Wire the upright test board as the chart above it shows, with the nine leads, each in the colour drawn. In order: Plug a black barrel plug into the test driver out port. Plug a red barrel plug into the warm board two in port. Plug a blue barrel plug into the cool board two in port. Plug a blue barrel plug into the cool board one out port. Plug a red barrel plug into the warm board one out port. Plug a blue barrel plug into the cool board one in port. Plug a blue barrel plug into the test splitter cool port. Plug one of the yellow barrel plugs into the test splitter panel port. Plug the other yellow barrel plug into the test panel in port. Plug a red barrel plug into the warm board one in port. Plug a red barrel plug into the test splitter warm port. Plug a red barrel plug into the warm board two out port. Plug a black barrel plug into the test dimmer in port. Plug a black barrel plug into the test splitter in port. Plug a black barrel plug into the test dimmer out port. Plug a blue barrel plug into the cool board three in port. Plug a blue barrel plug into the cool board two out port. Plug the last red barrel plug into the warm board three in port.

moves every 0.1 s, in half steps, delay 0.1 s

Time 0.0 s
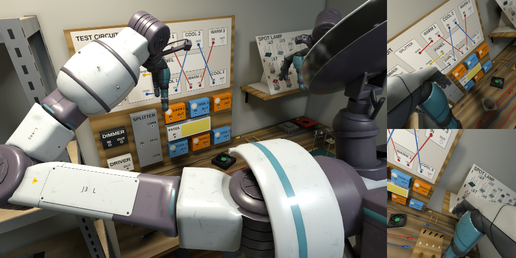C528 R597574489500600500480500598119t521486652i530630654m506630655e702569433 L467567437501600500520500402119t521514652i530370654m506370654e402569340

hold
Lt508495502i500496499m500499500
Lt545468501i502482492m500489498
Lt572431484i504470484m500472494
Lt564400459i506463475m500458485
Lt516392442i506469474m501455475
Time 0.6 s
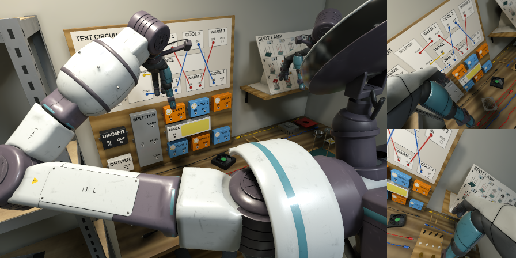C528 R597574489500600500480500598119t521486652i530630654m506630655e702569433 L467567437501600500520500402109t565486653i532355647m506358653e402569340

Lt481420453m501469478
Lt472457474
Lt487488494m500494494
Lt492496499m500498498
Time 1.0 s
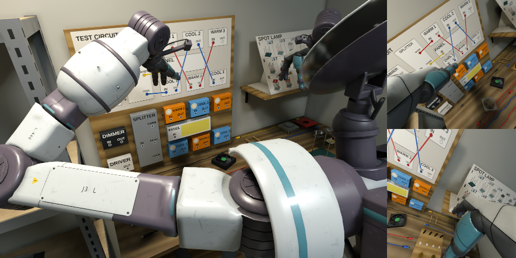C528 R597574489500600500480500598119t521486652i530630654m506630655e702569433 L467567437501600500520500402034t577374592i537327625m507312627e402569340

Ri499500500m500498500 Lt498499499i500496495
Ri497500500m500476498 Lt499499500
Ri494500500m501446482 Lt499499499
Ri493500499m502433454 Lt499499500
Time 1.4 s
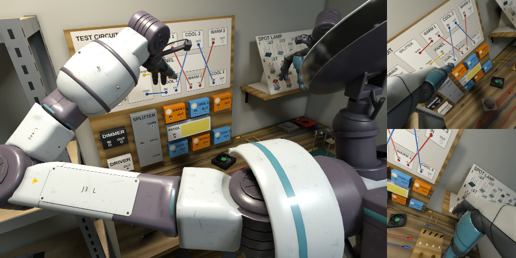C528 R597574489500600500480500598116t521486652i528629654m506616654e702569433 L467567437501600500520500402034t575373592i537327625m507310626e402569340

Rm502450448 Lt498499500i501496495
Rm502478462 Lt498499500
Lt501500500
Rm501498492 Lt501500500
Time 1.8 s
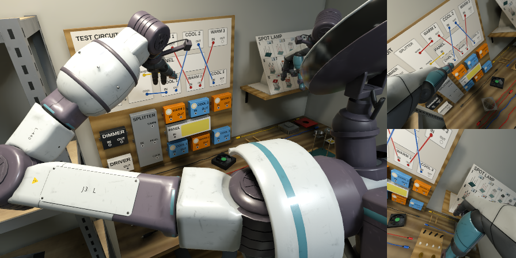C528 R597574489500600500480500598084t521486652i522626654m508555602e702569433 L467567437501600500520500402034t574373592i537326624m507310626e402569340

Rm500500494
B497502506
Rm500500498 Li500496495 B489506520
B479510539
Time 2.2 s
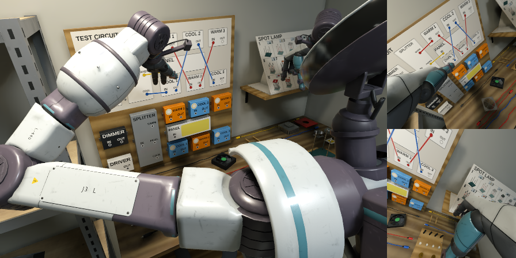C528 R595574489500600499479501598083t521486652i522625654m508555593e699569434 L466567436500600500521500402035t576373592i537326624m507310626e401569335

B471514554
Lt499499500i500497496 B467516561
Lt498499500i500498497 B467516560
B473513550
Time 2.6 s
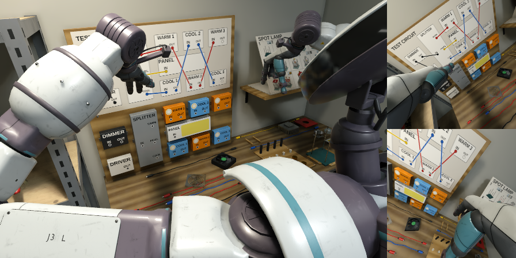C528 R565574476500600500465500593083t521486652i522625654m509554593e676569439 L445567404501600500536500407035t575373592i537324622m507310626e398569293

Lt500501500i501497496 B482509534
Lt501500500
Lt499500500
hold
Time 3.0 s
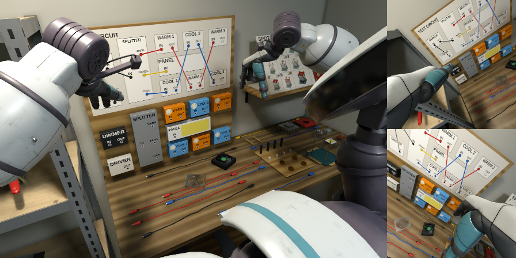C528 R551573467501600500457500590083t521486652i522625654m509554593e667569440 L437566385501600501543501410035t575373591i537325622m507310626e398569277

hold
Li500497496
hold
hold
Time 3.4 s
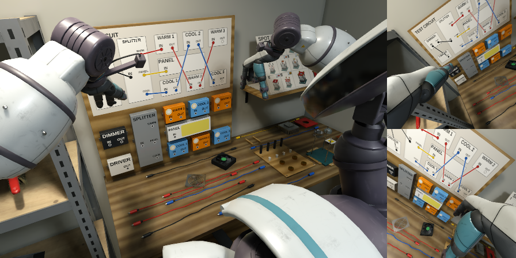C528 R552574469500600500457501590083t521486652i522625654m509554593e667569440 L437567388500600500543500410034t573372592i537324622m507310626e398569278

hold
hold
Li500498497
Li500497496
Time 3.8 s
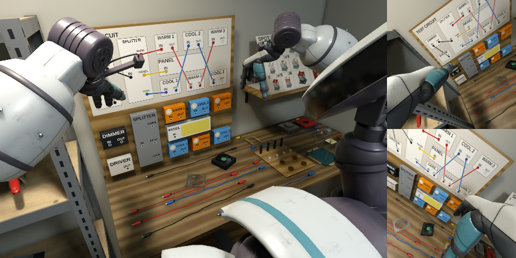C528 R552574469500600500457500590083t521486652i522625654m509554593e667569440 L437567388500600500543500410034t573372592i537324622m507310626e398569278

L505504505500502500500
L515512517500506502500
L532528539501512504500
L550542560501518506500i501498497
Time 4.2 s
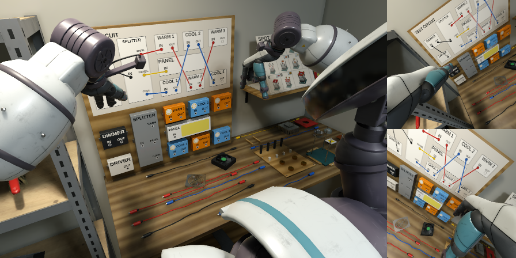C528 R551574468500600500457500590083t521486652i522625654m509554593e667569440 L438568389500600500541500409035t573372592i537324622m507310626e398569279

L564556577500522508500
L571566587502526510500i501497496e501518586
L568578584502526508500e503522578
L559592572502522508500
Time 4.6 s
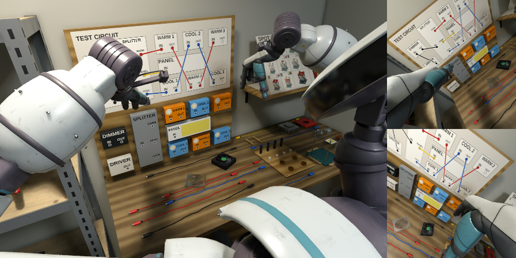C528 R552574469500600500457500590083t521486652i522625654m509554593e667569440 L450578403495600501527503404034t573372592i538325623m507310626e397572294

L547608556503518505500i500498497
L538622544503516503500
L532630537503512503500e504554516
L530634536503510503500i500496495e506554515
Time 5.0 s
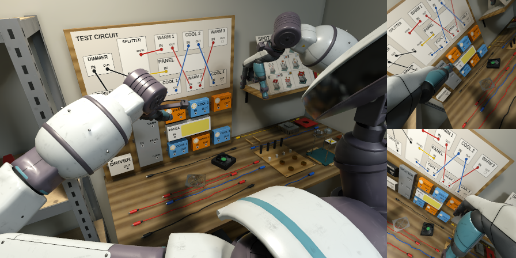C528 R552574469500600500457500590083t521486652i522625654m509554593e667569440 L461603417490599503512504401034t573372592i537325623m507310626e399583306

L530636536503510503500i500496495e506556515
L529638534500512502500e509562518
L527636534500512502500i500498497e511562520
L527634534503512503500e516564521
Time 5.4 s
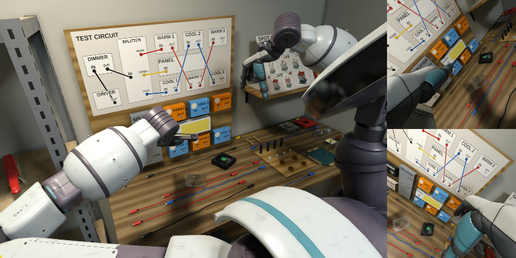C528 R552574469500600500457500590083t521486652i522625654m509554593e667570440 L468630424488599504505504400035t573372592i537324621m507310626e401595311

L527636534503510503500e518564524
L529636534503510503500e521566526
L527628533503510503500e521562526
L524616531503510503500e522558521
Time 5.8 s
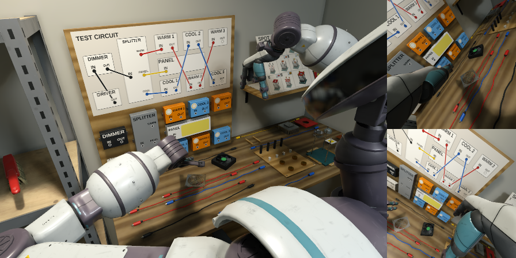C528 R551574469500600500457500590083t521486652i522625654m509554593e667569440 L474657432486599506497505400034t573372592i537325623m507310626e405608317

L516592525502508501500e518546516
L510562516502506501500
L506536507
L501512504
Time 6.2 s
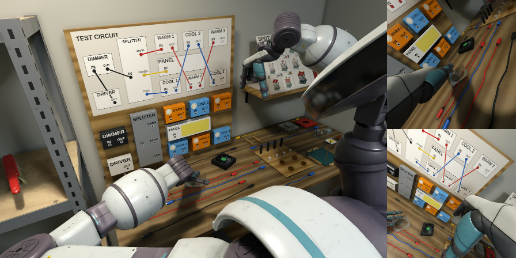C528 R551574469500600500457500590083t521486652i522625654m509554593e667570440 L477674436485599507491506401034t573372592i537325623m507310626e408615320

hold
hold
L500502500
L512512505
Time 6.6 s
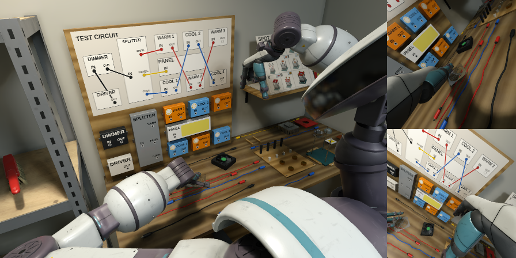C528 R551574469500600500457500590083t521486652i522625654m509554593e667569440 L477675437485599508492506401034t573372592i537325623m507310626e408615319

L523524511
L532538513
L532544515
L523538509
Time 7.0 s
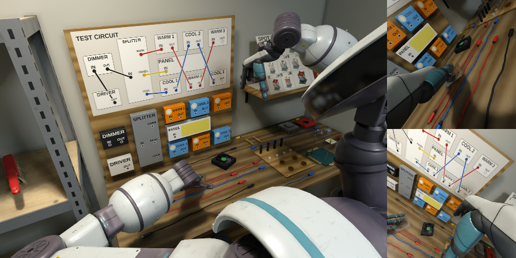C528 R552574469500600500457500590083t521486652i522625654m509554593e667569440 L482681439485599507492506401034t573372592i537325623m507310626e411621324

L511524503
L500510500
L500504500500500500500e499494504
Le499494504
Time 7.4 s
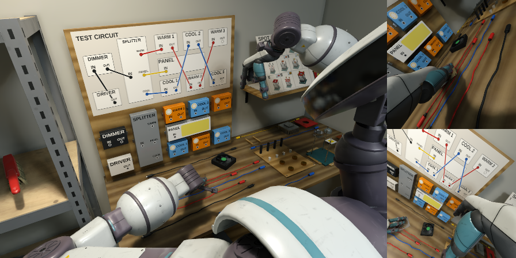C528 R551574469500600500457500590083t521486652i522625654m509554593e667569440 L484685439485599507492506401034t573372592i537325623m507310626e412622325

hold
hold
L500502500
L502506500
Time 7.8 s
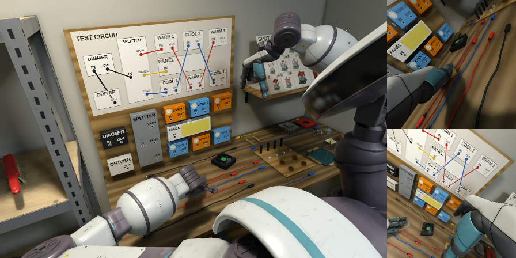C528 R552574469500600500457500590083t521486652i522625654m509554593e667569440 L484685440485599507492506401034t573372592i537325623m507310626e412622325

L502512500
L500512500
L500512500i501498498
L500514500i501498497
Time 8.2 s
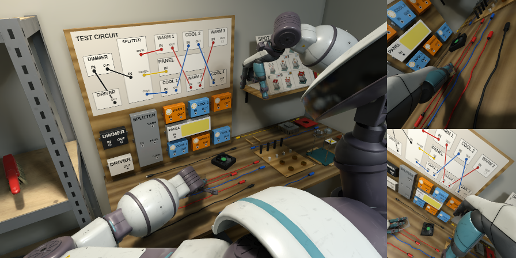C528 R552574469500600500457500590083t521486652i522625654m509554593e667569440 L484687439485599508492507401034t573372592i537325622m507310626e413623325

L500516500i501498497
L500500500500500500500i501499497
Li502499497
L498498500496500501500i502499497
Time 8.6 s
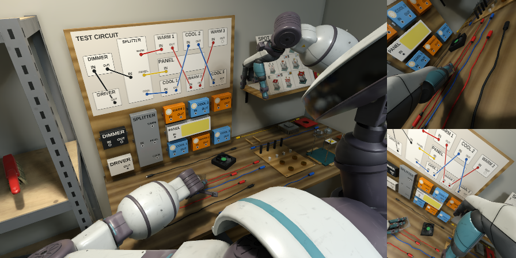C528 R552574469500600500457500590083t521486652i522625654m509554593e667570440 L484688439485598509492508401035t573372592i537323621m506310626e413624324

Li501498495
Li501498495
L500502500
Li500500499
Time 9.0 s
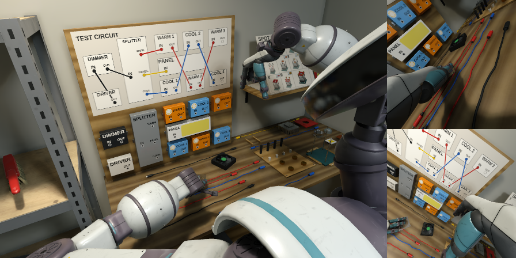C528 R552574469500600500457500590083t521486652i522625654m509554593e667570440 L484688439485599508492507401035t573372592i538322618m506310626e413624324

L500504500498500500500i500500502
L500512500
L500516500
L500518500i499502502
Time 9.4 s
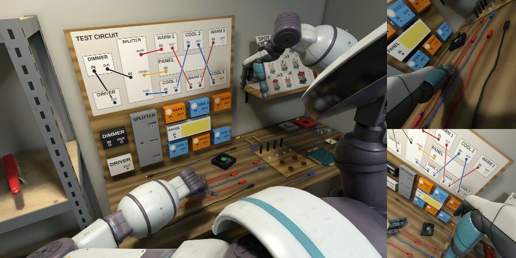C528 R552574469500600500457500590083t521486652i522625654m509554593e667569440 L484689440485598508492507401037t573372592i538321617m506309624e413624324

L500514502496496501500
L504510507494492501500i500503504m501503503
L508510515494482501500
L512512524494472501500i500504505m501504504
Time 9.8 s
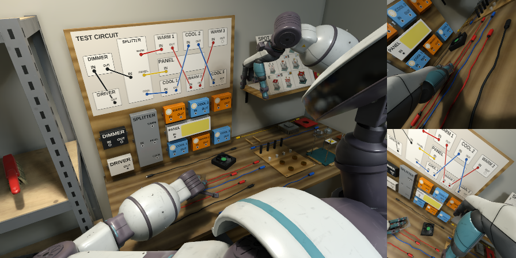C528 R552574469500600500457500590083t521486652i522625654m509554593e667569440 L485689440485598509495509400037t573372592i537321617m506309624e415627326

L515512527494466501500
L516512529492464500500m499504505
L513512528492468500500i500504505
L509512520492476502500i501504505
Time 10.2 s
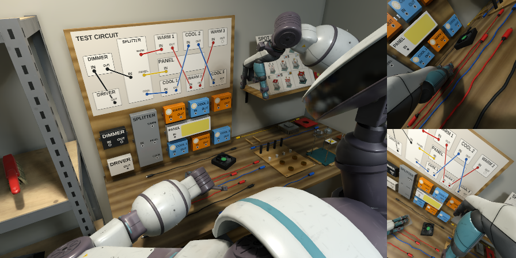C528 R552574469500600500457500590083t521486652i522625654m509554593e667569440 L488690446484598506517509402036t573372592i537322618m507309624e422633335

L505512511492484502500m499504505
Lm499504505
Li502504504m498505505
hold
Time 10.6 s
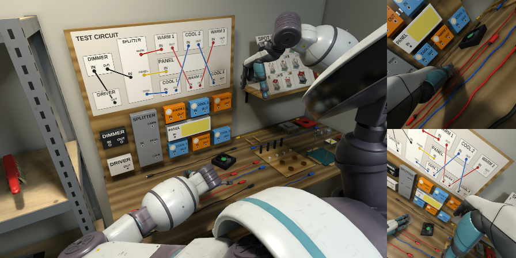C528 R552574469500600500457500590083t521486652i522625654m509554593e667570440 L489690448482598505526510404036t573372592i537322619m507310625e425635338

Lm498505505
L499502496
L502486491m498505506
L505460486494498500500i501504504e491480506
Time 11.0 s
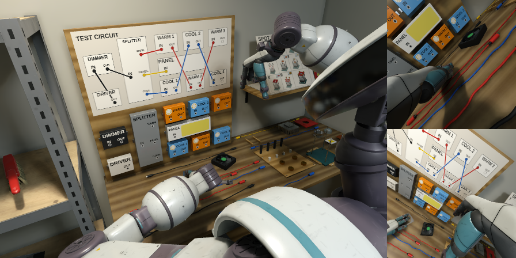C528 R552574469500600500457500590083t521486652i522625654m509554593e667570440 L489689448482598505526509404035t573372592i538323620m506311626e424634338

L508432482498500500500e487470507
L508422482i499498498m501498498e485468508
L508438484500500500500i499496497m501496495e489476507
L506462490i499497497
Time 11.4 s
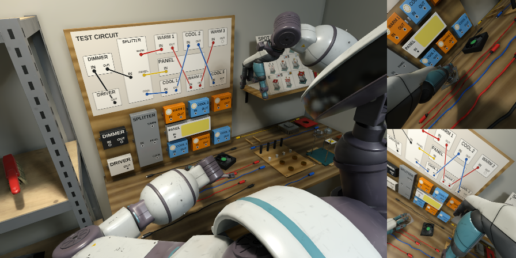C528 R552574469500600500457500590083t521486652i522625654m509554593e667570440 L491677444482598504526509404032t573372592i538325622m505314630e422629339

hold
L500498498m501499499
hold
Li500501500
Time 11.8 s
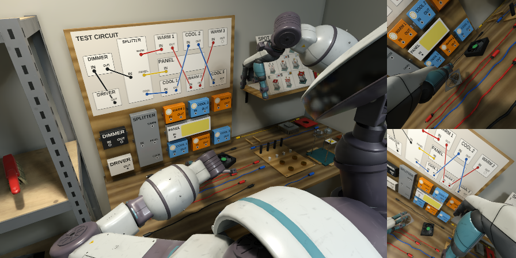C528 R551574469500600500457500590083t521486652i522625654m509554593e667570440 L491673443482598504526509404033t573372592i537326624m506311626e422628339

Lt504502501i499502502m500501502
Lt522522513i495511510m499528521
Lt526556536i489524518m499585527
Lt501591554i488531520m501623489
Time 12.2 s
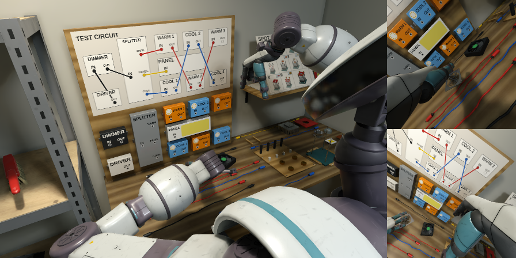C528 R552574469500600500457500590083t521486652i522625654m509554593e667569440 L491673443482598504526509404032t579377595i535332631m506316632e422628339

Lt449610551i490529515m503600451
Lt429586530m504551442
Lt446553507
Lt471525496m500503489
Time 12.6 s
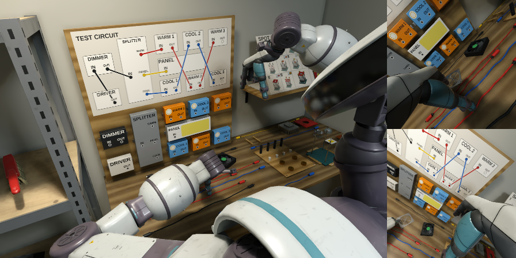C528 R551574469500600500457500590083t521486652i522625654m509554593e667569440 L491673443482598504526509404063t553489656i522368652m508443605e422628339

Lt487512496m500501497
R499508504500504500500t500503501i499496501 L496496499501500498500t492498499i500504501
R499520511500508502500t500506501i499493500 L484486496502498493500t496491501i500507502m500500499
R500542523501518506500t500510501i500490500 L467468492504496484500t499488501i500509501
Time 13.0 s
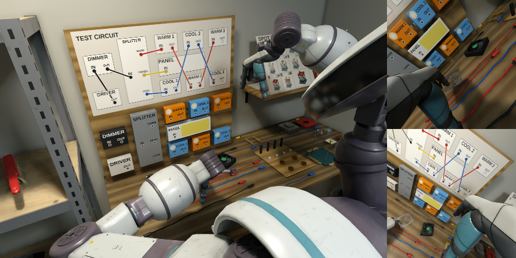C528 R552574469500600500458500591082t521487652i522624654m509554593e667570440 L491673443482598504526509404083t523512652i522372653m508446594e421628339

R499566535502530508500t500511500i500491499 L447450486506494474500t500488501i500507500
R498590550504540509500t500511500i500491499 L427432479507494463500t500489500i500508499e444462407
R496608559505548511500t500510500i500491500 L411420475510492456500t500489500i500509500e438450386
R496618565505552513500t500511500i500490496 L403412475511490452500t500490498i500510500e442444376
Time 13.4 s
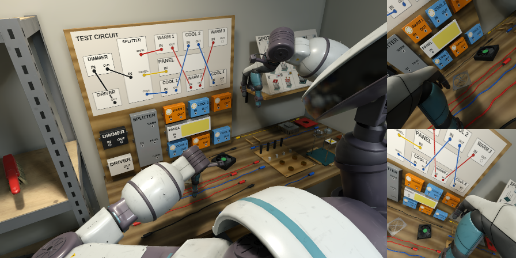C528 R551590478494600502480497598061t522501653i521610654m509554593e667578440 L480661440502600509532507405059t522495653i522386655m508446593e410621320

R496620565508554515500t500510499i501490490 L401410473510490450500t501489491i500511496
R498624566507554513500t500510494i502490485 L407416474511492454500t501489485i500510491
R496624567507556513500t502511486i503491485 L418426477510492458500t502490482i501509486
R496622567507556513500t502511481i502491490 L436442483508494467500i502508484
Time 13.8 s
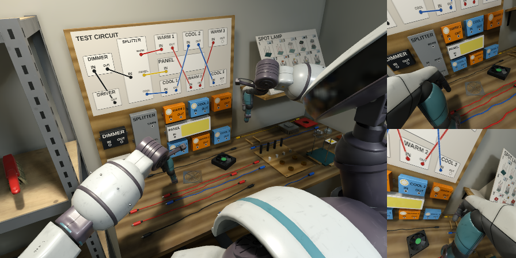C528 R550614491487599509518493598040t522515650i523596642m509554593e663589442 L462643435532593517540503408037t523480642i522400649m508446593e403611298

R494624567508554515500t502507486i502490496 L454460489504496476500t501493494i503509489
R496624567505554513500t500507493i501490499 L474480494503498487500t500492498i502510494
R496624567505556513500t500508498i501495500e443548512 L489490499500498494500t500489500i501510499
R494622567507556513500t500510499i501495500e438526517 Lt500493500
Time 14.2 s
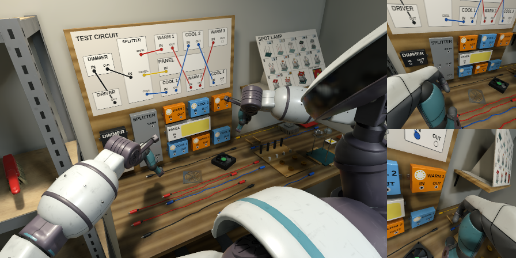C528 R549639505482597518555494584023t524525634i525584635m509554593e653601444 L454636433545587521542500409022t524471633i525412635m508446593e401608291

R494622567507556513500e435514518 Li500505500
R495614563507552513500t500502500i500497500e432522515 Lt500501500i500504500
R493600555507546511500t500501500e433516513 Lt500501500
R496580542504536509500t500502500e443514510 Lt500499500i500502500
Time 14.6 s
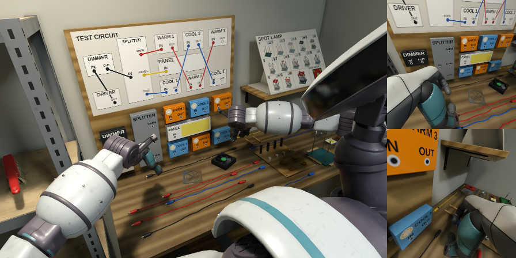C528 R548663519482594529582498557013t524533633i526580635m509554593e640605447 L454635433545587521543500410013t524466634i526419635m508446593e401608291

R498552532504526507500t500504500e458516504 Lt500501500
R500530516503516503500t500502499i500497499m500500499 Lt501497499i501504499m500500499
R500512506t500501500i500499500m499500500 Lt500499500i500501500m500500501
Ri500499500m499500500 Lt500498499i500501499m501500500
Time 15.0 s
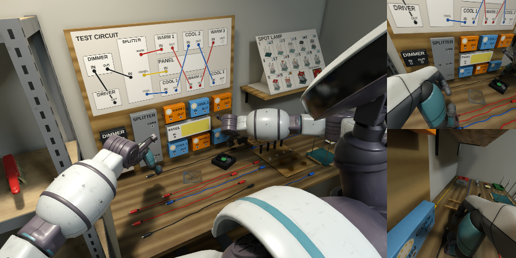C528 R547673525484593533590500544010t524536633i526579635m509554593e634607447 L454635433545587521543500410012t524466633i526421635m508446593e401608291

Ri500502500m500500501 Lt500498500i500498500m500500501
Rt500501500
R498506507t500503500i500497500 Li500499501
R492514518t500501500i500500501
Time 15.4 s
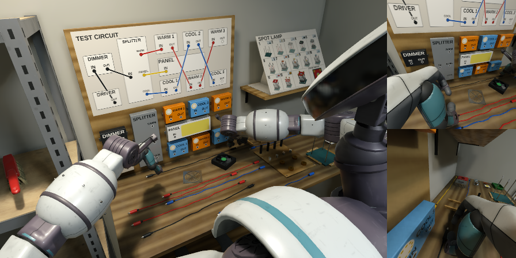C528 R547673525484593534590500543009t524537633i526579635m508554593e633608447 L454635433545587521543500410010t524463633i526420635m508446593e401608291

R487524530t501505498i501495498m500500498
R485532539t500501500i500499500m500500499
R488536534t500503500i500497500
R493534520t500505498i500495498m500500499
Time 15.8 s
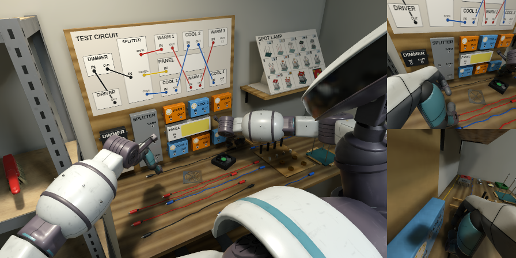C528 R545678531484593533590500543005t525540632i527576635m509554592e629609448 L454635433545587521543500410010t524463633i526420635m508446593e401608291

R498526507t500499500i500499500m500500501
R502518500t500499500i500499500
R500510498t500499502i500502502
Ri500501501
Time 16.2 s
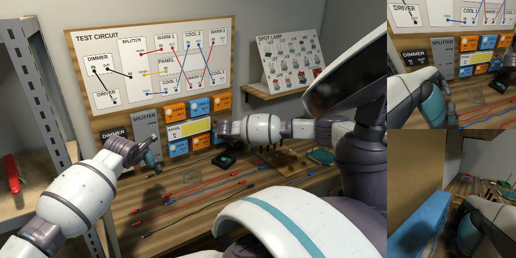C528 R544683533484593534590500543003t524541633i527574635m509554593e626612447 L454635433545587521543500410010t524463633i526420635m508446593e401608291

hold
hold
hold
R505500495t499499500
R507500488
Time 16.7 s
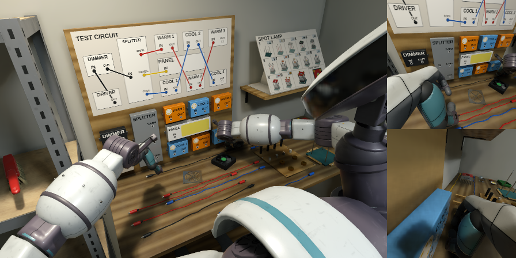C528 R544683533484593534590500543002t525542633i527575635m509554593e625612447 L454635433545587521543500410010t524463633i526420635m508446593e401608291

R511500479
R516502471
R519502468
R517502469
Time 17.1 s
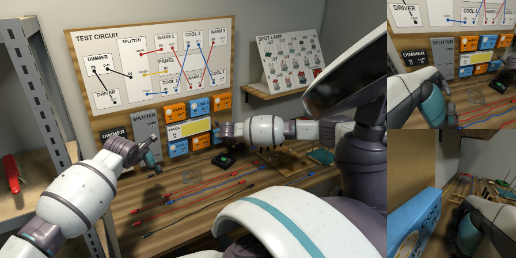C528 R547683527484593534590500543003t524541633i527575635m509554593e631612447 L454635433545587521543500410010t524463633i526420635m508446593e401608291

R512502474
R508502482
R504502491
hold
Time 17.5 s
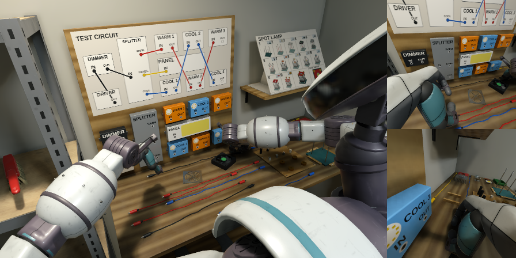C528 R549684523484593534590500543003t524541633i527575635m509554593e634612446 L454635433545587521543500410010t524463633i526420635m508446593e401608291

hold
hold
Rt500500501
R500494500t500496501i499504500 L505502505
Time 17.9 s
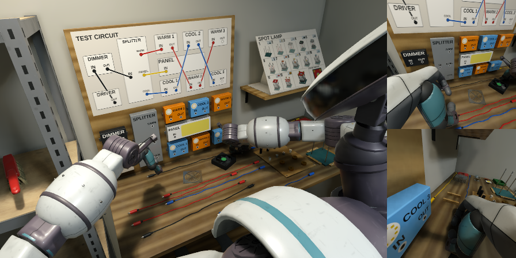C528 R549684523484593534590500543003t524541633i527575635m509554593e634612446 L454635433545587521543500410010t524463633i526420635m508446593e401608291

R502482500500498500500t500495501i499505500 L516508515500502500500
R503464495500492502500t500495500 L532514531500504500500
R505448488500484502500t500498500 L551522549500504500500e512526565
R509438477501474504500 L570528567500506500500e520536588
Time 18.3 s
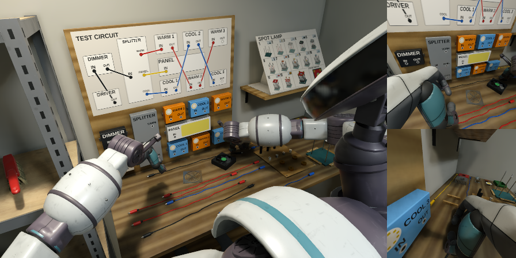C528 R549679522482593533589500546010t524536634i526580635m509554593e636610446 L459637437546586521541500409010t524463633i526420635m508446593e402610295

R515434468501460504500 L586534582500506502500e531544606
R520438458501450506500 L594538588500508502500e541548614
R523444451501444506500 L598536589500508502500e547546614
R522450449501440506500 L596538589500508500500e552542611
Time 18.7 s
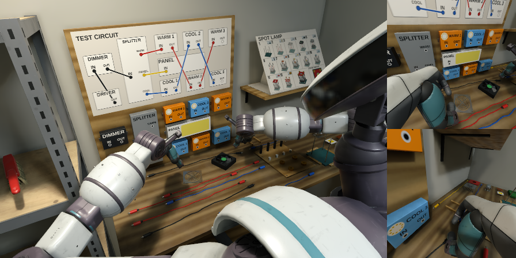C528 R552664514469591526568502573010t524536634i526580635m509554593e658601442 L478646456547587517536500407010t524463633i526420635m508446593e410620321

R520450448501438506500 L595538590502506500500e558538607
R520448450502438508500 L593538590502506501500e563534604
R520448450500438508500 L595540590502506501500e568530600
R518448450500438508500 L596538589502508501500e572526598
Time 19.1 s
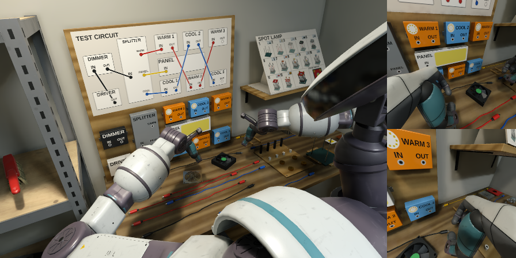C528 R555656504459590514537502593010t524536634i526580635m509554593e674595435 L495653472548587515531499405010t524463633i526420635m508446593e420626338

R518448450500438508500 L595538590502508500500e577520594
R518450450502438508500 L595540590500506500500e580518591
R519446452502438508500 L593538590502506501500e586512590
R517452454500442506500 L595540590502506501500e591510584
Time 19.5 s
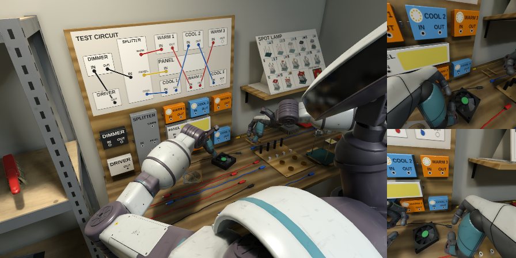C528 R559644491454588494489501599010t524536634i526580635m509554593e694586421 L517662493549587512525499403010t524463633i526420635m508446593e440630362

R515456461500448506500 L593538590502506501500e595506582
R511466468500458506500 L587538585502506500500e595502575
R507476480499472504500 L577534576502506500500
R503484489499484504500 L560522559502504501500
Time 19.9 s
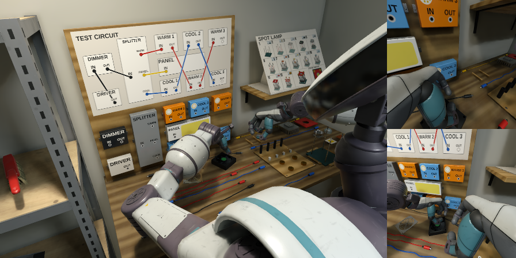C528 R562636484455587481461500592010t524536634i526580635m509554593e699583416 L535669510549586509520499402010t524463633i526420635m508446593e459630378

L541518539502502501500
L520512524
hold
hold
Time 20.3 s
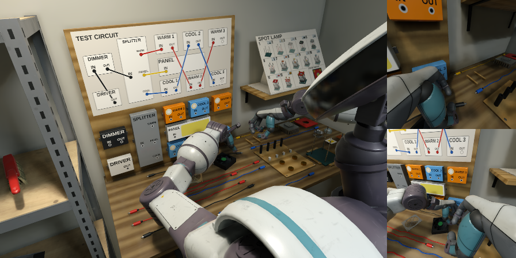C528 R562636483454586479458500591010t524536634i526580635m509554593e700583416 L541672516549587509518500402010t524463633i526420635m508446593e467630383

L498500499
hold
L507510502500504500500
L518526506500510500500
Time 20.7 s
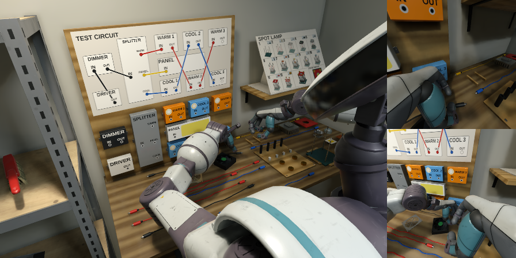C528 R562636483454586479458500591010t524536634i526580635m509554593e700583416 L542672516549587509518500402010t524463633i526420635m508446593e467630383

L527540508500514500500
L527548510500512500500
L518542508500508500500e523506509
L509530504500504500500
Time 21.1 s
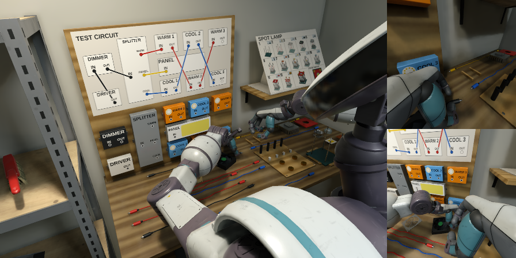C528 R562636483454586479458500591010t524536634i526580635m509554593e700583416 L547681517550587505510500400010t524463633i526420635m508446593e473632385

L500512502
hold
hold
R500500500
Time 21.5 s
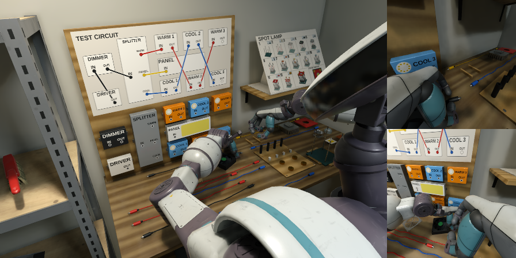C528 R562636483454586479458500591010t524536634i526580635m509554593e700583416 L547683517550587505509500400010t524463633i526420635m508446593e474632385

hold
L500502500
L500504500
hold
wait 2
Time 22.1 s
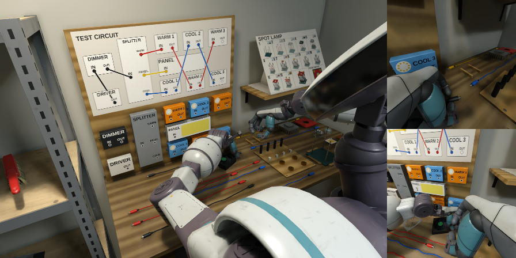C528 R562636483454586479458500591010t524536634i526580635m509554593e700583416 L547683517550587505509500400010t524463633i526420635m508446593e474633385

L500502500
hold
L500504500
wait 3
L500502500t500501500
L500504500
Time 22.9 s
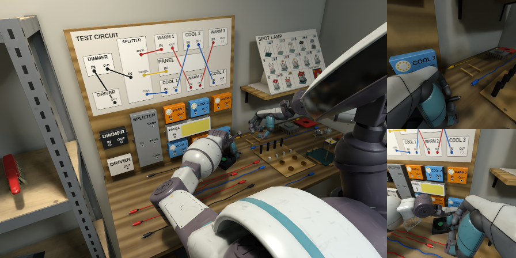C528 R562636483454586479458500591010t524536634i526580635m509554593e700583416 L547684517550587505509500400009t525463633i526420635m508446593e474633385

hold
Lt499501501
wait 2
Lt499498501i500504500
Lt499496501i500505500
Li501505500
Lt500496500i501505500
Li501505500
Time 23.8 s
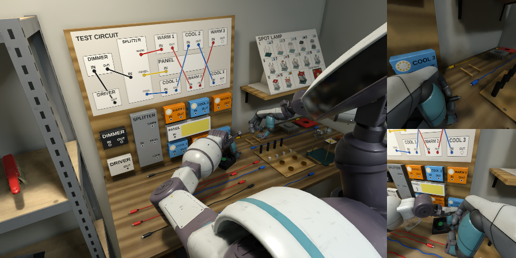C528 R562636483454586479458500591010t524536634i526580635m509554593e700583416 L547684517550587505509500400005t524460633i527425636m508446593e474633385

Lt499497500i500505500
Lt499497500i500505500
Lt499501500i500501500
Lt500498499i501503498m500500498
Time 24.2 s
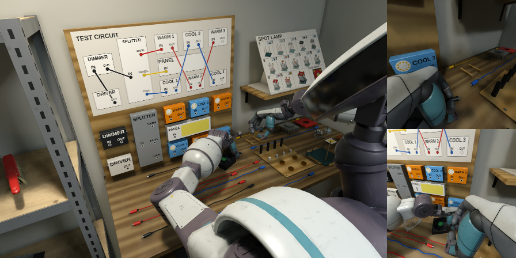C528 R562636483454586479458500591010t524536634i526580635m509554593e700583416 L547684517550587505509500400000t525458633i527430636m508446593e474633385

L500506500t500494497i501506496m500501496
Lt501491496i502509495
Lm500500496
Lt501491496i502508496m500500496
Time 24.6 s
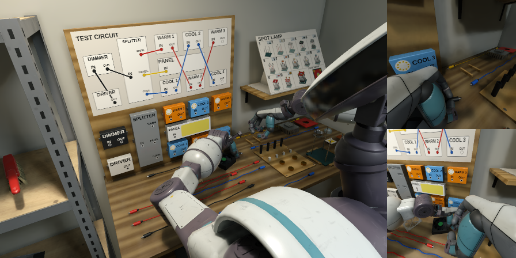C528 R562636483454586479458500591010t524536634i526580635m509554593e700583416 L547684517550587505509500400000t525457632i528431635m508446590e474633385

Lm500500496
Lm500500496
Lm500500496
hold
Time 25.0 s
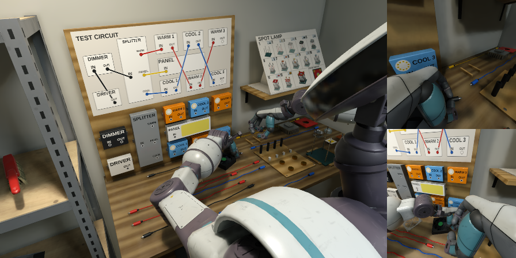C528 R562636483454586479458500591010t524536634i526580635m509554593e700583416 L547684517550587505509500400000t525457632i529431635m508446585e474633385

L500498500m500500496
L501490498
L502476493t500492497i500507496m500499497
L503462487t500495499i500505498
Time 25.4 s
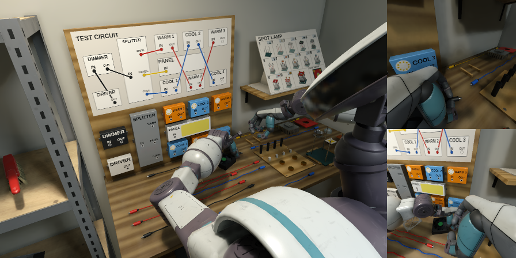C528 R562636483454586479458500591010t524536634i526580635m509554593e700583416 L547683517550587505509500400000t525457632i529431635m509446580e473633385

L497446478500496500500t500496499i500504499m500498498
L487432466500490498500
L471420451497484497500i501504498e435488471
L458414438497478495500t501494498i501505497e424488461
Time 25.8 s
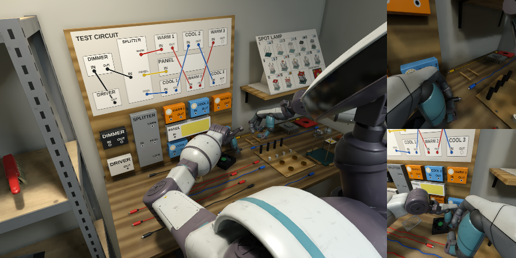C528 R562636483454586479458500591010t524536634i526580635m509554593e700583416 L546671512550586507514500401000t524457633i528431636m508444578e464631381

L447410429497474495500t501493497i501506496e421488456
L441410422494470493500i501507496
L437408421494468493500t501492496i501508496
L437408421495468495500t501491495i501509495
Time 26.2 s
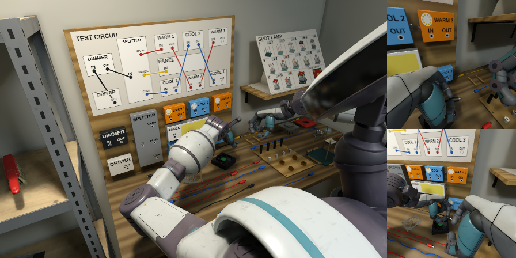C528 R562636483454586479458500591010t524536634i526580635m509554593e700583416 L536655499551585514530498405000t524457633i528431635m508444578e452630374

L437408421493470496500e441474461
L437406421492470494500t502490496i502510495e444468467
L437404423492468494500e447466470
L439410420493468496500e454466472
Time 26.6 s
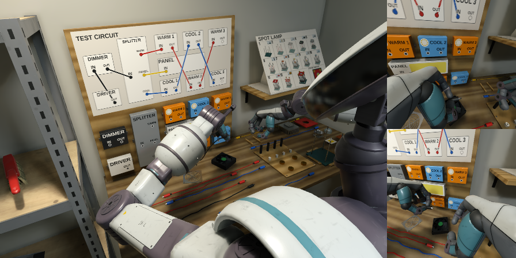C528 R562636483454586479458500591010t524536634i526580635m509554593e700583416 L522633481550583524553492416000t524457633i527431636m508444578e437625363

L439406422495468495500e456462474
L437404421495470495500e461458477
L437408421493470496500e464456480
L437406423493468496500e467452483
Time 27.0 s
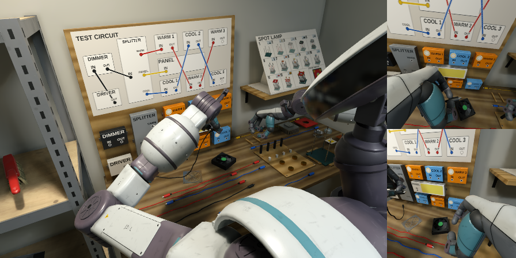C528 R562636483454586479458500591010t524536634i526580635m509554593e700583416 L509614465547582533571488430000t525457633i527432636m508444578e428617357

L439406422493468496500e463438484
L439406422493468496500e446396472
L437406423493468496500e431352453
L435404421492468494500e440360449
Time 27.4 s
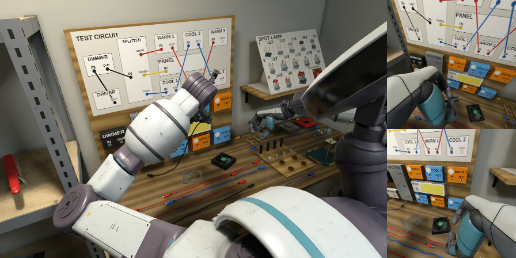C528 R562636483454586478458500591010t524536634i526580635m509554593e700583416 L496594450541581541584483449000t525457633i527432636m508444578e417598351

L436420425492470494500e457394451
L436444440493470496500e464414447
L433482463493470496500e466418436
L430524484493470496500e467436432
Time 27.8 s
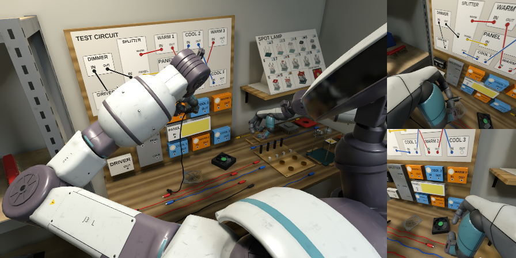C528 R562635483454586479458500591010t524536634i526580635m509554593e700583416 L483580436535581547593478469000t525457633i527432636m508444578e408579339

L426566502493472496500t501491496i501508496e476480446
L424592517495474495500t502490495i502509495e484524461
L424606525497474495500t502491496i502508496e488546468
L426612525497472495500t501492497i501507496e491550473
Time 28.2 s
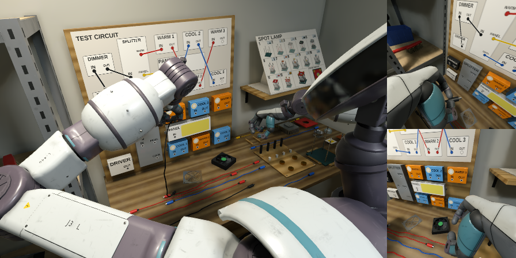C528 R562636483454586479458500591010t524536634i526580635m509554593e700583416 L470591436529582550596474486000t525457633i527432636m508444578e405578331

L426610525497472497500t501491496i501508495e495548479
L428610524497472497500t501490496i501509495e499548486
L426610525497472497500t502490495i502510495e501548489
L426610525497472497500e505546495
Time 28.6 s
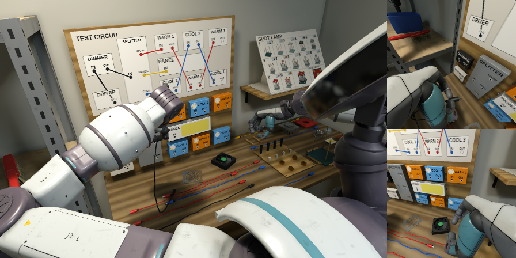C528 R562636483454586479458500591010t524536634i526580635m509554593e700583416 L454614442522582553595471506000t524457633i527431636m508444578e404588326

L426610525497474497500e505544497
L426612527497474497500e506544500
L428610526497472497500e510544506
L430604526497472497500e515552511
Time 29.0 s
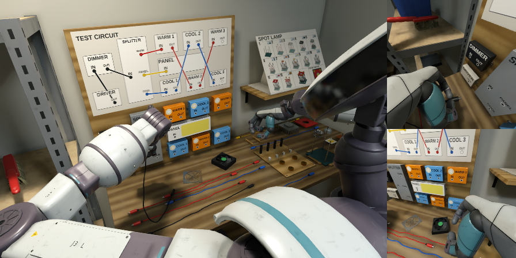C528 R562636483454586479458500591010t524536634i526580635m509554593e700583416 L437640447514583554591468526000t525457633i527432636m508444578e405599326

L432602525497474497500
L435598529497476497500
L441582535500480498500
L452562539500486498500
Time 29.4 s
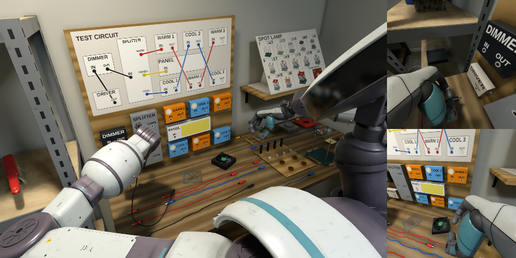C528 R562636483454586479458500591010t524536634i526580635m509554593e700583416 L422660453507584553584466543000t525457633i527432636m508444578e409609329

L465542542500492500500e516512533
L475524541e515502535
L484510537
L490504527
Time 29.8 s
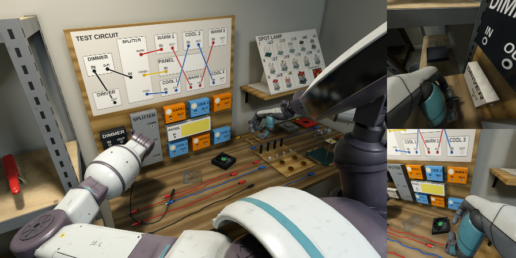C528 R562636483454586479458500591010t524536634i526580635m509554593e700583416 L415669460505584553581466547000t525457633i527432636m508444578e411610334

L494502516t502491496i502508495
Lt501494497i501506497
Lt501495498i501504498
hold
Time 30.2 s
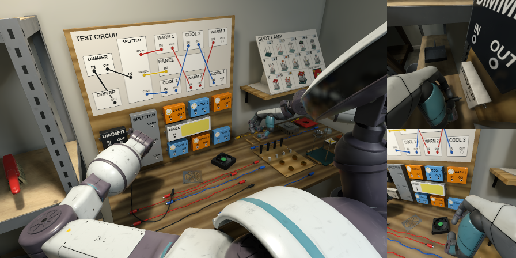C528 R562636483454586479458500591010t524536634i526580635m509554593e700583416 L413669463505584553581466547000t525457633i528432636m508444578e413611337

hold
L497498511498498499500
L492498518
L493498520498498499500
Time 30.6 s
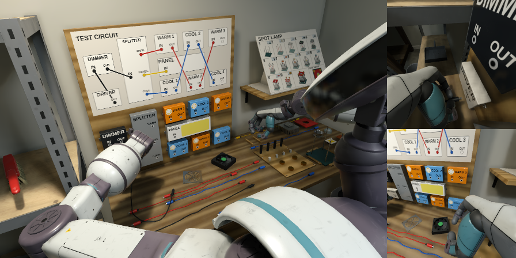C528 R562636483454586479458500591010t524536634i526580635m509554593e700583416 L413669464505585553581466548000t525457633i528431636m508444578e414610339

L493500514
L496498509
L498498507
L499498504
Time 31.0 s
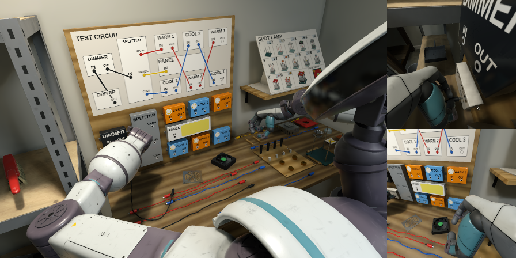C528 R562636483454586479458500591010t524536634i526580635m509554593e700583416 L412669467505585552580466549000t525457633i528431636m508444578e415610341

Li500506497
Lt501493497i500507496
Li501508496
Lt502490496i502510495m500500501
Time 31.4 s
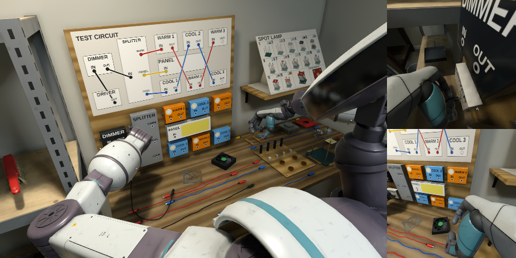C528 R562636483454586479458500591010t524536634i526580635m509554593e700583416 L412669467505585552580466549000t525457633i527431636m508444578e415610341

Lt503484492i503515491m500501502
L499502504t504478488i505521486
hold
L500500506t504477487i504523485m500500499
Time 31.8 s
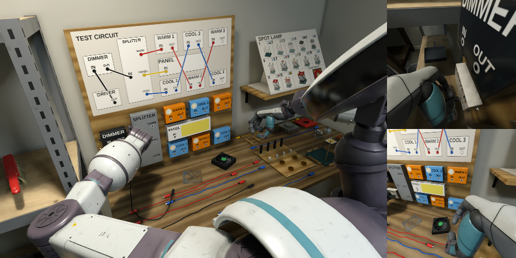C528 R562636483454586479458500591010t524536634i526580635m509554593e700583416 L412669467505585552580466549000t525456633i528431636m508445580e415610342

L498500507i505522485
hold
L496500509
L495500512
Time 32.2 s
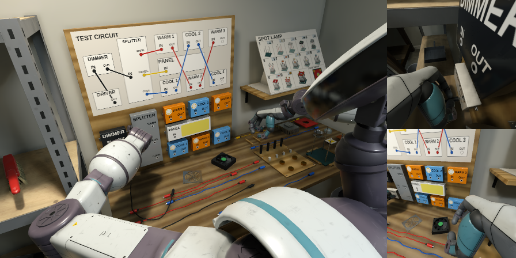C528 R562635483454586479458500591010t524536634i526580635m509554593e700583416 L411669468505585552580466549000t524456633i527431636m509445579e415610342

L495500514
L495500514
L494502516
L493500514
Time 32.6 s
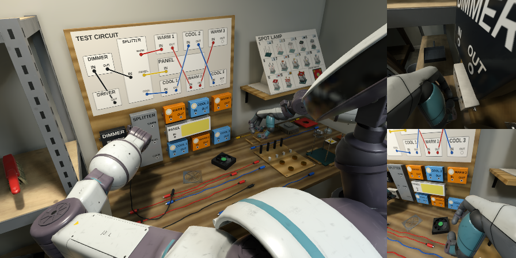C528 R562635483454586479458500591010t524536634i526580635m509554593e700583416 L411669469505585552580466549000t524455633i527431637m509445579e416610343

L495498512
L495498512t504478488
hold
hold
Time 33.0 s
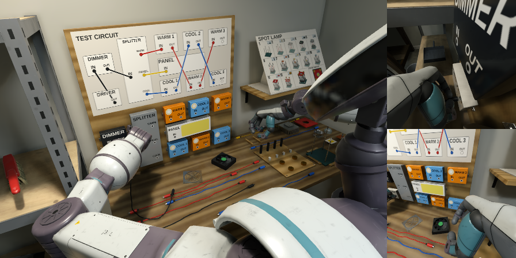C528 R562635483454586479458500591010t524536634i526580635m509554593e700583416 L411669469505585552580466549000t523455633i527431637m509445579e416611343

L498498507t504481490i504520487
L499498502t502492496i502509495
L500500500t500501500i500501500
L501500498i499499500
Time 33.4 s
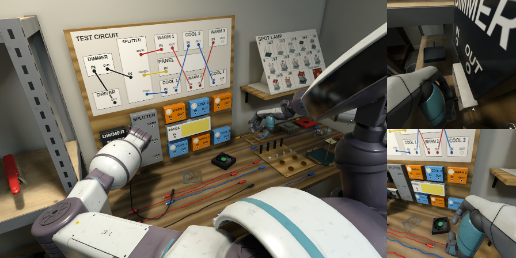C528 R562635483454586479458500591010t524536634i526580635m509554593e700583416 L411669469504585553580466549000t523455633i527430637m509445579e416611343

L503500497t500501500
L503502497t500501500i500499500e498494499
L503502497t500503500i500498500
L503500495t500507500i499493499m500501503
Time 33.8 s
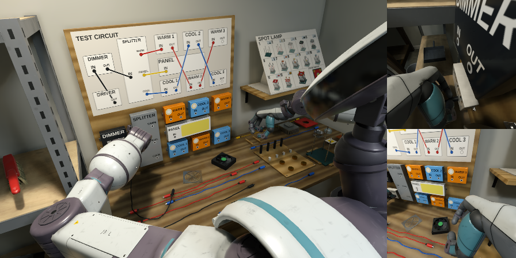C528 R562636483454586479458500591010t524536634i526580635m509554593e700583416 L411669469505585552580466549000t522457633i527428637m509445579e415610343

Lt501509500i499489498m500500507
Lt501506500i499491498m500502509
Lt502502500i500497499m500501509
Lt501499500m500500507
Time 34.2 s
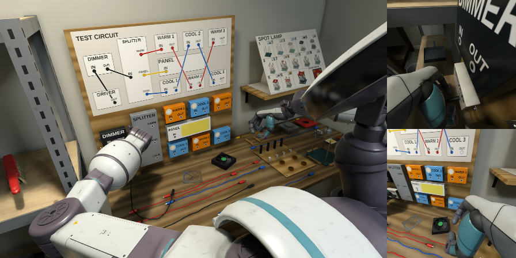C528 R562636483454586479458500591010t524536634i526580635m509554593e700583416 L411669468505585552580466549012t524464633i526418635m509447588e415610342

L500498500i500502500
L501494496
L503488489m500500501
L507472478m500500501
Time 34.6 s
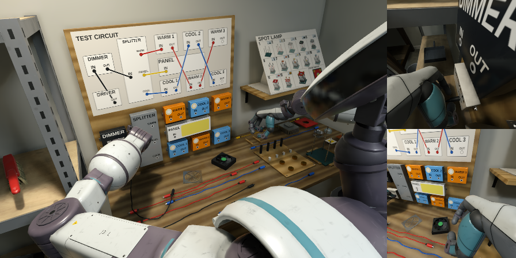C528 R562636483454586479458500591010t524536634i526580635m509554593e700583416 L411668468505585552580466549010t524463633i526420635m509446592e415610342

L517454471
L528430464e480472476
L540414461500502500500e480466478
L554414460500508502500e482468478
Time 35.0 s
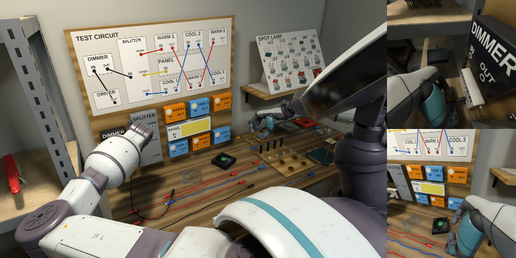C528 R562636483454586479458500591010t524536634i526580635m509554593e700583416 L417655461504585553581466548010t524463633i526420635m509446593e411605336

L562434460500516506500e484476475
L572478459501530512500e484490469
L576516458500542516500e484504459
L582548455501552520500e486514452
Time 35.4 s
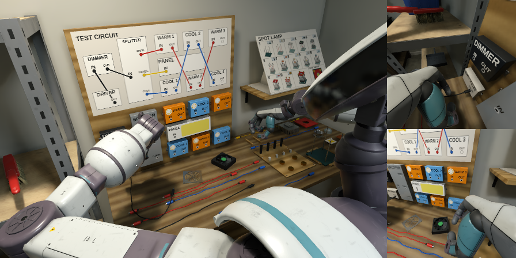C528 R562636483454586478458500591010t524536634i526580635m509554593e700583416 L431648452507585552591473532010t524463633i526420635m509446593e408603330

L583562454503556522500e487518450
L587572453504558524500e490522451
L586572456503558522500e493522454
L579564460503554520500e494520460
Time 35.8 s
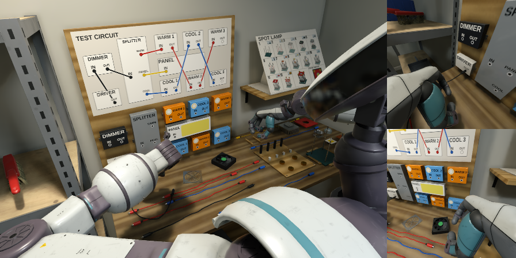C528 R562636483454586479458500591010t524536634i526580635m509554593e700583416 L449662443513586550599489493010t524463633i526420635m509446593e406607320

L568556467502546518500e496516468
L549544473501534514500e499514478
L531526484502524508500e498506484
L516516492
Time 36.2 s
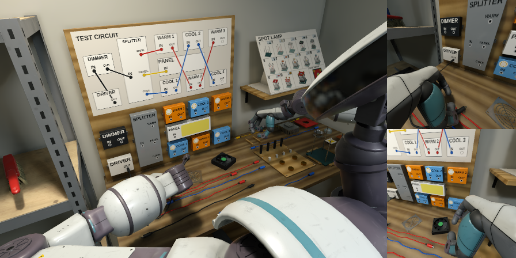C528 R562636483454586479458500591010t524536634i526580635m509554593e700583416 L460671437516587547594500467010t524463633i526420635m509446593e405609316

hold
L500500500500500500500
L498500500
L500502502
L507516513500502500500
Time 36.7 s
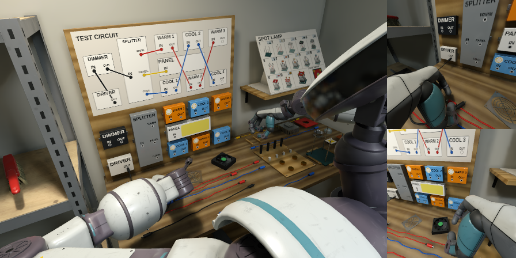C528 R562636483454586479458500591010t524536634i526580635m509554593e700583416 L461671437517587547594500466010t524463633i526420635m509446593e405610316

L514532523500504500500
L516546529500506500500
L513546526e514520521
L508536515502502500500e510514514
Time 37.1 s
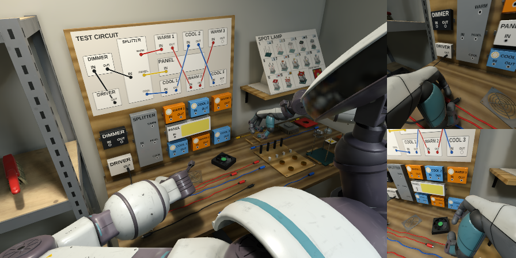C528 R562636483454586479458500591010t524536634i526580635m509554593e700583416 L464680442518587546593500463010t524463633i526420635m509446593e408614320

L503520505
L500512498
hold
hold
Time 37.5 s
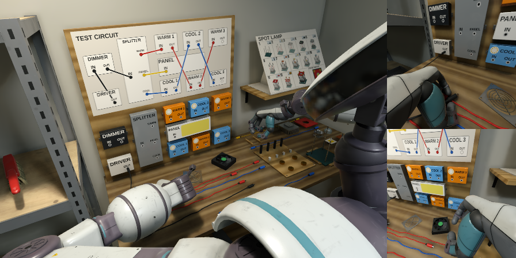C528 R562636483454586479458500591010t524536634i526580635m509554593e700583416 L464682443519586547593500462010t524463633i526420635m509446593e408615320

hold
Lt500497500i500503500
Lt500496500i501505500
hold
Lt500497500i501505500
Lt500498500i500505500
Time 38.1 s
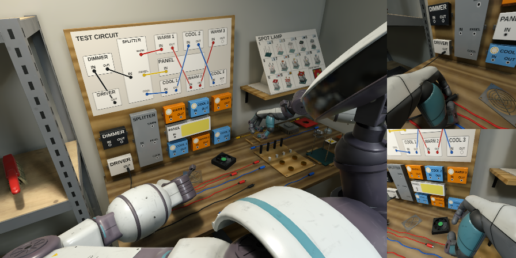C528 R562636483454586479458500591010t524536634i526580635m509554593e700583416 L464682443519586547593500462004t524460633i527424635m509446593e408615320

Lt500498500i500505500
Lt500501499i500501499
Lt501497498i501503498m500500497
Lt501494496i501505496m500501496
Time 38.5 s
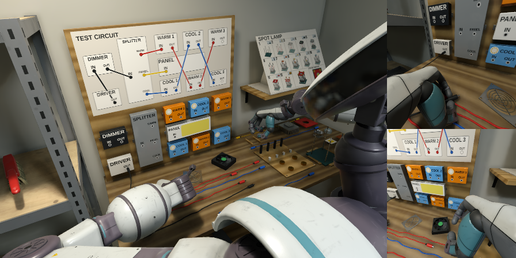C528 R562636483454586479458500591010t524536634i526580635m509554593e700583416 L464682443519586547593500462002t524459633i527428635m509446593e408615320

Lt501494497i501505497
Lt500497499i500503499m500500496
Lm500500496
Lm500500496
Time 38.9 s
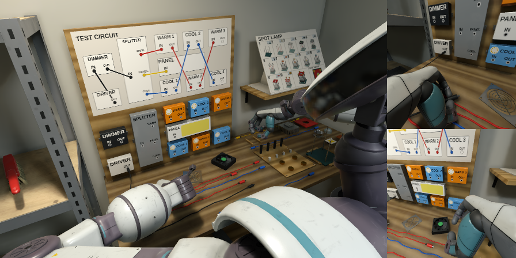C528 R562636483454586479458500591010t524536634i526580635m509554593e700583416 L464682443519586547593500462000t524458632i527429634m509446588e408615320

Lt501497500i501504499m500500496
hold
L500496500m500500496
L500488500
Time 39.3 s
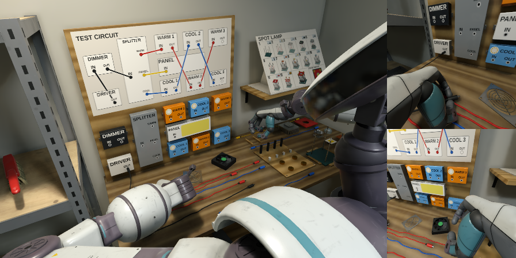C528 R562636483454586479458500591010t524536634i526580635m509554593e700583416 L464682443519586547593500462000t524458633i527429635m509446583e408615320

L500472500t501496499m500499497
L496454499500498500500
L486434493500492498500e489468497
L476418485499486496500m500499499e486458493
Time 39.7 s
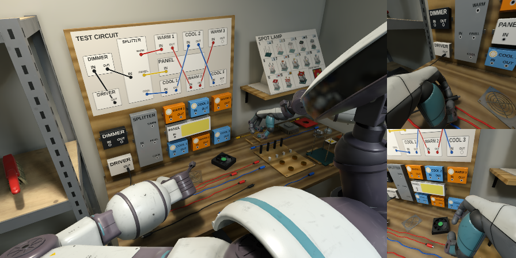C528 R562636483454586479458500591010t524536634i526580635m509554593e700583416 L463675442518586547593500463000t524457633i528429635m509445580e407612320

L460402479499476494500t501495499i501505498e484454487
L446392472497468495500t501494498i501506497e484454484
L434388467496462493500i501507497e484452484
L430390468496460493500t501493497i501508496e486452487
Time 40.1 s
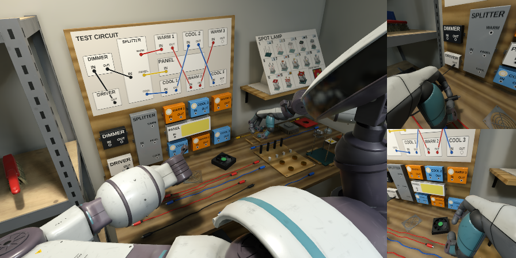C528 R562635483454586479458500591010t524536634i526580635m509554593e700583416 L456658439514586549597497478000t524457633i528429635m509444579e404605317

L420398479496458493500t502492497i501508496e490458494
L413410497498456490500t502491496i501509495e495462505
L401436516496454491500e499472519
L388454538496454491500t502490496e504480534
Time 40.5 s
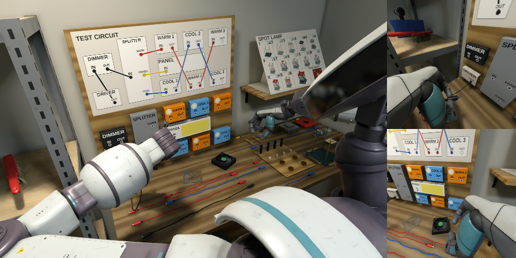C528 R562636483454586479458500591010t524536634i526580635m509554593e700583416 L440637434505586551599490507000t523457633i527430635m509444579e402596315

L383470552496454493500e510488547
L385476558498456492500e513488552
L399484558499464494500
L417490556499474496500
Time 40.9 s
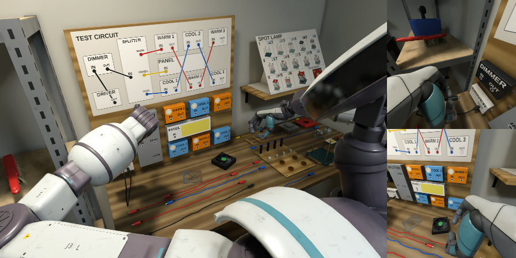C528 R562636483454586479458500591010t524536634i526580635m509554593e700583416 L414630444495587548590483540000t523456632i527430635m509444579e404592326

L443502551500484498500
L463508548500492502500
L475512539500496502500t502492497i501508496
L486512528t503491496i502509495e510498522
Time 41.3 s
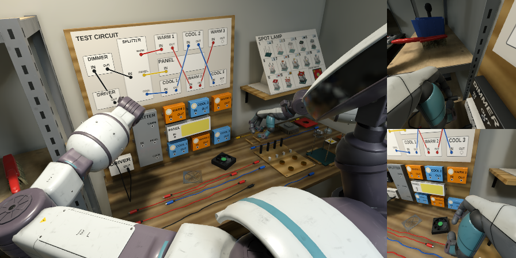C528 R562636483454586479458500591010t524536634i526580635m509554593e700583416 L403630455492588547585482549000t523456632i527430635m509444579e408593334

L494506516t502492497i501508496
Lt502495499i501505498m500500499
Lt502496499i501504498
hold
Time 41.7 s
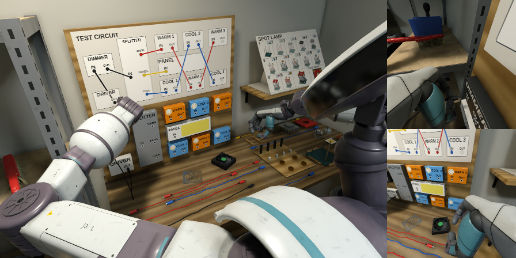C528 R562636483454586479458500591010t524536634i526580635m509554593e700583416 L401631457491588547585482549000t523457633i527429636m509444579e408592336

hold
hold
L498504509
L498508515
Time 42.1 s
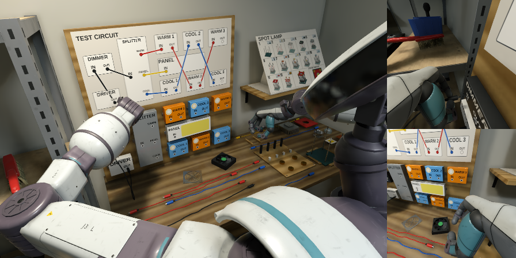C528 R562636483454586479458500591010t524536634i526580635m509554593e700583416 L401631457491588547585482549000t524457633i527429636m509444578e408592336

L497510519
L496508517500500502500
L495502514
L494500510
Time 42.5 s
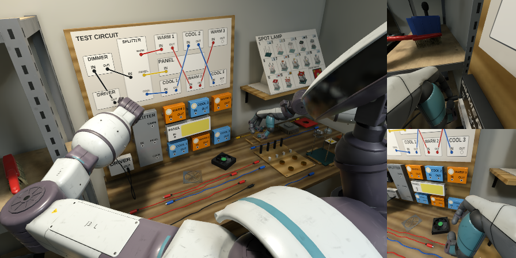C528 R562636483454586479458500591010t524536634i526580635m509554593e700583416 L401633461491588547585483549000t524457633i527429636m509444578e410593339

L496498509
L496500509
hold
Lt501495498i501506498
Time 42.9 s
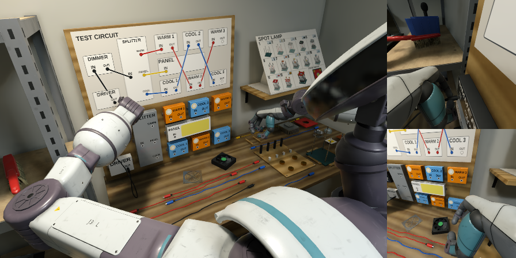C528 R562635483454586479458500591010t524536634i526580635m509554593e700583416 L400632463490588547585483549000t524457633i527429635m509444578e410593340

Lt502494497i501507497
Lt502493497i501508496
Lt502492497
Lt502488495i502512494m500500501
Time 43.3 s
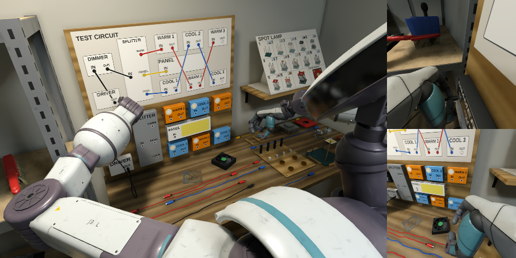C528 R562636483454586479458500591010t524536634i526580635m509554593e700583416 L400632463490588547585483549000t524456632i527429635m509444578e410593340

Lt504481490i504518489m500500502
L497502505t504479489i505521487m500500501
L498502507
L498500507
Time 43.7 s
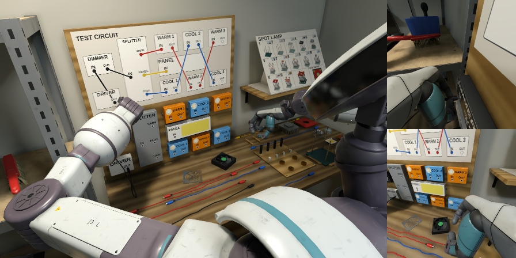C528 R562635483454586479458500591010t524536634i526580635m509554593e700583416 L399632463490588547585483549000t523455632i527430635m509444579e411593340

L498500509
L496502509m500500499
L495502512
L496502516
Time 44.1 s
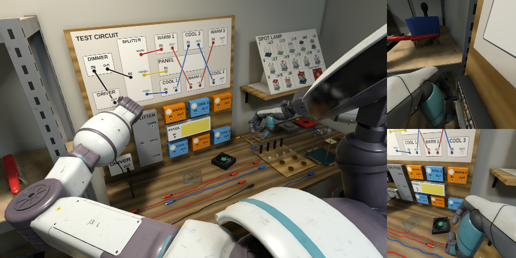C528 R562635483454586479458500591010t524536634i526580635m509554593e700583416 L399632463490588547585483549000t523455632i527430635m509444579e411593341

L496502517
L495502520
L493504522
L493504522
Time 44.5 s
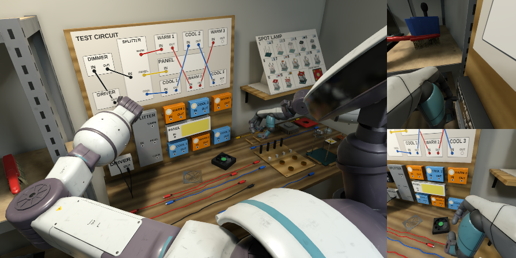C528 R562635482454586479458500591010t524536634i526580635m509554593e700583416 L399632463490587547585483550000t521455632i527430635m509444578e411593341

L495504522
hold
hold
hold
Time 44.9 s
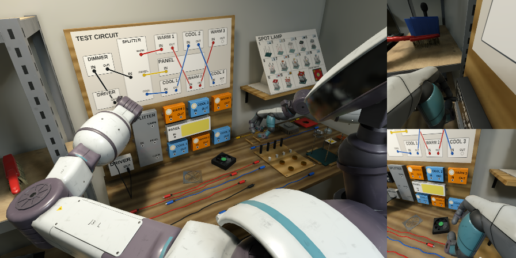C528 R562635482454586479458500591010t524536634i526580635m509554593e700583416 L398632464490587548585483549000t519454631i527430635m509444578e411593342

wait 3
L500506516t507483492i504518490
L501506512t503493497i502508496
L502506510t500501500i500501500e498492499
L504506507i500500499
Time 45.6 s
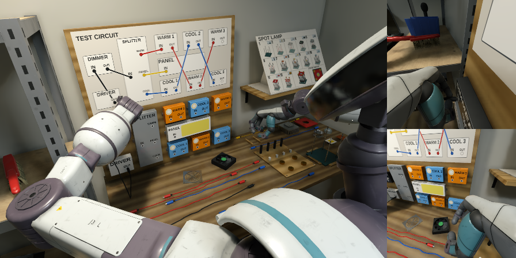C528 R562635482454586479458500591010t524536634i526580635m509554593e700583416 L398632463490587548585483549000t520455631i527429635m509444578e411593341

Lt500501500i500500499
Lt500500499
L495500514t500502499i500499500
L496500517t500506500i499493500m500501503
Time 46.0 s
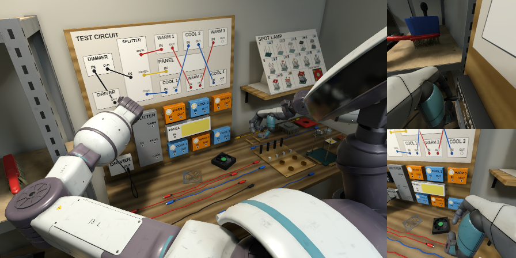C528 R562635482454586479458500591010t524536634i526580635m509554593e700583416 L399632463490588547585483549001t520457632i527428635m509444578e411593342

L498500515t503508501i499491500m500500507
L500502510t504506501i499494500m500499508
Lt504502501m500500508
Lt502499501m500500507
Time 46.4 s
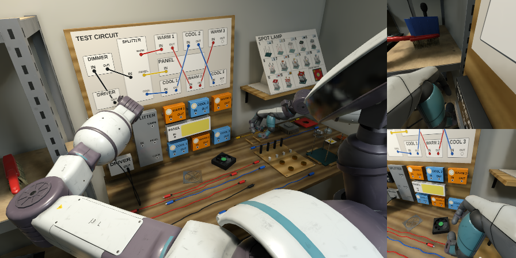C528 R562635482454586479458500591010t524536634i526580635m509554593e700583416 L399632464490587547585483549012t523464632i526420635m509444586e411593342

Lm500501505
Lm500501504
hold
Lt500497500i500504500
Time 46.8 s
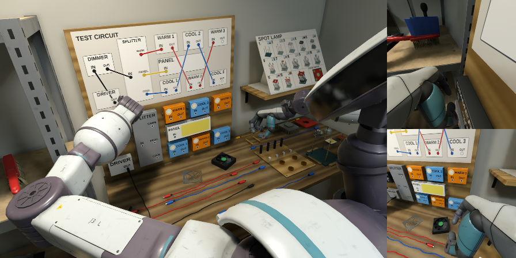C528 R562635482454586479458500591010t524536634i526580635m509554593e700583416 L399632464490587547585483549010t524463633i526420635m509445592e411593342

Lt500496500
Li500505500
Lt500497500i500505500
Li500505500
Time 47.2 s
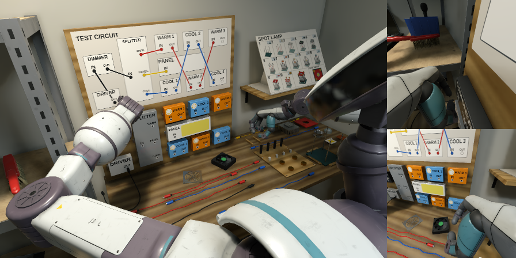C528 R562635482454586479458500591010t524536634i526580635m509554593e700583416 L399632464490587547585483549005t524460633i526424635m509446593e411593342

Lt500497500i500505500
Lt500497500i500505500
Lt500496500i500505500
Lt500496500i500505500
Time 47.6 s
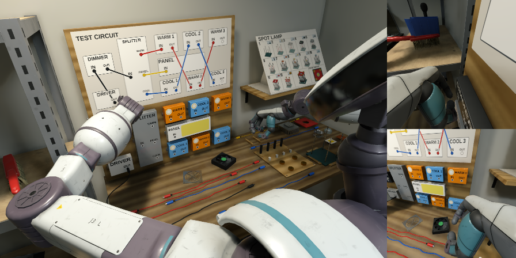C528 R562635482454586479458500591010t524536634i526580635m509554593e700583416 L399632464490587547585483549000t524457633i527430635m509446593e411593342

Lt500496500i500504500
Lt500496500
Lt500496500i500501500
Lt500500499
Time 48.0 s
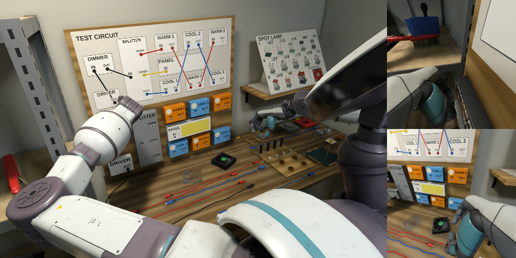C528 R562635482454586479458500591010t524536634i526580635m509554593e700583416 L399632464490587547585483549000t524452634i528434636m509446593e411593342

Lt501497498i501504498m500500499
Lt501498499i501503499m500500496
Lt501497498i501503498
Lt500498499i500502499m500500496
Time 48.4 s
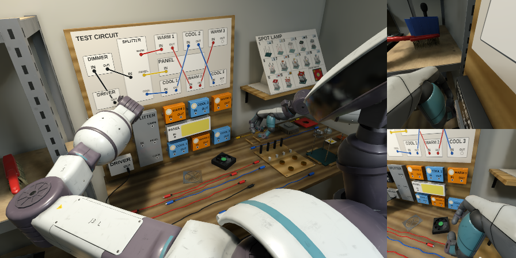C528 R562635482454586479458500591010t524536634i526580635m509554593e700583416 L399632464490587547585483549000t524452633i528435635m509446592e411593342

Lm500500496
hold
L497504513
Lt500499499i500501499
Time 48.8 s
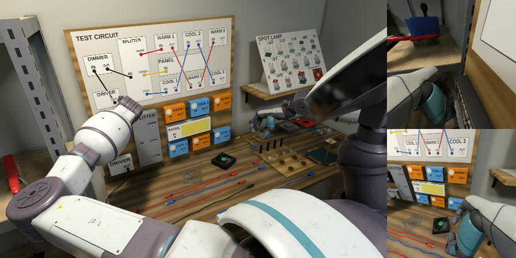C528 R562635482454586479458500591010t524536634i526580635m509554593e700583416 L399632464490587547585483549000t524452633i528435635m509446586e411593342

L498504515
L496506516
L496506517
L495506520
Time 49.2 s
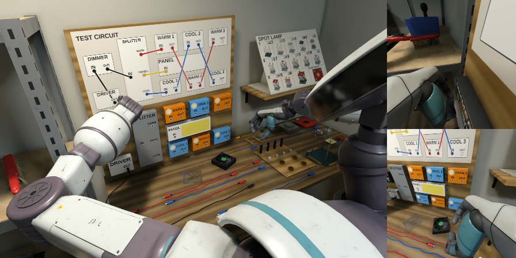C528 R562635482454586479458499591010t524536634i526580635m509554593e700583416 L399632464490587548585483549000t524452633i528435635m509446586e411593342

L495506522
L496506524
L496506526
L495506528
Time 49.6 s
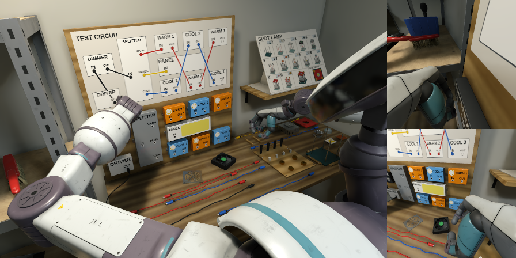C528 R562634481454586479458499591010t524536634i526580635m509554593e700583416 L398632464490587548585483549000t524452633i528435635m509446586e412593343

hold
L494514516 B500500500
hold
L493516514
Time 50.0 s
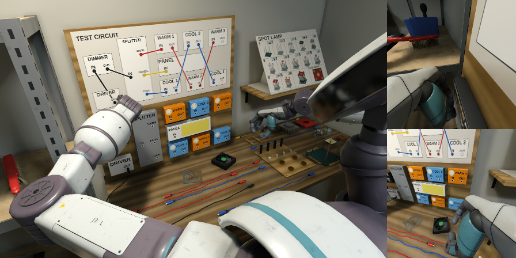C528 R563634481454586479458499591010t524536634i526580635m509554593e700583416 L398631465490587548585483549000t524452633i528435635m509446586e412593343

L495516514498500499500
hold
L496512509
L501512504500500500500
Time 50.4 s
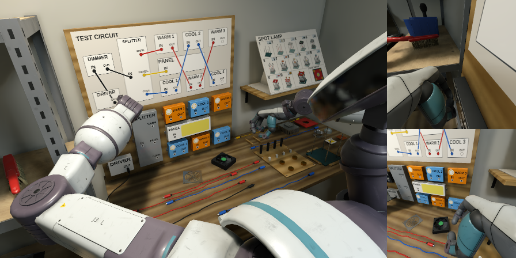C528 R563635482454586479458499591010t524536634i526580635m509554593e700583416 L398632465490587547585483549000t524452633i528435635m509446586e412593343

L506512500
L504512499
L491506506 B500500500
hold
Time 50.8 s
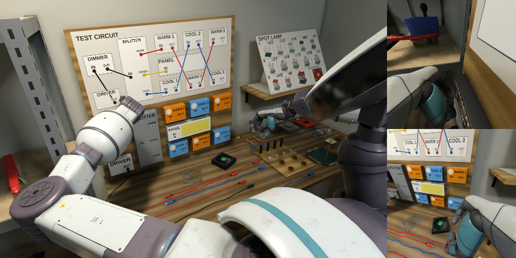C528 R563636483454586479458500591010t524536634i526580635m509554593e700583416 L400632465490587548586483549000t524452633i528435635m509446586e411593342

hold
hold
hold
hold
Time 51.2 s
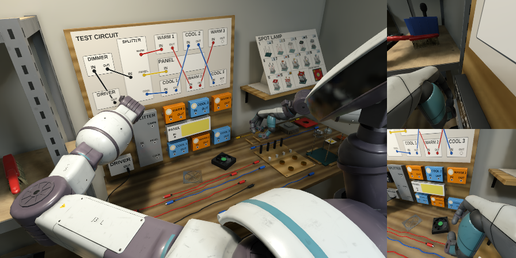C528 R563635482454586479458500591010t524536634i526580635m509554593e700583416 L400632465490587548586483549000t524452633i528435635m509446586e412593343

hold
hold
hold
hold
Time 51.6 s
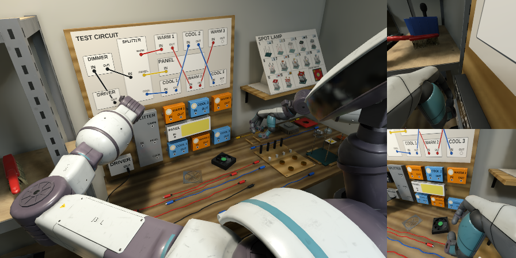C528 R563635482454586479458500591010t524536634i526580635m509554593e700583416 L400632465490587548586483549000t524452633i528435635m509446586e412593343

hold
hold
hold
hold
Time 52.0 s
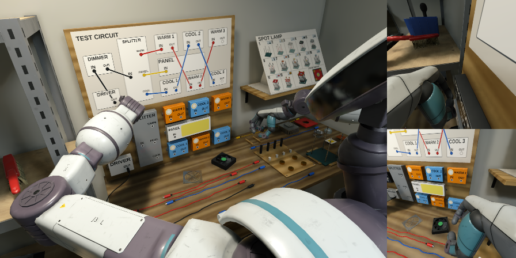C528 R563635482454586479458500591010t524536634i526580635m509554593e700583416 L400632465490587548586483549000t524452633i528435635m509446586e412593343

hold
hold
hold
hold
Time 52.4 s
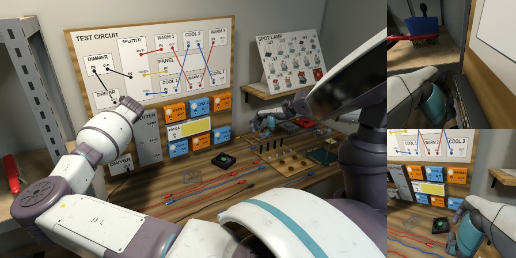C528 R563635482454586479458500591010t524536634i526580635m509554593e700583416 L400632465490587548586483549000t524452633i528435635m509446586e412593343

hold
hold
hold
L497504505
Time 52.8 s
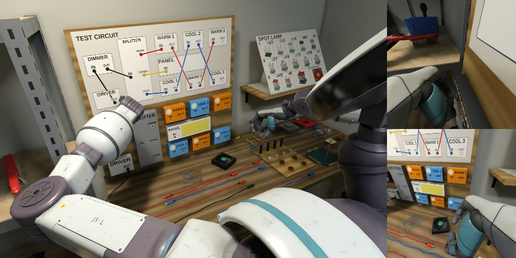C528 R563635482454586479458500591010t524536634i526580635m509554593e700583416 L400632465490587548586483549000t524452633i528435635m509446586e412593343

L507504502t500505503i499494503m500500501
L520506499t498516508i497480508m500500503
L534508498t497526510i495470509m500500506
L546506493498502500500t497523507i496473506m500500506
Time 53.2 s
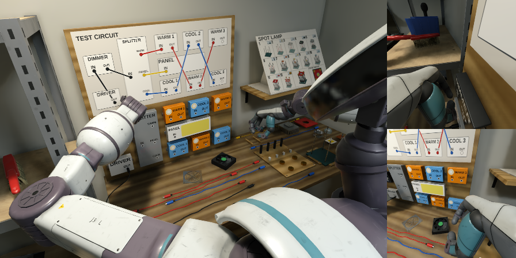C528 R562636483454586479458500591010t524536634i526580635m509554593e700583416 L404633465490587548585483549014t522466640i525417642m509446589e412594343

L550502487499504502500t498516503
L547506480495510505500t499508501e496498493
L538514478491516506500
L526518479488524509500
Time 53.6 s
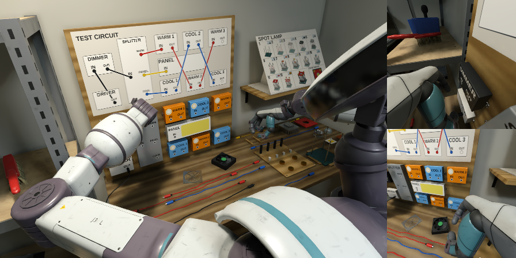C528 R562636483454586479458500591010t524536634i526580635m509554593e700583416 L412634462490588546588487545037t520482643i523402644m509446593e412595342

L521528478484530512500t502500500
L517530475485532514500
L518528473485532514500
L518528475483532515500e487492474
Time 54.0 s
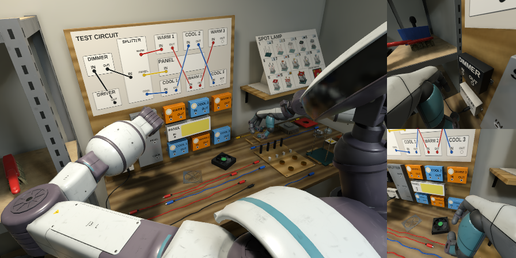C528 R562636483454586479458500591010t524536634i526580635m509554593e700583416 L416640457490592539596499527038t522482643i523402644m509446593e409595338

L518528475483532515500
L519528477483534515500
L518530475485534514500
L517530475485532514500
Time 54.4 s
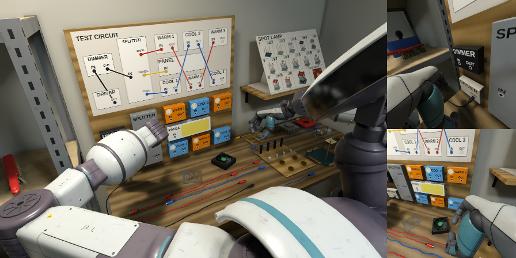C528 R562636483454586479458500591010t524536634i526580635m509554593e700583416 L421646451488595529599513500038t522482643i523402644m509446593e407594331

L518530475485532514500
L518528475483532515500e490492476
L518528473483532515500e490490476
L518528475485534514500e489490474
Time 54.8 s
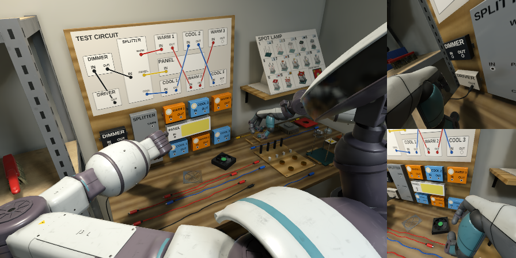C528 R562636483454586479458500591010t524536634i526580635m509554593e700583416 L424652446484596522595521478038t522482643i523402644m509446593e405594328

L518530475485532514500
L517526477486528512500
L516524482488524511500
L509518485490518509500
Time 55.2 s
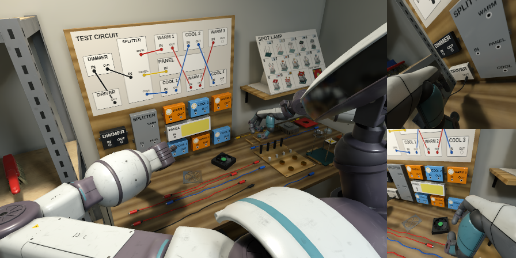C528 R562636483454586479458500591010t524536634i526580635m509554593e700583416 L428658440478596516585527454038t522482643i523402644m509446593e403592323

L506510490493512504500
L503504495496506501500
hold
hold
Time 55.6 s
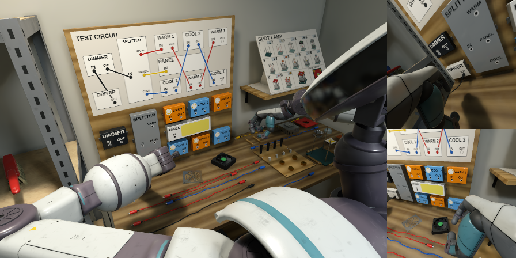C528 R562636483454586479458500591010t524536634i526580635m509554593e700583416 L429659439477596514581527448038t522482643i523402644m509446593e403592322

hold
Lt500501501i500499502m500500501
Lt501507505i500491507m499498514
Lt501517509i503480510m498485539
Lt499525508i505475507m497449556
Lt493523503i507480502m498435546
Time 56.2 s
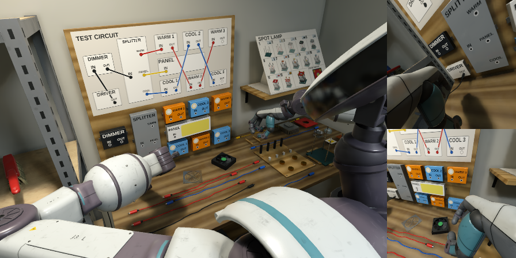C528 R562636483454586479458500591010t524536634i526580635m509554593e700583416 L429659439477596514581527448072t523499652i525381654m507432633e403592322

Lt500515500m499446521
Lt501507499i503496499m500471503
Lm500484500
hold
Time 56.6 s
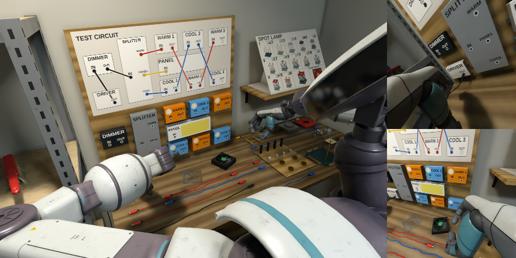C528 R562636483454586479458500591010t524536634i526580635m509554593e700583416 L429659439477596514581527448119t521513652i530371654m506375654e403592322

Lt503486502
Lt504475504
Lt504464504
Lt504464500
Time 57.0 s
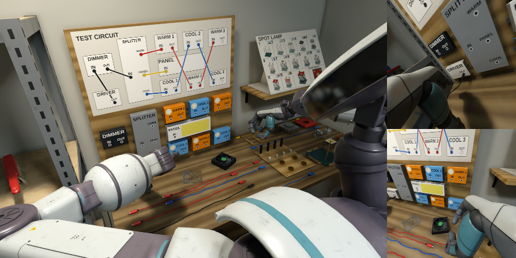C528 R562636483454586479458500591010t524536634i526580635m509554593e700583416 L429659439477596514581527448101t525491656i530370653m506370655e403592322

Lt504460495
Lt505461490
Lt505463486
Lt505466482
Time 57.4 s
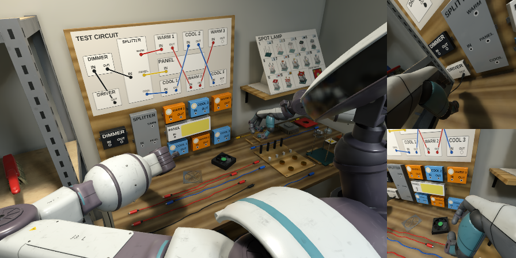C528 R562636483454586479458500591010t524536634i526580635m509554593e700583416 L429659439477596514581527448058t530449650i530370653m506370655e403592322

Lt505469478
Lt505472475
Lt504477475
Lt503484481
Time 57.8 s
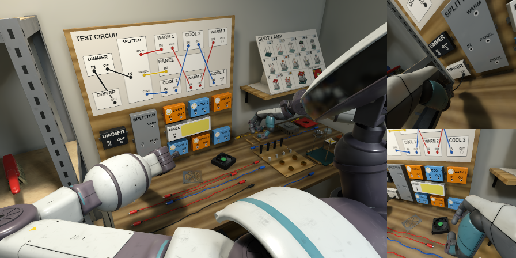C528 R562636483454586479458500591010t524536634i526580635m509554593e700583416 L429659439477596514581527448016t538407619i530370653m506370655e403592322

hold
L495502503500502500500t497496495
L483504506500508500500t494497496
L464508511502516500500t493497497
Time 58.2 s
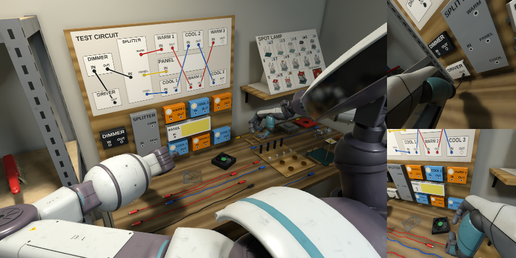C528 R562636483454586479458500591010t524536634i526580635m509554593e700583416 L428660440477596514580527447011t537401612i530369653m506370655e403592321

L443512518502524500500t495498498
L435518520502526500500e489490455
L449528517502522500500t498499500e492496469
L467538510502514501500t498500501e498506482
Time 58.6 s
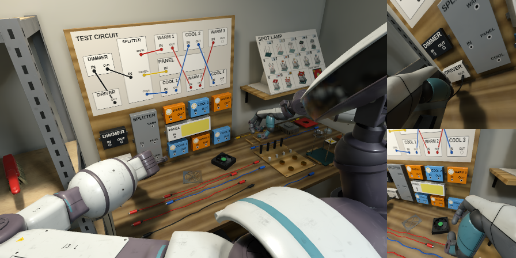C528 R562635483454586479458500591010t524536634i526580635m509554593e700583416 L417662443480596518572527436011t533401613i529369653m506370655e401592315

L487550505t498501502e501518496
L497546503502502500500t497503503
L500548500t497504505
L500542500t497505506
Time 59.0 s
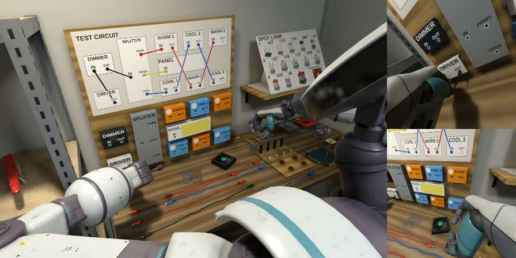C528 R562636483454586479458500591010t524536634i526580635m509554593e700583416 L415673444481596519569527433014t530404617i530370653m506370655e401595313

L500536500t498505506
L502532500t499505506
L500524500t499505506
L500514502
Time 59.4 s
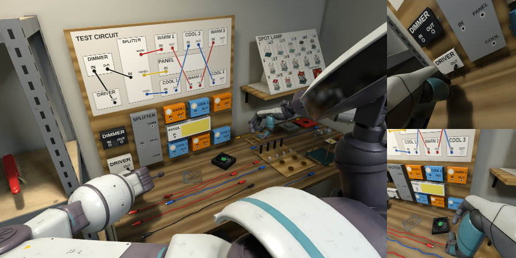C528 R562636483454586479458500591010t524536634i526580635m509554593e700583416 L415680444481596520569528433020t528410625i530370653m506370655e402598314

Lt499502504
Lt499501503
L500500498
Lt499501503
hold
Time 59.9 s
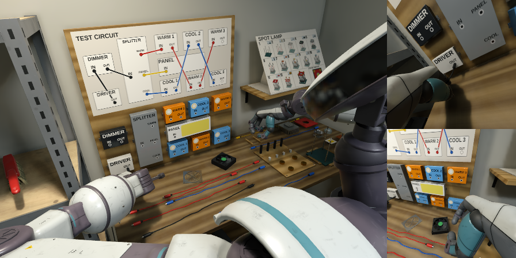C528 R562636483454586479458500591010t524536634i526580635m509554593e700583416 L415680444480596520569528433022t527412629i530370653m506370655e402599314

Lt500501502
L500502500t499501503
L500508500t500501502e501498504
L500512500t500500502e501498504
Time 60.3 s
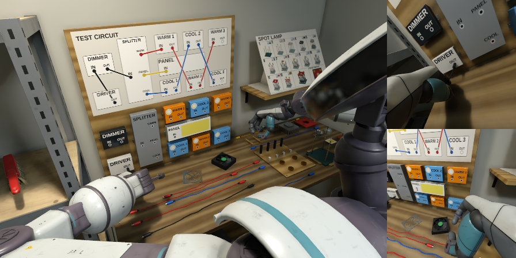C528 R562636483454586479458500591010t524536634i526580635m509554593e700583416 L415681444481596520569528433023t526413633i530370653m506370655e402599314

L500512500t500501502
L500514498t500500501
L500514500t499500501
L498512500
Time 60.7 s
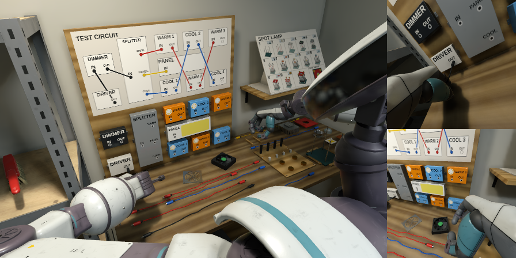C528 R562636483454586479458500591010t524536634i526580635m509554593e700583416 L415684444481596520569528433024t526414635i530370653m506370655e402600315

L500512500t500499499
L500500500
L500498500m500501500
Lt500499498
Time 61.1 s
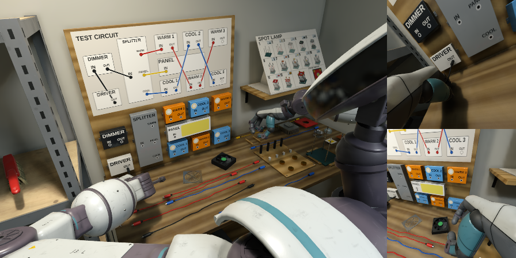C528 R562636483454586479458500591010t524536634i526580635m509554593e700583416 L415684444480596520568528433023t526413634i530370653m506369655e403600315

hold
Lt500499499
Lt501499499
L502500500t500499500
L505502497
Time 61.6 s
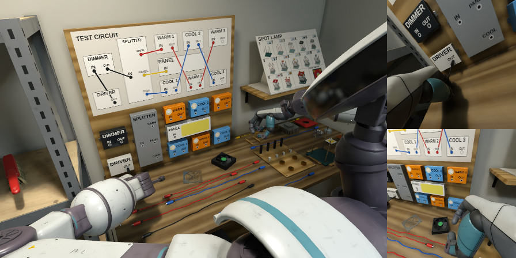C528 R562636483454586479458500591010t524536634i526580635m509554593e700583416 L415684444480596520569528433021t526412632i530370653m506369654e403600315

L511502493500498500500t500500501
L518502489t500501501
L526504487500496500500
L530504486498494500500
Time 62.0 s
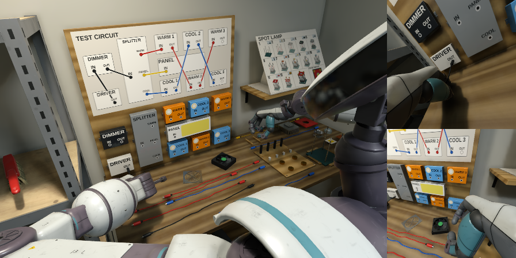C528 R562636483454586479458500591010t524536634i526580635m509554593e700583416 L417684443480596520569528433022t526411633i530369653m506369654e403601315

L529504484498494500500t501501500
L529502484t501500500
L531502484500496500500
L534502487500494498500
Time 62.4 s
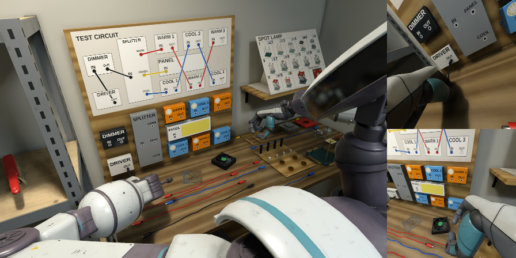C528 R562636483454586479458500591010t524536634i526580635m509554593e700583416 L423684439479596519571528436024t527412633i530368653m506368654e403603315

L537502491
L539502492498496500500
L542504496498496500500
L545504497500496500500
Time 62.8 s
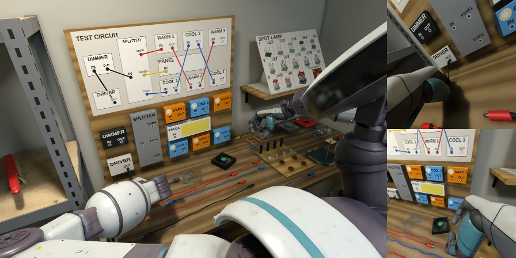C528 R562636483454586479458500591010t524536634i526580635m509554593e700583416 L429684438479596518574528438024t527412633i530367652m506368654e404604317

L545502499500496500500
L547502497498496500500
L547502499498496499500
L547502499500496498500
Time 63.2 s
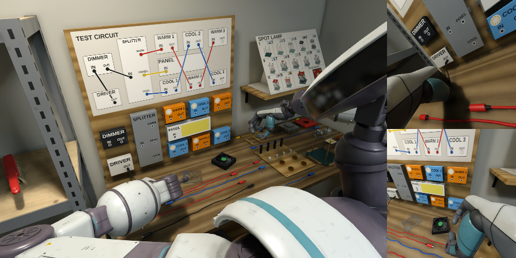C528 R562636483454586479458500591010t524536634i526580635m509554593e700583416 L438684437478596517576528441024t527412633i530367652m506368654e406607322

L547502499500496500500
L547504499500496500500
L545502499498496500500
L543502500
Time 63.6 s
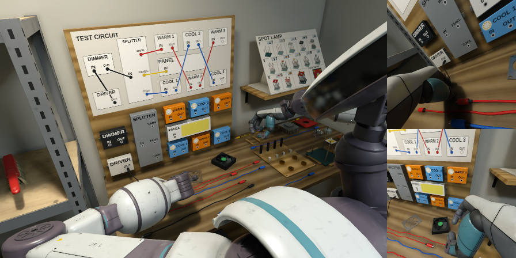C528 R562636483454586479458500591010t524536634i526580635m509554593e700583416 L448684437477596517578528444024t527412633i530367652m505368654e410612329

L539502499498498500500
L533504498500498498500
L524504498t498509506
hold
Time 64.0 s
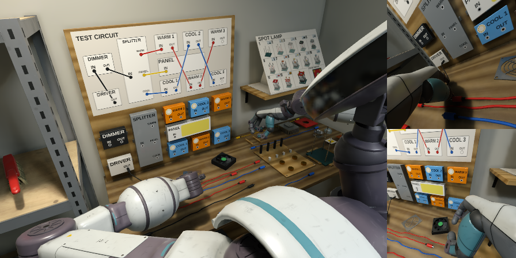C528 R562636483454586479458500591010t524536634i526580635m509554593e700583416 L453684437477596516580528446028t527412633i528359649m506368654e412614332

L512504497498502500500t498510507
Lt499510507
Lt499510506
Lt498510506
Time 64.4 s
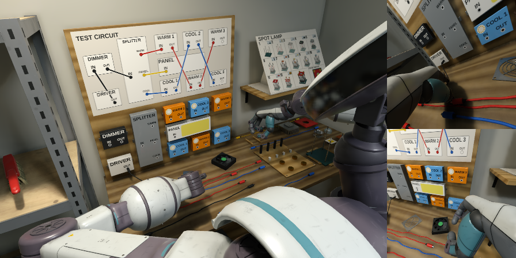C528 R562636483454586479458500591010t524536634i526580635m509554593e700583416 L454684437477596516580528447035t524419638i528359649m506368654e412614332

Lt499510506
Lt500510505
Lt501509504
Lt501508503
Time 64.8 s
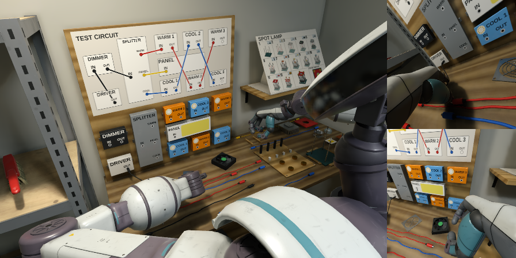C528 R562636483454586479458500591010t524536634i526580635m509554593e700583416 L454684437477596516580528447036t524420639i528359649m506368654e412614332

Lt501506501
Lt502503499
Lt502500498
Lt502496497
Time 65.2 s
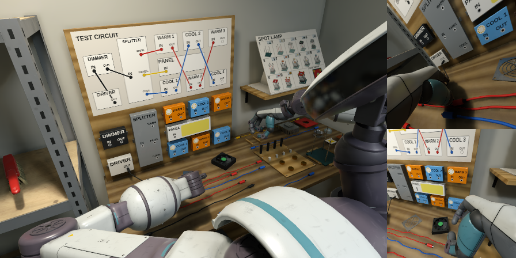C528 R562636483454586479458500591010t524536634i526580635m509554593e700583416 L454684437477596516580528447038t525422637i528359649m506368654e412614332

Lt502494498
Lt501495498
hold
hold
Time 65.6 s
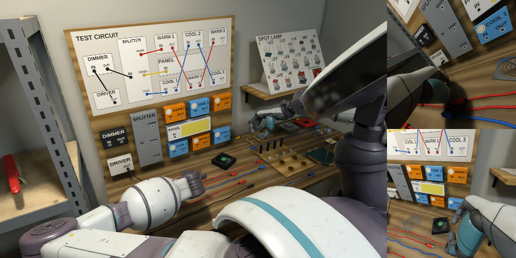C528 R562636483454586479458500591010t524536634i526580635m509554593e700583416 L454684437477596515580528447033t527417634i528359649m506368654e412614332

hold
hold
hold
hold
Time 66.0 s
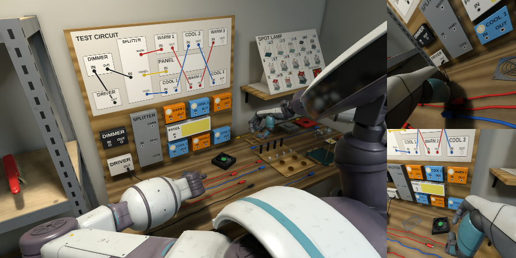C528 R562636483454586479458500591010t524536634i526580635m509554593e700583416 L454684437477596515580528447032t527416634i528359649m506368654e412614332

L506502500
L505502503
L501500506
L498498509
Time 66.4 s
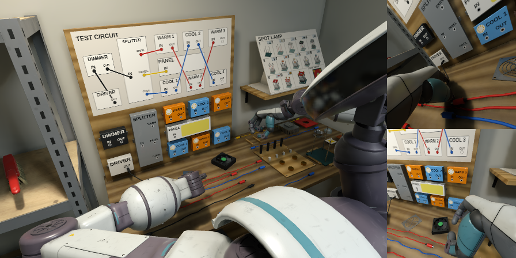C528 R562636483454586479458500591010t524536634i526580635m509554593e700583416 L454684438477596515580528446032t527416634i528360649m506368654e412614333

L502498516
L507500521500500500500
L513500526500498500500e514500530
L515500527
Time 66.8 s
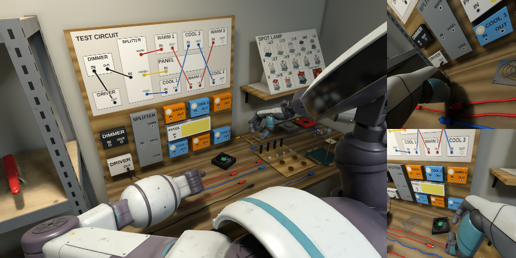C528 R562636483454586479458500591010t524536634i526580635m509554593e700583416 L454684441477596515580527447029t527416634i529364651m506369654e414614336

L516500531500498500500
L516502529500498500500
L512502530500498500500
L512500532500498500500
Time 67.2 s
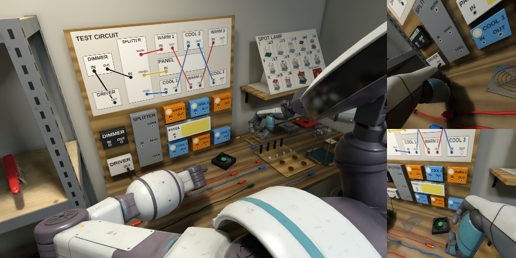C528 R562636483454586479458500591010t524536634i526580635m509554593e700583416 L456684447477596515582527449029t527416634i529365651m506369654e417615342

L510502533498498500500
L510502533498498500500e516498531
L508502531
L506500532500500500500
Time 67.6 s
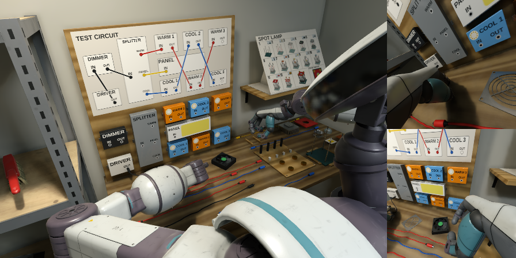C528 R562636483454586479458500591010t524536634i526580635m509554593e700583416 L457684452476596513583527451029t527416634i528365651m506369654e420616346

L506498525500500500500
L507500519
L507500511
hold
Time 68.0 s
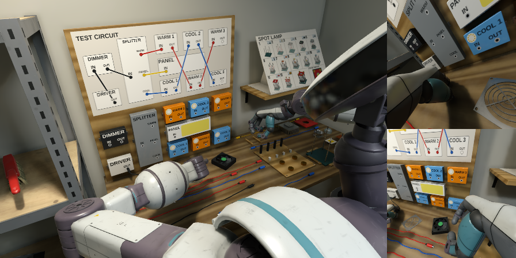C528 R562636483454586479458500591010t524536634i526580635m509554593e700583416 L457684457476596513584527453029t527416634i528365651m506369654e422616350

hold
hold
hold
L501502498
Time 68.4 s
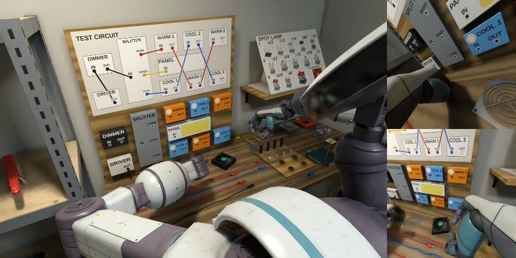C528 R562636483454586479458500591010t524536634i526580635m509554593e700583416 L457684457476596513584527453029t527416634i528365651m506369654e422616350

L496502493
L490502484500504500500
L484500477500506500500
L480500468500506500500e475486465
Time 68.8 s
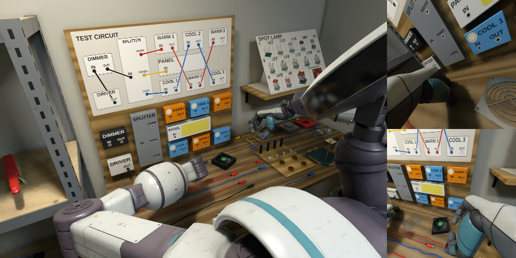C528 R562636483454586479458500591010t524536634i526580635m509554593e700583416 L455684455476596514583527452028t527416634i529368652m506369654e420616346

L474500463500508500500
L472500462500508500500
L468502461498508500500
L463500466500508500500
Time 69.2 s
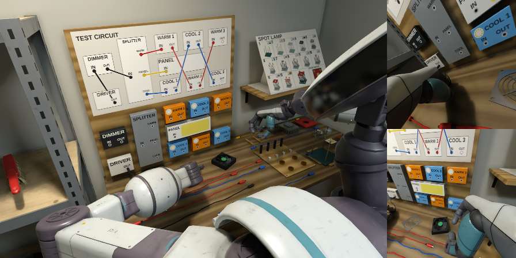C528 R562636483454586479458500591010t524536634i526580635m509554593e700583416 L451684449477596515581528448026t527416634i530370653m506369654e415614340

L458498471500510500500e471480450
L455498476500510500500e473476451
L453498479500510498500e475478451
L452498481500510498500e477482450
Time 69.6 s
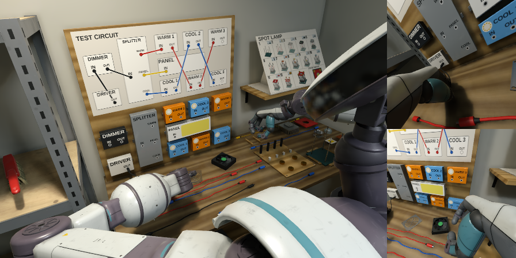C528 R562635483454586479458500591010t524536634i526580635m509554593e700583416 L442684442477596516577528442026t527416634i530370653m506369654e408609327

L454500481500510500500e480484451
L463498484500508500500
L474498488
hold
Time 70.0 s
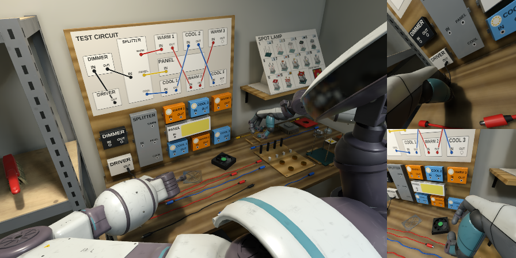C528 R562635483454586479458500591010t524536634i526580635m509554593e700583416 L433683439479596517573527438026t527416634i530370653m506369654e405607318

hold
hold
hold
hold
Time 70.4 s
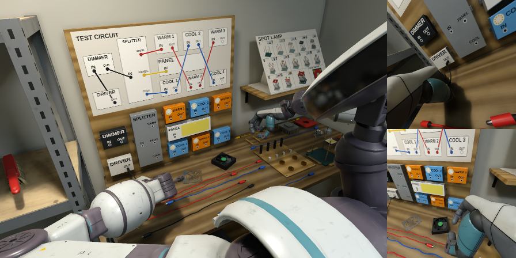C528 R562636483454586479458500591010t524536634i526580635m509554593e700583416 L433683438479596517573527438026t527416634i530370653m506369654e405607318

R485504498496504501500 L500486498
R466508496492510502500 L500466498500502498500
R435516494486520503500 L500438494501504496500e486468479
R409522490481528505500 L500416485502508491500e480452462
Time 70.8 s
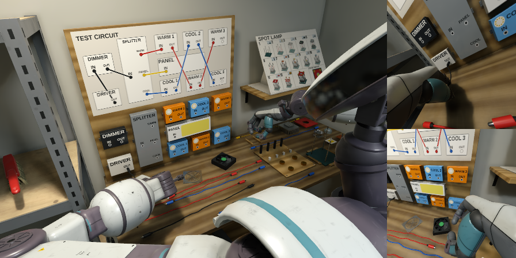C528 R557637483452585478462503592010t524536634i526580635m509554593e696584420 L433678438480596518573527437026t527416634i530370653m506369654e404604316

R383526486477534506500 L501392473503512487500e477442440
R370528483474538504500 L503378464501514481500e475436424
R364530482472540505500 L506372457502518477500e478436411
R364532482471542507500 L505372455502520475500e483440405
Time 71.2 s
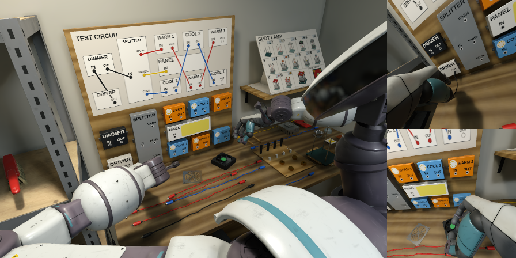C528 R533642480444579476485519597010t524536634i526580635m509554593e676590434 L434656432491597521570521431026t527416634i530370653m506369654e399591302

R364530484473542507500 L507372453504520474500e488442402
R364530482473542507500 L507370455504520474500
R364532482473542507500 L507372455504520474500
R364532482473542507500e354540536 L505370455503522472500
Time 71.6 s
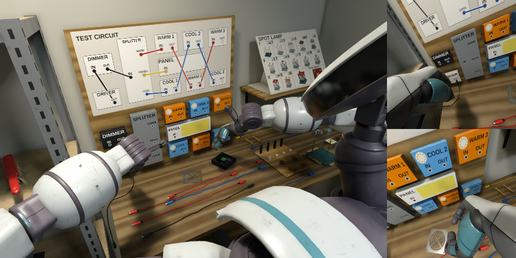C528 R509647477434572478508536593010t524536634i526580635m509554593e656596443 L436633424508597524563513424026t527416634i530370653m506369654e397583288

R364530482473542507500e352536527 L505372455503522472500
R364530482471542507500e350536517 L505372455503522472500
R363532481471542507500e349538507 L506386459503520472500
R363532481473542507500 L504404468504520474500
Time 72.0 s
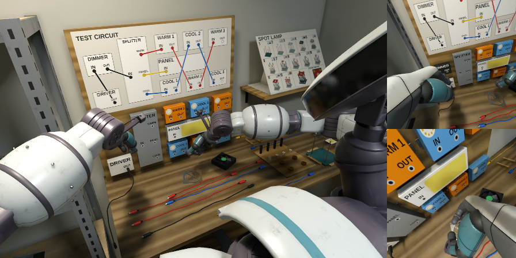C528 R481653474425564484531555577010t524536634i526580635m509554593e627604449 L439607415528593523553505415026t527416634i530370653m506369654e398576273

R363530481473542507500 L500432477503516479500
R364530482473542507500 L499454486502512483500
R364530482473542507500 L500478494
R366528482473540507500
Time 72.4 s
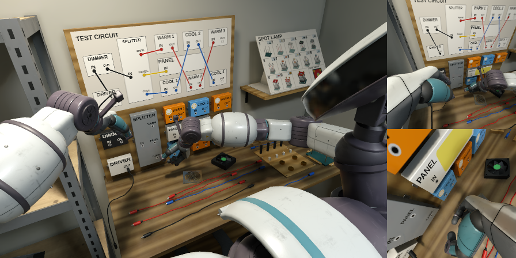C528 R449660470419558496549572549010t524536634i526580635m509554593e588613445 L440591410545587521543500410026t527416634i530370653m506369654e399574267

R376526482475538506500
R393524483479534505500
R423516488484524504500
R451510494490516502500
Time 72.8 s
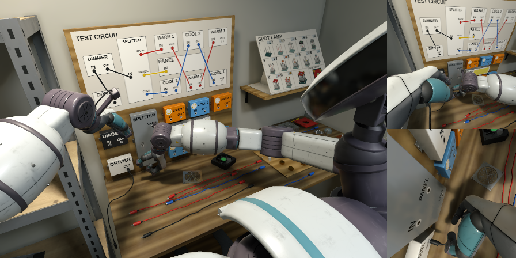C528 R424665466417555507555580522010t524536634i526580635m509554593e563615435 L440590410545587521542500409026t527416634i530370653m506369654e399574267

R478504501
R494502501499504502500
hold
R502500501
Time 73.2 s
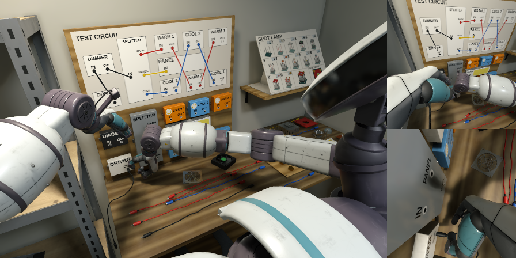C528 R420666466417555509555582516010t524536634i526580635m509554593e560616433 L440590410545587521542500409026t527416634i530370653m506369654e399574267

hold
hold
R494502501
R490504502
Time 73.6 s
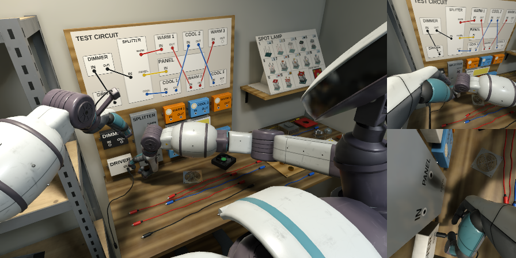C528 R420666466417554510555582516010t524536634i526580635m509554593e559616433 L440590410545587521543500409026t527416634i530370653m506369654e399574267

R484508502
R480510503
R476512504e472490488
R476512504e471482491
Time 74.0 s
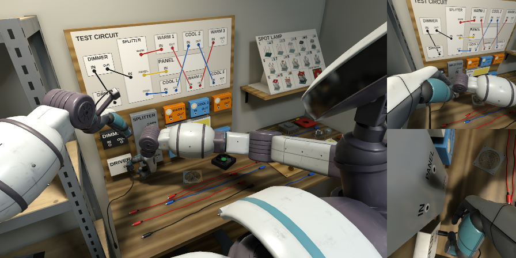C528 R416668467417554509555582516010t524536634i526580635m509554593e555615431 L440590410545587521543500409026t527416634i530370653m506369654e399574267

R477512506e473480490
R479512505e472484488
R483508504e477484491
R489504505e484484496
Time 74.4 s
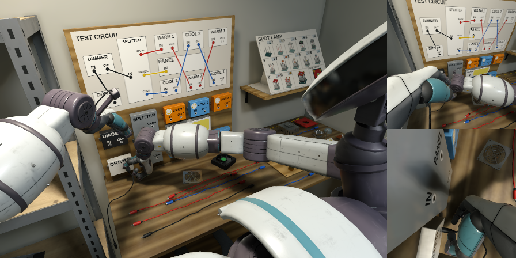C528 R411670468417554509555582516010t524536634i526580635m509554593e550611429 L440590410545587521543500409026t527416634i530370653m506369654e399574267

R494504501e491492498
hold
hold
hold
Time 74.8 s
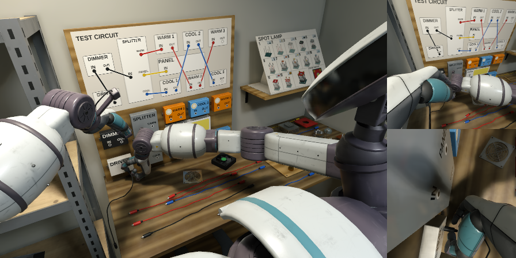C528 R410671468417554509555582516010t524536634i526580635m509554593e549610429 L440590410545587521542500409026t527416634i530370653m506369654e399574267

Rt500503499i500498500
Rt500506499i501495500
Rt500501500
Ri501495500
Ri500495500
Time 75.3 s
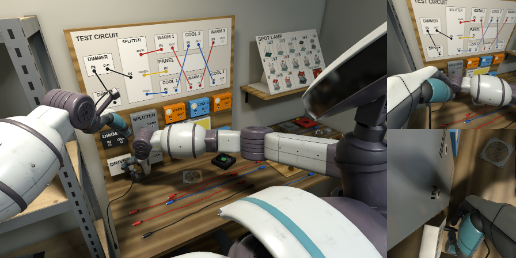C528 R410671468417554509555582516007t524538634i527575635m509554593e548610429 L440590410545587521543500409026t527416634i530370653m506369654e399574267

Ri500495500
Ri500495500
Ri501495500
Ri501495500
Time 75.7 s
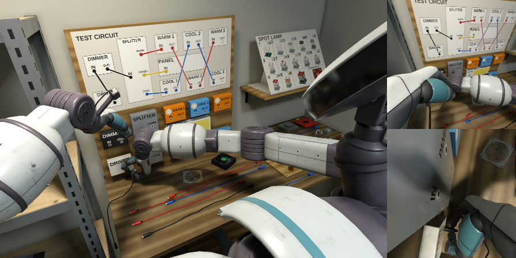C528 R410671468417554509555582516004t524537634i527570636m509554593e549610429 L440590410545587521543500409026t527416634i530370653m506369654e399574267

Ri501495499
Ri500498500
Rt501510497i501494497m500500498
Rt502518493i503487492m500500496
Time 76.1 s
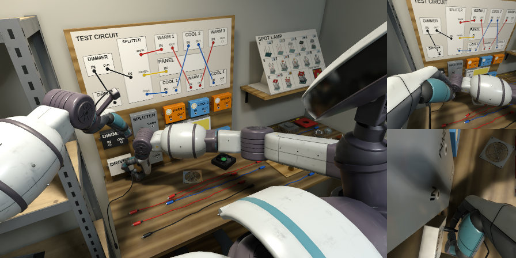C528 R411671468417554509555582516002t524538634i528566636m509554593e549610429 L440590410545587521543500409026t527416634i530370653m506369654e399574267

Rt503524489i504481487
Rt503523489m500500496
Rm500500496
Rm500500496
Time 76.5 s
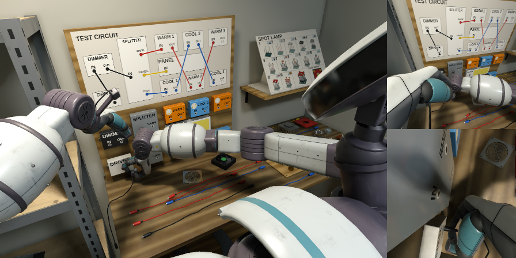C528 R410671468417555509555582516000t524540633i528565635m509554588e548610429 L440590410545587521543500409026t527416634i530370653m506369654e399574267

Rm500500496
hold
Rm500500496
R501500498
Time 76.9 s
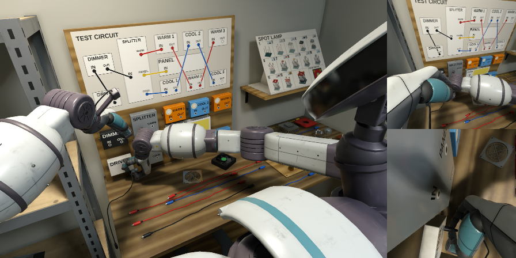C528 R410671468417555509555582516000t524540633i528565635m509554584e548610429 L440590410545587521543500409026t527416634i530370653m506369654e399574267

R503500495m500500496e504490507
R502500493e504484509
R504500491m500501498e506484509
R505500488e508492508
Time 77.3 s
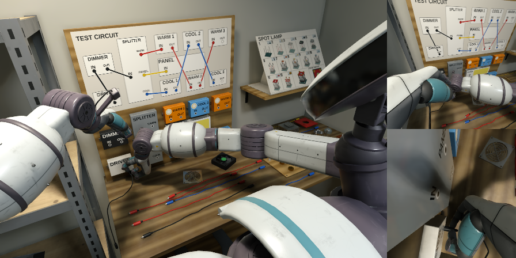C528 R411671468417555510555582516000t524540634i528565635m509555579e549607430 L440591410545587521542500409026t527416634i530370653m506369654e399574267

R507500486
R506500484
R506500484
R507500486
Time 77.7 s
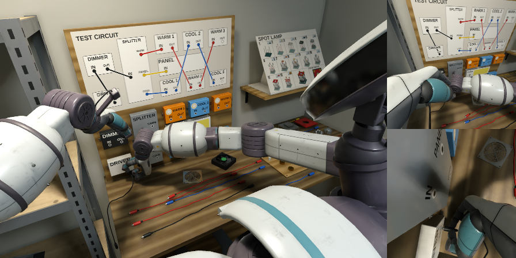C528 R411671466417555509555582516000t524540633i528565635m509555579e550607431 L440591410545587521542500409026t527416634i530370653m506369654e399574267

R504498493
R504500491
R504502491
R504500491
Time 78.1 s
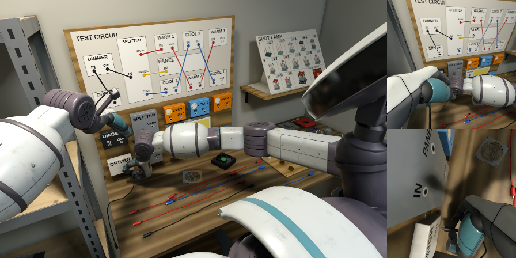C528 R413671464417554510555582516000t523541633i528565635m509555579e552608432 L440590410545587521543500409026t527416634i530370653m506369654e399574267

R503498489
R504498491
R504500493
hold
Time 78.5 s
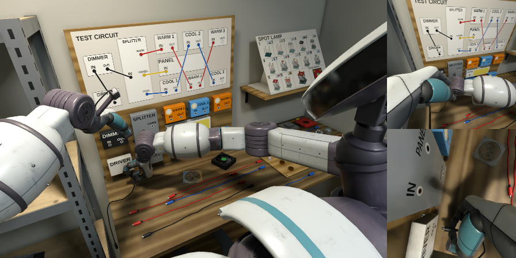C528 R413670462417554510555582516000t523541633i528565635m509555579e553608433 L440590410545587521543500409026t527416634i530370653m506369654e399574267

hold
hold
hold
R503498495
R505498488t503519491i503484490
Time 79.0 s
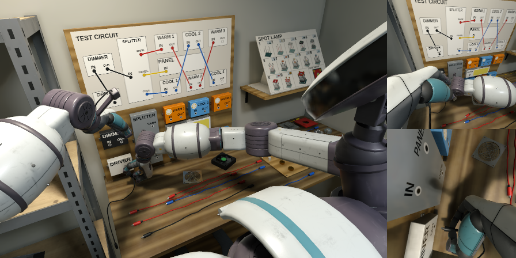C528 R414670462417554509555582516000t523541633i528565635m509555579e554608433 L440590410545587521543500409026t527416634i530370653m506369654e399574267

R509496479t503517492i503486491
R514492472t503515493i502487492m500501500
R521488468t503514494i502488493
R527482468t503513494
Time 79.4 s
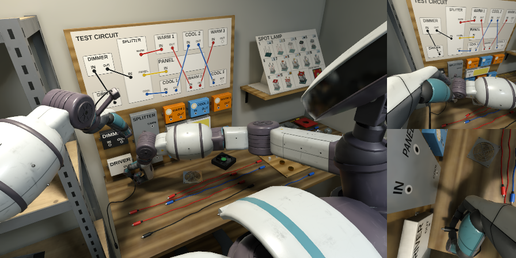C528 R416669456417554510555582516000t523541633i530566636m509556579e557608435 L440590410545587521542500409026t527416634i530370653m506369654e399574267

R536474479t503512495i500489493 L500500500
R545466491
R553458507
R560452516i500490494
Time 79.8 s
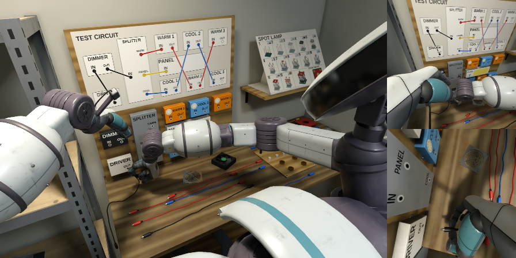C528 R425663454417554510555582516000t523541633i530566636m509556579e566605440 L440590410545587521543500409026t527416634i530370653m506369654e399574267

R563448519t504511496
R565448519
R563448519
R563448521
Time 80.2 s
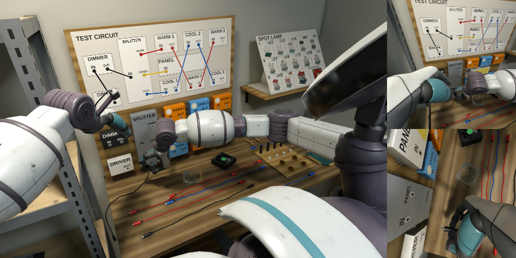C528 R438652458417554510555582516000t524540633i529566636m509556579e580601446 L440590410545587521542500409026t527416634i530370653m506369654e399574267

R563450519
R561450522
R557450521
R555454521
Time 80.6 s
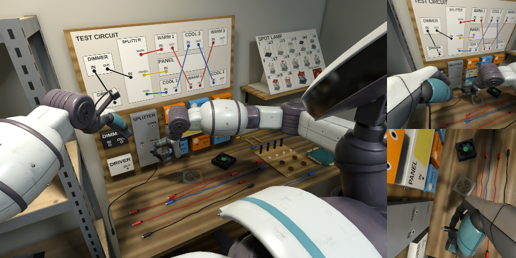C528 R451642462417554510555582516000t524540634i529566636m509556579e592596450 L440590410545587521542500409026t527416634i530370653m506369654e399574267

R550458520
R548460519
R548458519
R548458521
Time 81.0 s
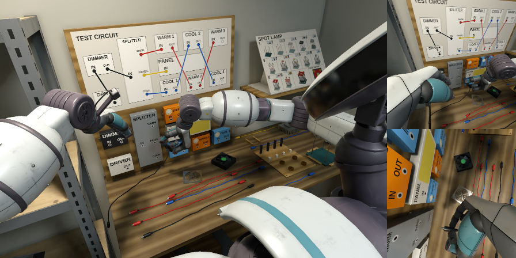C528 R461633466417554510555582516000t524540634i529566636m509556579e602592452 L440590410545587521543500409026t527416634i530370653m506369654e399574267

R548460521
R547462521
R546460519
R546458519
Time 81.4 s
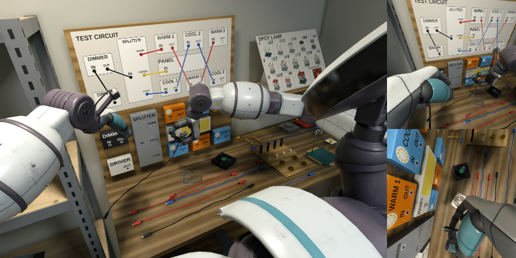C528 R470626470417554510555582516000t524540634i529566636m509556579e609589452 L440590410545587521542500409026t527416634i530370653m506369654e399574267

R548460519e544474501
R548462519
R548460521
R548460521
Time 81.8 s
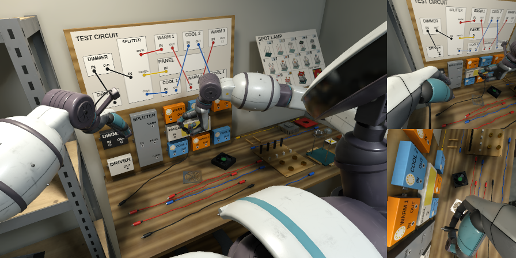C528 R480617474417554510555582516000t524540634i528566636m509556579e618585453 L440590410545587521542500409026t527416634i530370653m506369654e399574267

R546458519
R546460519
R546462519
R547460521
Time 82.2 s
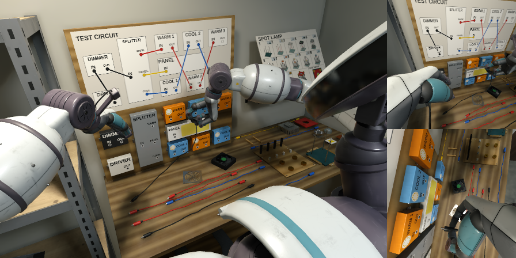C528 R491608478417555510555582516000t524540634i528566636m509556579e628580452 L440590410545587521542500409026t527416634i530370653m506369654e399574267

R542462518
R537470516
R525480510
R516486508
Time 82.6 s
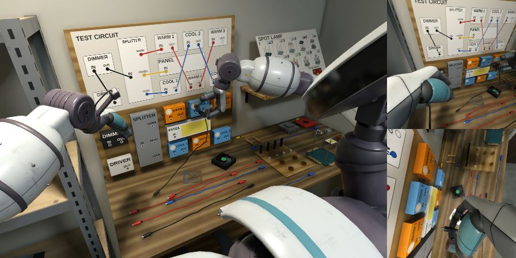C528 R498602482417555510555582516000t524540634i528566636m509556579e634578451 L440590410545587521542500409026t527416634i530370653m506369654e399574267

hold
hold
hold
R500498500
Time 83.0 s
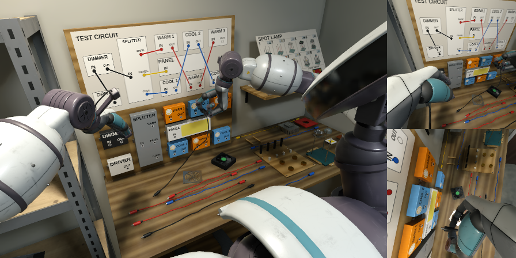C528 R499601482417555509555582516000t524540634i528566636m509556579e635578451 L440590410545587521543500409026t527416634i530370653m506369654e399574267

R495498497 L501500498
R485500491 L503498495
R467504482 L503496489
R443506471 L506494482
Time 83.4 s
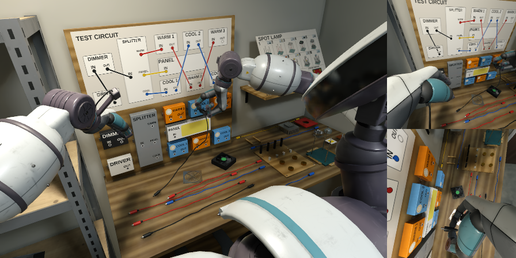C528 R496601480417554509555582516000t524540634i528566636m509556579e632578452 L441590409545587521542500409026t527416634i530370653m506369654e399574266

R422508460e432492509 L510492475
R409508450 L511492470
R404508448 L513490468
R402510446 L513490470
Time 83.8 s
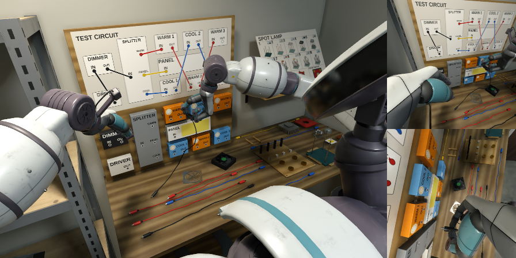C528 R481603473417555509555582516000t524540634i528566636m509556579e621577453 L443589404545587521543500410026t527416634i530370653m506369654e400573262

R401508449 L514490474
R403510448 L510494481
R403512450 L507496486
R408518453
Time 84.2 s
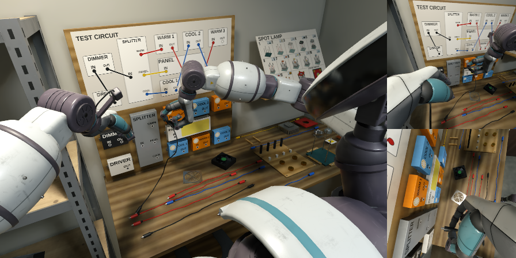C528 R461604462417555509556582516000t524540634i529566636m509556579e601576453 L445587399545587521543500410026t527416634i530370653m506369654e401573258

R416528459
R426544469 L500498500
R439560480
R451574492e458528488
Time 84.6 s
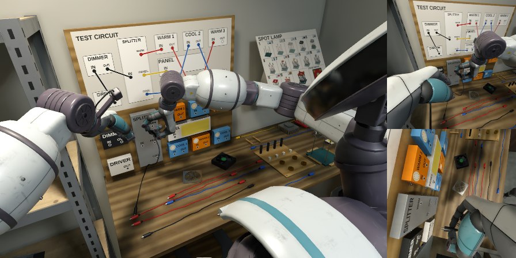C528 R443613454417555509556581516000t524540634i528566636m509556579e581580449 L445587398545587521542500409026t527416634i530370653m506369654e401573257

R456582499502500501500
R459586500t503510496i501489493
R458588498
R456588499502502501500
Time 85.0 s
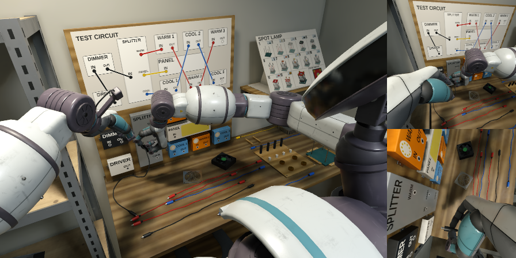C528 R434631453417555510555581517001t524540634i527566636m509556579e574588446 L446587398545587521542500409026t527416634i530370653m506369654e401573257

R456588499
R459588500
R459586500
R461586500
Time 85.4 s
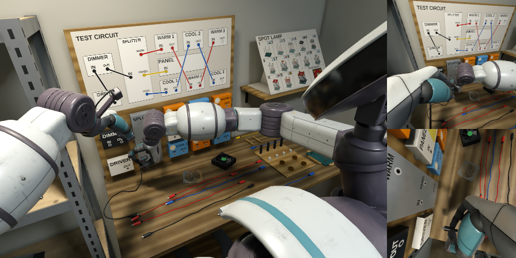C528 R424648453417554510555582517001t525540634i528566636m509556579e566597442 L446587398545587521543500409026t527416634i530370653m506369654e401573257

R464578505
R466570511502502501500
R472558521
R478548528
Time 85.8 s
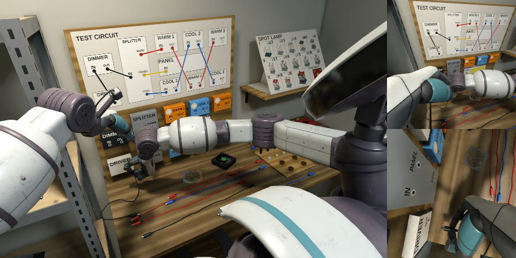C528 R418662454416554511555582518001t525540634i528566636m509556579e560602438 L446587398545587521542500409026t527416634i530370653m506369654e401573257

R482534533
R485530532
R488524528
R492516518
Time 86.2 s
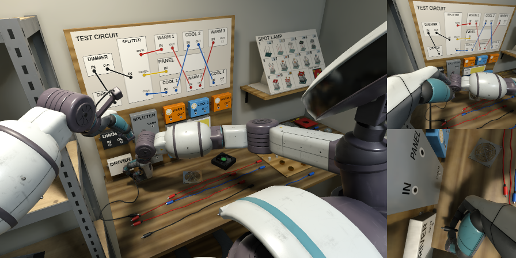C528 R414669461416554511555582517001t525540634i528566636m509556579e555606434 L446587398545587521542500409026t527416634i530370653m506369654e401573257

R495508512
hold
hold
hold
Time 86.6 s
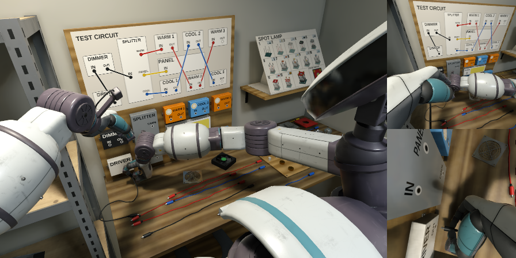C528 R413671463416554512555582518001t525540634i528566636m509556579e553607433 L446587398545587521542500409026t527416634i530370653m506369654e401573257

R498500509498500499500
R496500516496500499500
R492500518496500499500
R492502516495500497500
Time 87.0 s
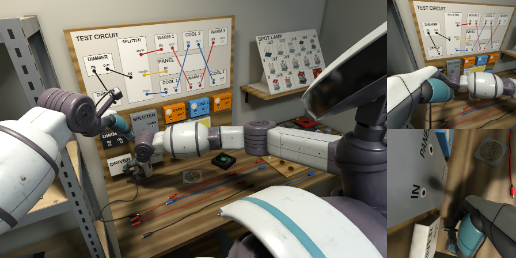C528 R412671465417554511555582516001t525540634i528566636m509556579e552607432 L446587398545587521542500409026t527416634i530370653m506369654e401573257

R493500514
R495498512
R496498509
R496500509
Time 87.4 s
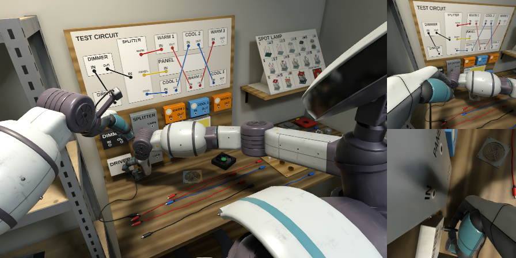C528 R411671467417555510556581515001t524540633i528566636m509556579e549606430 L446587398545587521542500409026t527416634i530370653m506369654e401573257

hold
hold
hold
R502500500
R506502492
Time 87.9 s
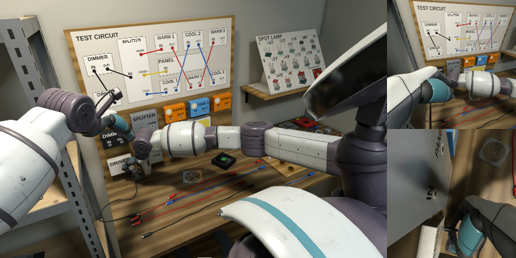C528 R411671467417555510556581515000t524540633i528566636m509556579e549606430 L446586398545587521542500409026t527416634i530370653m506369654e401573257

R507502488
R508502484
R505500488
R504500493
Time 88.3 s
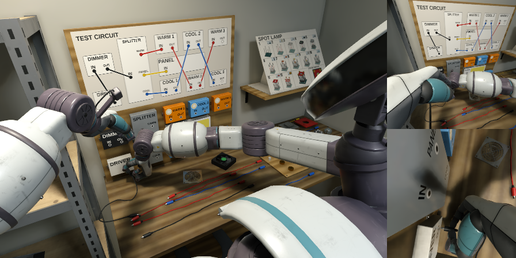C528 R412671465417555510556581515001t524540633i528566636m509556579e551606432 L446587399545587521542500409026t527416634i530370653m506369654e401573257

R501500498
hold
hold
hold
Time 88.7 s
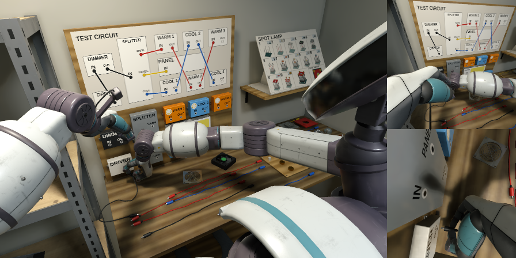C528 R413671464417555510556581515001t525540633i528566636m509556579e551606432 L446587398545587521542500409026t527416634i530370653m506369654e401573257

R497494503500502500500
R496490507502504501500
R494492510
R497498511
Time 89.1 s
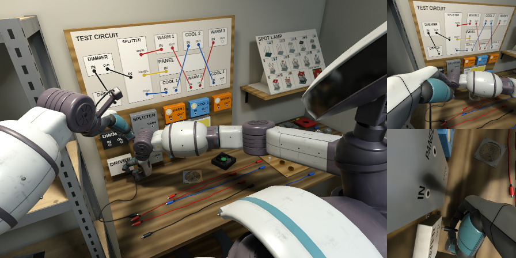C528 R412670466417555512556582514001t525540633i528566636m509556579e550606431 L446587398545587521542500409026t527416634i530370653m506369654e401573257

R497500511t502510497i503489492
R496500509
hold
Ri494490494
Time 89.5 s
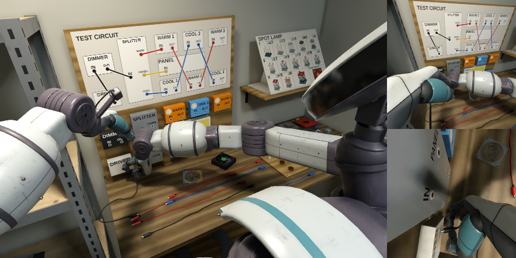C528 R411670467417555512556582515000t522541634i536563634m509556579e550606431 L446586398545587521542500409026t527416634i530370653m506369654e401573257

hold
hold
Rt506510497i496490493
Rt507514494i497487490
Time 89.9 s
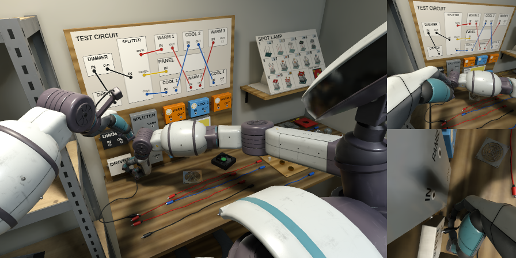C528 R411670467417555512556582515000t522541634i532564635m509556579e549605431 L446587398545587521542500409026t527416634i530370653m506369654e401573257

R499502502t508521489i500481485m500499501
R498502507t508524488i503480485
Ri504480486
R498502509m500500499
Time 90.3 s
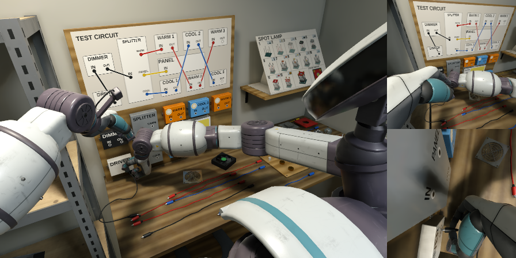C528 R411670467417555512556582515000t521540634i528564634m509555580e549605431 L446586398545587521543500409026t527416634i530370653m506369654e401573257

R496502509t509524488i504481487
R497502511
R495500514 L499502502
R494500516
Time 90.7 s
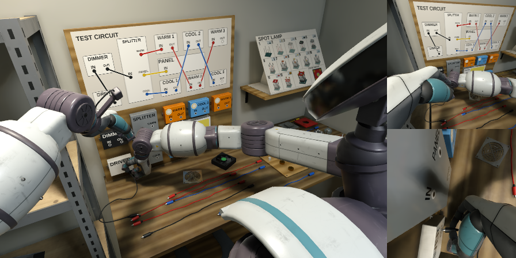C528 R411670467417554512556582515000t520541633i528565634m509555579e549606430 L446586398545587521542500409026t527416634i530370653m506369654e401573257

R492500518
R491500521t507523488i504481488
R491500523
R493500520
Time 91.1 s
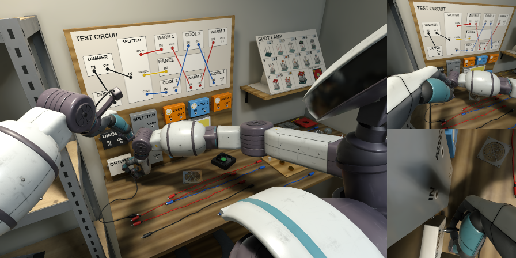C528 R410669469417554512556582515000t515543632i528564634m509555579e548605430 L446586398545587521542500409026t527416634i530370653m506369654e401573257

R495502514
Rt513522490i504480487
hold
hold
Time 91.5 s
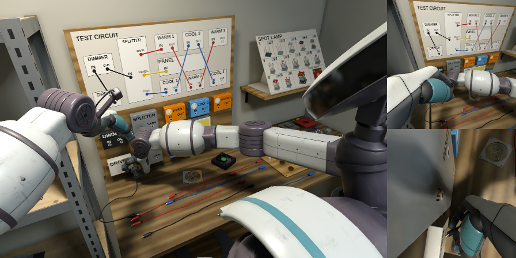C528 R410670470417554512556582515000t512544631i529563635m509555579e547605429 L446587398545587521542500409026t527416634i530370653m506369654e401573257

hold
R499500504t513523490i504480486
R500500502t514518493i503486490m500500502
Rt512506498i500501497m500500507
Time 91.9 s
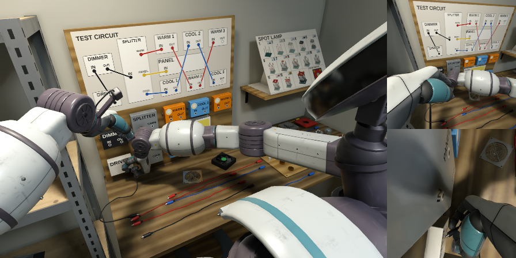C528 R410670470417554512556582515000t512544631i529562635m509555579e547605429 L446587398545587521542500409026t527416634i530370653m506369654e401573257

Rt509495502i498515500m500501510
Rt509493502i498517500m500499511
R501502504t509492502i498516501m500499508
R500504500t508494501
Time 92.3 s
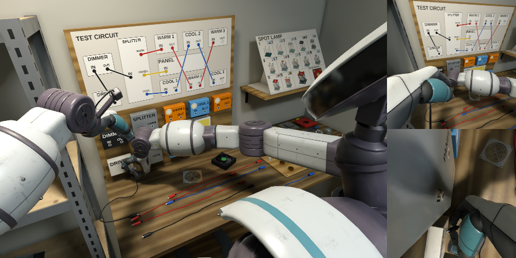C528 R410670470417555512556582515008t521538633i526579635m509554591e547605429 L446587398545587521542500409026t527416634i530370653m506369654e401573257

R501504496t504498500i499501500
R502504491t501500500i500498500
R501504489t499501500i500497500
hold
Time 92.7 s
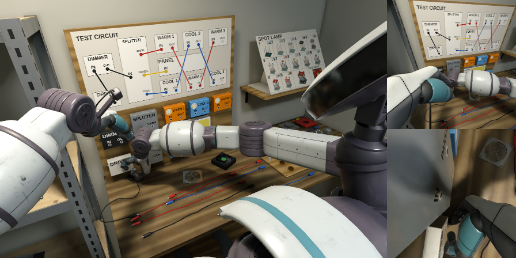C528 R410671469417555512556582515011t525536633i526580635m509554593e547606429 L446587398545587521542500409026t527416634i530370653m506369654e401573257

hold
hold
Rt499502500i500497500
Rt500503500i501495500
Rt500503500
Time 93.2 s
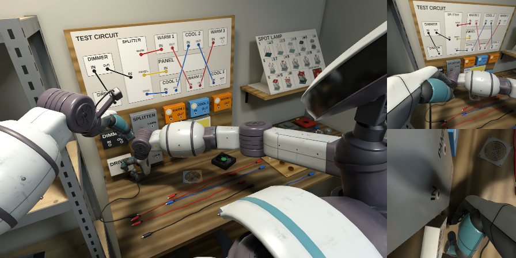C528 R410671469417555512556582514009t524537634i526578635m509554593e547606429 L446587398545587521542500409026t527416634i530370653m506369654e401573257

Rt500503500i500495500
Rt500503499i500495500
Rt500503499
Rt500504500i501495500
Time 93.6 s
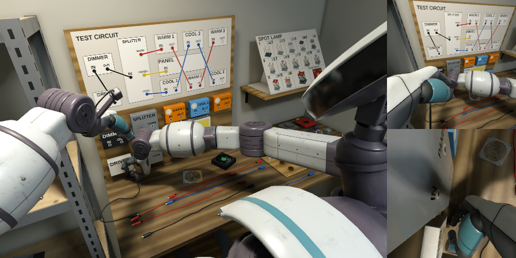C528 R410671469417555512556582514001t524541633i527572635m509554593e547606429 L446587398545587521542500409026t527416634i530370653m506369654e401573257

Ri501495500
Rt500504500i501495500
Rt500504500i500496500
Rt500504500
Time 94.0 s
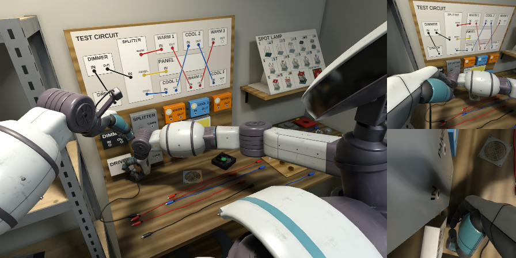C528 R410671469417555512556582515000t524545633i528566635m509554593e547606429 L446587398545587521542500409026t527416634i530370653m506369654e401573257

Rt500504500
Rt500505500
Rt500501499i500499499
Rt500502499i500497499m500500498
Rm500500496
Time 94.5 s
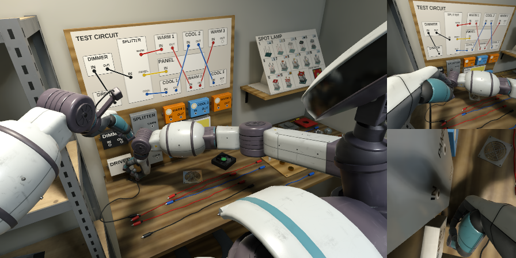C528 R410671469417555512556582515000t524548634i528566636m509554593e547606429 L446587398545587521542500409026t527416634i530370653m506369654e401573257

hold
Rm500500496
R500500502m500500497
Rm500500497
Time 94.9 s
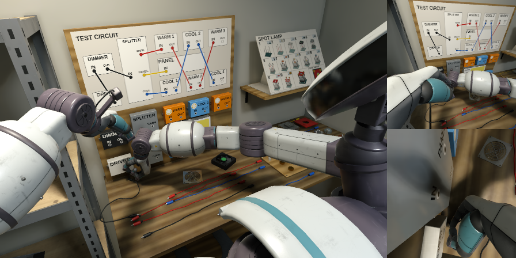C528 R410671469417555512556582515000t524548634i528565636m509554588e547606429 L446587398545587521542500409026t527416634i530370653m506369654e401573257

R499500502
R497500505
hold
R497500505i500499499
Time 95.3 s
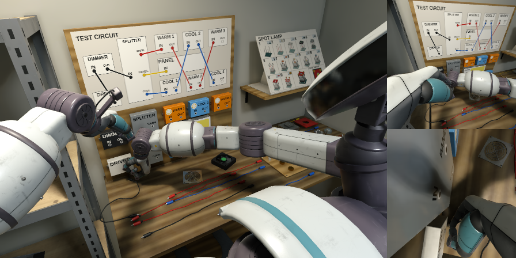C528 R410671470417555512556582514000t524548634i528565636m509554586e547606429 L446587398545587521542500409026t527416634i530370653m506369654e401573257

R497500505t500501499
R498500507
R496500507
R496500509
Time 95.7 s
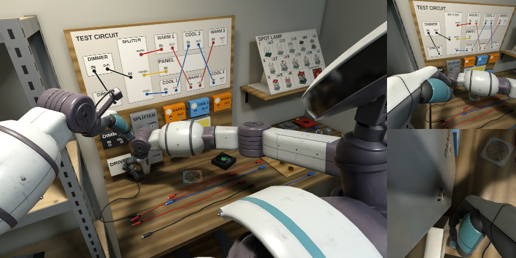C528 R409671470417555512556582514000t524548633i528565636m509554586e546605429 L446587398545587521542500409026t527416634i530370653m506369654e401573257

R496498507
R498498507
R498500507
Rt501502499i501497499
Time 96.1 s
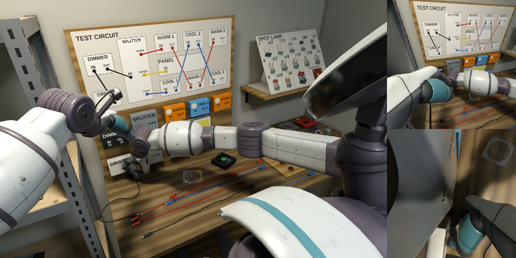C528 R409671471417555512556582514000t524548633i528566635m509554586e545605428 L446586398545587521542500409026t527416634i530370653m506369654e401573257

Rt502510496i502490495
Rt501507497i501493497m500500496
R499498504t501504498i501495497m500500497
R500498502503498497500t500496499i500504499m500500502
R502496493506496492500t500489500i499512500m500500507
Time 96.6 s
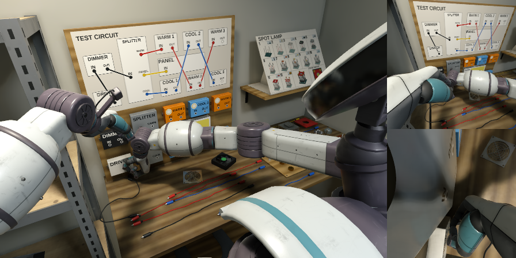C528 R409671471417555512556582514000t524550633i528565635m509554583e545605428 L446587398545587521542500409026t527416634i530370653m506369654e401573257

R508494484512494489500t500486501i498515500m500500508
R513494476516490484500t500490501m500500507
R515496476523486478500i499505500
R513494476528482472500i500501500
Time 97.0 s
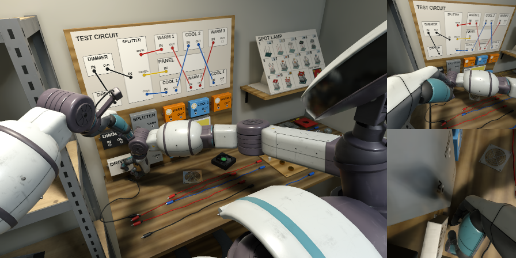C528 R411670469421560513561576523009t524537633i526579635m509554591e545603429 L446587399545587521542500409026t527416634i530370653m506369654e401573257

R514498480533478467500
R513504486536478464500e473492482
R512506491538478464500e471514476
R508510492538478464500e470520472
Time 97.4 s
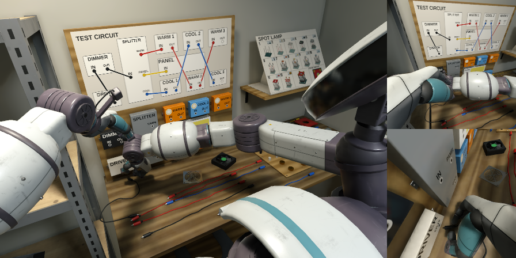C528 R415670465435574518570550551010t524536633i526580635m509554593e540600426 L446587398545587521542500409026t527416634i530370653m506369654e401573257

R508510498538478464500e470518472
R504512499537480466500e470518470
R504514501533482469500e475516475
R502510501527484475500e483516480
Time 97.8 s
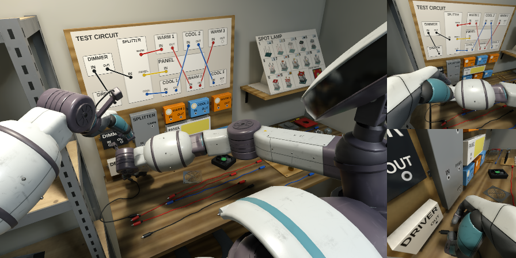C528 R417673465451582530569516571010t524536633i526580635m509554593e535603421 L446587398545587521542500409026t527416634i530370653m506369654e401573257

R502508501518490483500e490518486
R500504502510496491500e495514489
R500502500505498497500
R500500500
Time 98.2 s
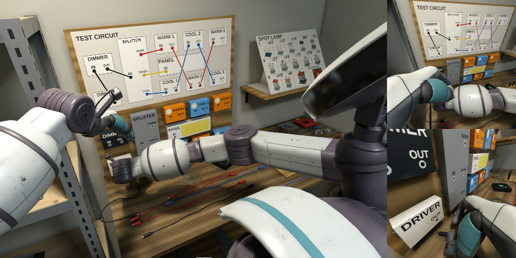C528 R417674465457583536565501576010t524536633i526580635m509554593e533605419 L446587398545587521542500409026t527416634i530370653m506369654e401574257

hold
hold
hold
R498514507
R493528512
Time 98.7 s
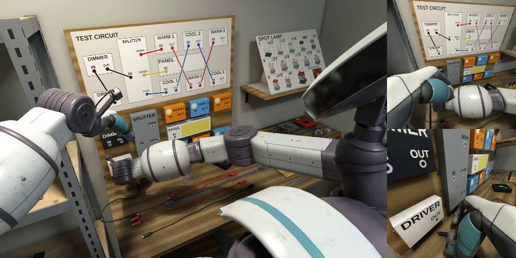C528 R417674465458583536565500576010t524536633i526580635m509554593e533605419 L446587398545587521542500409026t527416634i530370653m506369654e401573257

R489542515
R486544518
R487538516
R490526509
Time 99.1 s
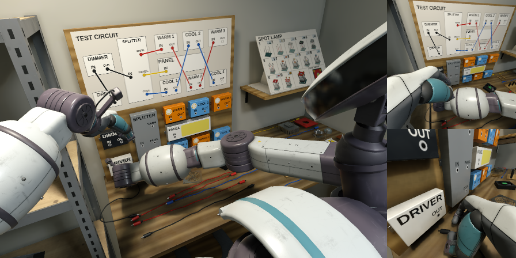C528 R415681468458583536565500576010t524536633i526580635m509554593e530609414 L446587398545587521542500409026t527416634i530370653m506369654e401573257

R493514504
R495516505
Rt499499502
hold
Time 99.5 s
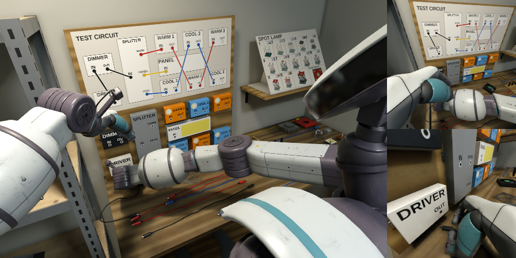C528 R414684469457583536565500576009t525538632i526580635m509554593e528610411 L446586398545587521542500409026t527416634i530370653m506369654e401573257

Rt499500501m500500499
Rt499502500i500497499m500500497
Rt500504500i501495499m500499496
R497512505t500507498i501492497m500499496
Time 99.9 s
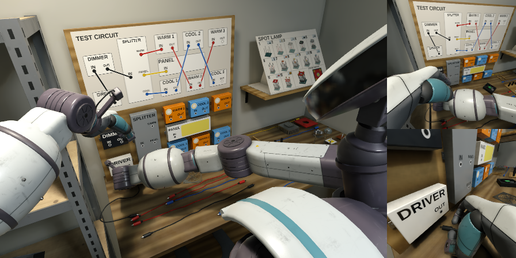C528 R414684469457583536565500576007t525539631i526579634m509554591e527610410 L446587398545587521542500409026t527416634i530370653m506369654e401573257

R499508504t500507499i501493498m500500496
Rt499506499m500500496
Rt499505500i500496500m500500496
Rt499505500m500500496
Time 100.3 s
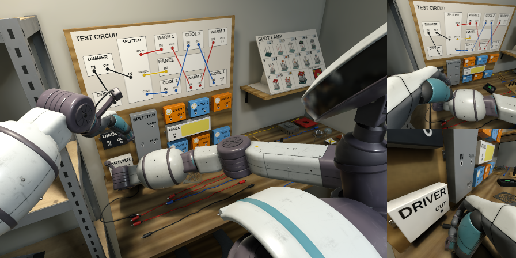C528 R413684470457583536565500576000t526544630i527572632m509554586e527611410 L446587398545587521543500409026t527416634i530370653m506369654e401573257

Rt499505500i500496500m500500496
Rt499506499i501495499m500500496
R502506500i501494498
R503506497498498499500t499507498m500501498
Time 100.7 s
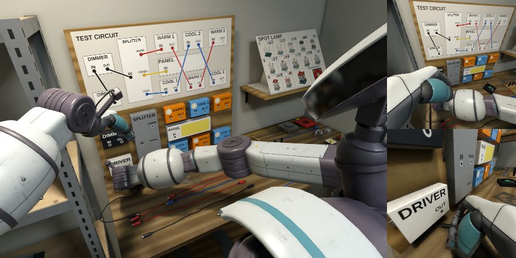C528 R413684470457583536565500576000t526546631i527571633m509554582e527610410 L446586398545587521542500409026t527416634i530370653m506369654e401573257

R508506490497498497500i501493498m500501498
R512506483497496495500m500502498
R513506478497496495500
R513504478495494495500t499507497i501493497
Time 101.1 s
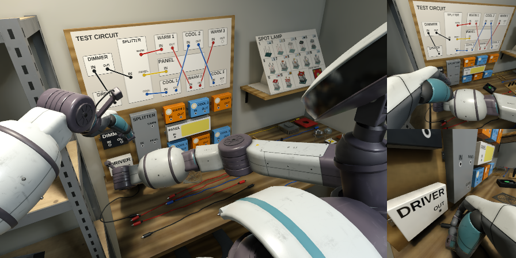C528 R415684467459584534563500577000t526547631i527570634m509555579e530610413 L446587398545587521542500409026t527416634i530370653m506369654e401573257

R512504481495496495500
R509504487497496495500
R504504491
hold
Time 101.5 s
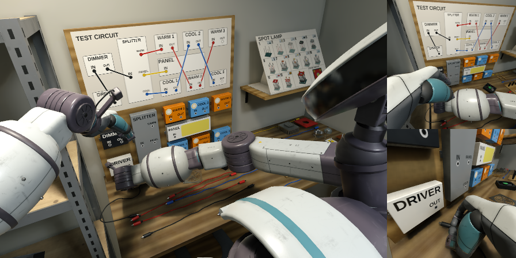C528 R417684464460586531561500579000t526548631i527570634m509556579e532609416 L446587398545587521542500409026t527416634i530370653m506369654e401573257

hold
R500500500
hold
hold
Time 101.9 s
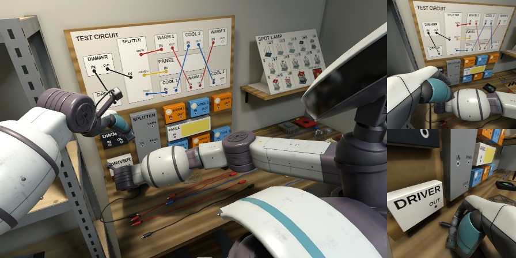C528 R417684464460587530561500579000t526548632i527570634m509556579e532609416 L446587398545587521542500409026t527416634i530370653m506369654e401573257

hold
R500502500
Rt500506497m500500501
R501504498t499500499i500500499m500499505
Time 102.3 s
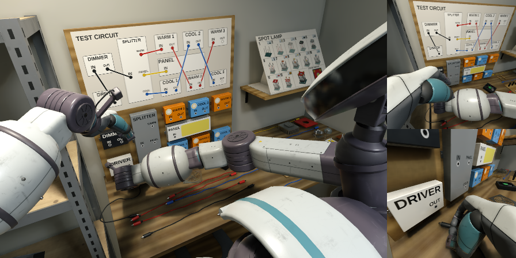C528 R417684464460587531561500579000t526548632i527570634m509556579e532609416 L446587398545587521542500409026t527416634i530370653m506369654e401573257

Rt499492502i499507501m500500507
Rt499489502i499510502m500498510
R500504498t498488503i498510502m500499510
Rt498490502i499507501m499500507
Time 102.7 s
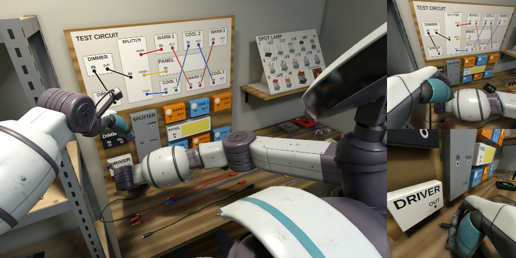C528 R418684464460587531561500579001t525544632i527575634m509555586e532609416 L446587398545587521542500409026t527416634i530370653m506369654e401573257

Rt498492502i499505501
hold
Ri500502500
Rt499502500i500496499m500500499
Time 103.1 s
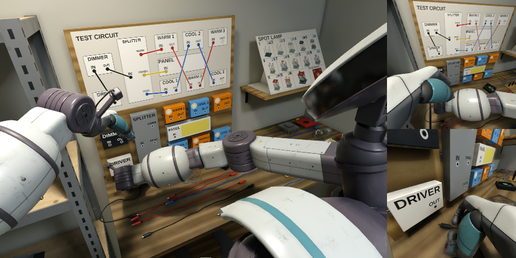C528 R418684463460587530561500579012t525536633i526581635m508555593e532609416 L446587398545587521542500409026t527416634i530370653m506369654e401573257

R498504500t500506498i501492497m501499496
Rt500509497i502490496
R500500502i501493498m500500496
Rt499496502i499505503m500500503
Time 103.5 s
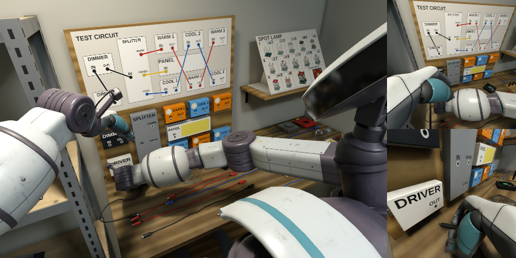C528 R417684463460587530561500579001t525542630i527573632m509554589e532609416 L445587398545587521543500409026t527416634i530370653m506369654e401573257

R500496500m500500503
Rm500500503
R500498500m500501502
R500500500
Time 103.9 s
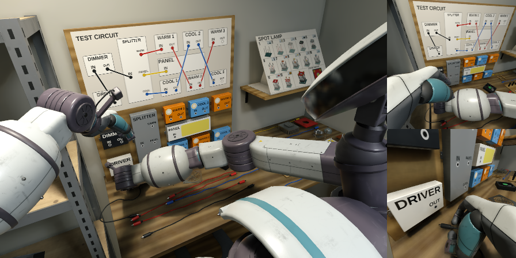C528 R417683463460587531561500579009t524537633i526579635m509554592e532609416 L446587398545587521542500409026t527416634i530370653m506369654e401573257

Rm500500501
R499502502
R496502509500498500500
R493504514500496500500
R493506514500496500500
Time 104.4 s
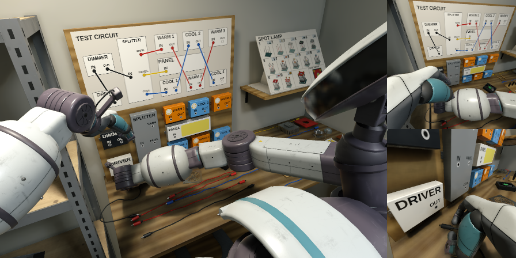C528 R417683465460587530560500580010t524537633i526579635m509554593e532609416 L446587398545587521542500409026t527416634i530370653m506369654e401573257

R494508510
Rt500500501
hold
hold
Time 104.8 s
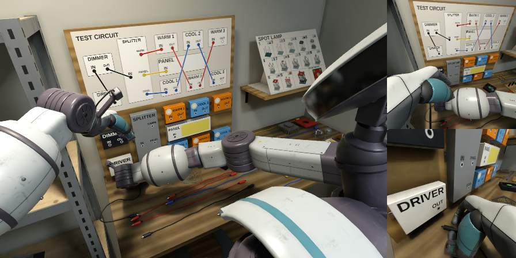C528 R416684466460587529559500581009t524537632i526579635m509554593e532609415 L446587398545587521542500409026t527416634i530370653m506369654e401573257

Rt500502501i500497500
Rt500504501i501495500
R499506502500500500500
Ri500495500
Rt499502500i500495500
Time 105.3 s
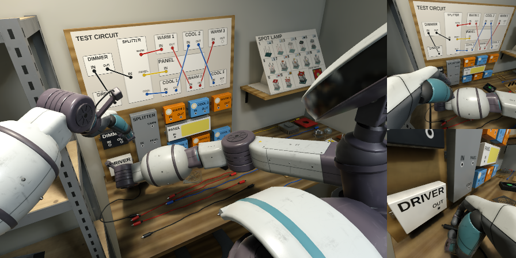C528 R416684466459587529559500581003t525540633i527574635m509554593e532609416 L446587398545587521542500409026t527416634i530370653m506369654e401573257

R500508502t499502500i500495500
Rt499503500i501495500
R500506502t499502499i500497498
Rt499505498i501494497m500500496
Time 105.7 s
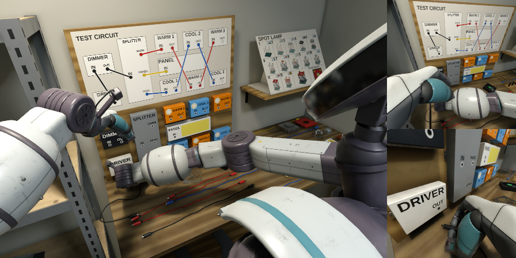C528 R416684466459587529559500581001t525541633i527570636m509554593e532609416 L446587398545587521542500409026t527416634i530370653m506369654e401573257

Rt500509496i502492495
R500506502t500510496i502491495m500500496
Rm500500496
Rt500509497m500500496
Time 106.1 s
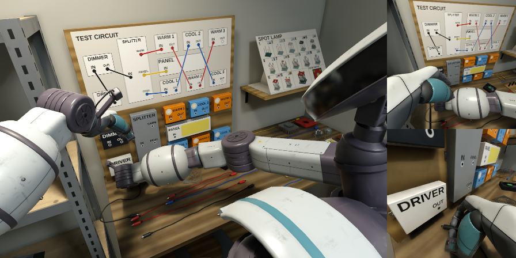C528 R416684466459587529559500581000t525542632i528569635m509554589e532609416 L446587398545587521542500409026t527416634i530370653m506369654e401573257

Rm500500496
Rm500500496
R500502500
Rm500500496
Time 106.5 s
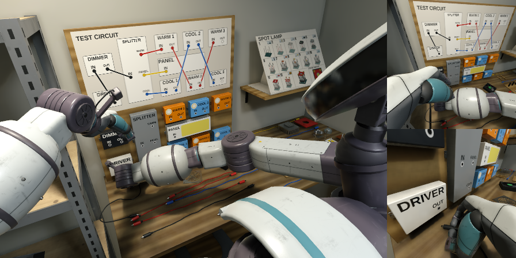C528 R416684466459587529559500581000t525542632i528569635m509554583e532609416 L446587398545587521542500409026t527416634i530370653m506369654e401573257

hold
hold
R500500500m500501498
hold
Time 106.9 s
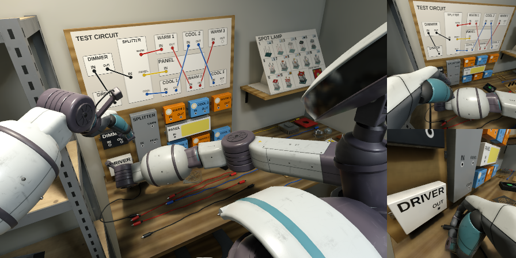C528 R416684466459587529559500581000t525543632i528569635m509554580e532609416 L446587398545587521542500409026t527416634i530370653m506369654e401573257

hold
hold
Rt501507498i501493497
R500504500t500502499i500498499
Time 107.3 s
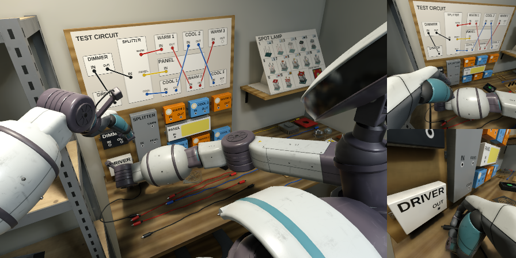C528 R416684466460587529559500581000t524543632i528569635m509555579e532609416 L446587398545587521542500409026t527416634i530370653m506369654e401573257

R500506500t500499500i500501500
hold
R500506500t500499500i500500499
Rt500498500i500500499
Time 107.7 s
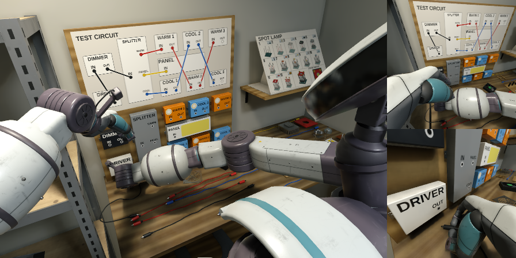C528 R416684466459587529559500581001t525542632i528571635m509555579e532609416 L446587398545587521542500409026t527416634i530370653m506369654e401573257

Rt500496501i500503500
Rt499491502i499509500m500499504
Rt499489503i498511500m500499508
Rt499489502i498511500m500498509
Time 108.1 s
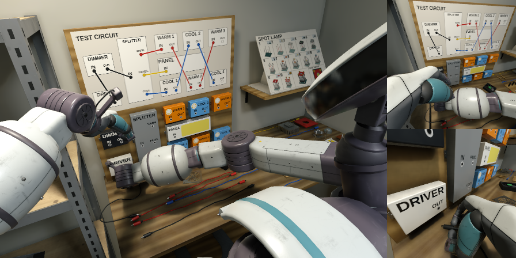C528 R416684466459587529559500581010t525536632i527579635m509554582e532609416 L446587398545587521542500409026t527416634i530370653m506369654e401573257

Ri499505500m500500508
Rt499499501m500500507
R498504499t499502500i500497500m500501504
Rt499506499i501493499m500500498
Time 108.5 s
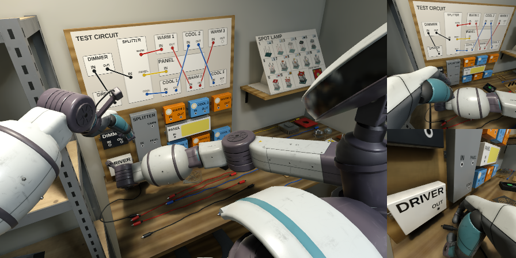C528 R416684466459587529559500581016t525533632i526583634m509554591e532609416 L446587398545587521542500409026t527416634i530370653m506369654e401573257

R498502500t500509498i502490497
R500498502i501492497m500500496
R500492502t500506499i501494499m500500496
R500486500t499495502i499507503m500500505
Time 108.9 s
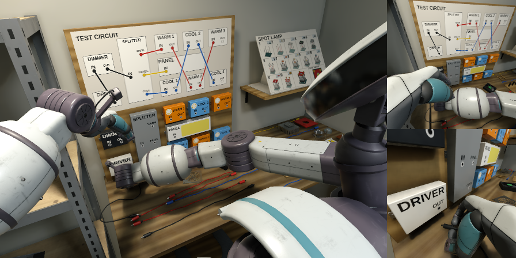C528 R416684466460587529559500581002t525541631i527574632m509554588e532609416 L445587398545587521542500409026t527416634i530370653m506369654e401573257

R500484500m500499504
R500486500t499494502m500500506
R500490500i499502501
hold
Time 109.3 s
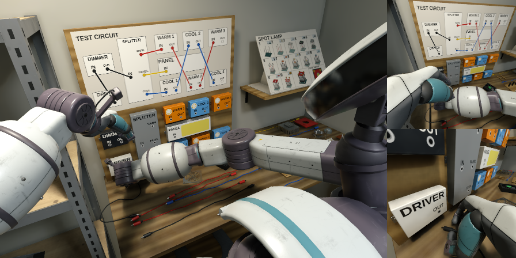C528 R416680466459587529559500581011t524536633i526581635m509554593e532607417 L446587398545587521542500409026t527416634i530370653m506369654e401573257

hold
R500500500
hold
R500500500
R499504504500502500500
R498510509500504500500
R498516509500504500500
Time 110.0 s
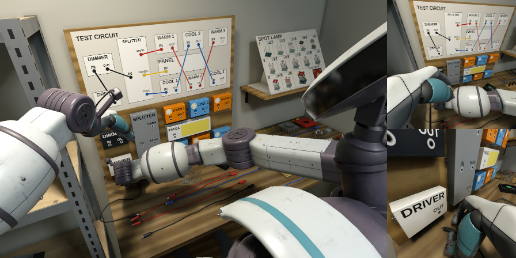C528 R416681467460587530560500580011t524536633i526581635m509554593e531607416 L446587398545587521542500409026t527416634i530370653m506369654e401573257

R500518506500504500500
R500516502
R500512500
R500508500
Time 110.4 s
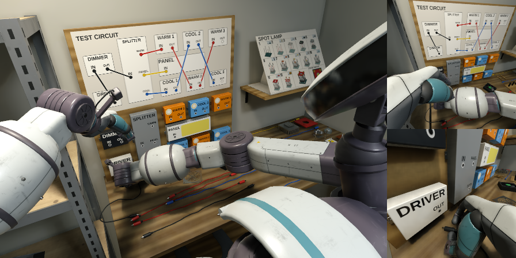C528 R416683468460587531561500579011t524536633i526581635m509554593e530609414 L446587398545587521542500409026t527416634i530370653m506369654e401573257

Rt500500501
hold
hold
Rt499503501i500497500
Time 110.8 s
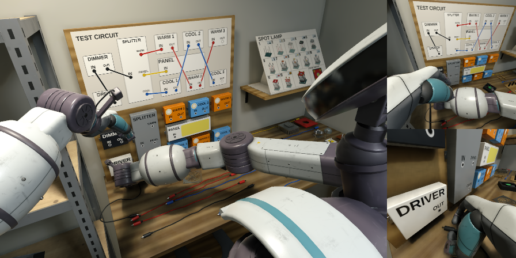C528 R416684468460587530561500579011t525536633i526581635m509554593e530609414 L446587398545587521542500409026t527416634i530370653m506369654e401573257

Rt499504500i500495500
hold
Ri500495500
Ri500495500
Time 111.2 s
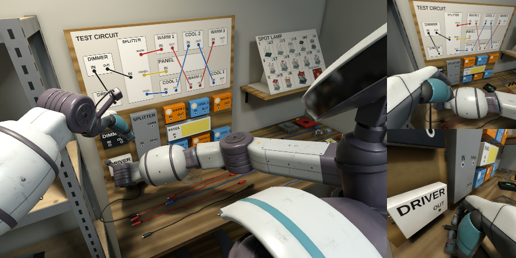C528 R415684468460587530561500579006t525539633i526576635m509554593e530609414 L446587398545587521543500409026t527416634i530370653m506369654e401573257

hold
Rt499503501i500495500
Ri500495500
Rt499504501
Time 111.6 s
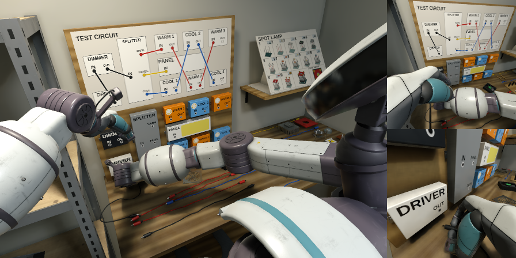C528 R416684468460587530561500579002t525540633i527571636m509554593e530609414 L446587398545587521542500409026t527416634i530370653m506369654e401573257

Rt499502499i500498498m500500499
Rt500505497i501495496m500500496
Rt500508496i502492495
Rt500510497i502491496m500500496
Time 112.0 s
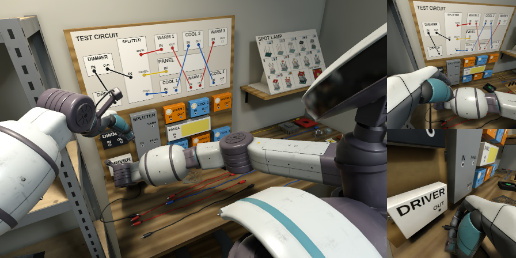C528 R416684468460587530561500579000t525542632i527569635m509554590e530609414 L446587398545587521542500409026t527416634i530370653m506369654e401573257

Rt500509497m500500496
Ri501491496m500500496
Rm500500496
Rm500500496
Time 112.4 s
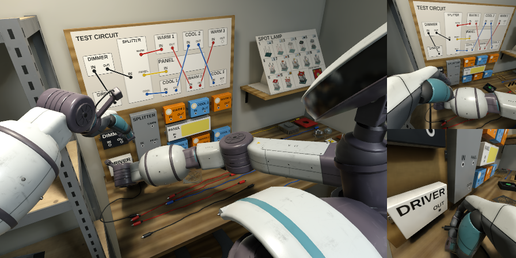C528 R416684468460587531561500579000t525542632i527569635m509554585e530609413 L446587398545587521542500409026t527416634i530370653m506369654e401573257

R502504500
R503498497m500500496
R506488490499502502500
R507478486495504505500t501507498i502492496m500501497
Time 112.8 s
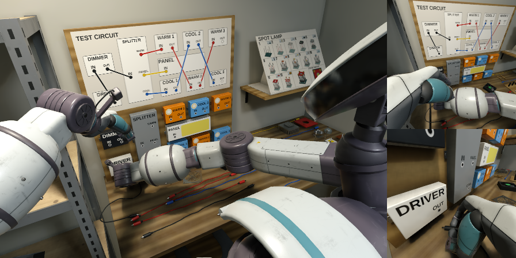C528 R416683467460587531561500579000t524542632i527569635m509554581e530609414 L446587398545587521542500409026t527416634i530370653m506369654e401573257

R510470481489508513500t501504499i501495497m500501498
R509468477483514523500t501503499i501496498
R509470477475520533500t501504499m500501499
R509474479468524539500t501505498i501494497
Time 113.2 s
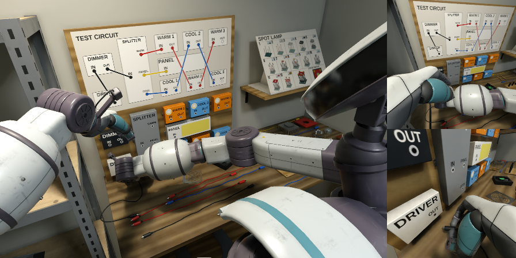C528 R417676462450583526567519572000t524542632i528569636m509555579e537607422 L446587398545587521542500409026t527416634i530370653m506369654e401573257

R508478484465526542500t501506498
R505482486466528544500t501507497i501493496e552518534
R500486490466528546500t501508497i501492495e549512531
R497488497466528546500t502509497i502491495e549504531
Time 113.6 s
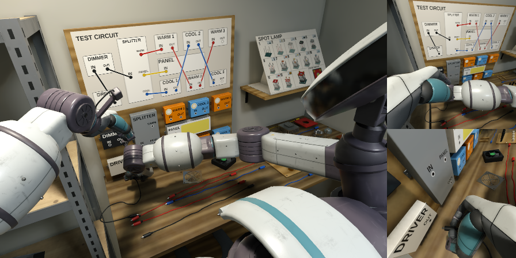C528 R418672459431569519568554549000t524542632i527569635m509556578e548610429 L446587398545587521542500409026t527416634i530370653m506369654e401574257

R493490504466526544500e544504526
R490496509467524541500t502509497i502490495e539520517
R489500515472520536500
R490502517478516528500
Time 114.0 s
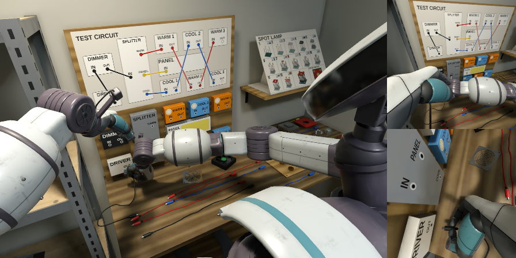C528 R415670460418553519557578526000t524543632i528569636m509556578e554612432 L446587398545587521543500409026t527416634i530370653m506369654e401573257

R492504516484512520500
R491504513491506513500
R496506509495502505500t501506498i501493497
Rt501504499i501495498
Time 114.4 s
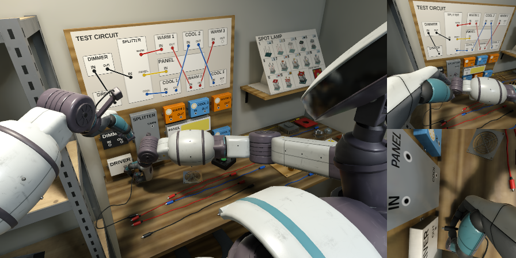C528 R413670463413545521548587513000t524543633i527569636m509556578e557617432 L446587398545587521542500409026t527416634i530370653m506369654e401573257

hold
Ri501495497
hold
R495498503500504500500
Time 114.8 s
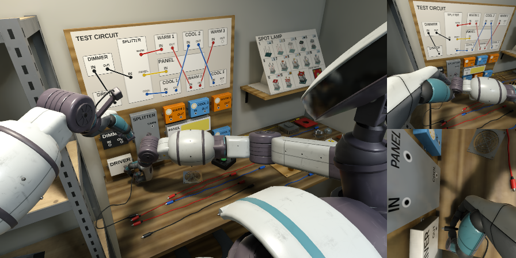C528 R413670463413545521548587513000t524542633i528569636m509556578e557617432 L446587398545587521542500409026t527416634i530370653m506369654e401573257

R486494512498512500500e478484493
R484494516498512499500e471472493
R489496515500508498500e479472499
R497502511e490478502
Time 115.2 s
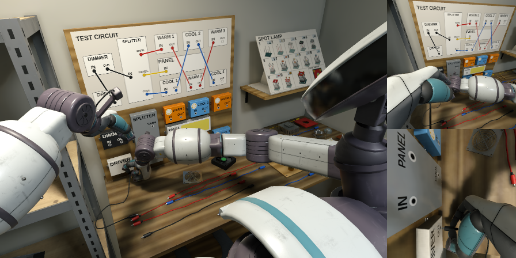C528 R411669466415545526549587509000t524542633i527569636m509556578e553613431 L445587398545587521542500409026t527416634i530370653m506369654e401573257

R496500509e494482501
Re494484501
Rt502505498i501494497
Rt502506497i501493496
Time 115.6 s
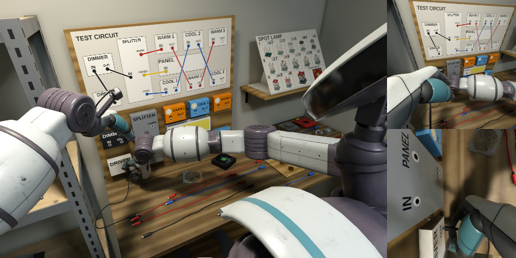C528 R411669467415545526549587509000t524542633i527569636m509556578e552610431 L446587398545587521542500409026t527416634i530370653m506369654e401573257

Rt502507497i501492496
Rt502508497i502491496
Rt502511496i502489494m500500501
R499500504t504518491i504482489
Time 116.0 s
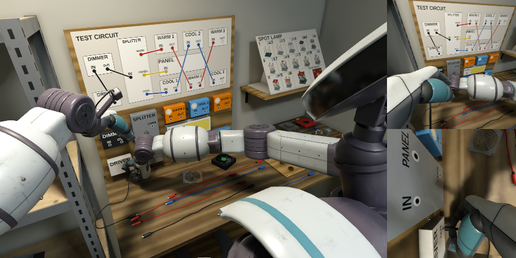C528 R410669467415545526549587509000t524543632i528569636m509556579e552610431 L446587398545587521542500409026t527416634i530370653m506369654e401574257

R497500505t504521489i504479487
R497500505t504522489
R498500507
R498500509m500500499
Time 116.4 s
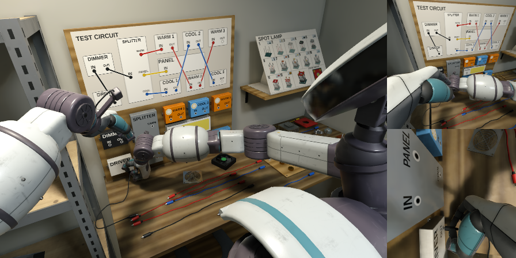C528 R410669467415545526549587509000t523543632i528568635m509556579e552610431 L446587398545587521542500409026t527416634i530370653m506369654e401574257

R496502509t505522488
R495502512
R495500514
R494500516
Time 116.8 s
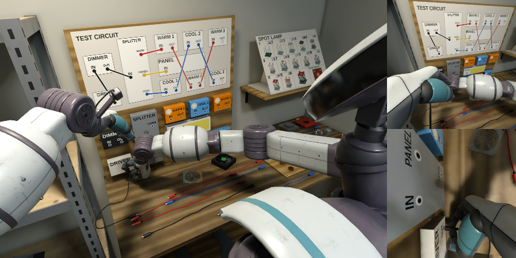C528 R410669468415545526549587509000t523543632i528568635m509556578e551610431 L446586398545587521543500409026t527416634i530370653m506369654e401574257

R494502518
R492502518
R494500516
Rt504521489i504479486
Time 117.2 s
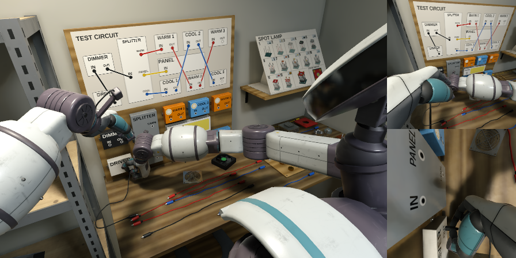C528 R409669469415545526549587509000t522544632i528569635m509556578e550610430 L446586398545587521542500409026t527416634i530370653m506369654e401574257

hold
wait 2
R496502509t504515493i503485491
R498502507t502504498i501495498
R499502504t500499500i501500500
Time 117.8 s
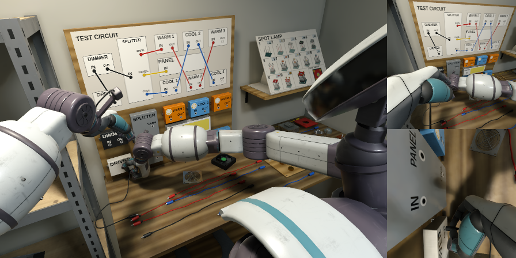C528 R409669469415545527549587509000t521544632i527569635m509556578e550610430 L446586398545587521542500409026t527416634i530370653m506369654e401573257

R499502502
R500502500t500499500i500501500
hold
R501500498t501497500i499503500
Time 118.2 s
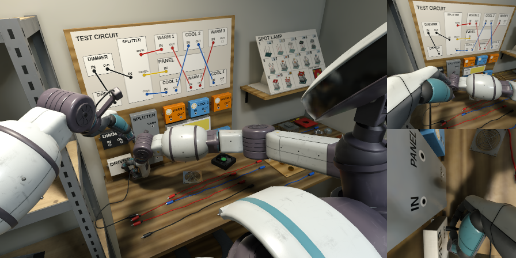C528 R410669469415545526549587509001t521541632i528570635m509556578e551609431 L446587399545587521542500409026t527416634i530370653m506369654e401574257

R501500496t501493500i498510499m500499505
Rt503491501i498512499m500498509
Rt502495501i499507500m500499510
Rt502500501m500500508
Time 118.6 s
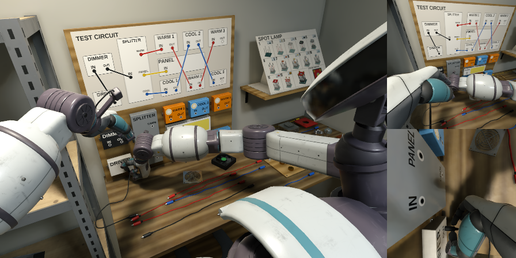C528 R410669469415545526549587509011t522535632i526578635m509554583e551610431 L446587398545587521542500409026t527416634i530370653m506369654e401574257

Rt500503500m500500506
R502500500t500503500i500499500
R505498497
R511496493
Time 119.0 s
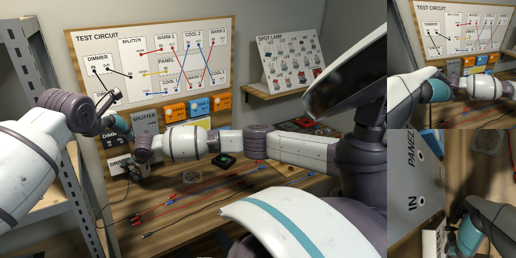C528 R410669469415545526549587509010t524536633i526580635m509554592e552610431 L446587398545587521542500409026t527416634i530370653m506369654e401574257

R524492482
R537486468
R558476459504496499500
R573466455507490496500
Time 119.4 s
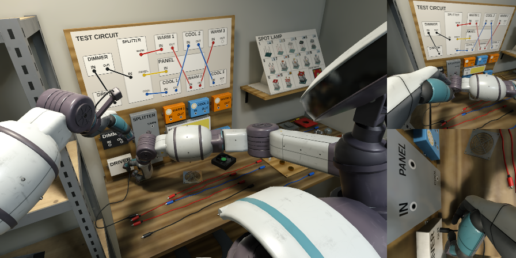C528 R414668465415545526549587509010t524537633i526580635m509554592e557610434 L445587398545587521542500409026t527416634i530370653m506369654e401574257

R590456465513480495500
R602446481516472492500 L502500501
R612436501522462490500 L509502510
R613428515528456487500 L518504524
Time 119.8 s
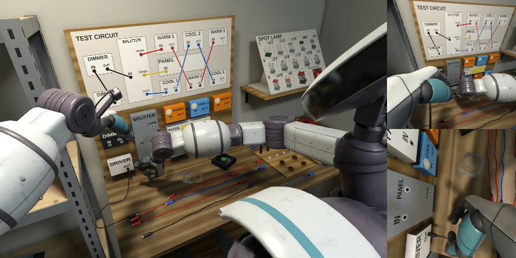C528 R435658458414547519550583526010t524537633i526580635m509554592e582603446 L446587399545587521543500409026t527416634i530370653m506369654e401574258

R617426522530454486500e627428538 L534508547
R615426523530454486500e629424530 L547512565
R615424525530454486500 L553514573
R617428522532454486500 L553516571
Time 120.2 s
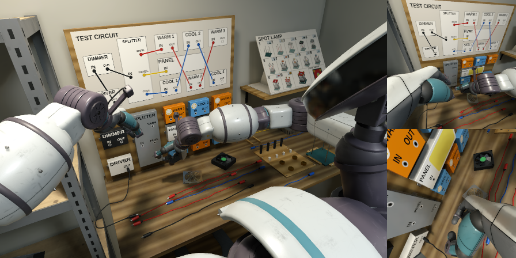C528 R458643461415552502544569557010t524537633i526580635m509554592e608589452 L453588409545587521542500409026t527416634i530370653m506369654e398573273

R615424523532454486500 L541510556
R614422521530454486500 L527506534
R614420519530454486500e632436484 L512502516
R614422517532454486500e634440475
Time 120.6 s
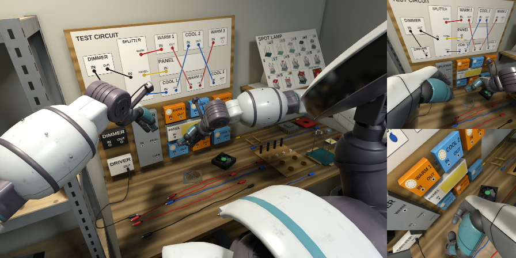C528 R482628465422561488527550582010t524537633i526580635m509554592e635576451 L461591419545587521542500409026t527416634i530370653m506369654e397574284

R612424519532454486500e628448466
R613424521530454486500e628458458
R613424521530454486500e618460452 L500500500
R612426519530454488500e614470447
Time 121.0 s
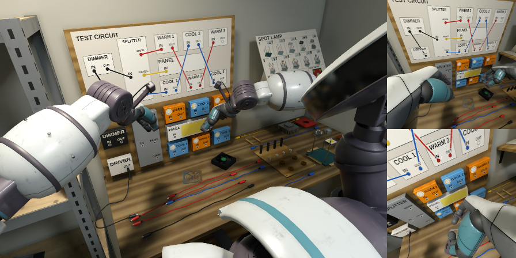C528 R506613468433572480502529596010t524537633i526580635m509554592e660567443 L461591419545586521542500409026t527416634i530370653m506369654e397574284

R612424518530454488500
R612428518530456486500
R601432516526460487500
R584442514522466490500
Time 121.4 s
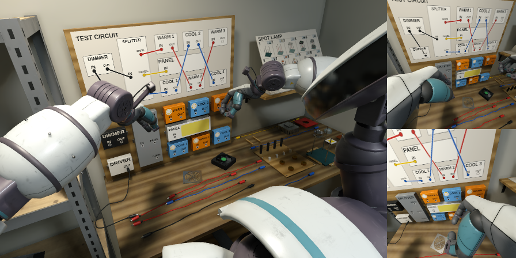C528 R529598472447582478473508596010t524537633i526580635m509554592e680564432 L461590419546586521542500409026t527416634i530370653m506369654e397574284

R561460512517474494500
R539474509511484495500
R517488504503492497500
hold
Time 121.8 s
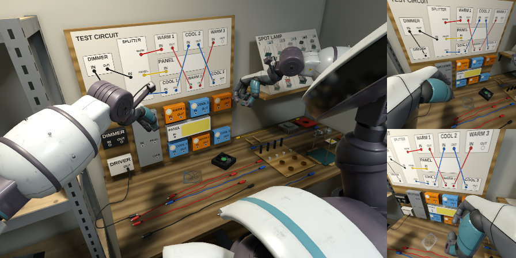C528 R541591474454586479458500591010t524537633i526580635m509554592e687564427 L461590419545587521542500409026t527416634i530370653m506369654e397574284

hold
hold
hold
B500497500
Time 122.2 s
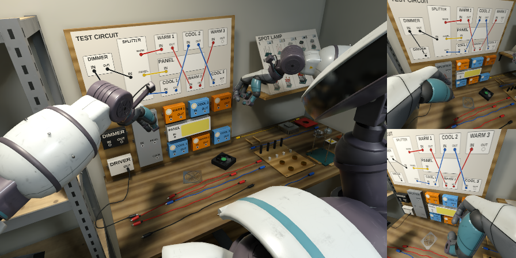C528 R541591474455586478458500591010t524537633i526580635m509554592e687564427 L461591419545587521542500409026t527416634i530370653m506369654e397574284

B500491500
B500484501
B501478501
B501472501
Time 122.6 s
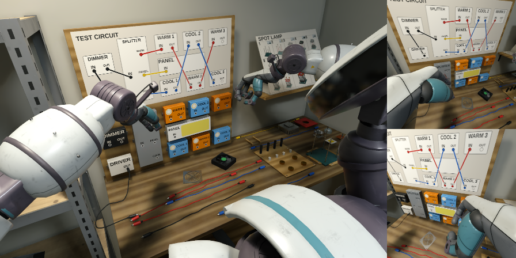C528 R545590476455587478457500590010t524537633i526580635m509554592e691564430 L465591421546586521543500410026t527416634i530370653m506369654e402574286

B501468500
L502500501 B501465501
B501464501
B501463502
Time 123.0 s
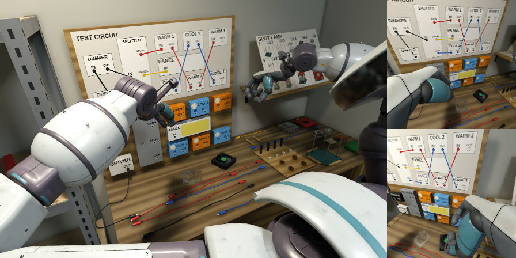C528 R558591483455586478457500590010t524537633i526580635m509554592e703564436 L478590427545587521543500410026t527416634i530370653m506369654e415574292

B500464501
B500466501
B501470501
B501474501
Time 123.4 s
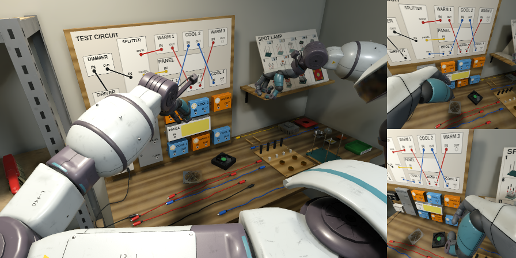C528 R570591489455586478457500590010t524537633i526580635m509554592e716564443 L490590433545587521543500410026t527416634i530370653m506369654e427574298

B501479501
B500485500
B500492500
hold
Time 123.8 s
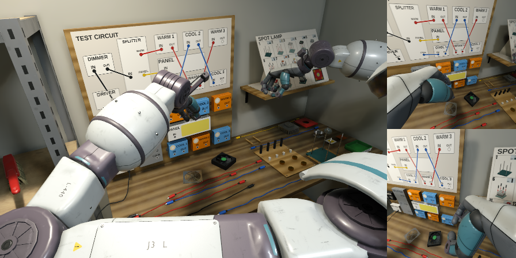C528 R576591492455586478457500590010t524537633i526580635m509554592e721564446 L496591437545587521543500410026t527416634i530370653m506369654e433574300

hold
hold
hold
hold
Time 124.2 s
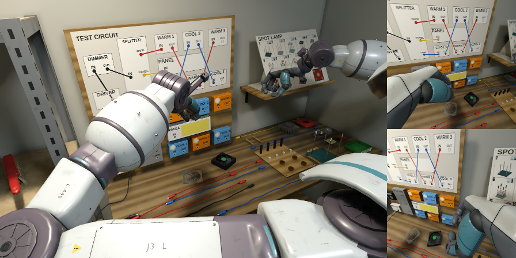C528 R575590491455586478457500590010t524537633i526580635m509554592e721564446 L495591436545586522543500410026t527416634i530370653m506369654e433574300

hold
hold
hold
hold
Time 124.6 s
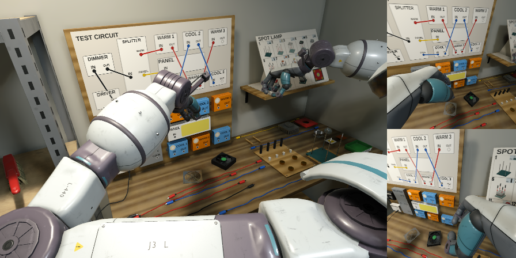C528 R576591492455586478457500590010t524537633i526580635m509554592e721564446 L496590436545587522543500410026t527416634i530370653m506369654e433574301

L508508508500500502500
L523520517501500504500
L543538533500500508500
L559550545500498510500
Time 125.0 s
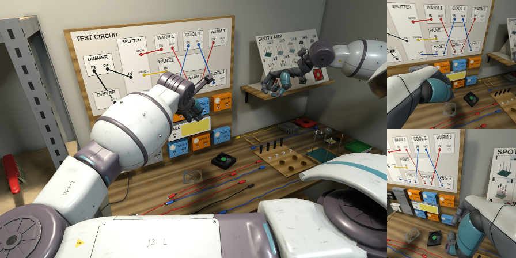C528 R575590492455586478457500590010t524537633i526580635m509554592e721564446 L498593438544587522543501410026t527416634i530370653m506369654e433574303

L575564560501498512500
L584574566501498514500e513516618
L589580568500498516500e520518629
L590578570502498516500e529524633
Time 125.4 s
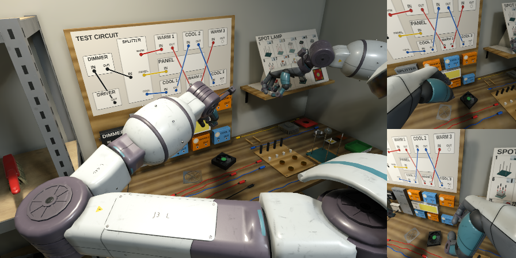C528 R575591492455586478457500590010t524537633i526580635m509554592e721564446 L515609452534591522544505410026t527416634i530370653m506369654e435579329

L590578570502498516500e537532633
L589580568502498518500e546534633
L589578568502498518500e555534631
L589580568502498516500e565538628
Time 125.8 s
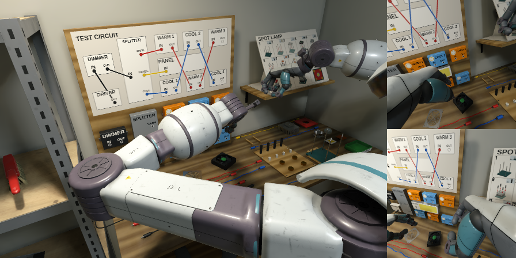C528 R575591492455586478457500590010t524537633i526580635m509554592e721564446 L531623465525594523544510411026t527416634i530370653m506369654e442583349

L590578570502498516500e572536622
L589582568502498516500e581540618
L590578570502498516500e588538612
L590578570502498516500e592538605
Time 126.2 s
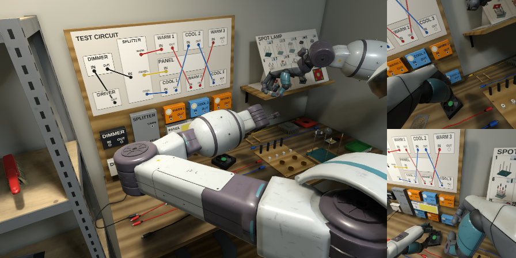C528 R575591492455586478457500590010t524537633i526580635m509554592e721564446 L551641481513596523544516412026t527416634i530370653m506369654e460593380

L590580570502498518500e599538599
L586578571502498518500e603536592
L575574576502498516500e602530580
L558566584503498514500e597526568
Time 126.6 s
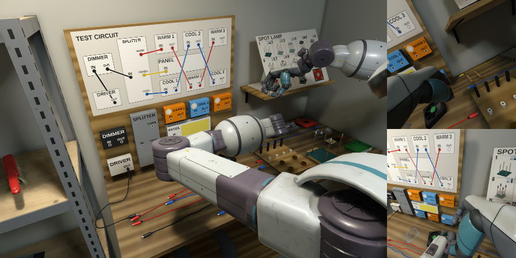C528 R576591492455586478457500590010t524537633i526580635m509554592e721564446 L568658496501597524543521412026t527416634i530370653m506369654e481600399

L533550599503498512500e586516555
L511540609503498512500e578512547
L487528623502498510500e569502538
L474524626502498508500e566502535
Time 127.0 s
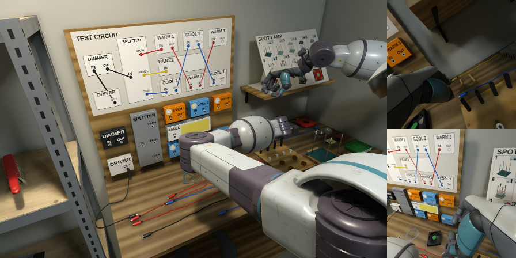C528 R576590492455586478457500590010t524537633i526580635m509554592e721564446 L572666514494597524542525413026t527416634i530370653m506369654e494602407

L470516619502500508500e563500530
L474514601503500505500e558502527
L479508573503500503500
L483506548503500503500
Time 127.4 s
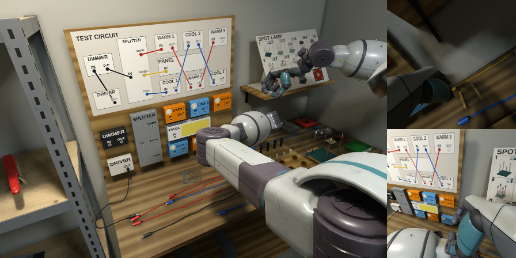C528 R576591492455586478457500590010t524537633i526580635m509554592e721564446 L567670538489597524541526413026t527416634i530370653m506369654e510602415

L489502523
L494500508
hold
hold
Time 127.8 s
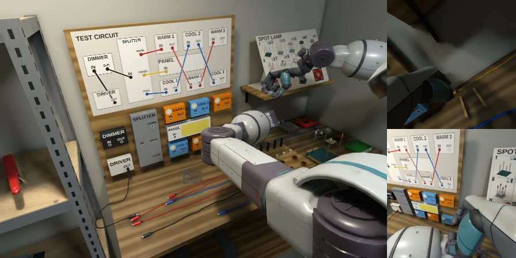C528 R575591492455586478457500590010t524537633i526580635m509554592e721564446 L565670541488596525541527413026t527416634i530370653m506369654e512602416

L495512512
L491526523500498500500e518526500
L488540526e526546498
L489546523
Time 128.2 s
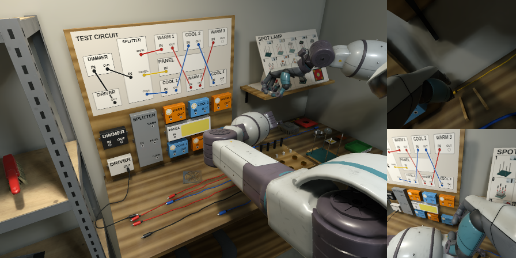C528 R576591492455586478457500590010t524537633i526580635m509554592e721564446 L564675544488596524542527413026t527416634i530370653m506369654e516607416

L493538514502500500500
L497524505
hold
L500502500
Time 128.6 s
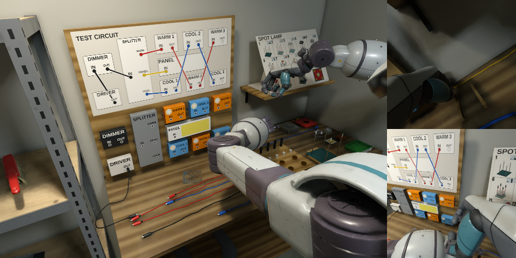C528 R575591492455586478457500590010t524537633i526580635m509554592e721564446 L563681546488596525542527413026t527416634i530370653m506369654e518611415

hold
hold
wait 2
L500502500
L501508498
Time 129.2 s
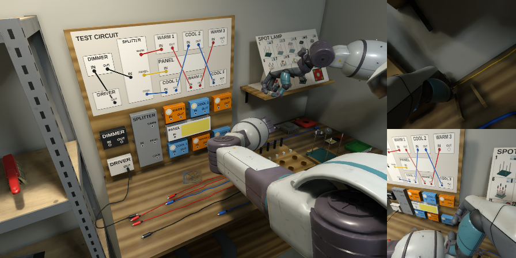C528 R575591492455586478457500590010t524537633i526580635m509554592e721564446 L563681546488596525542528414026t527416634i530370653m506369654e518611415

L501512498
L501514498
L501512498
L501512498
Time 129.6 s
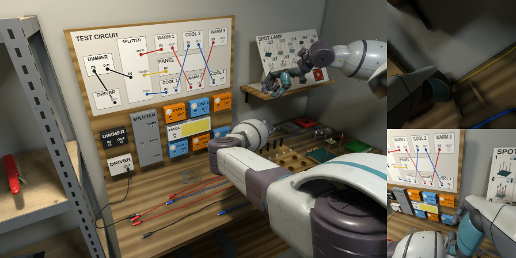C528 R575591492455586478457500590010t524537633i526580635m509554592e721564446 L563683546488596525542528414026t527416634i530370653m506369654e518613415

L500500500
hold
hold
hold
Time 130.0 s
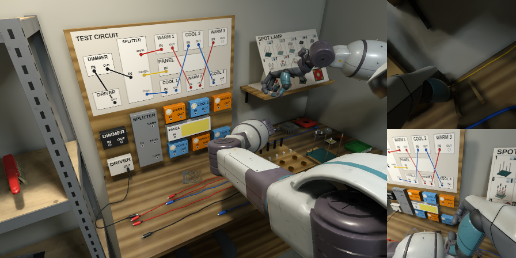C528 R575591492455586478457500590010t524537633i526580635m509554592e721564446 L563683546488596525542528414026t527416634i530370653m506369654e518613415

hold
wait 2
L501500498500502500500
L502502493500504500500
L501502487500506500500
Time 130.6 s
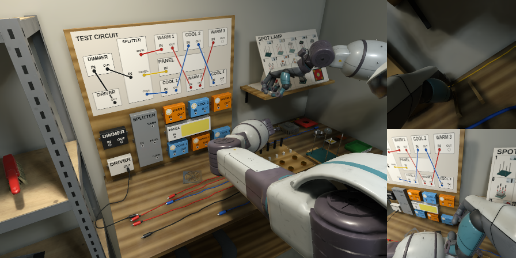C528 R576591492455586478457500590010t524537633i526580635m509554592e721564446 L563683545488596525541528413026t527416634i530370653m506369654e518613414

L501504481498510500500
L500504475498512500500
L501502473498512500500
L501504473500512498500
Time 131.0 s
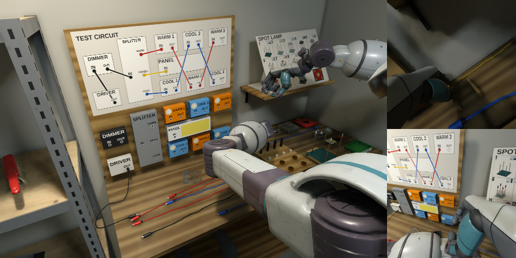C528 R576590492455586478457500590010t524537633i526580635m509554592e721564446 L564683542489596526536528411027t527416634i530369653m506368654e513613413

L504504474500514498500
L502504475498514499500
L502502477498512499500
L501504481498510499500m501503501
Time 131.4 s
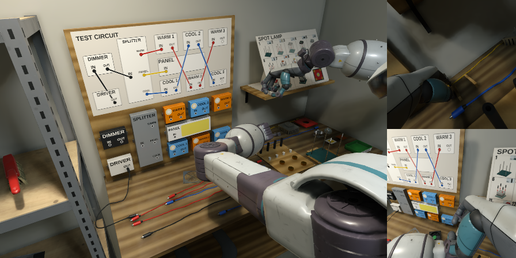C528 R575590492455586478457500590010t524537633i526580635m509554592e721564446 L564683536492596527526528408028t527416634i530369653m505367654e504614409

L503504487
L502504493496504499500
hold
L500506500
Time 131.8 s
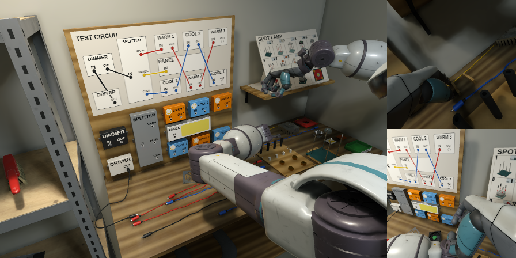C528 R575590492455586478457500590010t524537633i526580635m509554592e721564446 L565683534493596527523528407028t527416634i530370653m505366654e502614408

hold
L500504500
L500490502
L500472502498500500500
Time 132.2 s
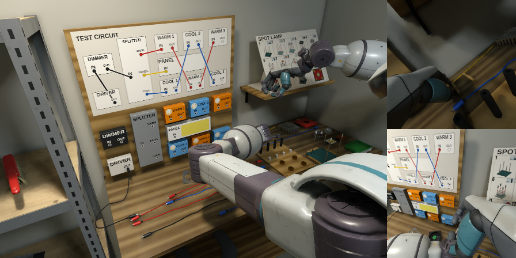C528 R575591492455586478457500590010t524537633i526580635m509554592e721564446 L565682534493596527523528407028t527416634i530370653m505366654e502613408

L506442490e484466504
L511418477500500500500e473454500
L513420470e475458498
L512442472e481472499
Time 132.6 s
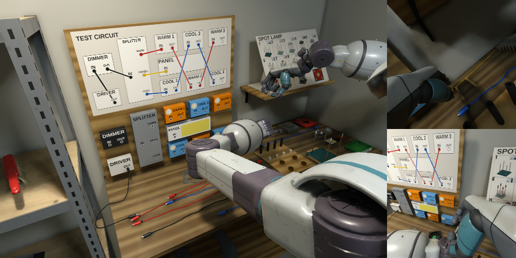C528 R576590492455586478457500590010t524537633i526580635m509554592e721564446 L566670531493596528523528407026t527416634i530370653m506370655e497606408

L508470484e492484500
hold
hold
hold
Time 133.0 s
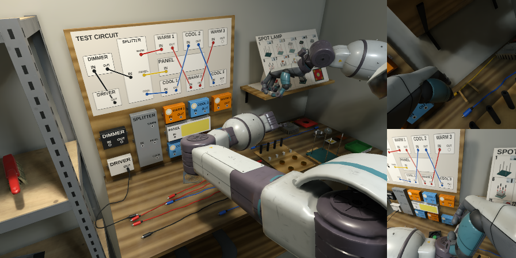C528 R575590492455586478457500590010t524537633i526580635m509554592e721564446 L568664528493596527523528407026t527416634i530370653m506370655e496604408

L498500499500506500500
L497500495500514500500
L492504492498528500500
L487508491496538501500
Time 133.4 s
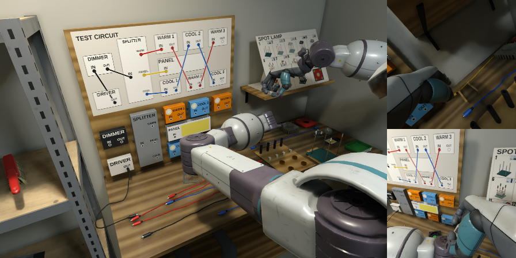C528 R576590492455586478457500590010t524537633i526580635m509554592e721564446 L567664528495596527516528405026t527416634i530370653m506370655e493604406

L485508489496548501500e451474475
L484510487496556501500e451462475
L483510488494560500500e456450480
L484508487494558500500e468440489
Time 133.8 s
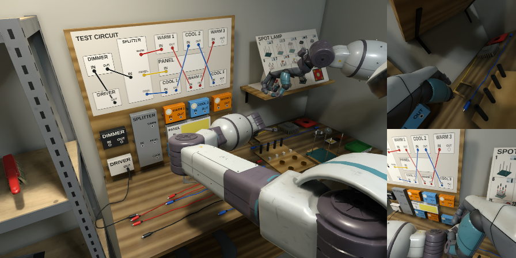C528 R575590492455586478457500590010t524537633i526580635m509554592e721564446 L565666525502597526482526405026t527416634i530370653m506370655e484597401

L485506489496548499500e483438498
L488504493498538499500
L490504494496532499500
L492506494496532499500
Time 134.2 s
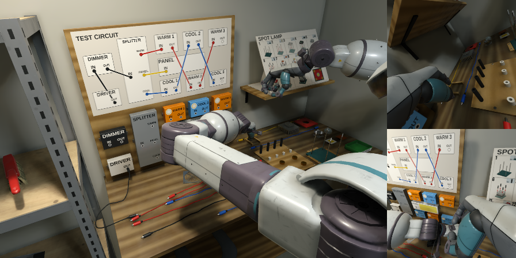C528 R575590492455586478457500590010t524537633i526580635m509554592e721564446 L563667523509597522453524415026t527416634i530370653m506370655e482586402

L493502496496532499500e496538493
L494504493496534499500e496584484
L492506492498536499500e502598485
L490504494498538499500e514582490
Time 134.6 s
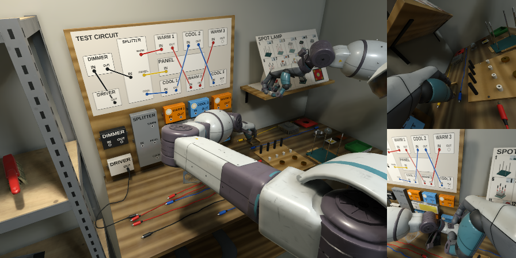C528 R576591492455586478457500590010t524537633i526580635m509554592e721564446 L562668522514598517434522428026t527416634i530370653m506370655e482598400

L492506492498540499500
L494504493498536500500
L495502495498526500500
L498502499498514500500
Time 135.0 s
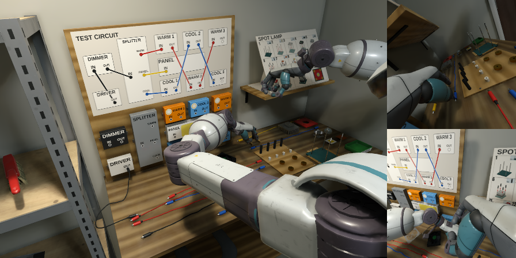C528 R575591492455586478457500590010t524537633i526580635m509554592e721564446 L560669520518598512418522447026t527416634i530370653m506370655e486608400

L500502498498506500500
hold
hold
L500502502
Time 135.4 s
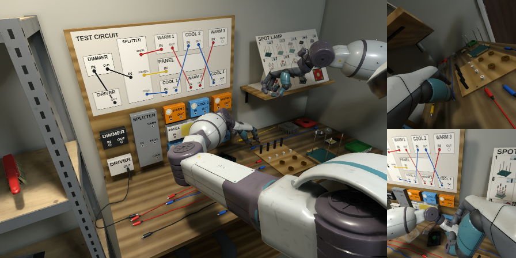C528 R575591492455586478457500590010t524537633i526580635m509554592e721564446 L559669520518598510416521450026t527416634i530370653m506370655e487608401

L510514506
L519526510500500502500
L526540512
L522542513
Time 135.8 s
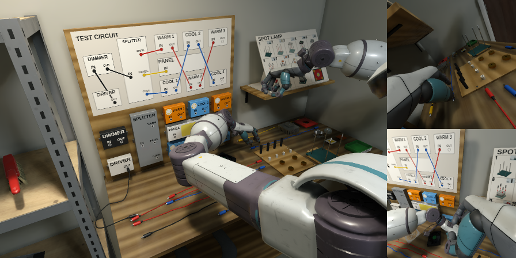C528 R575591492455586478457500590010t524537633i526580635m509554592e721564446 L562673521518598510416521450026t527416634i530370653m506370655e491611403

L514538507
L504524501e507506502
L498510500
hold
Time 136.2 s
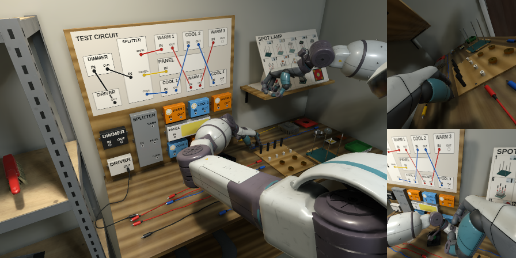C528 R576591492455586478457500590010t524537633i526580635m509554592e721564446 L564679522517598510416520450026t527416634i530370653m506370655e494613404

hold
hold
hold
L500504500
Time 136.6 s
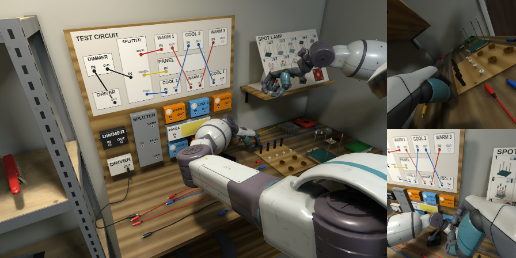C528 R576591492455586478457500590010t524537633i526580635m509554592e721564446 L564680522517598511416520450026t527416634i530370653m506370655e494613404

L502508500
L502512500
L502512500
L500512500
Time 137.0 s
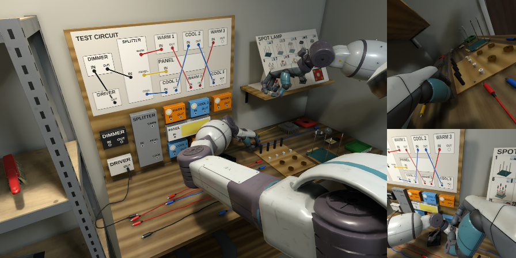C528 R575591492455586478457500590010t524537633i526580635m509554592e721564446 L564682522517598511416520450026t527416634i530370653m506370655e494614403

L500512500
L500512500
L500500500
hold
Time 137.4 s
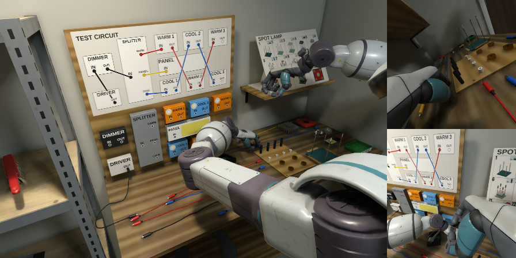C528 R575590491455586478457500590010t524537633i526580635m509554592e721564446 L564683522518598511416521450026t527416634i530370653m506369654e495615403

hold
hold
hold
hold
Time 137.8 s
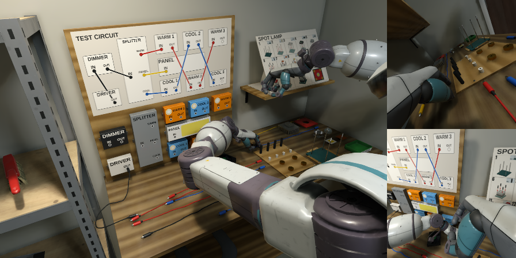C528 R576591492455586478457500590010t524537633i526580635m509554592e721564446 L565682522518598511416521450026t527416634i530370653m506370655e495615403

L500500498
L493502496
L484502492
L470504487
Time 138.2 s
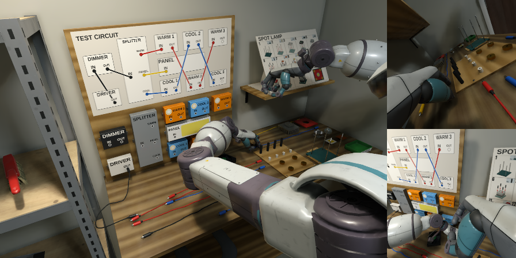C528 R576591492455586478457500590010t524537633i526580635m509554592e721564446 L563682521517598511416520450026t527416634i530370653m506369654e493615403

L460504481
L452502479
L451502477
L451502477
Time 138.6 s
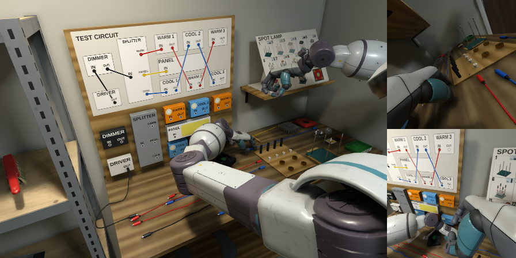C528 R575591492455586478457500590010t524537633i526580635m509554592e721564446 L554683517518598511416521450027t527416634i530370653m506368654e487616397

L453502479
L463502484
L474502488
L488502495
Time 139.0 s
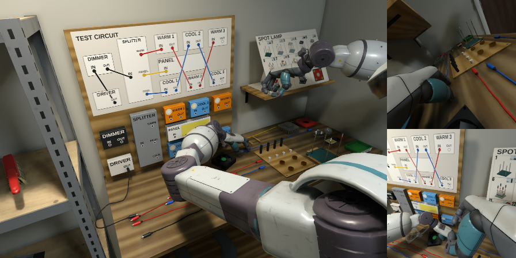C528 R575590492455586478457500590010t524537633i526580635m509554592e721564446 L547683514518598511416521450027t527416634i530370653m506368654e481617393

hold
hold
L500502500
L500500500500498500500
L500486500
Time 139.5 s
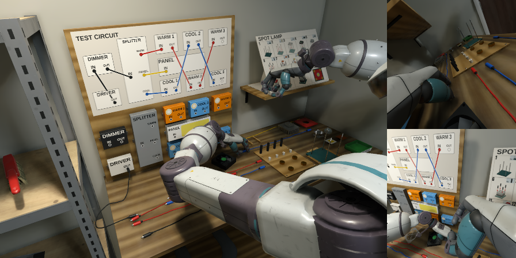C528 R576591492455586478457500590010t524537633i526580635m509554592e721564446 L546683513518598511416521450027t527416634i530370653m506368654e481617393

L500466500
L488436495e477460498
L476418487e465452490
L472422486e466456486
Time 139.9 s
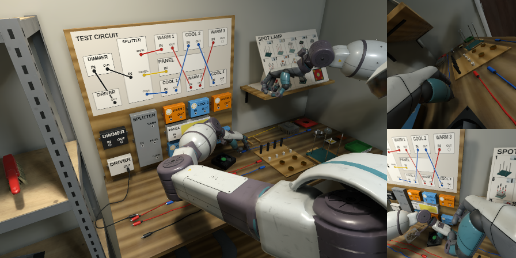C528 R576591492455586478457500590010t524537633i526580635m509554592e721564446 L545674513517598511416521450026t527416634i530370653m506370655e476611391

L476446487
L484472494
hold
L500500500
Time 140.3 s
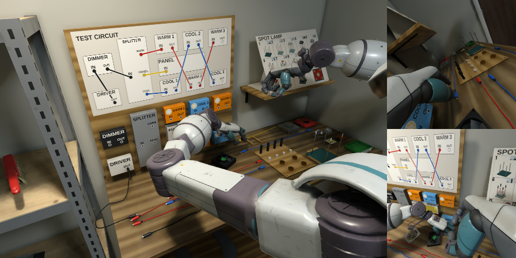C528 R575590491455586478457500590010t524537633i526580635m509554592e721564446 L541664511518598512416521450026t527416634i530370653m506370655e473607389

hold
Lt500501500
Lt500506505i499500500m500506500
Lt499526516i496500500m500535495
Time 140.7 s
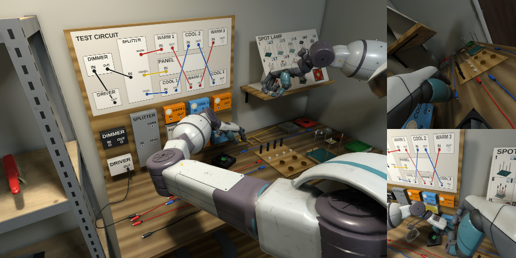C528 R576591492455586478457500590010t524537633i526580635m509554592e721564446 L541664511518598511416521450026t527416634i530370653m506370655e473607389

Lt497562523i493500500m501565470
Lt498580515i493501500m502564449
Lt495565504m502539446
Lt493542495m501513467
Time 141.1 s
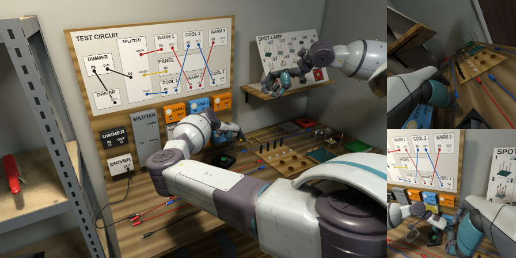C528 R575591492455586478457500590010t524537633i526580635m509554592e721564446 L541664511518598511416521450057t525483658i523371653m507439616e473607389

Lt497521495
Lm500501496
hold
hold
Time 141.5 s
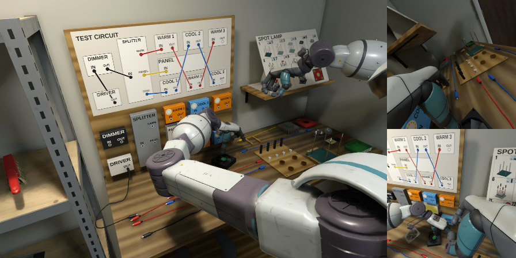C528 R575591492455586478457500590010t524537633i526580635m509554592e721564446 L541664511518598511416521450084t521513652i522371653m508446594e473607389

hold
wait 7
R488508495 L490494492498496499500t500493502i499508502
R475520490500498500500 L479486481497488497500t500489502i499512502
R452538479500494500500 L457472461494478493500t500487501i500514501
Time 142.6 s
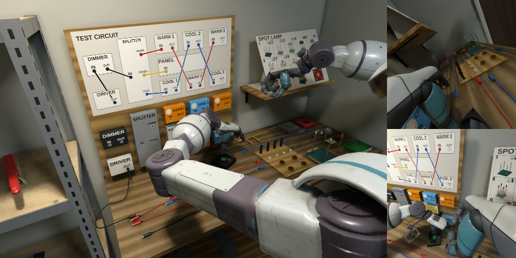C528 R574592491455586478457500590010t524537633i526580635m509554592e721564446 L540663510518598511417521448080t522511653i521375654m508446593e472607389

R431552470500492500500 L441460445491468490500t500488500i500512500e426474426
R410566463500492500500 L423448431490460484500t500491499i500510499e412460404
R399576457500490500500 L414442420487456483500t500491500i500510499e410454388
R396580456500490500500 L409440416487452483500t500491499i500510493e417450381
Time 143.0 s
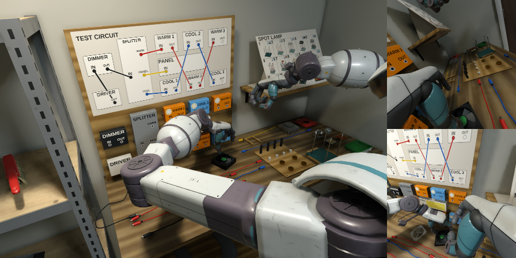C528 R559603485456586475452501588010t524537633i526580635m509554592e712566453 L527654498523597510434523428057t522495653i521391654m508446593e458602375

R396580456500490500500 L411440415487452483500t500491495i501510488e426448378
R398580455502490500500 L411438415487452483500t501489488i502510484e437446378
R398580455502490500500 L411438415485452481500t502489483i503509487e448450381
R396580456500490502500 L411438415485452481500i502509493e455450379
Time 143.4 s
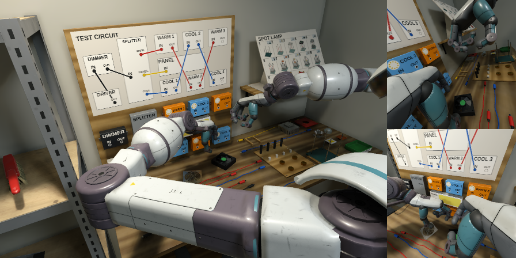C528 R538620475459587472445501584010t524537633i526580635m509554592e694570462 L509641480531594511465522409036t523482646i524406640m508446593e442591350

R396580456500490502500 L411438417485452483500t501494491i502510498e464452381
R396582456500490500500e395542526 L413440417485452483500t500493496i501506500e472460381
R397578458500490502500e394542520 L413436417485452483500t500490498i501505500e483464381
R396578456500490502500e392546515 L411436415485452483500i500505500e489468383
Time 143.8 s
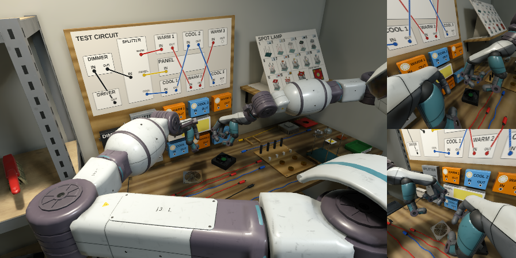C528 R517636466461587469439501579010t524537633i526580635m509554592e673578469 L492628463539591514501515401022t524473634i526416636m508446593e435581325

R398582455502490500500e393554508 L413442415485454483500t500494500e495474390
R396580456502490500500e391554502 L421446425488458484500t500499500
R397580458500492502500e392554496 L435452436489464488500t500499500
R397582458500492502500 L452466454492474492500t500498500
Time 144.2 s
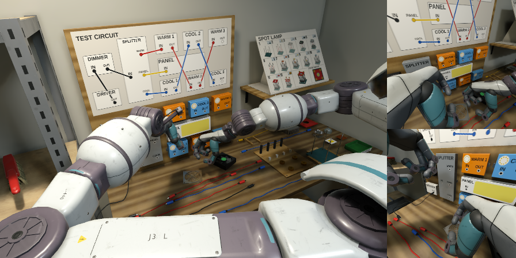C528 R496652457464587466433501574010t524537633i526580635m509554592e650588471 L475616446544587520533505406013t524466634i526420636m508446593e433576302

R399580459500490502500 L470476472495482495500t500500499i500501499
R408572463502492501500 L484490487t501497498i501504498m500500498
R422562470502494501500 Lt500498500i500500499m500499500
R443544479500496500500 Lt500498500i500502500m500500499
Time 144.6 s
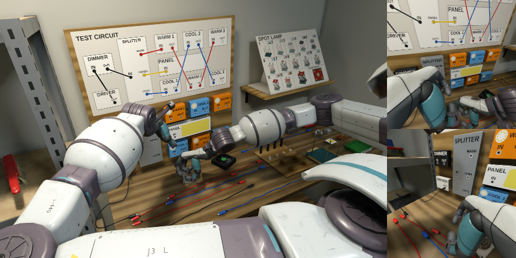C528 R474669447466587464428500569010t524537633i526580635m509554592e625600467 L469612441545587522543500410009t524464632i526422634m508446592e434575293

R464528488500496500500 Li500498501m500500501
R484512496
hold
hold
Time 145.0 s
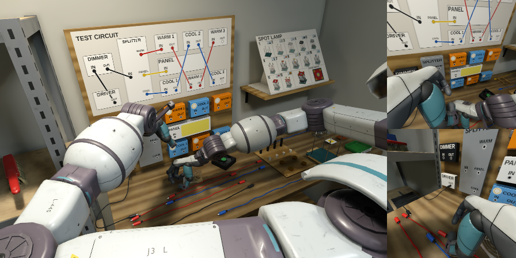C528 R469673445467587463426501567010t524537633i526580635m509554592e619602465 L469612441545587522543500410009t524463633i526421635m508446593e434575293

hold
R491518490
R483536480 L500500500
R479550474
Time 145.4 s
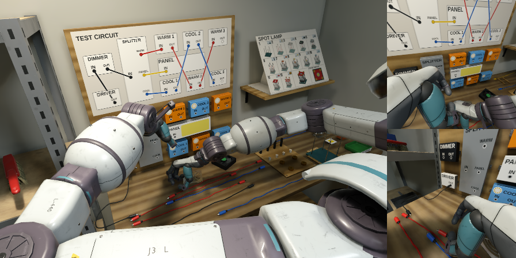C528 R468677443467587463426500568010t524537633i526580635m509554592e618605464 L469612441545587522543500410009t524463633i526421635m508446593e434575293

R481548482
R489538488
R497522497
R502510500e500504498
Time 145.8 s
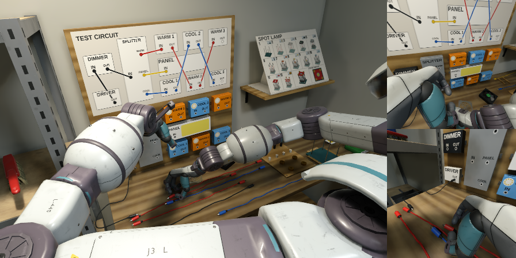C528 R465683441466587463426500568010t524537633i526580635m509554592e615610462 L469612441545587522543500410009t524463633i526421635m508446593e434575293

R500510500e500504498
Re500504498
hold
Rt499498501i500499500
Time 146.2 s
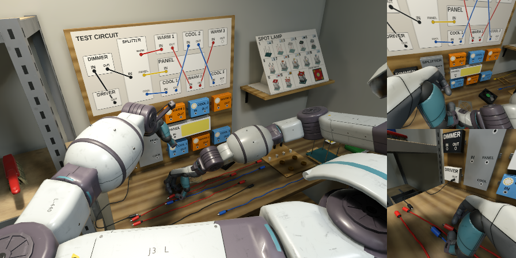C528 R466683441466587463426501568009t525537632i526580635m509554592e615610462 L470612441545587522543500410009t524463633i526421635m508446593e434575293

Rt499502501i500496500
R500506500i500495500
Rt499503501
R498506500t499498501i501495500
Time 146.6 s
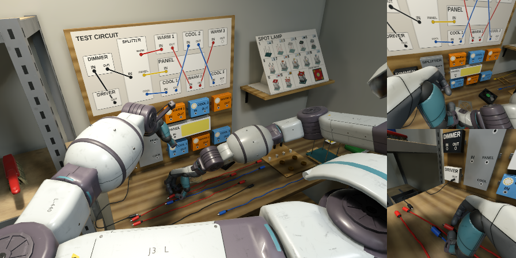C528 R466683441467587463426501568007t525538633i526576635m509554592e615610462 L470612441545587522543500410009t524463633i526421635m508446593e434575293

Ri501495500
R498504500
Ri500495500
Rt499498501i500495501
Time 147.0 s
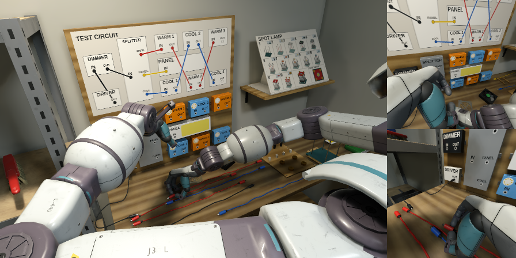C528 R466683441467587463426501568005t525537633i527570635m509554592e615610462 L469612441545587522543500410009t524463633i526421635m508446593e434575293

Ri500495500
Ri501495500
Ri501495499
Rt499501500i500498499
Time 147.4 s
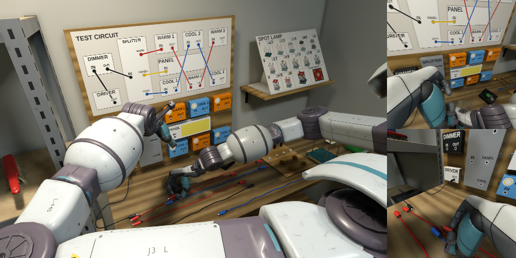C528 R465683441466587463426500568003t525536632i528565636m509554592e615610462 L469612441545587522543500410009t524463633i526421635m508446593e434575293

R500506498t500504500i501497498m500500498
Rm500500497
Rt500504500i501496498m500500496
Rt500505499i501495497m500500497
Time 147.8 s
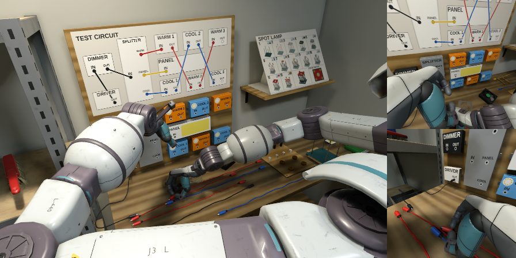C528 R466683441466587463426500568001t525538633i528565636m509554590e615610462 L470612441545587522543500410009t524463633i526421635m508446593e434575293

Rt500506499i501494497m500500497
Rm500500497
Rt500507498i501493496m500500497
R500502500
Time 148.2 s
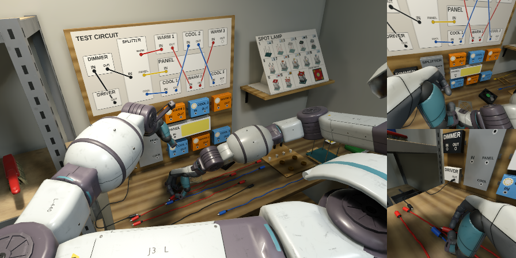C528 R466683441466587463426500568000t525538633i529564636m509554586e615610462 L470612441545587522543500410009t524463633i526421635m508446593e434575293

R500494500t500508498i501492495m500501497
R500482502
R502464501498502500500t501510497i501490494m500501497
R505448505496506501500
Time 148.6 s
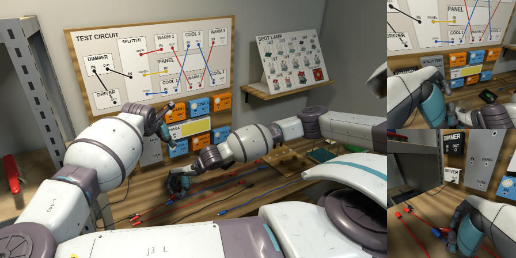C528 R466680441466586463427501568000t524539633i530564636m509555583e615608463 L469612441545587522543500410009t524463633i526421635m508446593e434575293

R511436512492514502500t501511496i500489493m500500497
R519430520486524501500
R529428526480536501500
R535428533475546500500
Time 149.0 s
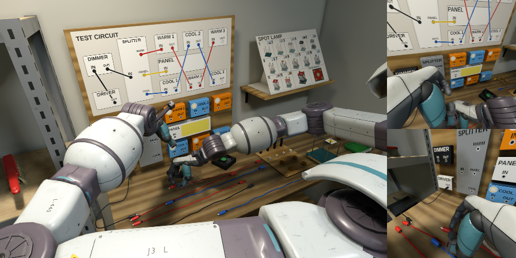C528 R469666444459583461439507579001t523538634i528564636m509555580e621605465 L469612441545587522543500410009t524463633i526421635m508446593e434575293

R538428536471552501500
R538428538469554501500m500501499
R538426538470554503500e531486509
R538426538469554501500
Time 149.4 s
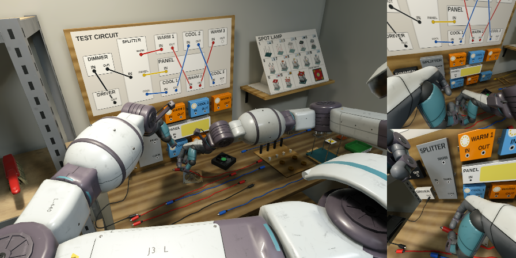C528 R475652451445575463467522592001t523538634i528564636m509556579e627605466 L469612441545587522543500410009t524463633i526421635m508446593e434575293

R538426536469554501500
R539428533469552501500
R537422532471550501500
R532414531473548500500
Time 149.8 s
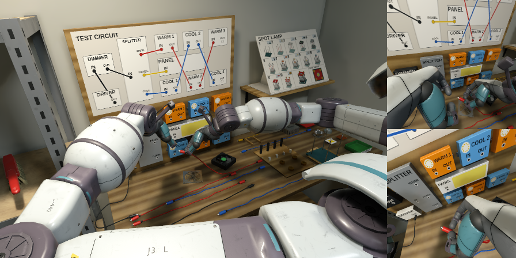C528 R483637459431567471502541591001t523538634i528564636m509556579e633602468 L469612441545587522543500410009t524463633i526421635m508446593e434575293

R525402525477542500500
R519394520482534500500
R512386516484526500500t500512494
R510394514485522500500
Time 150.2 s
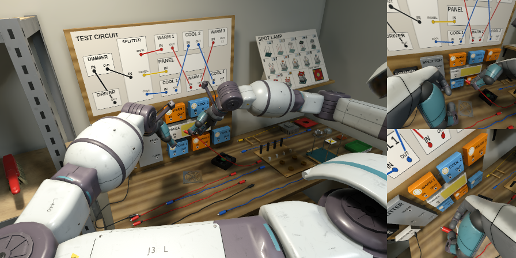C528 R488616465424562482526555580001t523538634i528564636m509556579e632595469 L469612441545587522543500410009t524463633i526421635m508446593e434574293

R510430516487522499500
R514482523487524499500
R519542534485526500500t500511495
R523584542484528502500t500508496i502491494m500500499
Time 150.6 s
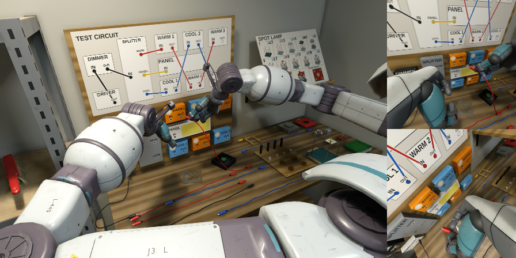C528 R491607470421561490540563567001t523538634i528564636m509556579e631589470 L469612441545587522543500410009t524463633i526421635m508446593e434574293

R526616545484528502500t500506497i501493496
R528624545484530502500
R528628545484530500500
R528626545484530500500
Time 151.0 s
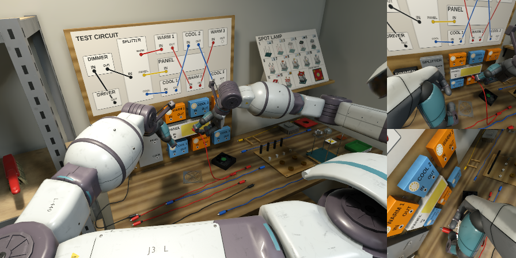C528 R497632480419559500551570549001t522538634i528564636m509556578e636603468 L469612441545587522543500410009t524463633i526421635m508446593e434575293

R526626545484530502500
R526624545484530502500
R522616546486528501500i502493495
R516598546488524501500t501508497i502492495
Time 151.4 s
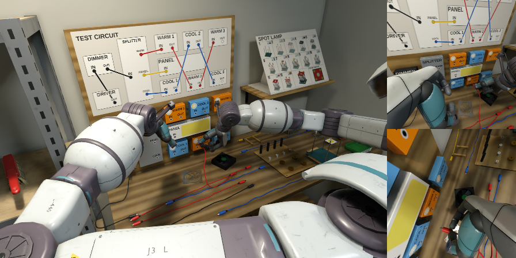C528 R501654488420559508558575532001t522538634i528564636m509556578e639613466 L469612441545587522543500410009t524463633i526421635m508446593e434574293

R505576546492518500500t500509496i502491494
R495552547496510499500t500510496i501490494
R486530545498506499500t500511495i501489493
R484516537t501512495i502488492
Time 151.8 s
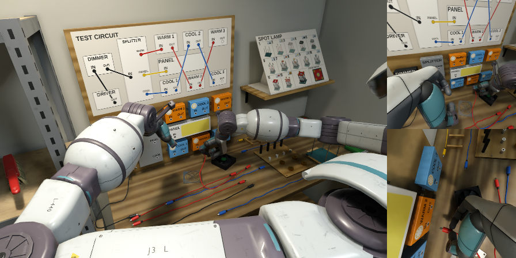C528 R501669499421560513561577521001t522538634i528564636m509556578e637620463 L469612441545587522543500410009t524463633i526421635m508446593e434574293

R488508526
R494504516i500490493
hold
hold
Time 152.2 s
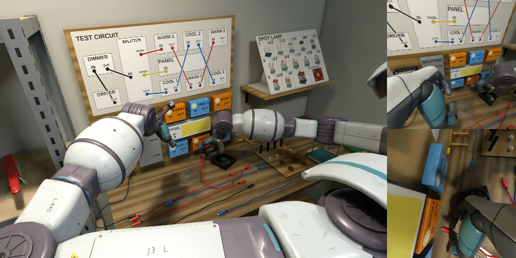C528 R499670503421560514561576520001t521539634i528564636m509556578e634620463 L469612441545587522543500410009t524463633i526421635m508446593e434574293

Ri503488492
hold
R499500502500498500500
R498500507500490500500
R497498511498484499500
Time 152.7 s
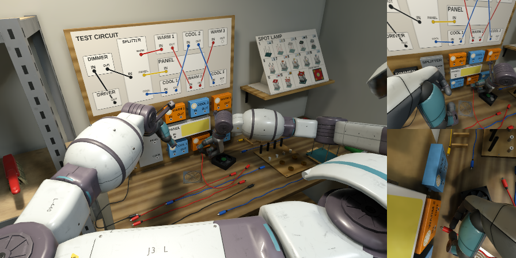C528 R499670503421560513561576521001t521539634i528564636m509556578e634620463 L469612441545587522543500410009t524463633i526421635m508446593e434574293

R498498515498480499500
R498496515498482499500
R499500513
R497498511500496500500
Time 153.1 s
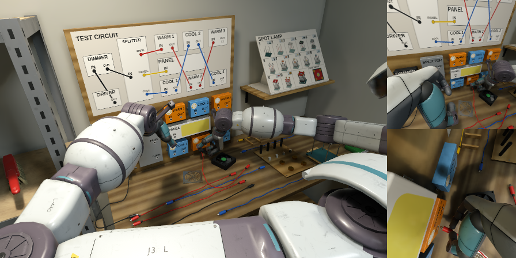C528 R499670506421561502559576527001t521539634i528564636m509556578e633618463 L469612441545587522543500410009t524463633i526421635m508446593e434574293

R496500509
R496498507
hold
hold
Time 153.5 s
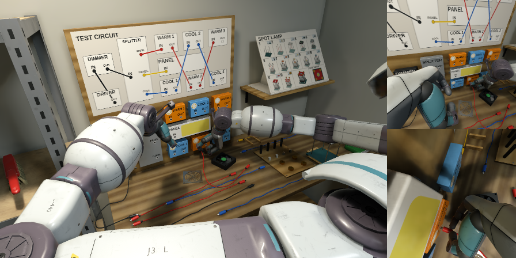C528 R498670507420561501558576528001t521539634i528564636m509556578e632618463 L469612441545587522543500410009t524463633i526421635m508446593e434574293

hold
Rt502515493i504485489m500500501
R500500506t503522489i505479484
Rt503524487i505477482
R498498507t503525487
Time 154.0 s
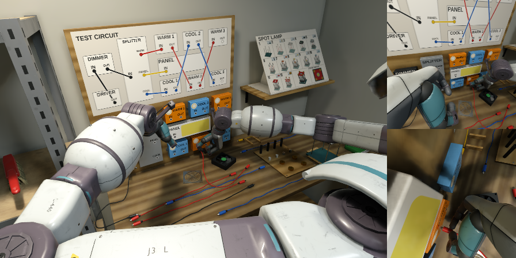C528 R498670507420561501558576528001t521539634i528564636m509556579e633618463 L469612441545587522543500410009t524463633i526421635m508446593e434574293

R498498509
R497498511
R497496511
R497496511
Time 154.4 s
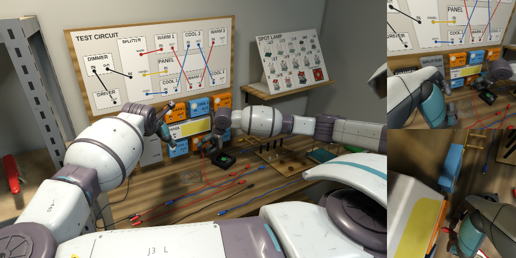C528 R498670508420561501559576528000t519540634i528564637m509556579e632618463 L469612441545587522543500410009t524463633i526421635m508446593e434574293

R497496511t505523488i505476480
R495496514
R493496514
R494496516
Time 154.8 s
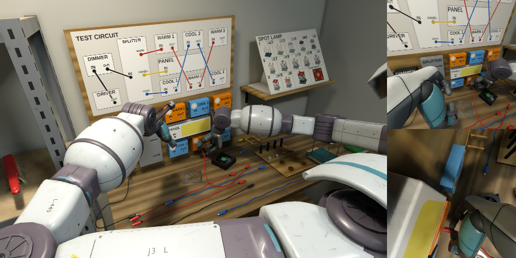C528 R497670509421561501559576528000t517541633i528565638m509556579e631617463 L469612441545587522543501410009t524463633i526421635m508446593e434574293

R494496516t508521490
hold
hold
hold
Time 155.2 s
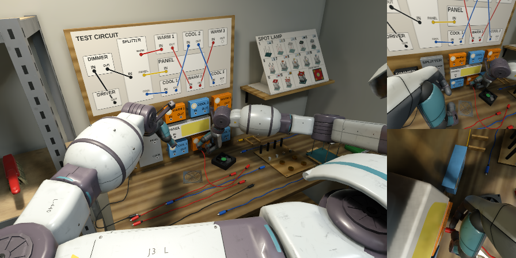C528 R497669510421561501559576528000t516541632i528565637m509556579e630617463 L469612441545587522543501410009t524463633i526421635m508446593e434574293

hold
R496498509
hold
R497498511t509521490i506475478
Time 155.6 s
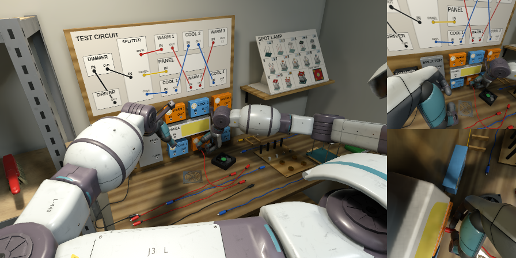C528 R497670510421561501559576528000t517541633i528565637m509556579e630617463 L469612441545587522543501410009t524463633i526421635m508446593e434574293

hold
R497496513
R495496514
R496496516
R494498518t510523489i506477481
R493498520
R491498523
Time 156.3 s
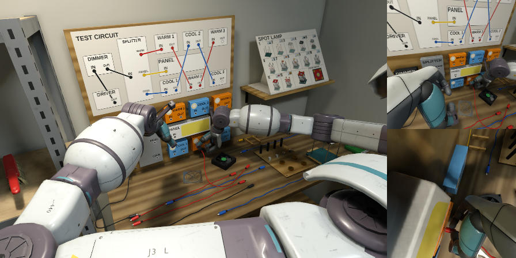C528 R496669510421561501559576528000t517541632i527565637m509556579e630617463 L470612440545587522543501410009t524463633i526421635m508446593e434574293

R490498527
R489498530
R491498529
R492498527
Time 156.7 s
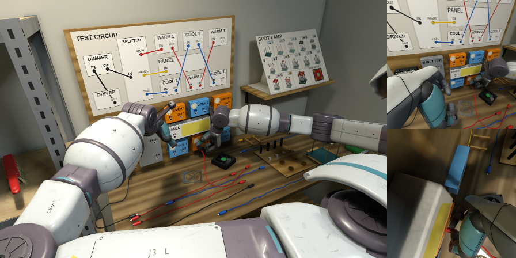C528 R496669511420560502558576528000t517542632i527565638m509556579e629617463 L470612440545587522543501410009t524463633i526421635m508446593e434574293

hold
hold
hold
hold
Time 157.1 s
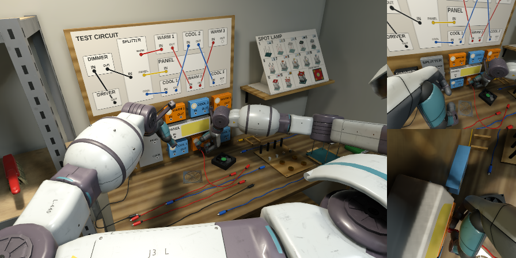C528 R495669512420560503558576529000t517542632i527565638m509556579e629617463 L470612440545587522543501410009t524463633i526421635m508446593e434574293

R498498515t505513495i503485491
R501498506t500501499i500498499
R502498501t500499500i500501500
R504500499
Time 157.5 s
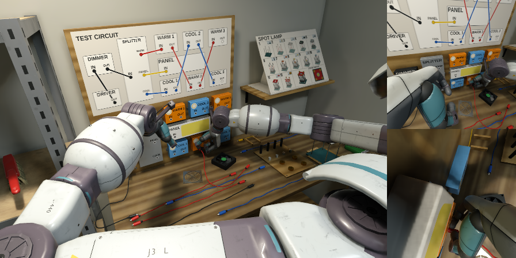C528 R495669512420560503558576529000t517542633i528565638m509556579e629617463 L469612441545587522543501410009t524463633i526421635m508446593e434574293

R503500497t500499500i500501500
R503500495t500499500i500502501
R503500495t500496499i499505500
R503500495t504492500i499510499m500499506
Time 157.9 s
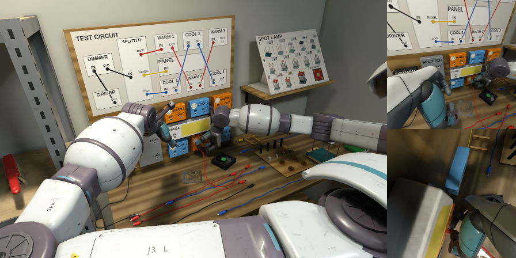C528 R496669511420560502558576528002t517539633i527567638m509556579e630617463 L469612441545587522543500410009t524463633i526421635m508446593e434574293

Rt506491502i499512498m500500507
Rt505496501i499509498m500500507
Rt503500500m499500507
Rt502503499m499499506
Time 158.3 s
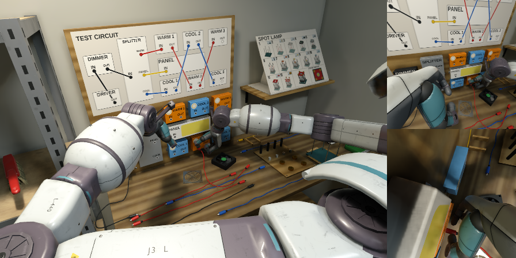C528 R497669511420561502559576528016t522531634i526579636m509556586e630617463 L469612441545587522543500410009t524463633i526421635m508446593e434575293

Rt501503500m500499505
R504496499t501503500m500500502
R511494495t500503500m500500502
R525488484m500500501
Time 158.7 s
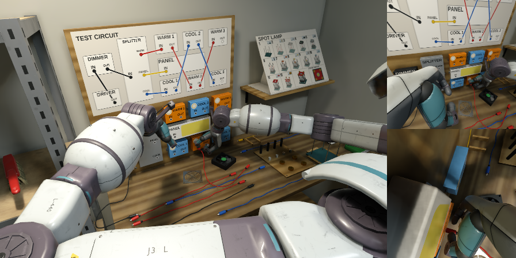C528 R497669510420561502559576528012t524535633i526580636m509555592e632617464 L469612441545587522543500410009t524463633i526421635m508446593e434574293

R538482472
R555474464504494499500t500501500
R568470458508488498500
R577468462514478499500
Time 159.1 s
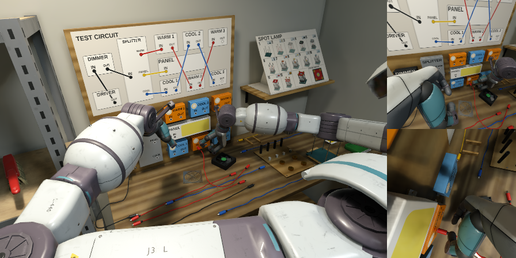C528 R504665505421561502558576529010t524536633i526580636m509554593e640617465 L469612441545587522543500410009t524463633i526421635m508446593e434575293

R581466469520468497500
R581466480526458496500
R580464488530452495500
R581466494533450494500
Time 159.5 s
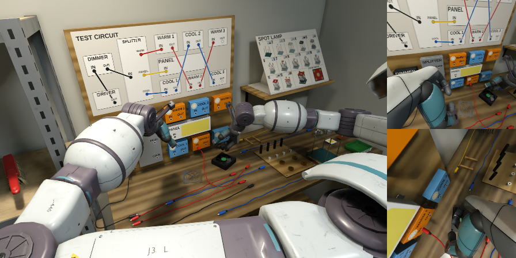C528 R522658498423563493550567555010t524537633i526580636m509554593e665611465 L469612441545587522543500410009t524463633i526421635m508446593e434575293

R581464494533450494500
R581464492532452494500e600458487
R579464493532452494500
R579464493532452494500
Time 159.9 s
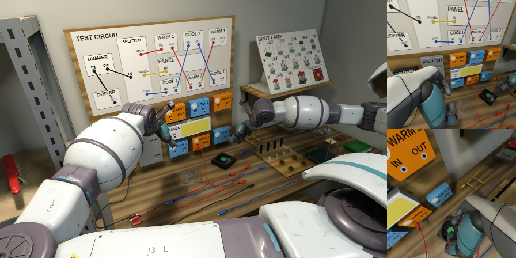C528 R539651496430569483528549583010t524537633i526580636m509554593e685604463 L469612441545587522543500410009t524463633i526421635m508446593e434575293

R579464493532450494500
R581464492532450494500
R581464492532452494500
R580464490532452494500
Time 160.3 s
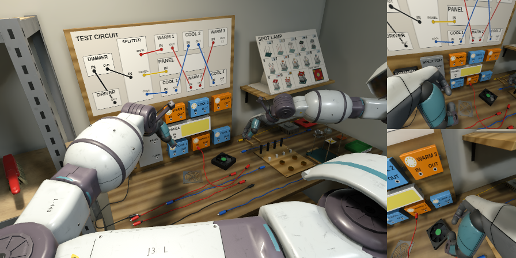C528 R553645495439576478502530596010t524537633i526580636m509554593e700598458 L469612441545587522543500410009t524463633i526421635m508446593e434575293

R576464491532452494500
R568468491530456495500
R560474493524462496500
R544482495518472498500
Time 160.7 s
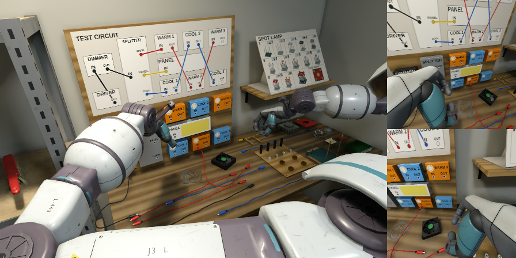C528 R570638493450584478471508595010t524537633i526580636m509554593e717592449 L469612441545587522543500410009t524463633i526421635m508446593e434575293

R528488497510482500500
R512494499504492499500
hold
hold
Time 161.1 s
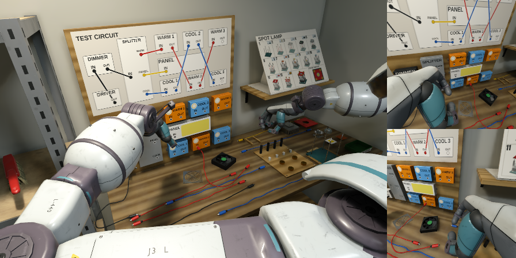C528 R577635492455587479457500590010t524537633i526580636m509554593e723589445 L469612441545587522543500410009t524463633i526421635m508446593e434575293

R498500500500500500500
R500500500
B498503500
B496509500
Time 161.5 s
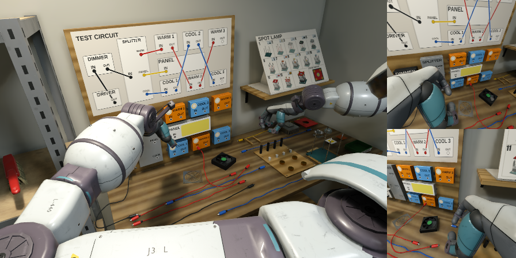C528 R576635492455587479457500590010t524537633i526580636m509554593e723589444 L469612441545587522543500410009t524463633i526421635m508446593e434575293

B493516500
B490522500
B487527500
B485532499
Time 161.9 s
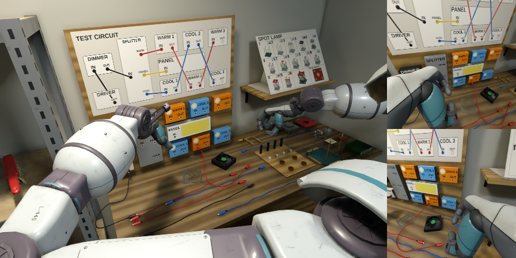C528 R572635487455586479457500590010t524537633i526580636m509554593e720589440 L465612436545587521543500410009t524463633i526421635m508446593e430575289

B484535499
R500500498 B483536499
B483537500
B483537500
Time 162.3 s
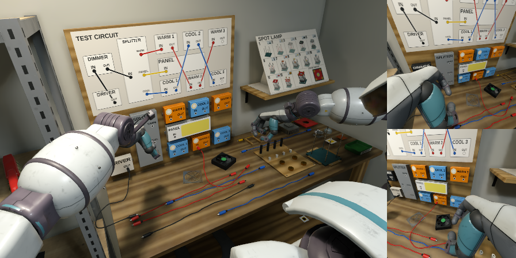C528 R561635472455587479458500591010t524537633i526580636m509554593e708589425 L453612422545587522543500410009t524463633i526421635m508446593e418575274

B484535499
B485531499
B487527499
B490522500
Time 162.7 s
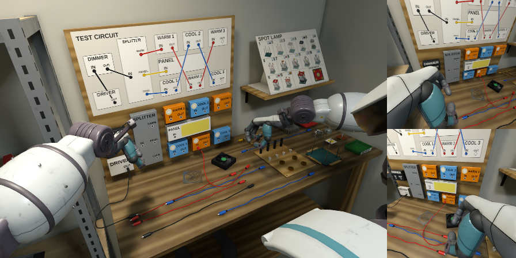C528 R551635461455587479458500591010t524537633i526580636m509554593e698589413 L444612410545587522543501410009t524463633i526421635m508446593e408575263

B493516500
B496510500
hold
hold
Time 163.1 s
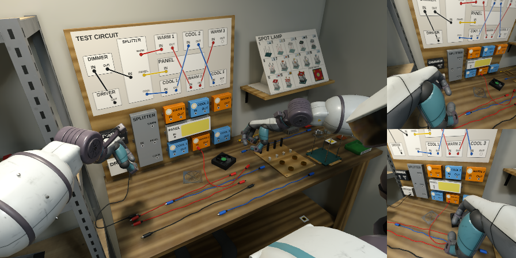C528 R548635457455587479458500591010t524537633i526580636m509554593e695589409 L441612406545587522543501410009t524463633i526421635m508446593e405575259

hold
hold
hold
hold
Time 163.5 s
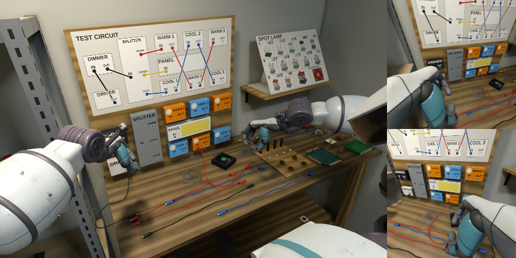C528 R549635458454587479458500591010t524537633i526580636m509554593e695589409 L441612407545587521543500410009t524463633i526421635m508446593e405575259

R499504513500502500500
R501512531500504500500
R504524557500506500500
R505532577500510500500
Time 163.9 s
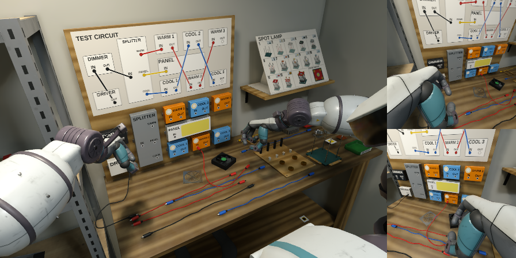C528 R549637463454587480460500592010t524537633i526580636m509554593e694591410 L441612407545587522543500410009t524463633i526421635m508446593e405575259

R504540600500514500500
R503542613500514500500
R505548618502516500500e459516527
R509550617502516500500
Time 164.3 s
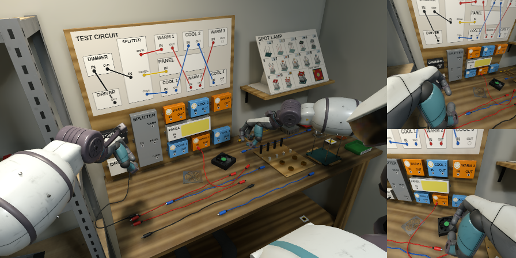C528 R549646485453587484468501595010t524537633i526580636m509554593e686594415 L441612407545587521543500410009t524463633i526421635m508446593e405575259

R517552611502518500500
R528556604502520500500
R543566590502524500500
R555572581502526501500
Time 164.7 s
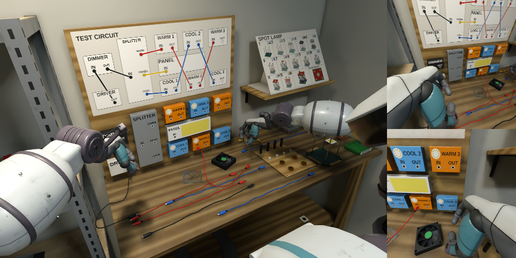C528 R554658507451587490481501598010t524537633i526580636m509554593e680599418 L441612407545587521543500410009t524463633i526421635m508446593e405575259

R560570566502524501500
R556562552502520500500
R544544536502516500500
R527528524502512500500
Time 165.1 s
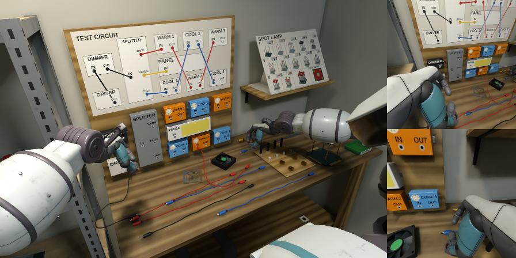C528 R565670518450586497495501600010t524537633i526580636m509554593e679604417 L441612407545587521543500410009t524463633i526421635m508446593e405575259

R513514511
hold
hold
hold
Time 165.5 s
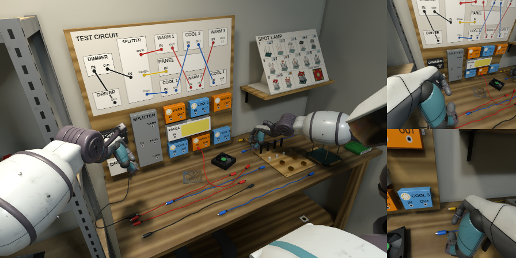C528 R567672520450586499498500600010t524537633i526580636m509554593e679605417 L441612407545587521543500410009t524463633i526421635m508446593e405575259

R491512504e489498507
R481526507
R470542512
R464550513
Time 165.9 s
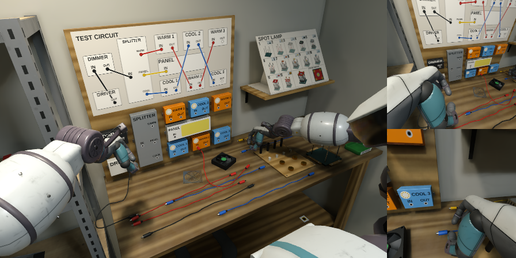C528 R564677521450587499498500600010t524537633i526580636m509554593e675606419 L441612407545587521543500410009t524463633i526421635m508446593e405575259

R474546511
R486534503
R498522500
R500512500
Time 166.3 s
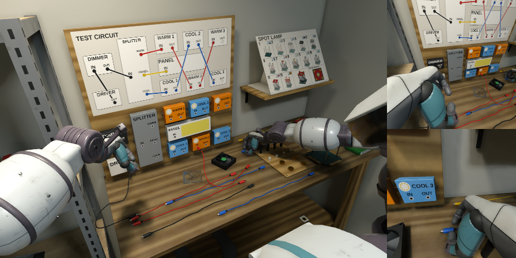C528 R560684522450587499498500600010t524537633i526580636m509554593e671610420 L441612407545587521543500410009t524463633i526421635m508446593e405575259

R500512500
hold
Ri500499500
R500512500t499499502
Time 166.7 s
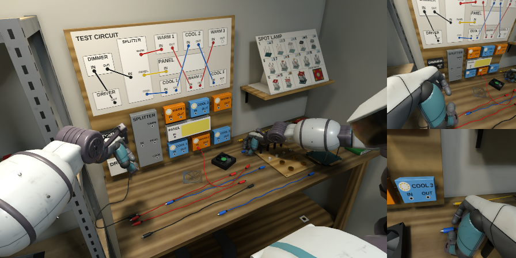C528 R560684522450586499498500600009t525537632i526580635m509554593e671610420 L441612406545587522543500410009t524463633i526421635m508446593e405575259

Ri500498500
R500510500t500503501i501495500
R500508502
Rt499503501i500495500
R499506502i500495500
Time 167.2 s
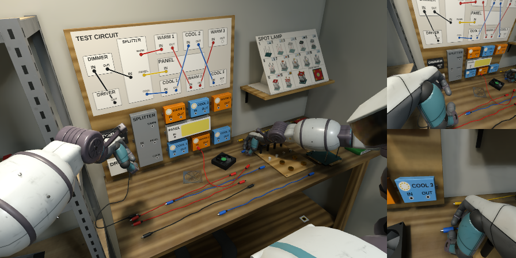C528 R560684522450587499498500600005t525539633i527575635m509554593e671610420 L441612406545587522543500410009t524463633i526421635m508446593e405575259

Rt499502500i500495500
Rt499503500i501495500
Rt499504500i500499500
Rt499502499i500498498m500500499
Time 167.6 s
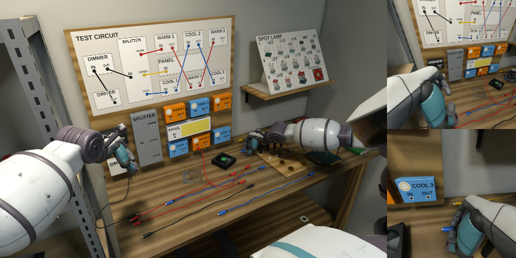C528 R560684522450587499498500600001t525541633i527570636m509554593e670610420 L441612407545587522543500410009t524463633i526421635m508446593e405575259

Rt500505498i501495497m500500496
Rt500507496i502491495
Rt500507497i501493496m500500496
Rt500509497i501492497m500500496
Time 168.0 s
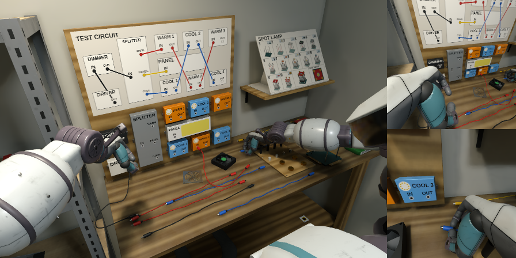C528 R560684522450587499498500600000t525542632i528568634m509555589e670610420 L441612407545587522543500410009t524463633i526421635m508446593e405575259

Rm500500496
Rm500500496
Rm500500496
R502498500
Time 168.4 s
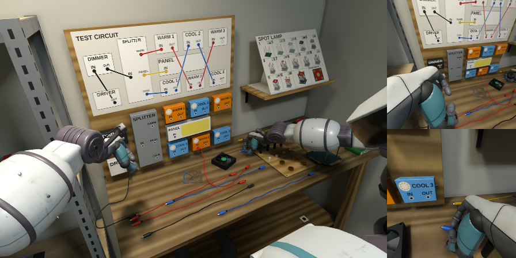C528 R560684522450586499498500600000t525542632i527568635m509555584e670610420 L441612407545587522543500410009t524463633i526421635m508446593e405575259

R503486495m500500496
R504468491
R498450484500502500500t500506497i501494497m500501497
R481442474496506501500t500504499i501497499m500501498
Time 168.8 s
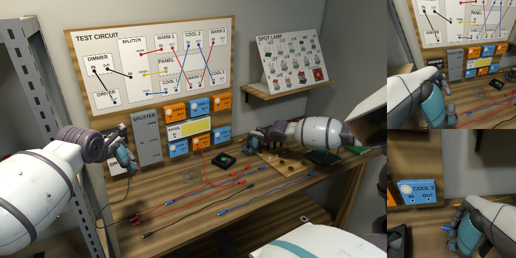C528 R560678521450587499499500600000t525543633i527568635m509555580e673608420 L441612407545587521543500410009t524463633i526421635m508446593e405575259

R458440463491510504500
R429438456487514507500t500505498i501496498
R407440449485518508500e462490520
R391442445483520506500t500506497i500495497
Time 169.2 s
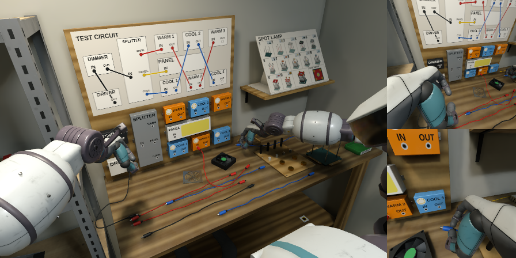C528 R547666512446584498508508599000t525542633i528568635m509556578e670606422 L441612407545587521543500410009t524463633i526421635m508446593e405575259

R387440442482522509500i501494497
R387442442482524509500t500508496
R387442442482524509500t501509496i502492496
R385442442482522509500t501510495
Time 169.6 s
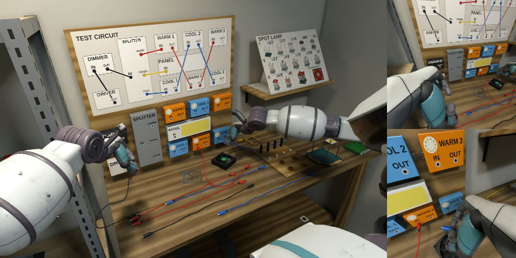C528 R524653500440580497524521595000t525543633i528568635m509556578e656606427 L441612407545587521543500410009t524463633i526421635m508446593e405574259

R387442442482522509500
R387440442483524506500t501510495i501490495e400484527
R387442442483524506500e395482524
R385442442484522508500e389480519
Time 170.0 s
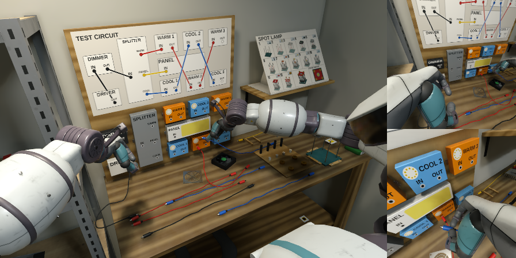C528 R504642490436577498536532587000t525543633i528568635m509556578e641604431 L441612407545587521543500410009t524463633i526421635m508446593e405575259

R387442444482522509500e387484512
R392440447482524509500
R403446456482524509500
R429452487482526509500
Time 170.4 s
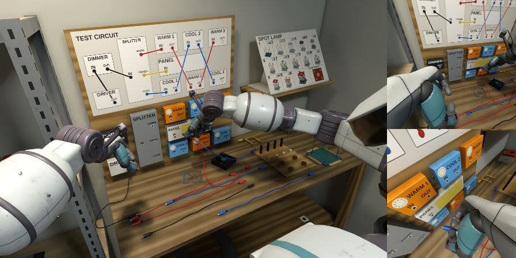C528 R479629478430572500548547574000t525543633i527568636m509556578e613600434 L441612407545587521543500410009t524463633i526421635m508446593e405575259

R461462524480526509500
R502472565478528512500
R534480586477530514500
R569486580476534512500
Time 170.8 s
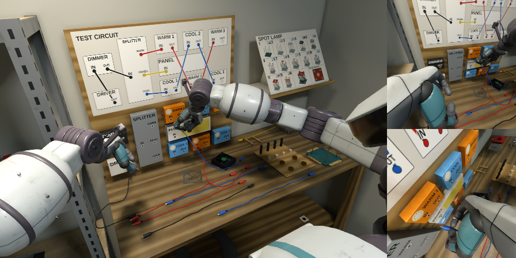C528 R476622488425566504557561554000t525543633i527568636m509556578e605597434 L441612407545587521543500410009t524463633i526421635m508446593e405575259

R588486556476534512500
R599488527478532512500
R598490506480528511500t500507497i501493497
R576496506484522508500t501508496i502492496
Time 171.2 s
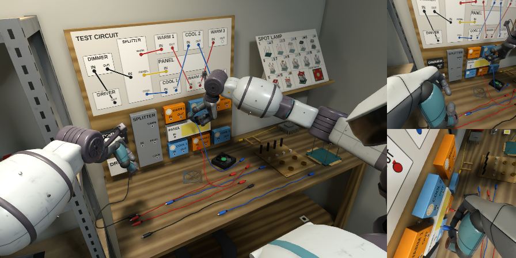C528 R495620496422561511561573530000t525543633i527568636m509556578e619599435 L441612407545587522543500410009t524463633i526421635m508446593e405575259

R546502517487516505500t501509496
R509510529t501510495i502491495
R490510533498502500500t501507497i501493497
R484510529t500505498i500496498
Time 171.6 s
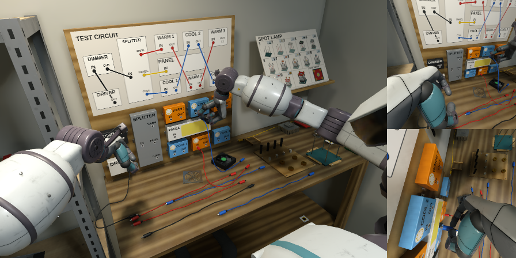C528 R500620500421560513561576521000t525543633i528568636m509556578e622600434 L441612407545587522543500410009t524463633i526421635m508446593e405575259

R490506519
R496502509
hold
hold
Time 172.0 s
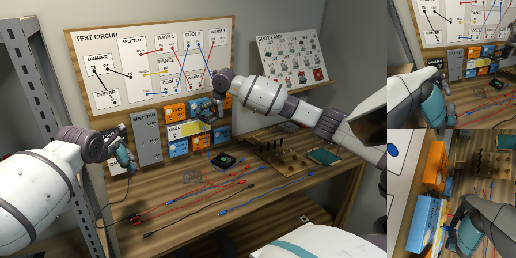C528 R498621503421560513561576521000t525543633i527568636m509556578e618599435 L441612407545587521543500410009t524463633i526421635m508446593e405575259

hold
hold
hold
R496492507495500497500
R493484512493498496500
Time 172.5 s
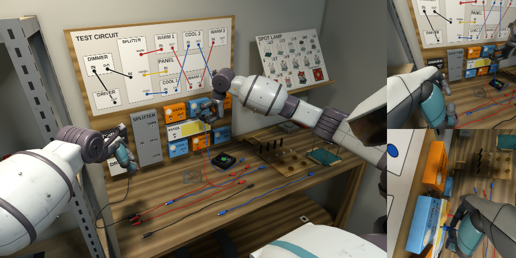C528 R498621504421560513562576520000t525543633i527568636m509556578e617599435 L441612407545587521543500410009t524463633i526421635m508446593e405575259

R489486513i501495497
R492496510498498499500t501505498i501496498
R496500509
R498498509
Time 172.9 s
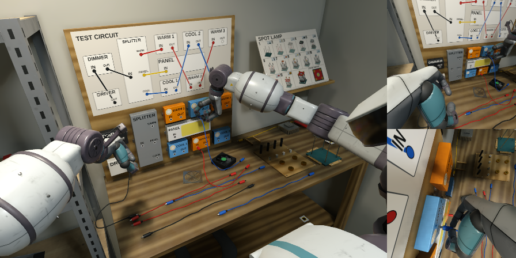C528 R497619506422562510562576519000t525543633i528568636m509556578e613596435 L441612407545587521543500410009t524463633i526421635m508446593e405575259

hold
Rt501506497i500495497
Rt502507497i501494497
Rt502508496i501493496
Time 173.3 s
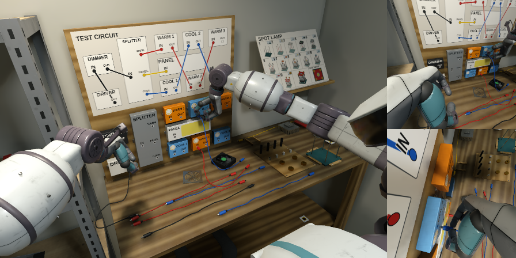C528 R497619506422562510562576519000t524543633i527569636m509556578e613596435 L441612407545587522543500410009t524463633i526421635m508446593e405575259

Rt502509496i502492496
Rt502512495i502489494m500500501
R499502504t503519490i503482489
Rt504522487i504479486
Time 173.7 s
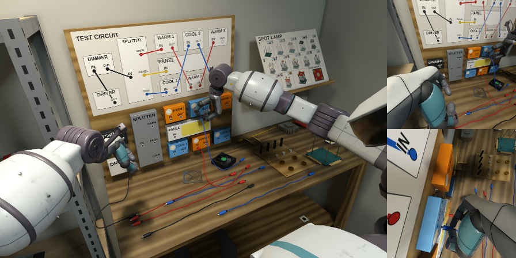C528 R497619507422562510562576519000t525544633i528569636m509556579e613596435 L441612407545587522543500410009t524463633i526421635m508446593e405575259

R497502505t504523487i504478485
R498502507
R498502507m500500499
R498502509
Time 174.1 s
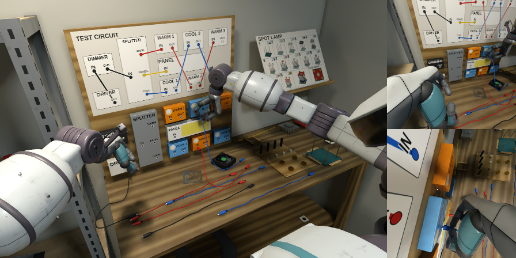C528 R496619507422562510562576519000t524544633i528569636m509556579e612596435 L441612406545587522543500410009t524463633i526421635m508446593e405575259

R497502511
R495502512
R493504514
R494504516
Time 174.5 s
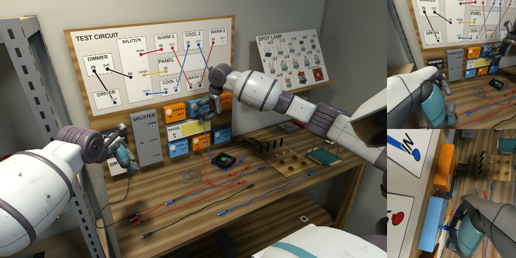C528 R496619507422562510562576519000t524544633i528569636m509556578e611595435 L441612406545587522543501410009t524463633i526421635m508446593e405575259

R492504518
R494504516
Rt504522488
hold
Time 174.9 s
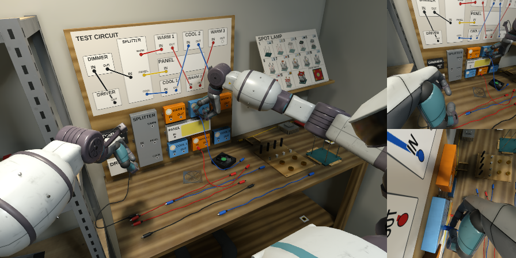C528 R495619509422562510562576519000t523544633i528569636m509556578e610595435 L441612406545587522543501410009t524463633i526421635m508446593e405575259

hold
R496504509t503515493i503484491
R497504505t501504498i501496498
R499504502t500499500i501500500
R500504500i500501500
Rt501499500i500502500
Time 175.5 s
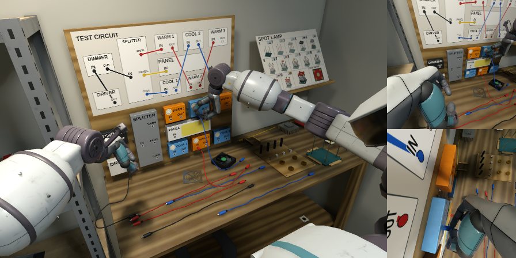C528 R496619509422562510562576519000t522543633i528569636m509556578e611595435 L441612407545587522543500410009t524463633i526421635m508446593e405575259

R500502498t501499500
R499502496t501496500i500505500
R501502496t501492501i499509499m500499505
Rt501489502i498509499m500500507
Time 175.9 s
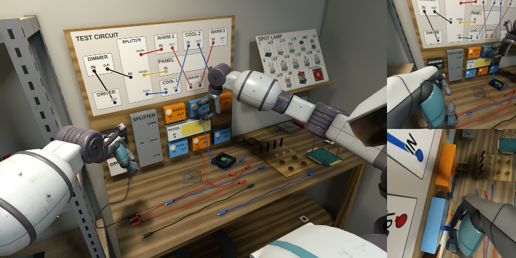C528 R496619508422562510562576519003t523540633i528573636m509556579e611595435 L441612407545587521543500410009t524463633i526421635m508446593e405575259

Rt501495500m500501509
Rt500500499m500500508
Rt500504499m500499506
Rm500499505
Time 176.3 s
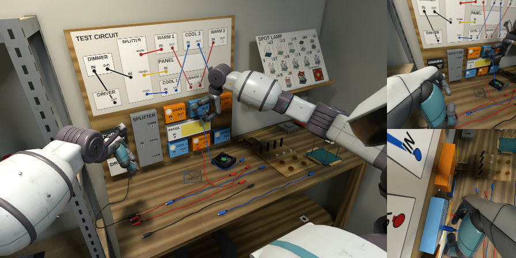C528 R496619508422562510562576519013t524534633i526580635m509555589e611595435 L441612407545587521543500410009t524463633i526421635m508446593e405575259

R505498497
R511494493
R525488484
R536484472
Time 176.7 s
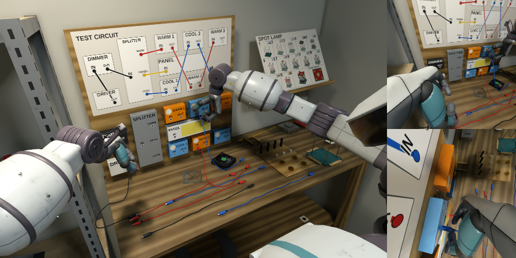C528 R497619507422562510562576519010t524536633i526580635m509555593e614595435 L441612407545587521543500410009t524463633i526421635m508446593e405575259

R550486463504494499500
R558492459507486496500e571518497
R562510466511476495500e579522493
R561528479517468494500
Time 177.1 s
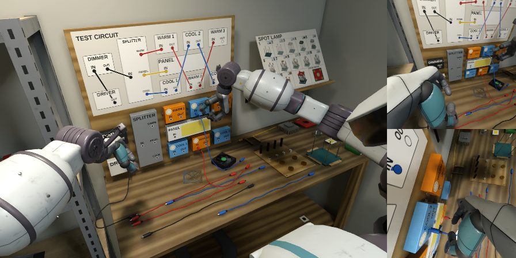C528 R506616500422562509562574524010t524536633i526580635m509555593e625597435 L441612407545587522543500410009t524463633i526421635m508446593e405575259

R556546494523458492500
R551558506527450491500
R550562510526448489500
R548560511529448491500
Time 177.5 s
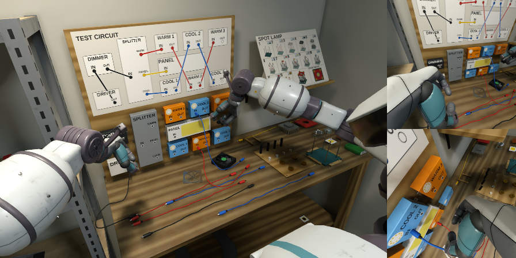C528 R518625498425566497556565551010t524536633i526580635m509555593e640602432 L441612407545587522543500410009t524463633i526421635m508446593e405575259

R548560511529450491500
R550564510529450491500
R550562510529450491500
R550562510529448491500
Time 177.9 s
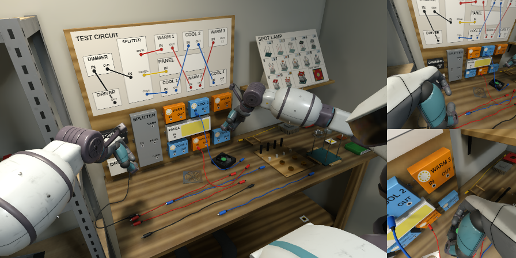C528 R528637499433573485535549580010t524536633i526580635m509555593e653605428 L441612407545587522543500410009t524463633i526421635m508446593e405575259

R548562509529448491500
R548560509529450491500
R548560509529450491500
R548560509529450493500
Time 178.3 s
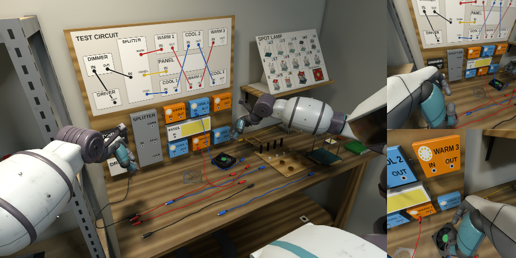C528 R539652501447582478501527596010t524536633i526580635m509555593e666609423 L441612407545587521543500410009t524463633i526421635m508446593e405575259

R547562507529450493500
R547562507529450491500
R541554506525454492500
R536546505521462493500
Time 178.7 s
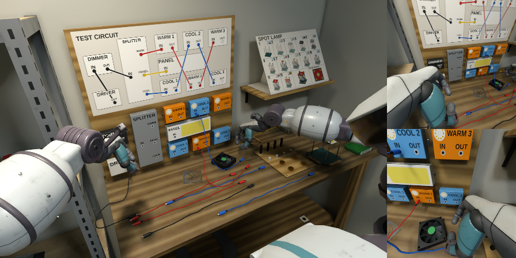C528 R548663502459589478471510595010t524536633i526580635m509555593e671611420 L441612407545587521543500410009t524463633i526421635m508446593e405575259

R526534504516472496500
R517522502512482497500
R509510502506490499500
hold
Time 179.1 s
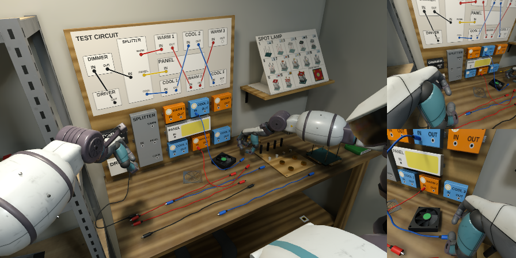C528 R554671503467593481452500588010t524536633i526580635m509555593e674613418 L441612407545587521543500410009t524463633i526421635m508446593e405575259

hold
hold
R495520495
R490542492500498500500
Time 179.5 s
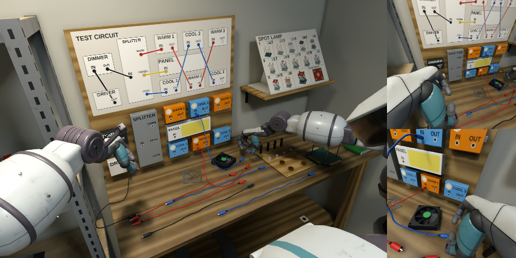C528 R555672503468593482450500587010t524536633i526580635m509555593e674613417 L441612407545587521543500410009t524463633i526421635m508446593e405575259

R488560493
R489558497500498500500
R495546495
R499526496
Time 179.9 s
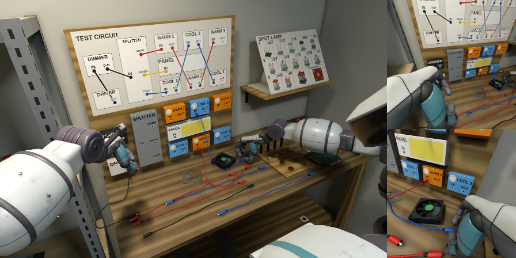C528 R553684502468593481449500586010t524537633i526580635m509555593e671618417 L441612407545587521543500410009t524463633i526421635m508446593e405575259

R502508500
Ri500498499
Rt500502499i501495498m500500497
Rt500505498i501493497m500499496
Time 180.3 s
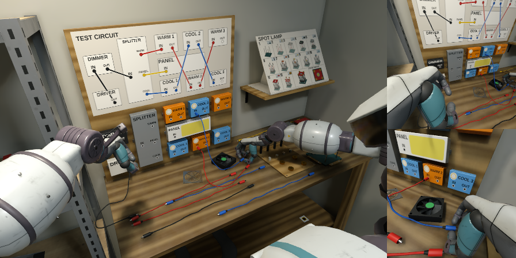C528 R553684502468593481449500586009t525537632i526578634m509555592e671618417 L441612407545587522543500410009t524463633i526421635m508446593e405575259

Rt499499501i500500501m500500501
Rt499502502i500499502
Ri500498502
Rt499502502i500496501
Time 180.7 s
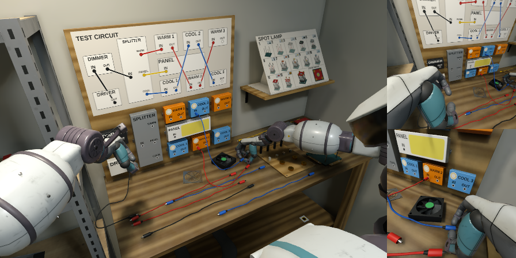C528 R553684502468593481449500586004t525540632i527575635m509555593e671618417 L441612407545587522543500410009t524463633i526421635m508446593e405575259

Rt499503501i500495500
Rt500504501i501495500
Ri501495500
Rt499500500i500499499
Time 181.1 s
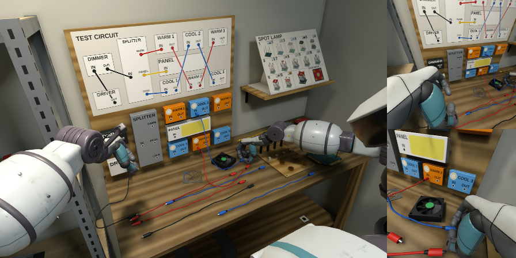C528 R553684502468593481449500586000t525542633i527570636m509555593e672618417 L441612407545587522543500410009t524463633i526421635m508446593e405575259

Rt500503498i501496497m500500497
Rt500507496i501493495m500499496
Rt500508496i501492495
Rt500509497i501492497m500500496
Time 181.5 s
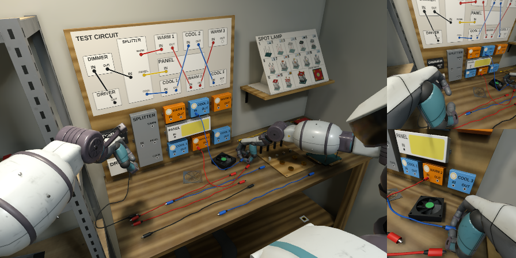C528 R553684502468593481449500586000t525543632i527569634m509554590e671618417 L441612407545587521543500410009t524463633i526421635m508446593e405575259

Rm500500496
Rm500500496
Rt500509497i501492496m500500496
R500504502m500500496
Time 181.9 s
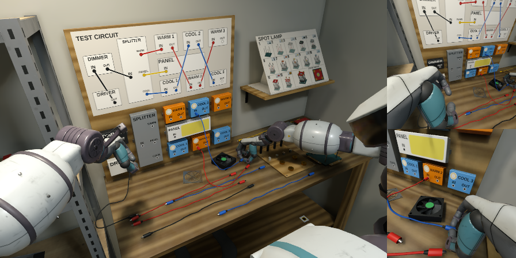C528 R553684502468593481449500586000t525543632i527569635m509554585e671618417 L441612407545587522543500410009t524463633i526421635m508446593e405575259

R503502505
R509498512500502500500m500500496
R519496520500504500500
R526494529500506500500t500508497i501493497m500501497
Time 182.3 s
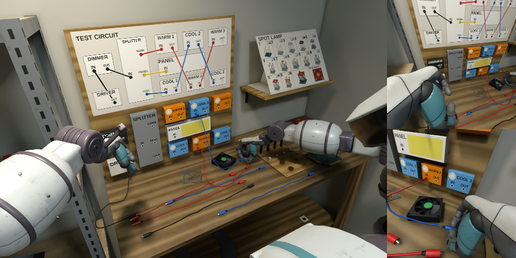C528 R555683504468593481450500587000t525543633i527569635m509554580e672618417 L441612407545587521543500410009t524463633i526421635m508446593e405575259

R529496532500506500500t500505498i501496498
R529500532500506500500t500504498i501497499m500501499
R523504525
R515504517500502500500
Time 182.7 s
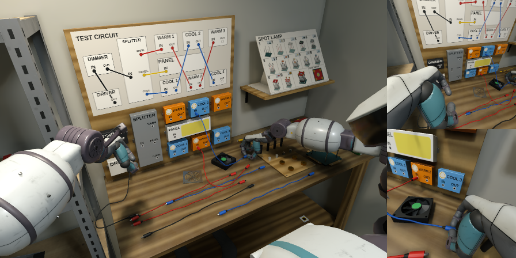C528 R560683510467593482453500588000t524543633i528569636m509555579e672617417 L441612407545587522543500410009t524463633i526421635m508446593e405575259

R508504508i500496498
R503502503
hold
hold
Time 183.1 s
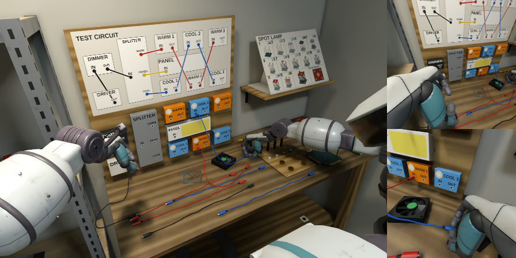C528 R561684511467593483453500588000t524543633i527569635m509555579e672617417 L441612407545587522543500410009t524463633i526421635m508446593e405575259

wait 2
Rt500502499i500498499
Rt500501500i500499500
Rt500499500i500501500
hold
Rt500498500i500501500
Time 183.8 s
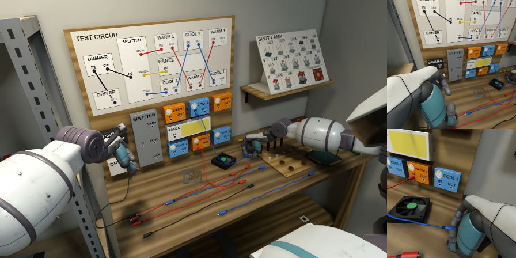C528 R561684511467593483453500588000t525542633i527570636m509555579e672617417 L441612407545587521543500410009t524463633i526421635m508446593e405575259

Rt500498500i500501500
Rt500494500i499506499m500500501
Rt500491501i499511499m500499507
Rt500491501i499509499m500498509
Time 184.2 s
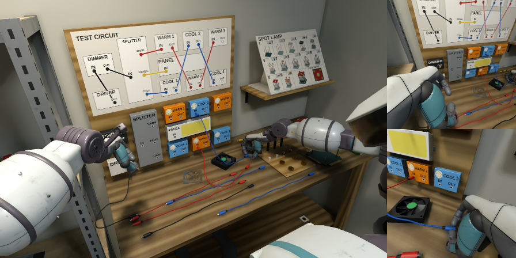C528 R561684511467593483453500588005t525539633i527574635m509555579e672617417 L441612407545587521543500410009t524463633i526421635m508446593e405575259

Rt499493501i499504501m500498509
Ri500500501m500500507
Rm500501505
Rm500501504
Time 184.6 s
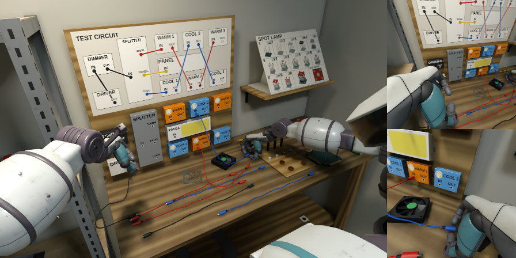C528 R561684511467593482453500588014t524532633i526580636m509554590e672617417 L441612407545587521543500410009t524463633i526421635m508446593e405575259

Rt500503500
Rt500504500
R500494500t500504500 L509504502
R502480500t500502499i500496498m500500499 L522510505500496500500
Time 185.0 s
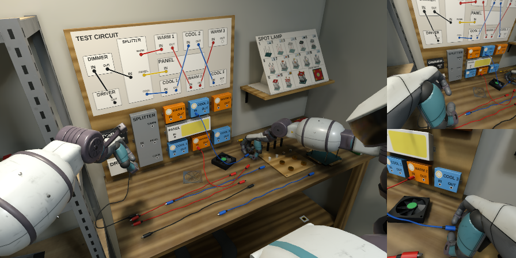C528 R561683511467593482453500588011t524535633i526580636m509554593e672617417 L441612407545587522543500410009t524463633i526421635m508446593e405575259

R507454494t500505498i501492497m500499496 L545520516500494500500
R516426484499502502500t500507497i501491496 L569530528500492500500
R530406470498502507500t500498501i500503501m500500501 L588540546500490500500e498504575
R543396456496502507500t500497502i499506502 L598548564500490500500e500506601
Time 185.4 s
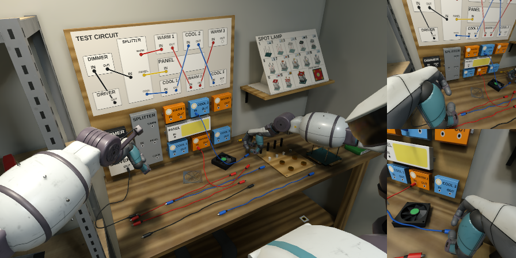C528 R564670508465592482454500589002t524540631i527573633m509553590e678612415 L454618412544587524548500412009t524463633i526421635m508446593e404576268

R553388450494502510500 L602550580500492502500e503512619
R558390442492502510500 L600556586500492502500e510522630
R556394443495502512500 L595552590e518526631
R550400446494502510500 L595546592502494500500e529528633
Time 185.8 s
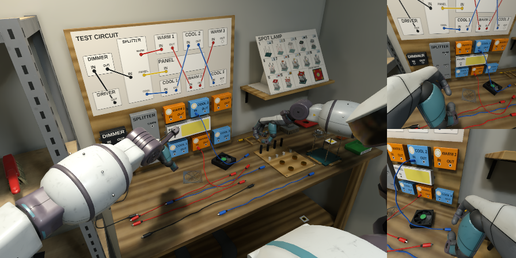C528 R575647497459589481456499590010t524536633i526579635m509554593e695601407 L474629430542587526552500414009t524463633i526421635m508446593e406579293

R540424455494502508500 L595550590502492500500e537532633
R528446470495500505500 L595550592502492500500e545534631
R516474484 L593554592500492502500e553538629
R507490496499500502500 L596552594500492502500e560540623
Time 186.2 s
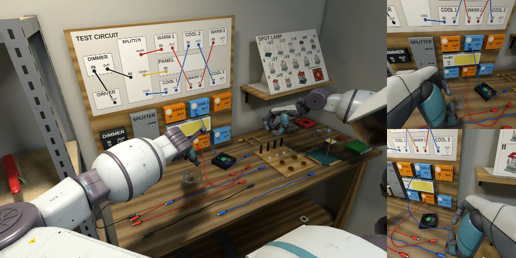C528 R581636490456587479457500590010t524536633i526579635m509554593e702596402 L491638446542586527555500417009t524463633i526421635m508446593e412584314

R500498500499500502500 L595552592e569540621
L595552592502494501500e576538613
L595552590502492501500e583540609
L595550590502492501500e590538603
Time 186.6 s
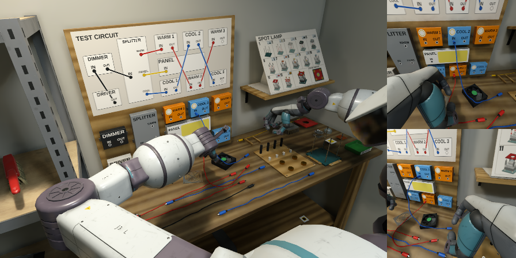C528 R581635490455587479457500590010t524536633i526579635m509554593e703595401 L513650467540587529559500419009t524463633i526421635m508446593e431594344

L595552590500492500500e596540598
L593550592502492500500e603536592
L593552592502492501500e610536586
L595552590502492501500e617536580
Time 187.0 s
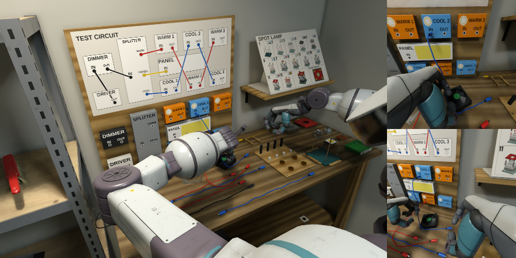C528 R581635490455587479457500590010t524536633i526579635m509554593e703595401 L532661486539587531563499422009t524463633i526421635m508446593e451601363

L590546587e619532571
L581544579502494501500e614528560
L564534565502494501500e596522546
L544526543e569518530
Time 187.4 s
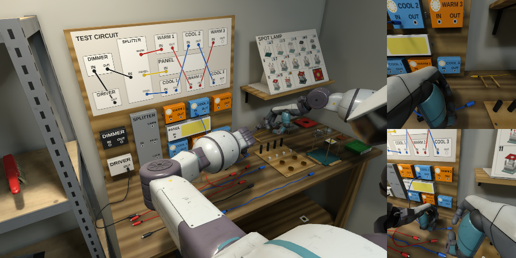C528 R581635490455587479457500590010t524536633i526579635m509554593e703595401 L548669501538587532565500424009t524463633i526421635m508446593e469605374

R500498500 L521514526502496500500e539510515
hold
L499502502
hold
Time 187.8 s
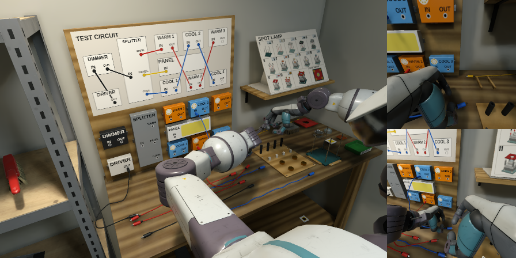C528 R581635490455587479457500590010t524536633i526579635m509554593e703595401 L553672505537586534567500426009t524463633i526421635m508446593e479608378

hold
L500500500
hold
R502500501
hold
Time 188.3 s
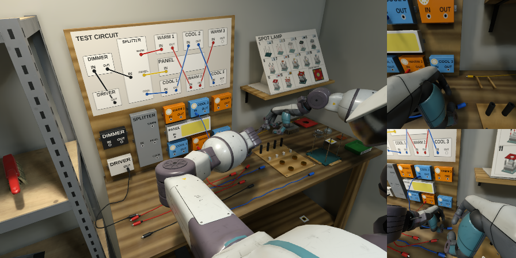C528 R581635490455587479457500590010t524536633i526579635m509554593e703595401 L553672505537586534567500426009t524463633i526421635m508446593e479608378

hold
hold
L513518509500498500500
L523538517500494500500
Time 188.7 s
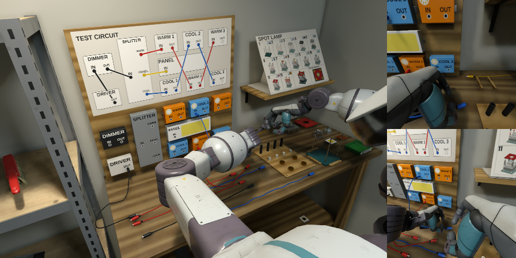C528 R581635490455587479457500590010t524536633i526579635m509554593e703595401 L553672506537586534567500426009t524463633i526421635m508446593e481608378

L530552519498492500500
L525550518500492500500
R500500500 L515538511e534516506
L505524503
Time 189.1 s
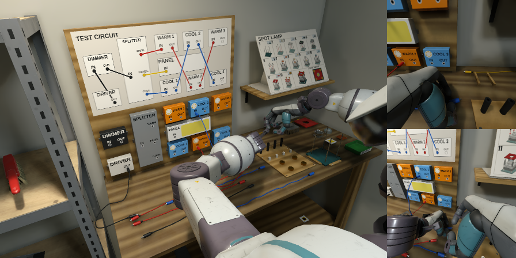C528 R582635490455587479457500590010t524536633i526579635m509554593e703595401 L558683509536587535571499429009t524463633i526421635m508446593e491614380

L498508500
hold
hold
hold
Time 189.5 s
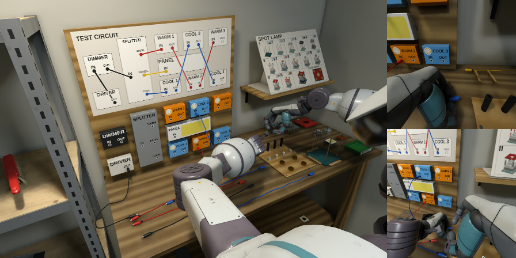C528 R581635490455587479457500590010t524536633i526579635m509554593e703595401 L558684509536586535571500429009t524463633i526421635m508446593e491614380

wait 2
L500500500
L500502500
L500504500
hold
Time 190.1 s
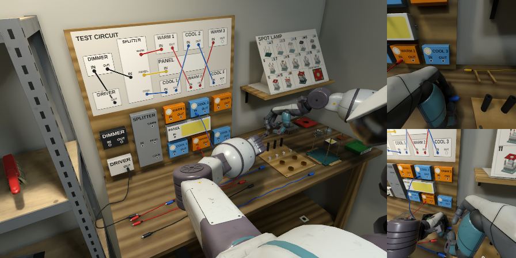C528 R581635490455587479457500590010t524536633i526579635m509554593e703595401 L558684509536586535571500429009t524463633i526421635m508446593e491614380

hold
Lt500500501
L500502500
L500504500
Lt500501501
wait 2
Lt500497500i500503500
Lt499496500i500505500
hold
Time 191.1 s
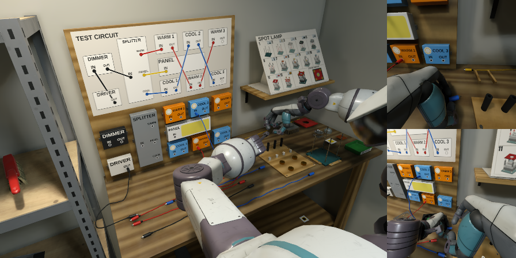C528 R581635490455587479457500590010t524536633i526579635m509554593e703595401 L558684509536586535571500429008t525462633i526422635m508446593e491614380

Lt499497500i500505500
Li501505500
Lt500498500i501505500
Lt500497500i501505500
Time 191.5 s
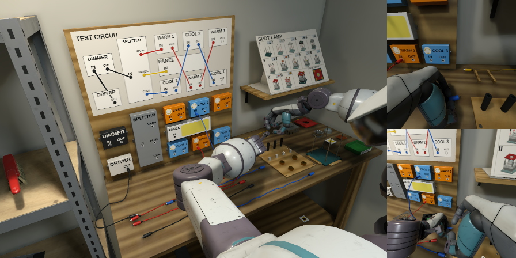C528 R582635490455587479457500590010t524536633i526579635m509554593e703595401 L558684509536586535571500429001t525459633i527428635m508446593e491614380

Lt500496500i499500500
Lt499498499i500502498m500500499
Lt500495497i501506496m500500496
Lt500493496i502510495
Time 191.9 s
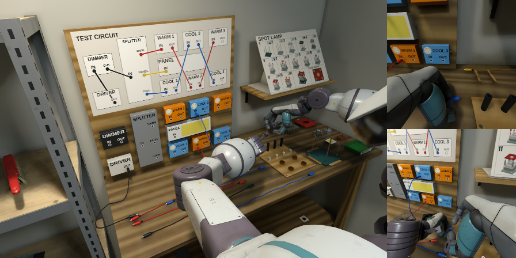C528 R582635490455587479457500590010t524536633i526579635m509554593e703595401 L558684509536586535571500429000t525457633i527429635m508446592e491614380

Li501508496m500500496
L500504500t500491497i501508496m500500496
Lm500500496
Li502509496m500500496
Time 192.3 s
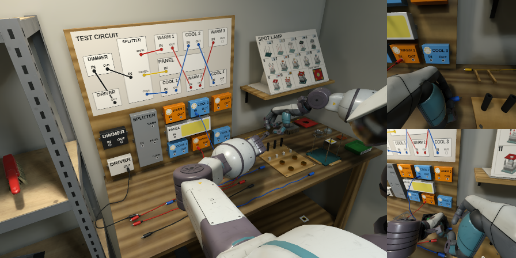C528 R581635490455587479457500590010t524536633i526579635m509554593e703595401 L558684509536586535571500429000t525457632i527431635m509445587e491615380

Lm500500496
hold
Lm500500496
hold
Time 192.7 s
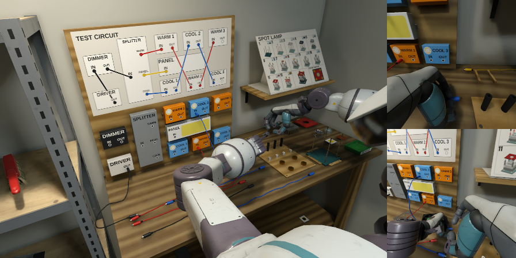C528 R581635490455587479457500590010t524536633i526579635m509554593e703595401 L558684509536586535571500429000t525456632i528431635m509445582e491615380

hold
R500488500 L500496500m500499498
R500474500 L498484500
R500448500 L497468497t501493497i501507496
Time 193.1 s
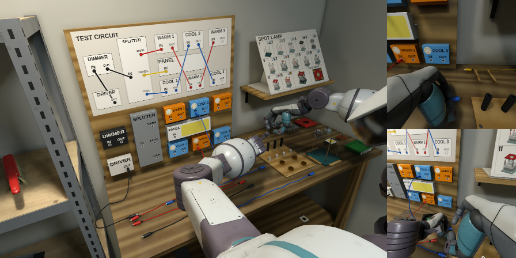C528 R582635490455587479457500590010t524536633i526579635m509554593e703595401 L558684509536587535571500429000t524456633i528431635m509445580e491614380

R500430500 L496458491500496498500t501496498i500505497
R498418499 L487456472498490492500t501497499i500504498e461484493
R498422499 L475460451496480484500e442492482
R498440499 L458472424494470477500t501496498e421508466
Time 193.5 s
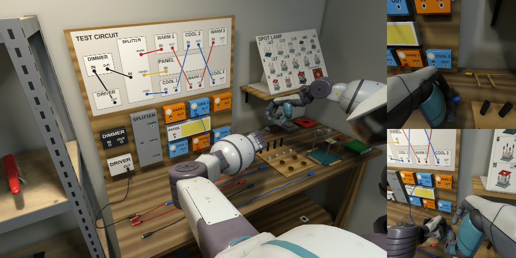C528 R582622490455587479458500591010t524536633i526579635m509554593e703592402 L557676507536586536573498432000t524457633i527431635m509444578e487612380

R498460500 L451482401492462469500t501495498i501505498e412524452
R498484500 L442492385489456466500t501494497i501506497e407536441
R500494500 L439494381489454464500t501493497i501507496e411542434
L435492395489454464500t501492497e421540431
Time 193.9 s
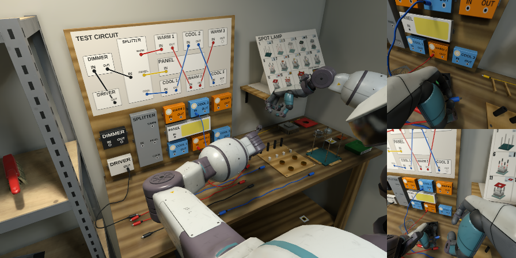C528 R581613490455587479457500590010t524536633i526579635m509554593e702591403 L546671485543579544587477456000t524457633i527431635m509444578e465618367

L427494413489454464500t502491496i502508495e432538433
L412496446489454466500e444530442
L400498478487456466500t502490496i502510495e455524451
L388494514490458467500t501490496e466514463
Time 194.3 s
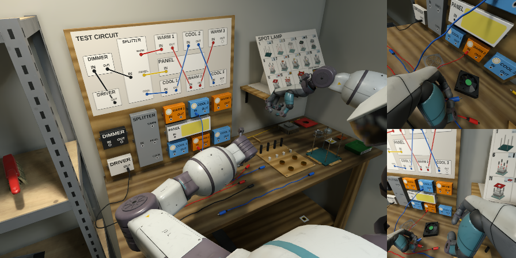C528 R581612490455587479457500590010t524536633i526579635m509554593e702590403 L530669470546570554587453488000t525457633i528431635m509444578e452625354

L379494536490458467500e475506475
L375494546490458467500e482500484
L378494547490458469500e489500490
L386496547493462473500e495498497
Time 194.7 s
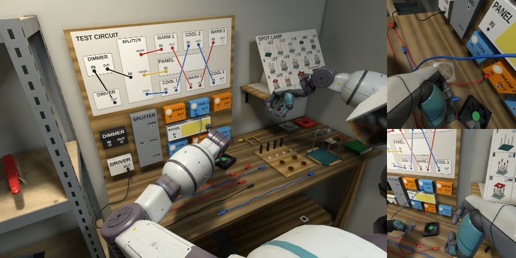C528 R581613490455587479457500590010t524536633i526579635m509554593e702591403 L506668478544564563573434516000t524457633i527431636m509444578e448625350

L398498546494466477500e501494506
R500500500 L419502547496474483500e510492514
L440504548497482488500e518488522
L462508545
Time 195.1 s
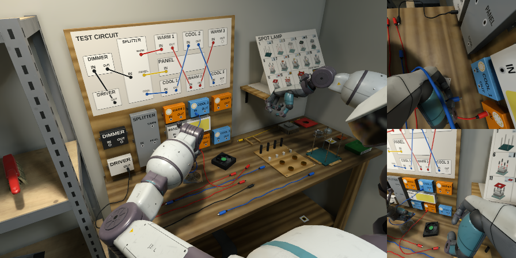C528 R581612490455587479457500590010t524536633i526579635m509554593e702590403 L486667488540560569556424533000t524457633i527431636m509444578e450624353

L477510539
L488508528
L494504518
L496500509t501491496i501508495
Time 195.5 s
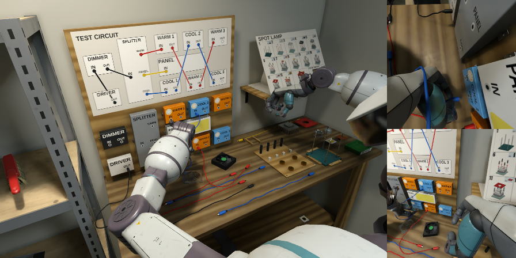C528 R581612490455587479457500590010t524536633i526579635m509554593e702590403 L481669495539560570555424535000t524457633i527431636m509444578e454622357

Lt501494497i501505497
L500500500t501495498i501504498
hold
hold
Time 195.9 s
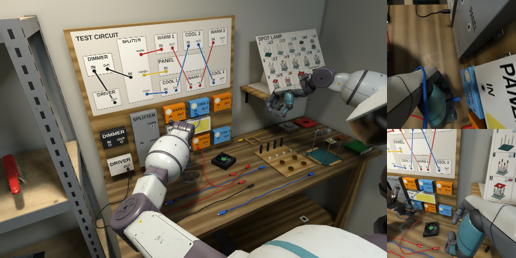C528 R581612490455587479457500590010t524536633i526579635m509554593e702590403 L481669496539560570555424534000t524457633i527431636m509444578e454622357

hold
hold
L502500501
hold
hold
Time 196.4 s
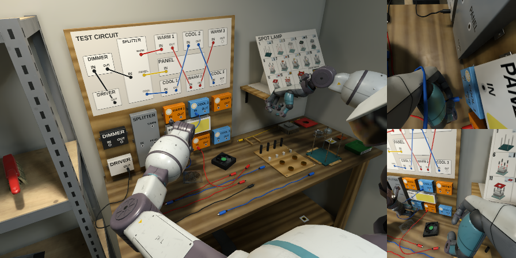C528 R581612490455587479457500590010t524536633i526579635m509554593e702590403 L481669496539560570555424534000t524457633i528431636m509444578e454622357

hold
L494500508500496498500
L489500515498494499500
L490500517
L493502514
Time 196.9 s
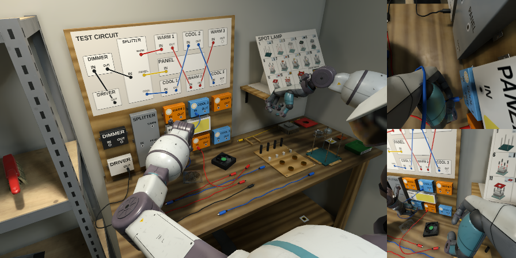C528 R581612490455587479457500590010t524536633i526579635m509554593e702590403 L480669498538560570553424536000t524457633i528431636m509444578e456621359

L494502510
L498498507
L497498505i501505497
Lt502494498i501506497
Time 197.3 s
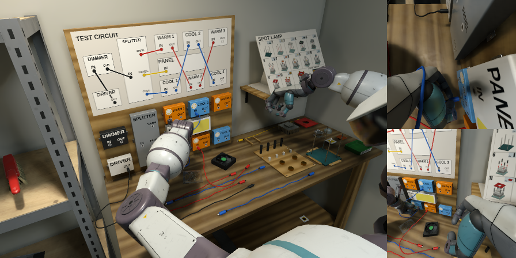C528 R581612490455587479457500590010t524536633i526579635m509554593e702590403 L479669499537560570553424537000t524456633i528431636m509444578e457621360

Lt502493497i501507496
Lt502492497i501508496
Lt502491496i501509495
Lt503486493i503514492m500500501
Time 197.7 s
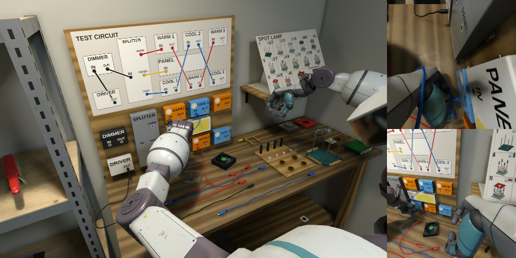C528 R581612490455587479457500590010t524536633i526579635m509554593e702590403 L479669499537560571553424537000t524456633i527431636m509444578e457621360

L499500504t504479489i504520487
L497500505t504478488i504521486
L498500507i504522486
L496500507m500500499
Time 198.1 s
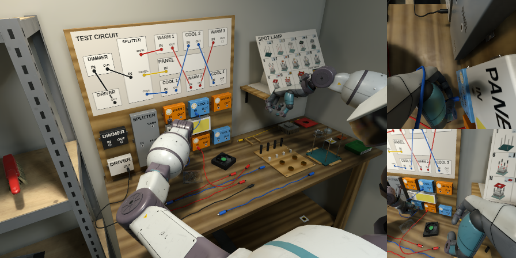C528 R581612490455587479457500590010t524536633i526579635m509554593e702590403 L479669499537560570553424537000t524456633i528431636m509444579e457621360

L496500509i504522485
L496500509
L495500512
L493500514
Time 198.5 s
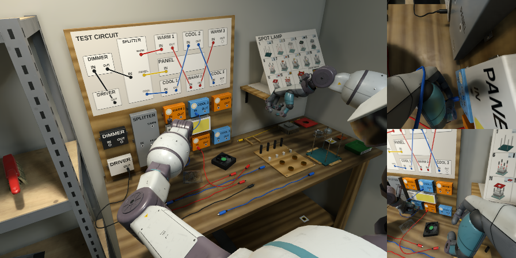C528 R582612489455587479457500590010t524536633i526579635m509554593e702590403 L479669500537560570553424537000t524456633i527431636m509444578e458621361

L491500515
L490500517
L490500517
L491500515
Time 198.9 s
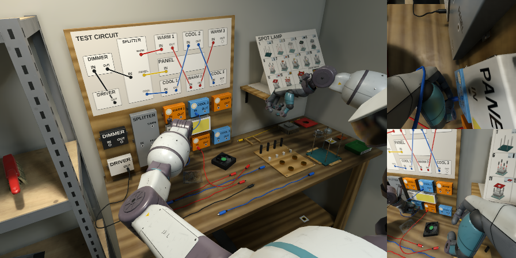C528 R582612489455587479457500590010t524536633i526579635m509554593e702590403 L478669501537560571553424537000t522455633i527431636m509444578e459620362

L493500512
hold
hold
hold
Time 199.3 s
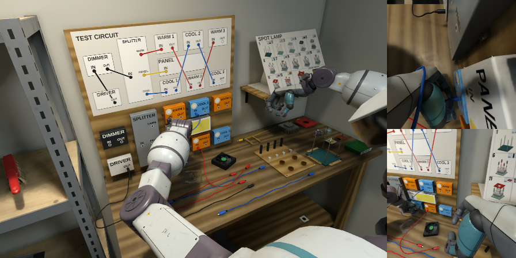C528 R582612489455587479457500590010t524536633i526579635m509554593e702590403 L478669502537560571553424537000t522455633i527431636m509444578e459620362

L496500507t502489495i502512494
L499502502t501500500i500501500
L500502498t500501500i500499500e493496498
L501502498e493496498
L503500497t500501500i500499500
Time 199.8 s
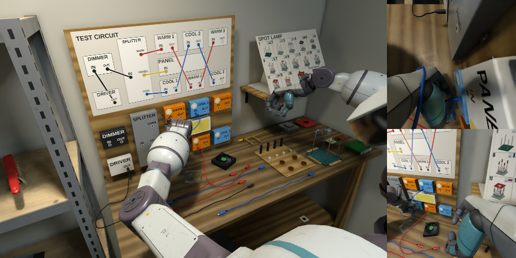C528 R581612490455587479457500590010t524536633i526579635m509554593e702590403 L477669501537560571553424537000t522456633i527430636m509444578e458620362

Lt500501500i500498500
L503500495t500505500i499494500m500500501
L503502495t501511502i499489499m500501507
Lt502507500m500502509
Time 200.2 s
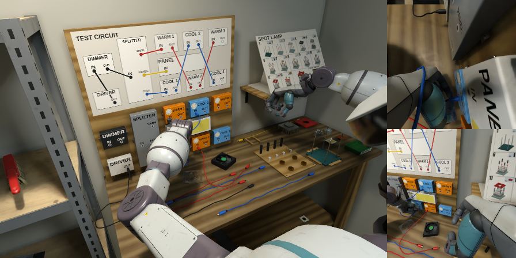C528 R581612490455587479457500590010t524536633i526579635m509554593e702590403 L478669501537560570554424537004t522459633i527426636m509444579e457620361

Lt501503500i499496499m500502509
L500498500t501498499m500500507
Lm500499505
Li500501500m500499504
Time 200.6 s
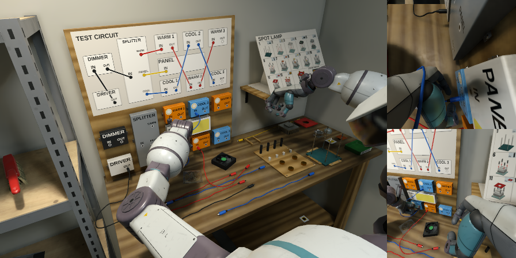C528 R581612490455587479457500590010t524536633i526579635m509554593e702590403 L478670500537560570554424537011t524464633i526419635m509447589e457620361

hold
L501498496
L500496492
L504490484499500504500
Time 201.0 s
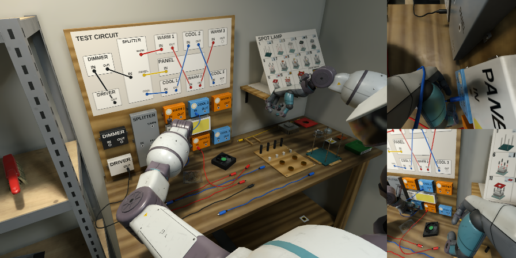C528 R581612490455587479457500590010t524536633i526579635m509554593e702590403 L478669500537560571554424537010t524463633i526420635m509446593e457620360

L511482477498500509500
L524472471497500513500
L533466469497498519500
R500500500 L549462473496502524500e501476512
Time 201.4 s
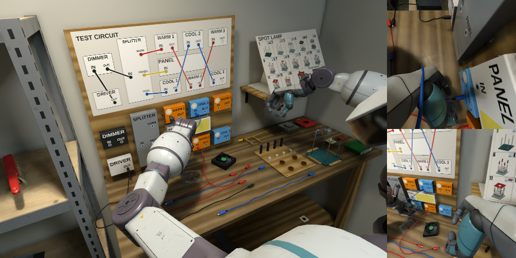C528 R581612490455587479457500590010t524536633i526579635m509554593e702590403 L481665495533564570559428538010t524463633i526420635m509446593e454619359

L558464477493508522500e509472518
L564470482491516515500e511476520
L566476484491524504500e510484514
L566482485491530496500e507490511
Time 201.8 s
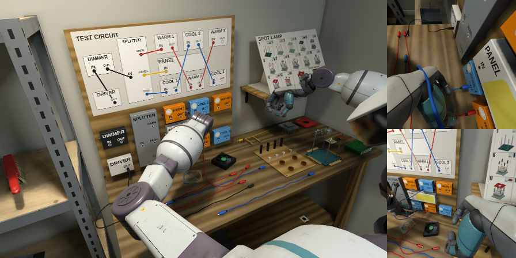C528 R581612490455587479457500590010t524536633i526579635m509554593e702591403 L493658490529570565570438536010t524463633i526420635m509446593e456615362

L567480487490534492500
L565484488492534492500
L559484489492530492500
L546488493494524493500
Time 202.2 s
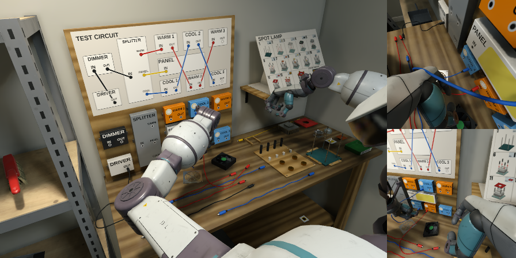C528 R581612490455587479457500590010t524536633i526579635m509554593e702591403 L507655487546572552574437523010t524463633i526420635m509446593e457614364

L532492494495518495500
L517498496497510497500
hold
hold
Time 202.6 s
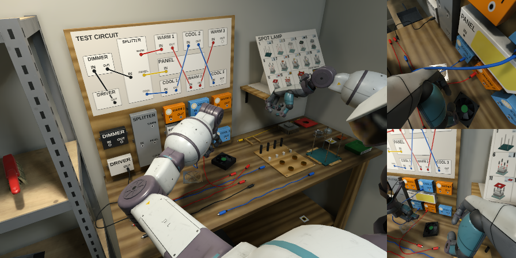C528 R581612490455587479457500590010t524536633i526579635m509554593e702590403 L513653486553572545574435517010t524463633i526420635m509446593e459614365

hold
L508504500501504504500
L518510498504508509500
L536518495508516516500e505496505
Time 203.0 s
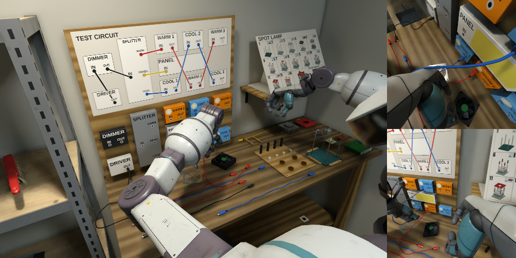C528 R581612490455587479457500590010t524536633i526579635m509554593e702590403 L514654485553573544575436515010t524463633i526420635m509446593e459614365

L549524492510522524500
L565530490514530532500
L575538487516532537500
L577540487516534539500
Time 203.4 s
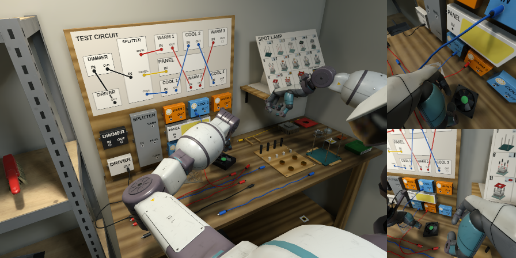C528 R581612490455587479457500590010t524536633i526579635m509554593e702590403 L525660484546578542587451496010t524463633i526420635m509446593e461613366

L578538489518534539500e525496518
L575538487517536537500e527494518
L571536486516534537500e527496518
L561528489515532533500e527496516
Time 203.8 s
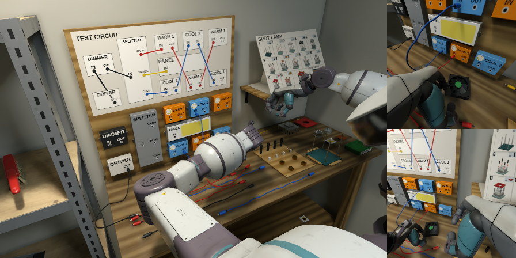C528 R581612490455587479457500590010t524536633i526579635m509554593e702591403 L540668481534584541593478469010t524463633i526420635m509446593e466613370

L549526492513526528500e522498513
L530514497509518520500
L517510496505512513500
L506504499
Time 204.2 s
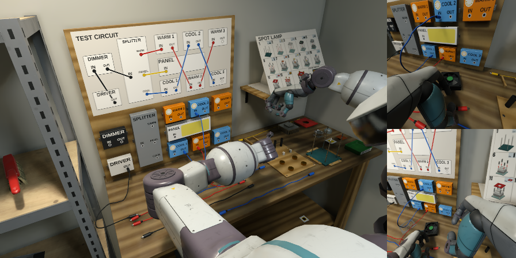C528 R581612490455587479457500590010t524536633i526579635m509554593e702590403 L549672480524587543588499452010t524463633i526420635m509446593e471612373

hold
L500500500500500500500
hold
L500502502
L509516512
L520534522
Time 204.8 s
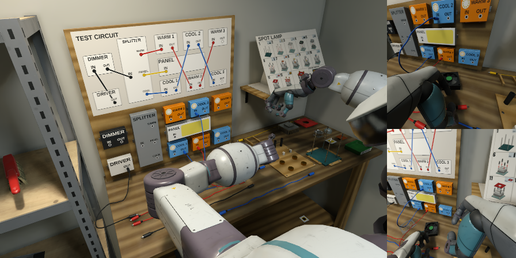C528 R581612490455587479457500590010t524536633i526579635m509554593e702590403 L549673480524587544587500452010t524463633i526420635m509446593e473613373

L525548527e538520511
L520550524e533518508
L512536514502502500500
L503522503
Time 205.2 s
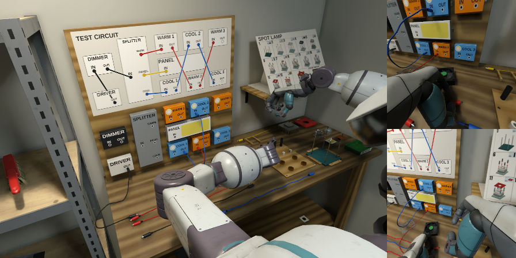C528 R581613490455587479457500590010t524536633i526579635m509554593e702591403 L554682485524587543587500451010t524463633i526420635m509446593e479617375

L500510498
L500504498
hold
hold
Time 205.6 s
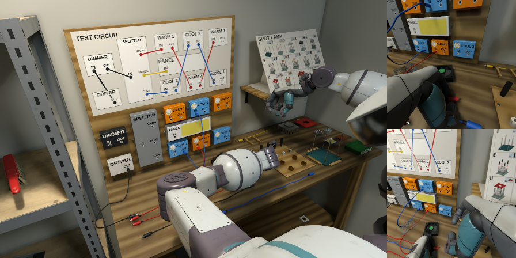C528 R581612490455587479457500590010t524536633i526579635m509554593e702590403 L554684485525586544587500451010t525463633i526420635m509446593e479618375

Lt499501501i500501500
Lt499497501i500505500
hold
Li501505500
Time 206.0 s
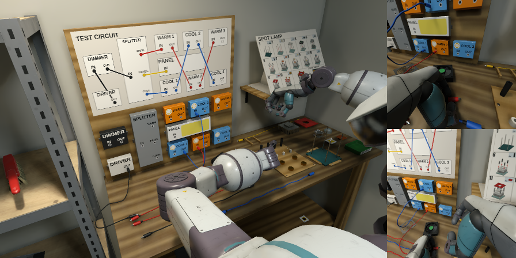C528 R581612490455587479457500590010t524536633i526579635m509554593e702590403 L554684485525586544587500451009t525463633i526421635m509446593e479618375

Lt500497500i501505500
Li501505500
Lt499497500i500505500
Lt499496500i500505500
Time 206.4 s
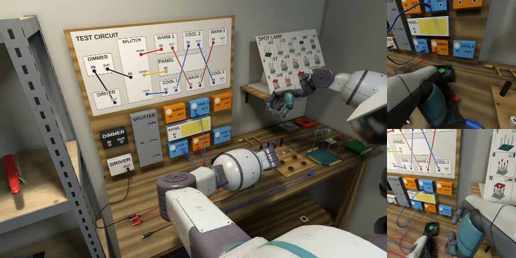C528 R581612490455587479457500590010t524536633i526579635m509554593e702591403 L554684485525586544587500451002t525459633i527429636m509446593e479618375

Lt499496500i500505500
Lt499499499i500502499
Lt500495498i501506497m500500498
Lt500490496i502509495m500501496
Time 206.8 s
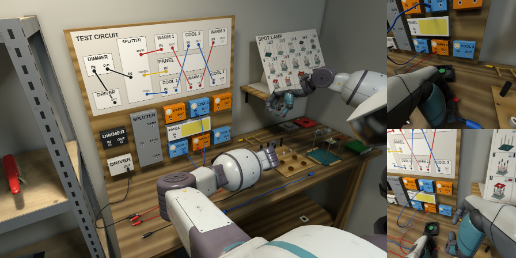C528 R581612490455587479457500590010t524536633i526579635m509554593e702591403 L554684485525586544587500451000t525458634i527431636m509446593e479618375

Lt501489496i502510495
Lm500500496
Li502510495m500500496
Lt500489495m500500496
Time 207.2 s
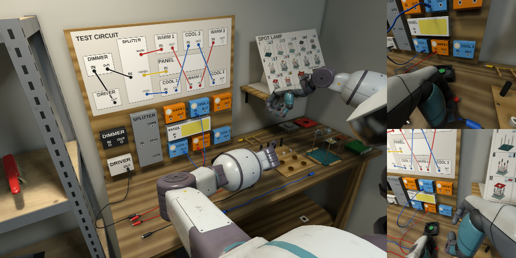C528 R581612490455587479457500590010t524536633i526579635m509554593e702590403 L554684485525586544587500451000t525457634i528432636m509446588e479618375

Lm500500496
hold
L500498500m500500496
L500488500
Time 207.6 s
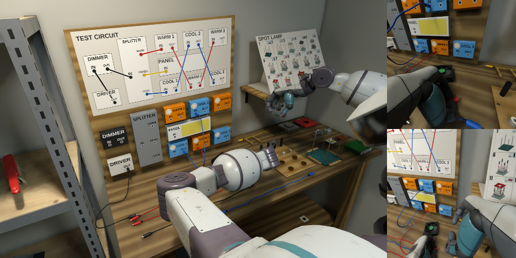C528 R581612490455587479457500590010t524536633i526579635m509554593e702590403 L554684485525586544587500451000t525457634i528432636m509446584e479618375

L500470498m500500497
L499452496501500498500t500492496i500507496m500499497e486478501
L497432488500496490500t500494497i500505497e477472500
L497414478498490482500m500498498e468472494
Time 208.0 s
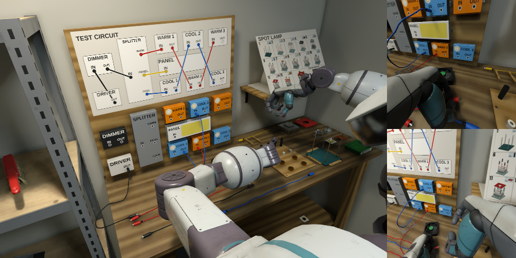C528 R581612490455587479457500590010t524536633i526579635m509554593e702590403 L554677484526586544587499451000t524457634i527432636m509445579e476614375

L490402467495484472500i501506497e457480486
L482396461495478462500t500493497i501507497m500499500e449488478
L463400466495474454500t501491496i502508496e440498467
L441410478494472450500i502509495e436506460
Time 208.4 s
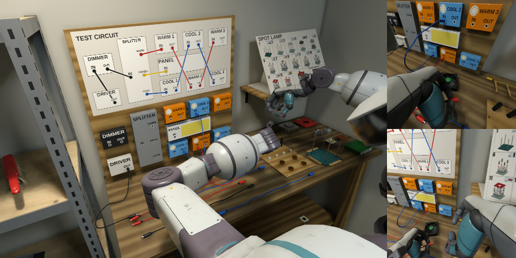C528 R581612490455587479457500590010t524536633i526579635m509554593e702590403 L552656478538580546590479463000t524457634i527432636m509444578e466611370

L416428494493470446500t501489495i502510494e433516453
L399438509495470446500i502511494e435520446
L389446517494470444500e439522445
L387446518494470444500i502510494e445520446
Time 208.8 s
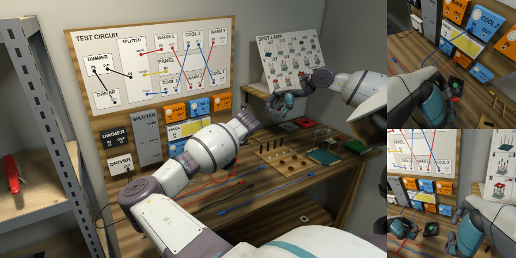C528 R581612490455587479457500590010t524536633i526579635m509554593e702590403 L535641477554564554582445483000t525457634i528432636m509444578e453615360

L386452516494468444500e452522450
L387448518495468446500e460518454
L389450517495470446500e467518459
L389450517495470446500i501511494e472516464
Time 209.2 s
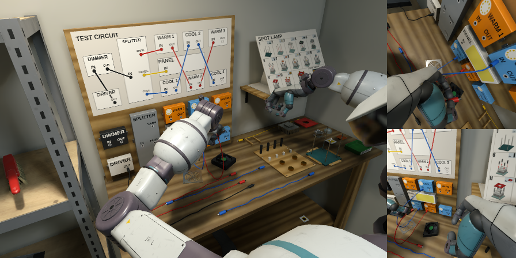C528 R581612490455587479457500590010t524536633i526579635m509554593e702590403 L512629481563543565556417501000t524457634i529432636m509444578e445619351

L396452520495470448500e479514472
L402460522495474454500e487510481
L421472530497480464500e497504495
L437480538498484474500
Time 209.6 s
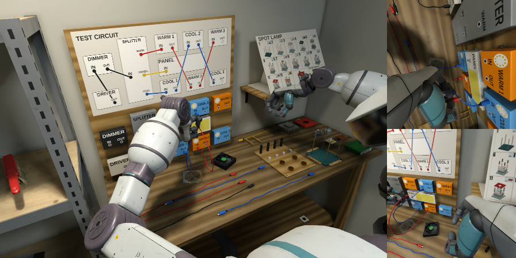C528 R581612490455587479457500590010t524536633i526579635m509554593e702590403 L491619486561524576522403513000t524457634i528432636m509444578e442620347

L458498539499490486500
L473504540500496494500
L483508531
L489506521i502510495
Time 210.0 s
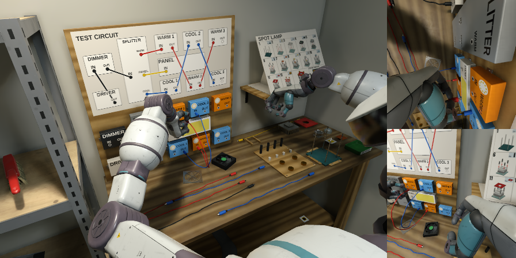C528 R581612490455587479457500590010t524536633i526579635m509554593e702590403 L483618493558519579512402514000t524457634i528432636m509444578e444619350

L494504510
Lt501492496i501507496
L500500500t500494497i500506497
hold
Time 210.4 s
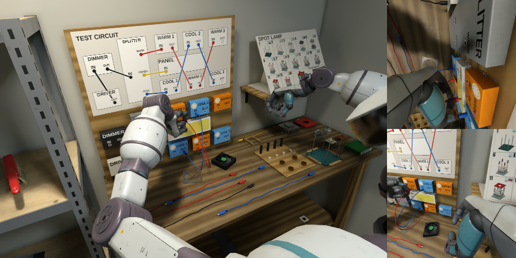C528 R581612490455587479457500590010t524536633i526579635m509554593e702590403 L481619496558518579512402514000t524457634i528432636m509444578e445619351

hold
hold
hold
hold
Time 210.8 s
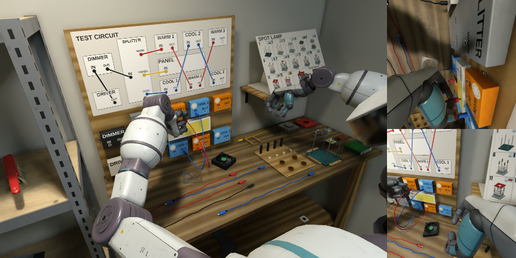C528 R581612490455587479457500590010t524536633i526579635m509554593e702590403 L481619496558519579512402514000t524458634i527432636m509444578e445619351

hold
L495500503498500500500
L490498509498498499500
L489496513495498497500
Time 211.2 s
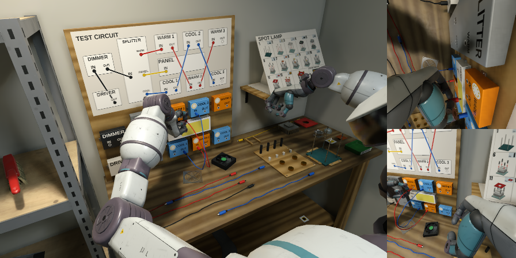C528 R581612490455587479457500590010t524536633i526579635m509554593e702590403 L481619496558519579512402515000t524458634i527432636m509444578e446618352

L491498513
L493498512
L495500512500498500500
L496498509
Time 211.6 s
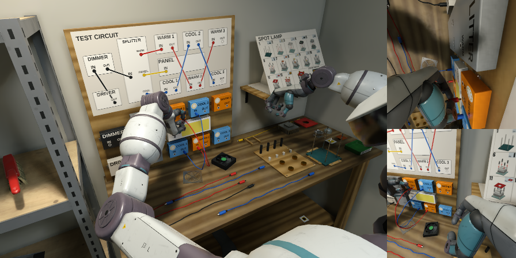C528 R581612490455587479457500590010t524536633i526579635m509554593e702590403 L479619499558520579511402517000t524458634i527432636m509444578e447617354

L496500507
L497502505
hold
Lt501492497i501507496
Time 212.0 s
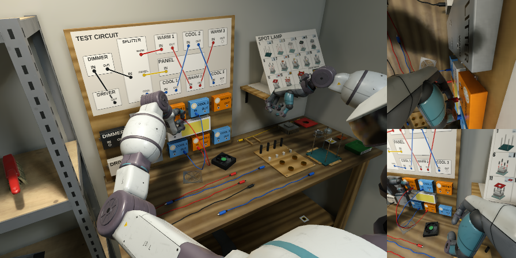C528 R581612490455587479457500590010t524536633i526579635m509554593e702590403 L478619500557520580510402517000t524457634i527432636m509444578e448616355

Li502508495
Lt501489495i502511493m500500501
L499500502t503482491i504517489m500501502
L499500504t504477487i505522485m500501501
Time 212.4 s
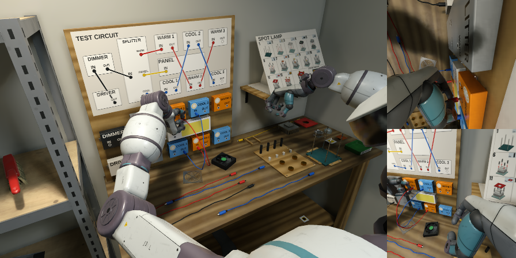C528 R581612490455587479457500590010t524536633i526579635m509554593e702590403 L478618500557520580510402517000t524457634i527432636m509444579e448616355

L497500505
Lt503477487m500500499
L496502507i505523484
hold
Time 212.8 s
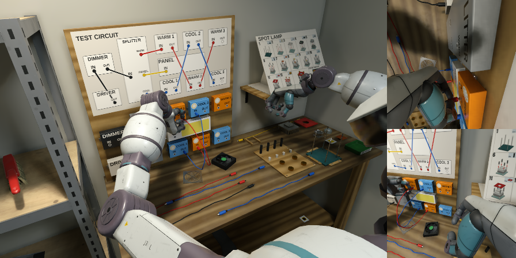C528 R581612490455587479457500590010t524536633i526579635m509554593e702590403 L478618501557520580510402517000t524457634i527432637m509445579e448616355

L494502510
L494502510
L493500512
L491502515
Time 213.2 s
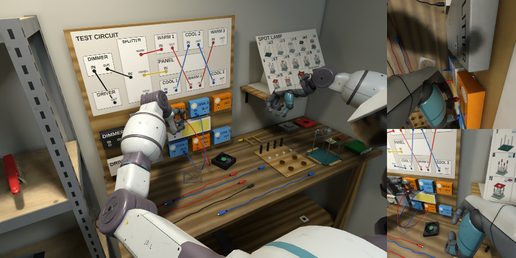C528 R582612489455587479457500590010t524536633i526579635m509554593e702590403 L478618501557520580510402517000t523456633i527432637m509445579e448615356

L492502516
L492502516
hold
hold
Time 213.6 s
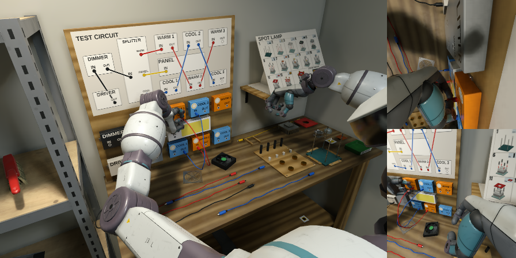C528 R581612489455587479457500590010t524536633i526579635m509554593e702590403 L477618502557520580510402517000t522456633i527432637m509445579e449615357

hold
hold
L498500507t503488495i503512493
L500500502t501500500i500501500
L500500500t499501500i499500500
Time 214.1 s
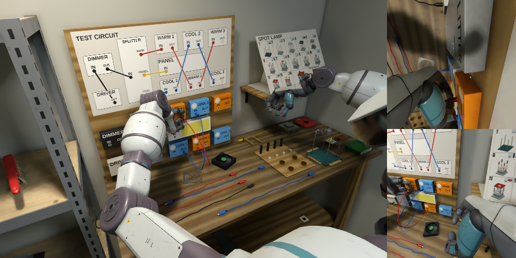C528 R581612489455587479457500590010t524536633i526579635m509554593e702590403 L477618502557520580510402517000t523456633i529431637m509445579e449615357

L502500500t499501500i498499500
L503500497t500501500i499499500
L505500497t500501500i499498500
L505500495t500506500i499494499m500500501
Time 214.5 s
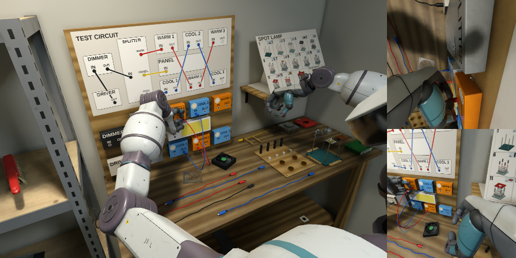C528 R581612490455587479457500590010t524536633i526579635m509554593e702590403 L477619502557520580510402517000t522458633i527430637m509445579e449615356

Lt501510501i499488498m500501506
Lt502509500i499489498m500500507
Lt502503500i500495499m500500507
Lt501499499m500500507
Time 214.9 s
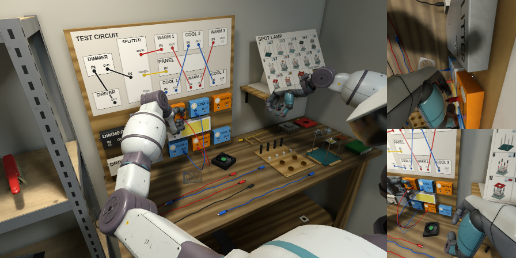C528 R581612490455587479457500590010t524536633i526579635m509554593e702590403 L478618501557520580510402517014t524467634i526418635m509445586e448615356

Lt500497500i500502500m500500506
L500500498m500500505
L498498492e490496492
L496496483
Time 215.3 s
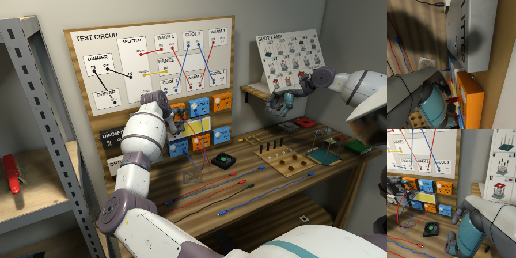C528 R581612490455587479457500590010t524536633i526579635m509554593e702590403 L478619501557520580510402517011t524464634i526420635m509445592e448615355

L487486466
L479474450
L467452432
L462438421500502500500
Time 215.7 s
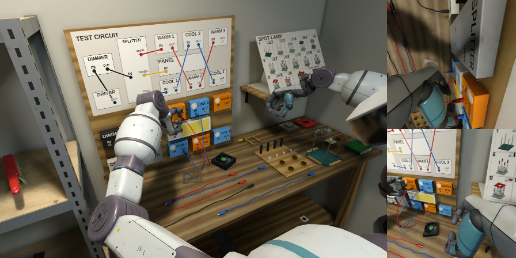C528 R581613490455587479457500590010t524536633i526579635m509554593e702590403 L475615493557520580511402517011t524464634i526420635m509445593e443616351

L472438422503508505500
L495450429505514513500
L536480446510524522500e473494467
L570508460514532532500
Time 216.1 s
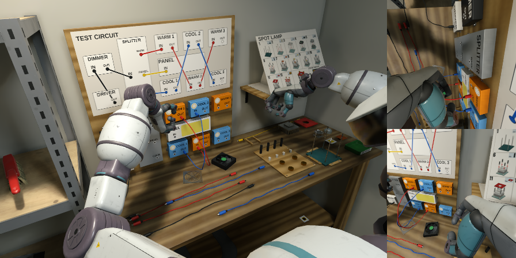C528 R581612490455587479457500590010t524536633i526579635m509554593e702590403 L473603477561522576520403511011t524464634i526420635m509445593e433614339

L598532471518540539500
L608540477518542541500
L614542480519542543500
L614542478519542543500e512506514
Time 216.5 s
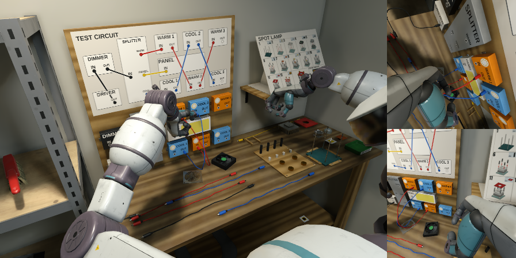C528 R581612490455587479457500590010t524536633i526579635m509554593e702590403 L495611471573533560548413490011t524464634i526420635m509445593e434617339

L614544480519542543500e512504516
L613548482519542543500e518504522
L610558493519542543500e525508527
L602572505519542543500e532510531
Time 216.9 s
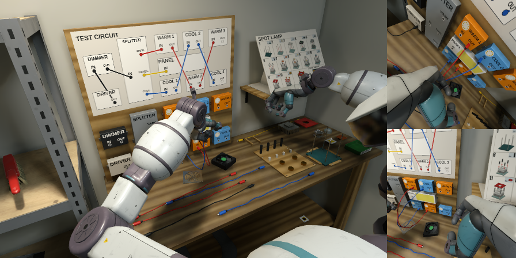C528 R581612490455587479457500590010t524536633i526579635m509554593e702591403 L518622467576549543565434462011t524464634i526420635m509445593e438618343

L597586517518542541500e538514536
L591594527518540541500e542516537
L588602532520540540500e547516540
L589600534520540540500e554514542
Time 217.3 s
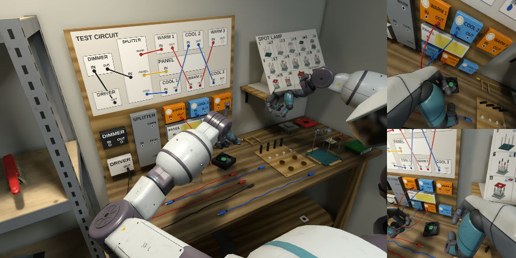C528 R581613490455587479457500590010t524536633i526579635m509554593e702591403 L535639470570564530566457438011t524464634i526420635m509445593e444620349

L589604534520540540500e558514543
L589600534520538540500e563514544
L582596531518536539500e562512542
L573586527517532535500e559512539
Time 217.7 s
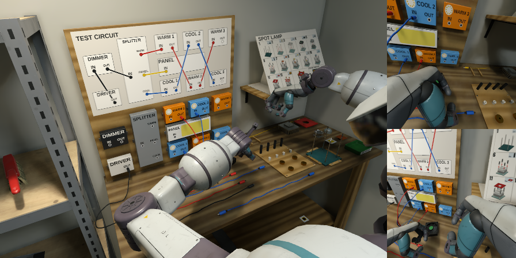C528 R581612490455587479457500590010t524536633i526579635m509554593e702590403 L555663477555581521551488415011t524464634i526420635m509445593e459623360

L555562521513524526500e546508528
L534540512508514516500e531506517
L514518507506506507500e514502507
Le504502501
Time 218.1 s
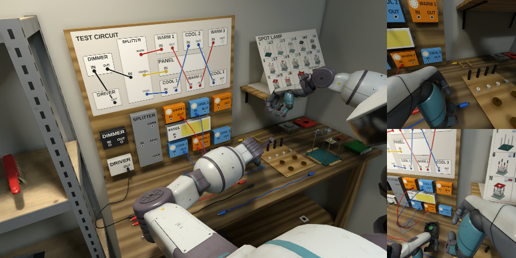C528 R581612490455587479457500590010t524536633i526579635m509554593e702590403 L563673480546587520540500408011t524464634i526420635m509445593e466624365

hold
hold
hold
hold
L516516506
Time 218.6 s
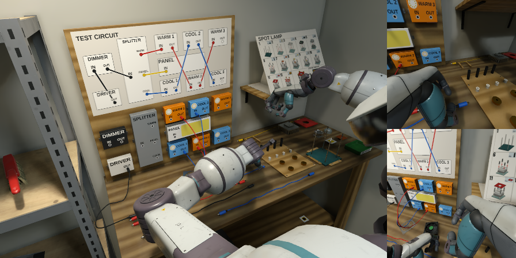C528 R581612490455587479457500590010t524536633i526579635m509554593e702590403 L563673480546586520540500408011t524464634i526420635m509445593e466624365

L530534513
L539548515
L532546513500498502500
L518536508
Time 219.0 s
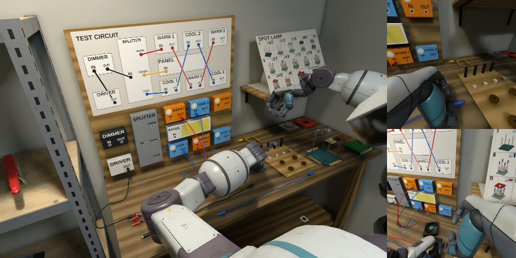C528 R581612490455587479457500590010t524536633i526579635m509554593e702590403 L568679482546586520540500408011t524464634i526420635m509445593e471628366

L507522502e509506502
L498510500
hold
hold
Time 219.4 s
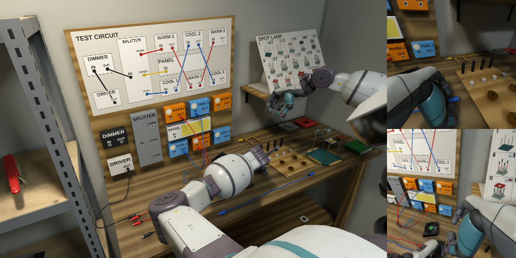C528 R581612490455587479457500590010t524536633i526579635m509554593e702590403 L570684483545587521541500409010t524463633i526420635m509445593e475629367

Lt499500500
Li500502500
Lt500497500i501505500
L498504500500500500500t500496500
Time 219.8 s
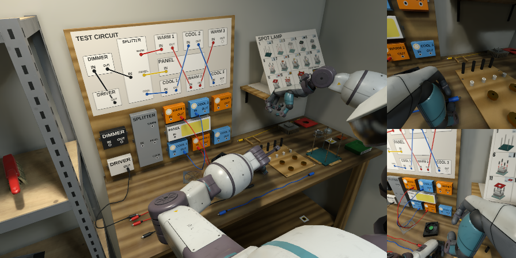C528 R581612490455587479457500590010t524536633i526579635m509554593e702590403 L570684483545587521541500409010t525463633i526421635m509445593e475630367

Li501505500
Lt499497500i500505500
Li500505500
Lt499497500i500505500
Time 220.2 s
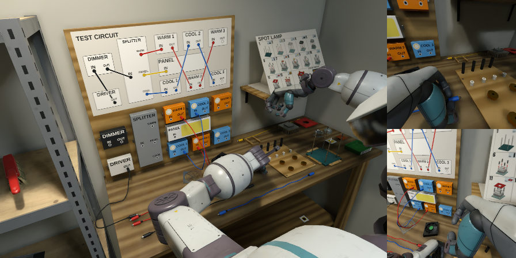C528 R581612490455587479457500590010t524536633i526579635m509554593e702590403 L570684483546587520541500409003t525460633i527428635m509445593e474630367

Lt499497500i501505500
Lt499500501i500500499
Lt500498499i501503498m500500499
Lt500494497i501506496m500501496
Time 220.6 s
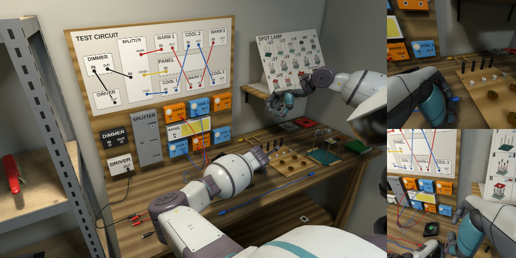C528 R581612490455587479457500590010t524536633i526579635m509554593e702590403 L570684483546587521541500409000t525459633i527430635m509445593e474630367

Lt500491496i501509496
Lm500500496
Lt500491496m500500496
Li502508496m500500496
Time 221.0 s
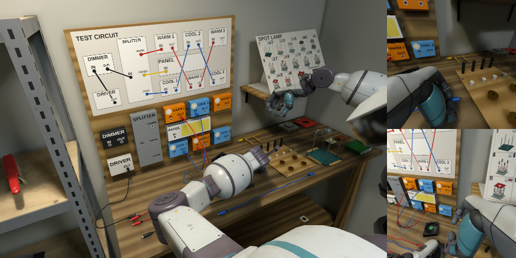C528 R581612490455587479457500590010t524536633i526579635m509554593e702590403 L570684483546587521541500409000t525458632i527432635m509446589e474630367

Lt501490497m500500496
Lm500500496
hold
Li501509495m500500496
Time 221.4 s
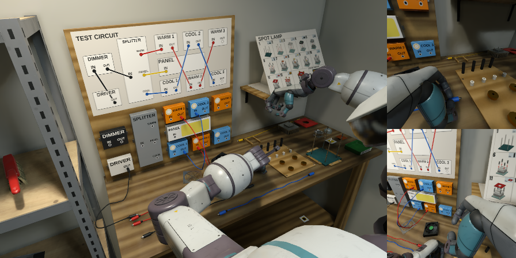C528 R581612490455587479457500590010t524536633i526579635m509554593e702590403 L570684483546587521541500409000t525457633i528432635m509446584e474630367

L500502500
L500494500
L498482500m500498498
L496462499500498498500t501493496i501507496
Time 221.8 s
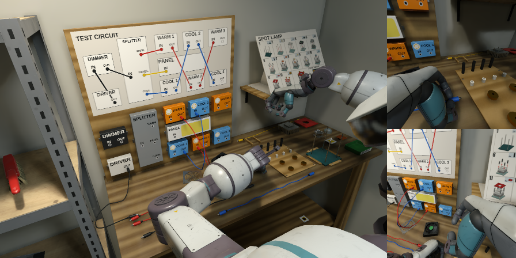C528 R581612490455587479457500590010t524536633i526579635m509554593e702591403 L570683483545587520541500409000t525457633i528432635m509446580e474629367

L489446499499494496500t500496498i500505498e484478504
L475434498496488491500i500504498e475474500
L454426499492478484500e467478492
L435420496488466476500e461486483
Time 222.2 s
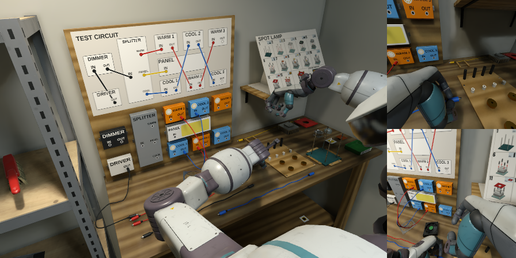C528 R581612490455587479457500590010t524536633i526579635m509554593e702590403 L566672483548585522547497412000t524457633i527432636m509444578e469625366

L418418494486458470500i501505498e457490478
L410416494485454467500t501494497i501506497e457492476
L408416494483452465500t501493497e459492477
L408418494483452465500t501492497i501507496e464490480
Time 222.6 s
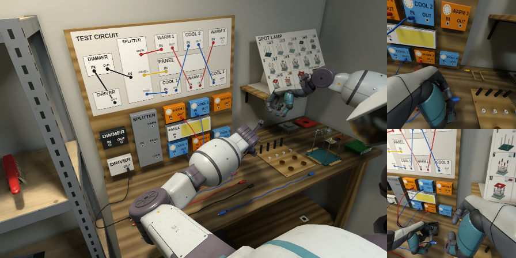C528 R581612490455587479457500590010t524536633i526579635m509554593e702590403 L550654482558576530568477430000t524457633i527432636m509444578e461623362

L408418494483452465500t502491496i502508495e467488482
L411418491483452465500i502509495e469486483
L421426481484454467500t501491496e473490484
L439440464486458470500e474498480
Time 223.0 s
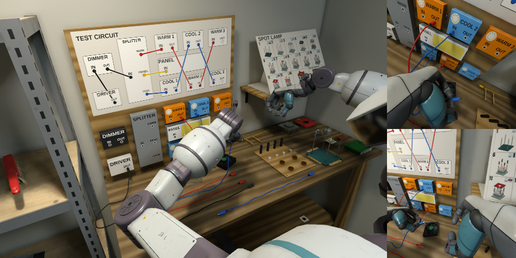C528 R581612490455587479457500590010t524536633i526579635m509554593e702590403 L532637481563564543577451459000t525457633i528432635m509444578e454621358

L463460441487464474500e475512473
L478492421488468478500e474530461
L480516410489470480500e471542450
L464536412490470478500e467550434
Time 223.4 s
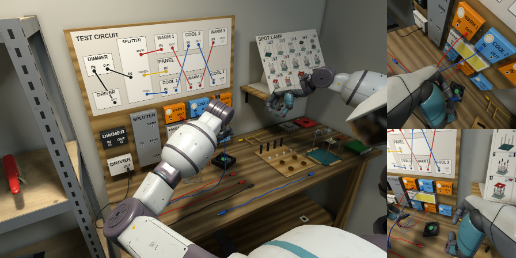C528 R581613490455587479457500590010t524536633i526579635m509554593e702590403 L524630468561557554575435484000t525457633i528432635m509444578e448626350

L441550422487468474500e462554421
L415562433487464472500e461554411
L400568445487462472500e463550408
L396568464487464472500e469542415
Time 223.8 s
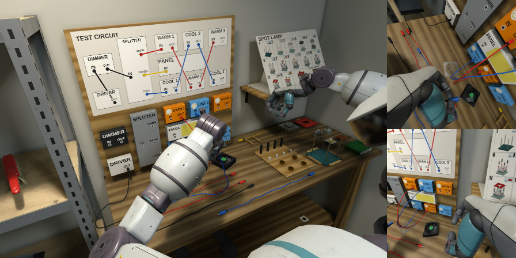C528 R581612490455587479457500590010t524536633i526579635m509554593e702590403 L510640453556551565563423506000t525457633i528432635m509444578e440637332

L404564487488470476500
L415560521491476482500t501492496i501508496
L423560554493482487500t501491496
L433554587494488493500i501509495e520498532
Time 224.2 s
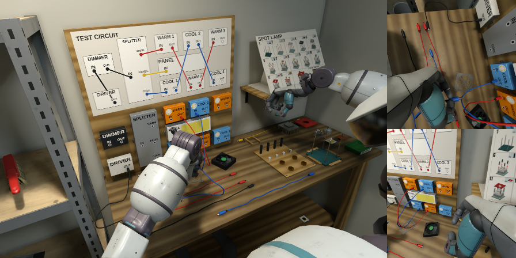C528 R581612489455587479457500590010t524536633i526579635m509554593e702590403 L493651451551548572548415522000t525457633i528432636m509444578e438642323

L437550604497492497500e526488553
L442546607500494498500e532484560
L448544597500496498500e533486560
L456532587500496500500e533482558
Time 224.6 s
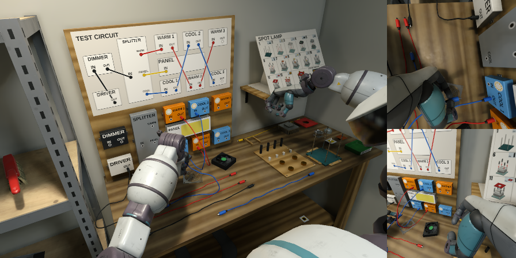C528 R581613490455587479457500590010t524536633i526579635m509554593e702590403 L478663473549547573542414528000t525457633i527432636m509444578e445640335

L465526573e530482552
L473516558
L482510544
L488506528
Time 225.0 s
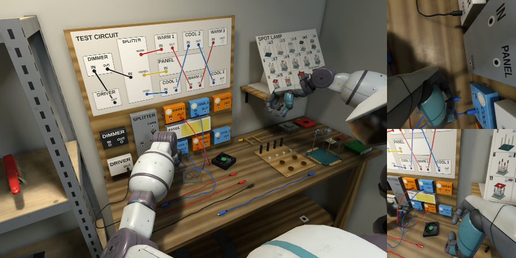C528 R581612490455587479457500590010t524536633i526579635m509554593e702590403 L470668487548547574541414529000t525457633i527432636m509444578e450636344

L494502518
Lt501492496i501507496
L500500502t501495498i501504498
Lt501496498
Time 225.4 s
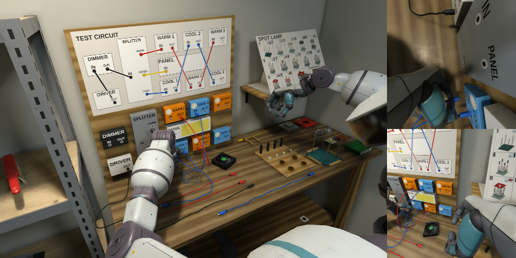C528 R581612490455587479457500590010t524536633i526579635m509554593e702591403 L469669490548547574542414528000t525457633i527432636m509444578e451636346

hold
hold
L499502502
L496502507502500501500
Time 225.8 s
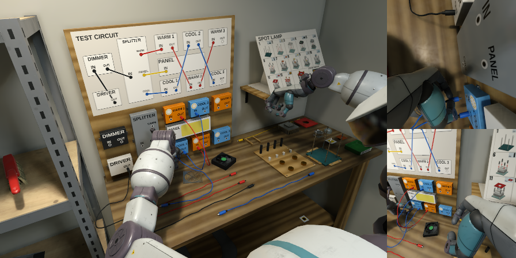C528 R581612490455587479457500590010t524536633i526579635m509554593e702591403 L469669490547547574542414528000t525457633i528432636m509444578e451636346

L492502510
L491502513502500501500
L493500512
L494500510
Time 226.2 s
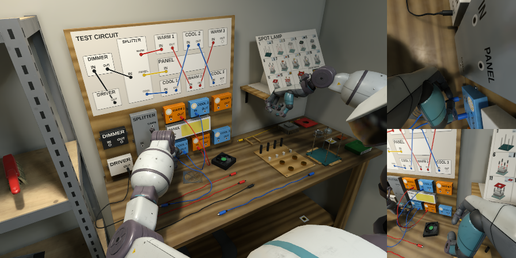C528 R581612490455587479457500590010t524536633i526579635m509554593e702591403 L467670492547547575543414527000t525457633i528432636m509444578e452635347

L494498510
L496498509
L498498507
hold
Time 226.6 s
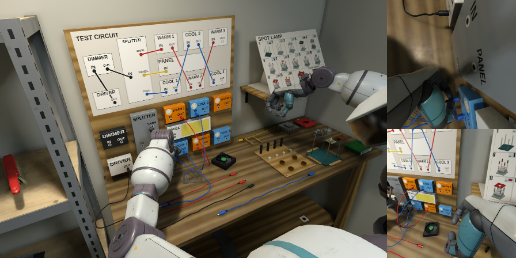C528 R581612490455587479457500590010t524536633i526579635m509554593e702590403 L466669494547547575543414527000t525457633i528432636m509444578e453634349

Lt501495498
Lt502494497i501506497
Lt502492497i501507497
Lt502487494i502512493m500501502
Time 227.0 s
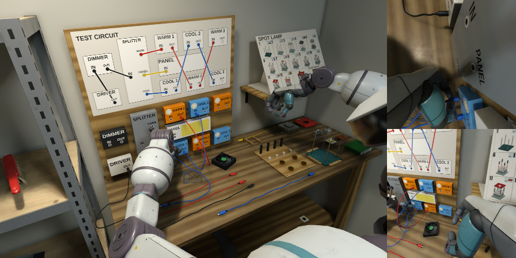C528 R581612490455587479457500590010t524536633i526579635m509554593e702591403 L466669494547547575543414527000t525457633i528432636m509444578e453634349

L499500502t503480489i504518488
L497500505t503478488i504520487m500500501
Lt504477488i505521487m500500499
L497500505
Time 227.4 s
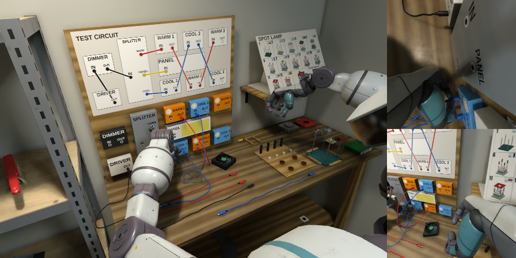C528 R581612490455587479457500590010t524536633i526579635m509554593e702591403 L466669494547547575543414527000t525456633i527431636m509444580e453634349

L498500507i505522486
L496500509
L495500512
L493500512
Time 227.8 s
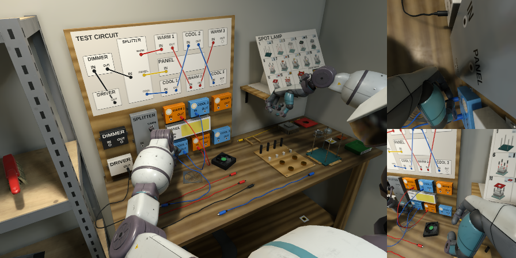C528 R581612489455587479457500590010t524536633i526579635m509554593e702591403 L466669495547547575543414527000t524456633i527431636m509445579e453634350

L493500512
L493502512
L493502512
L493502514
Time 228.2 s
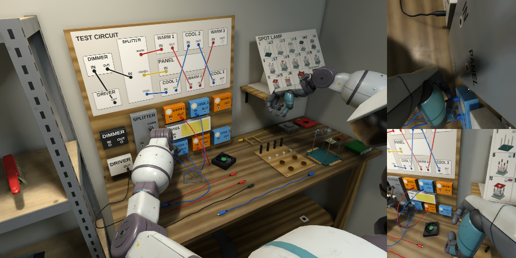C528 R581612489455587479457500590010t524536633i526579635m509554593e702591403 L466669496547547575543414527000t524456633i527431636m509445579e454633351

Lt503479488i505522485
hold
L493502512
Lt504480489i505521486
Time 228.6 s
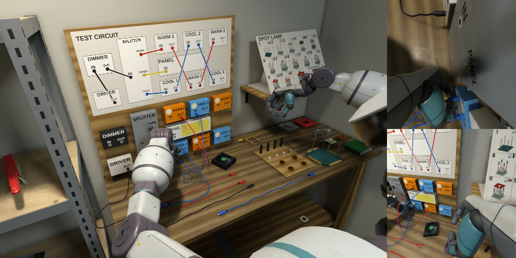C528 R581612489455587479457500590010t524536633i526579635m509554593e702590403 L465669496547547575543414527000t523456633i527431637m509445579e454633351

L496502507t502490495i502511494
L497502503t501500500i500501500
L500502500500502500500t500501500i500499500
L501502498
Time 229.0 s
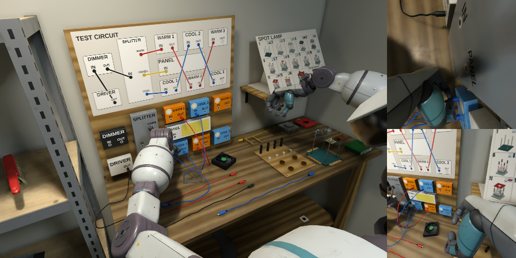C528 R581612490455587479457500590010t524536633i526579635m509554593e702590403 L465669496547547575543414527000t522457633i527431637m509445579e454633351

L503502495t501501500i500499500
L503502495t501502500i500498500
L503502495t500506500i499494500m500500501
L503500495t500510502i499489499m500501507
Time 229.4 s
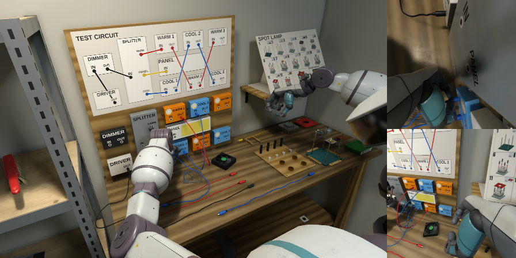C528 R581612490455587479457500590010t524536633i526579635m509554593e702591403 L466669495547547575543414527003t523460633i527428637m509445579e454634350

Lt500508500i499492499m500502509
Lt501503500m500502509
Lt501498499m500500507
Lt501497500m500499505
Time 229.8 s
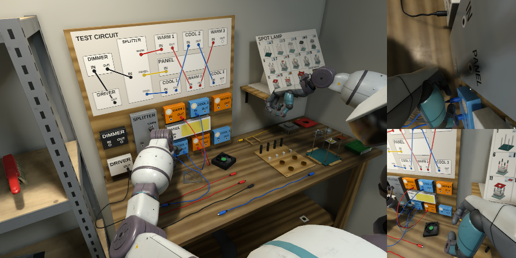C528 R581612490455587479457500590010t524536633i526579635m509554593e702591403 L466669495547547575543414527012t524466633i526420636m509447589e453634349

hold
R493504496 L499498496
R481510490500502500500 L498496490t500499500e487498491
R457522478500504500500 L498492474e478502477
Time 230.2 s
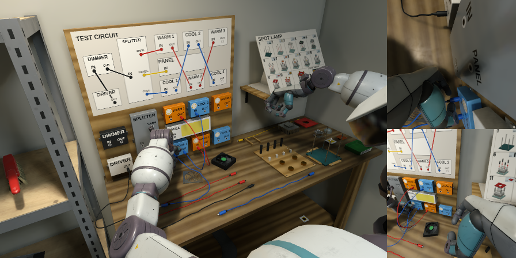C528 R580613489455587479458500591010t524536633i526579635m509554593e702591403 L466669494547547575543414527010t524464633i526420636m509446592e452634349

R434534465500504500500 L497488453
R412546454500506500500e474514521 L495482431501504504500
R398556445500508500500 L493478413504510507500
R388556439500508500500 L487472406505522513500
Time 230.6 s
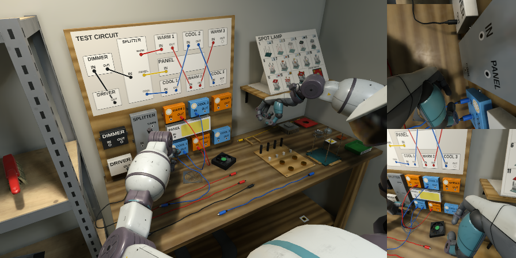C528 R563622481454587481462500592010t524536633i526579635m509554593e697594407 L465665481548547574546415525010t524463633i526420636m509446592e444637337

R387558437500508500500 L481468406509532520500e434494409
R388560439500510500500 L473466410511542528500
R388560441500510500500 L468466413515548533500
R386562440500508500500 L467466416515552535500
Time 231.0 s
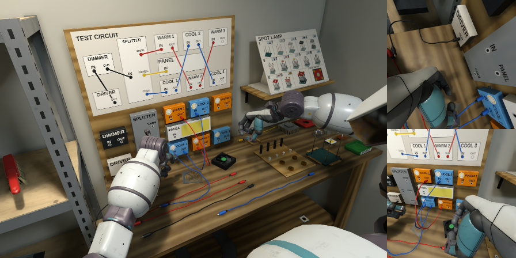C528 R543632470453587483467500594010t524536633i526579635m509554593e688600413 L462659464555551566563423507010t524463633i526420636m509446592e434636324

R386560440500508500500 L465464418515552535500
R386560440500508500500 L466464420515550533500
R388560439500508500500 L466464420515550533500e449458410
R388558439502508500500 L468462419515550535500e452452407
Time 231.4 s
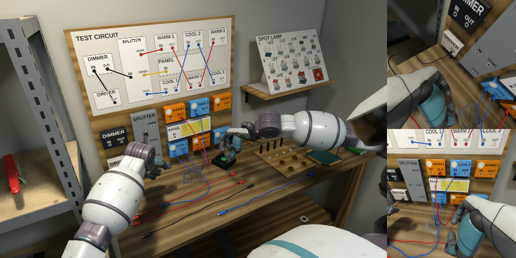C528 R517646456452586486473501596010t524536633i526579635m509554593e665616421 L455652445562562549578445470010t524463633i526420636m509446592e420628301

R388560439502510500500 L468460419515552535500
R386560440500510500500 L467462418515552535500
R388560439500510500500e382554507 L467464418515550535500
R388560439502508500500e380552499 L469462419515550533500
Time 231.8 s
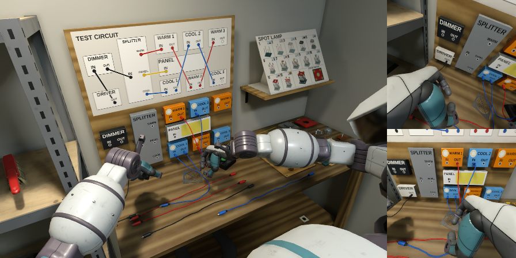C528 R494658444451586489480501598010t524536633i526579635m509554593e641628423 L448644427558574534573471438010t524463633i526420636m509446592e412618282

R388560439502510500500 L471462418515550533500
R395556444500510500500 L470462423514548532500
R407548451500510500500 L474468430514542530500
R429538462502508500500 L478474446512534522500
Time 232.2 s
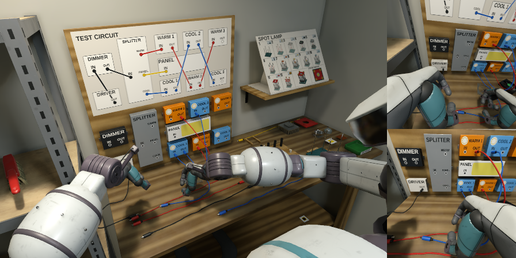C528 R472670432451587493486501599010t524536633i526579635m509554593e618637420 L442637411549584524553494415010t524463633i526420636m509446592e408608264

R452526473502508500500 L487482464508524515500
R476514487 L493492481504512507500
R491506496 L499498494500504502500
hold
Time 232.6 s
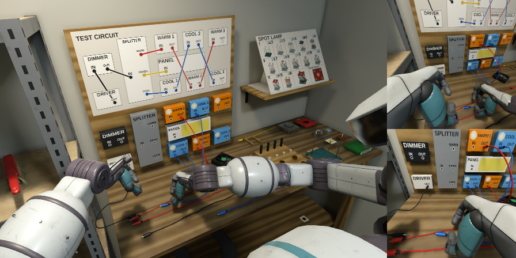C528 R466673429451587495490500599010t524536633i526579635m509554593e610640418 L440635406545587522543501410010t524463633i526420636m509446592e408604258

hold
hold
R487516497500502500500
R474532496500506500500
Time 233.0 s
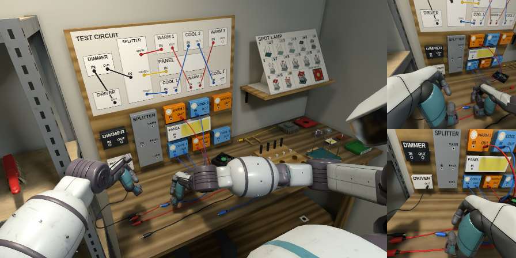C528 R465674429451587495490500600010t524536633i526579635m509554593e609641418 L440635406545587522543500410010t524463633i526420636m509446592e408604258

R468546496500506500500e467496498
R472544497500506500500e471478509
R485534500e484476510
R496522499e495490505
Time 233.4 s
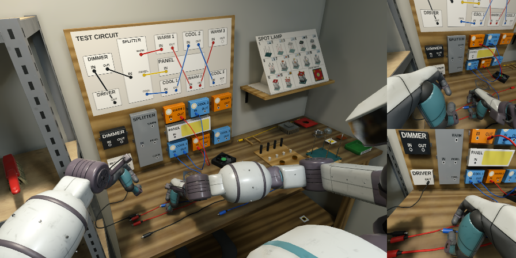C528 R460682428450587497494500600010t524536633i526579635m509554593e604640418 L440635406545587522543500410010t524463633i526420636m509446592e408604258

R500508500e501496504
Re500502502
Ri499501502
L498500500
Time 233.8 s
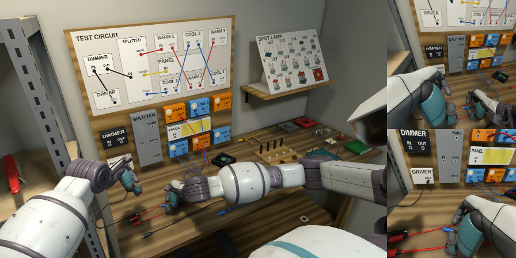C528 R459683428450587497494500600009t524536633i526579634m509554593e603638419 L440635406545587522543500410010t524463633i526420636m509446592e408604258

Rt499502500i499502502
R501508498t500506500i500498501
Rt500505500i500496501
Rt500504500i500499501
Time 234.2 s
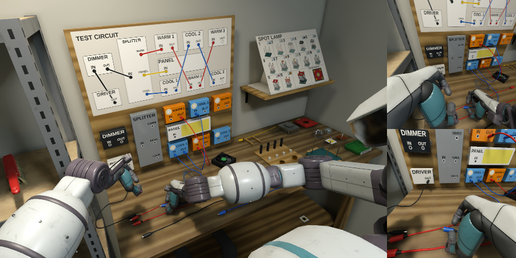C528 R459683428450587498494499600005t524541633i526578635m509554593e603638419 L440635406545587522543500410010t524463633i526420636m509446592e408604258

Rt500503500i500502501
hold
R500506498t500502500
R500506498t500503500
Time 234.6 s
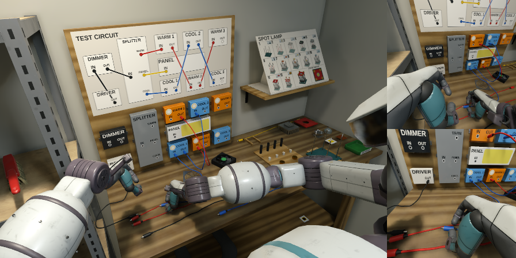C528 R460683428450587498494499600003t524543633i527578634m509554593e603638419 L440635406545587522543500410010t524463633i526420636m509446592e408604258

hold
Rt500503500
Rt499503500
hold
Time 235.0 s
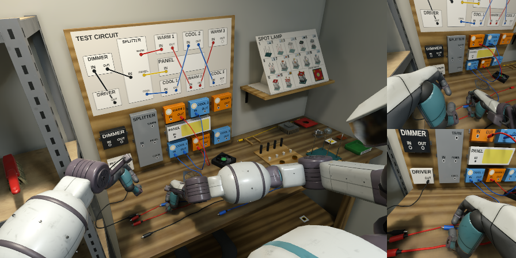C528 R460683428450587498494499600000t525546633i527578634m509554593e603638419 L440635406545587522543500410010t524463633i526420636m509446592e408604258

Rt500503500
Rt500503500
hold
Rt500498500
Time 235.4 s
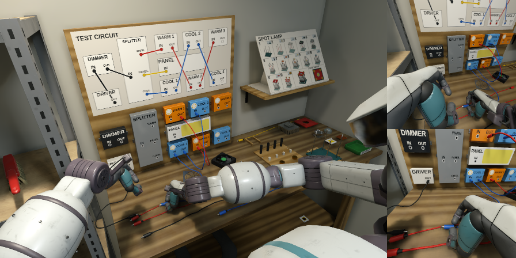C528 R460683428450587497494500600000t524549634i527579634m509554593e603638419 L440635406545587522543500410010t524463633i526420636m509446592e408604258

Rt500501498i500498500m500500499
Rt501505497i501495499m500500497
Rt501509495i501491497m500499496
Rm500500496
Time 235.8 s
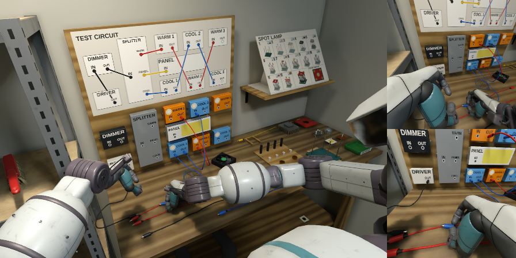C528 R460683428450587498494500600000t525550632i527577634m509554591e603638419 L440635406545587522543500410010t524463633i526420636m509446592e408604258

R500506498m500500496
R500508498m500500496
Rm500500496
Rm500500496
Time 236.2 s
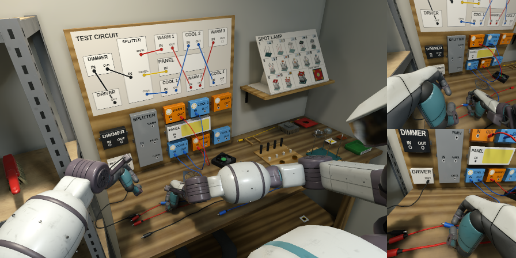C528 R459683428450587498494500600000t525550632i527577634m509554586e603638419 L440635406545587522543500410010t524463633i526420636m509446592e408604258

hold
Rm500500496
hold
hold
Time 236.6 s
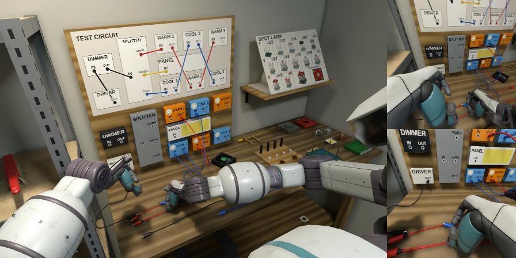C528 R459683428450587498494499600000t525550632i527577634m509554580e603638419 L440635406545587522543500410010t524463633i526420636m509446592e408604258

R501498498m500502498
R501488498500500500500
R500472500500502500500
R499458504498504500500
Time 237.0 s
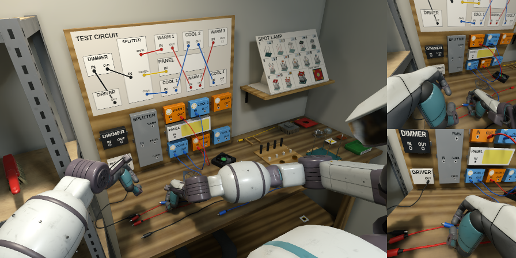C528 R460682428450587498494499600000t525550632i527576634m509556579e603638419 L440635406545587522543500410010t524463633i526420636m509446592e408604258

R497454513493512504500
R496458526487520505500e486472512
R495468538482532509500e479466514
R494476551476542512500e473474509
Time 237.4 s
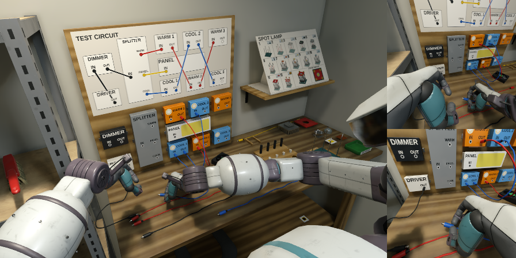C528 R459672433446584498508508599000t525550632i527576634m509556579e600632422 L440634406545587522543500410010t524463633i526420636m509446592e408604258

R493488555472548513500e470476505
R492488560472550513500e466482502
R490486560472550513500e461492493
R492494558470550512500e460504489
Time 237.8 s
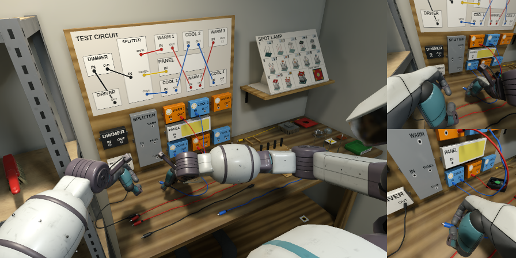C528 R457669445438579501539529587000t525550632i527576634m509556579e594629422 L440635406545587522543500410010t524463633i526420636m509446592e408604258

R490488560470552514500e461474501
R490490558472552513500e464450513
R490486560472552513500e463456507
R492490558472550513500
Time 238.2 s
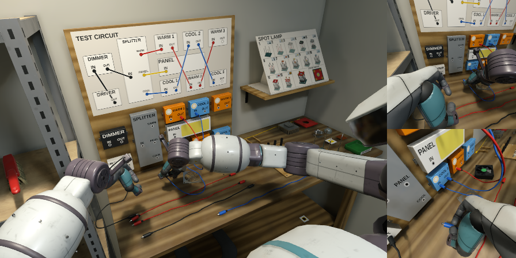C528 R455667456433574508561548564000t525550632i527576634m509556579e588624422 L440635406545587522543500410010t524463633i526420636m509446592e408604258

R490492558474546513500
R485494557478540510500
R485500555483530506500
R482504552489520505500
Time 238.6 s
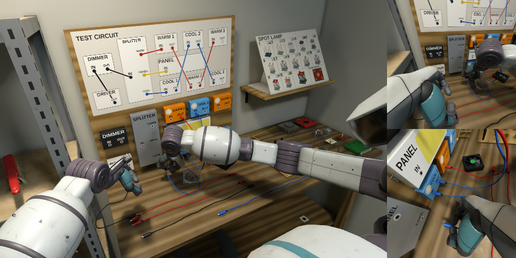C528 R452666470431571517572563530000t525550632i527576634m509556579e577621420 L440635406545587522543500410010t524463633i526420636m509446592e408604258

R483508546
R483510539
R488508528
R492504518
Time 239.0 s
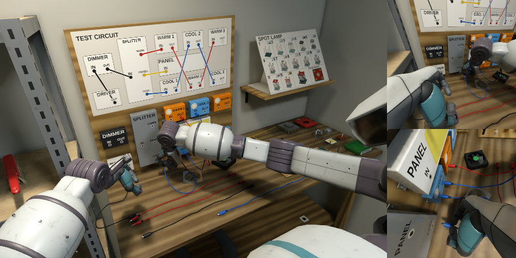C528 R448667478431570518572564526000t525550632i527576634m509556579e570618418 L440635406545587522543500410010t524463633i526420636m509446592e408604258

R496502507
hold
hold
R493496504498496499500
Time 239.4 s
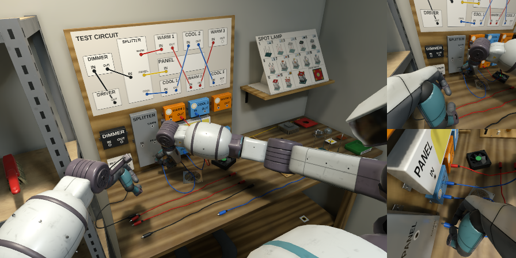C528 R448668479431570518572564526000t525550632i527576634m509556579e569617418 L440635406545587522543500410010t524463633i526420636m509446592e408604258

R485492508495492497500
R482490511493490498500
R486492512493490498500
R491494513495492497500
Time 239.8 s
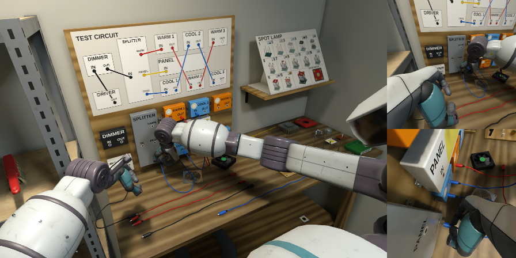C528 R445667480431572511572564528000t525550632i527576634m509556579e565614417 L440635406545587522543500410010t524463633i526420636m509446592e408604258

R497498511
R496500509
R496500509
R496498507
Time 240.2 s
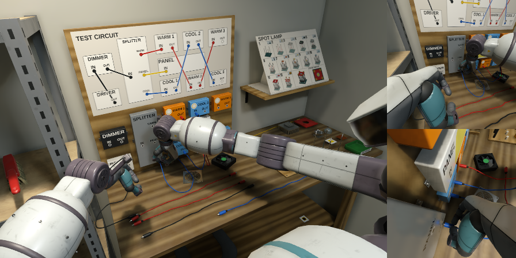C528 R444666482432573508572564529000t524551632i526577634m509556579e561611416 L440635406545587522543500410010t524463633i526420636m509446592e408604258

R500500506
hold
hold
Rt503509496i502490496
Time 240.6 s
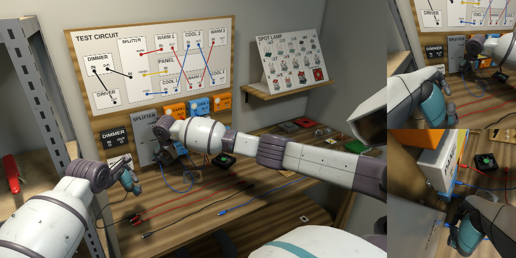C528 R444666482432573509572564529000t523551632i526577634m509556579e561611416 L440635406545587522543500410010t524463633i526420636m509446592e408604258

R500500506t504516492i503484492m500500501
Rt505519489i504481490
R498500509i504480489
R499500511t505519489
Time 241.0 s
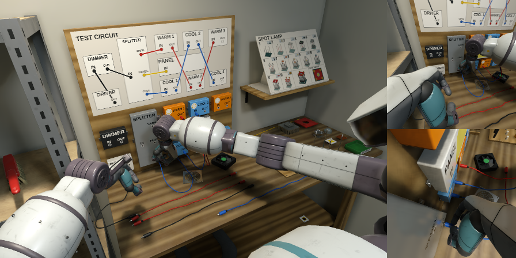C528 R444666482432573509572564529000t524552632i530577635m509556579e561611416 L440635406545587522543500410010t524463633i526420636m509446592e408604258

R497498511i501479488m500500499
R497498511
R495500514
R495500514
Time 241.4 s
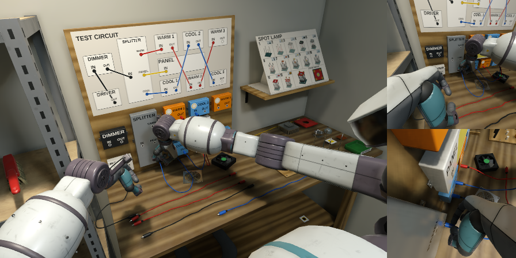C528 R443666483432573509572564528000t522552632i527576635m509556579e560610415 L440635406545587522543500410010t524463633i526420636m509446592e408604258

R494500516e489480499
R494500518e490476500
R493498520e487476499
R494502518e487482497
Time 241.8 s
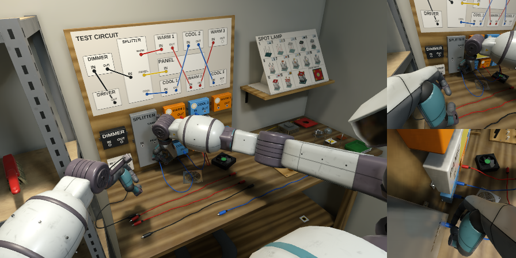C528 R443666484432573509572564528000t522552632i527576635m509556578e559608415 L440634406545587522543500410010t524463633i526420636m509446592e408604258

Re489486499
hold
hold
R496502509t505514492i503484492
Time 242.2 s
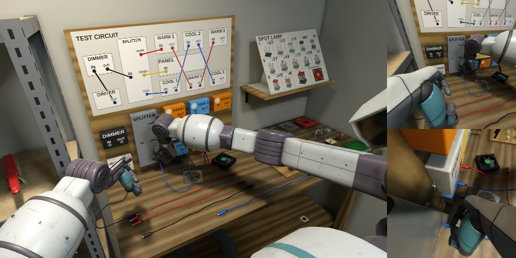C528 R443666484432573509572564528000t521552632i527577635m509556578e559606416 L441634405545587522543500410010t524463633i526420636m509446592e408604258

R499502504t502505498i501494498
R500502502t500499500i499500500
R500502502
R502504500t500499500i500501500
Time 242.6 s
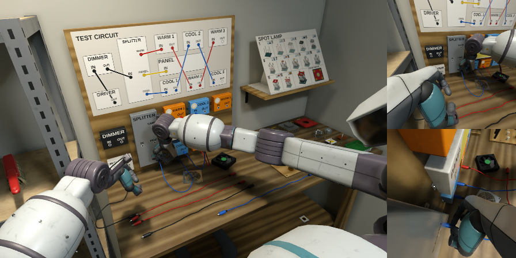C528 R443665484432573509572564528000t521550632i526577635m509556578e560607417 L440635406545587522543500410010t524463633i526420636m509446592e408604258

R501504496t500499500i500502500
Rt500497500i500504500
R501502496t501490500i500508500m500499504
Rt502485501i499506500m500498508
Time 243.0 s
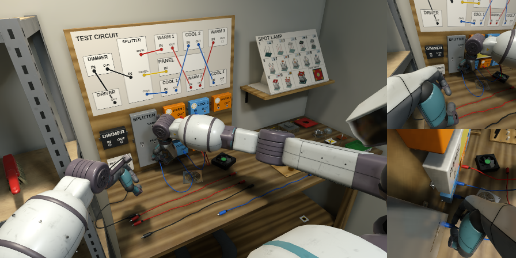C528 R443666483432573509572564529001t521547632i526581635m509556579e561607417 L440635406545587522543500410010t524463633i526420636m509446592e408604258

Rt502489501i499502500m500498509
Rt502495501i500498500m500499509
Ri500497500m500500506
R500500500i500497500m500501504
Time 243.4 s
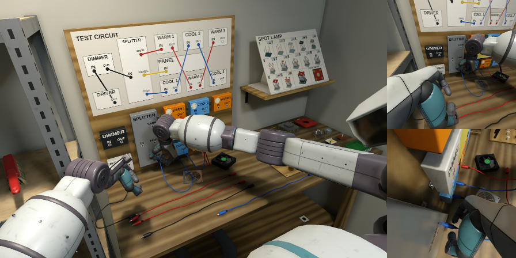C528 R444666483432573509572564529011t524536633i526582635m509554590e561607417 L440635406545587522543500410010t524463633i526420636m509446592e408604258

Ri500497500m500501502
R502498500t500501499i500499499
R507496496t500499500i500499500m500500501
R513488486t500499500
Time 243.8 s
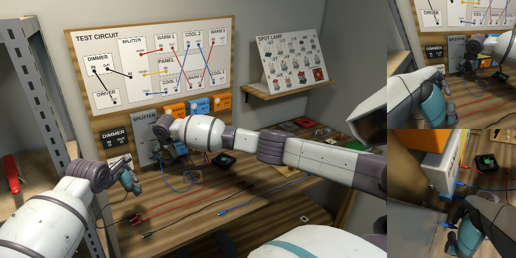C528 R444666483432573509572564529010t524537633i526580635m509554592e561607417 L440635406545587522543500410010t524463633i526420636m509446592e408604258

R520476472i500500501
R524462455
R527450434
R528442413
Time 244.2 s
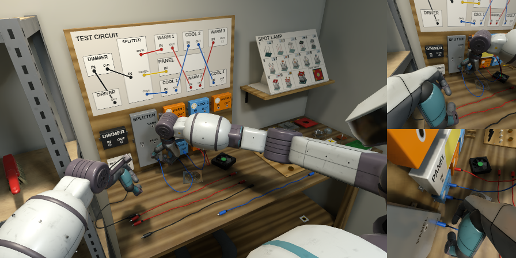C528 R449659474432573509572563529011t524536633i526580635m509554593e572609422 L440635406545586522543500410010t524463633i526420636m509446592e408604258

R530440398500498500500
R539448391501494498500
R553464390505488495500e560514516
R570480400507484494500
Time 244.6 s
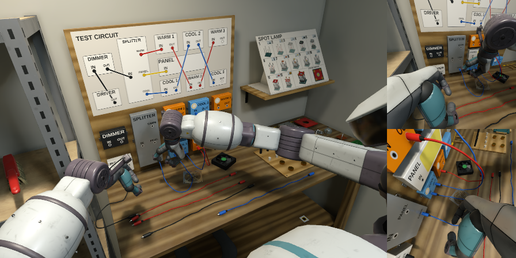C528 R457648453432573509571562533011t524536633i526580635m509554593e584610426 L440635406545586522543500410010t524463633i526420636m509446592e408604258

R584496415509480494500
R597502441511478493500
R606506471513476493500
R613504505515476492500
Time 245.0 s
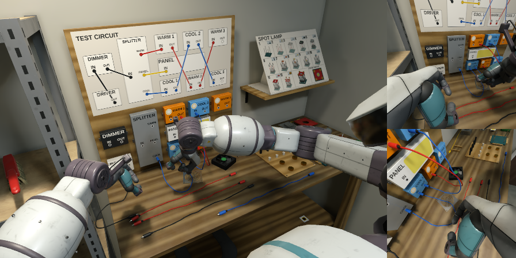C528 R476648440434575507568555548011t524536633i526580635m509554593e603612430 L440635406545586522543500410010t524463633i526420636m509446592e408604258

R618504534514474490500
R622502552514474490500
R624500560515474492500
R624500560515476492500
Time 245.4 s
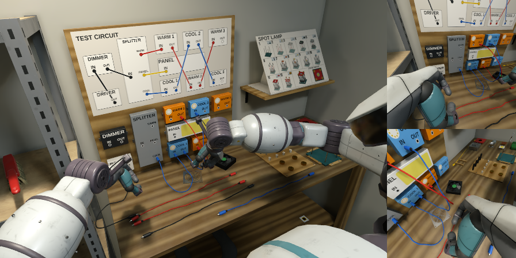C528 R498648447437578504562547563011t524536633i526580635m509554593e623609432 L440635406545586522543500410010t524463633i526420636m509446592e408604258

R624502560515476492500
R622502560515476492500
R622502560515476492500
R622500558516476492500
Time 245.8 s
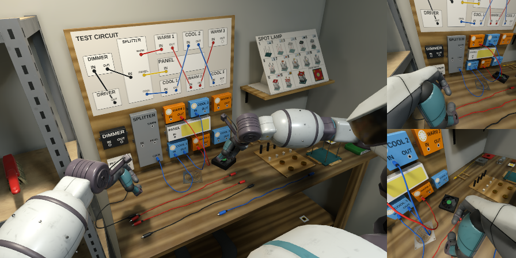C528 R523649459441581502552536578011t524536633i526580635m509554593e651605429 L440635406545586522543500410010t524463633i526420636m509446592e408604258

R624500558517476494500
R624500558515476494500
R624502560515476492500
R622502560516476492500
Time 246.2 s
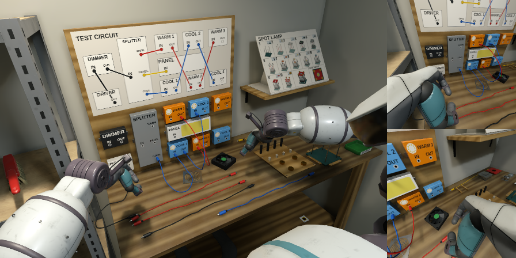C528 R548649471445584501538524589011t524536633i526580635m509554593e677599420 L440635406545586522543500410010t524463633i526420636m509446592e408604258

R622500560517476494500e599466436
R614502562515478494500e582466442
R599506566513480495500e561476454
R571516577511482495500e529490476
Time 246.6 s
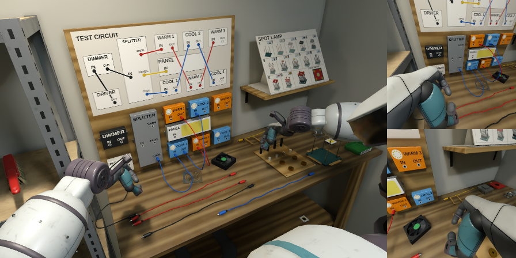C528 R575650486450586501522511597011t524536633i526580635m509554593e699592405 L440635406545586522543500410010t524463633i526420636m509446592e408604258

R539528591511486495500
R506536606510490498500
R477546615506494499500
R462548621504496499500
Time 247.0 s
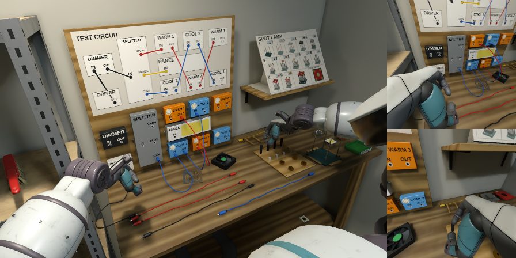C528 R579657506451587502513505599011t524536633i526580635m509554593e694595409 L440635406545587522543500410010t524463633i526420636m509446592e408604258

R458550622504496499500e406530561
R458548620506496499500e401526558
R456548620506496499500
R458546613506496499500
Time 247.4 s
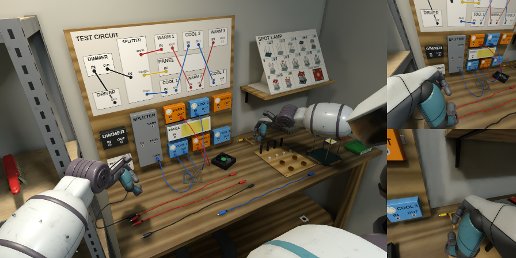C528 R571667531452588501509503600011t524536633i526580635m509554593e674601421 L440635406545587522543500410010t524463633i526420636m509446592e408604258

R462542602506498499500
R470534580506498499500
R476522553
R487512530
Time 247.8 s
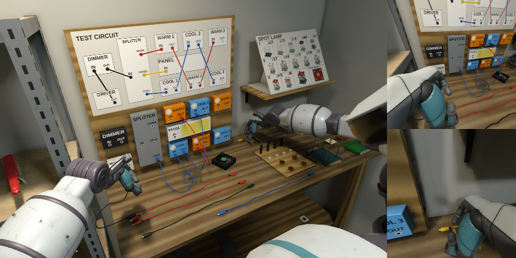C528 R565674547453588502506501600011t524536633i526580635m509554593e658605427 L440635406545587522543500410010t524463633i526420636m509446592e408604258

R493506512502502500500
hold
R498502499
hold
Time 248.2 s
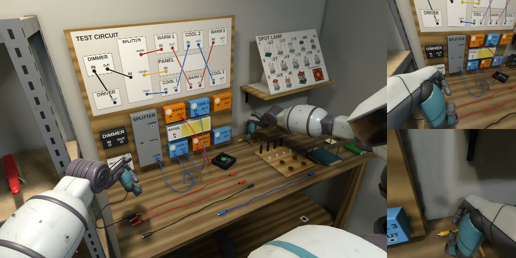C528 R564675550453588503507500600011t524536633i526580635m509554593e653606428 L440635406545587522543500410010t524463633i526420636m509446592e408604258

R492508502499500496500
R485522508500500490500
R478536510499498486500
R478544510499498486500
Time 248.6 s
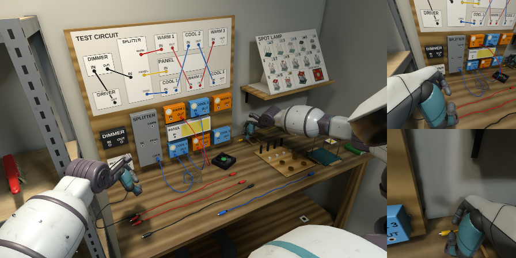C528 R562679551458591502506500600011t524536633i526580635m509554593e647607430 L440635406545587522543500410010t524463633i526420636m509446592e408604258

R484540508500500490500
R493528504500500494500
R500514500
R502510500
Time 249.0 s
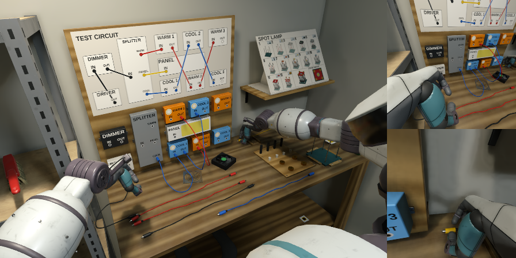C528 R560684552462593502505500600010t524536633i526580635m509554593e641608431 L440635406545587522543500410010t524463633i526420636m509446592e408604258

hold
hold
Rt500501501i500499500
Rt499504501i500495500
R502508500
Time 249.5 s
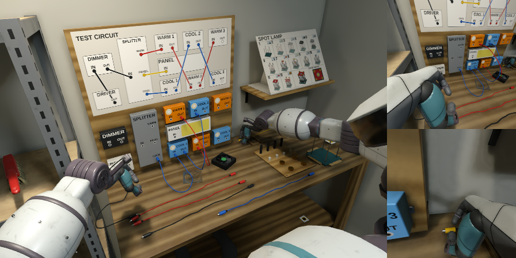C528 R560684552463593502506500600010t525537633i526580635m509554593e641608431 L440635406545587522543500410010t524463633i526420636m509446592e408604258

Ri500495500
Ri500495500
Rt499502500i500495500
R501506504t499503500i500495500
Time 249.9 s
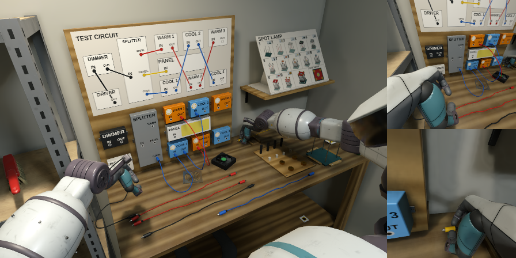C528 R560684552463593502506500600003t525540633i527573635m509554593e641608431 L440635406545587522543500410010t524463633i526420636m509446592e408604258

Rt499503500i500495500
R500508502t499500500i500499499
Rt500503499i501497498m500500498
Rt501507497i502494496m500499496
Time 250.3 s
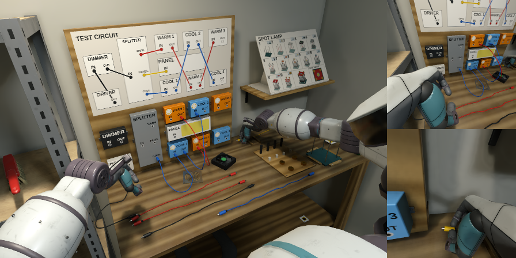C528 R560684552463593502506500600001t525541632i527570635m509554593e641608431 L440635406545587522543500410010t524463633i526420636m509446592e408604258

R502506500t501508497i502492496
Rt500509497i501492496m500500496
Rt500509497m500500496
Ri501492497m500500496
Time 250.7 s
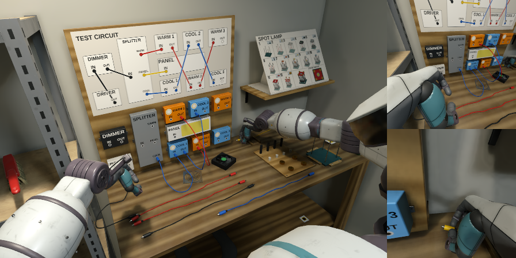C528 R560684552463593502506500600000t525542632i528568634m509554588e641608430 L440635406545587522543500410010t524463633i526420636m509446592e408604258

R500506502m500500496
Rm500500496
hold
R501500496m500500496
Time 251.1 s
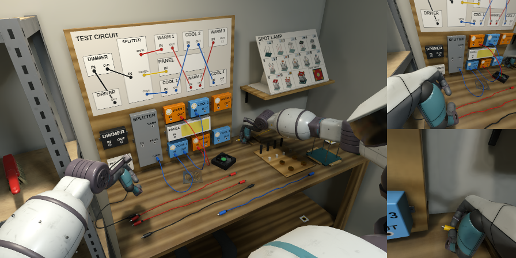C528 R560684552463593502506500600000t525542632i528568635m509554583e641608431 L440635406545587522543500410010t524463633i526420636m509446592e408604258

R499494488
R493484473
R486474454t501506497i501495497m500502499
R480466427t502505498m500502499
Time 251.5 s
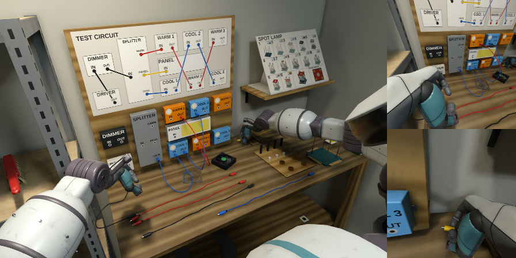C528 R559682549463593502506500600000t523543633i528569636m509554579e647607430 L440635406545587522543500410010t524463633i526420636m509446592e408604258

R470460406t502503499i500496498
R462452398498502500500t501504498
R453442402497504503500t501505498i500495498
R444424417493506504500t501507497i501495497
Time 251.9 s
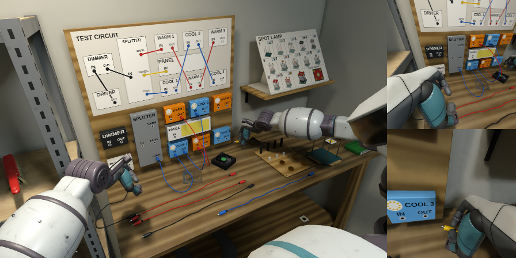C528 R553673530462593503507500600000t525542633i527569635m509556579e659603427 L440635406545586522543500410010t524463633i526420636m509446592e408604258

R440406433491508504500i501494497
R437390448489510507500t501508496i501493496
R441384455487514507500t501509496i501492495
R445378462486516510500
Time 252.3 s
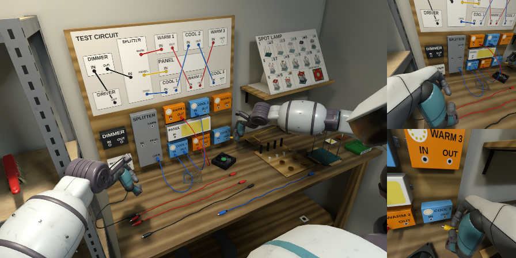C528 R542657518459591502513504599000t525543633i527568635m509556579e659599428 L440635406545586522543500410010t524463633i526420636m509446592e408604258

R451372467484520510500t501510496i502491495e467446518
R460370473482524511500
R463364476481526513500
R466366478481526513500
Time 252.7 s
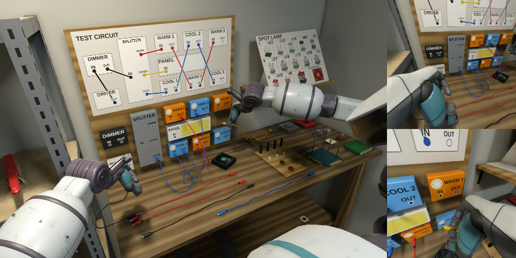C528 R532628510452588499528517594000t525543633i528568635m509556579e652587432 L440635406545587522543500410010t524463633i526420636m509446592e408604258

R468364479481526513500
R468364477481526513500
R469366477481526515500
R472374470481526513500
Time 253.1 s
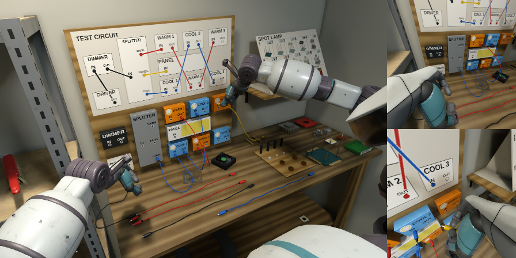C528 R526604506444583498541530586000t525543633i528568635m509556579e646579434 L440635406545587522543500410010t524463633i526420636m509446592e408604258

R481384464483526513500
R497406445484522512500
R517434426486518510500
R542466403487516507500
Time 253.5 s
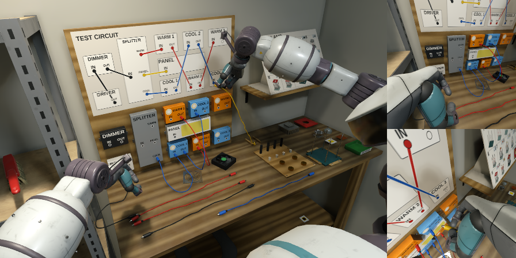C528 R522580498436577500552544573000t525543633i528568635m509556579e640570435 L440635406545586522543500410010t524463633i526420636m509446592e408604258

R556486387489514507500
R565498379491512506500e583506479
R562500377489510505500e579502476
R549506381489510505500
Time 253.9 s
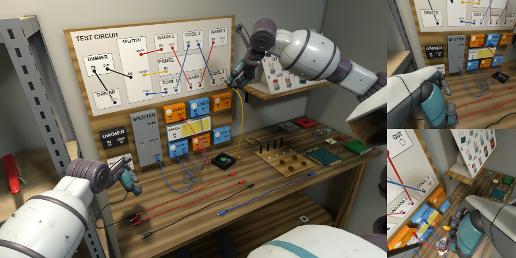C528 R532575477432573503557552564000t525543633i528568635m509556579e653570432 L440635406545586522543500410010t524463633i526420636m509446592e408604258

R526510390489508505500
R487528406489508505500
R448530424491508504500
R410542438490508502500
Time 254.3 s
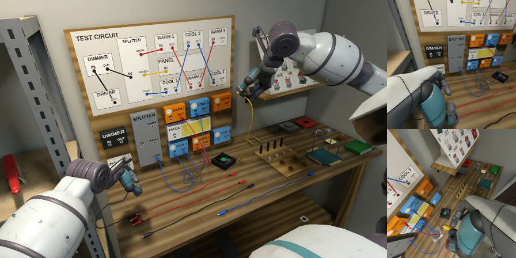C528 R536578452428569504560558555000t525543633i528568635m509556579e659572430 L441635406545587522543500410010t524463633i526420636m509446592e408603258

R386546448490508502500t501508496i501492496
R375550453491508504500t501505498i500495498e387510528
R375548453493510506500t501504498i500496498
R377546454493510506500t501505498i501495498
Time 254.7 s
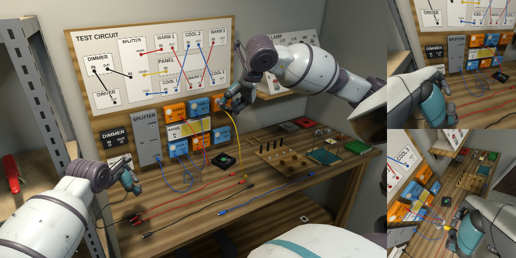C528 R516586443427568504561562548000t525543633i527569636m509556579e643573434 L440635406545587522543500410010t524463633i526420636m509446592e408604258

R377542454493510506500t501507497i501494497
R377548454493510506500t501508497i501493497
R377550452493510506500t501509496i501492496
R377548454493508506500i502491495
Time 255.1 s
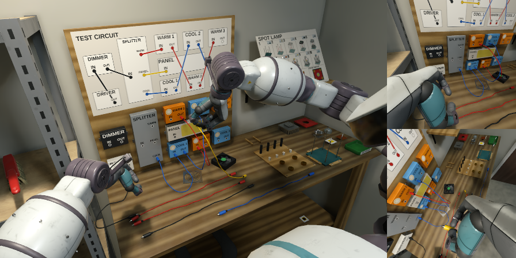C528 R491595433425566507562567540000t525543633i527569636m509556579e618577437 L440635406545587522543500410010t524463633i526420636m509446592e408604258

R380548458493508506500t502510496i502490495
R390550474495510505500
R408556494495510505500
R431564530495508505500
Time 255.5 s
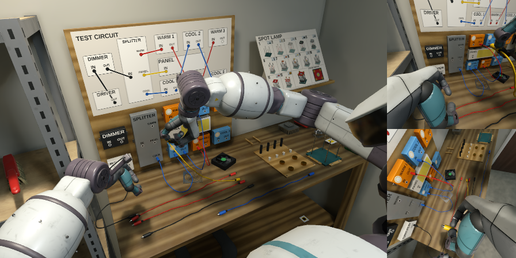C528 R464607425424564509563571532000t525543633i527568636m509556579e590583433 L440635406545587522543500410010t524463633i526420636m509446592e408604258

R454570563495508505500
R476576593497506505500
R488580610497506505500
R494582617497506505500
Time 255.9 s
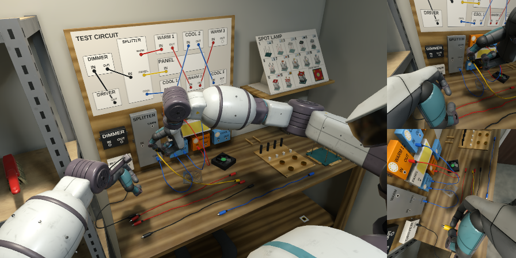C528 R454621438422562511562573527000t525543633i527568636m509556579e588591431 L440635406545587522543500410010t524463633i526420636m509446592e408604258

R494580617497506505500
R491576614499506504500
R489570606499506504500
R488558594499506502500
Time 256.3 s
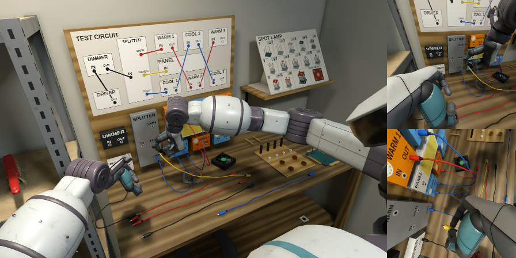C528 R452635458421561512562575523000t525543633i527568636m509556579e587597431 L440635406545587522543500410010t524463633i526420636m509446592e408604258

R487542581
R485524564
R485516549
R490508533
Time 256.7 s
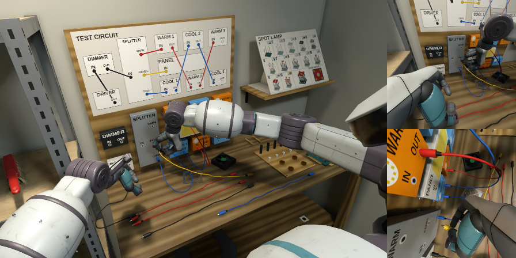C528 R449645474421560512561576520000t525544633i527568636m509556579e581599428 L440635406545587522543500410010t524463633i526420636m509446592e408604258

R495504522
R499502511t501508496i501492496
Rt501505497i501495497
Rt501504498
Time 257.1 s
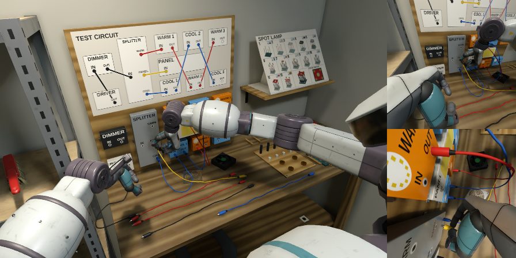C528 R447646479421560513561576521000t525543633i527568636m509556579e578599427 L440635406545587522543500410010t524463633i526420636m509446592e408604258

hold
Ri501496498
hold
R501496504498496500500
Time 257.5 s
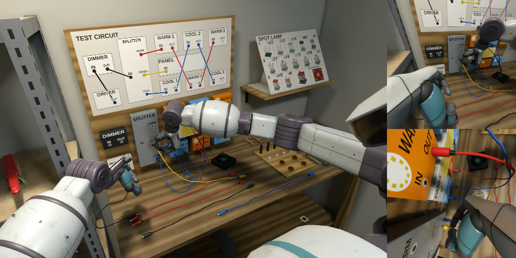C528 R447646479421560513561576521000t525543633i528568636m509556579e578599427 L440635406545587522543500410010t524463633i526420636m509446592e408604258

R498492507493488498500
R497488511490482494500
R495490514490478494500
R497494513493482496500
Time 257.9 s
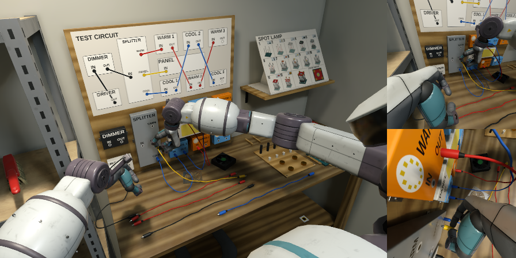C528 R446645480421562505561576522000t525543633i528568636m509556579e576597427 L440635406545587522543500410010t524463633i526420636m509446592e408604258

R497498511
R496498509
R498500509
R498498507
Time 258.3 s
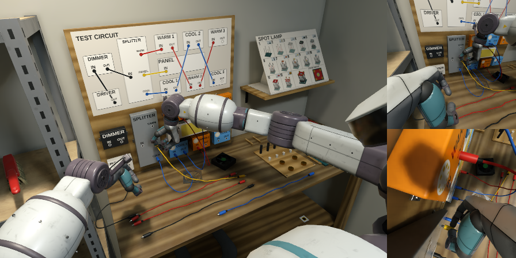C528 R446644482423563497561576524000t525543633i528568636m509556579e572595425 L440635406545587522543500410010t524463633i526420636m509446592e408604258

Rt501506497i501495497
Rt501507497i501494497
Ri501493496
Rt501508496i501492495
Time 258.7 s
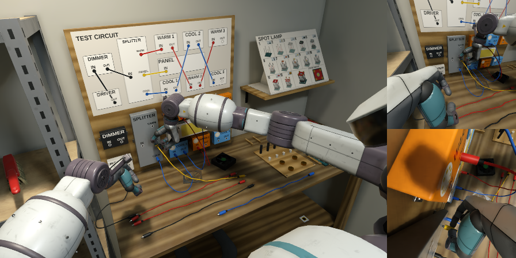C528 R445644483423563497561576525000t525543633i528569636m509556579e572595425 L440635406545587522543500410010t524463633i526420636m509446592e408604258

Rt501509496i501491495
Rt503516492i503485491m500500501
R499502504t504522488i505480487
hold
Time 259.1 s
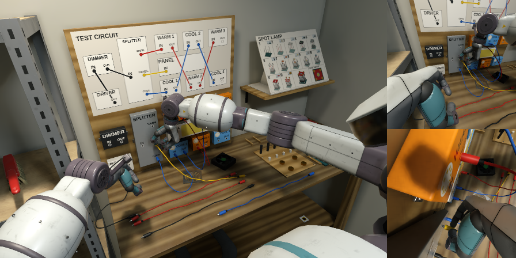C528 R445644483423563497561576525000t525543633i527568636m509556579e572595425 L440635406545587522543500410010t524463633i526420636m509446592e408604258

R498502507t504523487i505479486
R498502509m500500499
R498502509
R497502511
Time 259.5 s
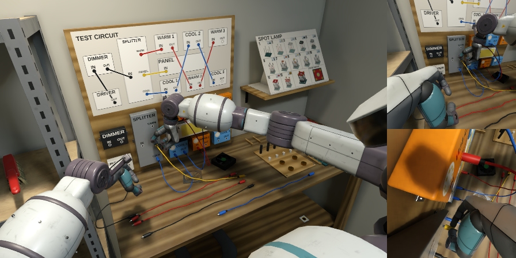C528 R445644483423563497561576525000t525544633i527569636m509556579e571595425 L440635406545587522543500410010t524463633i526420636m509446592e408604258

R497502513
R496502516
R496502516
R494502516
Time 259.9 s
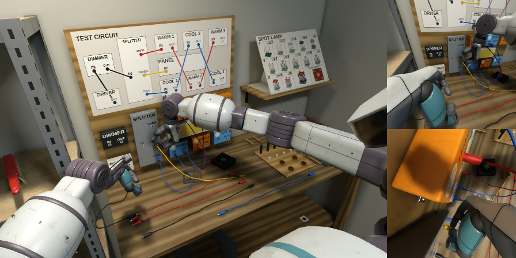C528 R445644484423563497561576525000t524544633i527569636m509556579e570595424 L440635405545587522543500410010t524463633i526420636m509446592e408604258

R496502516
R496502516
Rt503521488i505478485
hold
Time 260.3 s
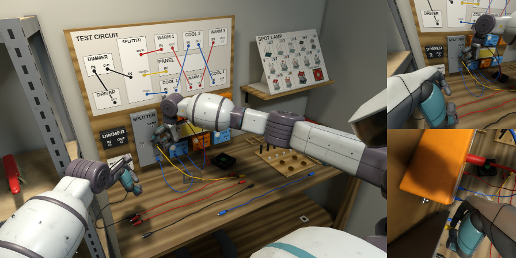C528 R444644485423563497561576525000t524544633i527569636m509556579e568594424 L441634405545587522543500410010t524463633i526420636m509446592e408604258

hold
R498502509t504519490i505479487
R501502504t502509496i502490495
R500502502t501500500i500500499
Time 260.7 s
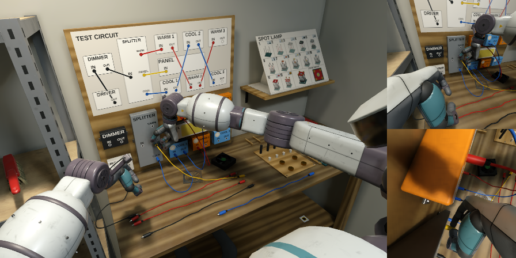C528 R444644485423563497561576525000t523544633i527569637m509556579e569594424 L440635406545587522543500410010t524463633i526420636m509446592e408604258

R502502500t500499500i500501500
hold
R501502498t500499500i500501500
R501502496t500498500i499502500
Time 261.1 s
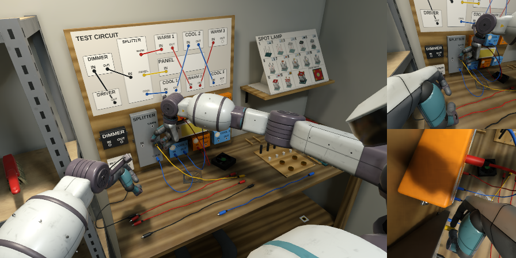C528 R445644485423563497561576524000t523543633i527570637m509556579e570594425 L440635406545587522543500410010t524463633i526420636m509446592e408604258

R501502496t500494500i499507499m500499502
Rt501490500i499510499m500499507
Rt501491500i499508499m500498509
Rt501497500m500499509
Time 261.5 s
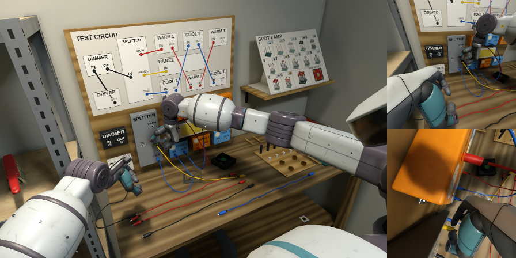C528 R445644484423563497561576524008t523537633i526576636m509555581e570595425 L440635406545587522543500410010t524463633i526420636m509446592e408604258

Rt500502500i500501500m500500507
Rt500504500m500501505
hold
hold
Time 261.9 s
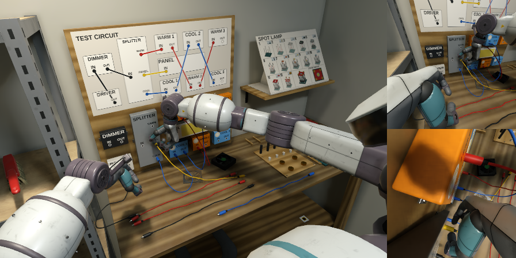C528 R445644484423563497561576524011t524535633i526580635m509554591e570595425 L440635406545587522543500410010t524463633i526420636m509446592e408604258

hold
hold
R505496497 Lt500503500i500497500
R511492493
R520482483
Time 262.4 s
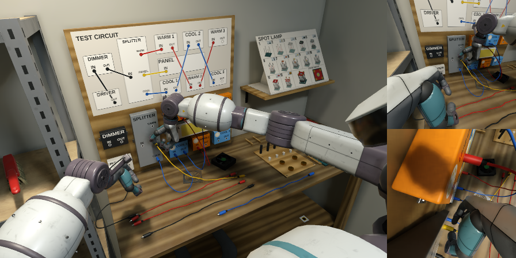C528 R445644484423563497561576525010t524537633i526580635m509555592e571595425 L440635406545587522543500410012t524464633i526419636m509446592e408604258

R527470468 L502500500
R534454448 L513504503500506500500
R536444429 L529508507500512500500
R541440416502496500500 L553516516500520500500e502516533
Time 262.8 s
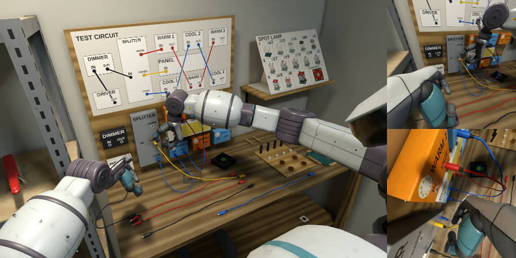C528 R451636476423563498561575525010t524537633i526580635m509555592e580594429 L442635406546586521541500409014t524466633i526417636m509446592e408604258

R549442416504490499500 L574524525500524500500
R566456432510480498500 L594532538500526500500
R583476454518470498500 L607538550500526500500
R601496477524460496500 L613538556500526500500
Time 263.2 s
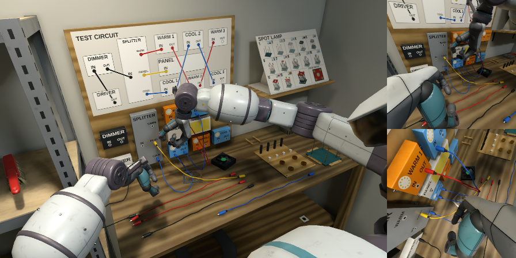C528 R465626459424564494558572538010t524537633i526580635m509555592e600591434 L461642413549586512523500403014t524466633i526417636m509446592e410613272

R615506492530452497500 L615538558500524502500e522550598
R621512499532448496500 L615538556500522502500e527544598
R624514500534448496500 L614540554500522500500e533544599
R621512499534448496500 L613538554500522500500
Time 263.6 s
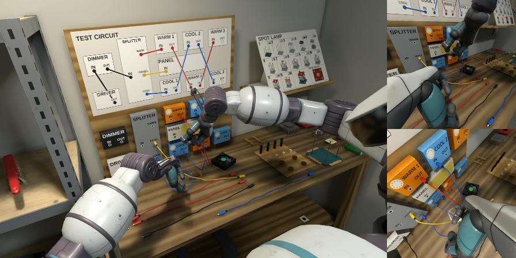C528 R486627458428568485544560567010t524537633i526580635m509555592e621592436 L481649423550587504508500400014t524466633i526417636m509446592e414621287

R619514499532448496500 L614540554500524500500
R619512499532450496500 L613538556500522500500
R620514501534450498500 L615540556500522500500
R621514499534450498500 L615540556500522500500e559528595
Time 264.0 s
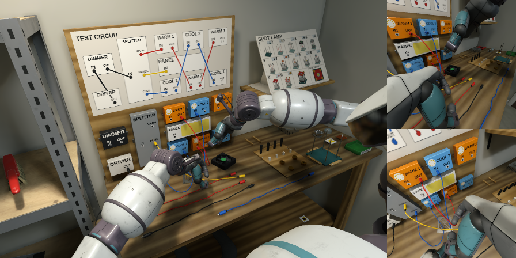C528 R514631457438576478512537592010t524537633i526580635m509555592e658592429 L507658436550586495490500401014t524466633i526417636m509446592e426632313

R619512497532450496500 L614540554500522502500
R611510497532450496500 L609536557502522501500
R598514498532450496500 L602538561502522500500
R580508499531454499500 L580532575502520500500
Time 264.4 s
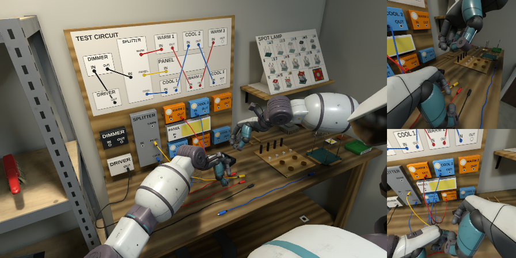C528 R535633457448582477483517597010t524537633i526580635m509555592e679591420 L527666446548587487476500403014t524466633i526417636m509446592e436636328

R560506500526462498500 L559526586500518500500
R539506499518472498500 L531522591500516500500
R521502501510482500500 L512514588502512500500e560480574
R509500502504490501500 L499508568502508501500
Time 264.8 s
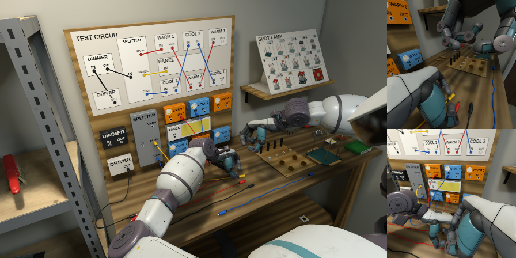C528 R547635457455587479459501591010t524537633i526580635m509555592e694589410 L538671465547586480462499407014t524466633i526417636m509446592e455636350

L495504545502504501500
L495502520
L496500507
hold
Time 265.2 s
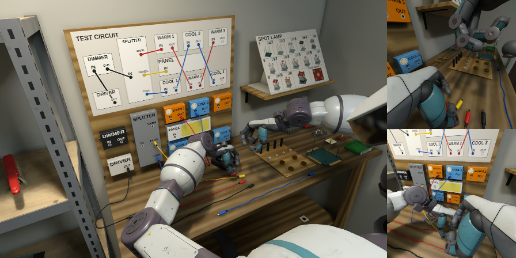C528 R547635457455587478457500590010t524537633i526580635m509555592e694589410 L537672471546587480460500408014t524466633i526417636m509446592e459634355

L500500500500500500500
hold
R500500500
L502502500
L513518495503500503500
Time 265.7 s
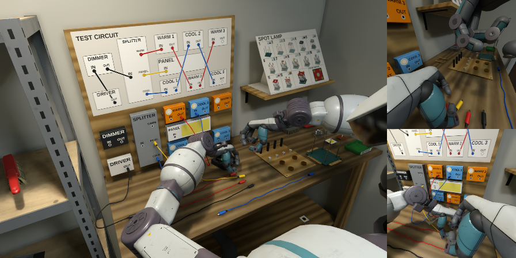C528 R547635457455586478457500590010t524537633i526580635m509555592e694589410 L538672471546587480460500408014t524466633i526417636m509446592e459634355

L526538489504500509500
L534552487504498509500
L529550491504498507500
L516540492
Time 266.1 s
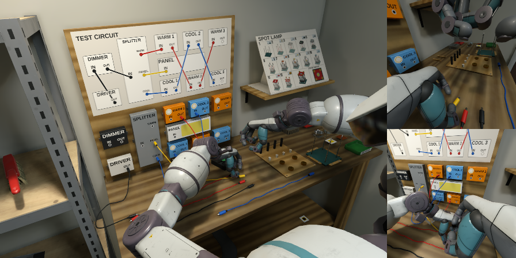C528 R547635457455586478457500590010t524537633i526580635m509555592e694589410 L542680469542589482461500408014t524466633i526417636m509446592e461638353

L505522497500500502500
L500510500
hold
hold
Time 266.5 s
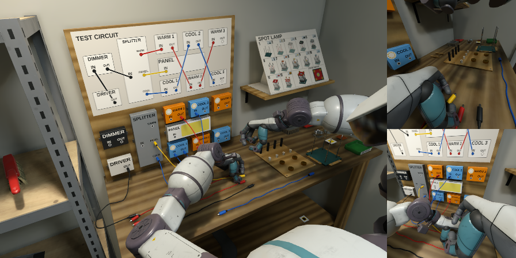C528 R547635457455586478457500590010t524537633i526580635m509555592e694589410 L544684469540590483461500408014t524466633i526417635m509446592e462639353

hold
Lt500496500i500504500
Lt499495500i500505500
Li500505500
L498504500i501505500
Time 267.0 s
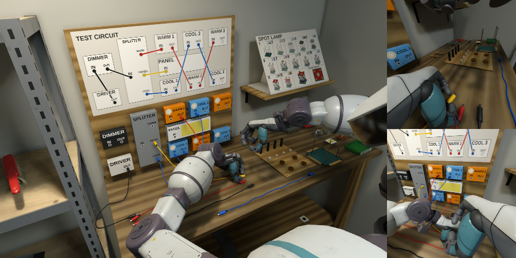C528 R547635457455586478457500590010t524537633i526580635m509555592e694589410 L544684469540590483461500408009t524463633i526421635m509446592e462639353

Lt500499500i501505500
L498506500t500499500i501505500
Lt500498500i501505500
L500504500t499497501i500505500
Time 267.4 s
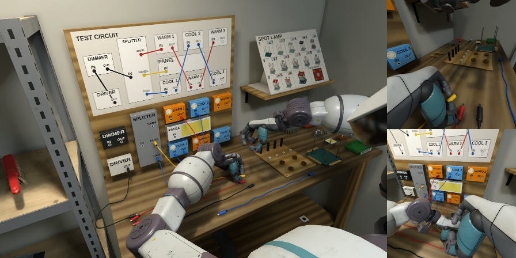C528 R547635457455586478457500590010t524537633i526580635m509555592e694589410 L544684469540590483461500408005t525461633i527427636m509446592e462639353

Lt499501501i500502500
Lt500498499i500502498m500500499
Lt500494497i501505496m500500496
Lt501491496i502508495
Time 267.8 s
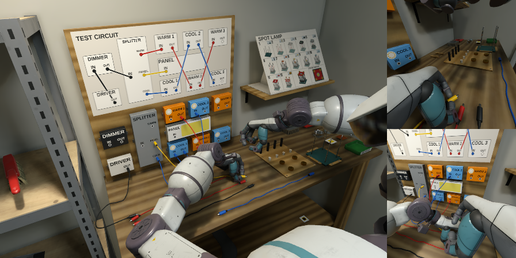C528 R547635457455586478457500590010t524537633i526580635m509555592e694589410 L544684469540590483461500408002t525460632i527430635m509446592e462639353

Li501506497m500500496
Lt501492498i501507497m500500496
Lt500495500i500505499m500500496
Lt500497500i500504499m500500496
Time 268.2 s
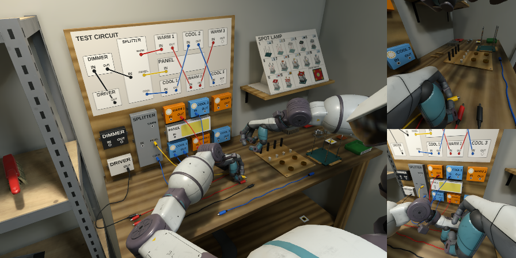C528 R547635457455586478457500590010t524537633i526580635m509555592e694589410 L544684469540590483461500408000t524457631i528431634m509445586e462639353

Lt501496499i501505498m500500496
L500500500t501494498i501506497m500500496
L500492500t501493497i501507496m500500496
L500478500t501494498i501506497m500499497
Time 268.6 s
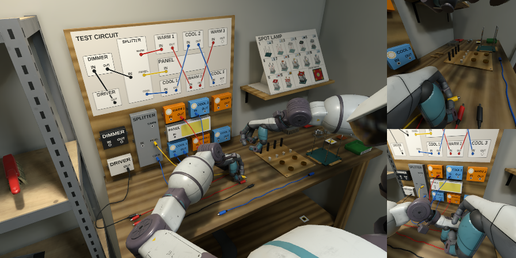C528 R547635457455586478457500590010t524537633i526580635m509555592e694589410 L544684469540590483461500408000t524457632i527432635m509445581e462639353

L498462499500498500500t501497499i501503498m500499498
L494454493498492499500t501498500i500502499
L488450486494484493500
L482454478491472488500t501496499i501504499
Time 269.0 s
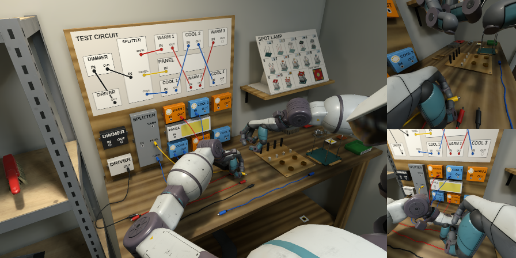C528 R547635457455586478457500590010t524537633i526580635m509555592e694589410 L543676468542589483464499407000t524458632i527431635m509444579e459636352

L471464468486460485500i501505498
L468472461484452484500
L465474457481446482500t501495498i501506497e452514440
L466476455481444480500t501493497e458516438
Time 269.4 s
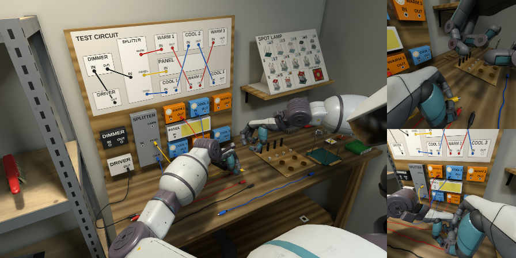C528 R547635457455586478457500590010t524537633i526580635m509555592e694589410 L539669463553584488488494401000t524457633i528432635m509444579e452638344

L466476455481444480500i501507497e464520439
L468478454481444480500t501492496i501508496e473524443
L468478454481444480500t501491496i501509495e478524446
L467476457481444480500i502509495e484522452
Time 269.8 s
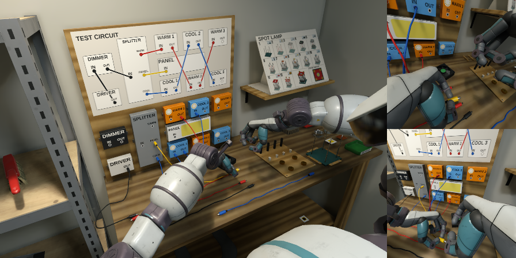C528 R547635457455586478457500590010t524537633i526580635m509555592e694589410 L532664454566575501525479405000t524457633i527432636m509444579e444642332

L464476462481444480500t502490496i502510495e490520459
L459478475481444480500e495518472
Re500492502 L450476496481446480500e501512489
L441478519479446481500e508504506
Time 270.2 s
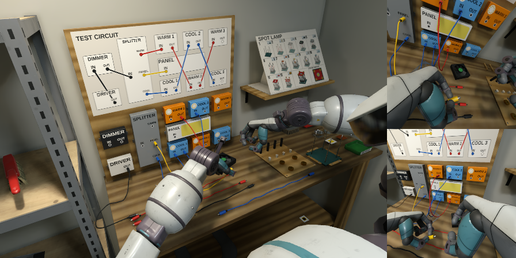C528 R547635457455586478457500590010t524537633i526580635m509555592e694589410 L523657447573565523558460429000t525457633i528432636m509444579e441647322

L432474540479444481500e512496524
L425474554479444481500e517490537
L422476561479444481500e519488545
L423472563481444482500e521482552
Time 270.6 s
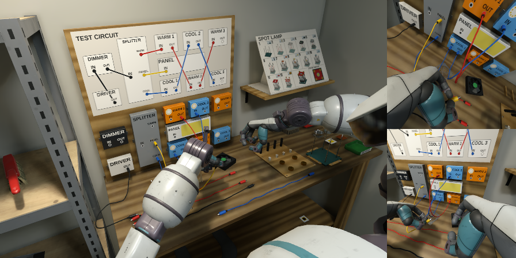C528 R547635457455586478457500590010t524537633i526580635m509555592e694588410 L511653454570559540572444458000t525457633i527432636m509444579e443647326

L425474562481444482500e524480556
L423472563481444482500e528474561
L423472564479444483500e531468565
L427474564479446483500e532462568
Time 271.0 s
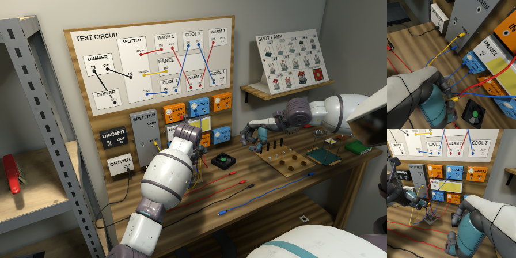C528 R547635457455587478457500590010t524537633i526580635m509555592e694588410 L494647467558557558572431495000t525457633i527432636m509444579e448643336

L432478564482450484500e531460566
L439484563486458487500e530460561
L451492560489470490500e528462553
L462498555493482496500e523466544
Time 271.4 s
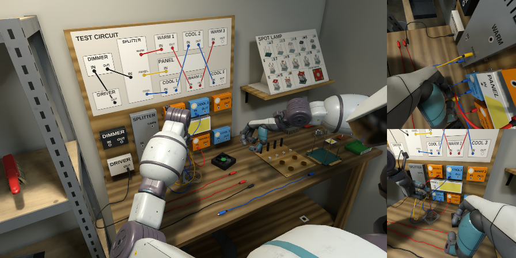C528 R547635457455587478457500590010t524537633i526580635m509555592e694588410 L477643481542558569557424529000t525457633i527432636m509444579e455634351

L472506546e518472533
L483510537500496500500e514480521
L490506527e510486514
L495506514e506494509
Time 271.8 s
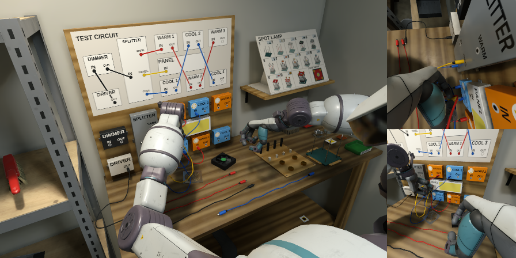C528 R547635457455586478457500590010t524537633i526580635m509555592e694588410 L472644490539559570554423534000t525457633i527432636m509444579e458629356

L497502505t501491496e501498506
Lt500494498i501507497
Lt500495498i501505497
hold
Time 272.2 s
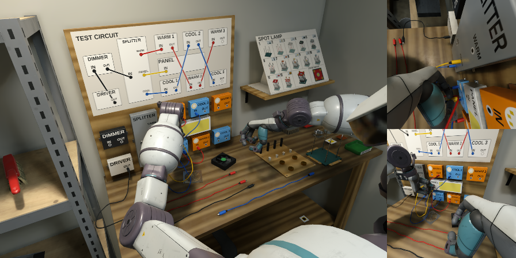C528 R547635457455586478457500590010t524537633i526580635m509555592e694588410 L471645491539559570554423535000t524457633i527432636m509444579e458629357

Li501506497
hold
hold
hold
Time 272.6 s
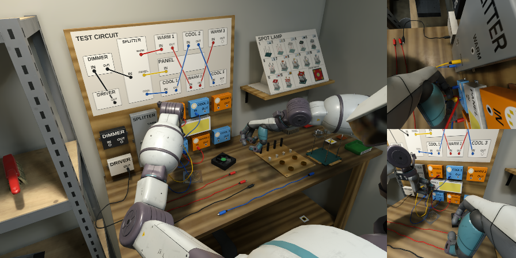C528 R547635457455586478457500590010t524537633i526580635m509555592e694588410 L471644491539559570554423534000t524457633i527432636m509444579e458629357

hold
hold
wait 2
L495500505498506499500
L493498512493512498500
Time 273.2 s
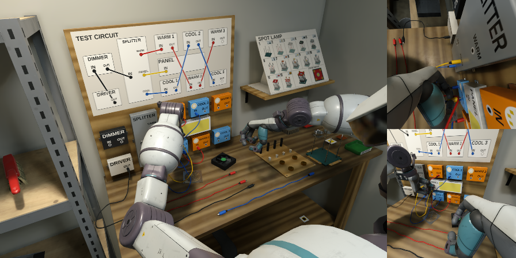C528 R547635457455586478457500590010t524537633i526580635m509555592e694588410 L471644491539559570554423534000t524457633i527432636m509444579e458629357

L489496515493516498500
L491498513493514498500
L492500510496508499500
L494498510
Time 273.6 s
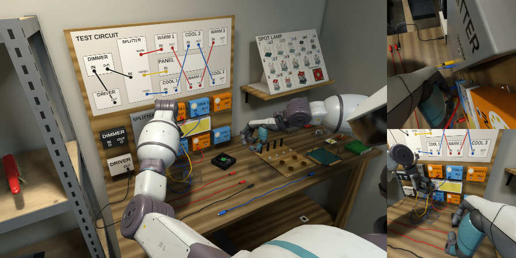C528 R547635457455586478457500590010t524537633i526580635m509555592e694588410 L469644494547562563556424533000t524457633i527432636m509444579e459624360

L496500509
L496500507
hold
L499500502
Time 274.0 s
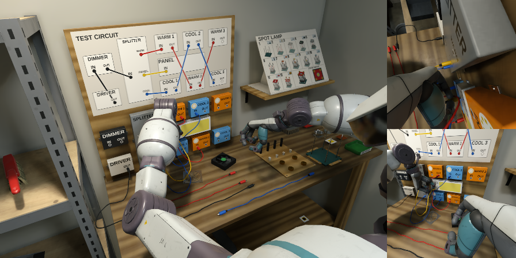C528 R547635457455586478457500590010t524537633i526580635m509555592e694588410 L469644495547562563556424532000t524457633i527432636m509444579e460622362

Lt501493497i501507496
Lt501494498i501506497
Lt501493497i502507496
Lt501491496i502510495m500500501
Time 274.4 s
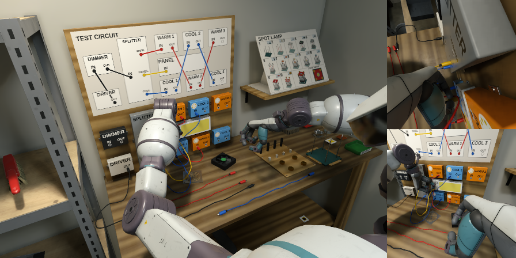C528 R547635457455586478457500590010t524537633i526580635m509555592e694588410 L469644495547562563556424532000t524457633i527432636m509444579e460622362

Lt502485493i503515491
L499500502t503479490i504520487
L499498504t503477488i504522485
L499498504t504477487i505523484m500500499
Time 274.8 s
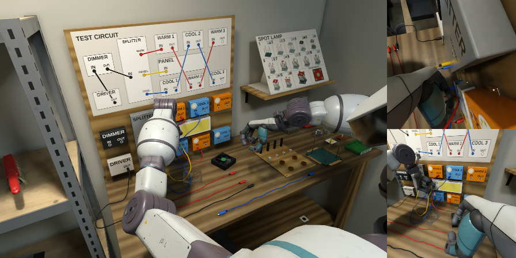C528 R547635457455586478457500590010t524537633i526580635m509555592e694588410 L468644496547562563556424532000t524456634i527432637m509444580e460622362

L497500505t504477487
L498500507
L496500509
L494500510
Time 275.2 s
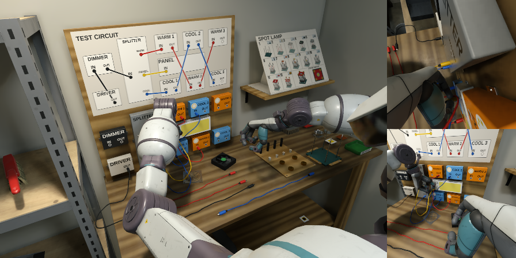C528 R547635456455586478457500590010t524537633i526580635m509555592e694588410 L468644496547562563556424532000t523456634i527431637m509444579e460622362

L495500512
L495500512
L495500512
L495500512
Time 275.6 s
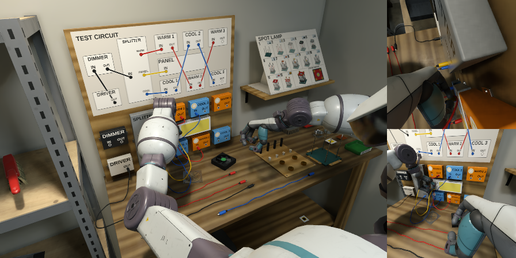C528 R547635457455586478457500590010t524537633i526580635m509555592e694588410 L468644497547562563556424532000t523455634i527431637m509444579e461621363

hold
hold
L497500505i506524483
L498500500t504481489i504520486m500500502
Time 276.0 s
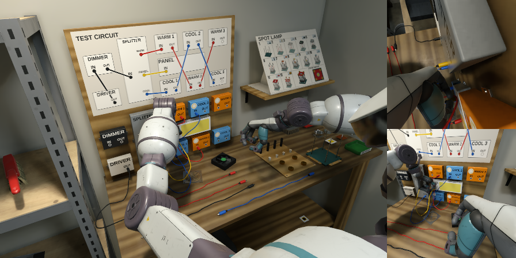C528 R547634456455586478457500590010t524537633i526580635m509555592e694588410 L468644497547562563556424532000t522455634i527431637m509444579e461621363

L500500500t503493495i502506493m500501507
L501500498t502505500i500492497m500501511
L501500496t501508501i498489498m500499509
L501500496t501510502i498489500m500500507
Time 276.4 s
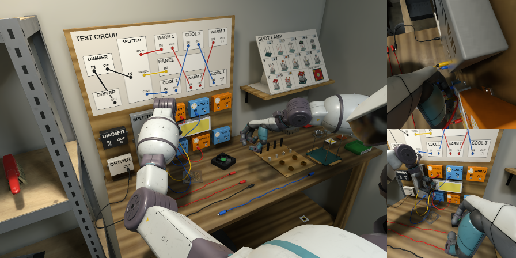C528 R547635457455586478457500590010t524537633i526580635m509555592e694588410 L468644497547562563556424532000t524456633i528428634m509446587e461621363

L501500496t500506500m500500504
L501500496t500503499
L501500498
hold
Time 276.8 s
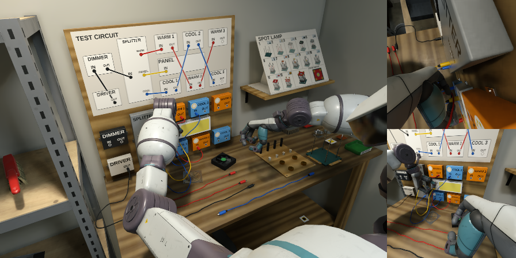C528 R547635457455586478457500590010t524537633i526580635m509555592e694588410 L468644496547562563556424532012t524464633i526419635m509445593e460622362

Lt500498500i500501500
Lt501495499i501504499m500500497
R502500501 L500500498t501494498i501505498m500501496
R512500505 L502498493t500498499i500502499m500501498
R523500511 L504496483t499504501i499496501m500500501
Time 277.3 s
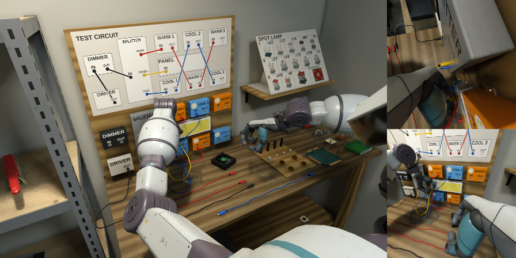C528 R547635457455586478457500590010t524537633i526580635m509555592e695588410 L468644496547562563556424532005t525460632i527423634m509446590e460622362

R545500522 L514494464t499508502i499493502m500500503
R563500530 L525492442t499508501i499494501e472532462
R575500535 L539492418m500500502e466546447
R572498533 L549488399t500502500e466552438
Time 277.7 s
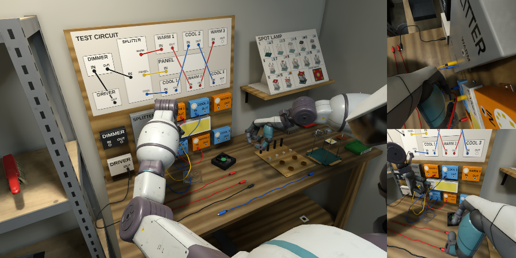C528 R557635462455586478457500590010t524537633i526580635m509555592e702586404 L472643487547562563556424532015t524467633i526416635m509446592e455629355

R556500525 L558492385e471558435
R537500517 L559492382e475554434
R516502508 L559496380e480550437
L556498387498504500500e484542442
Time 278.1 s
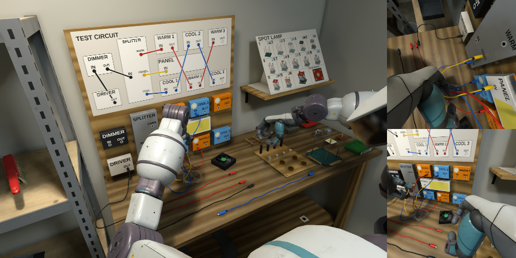C528 R567635466454586478457500590010t524537633i526580635m509555592e706585400 L482641467546562564557424532016t524468633i525416635m509446593e451638344

L555504406500510508500
L553510433500518516500
L558524469502526526500
R500500502 L562536501503532536500
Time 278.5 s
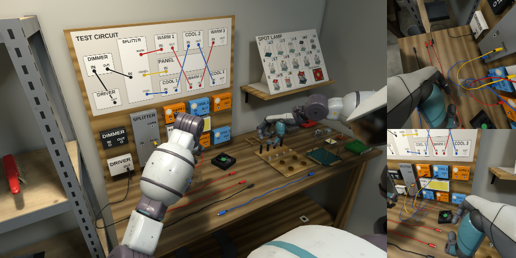C528 R568635466455586478457500590010t524537633i526580635m509555592e706585400 L494641447546565561565429527017t524468633i525416635m509446593e448644335

L570552526504536542500e509484529
L578560538505536546500e518480539
L582568541507538546500e525484543
L585566545507538546500e532486546
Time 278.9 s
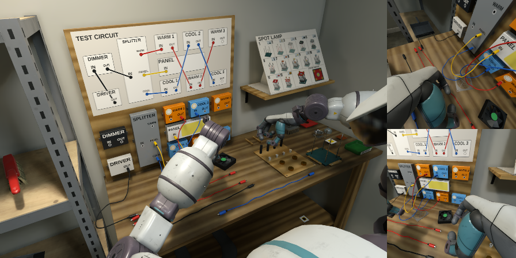C528 R568635467455586478457500590010t524537633i526580635m509555592e706585400 L509653452538576553588452505017t524468633i525416635m509446593e452641342

L583570545507538546500e537486549
L580564548507538546500e541484549
L565558548508534541500e538484544
L548546546507530535500
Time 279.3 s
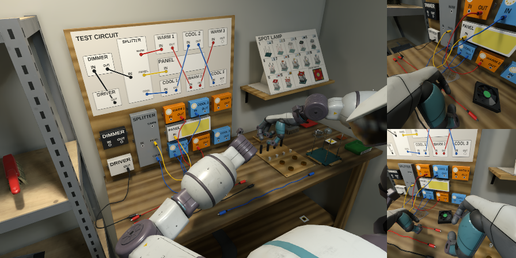C528 R568635467455586478457500590010t524537633i526580635m509555592e706585400 L523666460528584547596479482017t524468633i525416635m509446593e458638350

L530530538506522525500
L515518527504514517500
L504508516
hold
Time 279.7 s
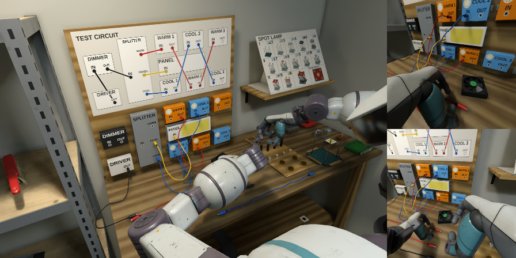C528 R568635467455586478457500590010t524537633i526580635m509555592e706585400 L530673468517587547594500465017t524468633i525416635m509446593e463635356

hold
hold
L504510509
L509522520
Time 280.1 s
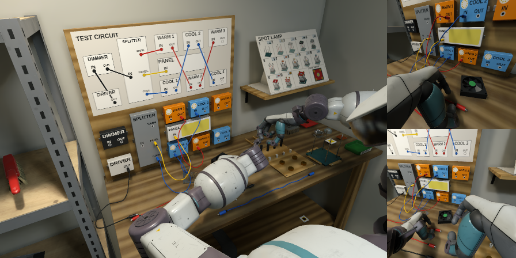C528 R568635467455586478457500590010t524537633i526580635m509555592e706585400 L530673468518587547594500465017t524468633i525416635m509446593e463636356

L516538531e529508516
L516544533500498500500e533508517
L512540524
L507528511
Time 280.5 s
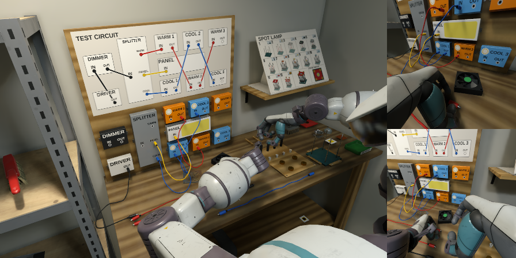C528 R568635467455586478457500590010t524537633i526580635m509555592e706585400 L533682475517587547594500466017t524468633i525416635m509446593e470638359

L500520502
L500514500
hold
hold
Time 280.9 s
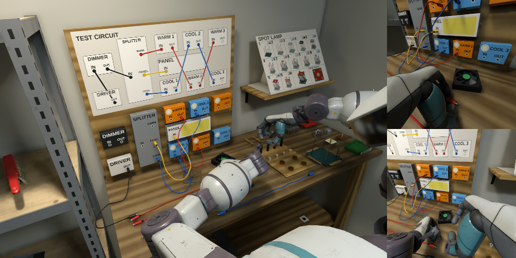C528 R568635466455586478457500590010t524537633i526580635m509555592e706585400 L533684475518587547594500466016t525468633i525416635m509446593e470639359

hold
Lt499498501i500502501
Lt499496501i500504501
L500504502
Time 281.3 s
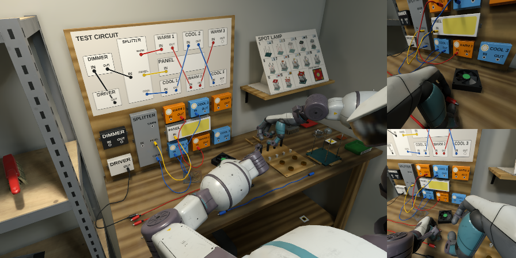C528 R568635466455586478457500590010t524537633i526580635m509555592e706585400 L533684475518587547594500465015t525467633i526417635m509446593e470639359

Lt499496500i500505500
L499504502i501505500
L498504500i501505500
Lt499498501i500505500
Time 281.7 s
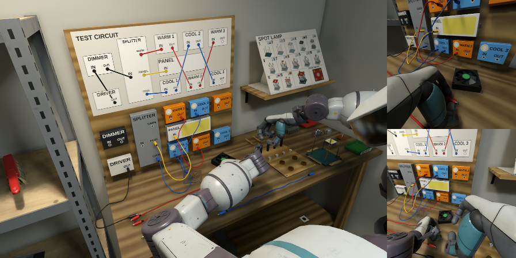C528 R568635467455586478457500590010t524537633i526580635m509555592e706585400 L534684475518587547594500466008t525463633i527424636m509446593e471639359

Lt499497501i500505500
Lt499497500i500505500
Lt499496500i501505500
L498504500t499496500i500501500
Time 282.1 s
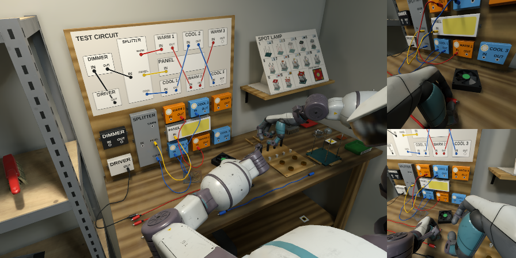C528 R568635467455586478457500590010t524537633i526580635m509555592e706585400 L534684475518587547594500466003t525461633i527429636m509446593e471639359

Lt500498499i501502498m500500499
Lt500495497i501505496m500500496
Lt500493496i501509495
Lt500493497i501507497m500500496
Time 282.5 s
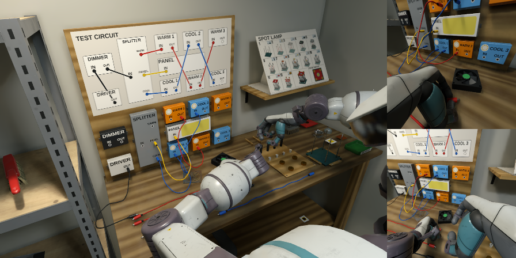C528 R568635467455586478457500590010t524537633i526580635m509555592e706585400 L533684475517587547594500466000t525458632i528432634m509446590e471639359

Lt500493498i501507498m500500496
Lt500492497i501507497m500500496
Lm500500496
Lt500490496i502509496m500500496
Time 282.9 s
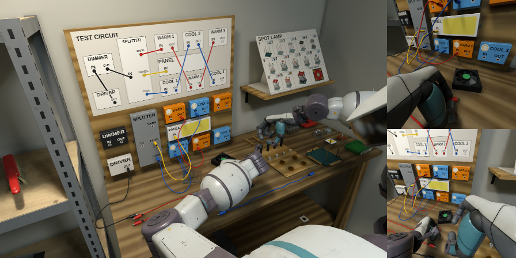C528 R568635467455586478457500590010t524537633i526580635m509555592e706585400 L533684475517587547594500466000t525458632i528432635m509446585e470639359

L500498500m500500496
L500492500
L501478498t500491496i501508496m500499497
L503460495t500495498i500505497m500499497
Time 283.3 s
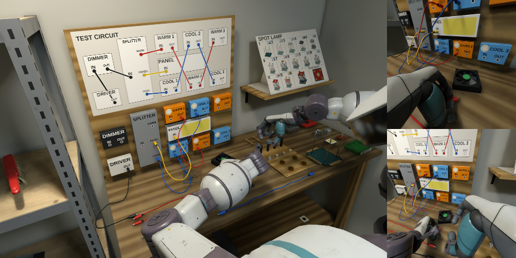C528 R568635467455586478457500590010t524537633i526580635m509555592e706585400 L533683475517587547594500466000t525458633i528432635m509446581e470639359

L502442493501498496500t500496499i500504498e489480507
L501422489500494490500m500499499e485476508
L499402488498490484500e488474509
L499386486499488478500t501494497i501505497e490476509
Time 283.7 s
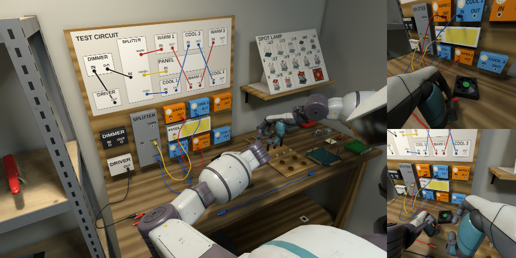C528 R568635467455586478457500590010t524537633i526580635m509555592e706585400 L534670473520586548595495468000t524458633i527432636m509444579e468636360

L498376484499484471500i501506497e494476510
L498370484498482467500t501492496i501507496e497476513
L498368484498480466500i501508495e484446520
L496370483498480466500t501491496i502509495e461404524
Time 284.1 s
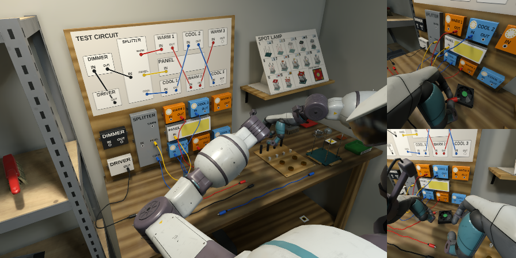C528 R568635467455586478457500590010t524537633i526580635m509555592e706585400 L534644470532580550595476479000t525458633i527432636m509444579e467631362

L485374483500478465500e447392517
L466392480497478462500e454432499
L441414478496478460500e459484477
L412438477497476455500e452516456
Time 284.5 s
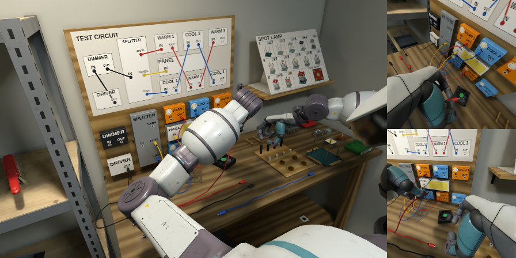C528 R568635467455586478457500590010t524537633i526580635m509555592e706585400 L530620466543571556588452494000t525458633i528432636m509444579e458614364

L387460477499474453500e443534438
L372476474499474453500e441542428
L369480479499474453500i501508495e445540427
L376492490497474455500t501493497i501507496e457538434
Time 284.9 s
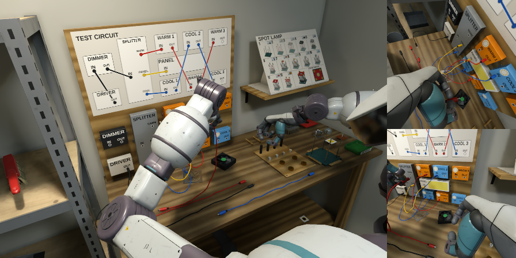C528 R568635467455586478457500590010t524537633i526580635m509555592e706585400 L504611461553554565564424510000t525458633i528432635m509444579e445622349

L387498512500476459500t501492497e473530451
L401512539499478463500t501491496i501508495e492526475
L415526564499482469500i502509495e519528501
L431534585500484475500
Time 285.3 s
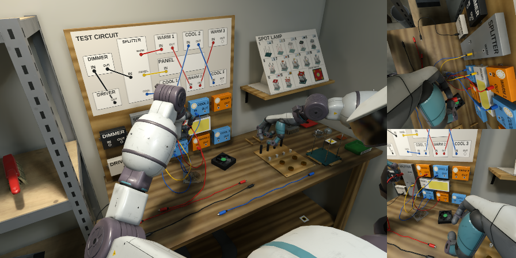C528 R568635466455587478457500590010t524537633i526580635m509555592e706585400 L483612468555540573539410519000t525458633i527432635m509444579e443628344

L447534592501488481500
L457532583501490487500
L466522568500494494500
L474514554500496498500
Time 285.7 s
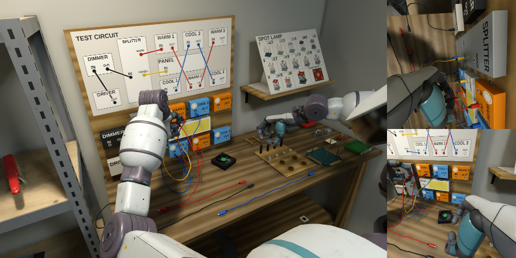C528 R568635467455586478457500590010t524537633i526580635m509555592e706585400 L472618485555534577527406521000t525458633i528432636m509444579e449627350

L483512539
L492506525
L496504516i501508495
Lt501495498i500505497
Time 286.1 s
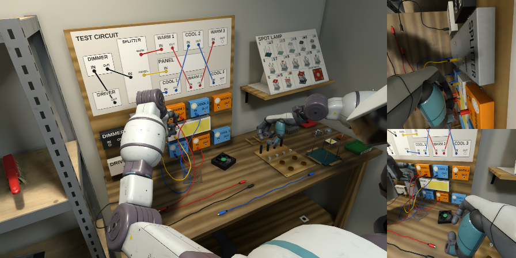C528 R568635467455586478457500590010t524537633i526580635m509555592e706585400 L469620491554534577527406522000t525458633i528432636m509444579e451624354

Lt501496498i500504498
hold
hold
L500500502
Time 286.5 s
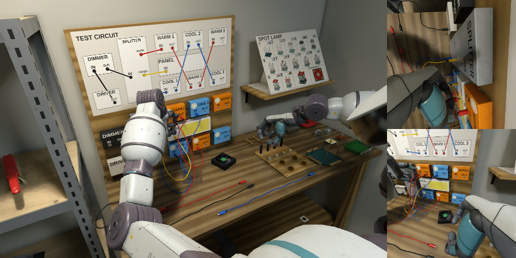C528 R568635467455586478457500590010t524537633i526580635m509555592e706585400 L469620491554534577527406522000t525458633i527432636m509444579e451624354

L495498505500502500500
L490496509500504500500
L486496512498506499500
L487498514498506499500
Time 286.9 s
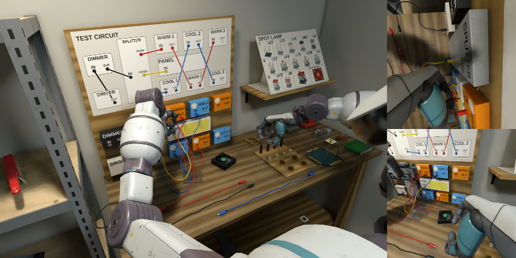C528 R568635467455586478457500590010t524537633i526580635m509555592e706585400 L468619492556534576528406522000t525458633i527432636m509444579e452622355

L491498513
L494500510
L496498509
L496498507
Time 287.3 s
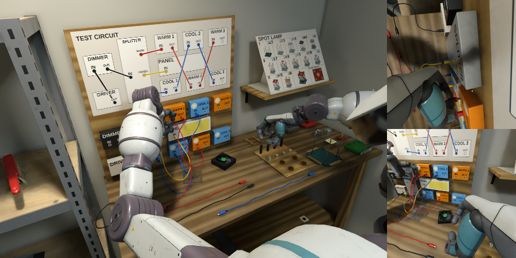C528 R568635467455586478457500590010t524537633i526580635m509555592e706585400 L466619494557534575528406522000t525458633i527432636m509444579e452620357

L497500505
hold
Lt501495498i501505497
Lt501494498i501506497
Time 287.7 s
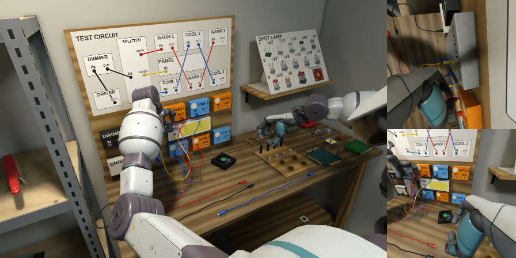C528 R568635467455586478457500590010t524537633i526580635m509555592e706585400 L466619495557534575528406522000t525458633i527432636m509444579e453619357

Lt501491496i502509495
L499500502t502484492i503514491m500501501
Lt503479489i504520487
L497500505
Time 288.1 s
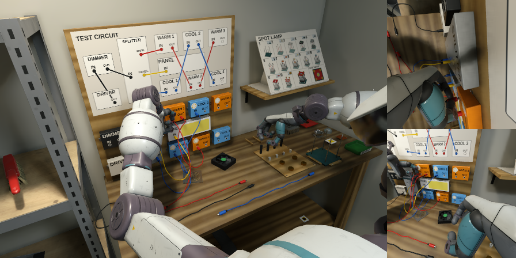C528 R568635467455586478457500590010t524537633i526580635m509555592e706585400 L466619495557534575528406522000t526457633i528432635m509444579e453619358

Lt503478488i504521486
L496502507m500499499
L496502507
L494502510
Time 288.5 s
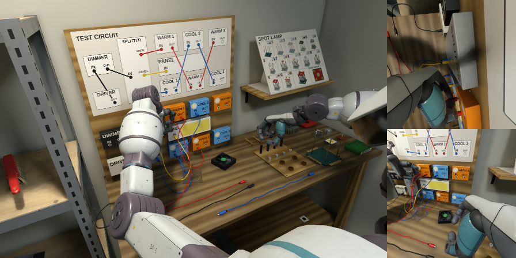C528 R568635466455586478457500590010t524537633i526580635m509555592e706585400 L466619496557534575528406522000t525457633i528432636m509444579e453619358

L495502512
L493502512
L493502512
L493502512
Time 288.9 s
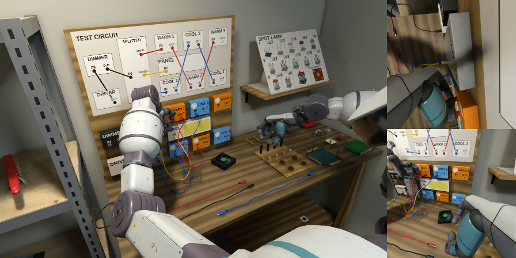C528 R568635466455586478457500590010t524537633i526580635m509555592e706585400 L465619497557534575528406522000t525456633i527432636m509444579e454618359

L493500514
Le498486507
Lt503479488i505522485
hold
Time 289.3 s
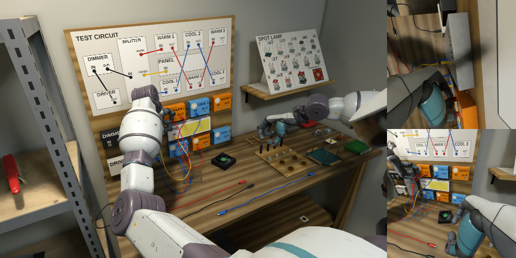C528 R568634466455586478457500590010t524537633i526580635m509555592e706585400 L465619497557534575528406522000t524456633i527431636m509444579e453617359

hold
L496502507t503484492i504518489
L499502502t501494498i501507497
L500502500t500501500i500499500
L501502498
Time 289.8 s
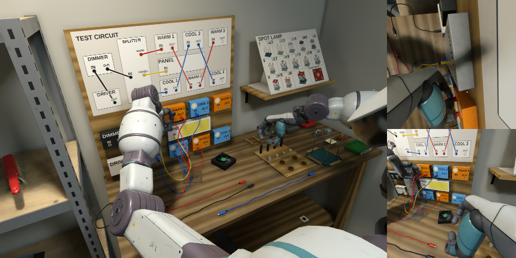C528 R568635466455586478457500590010t524537633i526580635m509555592e706585400 L465619497557534575527406522000t523456633i527431636m509444579e453618359

L503500497t500501500
L503500497t500501500i500499500
L503500495t500503500i499496500
L503500495t500507499i499491499m500501504
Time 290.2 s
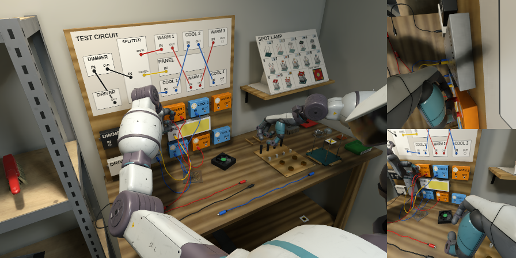C528 R568635467455586478457500590010t524537633i526580635m509555592e706585400 L465619497557534575528406522000t524458633i527430636m509444579e453618358

Lt501509500i499488499m500502508
Lt500505500i499493499m500502509
Lt501501501i500498500m500501509
Lt500498500m499500506
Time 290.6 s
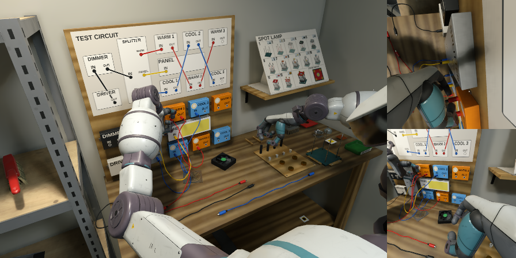C528 R568635467455586478457500590010t524537633i526580635m509555592e706585400 L466619496557534575528406522013t524466633i526419635m509446586e452618358

R498500499 L500500498t500498500i500501500m499499504
R488504495500498500500 L499498494
R473510490500496500500 L496496484m500500501
R448520482500492500500 L496494468
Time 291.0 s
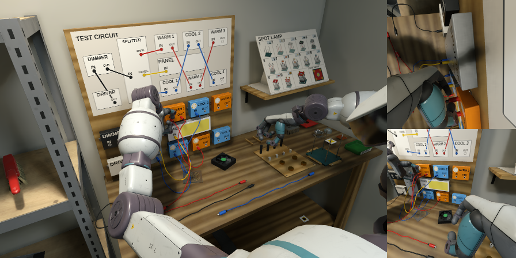C528 R567635466455586478457500590010t524537633i526580635m509555592e705585400 L466619495557534575528406522011t524464633i526420636m508446592e452619358

R424528476500490500500 L494492452
R401536467500486500500 L495492431503506503500
R389538462502484500500e426524558 L496494417504512509500
R382542457500484500500e419528557 L498500408508520516500
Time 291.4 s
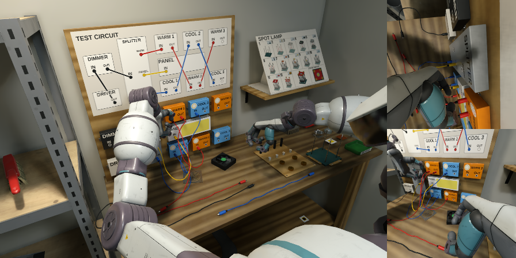C528 R550641460457586474449500586010t524537633i526580635m509555592e693591411 L465617484558535574530407520010t524463633i526420635m508446592e445625347

R383538459500484500500e413528555 L500506407512528522500
R385542459500484500500e408534552 L501512413514536530500
R385542459502484500500e405534548 L501518419515542535500
R385544459500484500500e402536543 L499520422517546537500
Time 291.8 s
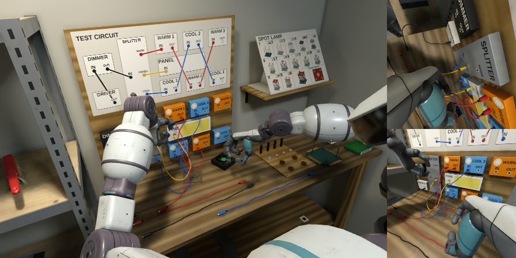C528 R526650452461587469439500579010t524537633i526580635m509555592e674597422 L465619465565540565549413505010t524463633i526420635m508446592e436631332

R383538461500484500500e398534538 L497518422517546537500
R383540459500486500500e395534532 L499520422517544537500
R383542459502486501500e391532527 L501522421517544537500
R385542459502484501500 L501518421517544537500
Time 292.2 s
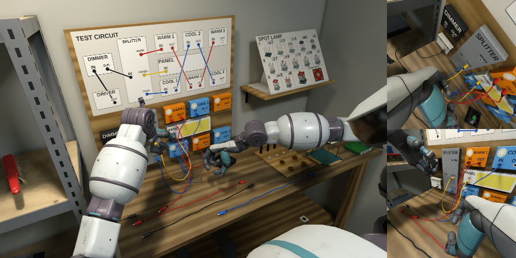C528 R502658443465587465431501572010t524537633i526580635m509555592e652604429 L466623449570552549568431476010t524463633i526420635m508446592e427632315

R385542459500484500500 L499516422517544537500
R385542459500484500500 L501520421517544535500
R385540461502486501500 L501520421517544535500
R396536464502486501500 L501518421517544535500e469482407
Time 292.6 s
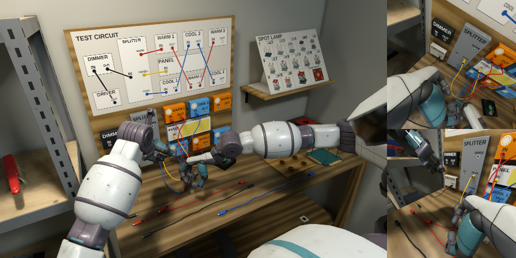C528 R479667434469587461422501563010t524537633i526580635m509555592e628610432 L466628432567565535572455447010t524463633i526420635m508446592e420631297

R412532468500488502500 L503516421519542536500e470476404
R437522479500492502500 L503518421519542536500
R461514485500496500500 L505518422517542535500
R482504494 L505514429514538532500
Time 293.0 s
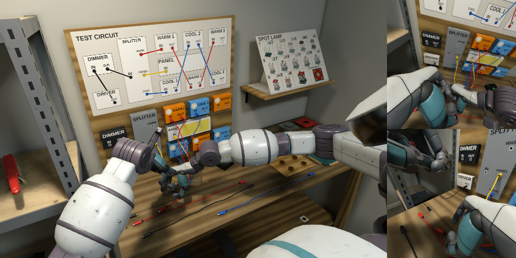C528 R463673428472587459418501557010t524537633i526580635m509555592e615613431 L466631417558577527563479425010t524463633i526420635m508446592e416628282

L503514439513534528500
L503512456509524520500
L501508473507516511500
L501504487503508505500
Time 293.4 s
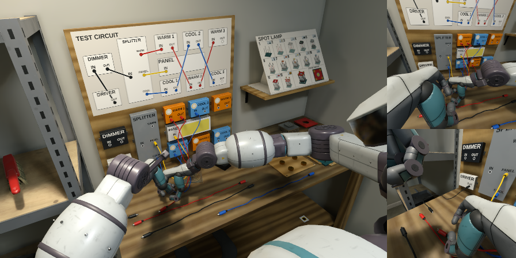C528 R461673428472587459418501557010t524537633i526580635m509555592e613614431 L467634404546586522545499411010t524463633i526420635m508446592e413621265

hold
hold
hold
R491516490
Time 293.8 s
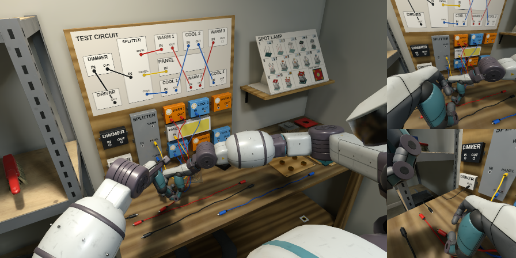C528 R461673428472587459418501557010t524537633i526580635m509555592e613614431 L467635403545587522542501409010t524463633i526420635m508446592e413621264

R485534481
R482548476e482522492
R485546481e485520491
R491536488e490518492
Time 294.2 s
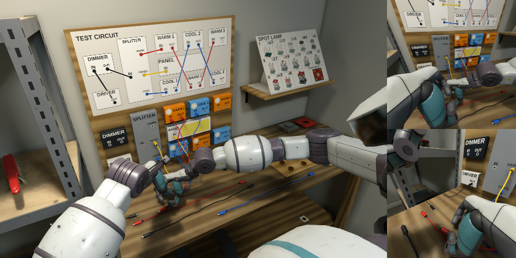C528 R458679425472587459418501557010t524537633i526580635m509555592e610617429 L467635403545587522542500409010t524463633i526420635m508446592e413621264

R497522495e497512495
Re501506498
hold
R500508500
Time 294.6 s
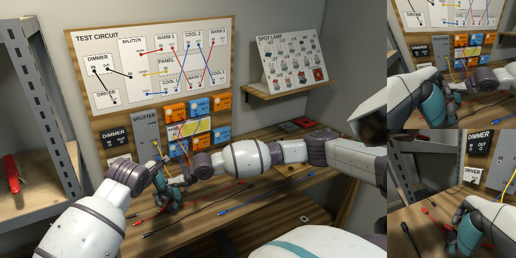C528 R457683423472587459418500557010t525537632i526580635m509555592e608619428 L467635402545587522542500409010t524463633i526420635m508446592e413621264

Rt499499501
Ri500498500
Rt499502501i500495500
R500506500t499503501
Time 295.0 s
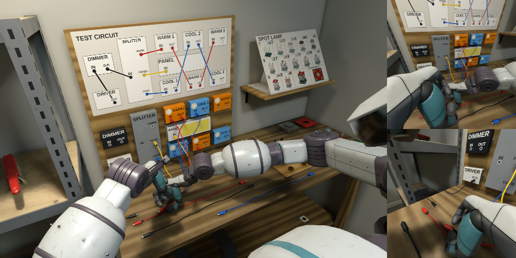C528 R457683423472587458418501557009t525537632i526579635m509555592e608619428 L467635402545587522542500409010t524463633i526420635m508446592e413621264

Ri501495500
Rt500498501i501495500
R499506502i501495500
Ri500495500
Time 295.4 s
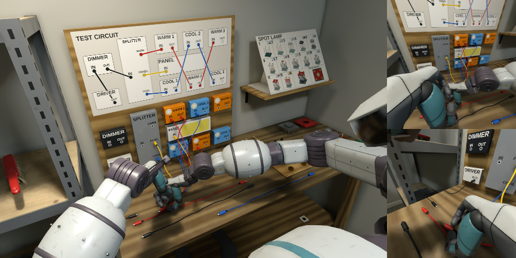C528 R457683423472587458418501557005t525538633i527572636m509555592e608619428 L467635402545587522542500409010t524463633i526420635m508446592e413621264

Rt499498501i500495500
Ri500495500
Ri501495500
Ri501495499
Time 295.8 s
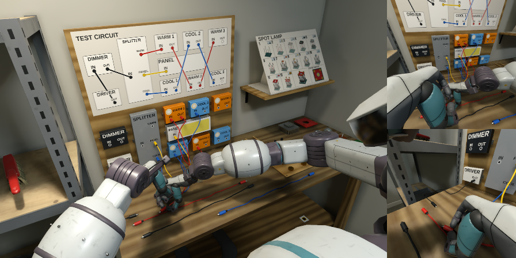C528 R457683423472587458418501557003t525537633i528566636m509555592e608619428 L467635403545587522542500409010t524463633i526420635m508446592e413621264

Rt499502500i500498499
Rt500505500i501497498m500500498
Rt500505499m500500497
Rt500505499i501496498m500500496
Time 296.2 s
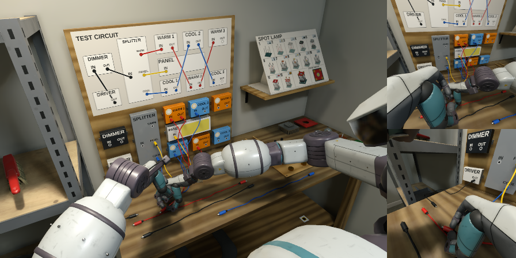C528 R457683423472587458418501557001t525538633i528565636m509555591e608619428 L467635402545587522542500409010t524463633i526420635m508446592e413621264

Rt499505499m500500497
Rt500506499i501495497m500500497
R500504500t500507499i501494497m500500497
R500496500
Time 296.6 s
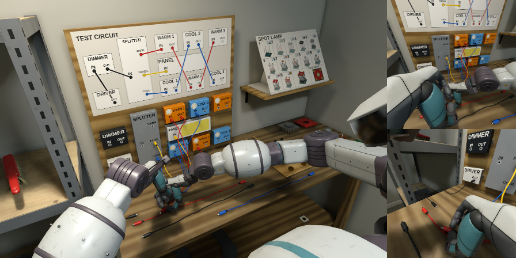C528 R457683423472587459418501557001t525539633i529565636m509555587e608619428 L467635402545587522542500409010t524463633i526420635m508446592e413621264

R500484502t500508498i500493496m500500497
R501466504500502500500
R501452506498506500500t501509497i501491495m500500497
R500442510494514501500
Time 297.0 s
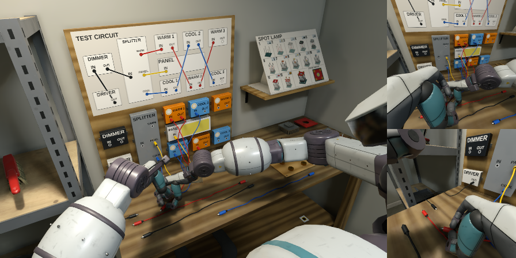C528 R457677424471586459419501558000t523540633i528565636m509555584e609616430 L467635403545587522542500409010t524463633i526420635m508446592e413621264

R500440518490526500500t502510496i502490494m500500497
R500440531485540500500
R500448539481550499500
R499450544479556499500t502511496i503489493m500501498
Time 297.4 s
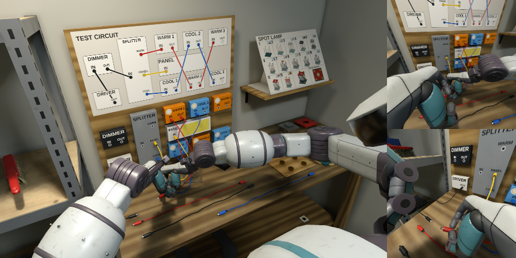C528 R457665429461582459436508577000t524540633i528565636m509555581e611615430 L467635403545587522542500409010t524463633i526420635m508446592e413621264

R499450544479558499500
R499448544479560499500
R498448542479560499500
R496448542481560499500
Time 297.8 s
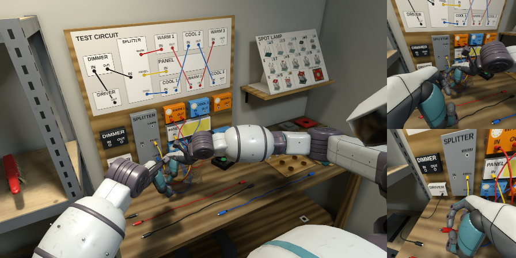C528 R456654439445577467473521594000t522540634i536563636m509556579e609615430 L467635403545587522542500409010t524463633i526420635m508446592e413621264

R496450542481560499500
R496450542479560499500t504511495i494490493m500500499
R496450540479560499500
R494448541479560499500
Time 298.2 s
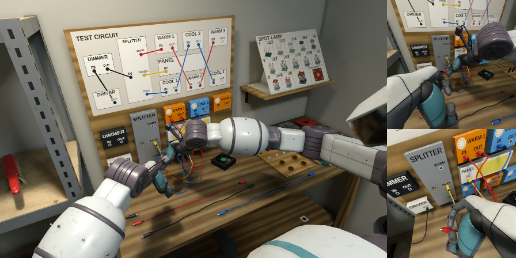C528 R455644448434573481513536593000t523540634i532564636m509556579e602612430 L467635403545587521542500409010t524463633i526420635m508446592e413621264

R494448541479560497500t505511494
R494448541479560497500
R493448539479560497500
R493450539479560497500
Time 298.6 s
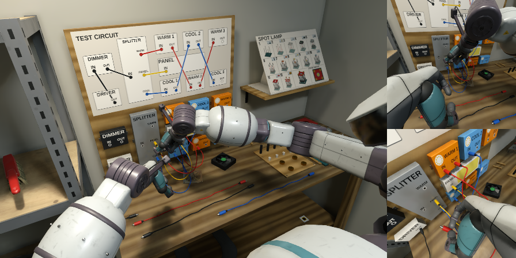C528 R454633458430572499549548573000t525540634i530565636m509556578e589607429 L467635403545587521543500409010t524463633i526420635m508446592e413621264

R491448539479560497500e427446489
R491454539479556497500e434430492
R488456542483550498500e438422491
R487470547487538499500e448432490
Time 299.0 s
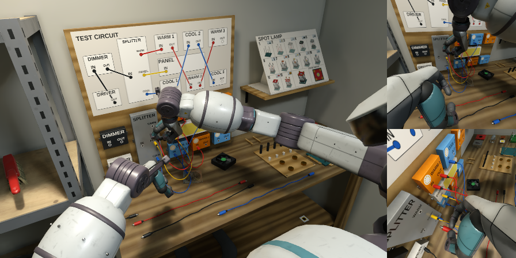C528 R453623467434573516572556540000t525540634i530565636m509556578e576594427 L467635403545587521542500409010t524463633i526420635m508446592e413621264

R483484548491526498500e451452485
R483500546496514499500 L500500500
R481506540498506500500
R485508531
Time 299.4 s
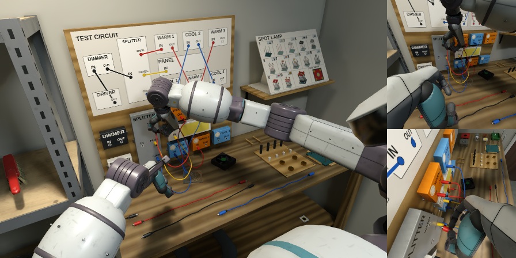C528 R449622477437575521577557528000t525540634i530565636m509556578e568588424 L467635403545587521543500409010t524463633i526420635m508446592e413621264

R490504519
R496502509
hold
hold
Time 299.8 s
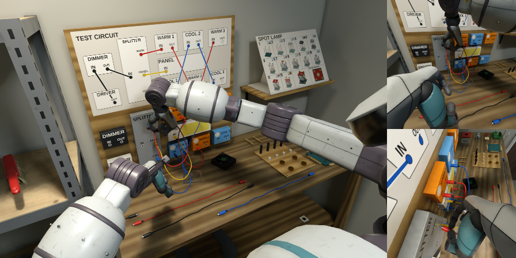C528 R448623479436574521577558528000t525540634i530565636m509556578e565587423 L467635403545587522542500409010t524463633i526420635m508446592e413621264

hold
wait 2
R501500504498494499500
R501498506493486496500
R500496510488482495500
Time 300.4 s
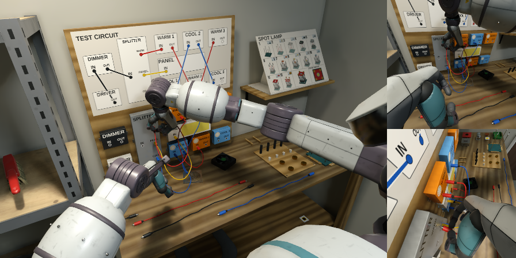C528 R448623480437575518576557530000t525540634i530565636m509556578e565586423 L467635403545587522542500409010t524463633i526420635m508446592e413621264

R500496508488484495500
R500496508491484496500
R500496508491484496500
R500496510495490497500
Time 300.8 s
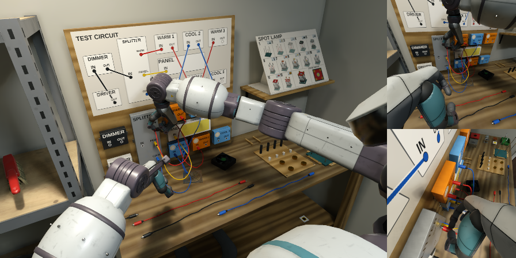C528 R448622481438578506575557534000t525540634i530565636m509556578e563584422 L467635403545587522543500409010t524463633i526420635m508446592e413621264

R498498509
R496500509
R496500509
hold
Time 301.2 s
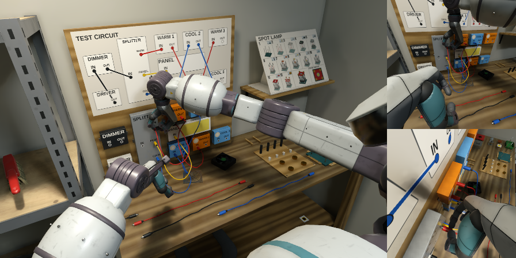C528 R447622482438579502574557536000t525539634i530565636m509556578e561582421 L467635402545587522543500409010t524463633i526420635m508446592e413621264

hold
hold
Rt504513494
R499500504t504520490i501483489m500500501
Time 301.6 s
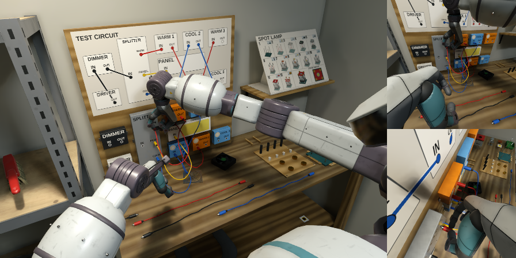C528 R447622483438579502574557536000t525540634i530565636m509556578e561582421 L467635402545587522542500409010t524463633i526420635m508446592e413621264

Rt505525486i502479484
R498500507
Rt505526485i504478483
R497500505
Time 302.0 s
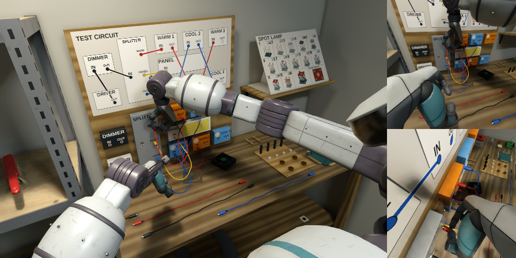C528 R447622483438579502574557536001t525539634i528565637m509556579e560582421 L467635403545587522542500409010t524463633i526420635m508446592e413621264

R497500505m500500499
R498500507
R498500509
R497500511
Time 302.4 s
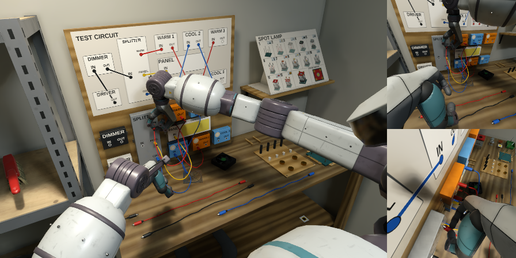C528 R447622484438579502574557536001t525539635i528565637m509556578e559581420 L467635402545587522543500409010t524463633i526420635m508446592e413621264

R497502511
R497502511e490484494
R497502511e490480494
Re493484498
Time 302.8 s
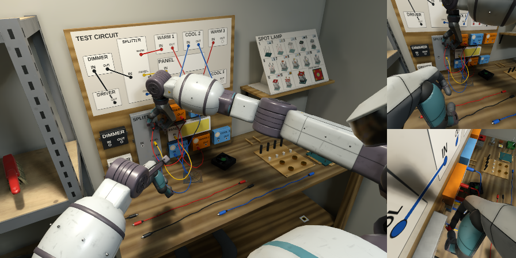C528 R446622486438579502574557536000t526541634i528565637m509556578e557579419 L467635403545587522542500409010t524463633i526420635m508446592e413621264

Rt504524486i505478484
R500500502t502520489i504481487m500500499
Rt501515492i503485490m500501498
Rt501512494i503487492
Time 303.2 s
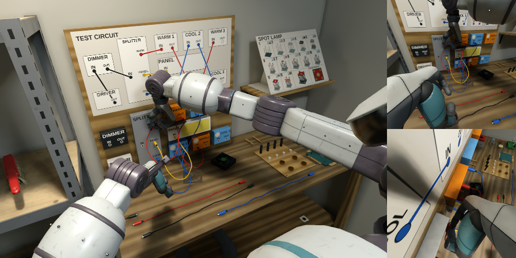C528 R446622486438579502574557536000t527542634i528565637m509556578e557578419 L467635403545587522542500409010t524463633i526420635m508446592e413621264

Rt501514493i503486491m499500500
Rt501512494i503488492m500499501
hold
Rm500500501
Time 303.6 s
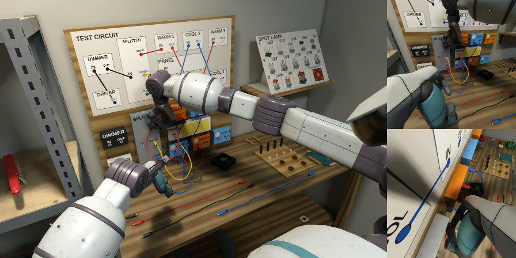C528 R446622487438579502574557536000t526542634i527565637m509556577e557578419 L467635403545587522542500409010t524463633i526420635m508446592e413621264

hold
R501500496
R504502491
R507502486
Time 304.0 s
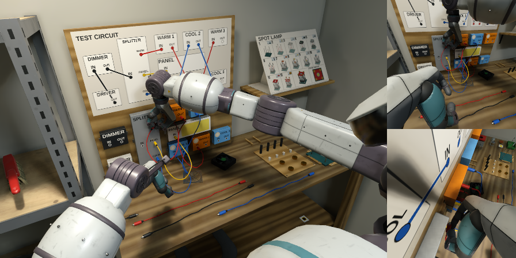C528 R446622486438579502574557536000t526542634i528565637m509556578e558578420 L467635403545587522542500409010t524463633i526420635m508446592e413621264

R508500484
R507498488
R504500493
Rt500511494
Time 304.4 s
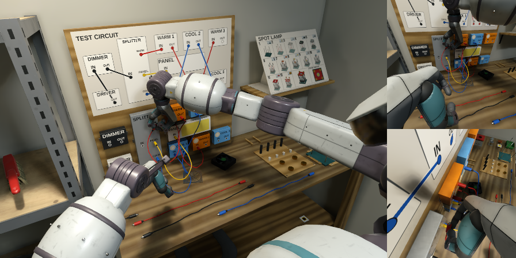C528 R447622483438579502574557536000t526542634i528565637m509556578e561580421 L467635403545587522542500409010t524463633i526420635m508446592e413621264

R500500498
hold
R500500500
hold
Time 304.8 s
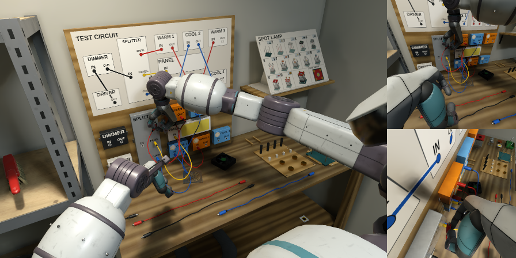C528 R447622483438579502574557536000t526542633i528565637m509556578e561580421 L467635403545587522542500409010t524463633i526420635m508446592e413621264

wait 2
R500500498503500495500
R500498498506500490500
R497498497508500484500
R499498494509500479500e462464479
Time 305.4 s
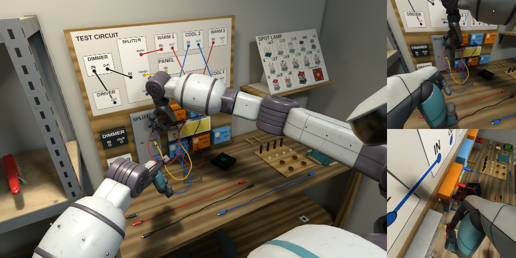C528 R448622483442581504576553537000t526542633i528565637m509556578e558578420 L467635403545587521542500409010t524463633i526420635m508446592e413621264

R499498494509500479500t500512494i503486491
R500496498508500484500e474470480
Ri503487491
Rt500511495
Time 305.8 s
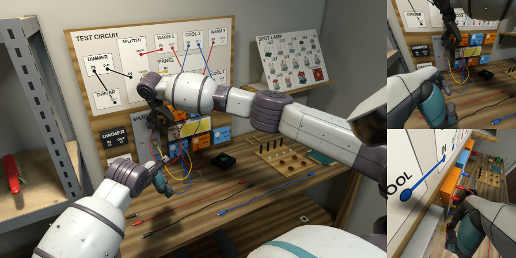C528 R448622482453588509582540540000t525542633i528565637m509556578e553572416 L467635402545587522542500409010t524463633i526420635m508446592e413621264

hold
hold
hold
R500500498503500495500
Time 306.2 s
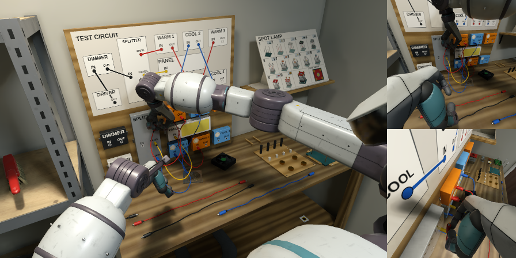C528 R448622482453588509582540540000t525542634i528565637m509556578e553572416 L467635403545587521542500409010t524463633i526420635m508446592e413621264

R500500498506500490500t501510496i501495496
R497498497508500484500t502512495i502493495
R497500497508500482500t502515493i502490493
Rt503516491i503488491
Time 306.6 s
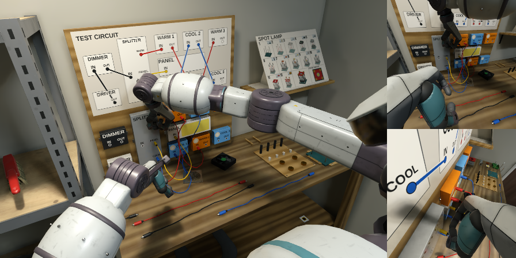C528 R448622482460591512585532542000t524546632i529561634m509556578e547571412 L467635403545587521542500409010t524463633i526420635m508446592e413621264

R500500498t503518490i503486490
Rt503520489i504484488
R502500501t502517491i503487491m500500498
Rt502512493i502491493m500501497
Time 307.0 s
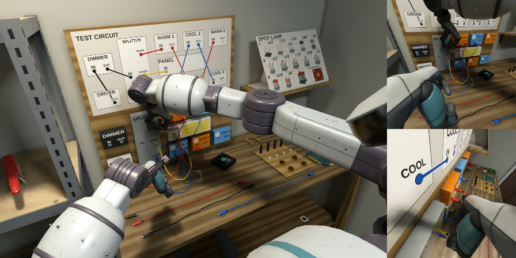C528 R448622482463592514586529542000t524547632i529561634m509556578e546571411 L467635403545587522542500409010t524463633i526420635m508446592e413621264

Rt501507496i501495496m500501497
Rt501503497i501499498m500501497
R500498498t501501498i501501499 L496500499
R505494497t500496500i500508501m500498505 L486500493
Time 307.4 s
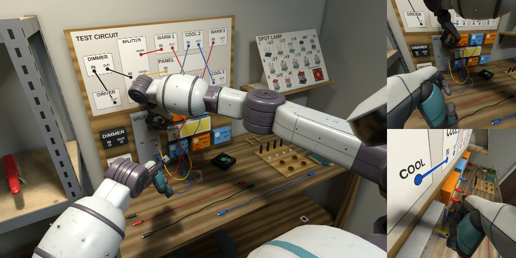C528 R448622482463592514586529542000t524547631i529562633m509557574e546571411 L467635402545587522542500409010t524463633i526420635m508446592e413621264

R512486489t500490501i499516502m500497512 L472500486
R520476474t499487503i497518503m500496515 L451498477
R526476454500496500500t500491502m500499513 L436498468
R528488439504490499500t500496501m500501508 L429500464
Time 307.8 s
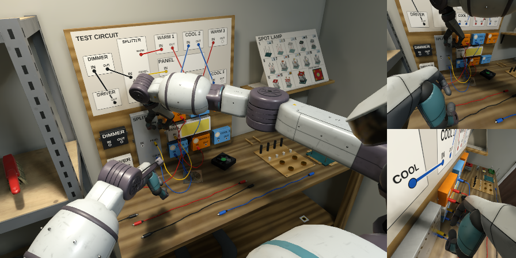C528 R451619478463592514586529542009t524537633i527579636m509553587e554569417 L459635399545587522542501409010t524463633i526420635m508446592e411615255

R524514424506480500500i499501500 L435500469
R510548415511468501500t500501500 L452500479
R498580416515456500500i500499499 L470500489
R482602420516450500500
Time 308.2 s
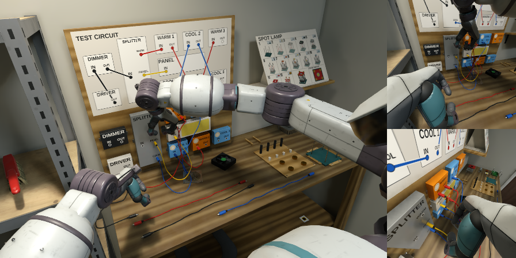C528 R454621465460591514579526555013t524535633i526582636m509555593e566571424 L449634394545587522542501409010t524463633i526420635m508446592e411608247

R471610433516448500500 L496500499
R460612454519446501500i500499500
R450612480519446503500t500501500
R437614505519446503500i500499500
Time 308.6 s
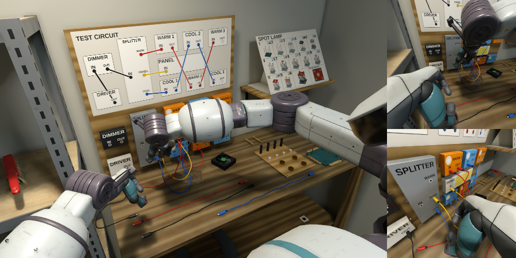C528 R448646451455589510550516585011t524536633i526581635m509555593e572583426 L447634393545587522542501409010t524463633i526420635m508446592e411607246

R431610521519448503500
R433598529519452503500
R443578527515460502500
R462556520511472503500
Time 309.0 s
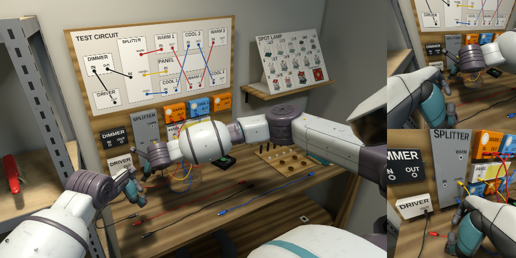C528 R434667454452587505517504598010t524536633i526580635m509555593e567593423 L447635393545587521542500409010t524463633i526420635m508446592e411607246

R476532512507484504500
R491514506505492503500
R497502505
hold
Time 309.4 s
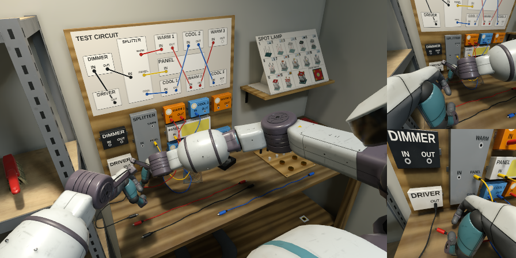C528 R429673456450587503506500600010t524536633i526580635m509555593e566596422 L447634393545587522542501409010t524463633i526420635m508446592e411607246

hold
hold
hold
L498502499
hold
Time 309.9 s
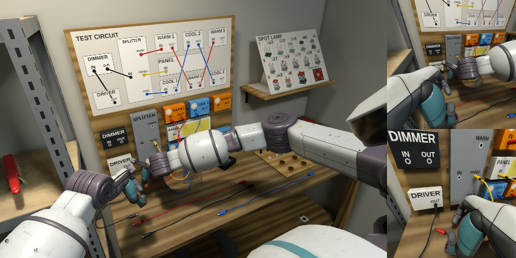C528 R429673456450587503506500600010t524536633i526580635m509555593e566596422 L447635393545587522542501409010t524463633i526420635m508446592e411607246

hold
hold
R489510505500502500500
R477522508
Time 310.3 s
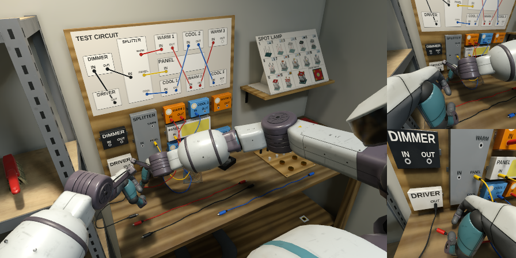C528 R429673456450587503506500600010t524536633i526580635m509555593e566596422 L447635393545587522542501409010t524463633i526420635m508446592e411607246

R465536509500502500500
R461542510500504500500e456546466
R471538507e468550469
R486532503e484544479
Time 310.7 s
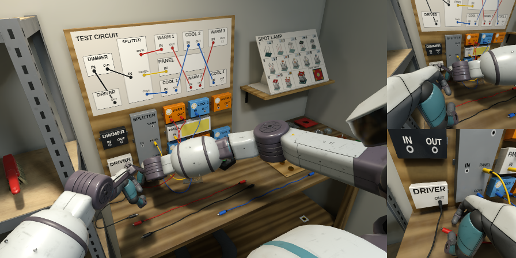C528 R422680458450587504508501600010t524536633i526580635m509555593e559601417 L447635393545587521542500409010t524463633i526420635m508446592e411607246

R495518503e497530488
R500514500e500526492
R500508500
hold
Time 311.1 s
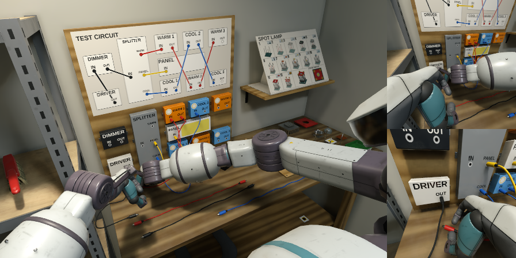C528 R421684458450587504508500600010t525537633i526580635m509555593e557609414 L447634393545587522542501409010t524463633i526420635m508446592e411607246

hold
R500506502
Rt499500500i500498499
Rt500503499i501495498m500500497
Rt500507498i501492497m500499496
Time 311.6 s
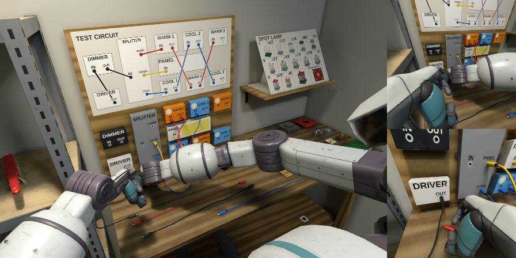C528 R421684458450586504508500600008t525538632i526578634m509555592e557609414 L447635393545587522542501409010t524463633i526420635m508446592e411607246

R500506502t500508497i501492497
R500502500500500500500t500507498i501494498m500500496
R500500500t500505499i501496499m500500496
Rt500504500i501496500m500500496
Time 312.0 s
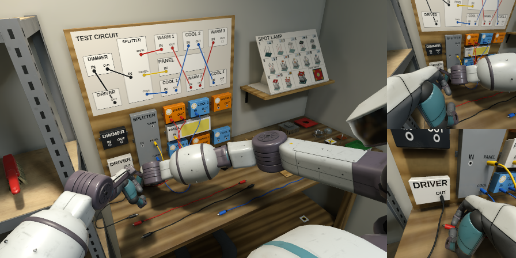C528 R421684458450586504508501600000t525544630i527572632m509554588e557609414 L447635393545587522542501409010t524463633i526420635m508446592e411607246

Rt500505499i501495499m500500496
Rt500506498i501494498m500500496
Ri500493498m500500496
R502498501t500503500i500497500m500500496
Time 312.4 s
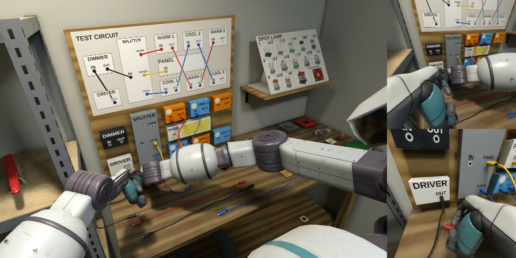C528 R421684458450586504508500600000t525545631i528571634m509554582e557609414 L447635393545587522542501409010t524463633i526420635m508446592e411607246

R504492501t500502500i500498500m500501497
R510480500498502500500
R518464498t500503500i500497499m500502499
R526442496495510503500t500504499
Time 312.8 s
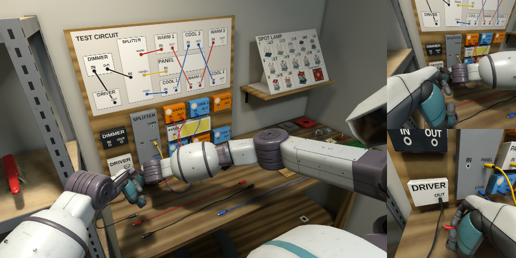C528 R423680458450586504509501600000t525544632i527571635m509555579e560607416 L446635393545587522542501409010t524463633i526420635m508446592e411607246

R533422490489518507500
R533402485484528508500t501504498i501495498
R536386481480536509500t501505498i501494497
R538380478476542510500t501506498i501493497
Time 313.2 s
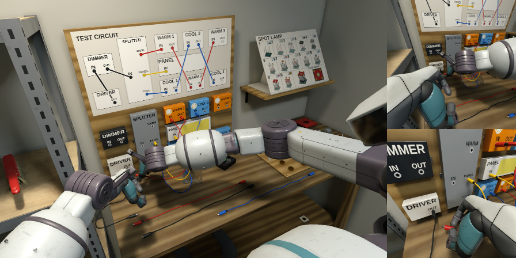C528 R430661456445584505527512596000t525545632i527571635m509556578e567599422 L447635393545587522542501409010t524463633i526420635m508446592e411607246

R541380484474546513500t501507497i501493496
R544388493472550513500t501508496i502492495
R547394505472550513500t501509496
R547404515470550514500i502491495
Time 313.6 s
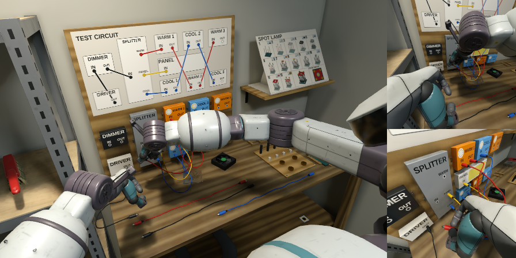C528 R439638454440579510555532577000t525545633i528571635m509556578e571591425 L447635393545587522542501409010t524463633i526420635m508446592e411607246

R547412523470552514500
R545430538470552514500
R539448556472548513500
R526470572478540510500
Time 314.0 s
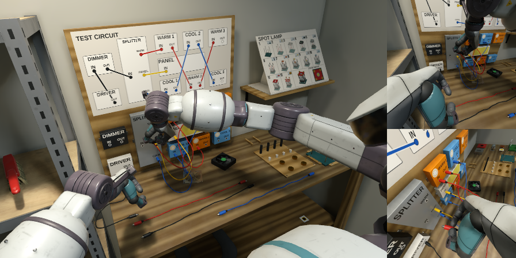C528 R447623460437576516571549550000t525545633i528571635m509556578e572588426 L447635393545587522542501409010t524463633i526420635m508446592e411607246

R512490580484532508500
R497504571489522505500
R489512556495512503500
R486508536
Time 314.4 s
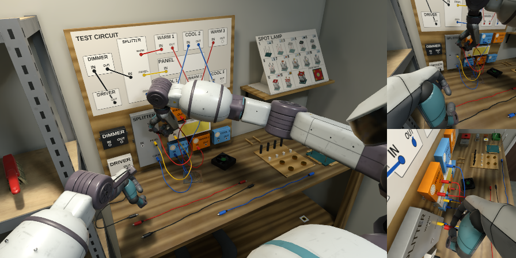C528 R449622476436575520577558528000t525545633i528571635m509556578e568585424 L447635393545587521542500409010t524463633i526420635m508446592e411607246

R491508523
R495504512
Rt501506498i501493497
Rt501504499i500496498
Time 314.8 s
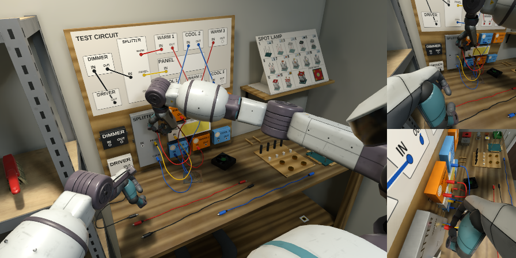C528 R447623480436574521577558528000t525545633i528571635m509556578e566585423 L447635393545587522542501409010t524463633i526420635m508446592e411607246

hold
hold
Rt501504498
hold
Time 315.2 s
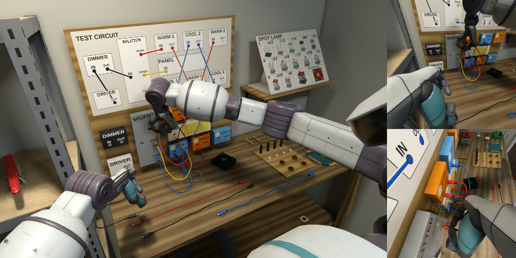C528 R447623480436574521577558528000t525545633i527571635m509556578e566585424 L447635393545587522542501409010t524463633i526420635m508446592e411607246

R498500499
hold
hold
hold
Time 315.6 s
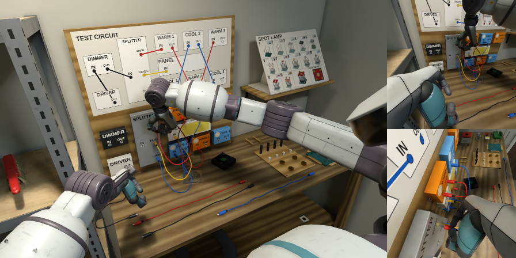C528 R447623480436574521577558528000t525545633i527571635m509556578e565585423 L447635393545587522542501409010t524463633i526420635m508446592e411607246

R497496505496496499500
R494492508491494498500
R492490510491492496500
R494492510492492494500
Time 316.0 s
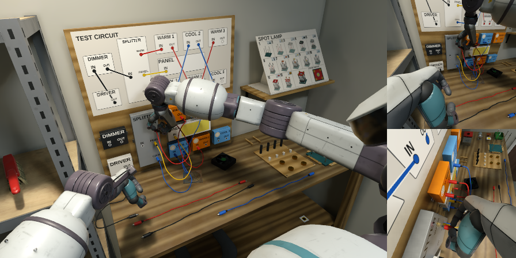C528 R446622481437576515576558528000t525545633i527571635m509556578e563583422 L447635393545587521542501409010t524463633i526420635m508446592e411607246

R496494509495494497500
R496496509
R496502509500500500500
R496500509
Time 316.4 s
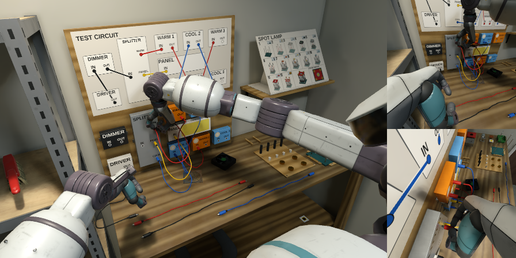C528 R445621482437577512576558529000t525545633i527571635m509556578e560581421 L447635393545587521542501409010t524463633i526420635m508446592e411607246

hold
Rt501505498i501495497
Ri501494497
Rt501507497
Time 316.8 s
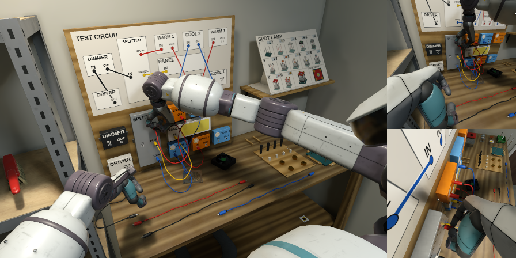C528 R445621483438577512577557529000t525545633i527571635m509556578e559581420 L447635393545587522542501409010t524463633i526420635m508446592e411607246

Ri501492496
Rt502511495i502489494m500499501
R499502502t503518491i504483490
R499502504t504522488i505480487
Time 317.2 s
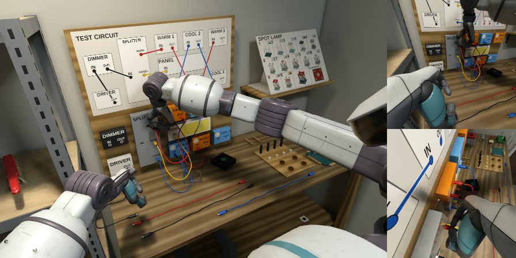C528 R445621483438577512577557529000t525545633i527571635m509556579e559581420 L447635393545587522542501409010t524463633i526420635m508446592e411607246

R498502507i505479487
hold
R498502509m500501499
R498502509i505479486
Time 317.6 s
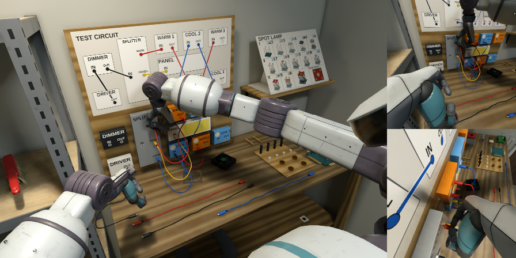C528 R445621483438577512577557529000t525546633i527571636m509555579e558580419 L447635393545587522542501409010t524463633i526420635m508446592e411607246

R497502511
R495502514
R495502514e490484494
R495500514e490480494
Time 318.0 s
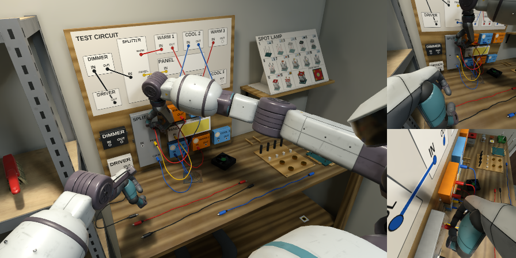C528 R444621484438577512577557529000t524546633i527571635m509556578e557579419 L447635393545587522542501409010t524463633i526420635m508446592e411607246

R496498516e490482494
R494500516e488486493
hold
Rt505521488i505479486
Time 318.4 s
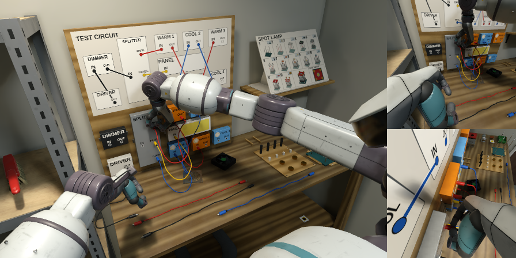C528 R444621485438577512577557529000t523546633i527571636m509556578e556577418 L447634393545587522542501409010t524463633i526420635m508446592e411607246

hold
hold
R498500507t503513493i503486492
R499500504t501502499i501497499e505490503
R500500500t500499500i500501500e507486504
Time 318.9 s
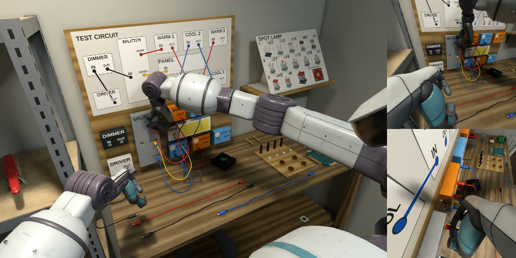C528 R444621485438577513577557529000t522546633i527571636m509556578e557576419 L447635393545587522542501409010t524463633i526420635m508446592e411607246

R502500500e505486503
R501502498t500499500i499501500
R501502496t501499500i500501500
Rt500495500i499504500
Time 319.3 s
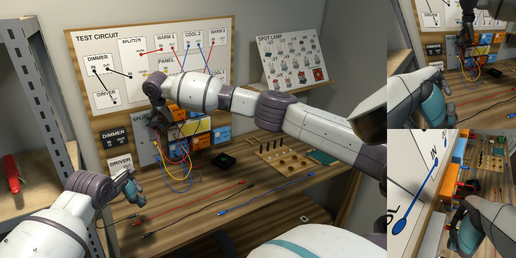C528 R444621485438577513577557529000t522545633i527573636m509556578e558575419 L447635393545587522542501409010t524463633i526420635m508446592e411606246

R501500496t501491500i499509499m500499506 L500500500
Rt501491500m500500507
Rt502495500i500504499m500500507
Rt501499500m500500507
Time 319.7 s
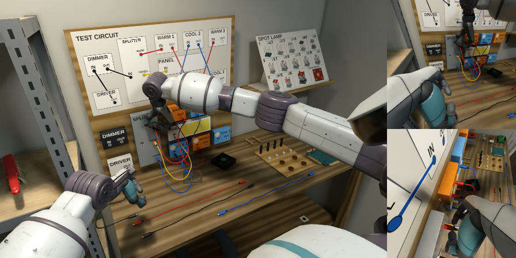C528 R445621484438577512577557529012t524536633i526581635m509556585e559575420 L447635393545587522542501409010t524463633i526420635m508446592e411606246

Ri500499500m500499506
Rm500499506
R503496497
R511492493
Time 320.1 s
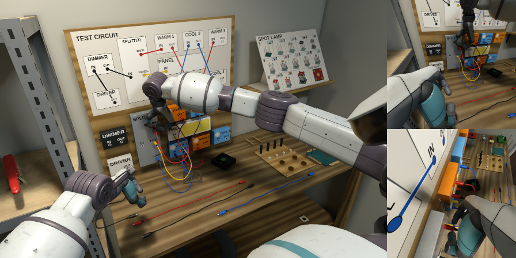C528 R445621484438577512577557529011t524536633i526580635m509555592e559575420 L447635393545587522542501409010t524463633i526420635m508446592e411606246

R520486481
R531482466
R543480442
R552482421 L502498501
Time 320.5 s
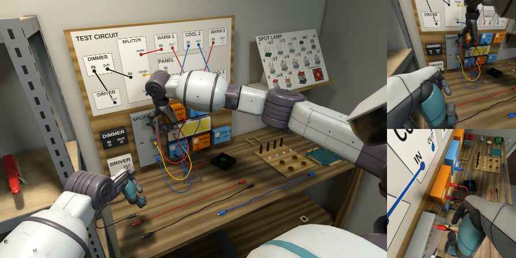C528 R451618477438577513577557529010t524536633i526580635m509555593e569575425 L446635393545587522542501409010t524463633i526420635m508446592e411606246

R558486401 L504488509
R559490388500496500500 L505472521
R557496383501492498500 L508448541
R554502379503486497500 L513430559
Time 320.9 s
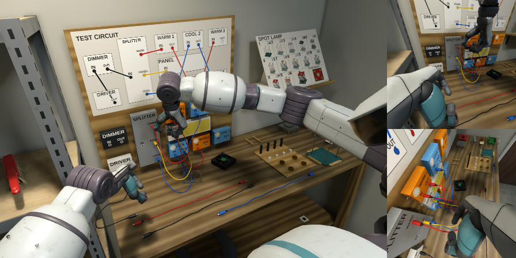C528 R461615458437576514576557531010t524536633i526580635m509555593e582576430 L447631396545587522542501409010t524463633i526420635m508446592e411608249

R550510378505482495500 L517410576
R546518379509478494500 L519398586
R534526387513472493500 L520390590
R519538396515468492500 L520392588
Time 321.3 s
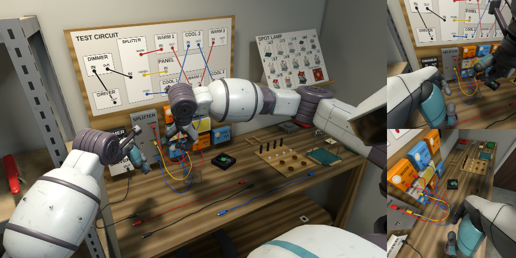C528 R471618434438577511573553544010t524536633i526580635m509555593e593577433 L450612411545586522543500410010t524463633i526420635m508446592e410615271

R496558417516462492500 L517400578
R470574437521458493500 L515416566500500502500
R448590455525452492500 L510440549
R434598467527450491500 L506460532
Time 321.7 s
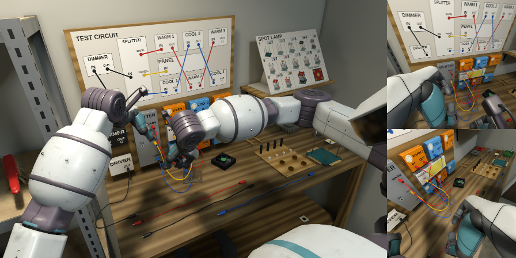C528 R469630418439579505560541569010t524536633i526580635m509555593e592580433 L454593427545587521542500409010t524463633i526420635m508446592e413611298

R429602472529448491500 L501482514
R427602473529448491500
R427604473529448493500
R430602474529448493500
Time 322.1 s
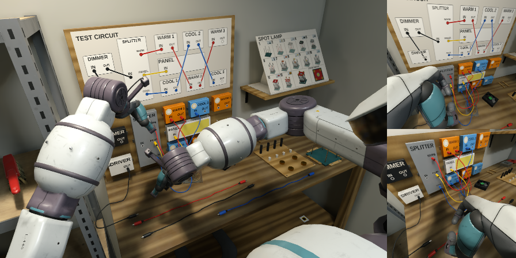C528 R455651412445583500532521592010t524536633i526580635m509555593e582585430 L454590430545587521542500409010t524463633i526420635m508446592e414609304

R436592477527452493500
R444578481523460494500
R459558485516470498500
R475536492510482500500
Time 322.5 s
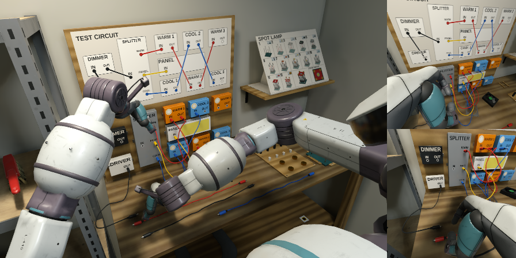C528 R442671407450587498500503600010t524536633i526580635m509555593e570591425 L454590430545587522542501409010t524463633i526420635m508446592e414609304

R489516497504490501500
hold
hold
hold
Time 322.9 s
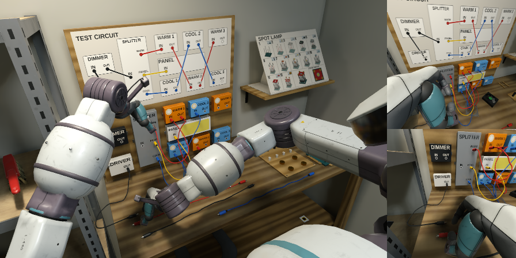C528 R441673406450587497495501600010t524536633i526580635m509555593e569592424 L454590430545587522542501409010t524463633i526420635m508446592e414609304

R499500502
hold
R494508500500504500500
R485524498500506500500
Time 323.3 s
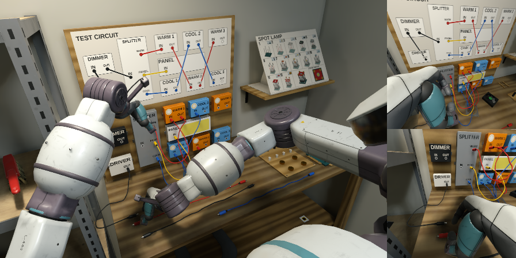C528 R440673407450586497496501600010t524536633i526580635m509555593e569592424 L454590430545587522542501409010t524463633i526420635m508446592e414609304

R476540496500508500500
R474550496502510500500
R481544499502508500500
R491528498
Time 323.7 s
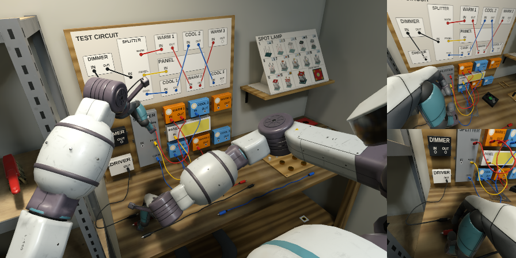C528 R436681406450587501501500600010t524536633i526580635m509555593e564597421 L454590430545587522543501409010t524463633i526420635m508446592e414609304

R500512500
R502504500 L502498501
hold
Rt500500501
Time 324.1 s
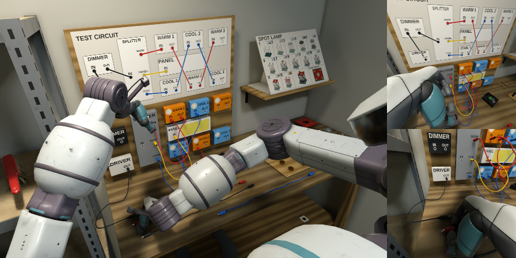C528 R435683406450587501502500600010t525537633i526580635m509555593e562600419 L455590430545587522542501409010t524463633i526420635m508446592e414609304

hold
Rt499502501i500497500
Rt500504500i501495500
hold
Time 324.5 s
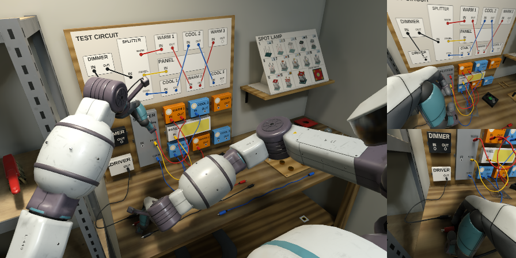C528 R435683406450587501502500600008t525538633i526578635m509555593e562600419 L454590430545587522542501409010t524463633i526420635m508446592e414609304

Ri500495500
Rt499502500i500495500
Ri500495500
Rt499503500i501495500
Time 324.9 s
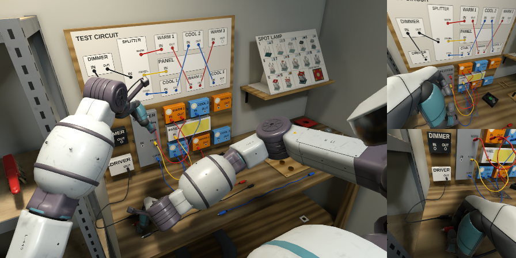C528 R435683406450587501502500600002t525541633i527573635m509555593e562600419 L454590430545587522542501409010t524463633i526420635m508446592e414609304

R500504500t499504500i500501500
R500506500t499501499i500499499
Rt500504498i501495497m500500497
R499506502t500507497i502491496m500499496
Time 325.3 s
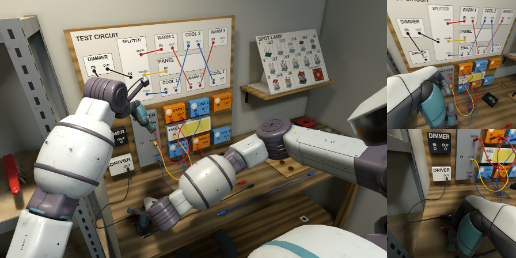C528 R435684406450587501502500600000t525542632i527571635m509555592e562600419 L454590429545587522542501409010t524463633i526420635m508446592e414609304

R499506502
Rt500509497i501492497m500500496
Rm500500496
Rm500500496
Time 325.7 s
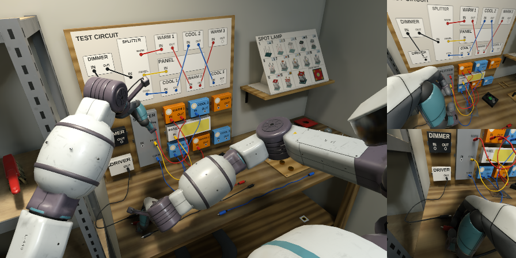C528 R435684406450587501502500600000t525543632i527569635m509554587e562600419 L455590429545587522542501409010t524463633i526420635m508446592e414609304

Rm500500496
Rm500500496
hold
Rt500509496m500500496
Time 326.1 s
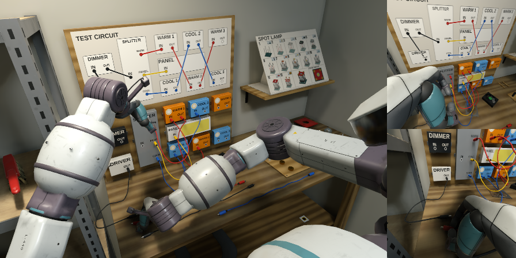C528 R435684406450587501502500600000t525543632i527568635m509554582e562600419 L455590430545587522542501409010t524463633i526420635m508446592e414609304

R498502500
hold
Rt500510496m500502499
hold
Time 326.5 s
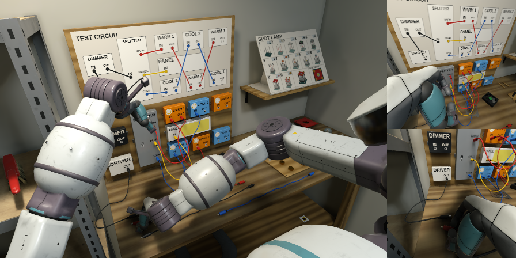C528 R435683406450587501502500600000t525543633i527569635m509556579e562600419 L454590430545587522542501409010t524463633i526420635m508446592e414609304

R500500500
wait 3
Rt500506497i501494497
Rt500502499i500498499
Rt500499500i500501500
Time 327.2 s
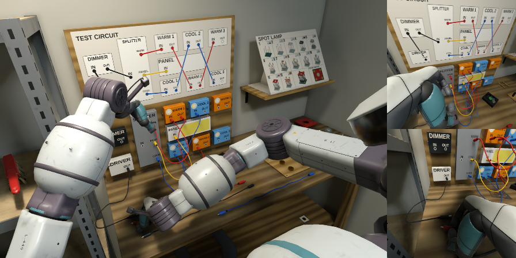C528 R435683406450587501502500600000t525543633i527569635m509556579e562600419 L454590430545587522542501409010t524463633i526420635m508446592e414609304

hold
Rt500499500i500501500
Rt500499500i500501500
Rt500496500i499504500
Rt500493501i499509500m500499505
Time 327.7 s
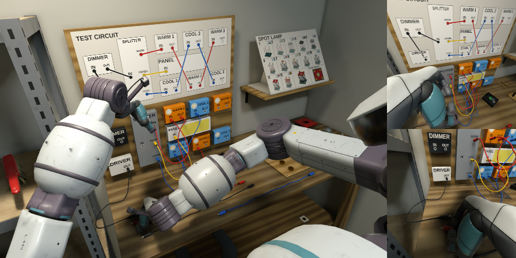C528 R435683406450587501502500600001t525541633i527571635m509556579e562600419 L454590430545587522542501409010t524463633i526420635m508446592e414609304

Rt499493501m500500507
Rt499494501i499504500m500500507
R500502500t499496500m500500507
R498506499t499497500m500499506
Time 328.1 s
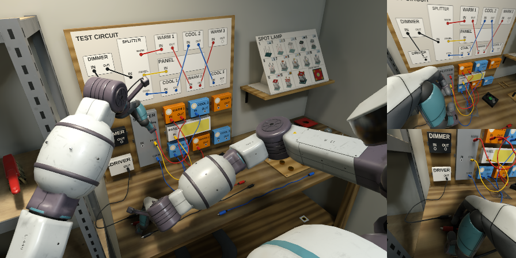C528 R435683406450587501502500600012t525535633i526579635m509556586e562600419 L454590430545587522542501409010t524463633i526420635m508446592e414609304

R498508499m500499506
R497508497t499499500
R495508495t499501501
R494508493t500503501
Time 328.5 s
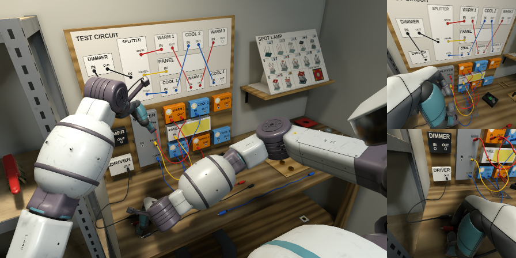C528 R435684406450586501502500600011t524535632i526578635m509555592e562600419 L455590430545587522542501409010t524463633i526420635m508446592e414609304

hold
Ri500497499
Rt500503499i501494498m500500496
Rt501506498i502491496
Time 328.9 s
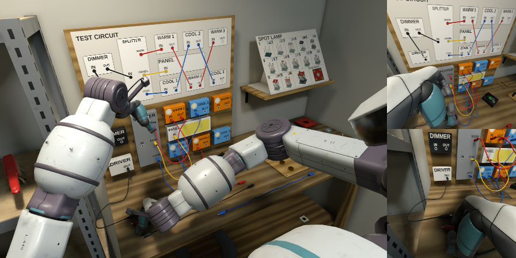C528 R435684405450587501502500600007t525539632i526577635m509555593e561600419 L455590429545587522542501409010t524463633i526420635m508446592e414609304

Ri501494498m500500496
Rt499498502i499502502m500500503
Rt499497503i499503503
Rt499500501i500499500m500500501
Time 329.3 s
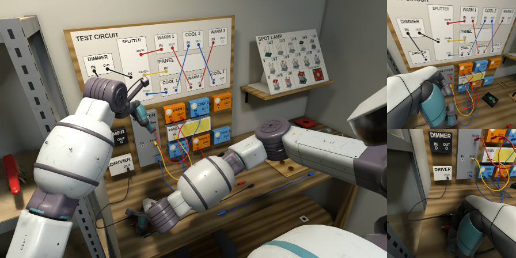C528 R434684405450587501502500600001t525542631i527572633m509554590e561600419 L454590430545587522543501409010t524463633i526420635m508446592e414609304

R500508500t500506499i501493498m500500496
Rt500508498i502491497
Rm500500496
Rt499507498m500500496
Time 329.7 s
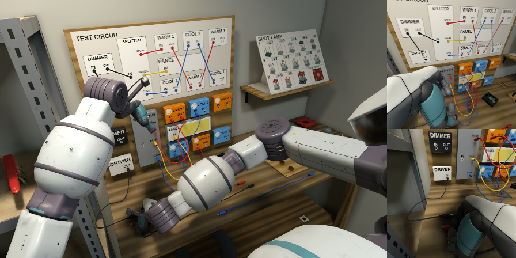C528 R435684405450586501502500600000t526543631i528570634m509555588e561600418 L455590429545587522542501409010t524463633i526420635m508446592e414609304

Rt500508498i501493497m500500496
Rm500500496
Rm500500496
hold
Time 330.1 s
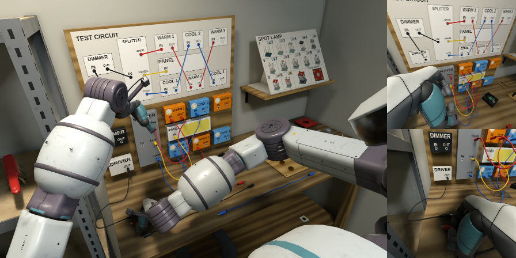C528 R435684404450586501502500600000t526544632i528570634m509555583e561600419 L455590429545587522542501409010t524463633i526420635m508446592e414609304

Ri501492497m500501497
hold
R499506502
R499498502500500500500
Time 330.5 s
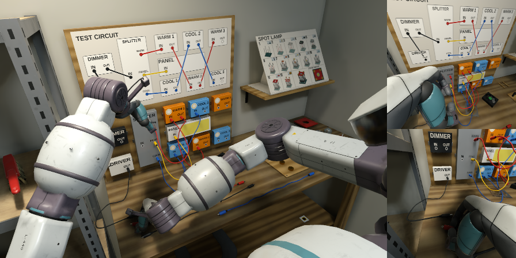C528 R435684405450586501502500600000t526543632i528569634m509556580e561600419 L455590429545587522542501409010t524463633i526420635m508446592e414609304

R500486502
R501468504498502500500t500510496i501491496m500500499
R505454505497504503500t500507497i501494497
R514448513493512504500t500504498i501496498
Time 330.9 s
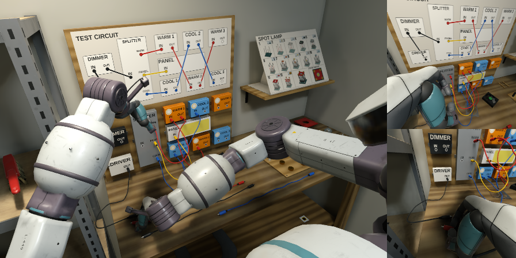C528 R435680405450586500503501600000t525544633i527569635m509556579e562597420 L454590430545587522542501409010t524463633i526420635m508446592e414609304

R527450524487522505500
R536452536480534509500
R547458546474542513500t500506498
R552464551471548516500t500507497i500495497
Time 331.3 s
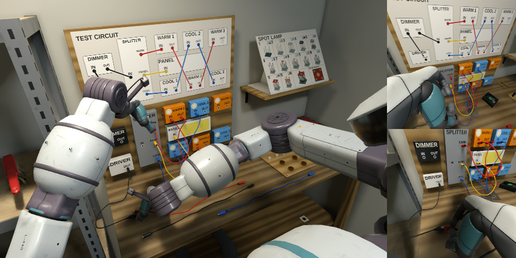C528 R439670409446584501517510598000t525543633i528569635m509556579e567596423 L454590430545587522542501409010t524463633i526420635m508446592e414609304

R554464552471550516500t501508497i501494497
R554466552470552514500t501508496i501492496
R554464552468552514500t501509496
R556466552468550514500t501510495i502491495
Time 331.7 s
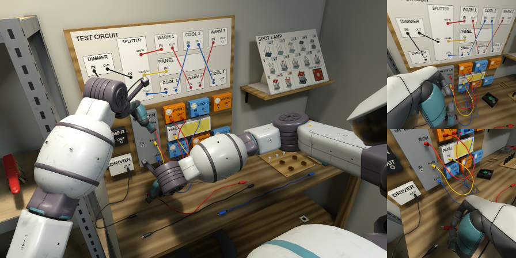C528 R451661422437578505550535579000t525544633i527569635m509556579e581600428 L454590430545587522542501409010t524463633i526420635m508446592e414609304

R557464554471548516500
R561456555474544513500
R570450557478538510500
R579442559484530508500
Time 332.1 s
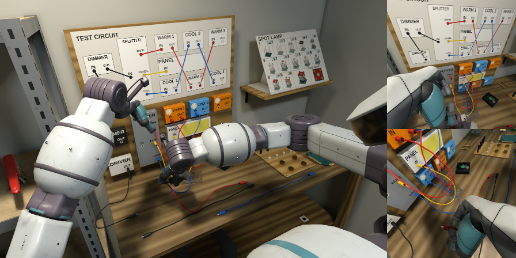C528 R463653433432573512567554551000t525544633i528570635m509556579e593601431 L454590430545587522542501409010t524463633i526420635m508446592e414609304

R585436561487522505500
R592430564489516505500
R595428565491512504500
R595432567493512504500
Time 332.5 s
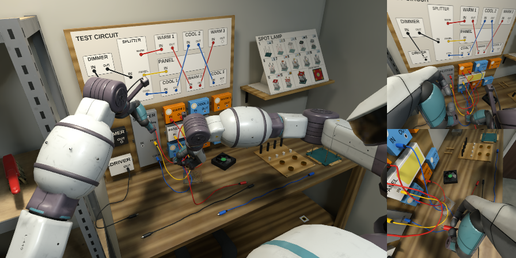C528 R481639446431571516571562534000t525544633i528570635m509556579e612596435 L454590430545587522542501409010t524463633i526420635m508446592e414609304

R594436569494510501500
R590450579496508501500
R588466589496506501500t501509496i501492496
R586484598t501506498i501495498
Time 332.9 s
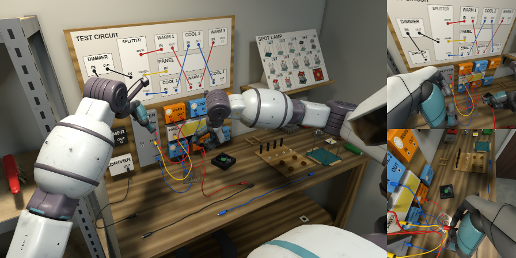C528 R500627461431570518572564527000t525544633i528570635m509556579e629592435 L454590430545587522542501409010t524463633i526420635m508446592e414609304

R584494605t500505498i500496498
R575508603
R564520598
R541546582t501506497i501495498
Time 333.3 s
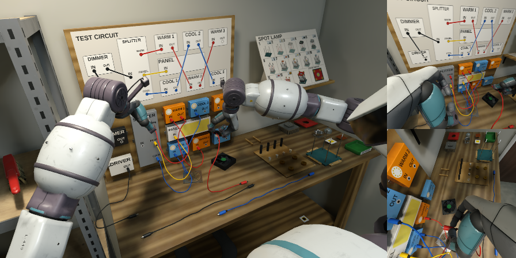C528 R516627482431570517572564526000t525544633i527570635m509556579e641591434 L455590430545587522543501409010t524463633i526420635m508446592e414609304

R517572570t501507497i501494497e505520497
R493600555t501508496i501493496
R477614547t501509496i501492496
R468620539i502491495
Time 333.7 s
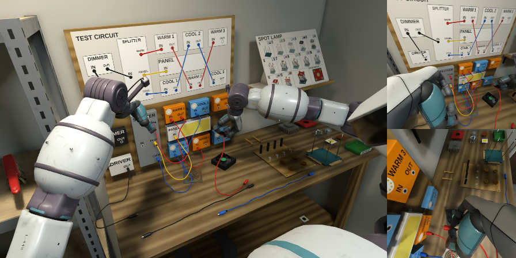C528 R520640495431570517572564526000t525544633i527570635m509556579e641595433 L454590430545587522543501409010t524463633i526420635m508446592e414609304

R470612538t502510495
R470592538
R474574537t501510495
R477554532
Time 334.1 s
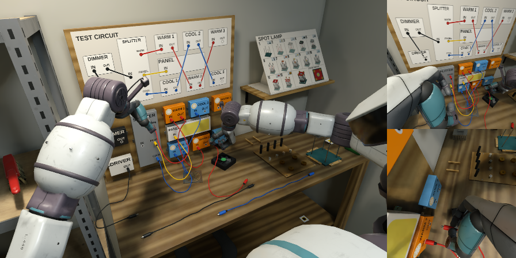C528 R514662503431570517572564526000t526544633i528570635m509556579e632604433 L454590430545587522543501409010t524463633i526420635m508446592e414609304

R482536527
R486522520
R490514511
Rt501507496i501493497
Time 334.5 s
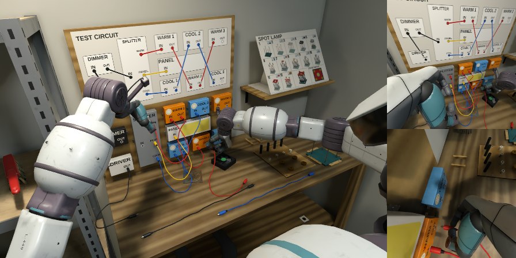C528 R510670510431570517572564526000t525544633i528570635m509556579e624608433 L454590430545587522543501409010t524463633i526420635m508446592e414609304

R498502500t500504497i500496498
hold
Rt501505498
R500500500
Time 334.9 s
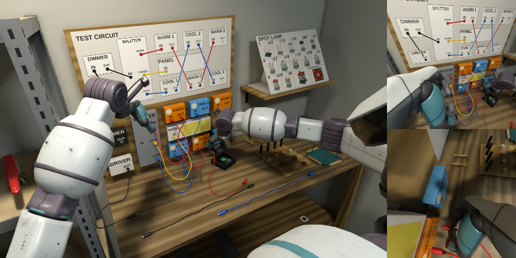C528 R510671510431570518572564526000t525544633i527570635m509556579e624608433 L454590430545587522542501409010t524463633i526420635m508446592e414609304

R497496503498500499500
R492490508493500498500
R488488509491500496500
R490494511
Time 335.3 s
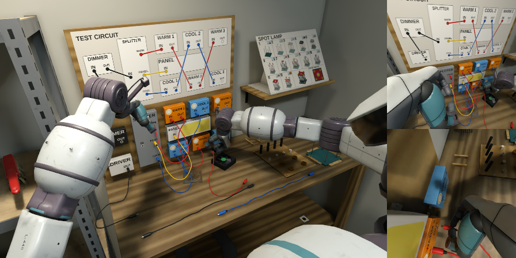C528 R509670511432571516573564524000t526544633i527570635m509556579e620606433 L454590430545587522542501409010t524463633i526420635m508446592e414609304

R494498510
R496500509
R498498509i501495498
Rt501506497i501494497
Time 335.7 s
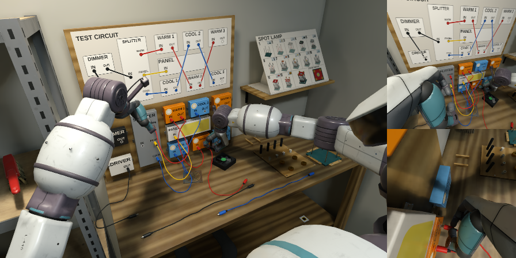C528 R508669512432572515573564523000t525544633i527570636m509556579e618606433 L454590430545587522542501409010t524463633i526420635m508446592e414609304

Rt501505498i501495498
Rt501506497i501494497
R500502502t501507497i501493497
Rt502510495i502490495m500500501
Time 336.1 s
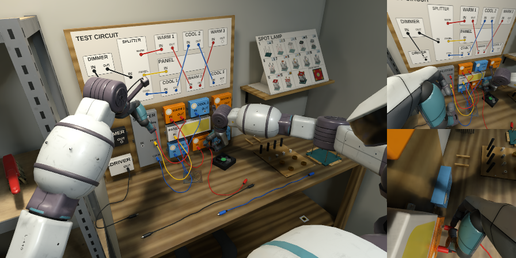C528 R508669513432572515573564523000t525544633i527570636m509556579e618606433 L454590430545587522542501409010t524463633i526420635m508446592e414609304

Rt502516491i503484491
R499500504t504522487i505479486
hold
R498500507i502478485
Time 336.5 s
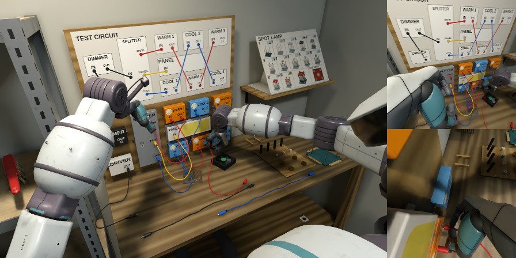C528 R508669513432572515573564523000t525545633i530570636m509556579e618606433 L454590430545587522542501409010t524463633i526420635m508446592e414609304

Rt504522488i504479486m500500499
R500502506t505522488
R499502511
R497502513
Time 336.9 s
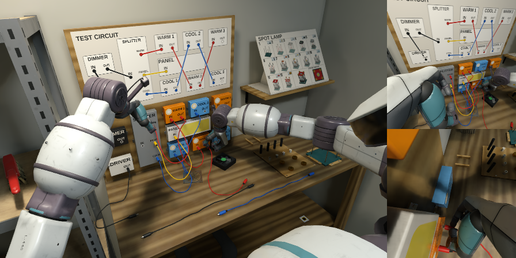C528 R507669513432572515573564523000t524545633i528570636m509556579e617606433 L454590429545587522542501409010t524463633i526420635m508446592e414609304

R495502514
R496502516
R496502516
R495502514
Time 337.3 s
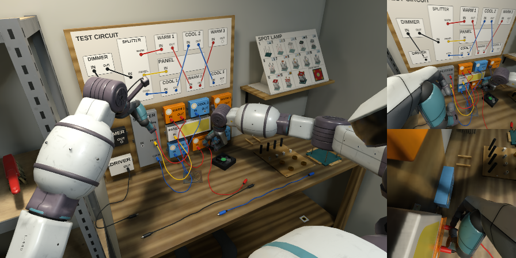C528 R507669514432572515573564523000t524545633i527570636m509556579e615606433 L454589429545587522542501409010t524463633i526420635m508446592e414609304

hold
Rt504521488i504478485
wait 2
R498504507t503515492i503484490
R499504502t501505498i500495497
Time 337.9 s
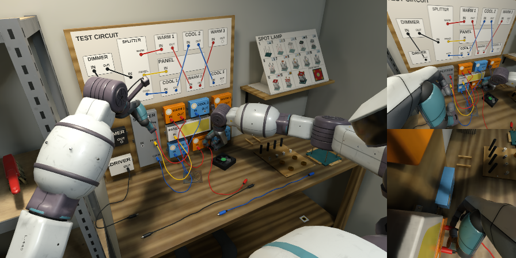C528 R507669515432572515573564523000t523545632i528570636m509556579e615605433 L455589429545587522542501409010t524463633i526420635m508446592e414609304

R500504500t501500500i501500500
R501504498t501499500i501501500
R501504496t501499500i500501500
Rt500499500i499502500
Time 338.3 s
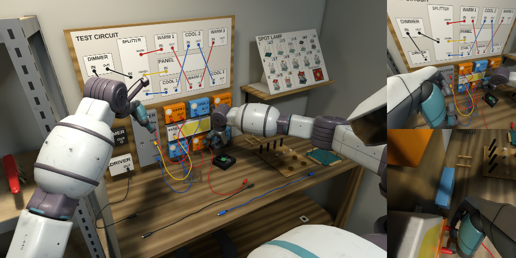C528 R507669515432572515573564523000t523544633i528570636m509556579e616605433 L454590430545587522542501409010t524463633i526420635m508446592e414609304

R499504496t500496500i499504500
R501502496t500492500i499510499m500499505
Rt501489500m500498509
Rt501494500i499505499m500498509
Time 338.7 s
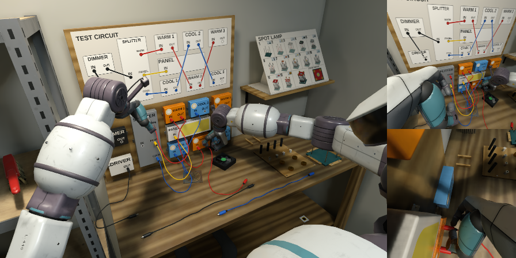C528 R507670514432572515573564523004t523540633i527575636m509555579e616606433 L454590430545587522543501409010t524463633i526420635m508446592e414609304

Rt501499501m500500508
Rt500503501m499501506
L500502498
R503496497 L495512497500498500500
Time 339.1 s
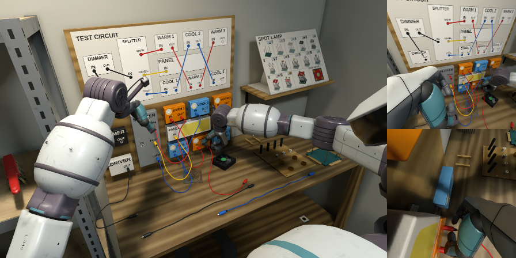C528 R507669514432572515573564523011t524536633i526580635m509554591e616606433 L454590430545587522542501409010t524463633i526420635m508446592e414609304

R510492491m500500501 L488528493500496500500
R522486480 L478552487500494500500
R533478469500498500500 L470574481500490500500
R545470456502494500500 L461596475500488500500
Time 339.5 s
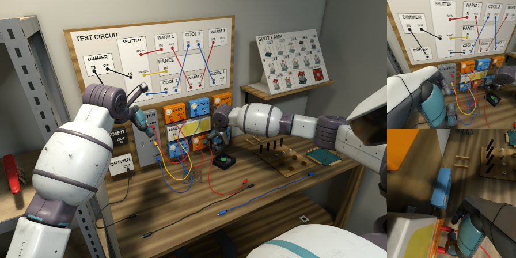C528 R509668512432572515573564523010t524537634i526580635m508554592e620605433 L452595428544587523545501411010t524463633i526420635m508446592e413612300

R550466446506486499500 L456608472500486500500
R550466444512474497500 L453614470500484500500
R543466448516464498500 L453614470500484500500e500524418
R534466456522454497500 L452614471500484500500e501518421
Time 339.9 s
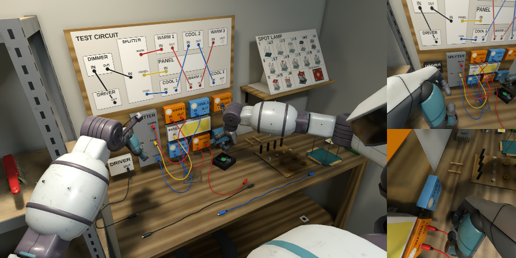C528 R520661500432572511571561536010t524537634i526580635m508554593e641603432 L442619422542587528554501416010t524463633i526420635m508446592e413620280

R530466462526448496500 L452614471500484500500
R526466465526444496500 L453616470500484500500
R527466467526444496500 L453616470500484500500
R527468467526444496500 L454614472500484500500
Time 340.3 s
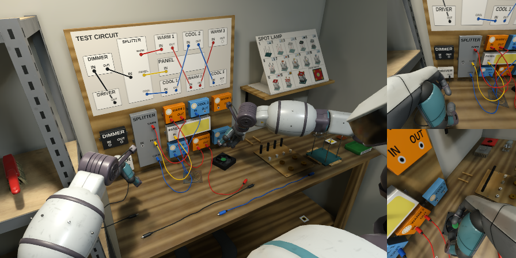C528 R526653492432574499553549569010t524537634i526580635m508554593e657599429 L432643416538587532563500422010t524463633i526420635m508446592e414624266

R526468465526446496500e567476479 L454614472500484500500
R524466465526446496500 L458602473500486500500
R524464465526446496500 L464588478500488500500
R524466465526444496500 L473564484500492500500
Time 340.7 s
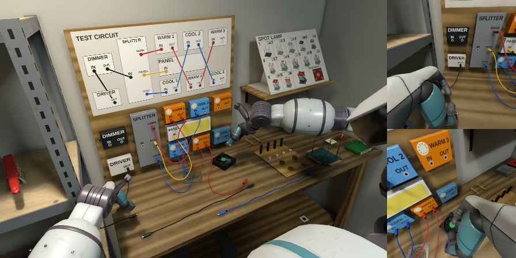C528 R531647484438577488522532592010t524537634i526580635m508554593e669594424 L423664411536586536571500429010t524463633i526420635m508446592e417628258

R527466467526444496500 L484542492500494500500
R527466467526446498500 L493518496e499498496
R524466465526446498500
R521470468524452496500
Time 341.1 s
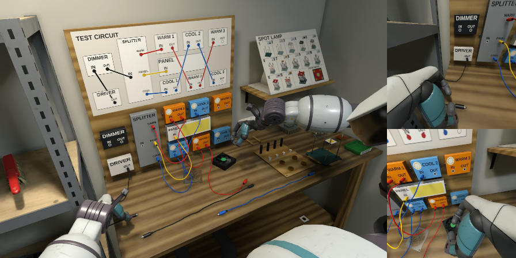C528 R537640477447582481485513598010t524537634i526580635m508554593e680591419 L420672409534586537573500432010t524463633i526420635m508446592e417629256

R518472473520458497500e529476484
R512482481514470499500
R507488488508480500500
R505496495502490500500
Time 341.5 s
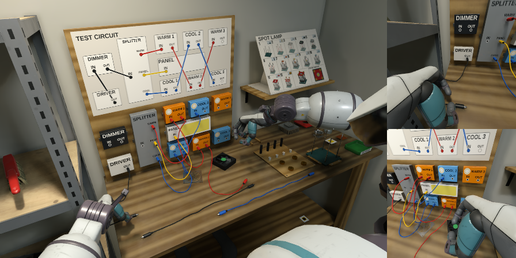C528 R540635471454586479460500592010t524537634i526580635m508554593e685588417 L420672409534586537573500432010t524463633i526420635m508446592e417629256

R502498500
hold
R498500500500500500500
L502504501
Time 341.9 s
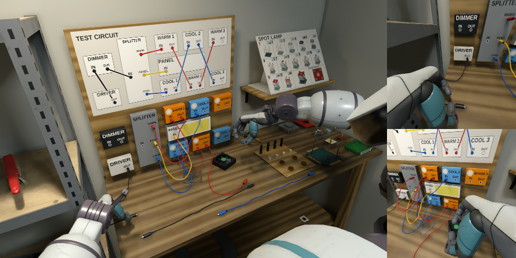C528 R541635471455586478457500590010t524537634i526580635m508554593e685588417 L420672409534586537573500432010t524463633i526420635m508446592e417629256

L509518510
L517536518498502500500
L520548522
L517548520
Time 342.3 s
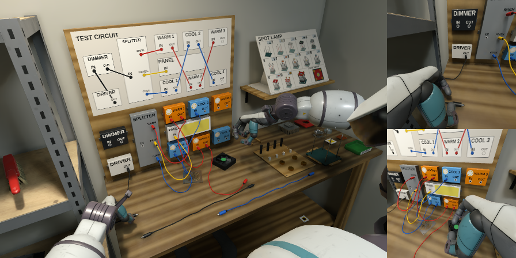C528 R541635471455587478457500590010t524537634i526580635m508554593e685588417 L422677412534587536573500431010t524463633i526420635m508446592e418632258

L513538511
L505522503
L500508500
L500506500
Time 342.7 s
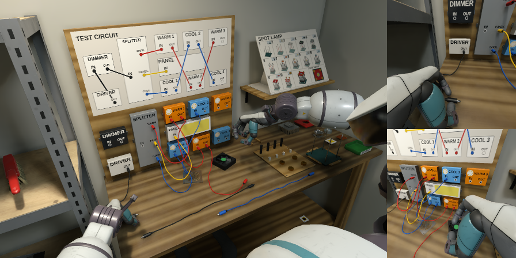C528 R541635471455586478457500590010t524537634i526580635m508554593e685587417 L424683414534587536573500431010t524463633i526420635m508446592e421637261

hold
hold
Lt500498501i501503500
L500504500t500496500i501505500
hold
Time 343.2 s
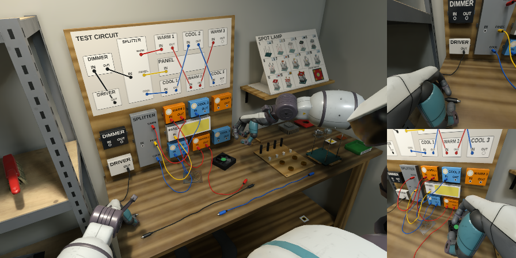C528 R541635471455586478457500590010t524537634i526580635m508554593e685588417 L424683414534587536573500431007t525462633i527422635m508446592e421637261

Li500505500
Lt499498500i500505500
Li500505500
R500500500 Lt499497500i500505500
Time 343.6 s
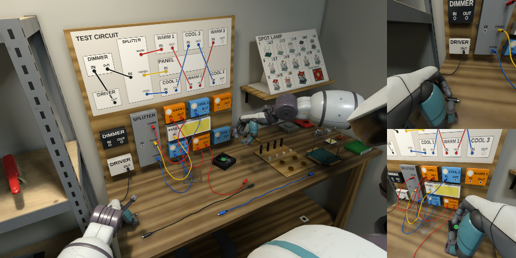C528 R541635471455586478457500590010t524537634i526580635m508554593e685588417 L424683414534587536573500431002t525459633i527427635m508446592e421637261

Lt499497500i500505500
Lt499499500i500501499
Lt500496498i501504497m500500498
Lt501492496i502507495m500500496
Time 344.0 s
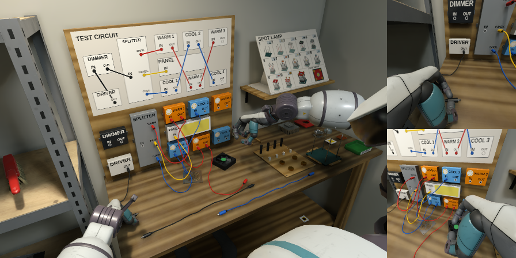C528 R541635471455586478457500590010t524537634i526580635m508554593e685588417 L424683414534587536573500431000t525458633i527430635m508446592e421637261

hold
Lt500491497i501508497m500500496
Lm500500496
Lm500500496
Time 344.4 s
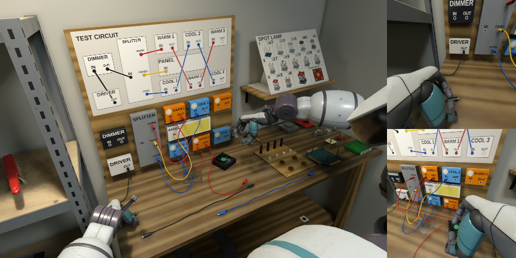C528 R541635471455586478457500590010t524537634i526580635m508554593e685588417 L424683414534587536573500431000t525457632i528432634m508446588e421637261

Lt500491496m500500496
Lm500500496
L500498500
L502490500m500500496
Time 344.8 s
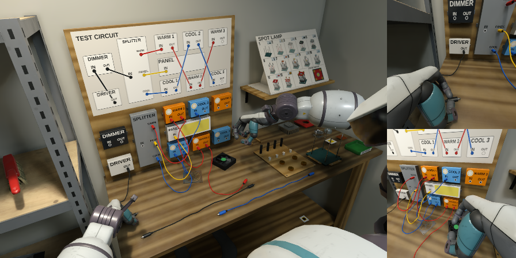C528 R541635471455586478457500590010t524537634i526580635m508554593e685588417 L424683414534587536573500431000t525457633i527432635m508446582e421637261

L504476501500498500500t500492497i501507497m500499497
L507458504500496500500t500495498i501504498
L510444508498488500500t500496499i500503499m500499499
L512430514498476500500
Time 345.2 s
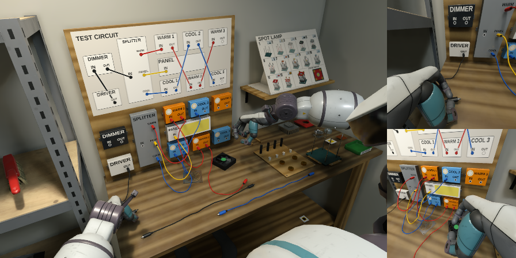C528 R541635471455586478457500590010t524537634i526580635m508554593e685588417 L425675414533587537575500434000t524457633i527431635m508445579e420636262

L513424517498462500500t501495498i501504498
L514422521498450500500t501494497
L516418525498442500500t501493497i501506497e520530588
L515416527499438502500t501492496e523528610
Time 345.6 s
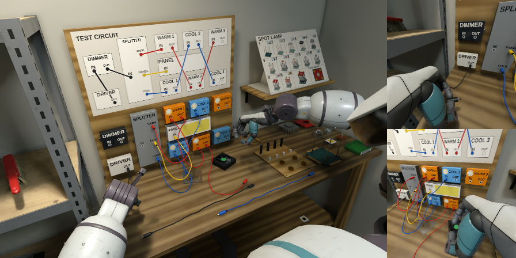C528 R541635471455587478457500590010t524537634i526580635m508554593e685587417 L427660419520587545592499461000t525457633i527431635m508445579e423641274

L507418535497436503500i501507496e528520629
L495426545496436501500t501491495i502508495e532512647
L476428562496438501500e534492654
L457434575496442501500t501489495i502509495e535476658
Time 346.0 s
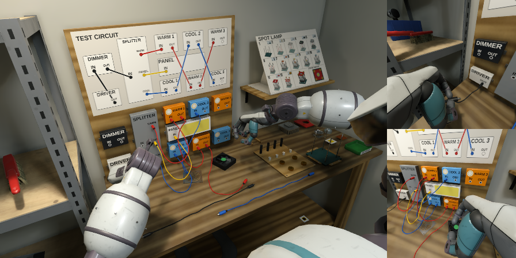C528 R541635471455587478457500590010t524537634i526580635m508554593e685587417 L425644427499587548600498505000t525457633i528431635m508445579e429644301

L441436587497444503500e537458656
L432444591497446503500e539446649
L434454591497454503500e539440632
L440466583499464502500e535442609
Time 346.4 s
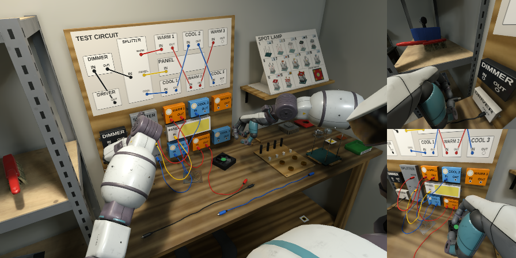C528 R541635471455587478457500590010t524537634i526580635m508554593e685587417 L411633445482588543592499540000t525457633i528431635m508445579e437634330

L453482567499476502500
L464494552
L474502537500496502500
L483504525
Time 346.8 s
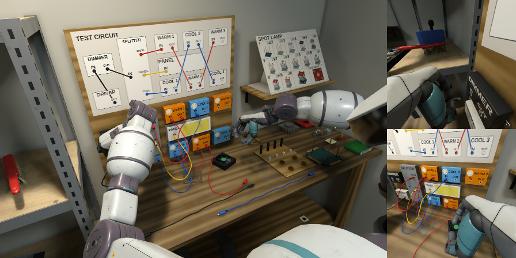C528 R541635471455586478457500590010t524537634i526580635m508554593e685588417 L403631455478589540587499550000t525457633i528431635m508445579e441627342

L491502513
Lt501493497i501507498
Lt500495498i500504499
L500502500
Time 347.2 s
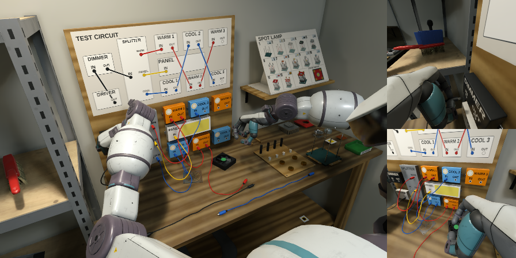C528 R541635471455586478457500590010t524537634i526580635m508554593e685588417 L402632458477589540587500550000t525457633i528431636m508445579e442625344

hold
hold
L493500506498498500500
L488502509498496500500
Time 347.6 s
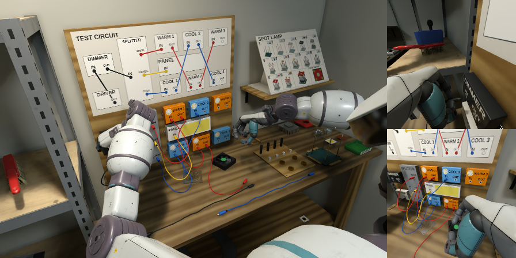C528 R541635471455586478457500590010t524537634i526580635m508554593e685588417 L401632458477589540586500550000t525457633i527431636m508445579e442625344

L489500513498494499500
L491502513498494499500
L493498512
L495500512
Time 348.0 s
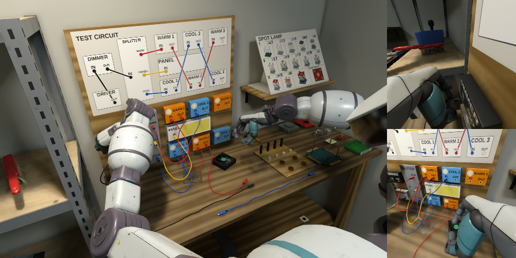C528 R541635471455586478457500590010t524537634i526580635m508554593e685588417 L399632460476590538585500553000t525457633i527431636m508445579e444623348

L496498509
L496500507
L497500505
Lt501494497i501506497
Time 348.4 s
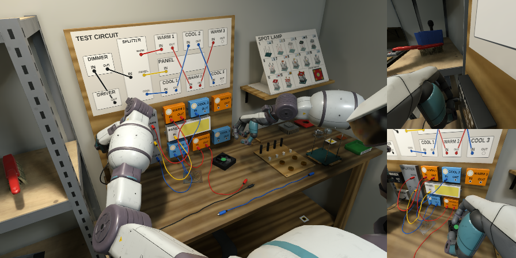C528 R541635471455586478457500590010t524537634i526580635m508554593e685588417 L398632462476589538585500553000t524457633i527431636m508445579e445622349

Lt502493497i501507496
Lt502492497
Lt502491496i502509495
Lt503488494i503512493m500500501
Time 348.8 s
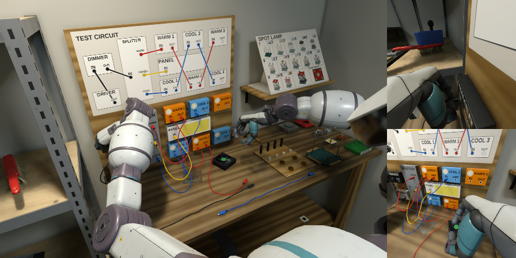C528 R541635471455586478457500590010t524537634i526580635m508554593e685588417 L399632462476589538585500553000t524457633i527431636m508445579e445622349

L497502503t504481490i504518489
L497502505t504478488i504521486
Lt504477487i503522485
L495502505m500500499
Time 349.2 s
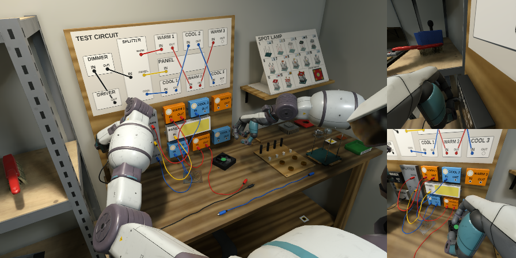C528 R541635471455586478457500590010t524537634i526580635m508554593e685588417 L399632462476589538585500553000t524456633i527431636m508445580e445622350

L496502507
L496502507
L494502510
L493502512
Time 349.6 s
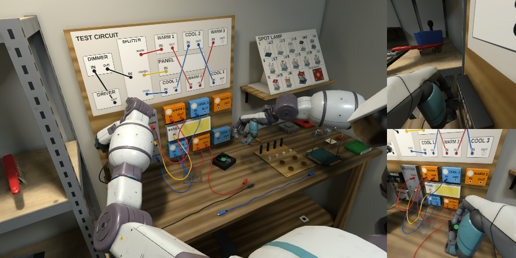C528 R541635471455586479457500590010t524537634i526580635m508554593e685588417 L398632463476589538585500553000t523456633i528431637m508445579e446621350

L491502515
L491502515
L492504516t505478488
L492504516
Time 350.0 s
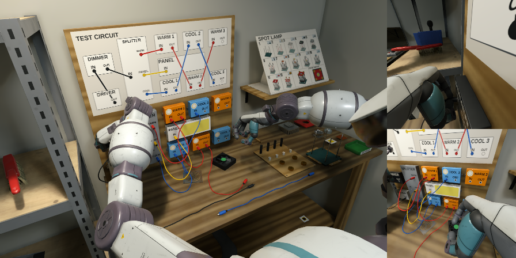C528 R541634470455586479457500590010t524537634i526580635m508554593e685588417 L398632464476589538585500553000t522455633i528431637m508445579e446620351

hold
hold
hold
L495502505t503488494i502514492
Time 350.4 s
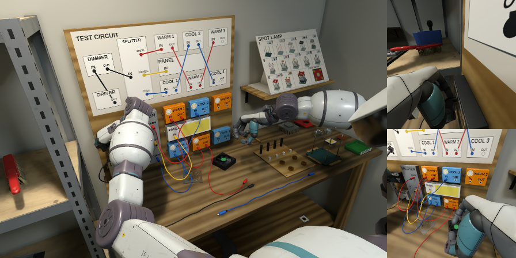C528 R541634471455586479457500590010t524537634i526580635m508554593e685588417 L398632464476589538585500553000t521455632i527431637m508445579e446620352

L498502500t500499499i500502499
L500502498t500501500i500499500
L500502498e495496495
L501502496t500501500i500498500
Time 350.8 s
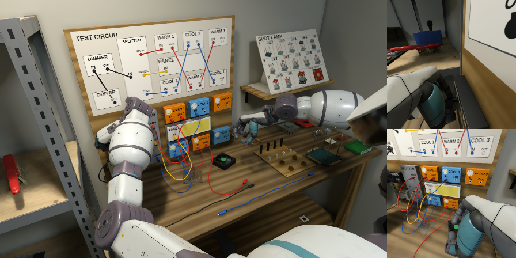C528 R541635471455586478457500590010t524537634i526580635m508554593e685588417 L397632464476589538585500553000t521456633i527430637m508445579e446620351

L501502496t500501500
L501504496t500505500i500495500
L501500496t501510500i499489499m500501506
Lt502510501m500502509
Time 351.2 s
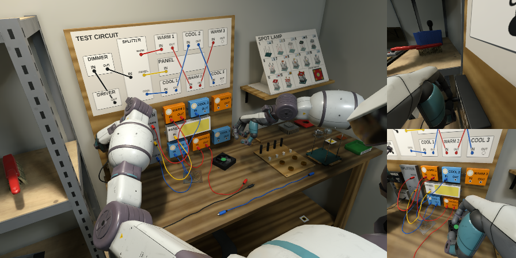C528 R541635471455586478457500590010t524537634i526580635m508554593e685587417 L398632463476589538585500553006t521461633i527425636m508445580e445620350

Lt502504501i499495499m500501511
Lt502499500m500500508
Lt501497500i500501500m500499505
Lt501501500i500498500
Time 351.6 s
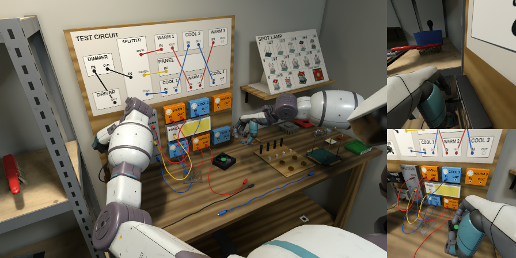C528 R541635471455586478457500590010t524537634i526580635m508554593e685587417 L398632463476589538585500553011t524465633i526419636m508446591e445620350

L503496495
L507490488m500500501
L514480474
L525474459500502500500
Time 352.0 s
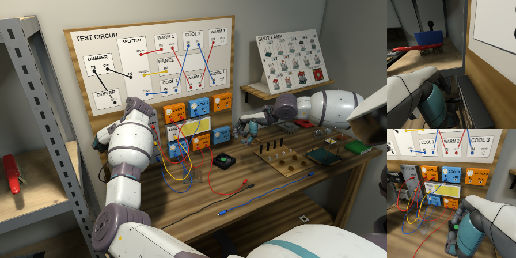C528 R541635471455586478457500590010t524537634i526580635m508554593e685587417 L399631461476589538585500553014t524466633i526417636m508446592e445621349

L545474448500508500500
L563484445500518500500e475532449
L588504455500532498500e478542444
L604520470500544498500e484548442
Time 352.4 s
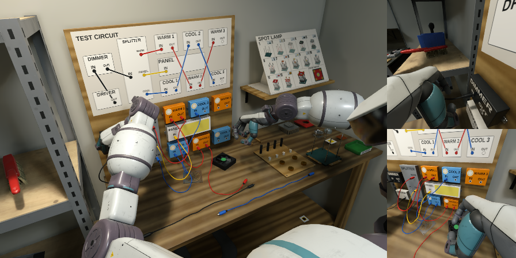C528 R541635471455586478457500590010t524537634i526580635m508554593e685587417 L409626451479589540589501546014t524466633i526417636m508446593e441626341

L620538485499554496500e493554446
L625544496501560498500e496550450
L628550501501562498500e500546451
L629552503501564498500e501542454
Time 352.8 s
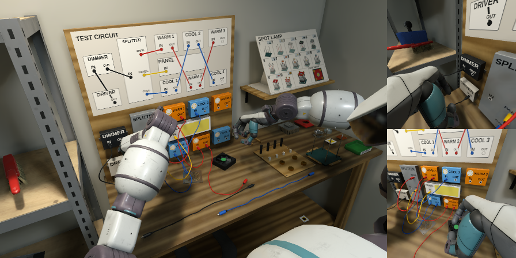C528 R541635471455586478457500590010t524537634i526580635m508554593e685587417 L434634449495589546600500510014t524466633i526417636m508446593e438636330

L629548505501564496500e502536460
L629550503501564496500e503534464
L629548505501564496500e505530470
L631550504501564498500e508526473
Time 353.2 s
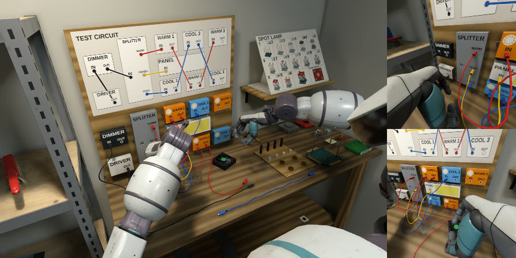C528 R541635471455586478457500590010t524537634i526580635m508554593e685587417 L464645450519589542592499461014t524466633i526417636m508446593e439645321

L631550504501564498500e510524481
L631548506503564495500e511520487
L631550506503564495500e514520497
L632548508503564495500e516516506
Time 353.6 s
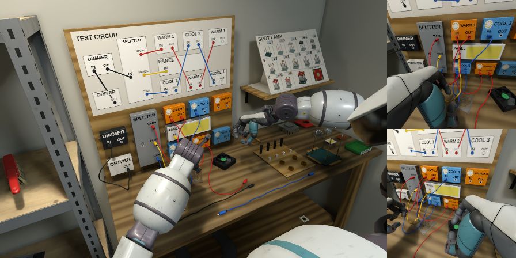C528 R541635471455586478457500590010t524537634i526580635m508554593e685587417 L492655450536588531567499426014t524466633i526417636m508446593e441649319

L631550506501564498500e518512516
L632548508501564498500e523508525
L634548508503564495500e529506534
L632546508503562495500e533504541
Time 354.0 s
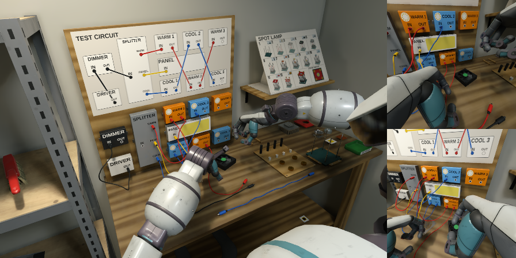C528 R541635471455587478457500590010t524537634i526580635m508554593e685587417 L516663451545588515534499406014t524466633i526417636m508446593e444651322

L621542507501558498500
L605536507501550498500
L578528505501538498500
L552518503501524498500
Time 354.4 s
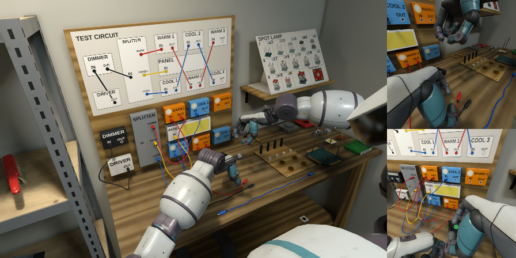C528 R541635471455586478457500590010t524537634i526580635m508554593e685587417 L540672451549587496494499400014t524466633i526417636m508446593e453651333

L525508502501512498500
hold
hold
hold
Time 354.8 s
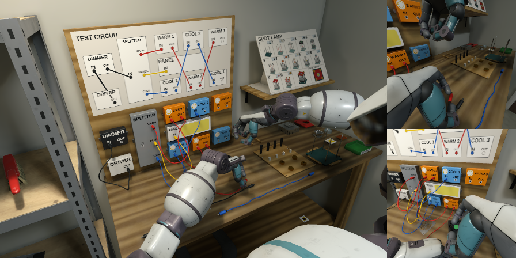C528 R541635471455586478457500590010t524537634i526580635m508554593e685587417 L544673452549587494488500401014t524466633i526417636m508446593e455651334

L516516500501500506500
L533532500501500512500
L541546498502498516500
L533546500501498514500
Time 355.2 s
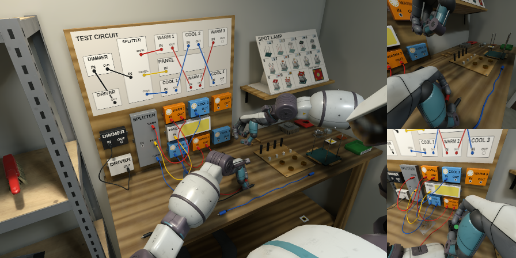C528 R541635471455586478457500590010t524537634i526580635m508554593e685587417 L548679452544590495489500401014t524466633i526417636m508446593e458653336

L520536499
L506522500
hold
hold
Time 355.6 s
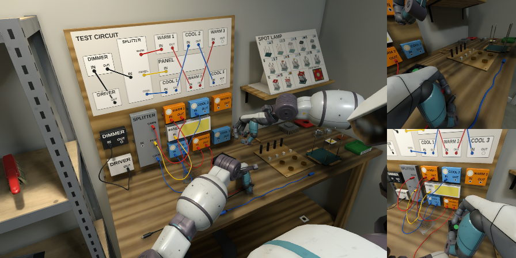C528 R541635471455586479457500590010t524537634i526580635m508554593e685587417 L551684452541591496489500401014t525466633i526417635m508446593e460655336

L500508500t499500500
Li499500500
Lt499499500i500501500
L500506500t499495500i500505500
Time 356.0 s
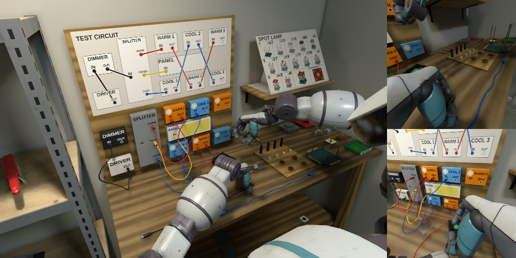C528 R541635471455586478457500590010t524537634i526580635m508554593e685587417 L551684452541591496489500401014t525466633i526417635m508446593e460655336

L500506500500500500500
L500504500i500505500
Li501505500
Li501505500
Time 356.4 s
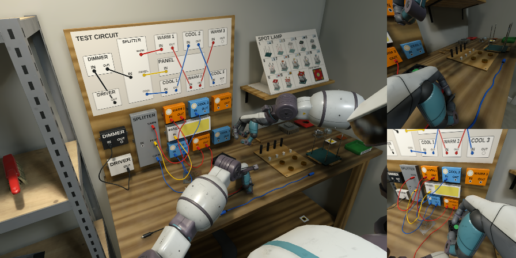C528 R541635471455586478457500590010t524537634i526580635m508554593e685587417 L551684452541591496489500401008t524462633i526422635m508446593e460655336

Lt500498500i501505500
Lt500497500i501505500
Lt499501501i500505500
Lt500499500i500502499
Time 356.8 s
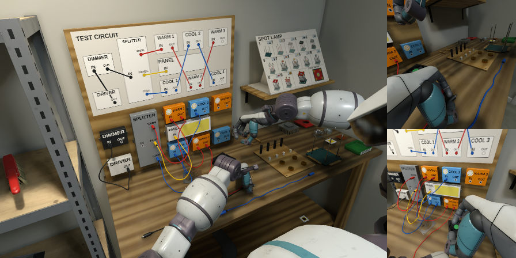C528 R541635471455586478457500590010t524537634i526580635m508554593e685587417 L551684452541591496489500401003t525461633i527429636m508446593e460655336

Lt500495498i500504497m500500496
Lt501491496i502507495
Li501506496m500500496
L500504500t500491497i501507497m500500496
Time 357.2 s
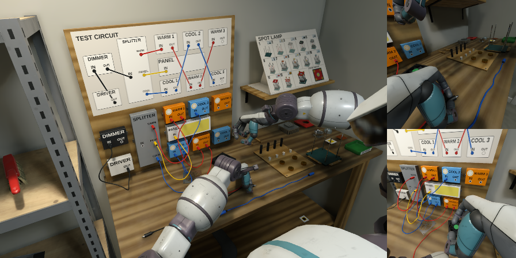C528 R541635471455586478457500590010t524537634i526580635m508554593e685587417 L551684452541591496489500401000t525458631i528431634m508446589e460655336

Lt500495500i500505499m500500496
Lt501494499m500500496
Li501506497m500500496
Lt501493497i501508496m500500496
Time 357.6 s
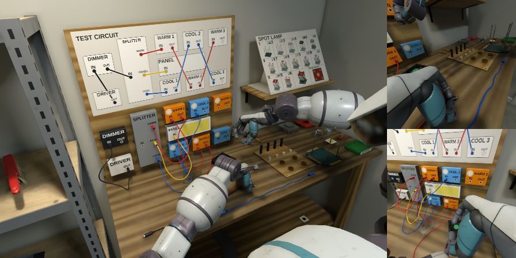C528 R541635471455586478457500590010t524537634i526580635m508554593e685587417 L551684452541591496489500401000t524457632i527431635m509445584e460655336

L500500500m500500496
Lt501491497i501509496m500500496
Li502509496m500499497
hold
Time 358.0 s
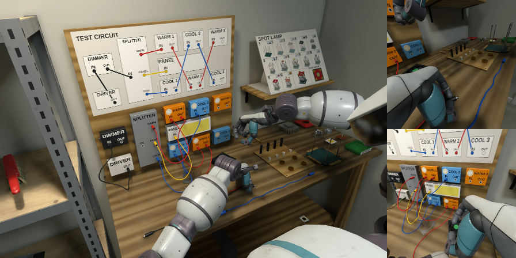C528 R541635471455586478457500590010t524537634i526580635m508554593e685587417 L551684452541591496489500401000t524457632i527432635m509445579e460655336

L500500500
hold
hold
hold
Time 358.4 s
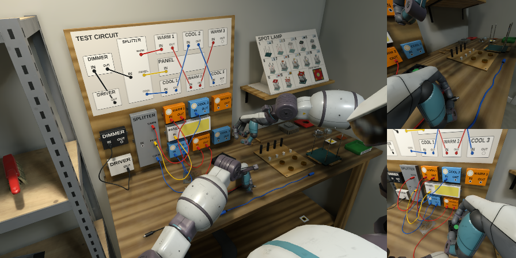C528 R541635471455586478457500590010t524537634i526580635m508554593e685587417 L551684451541591496489500401000t523457632i528432635m509444579e460655336

Lt502493498i501506497
Lt501498499i500502499
Lt500501500i500499500
hold
Lt500501500
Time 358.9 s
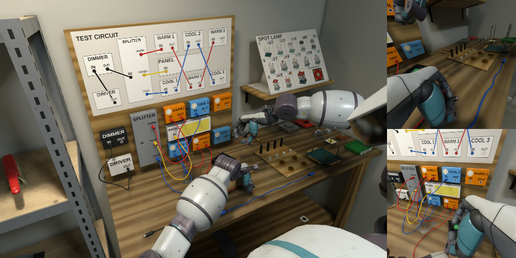C528 R541635471455586478457500590010t524537634i526580635m508554593e685587417 L551684451541591496489500401000t524458632i528431636m509444579e460655336

Lt500501500i500499500
Lt500503500i500497500
Lt501506500i499492499m500501504
Li498492499m500500507
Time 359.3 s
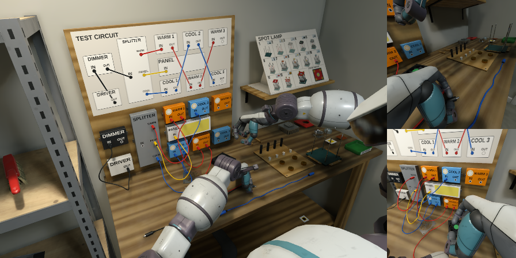C528 R541635471455586478457500590010t524537634i526580635m508554593e685587417 L551684451541591496489500401003t523460632i528428635m509444579e460655336

Lt500503501i498495500m500500507
Lt500499501m500503507
L498504500t500498501m500500508
L496506501t500497500m500500506
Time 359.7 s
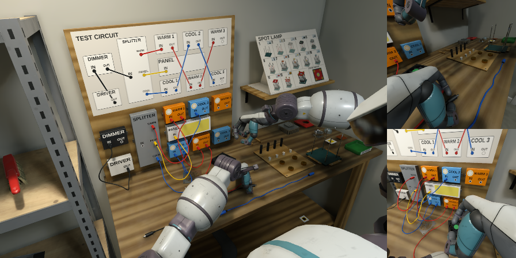C528 R541635471455586478457500590010t524537634i526580635m508554593e685587417 L551684451541591496489500401009t524464633i526422635m509447588e460655336

L494506501
L494506501
L494506501m500500501
L494506501
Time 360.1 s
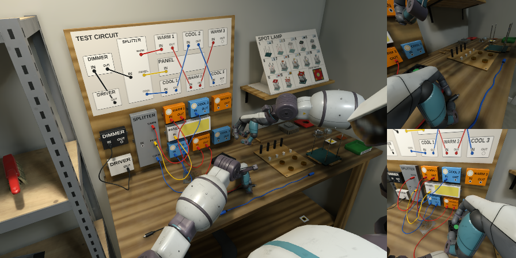C528 R541635471455586478457500590010t524537634i526580635m508554593e685587417 L550684452541591496489500401007t525461633i526422635m509446592e460655336

Lm500500501
Lt499500501
Li500501500m500500501
Lt499501501
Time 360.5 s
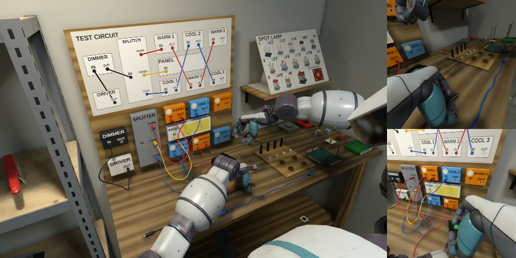C528 R541635471455586478457500590010t524537634i526580635m508554593e685587417 L550684452540591496489501401006t525461633i526422635m509446593e460654336

Lt499500500
Lt499497500i500504500
Lt499496500i500505500
L498504500i501505500
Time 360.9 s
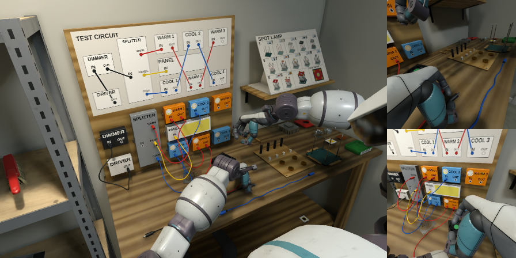C528 R541635471455586478457500590010t524537634i526580635m508554593e685587417 L550684452540591496489500401004t525459633i526424635m509446593e460654336

Lt500497500i501505500m500500499
Lt500501500i500501500
Lt500498499i500503498m500500498
Lt500494497i501506496m500501496
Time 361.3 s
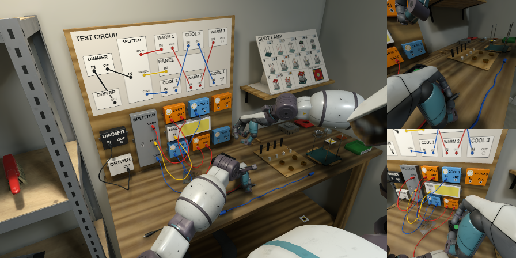C528 R541635471455586478457500590010t524537634i526580635m508554593e685587417 L550684452541591496489500401000t525457633i527427636m509446592e460654336

L500504498t501492496i502508495
Lm500500496
L500504500t501492497i501508497m500500496
Lm500500496
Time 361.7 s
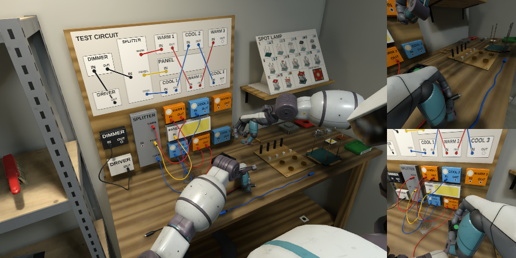C528 R541635471455586478457500590010t524537634i526580635m508554593e685587417 L549684452541591496489500401000t524455631i528429634m509446588e460655336

Lm500500496
Lm500500496
hold
Lm500500496
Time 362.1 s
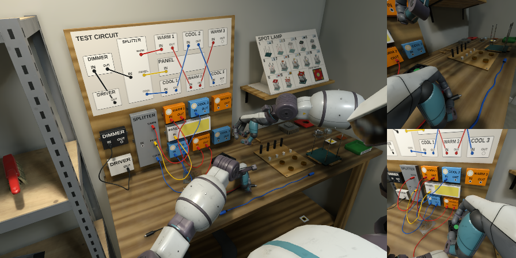C528 R541635471455586478457500590010t524537634i526580635m508554593e685587417 L550684452541591496489500401000t524455632i527430635m509446583e460655336

L500500500
hold
Lm500498498
hold
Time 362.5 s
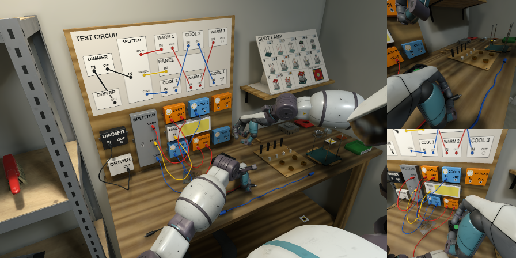C528 R541635471455586478457500590010t524537634i526580635m508554593e685587417 L550684452541591496489500401000t524455632i527430635m509445579e460655336

hold
Lt501495498i501505498m500501500
Lt500499500i500501500m500501501
Lt500501500i500499500
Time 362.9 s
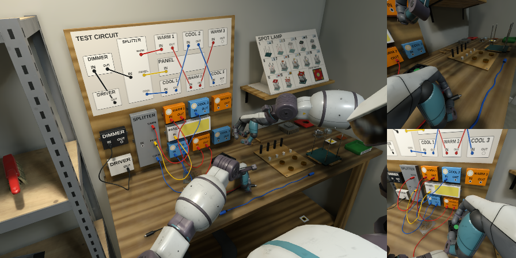C528 R541635471455586478457500590010t524537634i526580635m508554593e685587417 L550684452541591496489500401000t524455632i527430635m509444579e460654336

hold
Lt500501500i500499500
Lt500501500i500499500
Lt500505500i499495500
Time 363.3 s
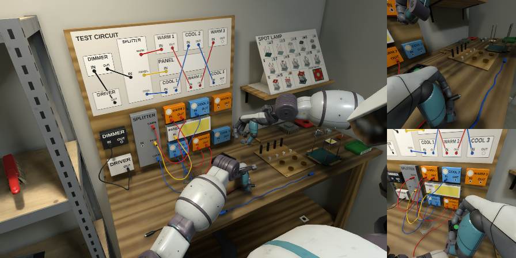C528 R541635471455586478457500590010t524537634i526580635m508554593e685587417 L550684452541591496489500401000t524457632i527428635m509445579e460654336

Lt500507501i499492500m500501506
Li499491500m500501505
Lt500503501i499493500m500500511
L500502500i499498500m500499509
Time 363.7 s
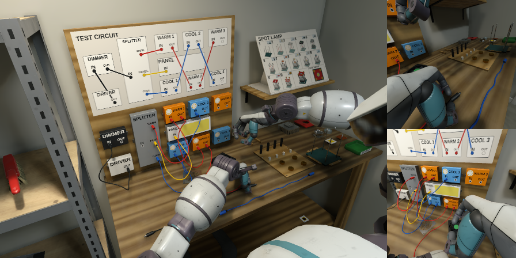C528 R541635471455586478457500590010t524537634i526580635m508554593e685587417 L549684452541591496489500401010t524463633i526419635m509446585e460654336

L500504500i500501500m500498509
Lt500501501i500503500m500499508
hold
L502504500m499500505
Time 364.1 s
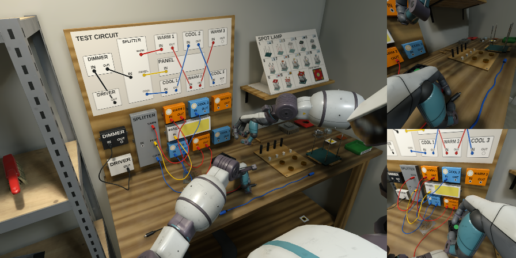C528 R541635471455586478457500590010t524537634i526580635m508554593e685587417 L549684452541591496489500401010t524463633i526420635m509445595e460654336

L504504499m499500502
L508506498t501500500
L510506500m500500501
Lm500500501
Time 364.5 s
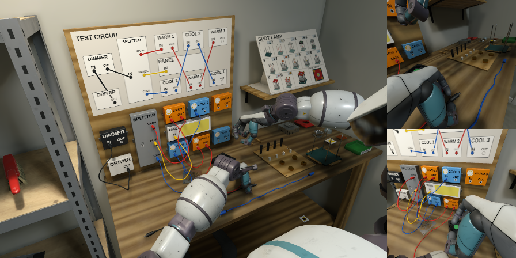C528 R541635471455586478457500590010t524537634i526580635m508554593e685587417 L550684451540591496489501401009t525463633i526421635m508446597e460655336

Lm501500500
L502506500t499499500m500501499
Lm500501499
Lm500501498
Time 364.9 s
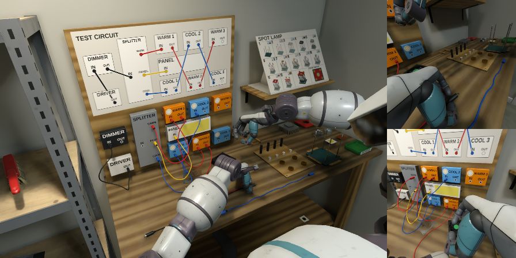C528 R541635471455586478457500590010t524537634i526580635m508554593e685587417 L551684452540591496489501401009t524463633i526421635m508446596e461655336

hold
Lm501500498
Lt500498500i500502500m500499498
Lt500496500i501505500
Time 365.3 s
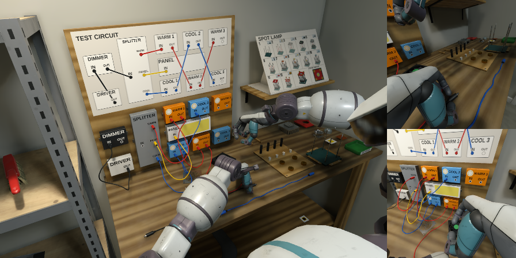C528 R541635471455586478457500590010t524537634i526580635m508554593e685587417 L551684451540591496489500401008t524462633i526422635m509446594e461655336

L500504500t500496500
Lt500496500i501505500
Li500505500
Lt499497500
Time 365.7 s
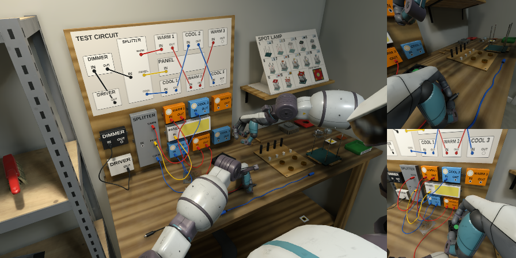C528 R541635471455586478457500590010t524537634i526580635m508554593e685587417 L551684451541591496489500401001t525458633i527427635m508446593e461655336

Lt500500499i500501499m500500499
Lt500496497i501504497m500500496
Lt501493496i502507495
Lm500500496
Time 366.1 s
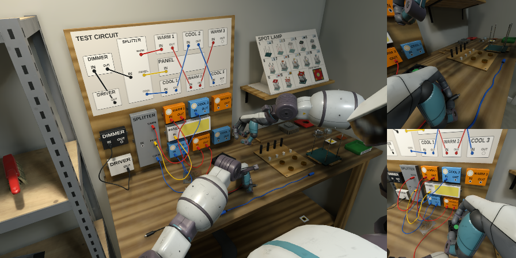C528 R541635471455586478457500590010t524537634i526580635m508554593e685587417 L551684451541591496489500401000t524457632i528430634m508445590e461655336

Lt501492497i501507497m500500496
Lm500500496
Lm500500496
Li501508497m500500496
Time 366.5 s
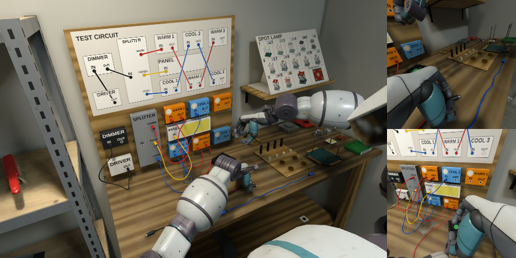C528 R541635471455586478457500590010t524537634i526580635m508554593e685587417 L551684451541591496489500401000t524456632i527430634m508445586e461655336

Lm500500496
Lm501500496
L500504500
Lt502492497m500499497
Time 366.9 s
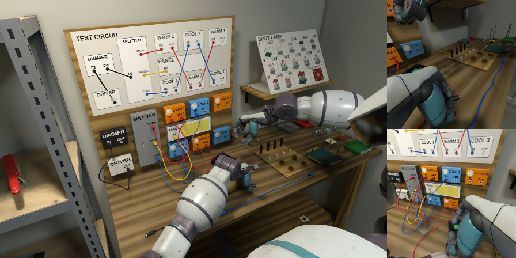C528 R541635471455586478457500590010t524537634i526580635m508554593e685587417 L551684451541591496489500401000t524456632i527430635m509445581e461655336

hold
hold
hold
hold
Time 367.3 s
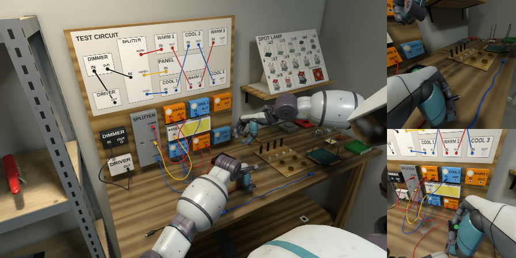C528 R541635471455586478457500590010t524537634i526580635m508554593e685587417 L551684451541591496489500401000t524456632i527430635m509444579e461655336

L500496500
L500486500
L500472500t501494498i501507497
L497458497t501497499i501504498m500500499
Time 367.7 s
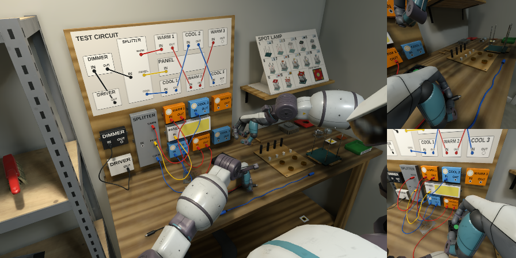C528 R541635471455586478457500590010t524537634i526580635m508554593e685587417 L551681451541591496489500401000t524456632i527430635m509444579e460654337

L493448489i501503498
L490444484t501497499
L490452486
L491468490t501496499i500504498
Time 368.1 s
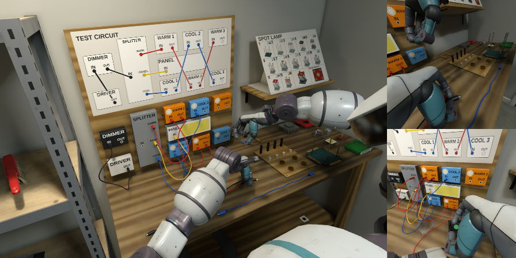C528 R541635471455586478457500590010t524537634i526580635m508554593e685587417 L549670449541591496489500401000t524456632i528430635m509444578e457651337

L495484495
hold
hold
hold
hold
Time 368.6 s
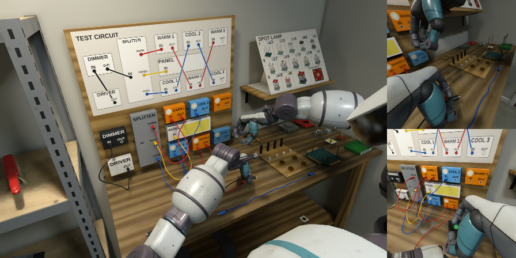C528 R541635471455586478457500590010t524537634i526580635m508554593e685587417 L549668448541591496489500401000t524456633i527430635m509444578e456650337

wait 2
L497490495500494498500
L493474487497486495500
L486450479494474491500e486500487
L480432470493462487500t501497499m500500501e486498487
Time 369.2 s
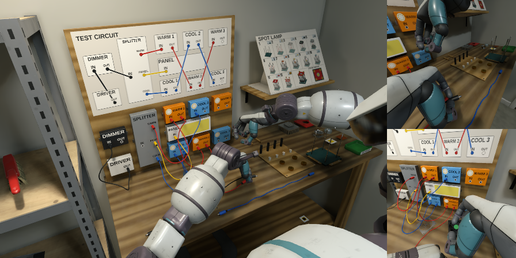C528 R541635471455586478457500590010t524537634i526580635m508554593e685587417 L547663446544590498499498400000t524456633i527430635m509444578e455651336

L474414463490452484500t501496499
L471402458487446483500i501505498
L465398459487444481500t501495498i501506497
L460400465487442481500t501494498
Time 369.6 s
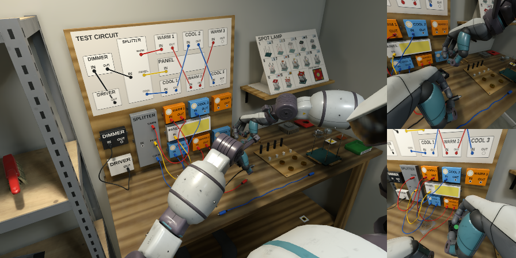C528 R541635471455586478457500590010t524537634i526580635m508554593e685587417 L542644439554584510534489407000t524456633i527430635m509444579e454651334

L453404470487442481500t501493497i501507496e503484522
L451406475485442481500t501492497i501508496e503476530
L445408479485444481500e503468536
L445408479485444483500e479440538
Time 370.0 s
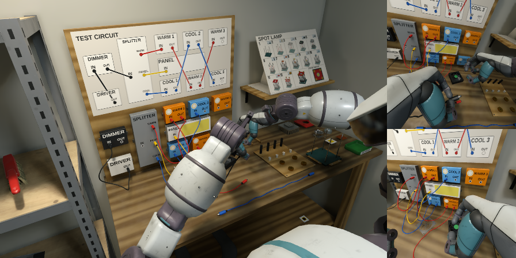C528 R541635471455586478457500590010t524537634i526580635m508554593e685587417 L533627434559577524562476426000t524456633i527430635m509444579e454649337

L441414480485444483500e449406535
L434420483485442483500e430384524
L420438485485444483500e422386501
L404456489487446483500e416390478
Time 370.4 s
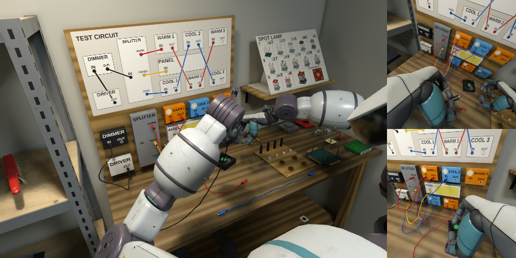C528 R541635471455586478457500590010t524537634i526580635m508554593e685587417 L519608431555572542583459462000t524456633i527430636m509444579e442628342

L386482491487448483500e406396447
L373498495487450483500e403392427
L365506497487450483500e421416423
L365512497487452483500e449460434
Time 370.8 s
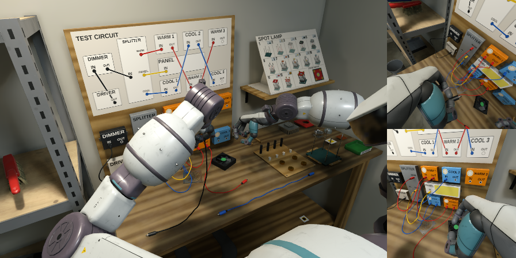C528 R541635471455586478457500590010t524537634i526580635m508554593e685588417 L493606430546569555584446498000t524456633i527430636m509444579e424608329

L370516501488454484500e471494450
L377524510488456486500e483506463
L387534528491462488500e492510475
L402550545494472491500e500514490
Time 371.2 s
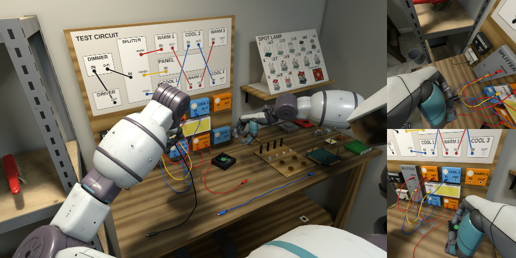C528 R541635471455586479457500590010t524537634i526580635m508554593e685588417 L467611432536569563574438527000t524456633i527430636m509444579e419608320

L417566564497480495500e507518504
L428578576498486499500
L434582584498490499500
L437584588500492500500
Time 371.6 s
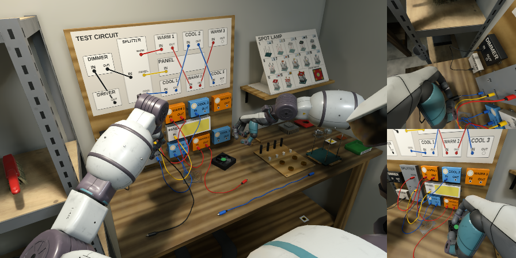C528 R541635471455587479457500590010t524537634i526580635m508554593e685588417 L451626446531570564568436536000t524456633i527430636m509444579e422612323

L441580585500494500500
L446572580500494500500
L454556573
L463544567502496501500
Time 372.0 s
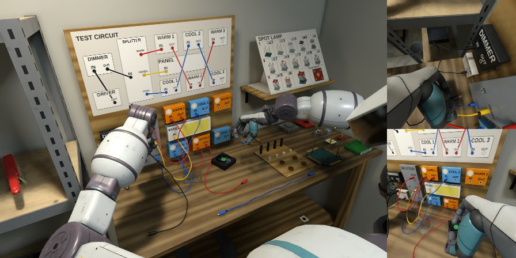C528 R541635471455587479457500590010t524537634i526580635m508554593e685588417 L439641462530570564565436540000t524456633i527430636m509444579e428616331

L473526556
L482516544
L491508531
L495504520
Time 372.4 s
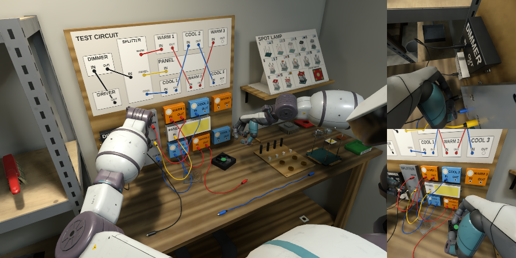C528 R541635471455587478457500590010t524537634i526580635m508554593e685588417 L434645472529570565565435540000t524456633i527430636m509444579e432615338

L499500511t502494498i502507496
Lt501497499i501505497m500500499
Lt501498499i501504497
Lm500500501
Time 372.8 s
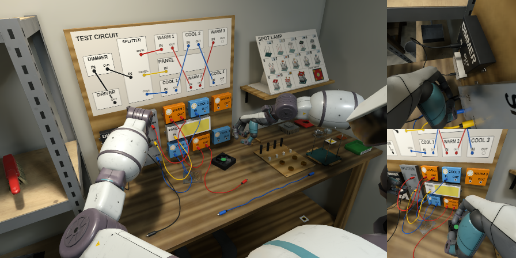C528 R541635471455586478457500590010t524537634i526580635m508554593e685588417 L434645473529570566565436540000t525456633i527430635m509444578e433615339

hold
hold
hold
L499500502496506499500
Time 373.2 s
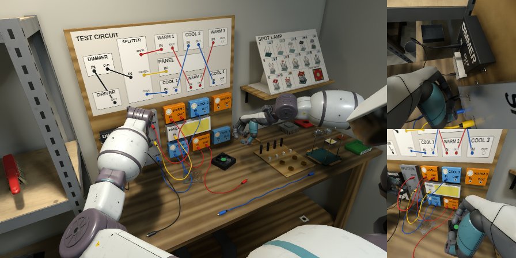C528 R541635471455586478457500590010t524537634i526580635m508554593e685588417 L434645473529570566565436540000t525456633i527430635m509444580e433615339

L498498507493512496500
L497496511491516496500
L497496511491518496500
L494496510491516496500
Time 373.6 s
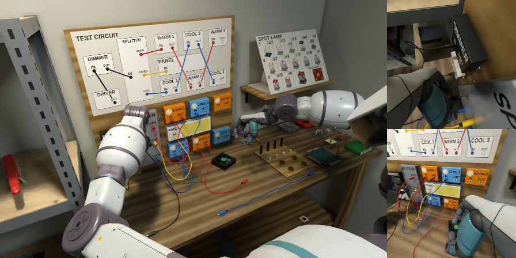C528 R541635471455586478457500590010t524537634i526580635m508554593e685588417 L433645474536572559567436537000t525456633i527430635m509444580e434613341

L492494508493514496500
L492496508495510497500
L496500507
L498500509
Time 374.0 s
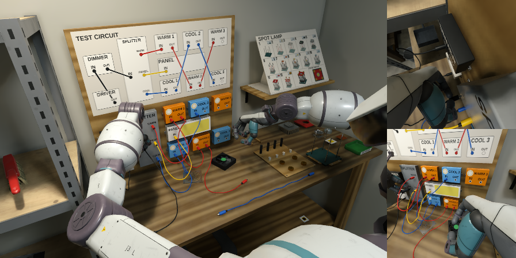C528 R541635471455586478457500590010t524537634i526580635m508554593e685588417 L432644476543574552569436534000t525456633i527430635m509444580e436610346

L496500507
L497500505
Lt501496499
Li501505498
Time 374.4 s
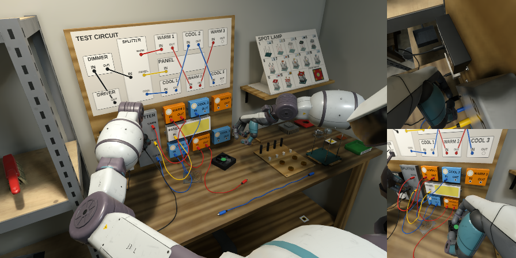C528 R541635471455586478457500590010t524537634i526580635m508554593e685588417 L432644477543574552569436534000t525456633i527430635m509444580e437609346

L499500502t501495498i501506497m500500499
Lt502492497i502508496m501500500
Lt503486493i503514492m500500501
L499500502t504479489i504520487
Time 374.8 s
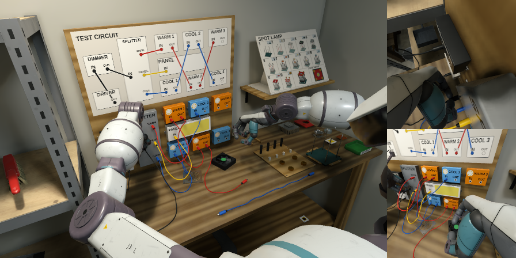C528 R541635471455586478457500590010t524537634i526580635m508554593e685588417 L432644477543574552569436534000t525455633i529430636m509444580e437609346

L497500505i502521486m499500500
L500496506t504479488i500523484m500500499
L499500504
L498502507
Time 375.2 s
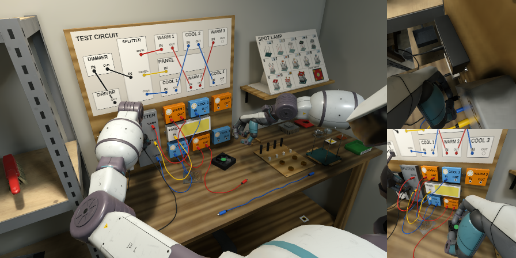C528 R541635471455586478457500590010t524537634i526580635m508554593e685588417 L432644477543574553569436534000t523455633i528430636m509444579e437609347

L496502509m500500499
L497500511
L495500512
L495502514
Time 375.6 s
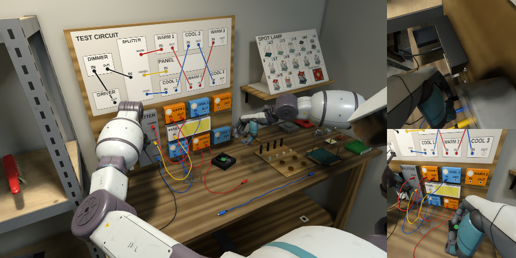C528 R541635471455586479457500590010t524537634i526580635m508554593e685588417 L431644478543574553569436534000t523455633i528430636m509444579e438609348

L494502516
L495502514
Lt505479488i504522486
hold
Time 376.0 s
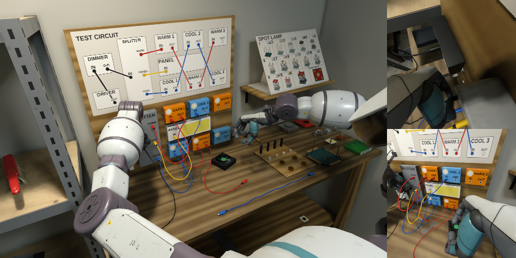C528 R541635470455586479457500590010t524537634i526580635m508554593e685588417 L431644479542574553569436534000t523455633i528430636m509444579e438608349

hold
L494502510
Lt504483491i504517489
L497502505t501494497i501506497
L498502500t500501500i500499500
L500502498
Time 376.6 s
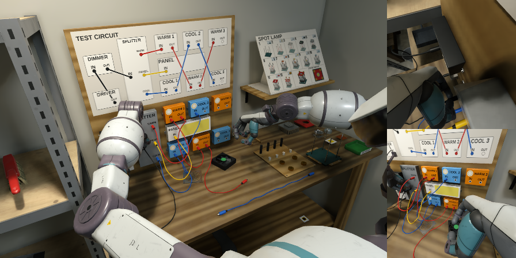C528 R541635471455586479457500590010t524537634i526580635m508554593e685588417 L431644479542574553569436534000t522455633i527430636m509444579e438608349

L503502497t500501500i500499500
L503502495t501501500i500499500
L503502495t500503500i499496500
L503500495t501508500i499491499m500501504
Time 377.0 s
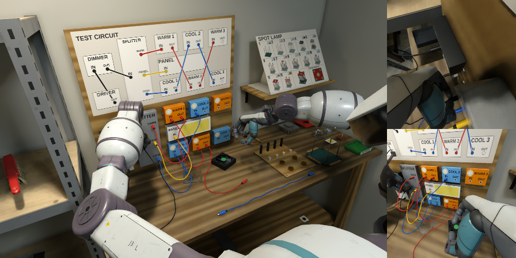C528 R541635471455586478457500590010t524537634i526580635m508554593e685588417 L431644478542574553569436534001t522457633i527428636m509444579e438609348

L503500495t501510500m500500507
Lt502506500m500500507
Lt501501500m500500508
Lt501498500m500500507
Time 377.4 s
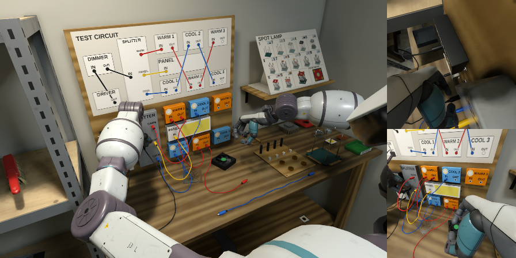C528 R541635471455586478457500590010t524537634i526580635m508554593e685588417 L431644478543574553569436534013t524465633i526420635m509445585e437609347

Lm500501506
R498500499
R487506491 L499496496e495492495
R474514478500498500500 L499492488
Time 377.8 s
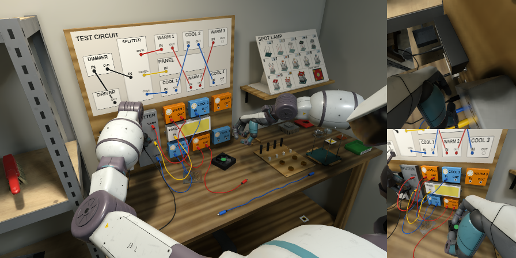C528 R541635471455586478457500590010t524537634i526580635m508554593e685588417 L431644478543574553569436534010t524463633i526420635m509446592e437609347

R450524457500496500500 L502480475
R429532437500494500500 L509474461
R408538422500492500500 L524456447i500501500
R401542416500492500500e430532532 L539446433
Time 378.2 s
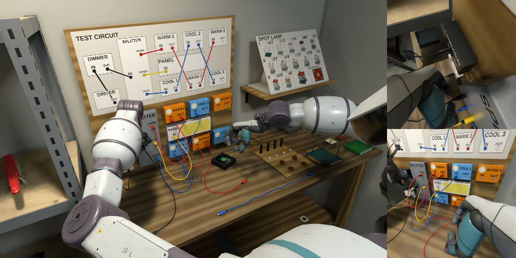C528 R527641459456586477454500589010t524537634i526580635m508554593e677592421 L434638470542574553569436534010t524463633i526420635m509446592e432609341

R398544412500492500500e422532534 L553438423500504500500
R400546412500492500500e417536531 L556438418500508502500e462496446
R400546412500492500500e412544526 L545440417504518507500
R398542414500492500500e406546521 L533440419509528510500
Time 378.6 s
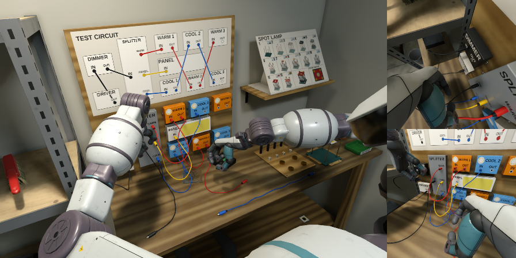C528 R506650441457586474449500586010t524537634i526580635m508554593e659600428 L444626454542574552573438529010t524463633i526421635m509446592e424609330

R398546412500492500500e402548518 L517450421512540514500
R398548412500492500500e398550513 L505456422513548517500
R398548414500492500500e395550508 L498456424516552521500
R398542414500492502500e391548502 L498454426517554520500
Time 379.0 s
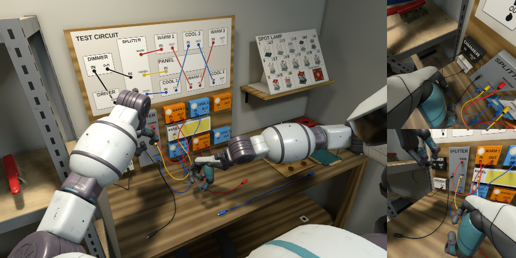C528 R485660423459586471444501583010t524537634i526580635m508554593e638609430 L447616438547575546585447500010t524463633i526421635m509446592e416606313

R400546412500494502500e390550497 L498458426517554520500
R400544414502494501500 L498454426517554520500
R405540418502494500500 L498452424518554522500
R419536430500494500500 L498456424518554522500
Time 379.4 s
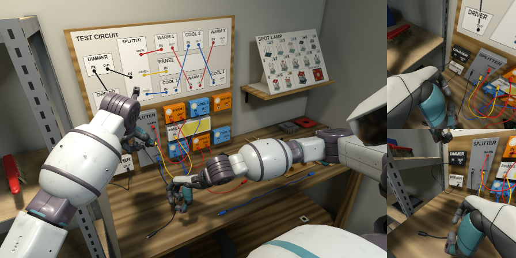C528 R465669405460587470440500580010t524537634i526580635m508554593e616619429 L447607422550578536585464461010t524463633i526421635m509446592e409603293

R439526447500494500500 L498456426517554520500
R463518466 L500454426517552520500
R482508486 L500454426517552520500
L501456428517552520500
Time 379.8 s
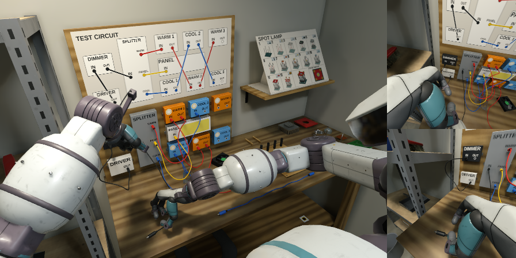C528 R456673397461587468438501578010t524537634i526580635m508554593e605623426 L447598407549583528569483429010t524463633i526421635m509446592e406598274

L500460434515548519500
R502500500 L501464444512542516500
L498474459509530510500
L498484476508520506500e501480465
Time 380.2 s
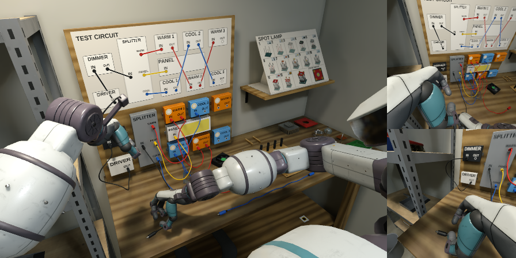C528 R456673397461587469438500578010t524537634i526580635m508554593e605623426 L447591396545586522548497412010t524463633i526421635m509446592e406594262

L499494488
hold
L500498500
hold
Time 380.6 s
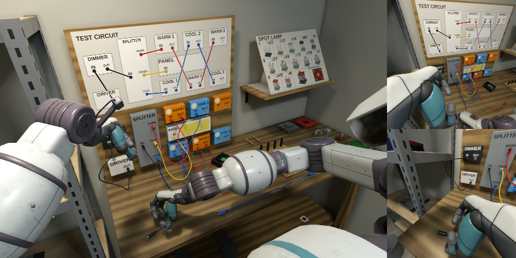C528 R456673397461587469438500578010t524537634i526580635m508554593e605623426 L447590393545587522543500410010t524463633i526421635m509446592e406591257

hold
hold
R491512496
R484526492499500502500
R474544486
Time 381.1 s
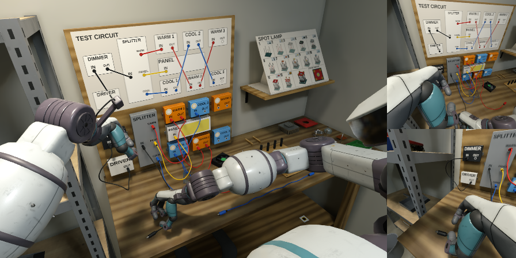C528 R455674396461586468438500578010t524537634i526580635m508554593e604625425 L447589393545587522543500410010t524463633i526421635m509446592e406591257

R469552485
R476546485500500502500
R488534495
R498520499
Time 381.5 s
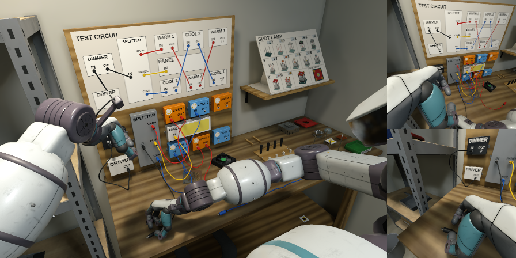C528 R450683394460586468438500578009t524537633i526580635m508554593e600630422 L447590393545587522543500410010t524463633i526421635m509446592e406591257

R500520500
R498520500500502500500t499500501i500498500
Rt499502500i501496499m500500497
Rt499505499i501493498m500499496
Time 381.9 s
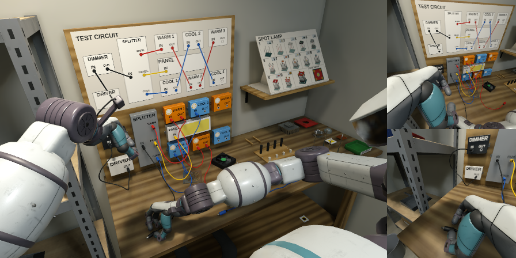C528 R450683394459585468438500578009t526538632i526580634m508554593e600631422 L447589393545587522543500410010t524463633i526421635m509446592e406591257

Rt499506499
Rm500500496
R499512502t499506499i501496499m500500496
R498508500m500500496
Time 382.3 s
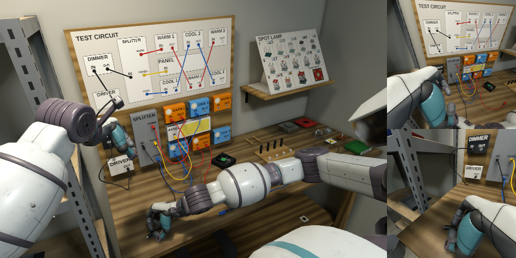C528 R450684394459586468438500579001t527542630i527574632m508554587e600631422 L447589393545587522543500410010t524463633i526421635m509446592e406591257

Rt499505500i501495500m500500496
R500506502t498505500m501500496
R500506502t499506500i500495499m501500496
Rt499507499i501494498m500501497
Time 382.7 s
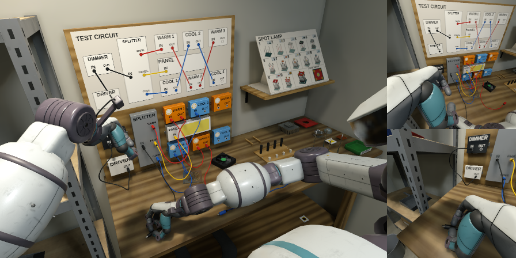C528 R450684394459586468438500579000t527545631i528571633m509554582e600631422 L447589393545587522543500410010t524463633i526421635m509446592e406591257

Rm500501498
R500500502t499507498i501493498m500502498
R500490502
R499472502498500500500t499508497i501492497
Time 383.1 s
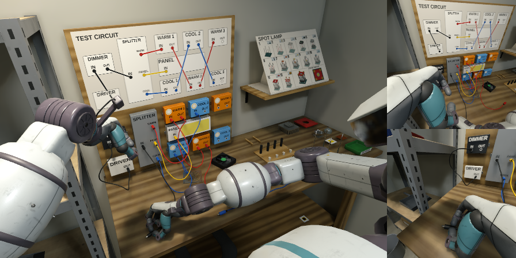C528 R450683394459586468438500579000t526545632i528571634m509555579e600631422 L447590393545587522543500410010t524463633i526421635m509446592e406591257

R497456505496502501500t500506498i501495498
R495446514492510502500t500503499i501497499
R491444523484518502500i500497499
R483446539474528504500
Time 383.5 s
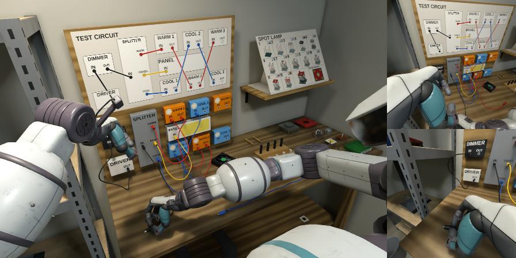C528 R449675395457584466442503581000t525545633i528571635m509556579e600628424 L447589393545587522543500410010t524463633i526421635m509446592e406591257

R476452551468536506500t500504498
R473460558462542505500t501505498i501495498
R472460561460544506500t501506498
R472460561460546506500t501507497i501494497
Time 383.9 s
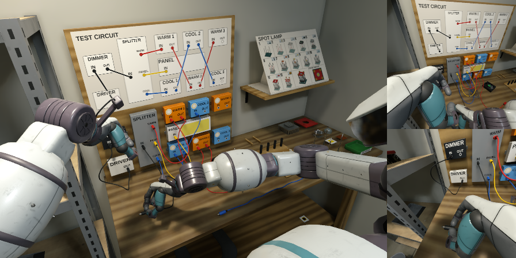C528 R444664406445573460464522591000t525545633i527571635m509556579e597629422 L447590393545587522543500410010t524463633i526421635m509446592e406591257

R471458559460546506500t501508496i501493496
R471458559460546506500t501509496i502492496
R471460559460546506500i502491496
R471460559462546505500
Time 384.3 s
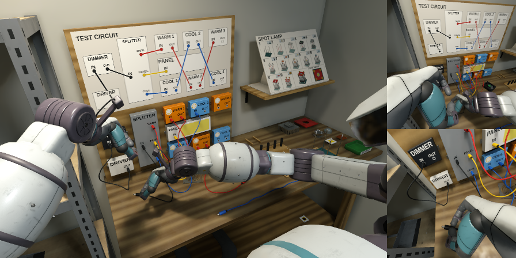C528 R437655418429559461492548587000t525545633i527571635m509556579e590631420 L447590393545587522543500410010t524463633i526421635m509446592e406591257

R471460557462548505500
R471458557460548506500
R468458555460546506500
R469458557460546506500
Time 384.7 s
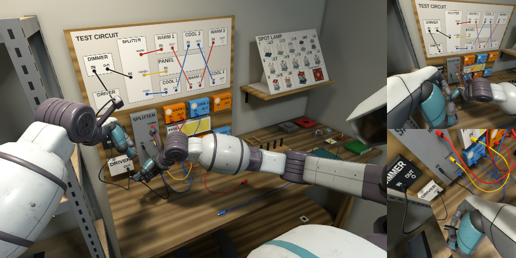C528 R430646431416546472516571568000t525545633i528571635m509556579e581630417 L447590393545587522543500410010t524463633i526421635m509446592e406591257

R468458555460546506500
R470458555460546506500
R468456553462546505500
R468462553466542504500
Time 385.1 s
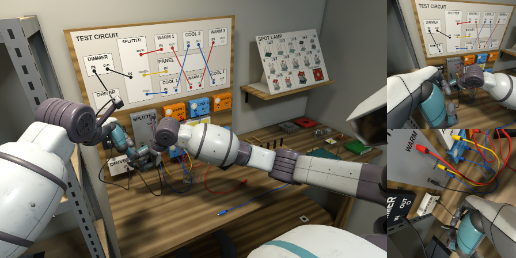C528 R424637443408537489530588537000t525545633i528571635m509556579e570625414 L447590393545587522543500410010t524463633i526421635m509446592e406591257

R468468553468538504500e452458489
R472480554476528504500e463446501
R474488552484520504500e473440509
R479502548492510502500e480446509
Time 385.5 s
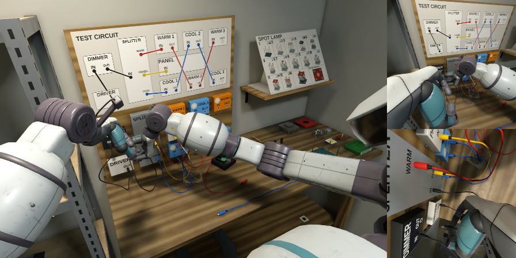C528 R417631455406533504534594511000t525545633i528571635m509556579e561615414 L447589393545587522543500410010t524463633i526421635m509446592e406591257

R481506540498504500500e484454508
R487506530e489464507
R493506520e493474504
R497502511i501492496e497486503
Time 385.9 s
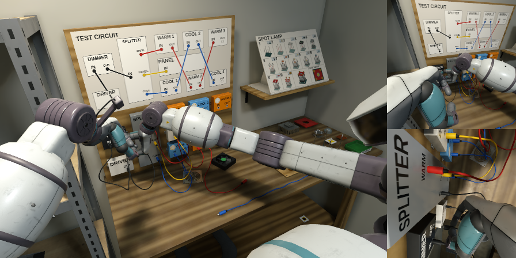C528 R413632462406533506533594507000t525545633i528571635m509556579e558607415 L447590393545587522543500410010t524463633i526421635m509446592e406591257

Rt501505497i500495497
Rt501504498i500496498 L500502500
hold
hold
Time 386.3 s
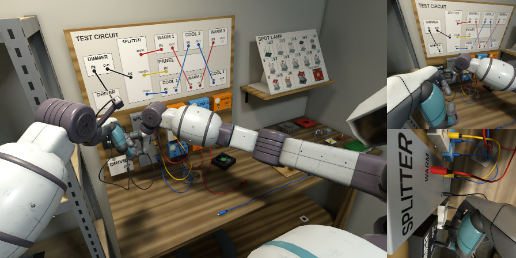C528 R413632463406533506534594508000t526545633i527571635m509556579e558607415 L447590393545587522543500410010t524463633i526421635m509446592e406591257

hold
R497494505498500499500
R494490510496500499500e489474499
R493488512496500499500e488466501
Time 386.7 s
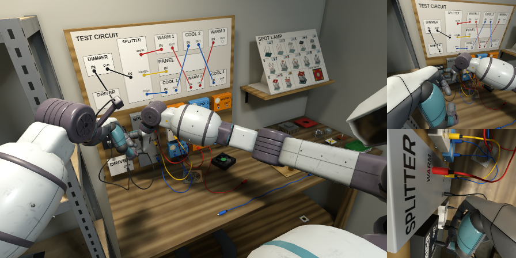C528 R413632464406534506534594507000t526545633i527571635m509556579e558606415 L447590393545587522543500410010t524463633i526421635m509446592e406591257

R494492510496500499500e488470501
R494496510e489476499
R494496510e491478498
R496500509e494480500
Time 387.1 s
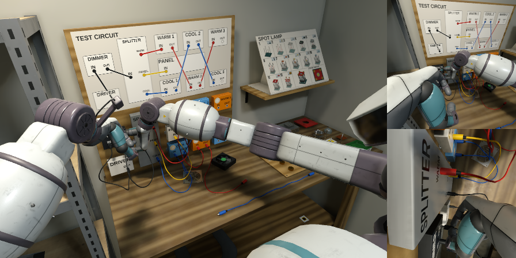C528 R411630466406534505534594505000t526545633i527571635m509556579e555599415 L447590393545587522543500410010t524463633i526421635m509446592e406591256

R498500507e494484501
R500500506t501505498e497490503
Rt501506497i501495497
R499502504t501507497i501494497
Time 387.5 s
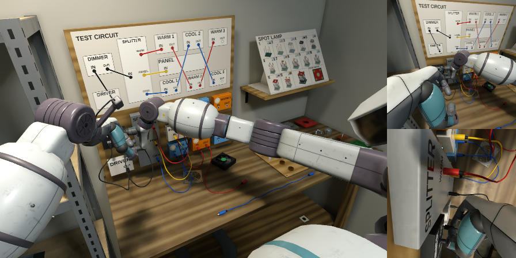C528 R411630467406534505534594505000t526545633i527571635m509556579e554597415 L447590393545587522543500410010t524463633i526421635m509446592e406591256

Rt501508496i501493496
Rt502509496i502492496
Rt502513493i502488493m500500501
R499500504t503520489i504481489
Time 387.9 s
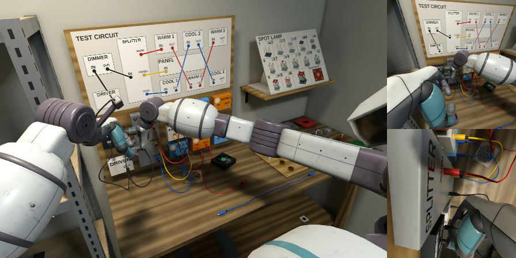C528 R411630467406534505534594505000t526546633i527571635m509556579e554597415 L447590393545587522543500410010t524463633i526421635m509446592e406591257

Rt503522488i504480488e499488502
R498500507
Rt504521487i505479487m500500499e497482503
R498502507
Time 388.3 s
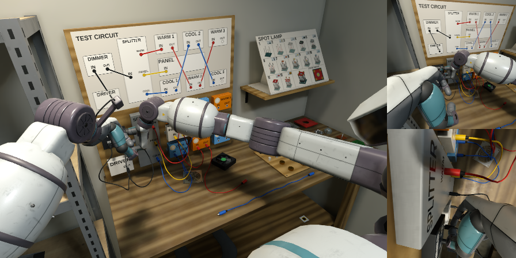C528 R411630467406534505534594505000t525547633i527572636m509556579e554595415 L447590393545587522543500410010t524463633i526421635m509446592e406591256

R498502509e496482501
R497502511e492480500
R495500514e489480497
R494502516e488484495
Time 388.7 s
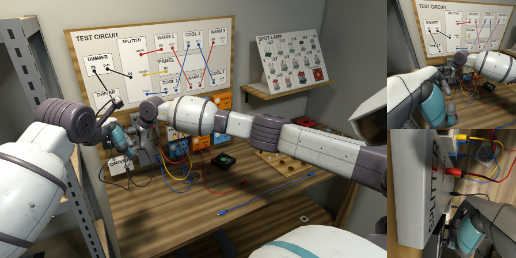C528 R410630468406534505534594505000t525547633i527572636m509556579e554591416 L447590393545587522543500410010t524463633i526421635m509446592e406591256

R496502516e488484495
R496502517e488484495
R494500518
Rt503520488
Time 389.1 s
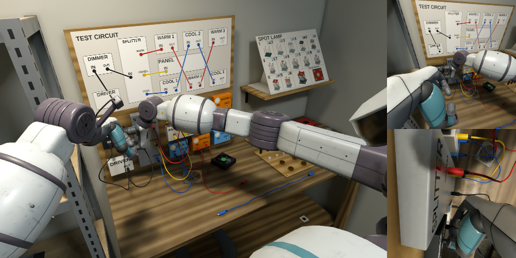C528 R410630468406534505534594505000t525547632i527572636m509556579e553589415 L447589393545587522543500410010t524463633i526421635m509446592e406591256

hold
hold
hold
R499500511t503513493i503485492
R500500506t501503498i501496498e503488503
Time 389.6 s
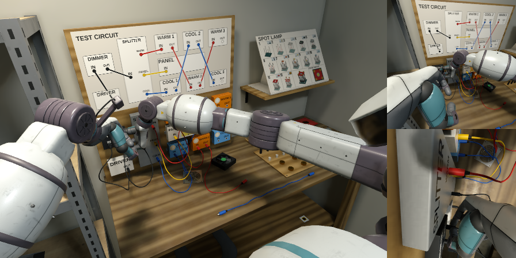C528 R410630469406534505534594504000t523547632i527572636m509556579e553589415 L447589393545587522543500410010t524463633i526421635m509446592e406591257

R501500504t500499500i500501500e505484505
R502500501e503486505
Rt501499500i500501500e503488503
R501500496t501498500i500501500
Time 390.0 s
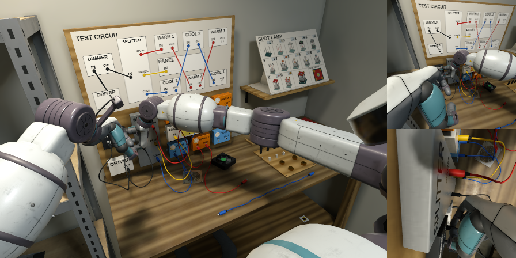C528 R410630469406534505534594505000t523546632i527573636m509556579e554587416 L447590393545587522543500410010t524463633i526421635m509446592e406591257

R500500494t500496500i499504500e503488503
R502500493t500492500i499507499m500499505e505488505
Rm500500507e503490503
Rt501495501m500500507
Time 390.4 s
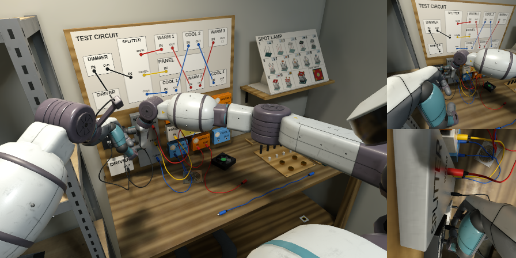C528 R410630468406534505534594505005t523541632i526578636m509555581e555584417 L447590393545587522543500410010t524463633i526421635m509446592e406591256

Rt501497501i500501500m499500508
Ri500499500m499499506
Ri500499500m500499506
R506500499
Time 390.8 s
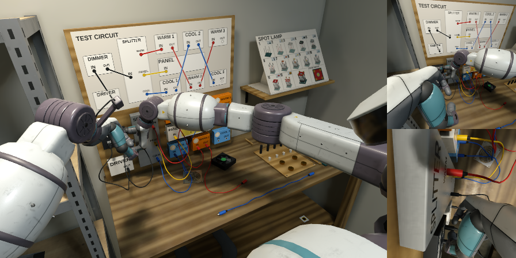C528 R410630468406534505535594505010t524537633i526580635m508555590e555584417 L447590393545587522543500410010t524463633i526421635m509446592e406591256

R513496495m500500502
R525488485
R534476471
R546462452
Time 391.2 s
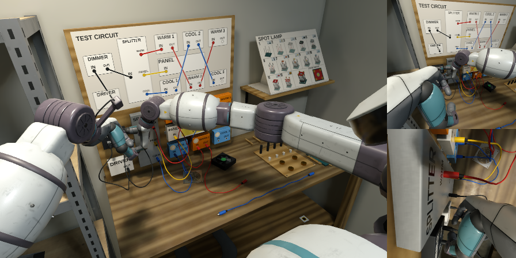C528 R413629467406534505535594505010t524536633i526580635m509554593e559584420 L446590393545587522543500410010t524463633i526421635m509446592e406591256

R551450434
R559444421502496500500
R563448420506492499500
R569470429512482497500
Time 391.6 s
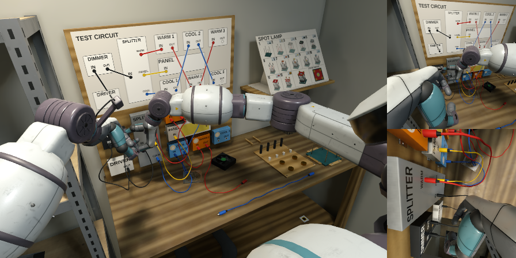C528 R425619453406534505534594506010t524536633i526580635m508554593e579576429 L447590393545587522543500410010t524463633i526421635m509446592e406591256

R575496444520474497500
R583526463528464495500
R590546473535458493500
R592558479537454493500e593506518
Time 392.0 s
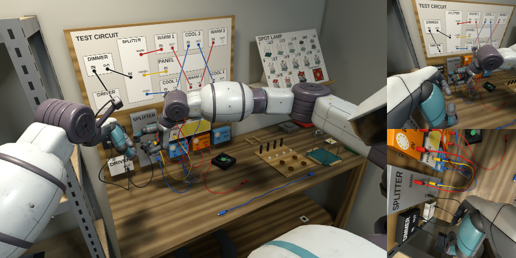C528 R441619442407537493533590528010t524536633i526580635m508554593e597575434 L447590393545586522543500410010t524463633i526421635m509446592e406591256

R591560477540452494500e594506514
R592558479540452494500e593508510
R592558479540454494500e590508506
R592560479539454492500
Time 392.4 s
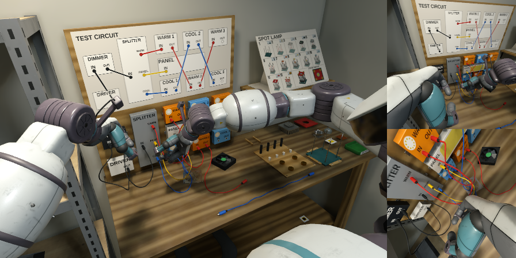C528 R460632437414545475522576562010t524536633i526580635m508554593e616576437 L447590393545587522543500410010t524463633i526421635m509446592e406591256

R589560478539454492500
R589556478540454494500
R589558478540454494500
R589558478538456495500e582500490
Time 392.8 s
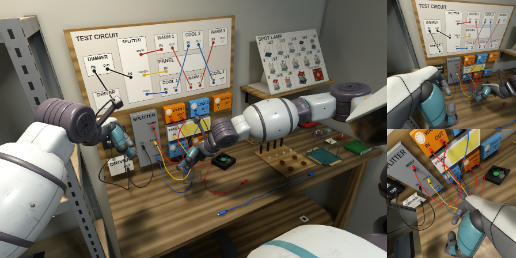C528 R479644431427557464500554584010t524536633i526580635m508554593e634579436 L447590393545587522543500410010t524463633i526421635m509446592e406591257

R589558476538456495500
R588558474540454494500
R590560473539454492500
R588558474540454494500
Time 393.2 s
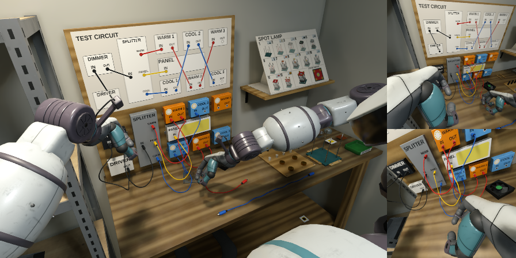C528 R498657426442571461473528592010t524536633i526580635m508554593e650580433 L447590393545587522543500410010t524463633i526421635m509446592e406591256

R586556474538456495500e567504479
R579552476533460494500e559500481
R567542481530466495500e549500482
R550534485522474497500
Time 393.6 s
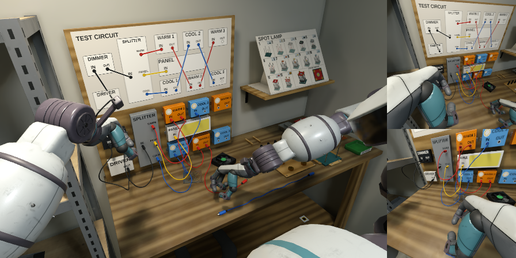C528 R516668421456583466447506585010t524536633i526580635m508554593e663581429 L447590393545587522543500410010t524463633i526421635m509446592e406591257

R533522490514482499500e528512487
R515512494e517508494
Re506502499
hold
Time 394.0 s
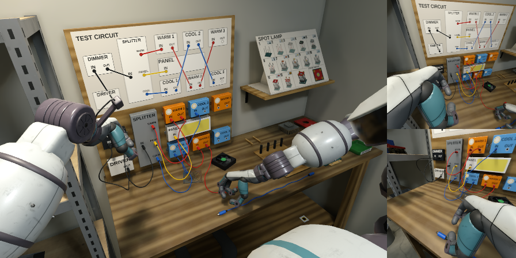C528 R522672420460586469438499579010t524536633i526580635m508554593e667582427 L447590393545587522543500410010t524463633i526421635m509446592e406591256

hold
R491518490
R484536479
R482550476500500498500e482560502
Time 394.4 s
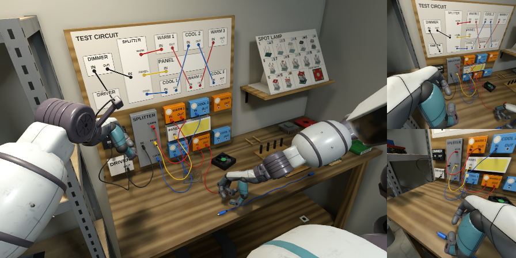C528 R521675418460586469438500579010t524536633i526580635m508554593e665586428 L447590393545587522543500410010t524463633i526421635m509446592e406591257

R483548482e489568497
R491540488500502500500
R497524495
R500508500
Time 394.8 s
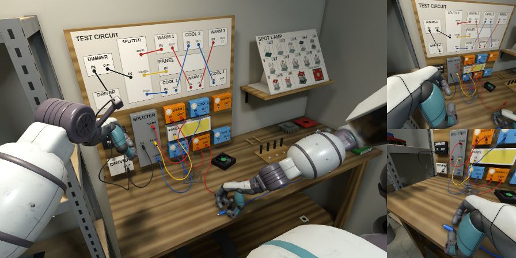C528 R518683415461587469439501579010t524536633i526580635m508554593e663595427 L447590393545587522543500410010t524463633i526421635m509446592e406591257

hold
hold
hold
Rt499500501i500498500
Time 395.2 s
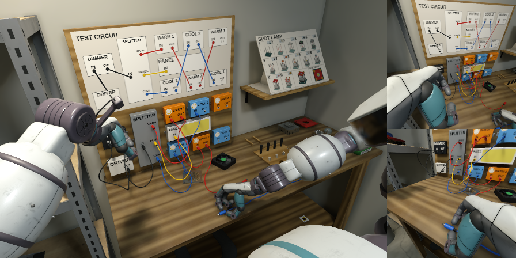C528 R518683415460587469439500579009t525537633i526580635m508554593e663596427 L447590393545587522543500410010t524463633i526421635m509446592e406591257

Rt499504501i500495500
hold
R500506500i500495500
Rt499503500i500495500
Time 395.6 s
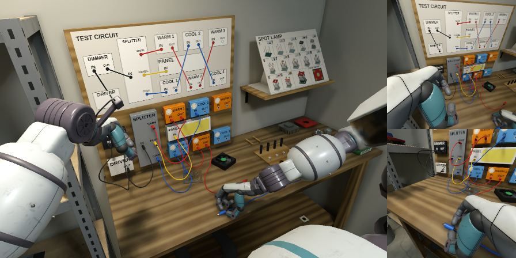C528 R518683415460586469439500579005t525539633i526576635m508554593e663596427 L447590393545587522543500410010t524463633i526421635m509446592e406591257

Ri501495500
R499504502t499503500i501495500
Rt499503501i500499500
Rt499501500i500498499
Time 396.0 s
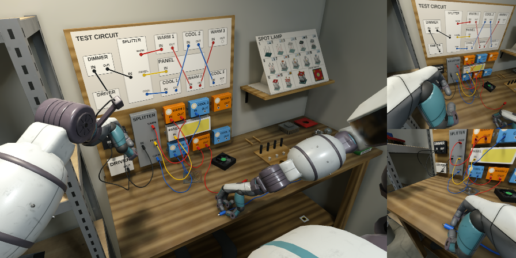C528 R519683415460587469439500579001t525541633i527570636m508554593e663596427 L447590393545587522543500410010t524463633i526421635m509446592e406591257

Rt500504498i501495497m500500497
Rt500507496i502492495m500499496
Rt500508496i502492495
R500504502t500509497i501491496m500500496
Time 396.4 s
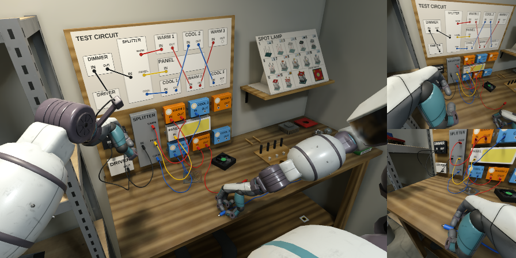C528 R518684415460587469439500579000t525543632i528569635m508554590e663596427 L447590393545587522543500410010t524463633i526421635m509446592e406591257

Rm500500496
R500504502m500500496
Rm500500496
Rm500500496
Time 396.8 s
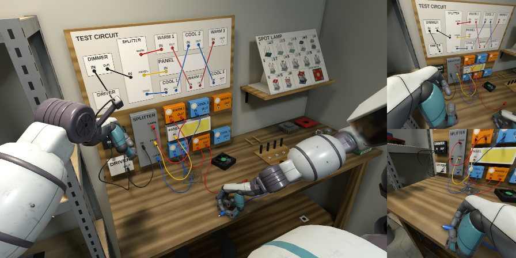C528 R518684415460587469439500579000t525543632i527569635m509554585e663596427 L447590393545587522543500410010t524463633i526421635m509446592e406591257

hold
Rm500500497
hold
Rm500501498
hold
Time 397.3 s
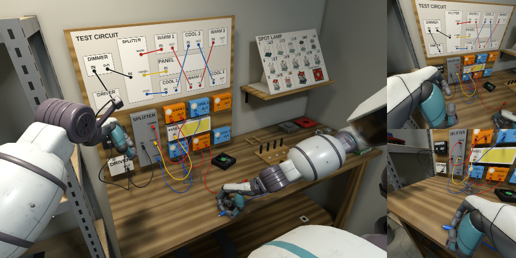C528 R518684415460587469439500579000t525543632i527569635m509554580e663596427 L447590393545587522543500410010t524463633i526421635m509446592e406591257

R498498500m500502498
R496486499
R489468499498502500500
R483452498498504500500t501505498i501494497
R469436500496510501500t501503499i500497498
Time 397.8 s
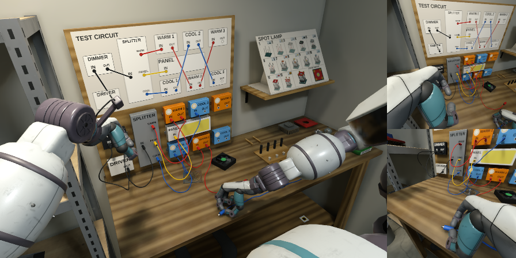C528 R517681415460586469440500580000t524543632i527569635m509556578e663595427 L447590393545587522543500410010t524463633i526421635m509446592e406591257

R454422505492518500500e463466517
R437412512486530501500i501497498e444466522
R424406517482538502500t502504499i501496498e428468524
R417406521480542503500t502505498i501495497e418474525
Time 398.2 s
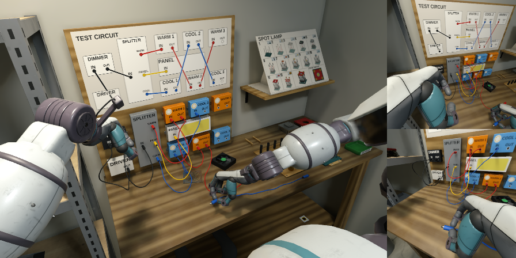C528 R507663416454584470453506588000t524543633i527569635m509556578e652587432 L447589393545587522543500410010t524463633i526421635m509446592e406591257

R413402524480544503500t502506498i501494497e409470523
R413404522480544503500t501507497i501493496e402468520
R415402521482544502500t501508497i501492496e397462515
R428410526482544500500t502508496e410464510
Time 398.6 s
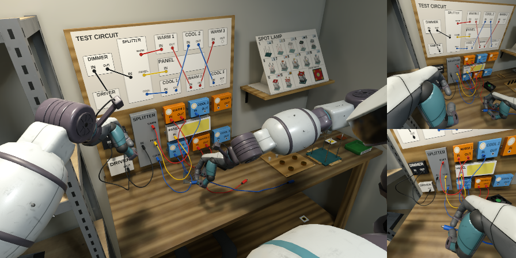C528 R491645421445579473478518596000t525543633i527569635m509556578e638582435 L447590393545587522543500410010t524463633i526421635m509446592e406591257

R445414534482544502500t502509496i502490495e429464505
R483434548482542502500
R519452559484538502500
R560470576484536502500
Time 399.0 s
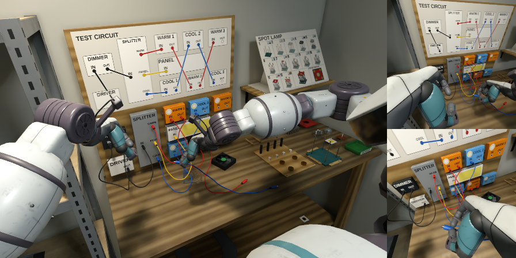C528 R479628428437575481507531595000t525543633i527569635m509556578e624576436 L446590393545587522543500410010t524463633i526421635m509446592e406591257

R587482583486534503500
R602490588486532503500t502508497i502492496e592496489
R602492588486532501500t501505498i501495497e587494486
R595500590486532501500t501504499i500496498e577500485
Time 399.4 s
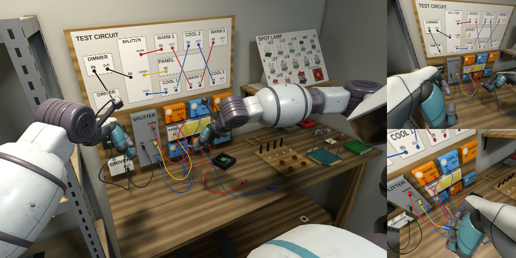C528 R497623447431572490532542585000t525543633i528569636m509556578e642574434 L447590393545587522543500410010t524463633i526421635m509446592e406591257

R584512588486532501500i500495498e565508486
R574536591484532502500e547516488
R562554592484532502500i501496498
R552570594486534501500
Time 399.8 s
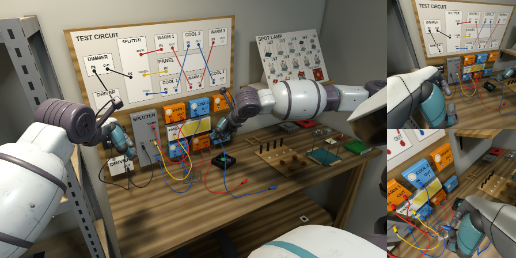C528 R514628466428570498549552570000t525543633i527568636m509556578e653578432 L447590393545587522543500410010t524463633i526421635m509446592e406591256

R546582594485534500500t502506497i501495497
R542586593485534500500t502507497i501494497
R542586593486534501500t502508497i501493496
R542584593486534503500i502492496e486530501
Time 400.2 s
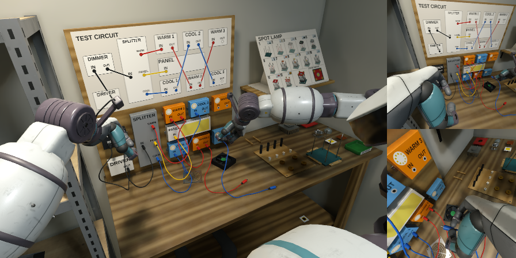C528 R523644485429570507563559551000t525543633i527568636m509556578e653585432 L447590393545587522543500410010t524463633i526421635m509446592e406591257

R539584591488532501500t502509496i502491495
R530574585490528500500t502510496
R519568576492522500500
R504552567494516501500
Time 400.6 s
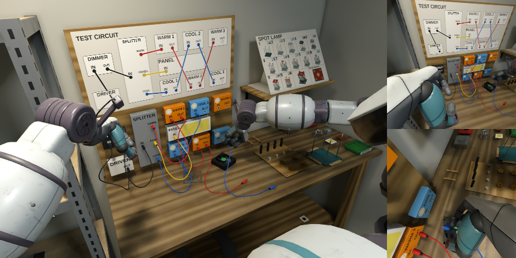C528 R531660504430570516571564531000t525543633i528569636m509556578e647592432 L447590393545587522543500410010t524463633i526421635m509446592e406591257

R493542555
R486530545500504500500
R484522535
R485514524
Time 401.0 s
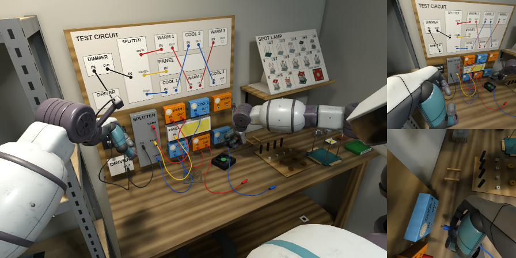C528 R530669515431570518572565525000t525544633i528569636m509556578e639595434 L447590393545587522543500410010t524463633i526421635m509446592e406591257

R489508515t502508496i501492495
R494502508t501505498i500495497
Rt501504498
Ri500496498
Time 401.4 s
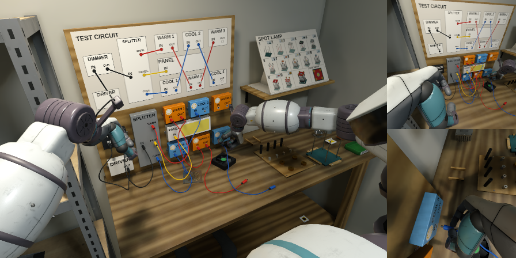C528 R528670518431570518572564526000t525543633i527569636m509556578e636596434 L447590393545587522543500410010t524463633i526421635m509446592e406591257

hold
R500500502
R496498509498494499500
R493496514493488498500
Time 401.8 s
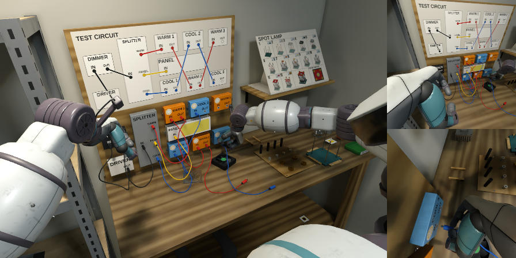C528 R528670518431570518572564526000t525543633i527569636m509556578e635596434 L447590393545587522543500410010t524463633i526421635m509446592e406591257

R491496515495490497500
R493498512
R494500508
R498498507i501495497
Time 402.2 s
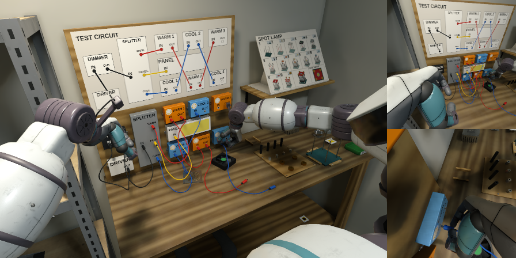C528 R526670521431572512572564528000t525543633i527569636m509556578e632596434 L447590393545587522543500410010t524463633i526421635m509446592e406591257

R500500506
hold
R499502502
Rt502506498i501494497
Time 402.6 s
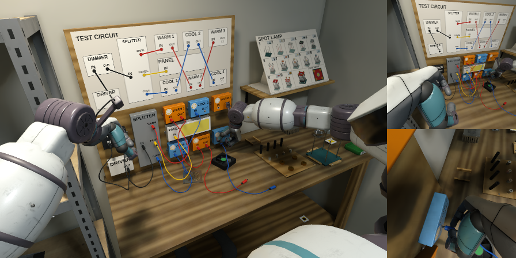C528 R526670521431571512571564528000t525543633i527569636m509556578e631596434 L447590393545587522543500410010t524463633i526421635m509446592e406591256

Rt502507497i502493496
Rt502508497
R501502498t502509496i502491495
R504502491t502510496i501490495
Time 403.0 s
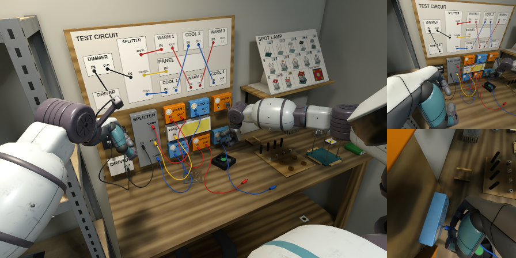C528 R526669521431571512572564528000t526543633i528569636m509556578e631596434 L447590393545587522543500410010t524463633i526421635m509446592e406591256

R507502486t501508496i500491495
R509502485t501505498i501494497
R507500486i501496498
R504500491
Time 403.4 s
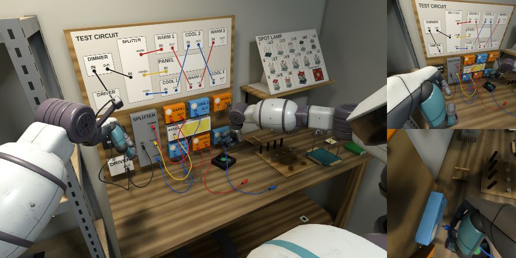C528 R527670519431571513572564528000t526543633i527569636m509556578e634596434 L447590393545587522543500410010t524463633i526421635m509446592e406591256

R501500496
hold
hold
hold
R509500485
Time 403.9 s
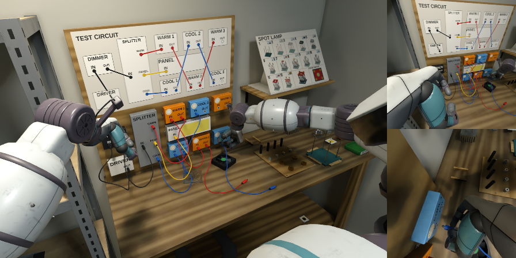C528 R528670518431571512572564528000t526543633i528569636m509556578e635596434 L447590393545587522543500410010t524463633i526421635m509446592e406591256

R517500471501498498500
R531502457507494494500
R540502453514486488500e560484491
R551506458522478480500e562480491
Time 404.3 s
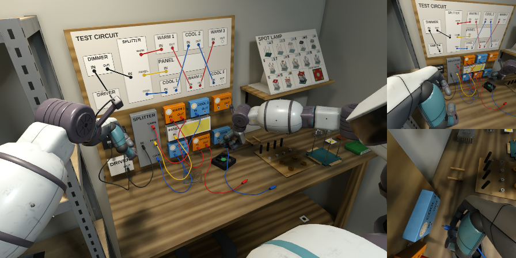C528 R532670512433573513572561532000t526543633i528569636m509556578e644594433 L447590393545587522543500410010t524463633i526421635m509446592e406591256

R556508468529470474500i501495497e557480490
R556512478534466471500t501507497i501494497
R556510484537464468500t501508496i501493496
R556514484537464468500t501509496i501492496
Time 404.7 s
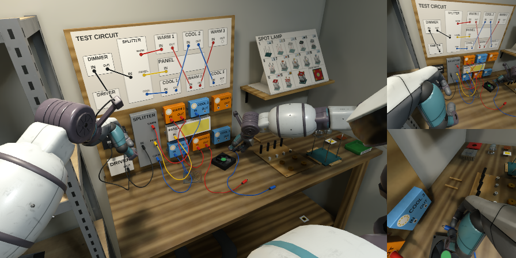C528 R544672506444581517572537559000t526543633i528569636m509556578e655591430 L447590393545587522543500410010t524463633i526421635m509446592e406591257

R554514486537464468500t501510495i502491495
R545516489531470474500
R533520492524478480500
R521528495514486488500i501490494
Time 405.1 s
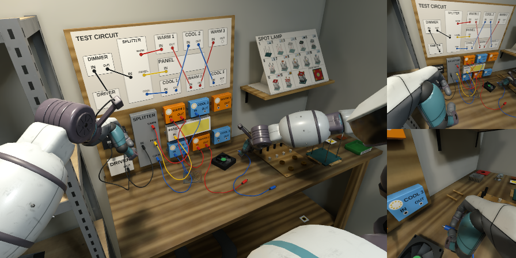C528 R555675504457586525560507580000t526543633i528569636m509556578e663591428 L447590393545587522543500410010t524463633i526421635m509446592e406591257

R510532498507494494500
R504532499t501508496i501492495
R500528500502500500500t500506497i501495497
R500520500t500505498i501496498
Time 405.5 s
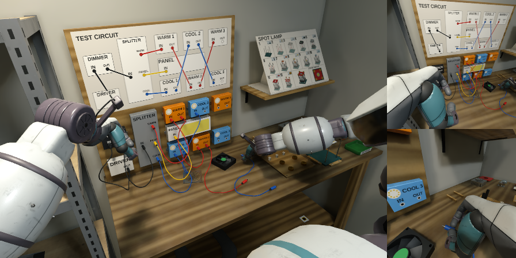C528 R557681503459587528557500582000t526543633i527569636m509556578e664594427 L447590393545587522543500410010t524463633i526421635m509446592e406591257

R500512500e496500501
hold
R500506500i501495497
Rt501507497i501494497
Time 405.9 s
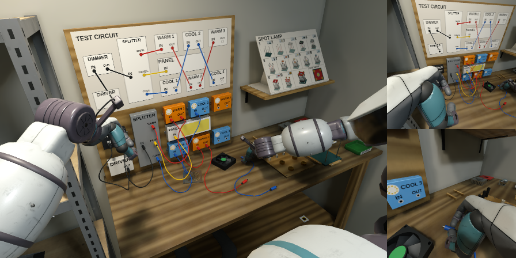C528 R557683503459587528556500583000t526543633i528569636m509556578e663593427 L447590393545587522543500410010t524463633i526421635m509446592e406591257

Ri501493496
R500500500t501509496i501492496
hold
hold
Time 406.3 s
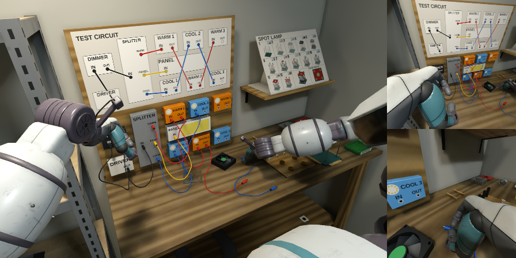C528 R557683503459587528557500583000t526543633i527569636m509556578e663593427 L447590393545587522543500410010t524463633i526421635m509446592e406591257

hold
Rt500508496i501493496
Rt500503498i500497498
Rt500499500i500501500
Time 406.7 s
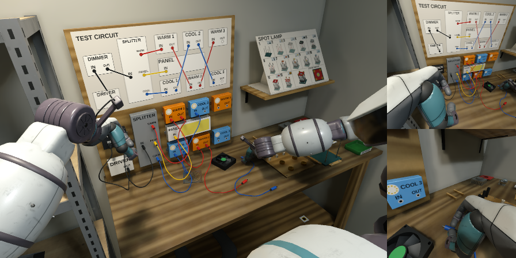C528 R557683503459587528557500582000t526543633i527569636m509556578e663593427 L447590393545587522543500410010t524463633i526421635m509446592e406591257

hold
Rt500499500i500501500
Rt500498500i500501500
Rt500497500i500502500
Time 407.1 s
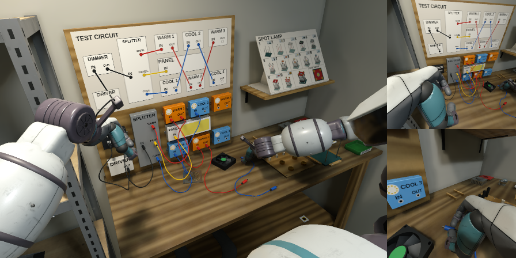C528 R557683503459587528557500582000t526542633i527570636m509556578e663593427 L447590393545587522543500410010t524463633i526421635m509446592e406591257

Rt500494500i499507500m500499502
Rt499494500i499510500m500499507
Rt499496500i499508500
Rt498499500m500500507
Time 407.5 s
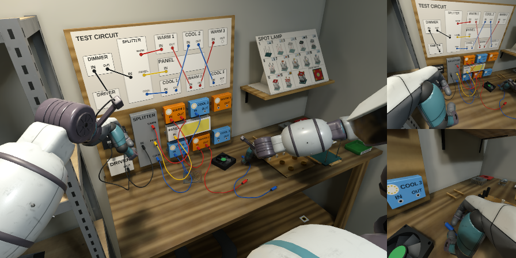C528 R557683503459587528557500582010t526536633i526578636m509555583e663593427 L447590393545587522543500410010t524463633i526421635m509446592e406591257

Rt499501500i500501500m500500507
Rm500500507
Rm500499505
hold
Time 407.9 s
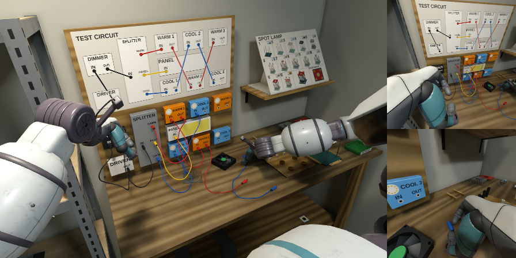C528 R557683503459587528557500582010t524536633i526580636m509555591e663593427 L447590393545587522543500410010t524463633i526421635m509446592e406591257

Rm500500501
hold
hold
R500502502500504500500
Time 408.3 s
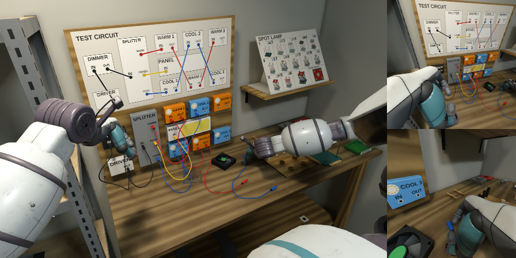C528 R557683503459587528557500582010t524537633i526580636m509554593e663593427 L447590393545587522543500410010t524463633i526421635m509446592e406591257

R500504502500510500500
R499506502500520500500
R499504504500528500500
R499504504500532500500
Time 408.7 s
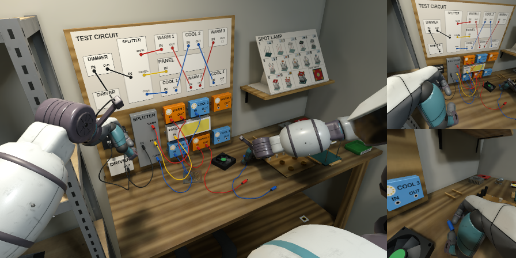C528 R557684504462587532564500577010t525537633i526580636m509554593e659595428 L447590393545587522543500410010t524463633i526421635m509446592e406591257

R498506507500534500500
R497508505500528498500t499500501
R499510504500518498500
hold
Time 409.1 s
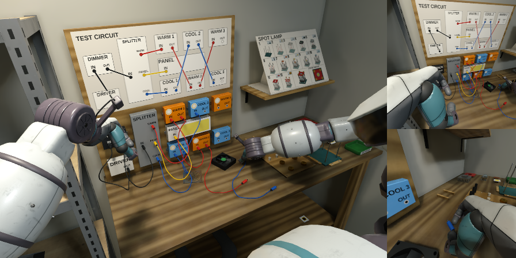C528 R557684505469587539578500562009t524537633i526580635m509554593e652597430 L447590393545587522543500410010t524463633i526421635m509446592e406591257

R501510504i499500500
Rt499499501
hold
Rt500498501i500499500
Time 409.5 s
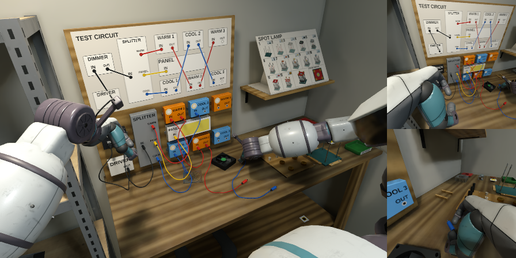C528 R557684505470587539580501561009t524537633i526580635m509554593e652597430 L447590393545587522543500410010t524463633i526421635m509446592e406591257

Rt500502501i501496500
Rt500504501i501495500
hold
R501508504i500495500
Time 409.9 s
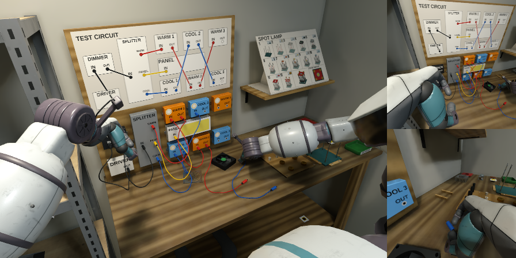C528 R557684505469587539580501561006t525539633i527576635m509554593e652598430 L447590393545587522543500410010t524463633i526421635m509446592e406591256

Ri500495500
Rt499502500i500495500
Rt499503500i501495500
Rt499504500i501495500
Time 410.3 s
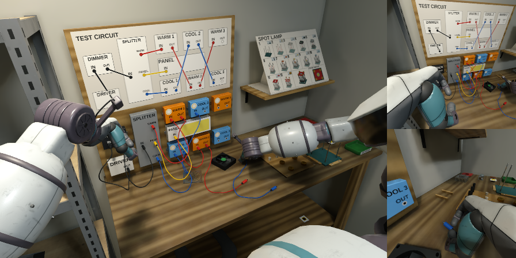C528 R557684505470587539580500560001t525541633i527571635m509554593e652597430 L447590393545587522543500410010t524463633i526421635m509446592e406591257

Rt499500500i500499499
R502508501t499503499i500497498m500500498
Rt500506497i501494496m500499496
Rt500508497i501492496
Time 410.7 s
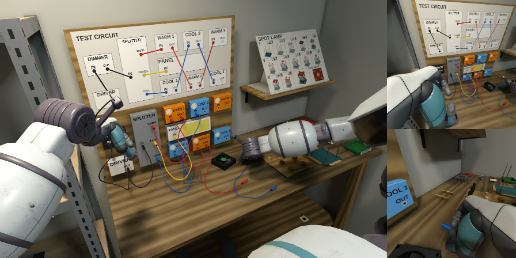C528 R557684505470587539580500560000t525542632i527569635m509555592e651598430 L447590393545587522543500410010t524463633i526421635m509446592e406591257

Rm500500496
Rt500510496i501492496m500500496
Rm500500496
Rm500500496
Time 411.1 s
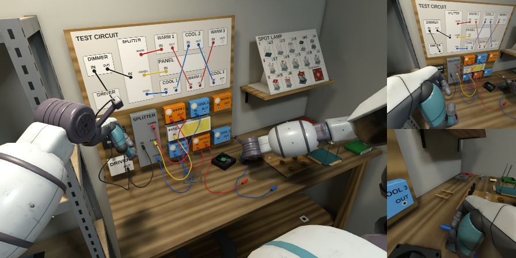C528 R557684505470587539580500560000t525542632i528568635m509554587e651598430 L447590393545587522543500410010t524463633i526421635m509446592e406591257

R500502502500500500500t500510496m500500496
hold
R500502502m500500496
hold
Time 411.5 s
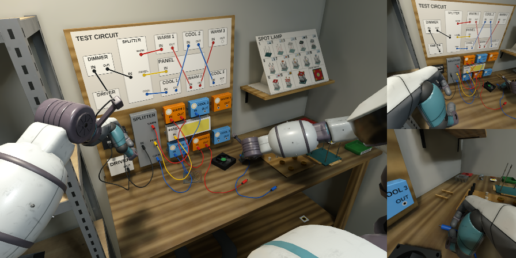C528 R557684505470587539580501560000t525543633i527568635m509554582e652597430 L447590393545587522543500410010t524463633i526421635m509446592e406591257

hold
R500500500m500502498
hold
hold
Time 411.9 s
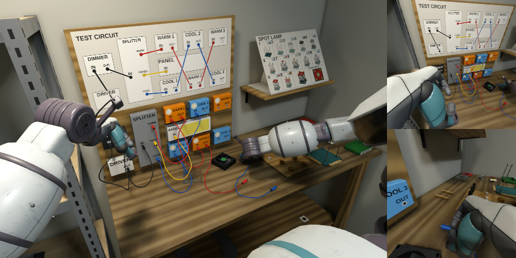C528 R557684505470587539580500560000t525543633i527568635m509555579e652597430 L447590393545587522543500410010t524463633i526421635m509446592e406591257

hold
Rt501506498i501495498
Rt500501500i500499500
Rt500499500i500501500
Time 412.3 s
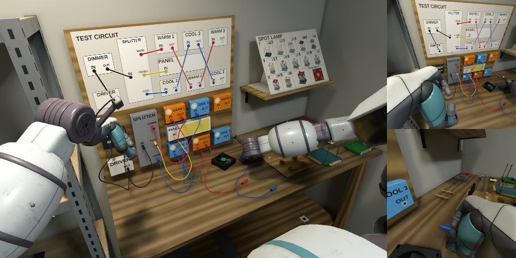C528 R557684505470587539580500560000t525543633i527568635m509556578e652597430 L447590393545587522543500410010t524463633i526421635m509446592e406591257

hold
Rt500498500i500501500
Rt500498500i500502500
Rt500495500i499504500
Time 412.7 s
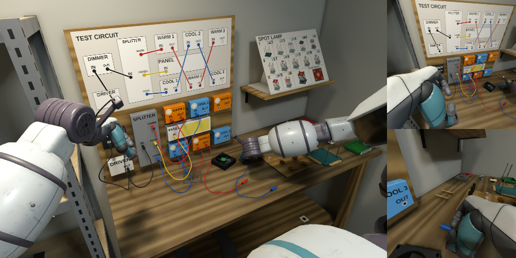C528 R557684505470587539580500560000t525542633i527569635m509556578e652597430 L447590393545587522543500410010t524463633i526421635m509446592e406591257

Rt500492501i499509500m500499506
Rt499494500m500498509
Rm500499510
R500502500m500500507
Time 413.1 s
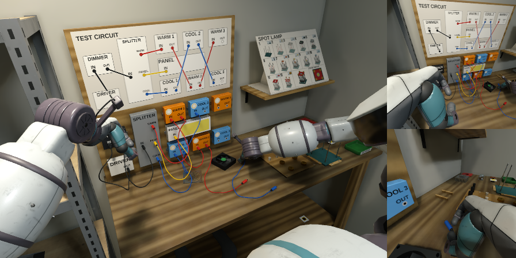C528 R557684505470587539580500560010t525535633i526578635m509554587e652597430 L447590393545587522543500410010t524463633i526421635m509446592e406591257

R502506500m500500506
R502508501
Rt499499501
R501506506t499503501
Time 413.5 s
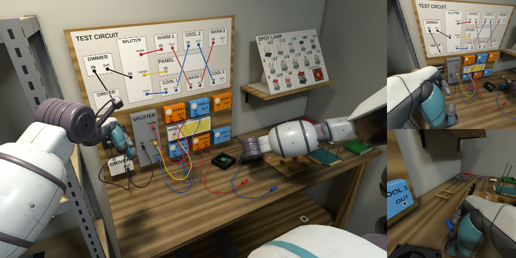C528 R557684505469587540580500560011t525535633i526578635m509554592e652598430 L447590393545587522543500410010t524463633i526421635m509446592e406591257

R499506513t499503500i500497499m500500499
R498508517t500507498i501493497m500500496
R498508517t501508497i502491496
R500506515t500500501i500503501m500500502
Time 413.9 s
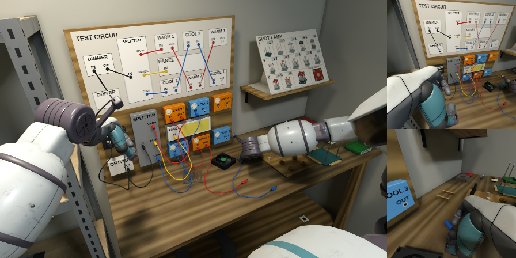C528 R556684507469587539580501561004t525539631i527574633m509554590e651598431 L447590393545587522543500410010t524463633i526421635m509446592e406591257

Rt499498502m500500503
Rt498496503i498507503m500500503
Rt499496503m500500501
Rt498496503i499502501
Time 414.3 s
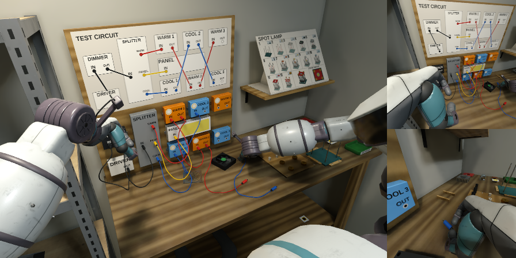C528 R557684509470587540580500560005t525540632i526577635m509554592e650598431 L447590393545587522543500410010t524463633i526421635m509446592e406591257

Rt498496503
Rt498495503i499502501
hold
R500506498t498493502i499503500
R500500498t498492502
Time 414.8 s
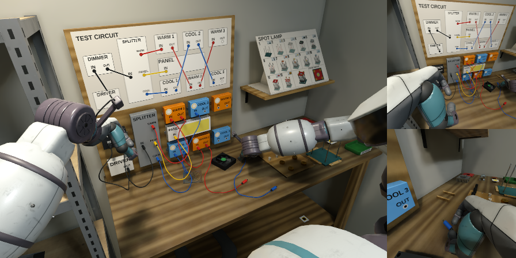C528 R557684509469587540580501560006t525539633i526579636m509554593e650598431 L447590393545587522543500410010t524463633i526421635m509446592e406591257

R498494500500506500500
R499490502500512500500
R497490503500522500500i500499500
R497492503500532498500t501503499
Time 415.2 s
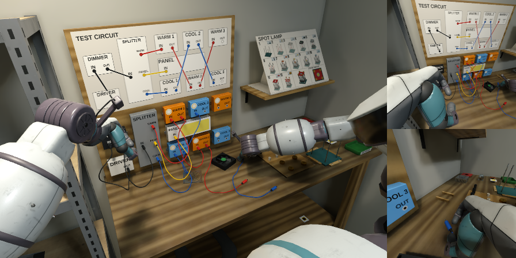C528 R557683509471587541582501557015t523532635i526582636m509554593e649598431 L447590393545587522543500410010t524463633i526421635m509446592e406591257

R495496503500536498500t501504498
R497498503500538498500
R497498503500538500500
R495496503500538500500
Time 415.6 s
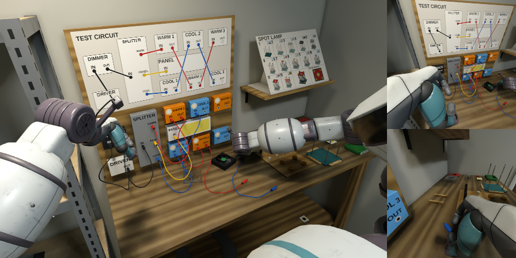C528 R556681510483587547594501533011t524535633i526581636m509554593e637600433 L447590393545587522543500410010t524463633i526421635m509446592e406591257

R497496505500534498500
R497496505501526498500
R499500502501516498500
hold
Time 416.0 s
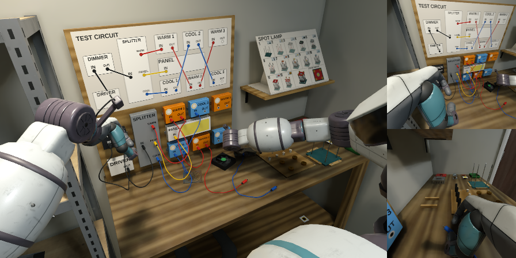C528 R556680511494587550599500512011t524536633i526581636m509554593e629602434 L447590393545587522543500410010t524463633i526421635m509446592e406591257

hold
R502500500
hold
R500500500500502500500
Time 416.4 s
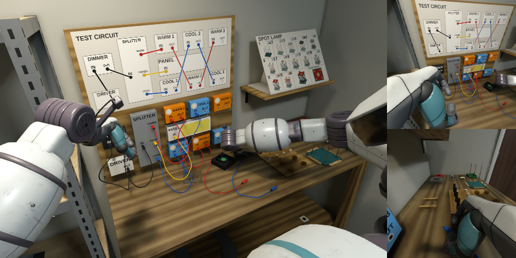C528 R556680511495587550599500511011t524536633i526581636m509554593e628602434 L447590393545587522543500410010t524463633i526421635m509446592e406591257

R499500502500508500500
R499502502500516500500
R497502503500526500500
R495504503500532500500
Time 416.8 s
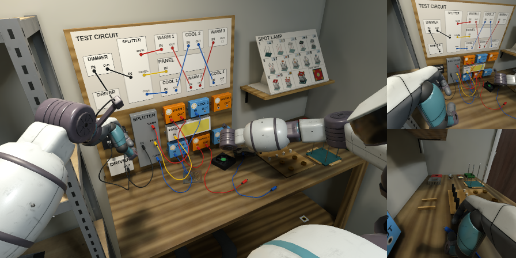C528 R557681511499587550600500503011t524536633i526581636m509554593e624604433 L447590393545587522543500410010t524463633i526421635m509446592e406591257

R495510503500528500500
R497516503500518500500
R500516500500508500500
R502514500
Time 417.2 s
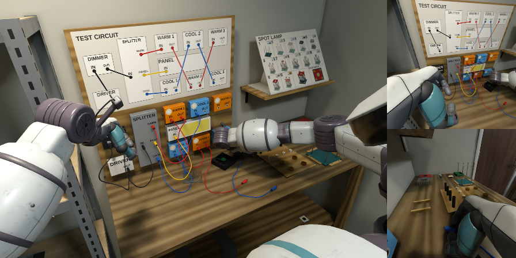C528 R556682512507587549599500487011t524536633i526581636m509554593e617606433 L446590393545587522543500410010t524463633i526421635m509446592e406591257

hold
hold
Rt500499501
Rt500501500i500497499m500500499
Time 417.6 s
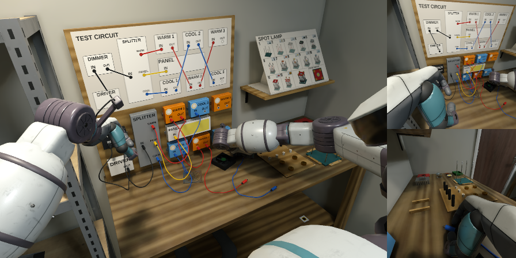C528 R556683512507587550599500486011t524536633i526580635m509554593e616607433 L447590393545587522543500410010t524463633i526421635m509446592e406591256

Rt500504498i501493497m500500496
Rt501508497i502490496
Rt500508497i501492497m500500496
Rt500507498i501494498m500500496
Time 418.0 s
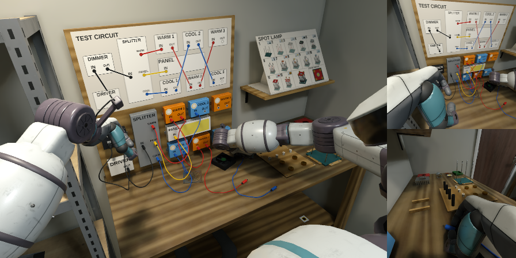C528 R556684512507587549599500486002t525541631i527573632m509554589e616607433 L447590393545587522543500410010t524463633i526421635m509446592e406591257

R500500500i501496500m500500496
Rt500505500i500495500m500500496
R500500500i501494499m500500496
Rt501507499i501493498m500500496
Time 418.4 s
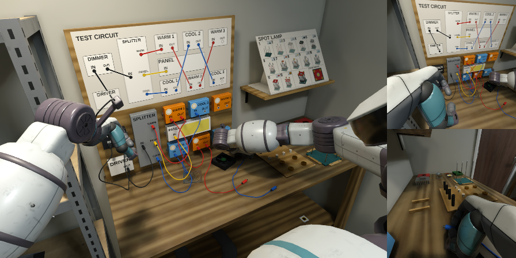C528 R556684512507587549599500486000t525544631i527570633m509554584e616607433 L447590393545587522543500410010t524463633i526421635m509446592e406591257

Rt501508498i502492497m500500496
R500500500i501492497m500501497
R500494502t501508497
R500482502m500501499
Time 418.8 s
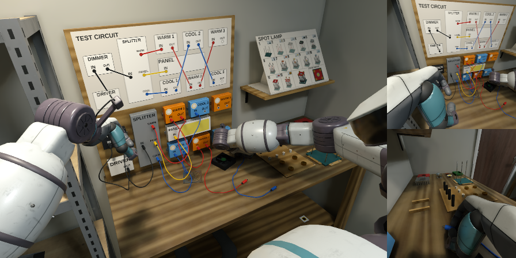C528 R556683512507587549599500486000t524544632i527570635m509555579e616607433 L447590393545587522543500410010t524463633i526421635m509446592e406591257

R498462500500498502500t501505498i501495497m500501499
R493446498500496506500t501503499i501496498e523456509
R486436495496490516500e538442511
R480436493492482525500e556448509
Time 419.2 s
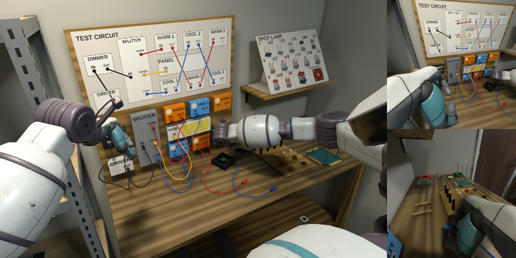C528 R554674511501587549599505489000t525544633i527570635m509556579e621599435 L447590393545587522543500410010t524463633i526421635m509446592e406591257

R469442491488474536500t501505498i501495497
R459454494488468544500t501506498i501494497
R452466498488464550500t501507497i501493496
R449482500488462552500t501508497i501492496e571520488
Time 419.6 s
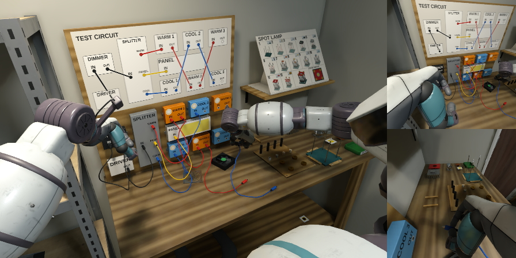C528 R545664509467586539594532508000t525544633i527570635m509556578e635594434 L447590393545587522543500410010t524463633i526421635m509446592e406591256

R444498508488464550500t501508496i502491495e556532486
R446514516488468544500
R453520526492474535500t501509496i502490495
R462526530496482526500
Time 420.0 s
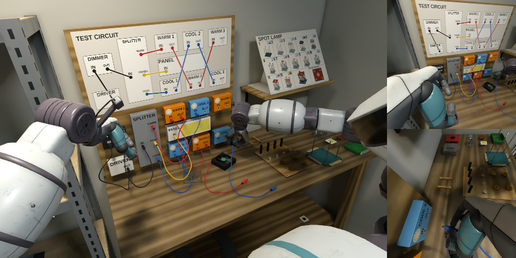C528 R533665512436574522577559524000t525544633i528570635m509556578e642600432 L447590393545587522543500410010t524463633i526421635m509446592e406591257

R471528532
R479528530500496506500
R485520524
R494516516
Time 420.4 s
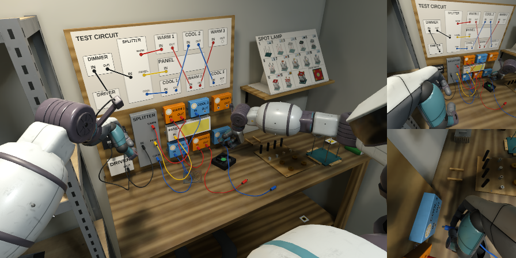C528 R528670517431570518572564526000t525544633i528570635m509556578e637603432 L447590393545587522543500410010t524463633i526421635m509446592e406591257

Rt501507497i501492495
Rt501504498i501495497
Rt501504499
hold
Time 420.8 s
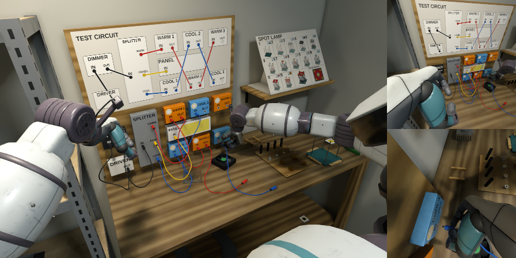C528 R528670518431570518572564526000t525544633i527570635m509556578e636604432 L447590393545587522543500410010t524463633i526421635m509446592e406591257

R499498502
R497494511498496499500
R494490516498494499500
R494494516
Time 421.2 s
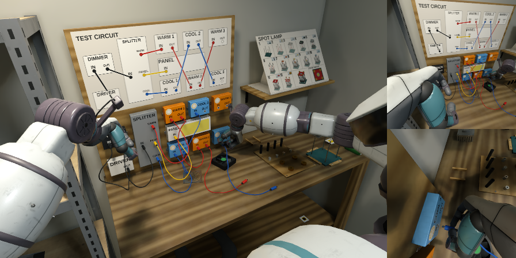C528 R527669520431570516572564527000t525544633i528570635m509556578e634603433 L447590393545587522543500410010t524463633i526421635m509446592e406591257

R494500510500498500500
R494500510
hold
R499500504
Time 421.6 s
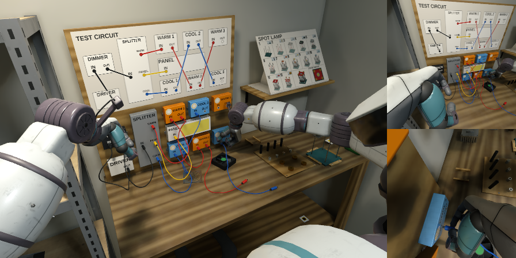C528 R526669522431570515571564528000t524544633i528570635m509556578e632603433 L447590393545587522543500410010t524463633i526421635m509446592e406591257

Rt502505498i501494497
Rt502506497i501493496
Rt502508497
Rt502511495i502489494m500500501
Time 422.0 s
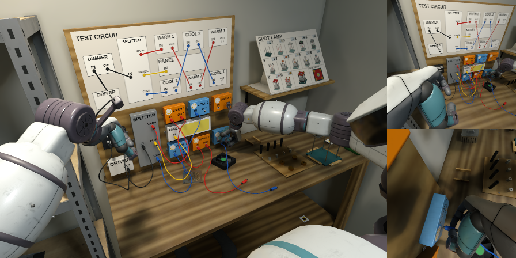C528 R526669522431570515571564528000t524544633i527570635m509556578e632603433 L447590393545587522543500410010t524463633i526421635m509446592e406591257

R499500504t503518491i503483489
Rt504522488i504480486
R498500507i504479486
Rt504522488
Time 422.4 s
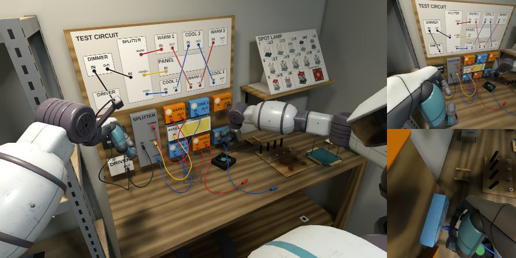C528 R526669522431570515571564528000t524545633i528570635m509556579e632603433 L447590393545587522543500410010t524463633i526421635m509446592e406591257

R498500507m500500499
R498502509
R497502511
R495502514
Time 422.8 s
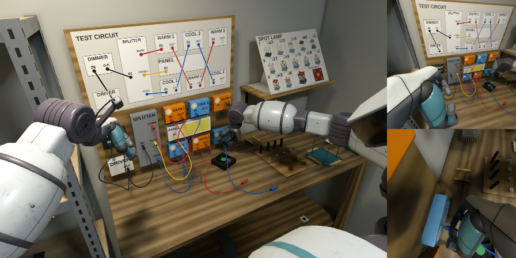C528 R526669522431570515571564528000t524545633i527570636m509556579e631603433 L447589393545587522543500410010t524463633i526421635m509446592e406591257

R494502516
R494502516
R494502516
R494502516
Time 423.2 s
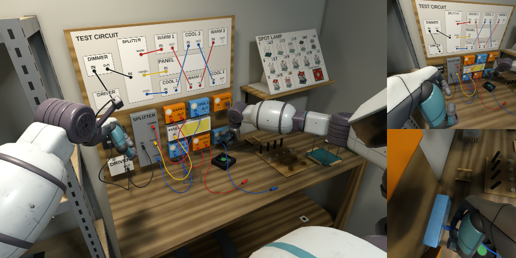C528 R525669524431570515571564528000t522545633i527570636m509556578e629603433 L447589393545587522543500410010t524463633i526421635m509446592e406591257

hold
hold
hold
R500502508t504519490i504481488
R501502506t502509496i502491495
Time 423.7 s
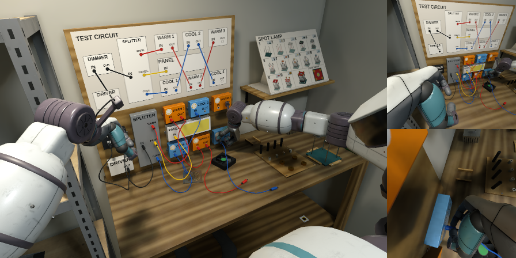C528 R525669524431570516571564528000t522545633i527570636m509556578e629603433 L447589393545587522543500410010t524463633i526421635m509446592e406591257

R501502504t500499500i500499500
R502502501i500501500
R502502500t500499500
R501502498t501499500i500502500
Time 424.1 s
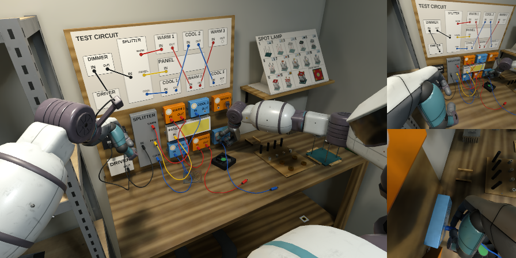C528 R525669524431570516571564528000t522543633i527570636m509556578e630603433 L447590393545587522543500410010t524463633i526421635m509446592e406591257

R501502496t500498500i499503500
R501502496t501494500i499507500m500499502
R501500498t501491501i499508500m500499507
Rt501492500
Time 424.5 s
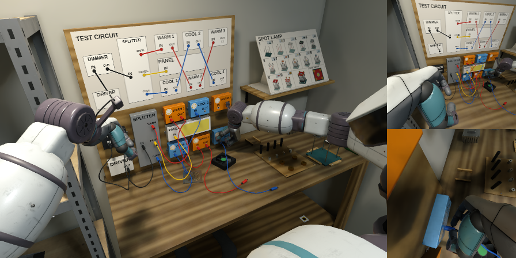C528 R525669523431570515571564528003t522541633i527574636m509556579e630603433 L447590393545587522543500410010t524463633i526421635m509446592e406591257

Rt501498500m500500507
Rm500500507
Rt501502500i500500499m500500507
R503498497
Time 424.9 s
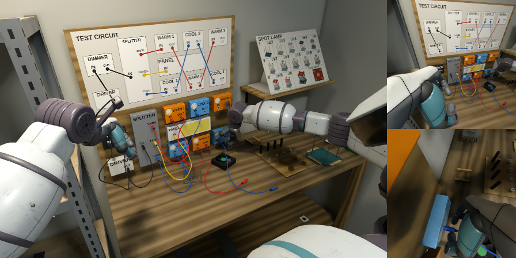C528 R526669523431570515571564528011t524535633i526580636m509555588e630603433 L447590393545587522543500410010t524463633i526421635m509446592e406591257

R510494491t500501500
R522486480m500500501
R535480468
R547476449499506496500
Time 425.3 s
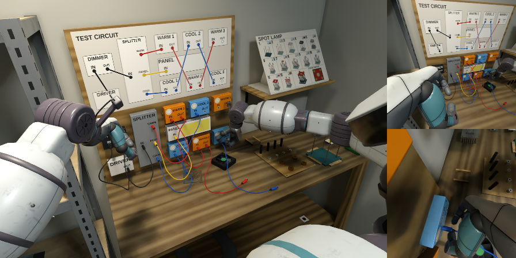C528 R527668521431570516571564528010t524536633i526580635m509555592e634602433 L447590393545587522543500410010t524463633i526421635m509446592e406591257

R554478429498514492500
R554486412497524486500
R552496403495532481500
R545504398494542475500
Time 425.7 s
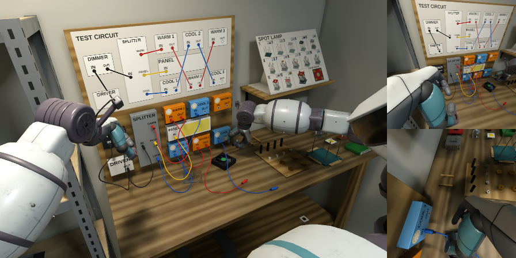C528 R538664508436574522577561520010t524537633i526580635m509555593e648600431 L447590393545587522543500410010t524463633i526421635m509446592e406591257

R538512398495550470500
R536514398494552468500e473500507
R534516399492554469500e463498509
R535514401492554469500e456480513
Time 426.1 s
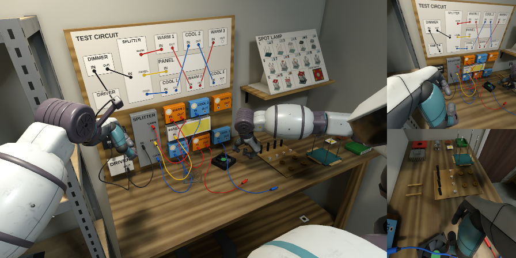C528 R550666486464585539589543487010t524537633i526580635m509555593e647600431 L447590393545587522543500410010t524463633i526421635m509446592e406591257

R535516401492554467500e451460516
R537516402492554467500e449446517
R537516400492554467500e446448516
R537516402492554467500e444448514
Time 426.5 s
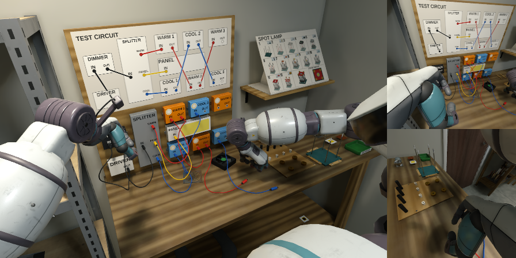C528 R557669468494590543586526457010t524537633i526580635m509555593e641593434 L447590393545587522543500410010t524463633i526421635m509446592e406591257

R536518406492554469500e443450512
R533516416493548471500e453454510
R530512429492542475500e458462506
R522508447493532481500e470474503
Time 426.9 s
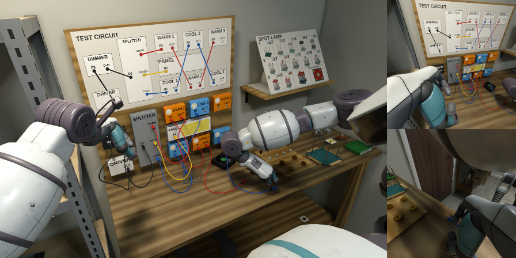C528 R566672449527589537569508428010t524537633i526580635m509555593e631583436 L447590393545587522543500410010t524463633i526421635m509446592e406591257

R513504468495522489500e480482501
R506504484497512495500e490494500
R503502495
hold
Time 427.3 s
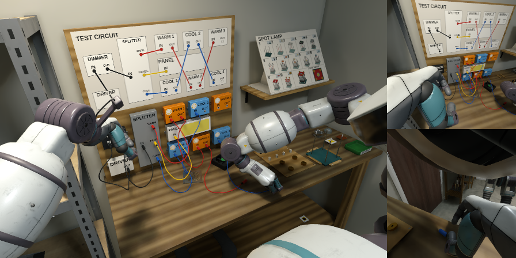C528 R571673440541587528556500417010t524537633i526580635m509555593e627579436 L447590393545587522543500410010t524463633i526421635m509446592e406591256

hold
R512516507e498490500
R525532517500502500500e498484500
R530542519e500496500
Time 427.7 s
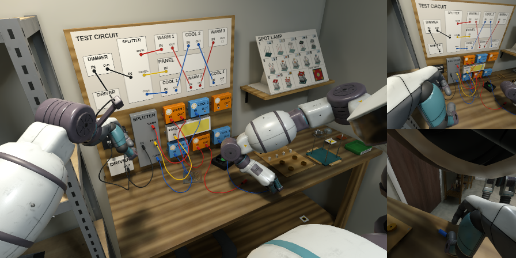C528 R572675441541587528556500417010t524537633i526580635m509555593e627578436 L447590393545587522543500410010t524463633i526421635m509446592e406591256

R525542517500502500500
R515536509
R505522505
R498508500
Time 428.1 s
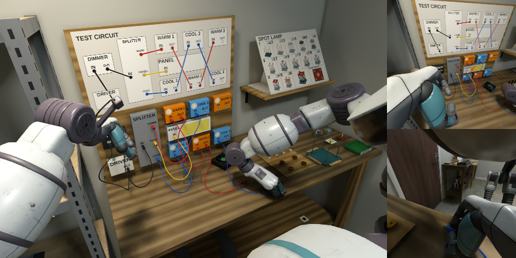C528 R576683444542587527555500416010t524537633i526580635m509555593e627580436 L447590393545587522543500410010t524463633i526421635m509446592e406591256

hold
hold
hold
Rt499502501i500497501
R502504500t499503501i500496501
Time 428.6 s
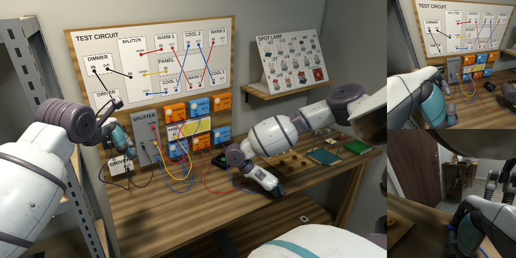C528 R576683444542587528555500417009t525537633i526580635m509555593e627580436 L447590393545587522543500410010t524463633i526421635m509446592e406591256

Ri500495500
R502504500t499503500i501495500
Rt499503500i501495500
Ri501495500
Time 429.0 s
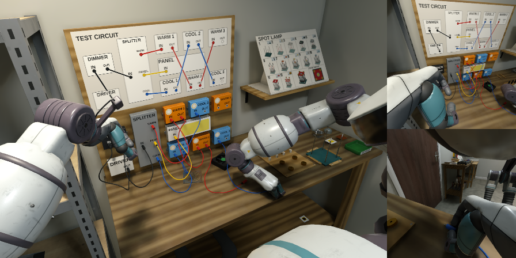C528 R576683444542587528555500417004t525540633i527574635m509555593e627580436 L447590393545587522543500410010t524463633i526421635m509446592e406591256

R502502500t499503500i500495500
Rt499499500i500499500
Rt499502499i500497498m500500499
Rt500506497i501494496m500499496
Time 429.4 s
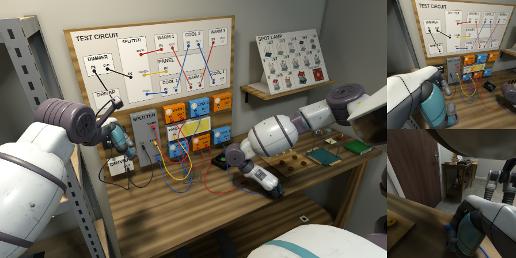C528 R576683444542587528555500417001t525541633i527570635m509555593e627580436 L447590393545587522543500410010t524463633i526421635m509446592e406591256

R500504500t501509496i502492495
Rm500500496
Rt501509498i502492497m500500496
Ri501492497m500500496
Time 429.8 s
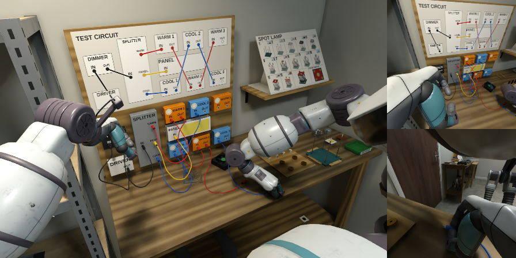C528 R576684444542587528555500417000t525543632i528569634m509554588e627580436 L447590393545587522543500410010t524463633i526421635m509446592e406591256

Rm500500496
Rt501508497m500500496
hold
Rm500500496
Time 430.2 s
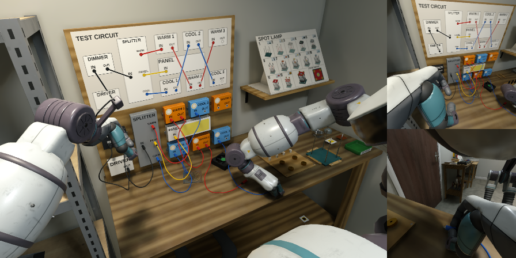C528 R576683444542587528555500417000t525543632i527569635m509554583e627580436 L447590393545587522543500410010t524463633i526421635m509446592e406591256

hold
hold
R500494500m500501498
R499482502
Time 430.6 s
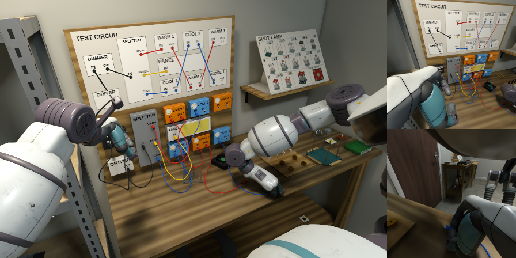C528 R576683444542587528555500417000t525543632i527569635m509555580e627580436 L447590393545587522543500410010t524463633i526421635m509446592e406591256

R494462508500498502500t501507497i501493496m500501499
R487446516501496504500t501504499i501496498
R474434527502486508500t501503499i501497498
R460428539503476514500
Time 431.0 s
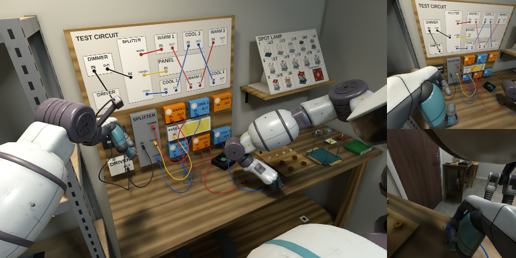C528 R573673447538588530559502419000t524543633i528569635m509555579e628574436 L447590393545587522543500410010t524463633i526421635m509446592e406591256

R443422553504464524500
R432420564505454530500
R425420570506448533500e509440494
R421420571509446535500i500495498e513444493
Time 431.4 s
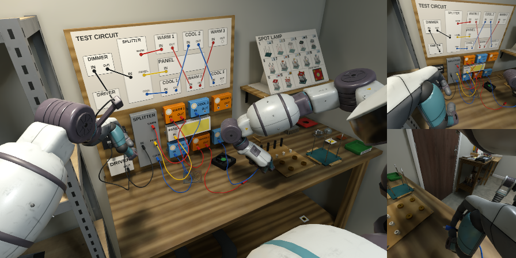C528 R559658460510591539578518440000t524543633i528569635m509555579e630564435 L447590393545587522543500410010t524463633i526421635m509446592e406591256

R421420573509446535500t501505498i500494497
R422422575509446535500t501506498i501494497
R422422577509446535500t501507497i501493496
R423422579509446535500t502508497i502492496
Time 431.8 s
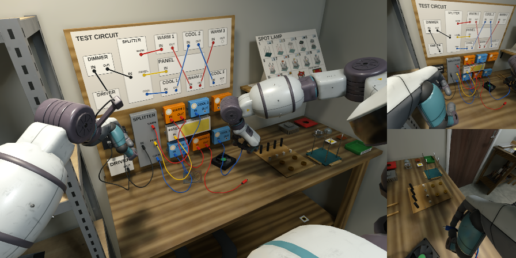C528 R541641476473587541588540473000t524543633i527569635m509555579e634557434 L447590393545587522543500410010t524463633i526421635m509446592e406591256

R422424577507446537500t502508496i502492495
R423424579507446537500t502510496i502490495e524496496
R425428579509448535500e514502499
R427436578508454533500e502510501
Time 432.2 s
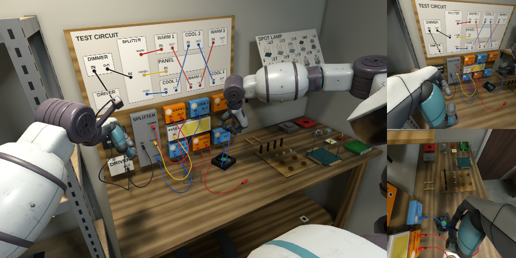C528 R524625491440575527579561507000t524543633i528569636m509555579e638556433 L447590393545587522543500410010t524463633i526421635m509446592e406591257

R436456574506464525500e487518505
R449476566505474519500e477516506
R463496557e470514505
R473502548
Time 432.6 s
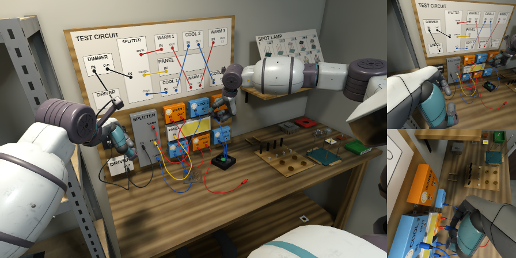C528 R513619503427566516568570522000t524543633i528569636m509555579e634558434 L447590393545587522543500410010t524463633i526421635m509446592e406592257

R483514531500500502500
R489508521
R495502512t502507497i501493496
Rt502504499i501496498
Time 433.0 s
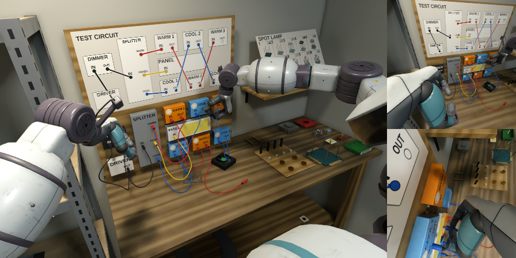C528 R509620509426565515567571523000t524543633i527569636m509555579e628560435 L447590393545587522543500410010t524463633i526421635m509446592e406591257

hold
hold
R500500506500498500500
R497500513498494499500
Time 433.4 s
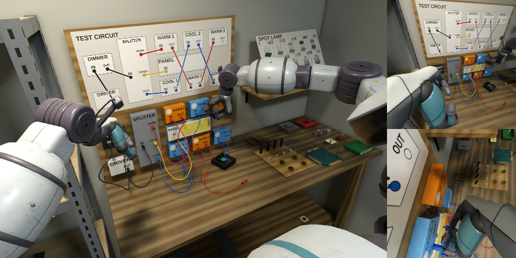C528 R509620510426565515567571523000t525543633i528569636m509555579e628560435 L447590393545587522543500410010t524463633i526421635m509446592e406591257

R494498518496492499500
R494498518498494499500
R496500516
R495500512
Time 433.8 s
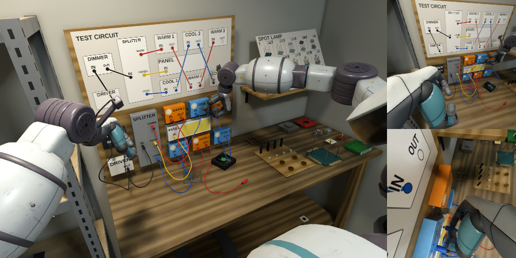C528 R508620513426566511566571525000t525543633i528569636m509555579e625561435 L447590393545587522543500410010t524463633i526421635m509446592e406591257

R496500509500500500500
R496500507
Rt501506497i500495497
Rt502507497i501494496
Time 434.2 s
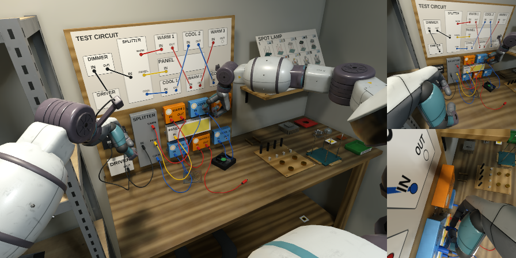C528 R508620514426566511566571525000t525543633i528569636m509555579e623561435 L447590393545587522543500410010t524463633i526421635m509446592e406591257

Rt502508497i501493496
Rt502509496i501492495
Ri501491495
Rt503510496i502490495
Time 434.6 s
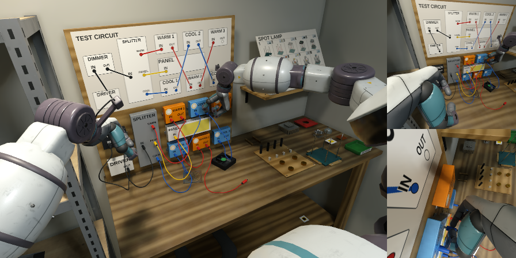C528 R508619514426566511566571525000t525543633i527569636m509555579e623561435 L447590393545587522543500410010t524463633i526421635m509446592e406591257

hold
Rt503511495
Rt503517491i503484490m500500501
R500502506t504522488i504480487
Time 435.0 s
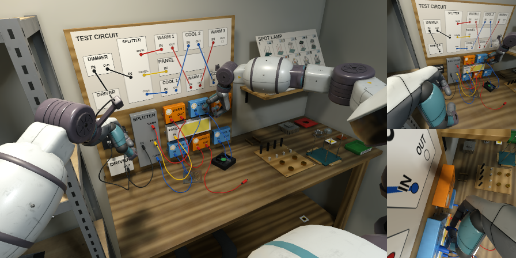C528 R508619514426566511566571525000t525543633i527569636m509555579e623561435 L447590393545587522543500410010t524463633i526421635m509446592e406591257

Ri504479486
R498500509t504523487i503478485
Rm500500499
R498502509
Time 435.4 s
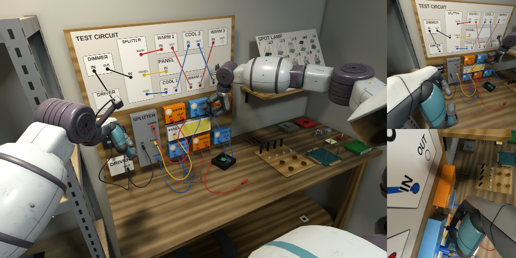C528 R507619514426566511566570525000t525544633i528569636m509555579e623561436 L447589393545587522543500410010t524463633i526421635m509446592e406591257

R497502513
R496502516
R496502516
R494502518
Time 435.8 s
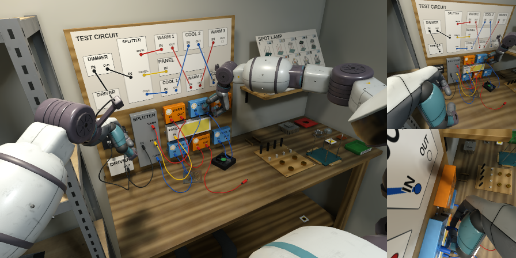C528 R507619515426566511566570525000t524544633i528569636m509555579e622562436 L447589393545587522543500410010t524463633i526421635m509446592e406591257

R492502518
R493504520t504522488
hold
hold
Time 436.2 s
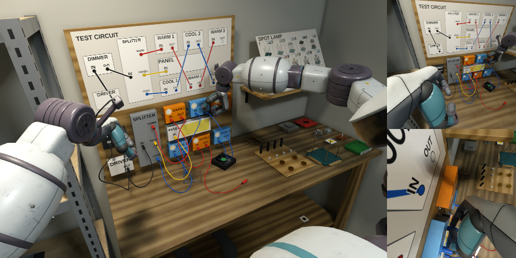C528 R506619516426566511566571525000t522544633i528569636m509555579e620562436 L447589393545587522543500410010t524463633i526421635m509446592e406591257

hold
R498502509t505520489i504480487
R500504506t502509496i502490495
R499504504t500499500i501500500
R500504502i500501500
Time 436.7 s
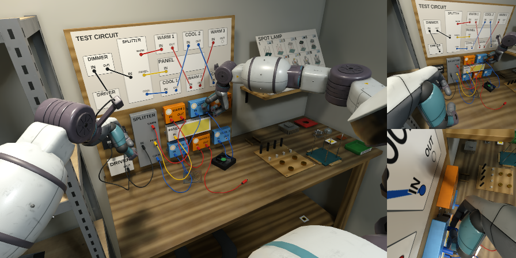C528 R507619516426566511566571525000t522544633i528569636m509555579e621562436 L447590393545587522543500410010t524463633i526421635m509446592e406591257

R500502500t500499500
R500502498t500499500i499502500
R501502498t500498500i499503500
R501502496t500494500i499507500m500499502
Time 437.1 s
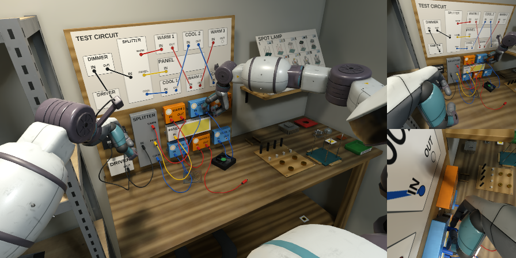C528 R507619516426566511566571525000t522542633i527570636m509555579e621562436 L447590393545587522543500410010t524463633i526421635m509446592e406591257

Rt502490501i499510499m500499507 L500500500
Rt502492500i499507499m500498509
Rt502497500m500499509
Rt501502500m500500507
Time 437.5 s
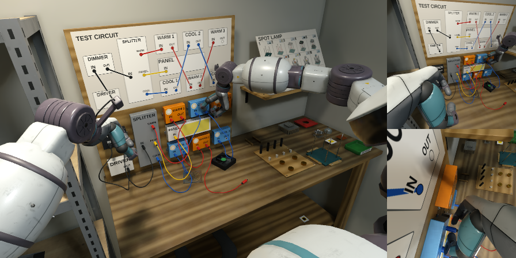C528 R507620516426566511566570525013t524533633i526579635m509554586e621562436 L447590393545587522543500410010t524463633i526421635m509446592e406591257

R502500500t500504500m500501505
R505498497
R511494493
R523488484
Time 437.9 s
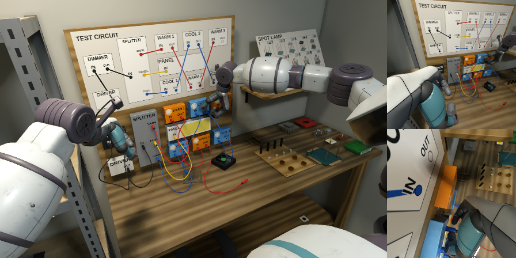C528 R508619515426566511566570525010t524536633i526580635m509554592e622562436 L447590393545587522543500410010t524463633i526421635m509446592e406591257

R534482471
R549478451500502498500
R559476430499506496500m500500501
R564484410500512490500e576462483
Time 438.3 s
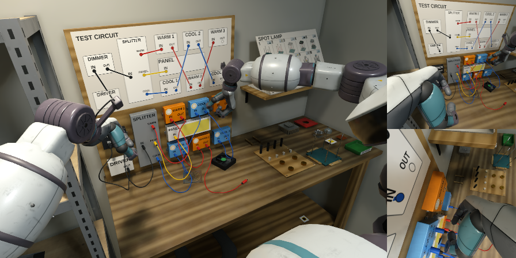C528 R515616508426567512567570524010t524537633i526580635m509554592e632559435 L447590393545587522543500410010t524463633i526421635m509446592e406591256

R563498396500520484500
R554512387498528476500
R548526387497534472500
R538544396498538467500
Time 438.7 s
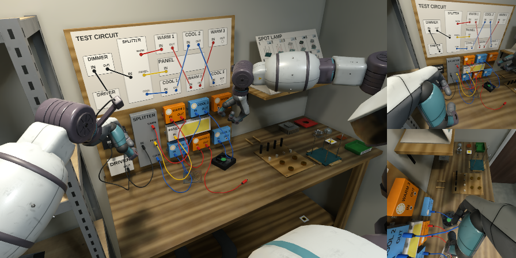C528 R529616487438575524578561513009t524537633i526580635m509554593e645552431 L447590393545587522543500410010t524463633i526421635m509446592e406591256

R531566408498540466500e448486507
R520588423497542464500e423500513
R513602437499544461500e401514516
R507616445499546461500e387534518
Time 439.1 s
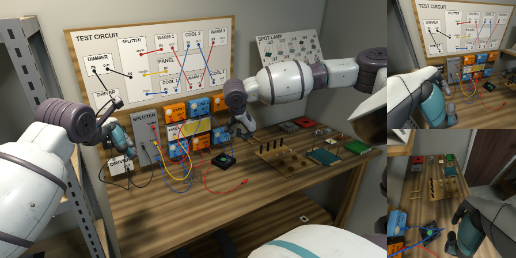C528 R537633468470587539591539485009t524537633i526580635m509554593e633551433 L447590393545587522543500410010t524463633i526421635m509446592e406591257

R506620449499548461500
R506622451499548461500
R507620453499546461500
R506608457500540465500
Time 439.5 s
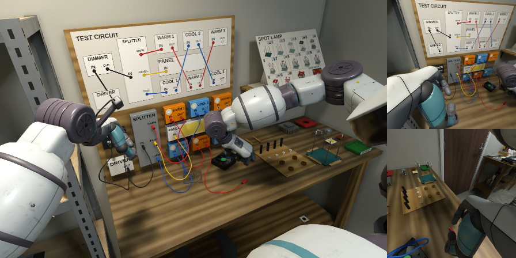C528 R540657459508590543588514454009t524537633i526580635m509554593e610564435 L447590393545587522543500410010t524463633i526421635m509446592e406591257

R505594464501534471500e412556493
R504568474501526479500e427524489
R502542483499518488500e451512492
R502518491499508494500
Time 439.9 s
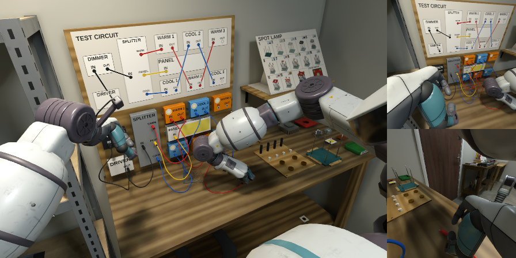C528 R542672453529587540579501439009t524537633i526580635m509554593e597571434 L447590393545587522543500410010t524463633i526421635m509446592e406591257

R503508497
hold
hold
R509516510500502500500
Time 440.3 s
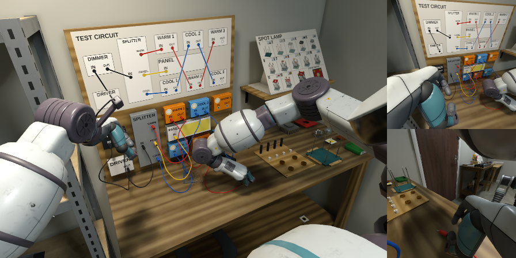C528 R542673452531587539578500437009t524537633i526580635m509554593e595572434 L447590393545587522543500410010t524463633i526421635m509446592e406591257

R517532520
R525546525
R520546522
R511534512
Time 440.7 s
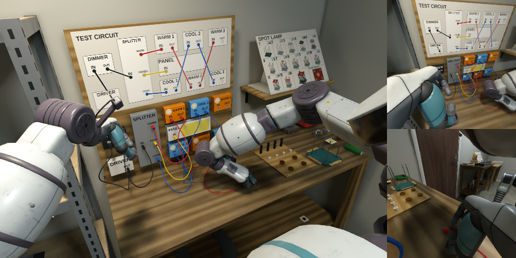C528 R546681457532587538577500436009t524537633i526580635m509554593e596577434 L447590393545587522543500410010t524463633i526421635m509446592e406591257

R503522503
hold
hold
hold
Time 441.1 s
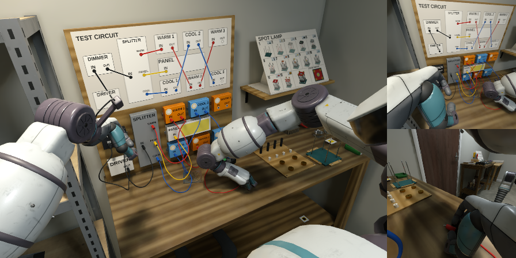C528 R546683457532586539577500437009t525538633i526580635m509554593e596579434 L447590393545587522543500410010t524463633i526421635m509446592e406591256

Rt499499500
Rt499500500i500499500
Rt499504500i500495500
R500504500
Ri500495500
Ri500495500
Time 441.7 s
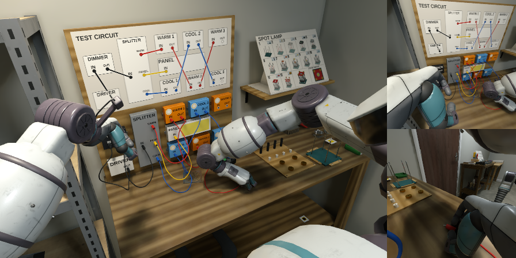C528 R546683457532587539577500437005t525540633i526576635m509554593e596579434 L447590393545587522543500410010t524463633i526421635m509446592e406591257

Rt499502500
Ri501495500
Rt499503500i501495500
Rt499500500i500499499
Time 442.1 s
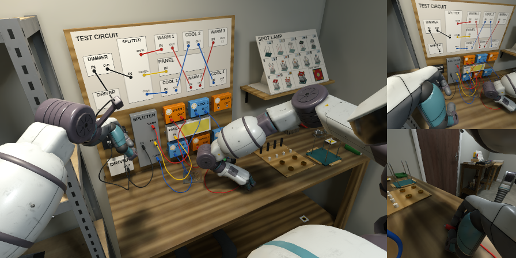C528 R546684457532587539577500437001t525541633i527571635m509554593e596579434 L447590393545587522543500410010t524463633i526421635m509446592e406591257

Rt500504499i501497498m500500497
Rt500507497i501494496m500499496
R502502500t500508497i501493496
Rt500509497i501492496m500500496
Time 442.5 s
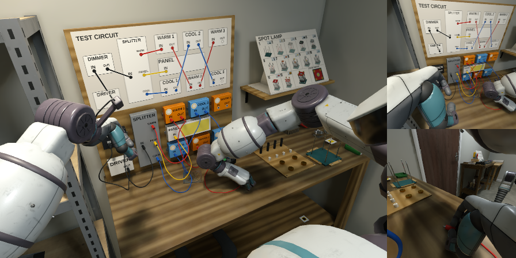C528 R546684457532587539577500437000t525543632i528569635m509554591e596579434 L447590393545587522543500410010t524463633i526421635m509446592e406591257

Rm500500496
Rm500500496
Ri502491496m500500496
Rt501509497m500500496
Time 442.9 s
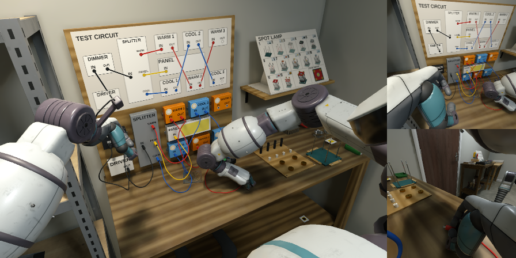C528 R546684457532587539577500437000t525544632i527569635m509554586e596579434 L447590393545587522543500410010t524463633i526421635m509446592e406591257

hold
R500494500m500500496
R500484500500500500500
R500468500t501507497i501493496m500501498
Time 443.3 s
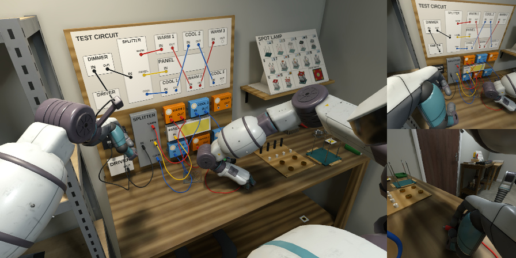C528 R546683457532587539577500437000t524544633i528569635m509554582e596579434 L447590393545587522543500410010t524463633i526421635m509446592e406591257

R500452502500496502500t501504498i500495497m500502498
R503434505500488506500t501503499i500496498
R507418513501480512500
R513406519500470518500t501504499
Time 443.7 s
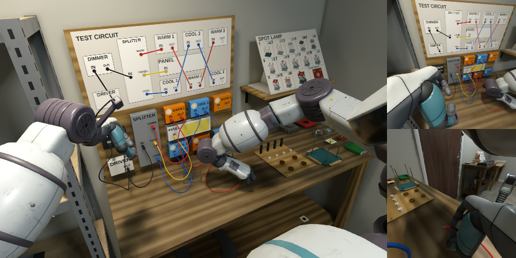C528 R547672458527587541581503441000t524543633i527569635m509556578e603568435 L446590393545587522543500410010t524463633i526421635m509446592e406591256

R517398527500462525500t501505498i501495498
R518392533499456529500t502507497i501494497e614412492
R518390539501452531500i501493496
R513392544501450531500t502508496
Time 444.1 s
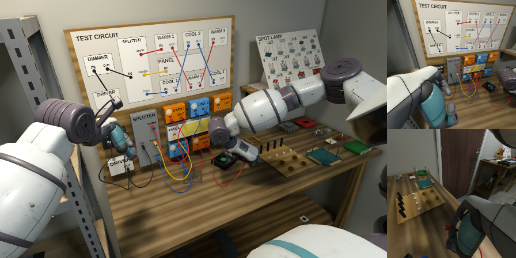C528 R548651464498590544592519465000t524543633i527569636m509556578e625552434 L447590393545586522543500410010t524463633i526421635m509446592e406591257

R507396552501450531500t501507497
R500398560500450531500t501504498i501496498
R496404567501450531500t501505498i501495497e600480473
R486416578501456529500t502506498i501494497e577492479
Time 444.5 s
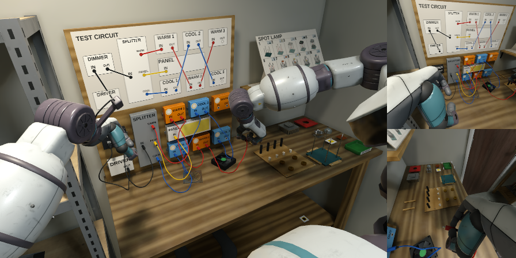C528 R548632473468586539593537495000t524544633i527569635m509556578e643546430 L447590393545586522543500410010t524463633i526421635m509446592e406591256

R474434587502462524500t502507497i501493496e543504489
R461456598501470520500t502508497e504508501
R453480602502476516500t502509496i502492495e476518512
R447492602501484512500e457518517
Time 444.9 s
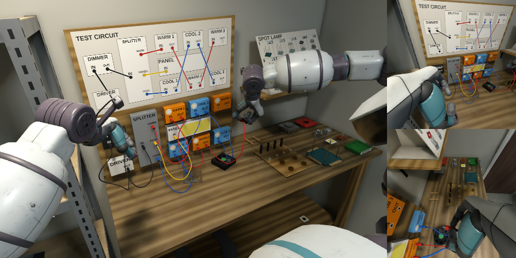C528 R541617492443578525582553522000t525544633i527569635m509556578e651546428 L447590393545587522543500410010t524463633i526421635m509446592e406591256

R451504595502490508500t502510496i502491495e445520518
R458512581501494506500e441522519
R467518566e448522515
R474516552e455518511
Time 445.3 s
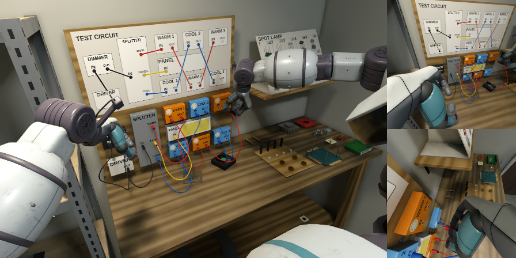C528 R533617508438575521578557528000t525544633i528569635m509556578e642549431 L447590393545587522543500410010t524463633i526421635m509446592e406591257

R479514538e465512507
R484514527e474510504
R492514516t502508497i501492496e483510504
R494506508t501505498i500495498e492500500
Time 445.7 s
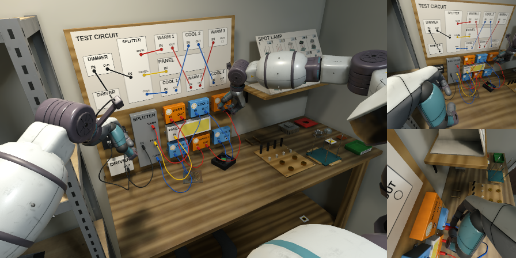C528 R528620518437575521577557528000t525544633i528569635m509556578e634553433 L447590393545587522543500410010t524463633i526421635m509446592e406591257

R499500502
Ri501496498
hold
Rt502504498
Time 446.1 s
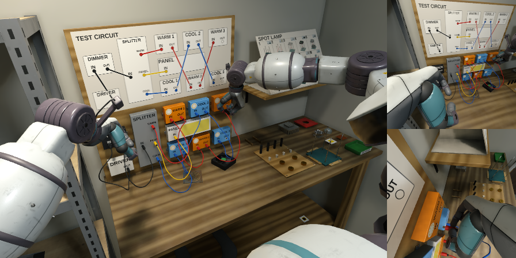C528 R528620518437575521577557528000t525544633i527569636m509556578e633552433 L447590393545587522543500410010t524463633i526421635m509446592e406591257

R499500502500498500500
R497498511500496500500
R494494518500496500500
R492496518
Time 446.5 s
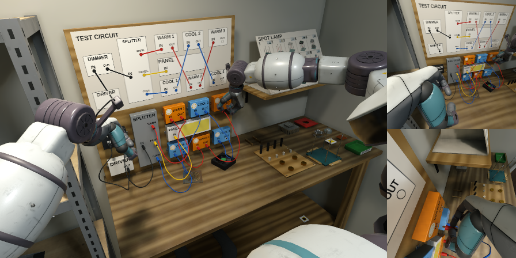C528 R527620519437575520577557529000t526544633i528569636m509556578e632552433 L447590393545587522543500410010t524463633i526421635m509446592e406591257

R493498514500498500500
R496502509
R498500507
hold
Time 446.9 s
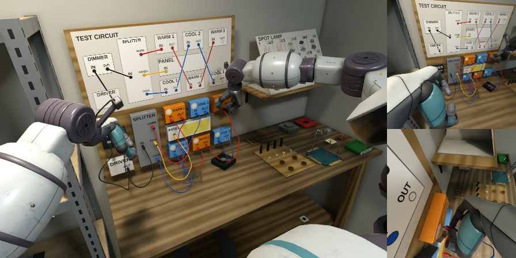C528 R526619522436575519576557530000t526544633i528569636m509556578e630553434 L447590393545587522543500410010t524463633i526421635m509446592e406591257

Rt501505498i500495497
Rt501506498i501494497
Rt501505498i501495497
hold
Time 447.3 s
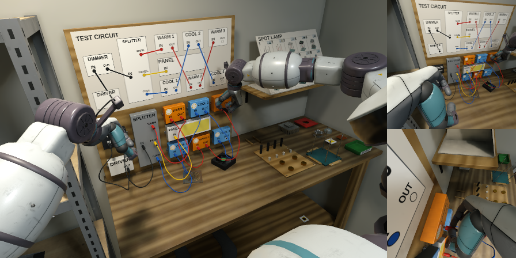C528 R526619522436575519576557530000t525544633i527569636m509556578e630553434 L447590393545587522543500410010t524463633i526421635m509446592e406591257

R499500502t501508497i501492496m500500501
Rt502513494i502488493m500500502
R497500505t503518491i504483490
Rt503520489i504481488m500500501
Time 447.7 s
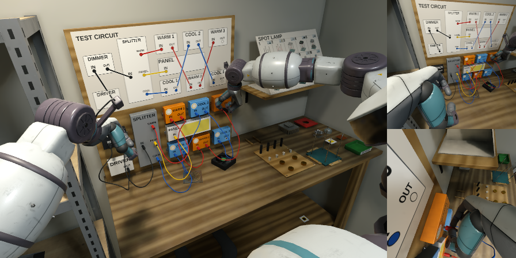C528 R526619522436575519576557530000t525544633i527569636m509556579e630553434 L447590393545587522543500410010t524463633i526421635m509446592e406591257

R497502505t504522487i505479486m500500499
R498502507
R496500509
R496500509t504522488
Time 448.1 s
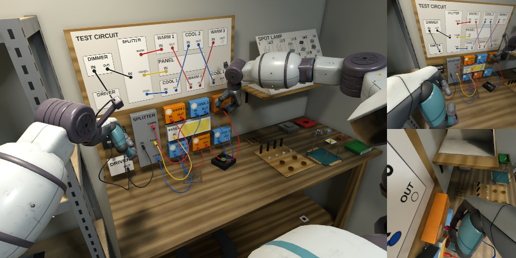C528 R526619523436575519576557530000t525544633i527569636m509556579e629553434 L447590393545587522543500410010t524463633i526421635m509446592e406591257

R495502512
R495502514
R493502514
R495500514
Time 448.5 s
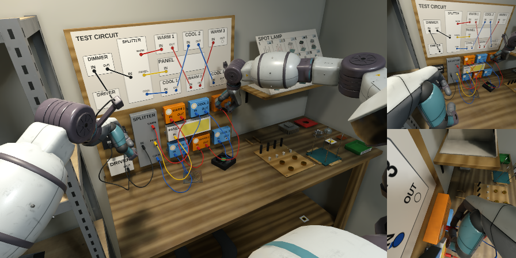C528 R525619524436575519576557530000t525544633i527569636m509556579e628554434 L447590393545587522543500410010t524463633i526421635m509446592e406591257

R495500514
hold
hold
R496500509t503517491i504482489
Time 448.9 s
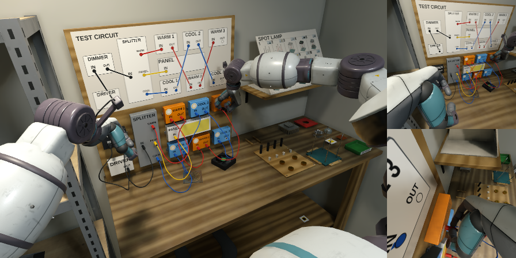C528 R525619524436575520576557530000t524545633i527570636m509556579e627554434 L447589393545587522543500410010t524463633i526421635m509446592e406591256

R499500504t501507497i501493496
R499500502t500499500i500501500
R500500500
Ri500501500
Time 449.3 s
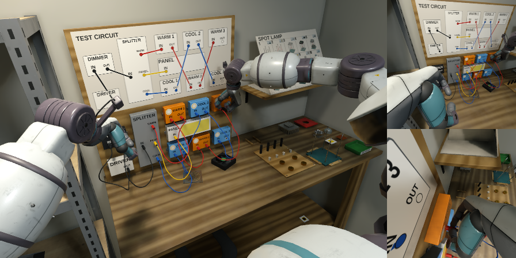C528 R525619524436574520576557530000t524544633i527570636m509556579e628554434 L447590393545587522543500410010t524463633i526421635m509446592e406591257

R500502498t501498500i500501500
R501502496t500497500i499503500
Rt500492500i499509499m500499503
R501500498t500492500i499511499m500499508
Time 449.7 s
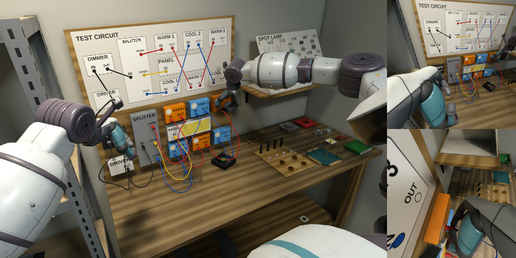C528 R525619524436575519576557530004t524540633i527574636m509556579e628554434 L447590393545587522543500410010t524463633i526421635m509446592e406591257

Rt500495500i499507499m500498509
Rt500499500i500502500m500499509
Rt500501500i500499500m500500506
Rt500498500i500502500
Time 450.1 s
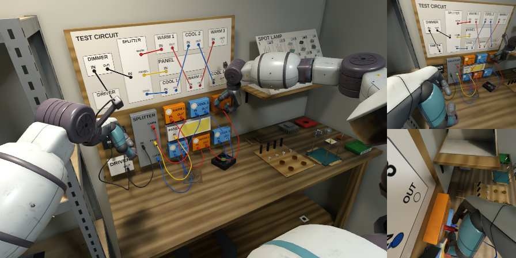C528 R525619524436575519576557530011t524536633i526581635m509554590e629554434 L447590393545587522543500410010t524463633i526421635m509446592e406591256

R503496497t500494501i499506500m500501502
R511492493t500491501i499509500
R522484482
R533480467t500496499
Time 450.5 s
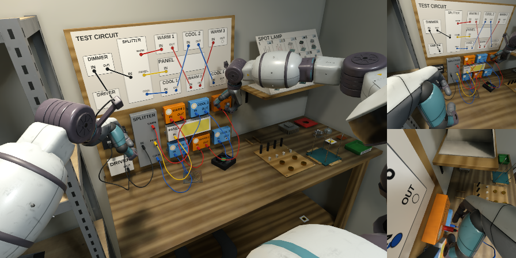C528 R527618522436575520576557530023t524528634i525589635m509555592e632553433 L446590393545587522543500410010t524463633i526421635m509446592e406591256

R544472446
R554470429e585472479
R560472409e598474473
R563476396e603480466
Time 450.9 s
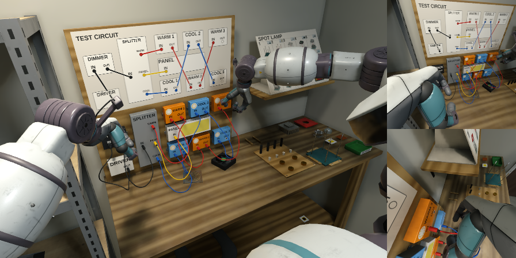C528 R538612508436574520576557530025t524527633i525590635m509555592e648548429 L447590393545587522543500410010t524463633i526421635m509446592e406591256

R560486386e598486465
R557492381e592494465
R552490380e589494461
R553492382e582502463
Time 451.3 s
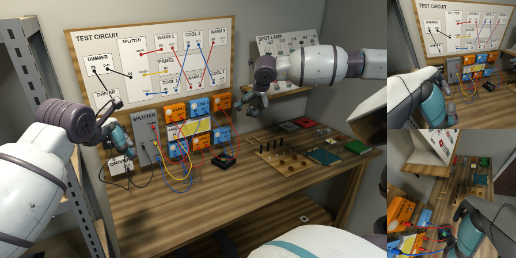C528 R550609485436574521576557530025t524527633i525590635m509555592e668546422 L447590393545586522543500410010t524463633i526421635m509446592e406591257

R550496393e574506465
R541492409e558502469
R531500433e538502478
R518498456
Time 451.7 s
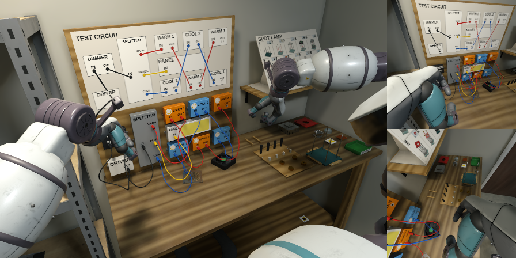C528 R558608467436574521576557530025t524527633i525590635m509555592e678546417 L447590393545587522543500410010t524463633i526421635m509446592e406591256

R507500480
hold
hold
hold
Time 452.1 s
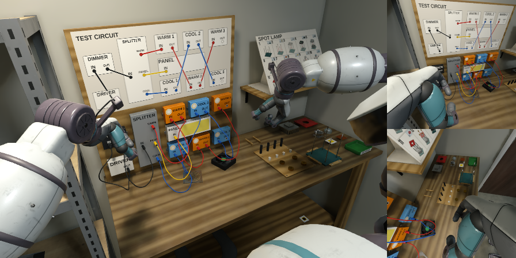C528 R560608463436575520576557530025t524527633i525590635m509555592e682547415 L447590393545587522543500410010t524463633i526421635m509446592e406591256

hold
hold
hold
hold
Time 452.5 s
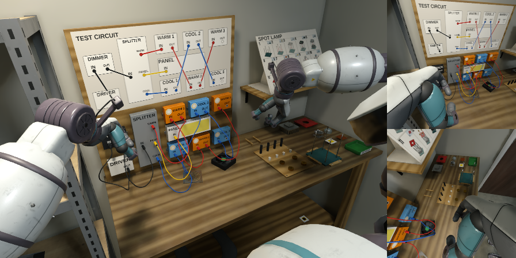C528 R560608463436575520576557530025t524527633i525590635m509555592e682547415 L447590393545587522543500410010t524463633i526421635m509446592e406591256

hold
hold
hold
hold
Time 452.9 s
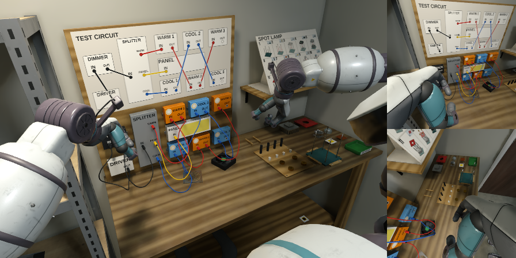C528 R560608463436575520576557530025t524527633i525590635m509555592e682547415 L447590393545587522543500410010t524463633i526421635m509446592e406591256

done
